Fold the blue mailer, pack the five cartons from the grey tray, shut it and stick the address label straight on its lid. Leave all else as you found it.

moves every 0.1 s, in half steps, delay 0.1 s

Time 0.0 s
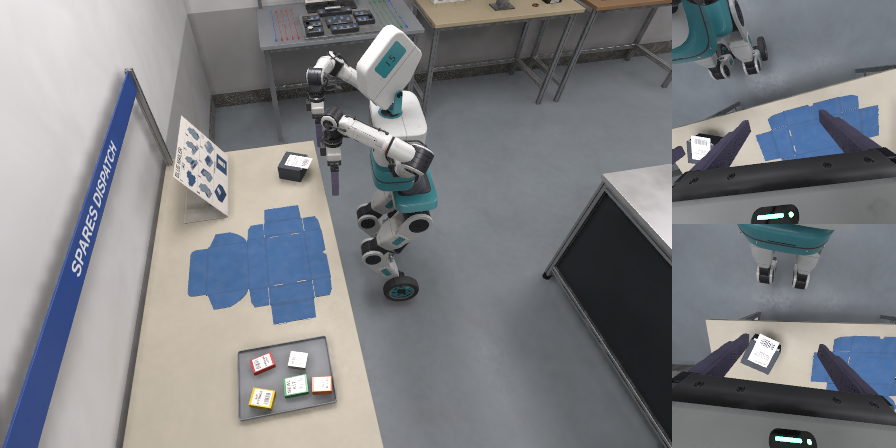C548 R483753606500600500503500400128e499710675 L496747528500600500503500400128e563703502

hold
R500496500 L500496500
R500484500e500484500 L500484500e500484500
R500468500e500466500 L500468500e500466500
R500456500e500458500 L500456500e500458500
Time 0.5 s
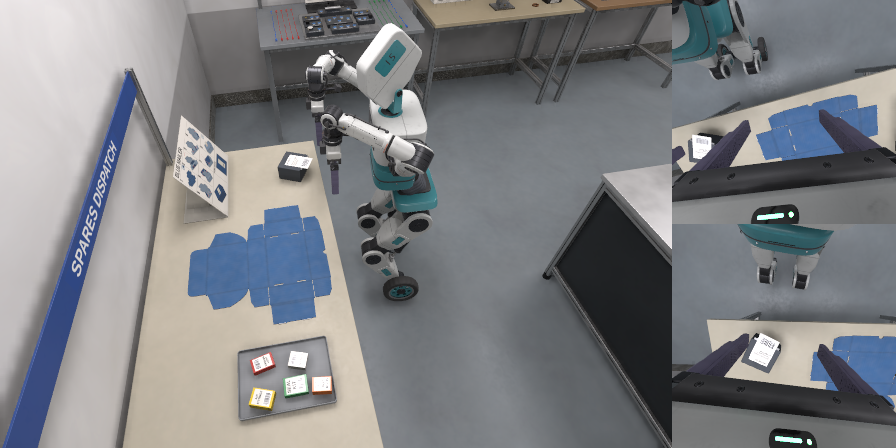C548 R482750606500600500503500400128e499708675 L496744528500600500503500400128e563701502

R500448500e503456497 L500448500e499456504
R500454500e501458498 L500454500e499458504
R500462500e500462500 L500462500e500460500
R500462500e500460500 L500462500e500462500
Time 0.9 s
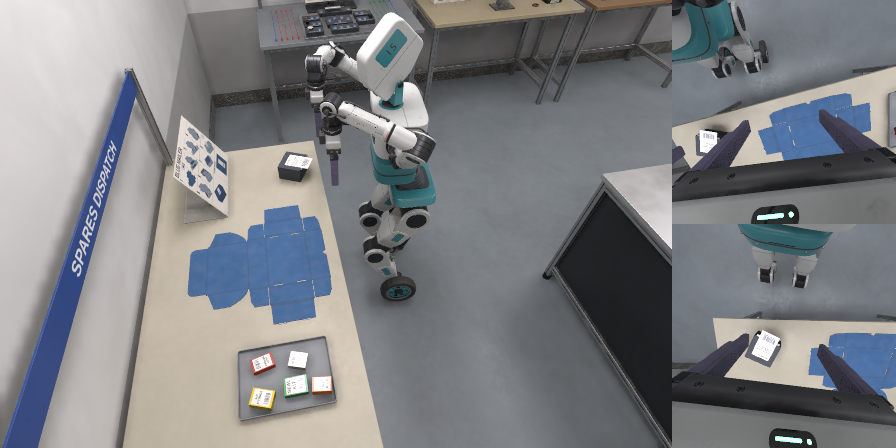C548 R483740606500600500503500400128e499699674 L496734528500600500503499400128e563692502

R500462500e500462500 L500462500e500462500
R500464500e498462500 L500464500e500462500
R500462500e498462500 L500462500e500462498
R500464500e499460502 L500464500e500462498
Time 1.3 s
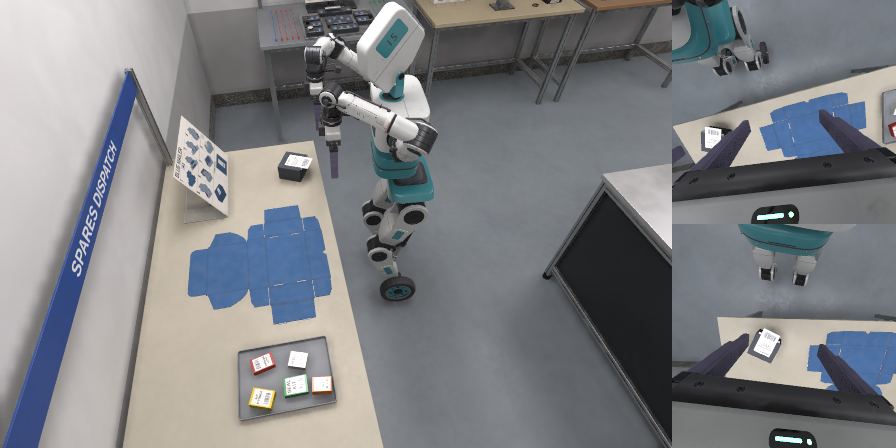C548 R482731606500600500503500400128e499690674 L496725528500600500503500400128e563683502

R500474500e497464505 L500474500e501464496
R500488500 L500488500
hold
hold
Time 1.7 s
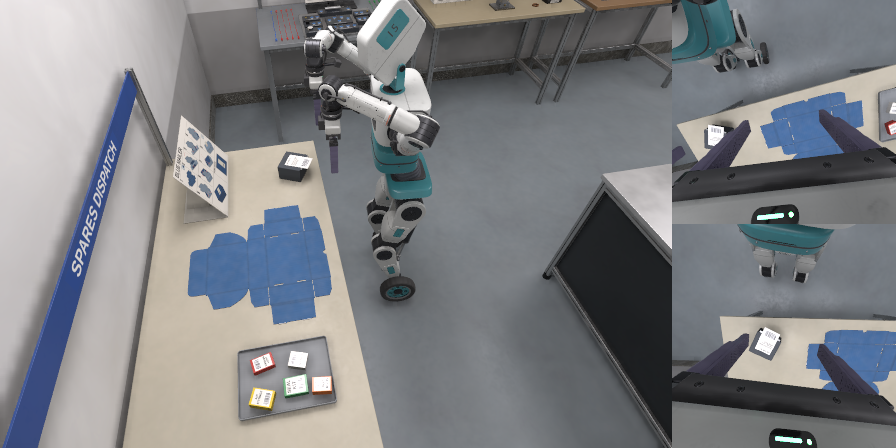C548 R483727606500600500503500400128e499683675 L496721528500600500503500400128e563676502

hold
hold
hold
B500500503
B499500510
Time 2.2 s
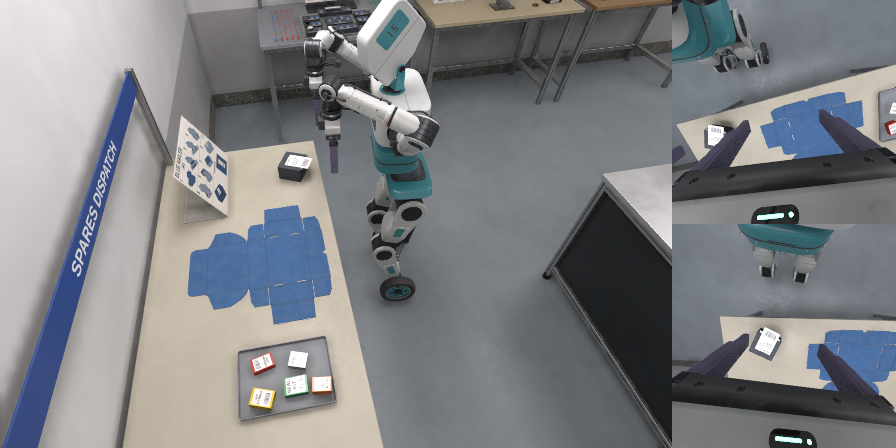C548 R483727606500600500503500400128e499683675 L496721528500600500504500400128e563676502

B497500519
B496500526
L504500499 B496500533
L502500500 B495500540
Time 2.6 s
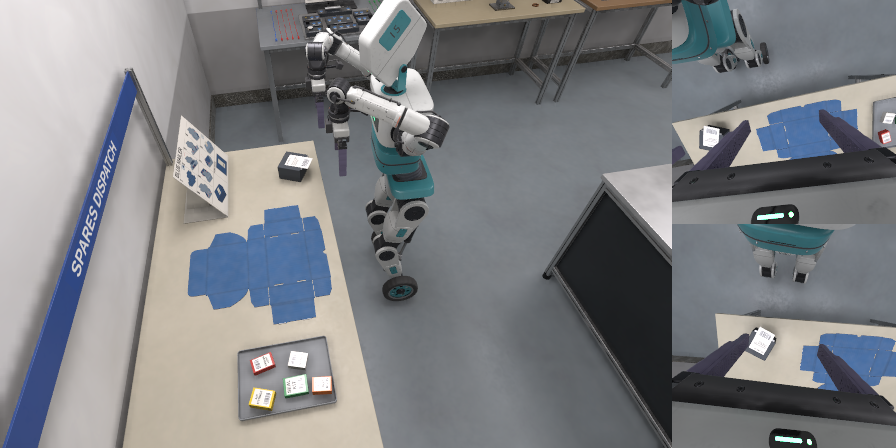C548 R485727600500600500509500400128e497683671 L504721523500600500510500401128e570676501

R500500498 B494500547
B493499554
B493499559
L502498500 B492500564
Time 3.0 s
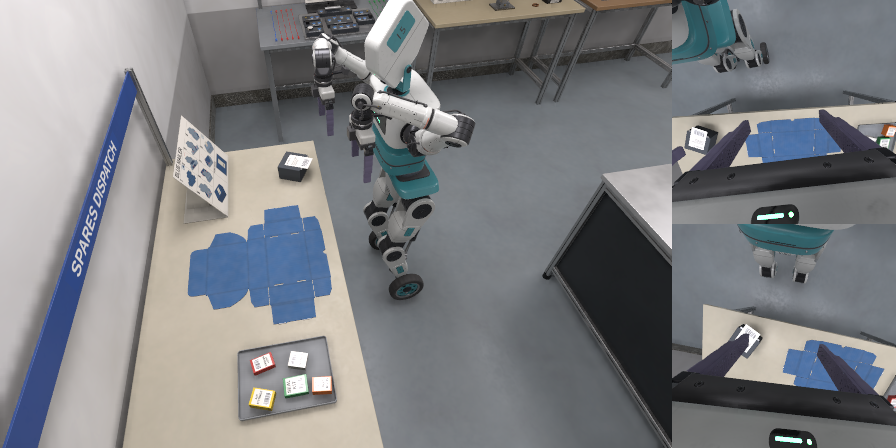C548 R492727586500600500525500403128e493683659 L522721513500600500525500403128e590676502

B492500568
B491499572
B490499576
L500500502 B490499578
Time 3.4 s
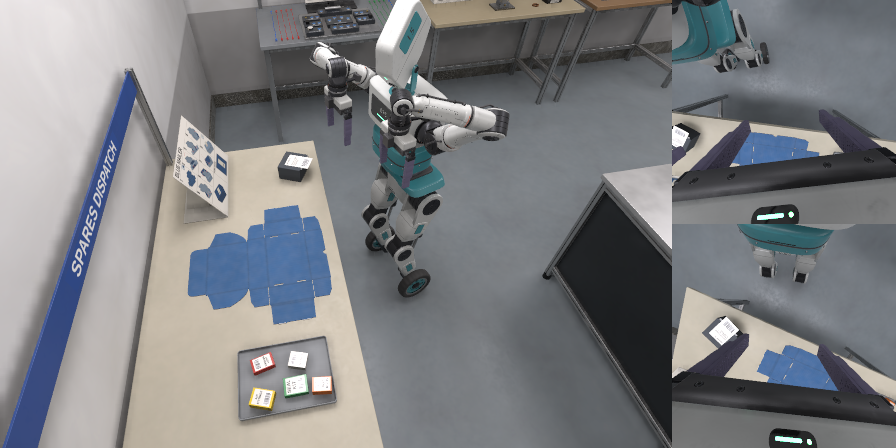C548 R504727569500600500545500411128e490683641 L550721505500600500546500411128e617676508

B490499579
B490499581
B490500581
B490500580
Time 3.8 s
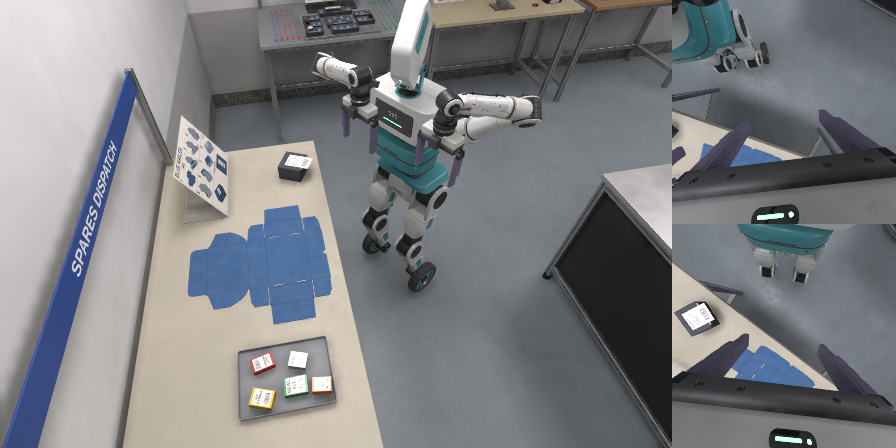C548 R523727554500600500566500425128e491683620 L583721503500600500566500425128e648676523

R502500500 B490499579
B491499577
B491499573
B491499570
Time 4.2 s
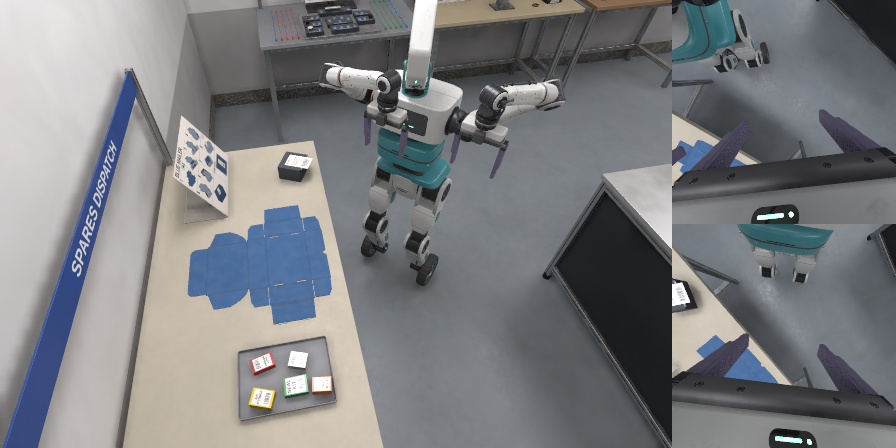C548 R545727544500600500582500443128e498683600 L615721509500600500582500443128e674677544

B492500566
B493500561
B493500556
R498500500 B493500550
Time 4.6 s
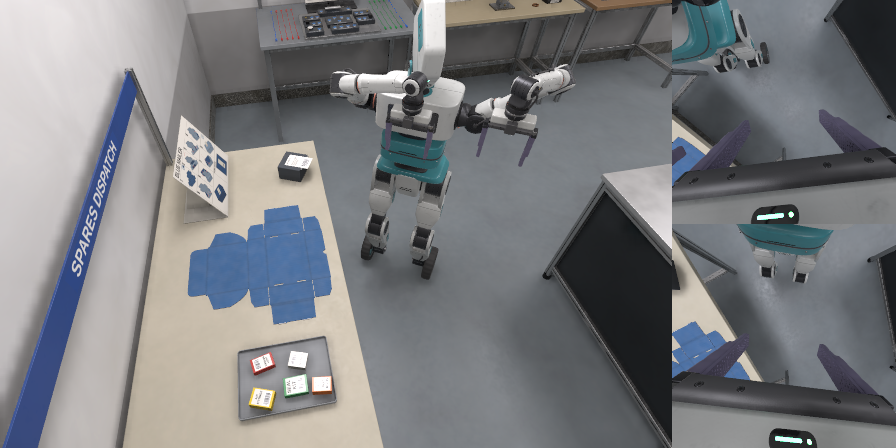C548 R564727540500600500592500460128e507683585 L640721520500600500592500461128e690677566

B494500543
B496499536
R498500499 L498500499 B497499529
B497500522
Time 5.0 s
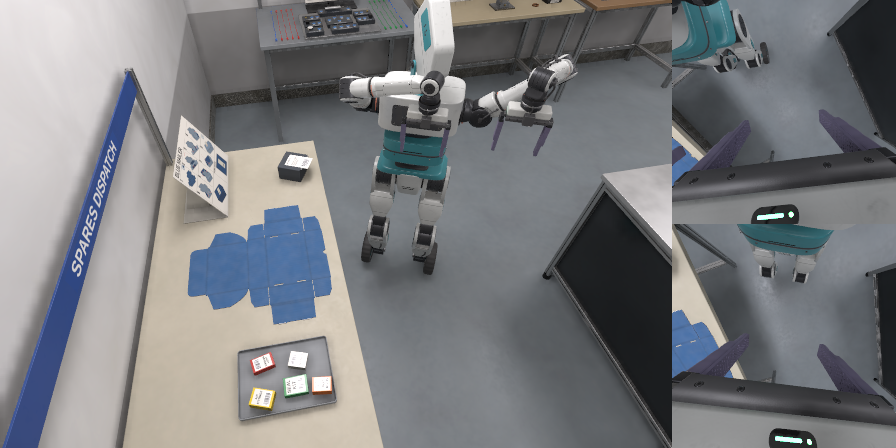C548 R576727539500600500596500472128e514683576 L654721529500600500596500473128e699676583

L498500499 B498500514
R500500500
B503500501
B511500502
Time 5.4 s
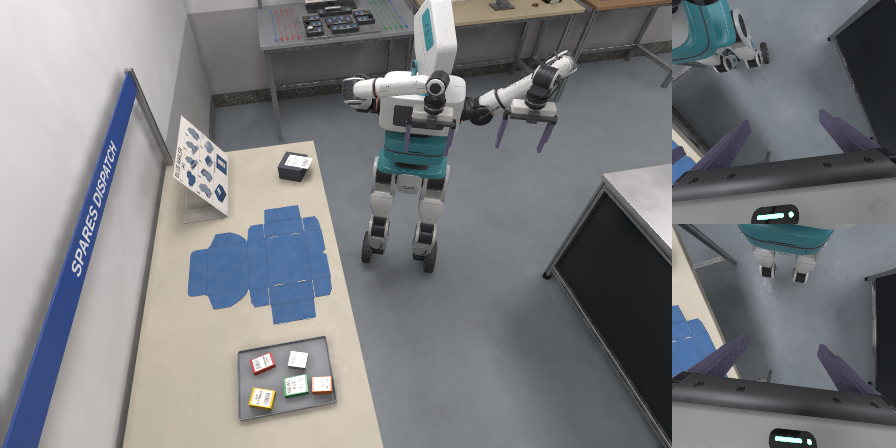C548 R579727539500600500597500476128e517683574 L658721532500600500597500477128e701676589

L500500498 B520500504
B529501505
B537501507
B544500509
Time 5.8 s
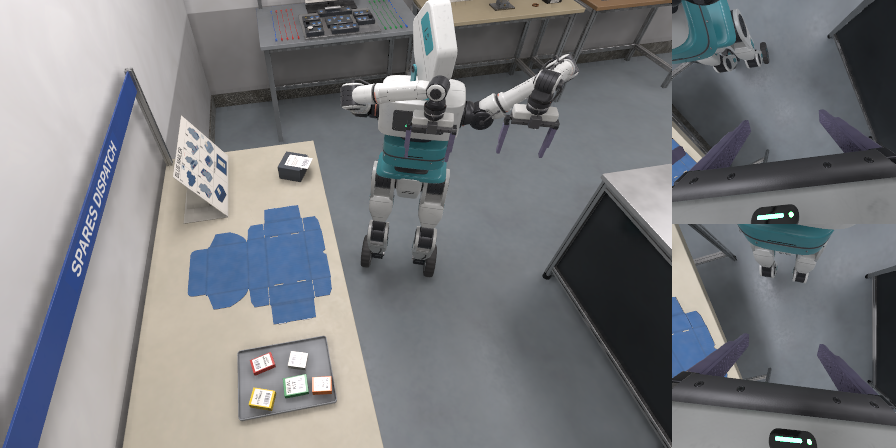C548 R578727529500600500597500477128e515683565 L656721523500600500597500478128e699676582

B551500509
B556500510
B560501511
R500500500 B564501512
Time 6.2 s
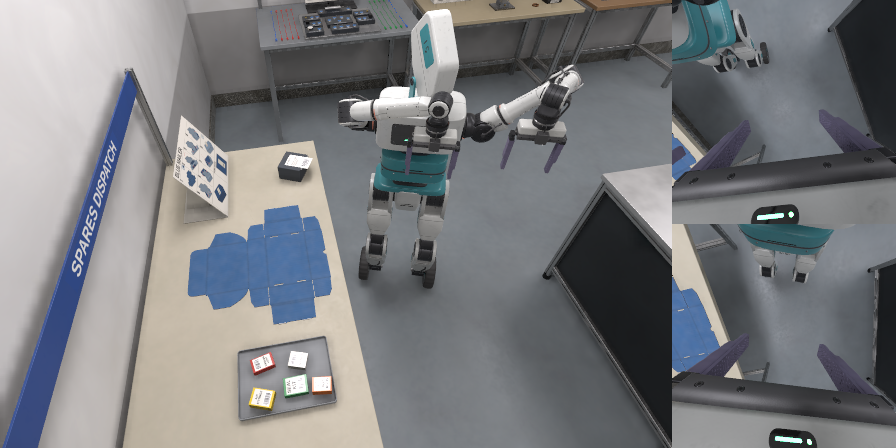C548 R576727506500600500598500480128e512683541 L654721502501600500598500481128e695676564

B567501512
B567501512
B567501513
B566501513
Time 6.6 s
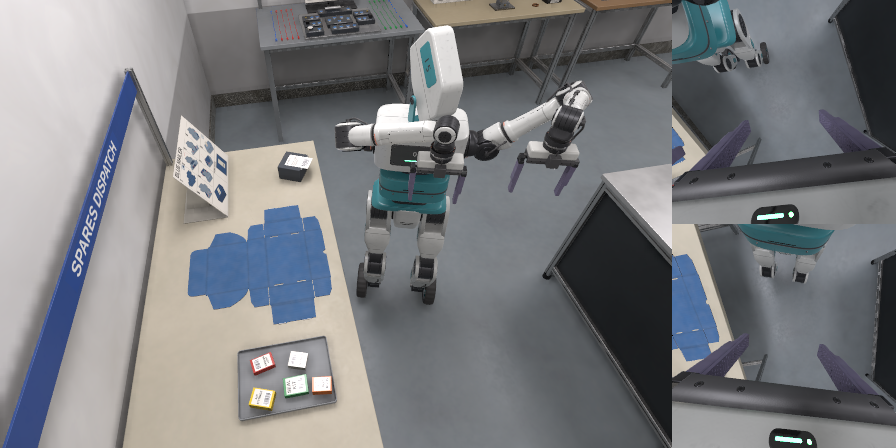C548 R574727476500600500599500484128e509683510 L652721475501600500599500484128e691676539

B564500512
B560500510
B555501510
B549501509
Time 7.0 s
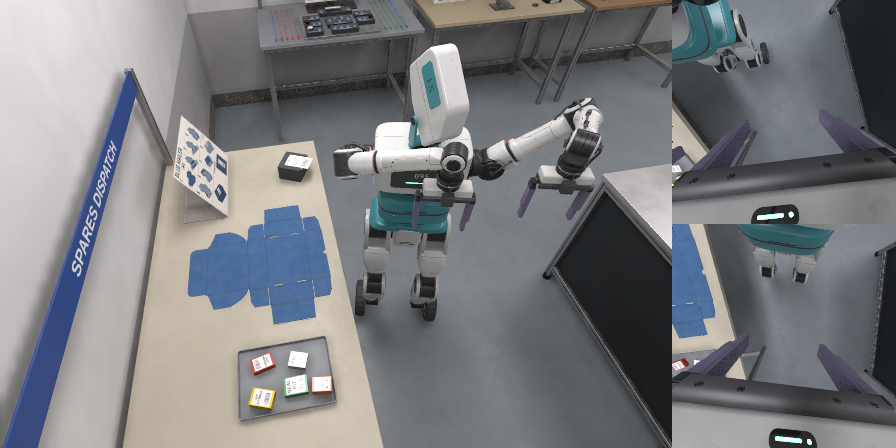C548 R573727448500600500599500487128e507683479 L652721450501600500599500488128e688676514

B543500508
B536500507
B528500505
B519500503
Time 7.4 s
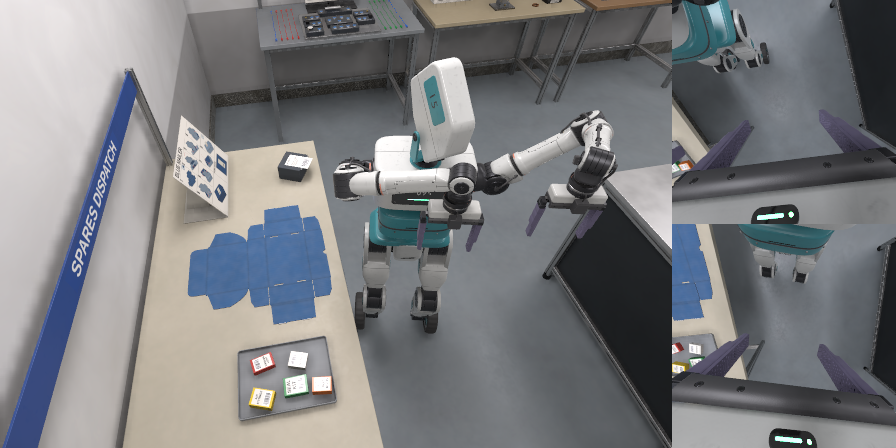C548 R573727430500600500599500490128e507683457 L652721434501600501600500490128e687676498

B510500502
B503500500
B500500494
B500500486
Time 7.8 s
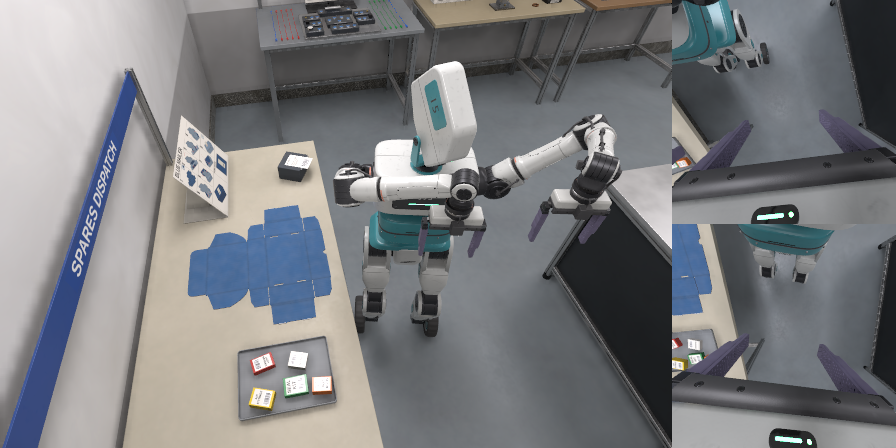C548 R573727426500600500599500490128e506683451 L652721430500600500600500491128e686676493

B501500478
B502500471
L498500499 B502500464
R498500500 B503500457
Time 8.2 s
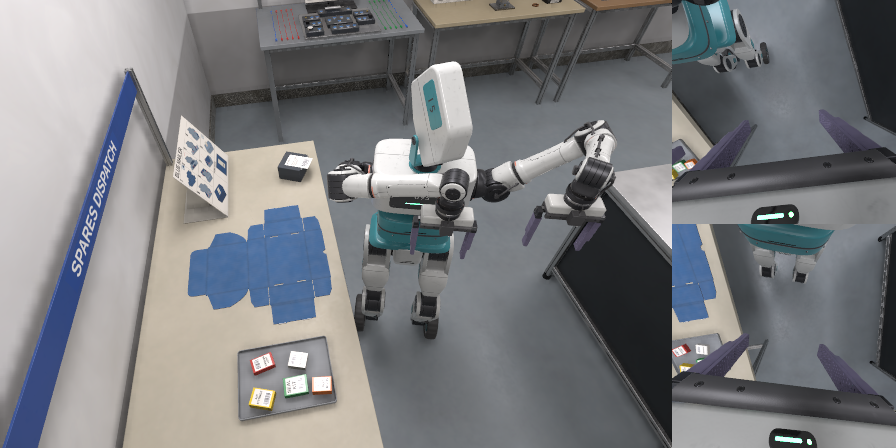C548 R566727426500600500598500482128e502683455 L645721424500600500599500483128e684676485

B503500451
B503500445
B502500440
B503500435
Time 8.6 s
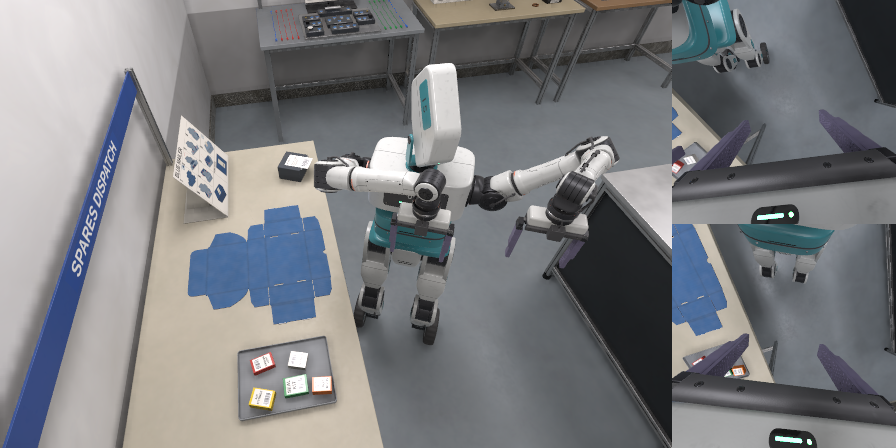C548 R551727427500600500594500467128e493683466 L628721412501600500595500468128e677676468

L498500500 B503500431
B503500427
R498500500 B503499424
B504499422
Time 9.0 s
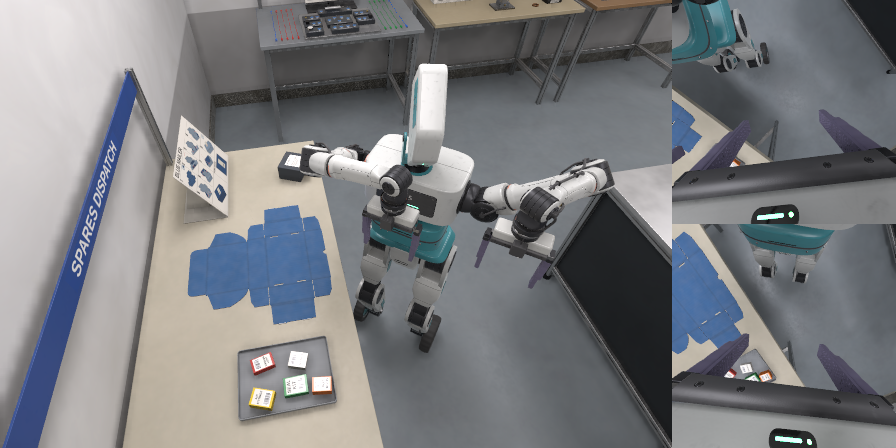C548 R531727433500600500585500447128e483683483 L603721401501600500585500448128e664676445

B504500420
L500500498 B504500419
B503500419
B503500420
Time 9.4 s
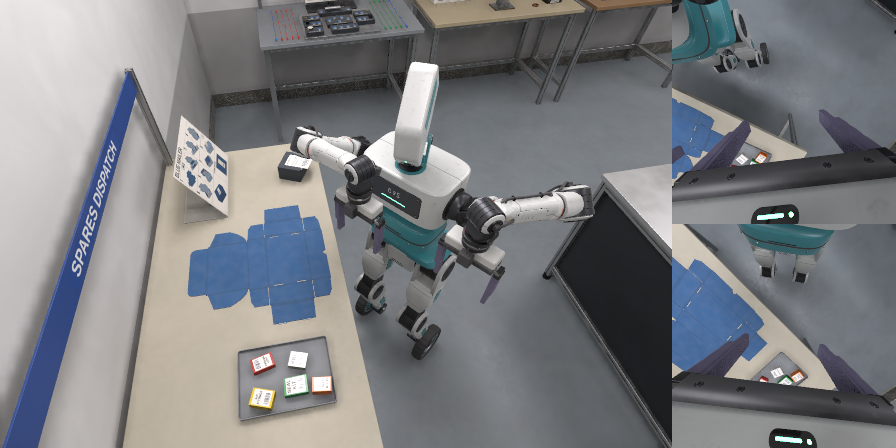C548 R510727445500600500569500427128e476683504 L572721396501600500569500428128e642676423

B504500421
B504499423
B503499426
B503500430
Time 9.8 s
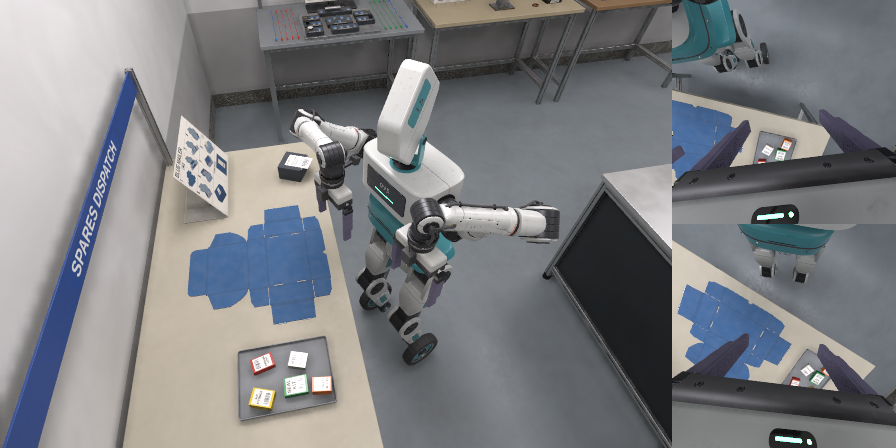C548 R493727461500600500549500413128e475683527 L541721398501600500550499413128e616676408

B503500434
B503500438
B502500443
R500500500 B502500449
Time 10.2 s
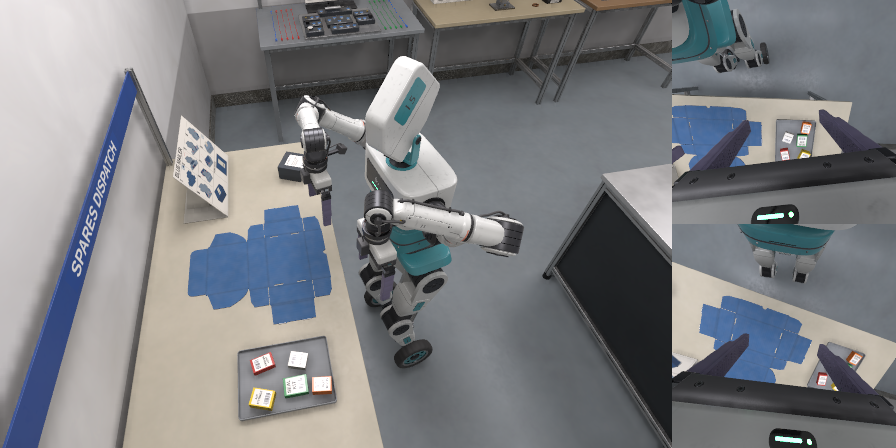C548 R483727476500600500531500405128e478683546 L517721406501600500531499405128e591676400

B502500455
L502500500 B502500462
B502500469
L502500500 B501500476
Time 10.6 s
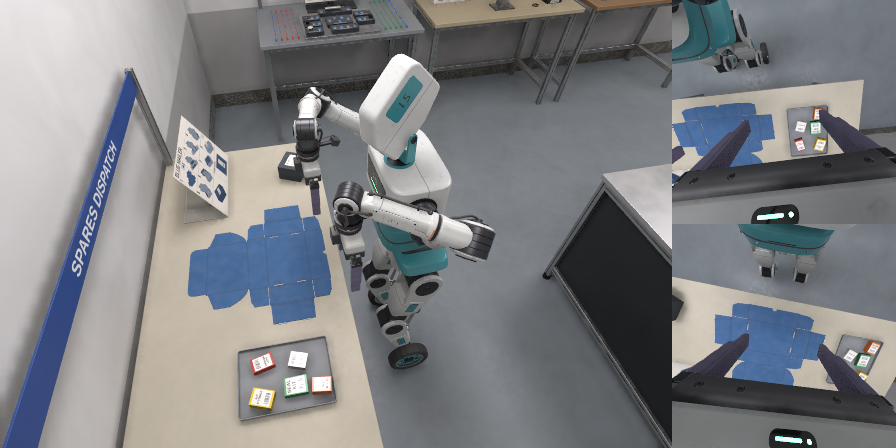C548 R478727488500600500518500402128e483683558 L503721413501600500518499402128e574676397

R501500498 B500500483
L503500497 B500500491
hold
hold
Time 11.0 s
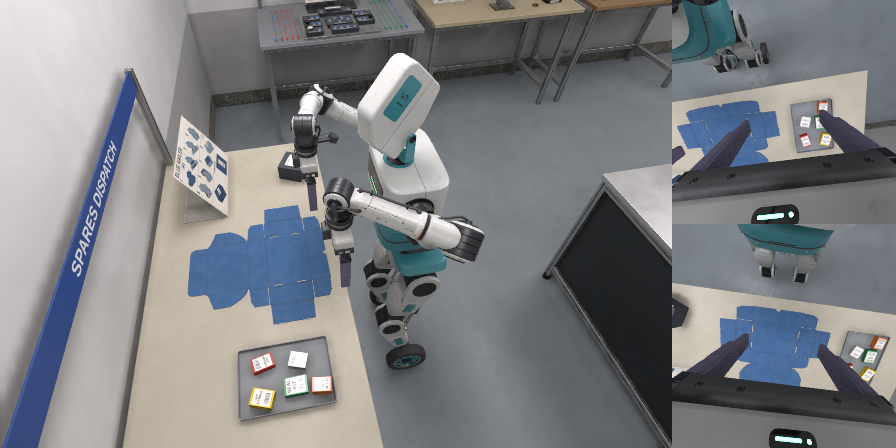C548 R477727492500600500513500401128e485683562 L499721416500600500514499401128e567676397

hold
hold
hold
R501500498
R507502494497502497500
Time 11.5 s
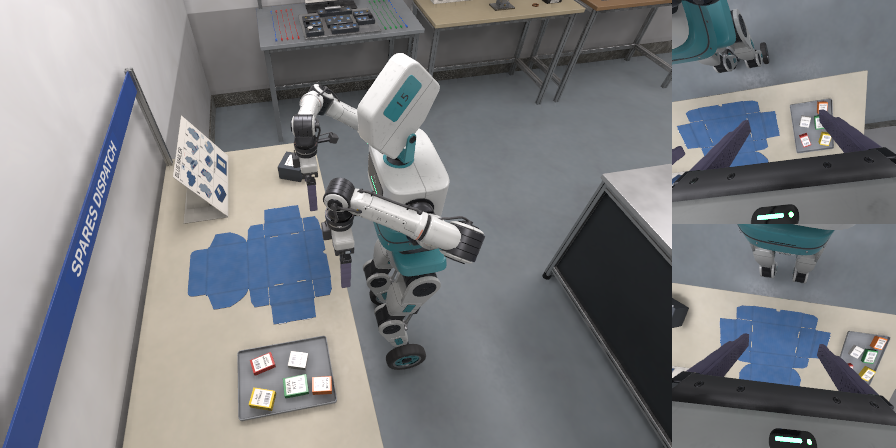C548 R477727491500600500513500401128e485683562 L499721416500600500514500401128e568676397

R514504488492504492500
R519506483486506487500e493506514
R527504475483508481500e494506518
R536500469480510478500e492508518
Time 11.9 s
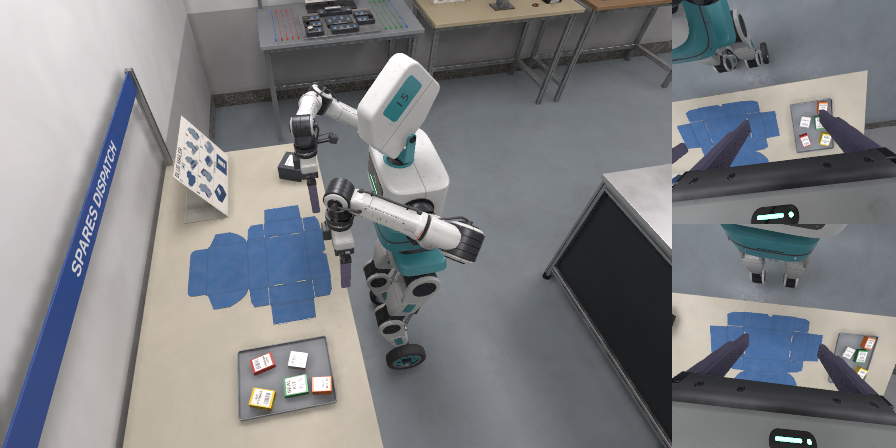C548 R480728488507599492509492401128e484684564 L499721416500600500514500401128e568676397

R542498463477514473500e489514523
R547490458473518465500e486518528
R553480454472522460500e485520532
R556468453470526452500e486520536
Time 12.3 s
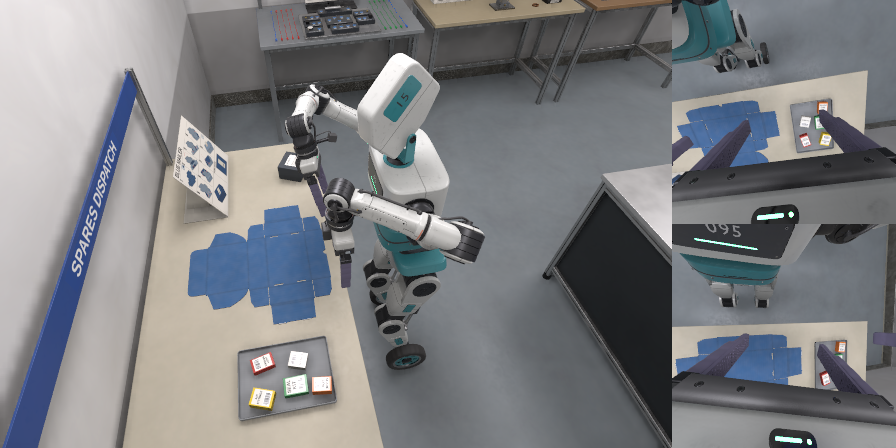C548 R490726480528592472493473404128e482687568 L499721416500600500514500401128e568676397

R555452454470530446500e487524538
R548436453473534439500e485530541
R539420456473538431500e486530545
R523406461475542422500e487532548
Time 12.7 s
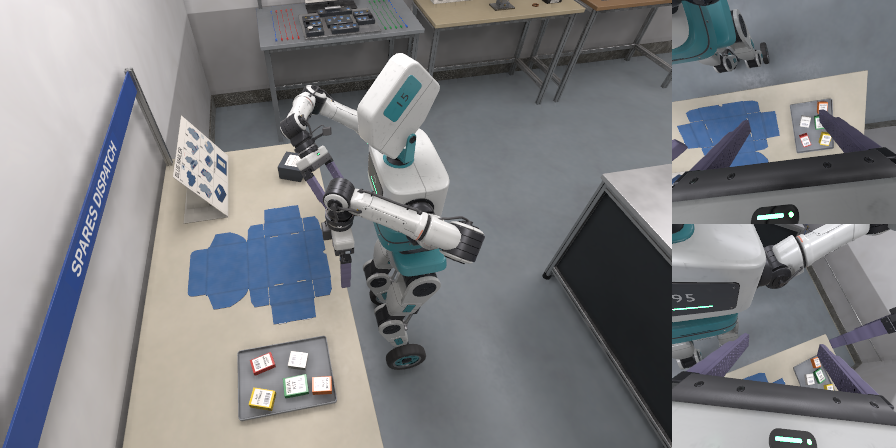C548 R502714469552565445456465417128e479692576 L499721416500600500514500401128e568676397

R501398469479544415500e489536548
R475392475481544408500e492538549
R446394482484544403500e494540551
R416404494489546398500e496542550
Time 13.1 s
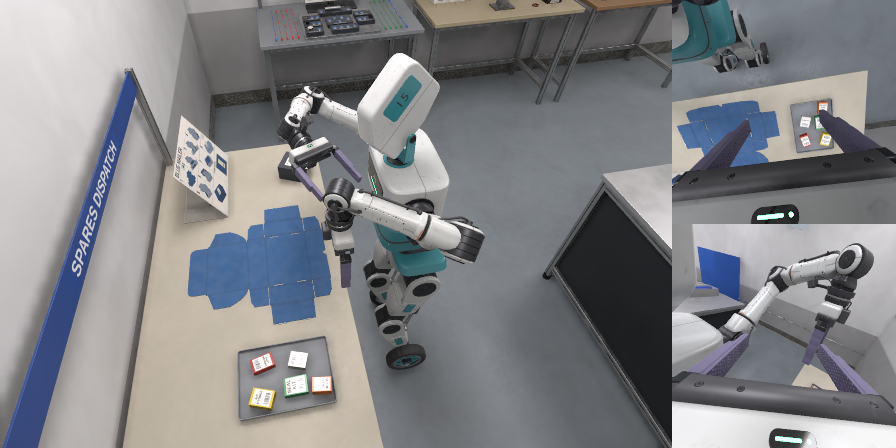C548 R500691462556517419418499443128e477699587 L499721416500600500514500401128e568676397

R388424505492546393500e498546552
R364450515494544390500e502544551
R344482526496546390500e506542548
R330516536497548394500e507542546
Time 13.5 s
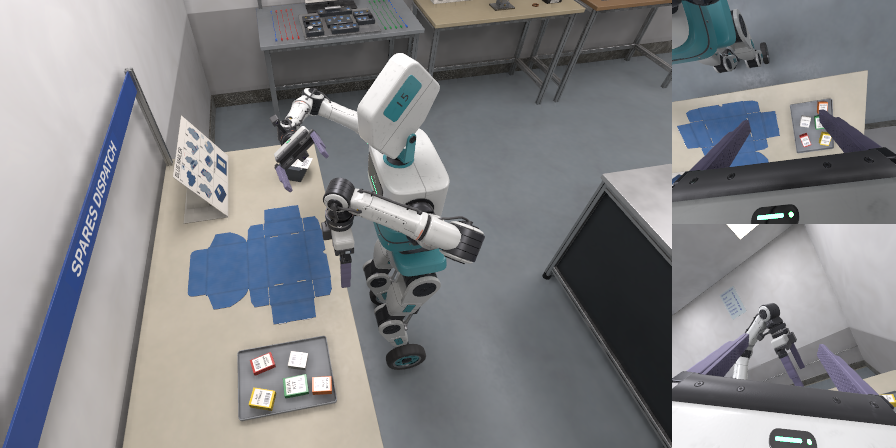C548 R473677464521479404430565471128e477707598 L499721416500600500514500401128e568676397

R326552547500548399500
R329590556504548406500
R339618566510550413500e508540531
R360642576515548418500e508532525
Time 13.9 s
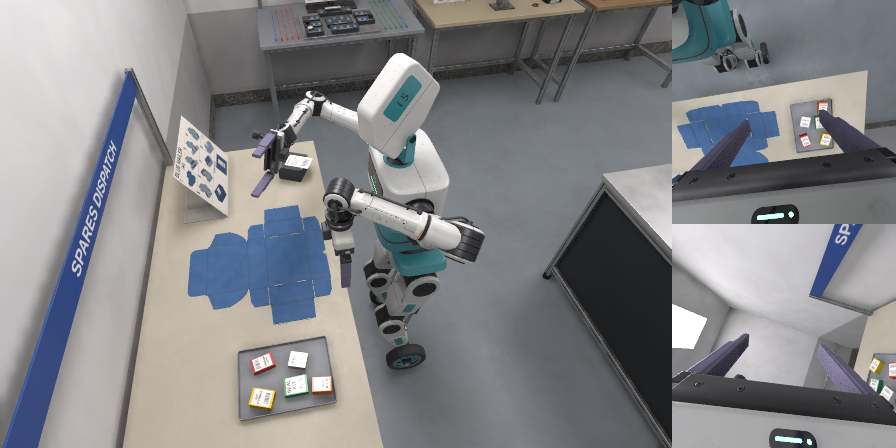C548 R435692475469485406488599488128e479716607 L499721416500600500514500401128e568676397

R386660581523546424500e510524522
R412670587528542431500e506526515
R441672587531534435500e502520508
R470666586532528437500e501512504
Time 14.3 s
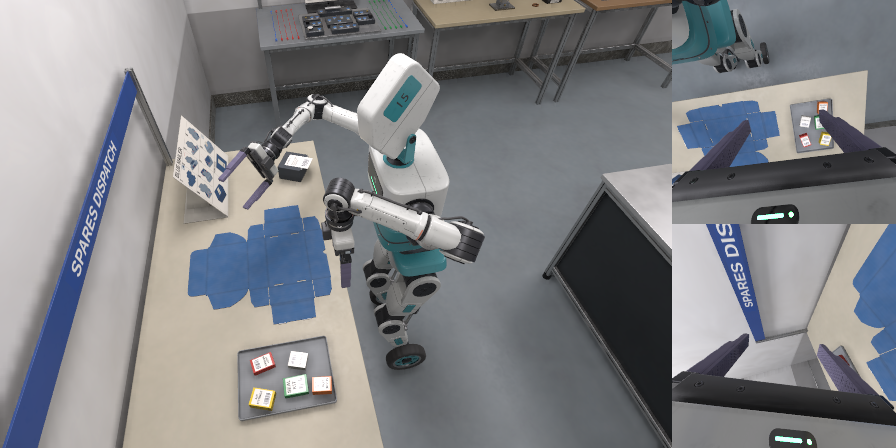C548 R412728494443528423543590501128e481722613 L499721416500600500514500401128e568676397

R498654583532522439500
R521636577533516440500
R536616571531512443500
R549598564528510448500
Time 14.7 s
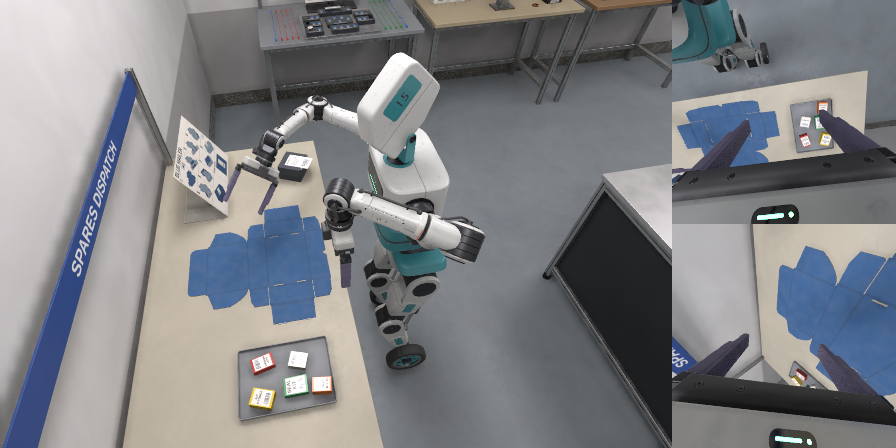C548 R413761511456569443580560510128e481725614 L499721416500600500514500401128e568676397

R555578557523506451500
R558558550520504456500e496492493
R556544542517502461500e496490493
R550530535514502466500e496492493
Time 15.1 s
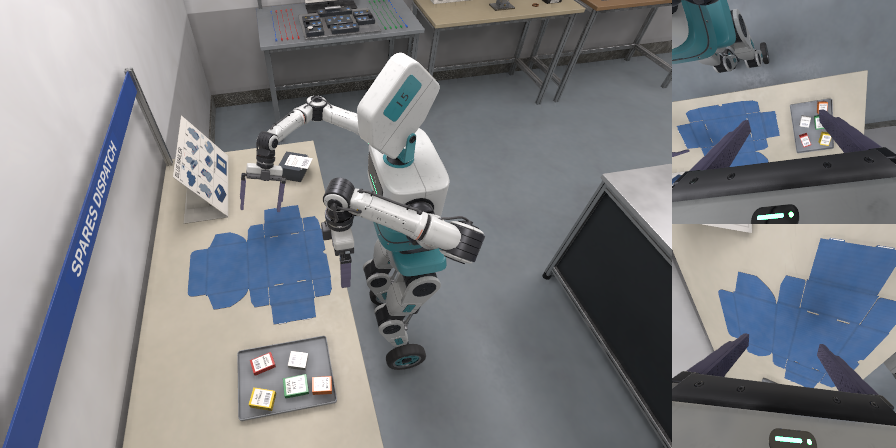C548 R425777524482589458596525514128e481724613 L499721416500600500514500401128e568676397

R544522528511500470500e496494493
R534514522509500477500e496494493
R527508516506500482500e500498498
R517504510503500489500e500496498
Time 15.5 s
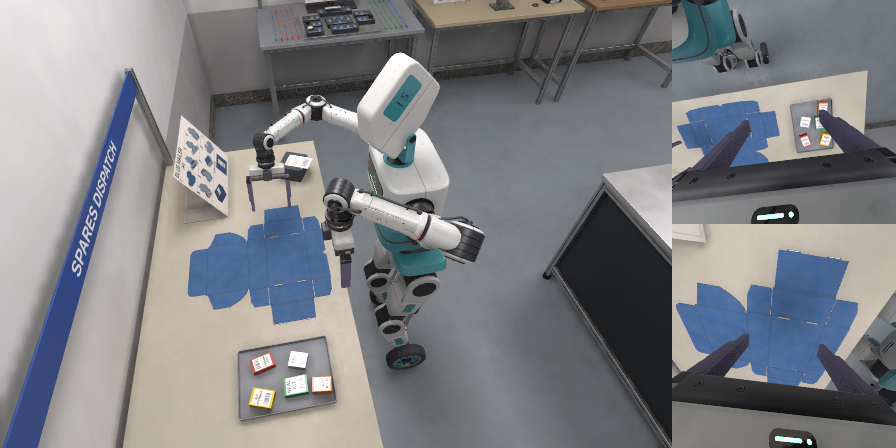C548 R434781530501594465599504514128e480723612 L499721416500600500514500401128e568676397

R507502504e500496498
R502500501e500500500
hold
hold
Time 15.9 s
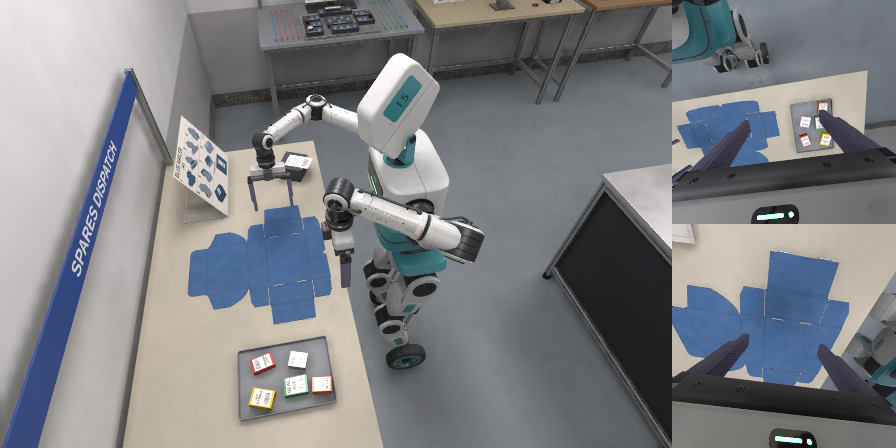C548 R436781531504594466599501514128e480723612 L499721416500600500514500401128e567676397

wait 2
L500500498500500502500
L496502493503502505500
L495504489506506509500e516512490
L492506483507508513500e522516488
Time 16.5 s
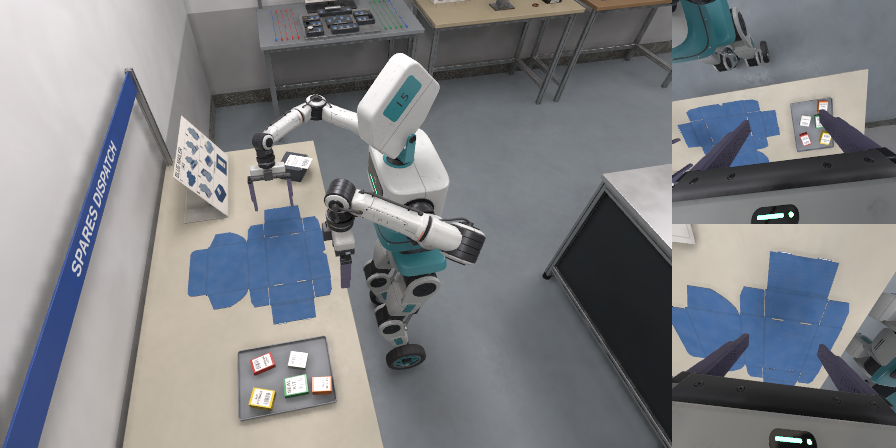C548 R436781531504594466599501514128e480723612 L498721415499600501514501401128e568677396

L491506482508510517500e526526481
L487508479511512520500e529534476
L482510476512514522500e529540474
L478512477511518526500e528548472
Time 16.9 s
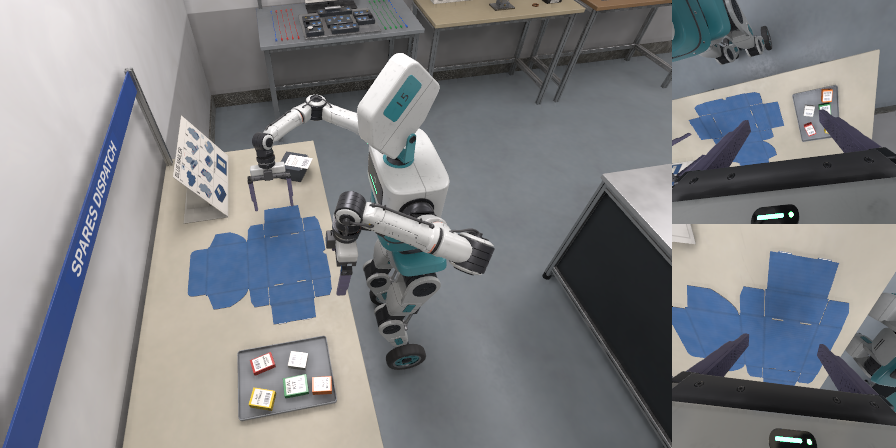C548 R436781531504594466599501514128e480723612 L496722411487599508505509401128e574683392

L472512480512522530500e530558470
L466514486511524534500e525566467
L459514492509526537500e517568469
L451512500508530541500e511574470
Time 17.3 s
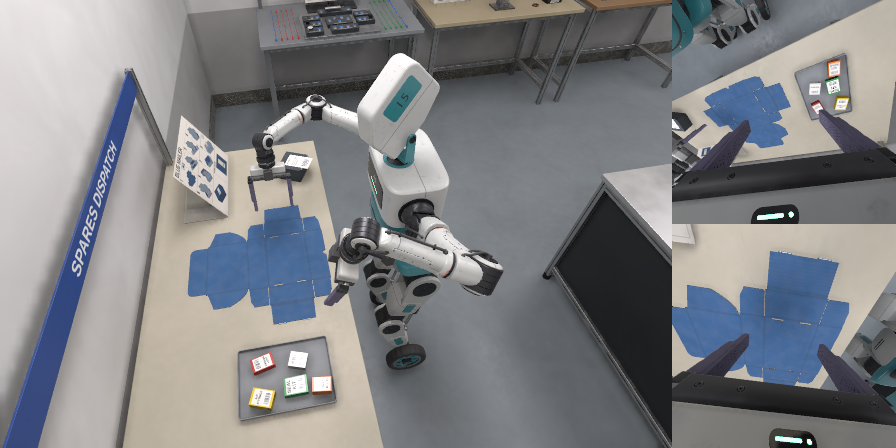C548 R436781531504594466599501514128e480723612 L490725407467592521486517403128e580696385

L445508509507534544500e497582470
L438502524503536547500e485582473
L431498539499538548500
L429492556498540550500e458574479
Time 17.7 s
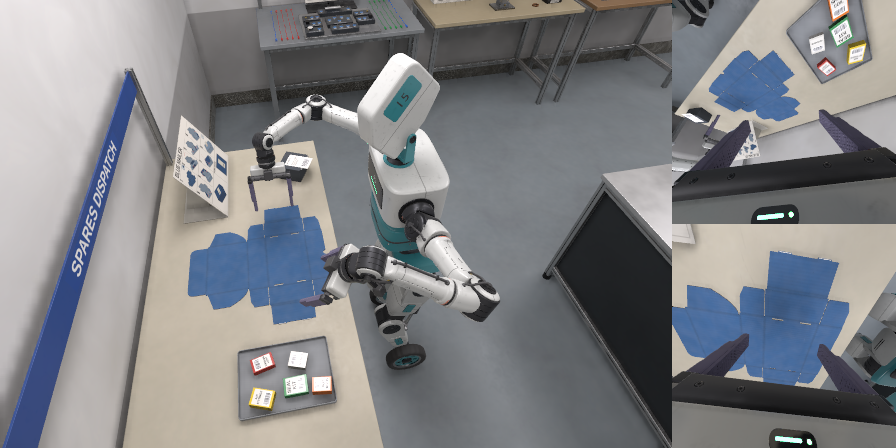C548 R436781531504594466599501514128e480723612 L478727409446575537456512411128e579713378

L434504574497538540500
Re502500500 L447540587502534516500e421566490
L464578595502530493500e417554496
L478592604499530480500e408540504
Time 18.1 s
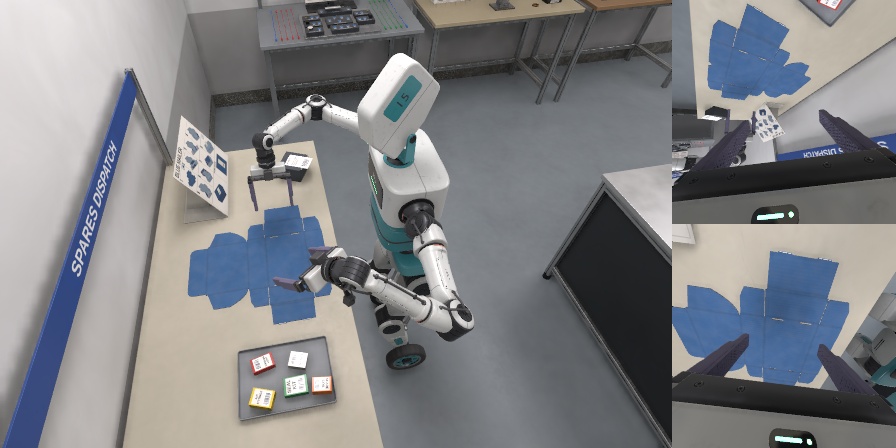C548 R436781531504594466599501514128e480723612 L464731424441560554430497428128e565730375

L492594611494530475500e399536515
L500588611488530476500e402522520
L510582607481530480500e402506528
L516572599475528483500e405500534
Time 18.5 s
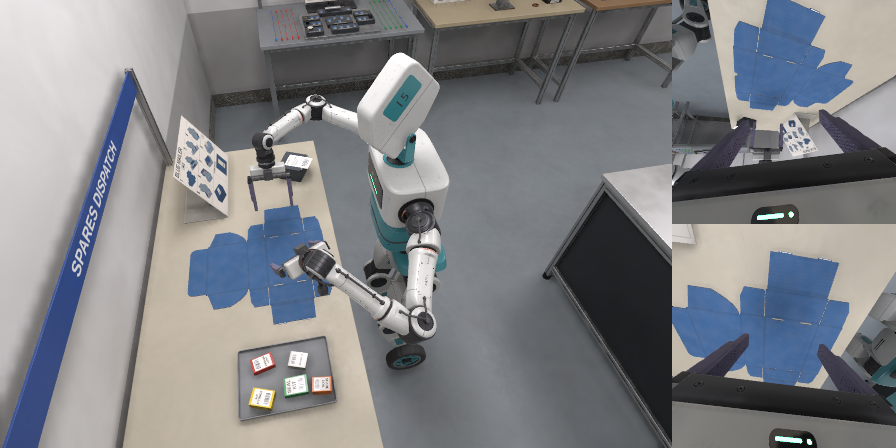C548 R436781531504594466599501514128e480723612 L461751449467571562416507447128e543738378

L521566587474528486500e413492538
L522562573470526489500e419482540
R500500500 L523556560469524491500e426478543
L522548548468522495500e434474543
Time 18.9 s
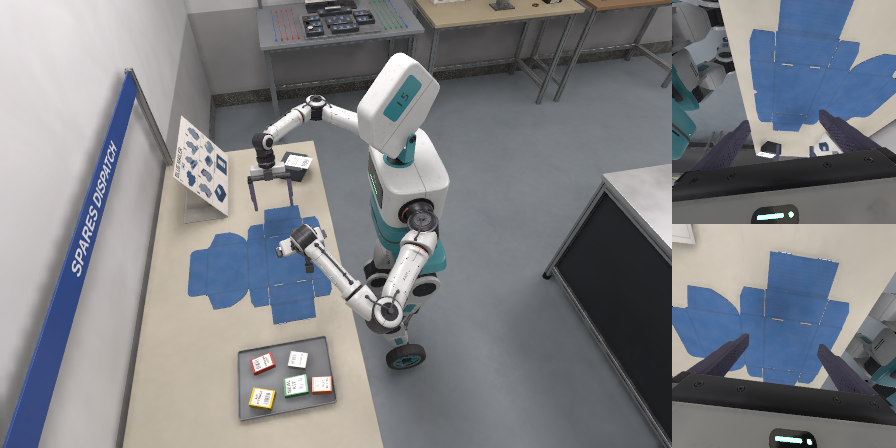C548 R436781531504594466599501514128e480723612 L465767468488585551407508465128e523736386

L521542534468520497500e444468541
L518536522471516499500e456468538
L514530513473514500500e463476534
L510526508478512501500e470482530
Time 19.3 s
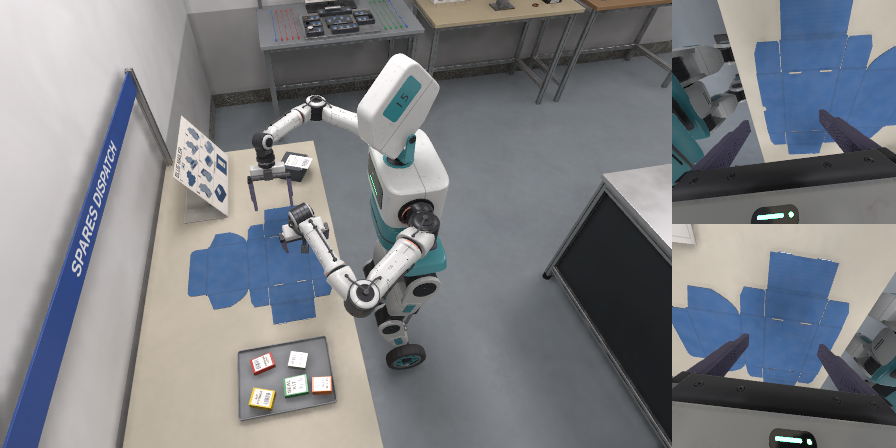C548 R435781531504594466599501514128e480723612 L469776477497595530403504478128e510729395

L508520506482508502500e479478524
L505512503486506501500
L502506500492504500500
L502504500496502501500
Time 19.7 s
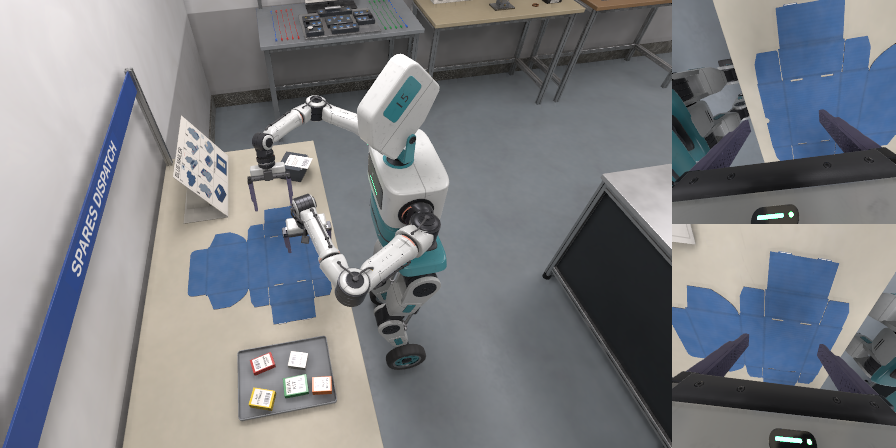C548 R436781531504594466599501514128e480723612 L471781478498599515401500485128e505725401

hold
L500500500
hold
hold
R499516480501500498482 L507508502500500498460
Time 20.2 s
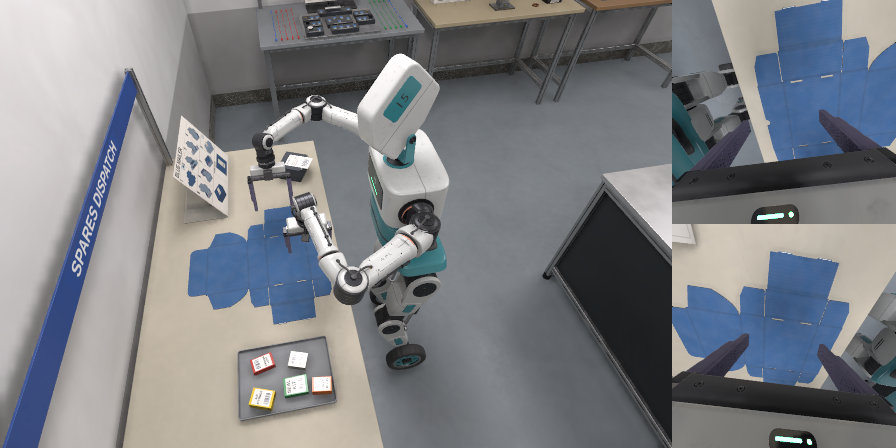C548 R436781531504594466599501514128e480723612 L471781478498599514401500486128e504725402

R499532455 L514520507498500499460
R498546433e474508451 L521532511496500499460
R497554420 L530540513494500499460
R496558417 L533544517494500499460
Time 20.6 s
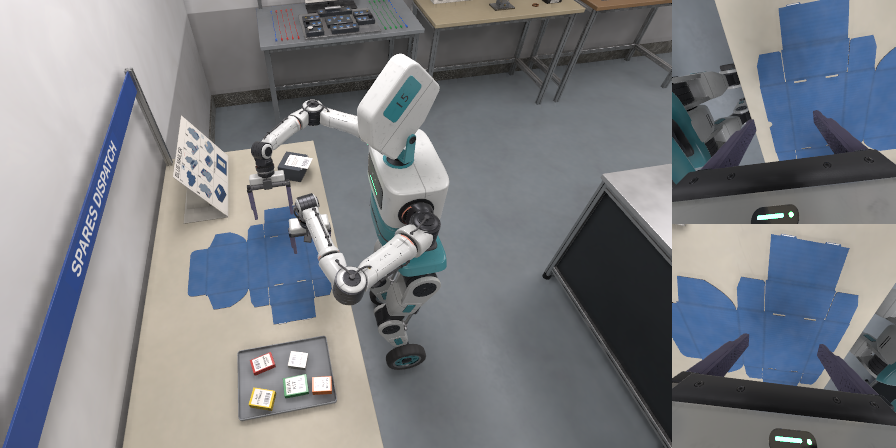C548 R435788522506594467599499515128e476725605 L474785479499599512401500485097e503726402

R496560417 L535546516494500499460
R498560416 L535546516496500499460
R498558416 L535546516496500499462
R496558427e490524433 L535546516493500498500
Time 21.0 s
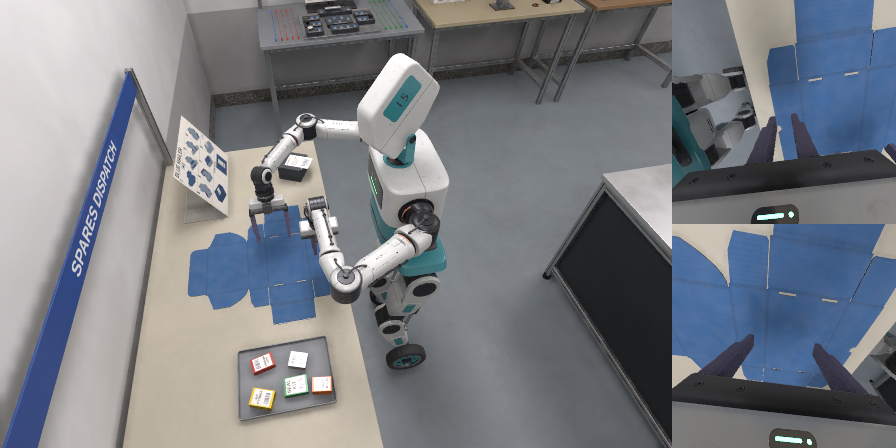C548 R435801503506594467599499515110e471731589 L482796483499600507401500485018e501730406

R498556443 L535546518493500498500
R498548467 L533544517494500499500
R500538490 L528536514496500499500e488514519
R498530500 L521526509498500499500e492506516
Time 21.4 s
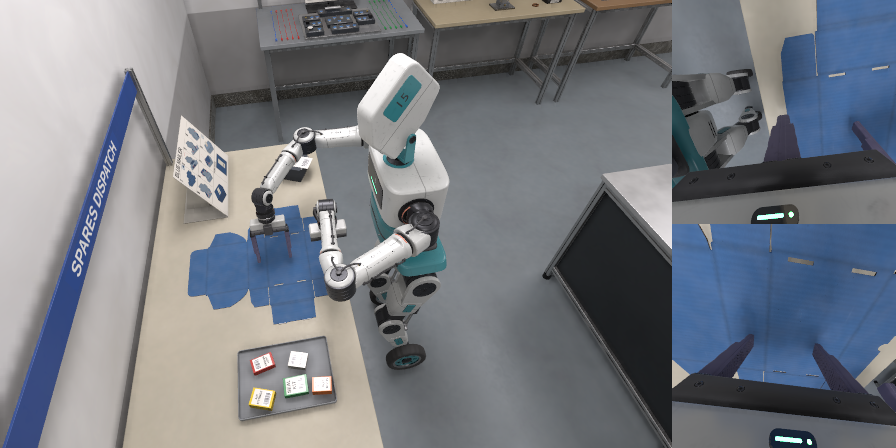C548 R435813490506594467599499515110e469737576 L489806486500600502401500485000e497735411

R500524502 L512518507498500500500
R500522502 L505510503
R502522501501498498500 L500504500
hold
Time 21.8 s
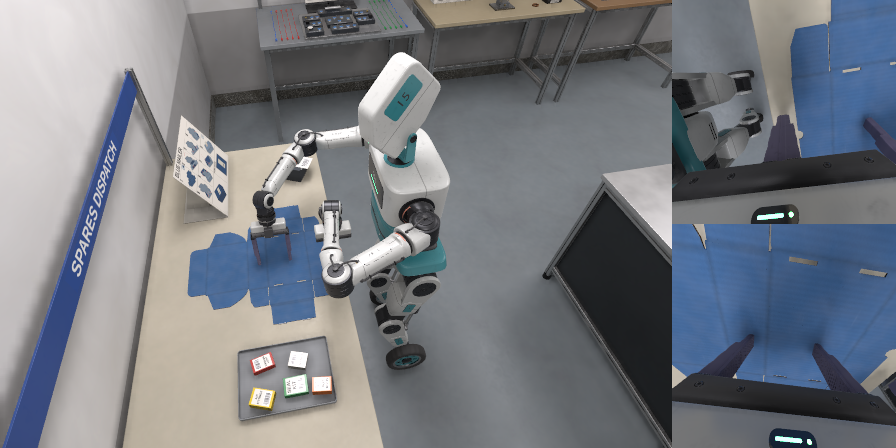C548 R434816490505594466599500514109e469739576 L493810488500600500401500485000e496736414

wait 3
L495500497
hold
L496502499
hold
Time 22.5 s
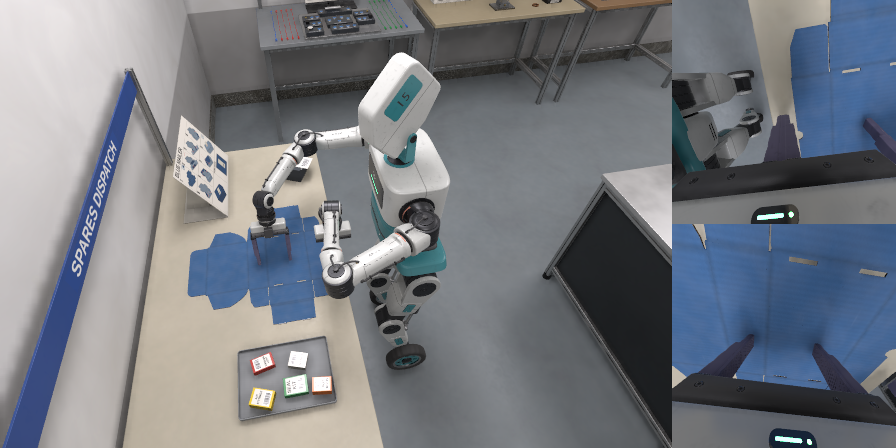C548 R434816490505594466599500514109e469739576 L493810488500600500401500485000e496736413

hold
L498500499
R502522501 L496508499
R502526501 L493522498
R502528501 L493532498
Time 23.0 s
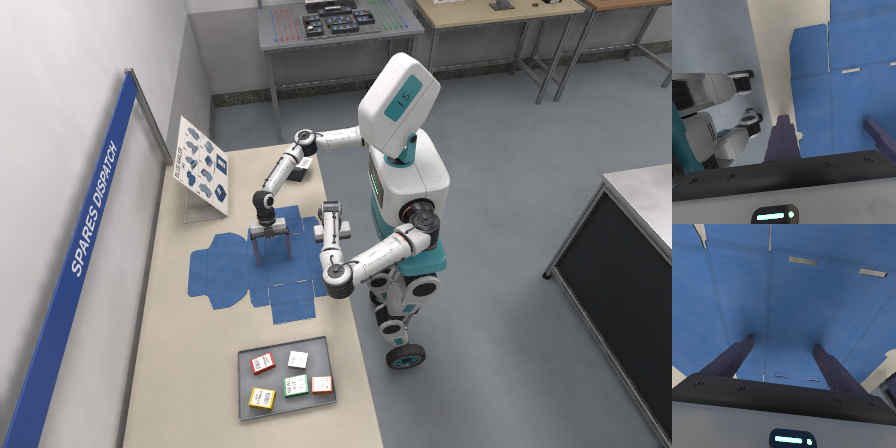C548 R434816490505594466599500514109e469739576 L492812488500600500401500485000e496737413

R502530501 L491534496
R502532501 L487526497
R507532502 L483512496
R509532502 L479504497
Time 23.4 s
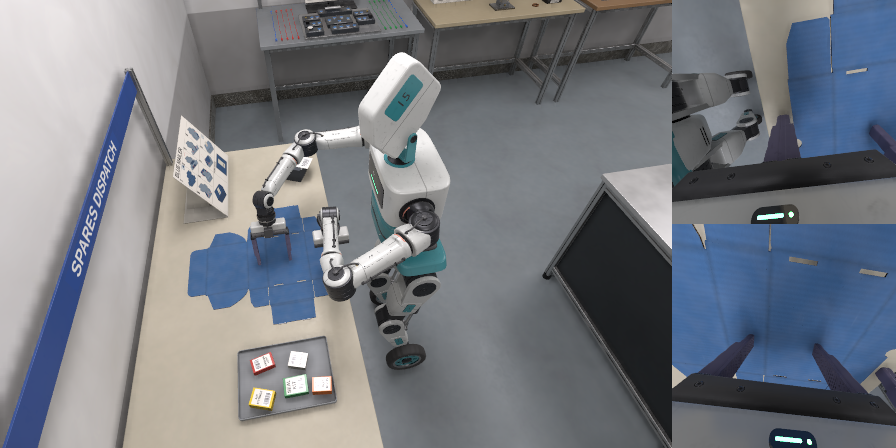C548 R434816490505594466599500514109e469739576 L490818487500600500401500485000e496740413

R511532503 L481502497500498500500
R513532503 L483500498
hold
L483498498
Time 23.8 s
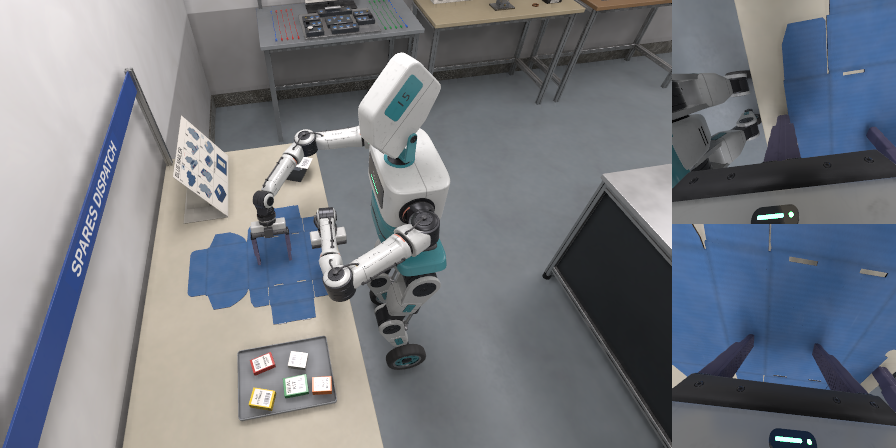C548 R434816490505594465599500514109e469739576 L489818487502600500401502485000e496740413

L483494498
L483490498
L481486497
L481482497499500504500
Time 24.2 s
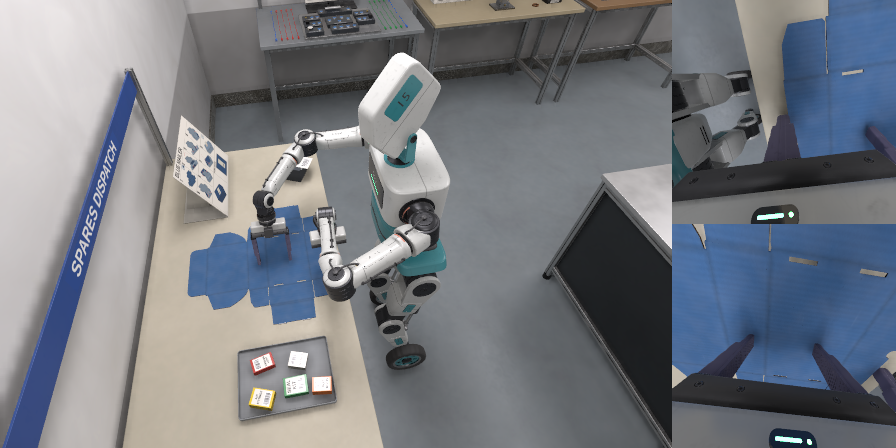C548 R434816490505594465599500514109e469739576 L489817487502600500401502485000e496740413

L479480497
L479480497
L479480497
L476480496
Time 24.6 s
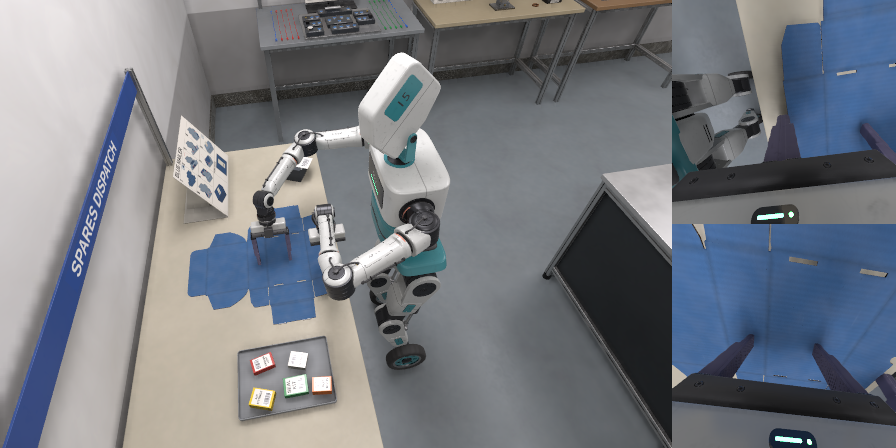C548 R434816490505594465599500514109e469739576 L488813487503600500401503485000e496738413

L474480496
L472480496
L472480495
L470482495
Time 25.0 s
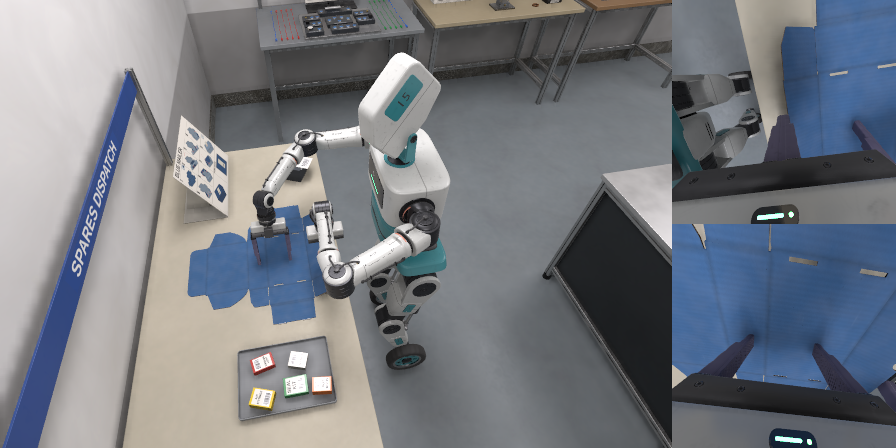C548 R434816490505594465599500514109e469739576 L486809487503600500401503485000e496736413

L470484495
L468486495
L466488494
L464490495499498506500
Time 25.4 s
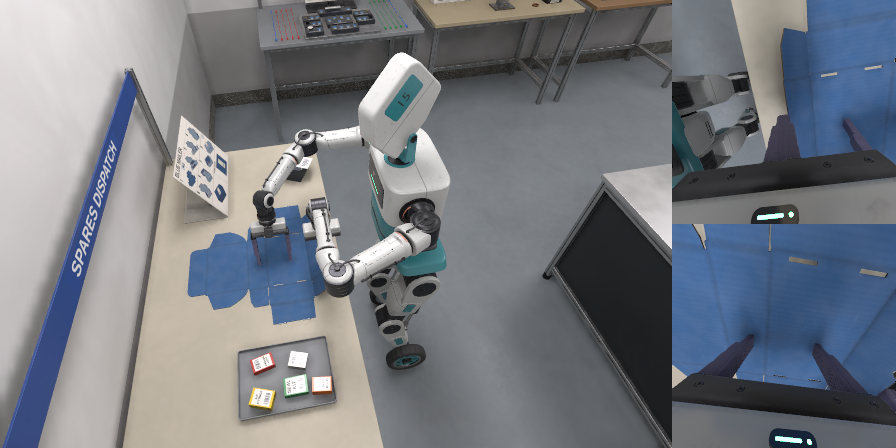C548 R434816490505594465599500514109e469739576 L483804486503600500401503485000e496734413

R509532502 L464492495498498511500
R507532502 L461496493498500515500
R502532501 L457500494498500517500
L455506493498498517500
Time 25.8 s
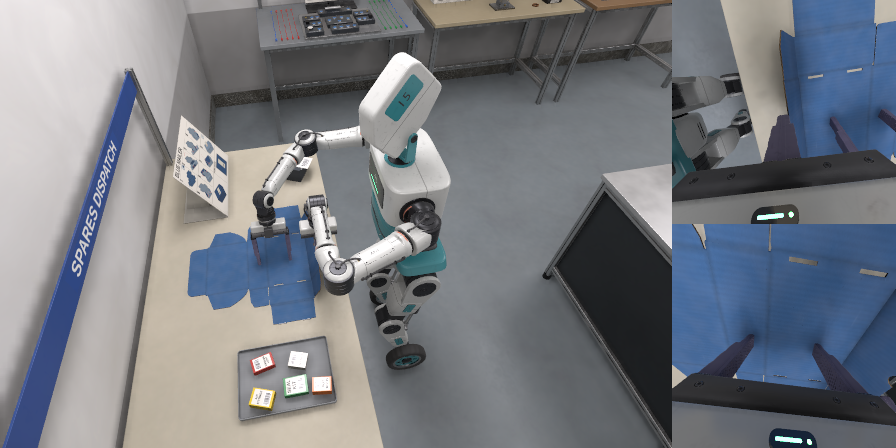C548 R434816490505594465599500514109e469739576 L478801486496600499401496485000e496732413

L455506493499500515500e500492500
L455508493499500513500e498492500
L453510491499500513500
L457518492498500509500
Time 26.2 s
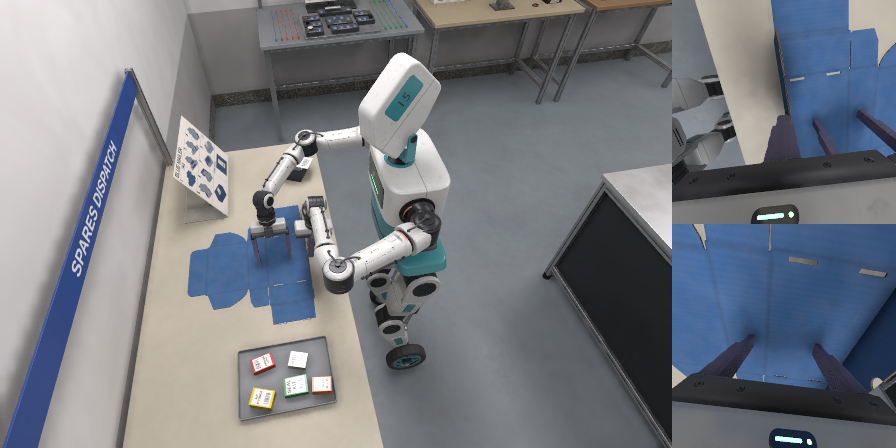C548 R434816490505594466599500514109e469739576 L470802484486599498402486485000e496730413

L459524492
L465528492
L468528494
L476524496
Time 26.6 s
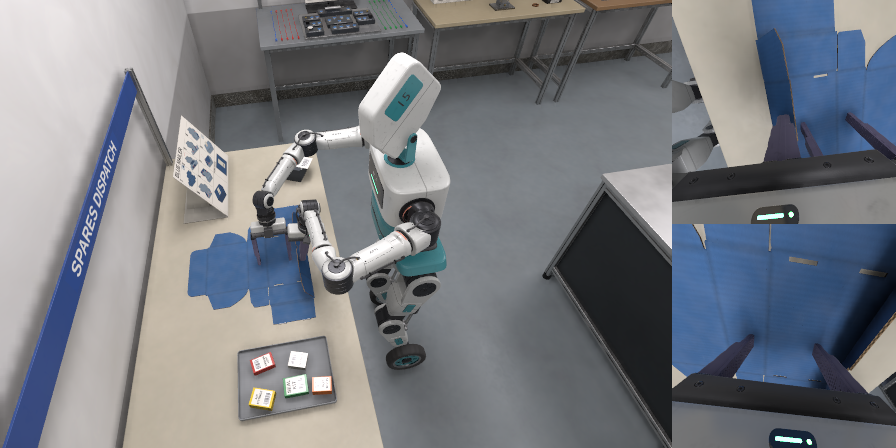C548 R434816490505594466599500514109e469739576 L462805483483598497403483485000e495731414

hold
hold
L498508499
hold
L511496495501500494500
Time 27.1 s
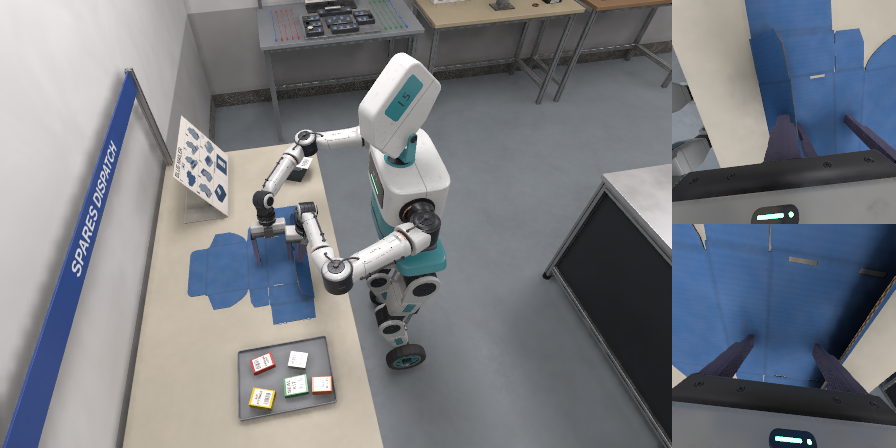C548 R434816490505594466599500514109e469739576 L460807483483598497403482485000e495733414

L536474489503500487500
L558454477502500483540
L572440468502500481500
L583444459502500483500
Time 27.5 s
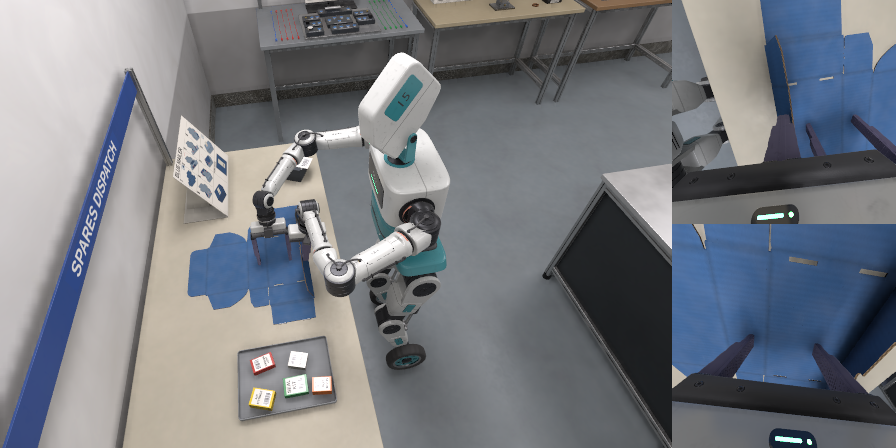C548 R434816490505594466599500514109e469739576 L468801481490599499402490485000e497730411

L588460448501500487500e546474443
L578494442500500490500
L562538442
L539572447
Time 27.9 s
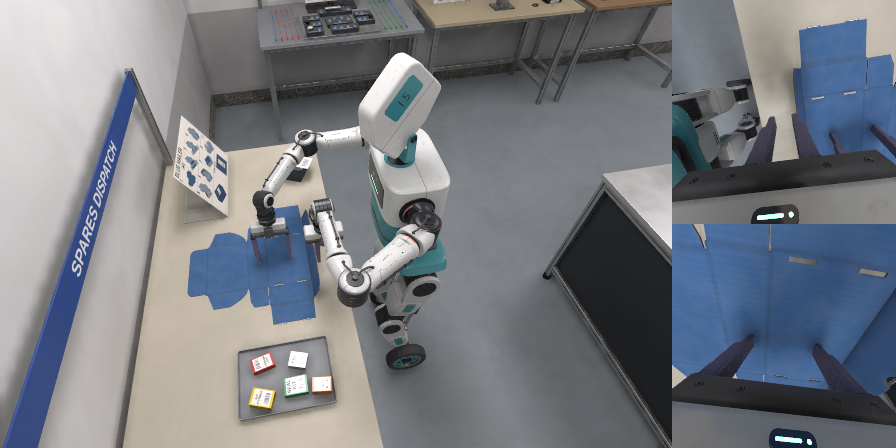C548 R434816490505594466599500514109e469739576 L486792470499600500401499485040e507726398

L510588458
L483572465500500498540
L459536467
L443510477
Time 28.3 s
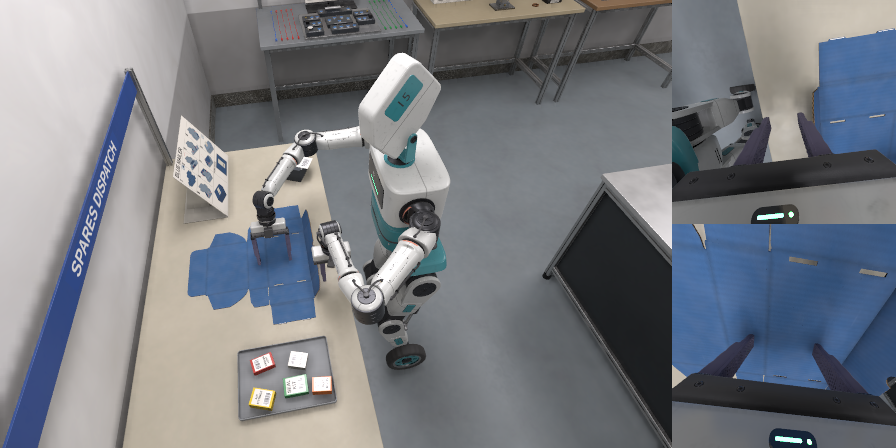C548 R434816490505594466599500514109e469739576 L490809461500600500401500485061e515734391

L433504496
L434502518
L441502535
L454502548e455498544
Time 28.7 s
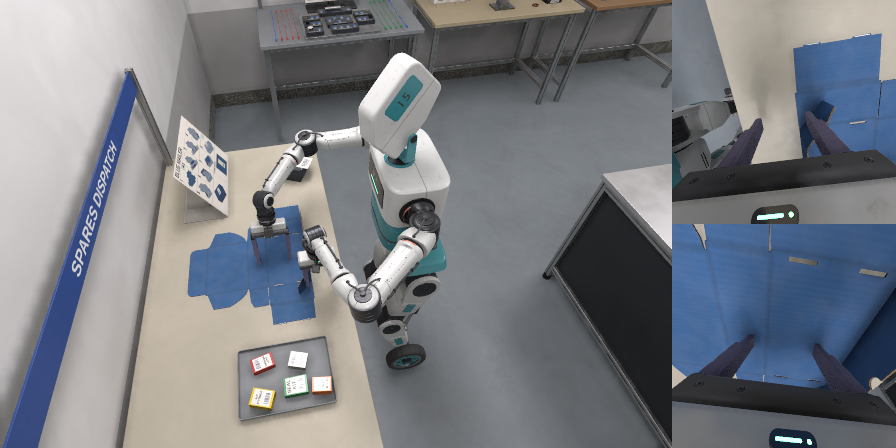C548 R434816490505594466599500514109e469739576 L478810460501600500401501485080e511735394

L472502561e456498548
L487502565e460500547
L499502562e468502539
L501502545502500500460e477502532
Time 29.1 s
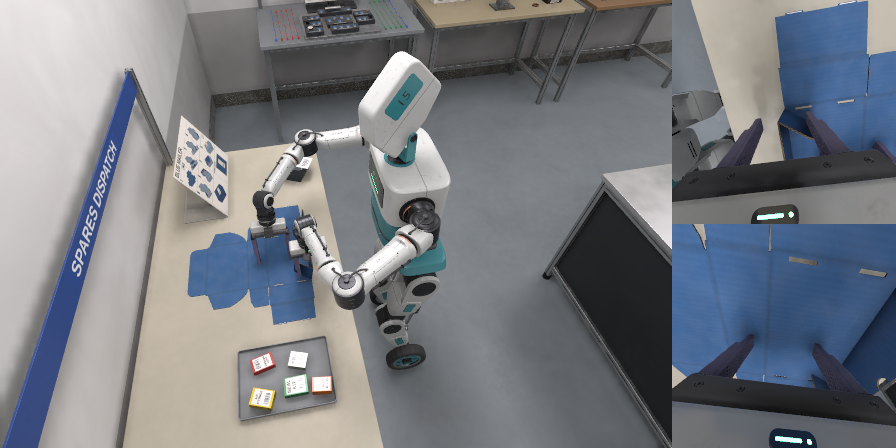C548 R434816490505594466599500514109e469739576 L471810472501600499401500485080e501735405

L497502519502500500460
L492504502502500500460
L491504496
L491502498500500500460
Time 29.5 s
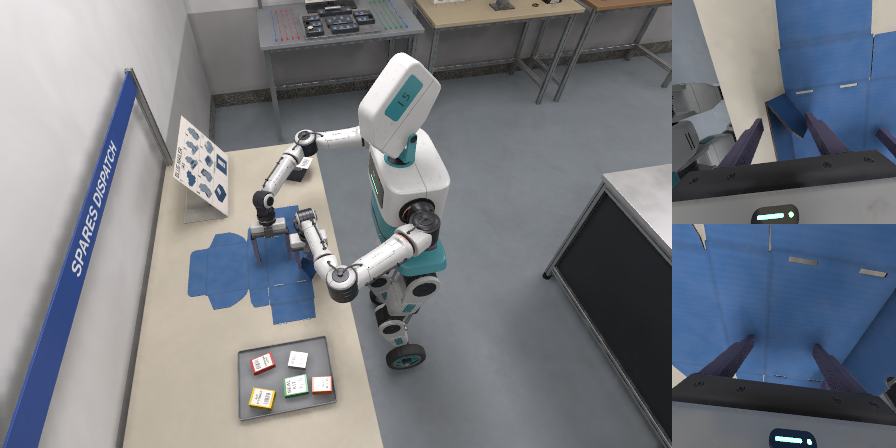C548 R434816490505594466599500514109e469739576 L471810478500600500401500485068e498735409

L489502498500500500460
L489502498500500500490
L489504498500500500490
L491504498500500498540
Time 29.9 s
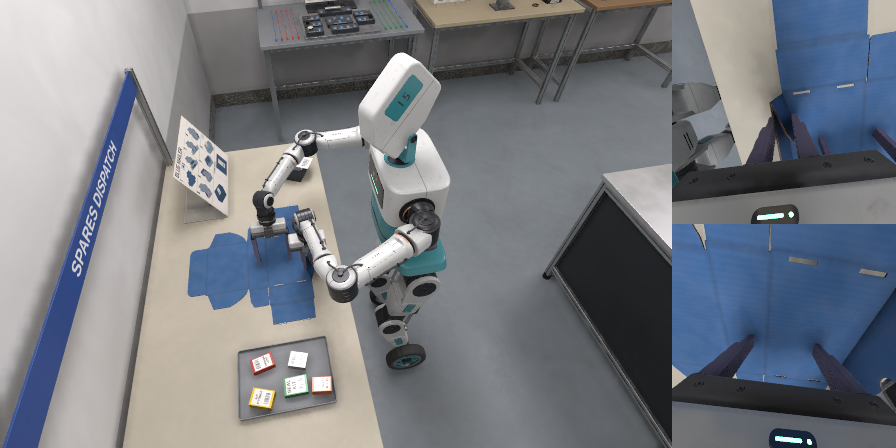C548 R434816490505594466599500514109e469739576 L470809478500600500401500484018e498735409

L500502498501502498540
L496500499500500500540
L498500499500500498540
L497480497500500498526
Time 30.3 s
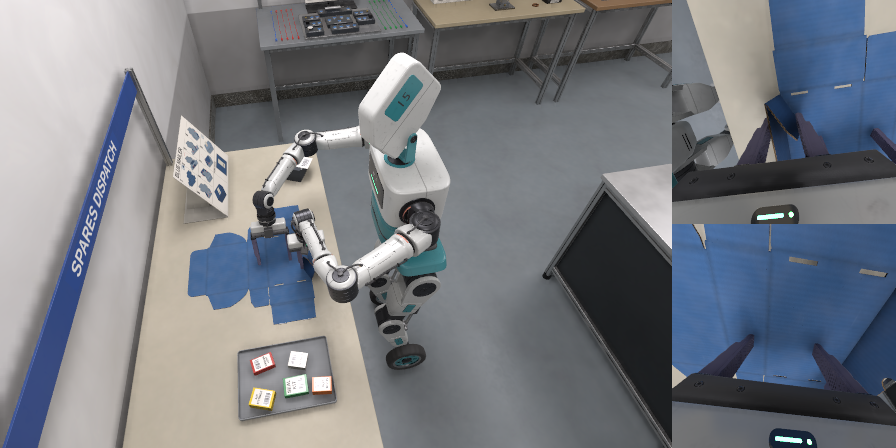C548 R434816490505594466599500514109e469739576 L469809478500600500401500485054e498735409

L496448493
L497420495
L496402501
L497418505
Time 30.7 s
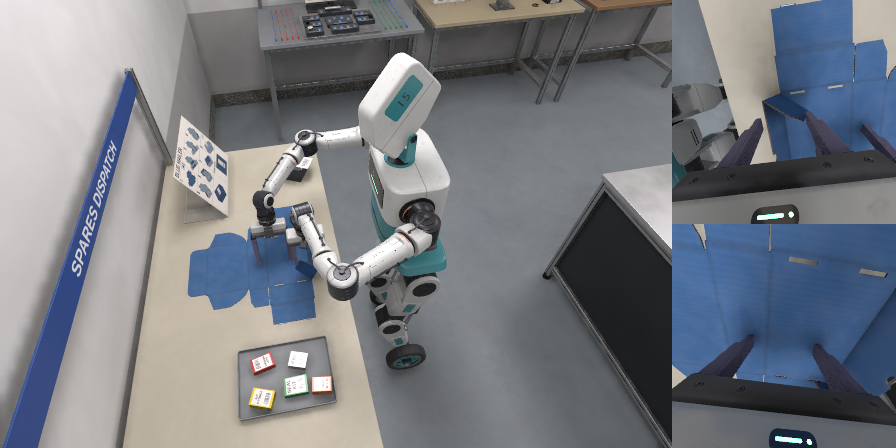C548 R434816490505594466599500514109e469739576 L469798477500600500401500484080e499730409

L497462503e498474507
hold
hold
hold
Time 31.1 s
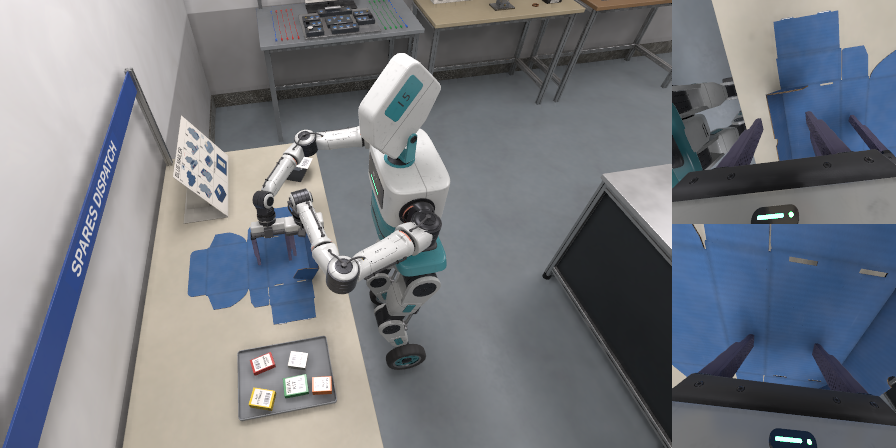C548 R434816490505594466599500514109e469740576 L469787478500600500401500485080e498724410

hold
hold
L496506499
hold
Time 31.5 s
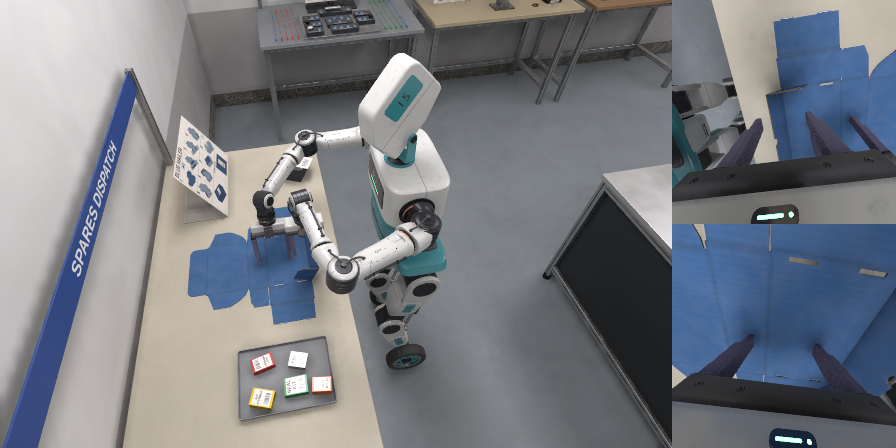C548 R434816490505594466599500514109e469739576 L469787478500600500401500485080e498724410

hold
hold
R500500502 L479504497513500501500
R501468506502498500460 L459506494525500502500
R503432528500500500460e501460539 L445508493536500505500
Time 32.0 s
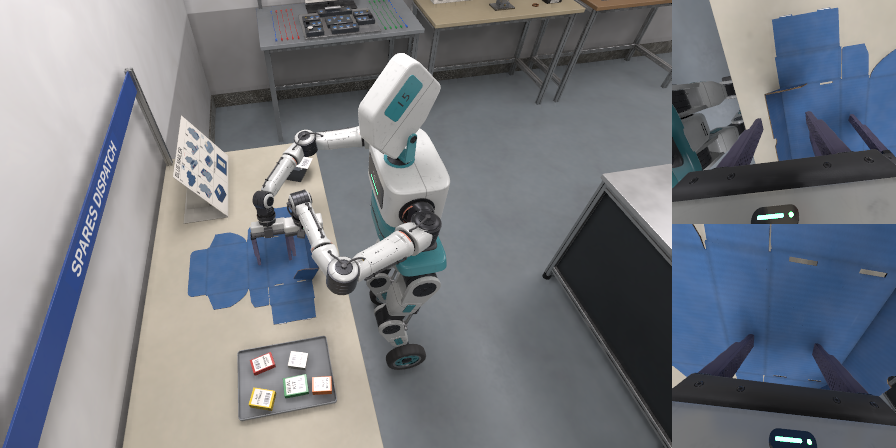C548 R434815490506594466599499515110e469739576 L467788478500600503401500485080e499725408

R508414560500500500460e506450566 L436508499543500508530
R512424583500500498460e512456583 L427514512534500506500
R518440597501500498460e522464591 L422524525519500503500
R533450601510498500471 L422530544509500502500
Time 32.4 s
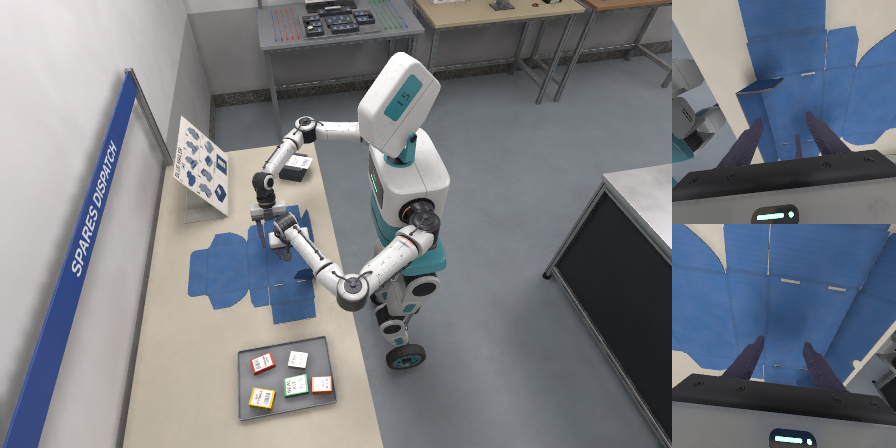C548 R436800502505594467599500514069e471730589 L453790478496595531401501485080e505733401

R551460599519498502500 L428534553
R564468593523500503500 L444544547
R575478589525500502500 L459554541
R591490568525500500500e527470541 L474560535e483520539
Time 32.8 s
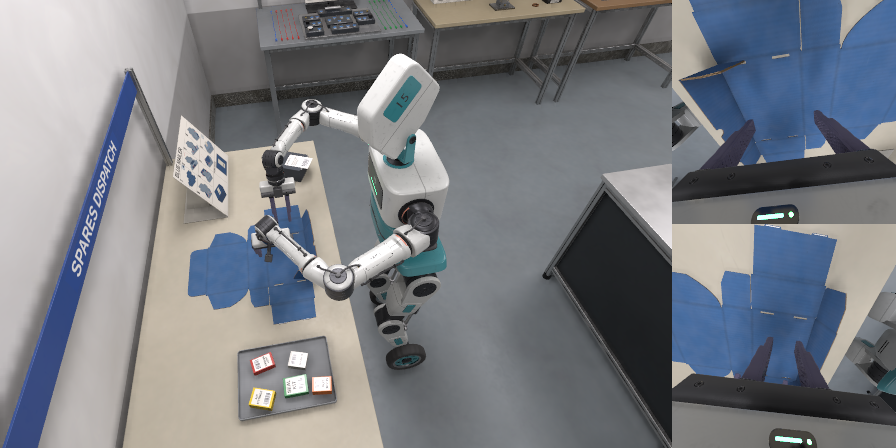C548 R446790523503597477599501515040e477722606 L438798487496594534401502485110e496738414

R606502546523500501500e518474524 L487562530
R614514528521498501500e508480506 L492556525
R611528516518498500500 L494550518
R584558516514500499500 L497538511
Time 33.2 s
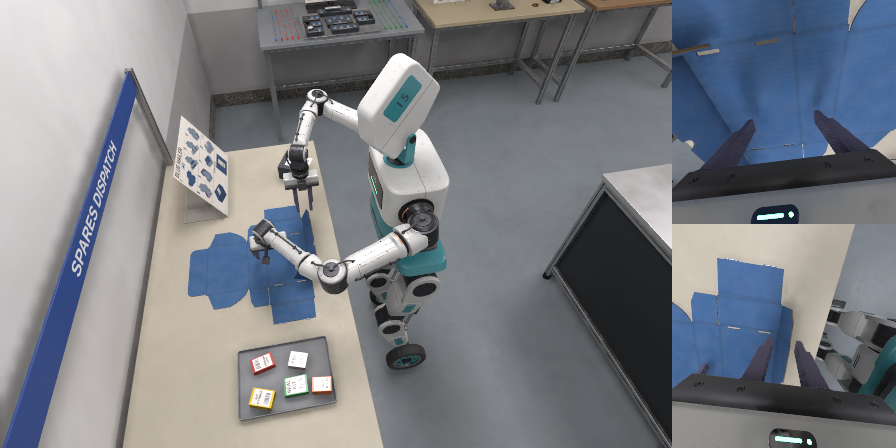C548 R468790534500600493599501515040e482717613 L433811494496594534401501485110e493743422

R550584521508500498500 L499530504
R523582519504500499500 L500524502
R506564515 L502528501
R498536509 L502530501
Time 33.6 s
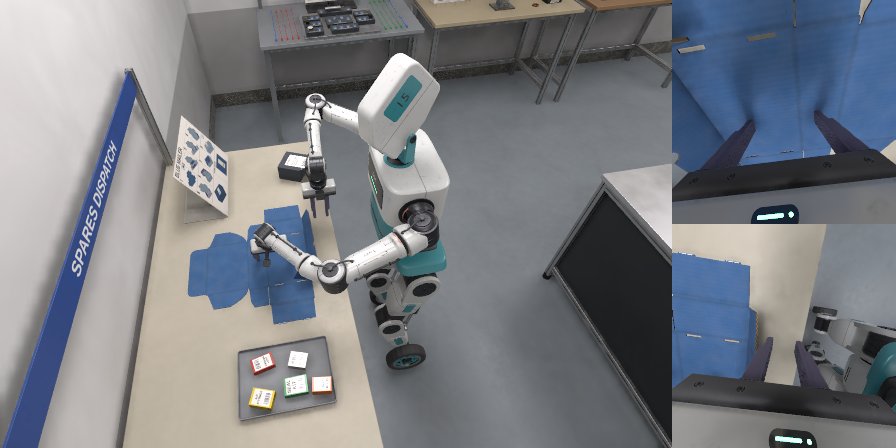C548 R481805538500600500599500515040e480723612 L433816495495594534401500485110e492746423

R495512503500500498500
hold
hold
hold
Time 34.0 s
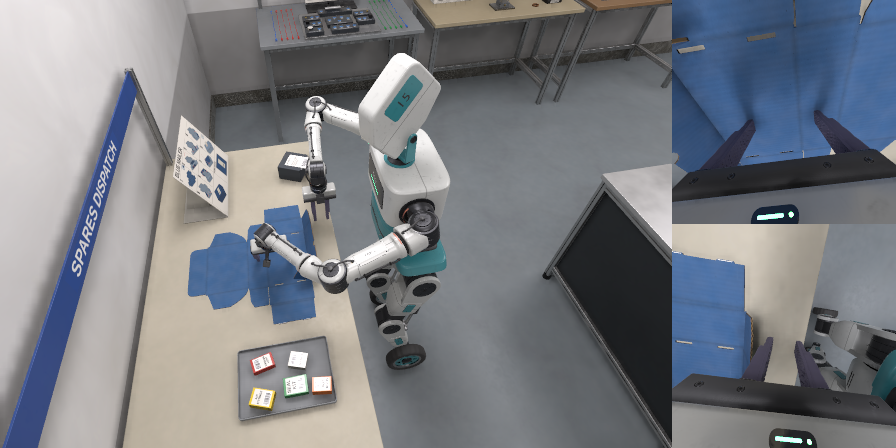C548 R481810539500600500599499515040e480725612 L433816495495594535401500485110e492746424

hold
hold
R494502499
hold
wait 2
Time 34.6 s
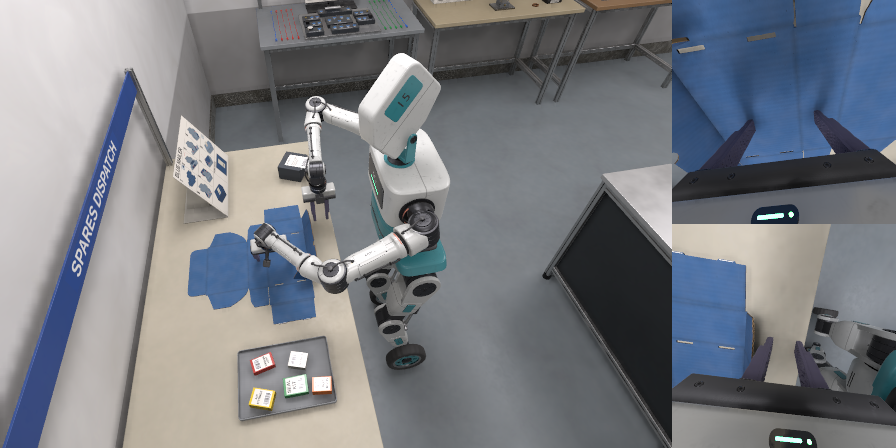C548 R480810539500600500599500515040e480726612 L433816495495594534401500485110e492746424

R478504512500500500540
R458506521
R447506509e500496502
R444504489e489496482
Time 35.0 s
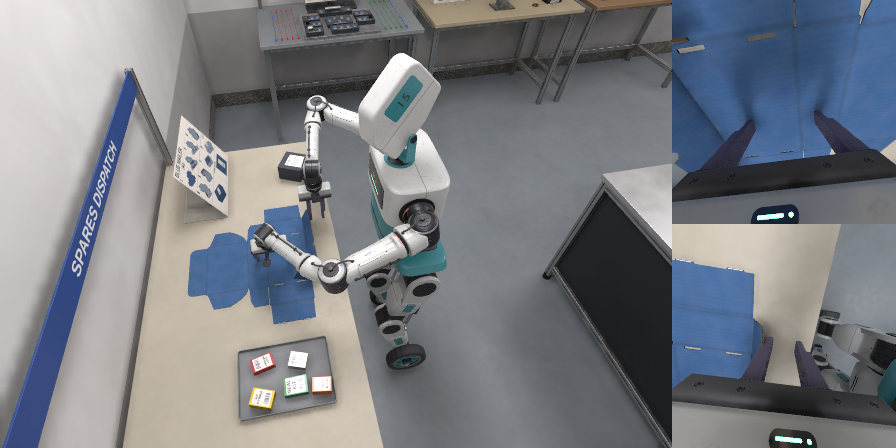C548 R475810542500600500599500515040e481726614 L433816495495594534401500485110e492746424

R446504472e479498466
R454504462
R461502452
R476502446
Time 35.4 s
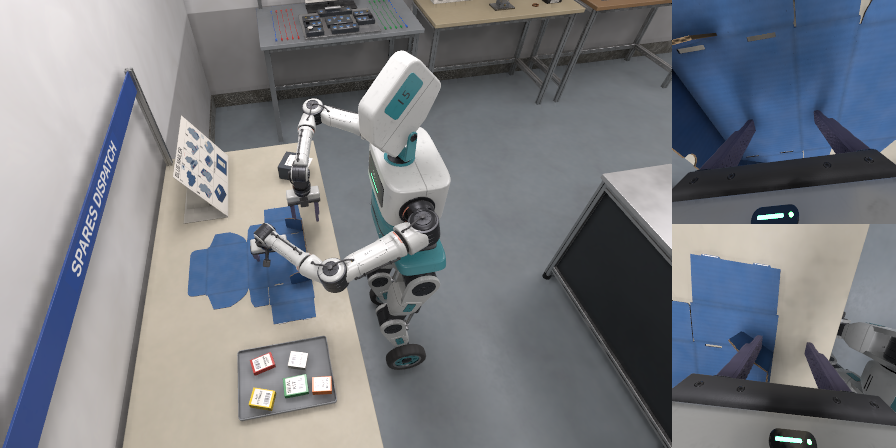C548 R464810535501600500599499515080e478725608 L433816495495594534401500485110e492745424

R492502442
R504502441
R513502445
R516500455498500500460e490494459
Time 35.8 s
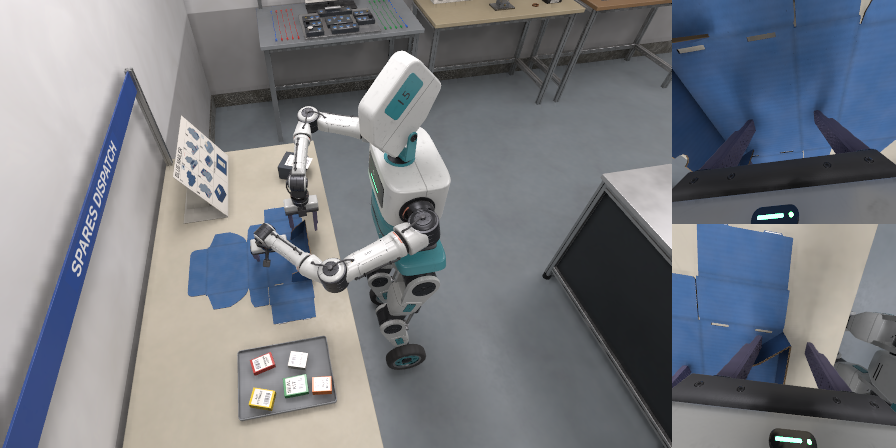C548 R464810523500600501599499515080e473726596 L433816495495594534401500485110e492746424

R506500474498500500460
R496500493500500500460
R491502498
R492504500500500498460
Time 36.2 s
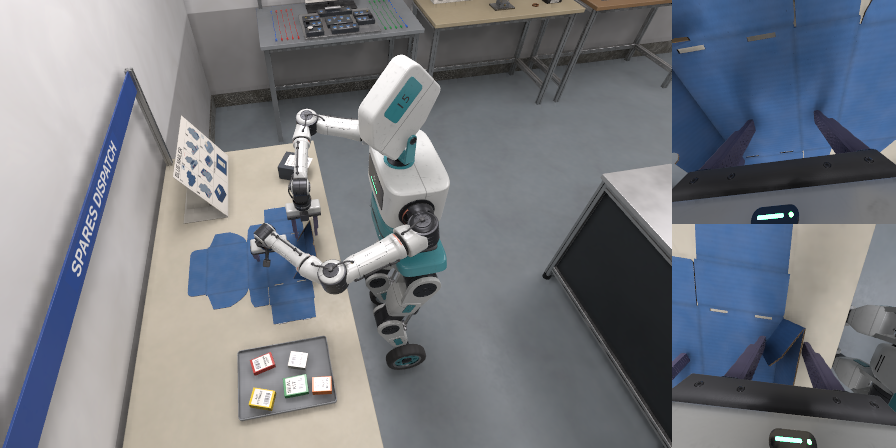C548 R465810518500600500599500515057e471726590 L433816495495594534401500485110e492747424

R490504500500500498460
R490504500500500500490
R490504500500498500490
R492502500500500500540
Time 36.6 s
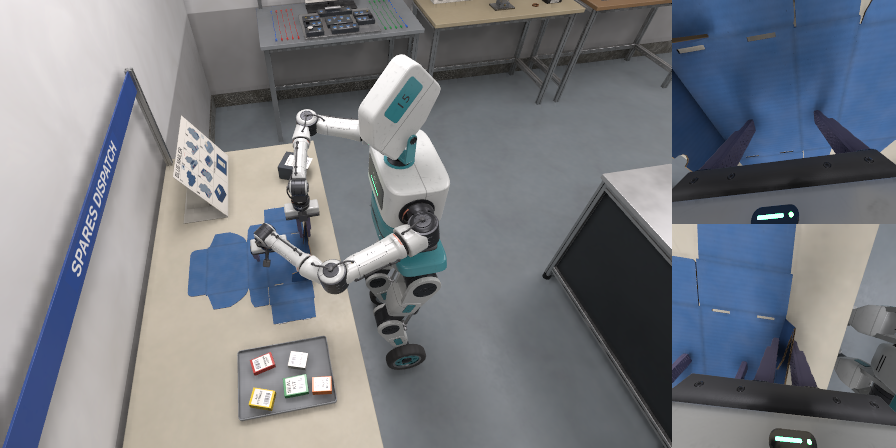C548 R463810517499600500599501515013e471726590 L433816495495594534401500485110e492747424

R502500500501500496540
R502498500501498496540
R498498500500498498540
R496494501500500500540
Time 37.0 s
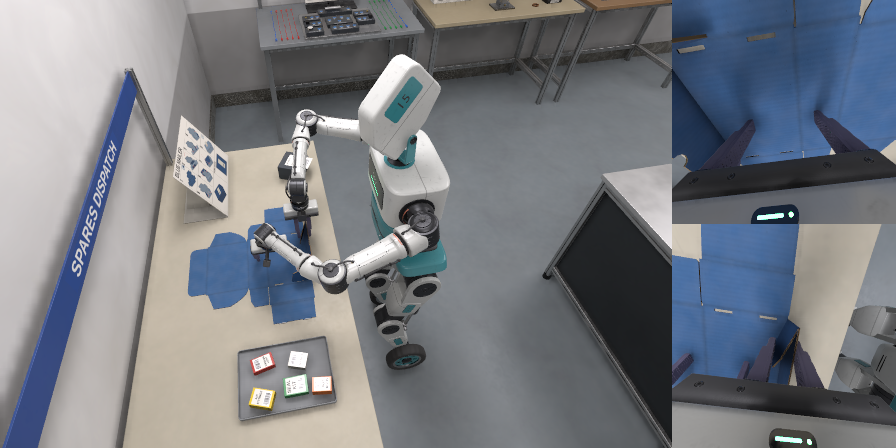C548 R463810517500600500599500515043e471726590 L433816495495594534401500485110e492747424

R497466503500500500529
R497432505
R496408501
R497404497e507450502
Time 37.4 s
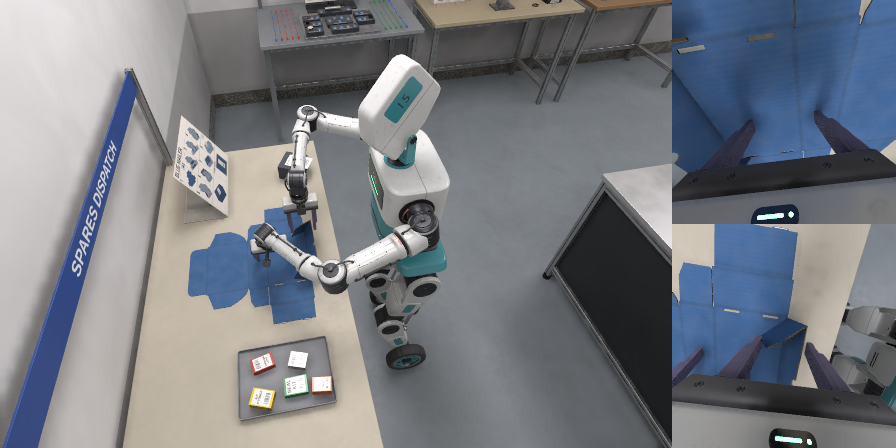C548 R463799518500600500599500515079e472722592 L433816495495594534401500485110e492747424

R497438497e504466499
Re501488496
hold
hold
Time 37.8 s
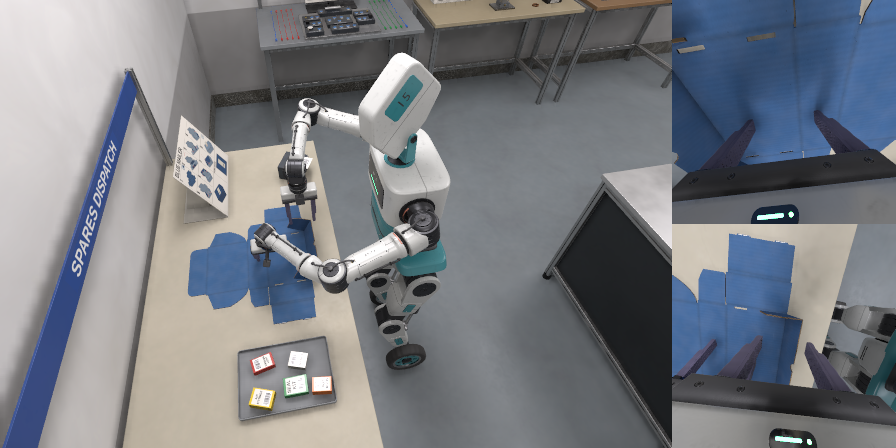C548 R463788517500600500599500515079e473715592 L433816495495594534401500485110e492746424

hold
hold
hold
R496504499
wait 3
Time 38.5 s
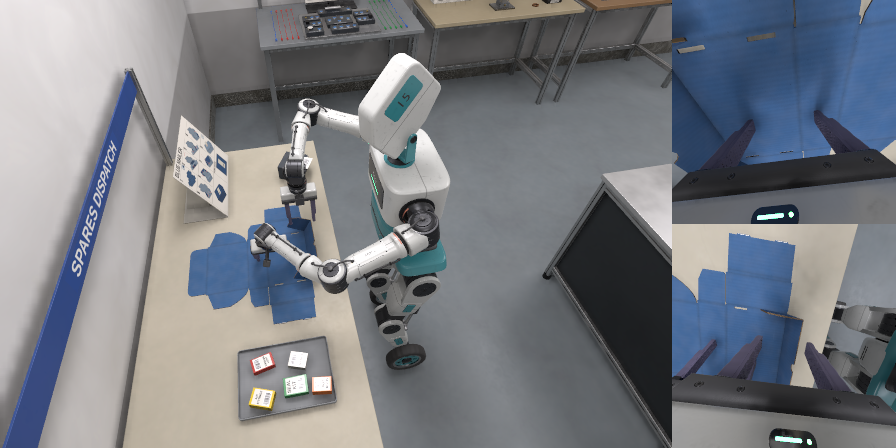C548 R463788517500600500599500515079e473715592 L433816495495594534401500485110e492746424

R483502514500514498470 L502494500
R468502530497528497500 L504458493498500500460
R454498548495542497500 L514420464494500501460
R444496559493554498500 L530408429489500498460e516442447
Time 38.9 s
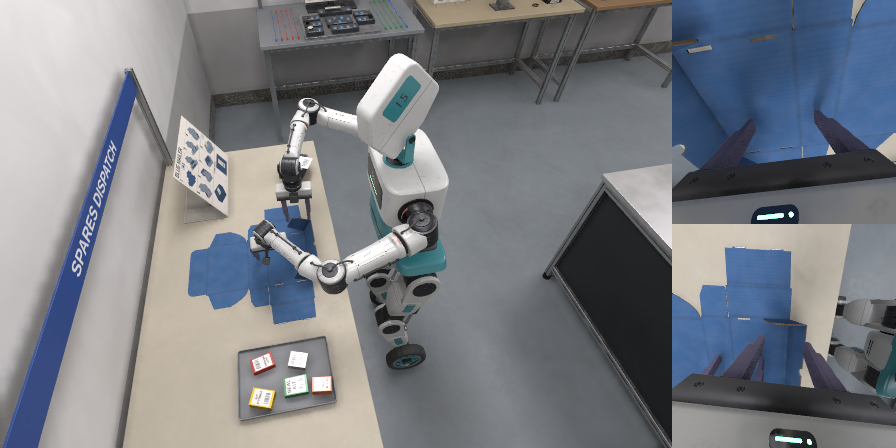C548 R458788522502600498600498500061e474716595 L434810494495594533401500485110e492745422

R436498567493562496500 L538420404486492495500e527442436
R433500570493566496460 L543436391484480492460e539450431
R440506574495566497460 L547452381484450485476
R452514580499568496471e526506547 L550464377485420479500
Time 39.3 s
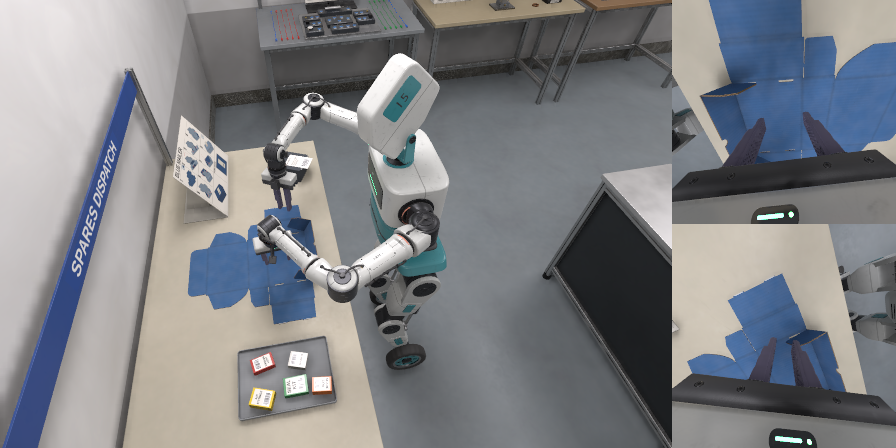C548 R444788537502600492588494454018e478718607 L442793472495597522404501472070e499733408

R465526583503570497500e525504541 L550478375487406479500
R477536584508570498500e524508537 L543494374487402481460
R484542584510572498500e523514536 L535520374490400484460
R487544581510570498500e522514532 L525544376491400488471
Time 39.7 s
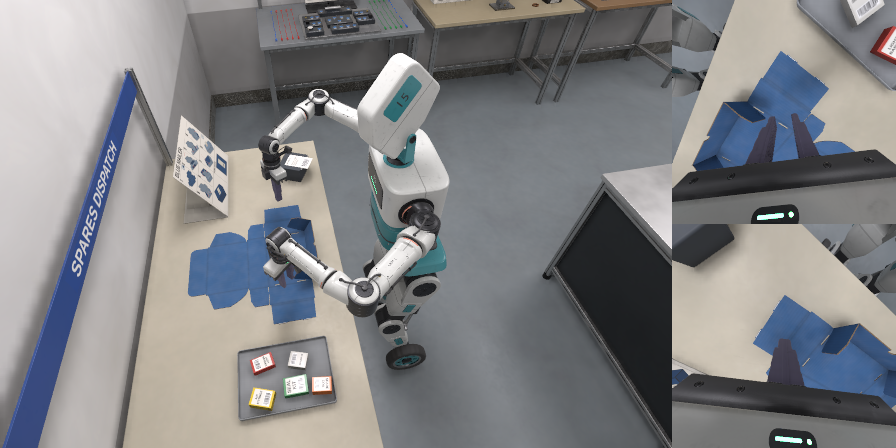C548 R437794556501600494551494414000e484720616 L452790445497599510447507415018e512728394

R491556566508554498500e516518523 L519562384489404490500
R493564547506538499500e507518511 L515568400489414490500
R496556526506520501500 L510572440492448494500
R499544506504506501500 L503568479
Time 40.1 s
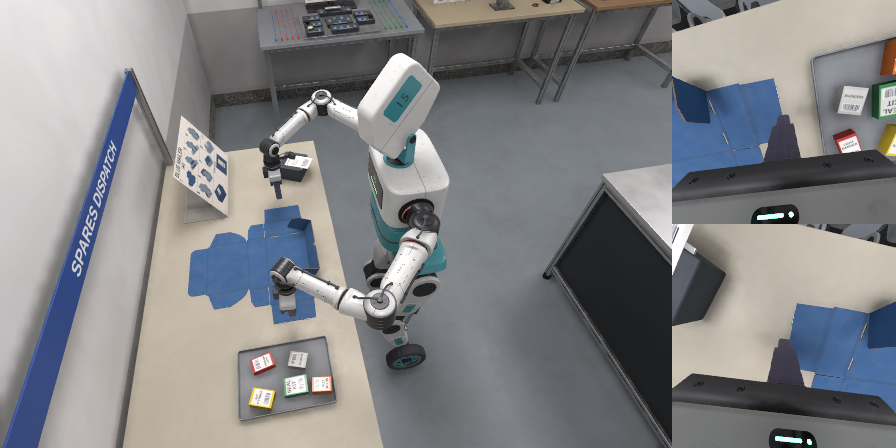C548 R435807569501600499516499401000e487724621 L457804421500600502513502401000e522731386

R501524498 L501540496
R500508500 L500512500498502500500
hold
hold
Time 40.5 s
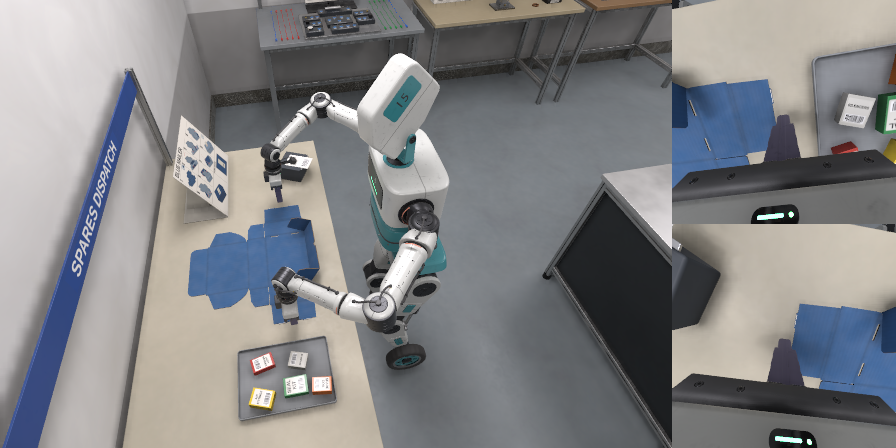C548 R435811569501600500515500401000e486726621 L457811420501600500515500401000e523734386

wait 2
R502498500 L500498502
R502496500 L503498503
L502498501
hold
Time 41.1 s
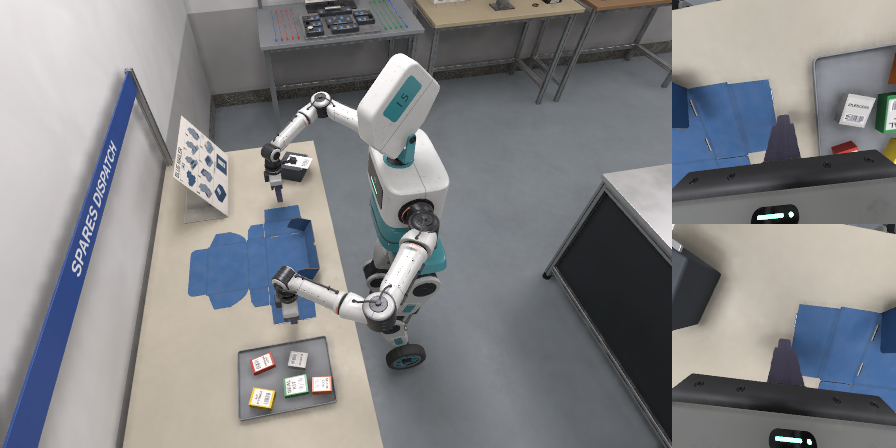C548 R435811569500600500515500401000e486726621 L457811421500600500515500401000e523734386

hold
R502504500 L500502500
R501516498 L500516502
R501530496 L501530504500498500500
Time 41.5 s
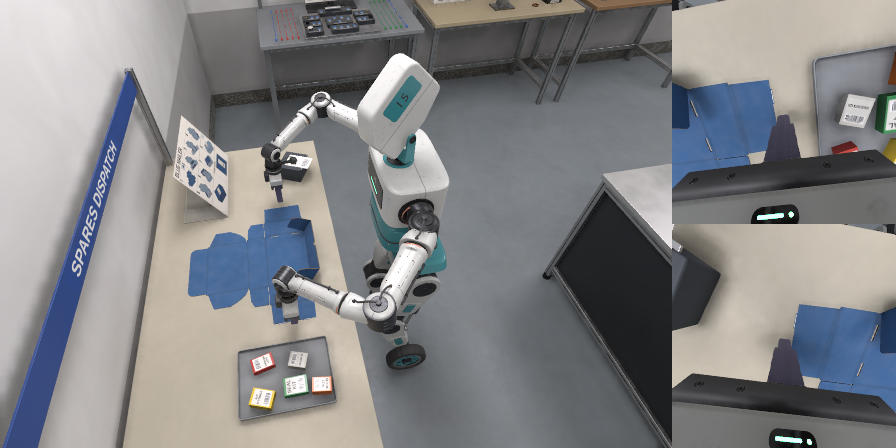C548 R435811569500600500515500401000e486726621 L457811420500600500515500401000e523734386

R499534496 L499534504
R501532496 L499532506
R502520489 L498520511
R502508485 L498508517
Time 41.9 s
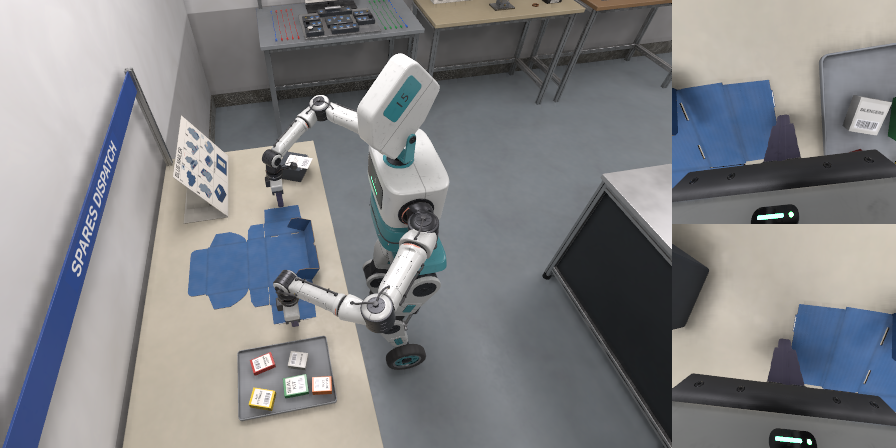C548 R435817568500600500515500401000e485728620 L457818422500600500515500401000e522737387

R504510476 L497506519
R504510474 L498506517
R505510472 L497506519
R505508472 L497504519
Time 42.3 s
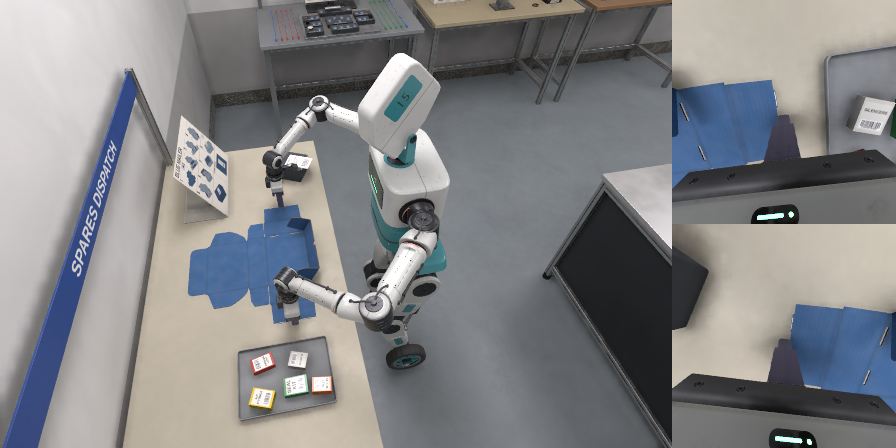C548 R435817567500600503514503401000e484728618 L457818423501600498516498401000e520737388

R505506472 L497502519
R505500472 L497496519
R505496472 L497490519
R504488472 L497484521
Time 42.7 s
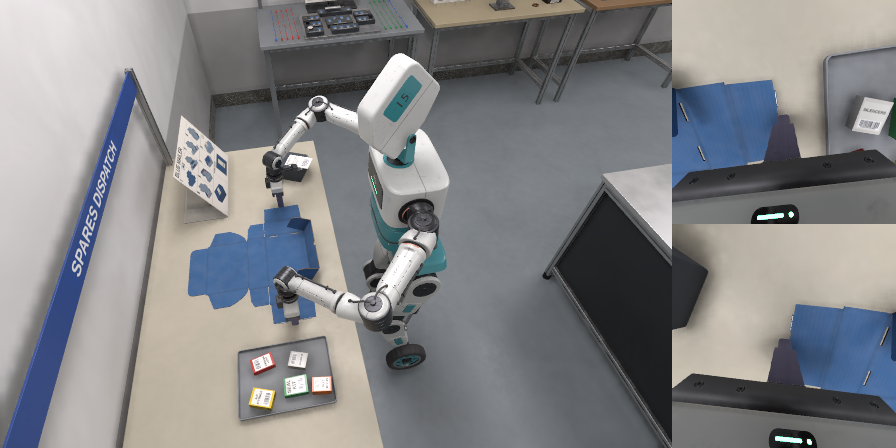C548 R435817567500600503514503401000e484728618 L457817423501600497516497401000e520737388

R504482474 L496480526
R504478474 L496480528
R504478472 L496482528
R501482487 L497482511
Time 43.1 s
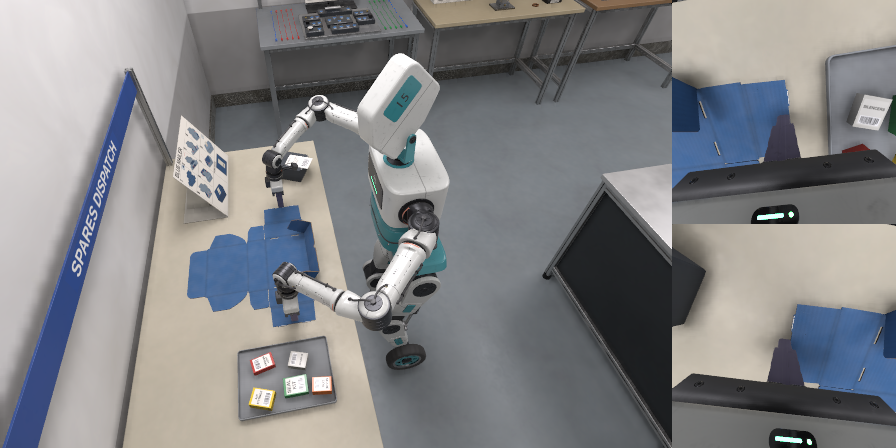C548 R436814564500600501515501401000e484727618 L457814426501600499515499401000e520736388

R502482491 L498480507e498486500
R502482491 L500480508
R502482489 L500482510
R502482489 L498484511
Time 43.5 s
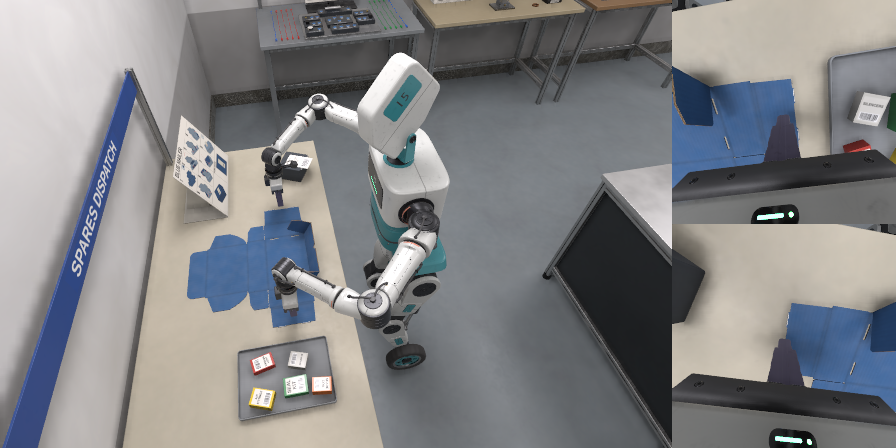C548 R436810562500600500515500401000e484726617 L457809428500600500515500401000e519734388

R501482487 L497484513
R503484487 L497484513
R503486487 L498484515
R501488487 L499488513
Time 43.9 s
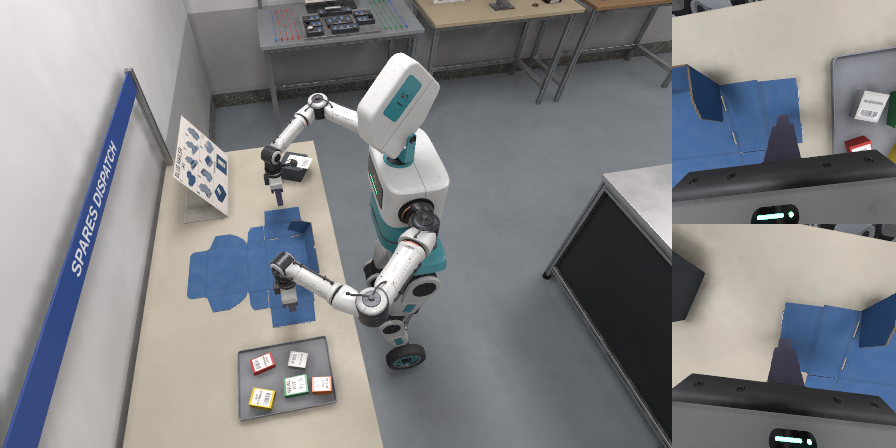C548 R437806559500600500515500401000e483724616 L456806430500600500516500401000e518733389

R499500502e500492498 L501500498
R497512519 L503512481
R496520528 L504520472
R496520528 L504520472
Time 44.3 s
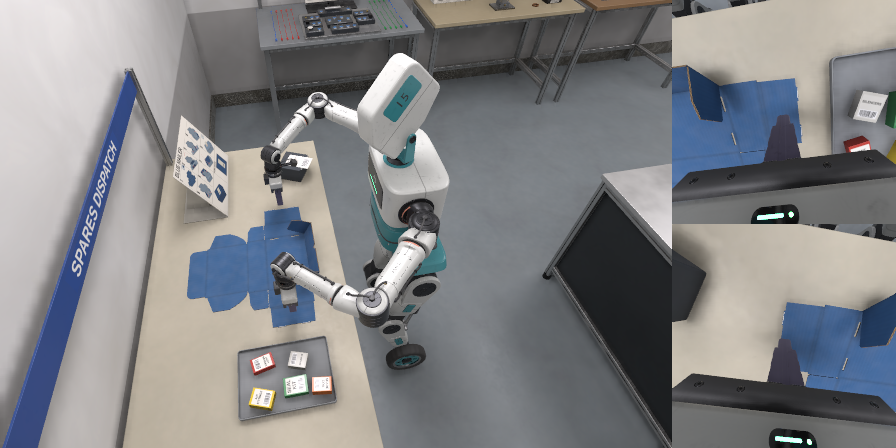C548 R436806560500600500515500401000e483723616 L456806429500600500515500401000e518733389

R496506526496500501500 L504508474504500501500
R497494521494500499540 L503492479507500502540
R501490504491500498540 L501488496507500502540
R503494487491500498540 L497494513508500500540
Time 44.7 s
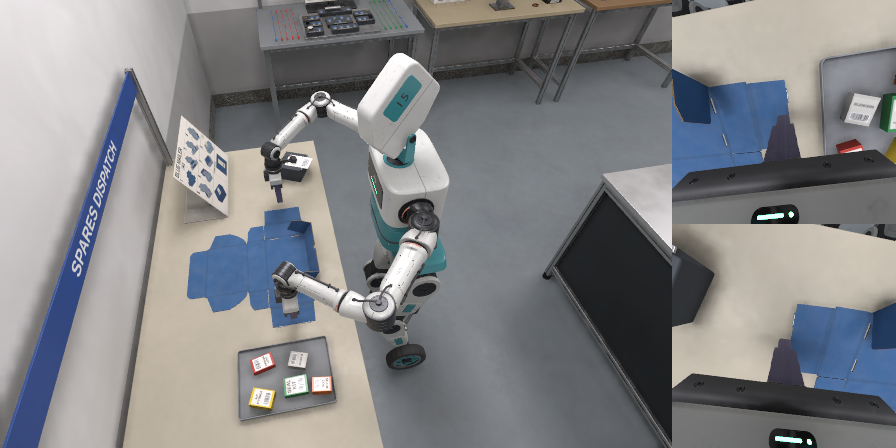C548 R436807565501600496515496401000e486725620 L457807424499600504515504401000e523734386

R502496481494500499540 L496496517508500500540
R503496481494500499538 L497496519506500501540
R503496479493500498500 L499496521506500501533
R502496481493500498500 L498496519507500502500
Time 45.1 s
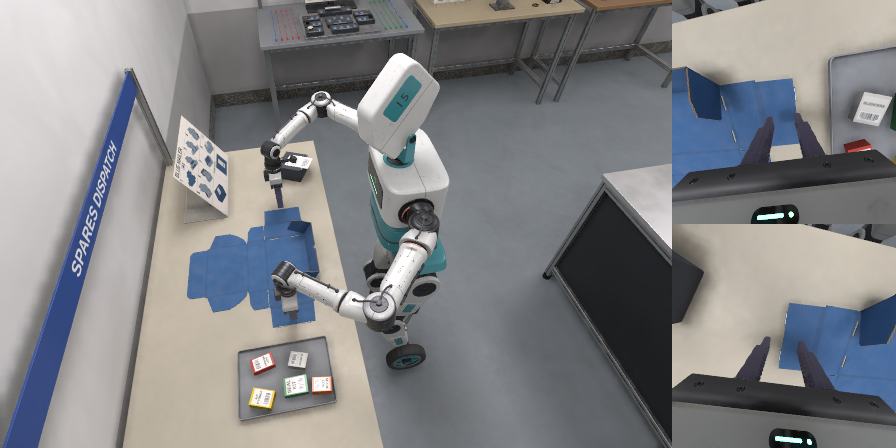C548 R437806561502600491515491402050e486725621 L456806428499600509515509402049e523734386

R502498489 L497498511504500501500
R501500498498500500500 L499500504502500500500
R500500500
hold
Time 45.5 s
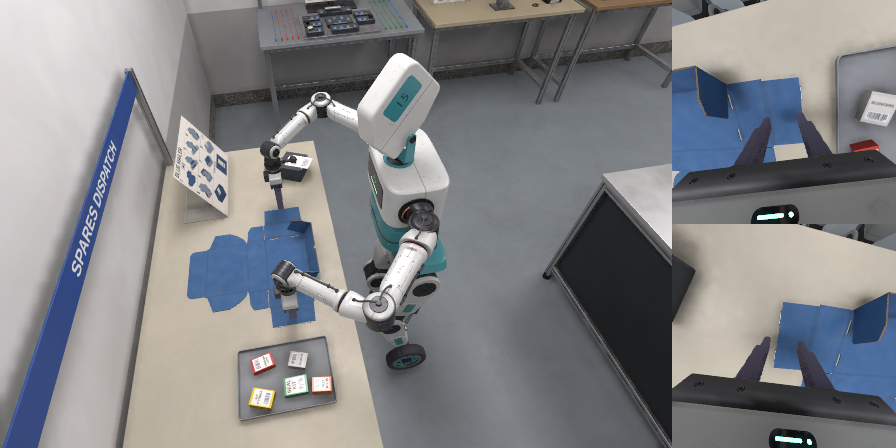C548 R437806559502599488515488402050e486726621 L456806430498599512515512402050e522734386

R500500502500500500460 L501500496500500500460
R498498515504500501460 L502498475496500499460
R493496531511500502460 L503496454492500500460
R492502533513500503500 L505496443489500498461e516486490
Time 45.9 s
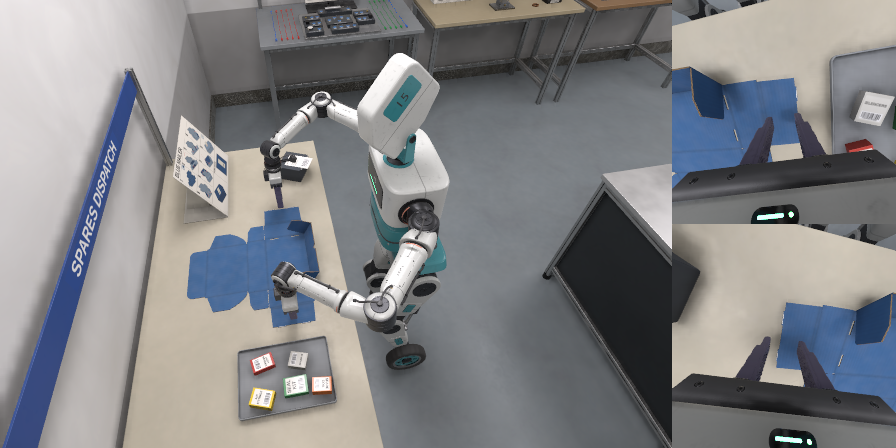C548 R436806562502600490515490402050e486726621 L456805427499600510515510402029e523734386

R495512528513500503500 L505500445489502498500
R498522515511500502500 L500520467489502498500
R500528500506500501500e491502490 L500538490489500498500
R499520496504500501468e494496491 L500530500
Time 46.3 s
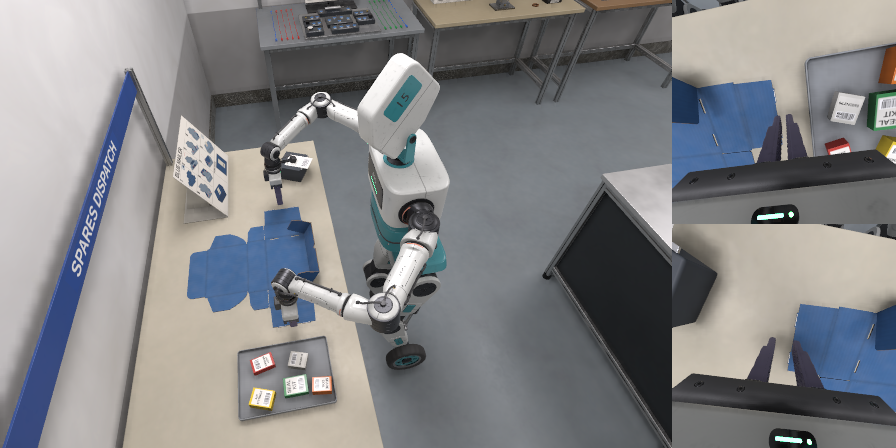C548 R435809566500600499515499401020e486726620 L457808418500600502514502401004e525733385

R500506500e497498497
hold
R500500500
hold
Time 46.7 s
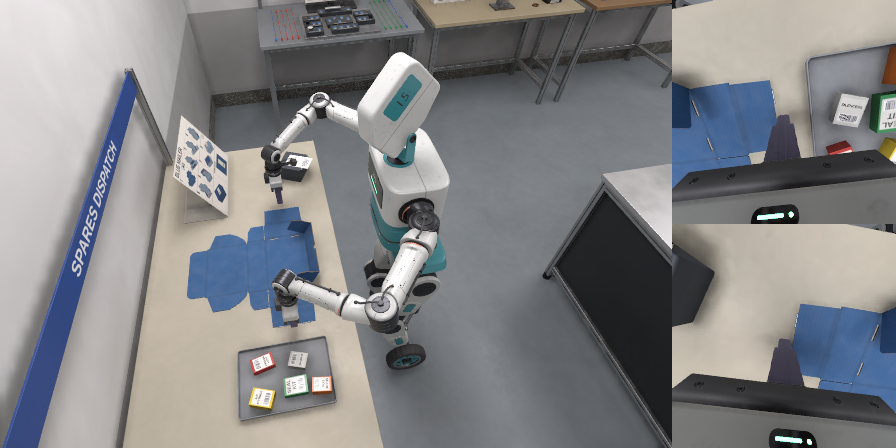C548 R435810566500600500515500401000e485725619 L457810417500600500515500401000e524733385

hold
hold
R501514498 L499514502
R501530496 L499530504
R499536496500502500500 L499536504
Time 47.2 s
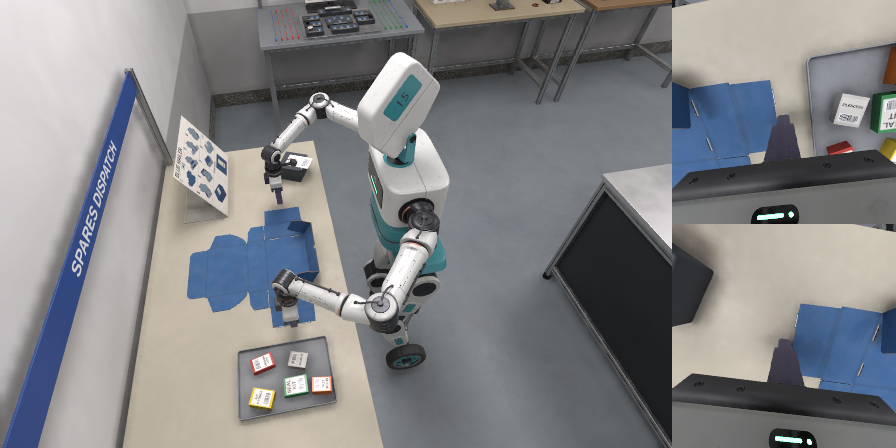C548 R435812566500600500515500401000e485726619 L457812418500600500515500401000e524734385

R499532496 L499532504
R502520491498500500500 L498520511
R502508485 L498508515
R505508478 L497506521
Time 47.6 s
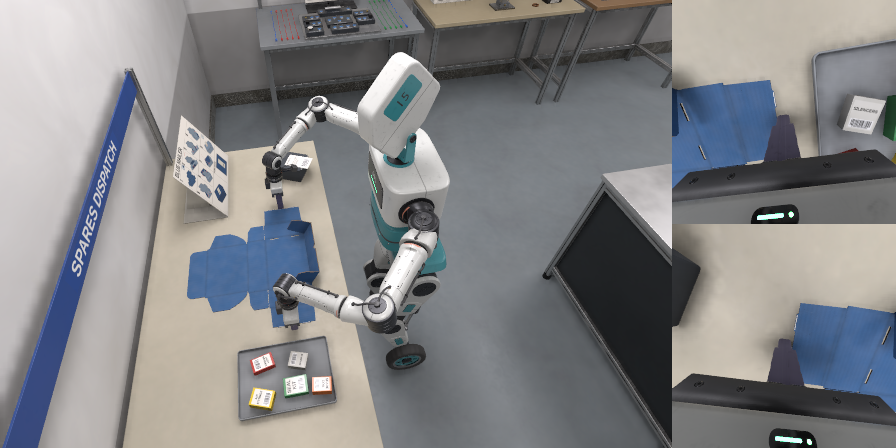C548 R435817565500600500514500401000e484729618 L457818419500600500515500401000e523736386

R506508474 L497506519
R506508474 L497506519
R505508472 L497504521
R505504472 L497502521
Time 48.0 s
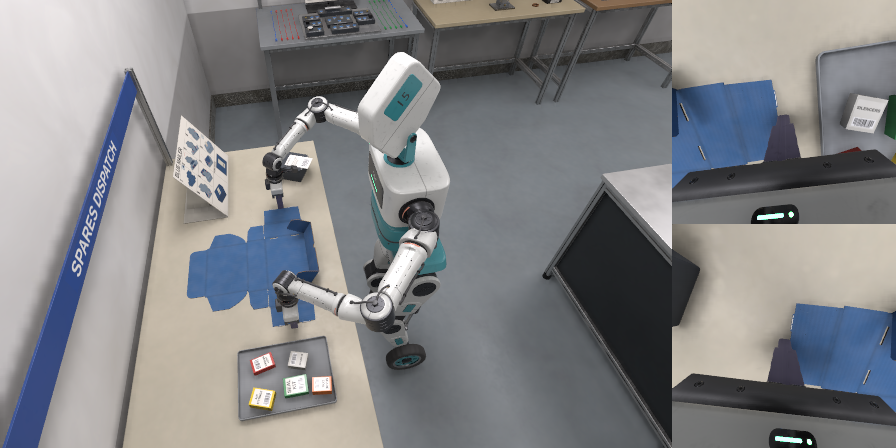C548 R435817564499600502513502401000e483729617 L457818420500600498515498401000e521737387

R505500472 L497496521
R505494472 L497490521
R505488472 L497484521
R504480474 L496480526
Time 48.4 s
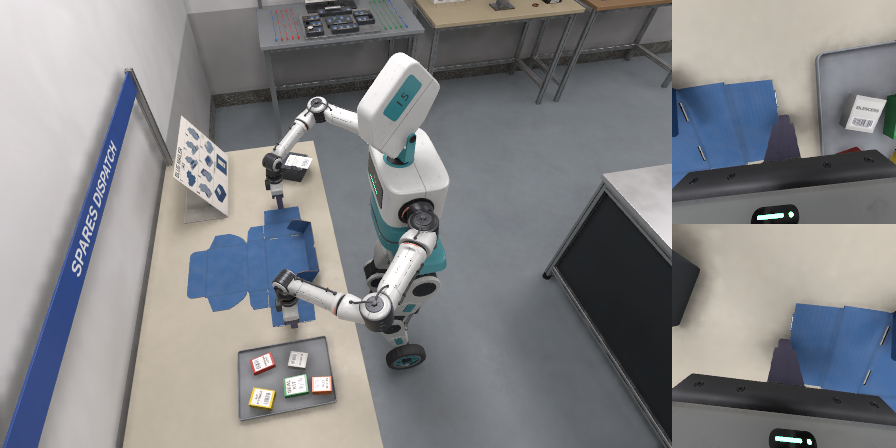C548 R435817564500600503514503401000e483728616 L457817420501600497515497401000e521736387

R504478472 L496480528
R504480472 L496480528
R501482487 L498482511
R502480491 L498480507
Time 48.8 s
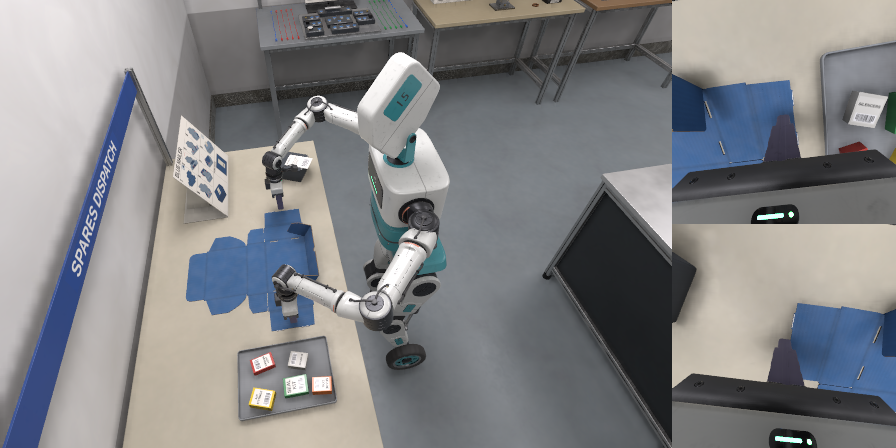C548 R436813560500600501515501401000e483727616 L456813423500600499514499401000e521735387

R502480491e500486498 L498480509
R502482491e496484493 L498482511
R502484489 L500484510
R502484489 L498484511
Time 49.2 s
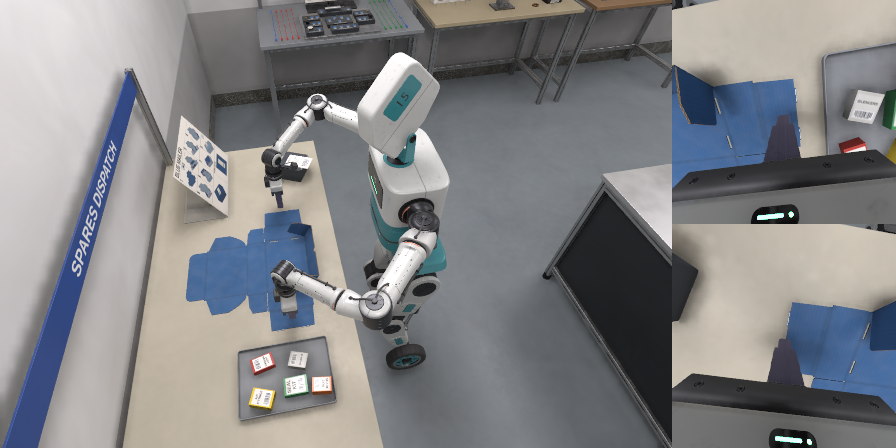C548 R436809558500600500514500401000e482724616 L456809425500600500515500401000e520734388

R501484487 L497482513
R502484485 L498484515
R502488485 L499488513
R499500502 L501500496
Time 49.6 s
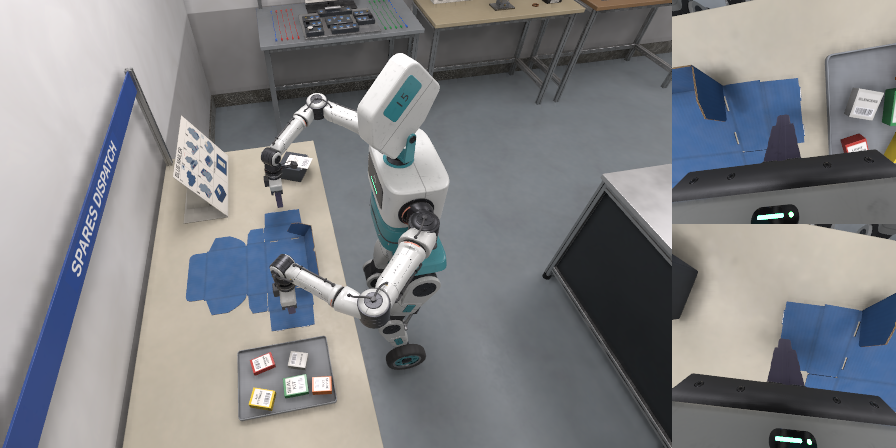C548 R437805556500600500514500401000e482723614 L455805428500600500515500401000e519733388

R497512521 L503512479
R496520528 L504522472e509500494
R496520526 L502520475
R496506526498500499500 L502506475502500501500
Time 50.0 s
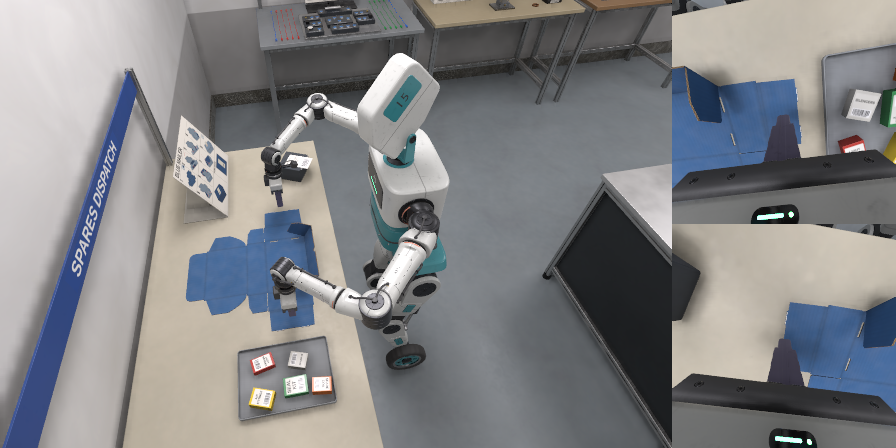C548 R436807558500600499514499401000e483724616 L456807425500600500515500401000e520733387

R497492521494500499540 L503494479506500501540
R499490504492500500540 L503490495508500500540
R503494487491500498540 L499492513508500500540
R503496481493500498540 L497496519506500501540
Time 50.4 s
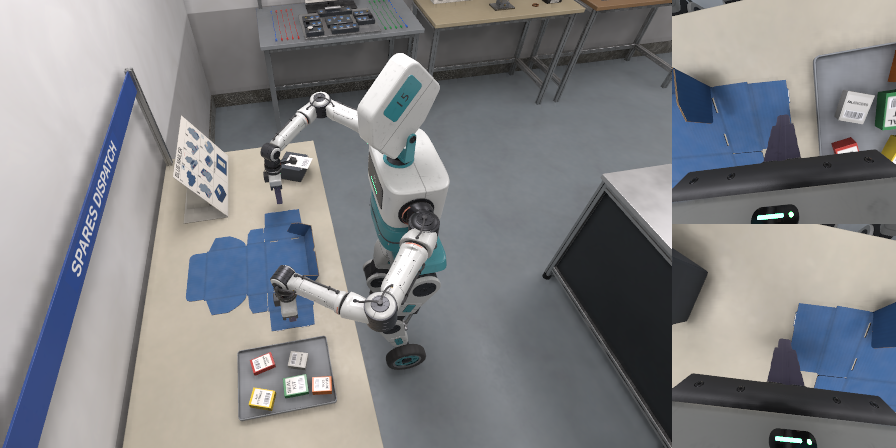C548 R436807562500600495514495401000e485725620 L456807421500600505515505401000e523733385

R502496481494500499540 L497496519507500502540
R502496481492500500529 L497496519509500502533
R503496481492500500500 L498496519508500500500
R502498489496500499500 L499498513
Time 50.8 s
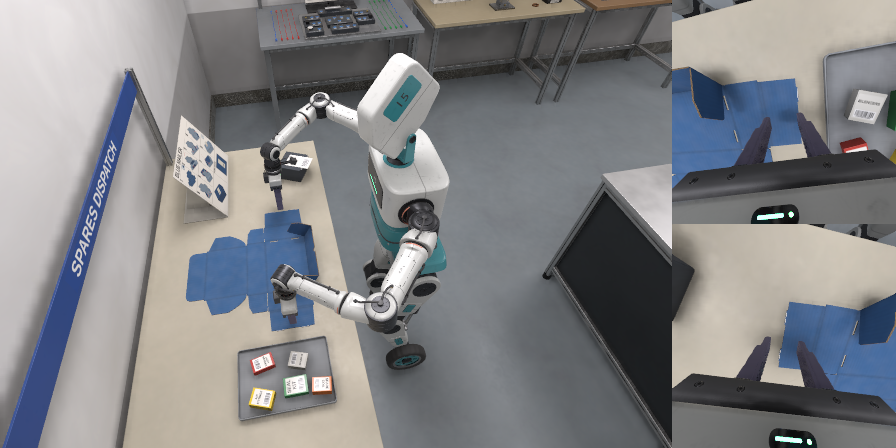C548 R436806558501599490514489402050e485726620 L456806426498599510515510402050e523734385

hold
hold
hold
hold
R499502515504500501460 L501502477496500501460
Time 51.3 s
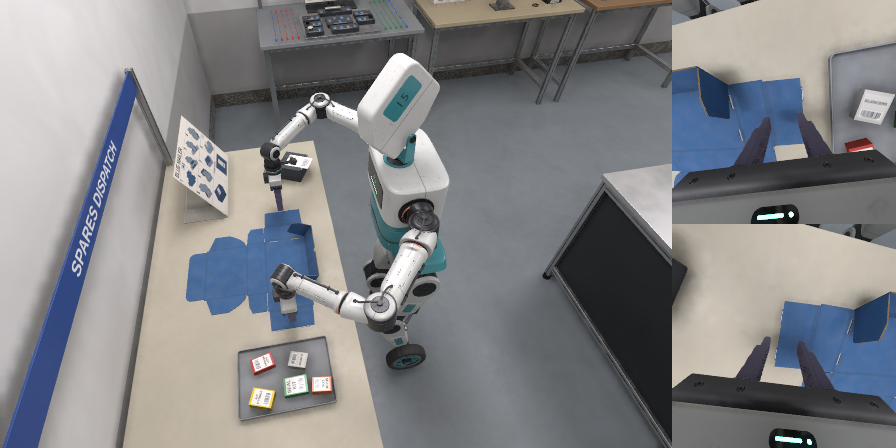C548 R437806556502599488514488402050e485726620 L455806427499599512515512402050e523734386

R497506530511502502460 L501504454494500499460
R497514530513502503460 L503504446494500499460
R497524521513500501500 L504508448492502500500
R498530509511500502471e488500484 L503522460489502498465
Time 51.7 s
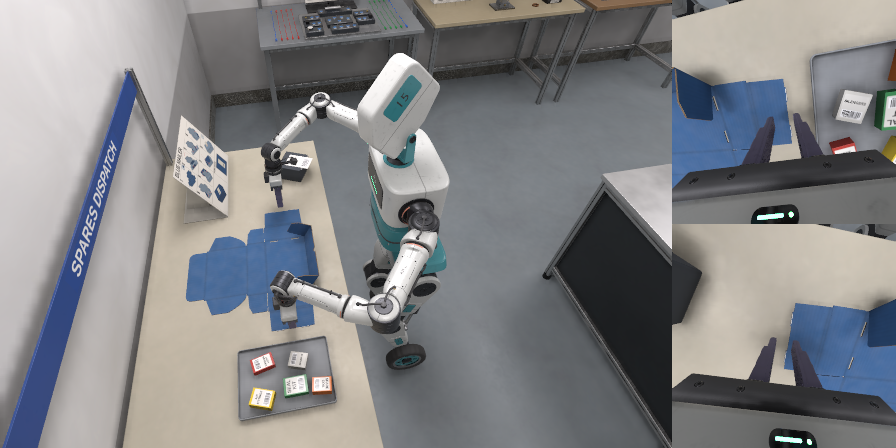C548 R436808562500600495514495401018e485726620 L456806418499600508514508401025e525734384

R500530500509500502500 L500534475487500499500
R500526498504500501500 L500538490489500498500
R502526500 L498534500e489506507
R500524498 L499532502e495502503
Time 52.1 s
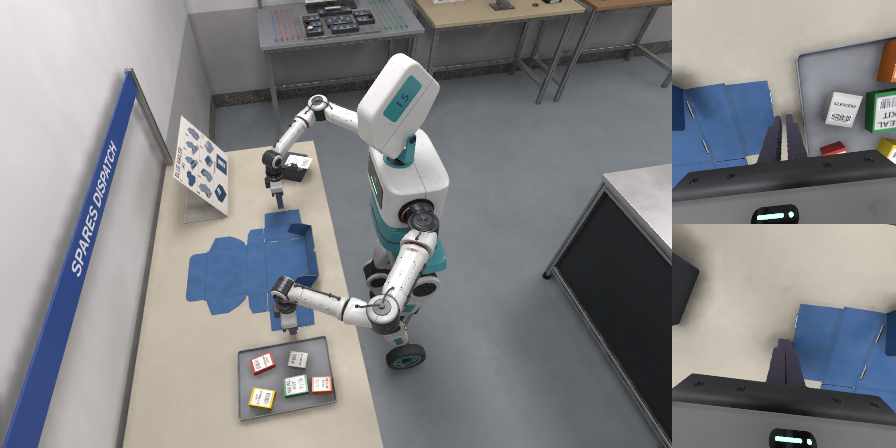C548 R436814562500600500513500401000e483727617 L456814413500600500514500401000e525736385

R500522498 L500530502
L500518502
R500506500
hold
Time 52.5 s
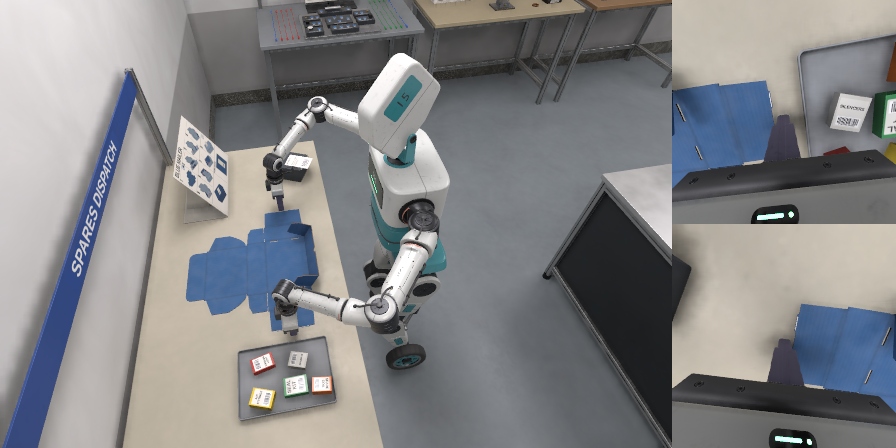C548 R436817562500600500514500401000e483728616 L456818413500600500514500401000e524736385

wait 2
R502506491 L498506511
R502504483 L498504517
R503504479 L497504523
R503504481 L498504515
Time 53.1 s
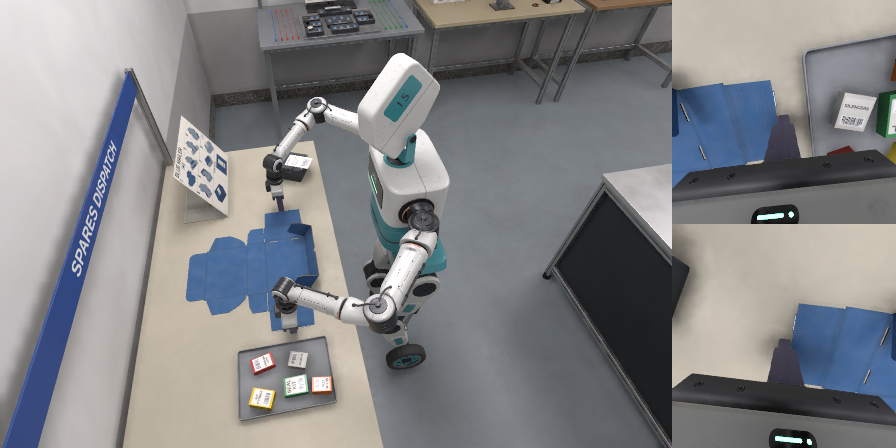C548 R436817561500600501513501401000e482728616 L456818416500600500514500401000e523736386

R504504483 L497504513
R503504481
hold
hold
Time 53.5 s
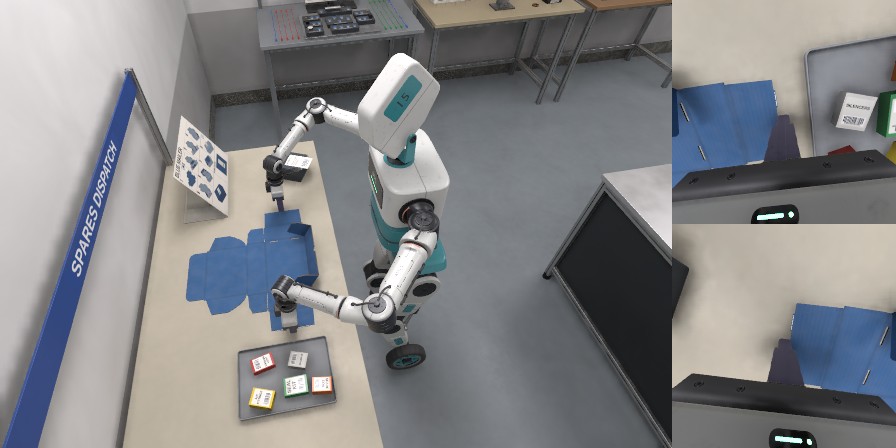C548 R436817560500600502513502401000e482728615 L456818416500600498514498401000e522736386

hold
R502504483
hold
R502500483 L499500513
R502496483 L499496513
R502490483 L499490513
R502484483 L497482513
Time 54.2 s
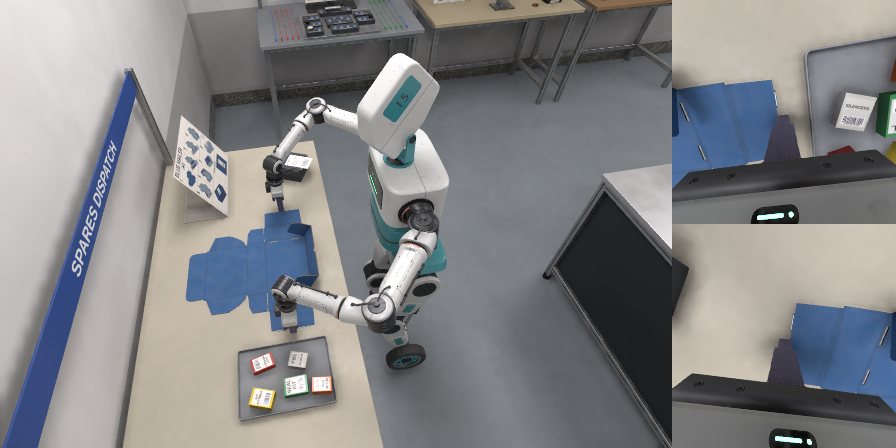C548 R436817560500600502513502401000e482728615 L456818415501600498514498401000e523736386

R502480483 L498480515
R502480483 L496482517
R502488485 L498488515
L497494513
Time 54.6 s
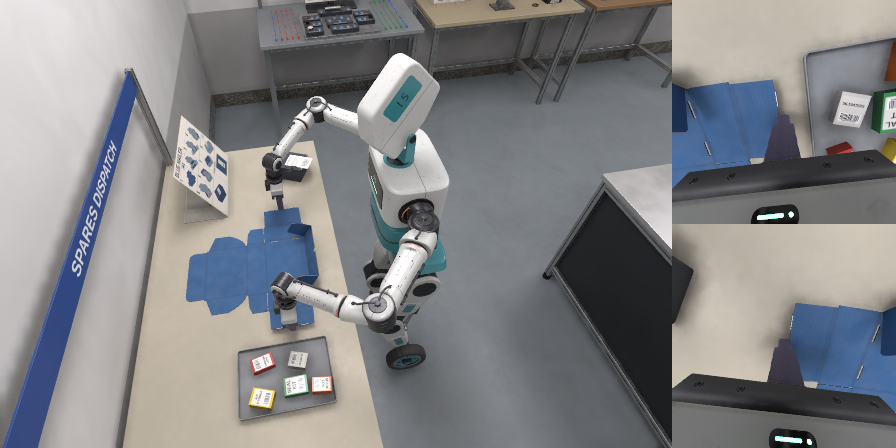C548 R436813559500600502513502401000e482727615 L456814416500600498514498401000e523735386

hold
hold
R502490485 L498490515
R502482483 L496482517
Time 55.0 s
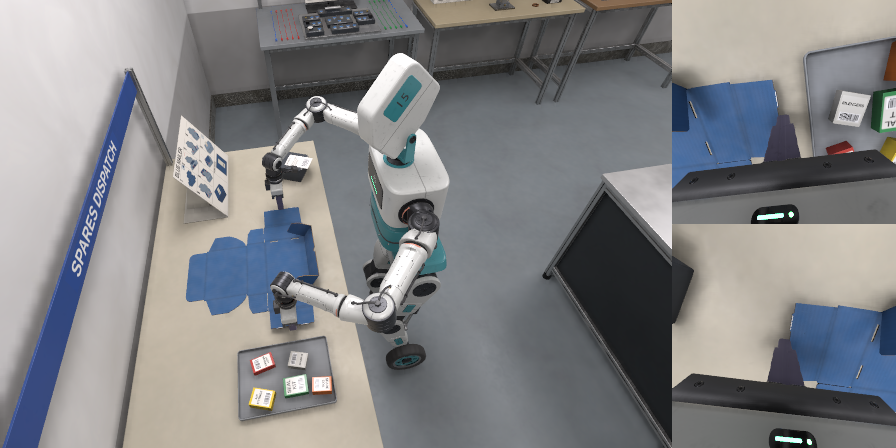C548 R436813559500600502513502401000e482727615 L456814416500600498514498401000e523735386

R503480481 L497480519
R503480479 L497480521
R503482477 L497482523
R504482476 L496482524
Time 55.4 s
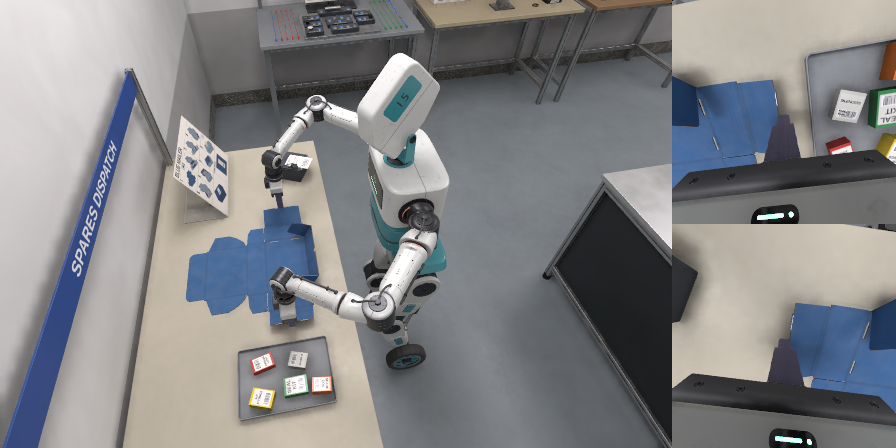C548 R437809558500600502513502401000e482725614 L456809418500600498514498401000e522734386

R504482474 L496484526
R504486474e496486491 L496484526
R504488474e496486491 L496486528
R504492474e496494493 L496492526
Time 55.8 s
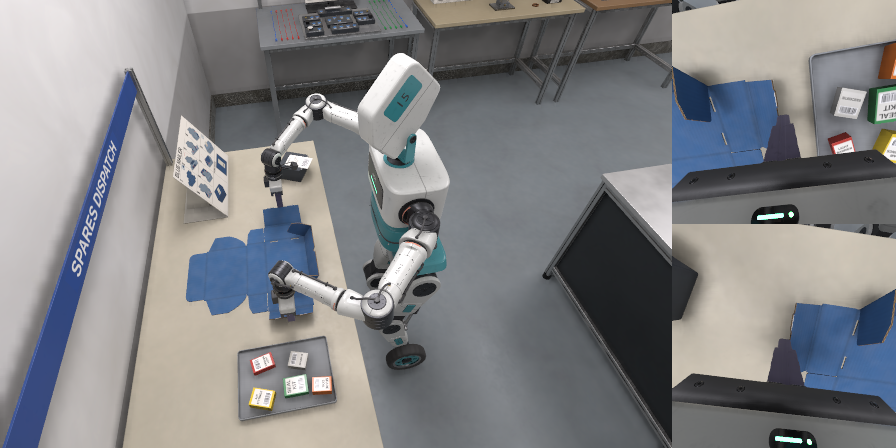C548 R437805555500600502513502401000e481723613 L455805421500600498514498401000e521733387

R502504491 L498506509
R498518511 L500520492
R498528519 L502528481
R498526519 L502526481
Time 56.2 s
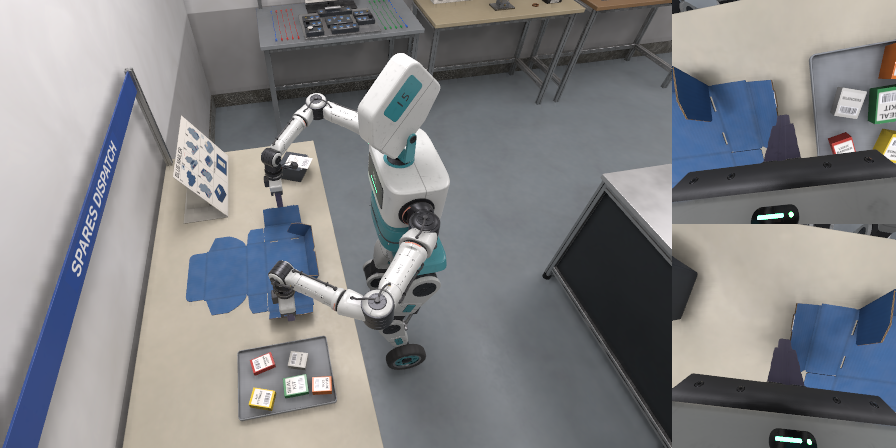C548 R437805555500600501513501401000e481723613 L455806420500600499514499401000e521733387

R498510519494500499500 L502510481506500501500
R498494517491500498540 L502494483509500502540
R499488504491500498540 L501488496509500502540
R502492489491500498540 L498492511509500502540
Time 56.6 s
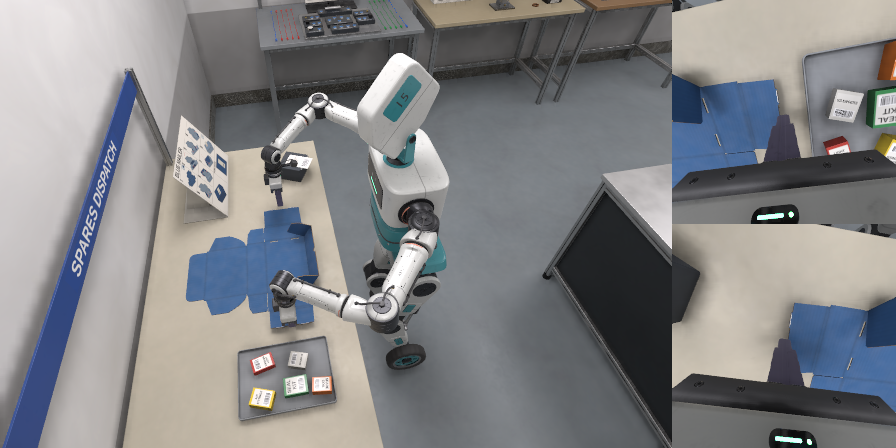C548 R436807559500600496513496401000e484724617 L456807416499600504514504401000e524734385

R502498481494500499540 L496496517506500501540
R503498481494500499540 L497496519506500501520
R503496479491500498525 L498496519508500500500
R502494481492500500500 L498496519508500500500
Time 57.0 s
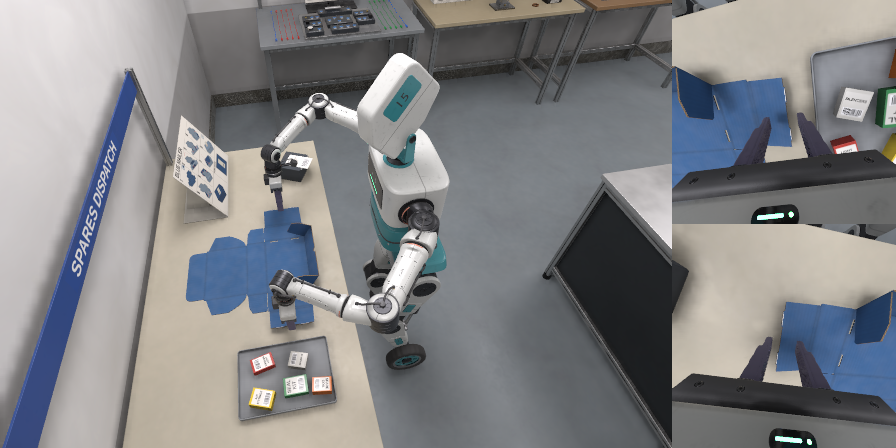C548 R437806555501600491513491401050e484725618 L455806420499600509514509401050e525734385

R502496489 L499498513504500501500
R501500498
hold
hold
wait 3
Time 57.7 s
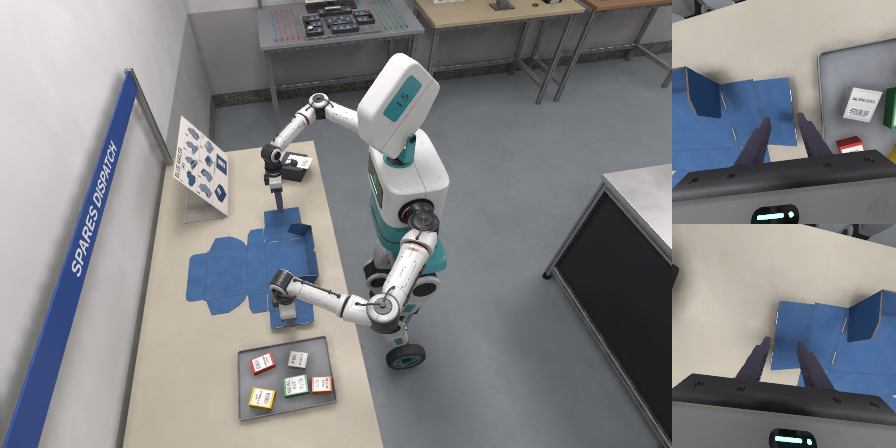C548 R437805553501599488513488402050e484725618 L455806422498599512513512402050e525734385

hold
R500520500500500498500 L499518502
R500538500 L499538502e495506503
R500546498 L499546502
R499542496 L499542504
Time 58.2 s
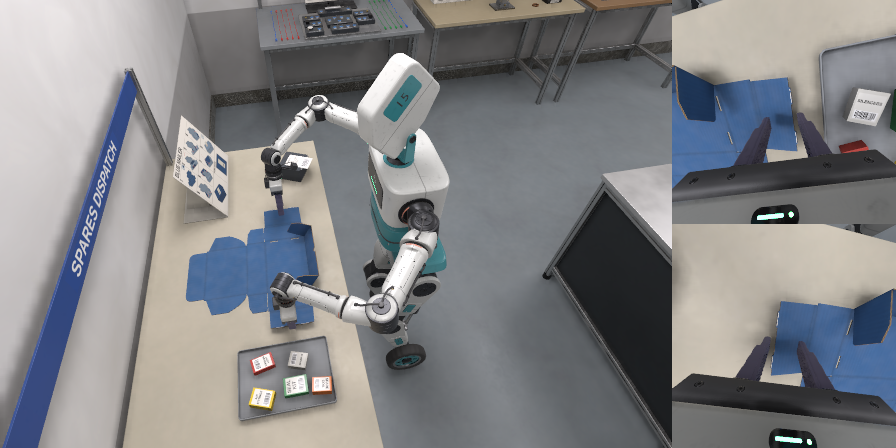C548 R437811553502599488513488402050e484727617 L455811422498599512514512402050e524735385

R501532494 L499532506
R502518491 L498520509
R503508487 L498510515
R503504481 L498504519
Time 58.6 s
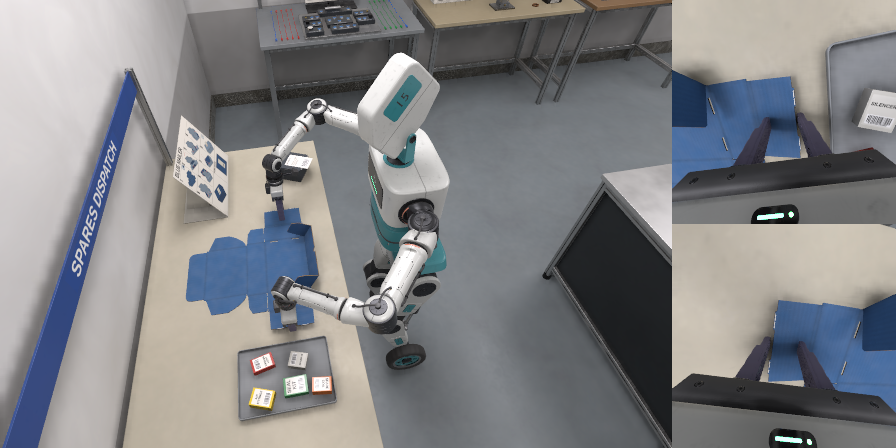C548 R437816552502599488513488402051e482730616 L455817424498599511514512402051e523738386

R503504479 L499504521
R503502481e494496493 L498504517
R503494481494498499500e500496500 L498496519506502501500
R503486479489498498500e503496505 L499486521509502502500e498500500
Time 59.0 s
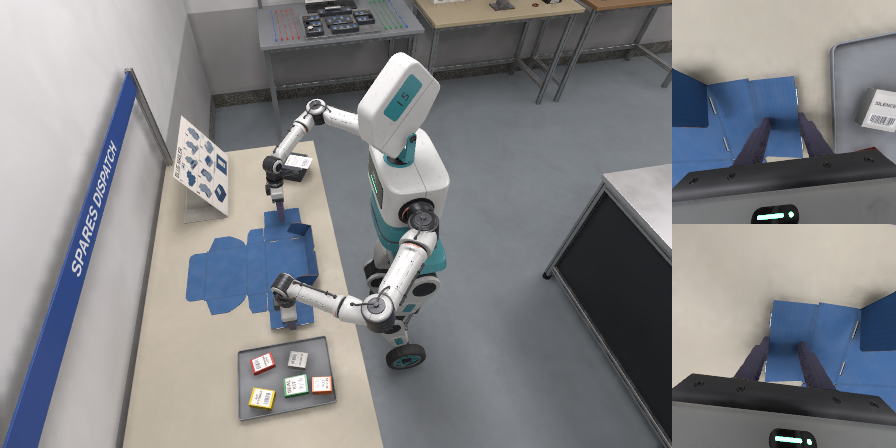C548 R437816551502600490512490401053e481730614 L454817425499599510514510402052e522737387

R503476479485498498500 L499474521513502503500e509496494
R504470476481498498500 L497470523517502502500e511496493
R504470472479498499500 L498472525521500503500e511498493
R503472470479498497500 L496472528523500503500
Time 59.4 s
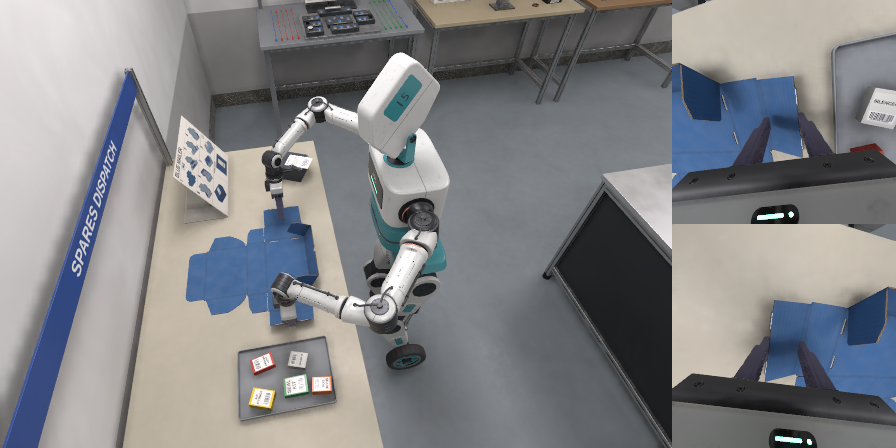C548 R438811549502598482513482403052e483728617 L454811427497598518514518403051e524736386

R504474474478500495500 L496474526523502503500
R504474474477500497500 L496476526521502503500
R505478472485500498500 L498478527515500502500
R505482472496500499460 L498480527504500501460
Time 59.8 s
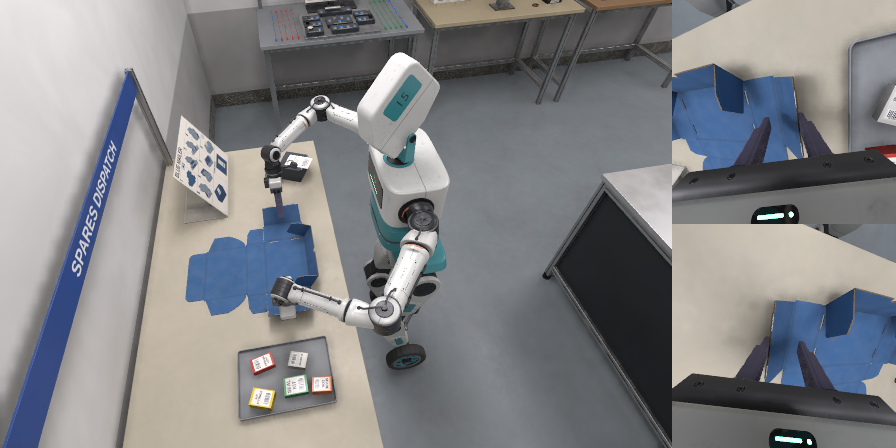C548 R438805544504594467513467407050e485729620 L453806432495594533513533406050e526737384

R501486479502500501460 L497486519496500499460
R500492490509500502460 L498492509491500498460
R501496496511500502500 L499494504489500498500
R501496498511500502460 L499494502489500498500
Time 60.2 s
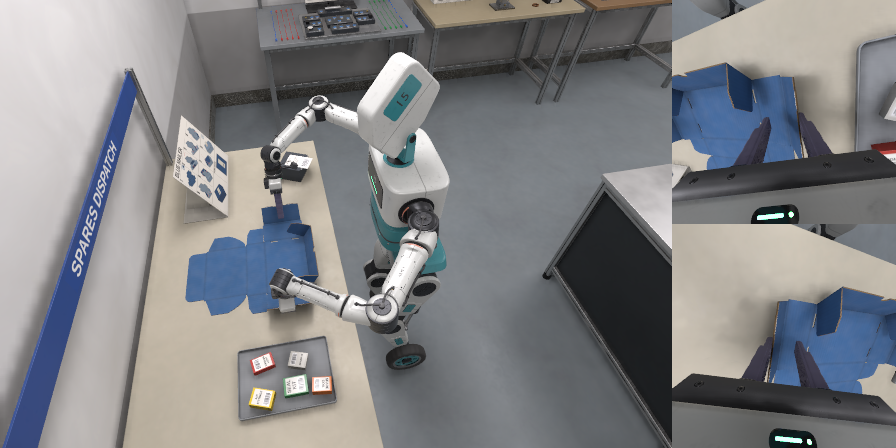C548 R439803540504596471513470405029e484728618 L453803436496596529513529405047e524736385

R501496498511500502500 L500494502489500498464
R499496496511500502500 L501496504489500498500
R499496496511500502500 L499496504489500498500
R500496498511498502500 L499496504489500498500
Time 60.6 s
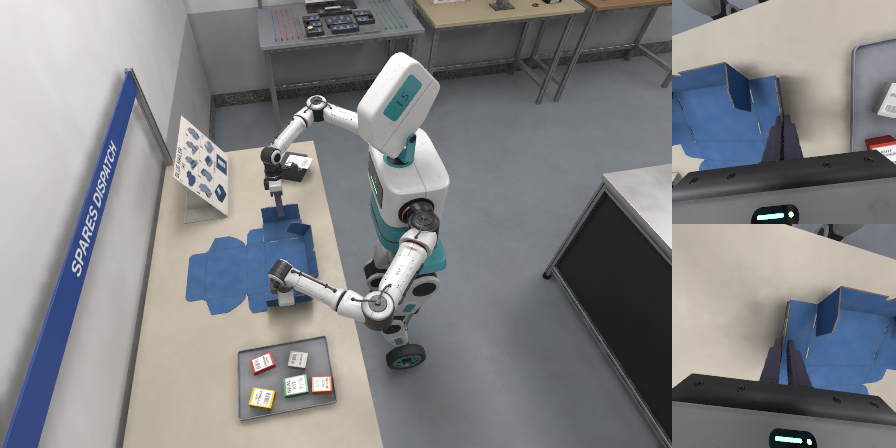C548 R439802540503598479513479403004e482726614 L453802436497598521514521403002e521734387

R501498496506498501500 L499498504
R501502498502500500500
hold
hold
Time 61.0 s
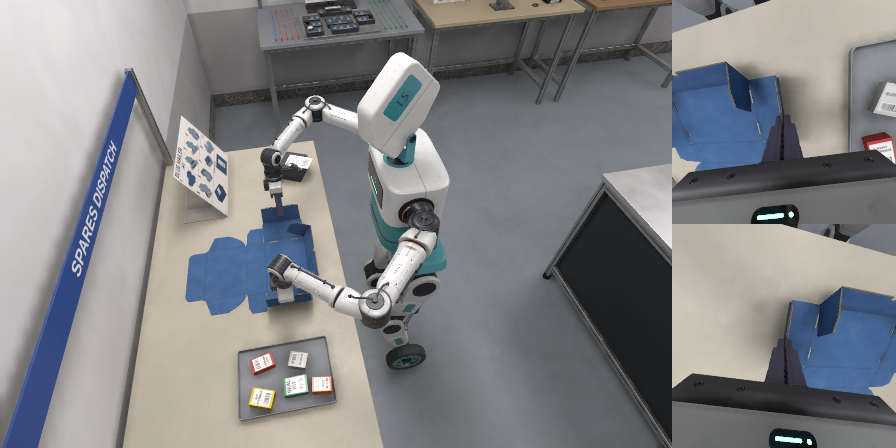C548 R439801539502599483513483402002e480724612 L453801436497599517514517402002e520733388

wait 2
R502486485517500502500 L499488515483502498500
R505472470532500505500e464460422 L497472530466502496500
R504464458536498504500e464452402 L496464542464500495500e432460558
R504464450530498503500 L496464550472500496500
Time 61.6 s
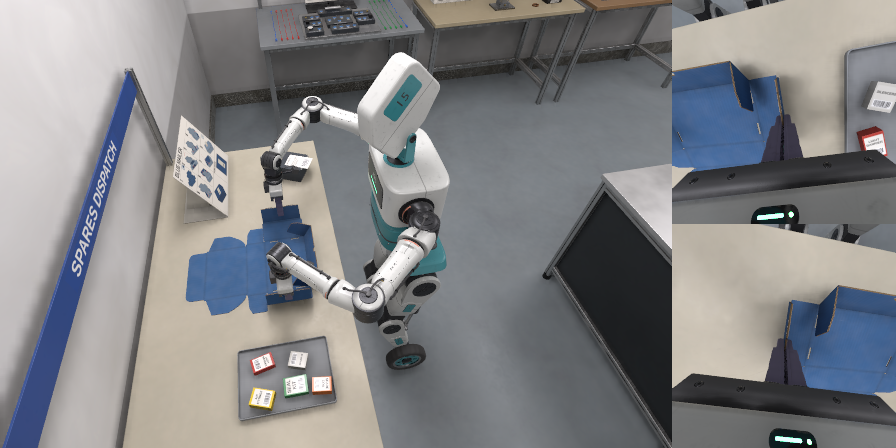C548 R439798537500600497513497401002e476720603 L453798439499600503514503401002e513730393

R506466441519498502500 L496466559481500497500
R506474439506496501500 L494474561491498498500
R502484442491496498500 L496484559508498500500
R501494454478496495500 L498494544523498503500
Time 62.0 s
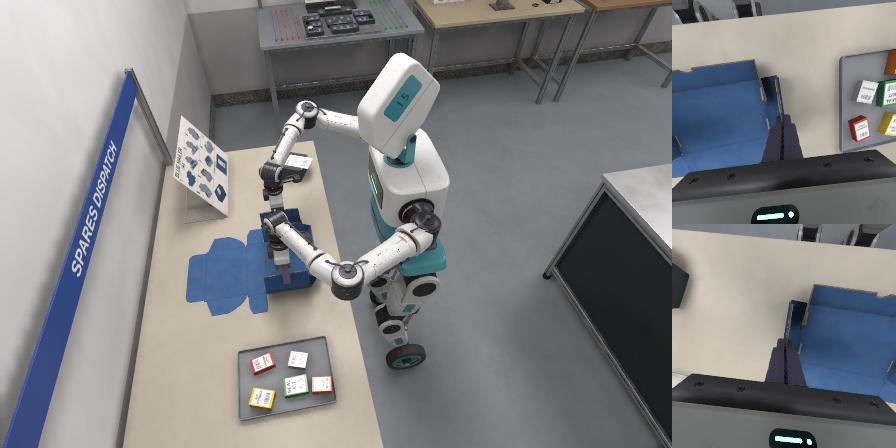C548 R441790525498599515514515402002e472713584 L451790450502599485515484402002e501723406

R495506497474496494500 L504504501528498504500
R490514542472498495500 L511512460528498504500
R488522559468498494500e529528608 L510520442530500505500
R489528556466500494540 L508526442532500505540
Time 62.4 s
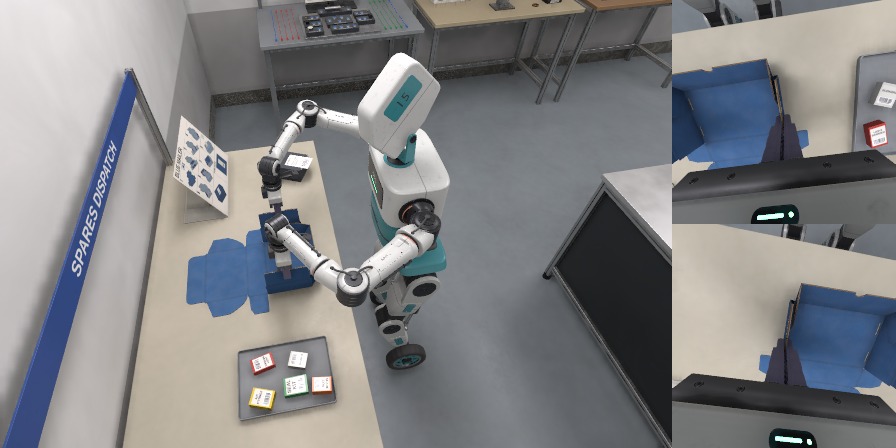C548 R440789525500600498517498401002e473716593 L452789451499600502517503402002e507726398

R491526547472500495540 L507524451530500505540
R492520541476500496540 L506518457526500504540
R493516539478500495540 L506514459521500503540
R494512534481500497540 L506510466517500504540
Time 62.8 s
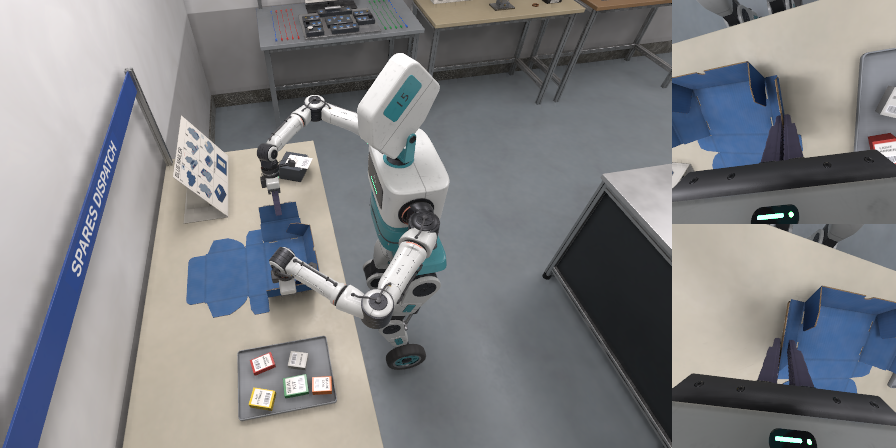C548 R438794535504597475517475405025e480723612 L454794440495597525517526405012e522732386

R497506521489500498540 L503506479511500502540
R498502509496500499540 L500502492504500501540
R498500500500500500540 L500502498500500500540
R500500500502500500532 L500502500500500500540
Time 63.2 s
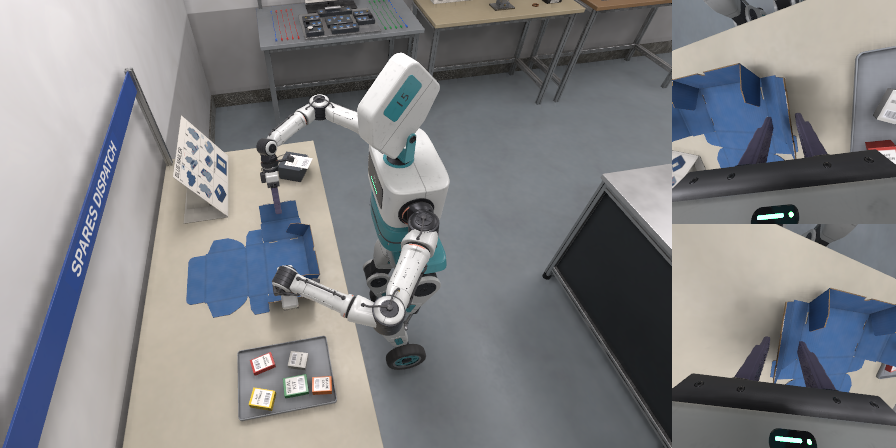C548 R437795540506594466516465408063e484727618 L455795435494594534516535408050e528734383

L500500500500500500523
hold
hold
hold
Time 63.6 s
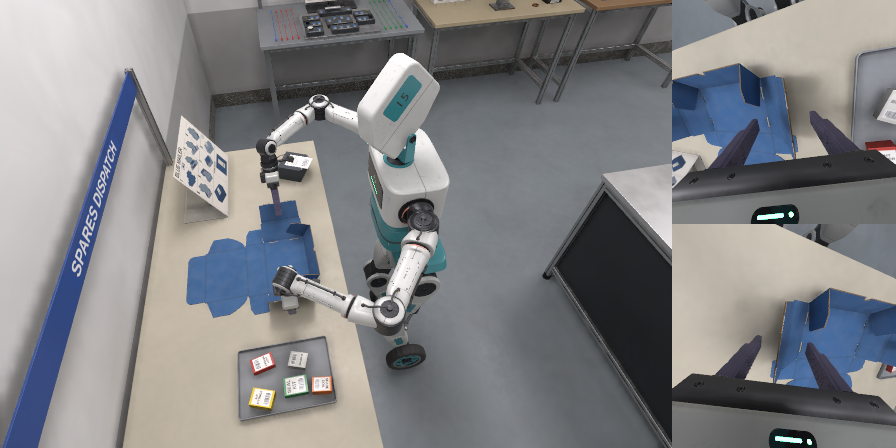C548 R437795540506594467516466407092e484727618 L455795435494594534516535408095e528734383

hold
R474500496 L474500496498500499500e476492512
R446500491502500501500 L447500492495500497500
R423500488506500501500 L423500488493500498500
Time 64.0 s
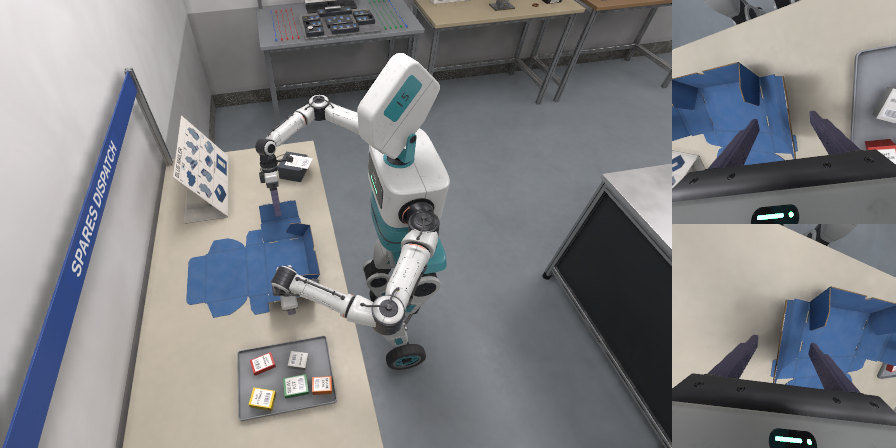C548 R435795540506594467516466407095e483727616 L453795435494594533516534407095e526734384

R410500487509500502500e458492422 L412500485492500500500
R412506487513502503500 L414506484487500499500
R422514492520502505460 L424518484481500497460
R449538502532500506460 L451542483466500496460
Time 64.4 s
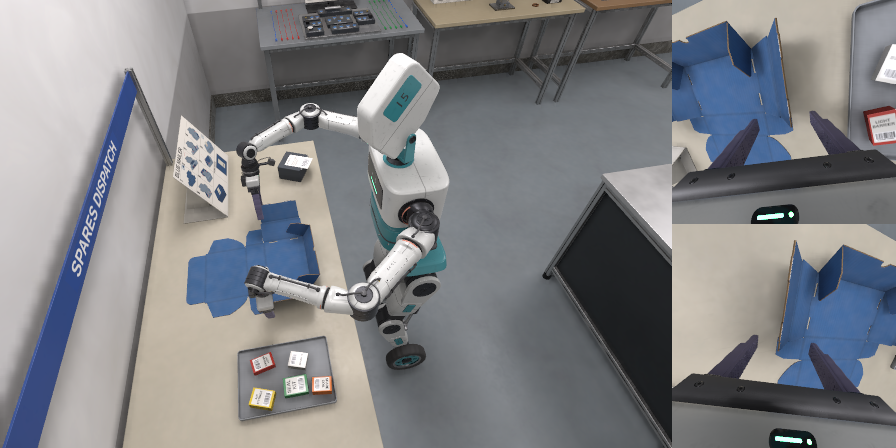C548 R417795537505596473516472405095e474726599 L435795432496596527516528405095e510733395

R473558509541500508460 L478560485456500496460
R489560505533500508500 L492562492467500498500
R496552501517500504460 L496554499484500500500e486514520
R498534500507500502460 L498534500496500499460e494506510
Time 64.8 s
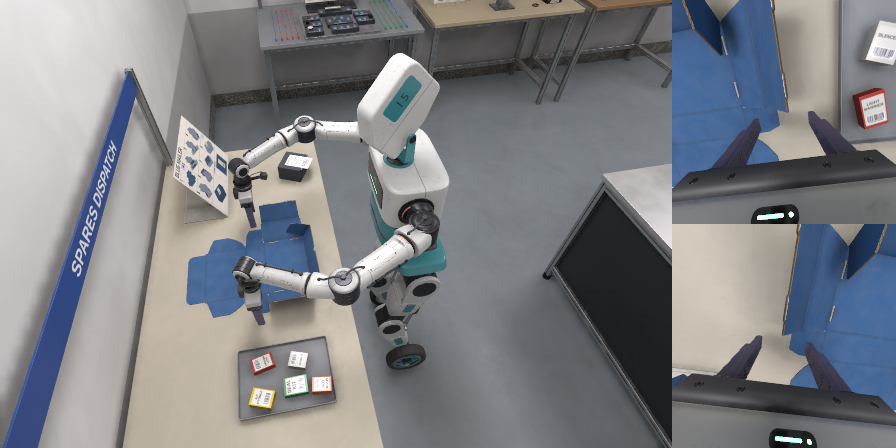C548 R409806537501600497517497402069e469729582 L428806429500600502517502401078e500734407

R500512500500500502460 L500510500500500500460
R500500500500500502460 L500498500500500502460
R500498500500500500460 L502498500500500500460
R500500498500500500479 L500500500500500500460
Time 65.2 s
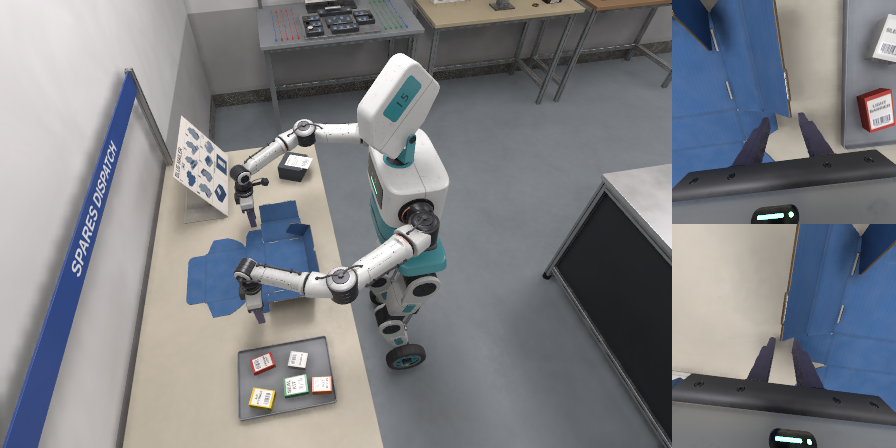C548 R409810538500600500517500401021e469730581 L428811429500600500517500401043e499735408

L500502502500500500479
hold
L500500500
hold
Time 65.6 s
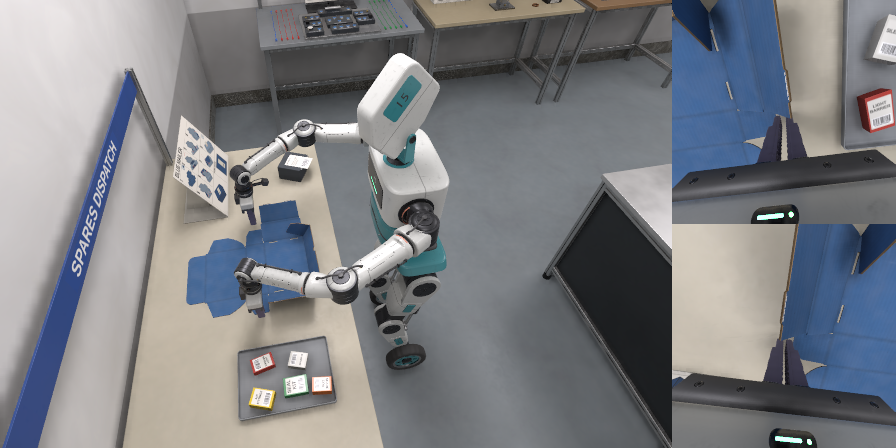C548 R409810537500600500517500401000e469730581 L428811429500600500517500401000e499735408

hold
hold
R500514498 L500514500
R500530498 L500530500
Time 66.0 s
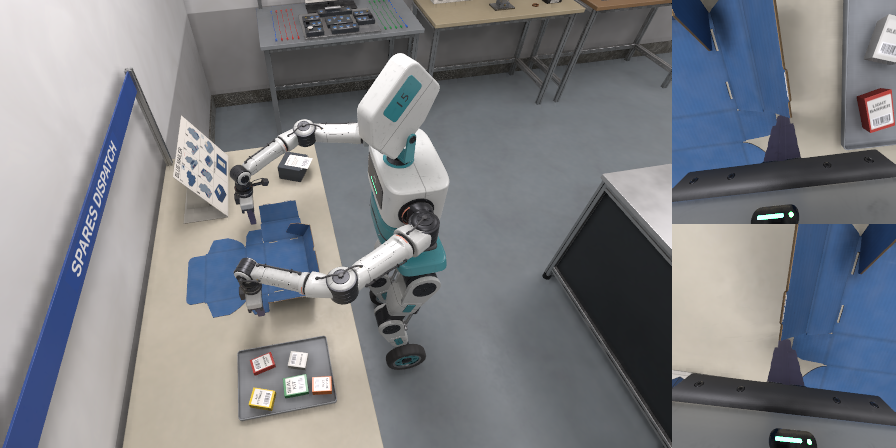C548 R409810537500600500517500401000e469730581 L428811429500600500517500401000e499735408

R499536496 L500536498500498500500
R499530496500498500500e500510490 L500532500
R502518489 L500518508
R502506483 L498506515
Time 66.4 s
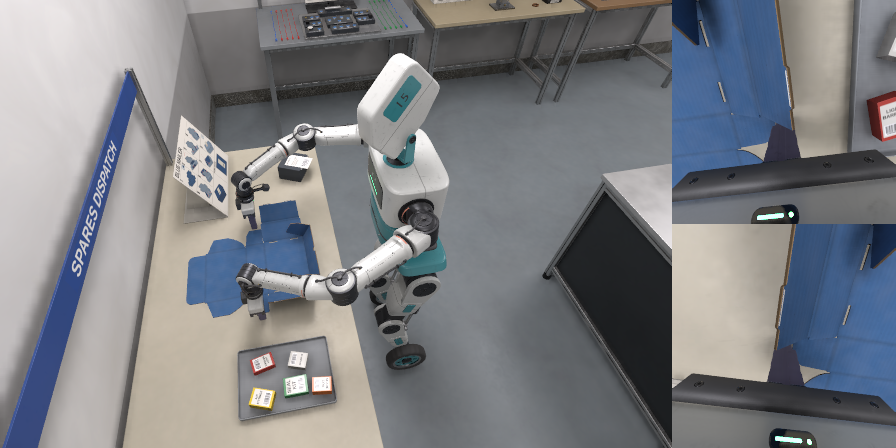C548 R409817537500600500518500402000e469734579 L428818429500600500518500402000e499738409

R502504483 L496506517
R501504487 L498506515
R502504485 L498506515
L496504516
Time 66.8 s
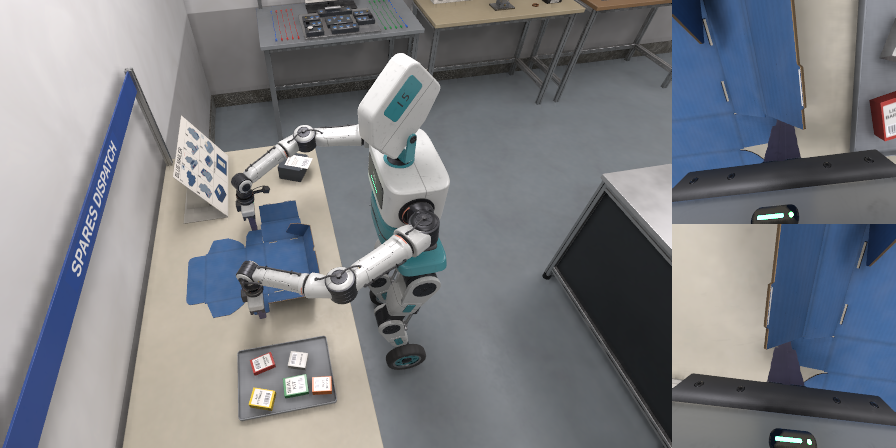C548 R409817535500600501517501401000e469734576 L428818430500600498518498402000e498738410

R502500485 L496500516
R502494485 L496496517
R502488485 L496490517
R504484483 L498484517
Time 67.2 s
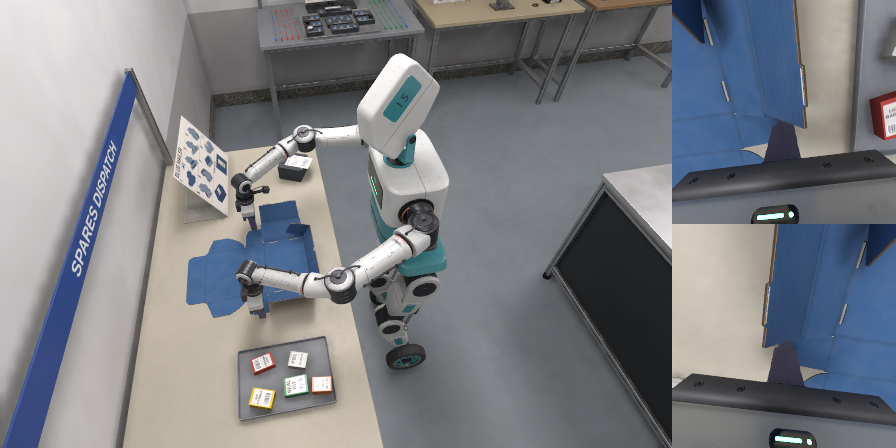C548 R409817535500600502517502401000e469734576 L427817431501600498518498402000e498738410

R504482483 L498480517
R503480481 L497480519
R505480480 L497480519
R505480480 L497480519
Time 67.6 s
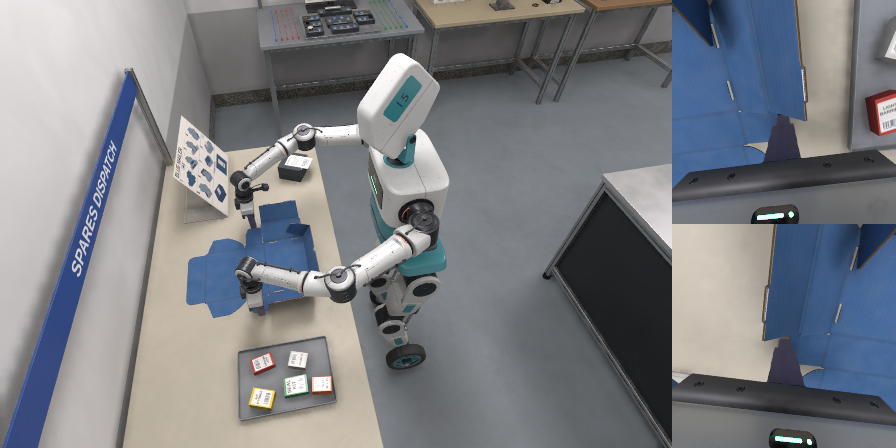C548 R409813534500600502517502401000e469732576 L427814431501600498518498402000e498737410

R505482478 L495480522
R504482476 L496480526
R506482474 L496480526
R505484472 L495482528
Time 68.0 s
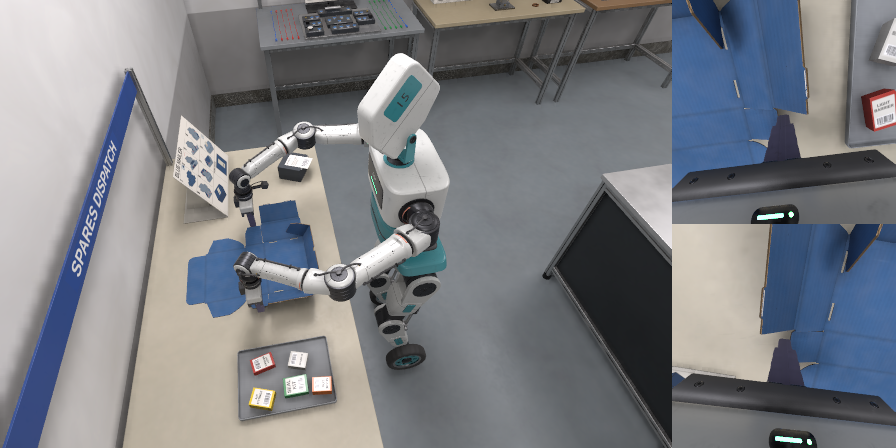C548 R409808533500600502517502401000e469730576 L427809433500600498518498402000e497735411

R505488472 L495486528
R505490472 L495488528
R505490472 L495490530
R507492469 L495492532
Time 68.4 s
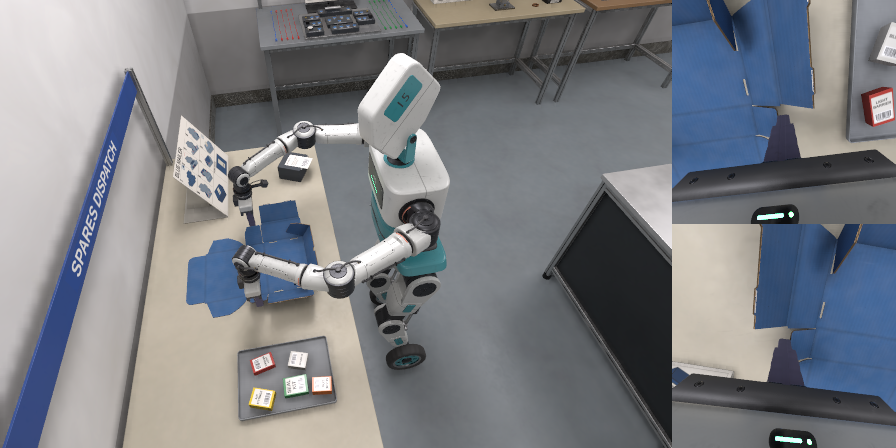C548 R410804529500600502517502401000e469728574 L427804436500600498518498402000e497733412

R506496468491498498500 L494494534508502500500e498494507
R508498465487498497500 L495498536513502501500e499496502
R505498468487500497500 L493498529513500503500
R505496468487500497500 L495496530513500503500
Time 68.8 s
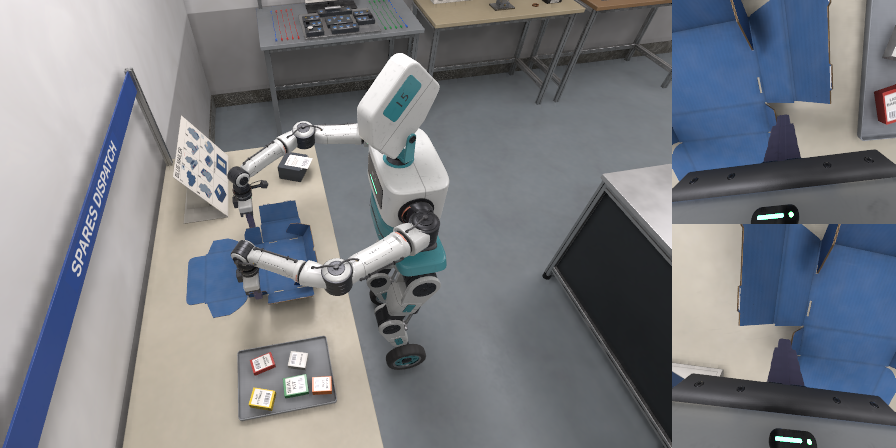C548 R411802523501600496517496402000e469727573 L425803442500600504517504402000e496732413

R506500466487500497500 L494500534513500503500
R507506463485500498500 L493506539515500502500
R506512459485500499500e500506498 L494510541515500502500e500508502
R506516459487500499500 L494516541513500503500e494512508
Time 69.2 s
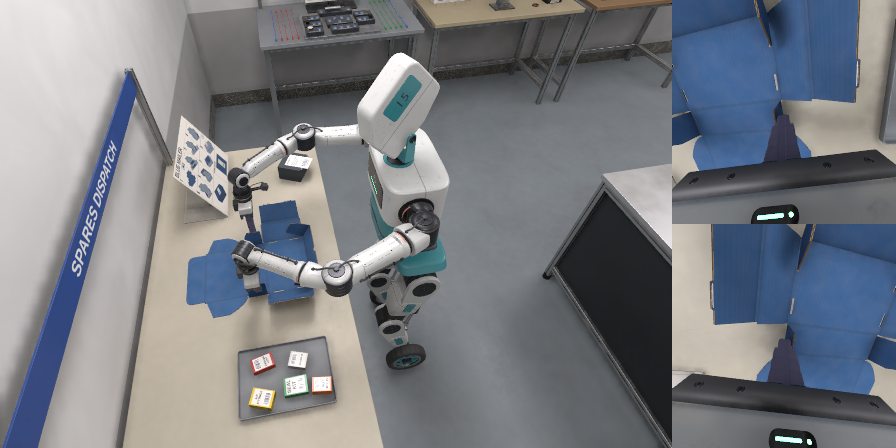C548 R413803515503599485517485403000e469729572 L424803450497599514517515403000e496734414

R507522461491500498500 L493524537509500502500
R506530468493500498500 L494530532506500501500
R504534474 L494532526
R502534481 L497536519
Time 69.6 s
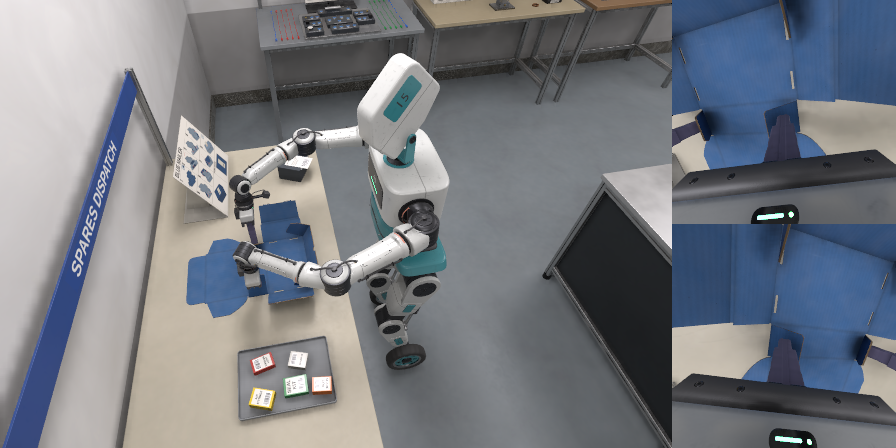C548 R414808507504598479517479404000e469732569 L423808458496598520517521404000e494737416

R502534485 L497534513
R500532492 L499532506
R500520498 L501520504
R500506500
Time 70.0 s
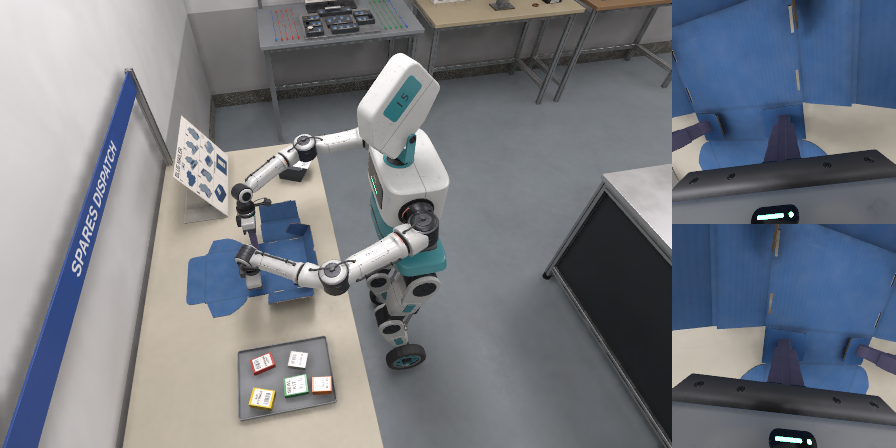C548 R414815505504598479517479404000e469737566 L422815461496598520517521404000e493741419

L500502500
hold
R499496502 L500498498
R499474513504500501500 L501484494
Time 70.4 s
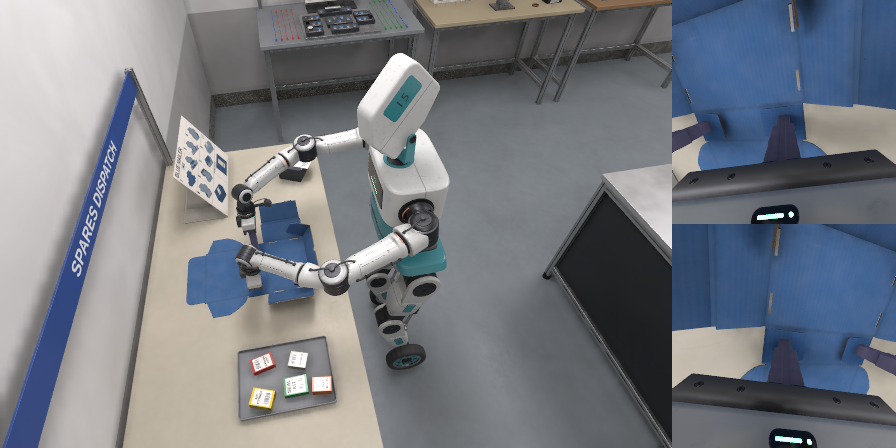C548 R414815505504598479517479404000e469737565 L422816461496598520517521404000e493741419

R496448524509500502500 L503466487498500499500
R493438539513500503500 L504456476494500499500
R493438549517496504520e498450509 L505454468489500498500
R501434537520476505500e501444498 L505456462485500498500
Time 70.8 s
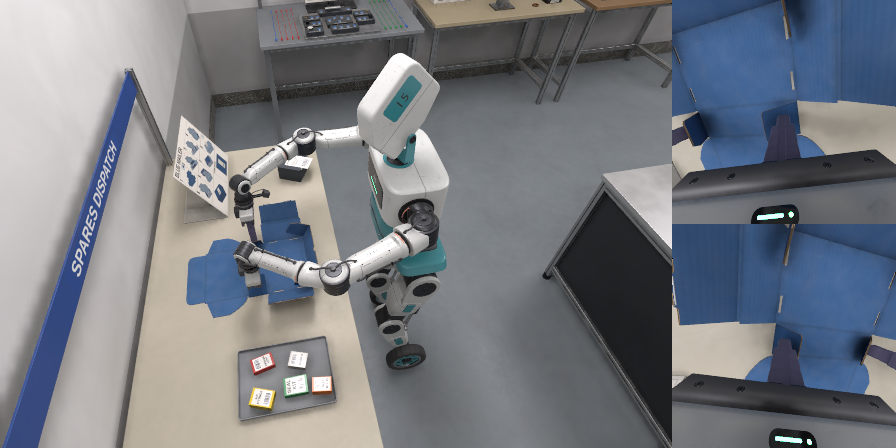C548 R413804511502599487518487402000e469731568 L423808457497599517517517403000e494738417

R513430511518452508540 L507456463483502498520
R531454484507430511540 L508448473483512498500
R544484469492414510540 L505442486483528498540
R549498465485408508540 L503460497487546499540
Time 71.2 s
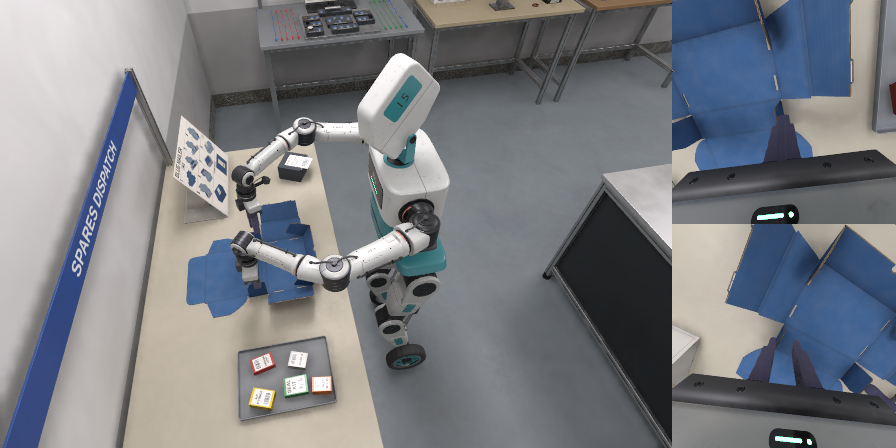C548 R418792512498600495557497418040e469721570 L424797450499600505510505401000e494731416

R553500462485408508540e501504537 L504484501494558499540e496484509
R552500459485410508521e500508527 L502498501498562499540e501490506
R550500459485410508500e500516518 L502502501498564500540
R548510459485418508500e501518512 L503504503498566500540
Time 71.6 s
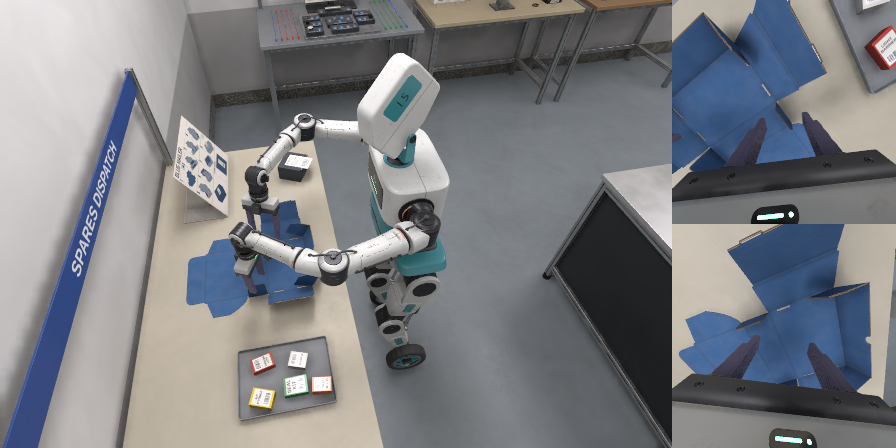C548 R429792503499598482597496476089e469722579 L425793450500600500467500406077e493727419

R547520456485432506500 L503504503500566500540
R545534448488460503500 L501504504500564500522
R543546440492486500500 L500504502500564500500
R542554438491498498500 L503506503500566500500
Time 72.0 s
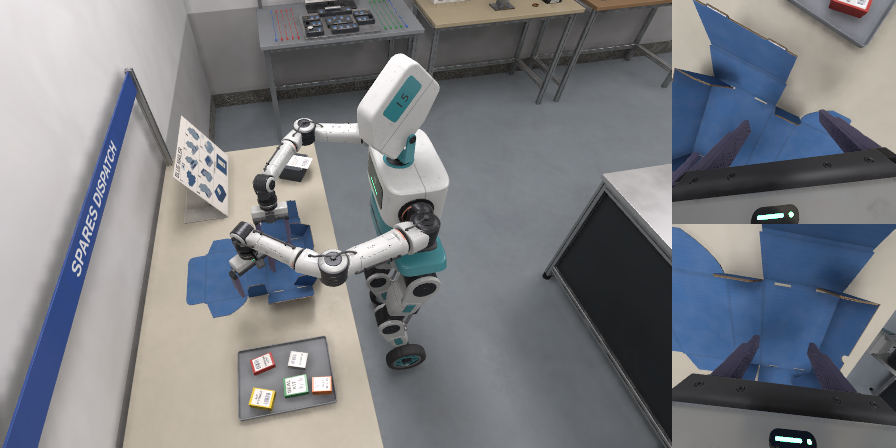C548 R440798493505596474598500518089e469728579 L425794451500600500425500434128e493728418

R541556439491502498500 L502506501500564500500e501500498
R537558441492502500500 L502508501500556500500
R532556445492500500500 L502514501500548500500
R522546464 L504532501500528500500
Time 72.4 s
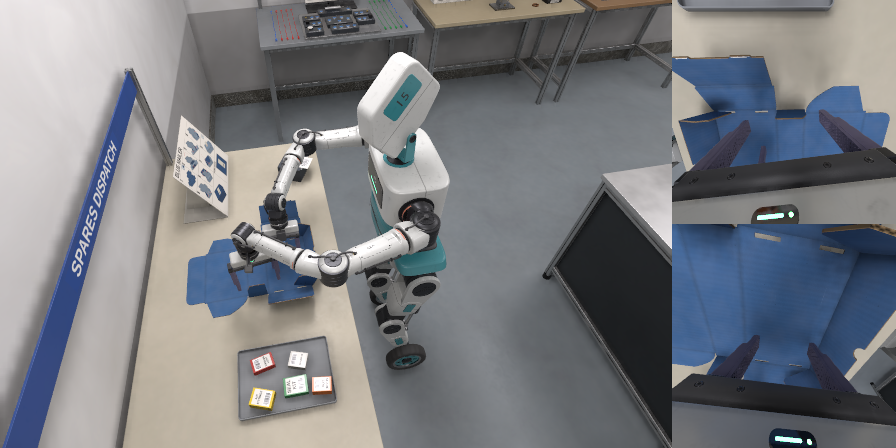C548 R449810479506594468598500518089e469735572 L426796451500600500403500475128e493728418

R510534483 L505546503
R502530493 L504544501
R501530498 L502536500
R501532498 L500522498
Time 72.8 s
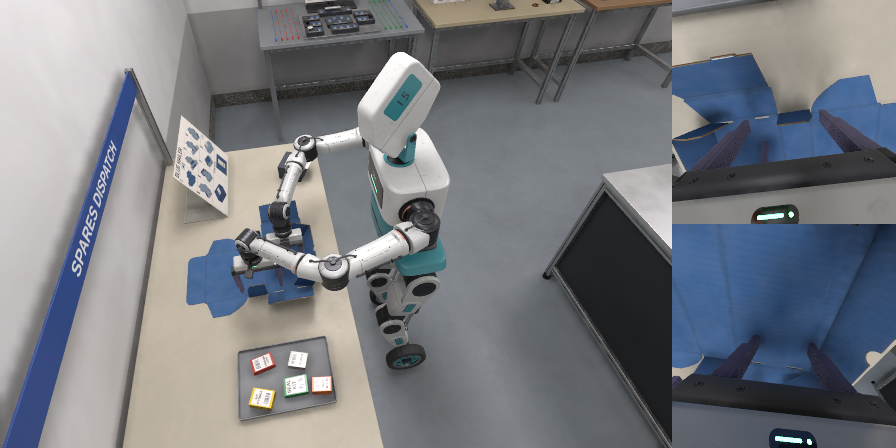C548 R450816476506594466598500518089e470740568 L427804452500600500402500483128e493733418

L498510499
R502532500500500500500
hold
L498502499
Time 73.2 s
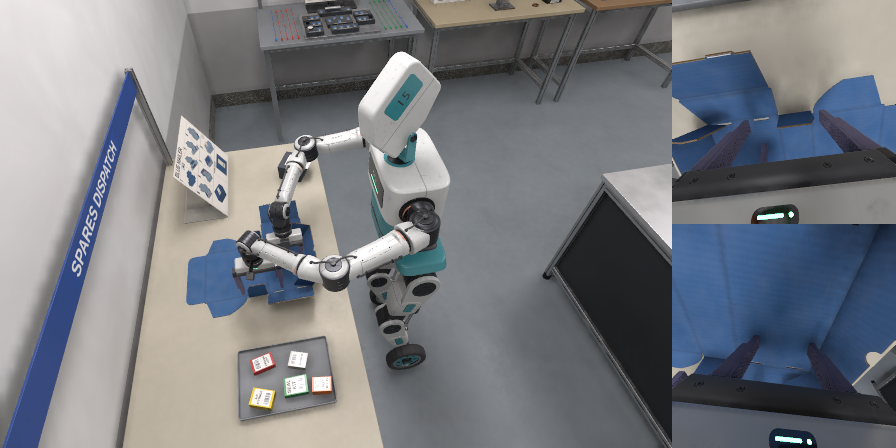C548 R450816476506594466598500518089e470740569 L427806452500600500402500482128e493734418

L500502498
L515500501e508492484
Re501508496 L530496503e513488470
L532484503501500496500
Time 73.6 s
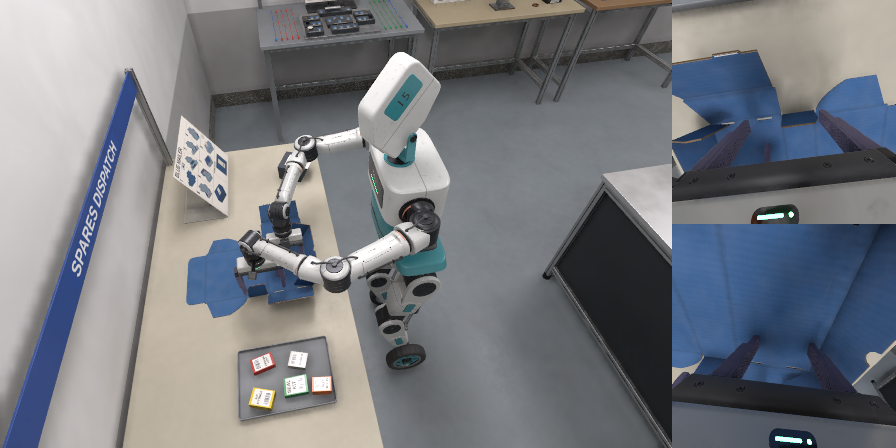C548 R450816476506594466598500518089e470741569 L430806452500600500402500482128e494734416

L533476502503500487500
L534476504504500483500
L538478505504502483500
L543482506502502485500
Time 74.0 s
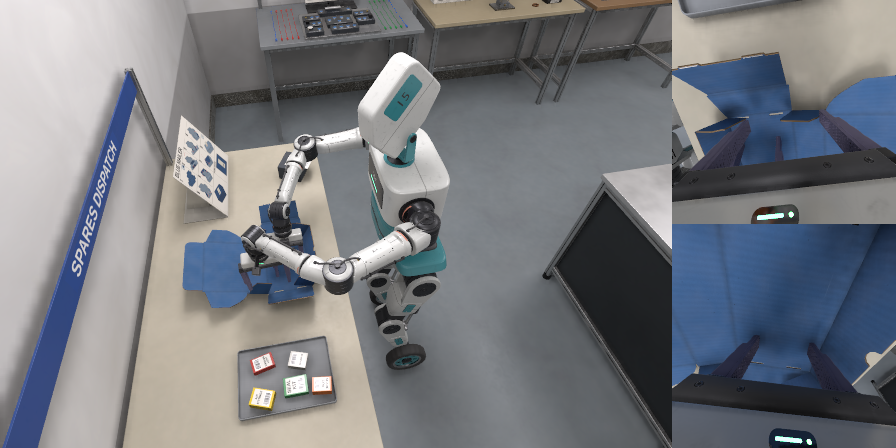C548 R450816476506594466598500518089e469740569 L436799453505600501402505482128e496731413

L545488506501500487500
L545494506
L547502505
L545512506499500502500
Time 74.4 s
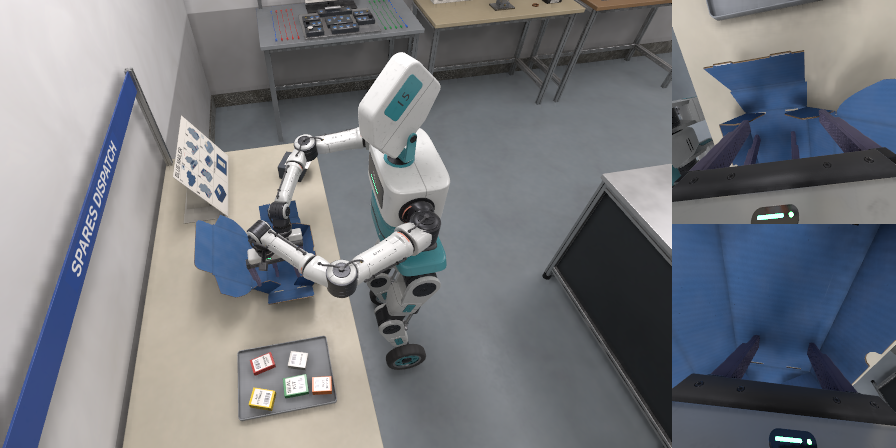C548 R450816476506594466598500518089e469740569 L445795455509600502402509482128e498729409

L538518505498500509496e525498467
L526516504500502508500
L513512501499502506478
L504518499
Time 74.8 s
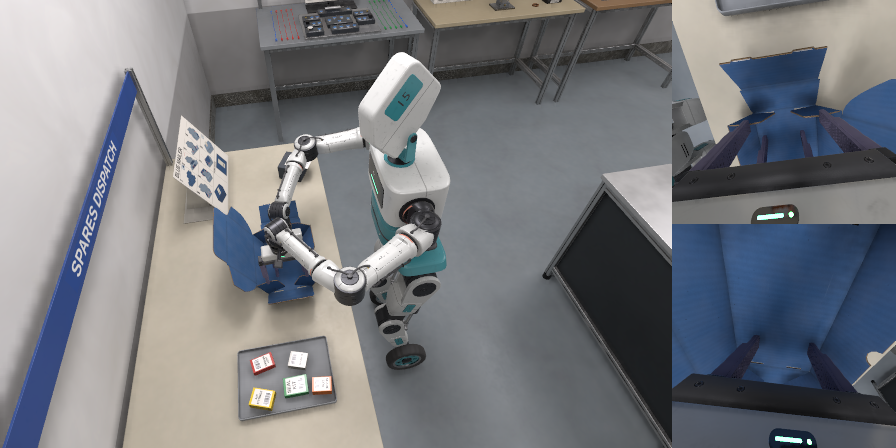C548 R450816476506594466598500518089e469740569 L451796456500600500402500482128e503728403

L501524498500500498468
L500526498
L500526498500500498480
L501530498
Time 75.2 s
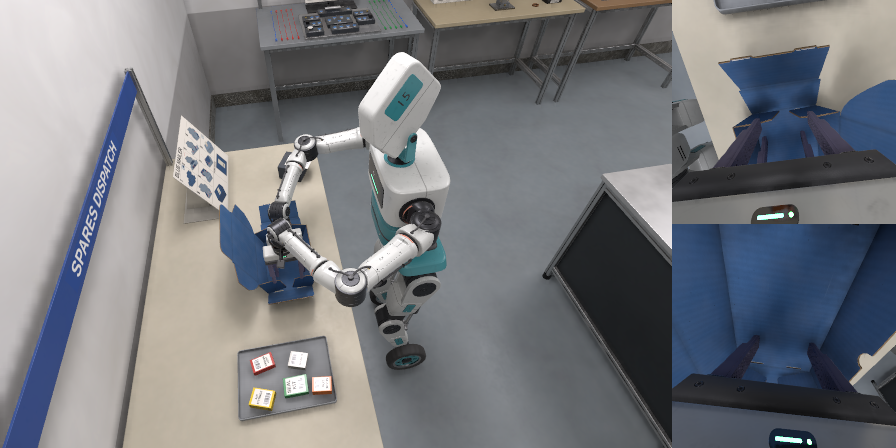C548 R450816476506594466598500518089e469740569 L451798456499600500402499482076e504729402

L500528498501500496487
L501532498501500496500
L500528498
hold
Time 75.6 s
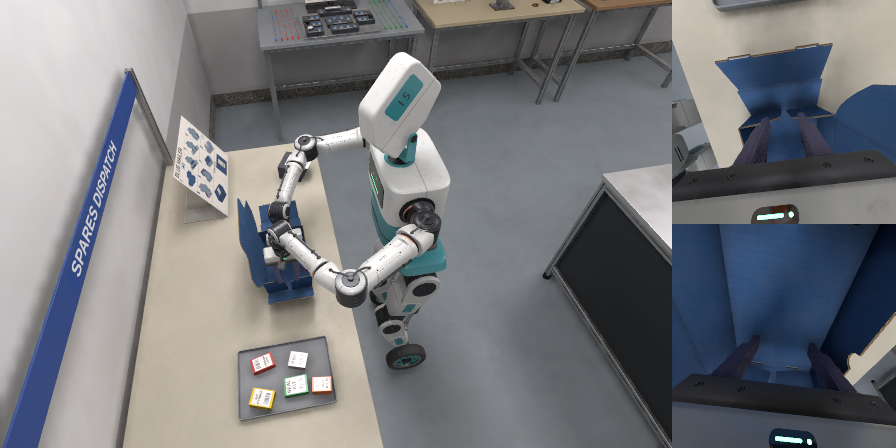C548 R450816476506594466598500518089e469740568 L451799456498600500402498482052e504730402

L501528498
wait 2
R502498500
R503462505502500500460
R497420530504500501460
R493402564511500502460e497430546 Le497510503
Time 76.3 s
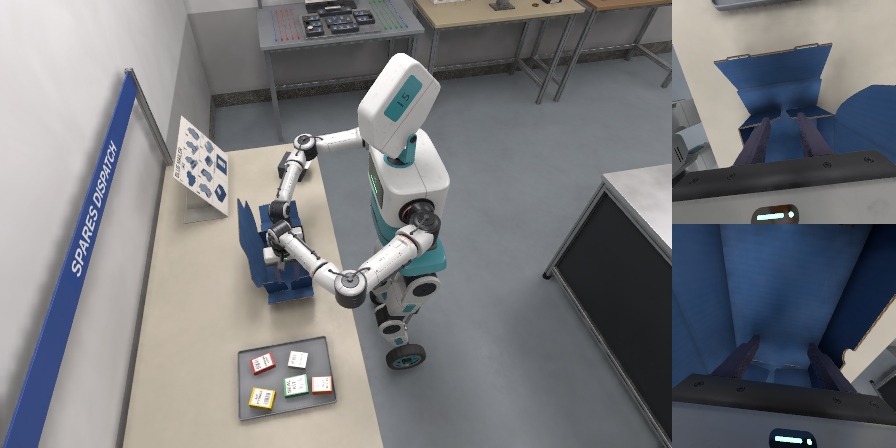C548 R451812476506594467598500518089e469738569 L451799456498600500402498482051e504730402

R492408584515504501500e504426557
R492418593516512498460
R490438593515536492480
R487458592513564486500
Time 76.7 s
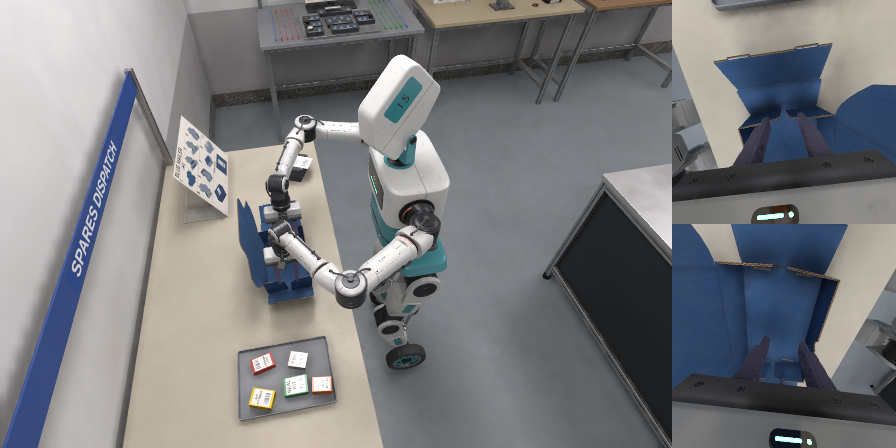C548 R450792493504597475599500513049e470724581 L451799456498600500402498482051e504731402

R487470592513576485500 L501528498
R486476594513576485500e521468559
R481482597513576485500
R478490602511576485500
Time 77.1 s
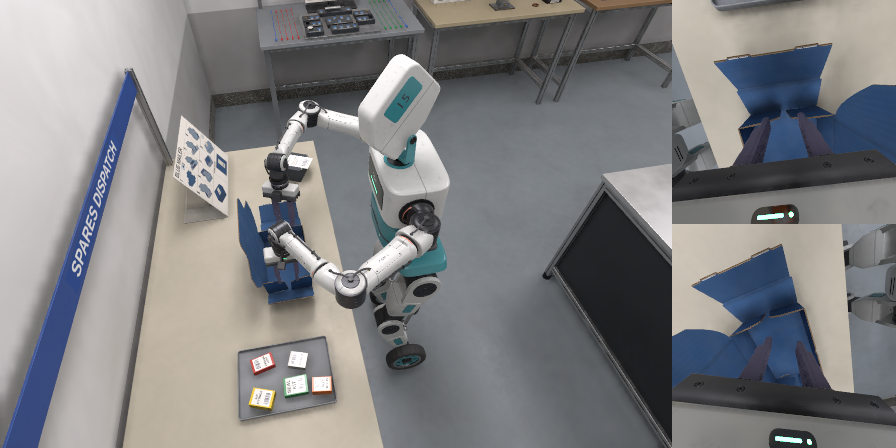C548 R448783514501598482591491460044e474717596 L451799456498600500402498482052e504730402

R472502612507574486500
R466512620505572488500e536506571
R462520623506570490500e539504567
R463526616504566491500e537508557
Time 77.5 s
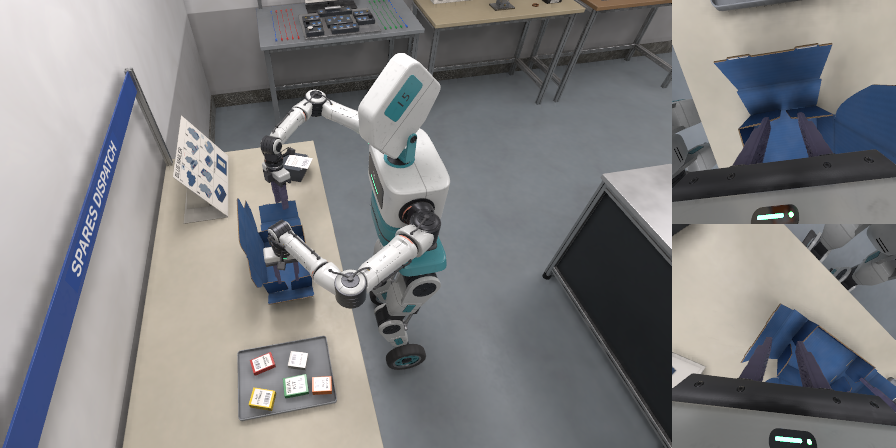C548 R442783539502599486553487416044e481716611 L451799456498600500402498482051e504730402

R473552577502546493500
R488572528503524495500
R498548476503510497500
R506508439
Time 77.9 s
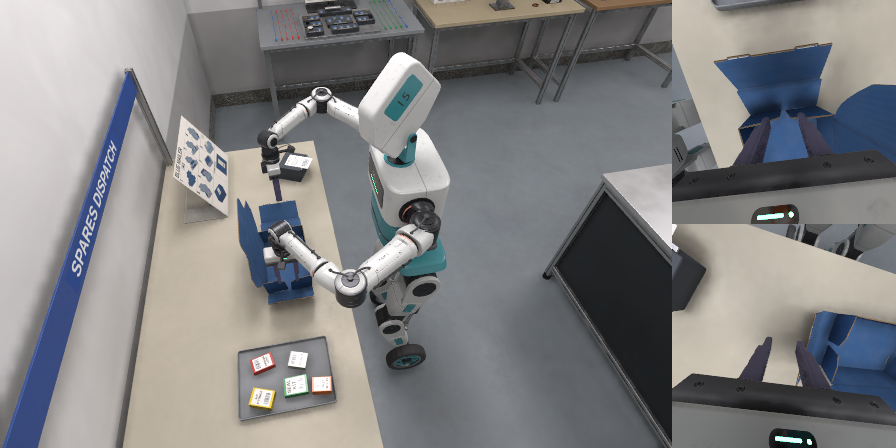C548 R437793556503599487519487403044e485720619 L451799456498600500402498482052e504730402

R510486423500500502500
R511482421e474482455
R512484423e476480452
R511486425
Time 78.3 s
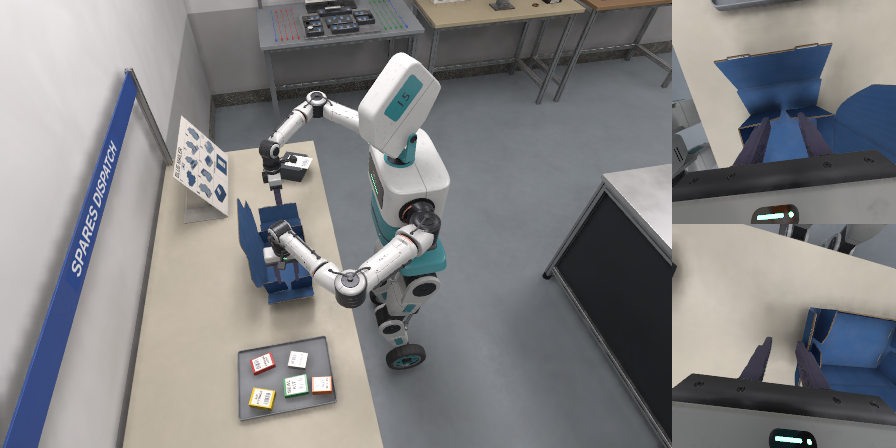C548 R439792541502599488518487402044e480719610 L451799456498600500402498482051e504730402

R509494428
R510502432
R509512438
R507520445
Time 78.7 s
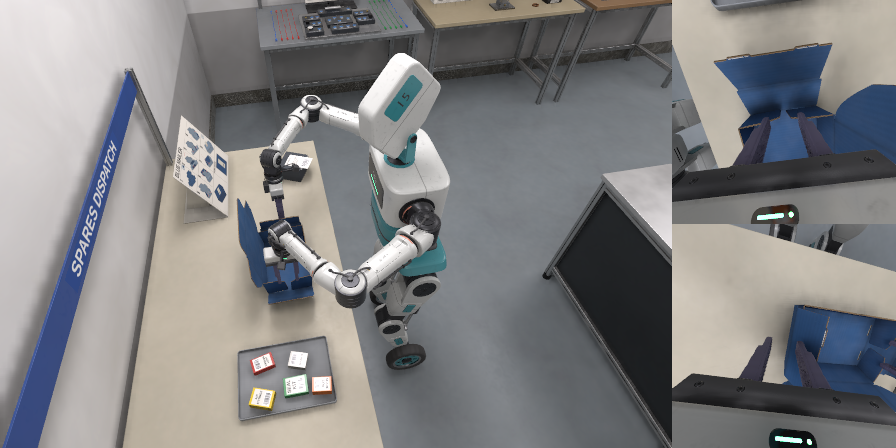C548 R442790525502599488518488402044e475717600 L451799456498600500402498482051e504730402

R504530458
R503538468500500502500e492506477
R502544481509500518500
R502544489515502537500
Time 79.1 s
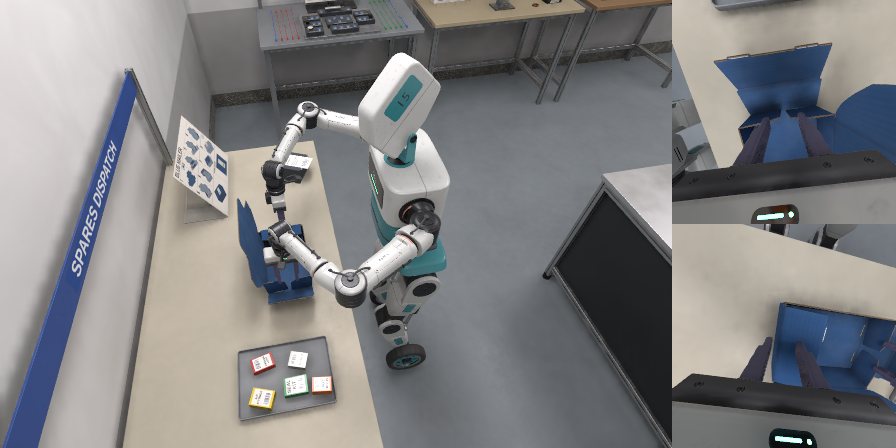C548 R444796516501599489517488402044e472719592 L451799456498600500402498482052e504730402

R500544498509502551500
R499546502498502558500
R499544502492500558500
R499540502492500551500
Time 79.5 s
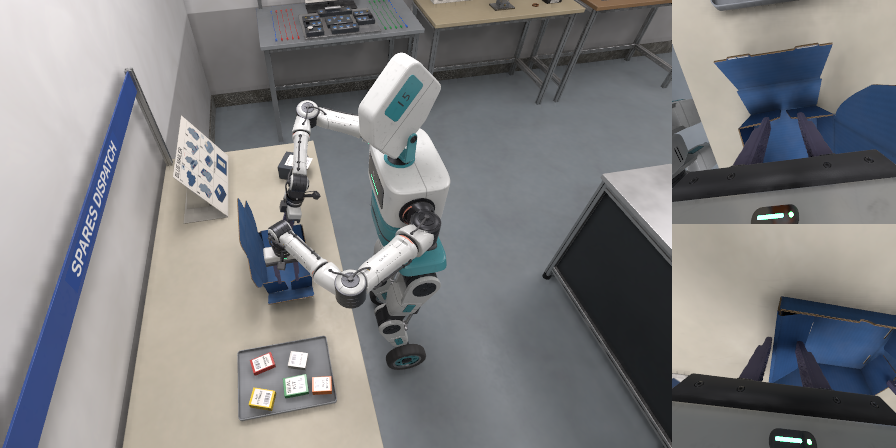C548 R444804515464593493517500402045e472716589 L451799456498600500402498482051e504730402

R498524500495500532500
R499514502498500511460
R498508507502500500490
R497508511503500497490
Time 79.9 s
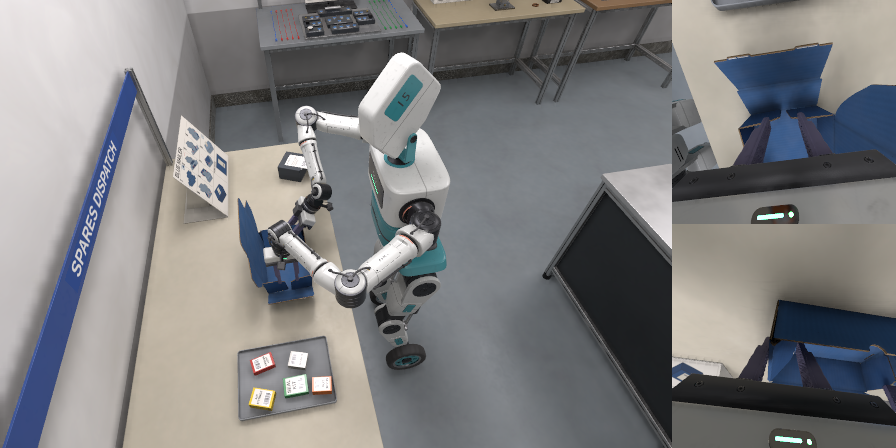C548 R444808514441580488518499402045e471721588 L451799456498600500402498482051e504730402

R495506514501500498460
R495506514504500499490
R494506518504500499490
R496506517504500499490
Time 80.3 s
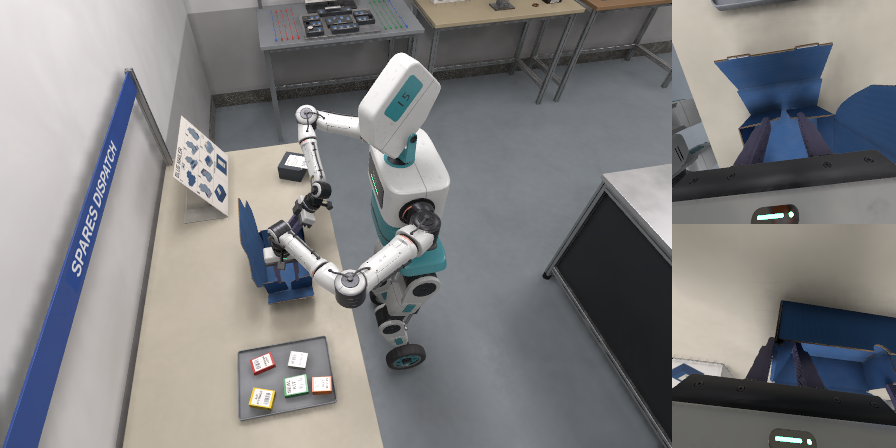C548 R444808516442580488518498402031e472721590 L451799456498600500402498482051e504730402

R495506514504500499490
R495506514506500499490
R495508514506500499490
R497508511506502499490
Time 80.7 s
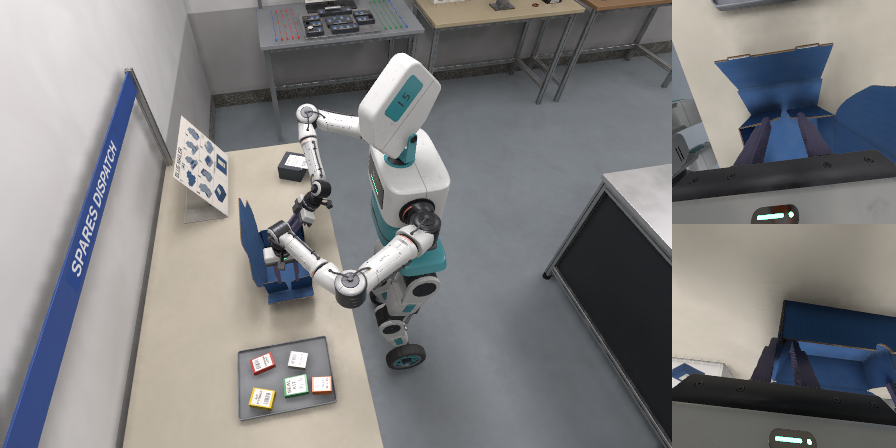C548 R444808517442580487519498402025e472721592 L451799456499600500402499482050e504730402

R497508511504502499490
R497508511503500497490
hold
hold
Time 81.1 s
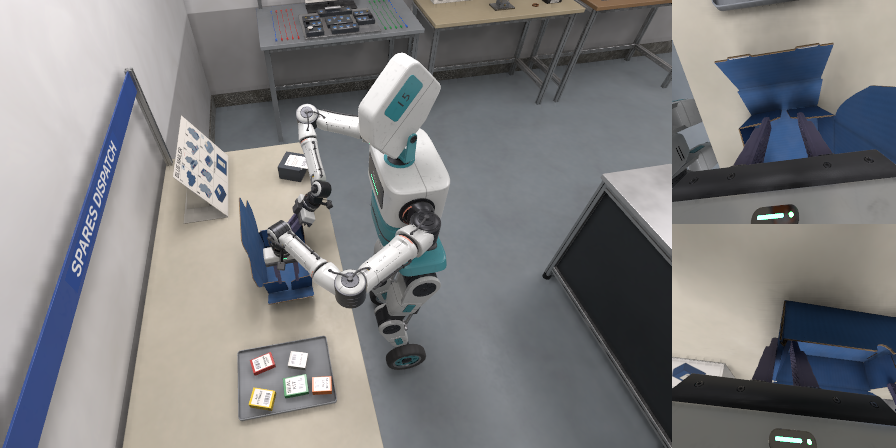C548 R444808517442580488518498402023e472721592 L451799456499600500402499482050e504730402

hold
hold
hold
R498506507504500499490
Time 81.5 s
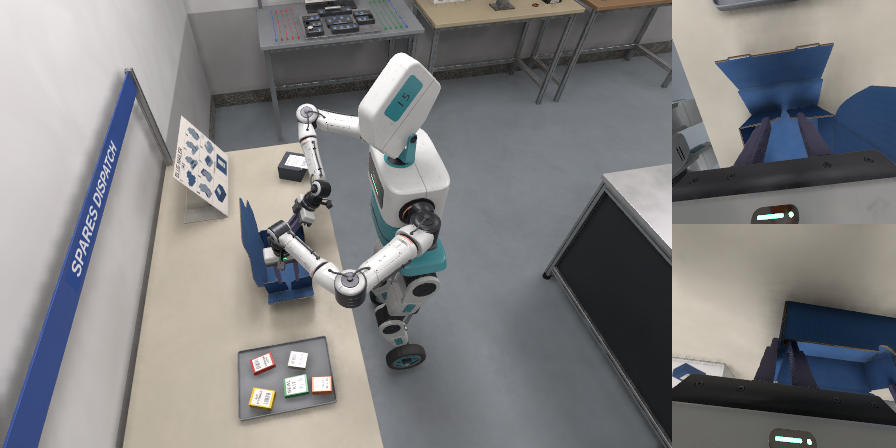C548 R444808517442581488518498402020e472721592 L452799456499600500402499482050e504730402

R498506507504500499490
R497506505501500498492
R497506503501500498492
R499506502501500498493
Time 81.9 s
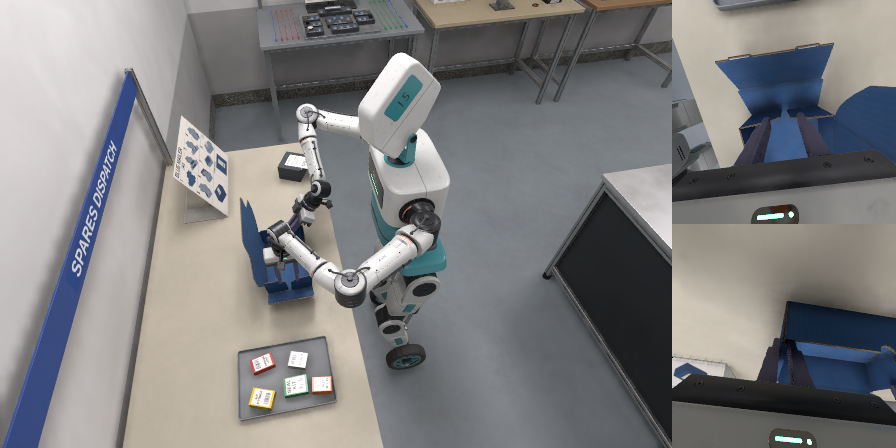C548 R444808518442580489518499402014e472721592 L452799456499600500402499482050e503730402

R498506500501498498494
R498506499501498498495 L500504498
L500470500500500500460
L503448512506476499460
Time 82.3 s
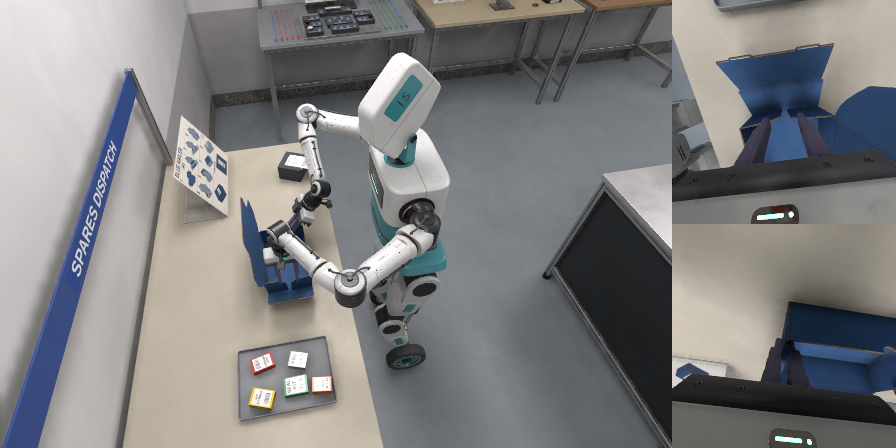C548 R444808518442581490517500401008e472721592 L452799456500600500402500482053e503730402

L511442528512442497460
L514456540516420498460e508482492
Re500496500 L513470546517410496500e510488491
L504482559518408491466e494496508
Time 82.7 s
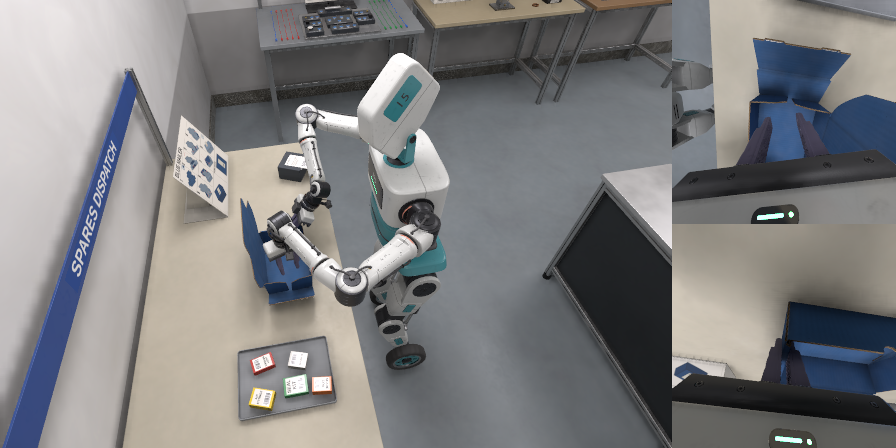C548 R443808518442581490518500402008e472720591 L454788461499600508415503447035e504726401

L490490570518406487500e482500521
L480496579517406484500e472500536
L473500583518408481500e467502543
L468504588515422486500
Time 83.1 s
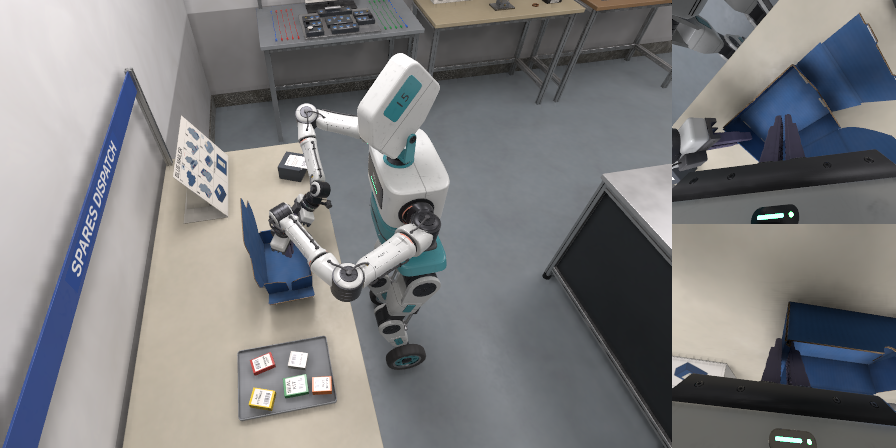C548 R443808518442581490518500402008e472720591 L452785476497598519472518406000e501725406

L464508597510446491500
L459512609505470495500
L452516617
L459522601e467504601
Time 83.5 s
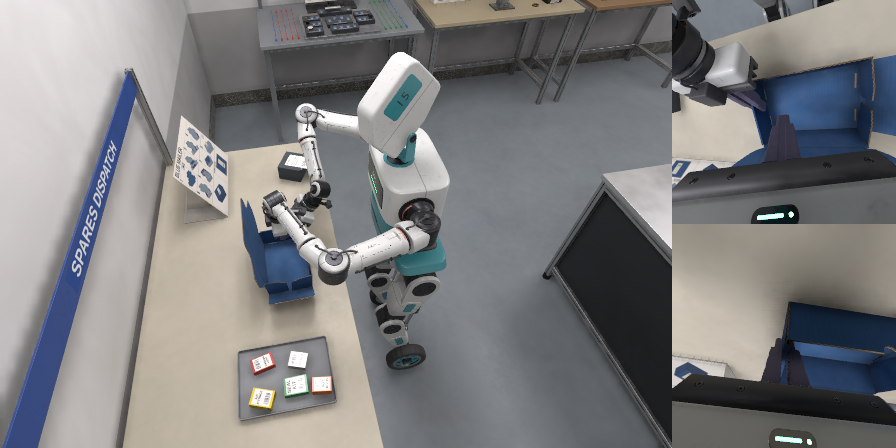C548 R443808518442581490518500402008e472719591 L444786498496597525517525405000e491726422

R500504500500500498509 L469528576502500501500
L479530542
L491534515
L498524500
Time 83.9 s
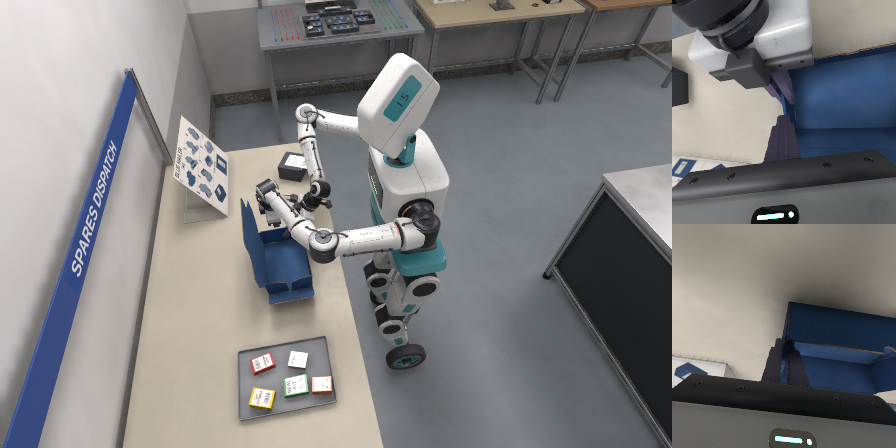C548 R443808518442581490518500402008e472720591 L437792515496597526518526405000e486729439

L500510500
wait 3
R500504502
hold
hold
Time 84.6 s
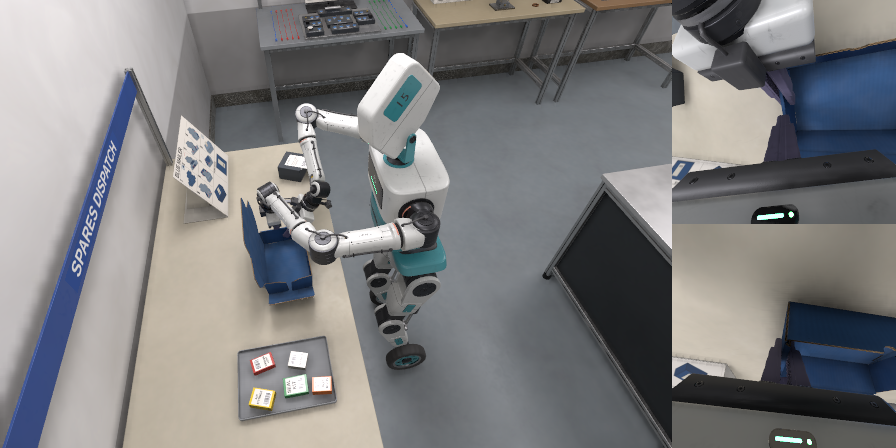C548 R443808518442581489518500402009e472720591 L437795515495596526517526405000e486730439

L500512500
L500522500
L500524500
L500524500
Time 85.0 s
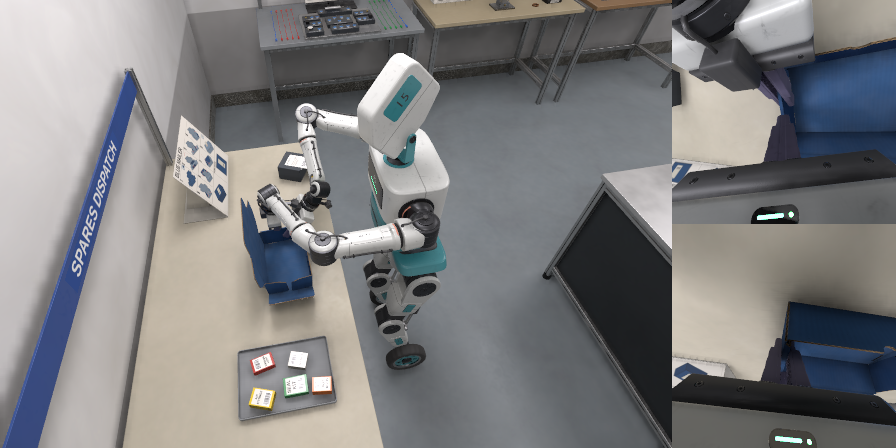C548 R443808518442581489518500402009e472720591 L437798515495596526517526405000e486732439

L500534498
L500542498
L500544498
hold
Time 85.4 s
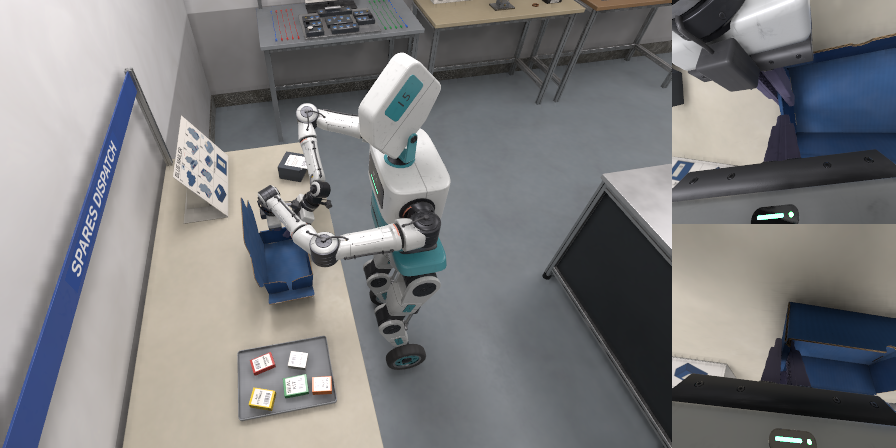C548 R443808518442581489518500402009e472720591 L437798516495596528517528406000e486733439

hold
hold
R500504500500500500490 L500530498
L500516498
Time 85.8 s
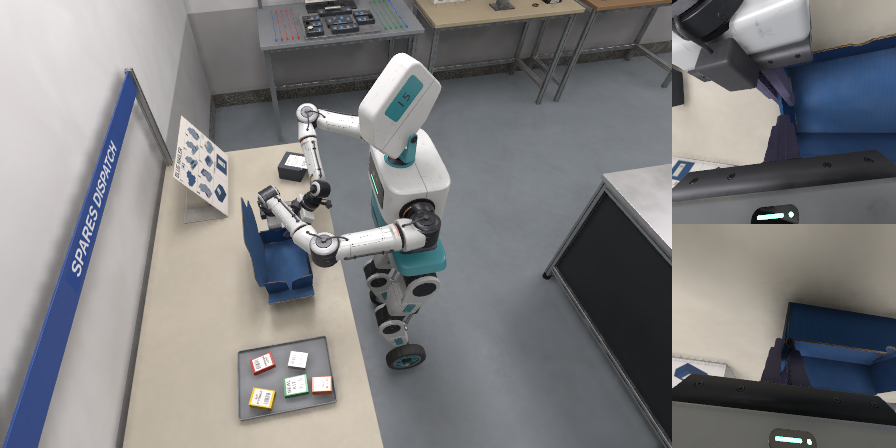C548 R444808518442581489518500402009e472720592 L437798515495596528517528406000e486733439

L500502498
L500490500
L498488500e499484502
hold
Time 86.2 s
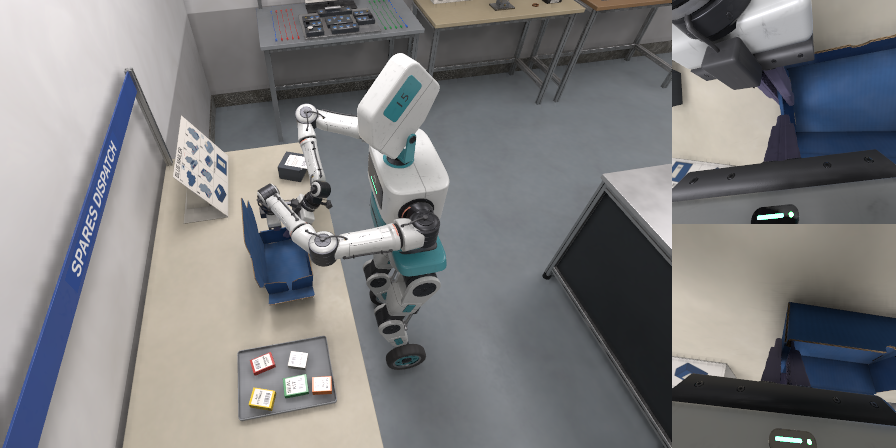C548 R444808518442580489518500402008e472720591 L437796515495596526517526405000e486732439

hold
R500504500500500498509
hold
hold
hold
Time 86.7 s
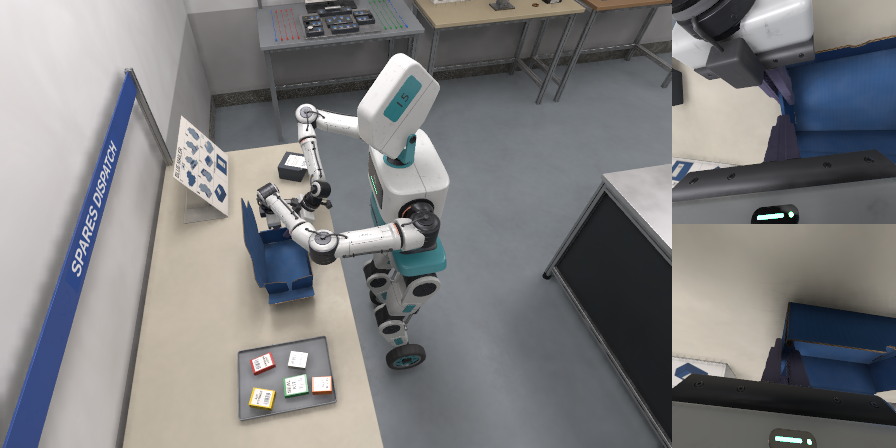C548 R444808518442580489517500402008e472720591 L437796515495596526517526405000e486730439

hold
hold
L500512500
L500522500
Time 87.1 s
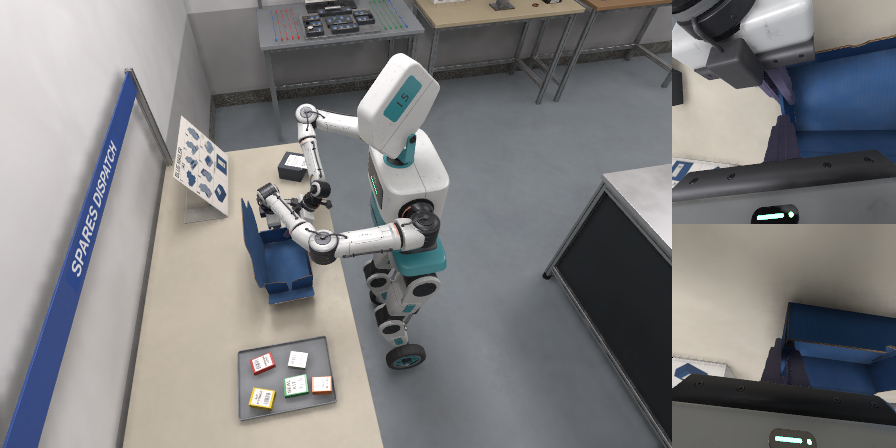C548 R444808518442581489517500402009e472720591 L437796515495596526517526405000e486730439

L500524500
L500530500
L500540500
L502548500
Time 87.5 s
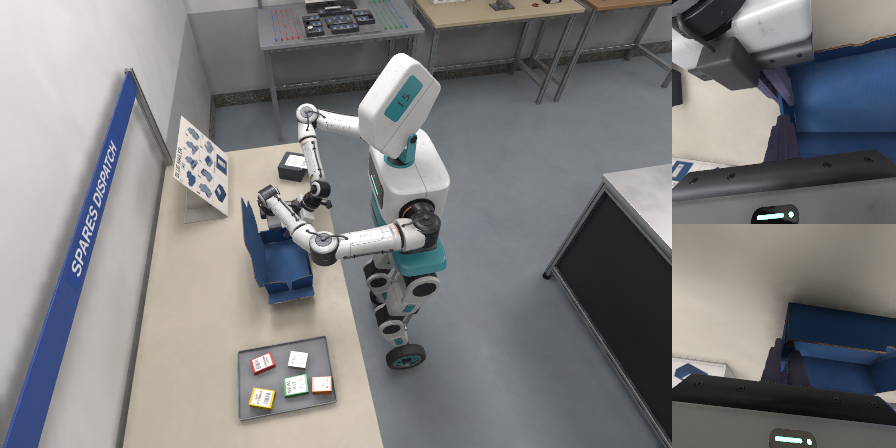C548 R444808518442581489517500402009e472720591 L437798515495596527517527405000e486732439

L502550500496500499500
hold
hold
hold
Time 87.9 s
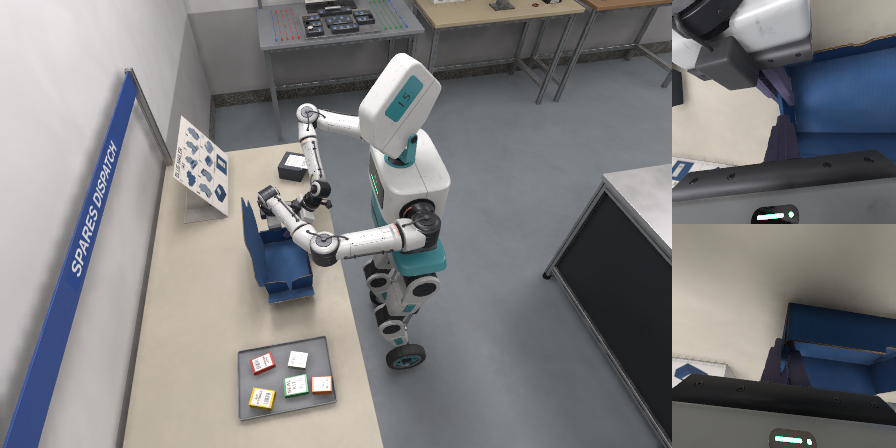C548 R444808518442581489517499402009e472720592 L437798515495596527517528405000e486732439

hold
hold
hold
hold
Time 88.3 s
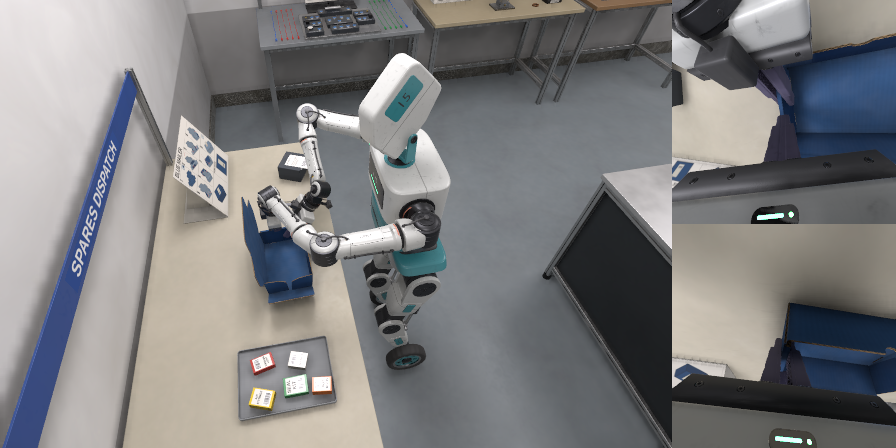C548 R444809518442581489517499402009e472720592 L437798515495596527517528405000e486732439

hold
hold
hold
hold
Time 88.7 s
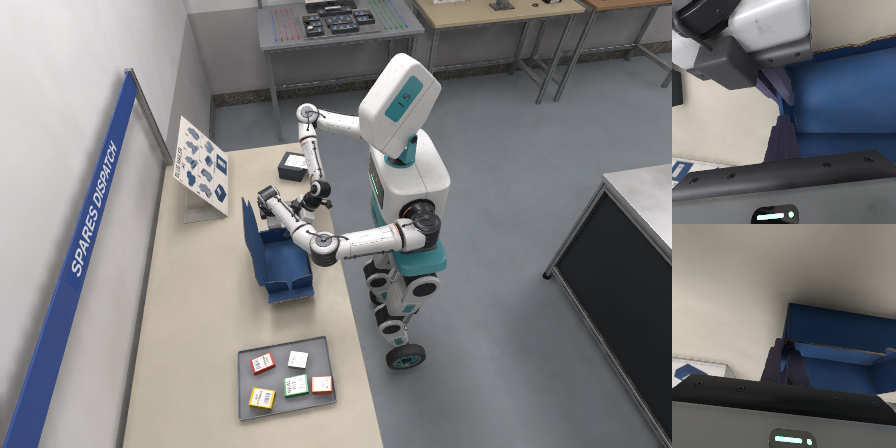C548 R444809518442581489517499402009e472720592 L437798515495596527517528405000e486732439

hold
hold
hold
L500538500
L500510498
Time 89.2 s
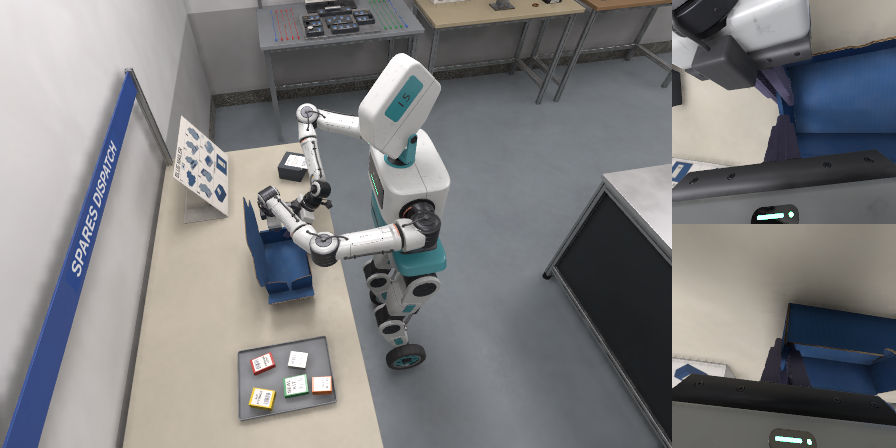C548 R444809518442581489517499402009e472720592 L437799515495596527517528405000e486733439

L502476491496500499540
L513448453496500499540
L526434411496500501540e519460419
L533448385494500499540e533464399
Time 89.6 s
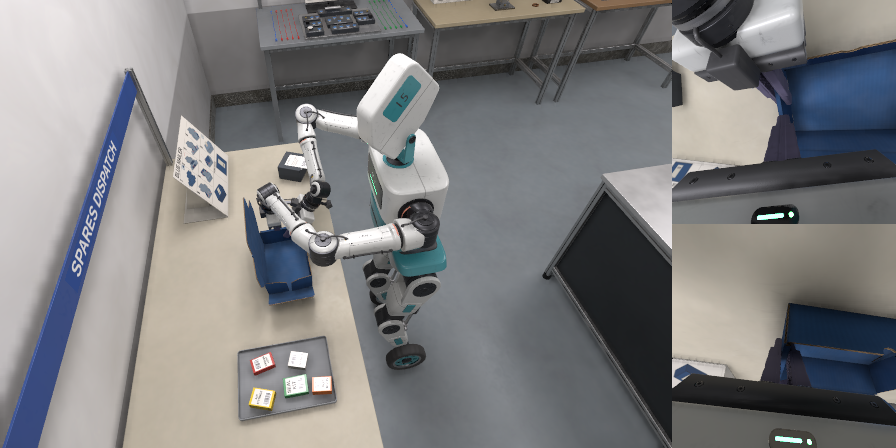C548 R444809518442581489518499402009e472720591 L438793511496597524517525405000e487729435

L537466375494500499538e541474399
L537480374493500498500e548486404
L534486370491500498500e554492410
L534490368491500496500e558496418
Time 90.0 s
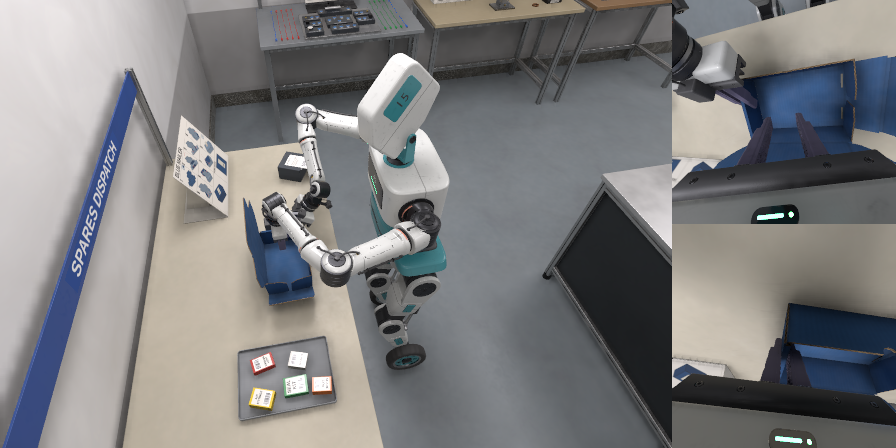C548 R444809518442581489518499402009e472720591 L446784485495598521517521404044e496724413

L533496366493500496500e563498423
L531498367493500498500e569500428
L529500367493500498500e571504435
L525504366493500498500e571508444
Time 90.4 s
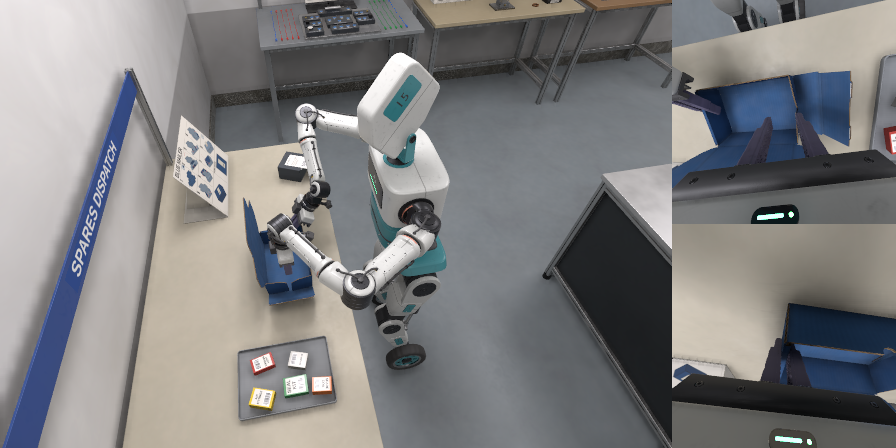C548 R444809518442581489518499402009e472720591 L453783456496599516518516403044e511723395

L523508369e569508452
L520524382e561510462
L516540405498500499500
L506548466
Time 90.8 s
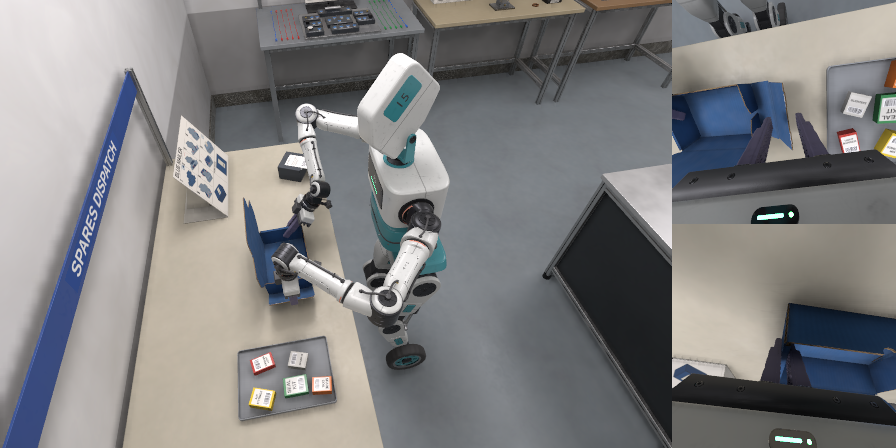C548 R444809518442581489518499402009e472720592 L459785427497599513518514403044e527725384

L496544526
L489522563
L486500578
L485488582
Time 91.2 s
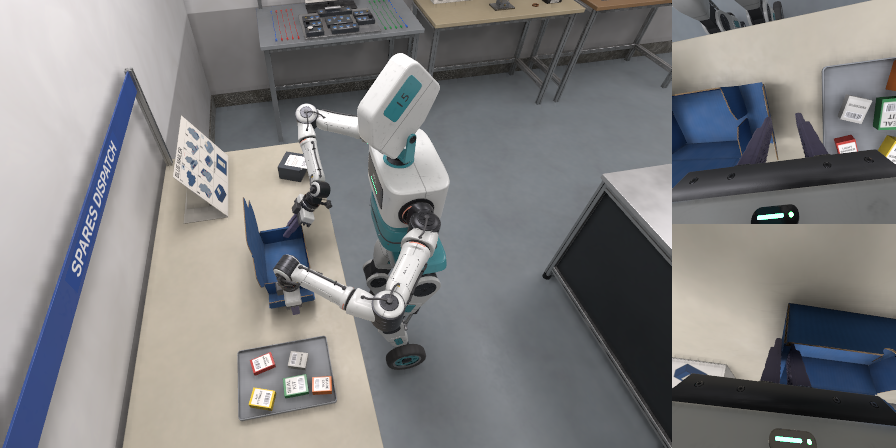C548 R444809518442581489518500402009e472720591 L459793428498599512518513402044e526728384

L487484579
L488488575e455484534
L489496571e459490533
L489508564e463498532
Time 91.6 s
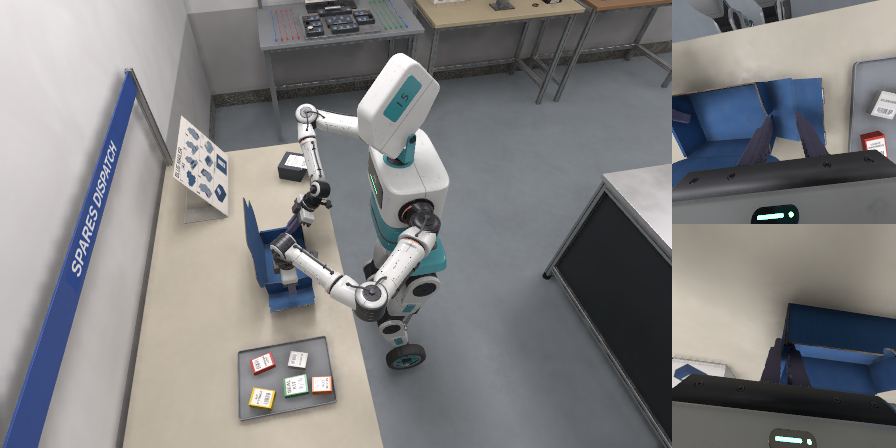C548 R444809518442581489517499402009e472720591 L456790446498599512518512402044e515726391

L491518556e468508528
L492526543e478512520
L495534530499500502500
L498540517485500516500
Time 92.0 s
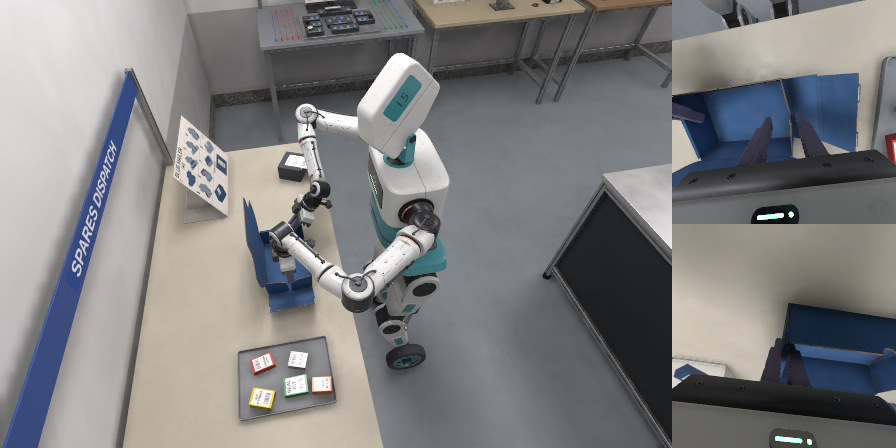C548 R444809518442581489518499402009e472720591 L453794458498599512518512402044e508727397

L502542508473498531500
L501540504476496545500
L502542501482498554500
L506554499489500556500
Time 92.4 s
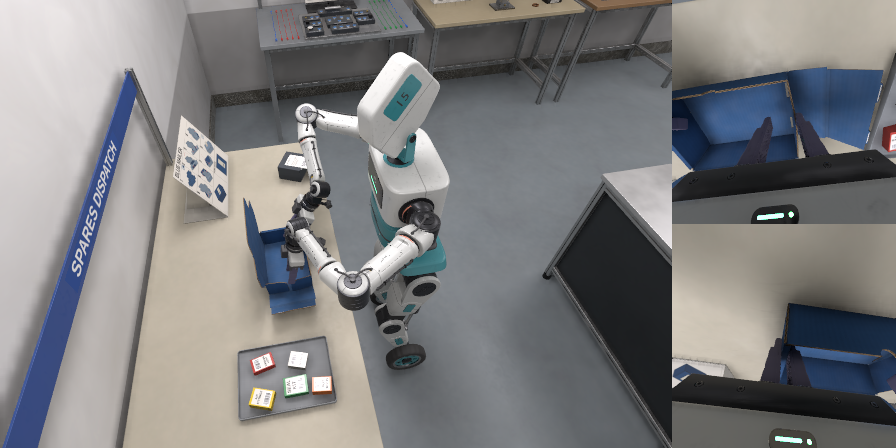C548 R444809518442581489518499402009e472720591 L453801460475597496518500402045e506728399

R496500501500500500506 L507556502494500551500
L509548502500500527500
L510548500504500499460
L509548494507500488460
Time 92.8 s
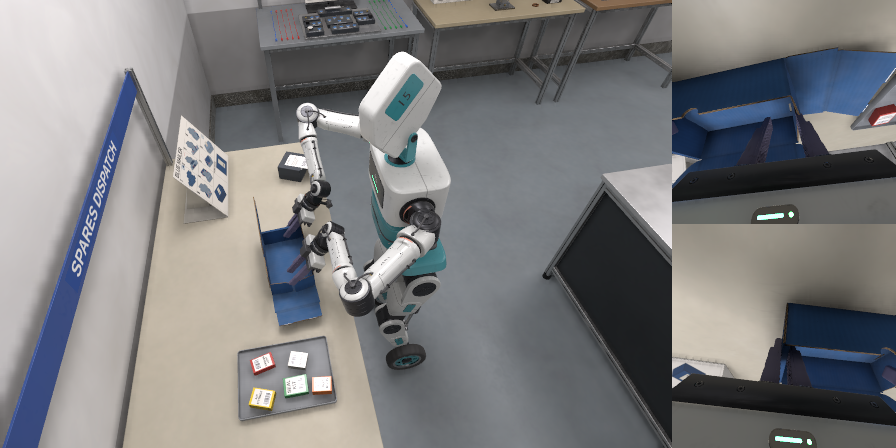C548 R444808518442581488519499402010e472720592 L452803461438577487518498402045e508735398

L510548489507500486460e513506486
L511546485
L512546483507498488500
L510546483
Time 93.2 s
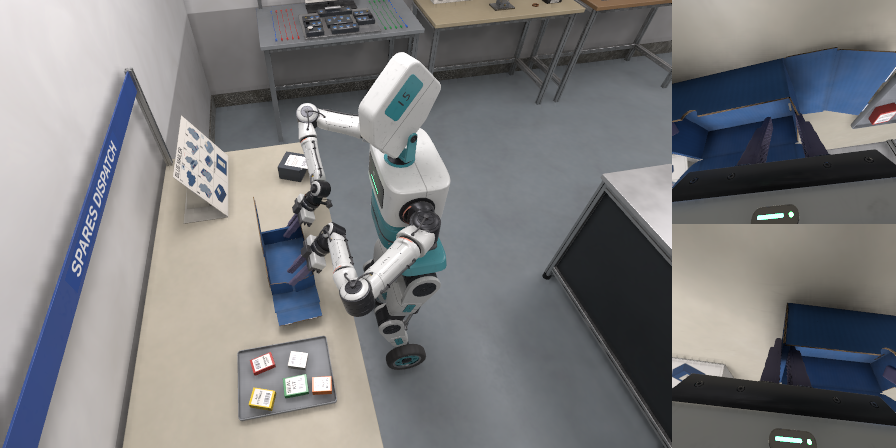C548 R444808518442581488519499402010e472720592 L453804460438577487517497402044e508734397

L510544483
L508544492507500488465
hold
hold
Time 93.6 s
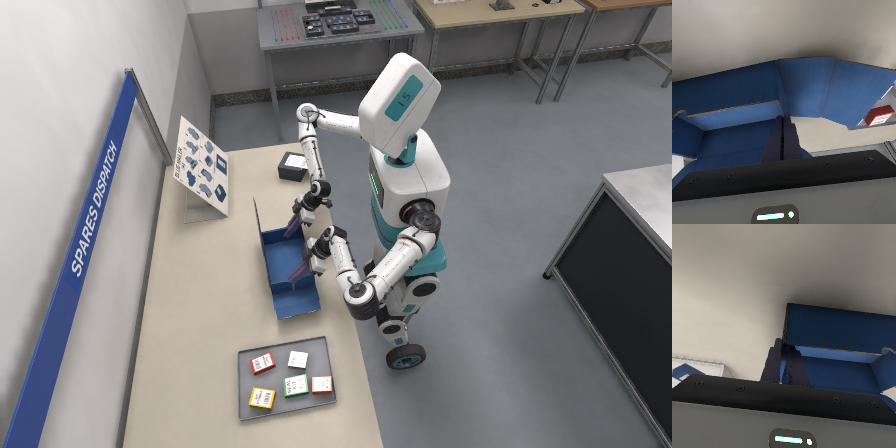C548 R444809518442581488519499402010e472720592 L453803458438577488517499402000e511734395

hold
L512546489
hold
hold
R496502501502504500522
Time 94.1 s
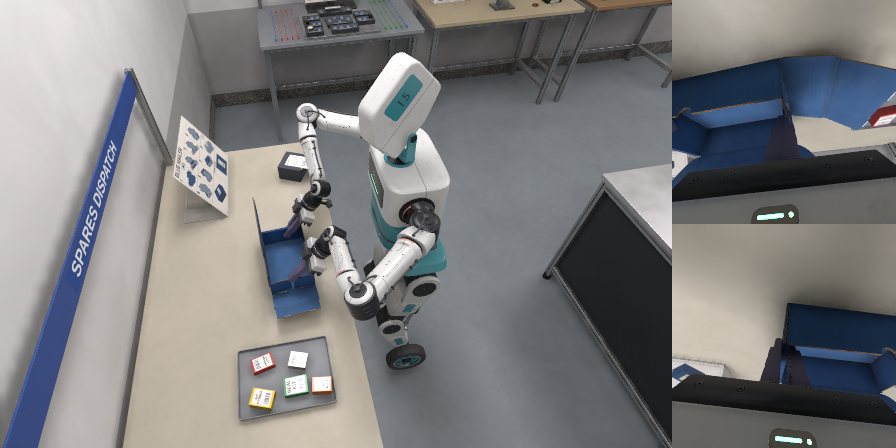C548 R444809518442581488519499402010e472720592 L453803459437577490517501401000e511734394

R494502501
hold
hold
hold
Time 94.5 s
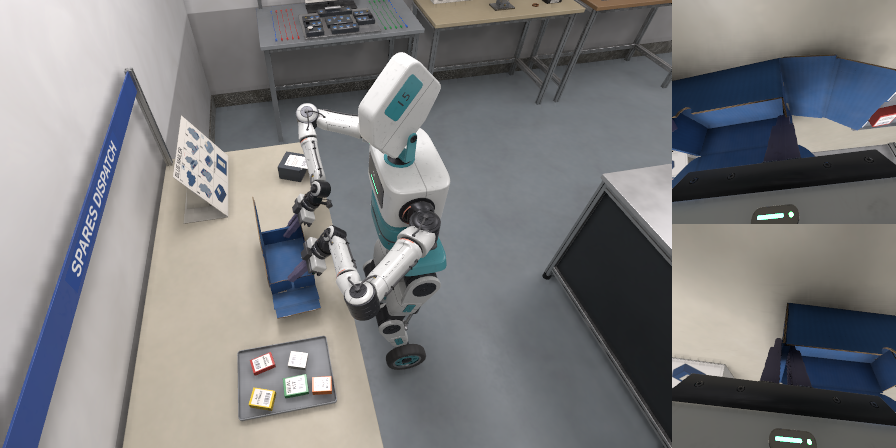C548 R444809518442581488519499402016e472720592 L453803459437577490517501401000e511734394

hold
hold
hold
hold
hold
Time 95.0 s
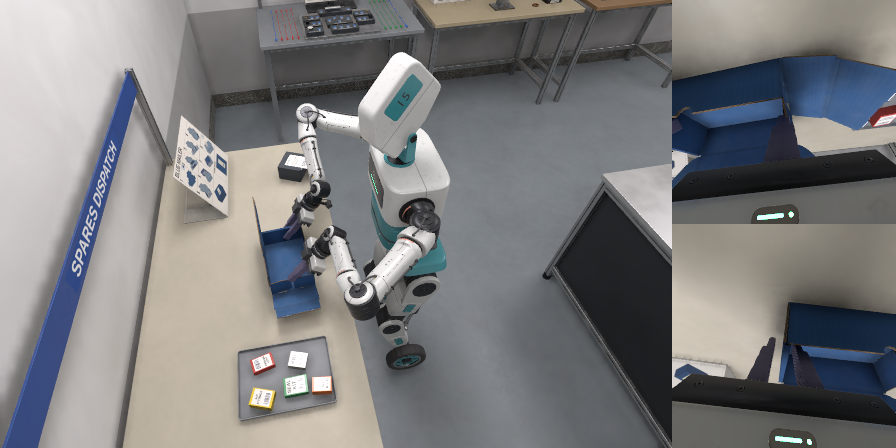C548 R444809518442581489518500402032e472720591 L453803459437577490517501401000e511734394

R504488499501498498500
R515462501502498491500
R522436497502500481500
R525418486501500469500e520436514
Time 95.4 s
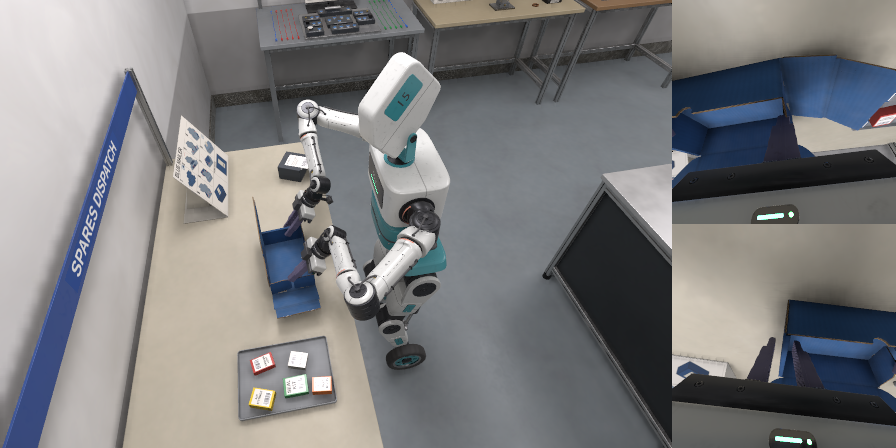C548 R446802519446584490518500402032e473717593 L453803459437577490517501401000e511734394

R518420456497498453468e514448497
R503436421492494442500e494488468
R491456395488492443500e478518435
R488480384485494454500e475528415
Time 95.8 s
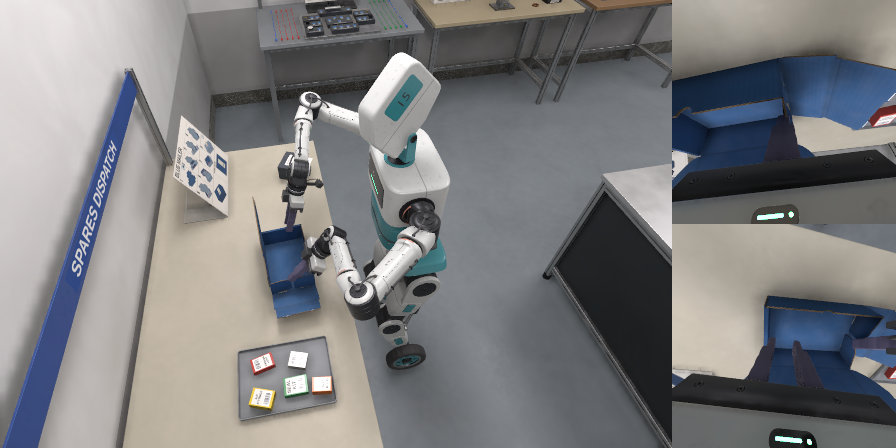C548 R449786507479597485519489402031e475708591 L453803459437577490517501401000e511734394

R486498378484496467500
R486508378486498477500
R488514377490500486500
R493518378
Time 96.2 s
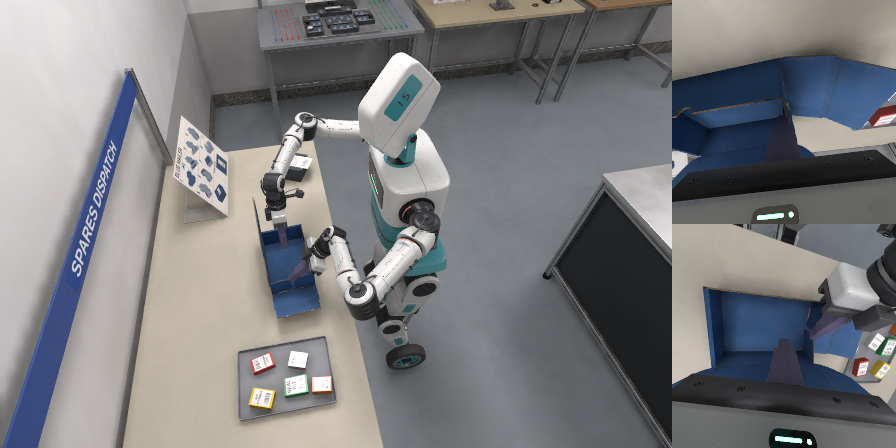C548 R447785480504597475518475405000e470716570 L453803459437577490517501401000e511734394

R496524392e518516389
R496532417500500502500
R493536448 L511546487501498487510
R495538479 L511546487501498485509
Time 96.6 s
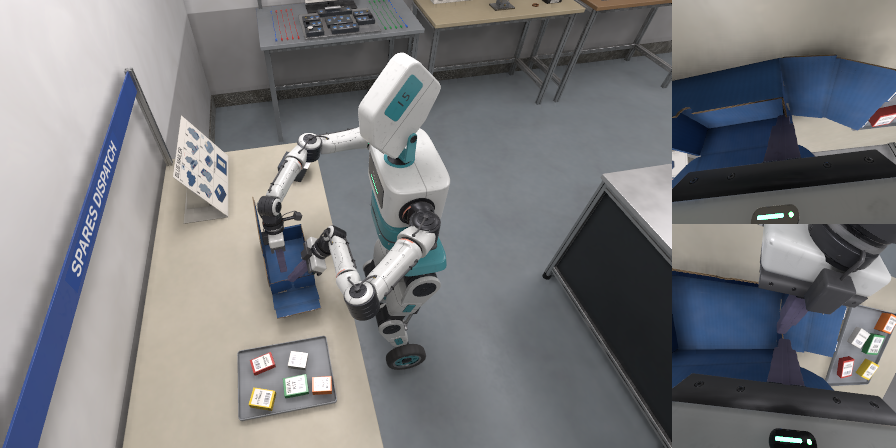C548 R448790459506597475518474405000e474721546 L453803459437577490517501401000e511734395

R493530496
R494518499
R495508497 L511546485499496488500
L512546489
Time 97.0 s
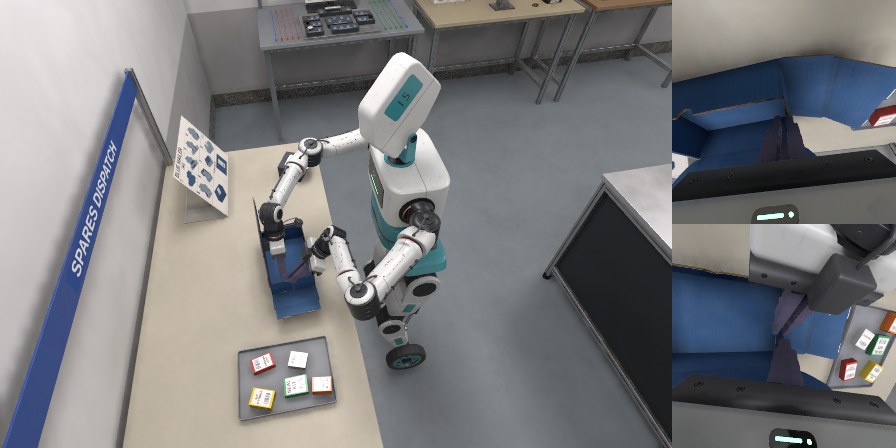C548 R448794458505597474517474405000e475725543 L453803459438578490517500401009e511734394

hold
hold
hold
hold
hold
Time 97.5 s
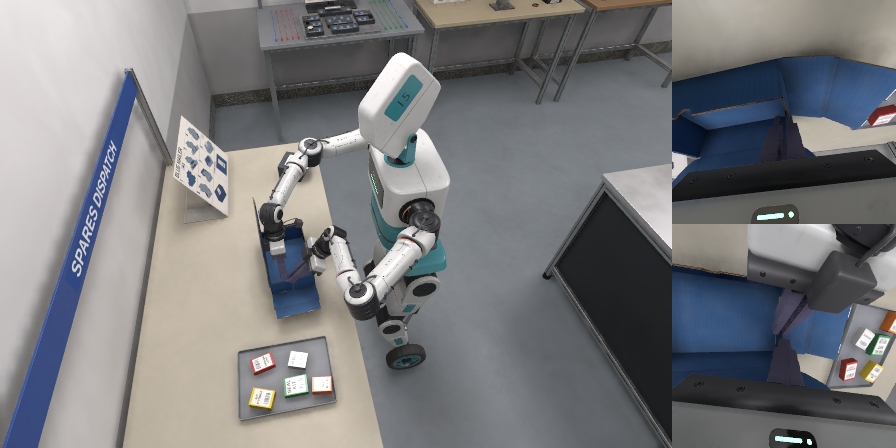C548 R448795458505597474517474405000e475725543 L453803459437577489517500401008e511734395

R493504498
hold
hold
R497516497
R497526497
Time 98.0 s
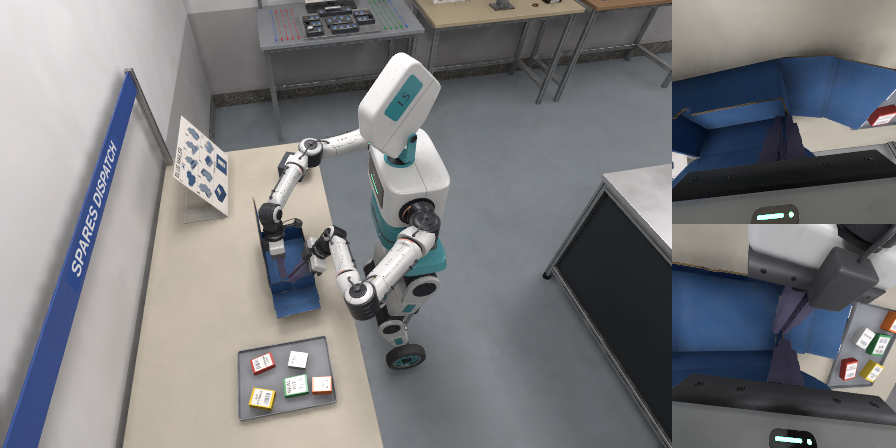C548 R447795458505597474517474405000e475725543 L453803459437577489517500401008e511734395

R497530497
R497528497
R497528497
R498528499
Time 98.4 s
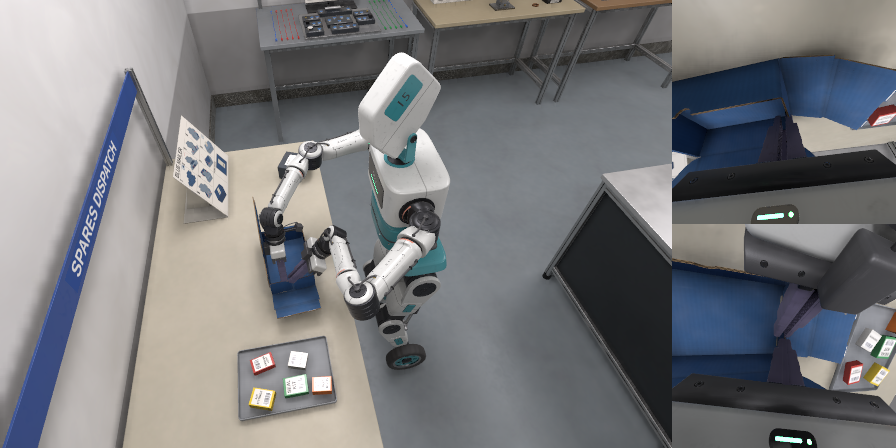C548 R447800457505597474517474405000e475728542 L453803459437577489517500401008e511734395

R496530499
hold
hold
hold
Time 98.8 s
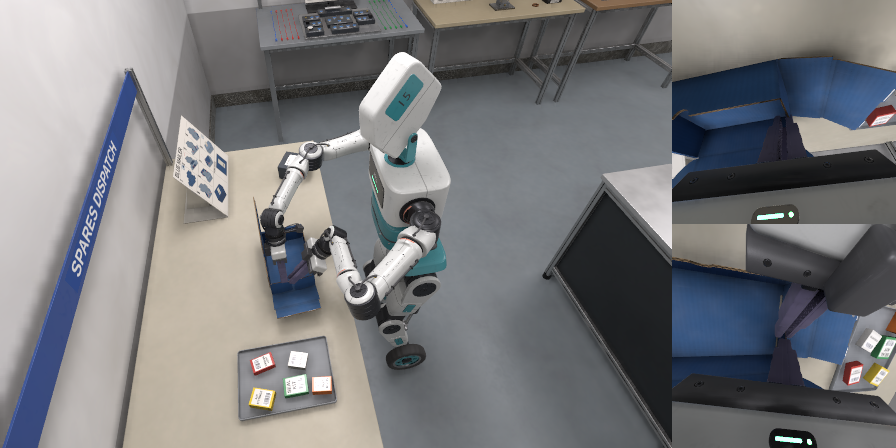C548 R447801457504596473518473405000e475729542 L453803458437577488518499402009e511734395

hold
R496530501
R496536501
hold
hold
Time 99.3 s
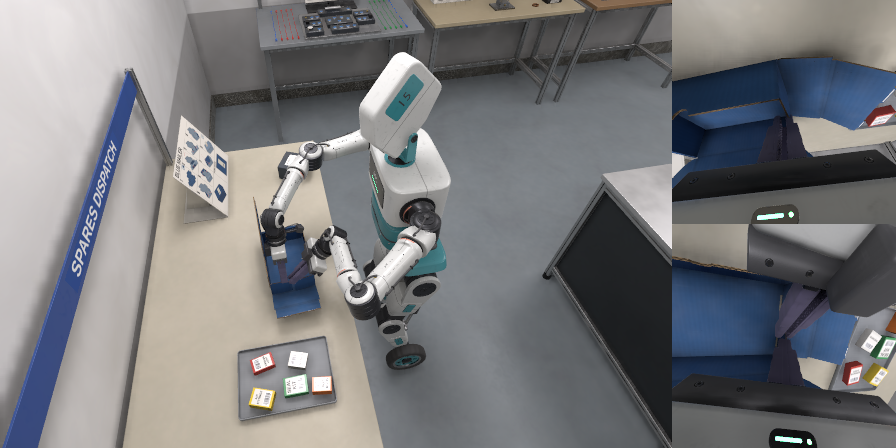C548 R447801457504596473518472406000e474729543 L453803458437577488518499402009e511734394

hold
hold
hold
hold
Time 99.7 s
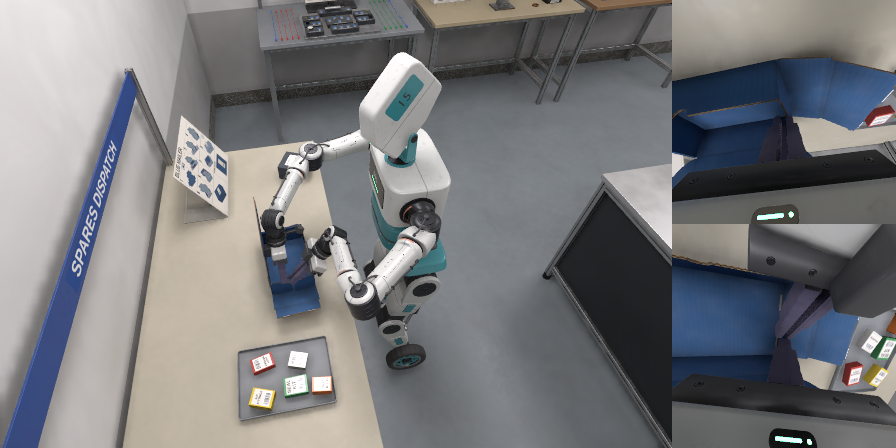C548 R447802457504596473519472406000e474730543 L453804457437577488518499402009e511734394

R497528503
hold
hold
hold
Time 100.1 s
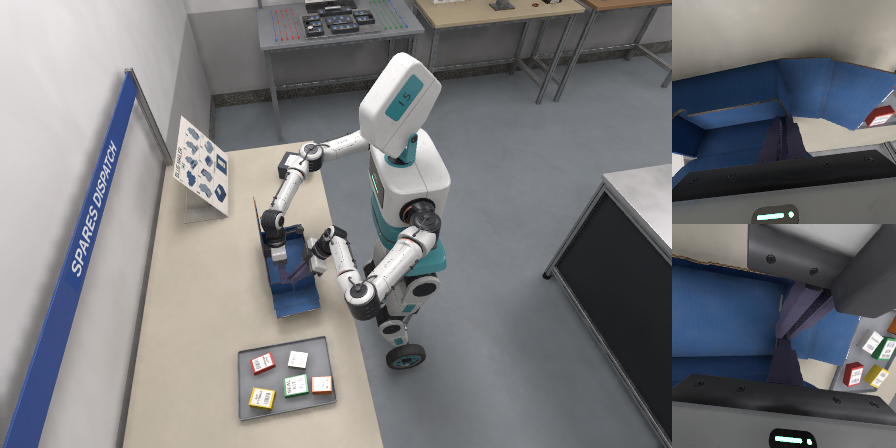C548 R447802457504596473519473406000e475730542 L453804457437577488518499402009e511734394

R497532503
R497538503
R497540503
hold
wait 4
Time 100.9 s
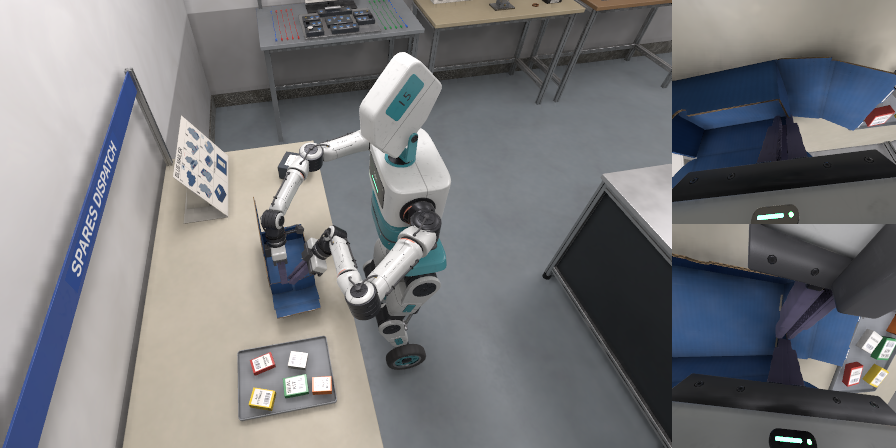C548 R447802457504596472519472406000e475730543 L453804457437577488518499402009e511734395

hold
R497546503
R497552503
R497554503
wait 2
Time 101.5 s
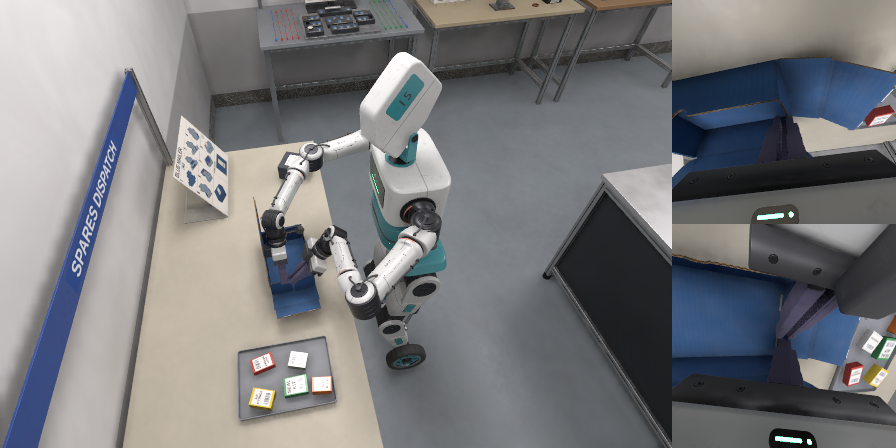C548 R447803457504596472519472406000e474731543 L453804457437577488518499402009e511734395

hold
hold
hold
hold
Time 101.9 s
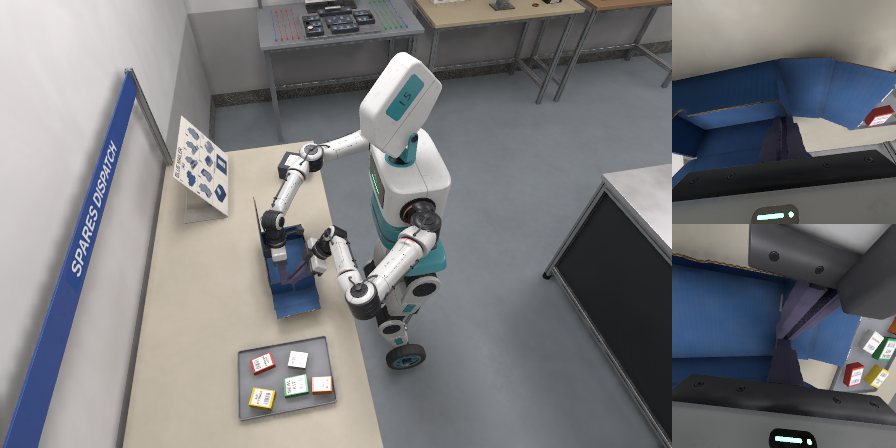C548 R447803456504596472519472406000e475731542 L453804457437577488518499402009e511734395

hold
hold
hold
R497518505e500496498 L508544500505500486491
R497492505
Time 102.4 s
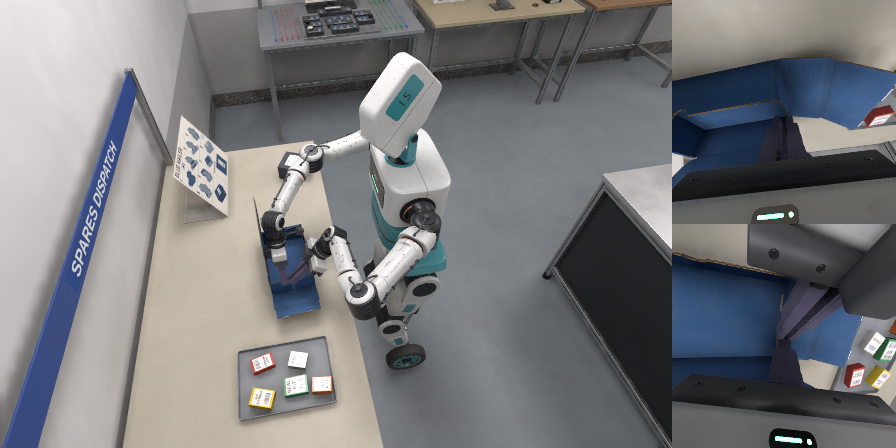C548 R447804456504596473519473406000e475731542 L453804457437577488518499402009e511734394

R499468502
R498448500
R499446494
R501454487
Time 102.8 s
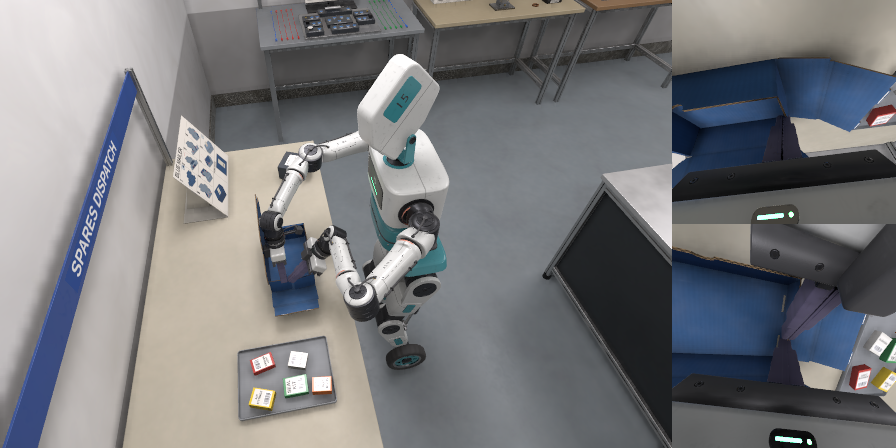C548 R447802459505597478518477404000e475729541 L453803458437577489517500402000e511734394

hold
L507556494501500485509
hold
hold
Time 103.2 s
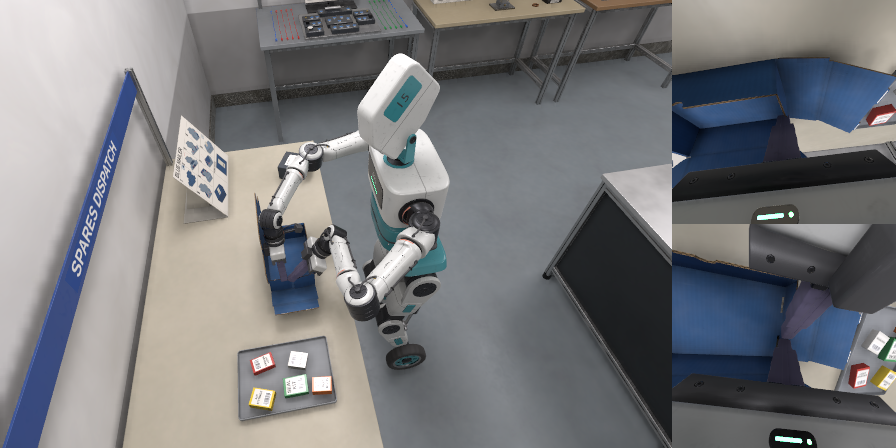C548 R447801459505597478517478404000e475728541 L453802458437577489517500401000e511734394

hold
hold
hold
hold
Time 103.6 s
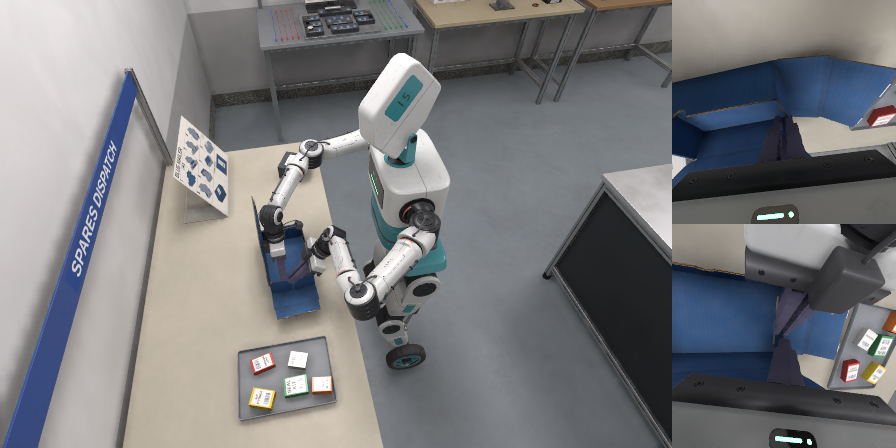C548 R447796457505597475517475405000e475726542 L453804458438578489517500401009e511734394

hold
hold
R502476518500494500500 L522524499503496487500
R507452544500490500500 L535504502502494485500
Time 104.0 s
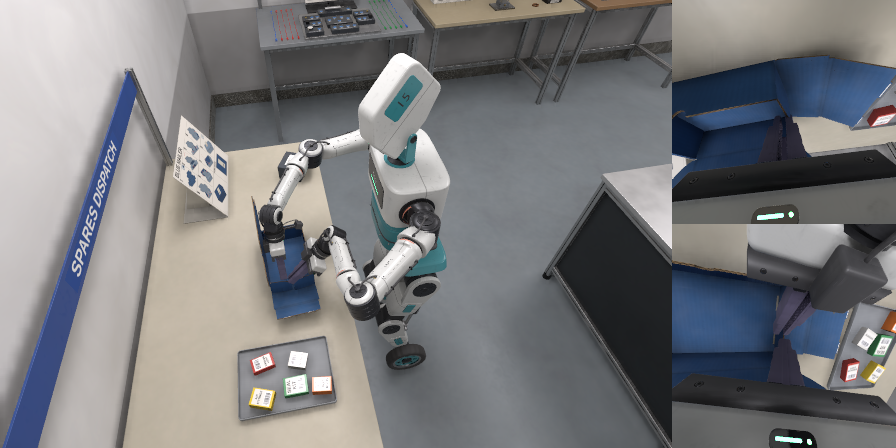C548 R447796457505597474517474405000e475726542 L453804458438578489517500401009e511734394

R499458579502492500500e480464579 L541482508503492487500e496478507
R490476603506496501500e484468593 L535460508503492489512
R483488615506500501500e487480598 L527438500507496480500
R480492618506500501500e493488598 L523426484512500466536
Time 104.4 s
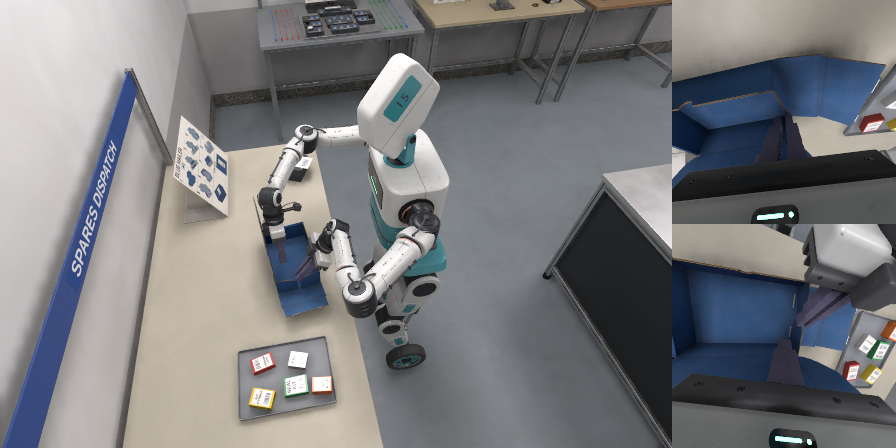C548 R447788473505597476523476406000e471719559 L460799460444582488522500402008e510730395

R482496618506500499500e500490593 L515432451518502456500
R483502615508500498500 L505444420522502454500
R483516613510500500500 L498458402520502456500
R483532607511500502500 L498472398517502461500
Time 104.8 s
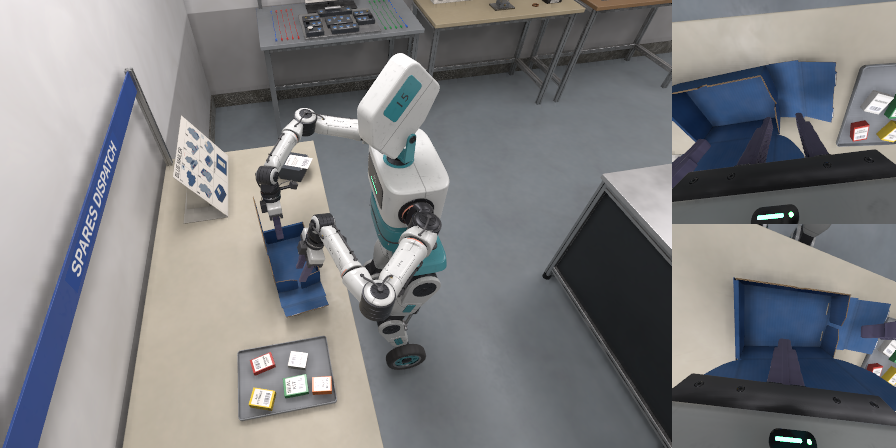C548 R442786499504598480523480405000e471716581 L464784450471596500522506403044e523722386

R488542577508500500500 L497482414513502468500
R494540543506500501500 L497488437509502477500
R497524519e502502508 L497494464503502489500
L499500488499500496500
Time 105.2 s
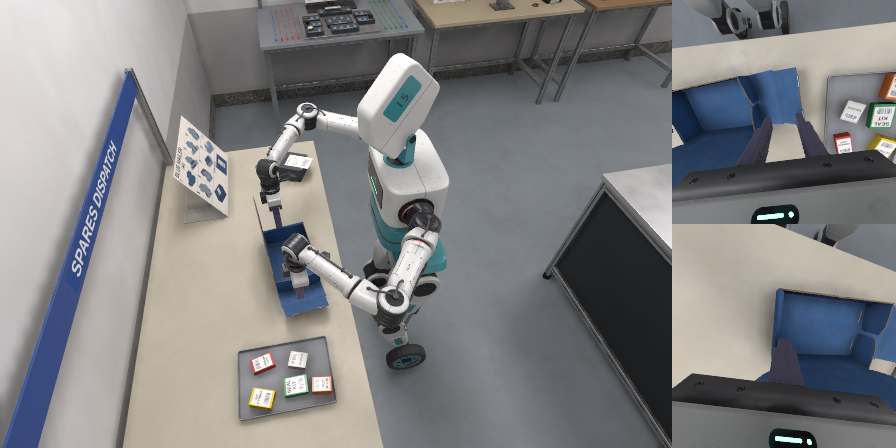C548 R440794516503599486523485404000e472720592 L463779431495599512523513403044e529723383

hold
hold
hold
R500502500
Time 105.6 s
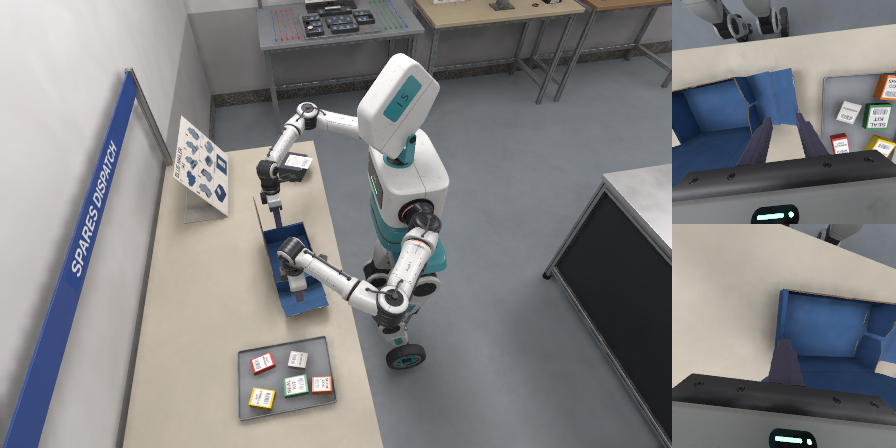C548 R440795517503599486523486404000e472719592 L463779430497599512523512403044e528723383

R502502501
R502500501 L500502500
hold
hold
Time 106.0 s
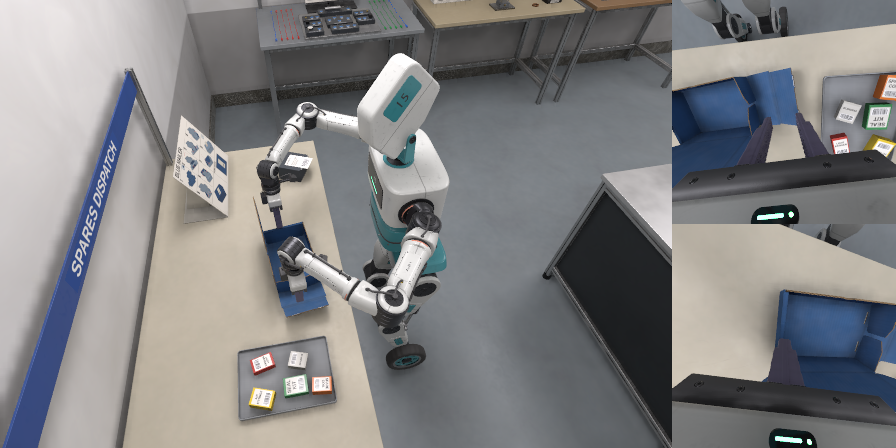C548 R440795517503599486523486404000e472719592 L463779430497599511523512403044e528723383

hold
R507504502500498500500 L515520478500498500500
R511506503500496500500 L532540453
R513506503500496500500 L544554438502496500500
R511506503500496500500 L545562433
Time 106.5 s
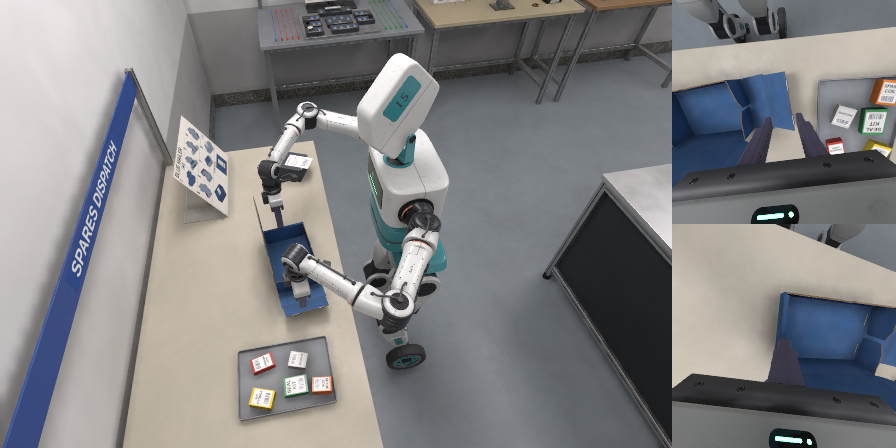C548 R441795518503599486524486404000e473719593 L467783425497599511524512404044e534725381

R509508504 L535568450500496500500
R505508503 L521570470
R503508503 L508572490e509512496
R502508501 L499566506e494508501
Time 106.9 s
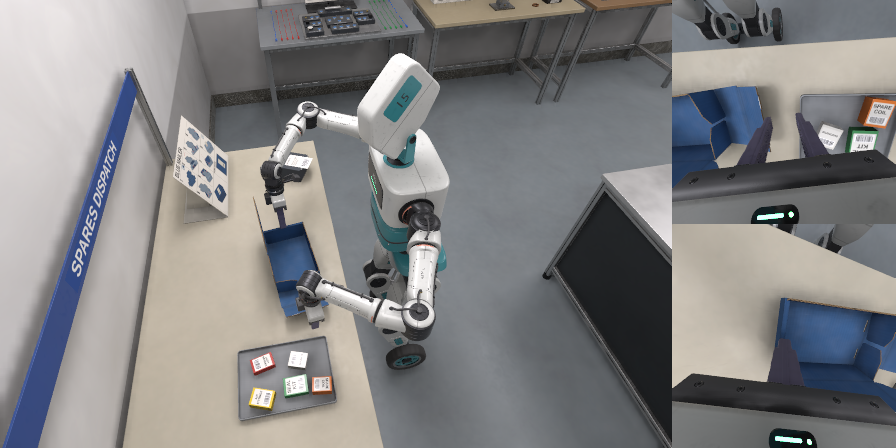C548 R443797518503599486526486404000e473720595 L475798414497599512527512404044e546730377

R502508500 L493534529e479504505
R500508500500498500500 L487500547e469498508
R500510500 L485480555
R500512500 L485472555
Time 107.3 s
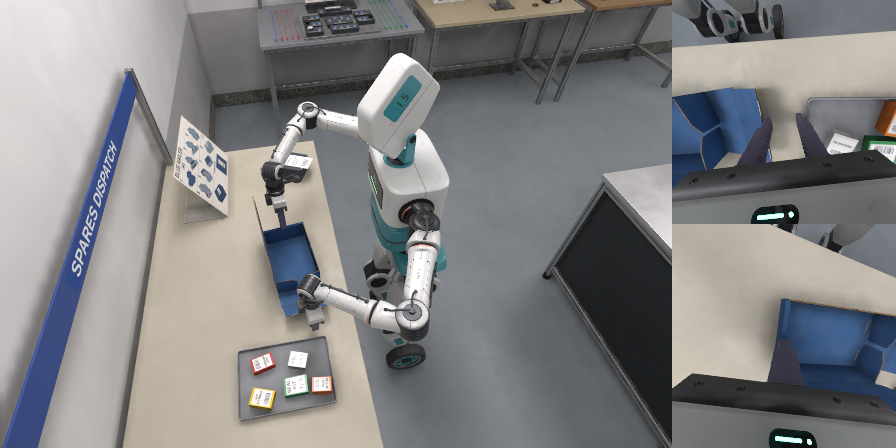C548 R443798518503599486526486405000e473720595 L473806419497599512527512404044e542731378

R500516502 L486470553
R500518502 L489470546
L493482529
L496496509
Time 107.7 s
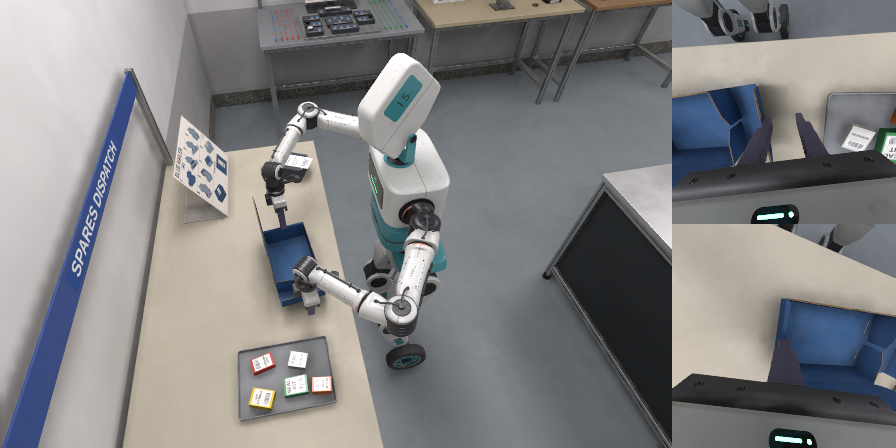C548 R443798518503599486527486405000e473721595 L471799430496599511527512404044e534729380

hold
hold
R500518502
hold
hold
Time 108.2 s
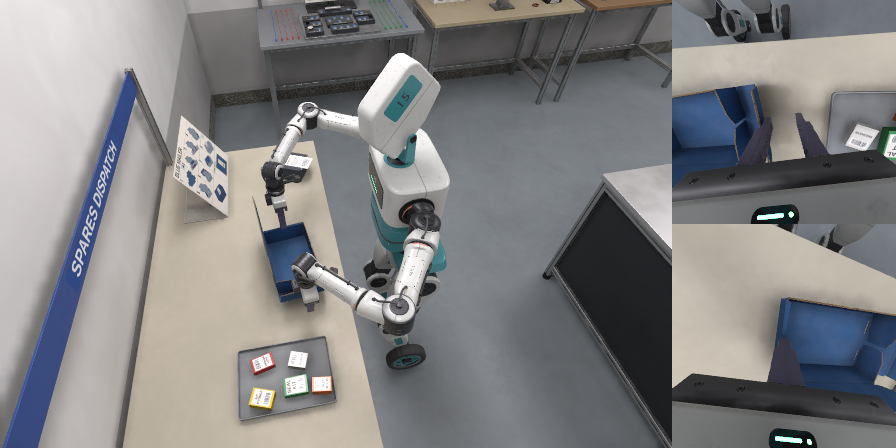C548 R443798518503599486527486405000e473721595 L470799431497599512527512404044e533729380

L496502501
hold
hold
hold
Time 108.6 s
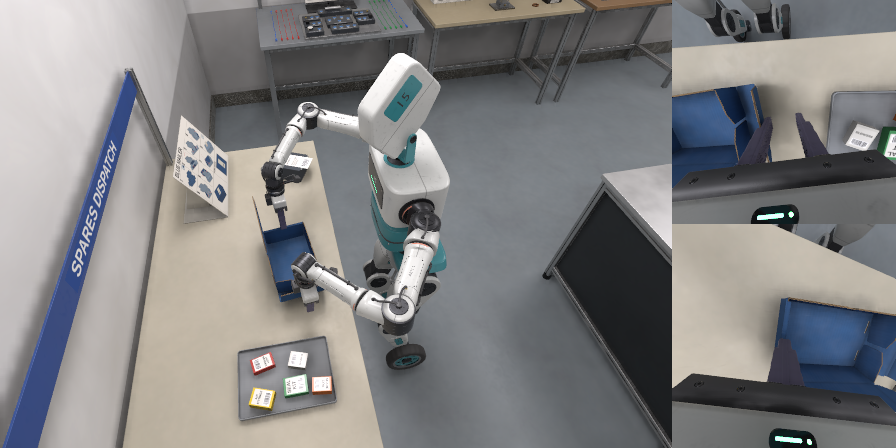C548 R443798518503599486527486405000e473721595 L470799431497599512527512404044e533729381

L490494527
L484486553
L482482560
L483482556
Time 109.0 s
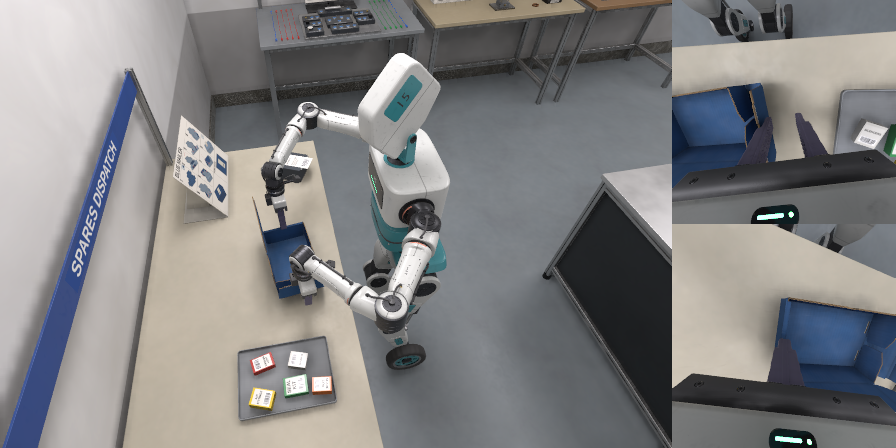C548 R443798518503599486527486405000e473721595 L468796438497599511527512404043e529728383

L489494538
hold
hold
hold
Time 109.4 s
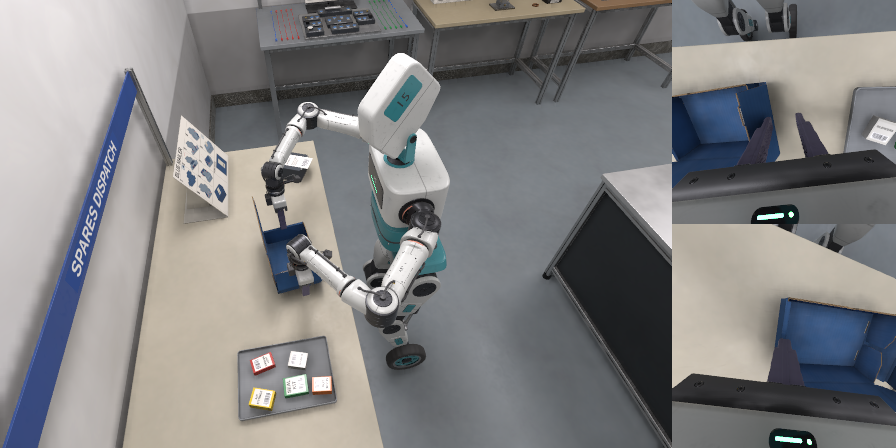C548 R443798518503599486527486405000e473721595 L466794444497599512527512404044e523727386

L493490520e486486510
L486480543
L482484554
L483496556
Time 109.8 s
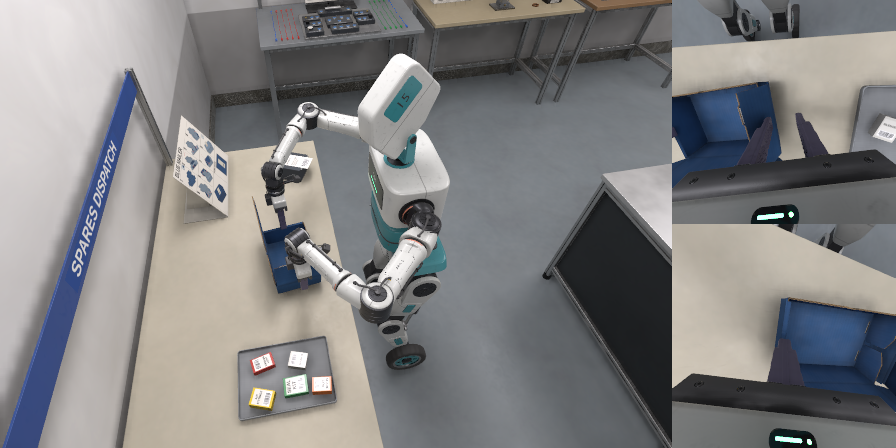C548 R443798518503599486527486405000e473721595 L465791450497599511527512404044e520725388

L484508553
L485520549
L488530536
L493538522499498502500
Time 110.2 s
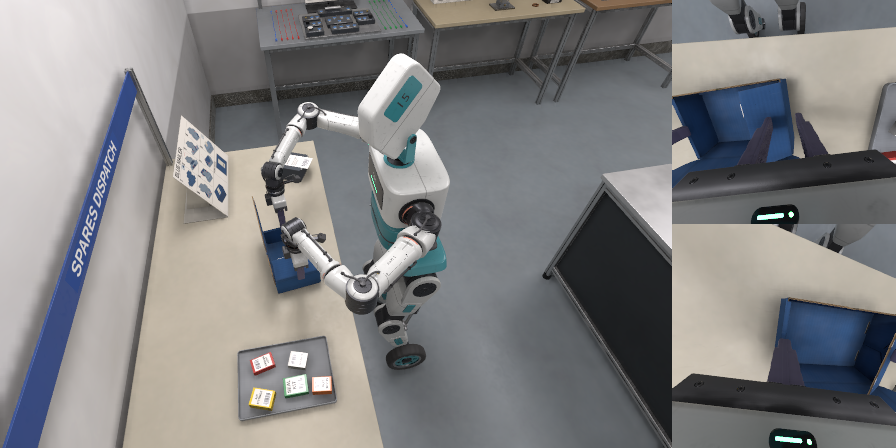C548 R443798518503599486527486405000e473721595 L462794461497599511527511404044e511726395

L497542511483498516500
L499542506468498530500
L499540502470498544500
L500542498478498553500
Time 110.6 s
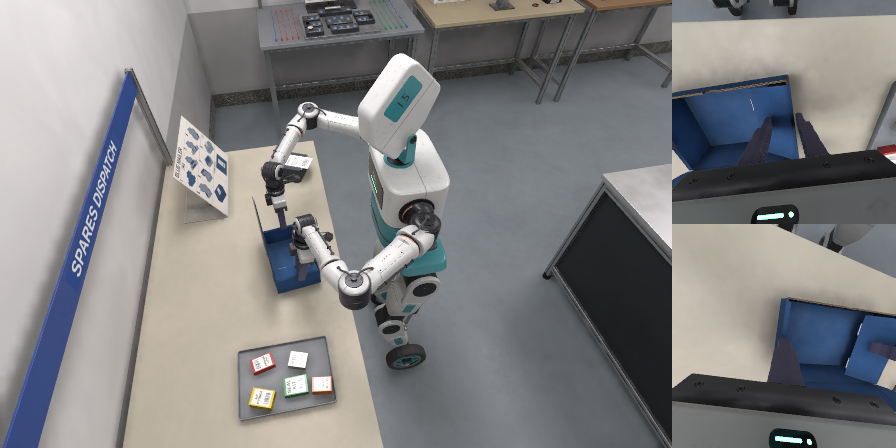C548 R443798518503599486527486405000e473721595 L461802464480598495527501404044e506727399

L501540498485500555500e490524509
L500534500488500550500
L499520502493500529500
L500508500498500509460
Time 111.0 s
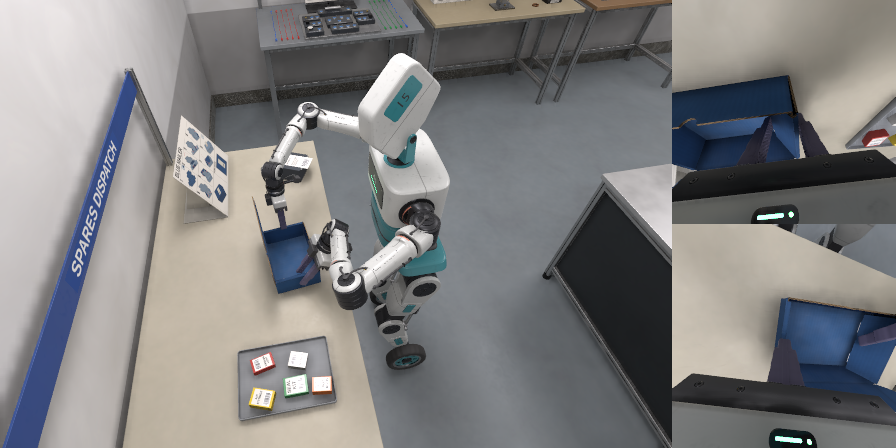C548 R443798518503599486527486405000e473721595 L461809464444582484527500404045e504732402

L499500494500500500490
L502500489500500498490
L500500492500500498490
R503518497500500498500 L498498500502502500492
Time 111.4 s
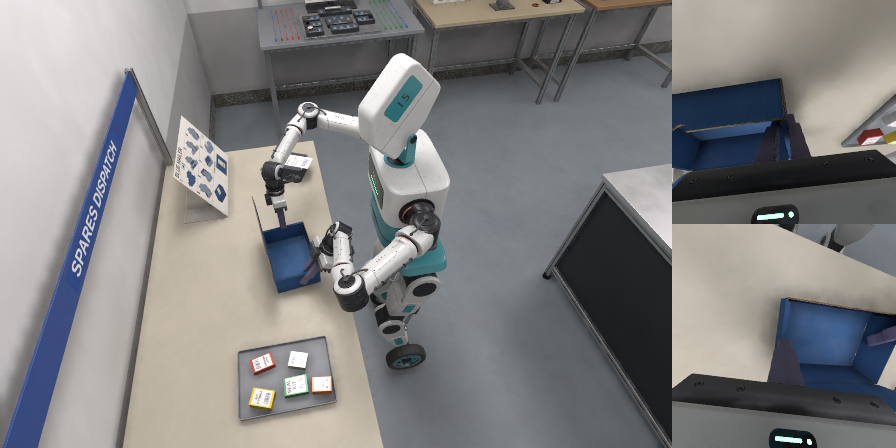C548 R443798519503599487527486405000e473721595 L462809462443581484528500404017e504733401

L500500490500500500472
L501500487
L499500494
hold
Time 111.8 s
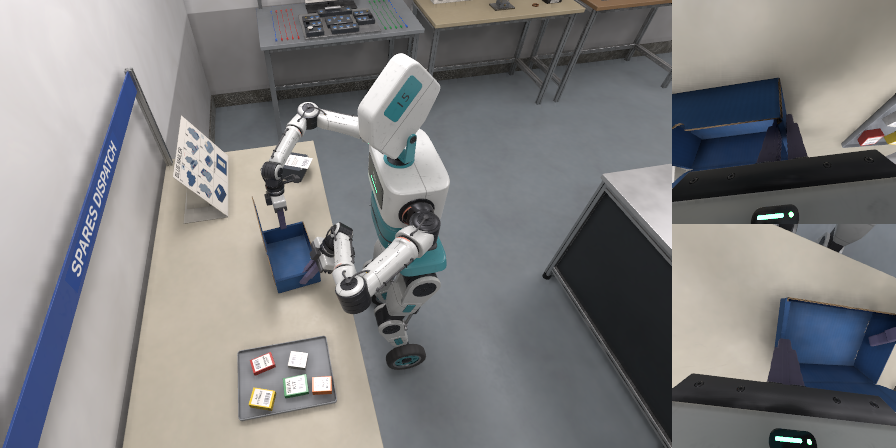C548 R443798519503599486526486405000e473721595 L462809461443581484528501404010e506733400

hold
hold
hold
R501488498
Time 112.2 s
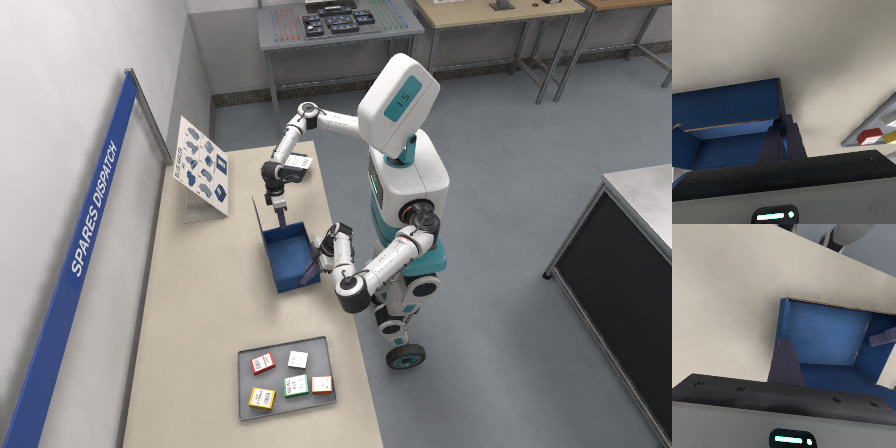C548 R443798518503599486526486405000e473721595 L462809460443581484528500404009e506733400

R501462487500498498500
R505448445493498498500e495478470
R516456407487500497500e490480449 L502500500500500500500
R522468388485500498500
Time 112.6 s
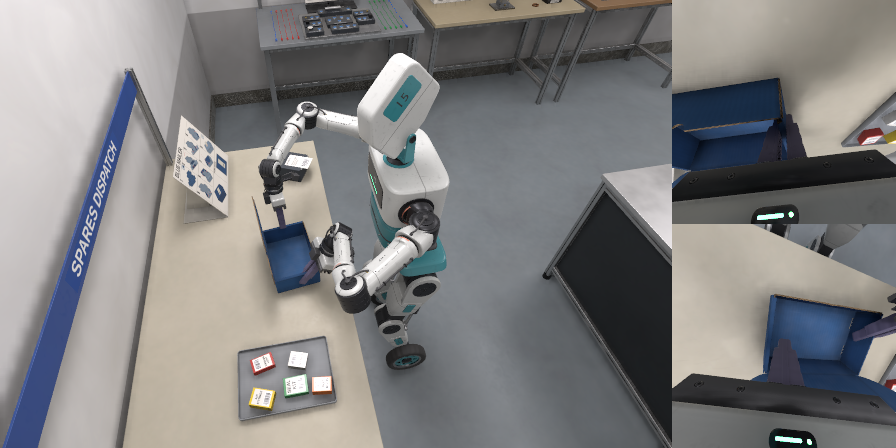C548 R444790510505598483527482405000e472718592 L462809460443581484528500404009e506733400

R523478383487500497500
R524492381491500498500
R524504381496500499500e497506402
R525510383e504502392
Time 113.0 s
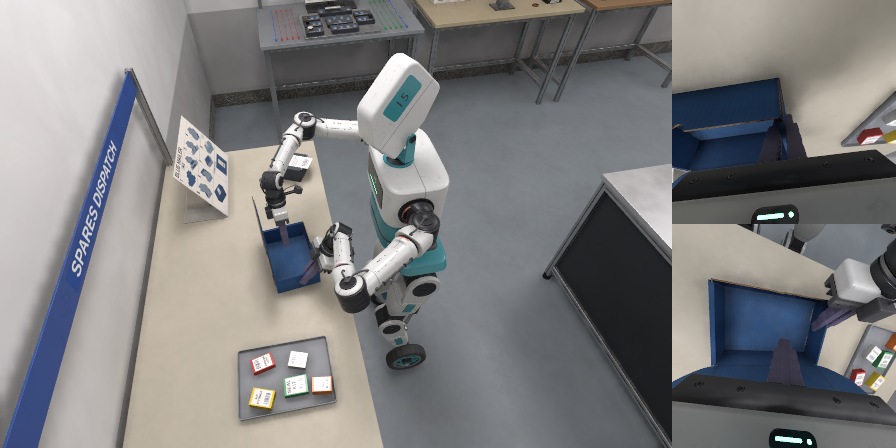C548 R450786484507597476527474407000e470718574 L462809460444581483528500404009e506733400

R524514387
R519522409
R513528437 L500500500500500500509
R505532468
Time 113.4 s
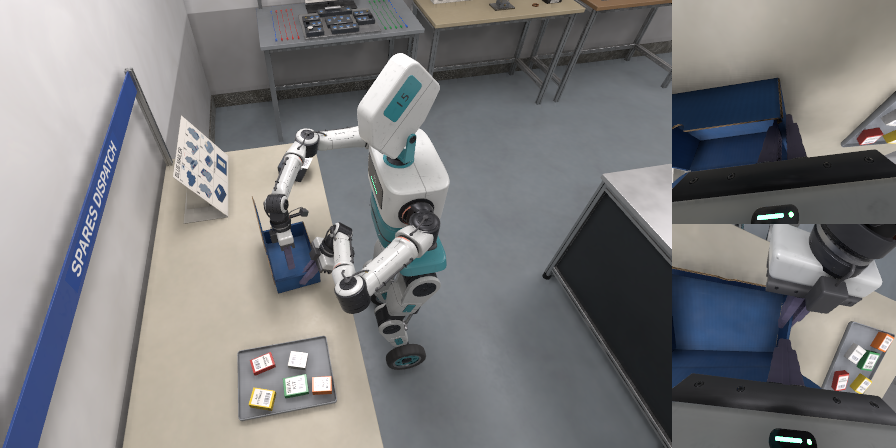C548 R455790462508597476527474407000e472720551 L462809460444581484528500404009e506733400

R500532492
R498518500
hold
R500500500
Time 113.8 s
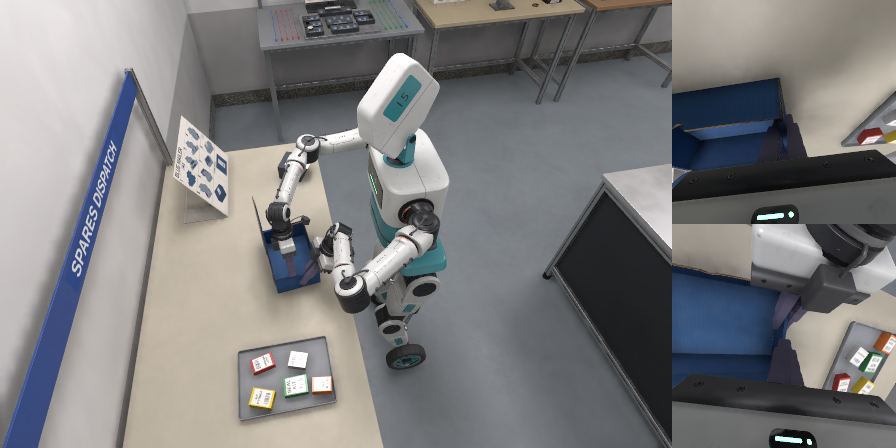C548 R455795459507597475526474407000e473724548 L462809460444581484528500404010e506733400

hold
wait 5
R500498502 L502500500
hold
R500500500
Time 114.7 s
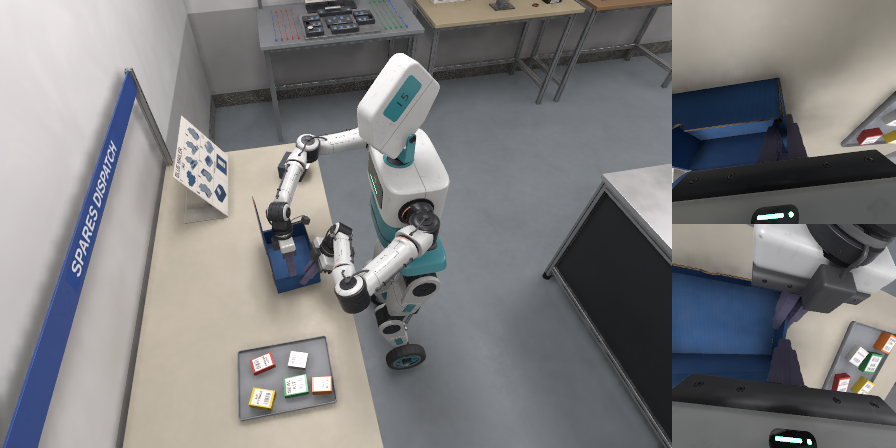C548 R455795460507597475526474407000e473724548 L462809460444581484528500404009e506733400

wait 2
R500512500
R500522500
R500524500
R500528500
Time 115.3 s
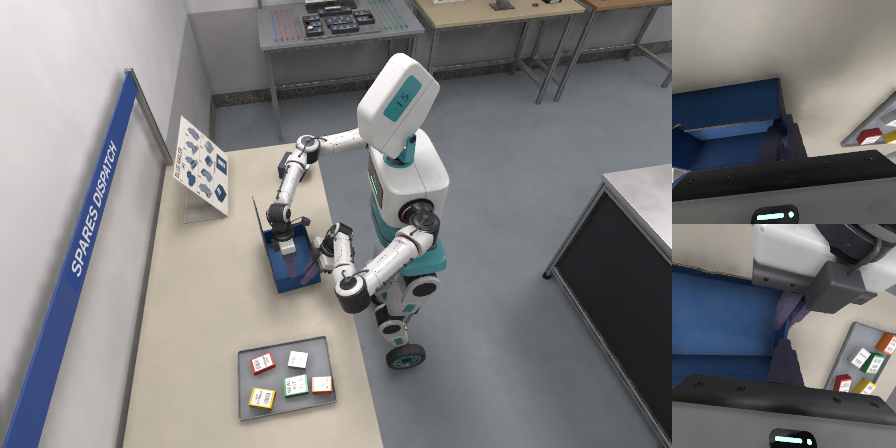C548 R455797460507597475526474407000e473725548 L462809460444581484528500404009e506733400

R500538500
R500546500e501518496
R500546500e502512491
Re502512491
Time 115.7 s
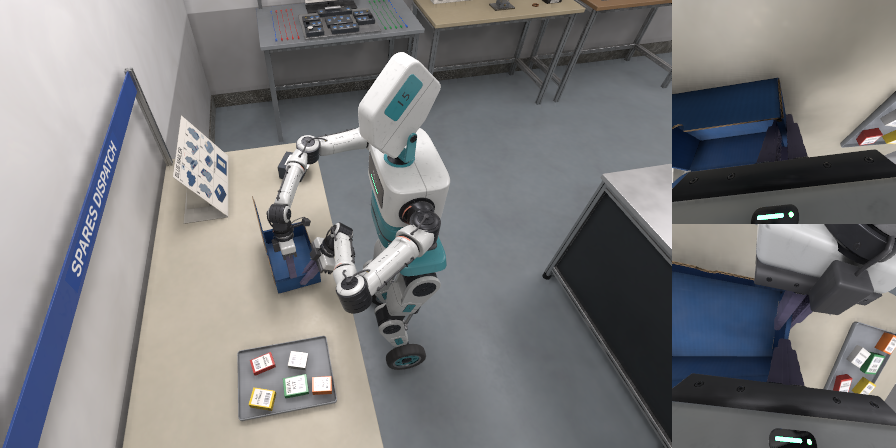C548 R455798460507596474526473408000e473726548 L462809460443581484528500404010e506733399

hold
hold
hold
L498504499
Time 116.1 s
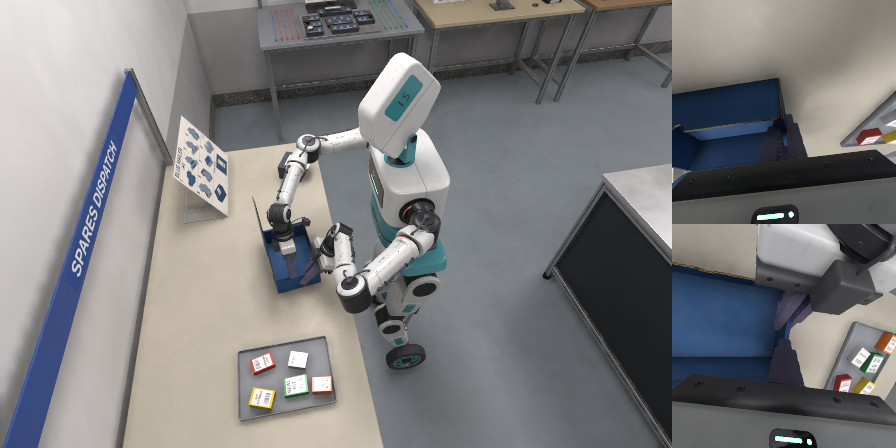C548 R455798460507596473526472408000e473725548 L462809460443581484528500404010e506733399

hold
hold
hold
L495504497
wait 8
R500526500 L495504497500500500522
R500508498
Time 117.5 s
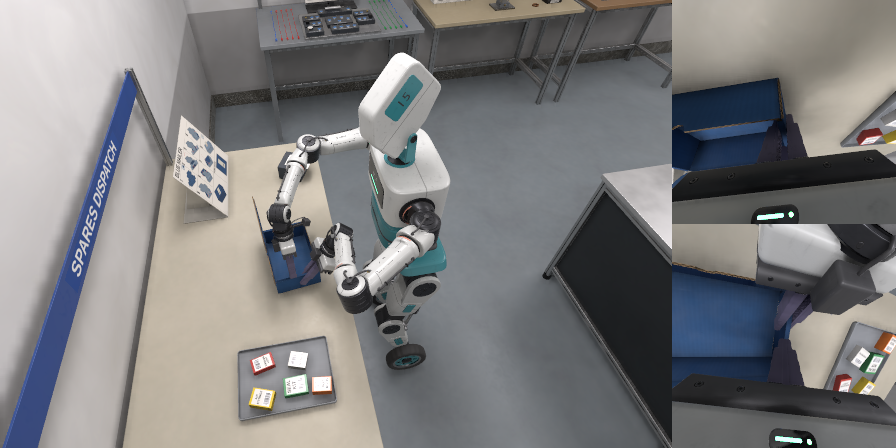C548 R455798460507596473526472408000e473725548 L462809460443581484527500404010e506733399

R500482498
R500458498
R500450500
R501462504500500500530 L505494503500500498500
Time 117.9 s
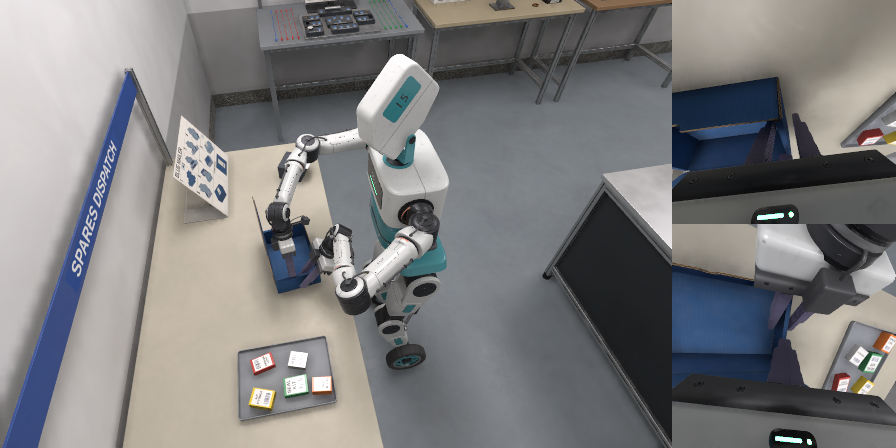C548 R455794459507597475526474407000e473723548 L462810459443581484528500404032e506733399

R493478522502500501500 L516470506502500493500
R486486545504500501500e494480532 L529440507503500487519
R482484570507500502500e490478552 L541414500506500474500
R477482592509500502500e490478566 L548400486510500458540
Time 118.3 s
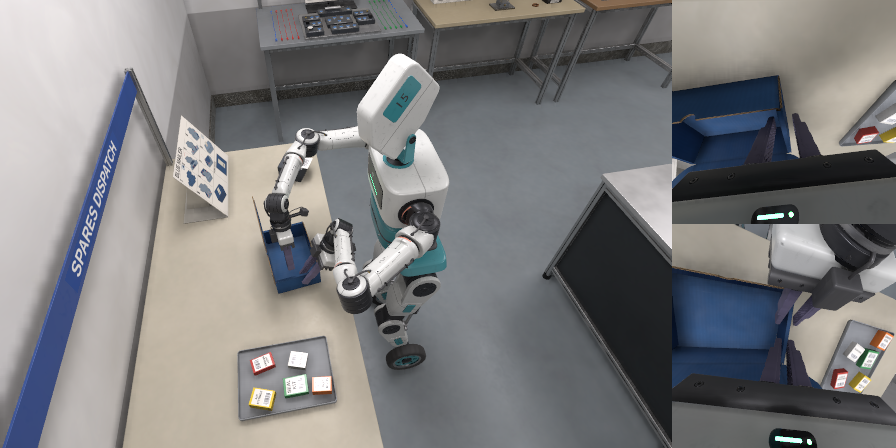C548 R454787464507597476527476407021e472718552 L465802461447584485528500404032e507729398

R474480603511500502500e493476572 L536414452513496452540
R475480609513500503520e498478575 L517436418513494453540
R480482612513500503500e503478580 L490462391513490468540
R487488616511500502500e506482585 L468486376508486484528
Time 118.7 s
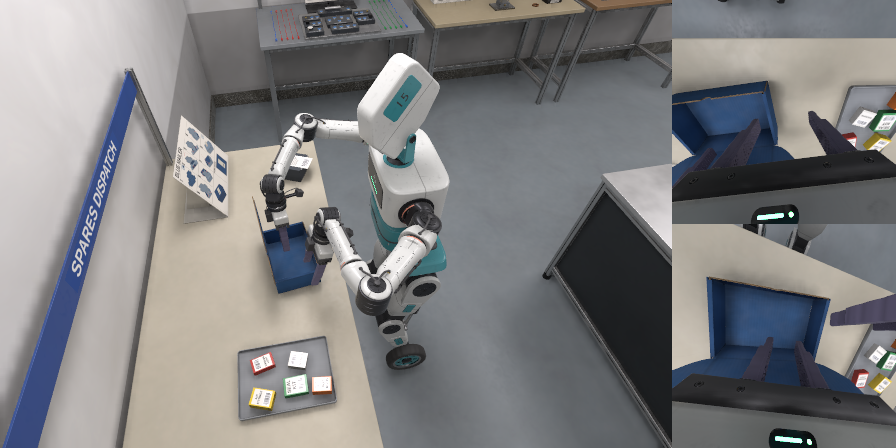C548 R448783487504599484527483405050e471713568 L473784451478597493530500405101e521718388

R496494616508500500500e512488590 L460496370503484489500
R500498617508500500500e518492590 L457498368502484491500
R502498619509500502500e524494589 L455498369502484491500
R504498618511500502500e527500586 L457498366500484492500
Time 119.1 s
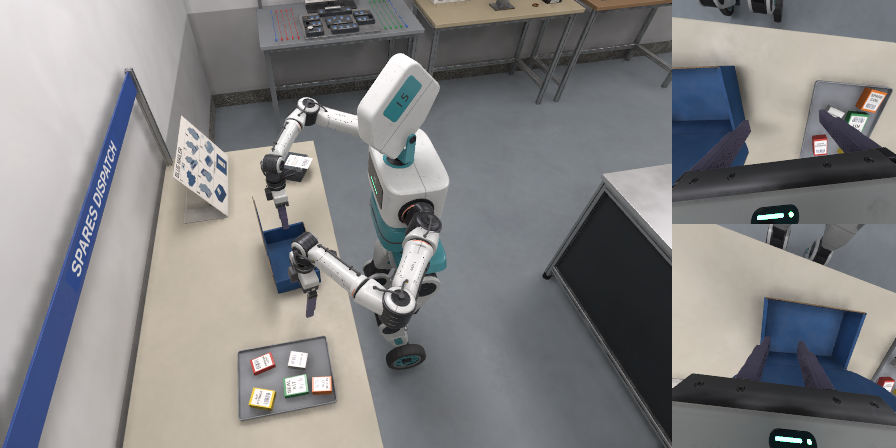C548 R447781513502599490527489404050e473710589 L465781423489599497540502408128e533721381

R504500616510500500500e533500583 L457498368500484492500
R503500614508500500500e538500579 L455498369500484492500
R504498608508500500500e540504572 L459500376501486494500
R503498596508500500500e538506561 L465500389501488494500
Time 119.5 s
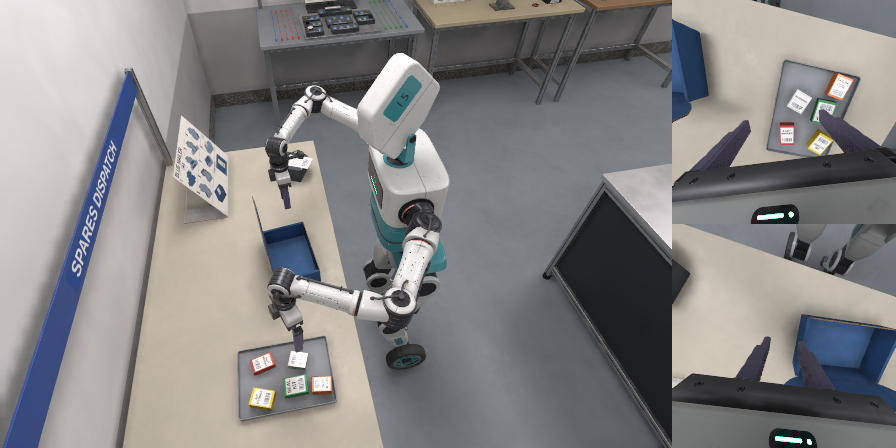C548 R447780539501600496527496404050e481710609 L456780393496600500550502414128e532721382

R503500571e529504542 L474500418499490494500
R500500543504500501500 L482500451
R501500520 L490500478
R501500506 L496500493496498501500
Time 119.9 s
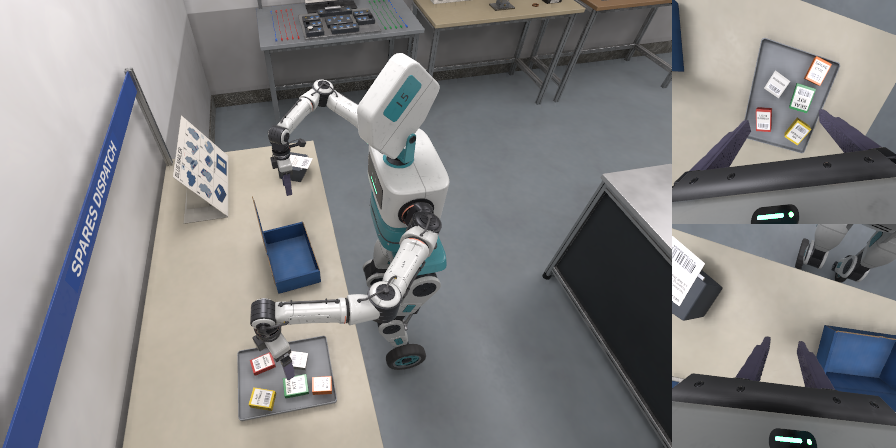C548 R448780555500600499527499404050e488711619 L450780375500600501556501417128e524721386

L498502499498498500500
hold
L500500500
L498502500500500500460
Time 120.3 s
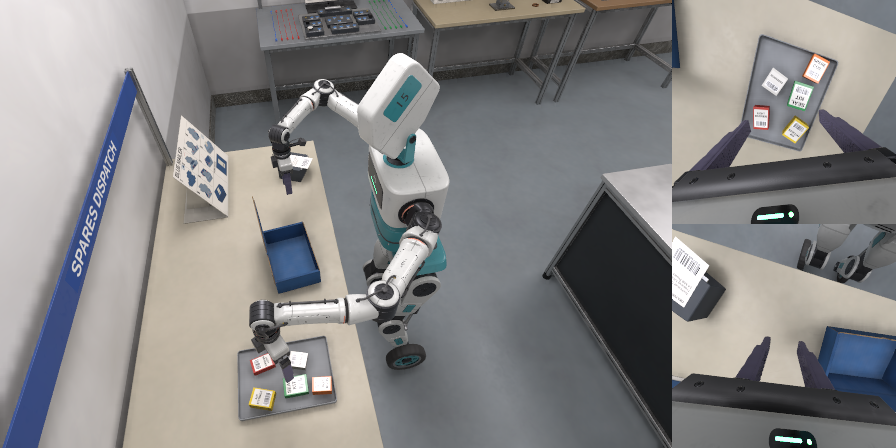C548 R448780556500600500527500404050e488711619 L450780374500600500557500418128e523721386

L482522511499506502460
L463546524496514507460
L446564534494518510500
L438574540493520512460
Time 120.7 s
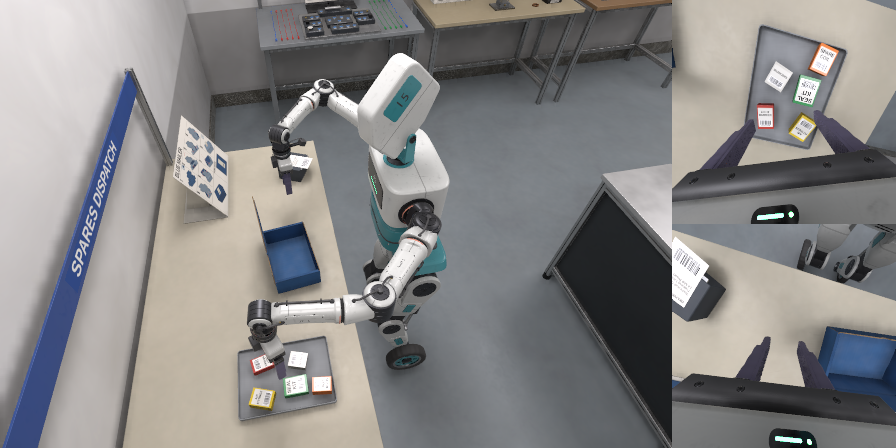C548 R448780556500600500527500404050e488711619 L444787378497600498551500414099e521723387

L443568537495520512476
L458552529496516509500
L477528514498508507500
hold
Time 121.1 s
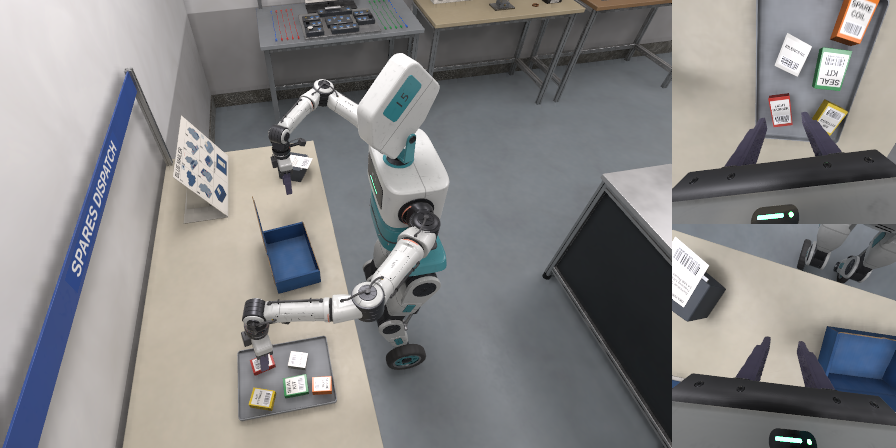C548 R448780556500600500527500404050e488711619 L433800385490599495539500408065e515729391

hold
L500500500
hold
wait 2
L499528502
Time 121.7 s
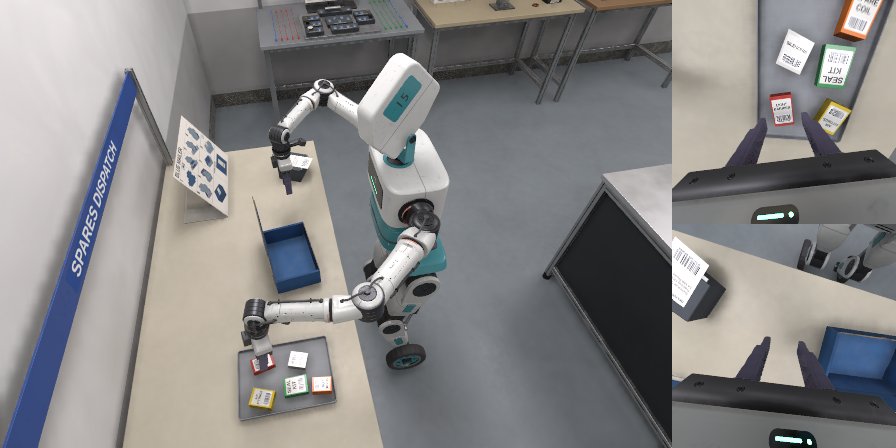C548 R448780556500600500527500404050e488711619 L433801385488599495539500408065e515729391

L497554505500502500500
L499558502e491516504
L500546500
L500526500500500500500
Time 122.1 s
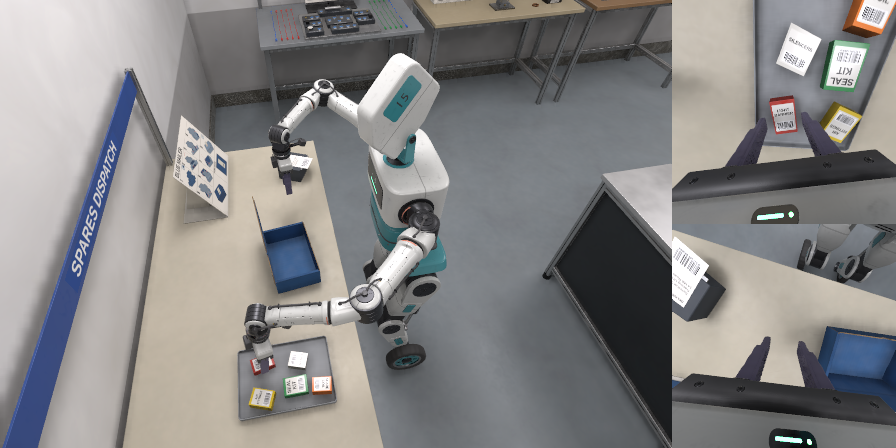C548 R448780556500600500527500404050e488711619 L432810385489599495538500408065e514733392

R500500500
hold
L500498500500500500465
hold
hold
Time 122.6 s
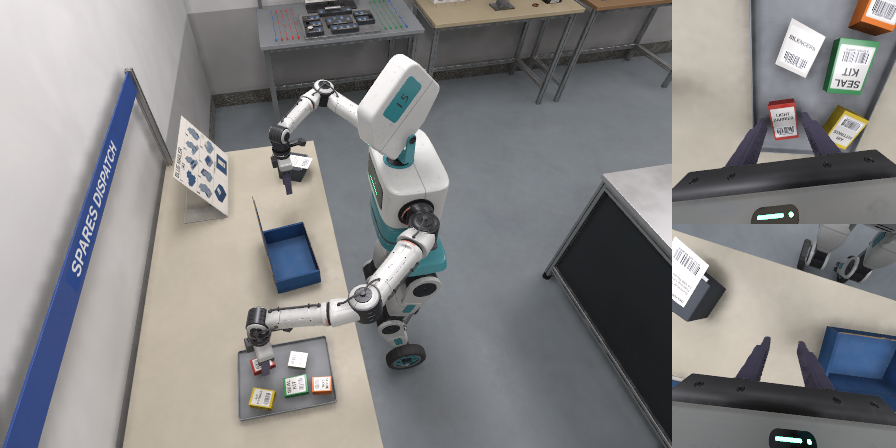C548 R448780556500600500527500404050e488711619 L432813385489599495538500408065e514734392

hold
hold
hold
hold
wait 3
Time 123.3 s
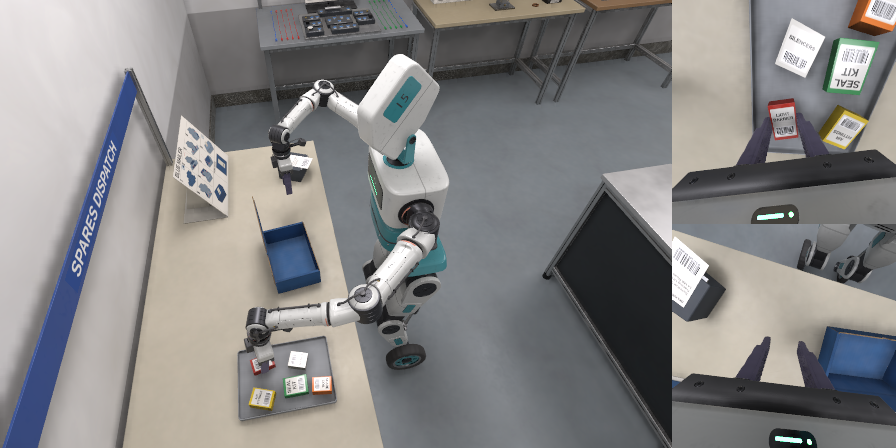C548 R448780556500600500527500404050e488711619 L432813385489599495538500408045e514734392

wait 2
L500466500
L500430502
L507396513
L521382528
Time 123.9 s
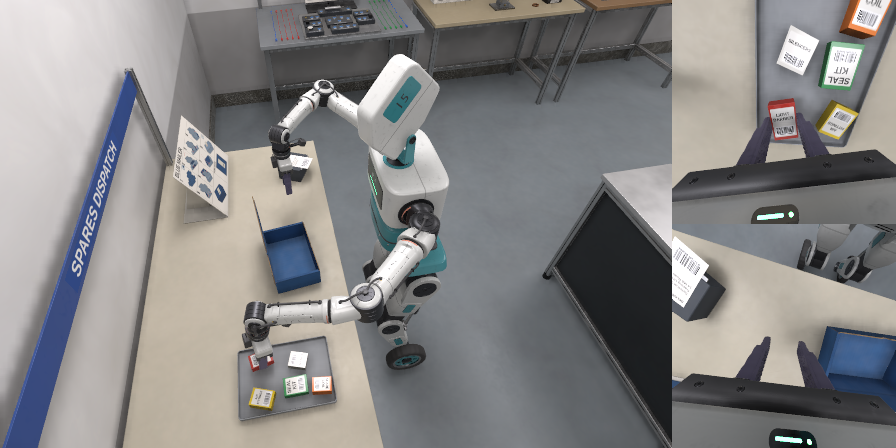C548 R448780556500600500527500404050e488711619 L433803386489599496538500408045e515731391

L546414561500502500500e537462474
L568458592500504500500e548474470
L582484608500504498500
L586496615501504498500
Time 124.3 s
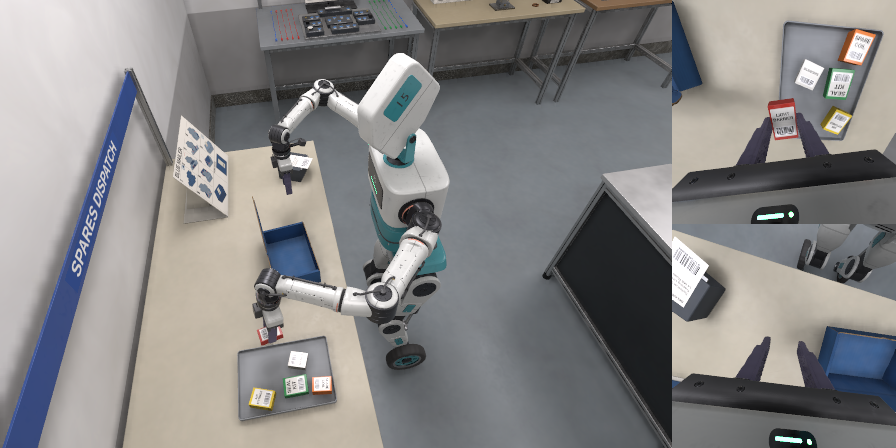C548 R448780556500600500527500404050e488711619 L444786402487599494537499407045e523723386

L583500622503504497500
L581502622
L564502628501504498500e477488514
L544502637e443484537
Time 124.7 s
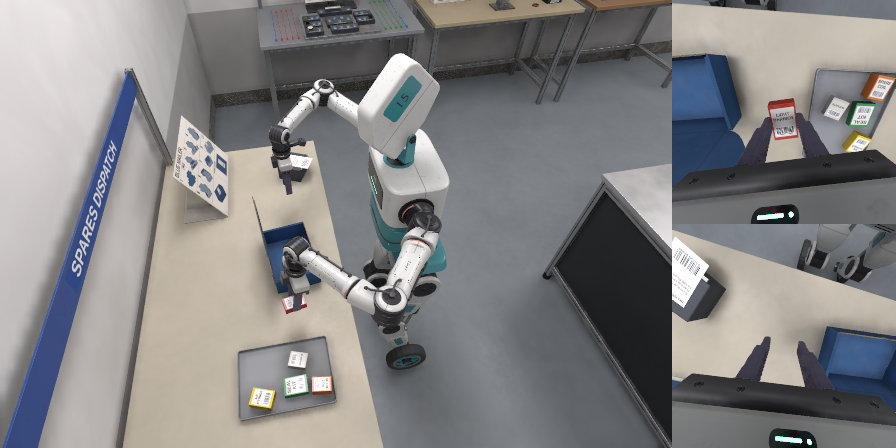C548 R448780556500600500527500404050e488711619 L461786428487599495534500406045e528722384

L512502643501504498500e417484557
L484504646503504497500e402486580
L469502643503504497500e402488596
L465502642502504500500
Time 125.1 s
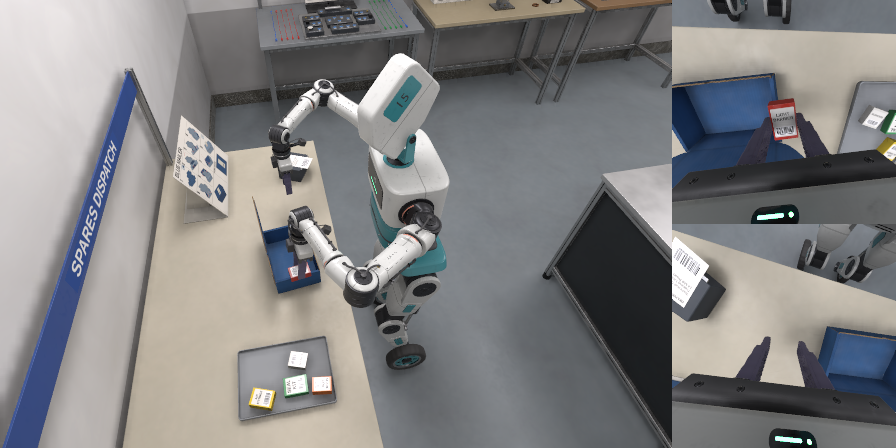C548 R448780556500600500527500404050e488711619 L461786459489599495532499405045e511719396

L465500642502504501500
L461500641502504501500
L441498630502504501500e448498624
L423500614502504501500e462502623
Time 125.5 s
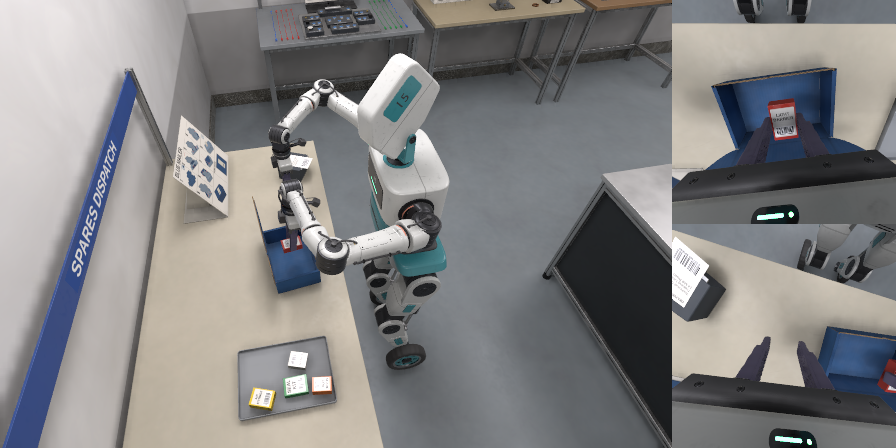C548 R448780556500600500527500404050e488711619 L452786490490599496529499404045e492718422

L427516573
L445532534
L467526508
L487510499
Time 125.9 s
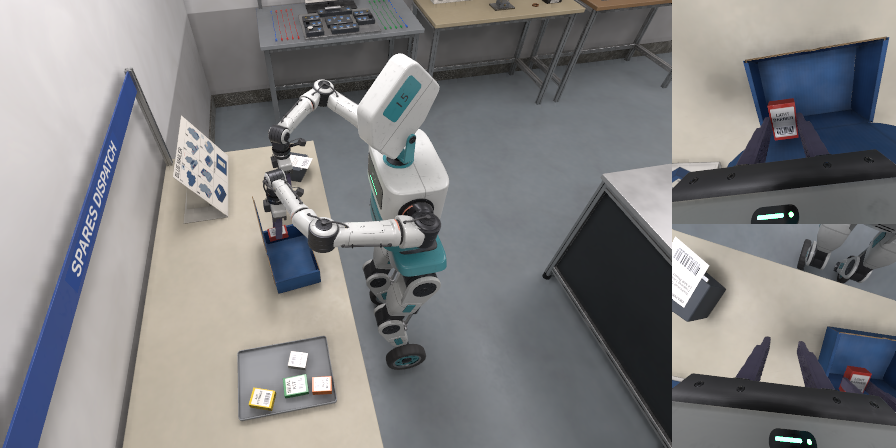C548 R448780556500600500527500404050e488711619 L438790504489599496528499404045e486720443

hold
hold
L498526500
L496552499
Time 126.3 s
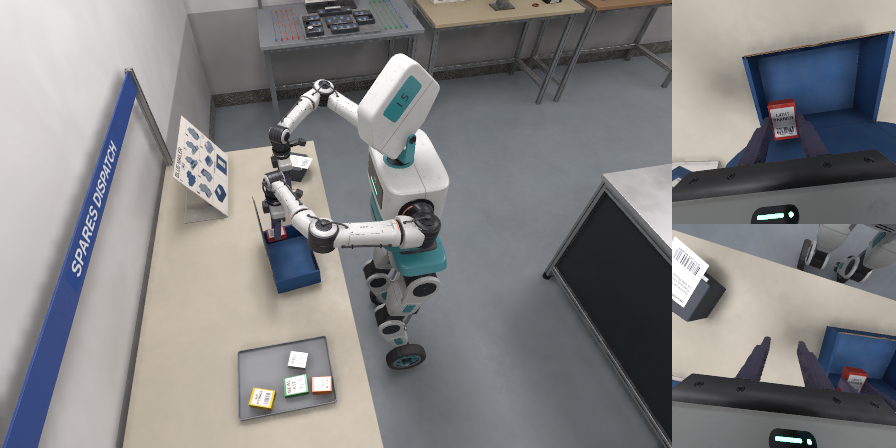C548 R448780556500600500527500404050e488711619 L438791504488599497528500404045e486721443

L496566499
L496568499500502502500
L498558500e499526502
L500544500e499514504
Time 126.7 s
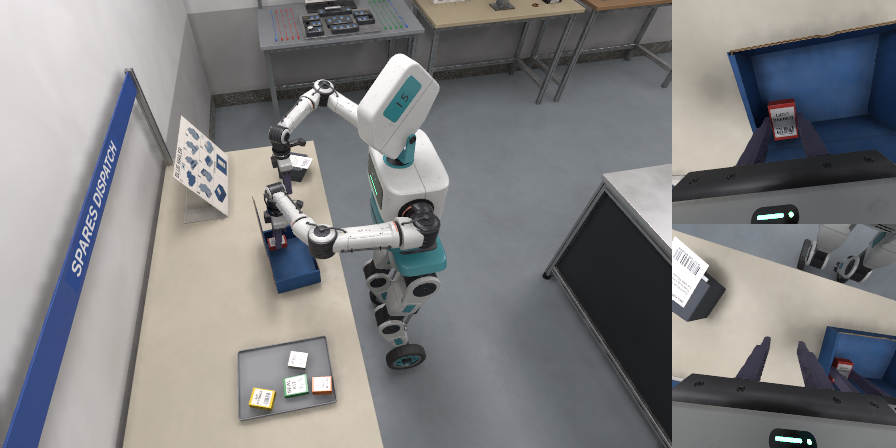C548 R448780556500600500527500404050e488711619 L437806503488599497527500404045e486729443

L500534500
L500530500
L500518500
hold
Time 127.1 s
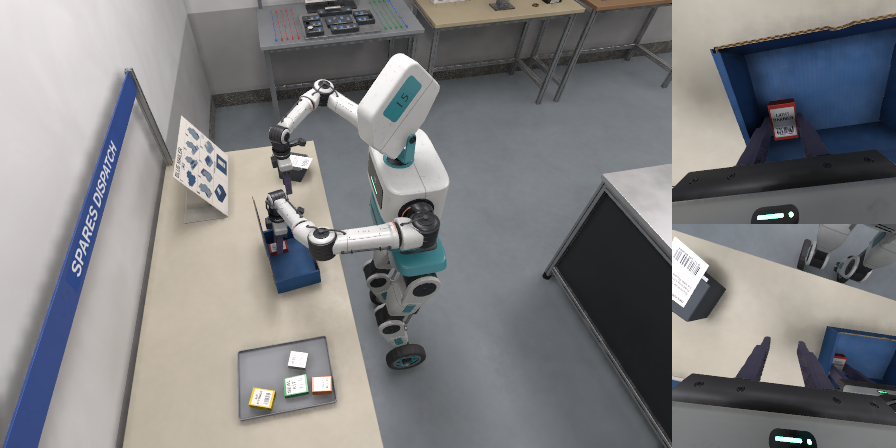C548 R448780556500600500527500404050e488711619 L437813503488599497527500404045e485732444

hold
L500502500500500500510
hold
hold
hold
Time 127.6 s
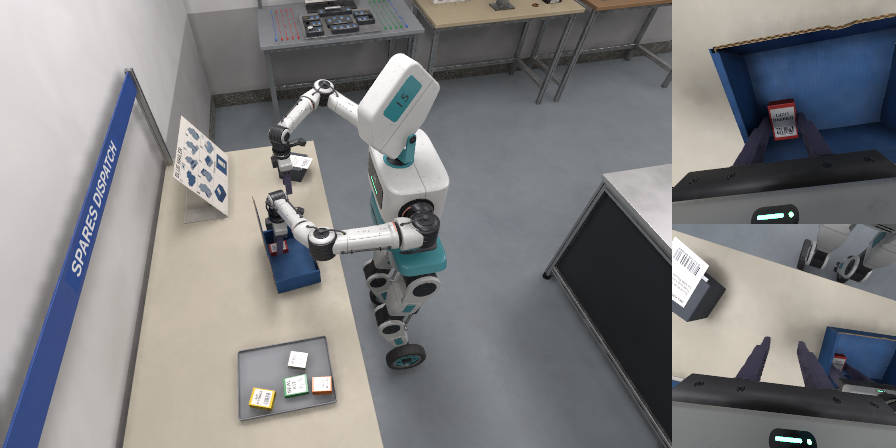C548 R448780556500600500527500404050e488711619 L437813503488599497527500404055e485733444

hold
hold
L500482500
L500454500
L500430500
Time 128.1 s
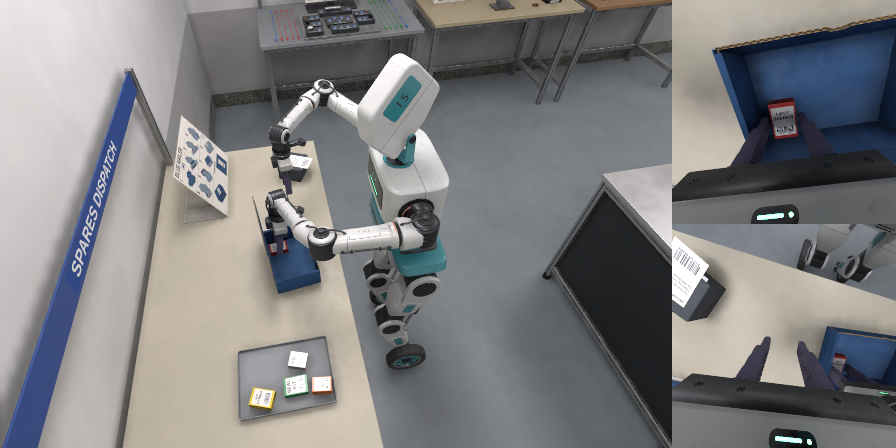C548 R448780556500600500527500404050e488711619 L437811503488599497527500404055e485732444

L504418501
L524414496e504450484
L555416489e510448465
L571438460500498500500e517458436
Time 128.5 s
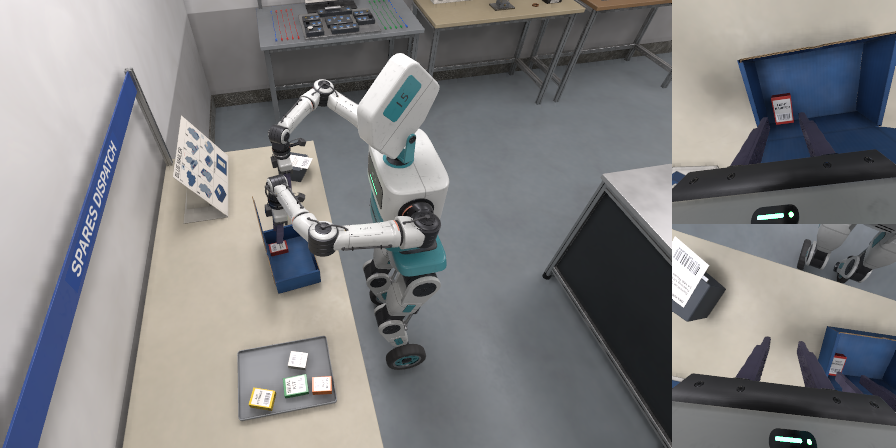C548 R448780556500600500527500404050e488711619 L441792503488599497527500404055e486723441

L568472415498494500500
L556494383498492499500
L544502370500490498500
L536502363500490498500e565504385
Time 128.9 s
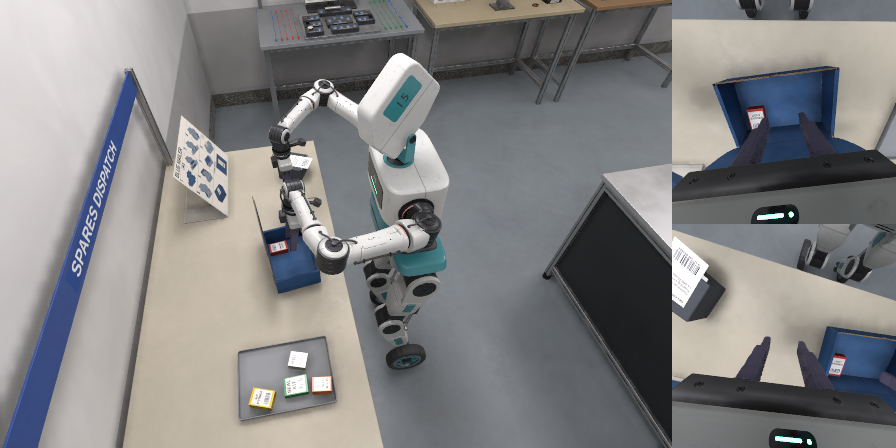C548 R448780556500600500527500404050e488711619 L455786484487599496531500405055e493717422

L534502362498490499500e577498393
L526502362498488499500
L517502360498488499500
L504504359498482499534
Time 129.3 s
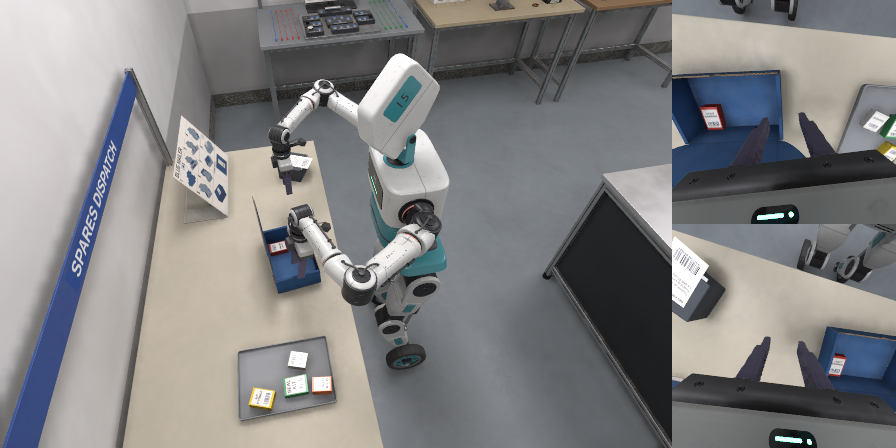C548 R448780556500600500527500404050e488711619 L461786453487599495539500408055e509718397

L490504360496470501500
L474502362494460501500e552504467
L463502367494456501500e531502482
L455502369495456503500e518506489
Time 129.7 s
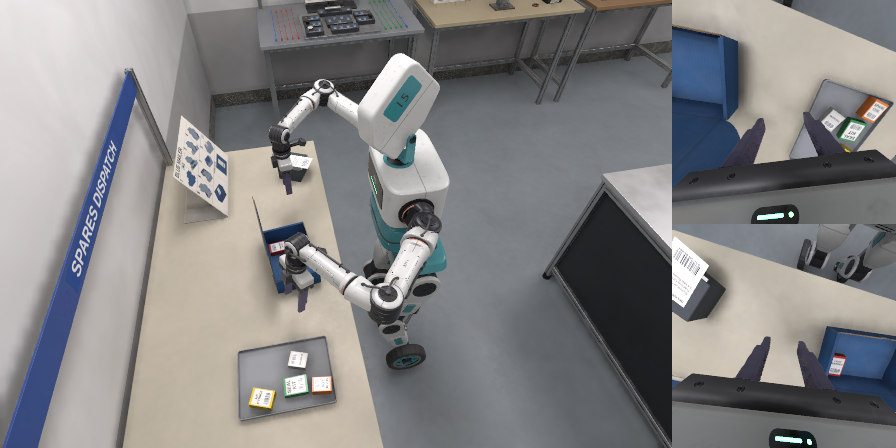C548 R448780556500600500527500404050e488711619 L459786423488599490560499420083e525721385

L453504367495456503500e505504497
L450504370495456503500e493500504
L448502371495458503500
L448502371495458503500
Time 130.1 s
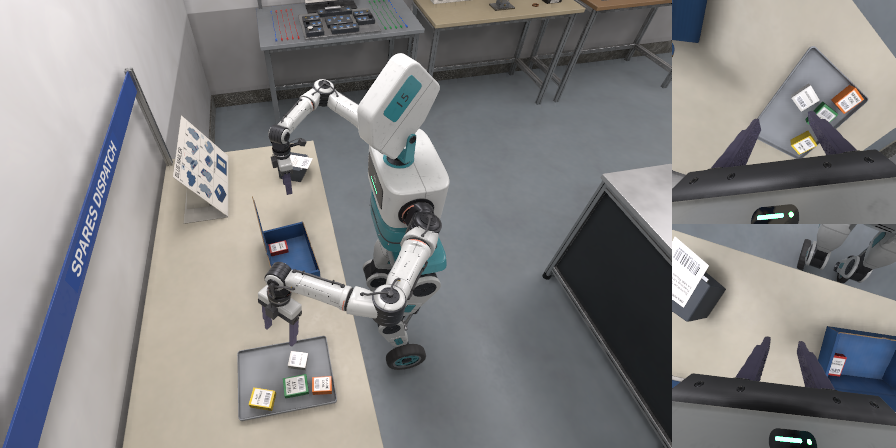C548 R448780556500600500527500404050e488711619 L448787394491598483583498444089e527722384

L448504371495456505500
L453510384493460506500
L460522405493468504500
L464528420495474503500
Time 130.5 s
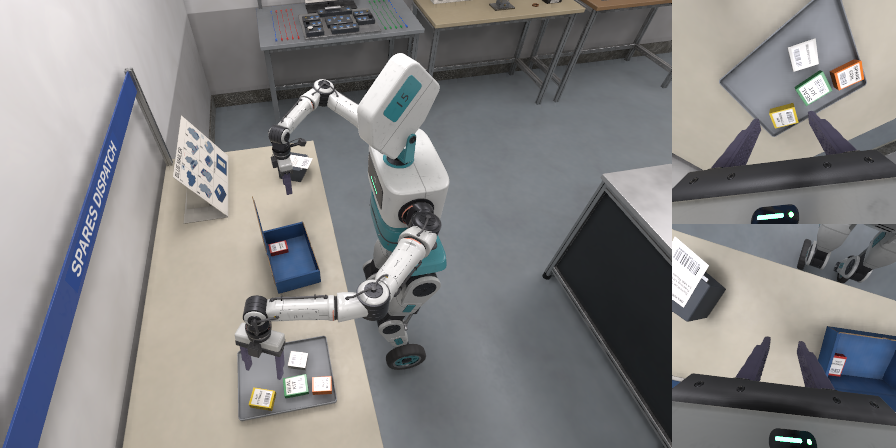C548 R448780556500600500527500404050e488711619 L439789367495598478596499473089e518724389

L475542448497484503500
L489558480497494503500
L495546497
L496518501
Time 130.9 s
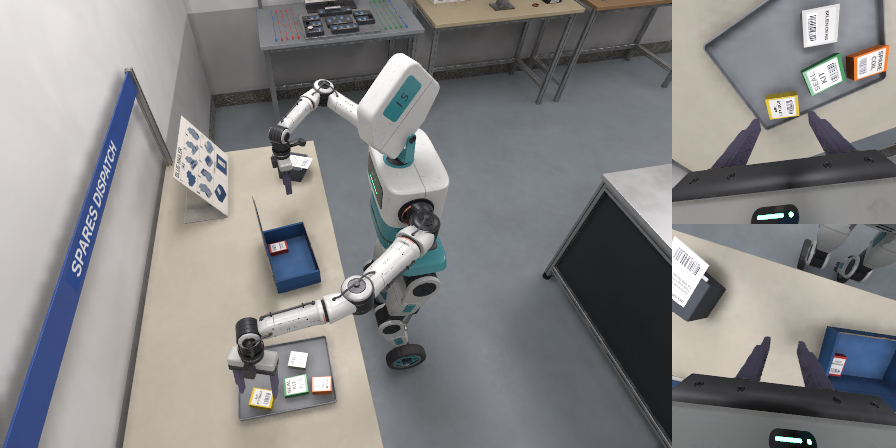C548 R448780556500600500527500404050e488711619 L435799357496597476599500483089e509729397

hold
L498500500
L500502500
L500522498
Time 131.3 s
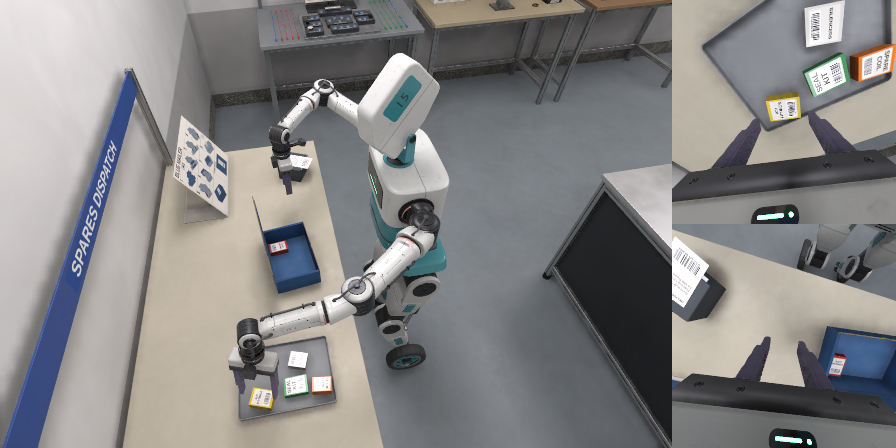C548 R448780556500600500527500404050e488711619 L435800357496597476598500483089e509730396

L498548499e492516508
L496558499
L498554500
L500534500
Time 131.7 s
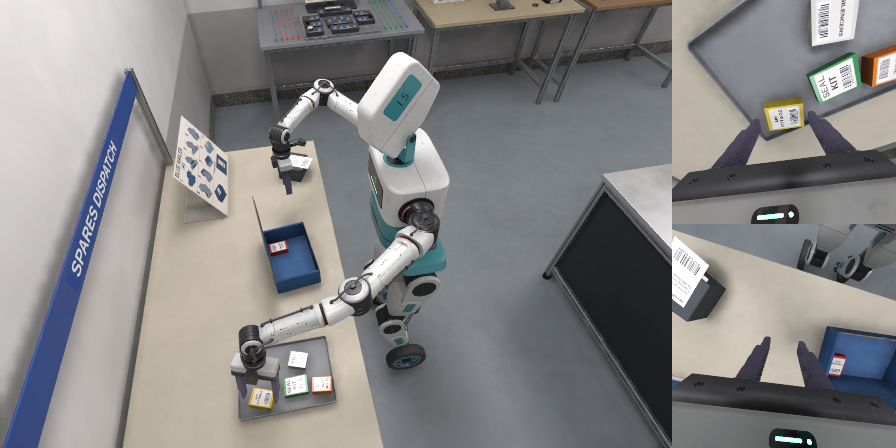C548 R448780556500600500527500404050e488711619 L434810357496597476598500483089e507733398

L498512500
hold
L500500500500500500465
hold
hold
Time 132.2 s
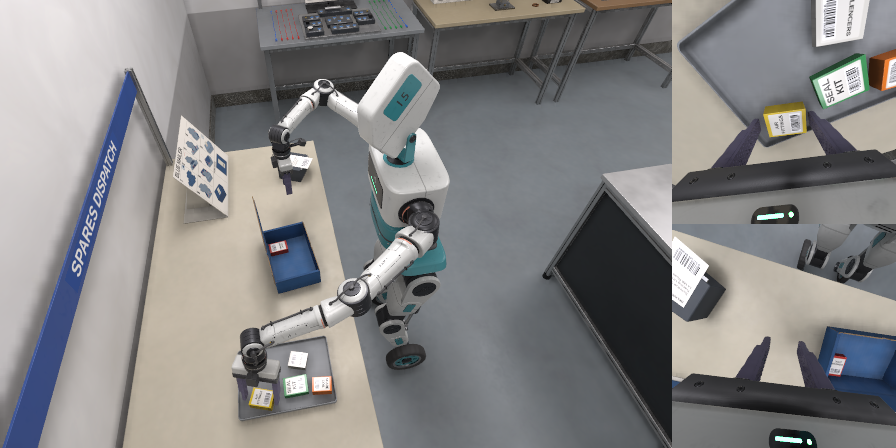C548 R448780556500600500527500404050e488711619 L434813357496597476598500482089e507736399

hold
hold
hold
hold
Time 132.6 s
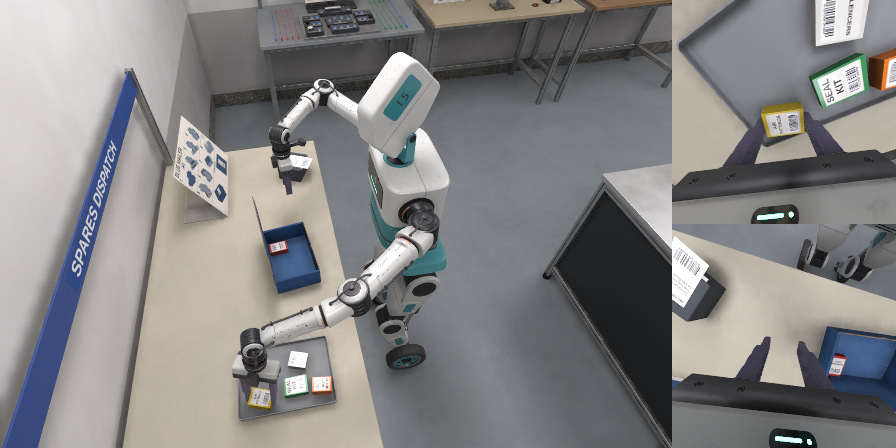C548 R448780556500600500527500404050e488711619 L434813357496597476598500483069e507736399

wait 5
L500466500
L500428502
L508394515502502500500
L514382532502504500500e535436473
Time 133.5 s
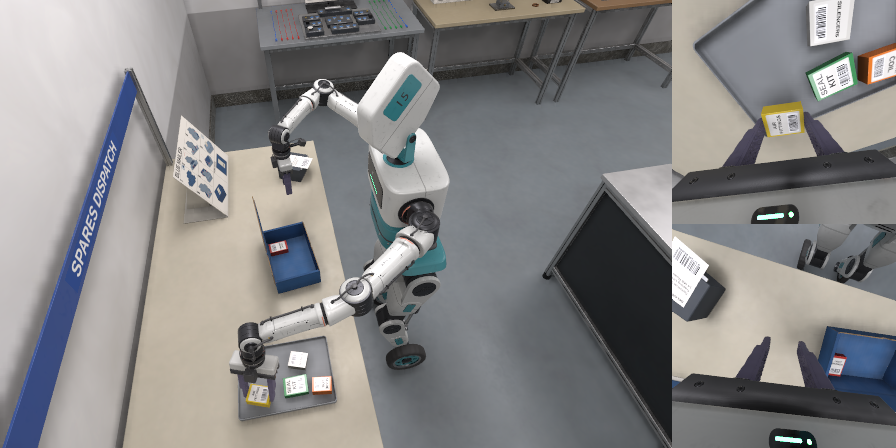C548 R448780556500600500527500404050e488711619 L434802358496597476598500482069e508732397

L524416554500512500500e549450463
L535462574500518498500
L537484584502522500500
L544492604502524500500
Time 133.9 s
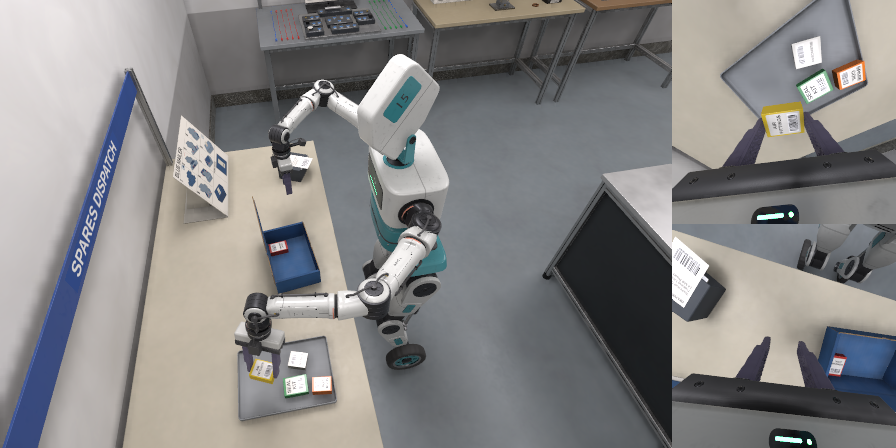C548 R448780556500600500527500404050e488712619 L440787371493597476596500472069e518723389

L551498625501528498500
L556500635501530498500
L556500637501530498500e517492492
L557500638501530498500e502490500
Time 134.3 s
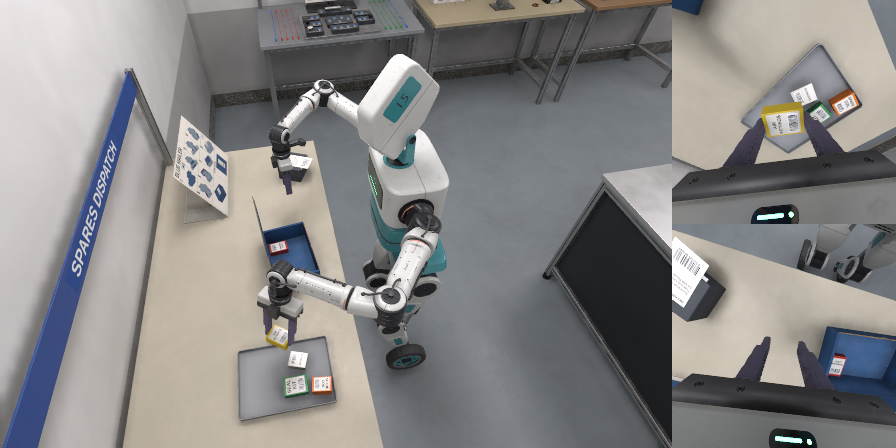C548 R448780556500600500527500404050e488712619 L451786398487597478588500452069e528722384

L555502639503532497500e487494507
L545502641503532497500e469490518
L535502644501530498500e446486534
L526502648501530498500e431486548
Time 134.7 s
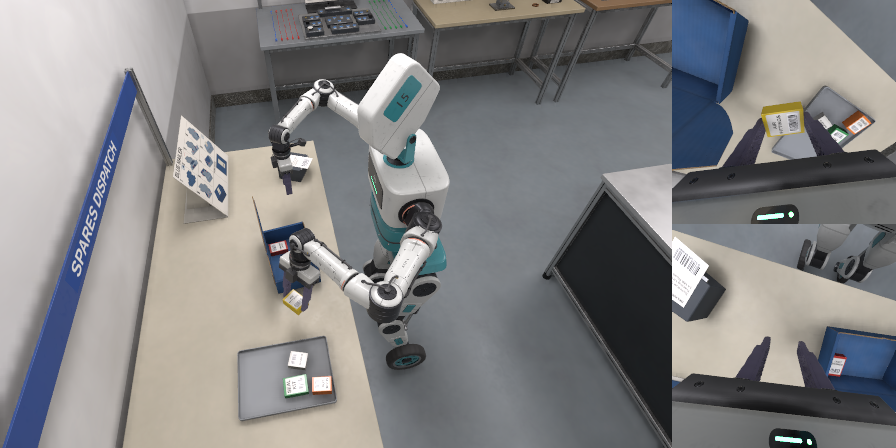C548 R448780556500600500527500404050e488711619 L461786429483597482574500433069e525720385

L514500649502532500500e421486565
L504498649502532500500e416488578
L497500649502532500500e417492590
L493500648502532500500e425492599
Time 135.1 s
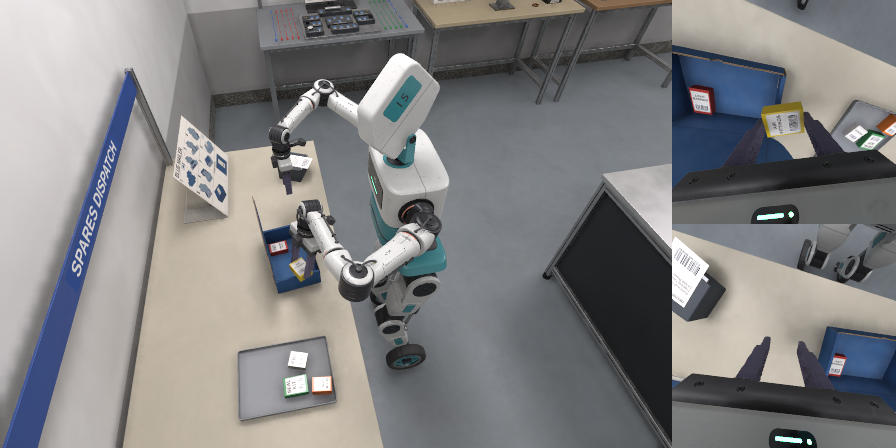C548 R448780556500600500527500404050e488711619 L463786461480597486556499417069e508717399

L491498646502530500500e434494607
L491498646502530500500e443496613
L491502640502530501500e455502612
L484516601502522501500e472512579
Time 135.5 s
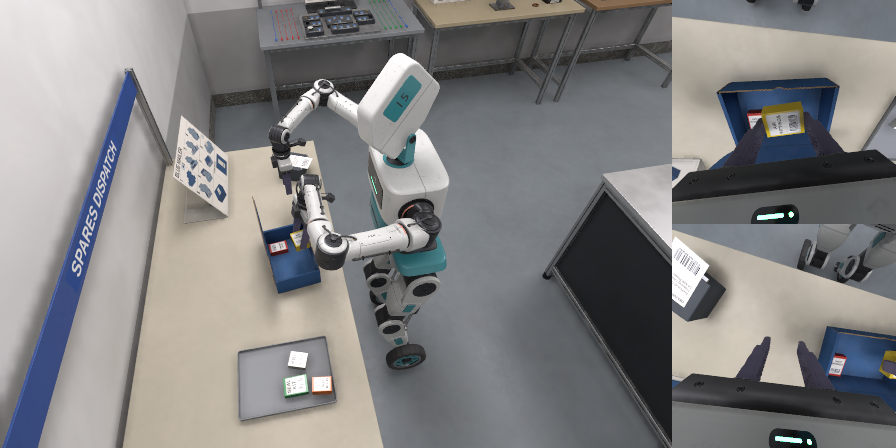C548 R448780556500600500527500404050e488711619 L461785494478597491535499406069e492715424

L476532553502512501500e485522541
L482526519502506501500e494516516
L493510504e499506502
Le500500500
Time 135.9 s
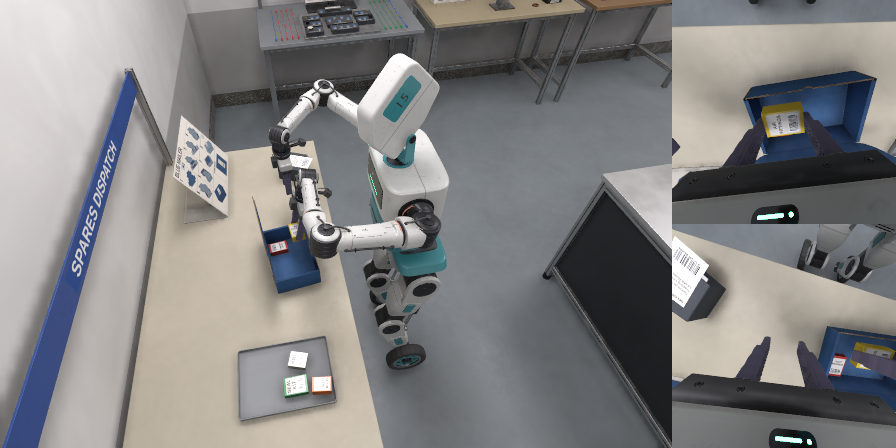C548 R448780556500600500527500404050e488711619 L457790504476597493527500404069e488718436

hold
L500502498
L498522499
L496546499
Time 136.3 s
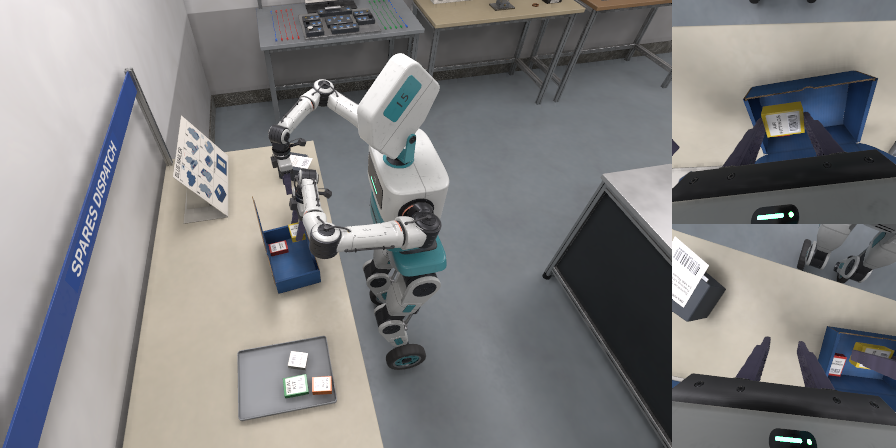C548 R448780556500600500527500404050e488711619 L457791504476597494527500404069e488718436

L496562501
L496568501
L498558500502500500500
L500542500
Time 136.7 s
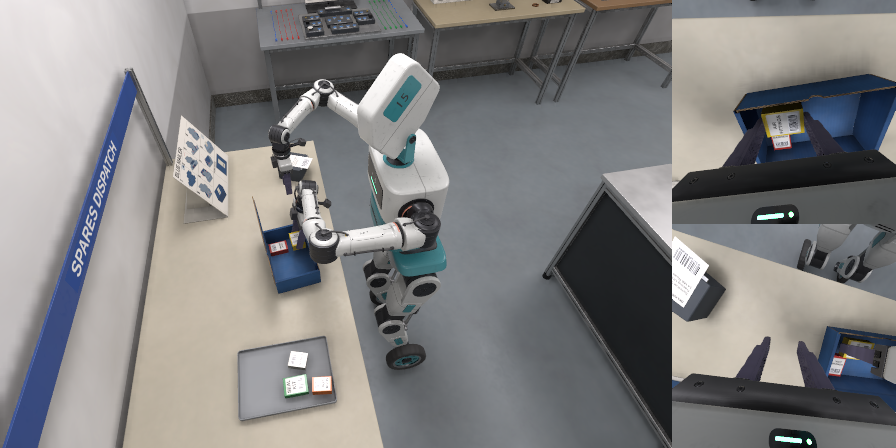C548 R448780556500600500527500404050e488711619 L456805504477597493527500404069e487726437

L500534498e499510504
L500532500e497510505
L500518500
hold
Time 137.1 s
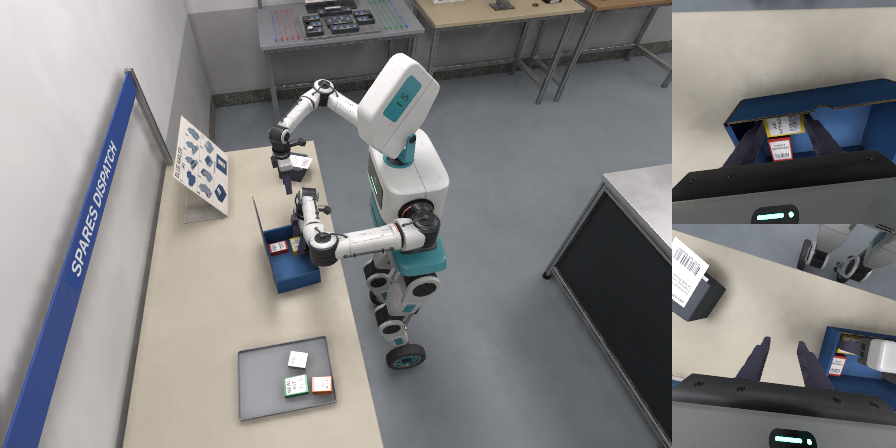C548 R448780556500600500527500404050e488711619 L456813504477597494527500404069e487730437

L500500500
hold
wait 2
L500500500498500500510
hold
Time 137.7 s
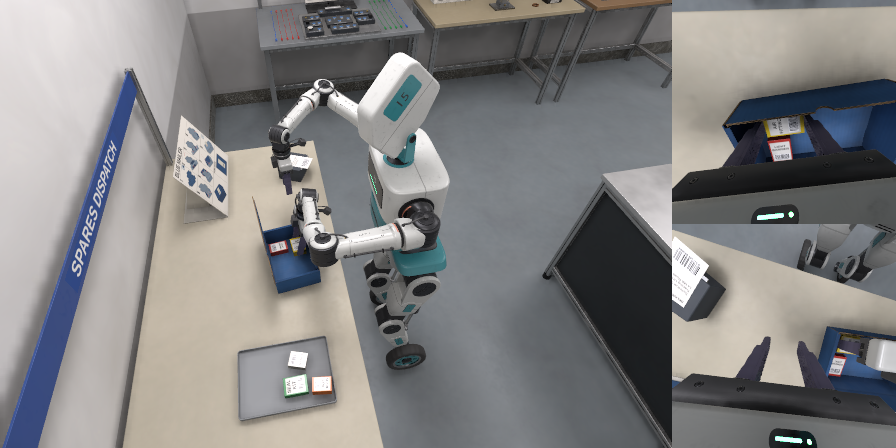C548 R448780556500600500527500404050e488711619 L456813504477597494527500404069e487730437

hold
L500494500
L500468500
L500438500
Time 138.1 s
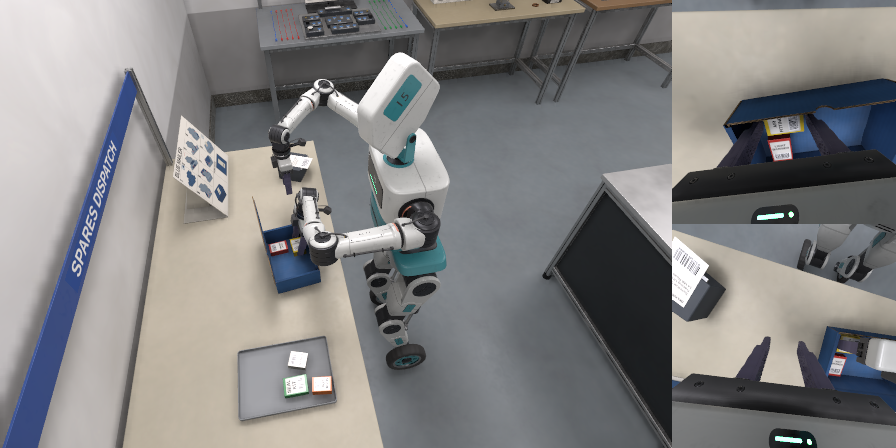C548 R448780556500600500527500404050e488711619 L456811504477597493527500404079e486730438

L504418501
L509412494500500498491
L513420460e517452459
L513436421500502498500e528462423
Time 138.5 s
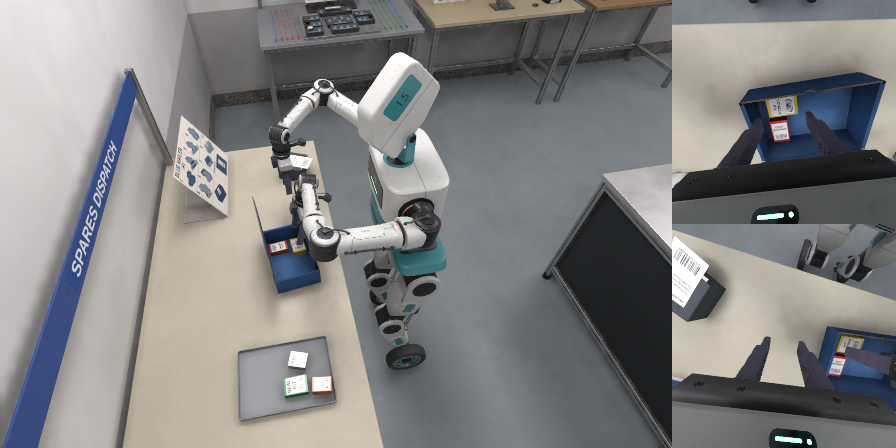C548 R448780556500600500527500404050e488711619 L458793503477597494527500404079e487722435

L509464385501502496500e543486391
L501490362501502496500e557498381
L499502354499504496500
L499504354499504494500
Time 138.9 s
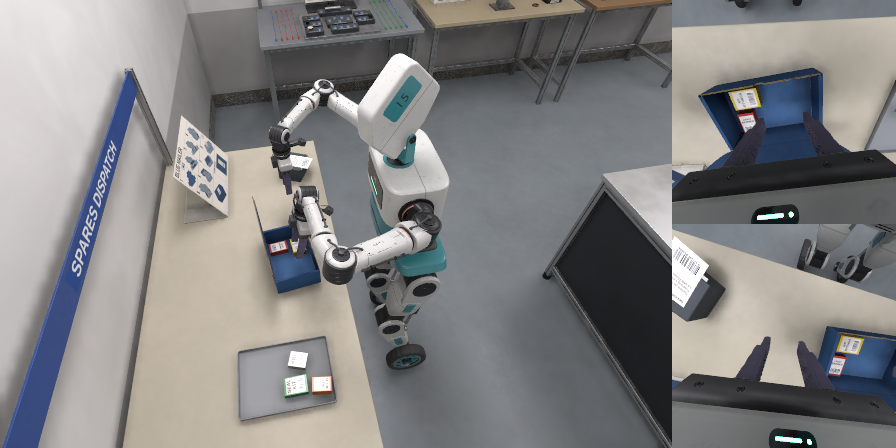C548 R448780556500600500527500404050e488711619 L459787477478597495525501403070e497717413

L501504354499502494500
L501502354499502496500
L499502354499504496500e590512431
L499502354e586508446
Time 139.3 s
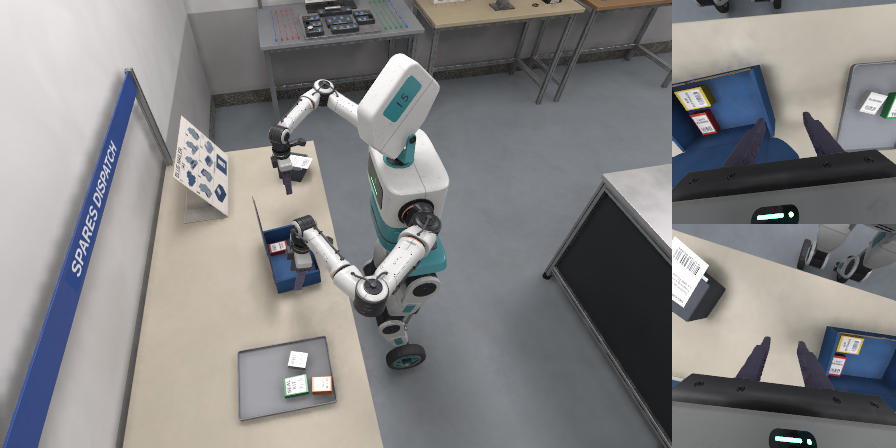C548 R448780556500600500527500404050e488711619 L460787444481598496522501402070e517721391

L500500356499502496500e582512455
L500502356499504496500e567512469
L499502354499504496500e556508478
L499502354499502496500
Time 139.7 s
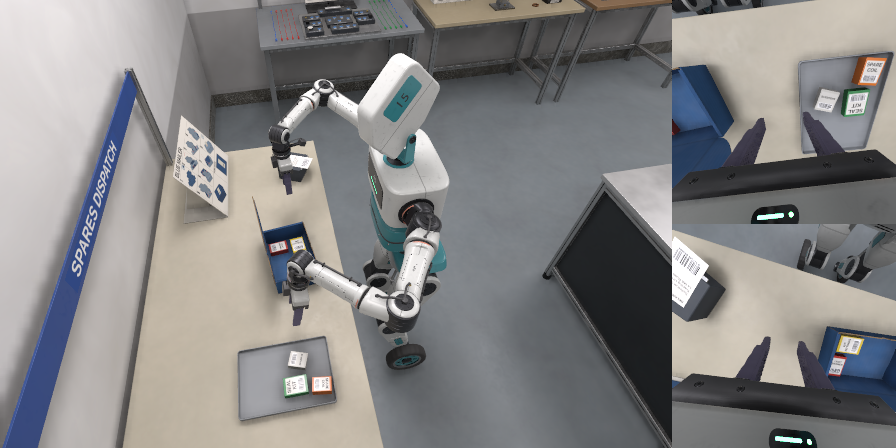C548 R448780556500600500527500404050e488711619 L460787412484599498519501402070e535724380

L500500356497502497500
L498504358497504497500
L498518365499504496500
L500534381
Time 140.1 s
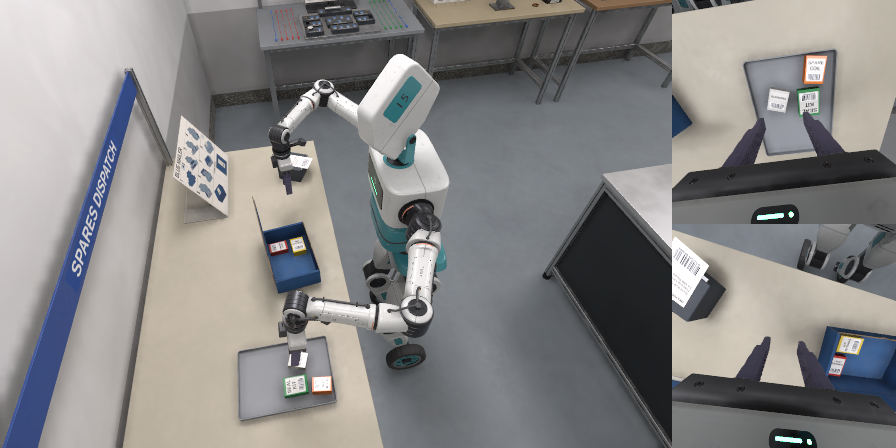C548 R448780556500600500527500404050e488711619 L460788380487599499517501401070e543726377

L499554428e496504501
L498562476496500499500e496506501
L496540499
L499514502498500500500
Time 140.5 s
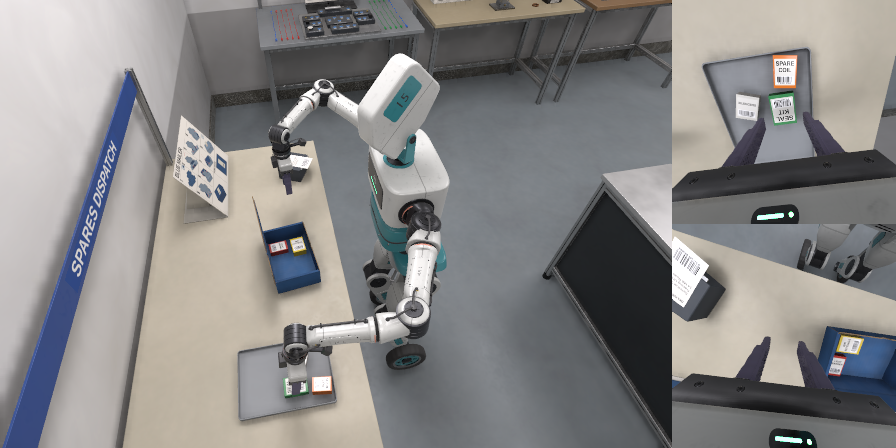C548 R448780556500600500527500404050e488711619 L461800367489599498516500401070e542728377

L499500502
hold
hold
hold
hold
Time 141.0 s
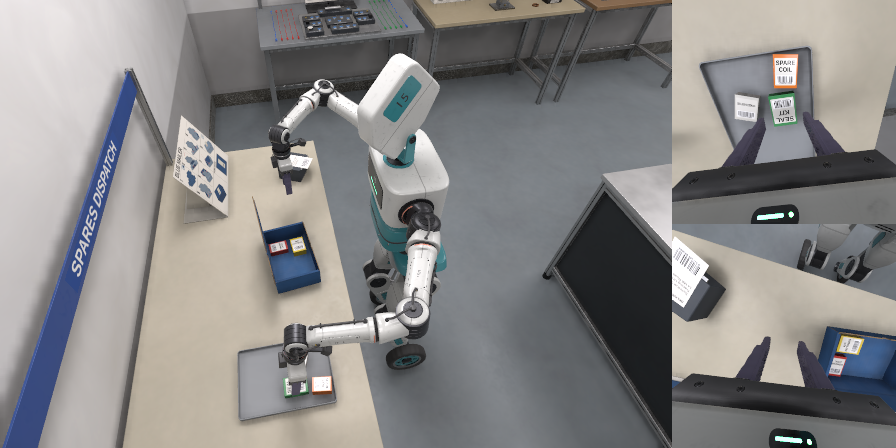C548 R448780556500600500527500404050e488711619 L460800367488599498516500401070e542728377

L499500502
hold
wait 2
L500522500
L500544500
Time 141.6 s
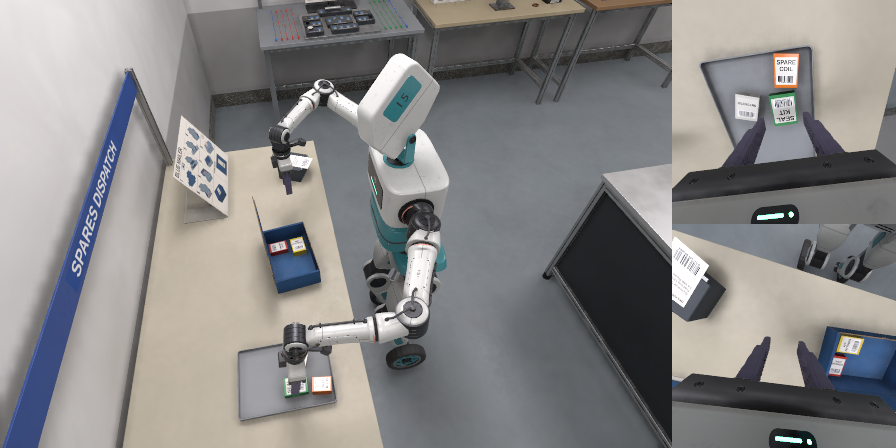C548 R448780556500600500527500404050e488711619 L460800367488599498516500401070e542728378

L500550500
L500546500
L500540500
L500534500
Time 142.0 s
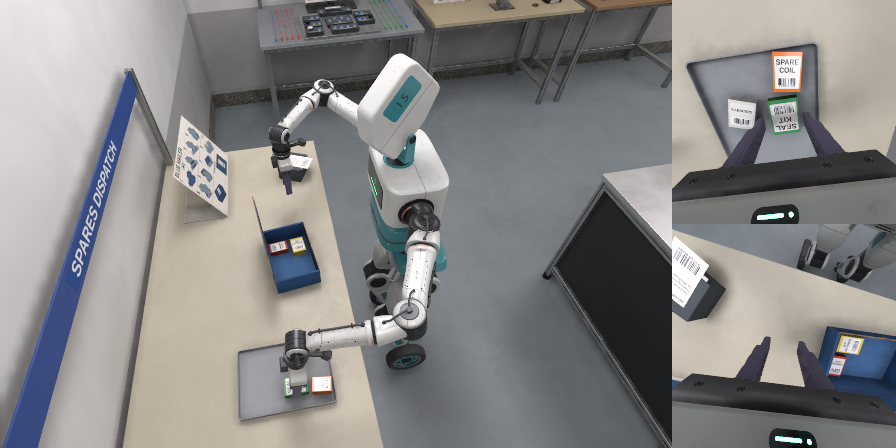C548 R448780556500600500527500404050e488711619 L460810367488599498516500401070e541731378

L500522500
hold
hold
L502498500500500500469
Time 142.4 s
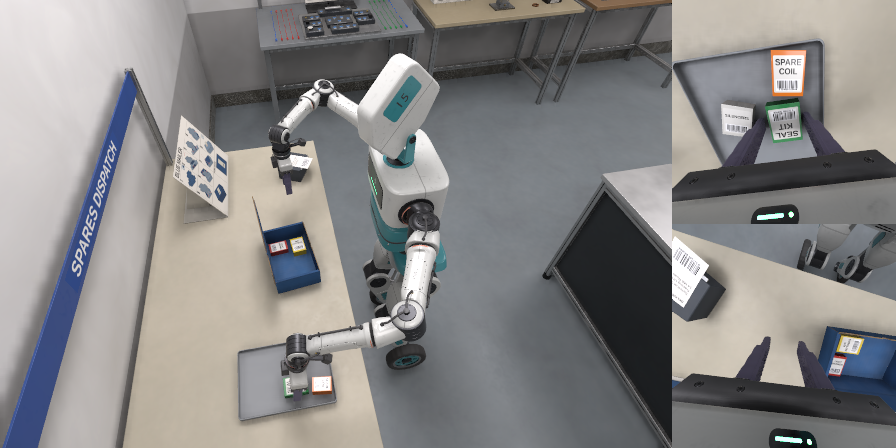C548 R448780556500600500527500404050e488711619 L460815367488599498516500401070e541732378

hold
L500500500
hold
hold
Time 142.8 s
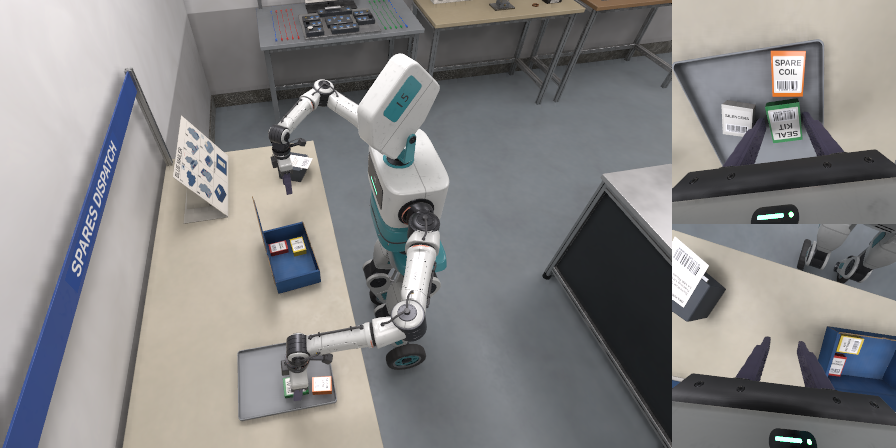C548 R448780556500600500527500404050e488711619 L460815367488599498516500401058e541732378

hold
hold
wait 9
L502468500
L502432500
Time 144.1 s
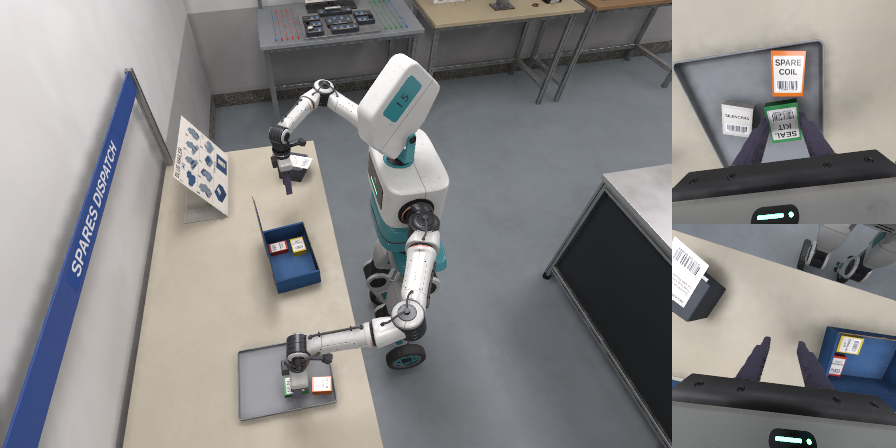C548 R448780556500600500527500404050e488711619 L460814367488599498516500401054e541732378

L501398506
L503384520
L507404560e510472500
L509440605502498500500e502480500
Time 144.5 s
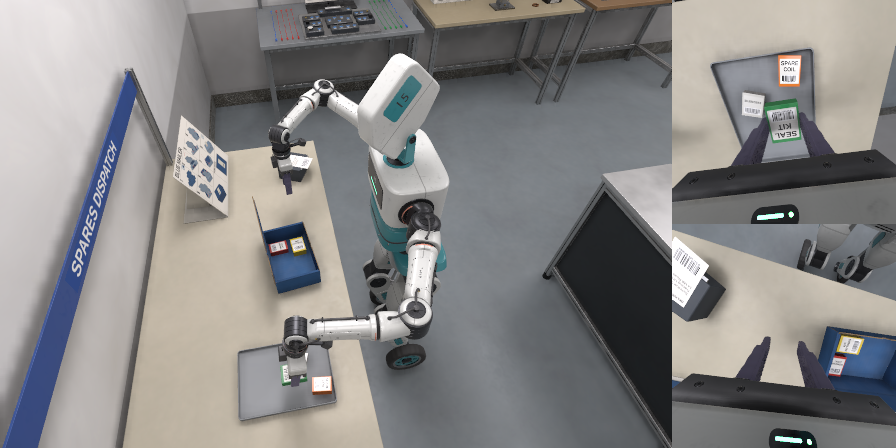C548 R448780556500600500527500404050e488711619 L461792371487599498516500401054e543728377

L511472629e494490501
L513494639502496500500e485490506
L514502641e473492509
L514500641501496498500
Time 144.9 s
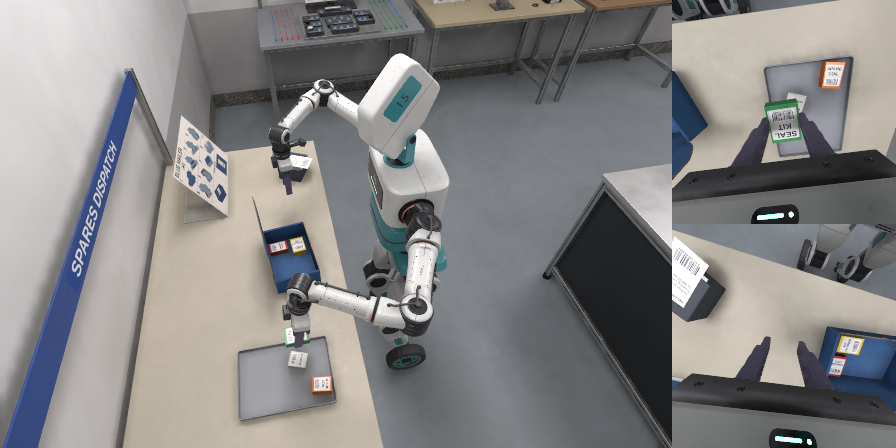C548 R448781556500600500527500404050e488711619 L463787399487599497519499402054e543724378

L512500643
L511502644504498499500
L504500643504496499500e425480537
L498500643502496500500
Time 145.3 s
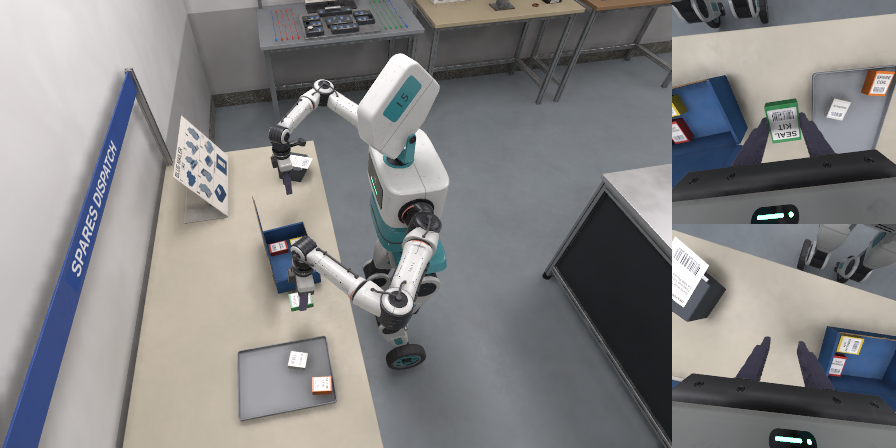C548 R448780556500600500527500404050e488711619 L465786430488599497521500402054e531723382

L487500641502496500500
L479502641
L472500639502498501500e408484595
L465500634502496501500
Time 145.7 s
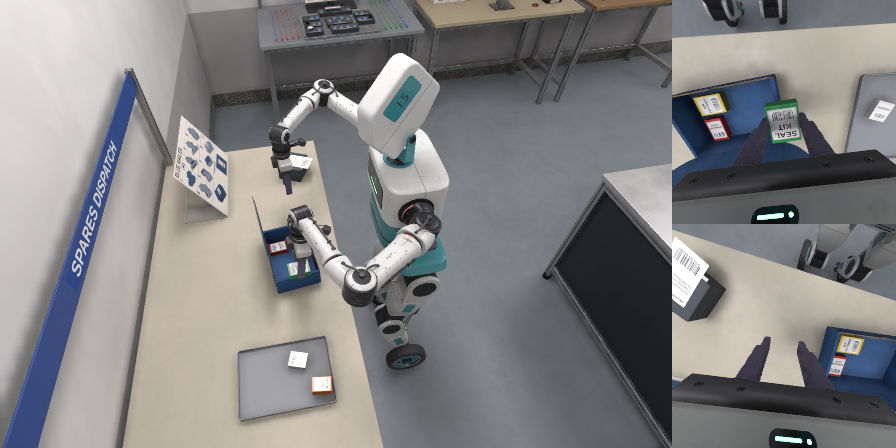C548 R448780556500600500527500404050e488711619 L461786461489599496524499403054e510719397

L444496623
L424498603502498501500
L429516563502498501500
L447532525
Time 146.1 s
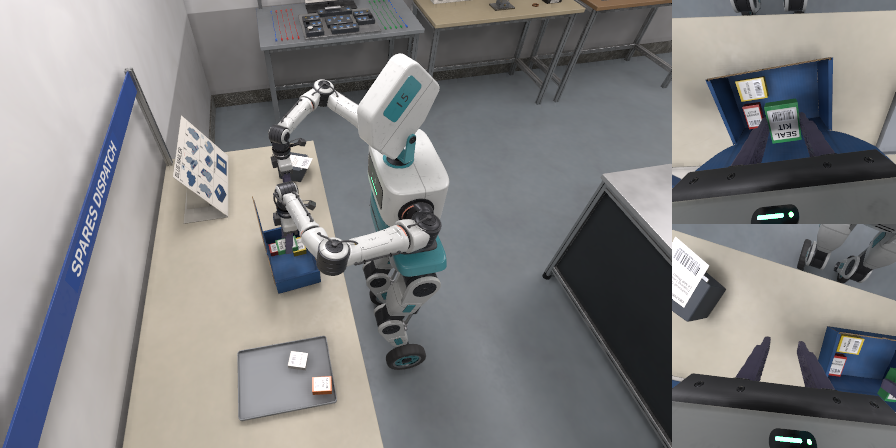C548 R448780556500600500527500404050e488711619 L448786486489599496527499404054e493718421

L472524503
L489508498
hold
hold
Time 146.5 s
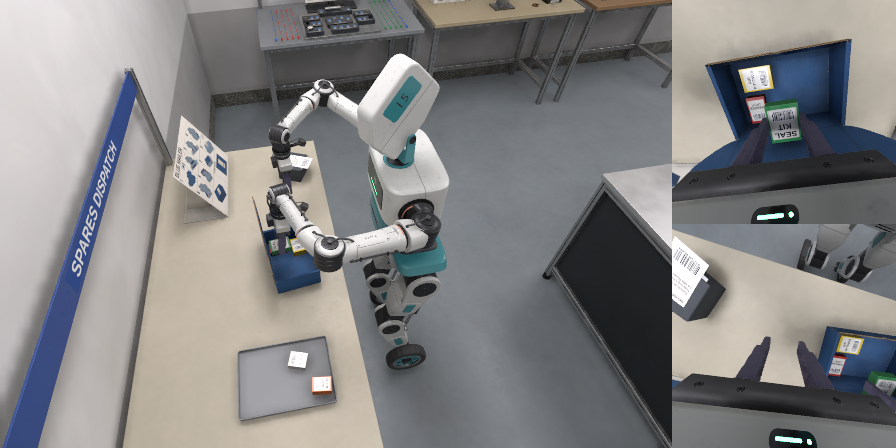C548 R448780556500600500527500404050e488711619 L443790487488599497527500404054e490721426

L498528499
L498556499e497520503
L498572499
L496574499
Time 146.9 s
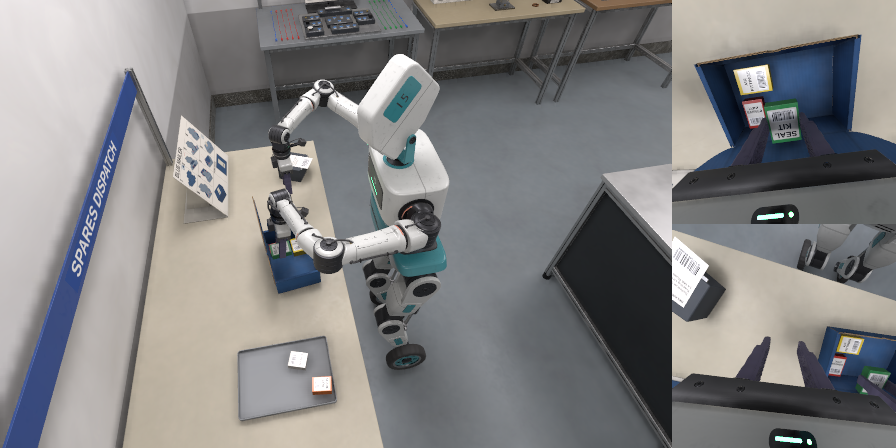C548 R448780556500600500527500404050e488711619 L442798487488599497527500404054e490723426

L498564499
L498548499
L498538500
L500532500
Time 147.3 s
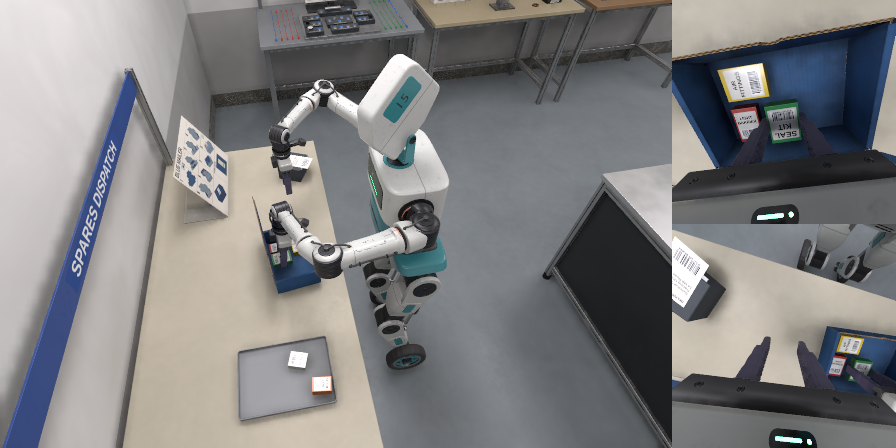C548 R448780556500600500527500404050e488711619 L442812487488599497527500404054e489731427

L500520500
L500506500
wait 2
L500502500500498500510
hold
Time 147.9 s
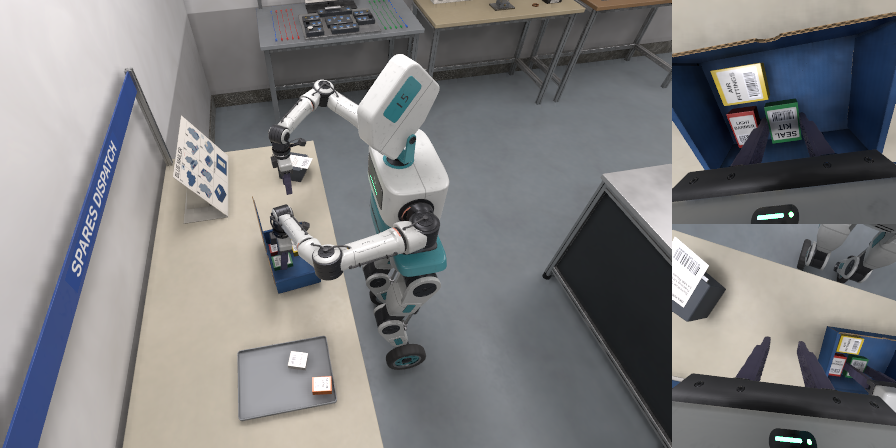C548 R448780556500600500527500404050e488711619 L442815487488599497527500404054e489733427

hold
hold
hold
hold
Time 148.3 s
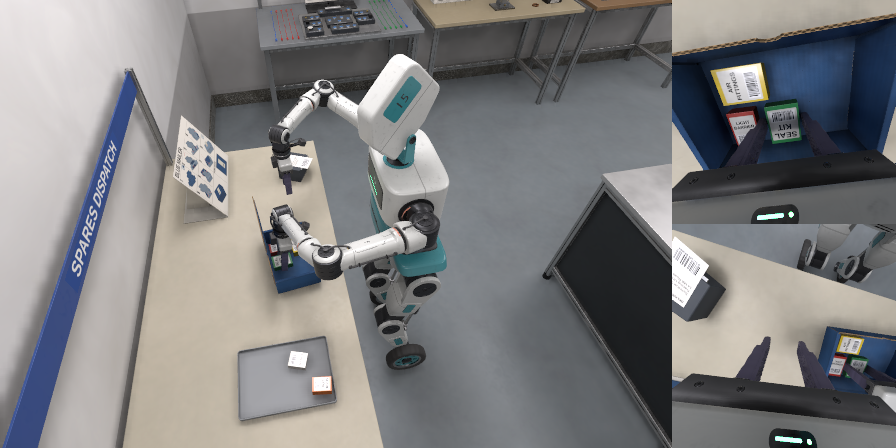C548 R448780556500600500527500404050e488711619 L442815487488599497527500404064e489733427

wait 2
L500482500
L500452500
L500426500e501454498
L502414500
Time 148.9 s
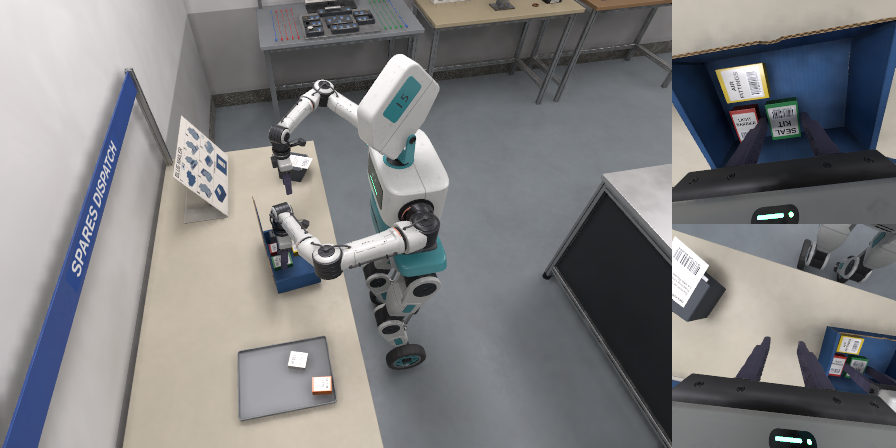C548 R448780556500600500527500404050e488711619 L442810487488599497528500404064e489731427

L521410501
L552410504
L581430486500502498500
L603466456500504498500
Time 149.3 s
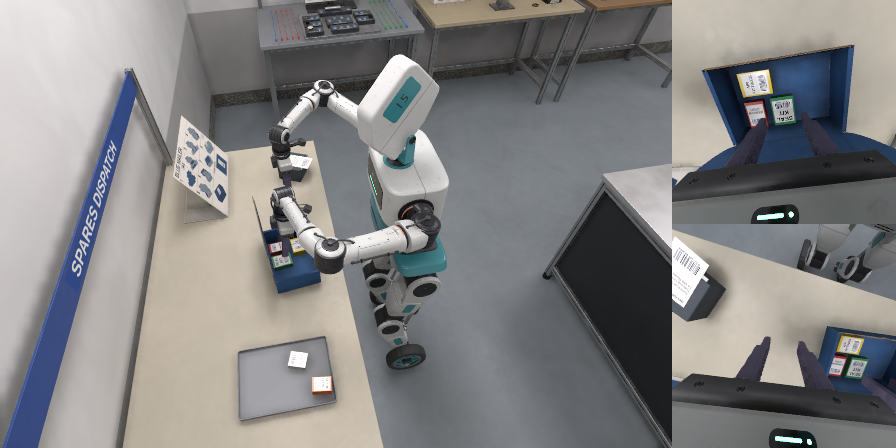C548 R448780556500600500527500404050e488712619 L447791488488599497528501404064e491720424

L593492419500506498500e555488404
L564502381500506498500e574496391
L540504362500506498500
L528504355500508498500
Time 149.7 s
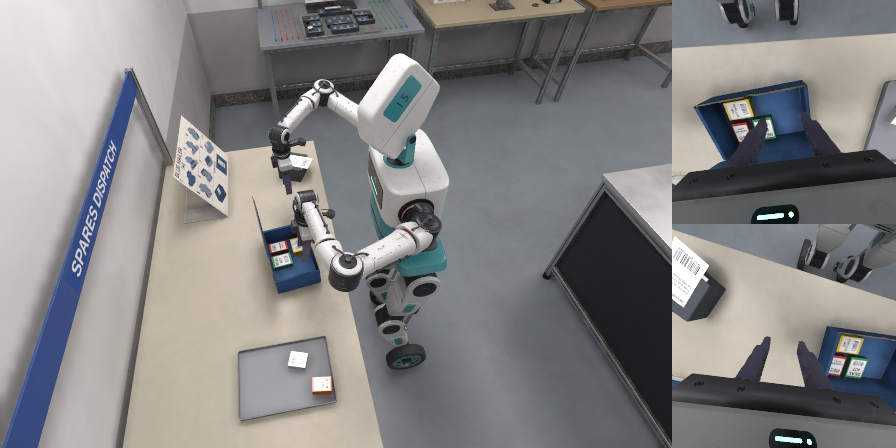C548 R448780556500600500527500404050e488711619 L466786471487599498524501403064e504717404

L518502354498510499506
L507504354498514499500
L495506353498520499500
L482506352498522499500e580512466
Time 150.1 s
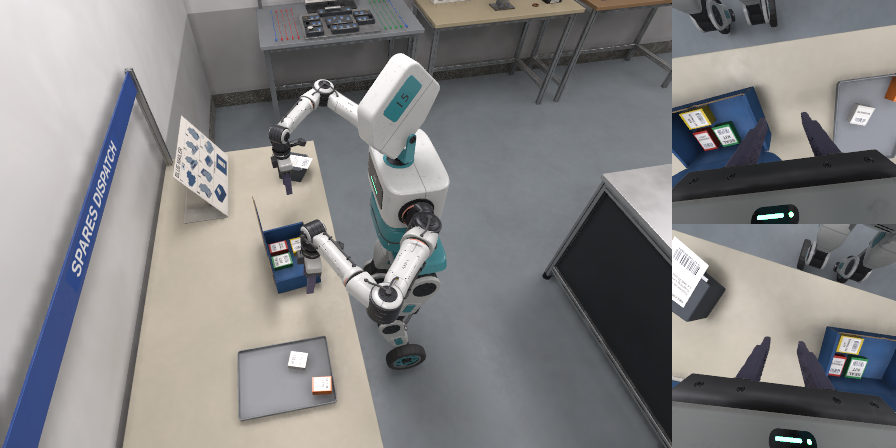C548 R448780556500600500527500404050e488711619 L471786439487599499515501401070e528722383

L474504354498524499500
L469504357498526499500
L466514362498524500500
L466530368496522501500
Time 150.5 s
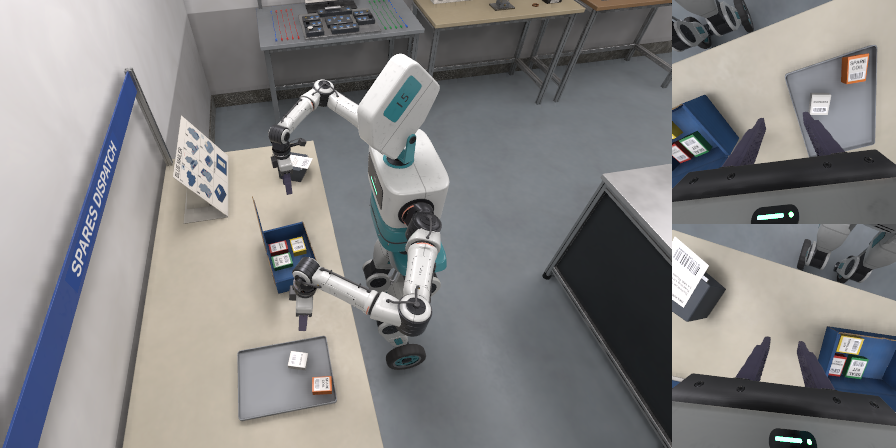C548 R448780556500600500527500404050e488711619 L466787407488599502497501400070e543725378

L475546399496516501500
L488562451498508500500
L495554487e496508501
L498528499e498500500
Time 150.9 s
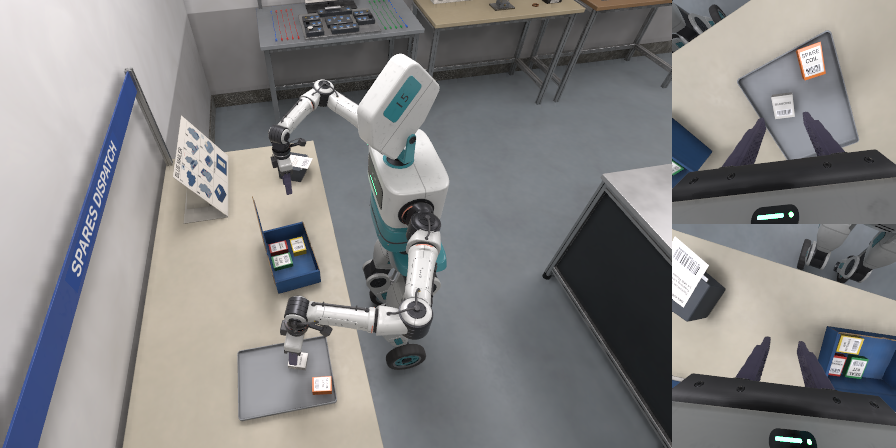C548 R448780556500600500527500404050e488711619 L461796387488599503484501401070e544728377

hold
hold
L500500500
L500512502
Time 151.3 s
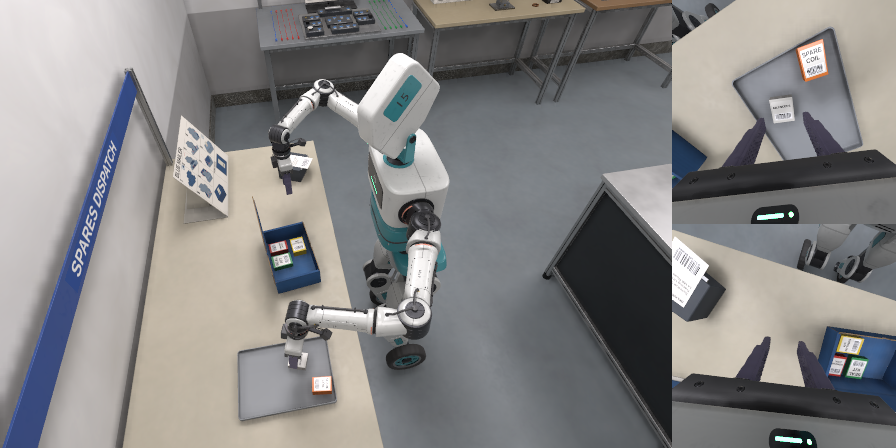C548 R448780556500600500527500404050e488711619 L461800387488599502484500401070e543728377

L502532501
L504544501
L504546501
L502544501
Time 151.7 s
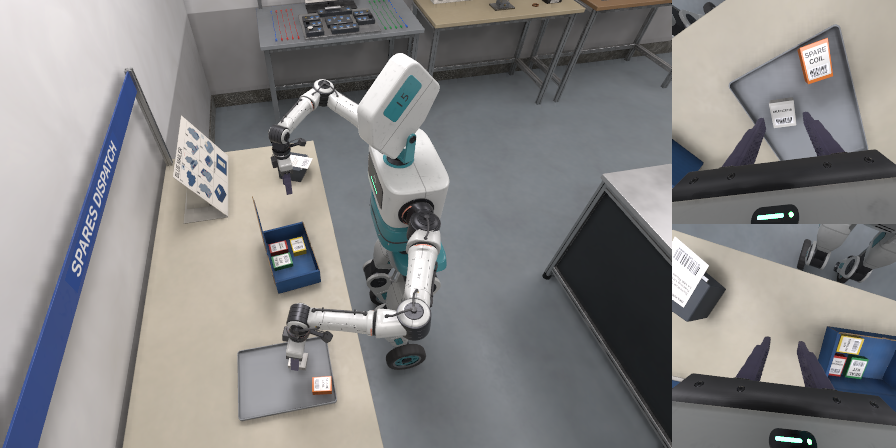C548 R448780556500600500527500404050e488711619 L462806387488599502484500401070e543730377

L500540502
L500528500
hold
L500502500
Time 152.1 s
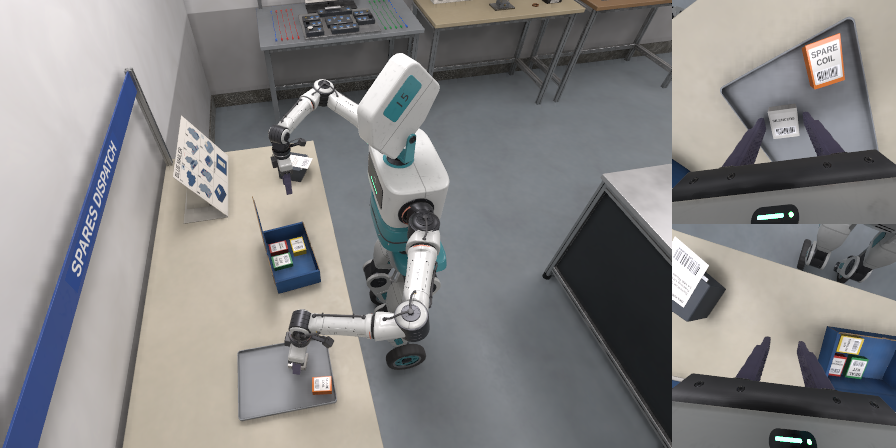C548 R448780556500600500527500404050e488711619 L462814387488599502484500401070e543732377

L500500500498500500463
hold
hold
hold
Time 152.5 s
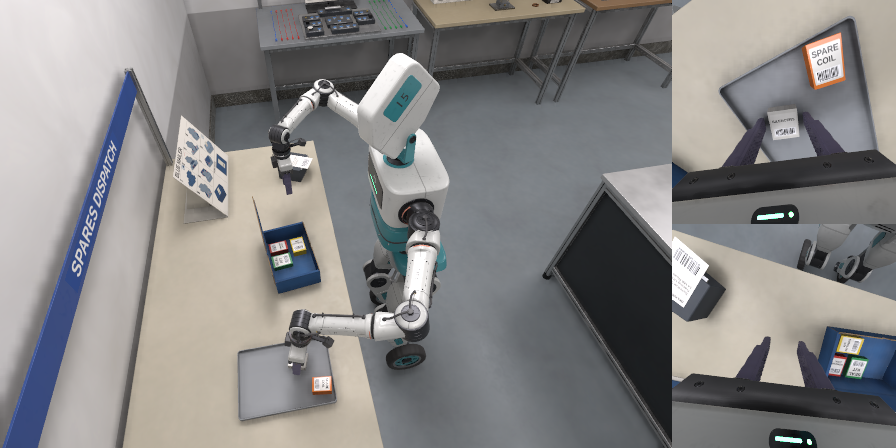C548 R448780556500600500527500404050e488711619 L462815387488599501484499401070e543732377

hold
hold
hold
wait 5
L500466500
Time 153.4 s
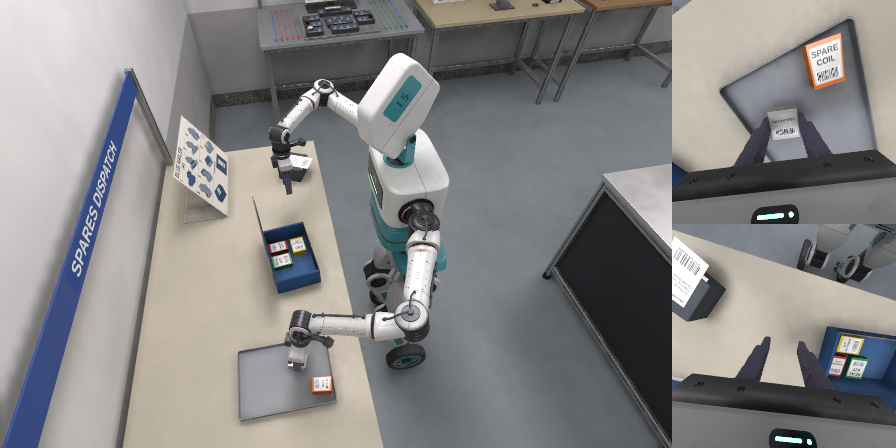C548 R448780556500600500527500404050e488711619 L462814387488599501484499401049e543732377

L500428502
L500394510e506472501
L498380527e496470501
L497408571502492500500e483474506
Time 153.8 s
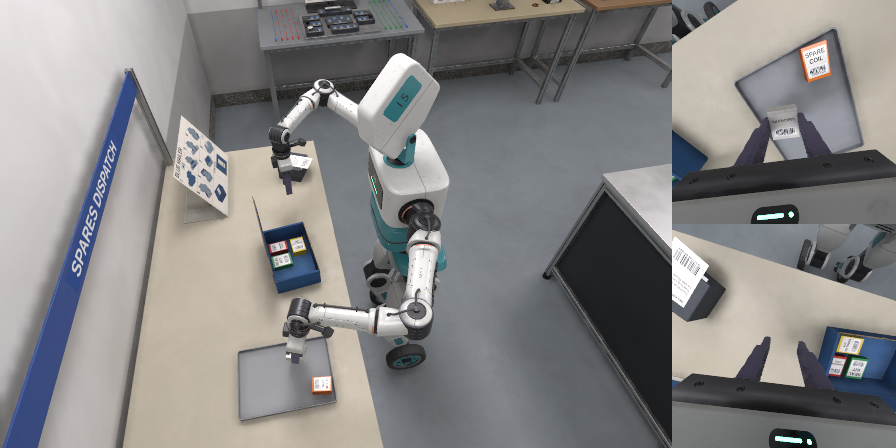C548 R448780556500600500527500404050e488711619 L462797389487599501485499401049e544729377

L495450614502482500500e466480511
L495478637500478498500e445482520
L495494645501478498500
L493500646502480500500
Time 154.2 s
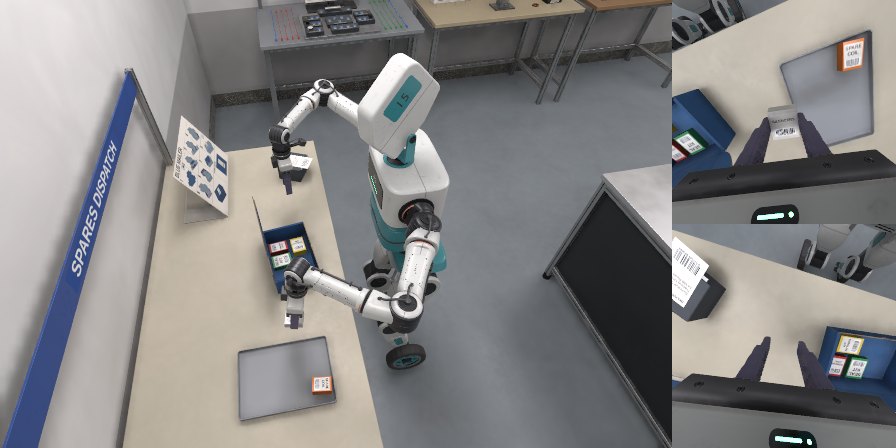C548 R448780556500600500527500404050e488711619 L461786414488599499498499400049e537724379

L488500645502480500500
L482498644502480500500e409482557
L473498642504478501500e405478575
L466498640502478501500
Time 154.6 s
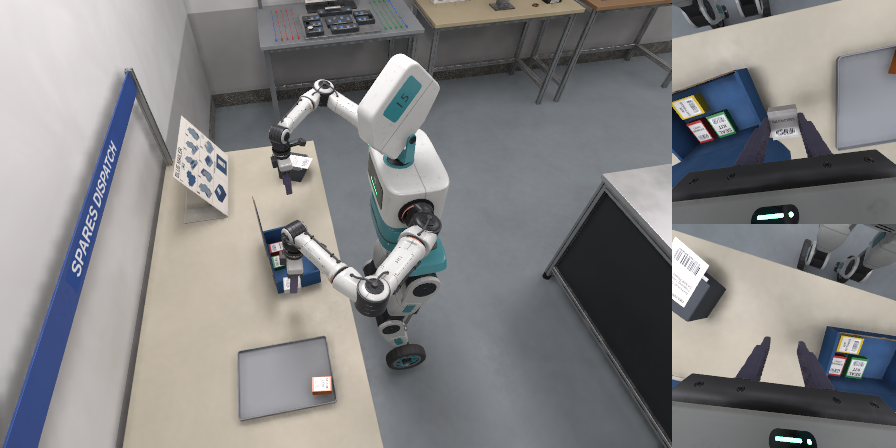C548 R448780556500600500527500404050e488711619 L457786446488599497514499401049e517720390

L464500630502480500500
L462516588502486501500
L465532542502494501500
L479526513502498501500
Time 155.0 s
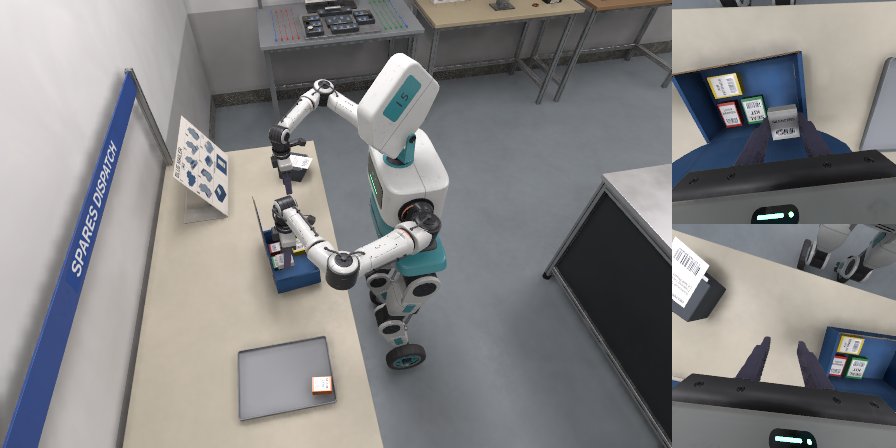C548 R448780556500600500527500404050e488711619 L448788470489599496527499404049e499719409

hold
hold
hold
hold
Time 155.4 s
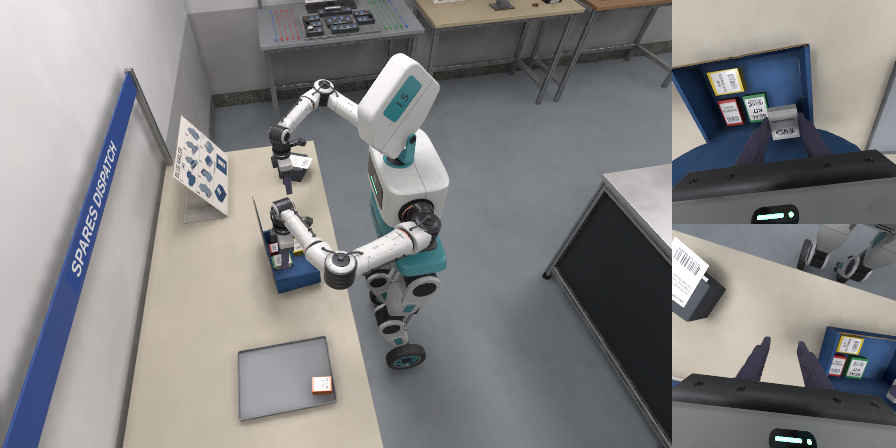C548 R448780556500600500527500404050e488711619 L447790471488599497527500404049e497721411

L498526499
L498554499
L496570499e496530501
L496572499e497526503
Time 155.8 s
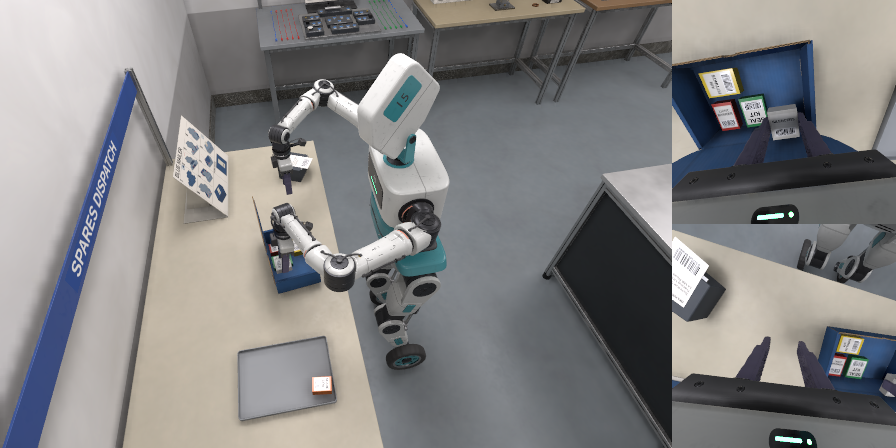C548 R448780556500600500527500404050e488711619 L446798470488599497527500404049e497724411

L498562499
L500546500
L500536500
L500534500
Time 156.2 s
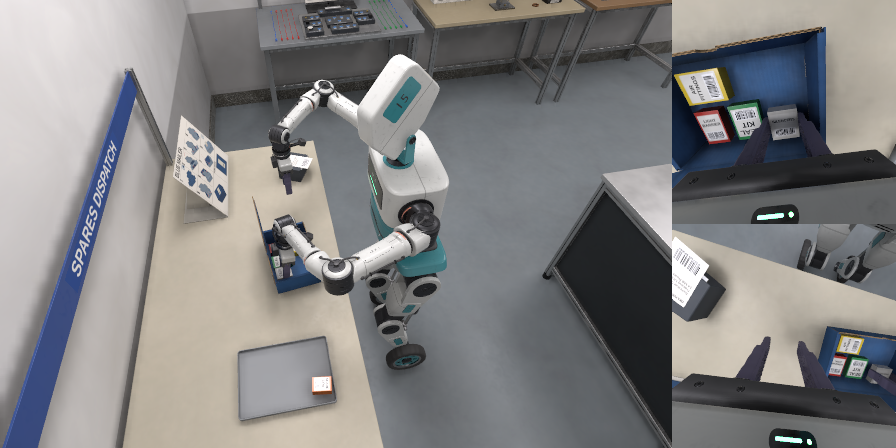C548 R448780556500600500527500404050e488712619 L446811470488599497527500404049e496729412

L498520500
hold
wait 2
L500500500500500500510
hold
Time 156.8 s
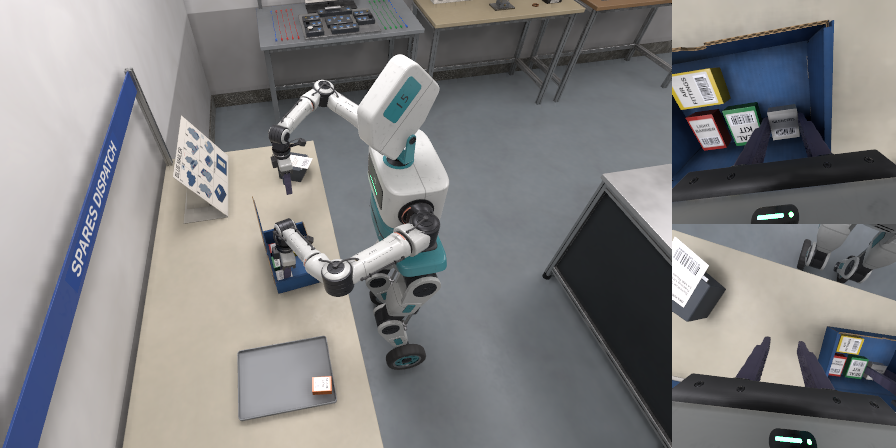C548 R448780556500600500527500404050e488712619 L446815470488599497527500404049e496732413

hold
hold
hold
hold
L502482500
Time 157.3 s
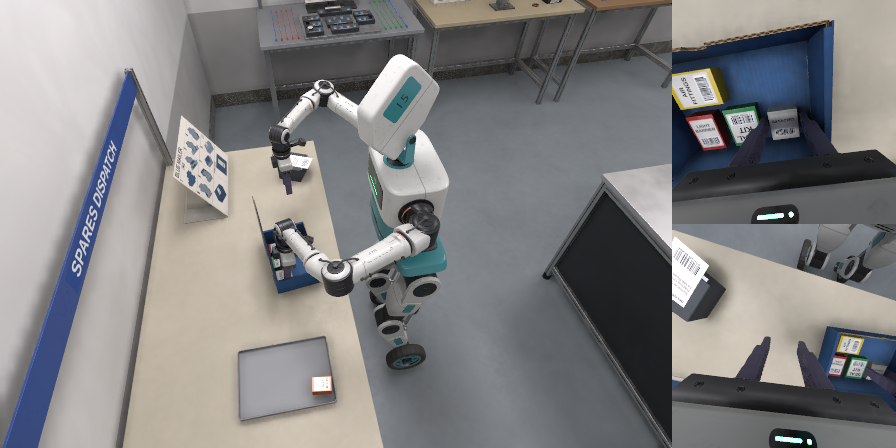C548 R448780556500600500527500404050e488712619 L446815470488599497527500404059e496732413

L502454500
L502430500
L502418501
L518412500e510454489
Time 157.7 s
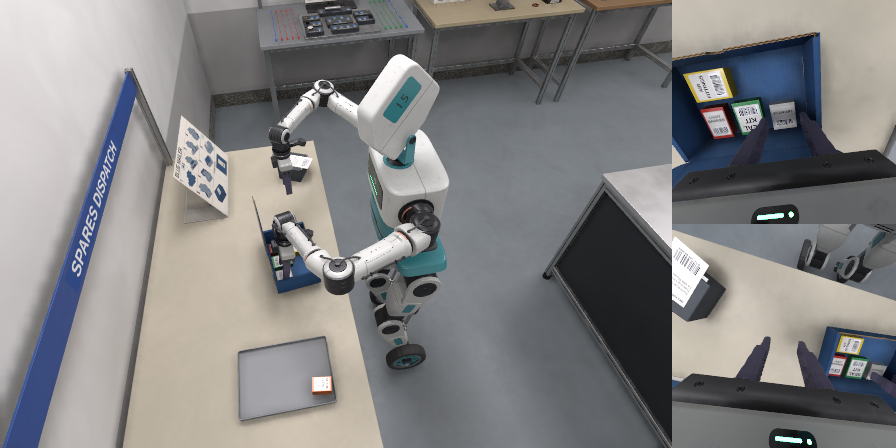C548 R448780556500600500527500404050e488712619 L446803470488599497527500404059e497728412

L549414498e519450479
L567436469500514500521e541464451
L562474419500538498500
L549496379500558498500
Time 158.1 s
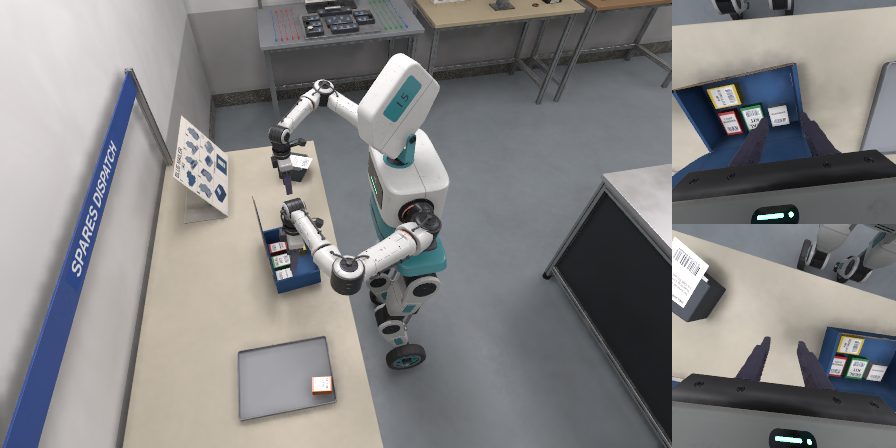C548 R448780556500600500527500404050e488711619 L457787465487599498518500402059e502718405

L538504363500566498500
L532504360498570499500e612518421
L529504359498572499500e610518438
L529504359498570499500e607520451
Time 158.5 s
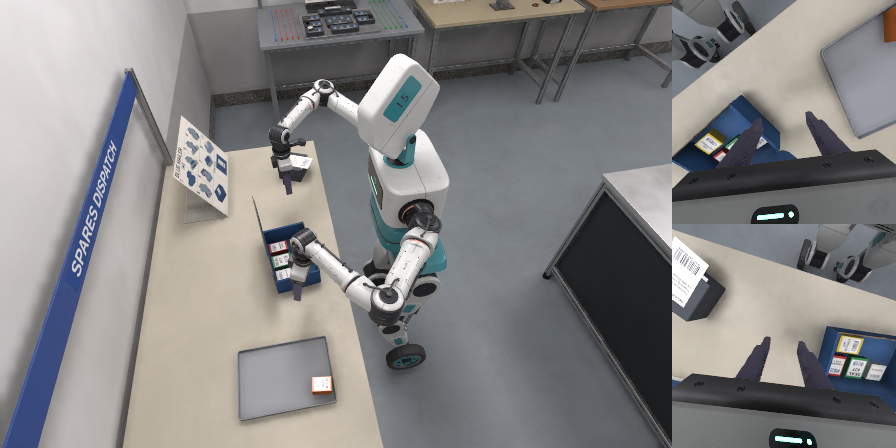C548 R448780556500600500527500404050e488711619 L465787436488599504468500405080e526722384

L529504359498570499500e593514467
L529502359498570499500
L529500359498570500500
L529502359498570500500
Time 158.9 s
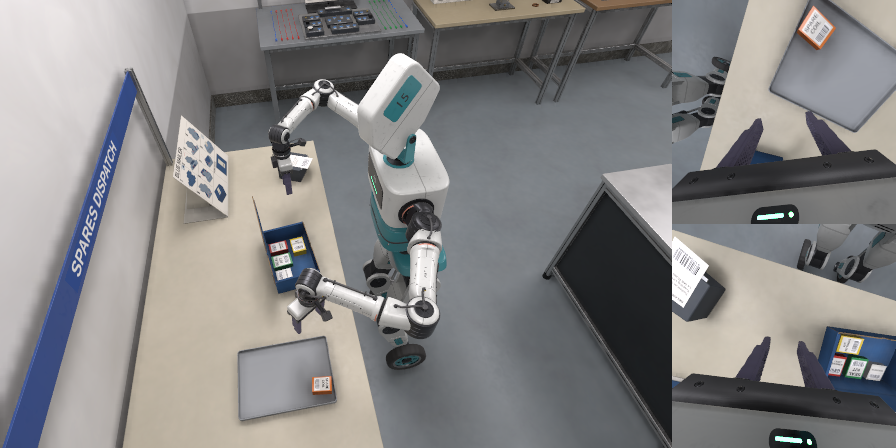C548 R448780556500600500527500404050e488711619 L472788405492599510424501435080e547726376

L529502359498570500500
L527512366496568501500
L524530379496562501500
L519548411496546499500
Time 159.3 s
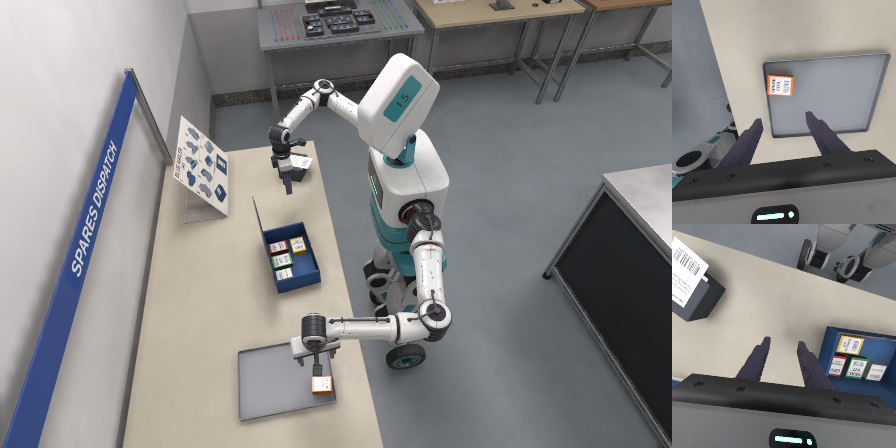C548 R448780556500600500527500404050e488711619 L479789375497599514402500482080e555728375

L508562457
L500554490
L498526500498500500500
hold
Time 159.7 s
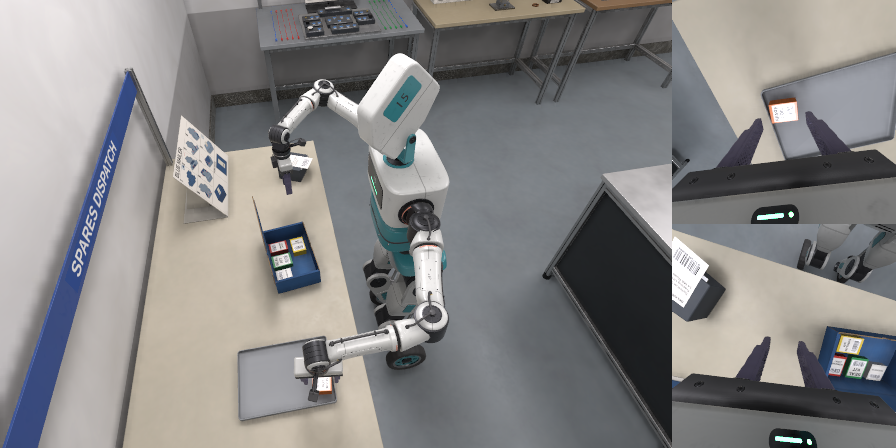C548 R448780556500600500527500404050e488711619 L481801366500599513400500497080e554730375

hold
L498528500498502500500
L498554500
L498558500e492504500
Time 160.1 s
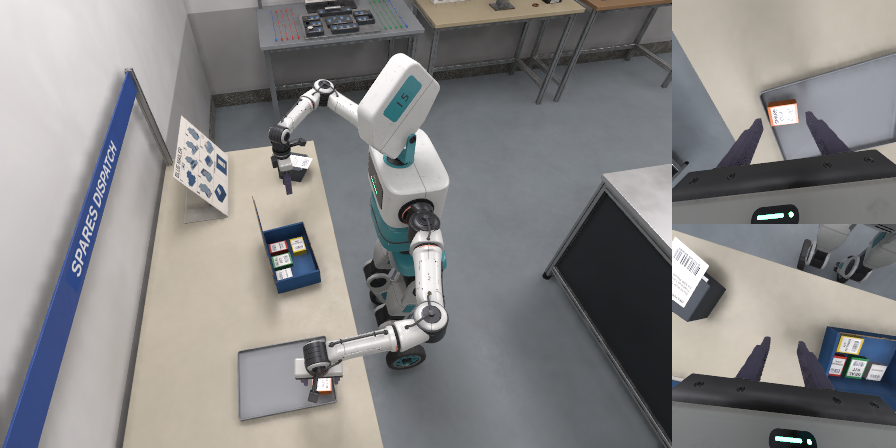C548 R448780556500600500527500404050e488711619 L481805366500599512400500498080e554731375

L500548500e492502500
L500526500
hold
L500502500500500500462
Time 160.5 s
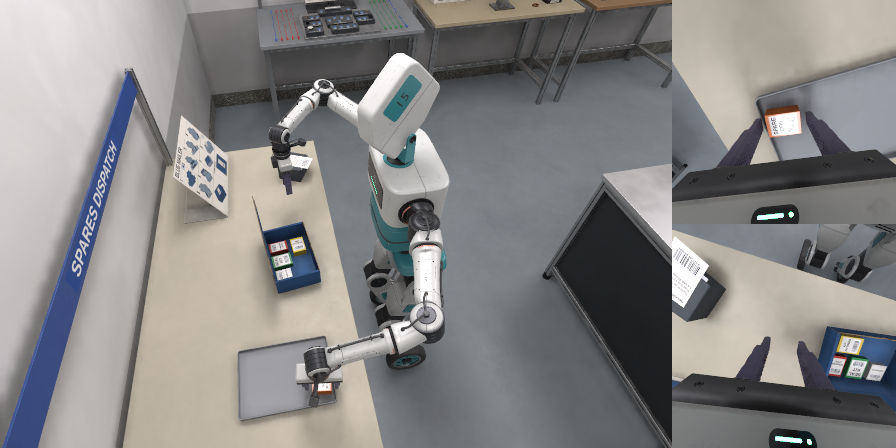C548 R448780556500600500527500404050e488711619 L481813366500599512400500498080e552732375

hold
hold
hold
hold
hold
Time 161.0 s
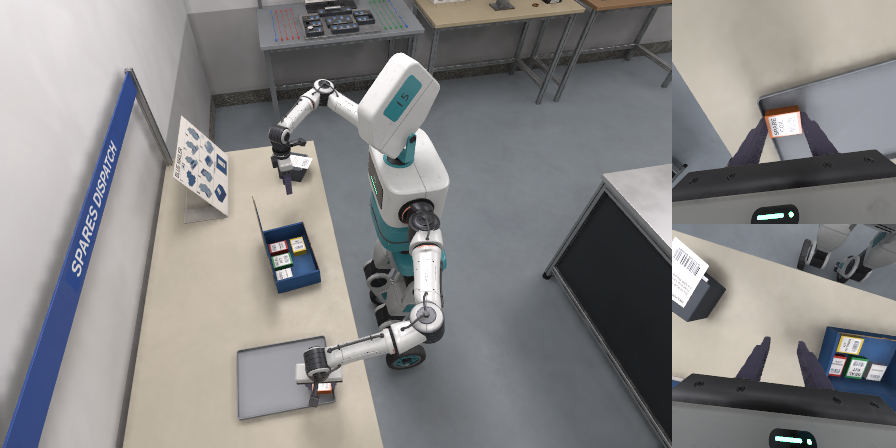C548 R448780556500600500527500404050e488711619 L481813366500599512400500498060e552732376

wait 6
L500470500
L499434502
L498398511
L499382529500496500500
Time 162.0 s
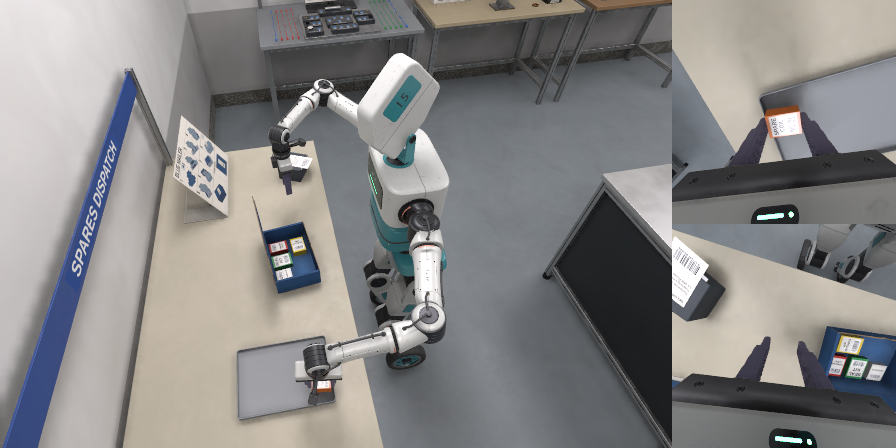C548 R448780556500600500527500404050e488711619 L481806366500599512400500498060e553731375

L492410570502470500500
L488452612502442500500
L487480633502432500500
L487494639502434500500e484492504
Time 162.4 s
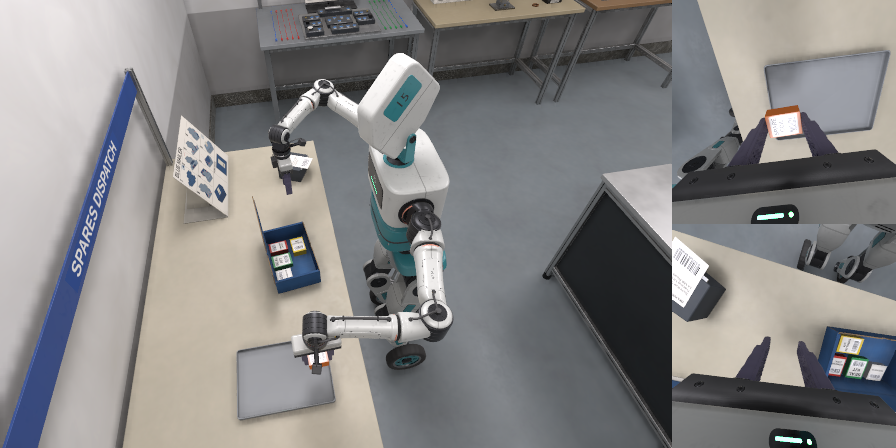C548 R448780556500600500527500404050e488711619 L479787381496599511403499475060e556728375

L485500642504436499500e467486506
L485498642504436499500
L486498644504436499500
L486500644502436500500
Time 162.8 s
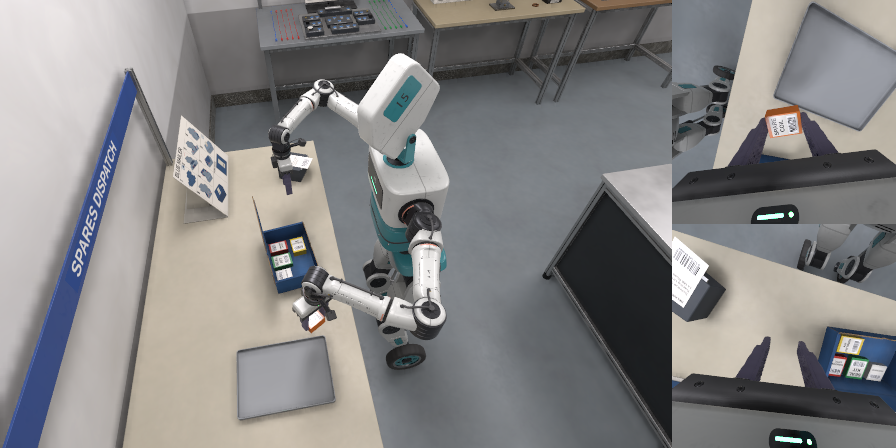C548 R448780556500600500527500404050e488711619 L475786412491599508427499431060e549726376

L486500644502436500500
L485500642504436501500e395472549
L487498641504436501500
L487498641502436500500
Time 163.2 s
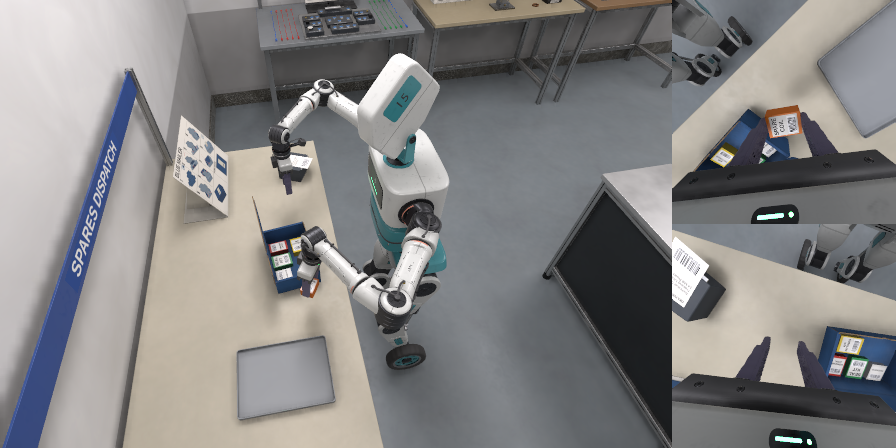C548 R448780556500600500527500404050e488711619 L472786443488599503469499405060e527722384

L487498641502436500500
L485502631504440501500
L479518590502458501500e437494579
L476534545502476501500e466504547
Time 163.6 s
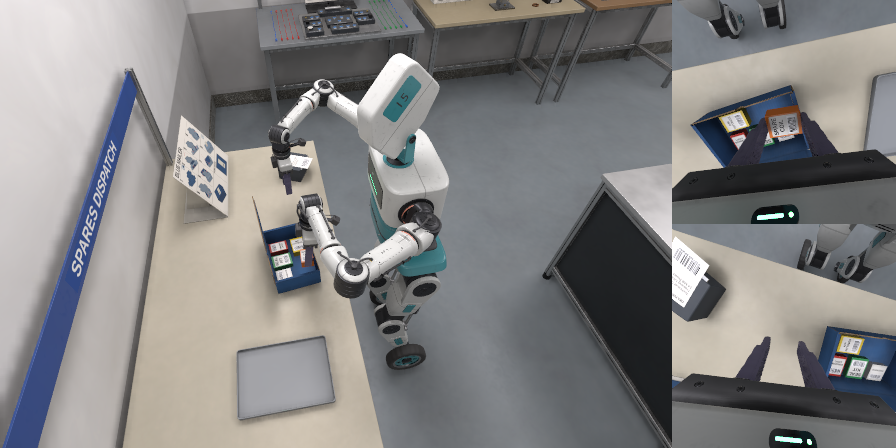C548 R448780556500600500527500404050e488711619 L469786473488599497517499401060e502717405

L483526516e487512515
Le500506498
hold
hold
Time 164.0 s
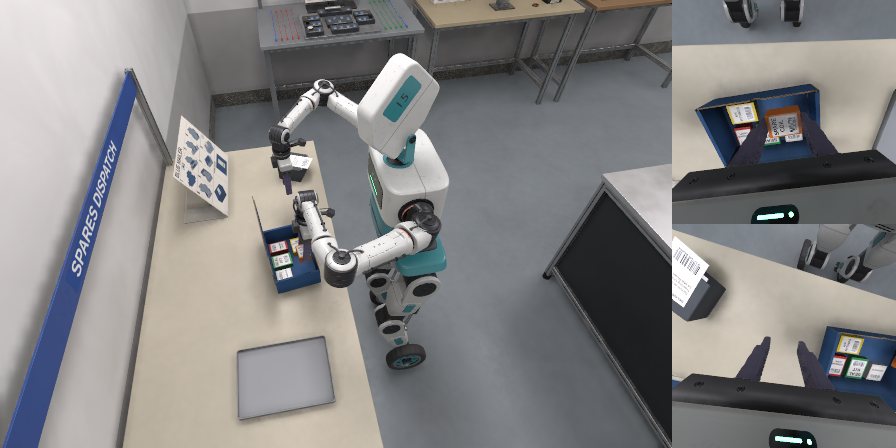C548 R448780556500600500527500404050e488711619 L465791479488599497527500404060e498718411

L498524499
L496552499
L496566499
L496568499
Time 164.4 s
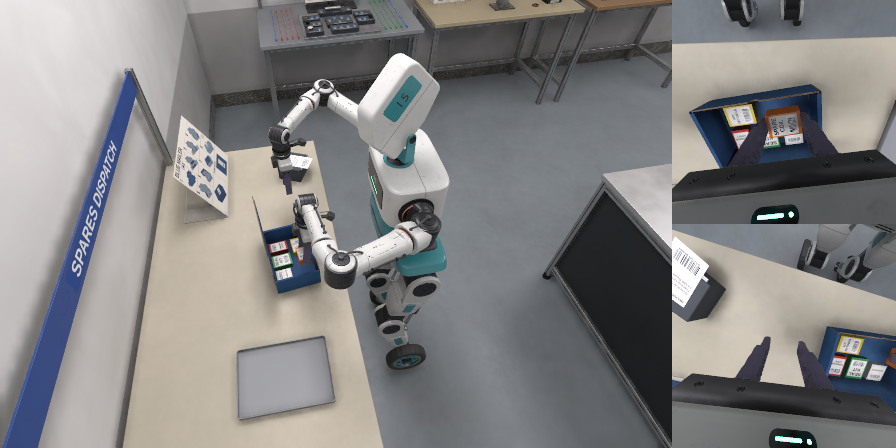C548 R448780556500600500527500404050e488711619 L465796479488599497527500404060e497721411

L498556500
L500542500
L500534500
L500530500
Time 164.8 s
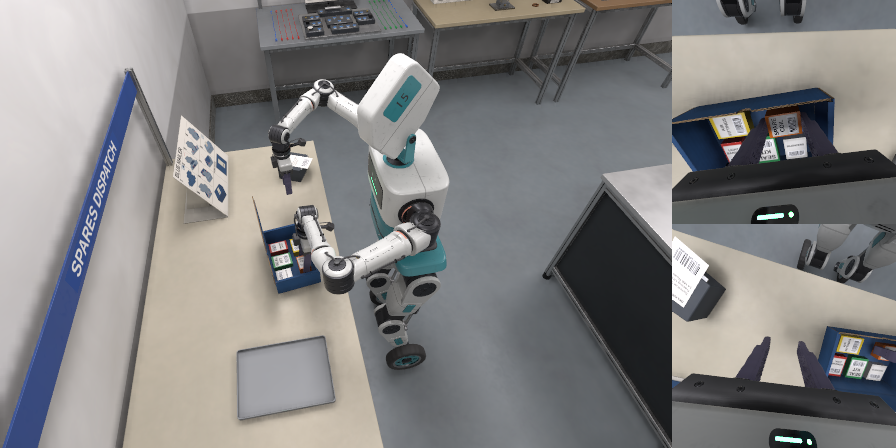C548 R448780556500600500527500404050e488711619 L464809479488599496527500404060e496728412

L500518500500498500500
hold
hold
L500502500500500500510
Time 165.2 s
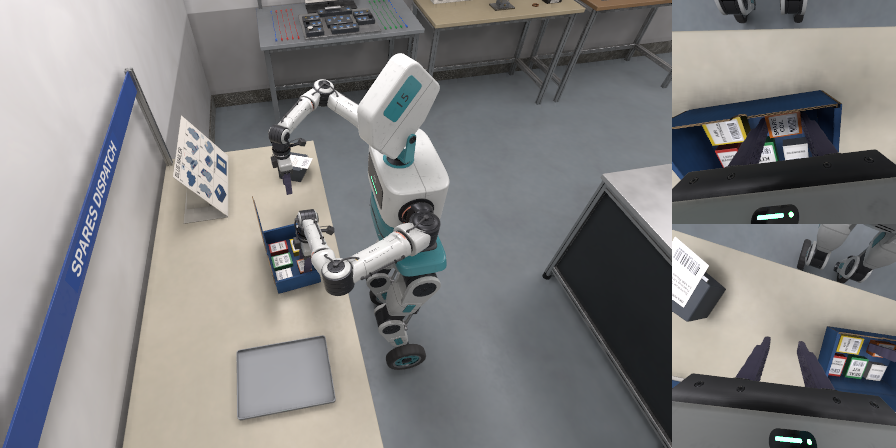C548 R448780556500600500527500404050e488711619 L464813479488599496528500404060e496730412

Le500496500
hold
hold
hold
L500500500
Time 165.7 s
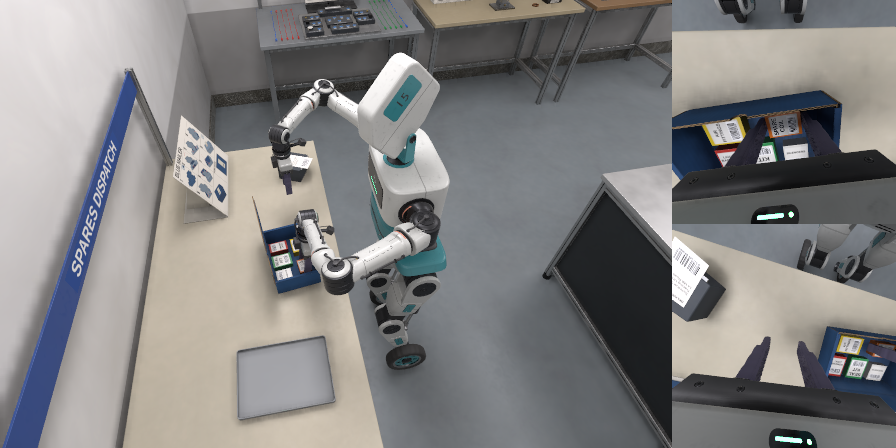C548 R448780556500600500527500404050e488711619 L464813479488599496528499404070e496730413

hold
hold
L500494500
L500470500
L500440500
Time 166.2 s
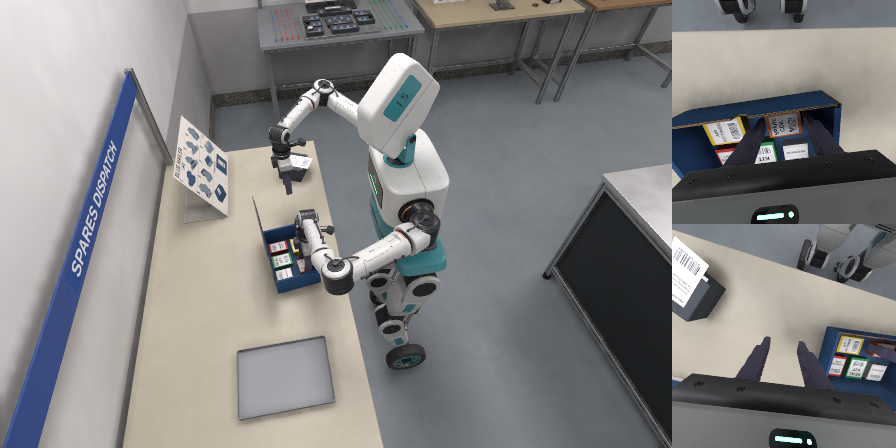C548 R448780556500600500527500404050e488711619 L464812479488599496528500404070e496730412

L502422501
L508414498500502500481e510452491
L528412481500504498500e523448476
L550414461501504494500
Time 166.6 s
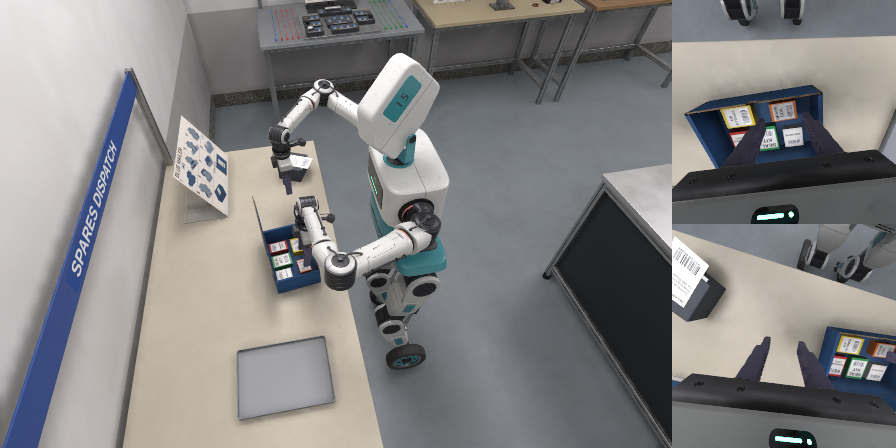C548 R448780556500600500527500404050e488711619 L466794478488599497527500404068e498721411

L566436434502508491500
L575462410502512489500
L577474401501512487500
L574476406501512487500
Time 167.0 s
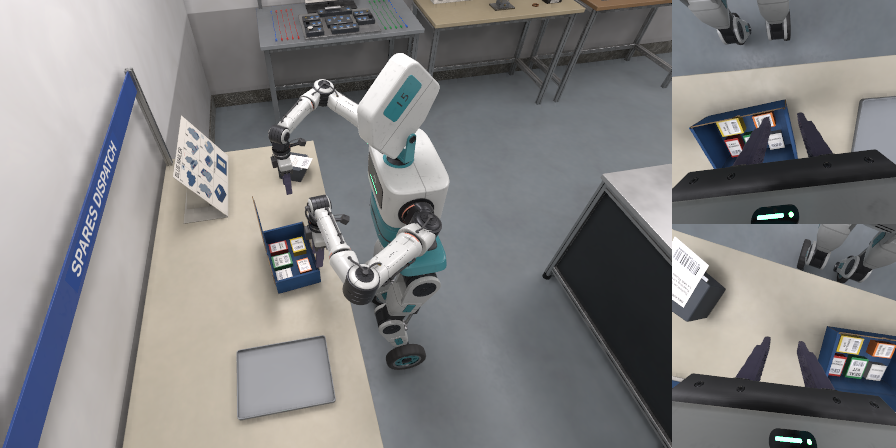C548 R448780556500600500527500404050e488711619 L481781463494600499520500402051e511716396

L560480426500510490500
L541488449498506492500
L520496474
hold
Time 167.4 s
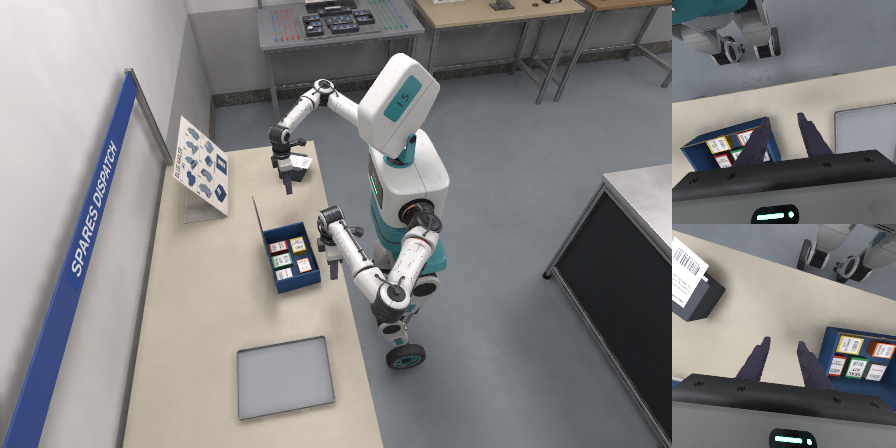C548 R448780556500600500527500404050e488711619 L492777449499600500514500401051e528718384

L500500498500500498500
hold
hold
B500500501
B498500511
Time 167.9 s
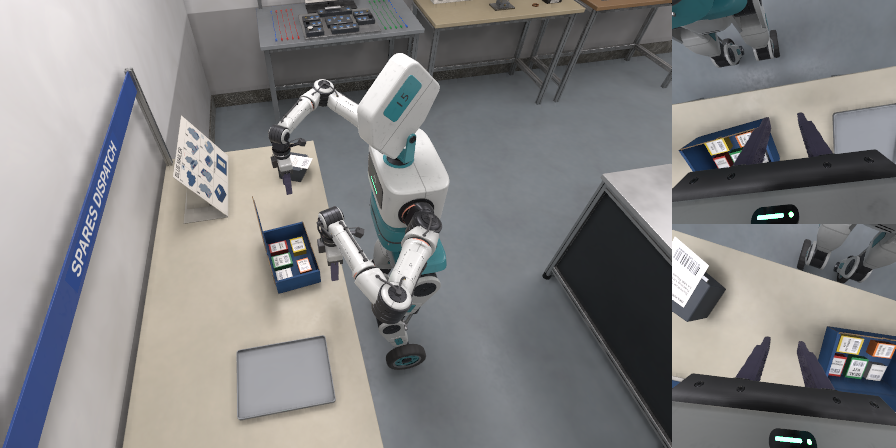C548 R448780556500600500527500404050e488711619 L493777448500600500514500401051e529718383

B495500527
R501498498 B494500537
R501498498500498500500 B494500534
L500500500 B496500520
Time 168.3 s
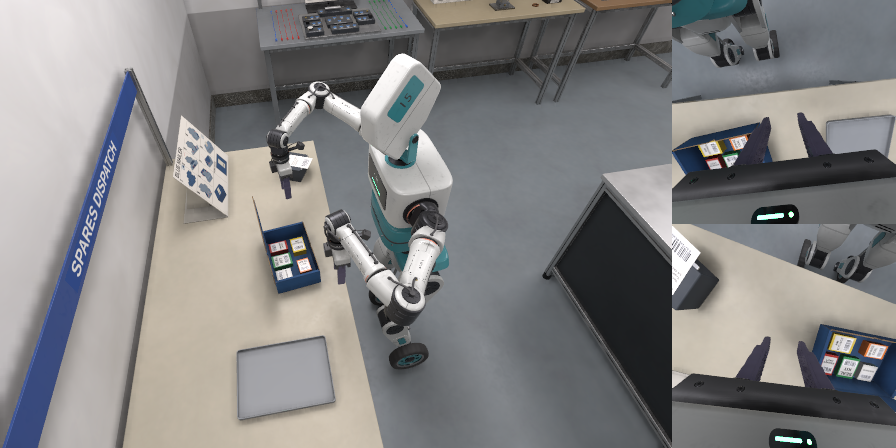C548 R447780547500600500534500406050e482711614 L499777443500600500521500402051e540718381

L499500502
hold
hold
hold
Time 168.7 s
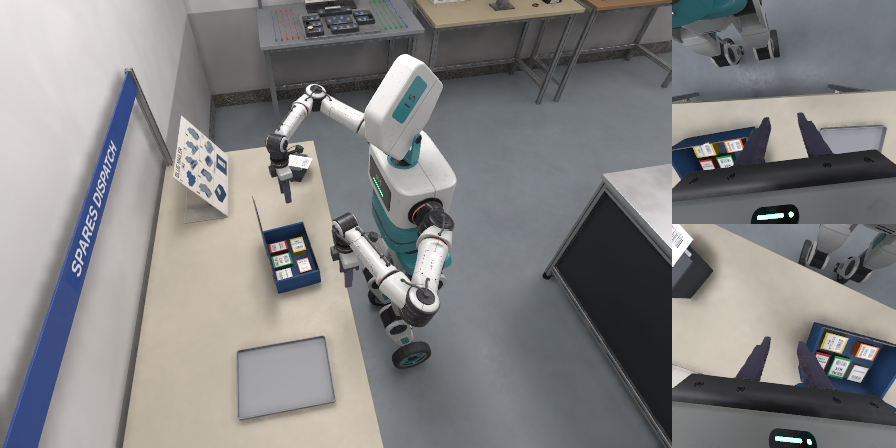C548 R447780543500600500538500407050e480711611 L503777441500600500524500403051e546718381

hold
hold
R493496498498490500490 L485494506503518503490
R484492496497478503500 L466486514504538509500
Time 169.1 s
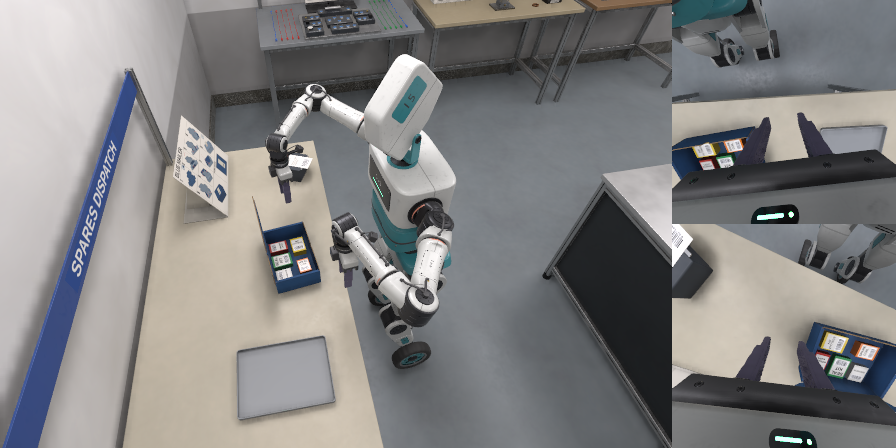C548 R447780543500600500539500408050e480711611 L502777441500600500522500402051e545718381

R476488494493466504500 L448480521507558513500
R467484492489454505500 L432474527510576516500
R460480489489446507500 L425472531511586518500
R458480488487442507500 L425470531511588520500e472502513
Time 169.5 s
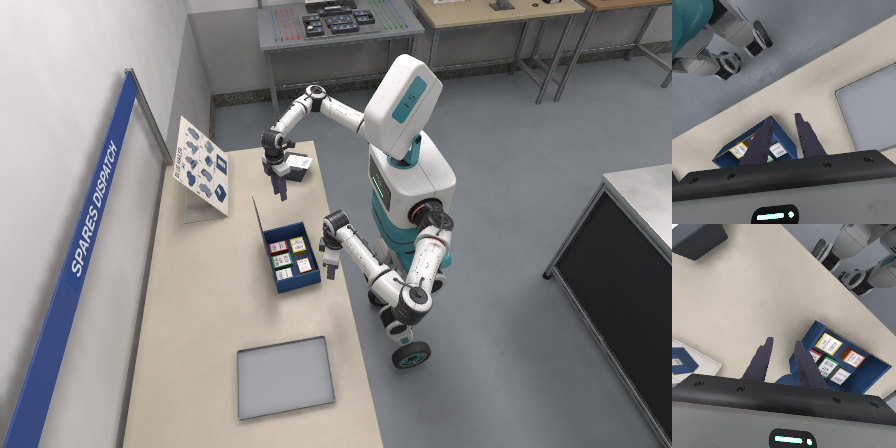C548 R440777542498600493564496423040e480712611 L489772446492599509473507404041e541719382

R458480488487440507500 L425468531511586520500e469500516
R458478488488440509500 L425468531512586522500e464506519
R458478488488440509500 L426466526512588522500e460508522
R456478488487440507500 L428458518513582521500e461506524
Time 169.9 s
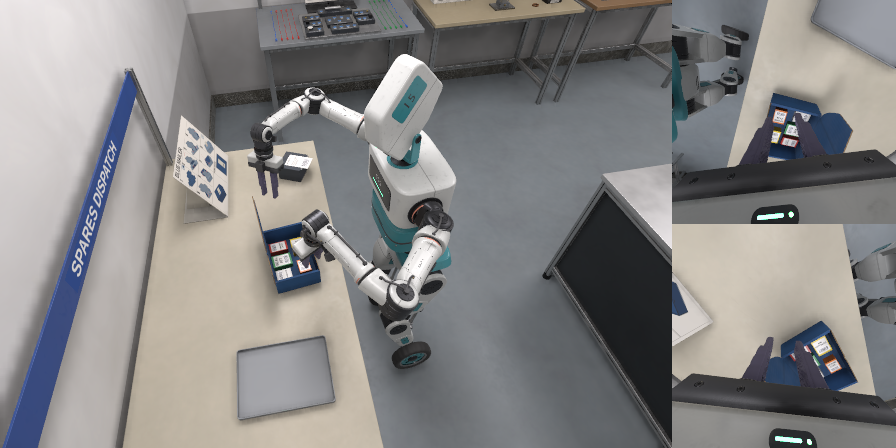C548 R431772539498598482592495461040e479714610 L472765453489596525418505443041e534720386

R456480488487440507500 L420440509530552523500e477510514
R460480487487440507500 L410422503546520522500
R464480488490446509500 L412408493554504520500
R469486491491456506500e486496468 L419408487554500520500
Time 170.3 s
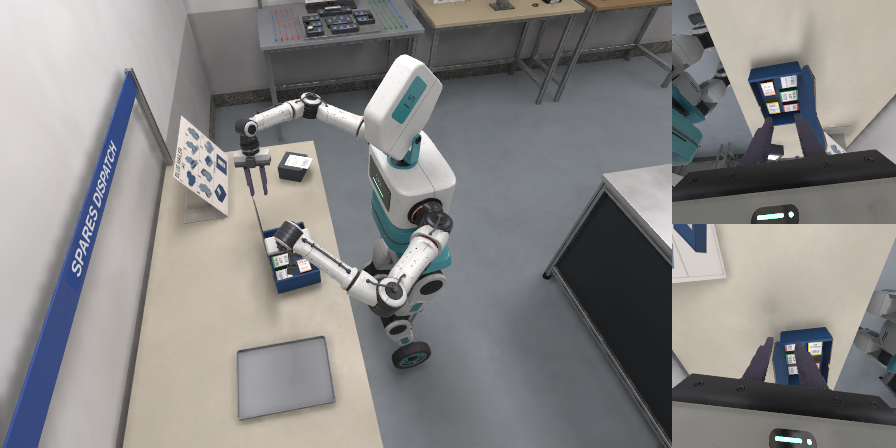C548 R422767536504596473600497506040e475716604 L454750455486583554404501473041e527722390

R476490494493470506500 L435426487545498516500
R486492495495480505500 L454448491531498511500
L476474496
R498500500500498500500 L494492499505500503500
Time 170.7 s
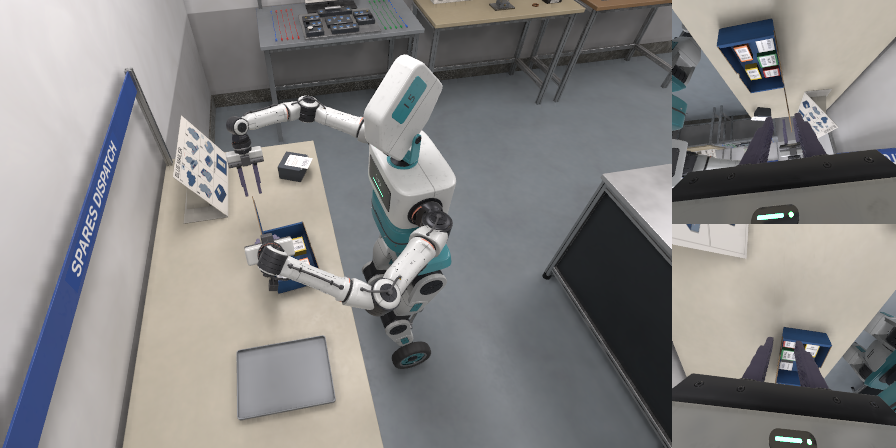C548 R418765535507595470596501527040e473715599 L441736452478562575404499473041e524725392

L500498500
hold
R501502498 L499504504
R503512487 L495518520
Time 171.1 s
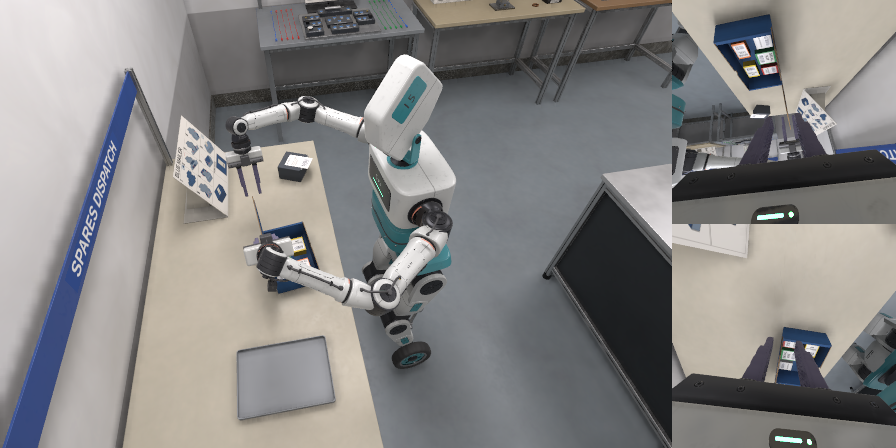C548 R417765535507595470596501527040e472715598 L441735452478561576404498473041e523726392

R506522474 L491532537
R510530465 L487540547
R511532462 L487542548e486510510
R508528465 L489540546
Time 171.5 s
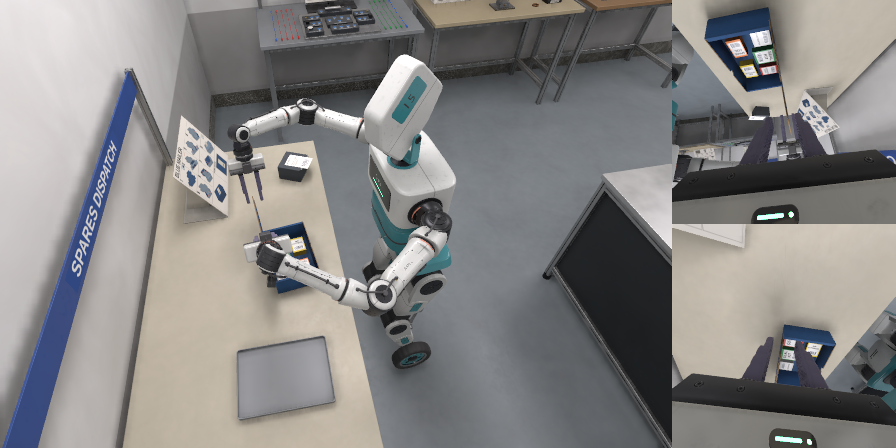C548 R419771528507595470596501527040e471717597 L439743460478561576404499473041e522729393

R507524469 L489532538
R504514483 L493520520
hold
hold
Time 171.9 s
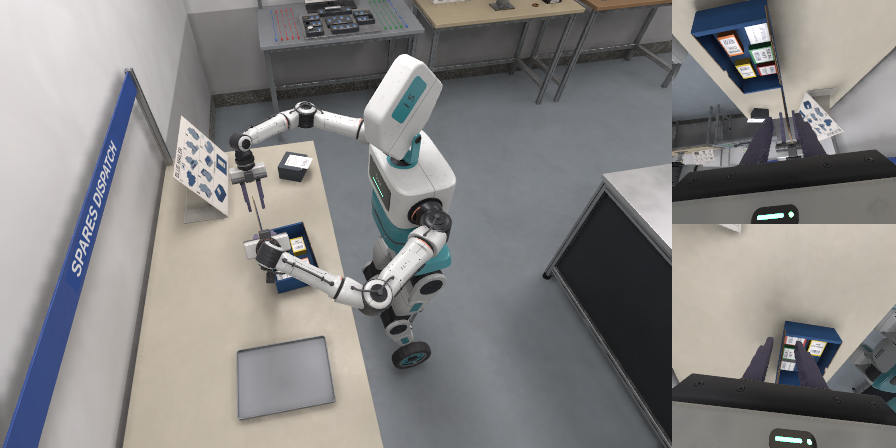C548 R420775523507595470596501527040e470719594 L437749467478561576404498473041e520731395

R502500500500500500460 L500498500500500500460
hold
hold
hold
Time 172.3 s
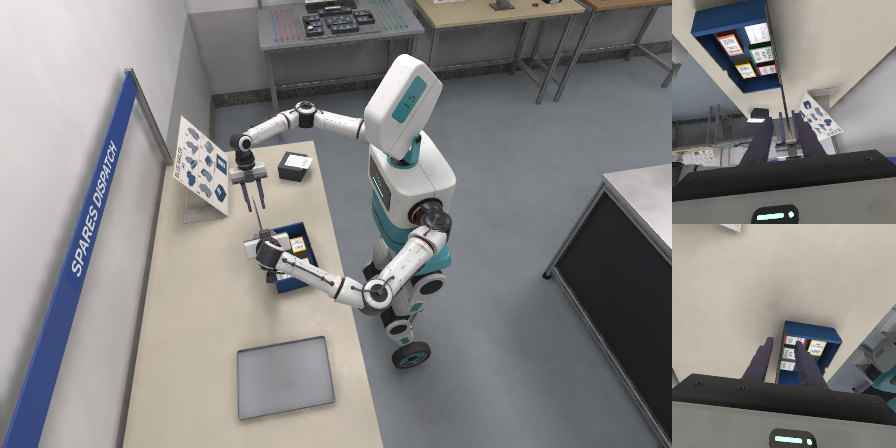C548 R420775523507595470596501527039e470719594 L437748467478561576404498473031e519731395

hold
hold
hold
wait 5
L509502502494500524500
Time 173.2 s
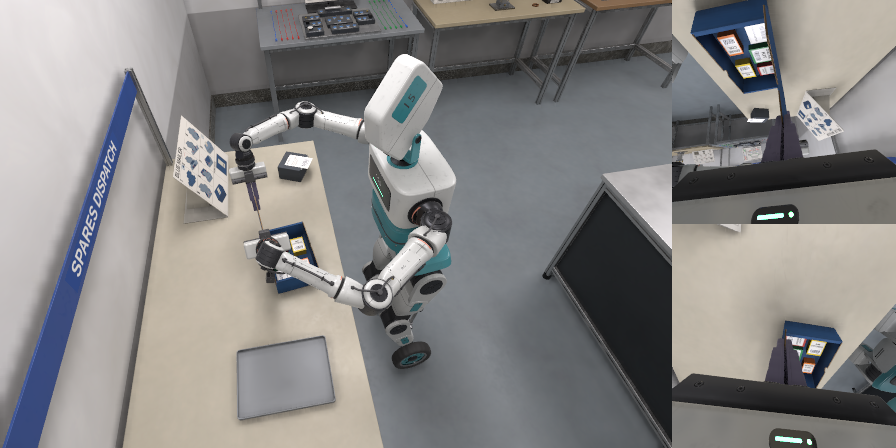C548 R420775523507595470596501527002e470719594 L437748467478561576404498473002e519731395

L517504504485498549500
R500500500 L522508505482498562500
L519510503482500568500
L517514502480500571500e580520458
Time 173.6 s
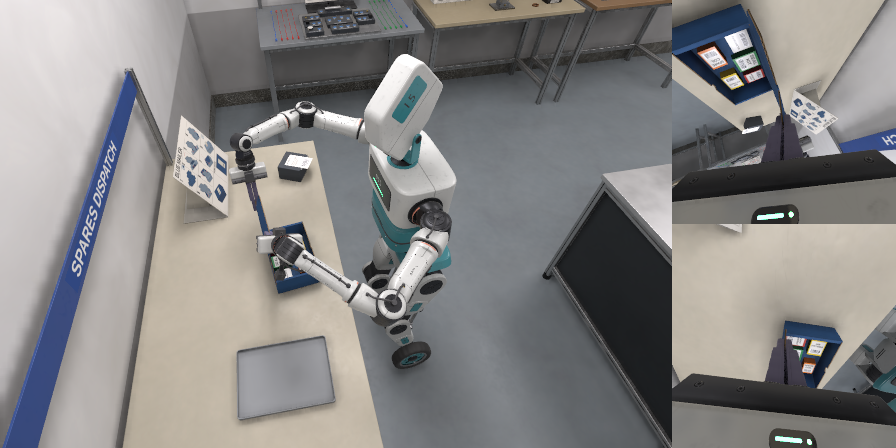C548 R420775523507595470596502527002e470719595 L440749468458558570409467474002e530734387

L515516502480500571500
L513518501482500568500
L510520500481500566500
L508520498483500564500e549558496
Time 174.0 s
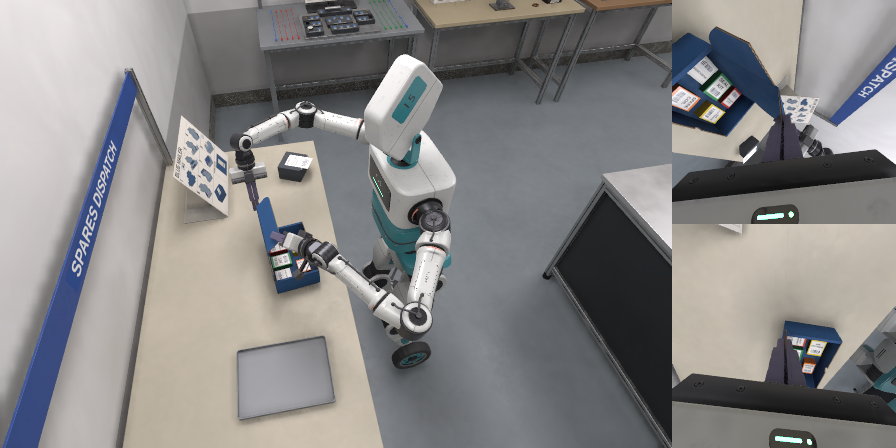C548 R420775523507595470596502527002e470719594 L444752469432538563440422483002e546740380

L506518499486498559500
L503516497485498557500
L500516498485500557500
L497516497486498559500
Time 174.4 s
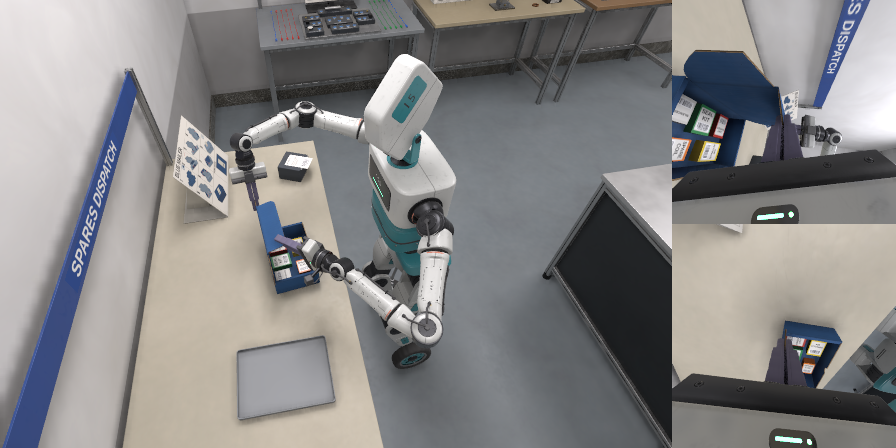C548 R420775523506595470596502527002e470719595 L446757470421512560482402495002e556754381

L497516495485496557500
L497514495488496552528
L497504497496496524500
L500490498505496486500
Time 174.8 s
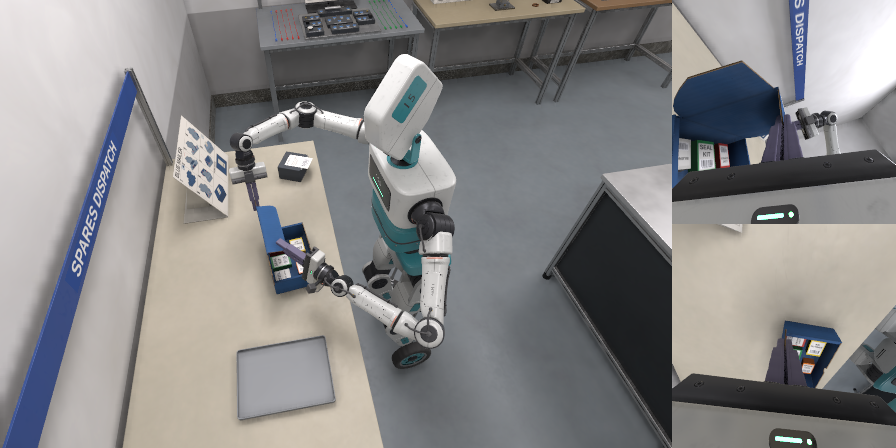C548 R420774523507595470596502527002e470719594 L446761470422486561523403507002e563774390

L502486501510498467500
L503490503512500464500
L500494502506498476500
L500500500502498489500
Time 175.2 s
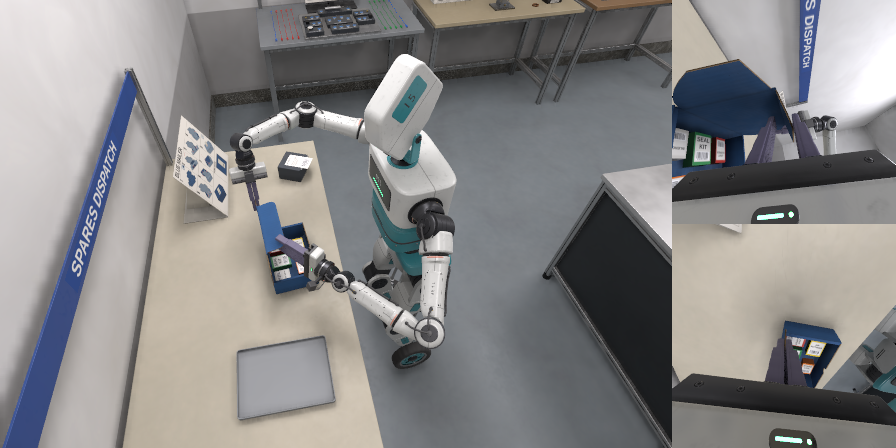C548 R420775523507595470596502527002e470719595 L446759470420496560506400501031e561767385

hold
hold
L500492500507502478510
L501482496513502453500e474414469
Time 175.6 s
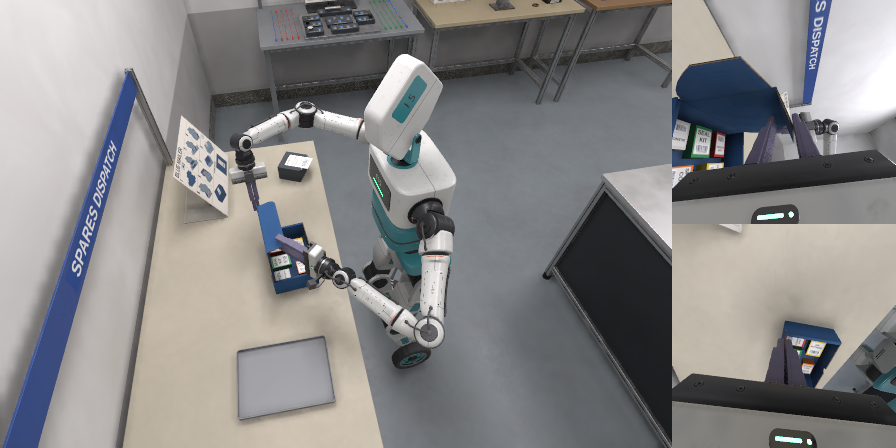C548 R420775523507595470596502527002e470719594 L446758470419499559501400501031e560765384

R500500502500500500500 L502480493514500447500
L504482493514500447500
L506480490514500447500
L518472471512502450500e500452492
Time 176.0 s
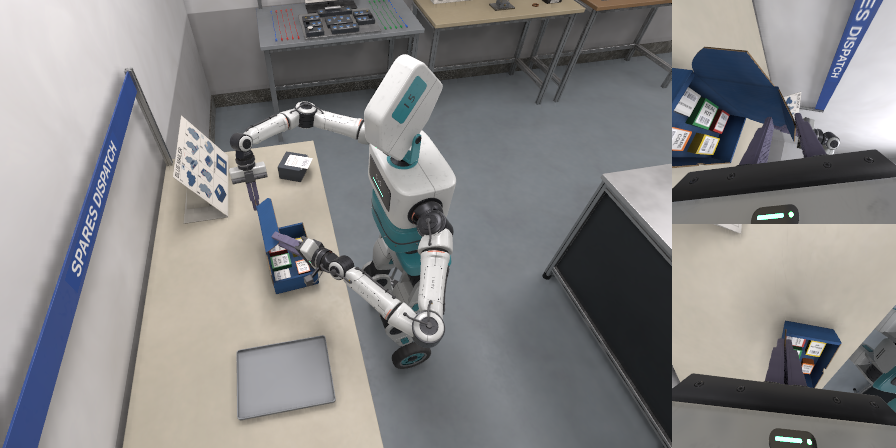C548 R420775523507595470596502527002e470719595 L446754468423522560465407489041e555746379

L536462444511502452500e524466490
L537470431506496447500
L513502427490488434500
L488534425475482424500
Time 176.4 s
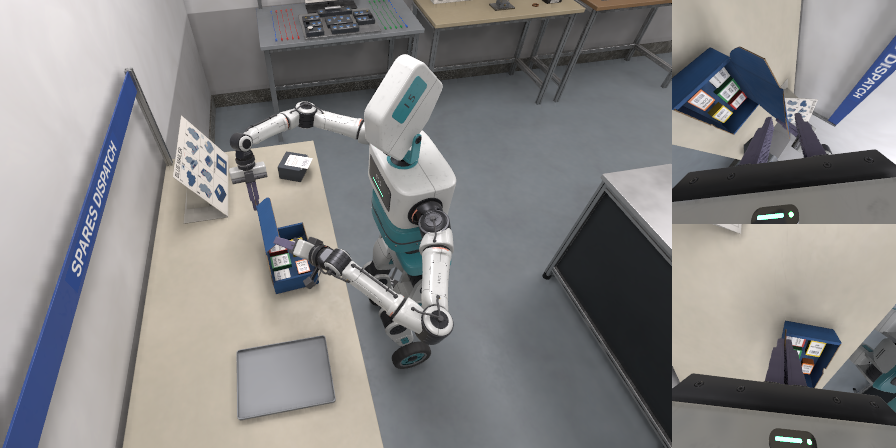C548 R420775524507595470596502527002e470719595 L452748457435546561432429482041e557737377

R500500498 L475554422469478417500
L472560427470476419500
L472560445472478427500
L476558471476482442500
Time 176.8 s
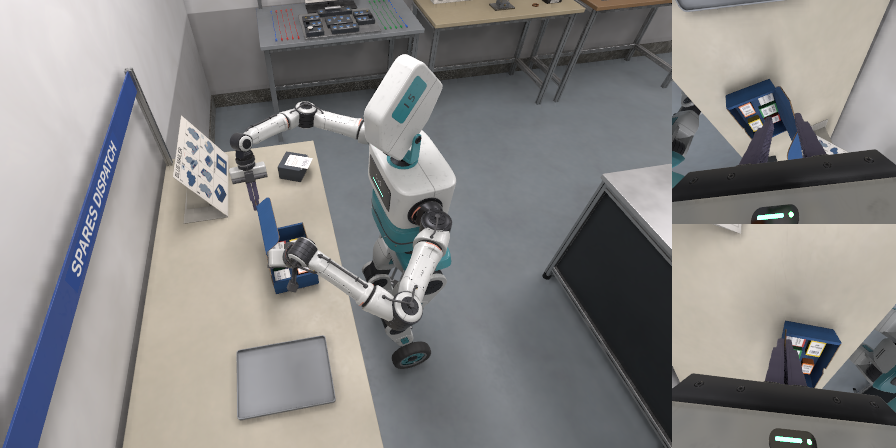C548 R420775523507595470596502527002e470719595 L449757440469586541405476479041e534728385

L479558507485490471500e438492550
L481558531e473508523
L485552539
L488536534498498500460
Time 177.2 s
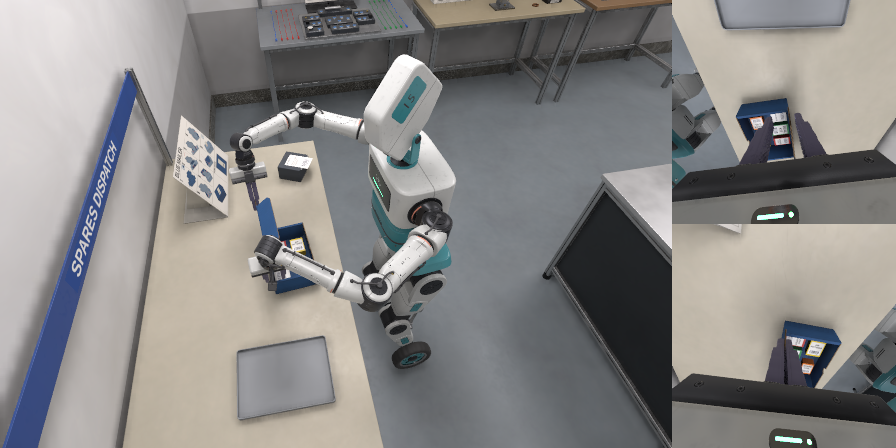C548 R420775523507595470596502527002e470719595 L444770440491595530404499473041e519726396

L494518518
L497504505
hold
hold
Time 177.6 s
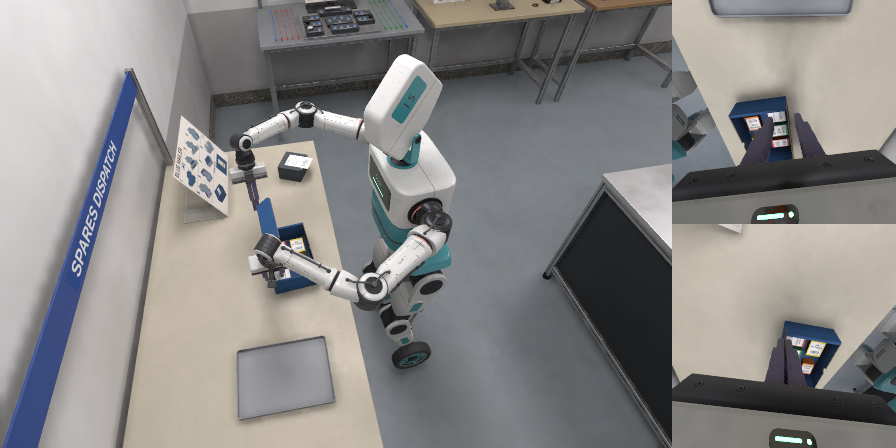C548 R420775523507595470596502527002e470719595 L443775444491595529404499473028e517728398

hold
hold
hold
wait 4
R509500502500520500500 L507502504502482501500
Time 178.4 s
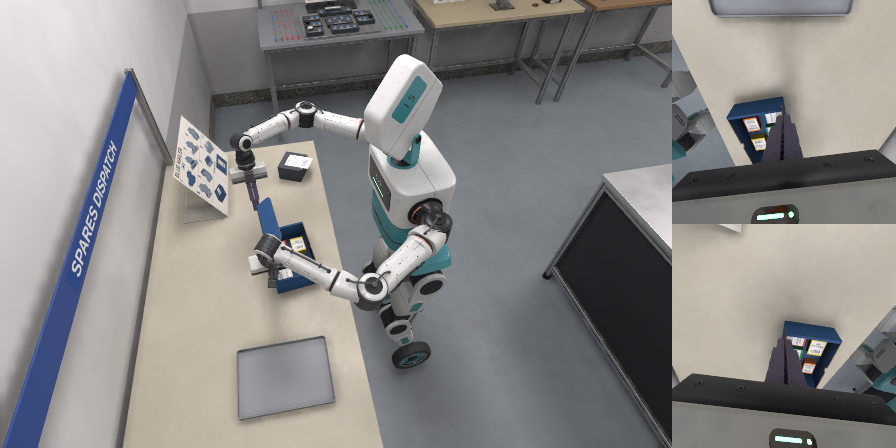C548 R420775523507595470596502527002e470719595 L443774444490595529404499473002e517728398

R517500502500540500500 L514502507502462501500
R521500503500546500500e518488539 L519502510502452501500
R521500501500548498500e519484535 L517500512502450500500
R520500497500550498500 L516500515502450500500
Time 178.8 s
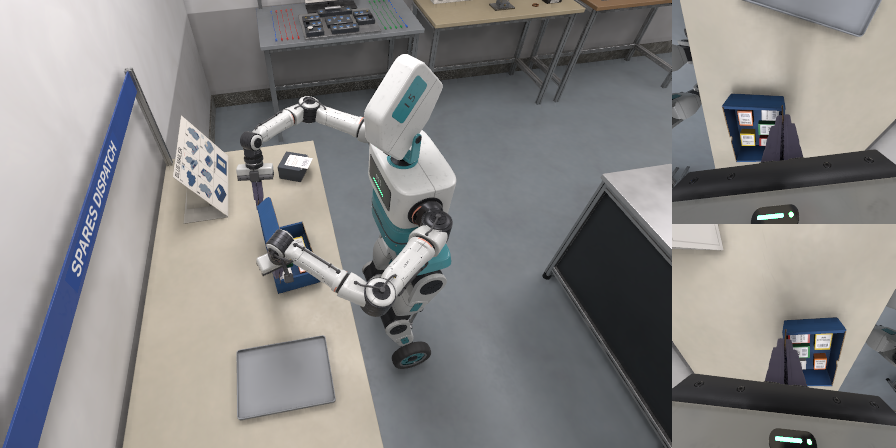C548 R424775524497595469600503499002e473718602 L446775446481595525416498446002e521728394

R521500495500552498500 L516500515502450500500
R523500492499552496500 L514500517503450497500
R520500491501550496500 L513500518503450497500
R520500489500550498500 L511500520502450500500e493488506
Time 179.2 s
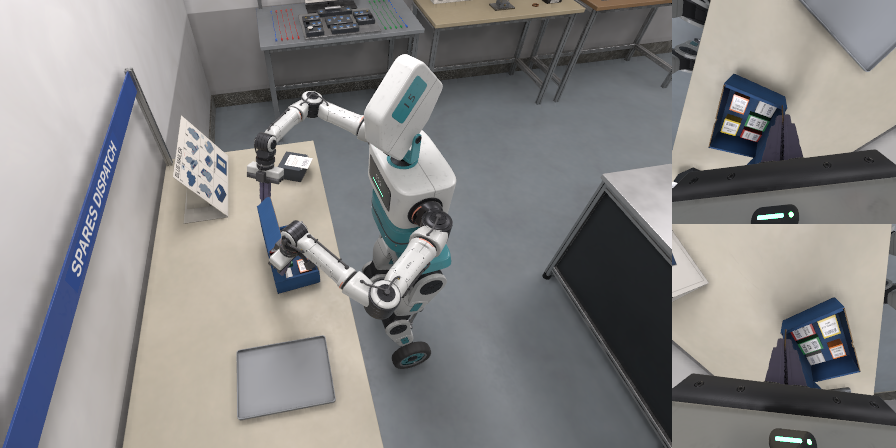C548 R429775523485595471591502460002e476716607 L449775449473595517443498418002e524728391

R519500487500550498500 L509500520502450500500e490486509
R515500484500550498500 L507500521502450500500e481486517
R512500483500550498500e493478473 L501502522502450500500
R507500480500548498500 L495500522502452500500
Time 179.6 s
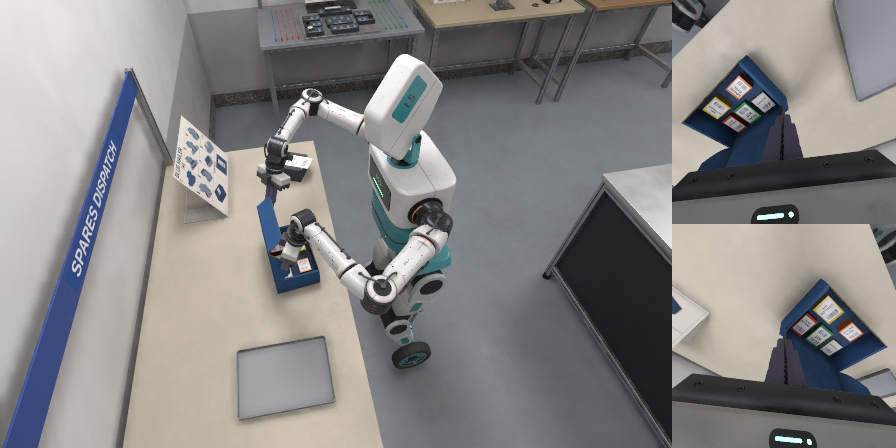C548 R432775520475594478569501428002e476713605 L451775453468595506479499402002e522725393

R501500477500548500500 L490502519502452501500
R491502473497548503500 L480504517501452506500
R485506473496546509500 L473506515500454510500
R478514477493536520500 L470514512499464523500
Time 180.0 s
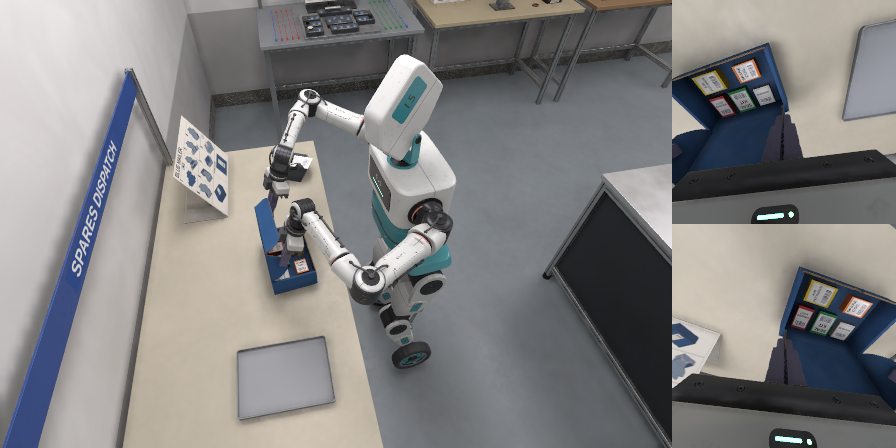C548 R432775515467593487537501407002e474708598 L448775457465594493517499401002e515723400

R475522481489524531500 L470522505494476534500
R477530489487512540500e496512501 L475530500492490543500
R480536493489502546500e495522505 L479536497489498548500
R484540496489500548500e490540500 L483540496487500548500
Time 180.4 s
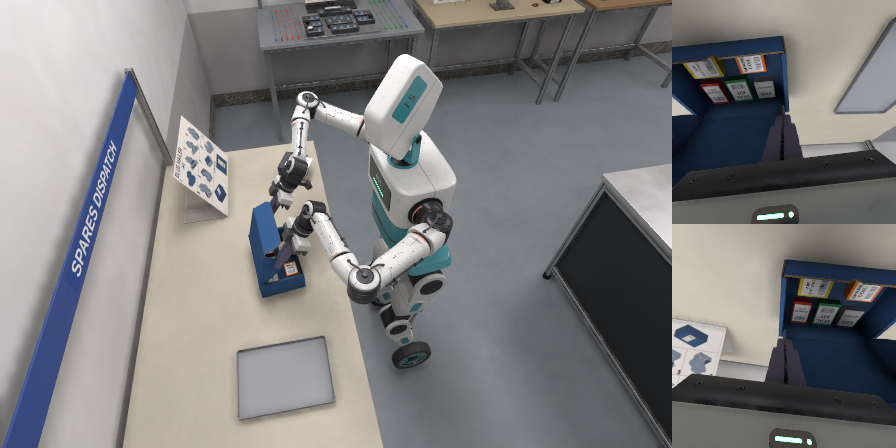C548 R427780512441579486522498402002e472709594 L443780457442580482532501405002e513726402

R487542497489500546500e485554491 L487540497487500547500
R493540496490500542500e484562483 L494538499488500542500
R500536498490500535500e486558485 L499534502490500535500
R500522498495498520500 L499520502495502520500
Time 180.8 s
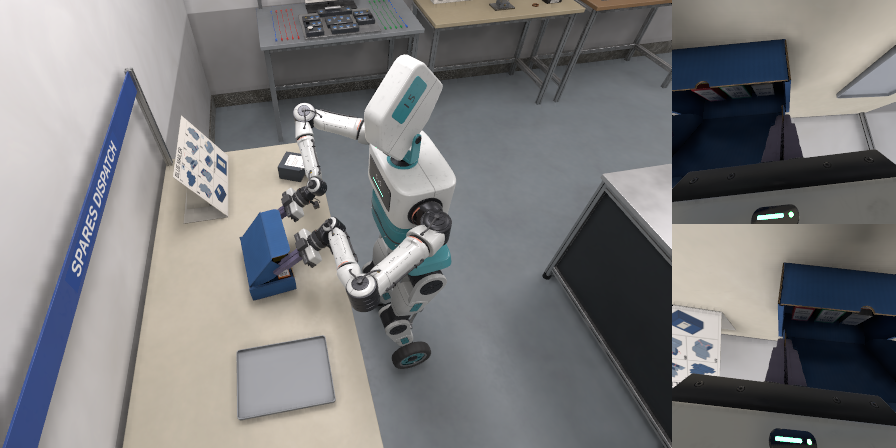C548 R425788511417552479522497403002e470721594 L441788457418552475532504405002e513736402

L499506502497502505500
hold
hold
L499500502500502498520
L498500500498502499500
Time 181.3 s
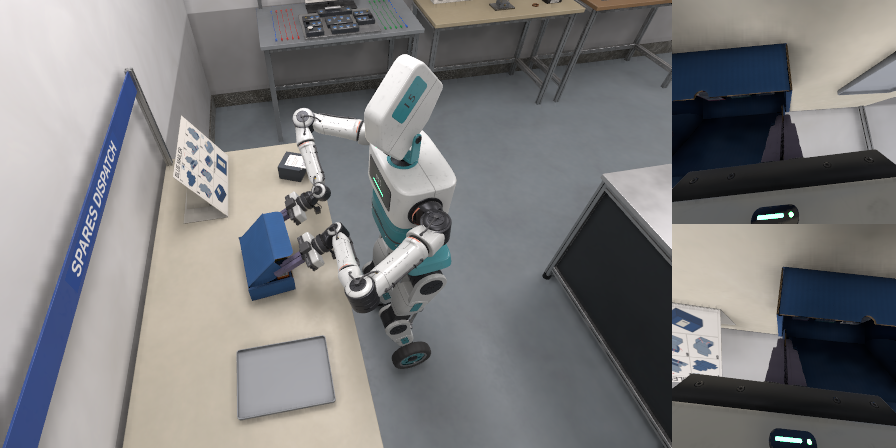C548 R425790511414547478523496403002e469725592 L441790457415547474531504405002e513740403

L500502500498504499500
L504498501498502499500
R500504498500500500500 L524486504498498499500e494492508
R500504500 L545476507498494499500e490492511
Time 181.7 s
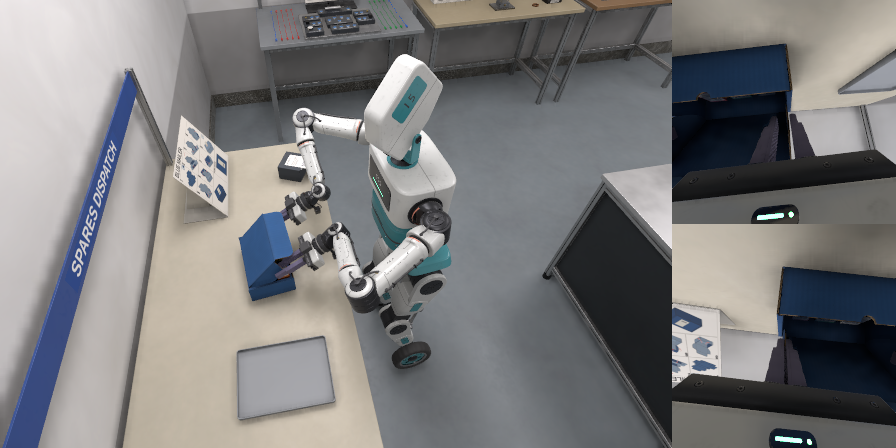C548 R425790511414547478523496403002e469725592 L442789457415547474530503405022e513740403

L554474487495490497500e498492500
L553476462488494495508e512478481
L539476449479516481500
L525476451473540464500
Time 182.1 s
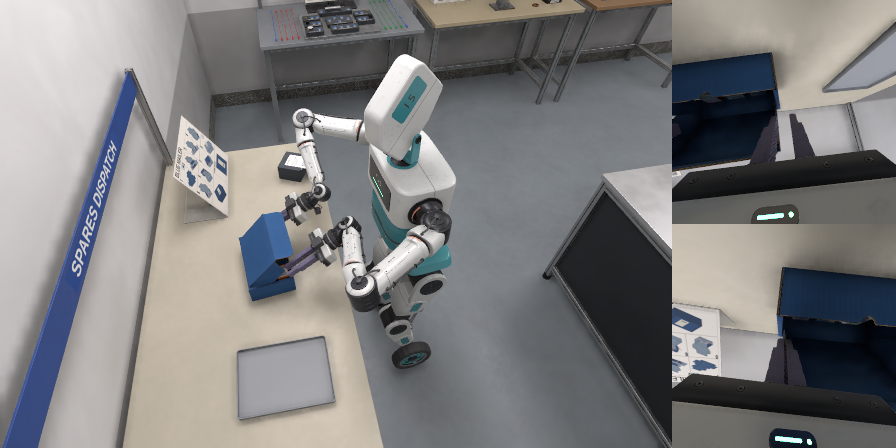C548 R425790511414546478523496403002e469725592 L453784453418549470532495405024e513736402

L517474467472556453500
L511474485475562450540
L505474497477564450540e567428469
L500474500478564452540e533436494
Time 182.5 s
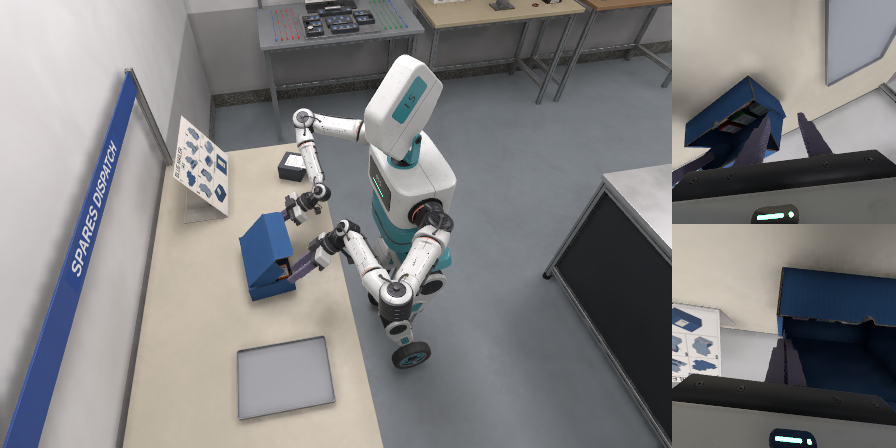C548 R425790511414546478523496403002e469726592 L457778447431572491484473405062e532721387

L499476502476564452540
L497480505475566450534
L494480508475568448500
L493482512474572445500
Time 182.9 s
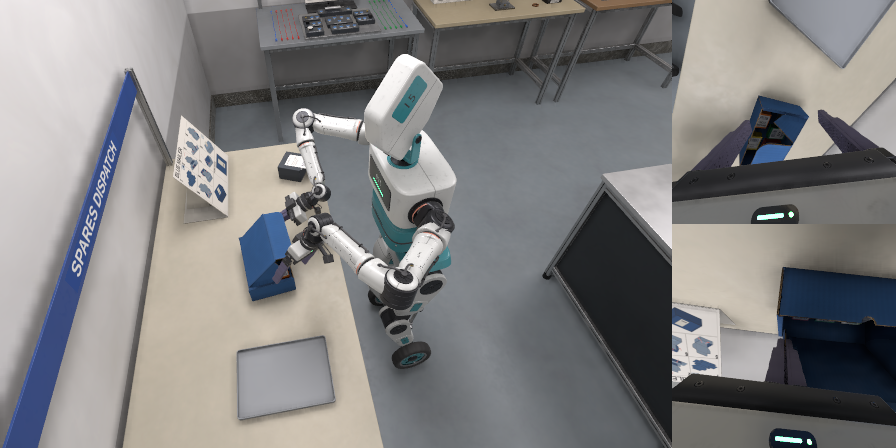C548 R425790511414546478523496403002e469725592 L456773448462592504431475432125e534709388

L490484519474576443500
L481492556482554461500
L470498598492522485500e428490600
L472508604e447492587
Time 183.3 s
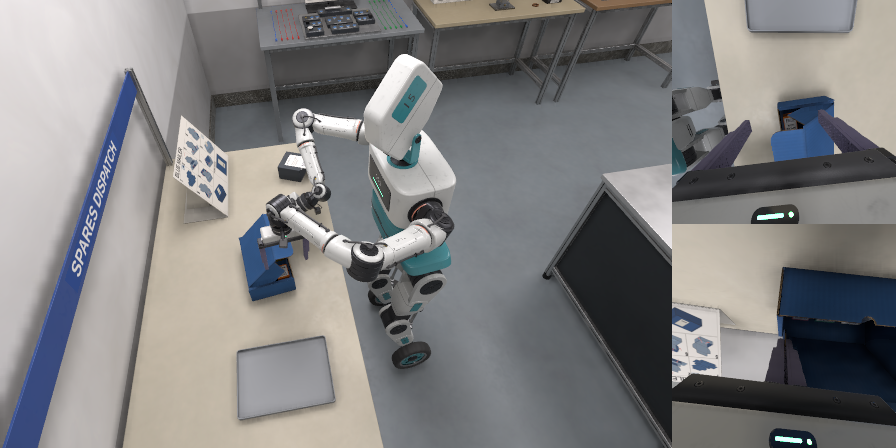C548 R425790511414546478523496403002e469725592 L452770457497600500404497473125e514706407

L474516589e461502569
L481528558
L489538531
L495528512
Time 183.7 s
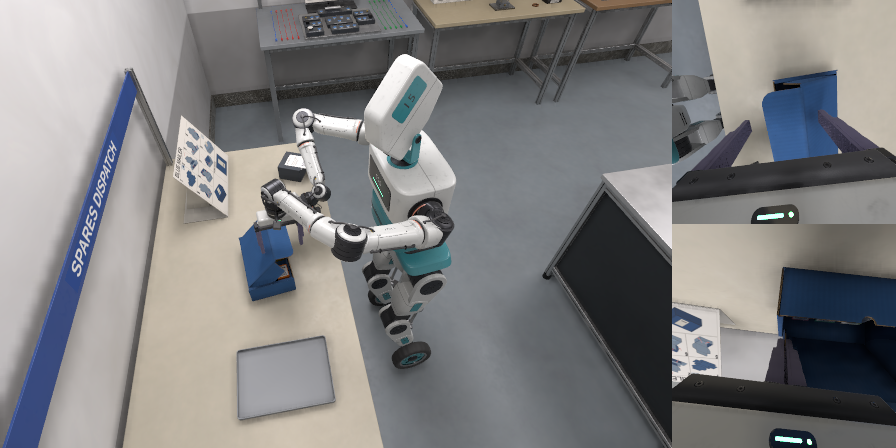C548 R425790511414546478523496403002e469725592 L448774474497600498404497473125e504706423

L499512504
L500502500
hold
hold
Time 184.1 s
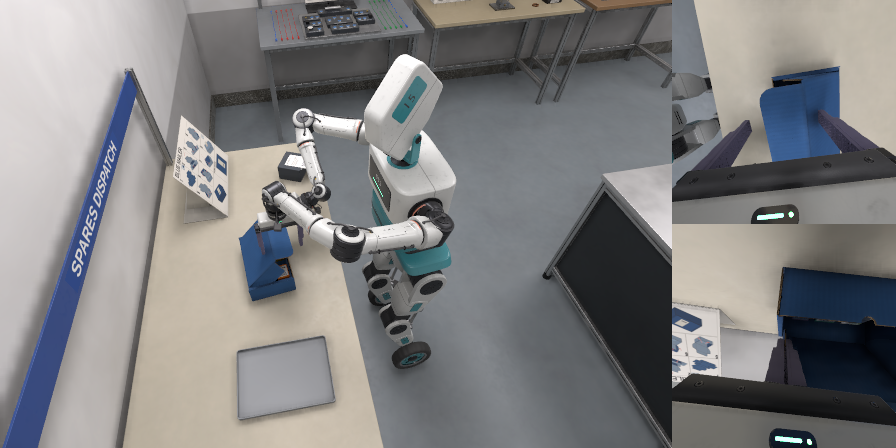C548 R425790511414546478523496403002e469725592 L447777475496600499404496473125e503708424

hold
R498502500501500498520
R498502500501498498500
R498502500502498500500
R502502501
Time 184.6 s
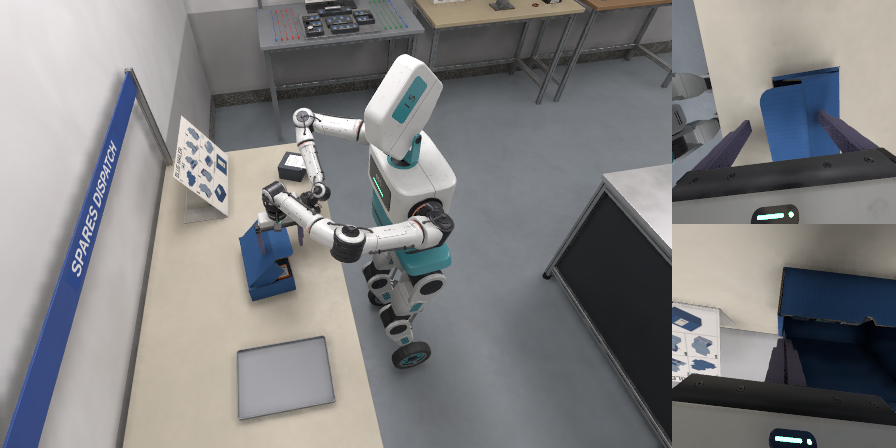C548 R425790511414546477524497403002e469725592 L447777475496600499404496473125e503708424

R518492506501502498500
R533478510502506500500
R543472516502508501500
R540474527502508501500e500484502 L500500500
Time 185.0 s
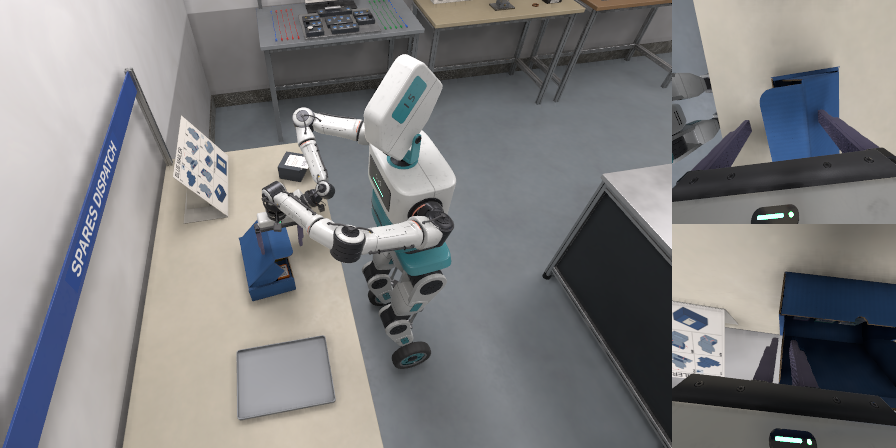C548 R431787513414547480522498402022e469725592 L447777475496600499404496473125e503708424

R518484555509508502500e509480527
R492492576516504500478e523480558 L500502500500500500497
R473492558516480488500e554476610 L502502501501500498500
R464488529512456474500e585486644 L505504503501500496500
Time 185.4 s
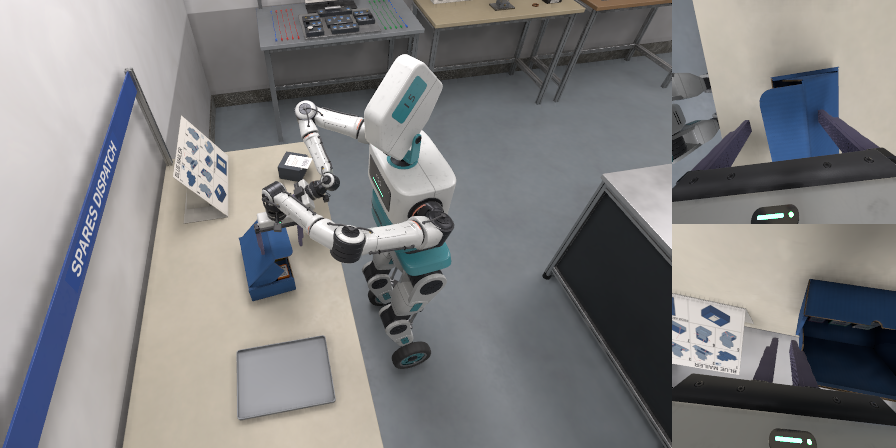C548 R433784525414549485521507402022e471721598 L447777475496600499404496473125e503708424

R465484517511446470500e594490629 L505506503501500496500
R471486509508450473500 L504506501501500496500
R474486502505458478500 L502504500501500496500
R474488502505462480500
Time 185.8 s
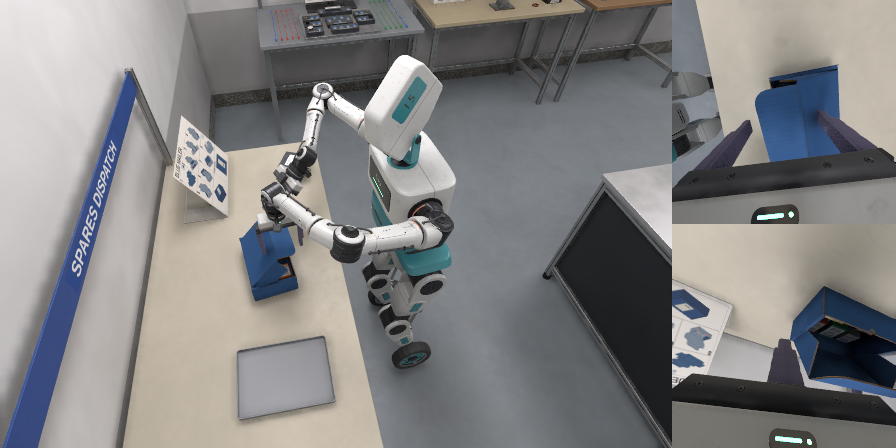C548 R425781529436567462555506417000e488717623 L448777475499600500404499473122e503709424

R474492504505462480500e505490503 L504504501
R469496499505464480500e488506493 L504504501501500496500
R443508479504466483500 L502506500
R418518458503468487500 L502508500501500496500
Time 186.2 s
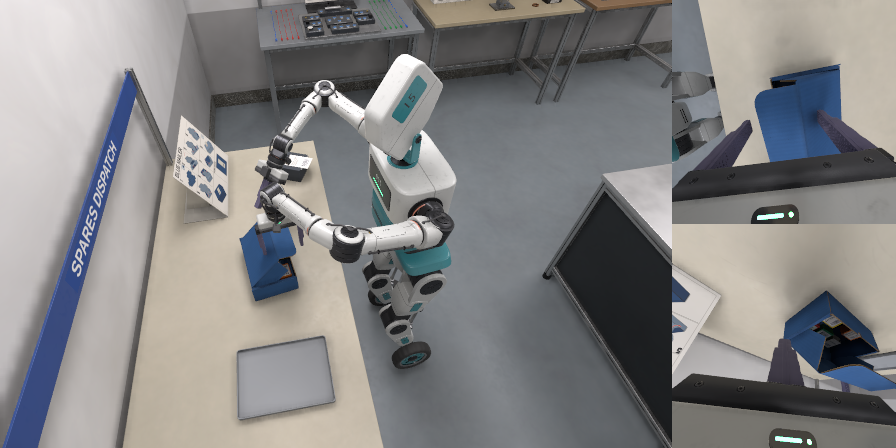C548 R418779529459576450576499435000e490715624 L448778476500600500404500473122e503709424

R414528443502474489500 L502508500501500494500
R421534437500478490500 L502506500501500494500
R435538427500482492500 L504506501501500496500
R458546403502490493500e450534379 L504506501503500495500
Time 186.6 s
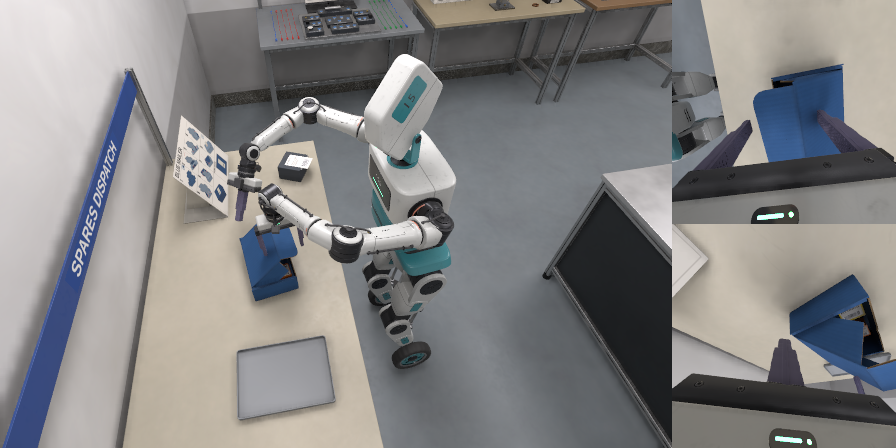C548 R399785516477579444587491451000e474721604 L448779476503600501404503473122e502710425

R480552385502496493500e461528374 L502506501502500493500
R496554390503498495500e480528392 L502506500
R508552407503498495500e490526410 L502506500501500496500
R521546427503500495500e496522435 L502506500501500496500
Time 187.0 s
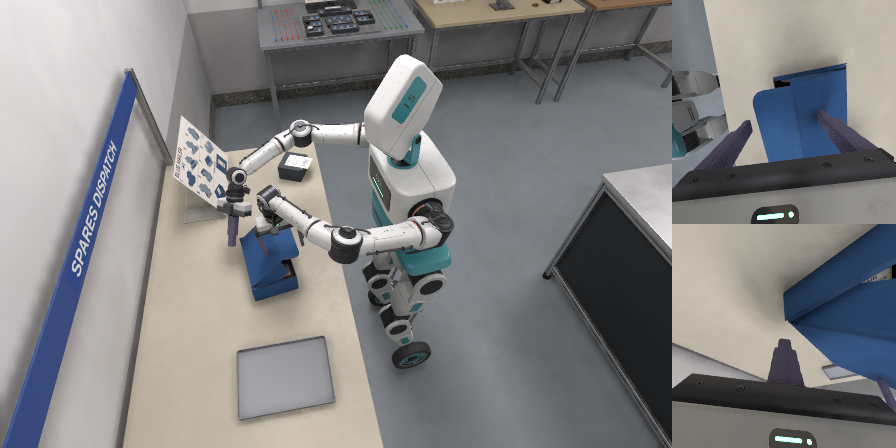C548 R396796493484581444588486455000e466729578 L449779476505600502404506473122e502711425

R529536443505500495500 L502506500501500496500
R528522456503498495500 L502506501
R523510468503498495500 L502506501499500496500
R513504485
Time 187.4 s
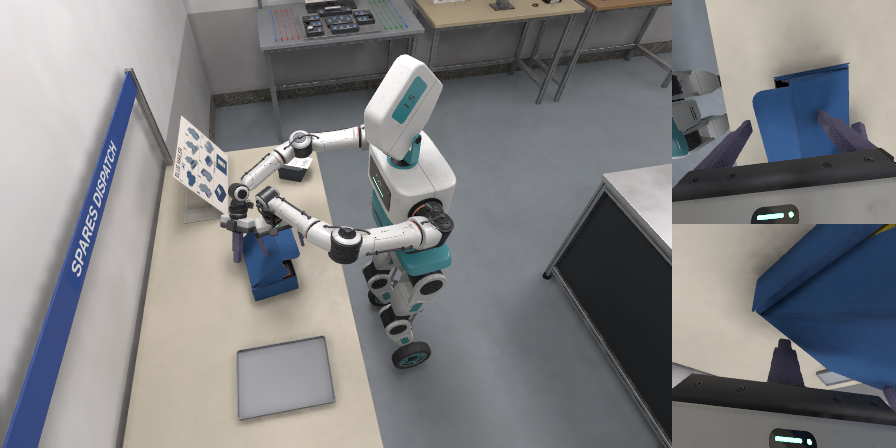C548 R401803481488583446588484456000e466733566 L449780476507600502404507473122e501712426

R503500495500500498500
L500502500
hold
L498502500501500498487
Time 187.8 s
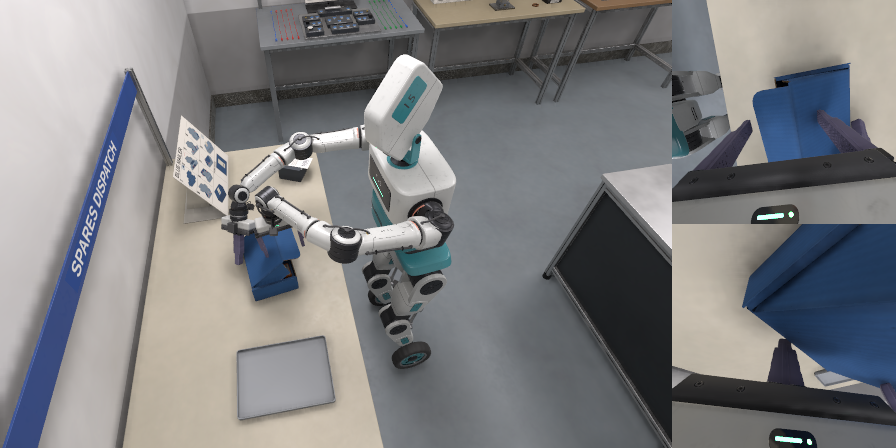C548 R402803480489583446588482456000e466733564 L449780476508600502404508473122e501712426

L494506499
L491508496501500496473
L486508495502500493500
L486510495502500493472
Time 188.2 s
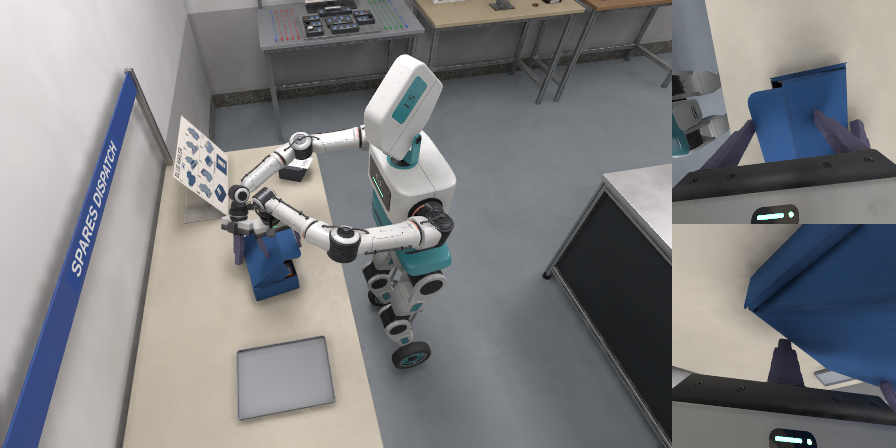C548 R402803480489583446588483456000e466733564 L447780475508600503404509473108e501713427

L491520498502500489500
L491526498500500492490
L493532498497500503490
L498538499493500512490e506498484
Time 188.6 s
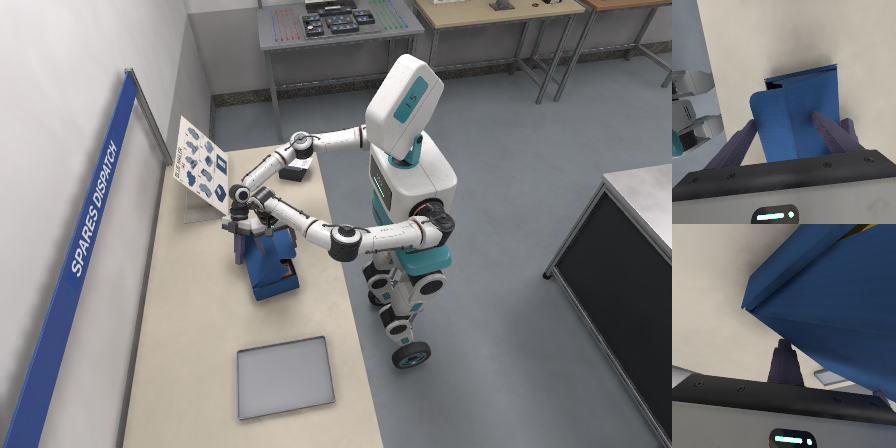C548 R403803480489583446588483456000e466733564 L444779474503600502404503472101e501712428

L500538498491500515490e509490485
L497532497492500516490e507492488
L497528497493500514490
L495524495493500514490
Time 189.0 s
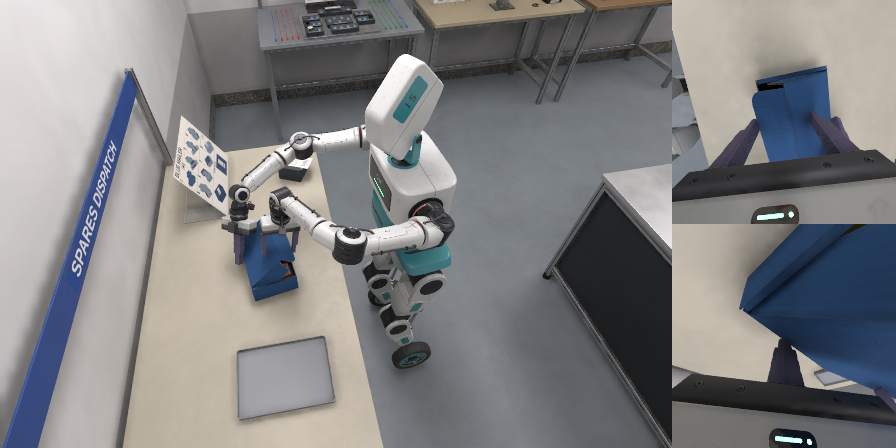C548 R403803480489583446588483456000e466733564 L443783474481598496406481473093e504708422

L495524495494498516490
L495522495494498516490
L495520495495500514490
L497518497495500512490
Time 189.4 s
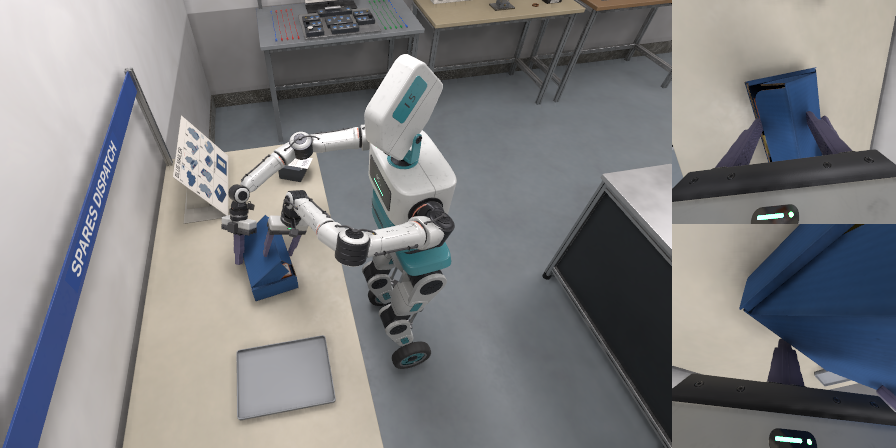C548 R403803480489583446588482456000e466733564 L442785474463592491411462474080e506706419

L499518496495500505490
R498502500 L501518498498500500490
L506518499499500496490
L503512497499498496490
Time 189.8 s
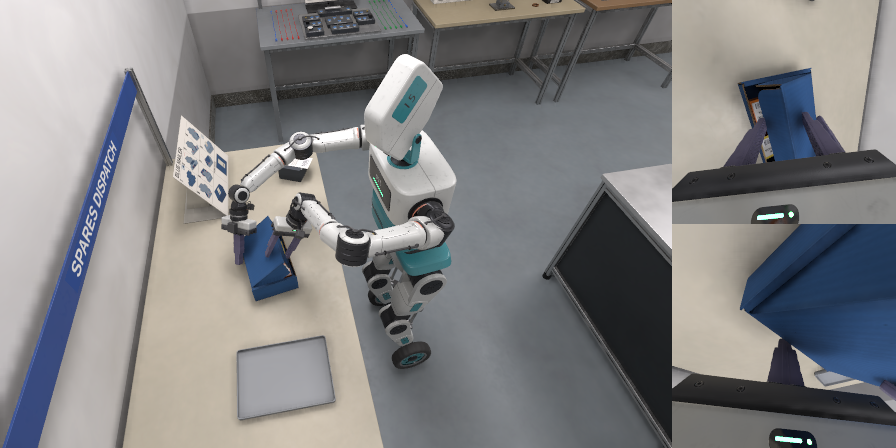C548 R402803480489583446588482456000e466733564 L441787474455589489415454476066e506706419

L503512497498498499490
L504514499497500503492
L506518501497502505500
L508518500500500498506
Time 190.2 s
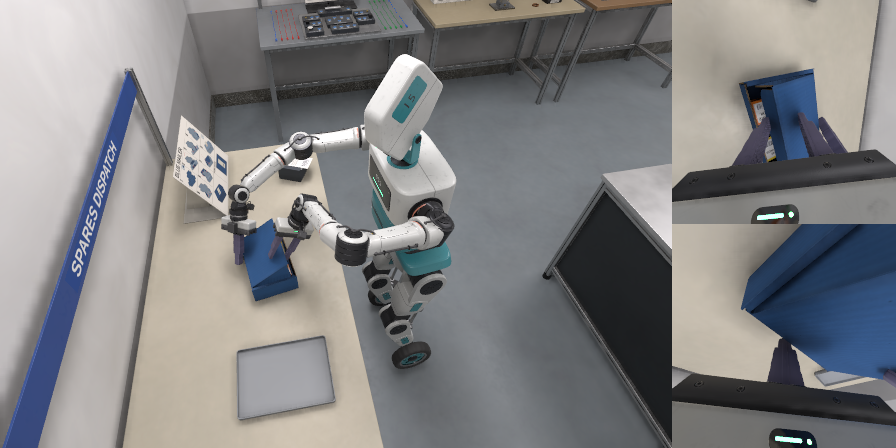C548 R402803480489583446588482456000e466733564 L442789474454588487416452476052e506706419

L511514502505500478500
L513510501507500463514
L513510501511500460500e492514508
L511510503511500460504
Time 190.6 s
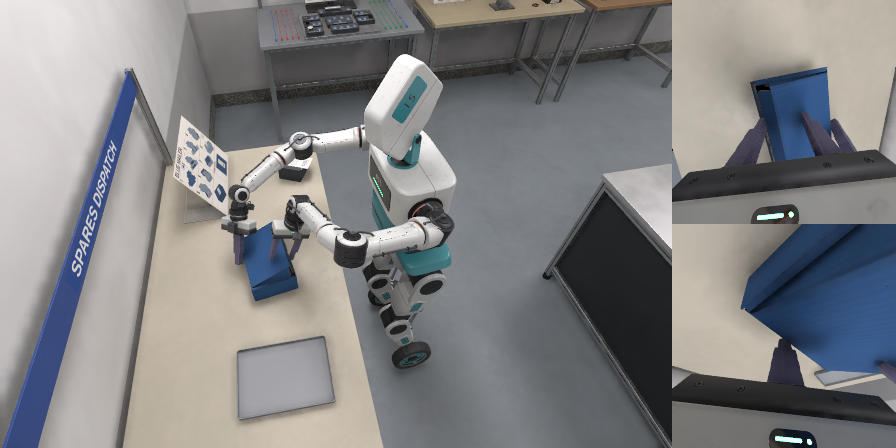C548 R402803480489583446588483456000e466733564 L445791474469595491409468474067e505709419

L513514503509500461500
L511516503510502467500
L509520504508502475500
L507524502504500484500
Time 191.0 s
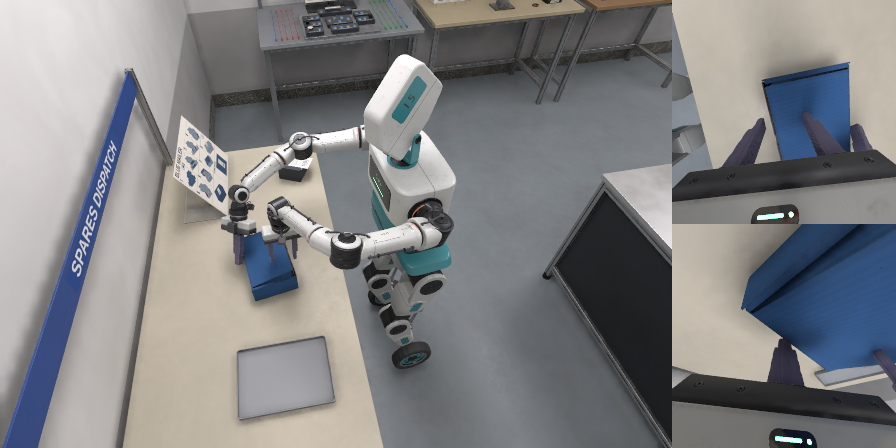C548 R402803480489583446588483456000e466733564 L447794475495600499404495473070e502714423

L505524503
L502522501
L502518500
L500512500
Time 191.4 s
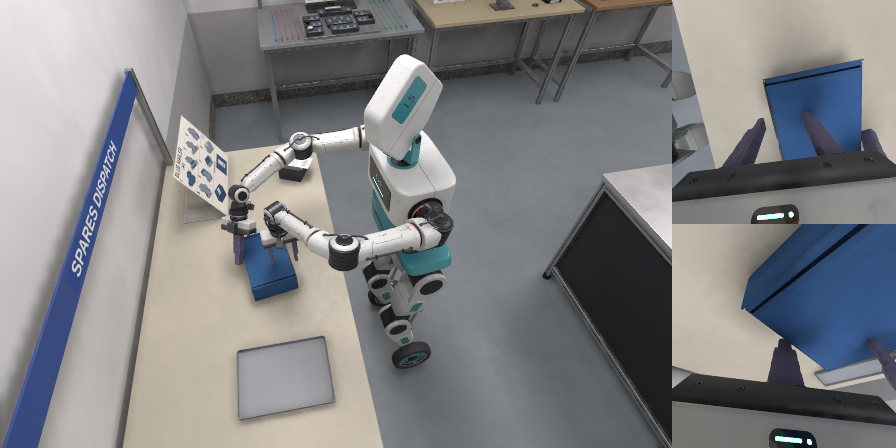C548 R402803480489583446588483456000e466733564 L448798475500600500404500473070e501718424

L500508500
hold
hold
R483476514499502506500 L500492500
R469448534499504513520 L500478500
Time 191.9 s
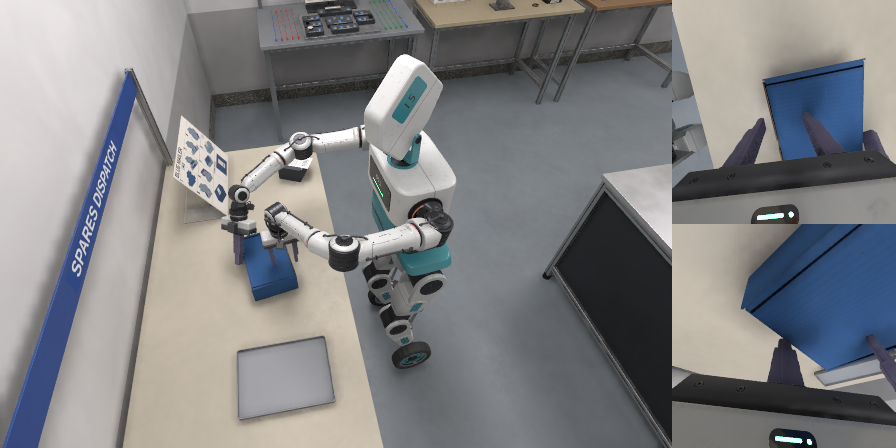C548 R402803480489583446588483456000e466733564 L448799475499600500404499473070e501718424

R479426567504504516500e502438576 L498462500e503476503
R500422584508504517500e511426594 L500456500
R506448556505504511500e508468566 L502472500
R502486518e500524527
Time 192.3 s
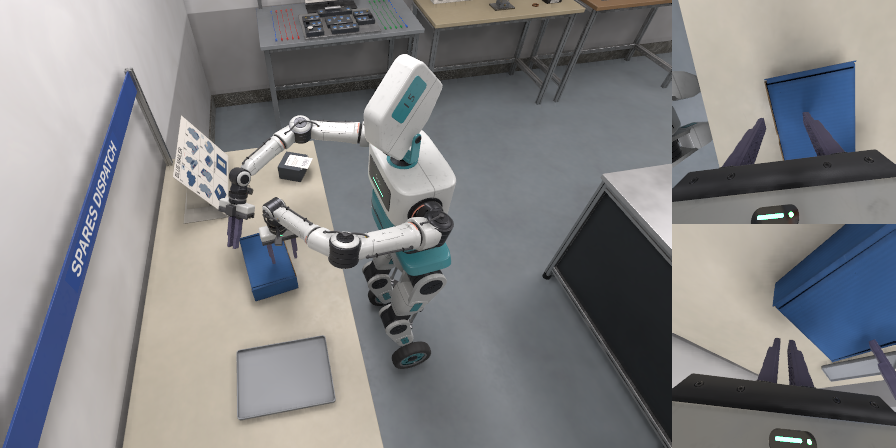C548 R398788493478583448588494453020e467721579 L448792475500600500404500473070e501714424

Re498542509
Re496542501
Re500544498
Re500546498 L500498500e500500500
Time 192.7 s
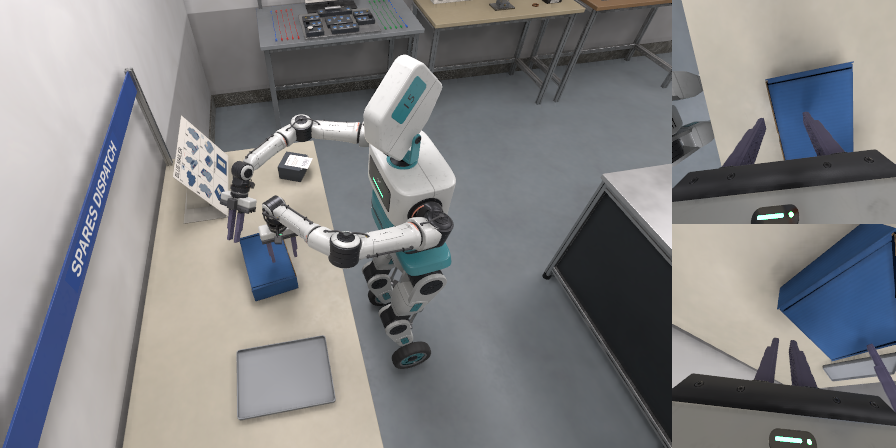C548 R399786495476583449588495452020e467728583 L448791475500600500404500473070e501714424

Re501562498
Re503552495
Re502542489
R501500498e503542487
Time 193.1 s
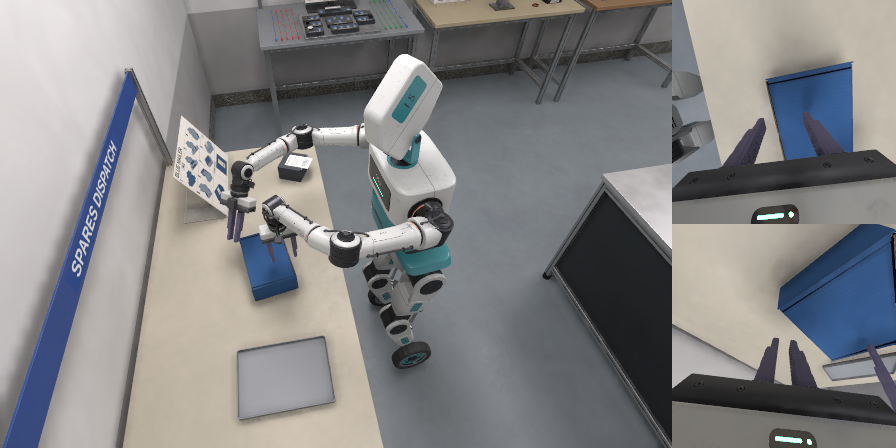C548 R398786495477583449588495452020e467738583 L447791475500600500404500473070e501714424

Re504544483
Re505544480
Re505540478
Re506538476
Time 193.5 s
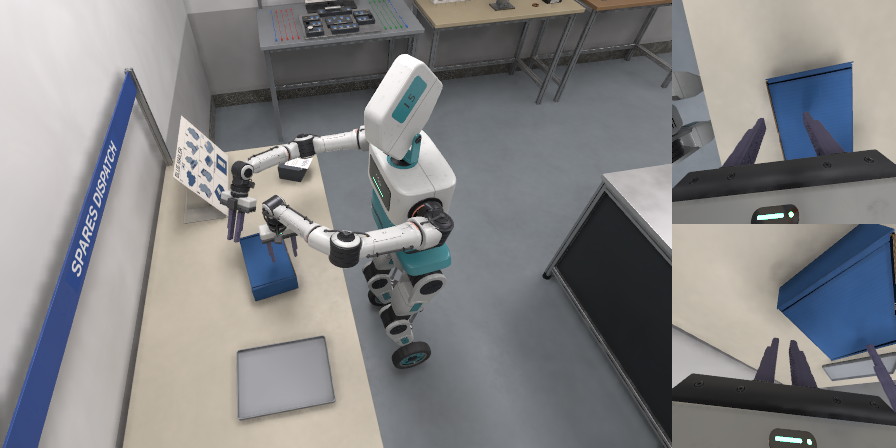C548 R399786495477583449588495452020e468747579 L448791475500600500404500473070e501714424

Re509540471
Re508536467
Re510534465
R510498514494506499520e517546494 L498494499500498500462
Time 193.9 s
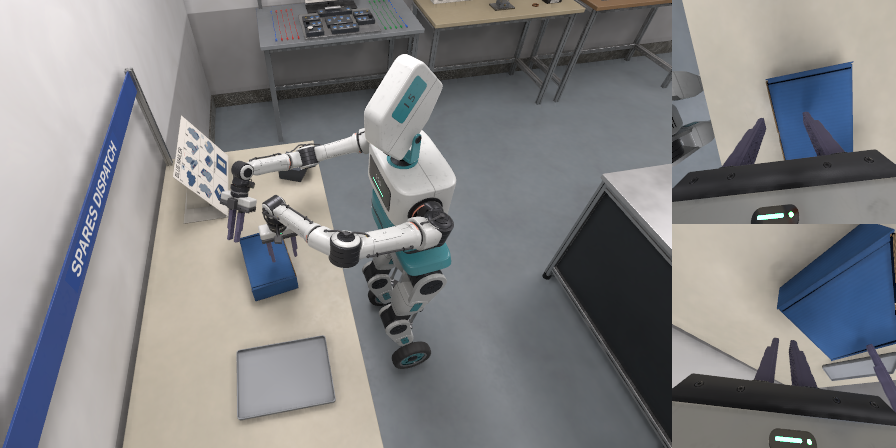C548 R399786495477583449588495452020e470756573 L448791475500600500404500473070e501714424

R534490547479516497500e536570555 L493478498500494500500
R551484574466524496500 L491464496500492502500
R565482587458528496500 L489466497501482504500
R577486594453532495500 L486476493504468507500
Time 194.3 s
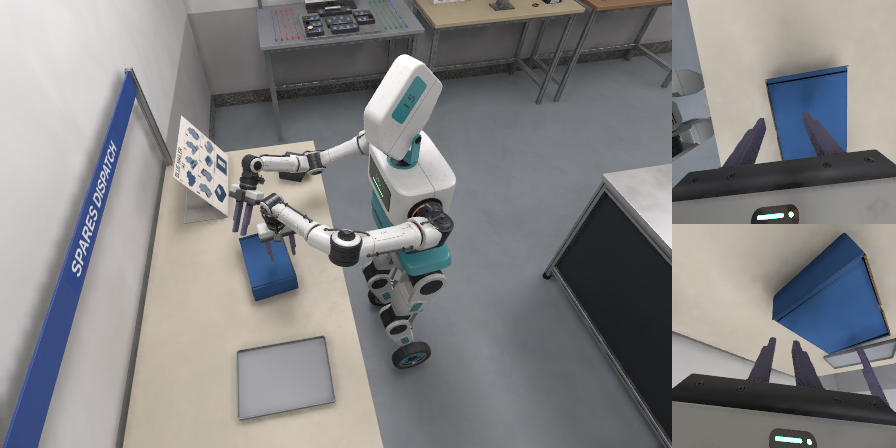C548 R405784504472575440582486444040e478770583 L446787475499600500405499469060e502712424

R578490592453530495500e624560628 L486482493506462509500
R569492580457526494500e621518633 L486486493506464507500
R563492571461524493500e616490622 L486488493504468507500
R560494568464522495500e624498587 L485490491504470507500
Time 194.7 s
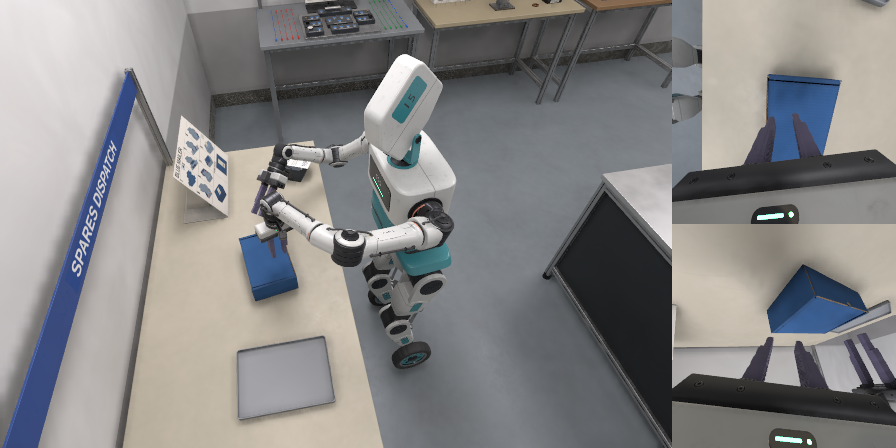C548 R421782525458553427566463435040e504783611 L443782473493600503416496445032e504710422

R557494566464520495500e633538523 L485490491503470505500
R556496571464522495500e638568468 L484490492503470505500
R560500584465524492500e645554460 L482488492504466507500
R568502603468524485500e644522473 L481486490504460509500
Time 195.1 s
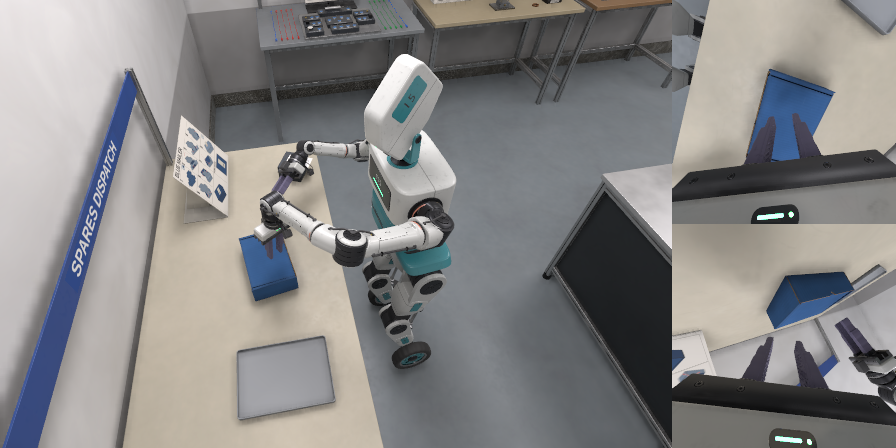C548 R434781541446534423553443437040e533790618 L440780471488599503432494427032e505708420

R573504614467524481500e638504474 L479484489505456511500
R572508616467524481500e626496467 L479486489507454511500
R570508617469524481500e608490461 L476486487506454509500
R568510619468522479500 L477484489506454509500
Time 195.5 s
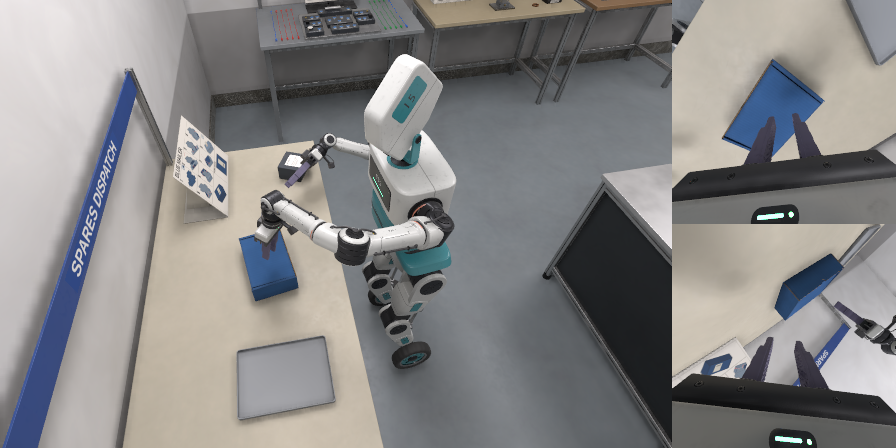C548 R449781565435523428533423445040e564792612 L435777469479598502460493409032e506705419

R568512619466522479500 L479484489504454509500e504482507
R567510622467524481500e556492459 L479484489505454511500e502480510
R567510622469524481500e544490469 L477486489505458511500e500486510
R568512619469524481500 L479488491504462509500e499490513
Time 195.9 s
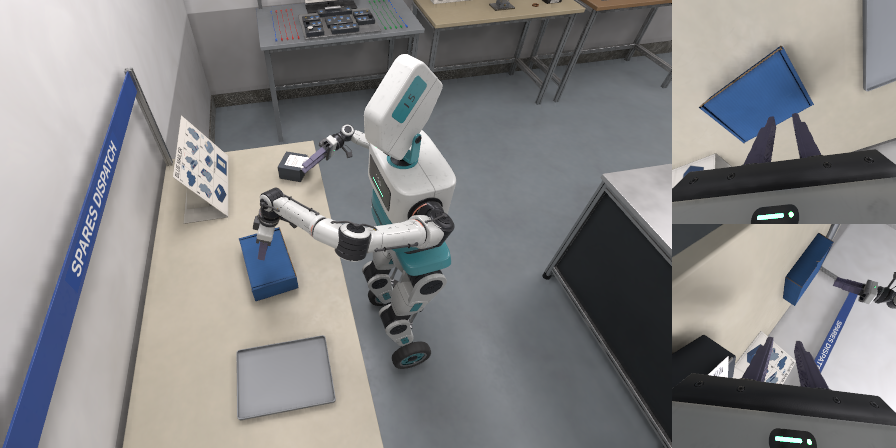C548 R465784593425518436511409461040e581789604 L430773466472596497496495400032e507702421

R566512620467524481500 L484488494504468507500e498492511
R567510622467524481500 L488492495503474505500e498494509
R555522598473520484500 L490494494503482503500e499494506
R532542556484512492500 L493496496502488501500
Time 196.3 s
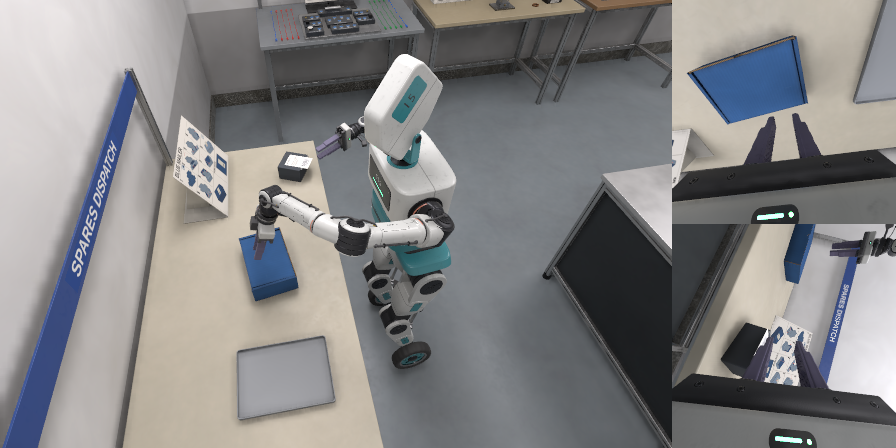C548 R480786619417516447492402483040e589783603 L426771464468594492521499402032e506700423

R513542526491506496500 L496498499500492502500
R502522508
R500506500
hold
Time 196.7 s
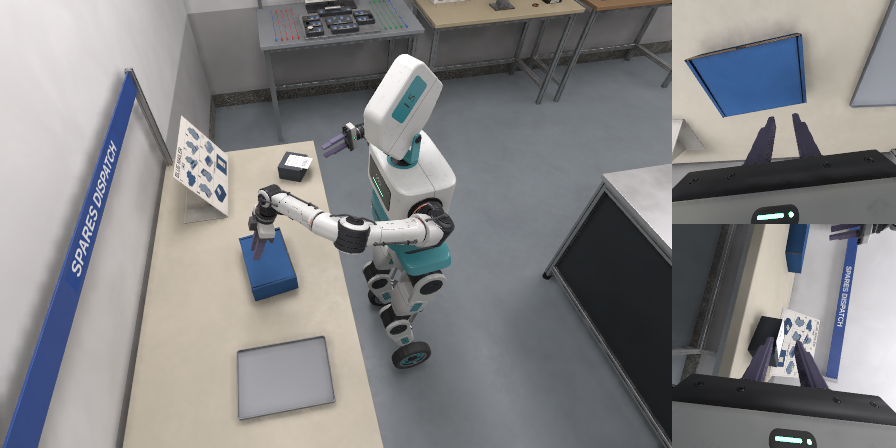C548 R484793627415516450486401492040e589783603 L425770464467594490528500404032e506700424

hold
R482512494500498500500
R466524488500494500500
R457526484500494500500
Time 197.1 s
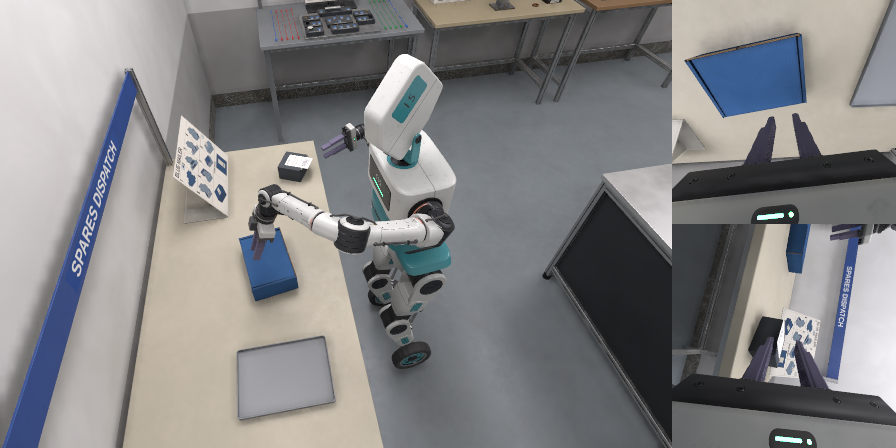C548 R483794627415516450486401492040e588784603 L426770464467594491527500404032e506699424

R454524480500496500500
R455514476500498500500
R455502474
R456498474
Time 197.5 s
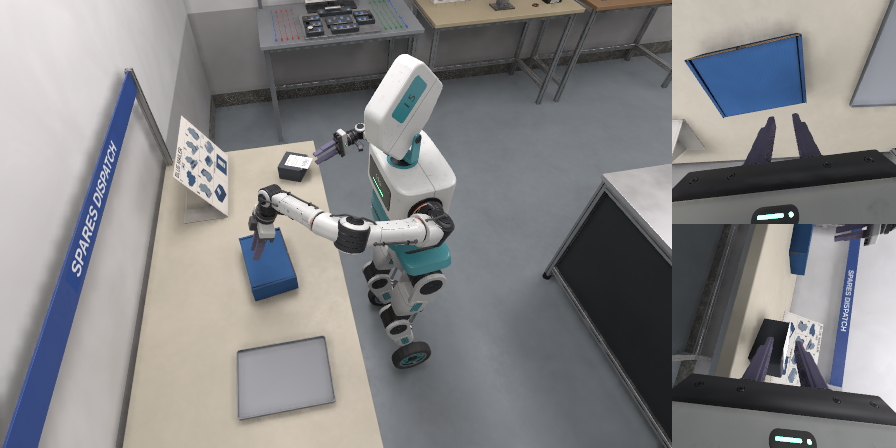C548 R473799622417515446487401491040e582787605 L425770464467594490527500404032e506699424

R463498476
R480498486
R495498495
hold
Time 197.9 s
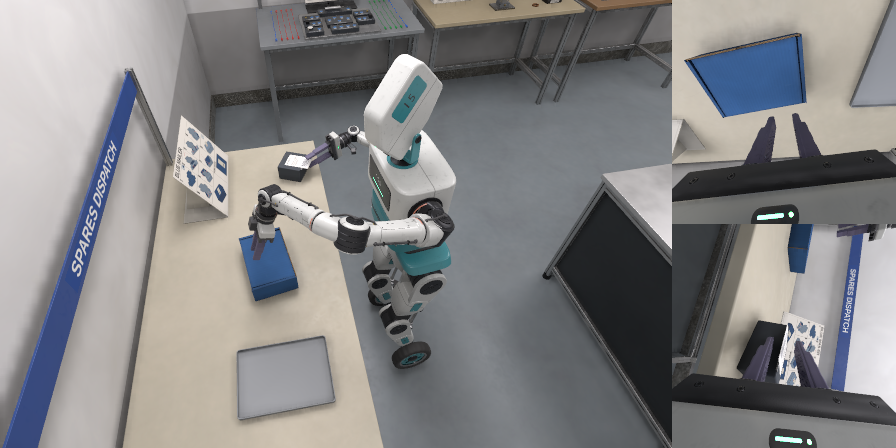C548 R465798618417516446487401491040e579789605 L425770464467594491527500404032e506699424

R500502500500500500460
hold
R500500500
hold
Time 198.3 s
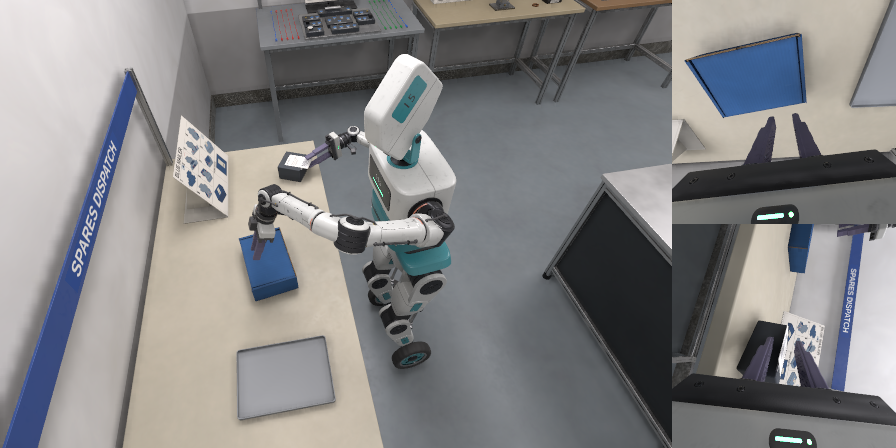C548 R465798617417516447487401491039e579789605 L425770464467594491527500404032e506699424

hold
hold
hold
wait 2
L501500498
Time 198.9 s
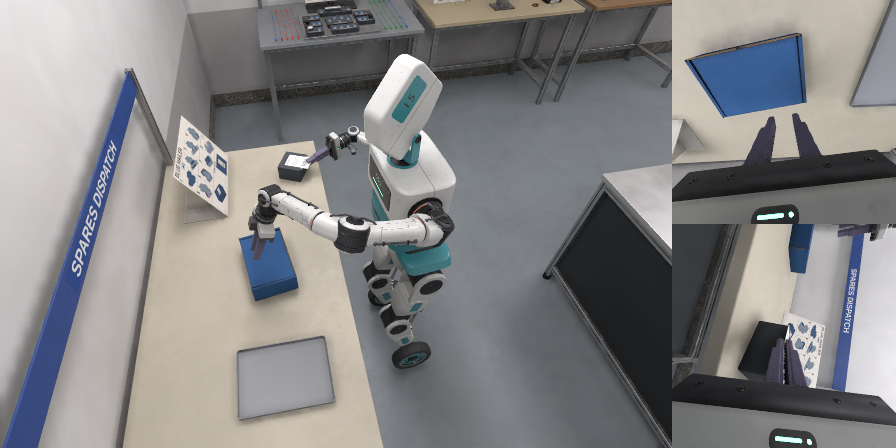C548 R465799617417516446487401491003e579789605 L425770464467594490527500404032e506699424

hold
hold
L500500500
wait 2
R496482501
R490466502
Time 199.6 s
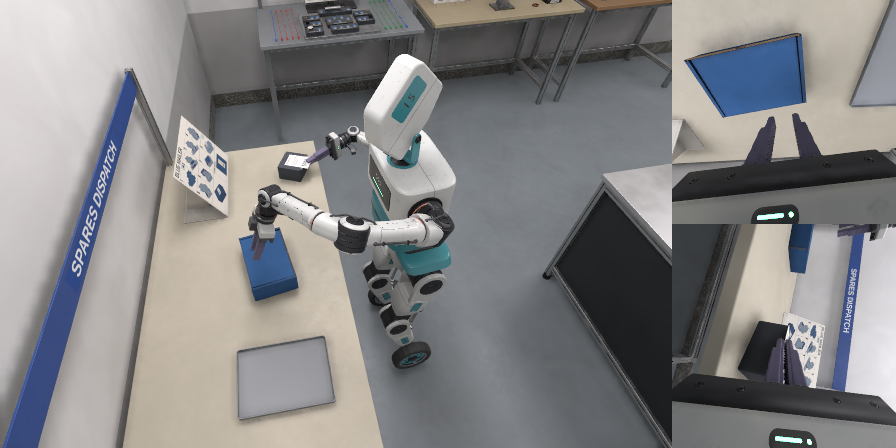C548 R465799617417516446487401491003e579789605 L425770464467594490527500404032e506699424

R481456505502500500500
R473458507503500495500
R469456510503500495500 L500500500
R469450510503500497500e486478543 L502500500
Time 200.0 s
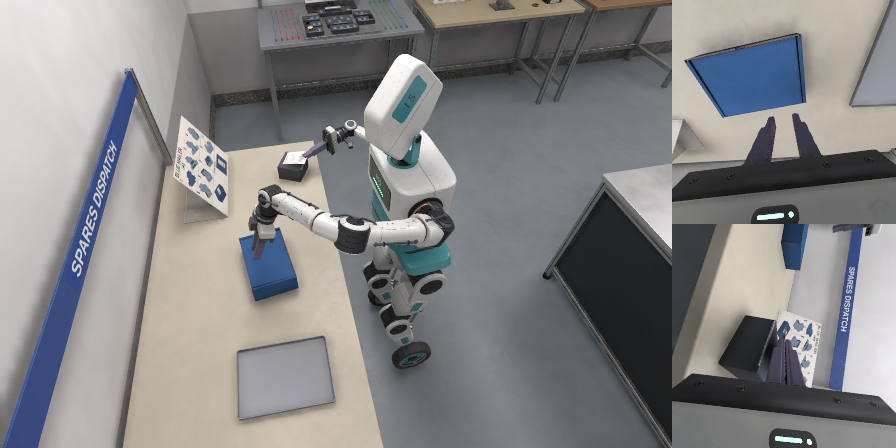C548 R461790618417518446485402490000e577787610 L426770464467594491527500404032e506699424

R471440509500502500500 L502500500500498500500
R474434502497500503500
R479442474495496505500
R483456440494492508500 L501500498
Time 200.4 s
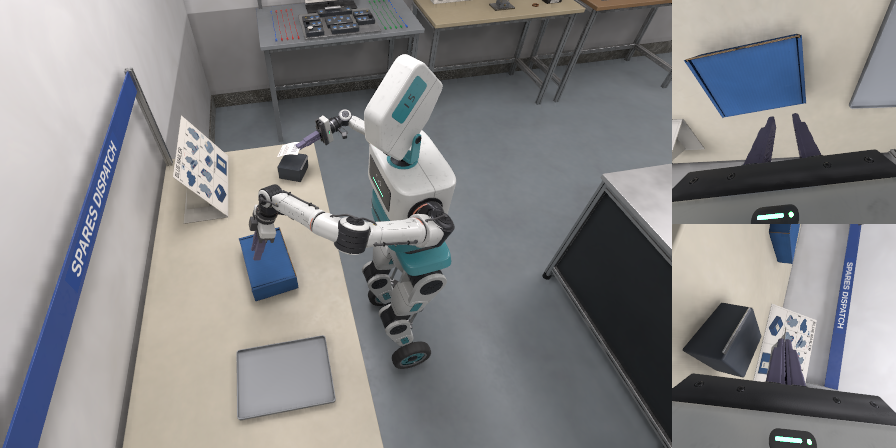C548 R455777620418518446485402490000e573783619 L426770464467594490528500404032e506700424

R484478411495490505500
R486498394496488501500
R487506388498486499500e498504499
R487508388498486499500e493500504 L500500500500498500500
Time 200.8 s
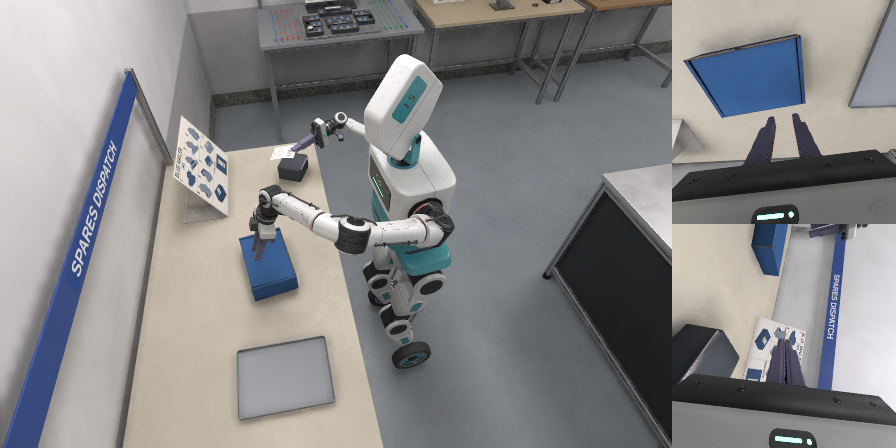C548 R451771602421514440488401493000e571785617 L426770463467594490528500404032e507699424

R488508385497486497500 L502498500
R486508386497484497500
R487508388498484499500 L502500500
R487508388498486499500
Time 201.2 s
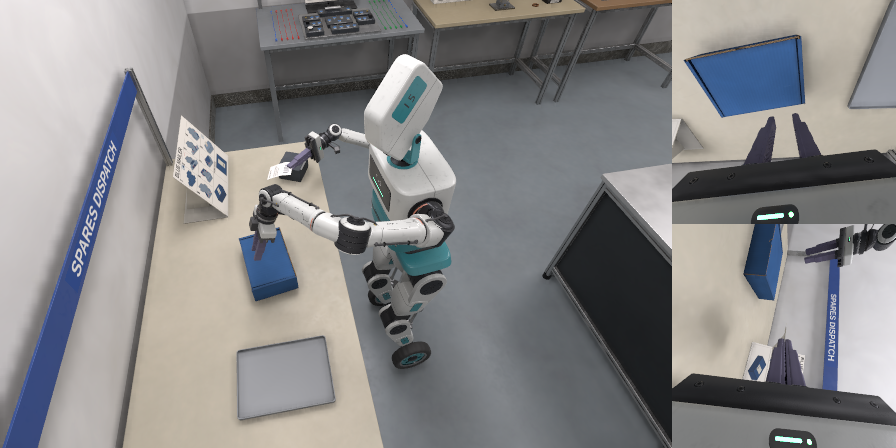C548 R448773576429514431487401493000e568785619 L426770463467594490529500404032e507699424

R486508386498486499500
R486508386498486499500 L502500500500498500500
R487510388499486496500
R487510388499486496500
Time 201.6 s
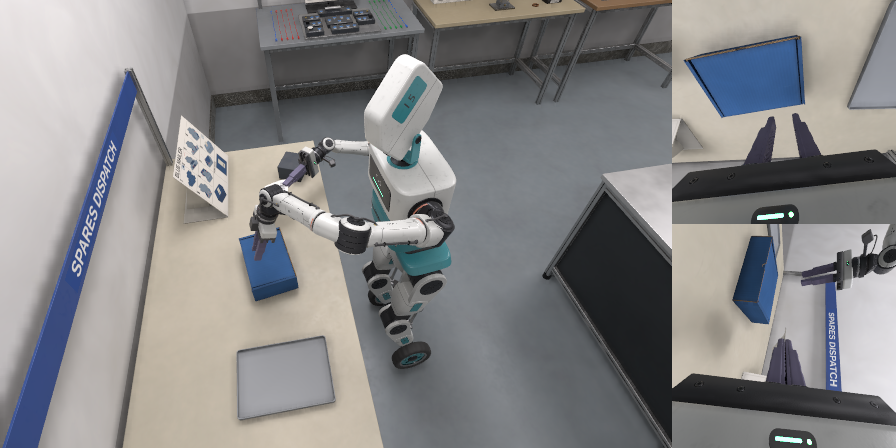C548 R445774550437513423487401494000e557787621 L427770463467594490530500405032e507699424

R487508388498486499500
R485508388498486499500 L502500500
R485510390499486496500 L502500500502498500500
R486510392499486496500
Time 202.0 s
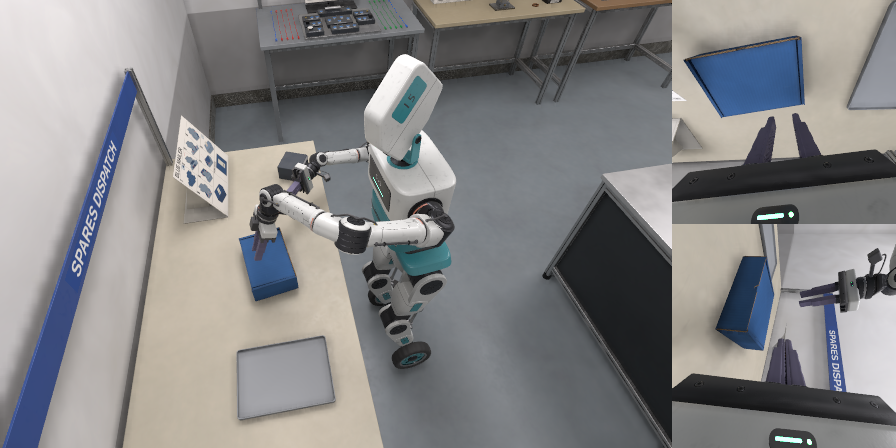C548 R442776525446512417486401495000e540791619 L427770463467594489530500405032e507699424

R486510394500486498500 L502502500
R487510396500486498500
R487508396497486497500 L501500498
R488512402498488499500 L499502504500498500500
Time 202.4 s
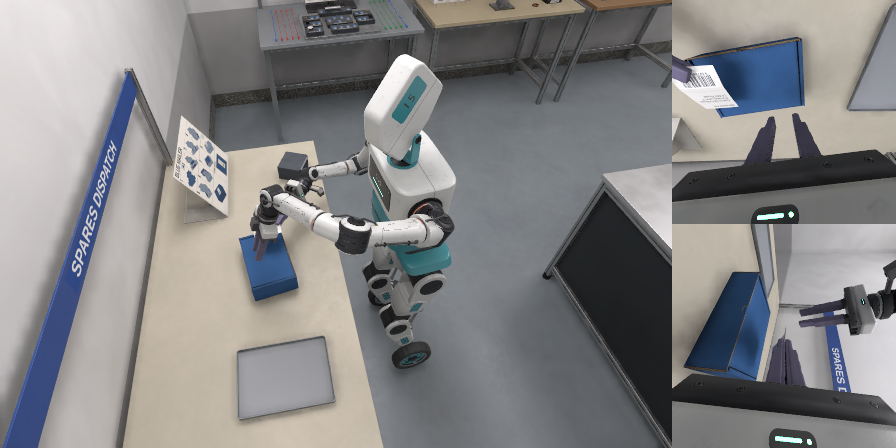C548 R440777501455512411485401494000e524797605 L427770463468594490531500405032e507699423

R492530440500492500500 L482514535
R498548482501498498500e508508484 L467530568
R500554502501500496500e519508495 L465544575
R503550503503500495500 L474554562
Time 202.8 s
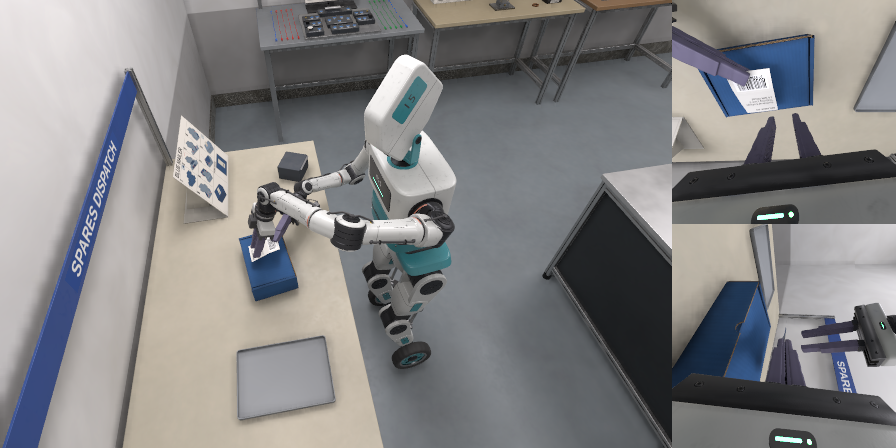C548 R438783487461511409484401495000e519799595 L423773471468594490532500405032e503702431

R507542502504500493500 L488556534
R507532502503500489500 L498548511
R504516501 L502526501e498504500
R502504501501500498500
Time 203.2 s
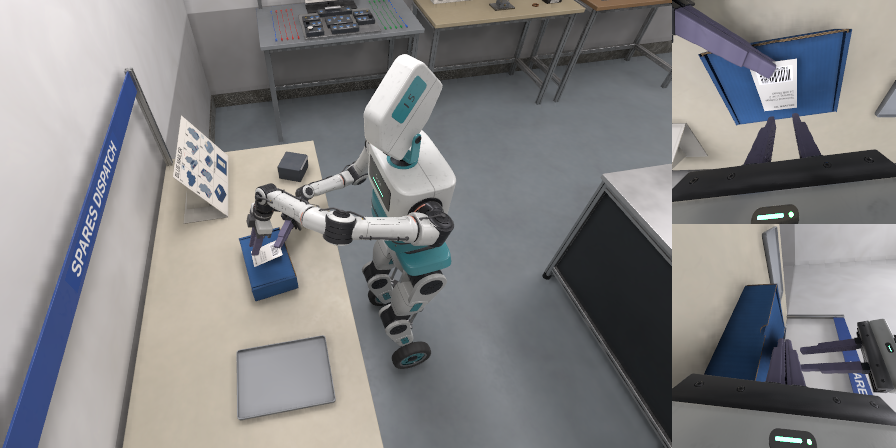C548 R439792488462515409478403493000e522800596 L420785479468594489532500405032e498709439

L500500500
hold
hold
hold
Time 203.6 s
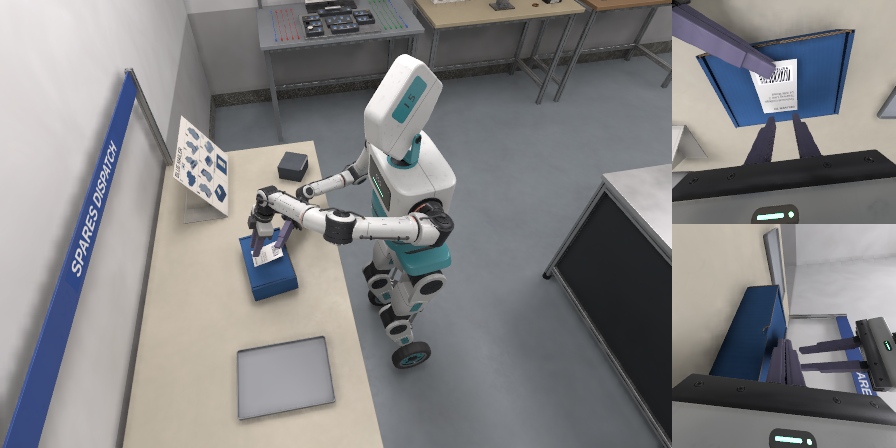C548 R440793488462516409477403492000e522800596 L420786479468594489532500405032e498709439

L489520497
L478542493
L478546495
L484538496
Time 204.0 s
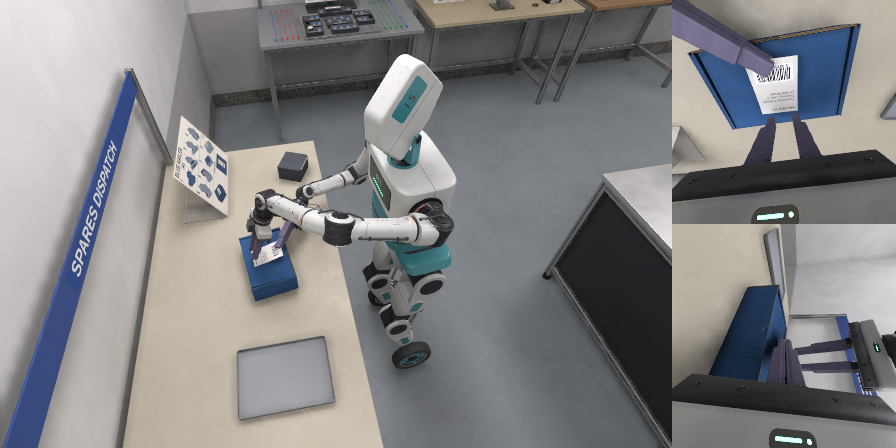C548 R440793488462516409477403492000e522800596 L418791478468594489532500405032e497712440

L493530498
L498526500
L498514500
R502500500 L500512500
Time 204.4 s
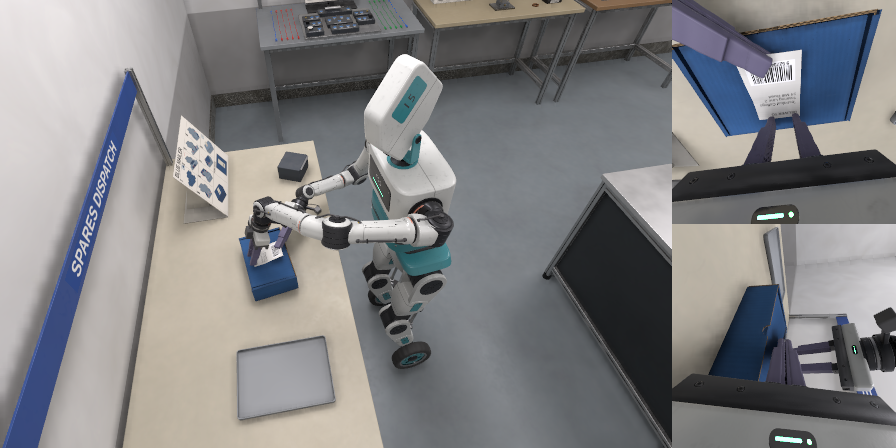C548 R440793488462516409477403492000e522800596 L416797478467594489532500405032e496717441

hold
hold
R502498500500500500514
R502496500
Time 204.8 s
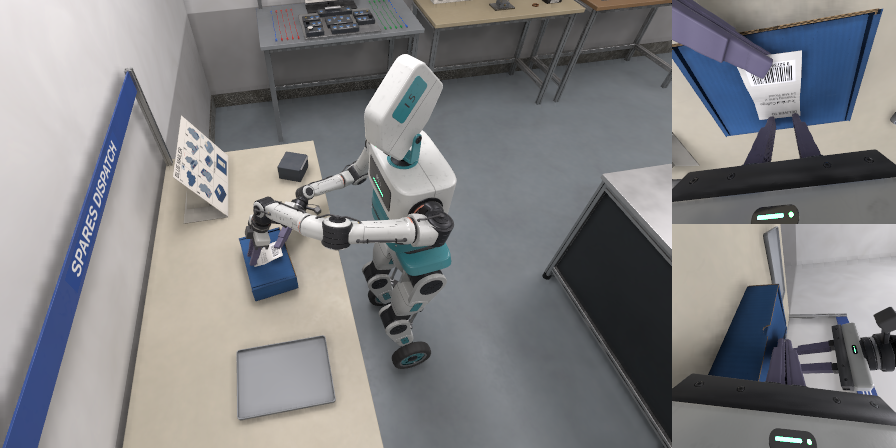C548 R439793488462516409477403492000e522800596 L416797478467594489532500405032e496717441

R502494501
R502494501
R502494501
R505494503
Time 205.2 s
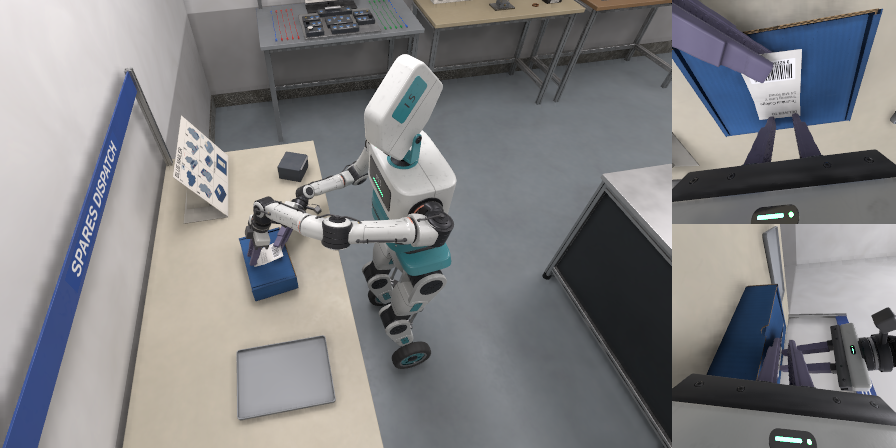C548 R440792488462516409477403492014e522800596 L416797478467594489532500405032e496717442

R518494506
R535496510502500501500
R547504509510498506500
R551518506517496512500
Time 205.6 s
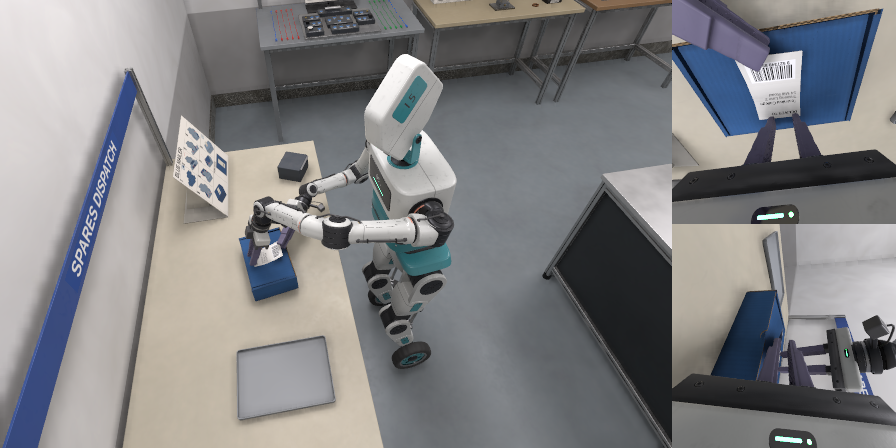C548 R444791490462517409478403491014e525800598 L416797478467594489532500405032e496717442

R541536500520496516500
R526550496518496514500
R502546493511498510500
R486536493
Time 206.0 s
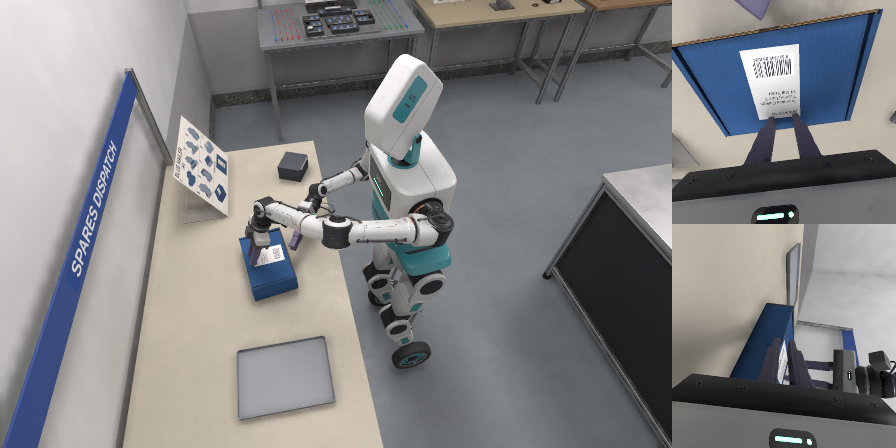C548 R454798490462525411489403478014e530800602 L416797478467594489532500405032e496717442

R487520497
hold
hold
hold
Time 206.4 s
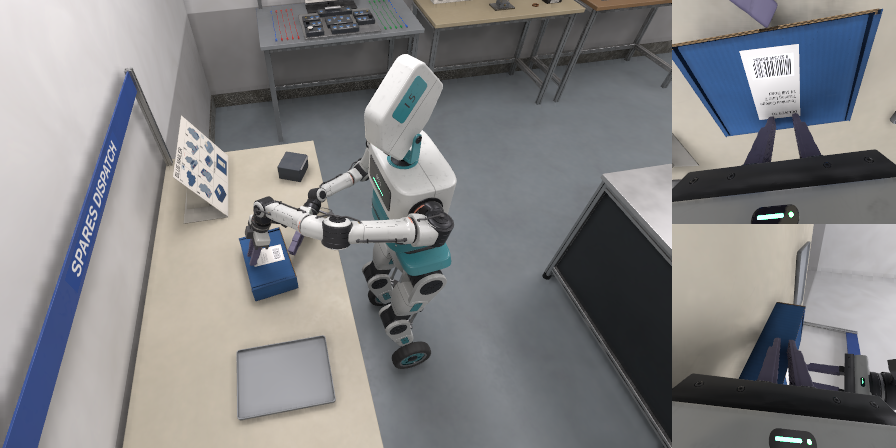C548 R452802489461526411490403476014e530800601 L416797478467594489532500405032e496717442

L516510504
L531510509
L540512513e505484486
L543512514e505484488
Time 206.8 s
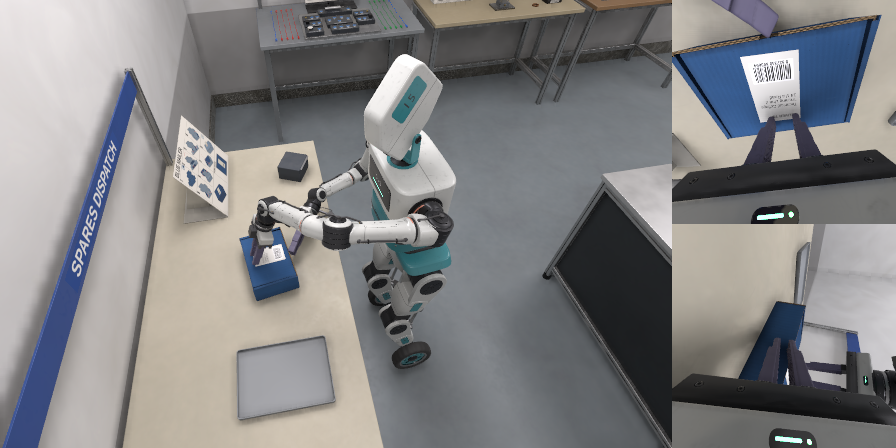C548 R452803489462526411490403476014e530800602 L419797479466593488531500405032e497715440

R496500499 L545512514e504486491
L545512516
L543512514
L545512514
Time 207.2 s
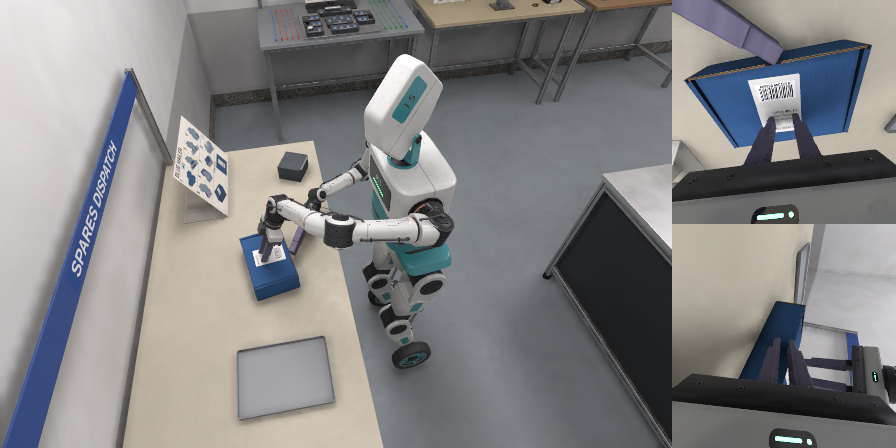C548 R452803489462526411490403476014e530800602 L427797481466593489531500405032e498711437

L545512514
L545512514
L542512512
L540512511
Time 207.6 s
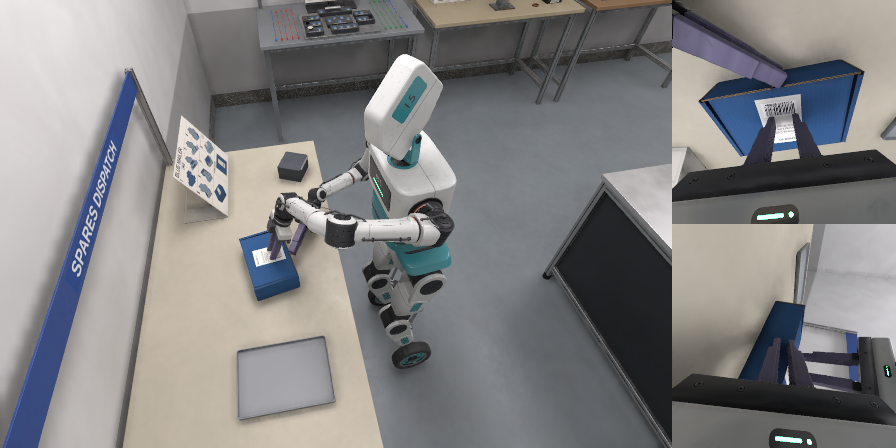C548 R452802489462526411490403476014e530800602 L434798484466593489531500405032e499709436

L529512507
hold
L509512502
hold
R498500500 L507508502
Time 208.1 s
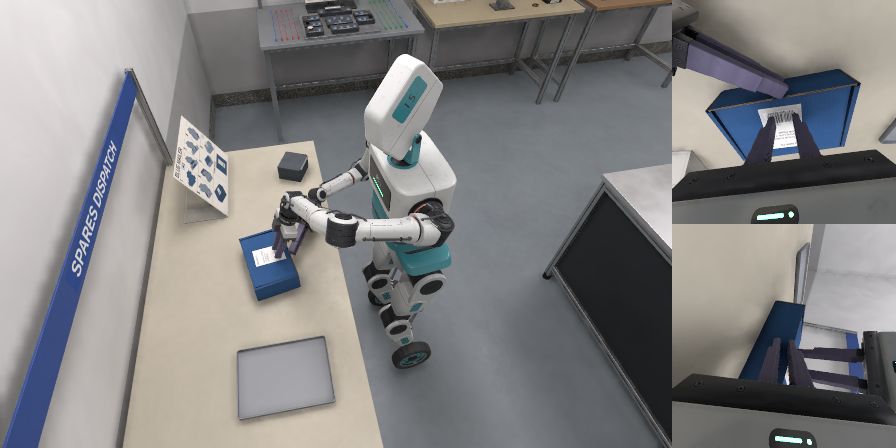C548 R452802489462526411490403476014e530800602 L438798485466593489531500405032e500707435

R509492504 L506488501e504488499
R521482509500500500536 L505466497501500498528e509476494
R522468523 L499442480502500500500e517470475
R513460538 L499436463504500499500e523472459
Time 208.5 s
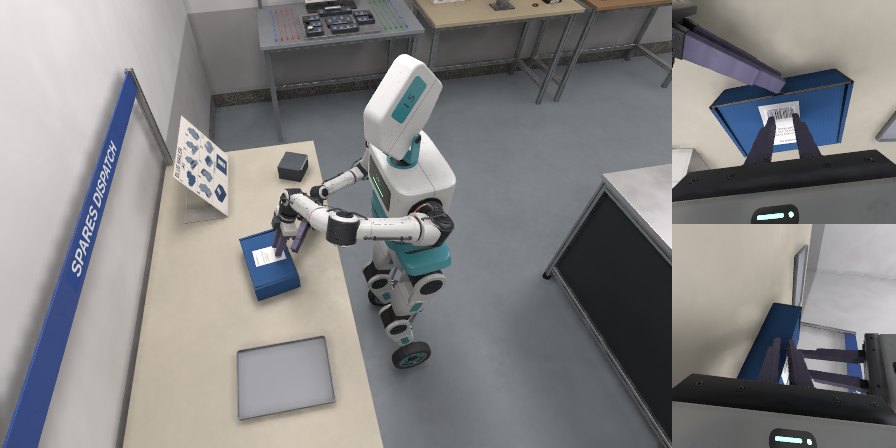C548 R455799491462526411490403476014e532799603 L439793485467594490531500405032e501705434

R503458545 L497434445504500499500e530474445
R493456547 L499434436506502499500e534478438
R493458547 L500434432506502499500e539478439
R494462543 L498434435506500499500e537482448
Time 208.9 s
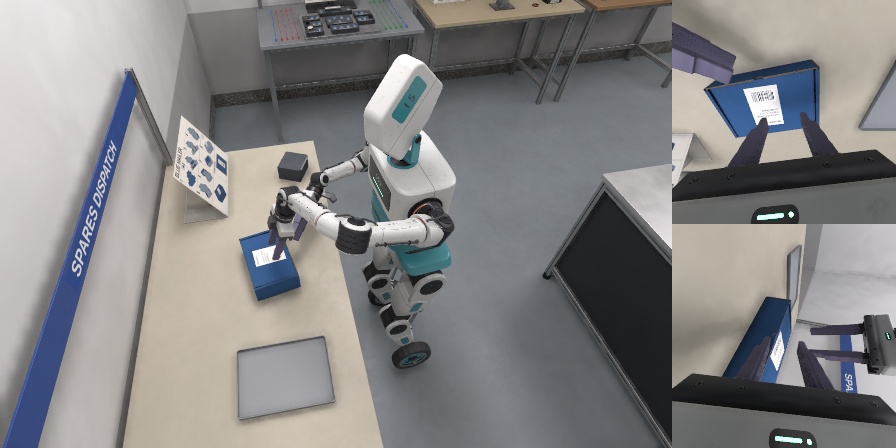C548 R455790502461526411490403476050e532795611 L439778472468594494531504405060e507699423

R494470534 L497448447504500499500e530488462
R494480524 L497466462502500500500
R497490511 L498482482
L501494494
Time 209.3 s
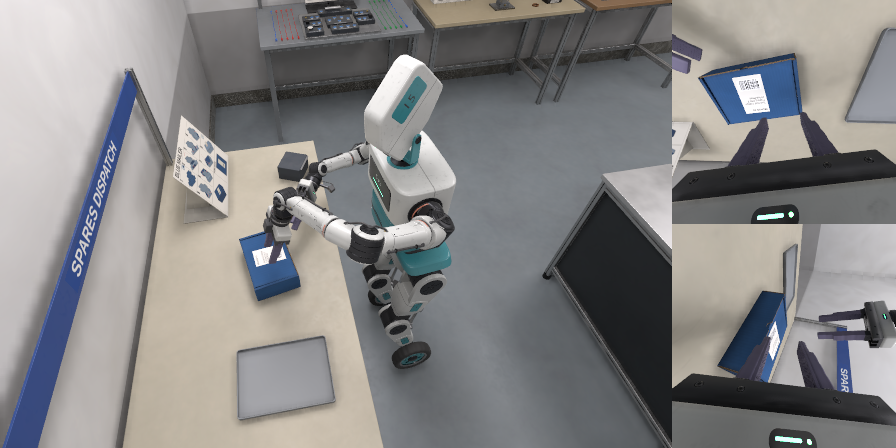C548 R454784508462526411490403476050e531790618 L438768462468595497530507405060e514696414

hold
L500500500
hold
hold
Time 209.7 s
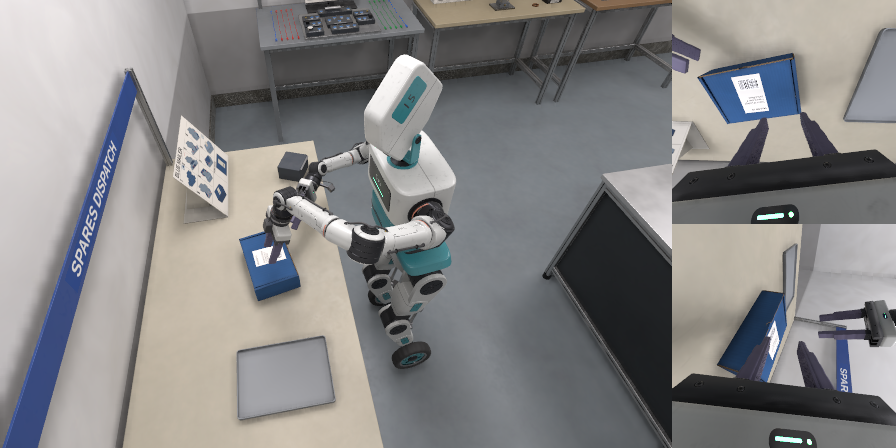C548 R454784508462526411490403476050e530790618 L439767462468595496530507405060e514696413

hold
hold
hold
hold
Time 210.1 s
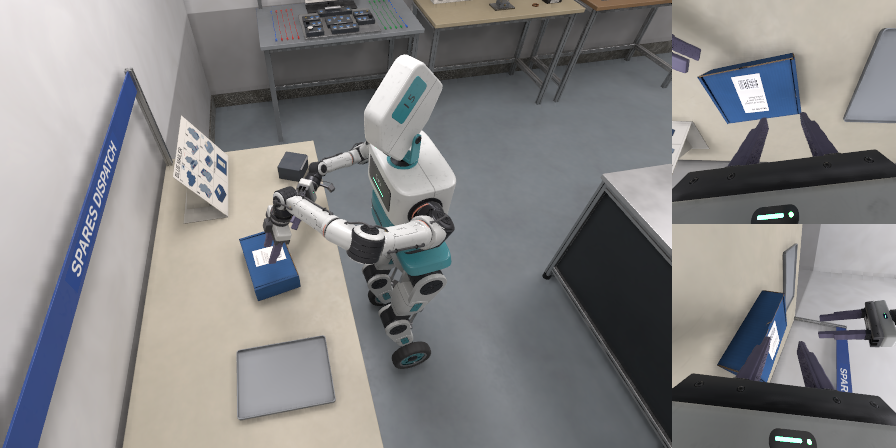C548 R454784508462526411490403476050e531790618 L439767462468595496531507405060e514696413

done
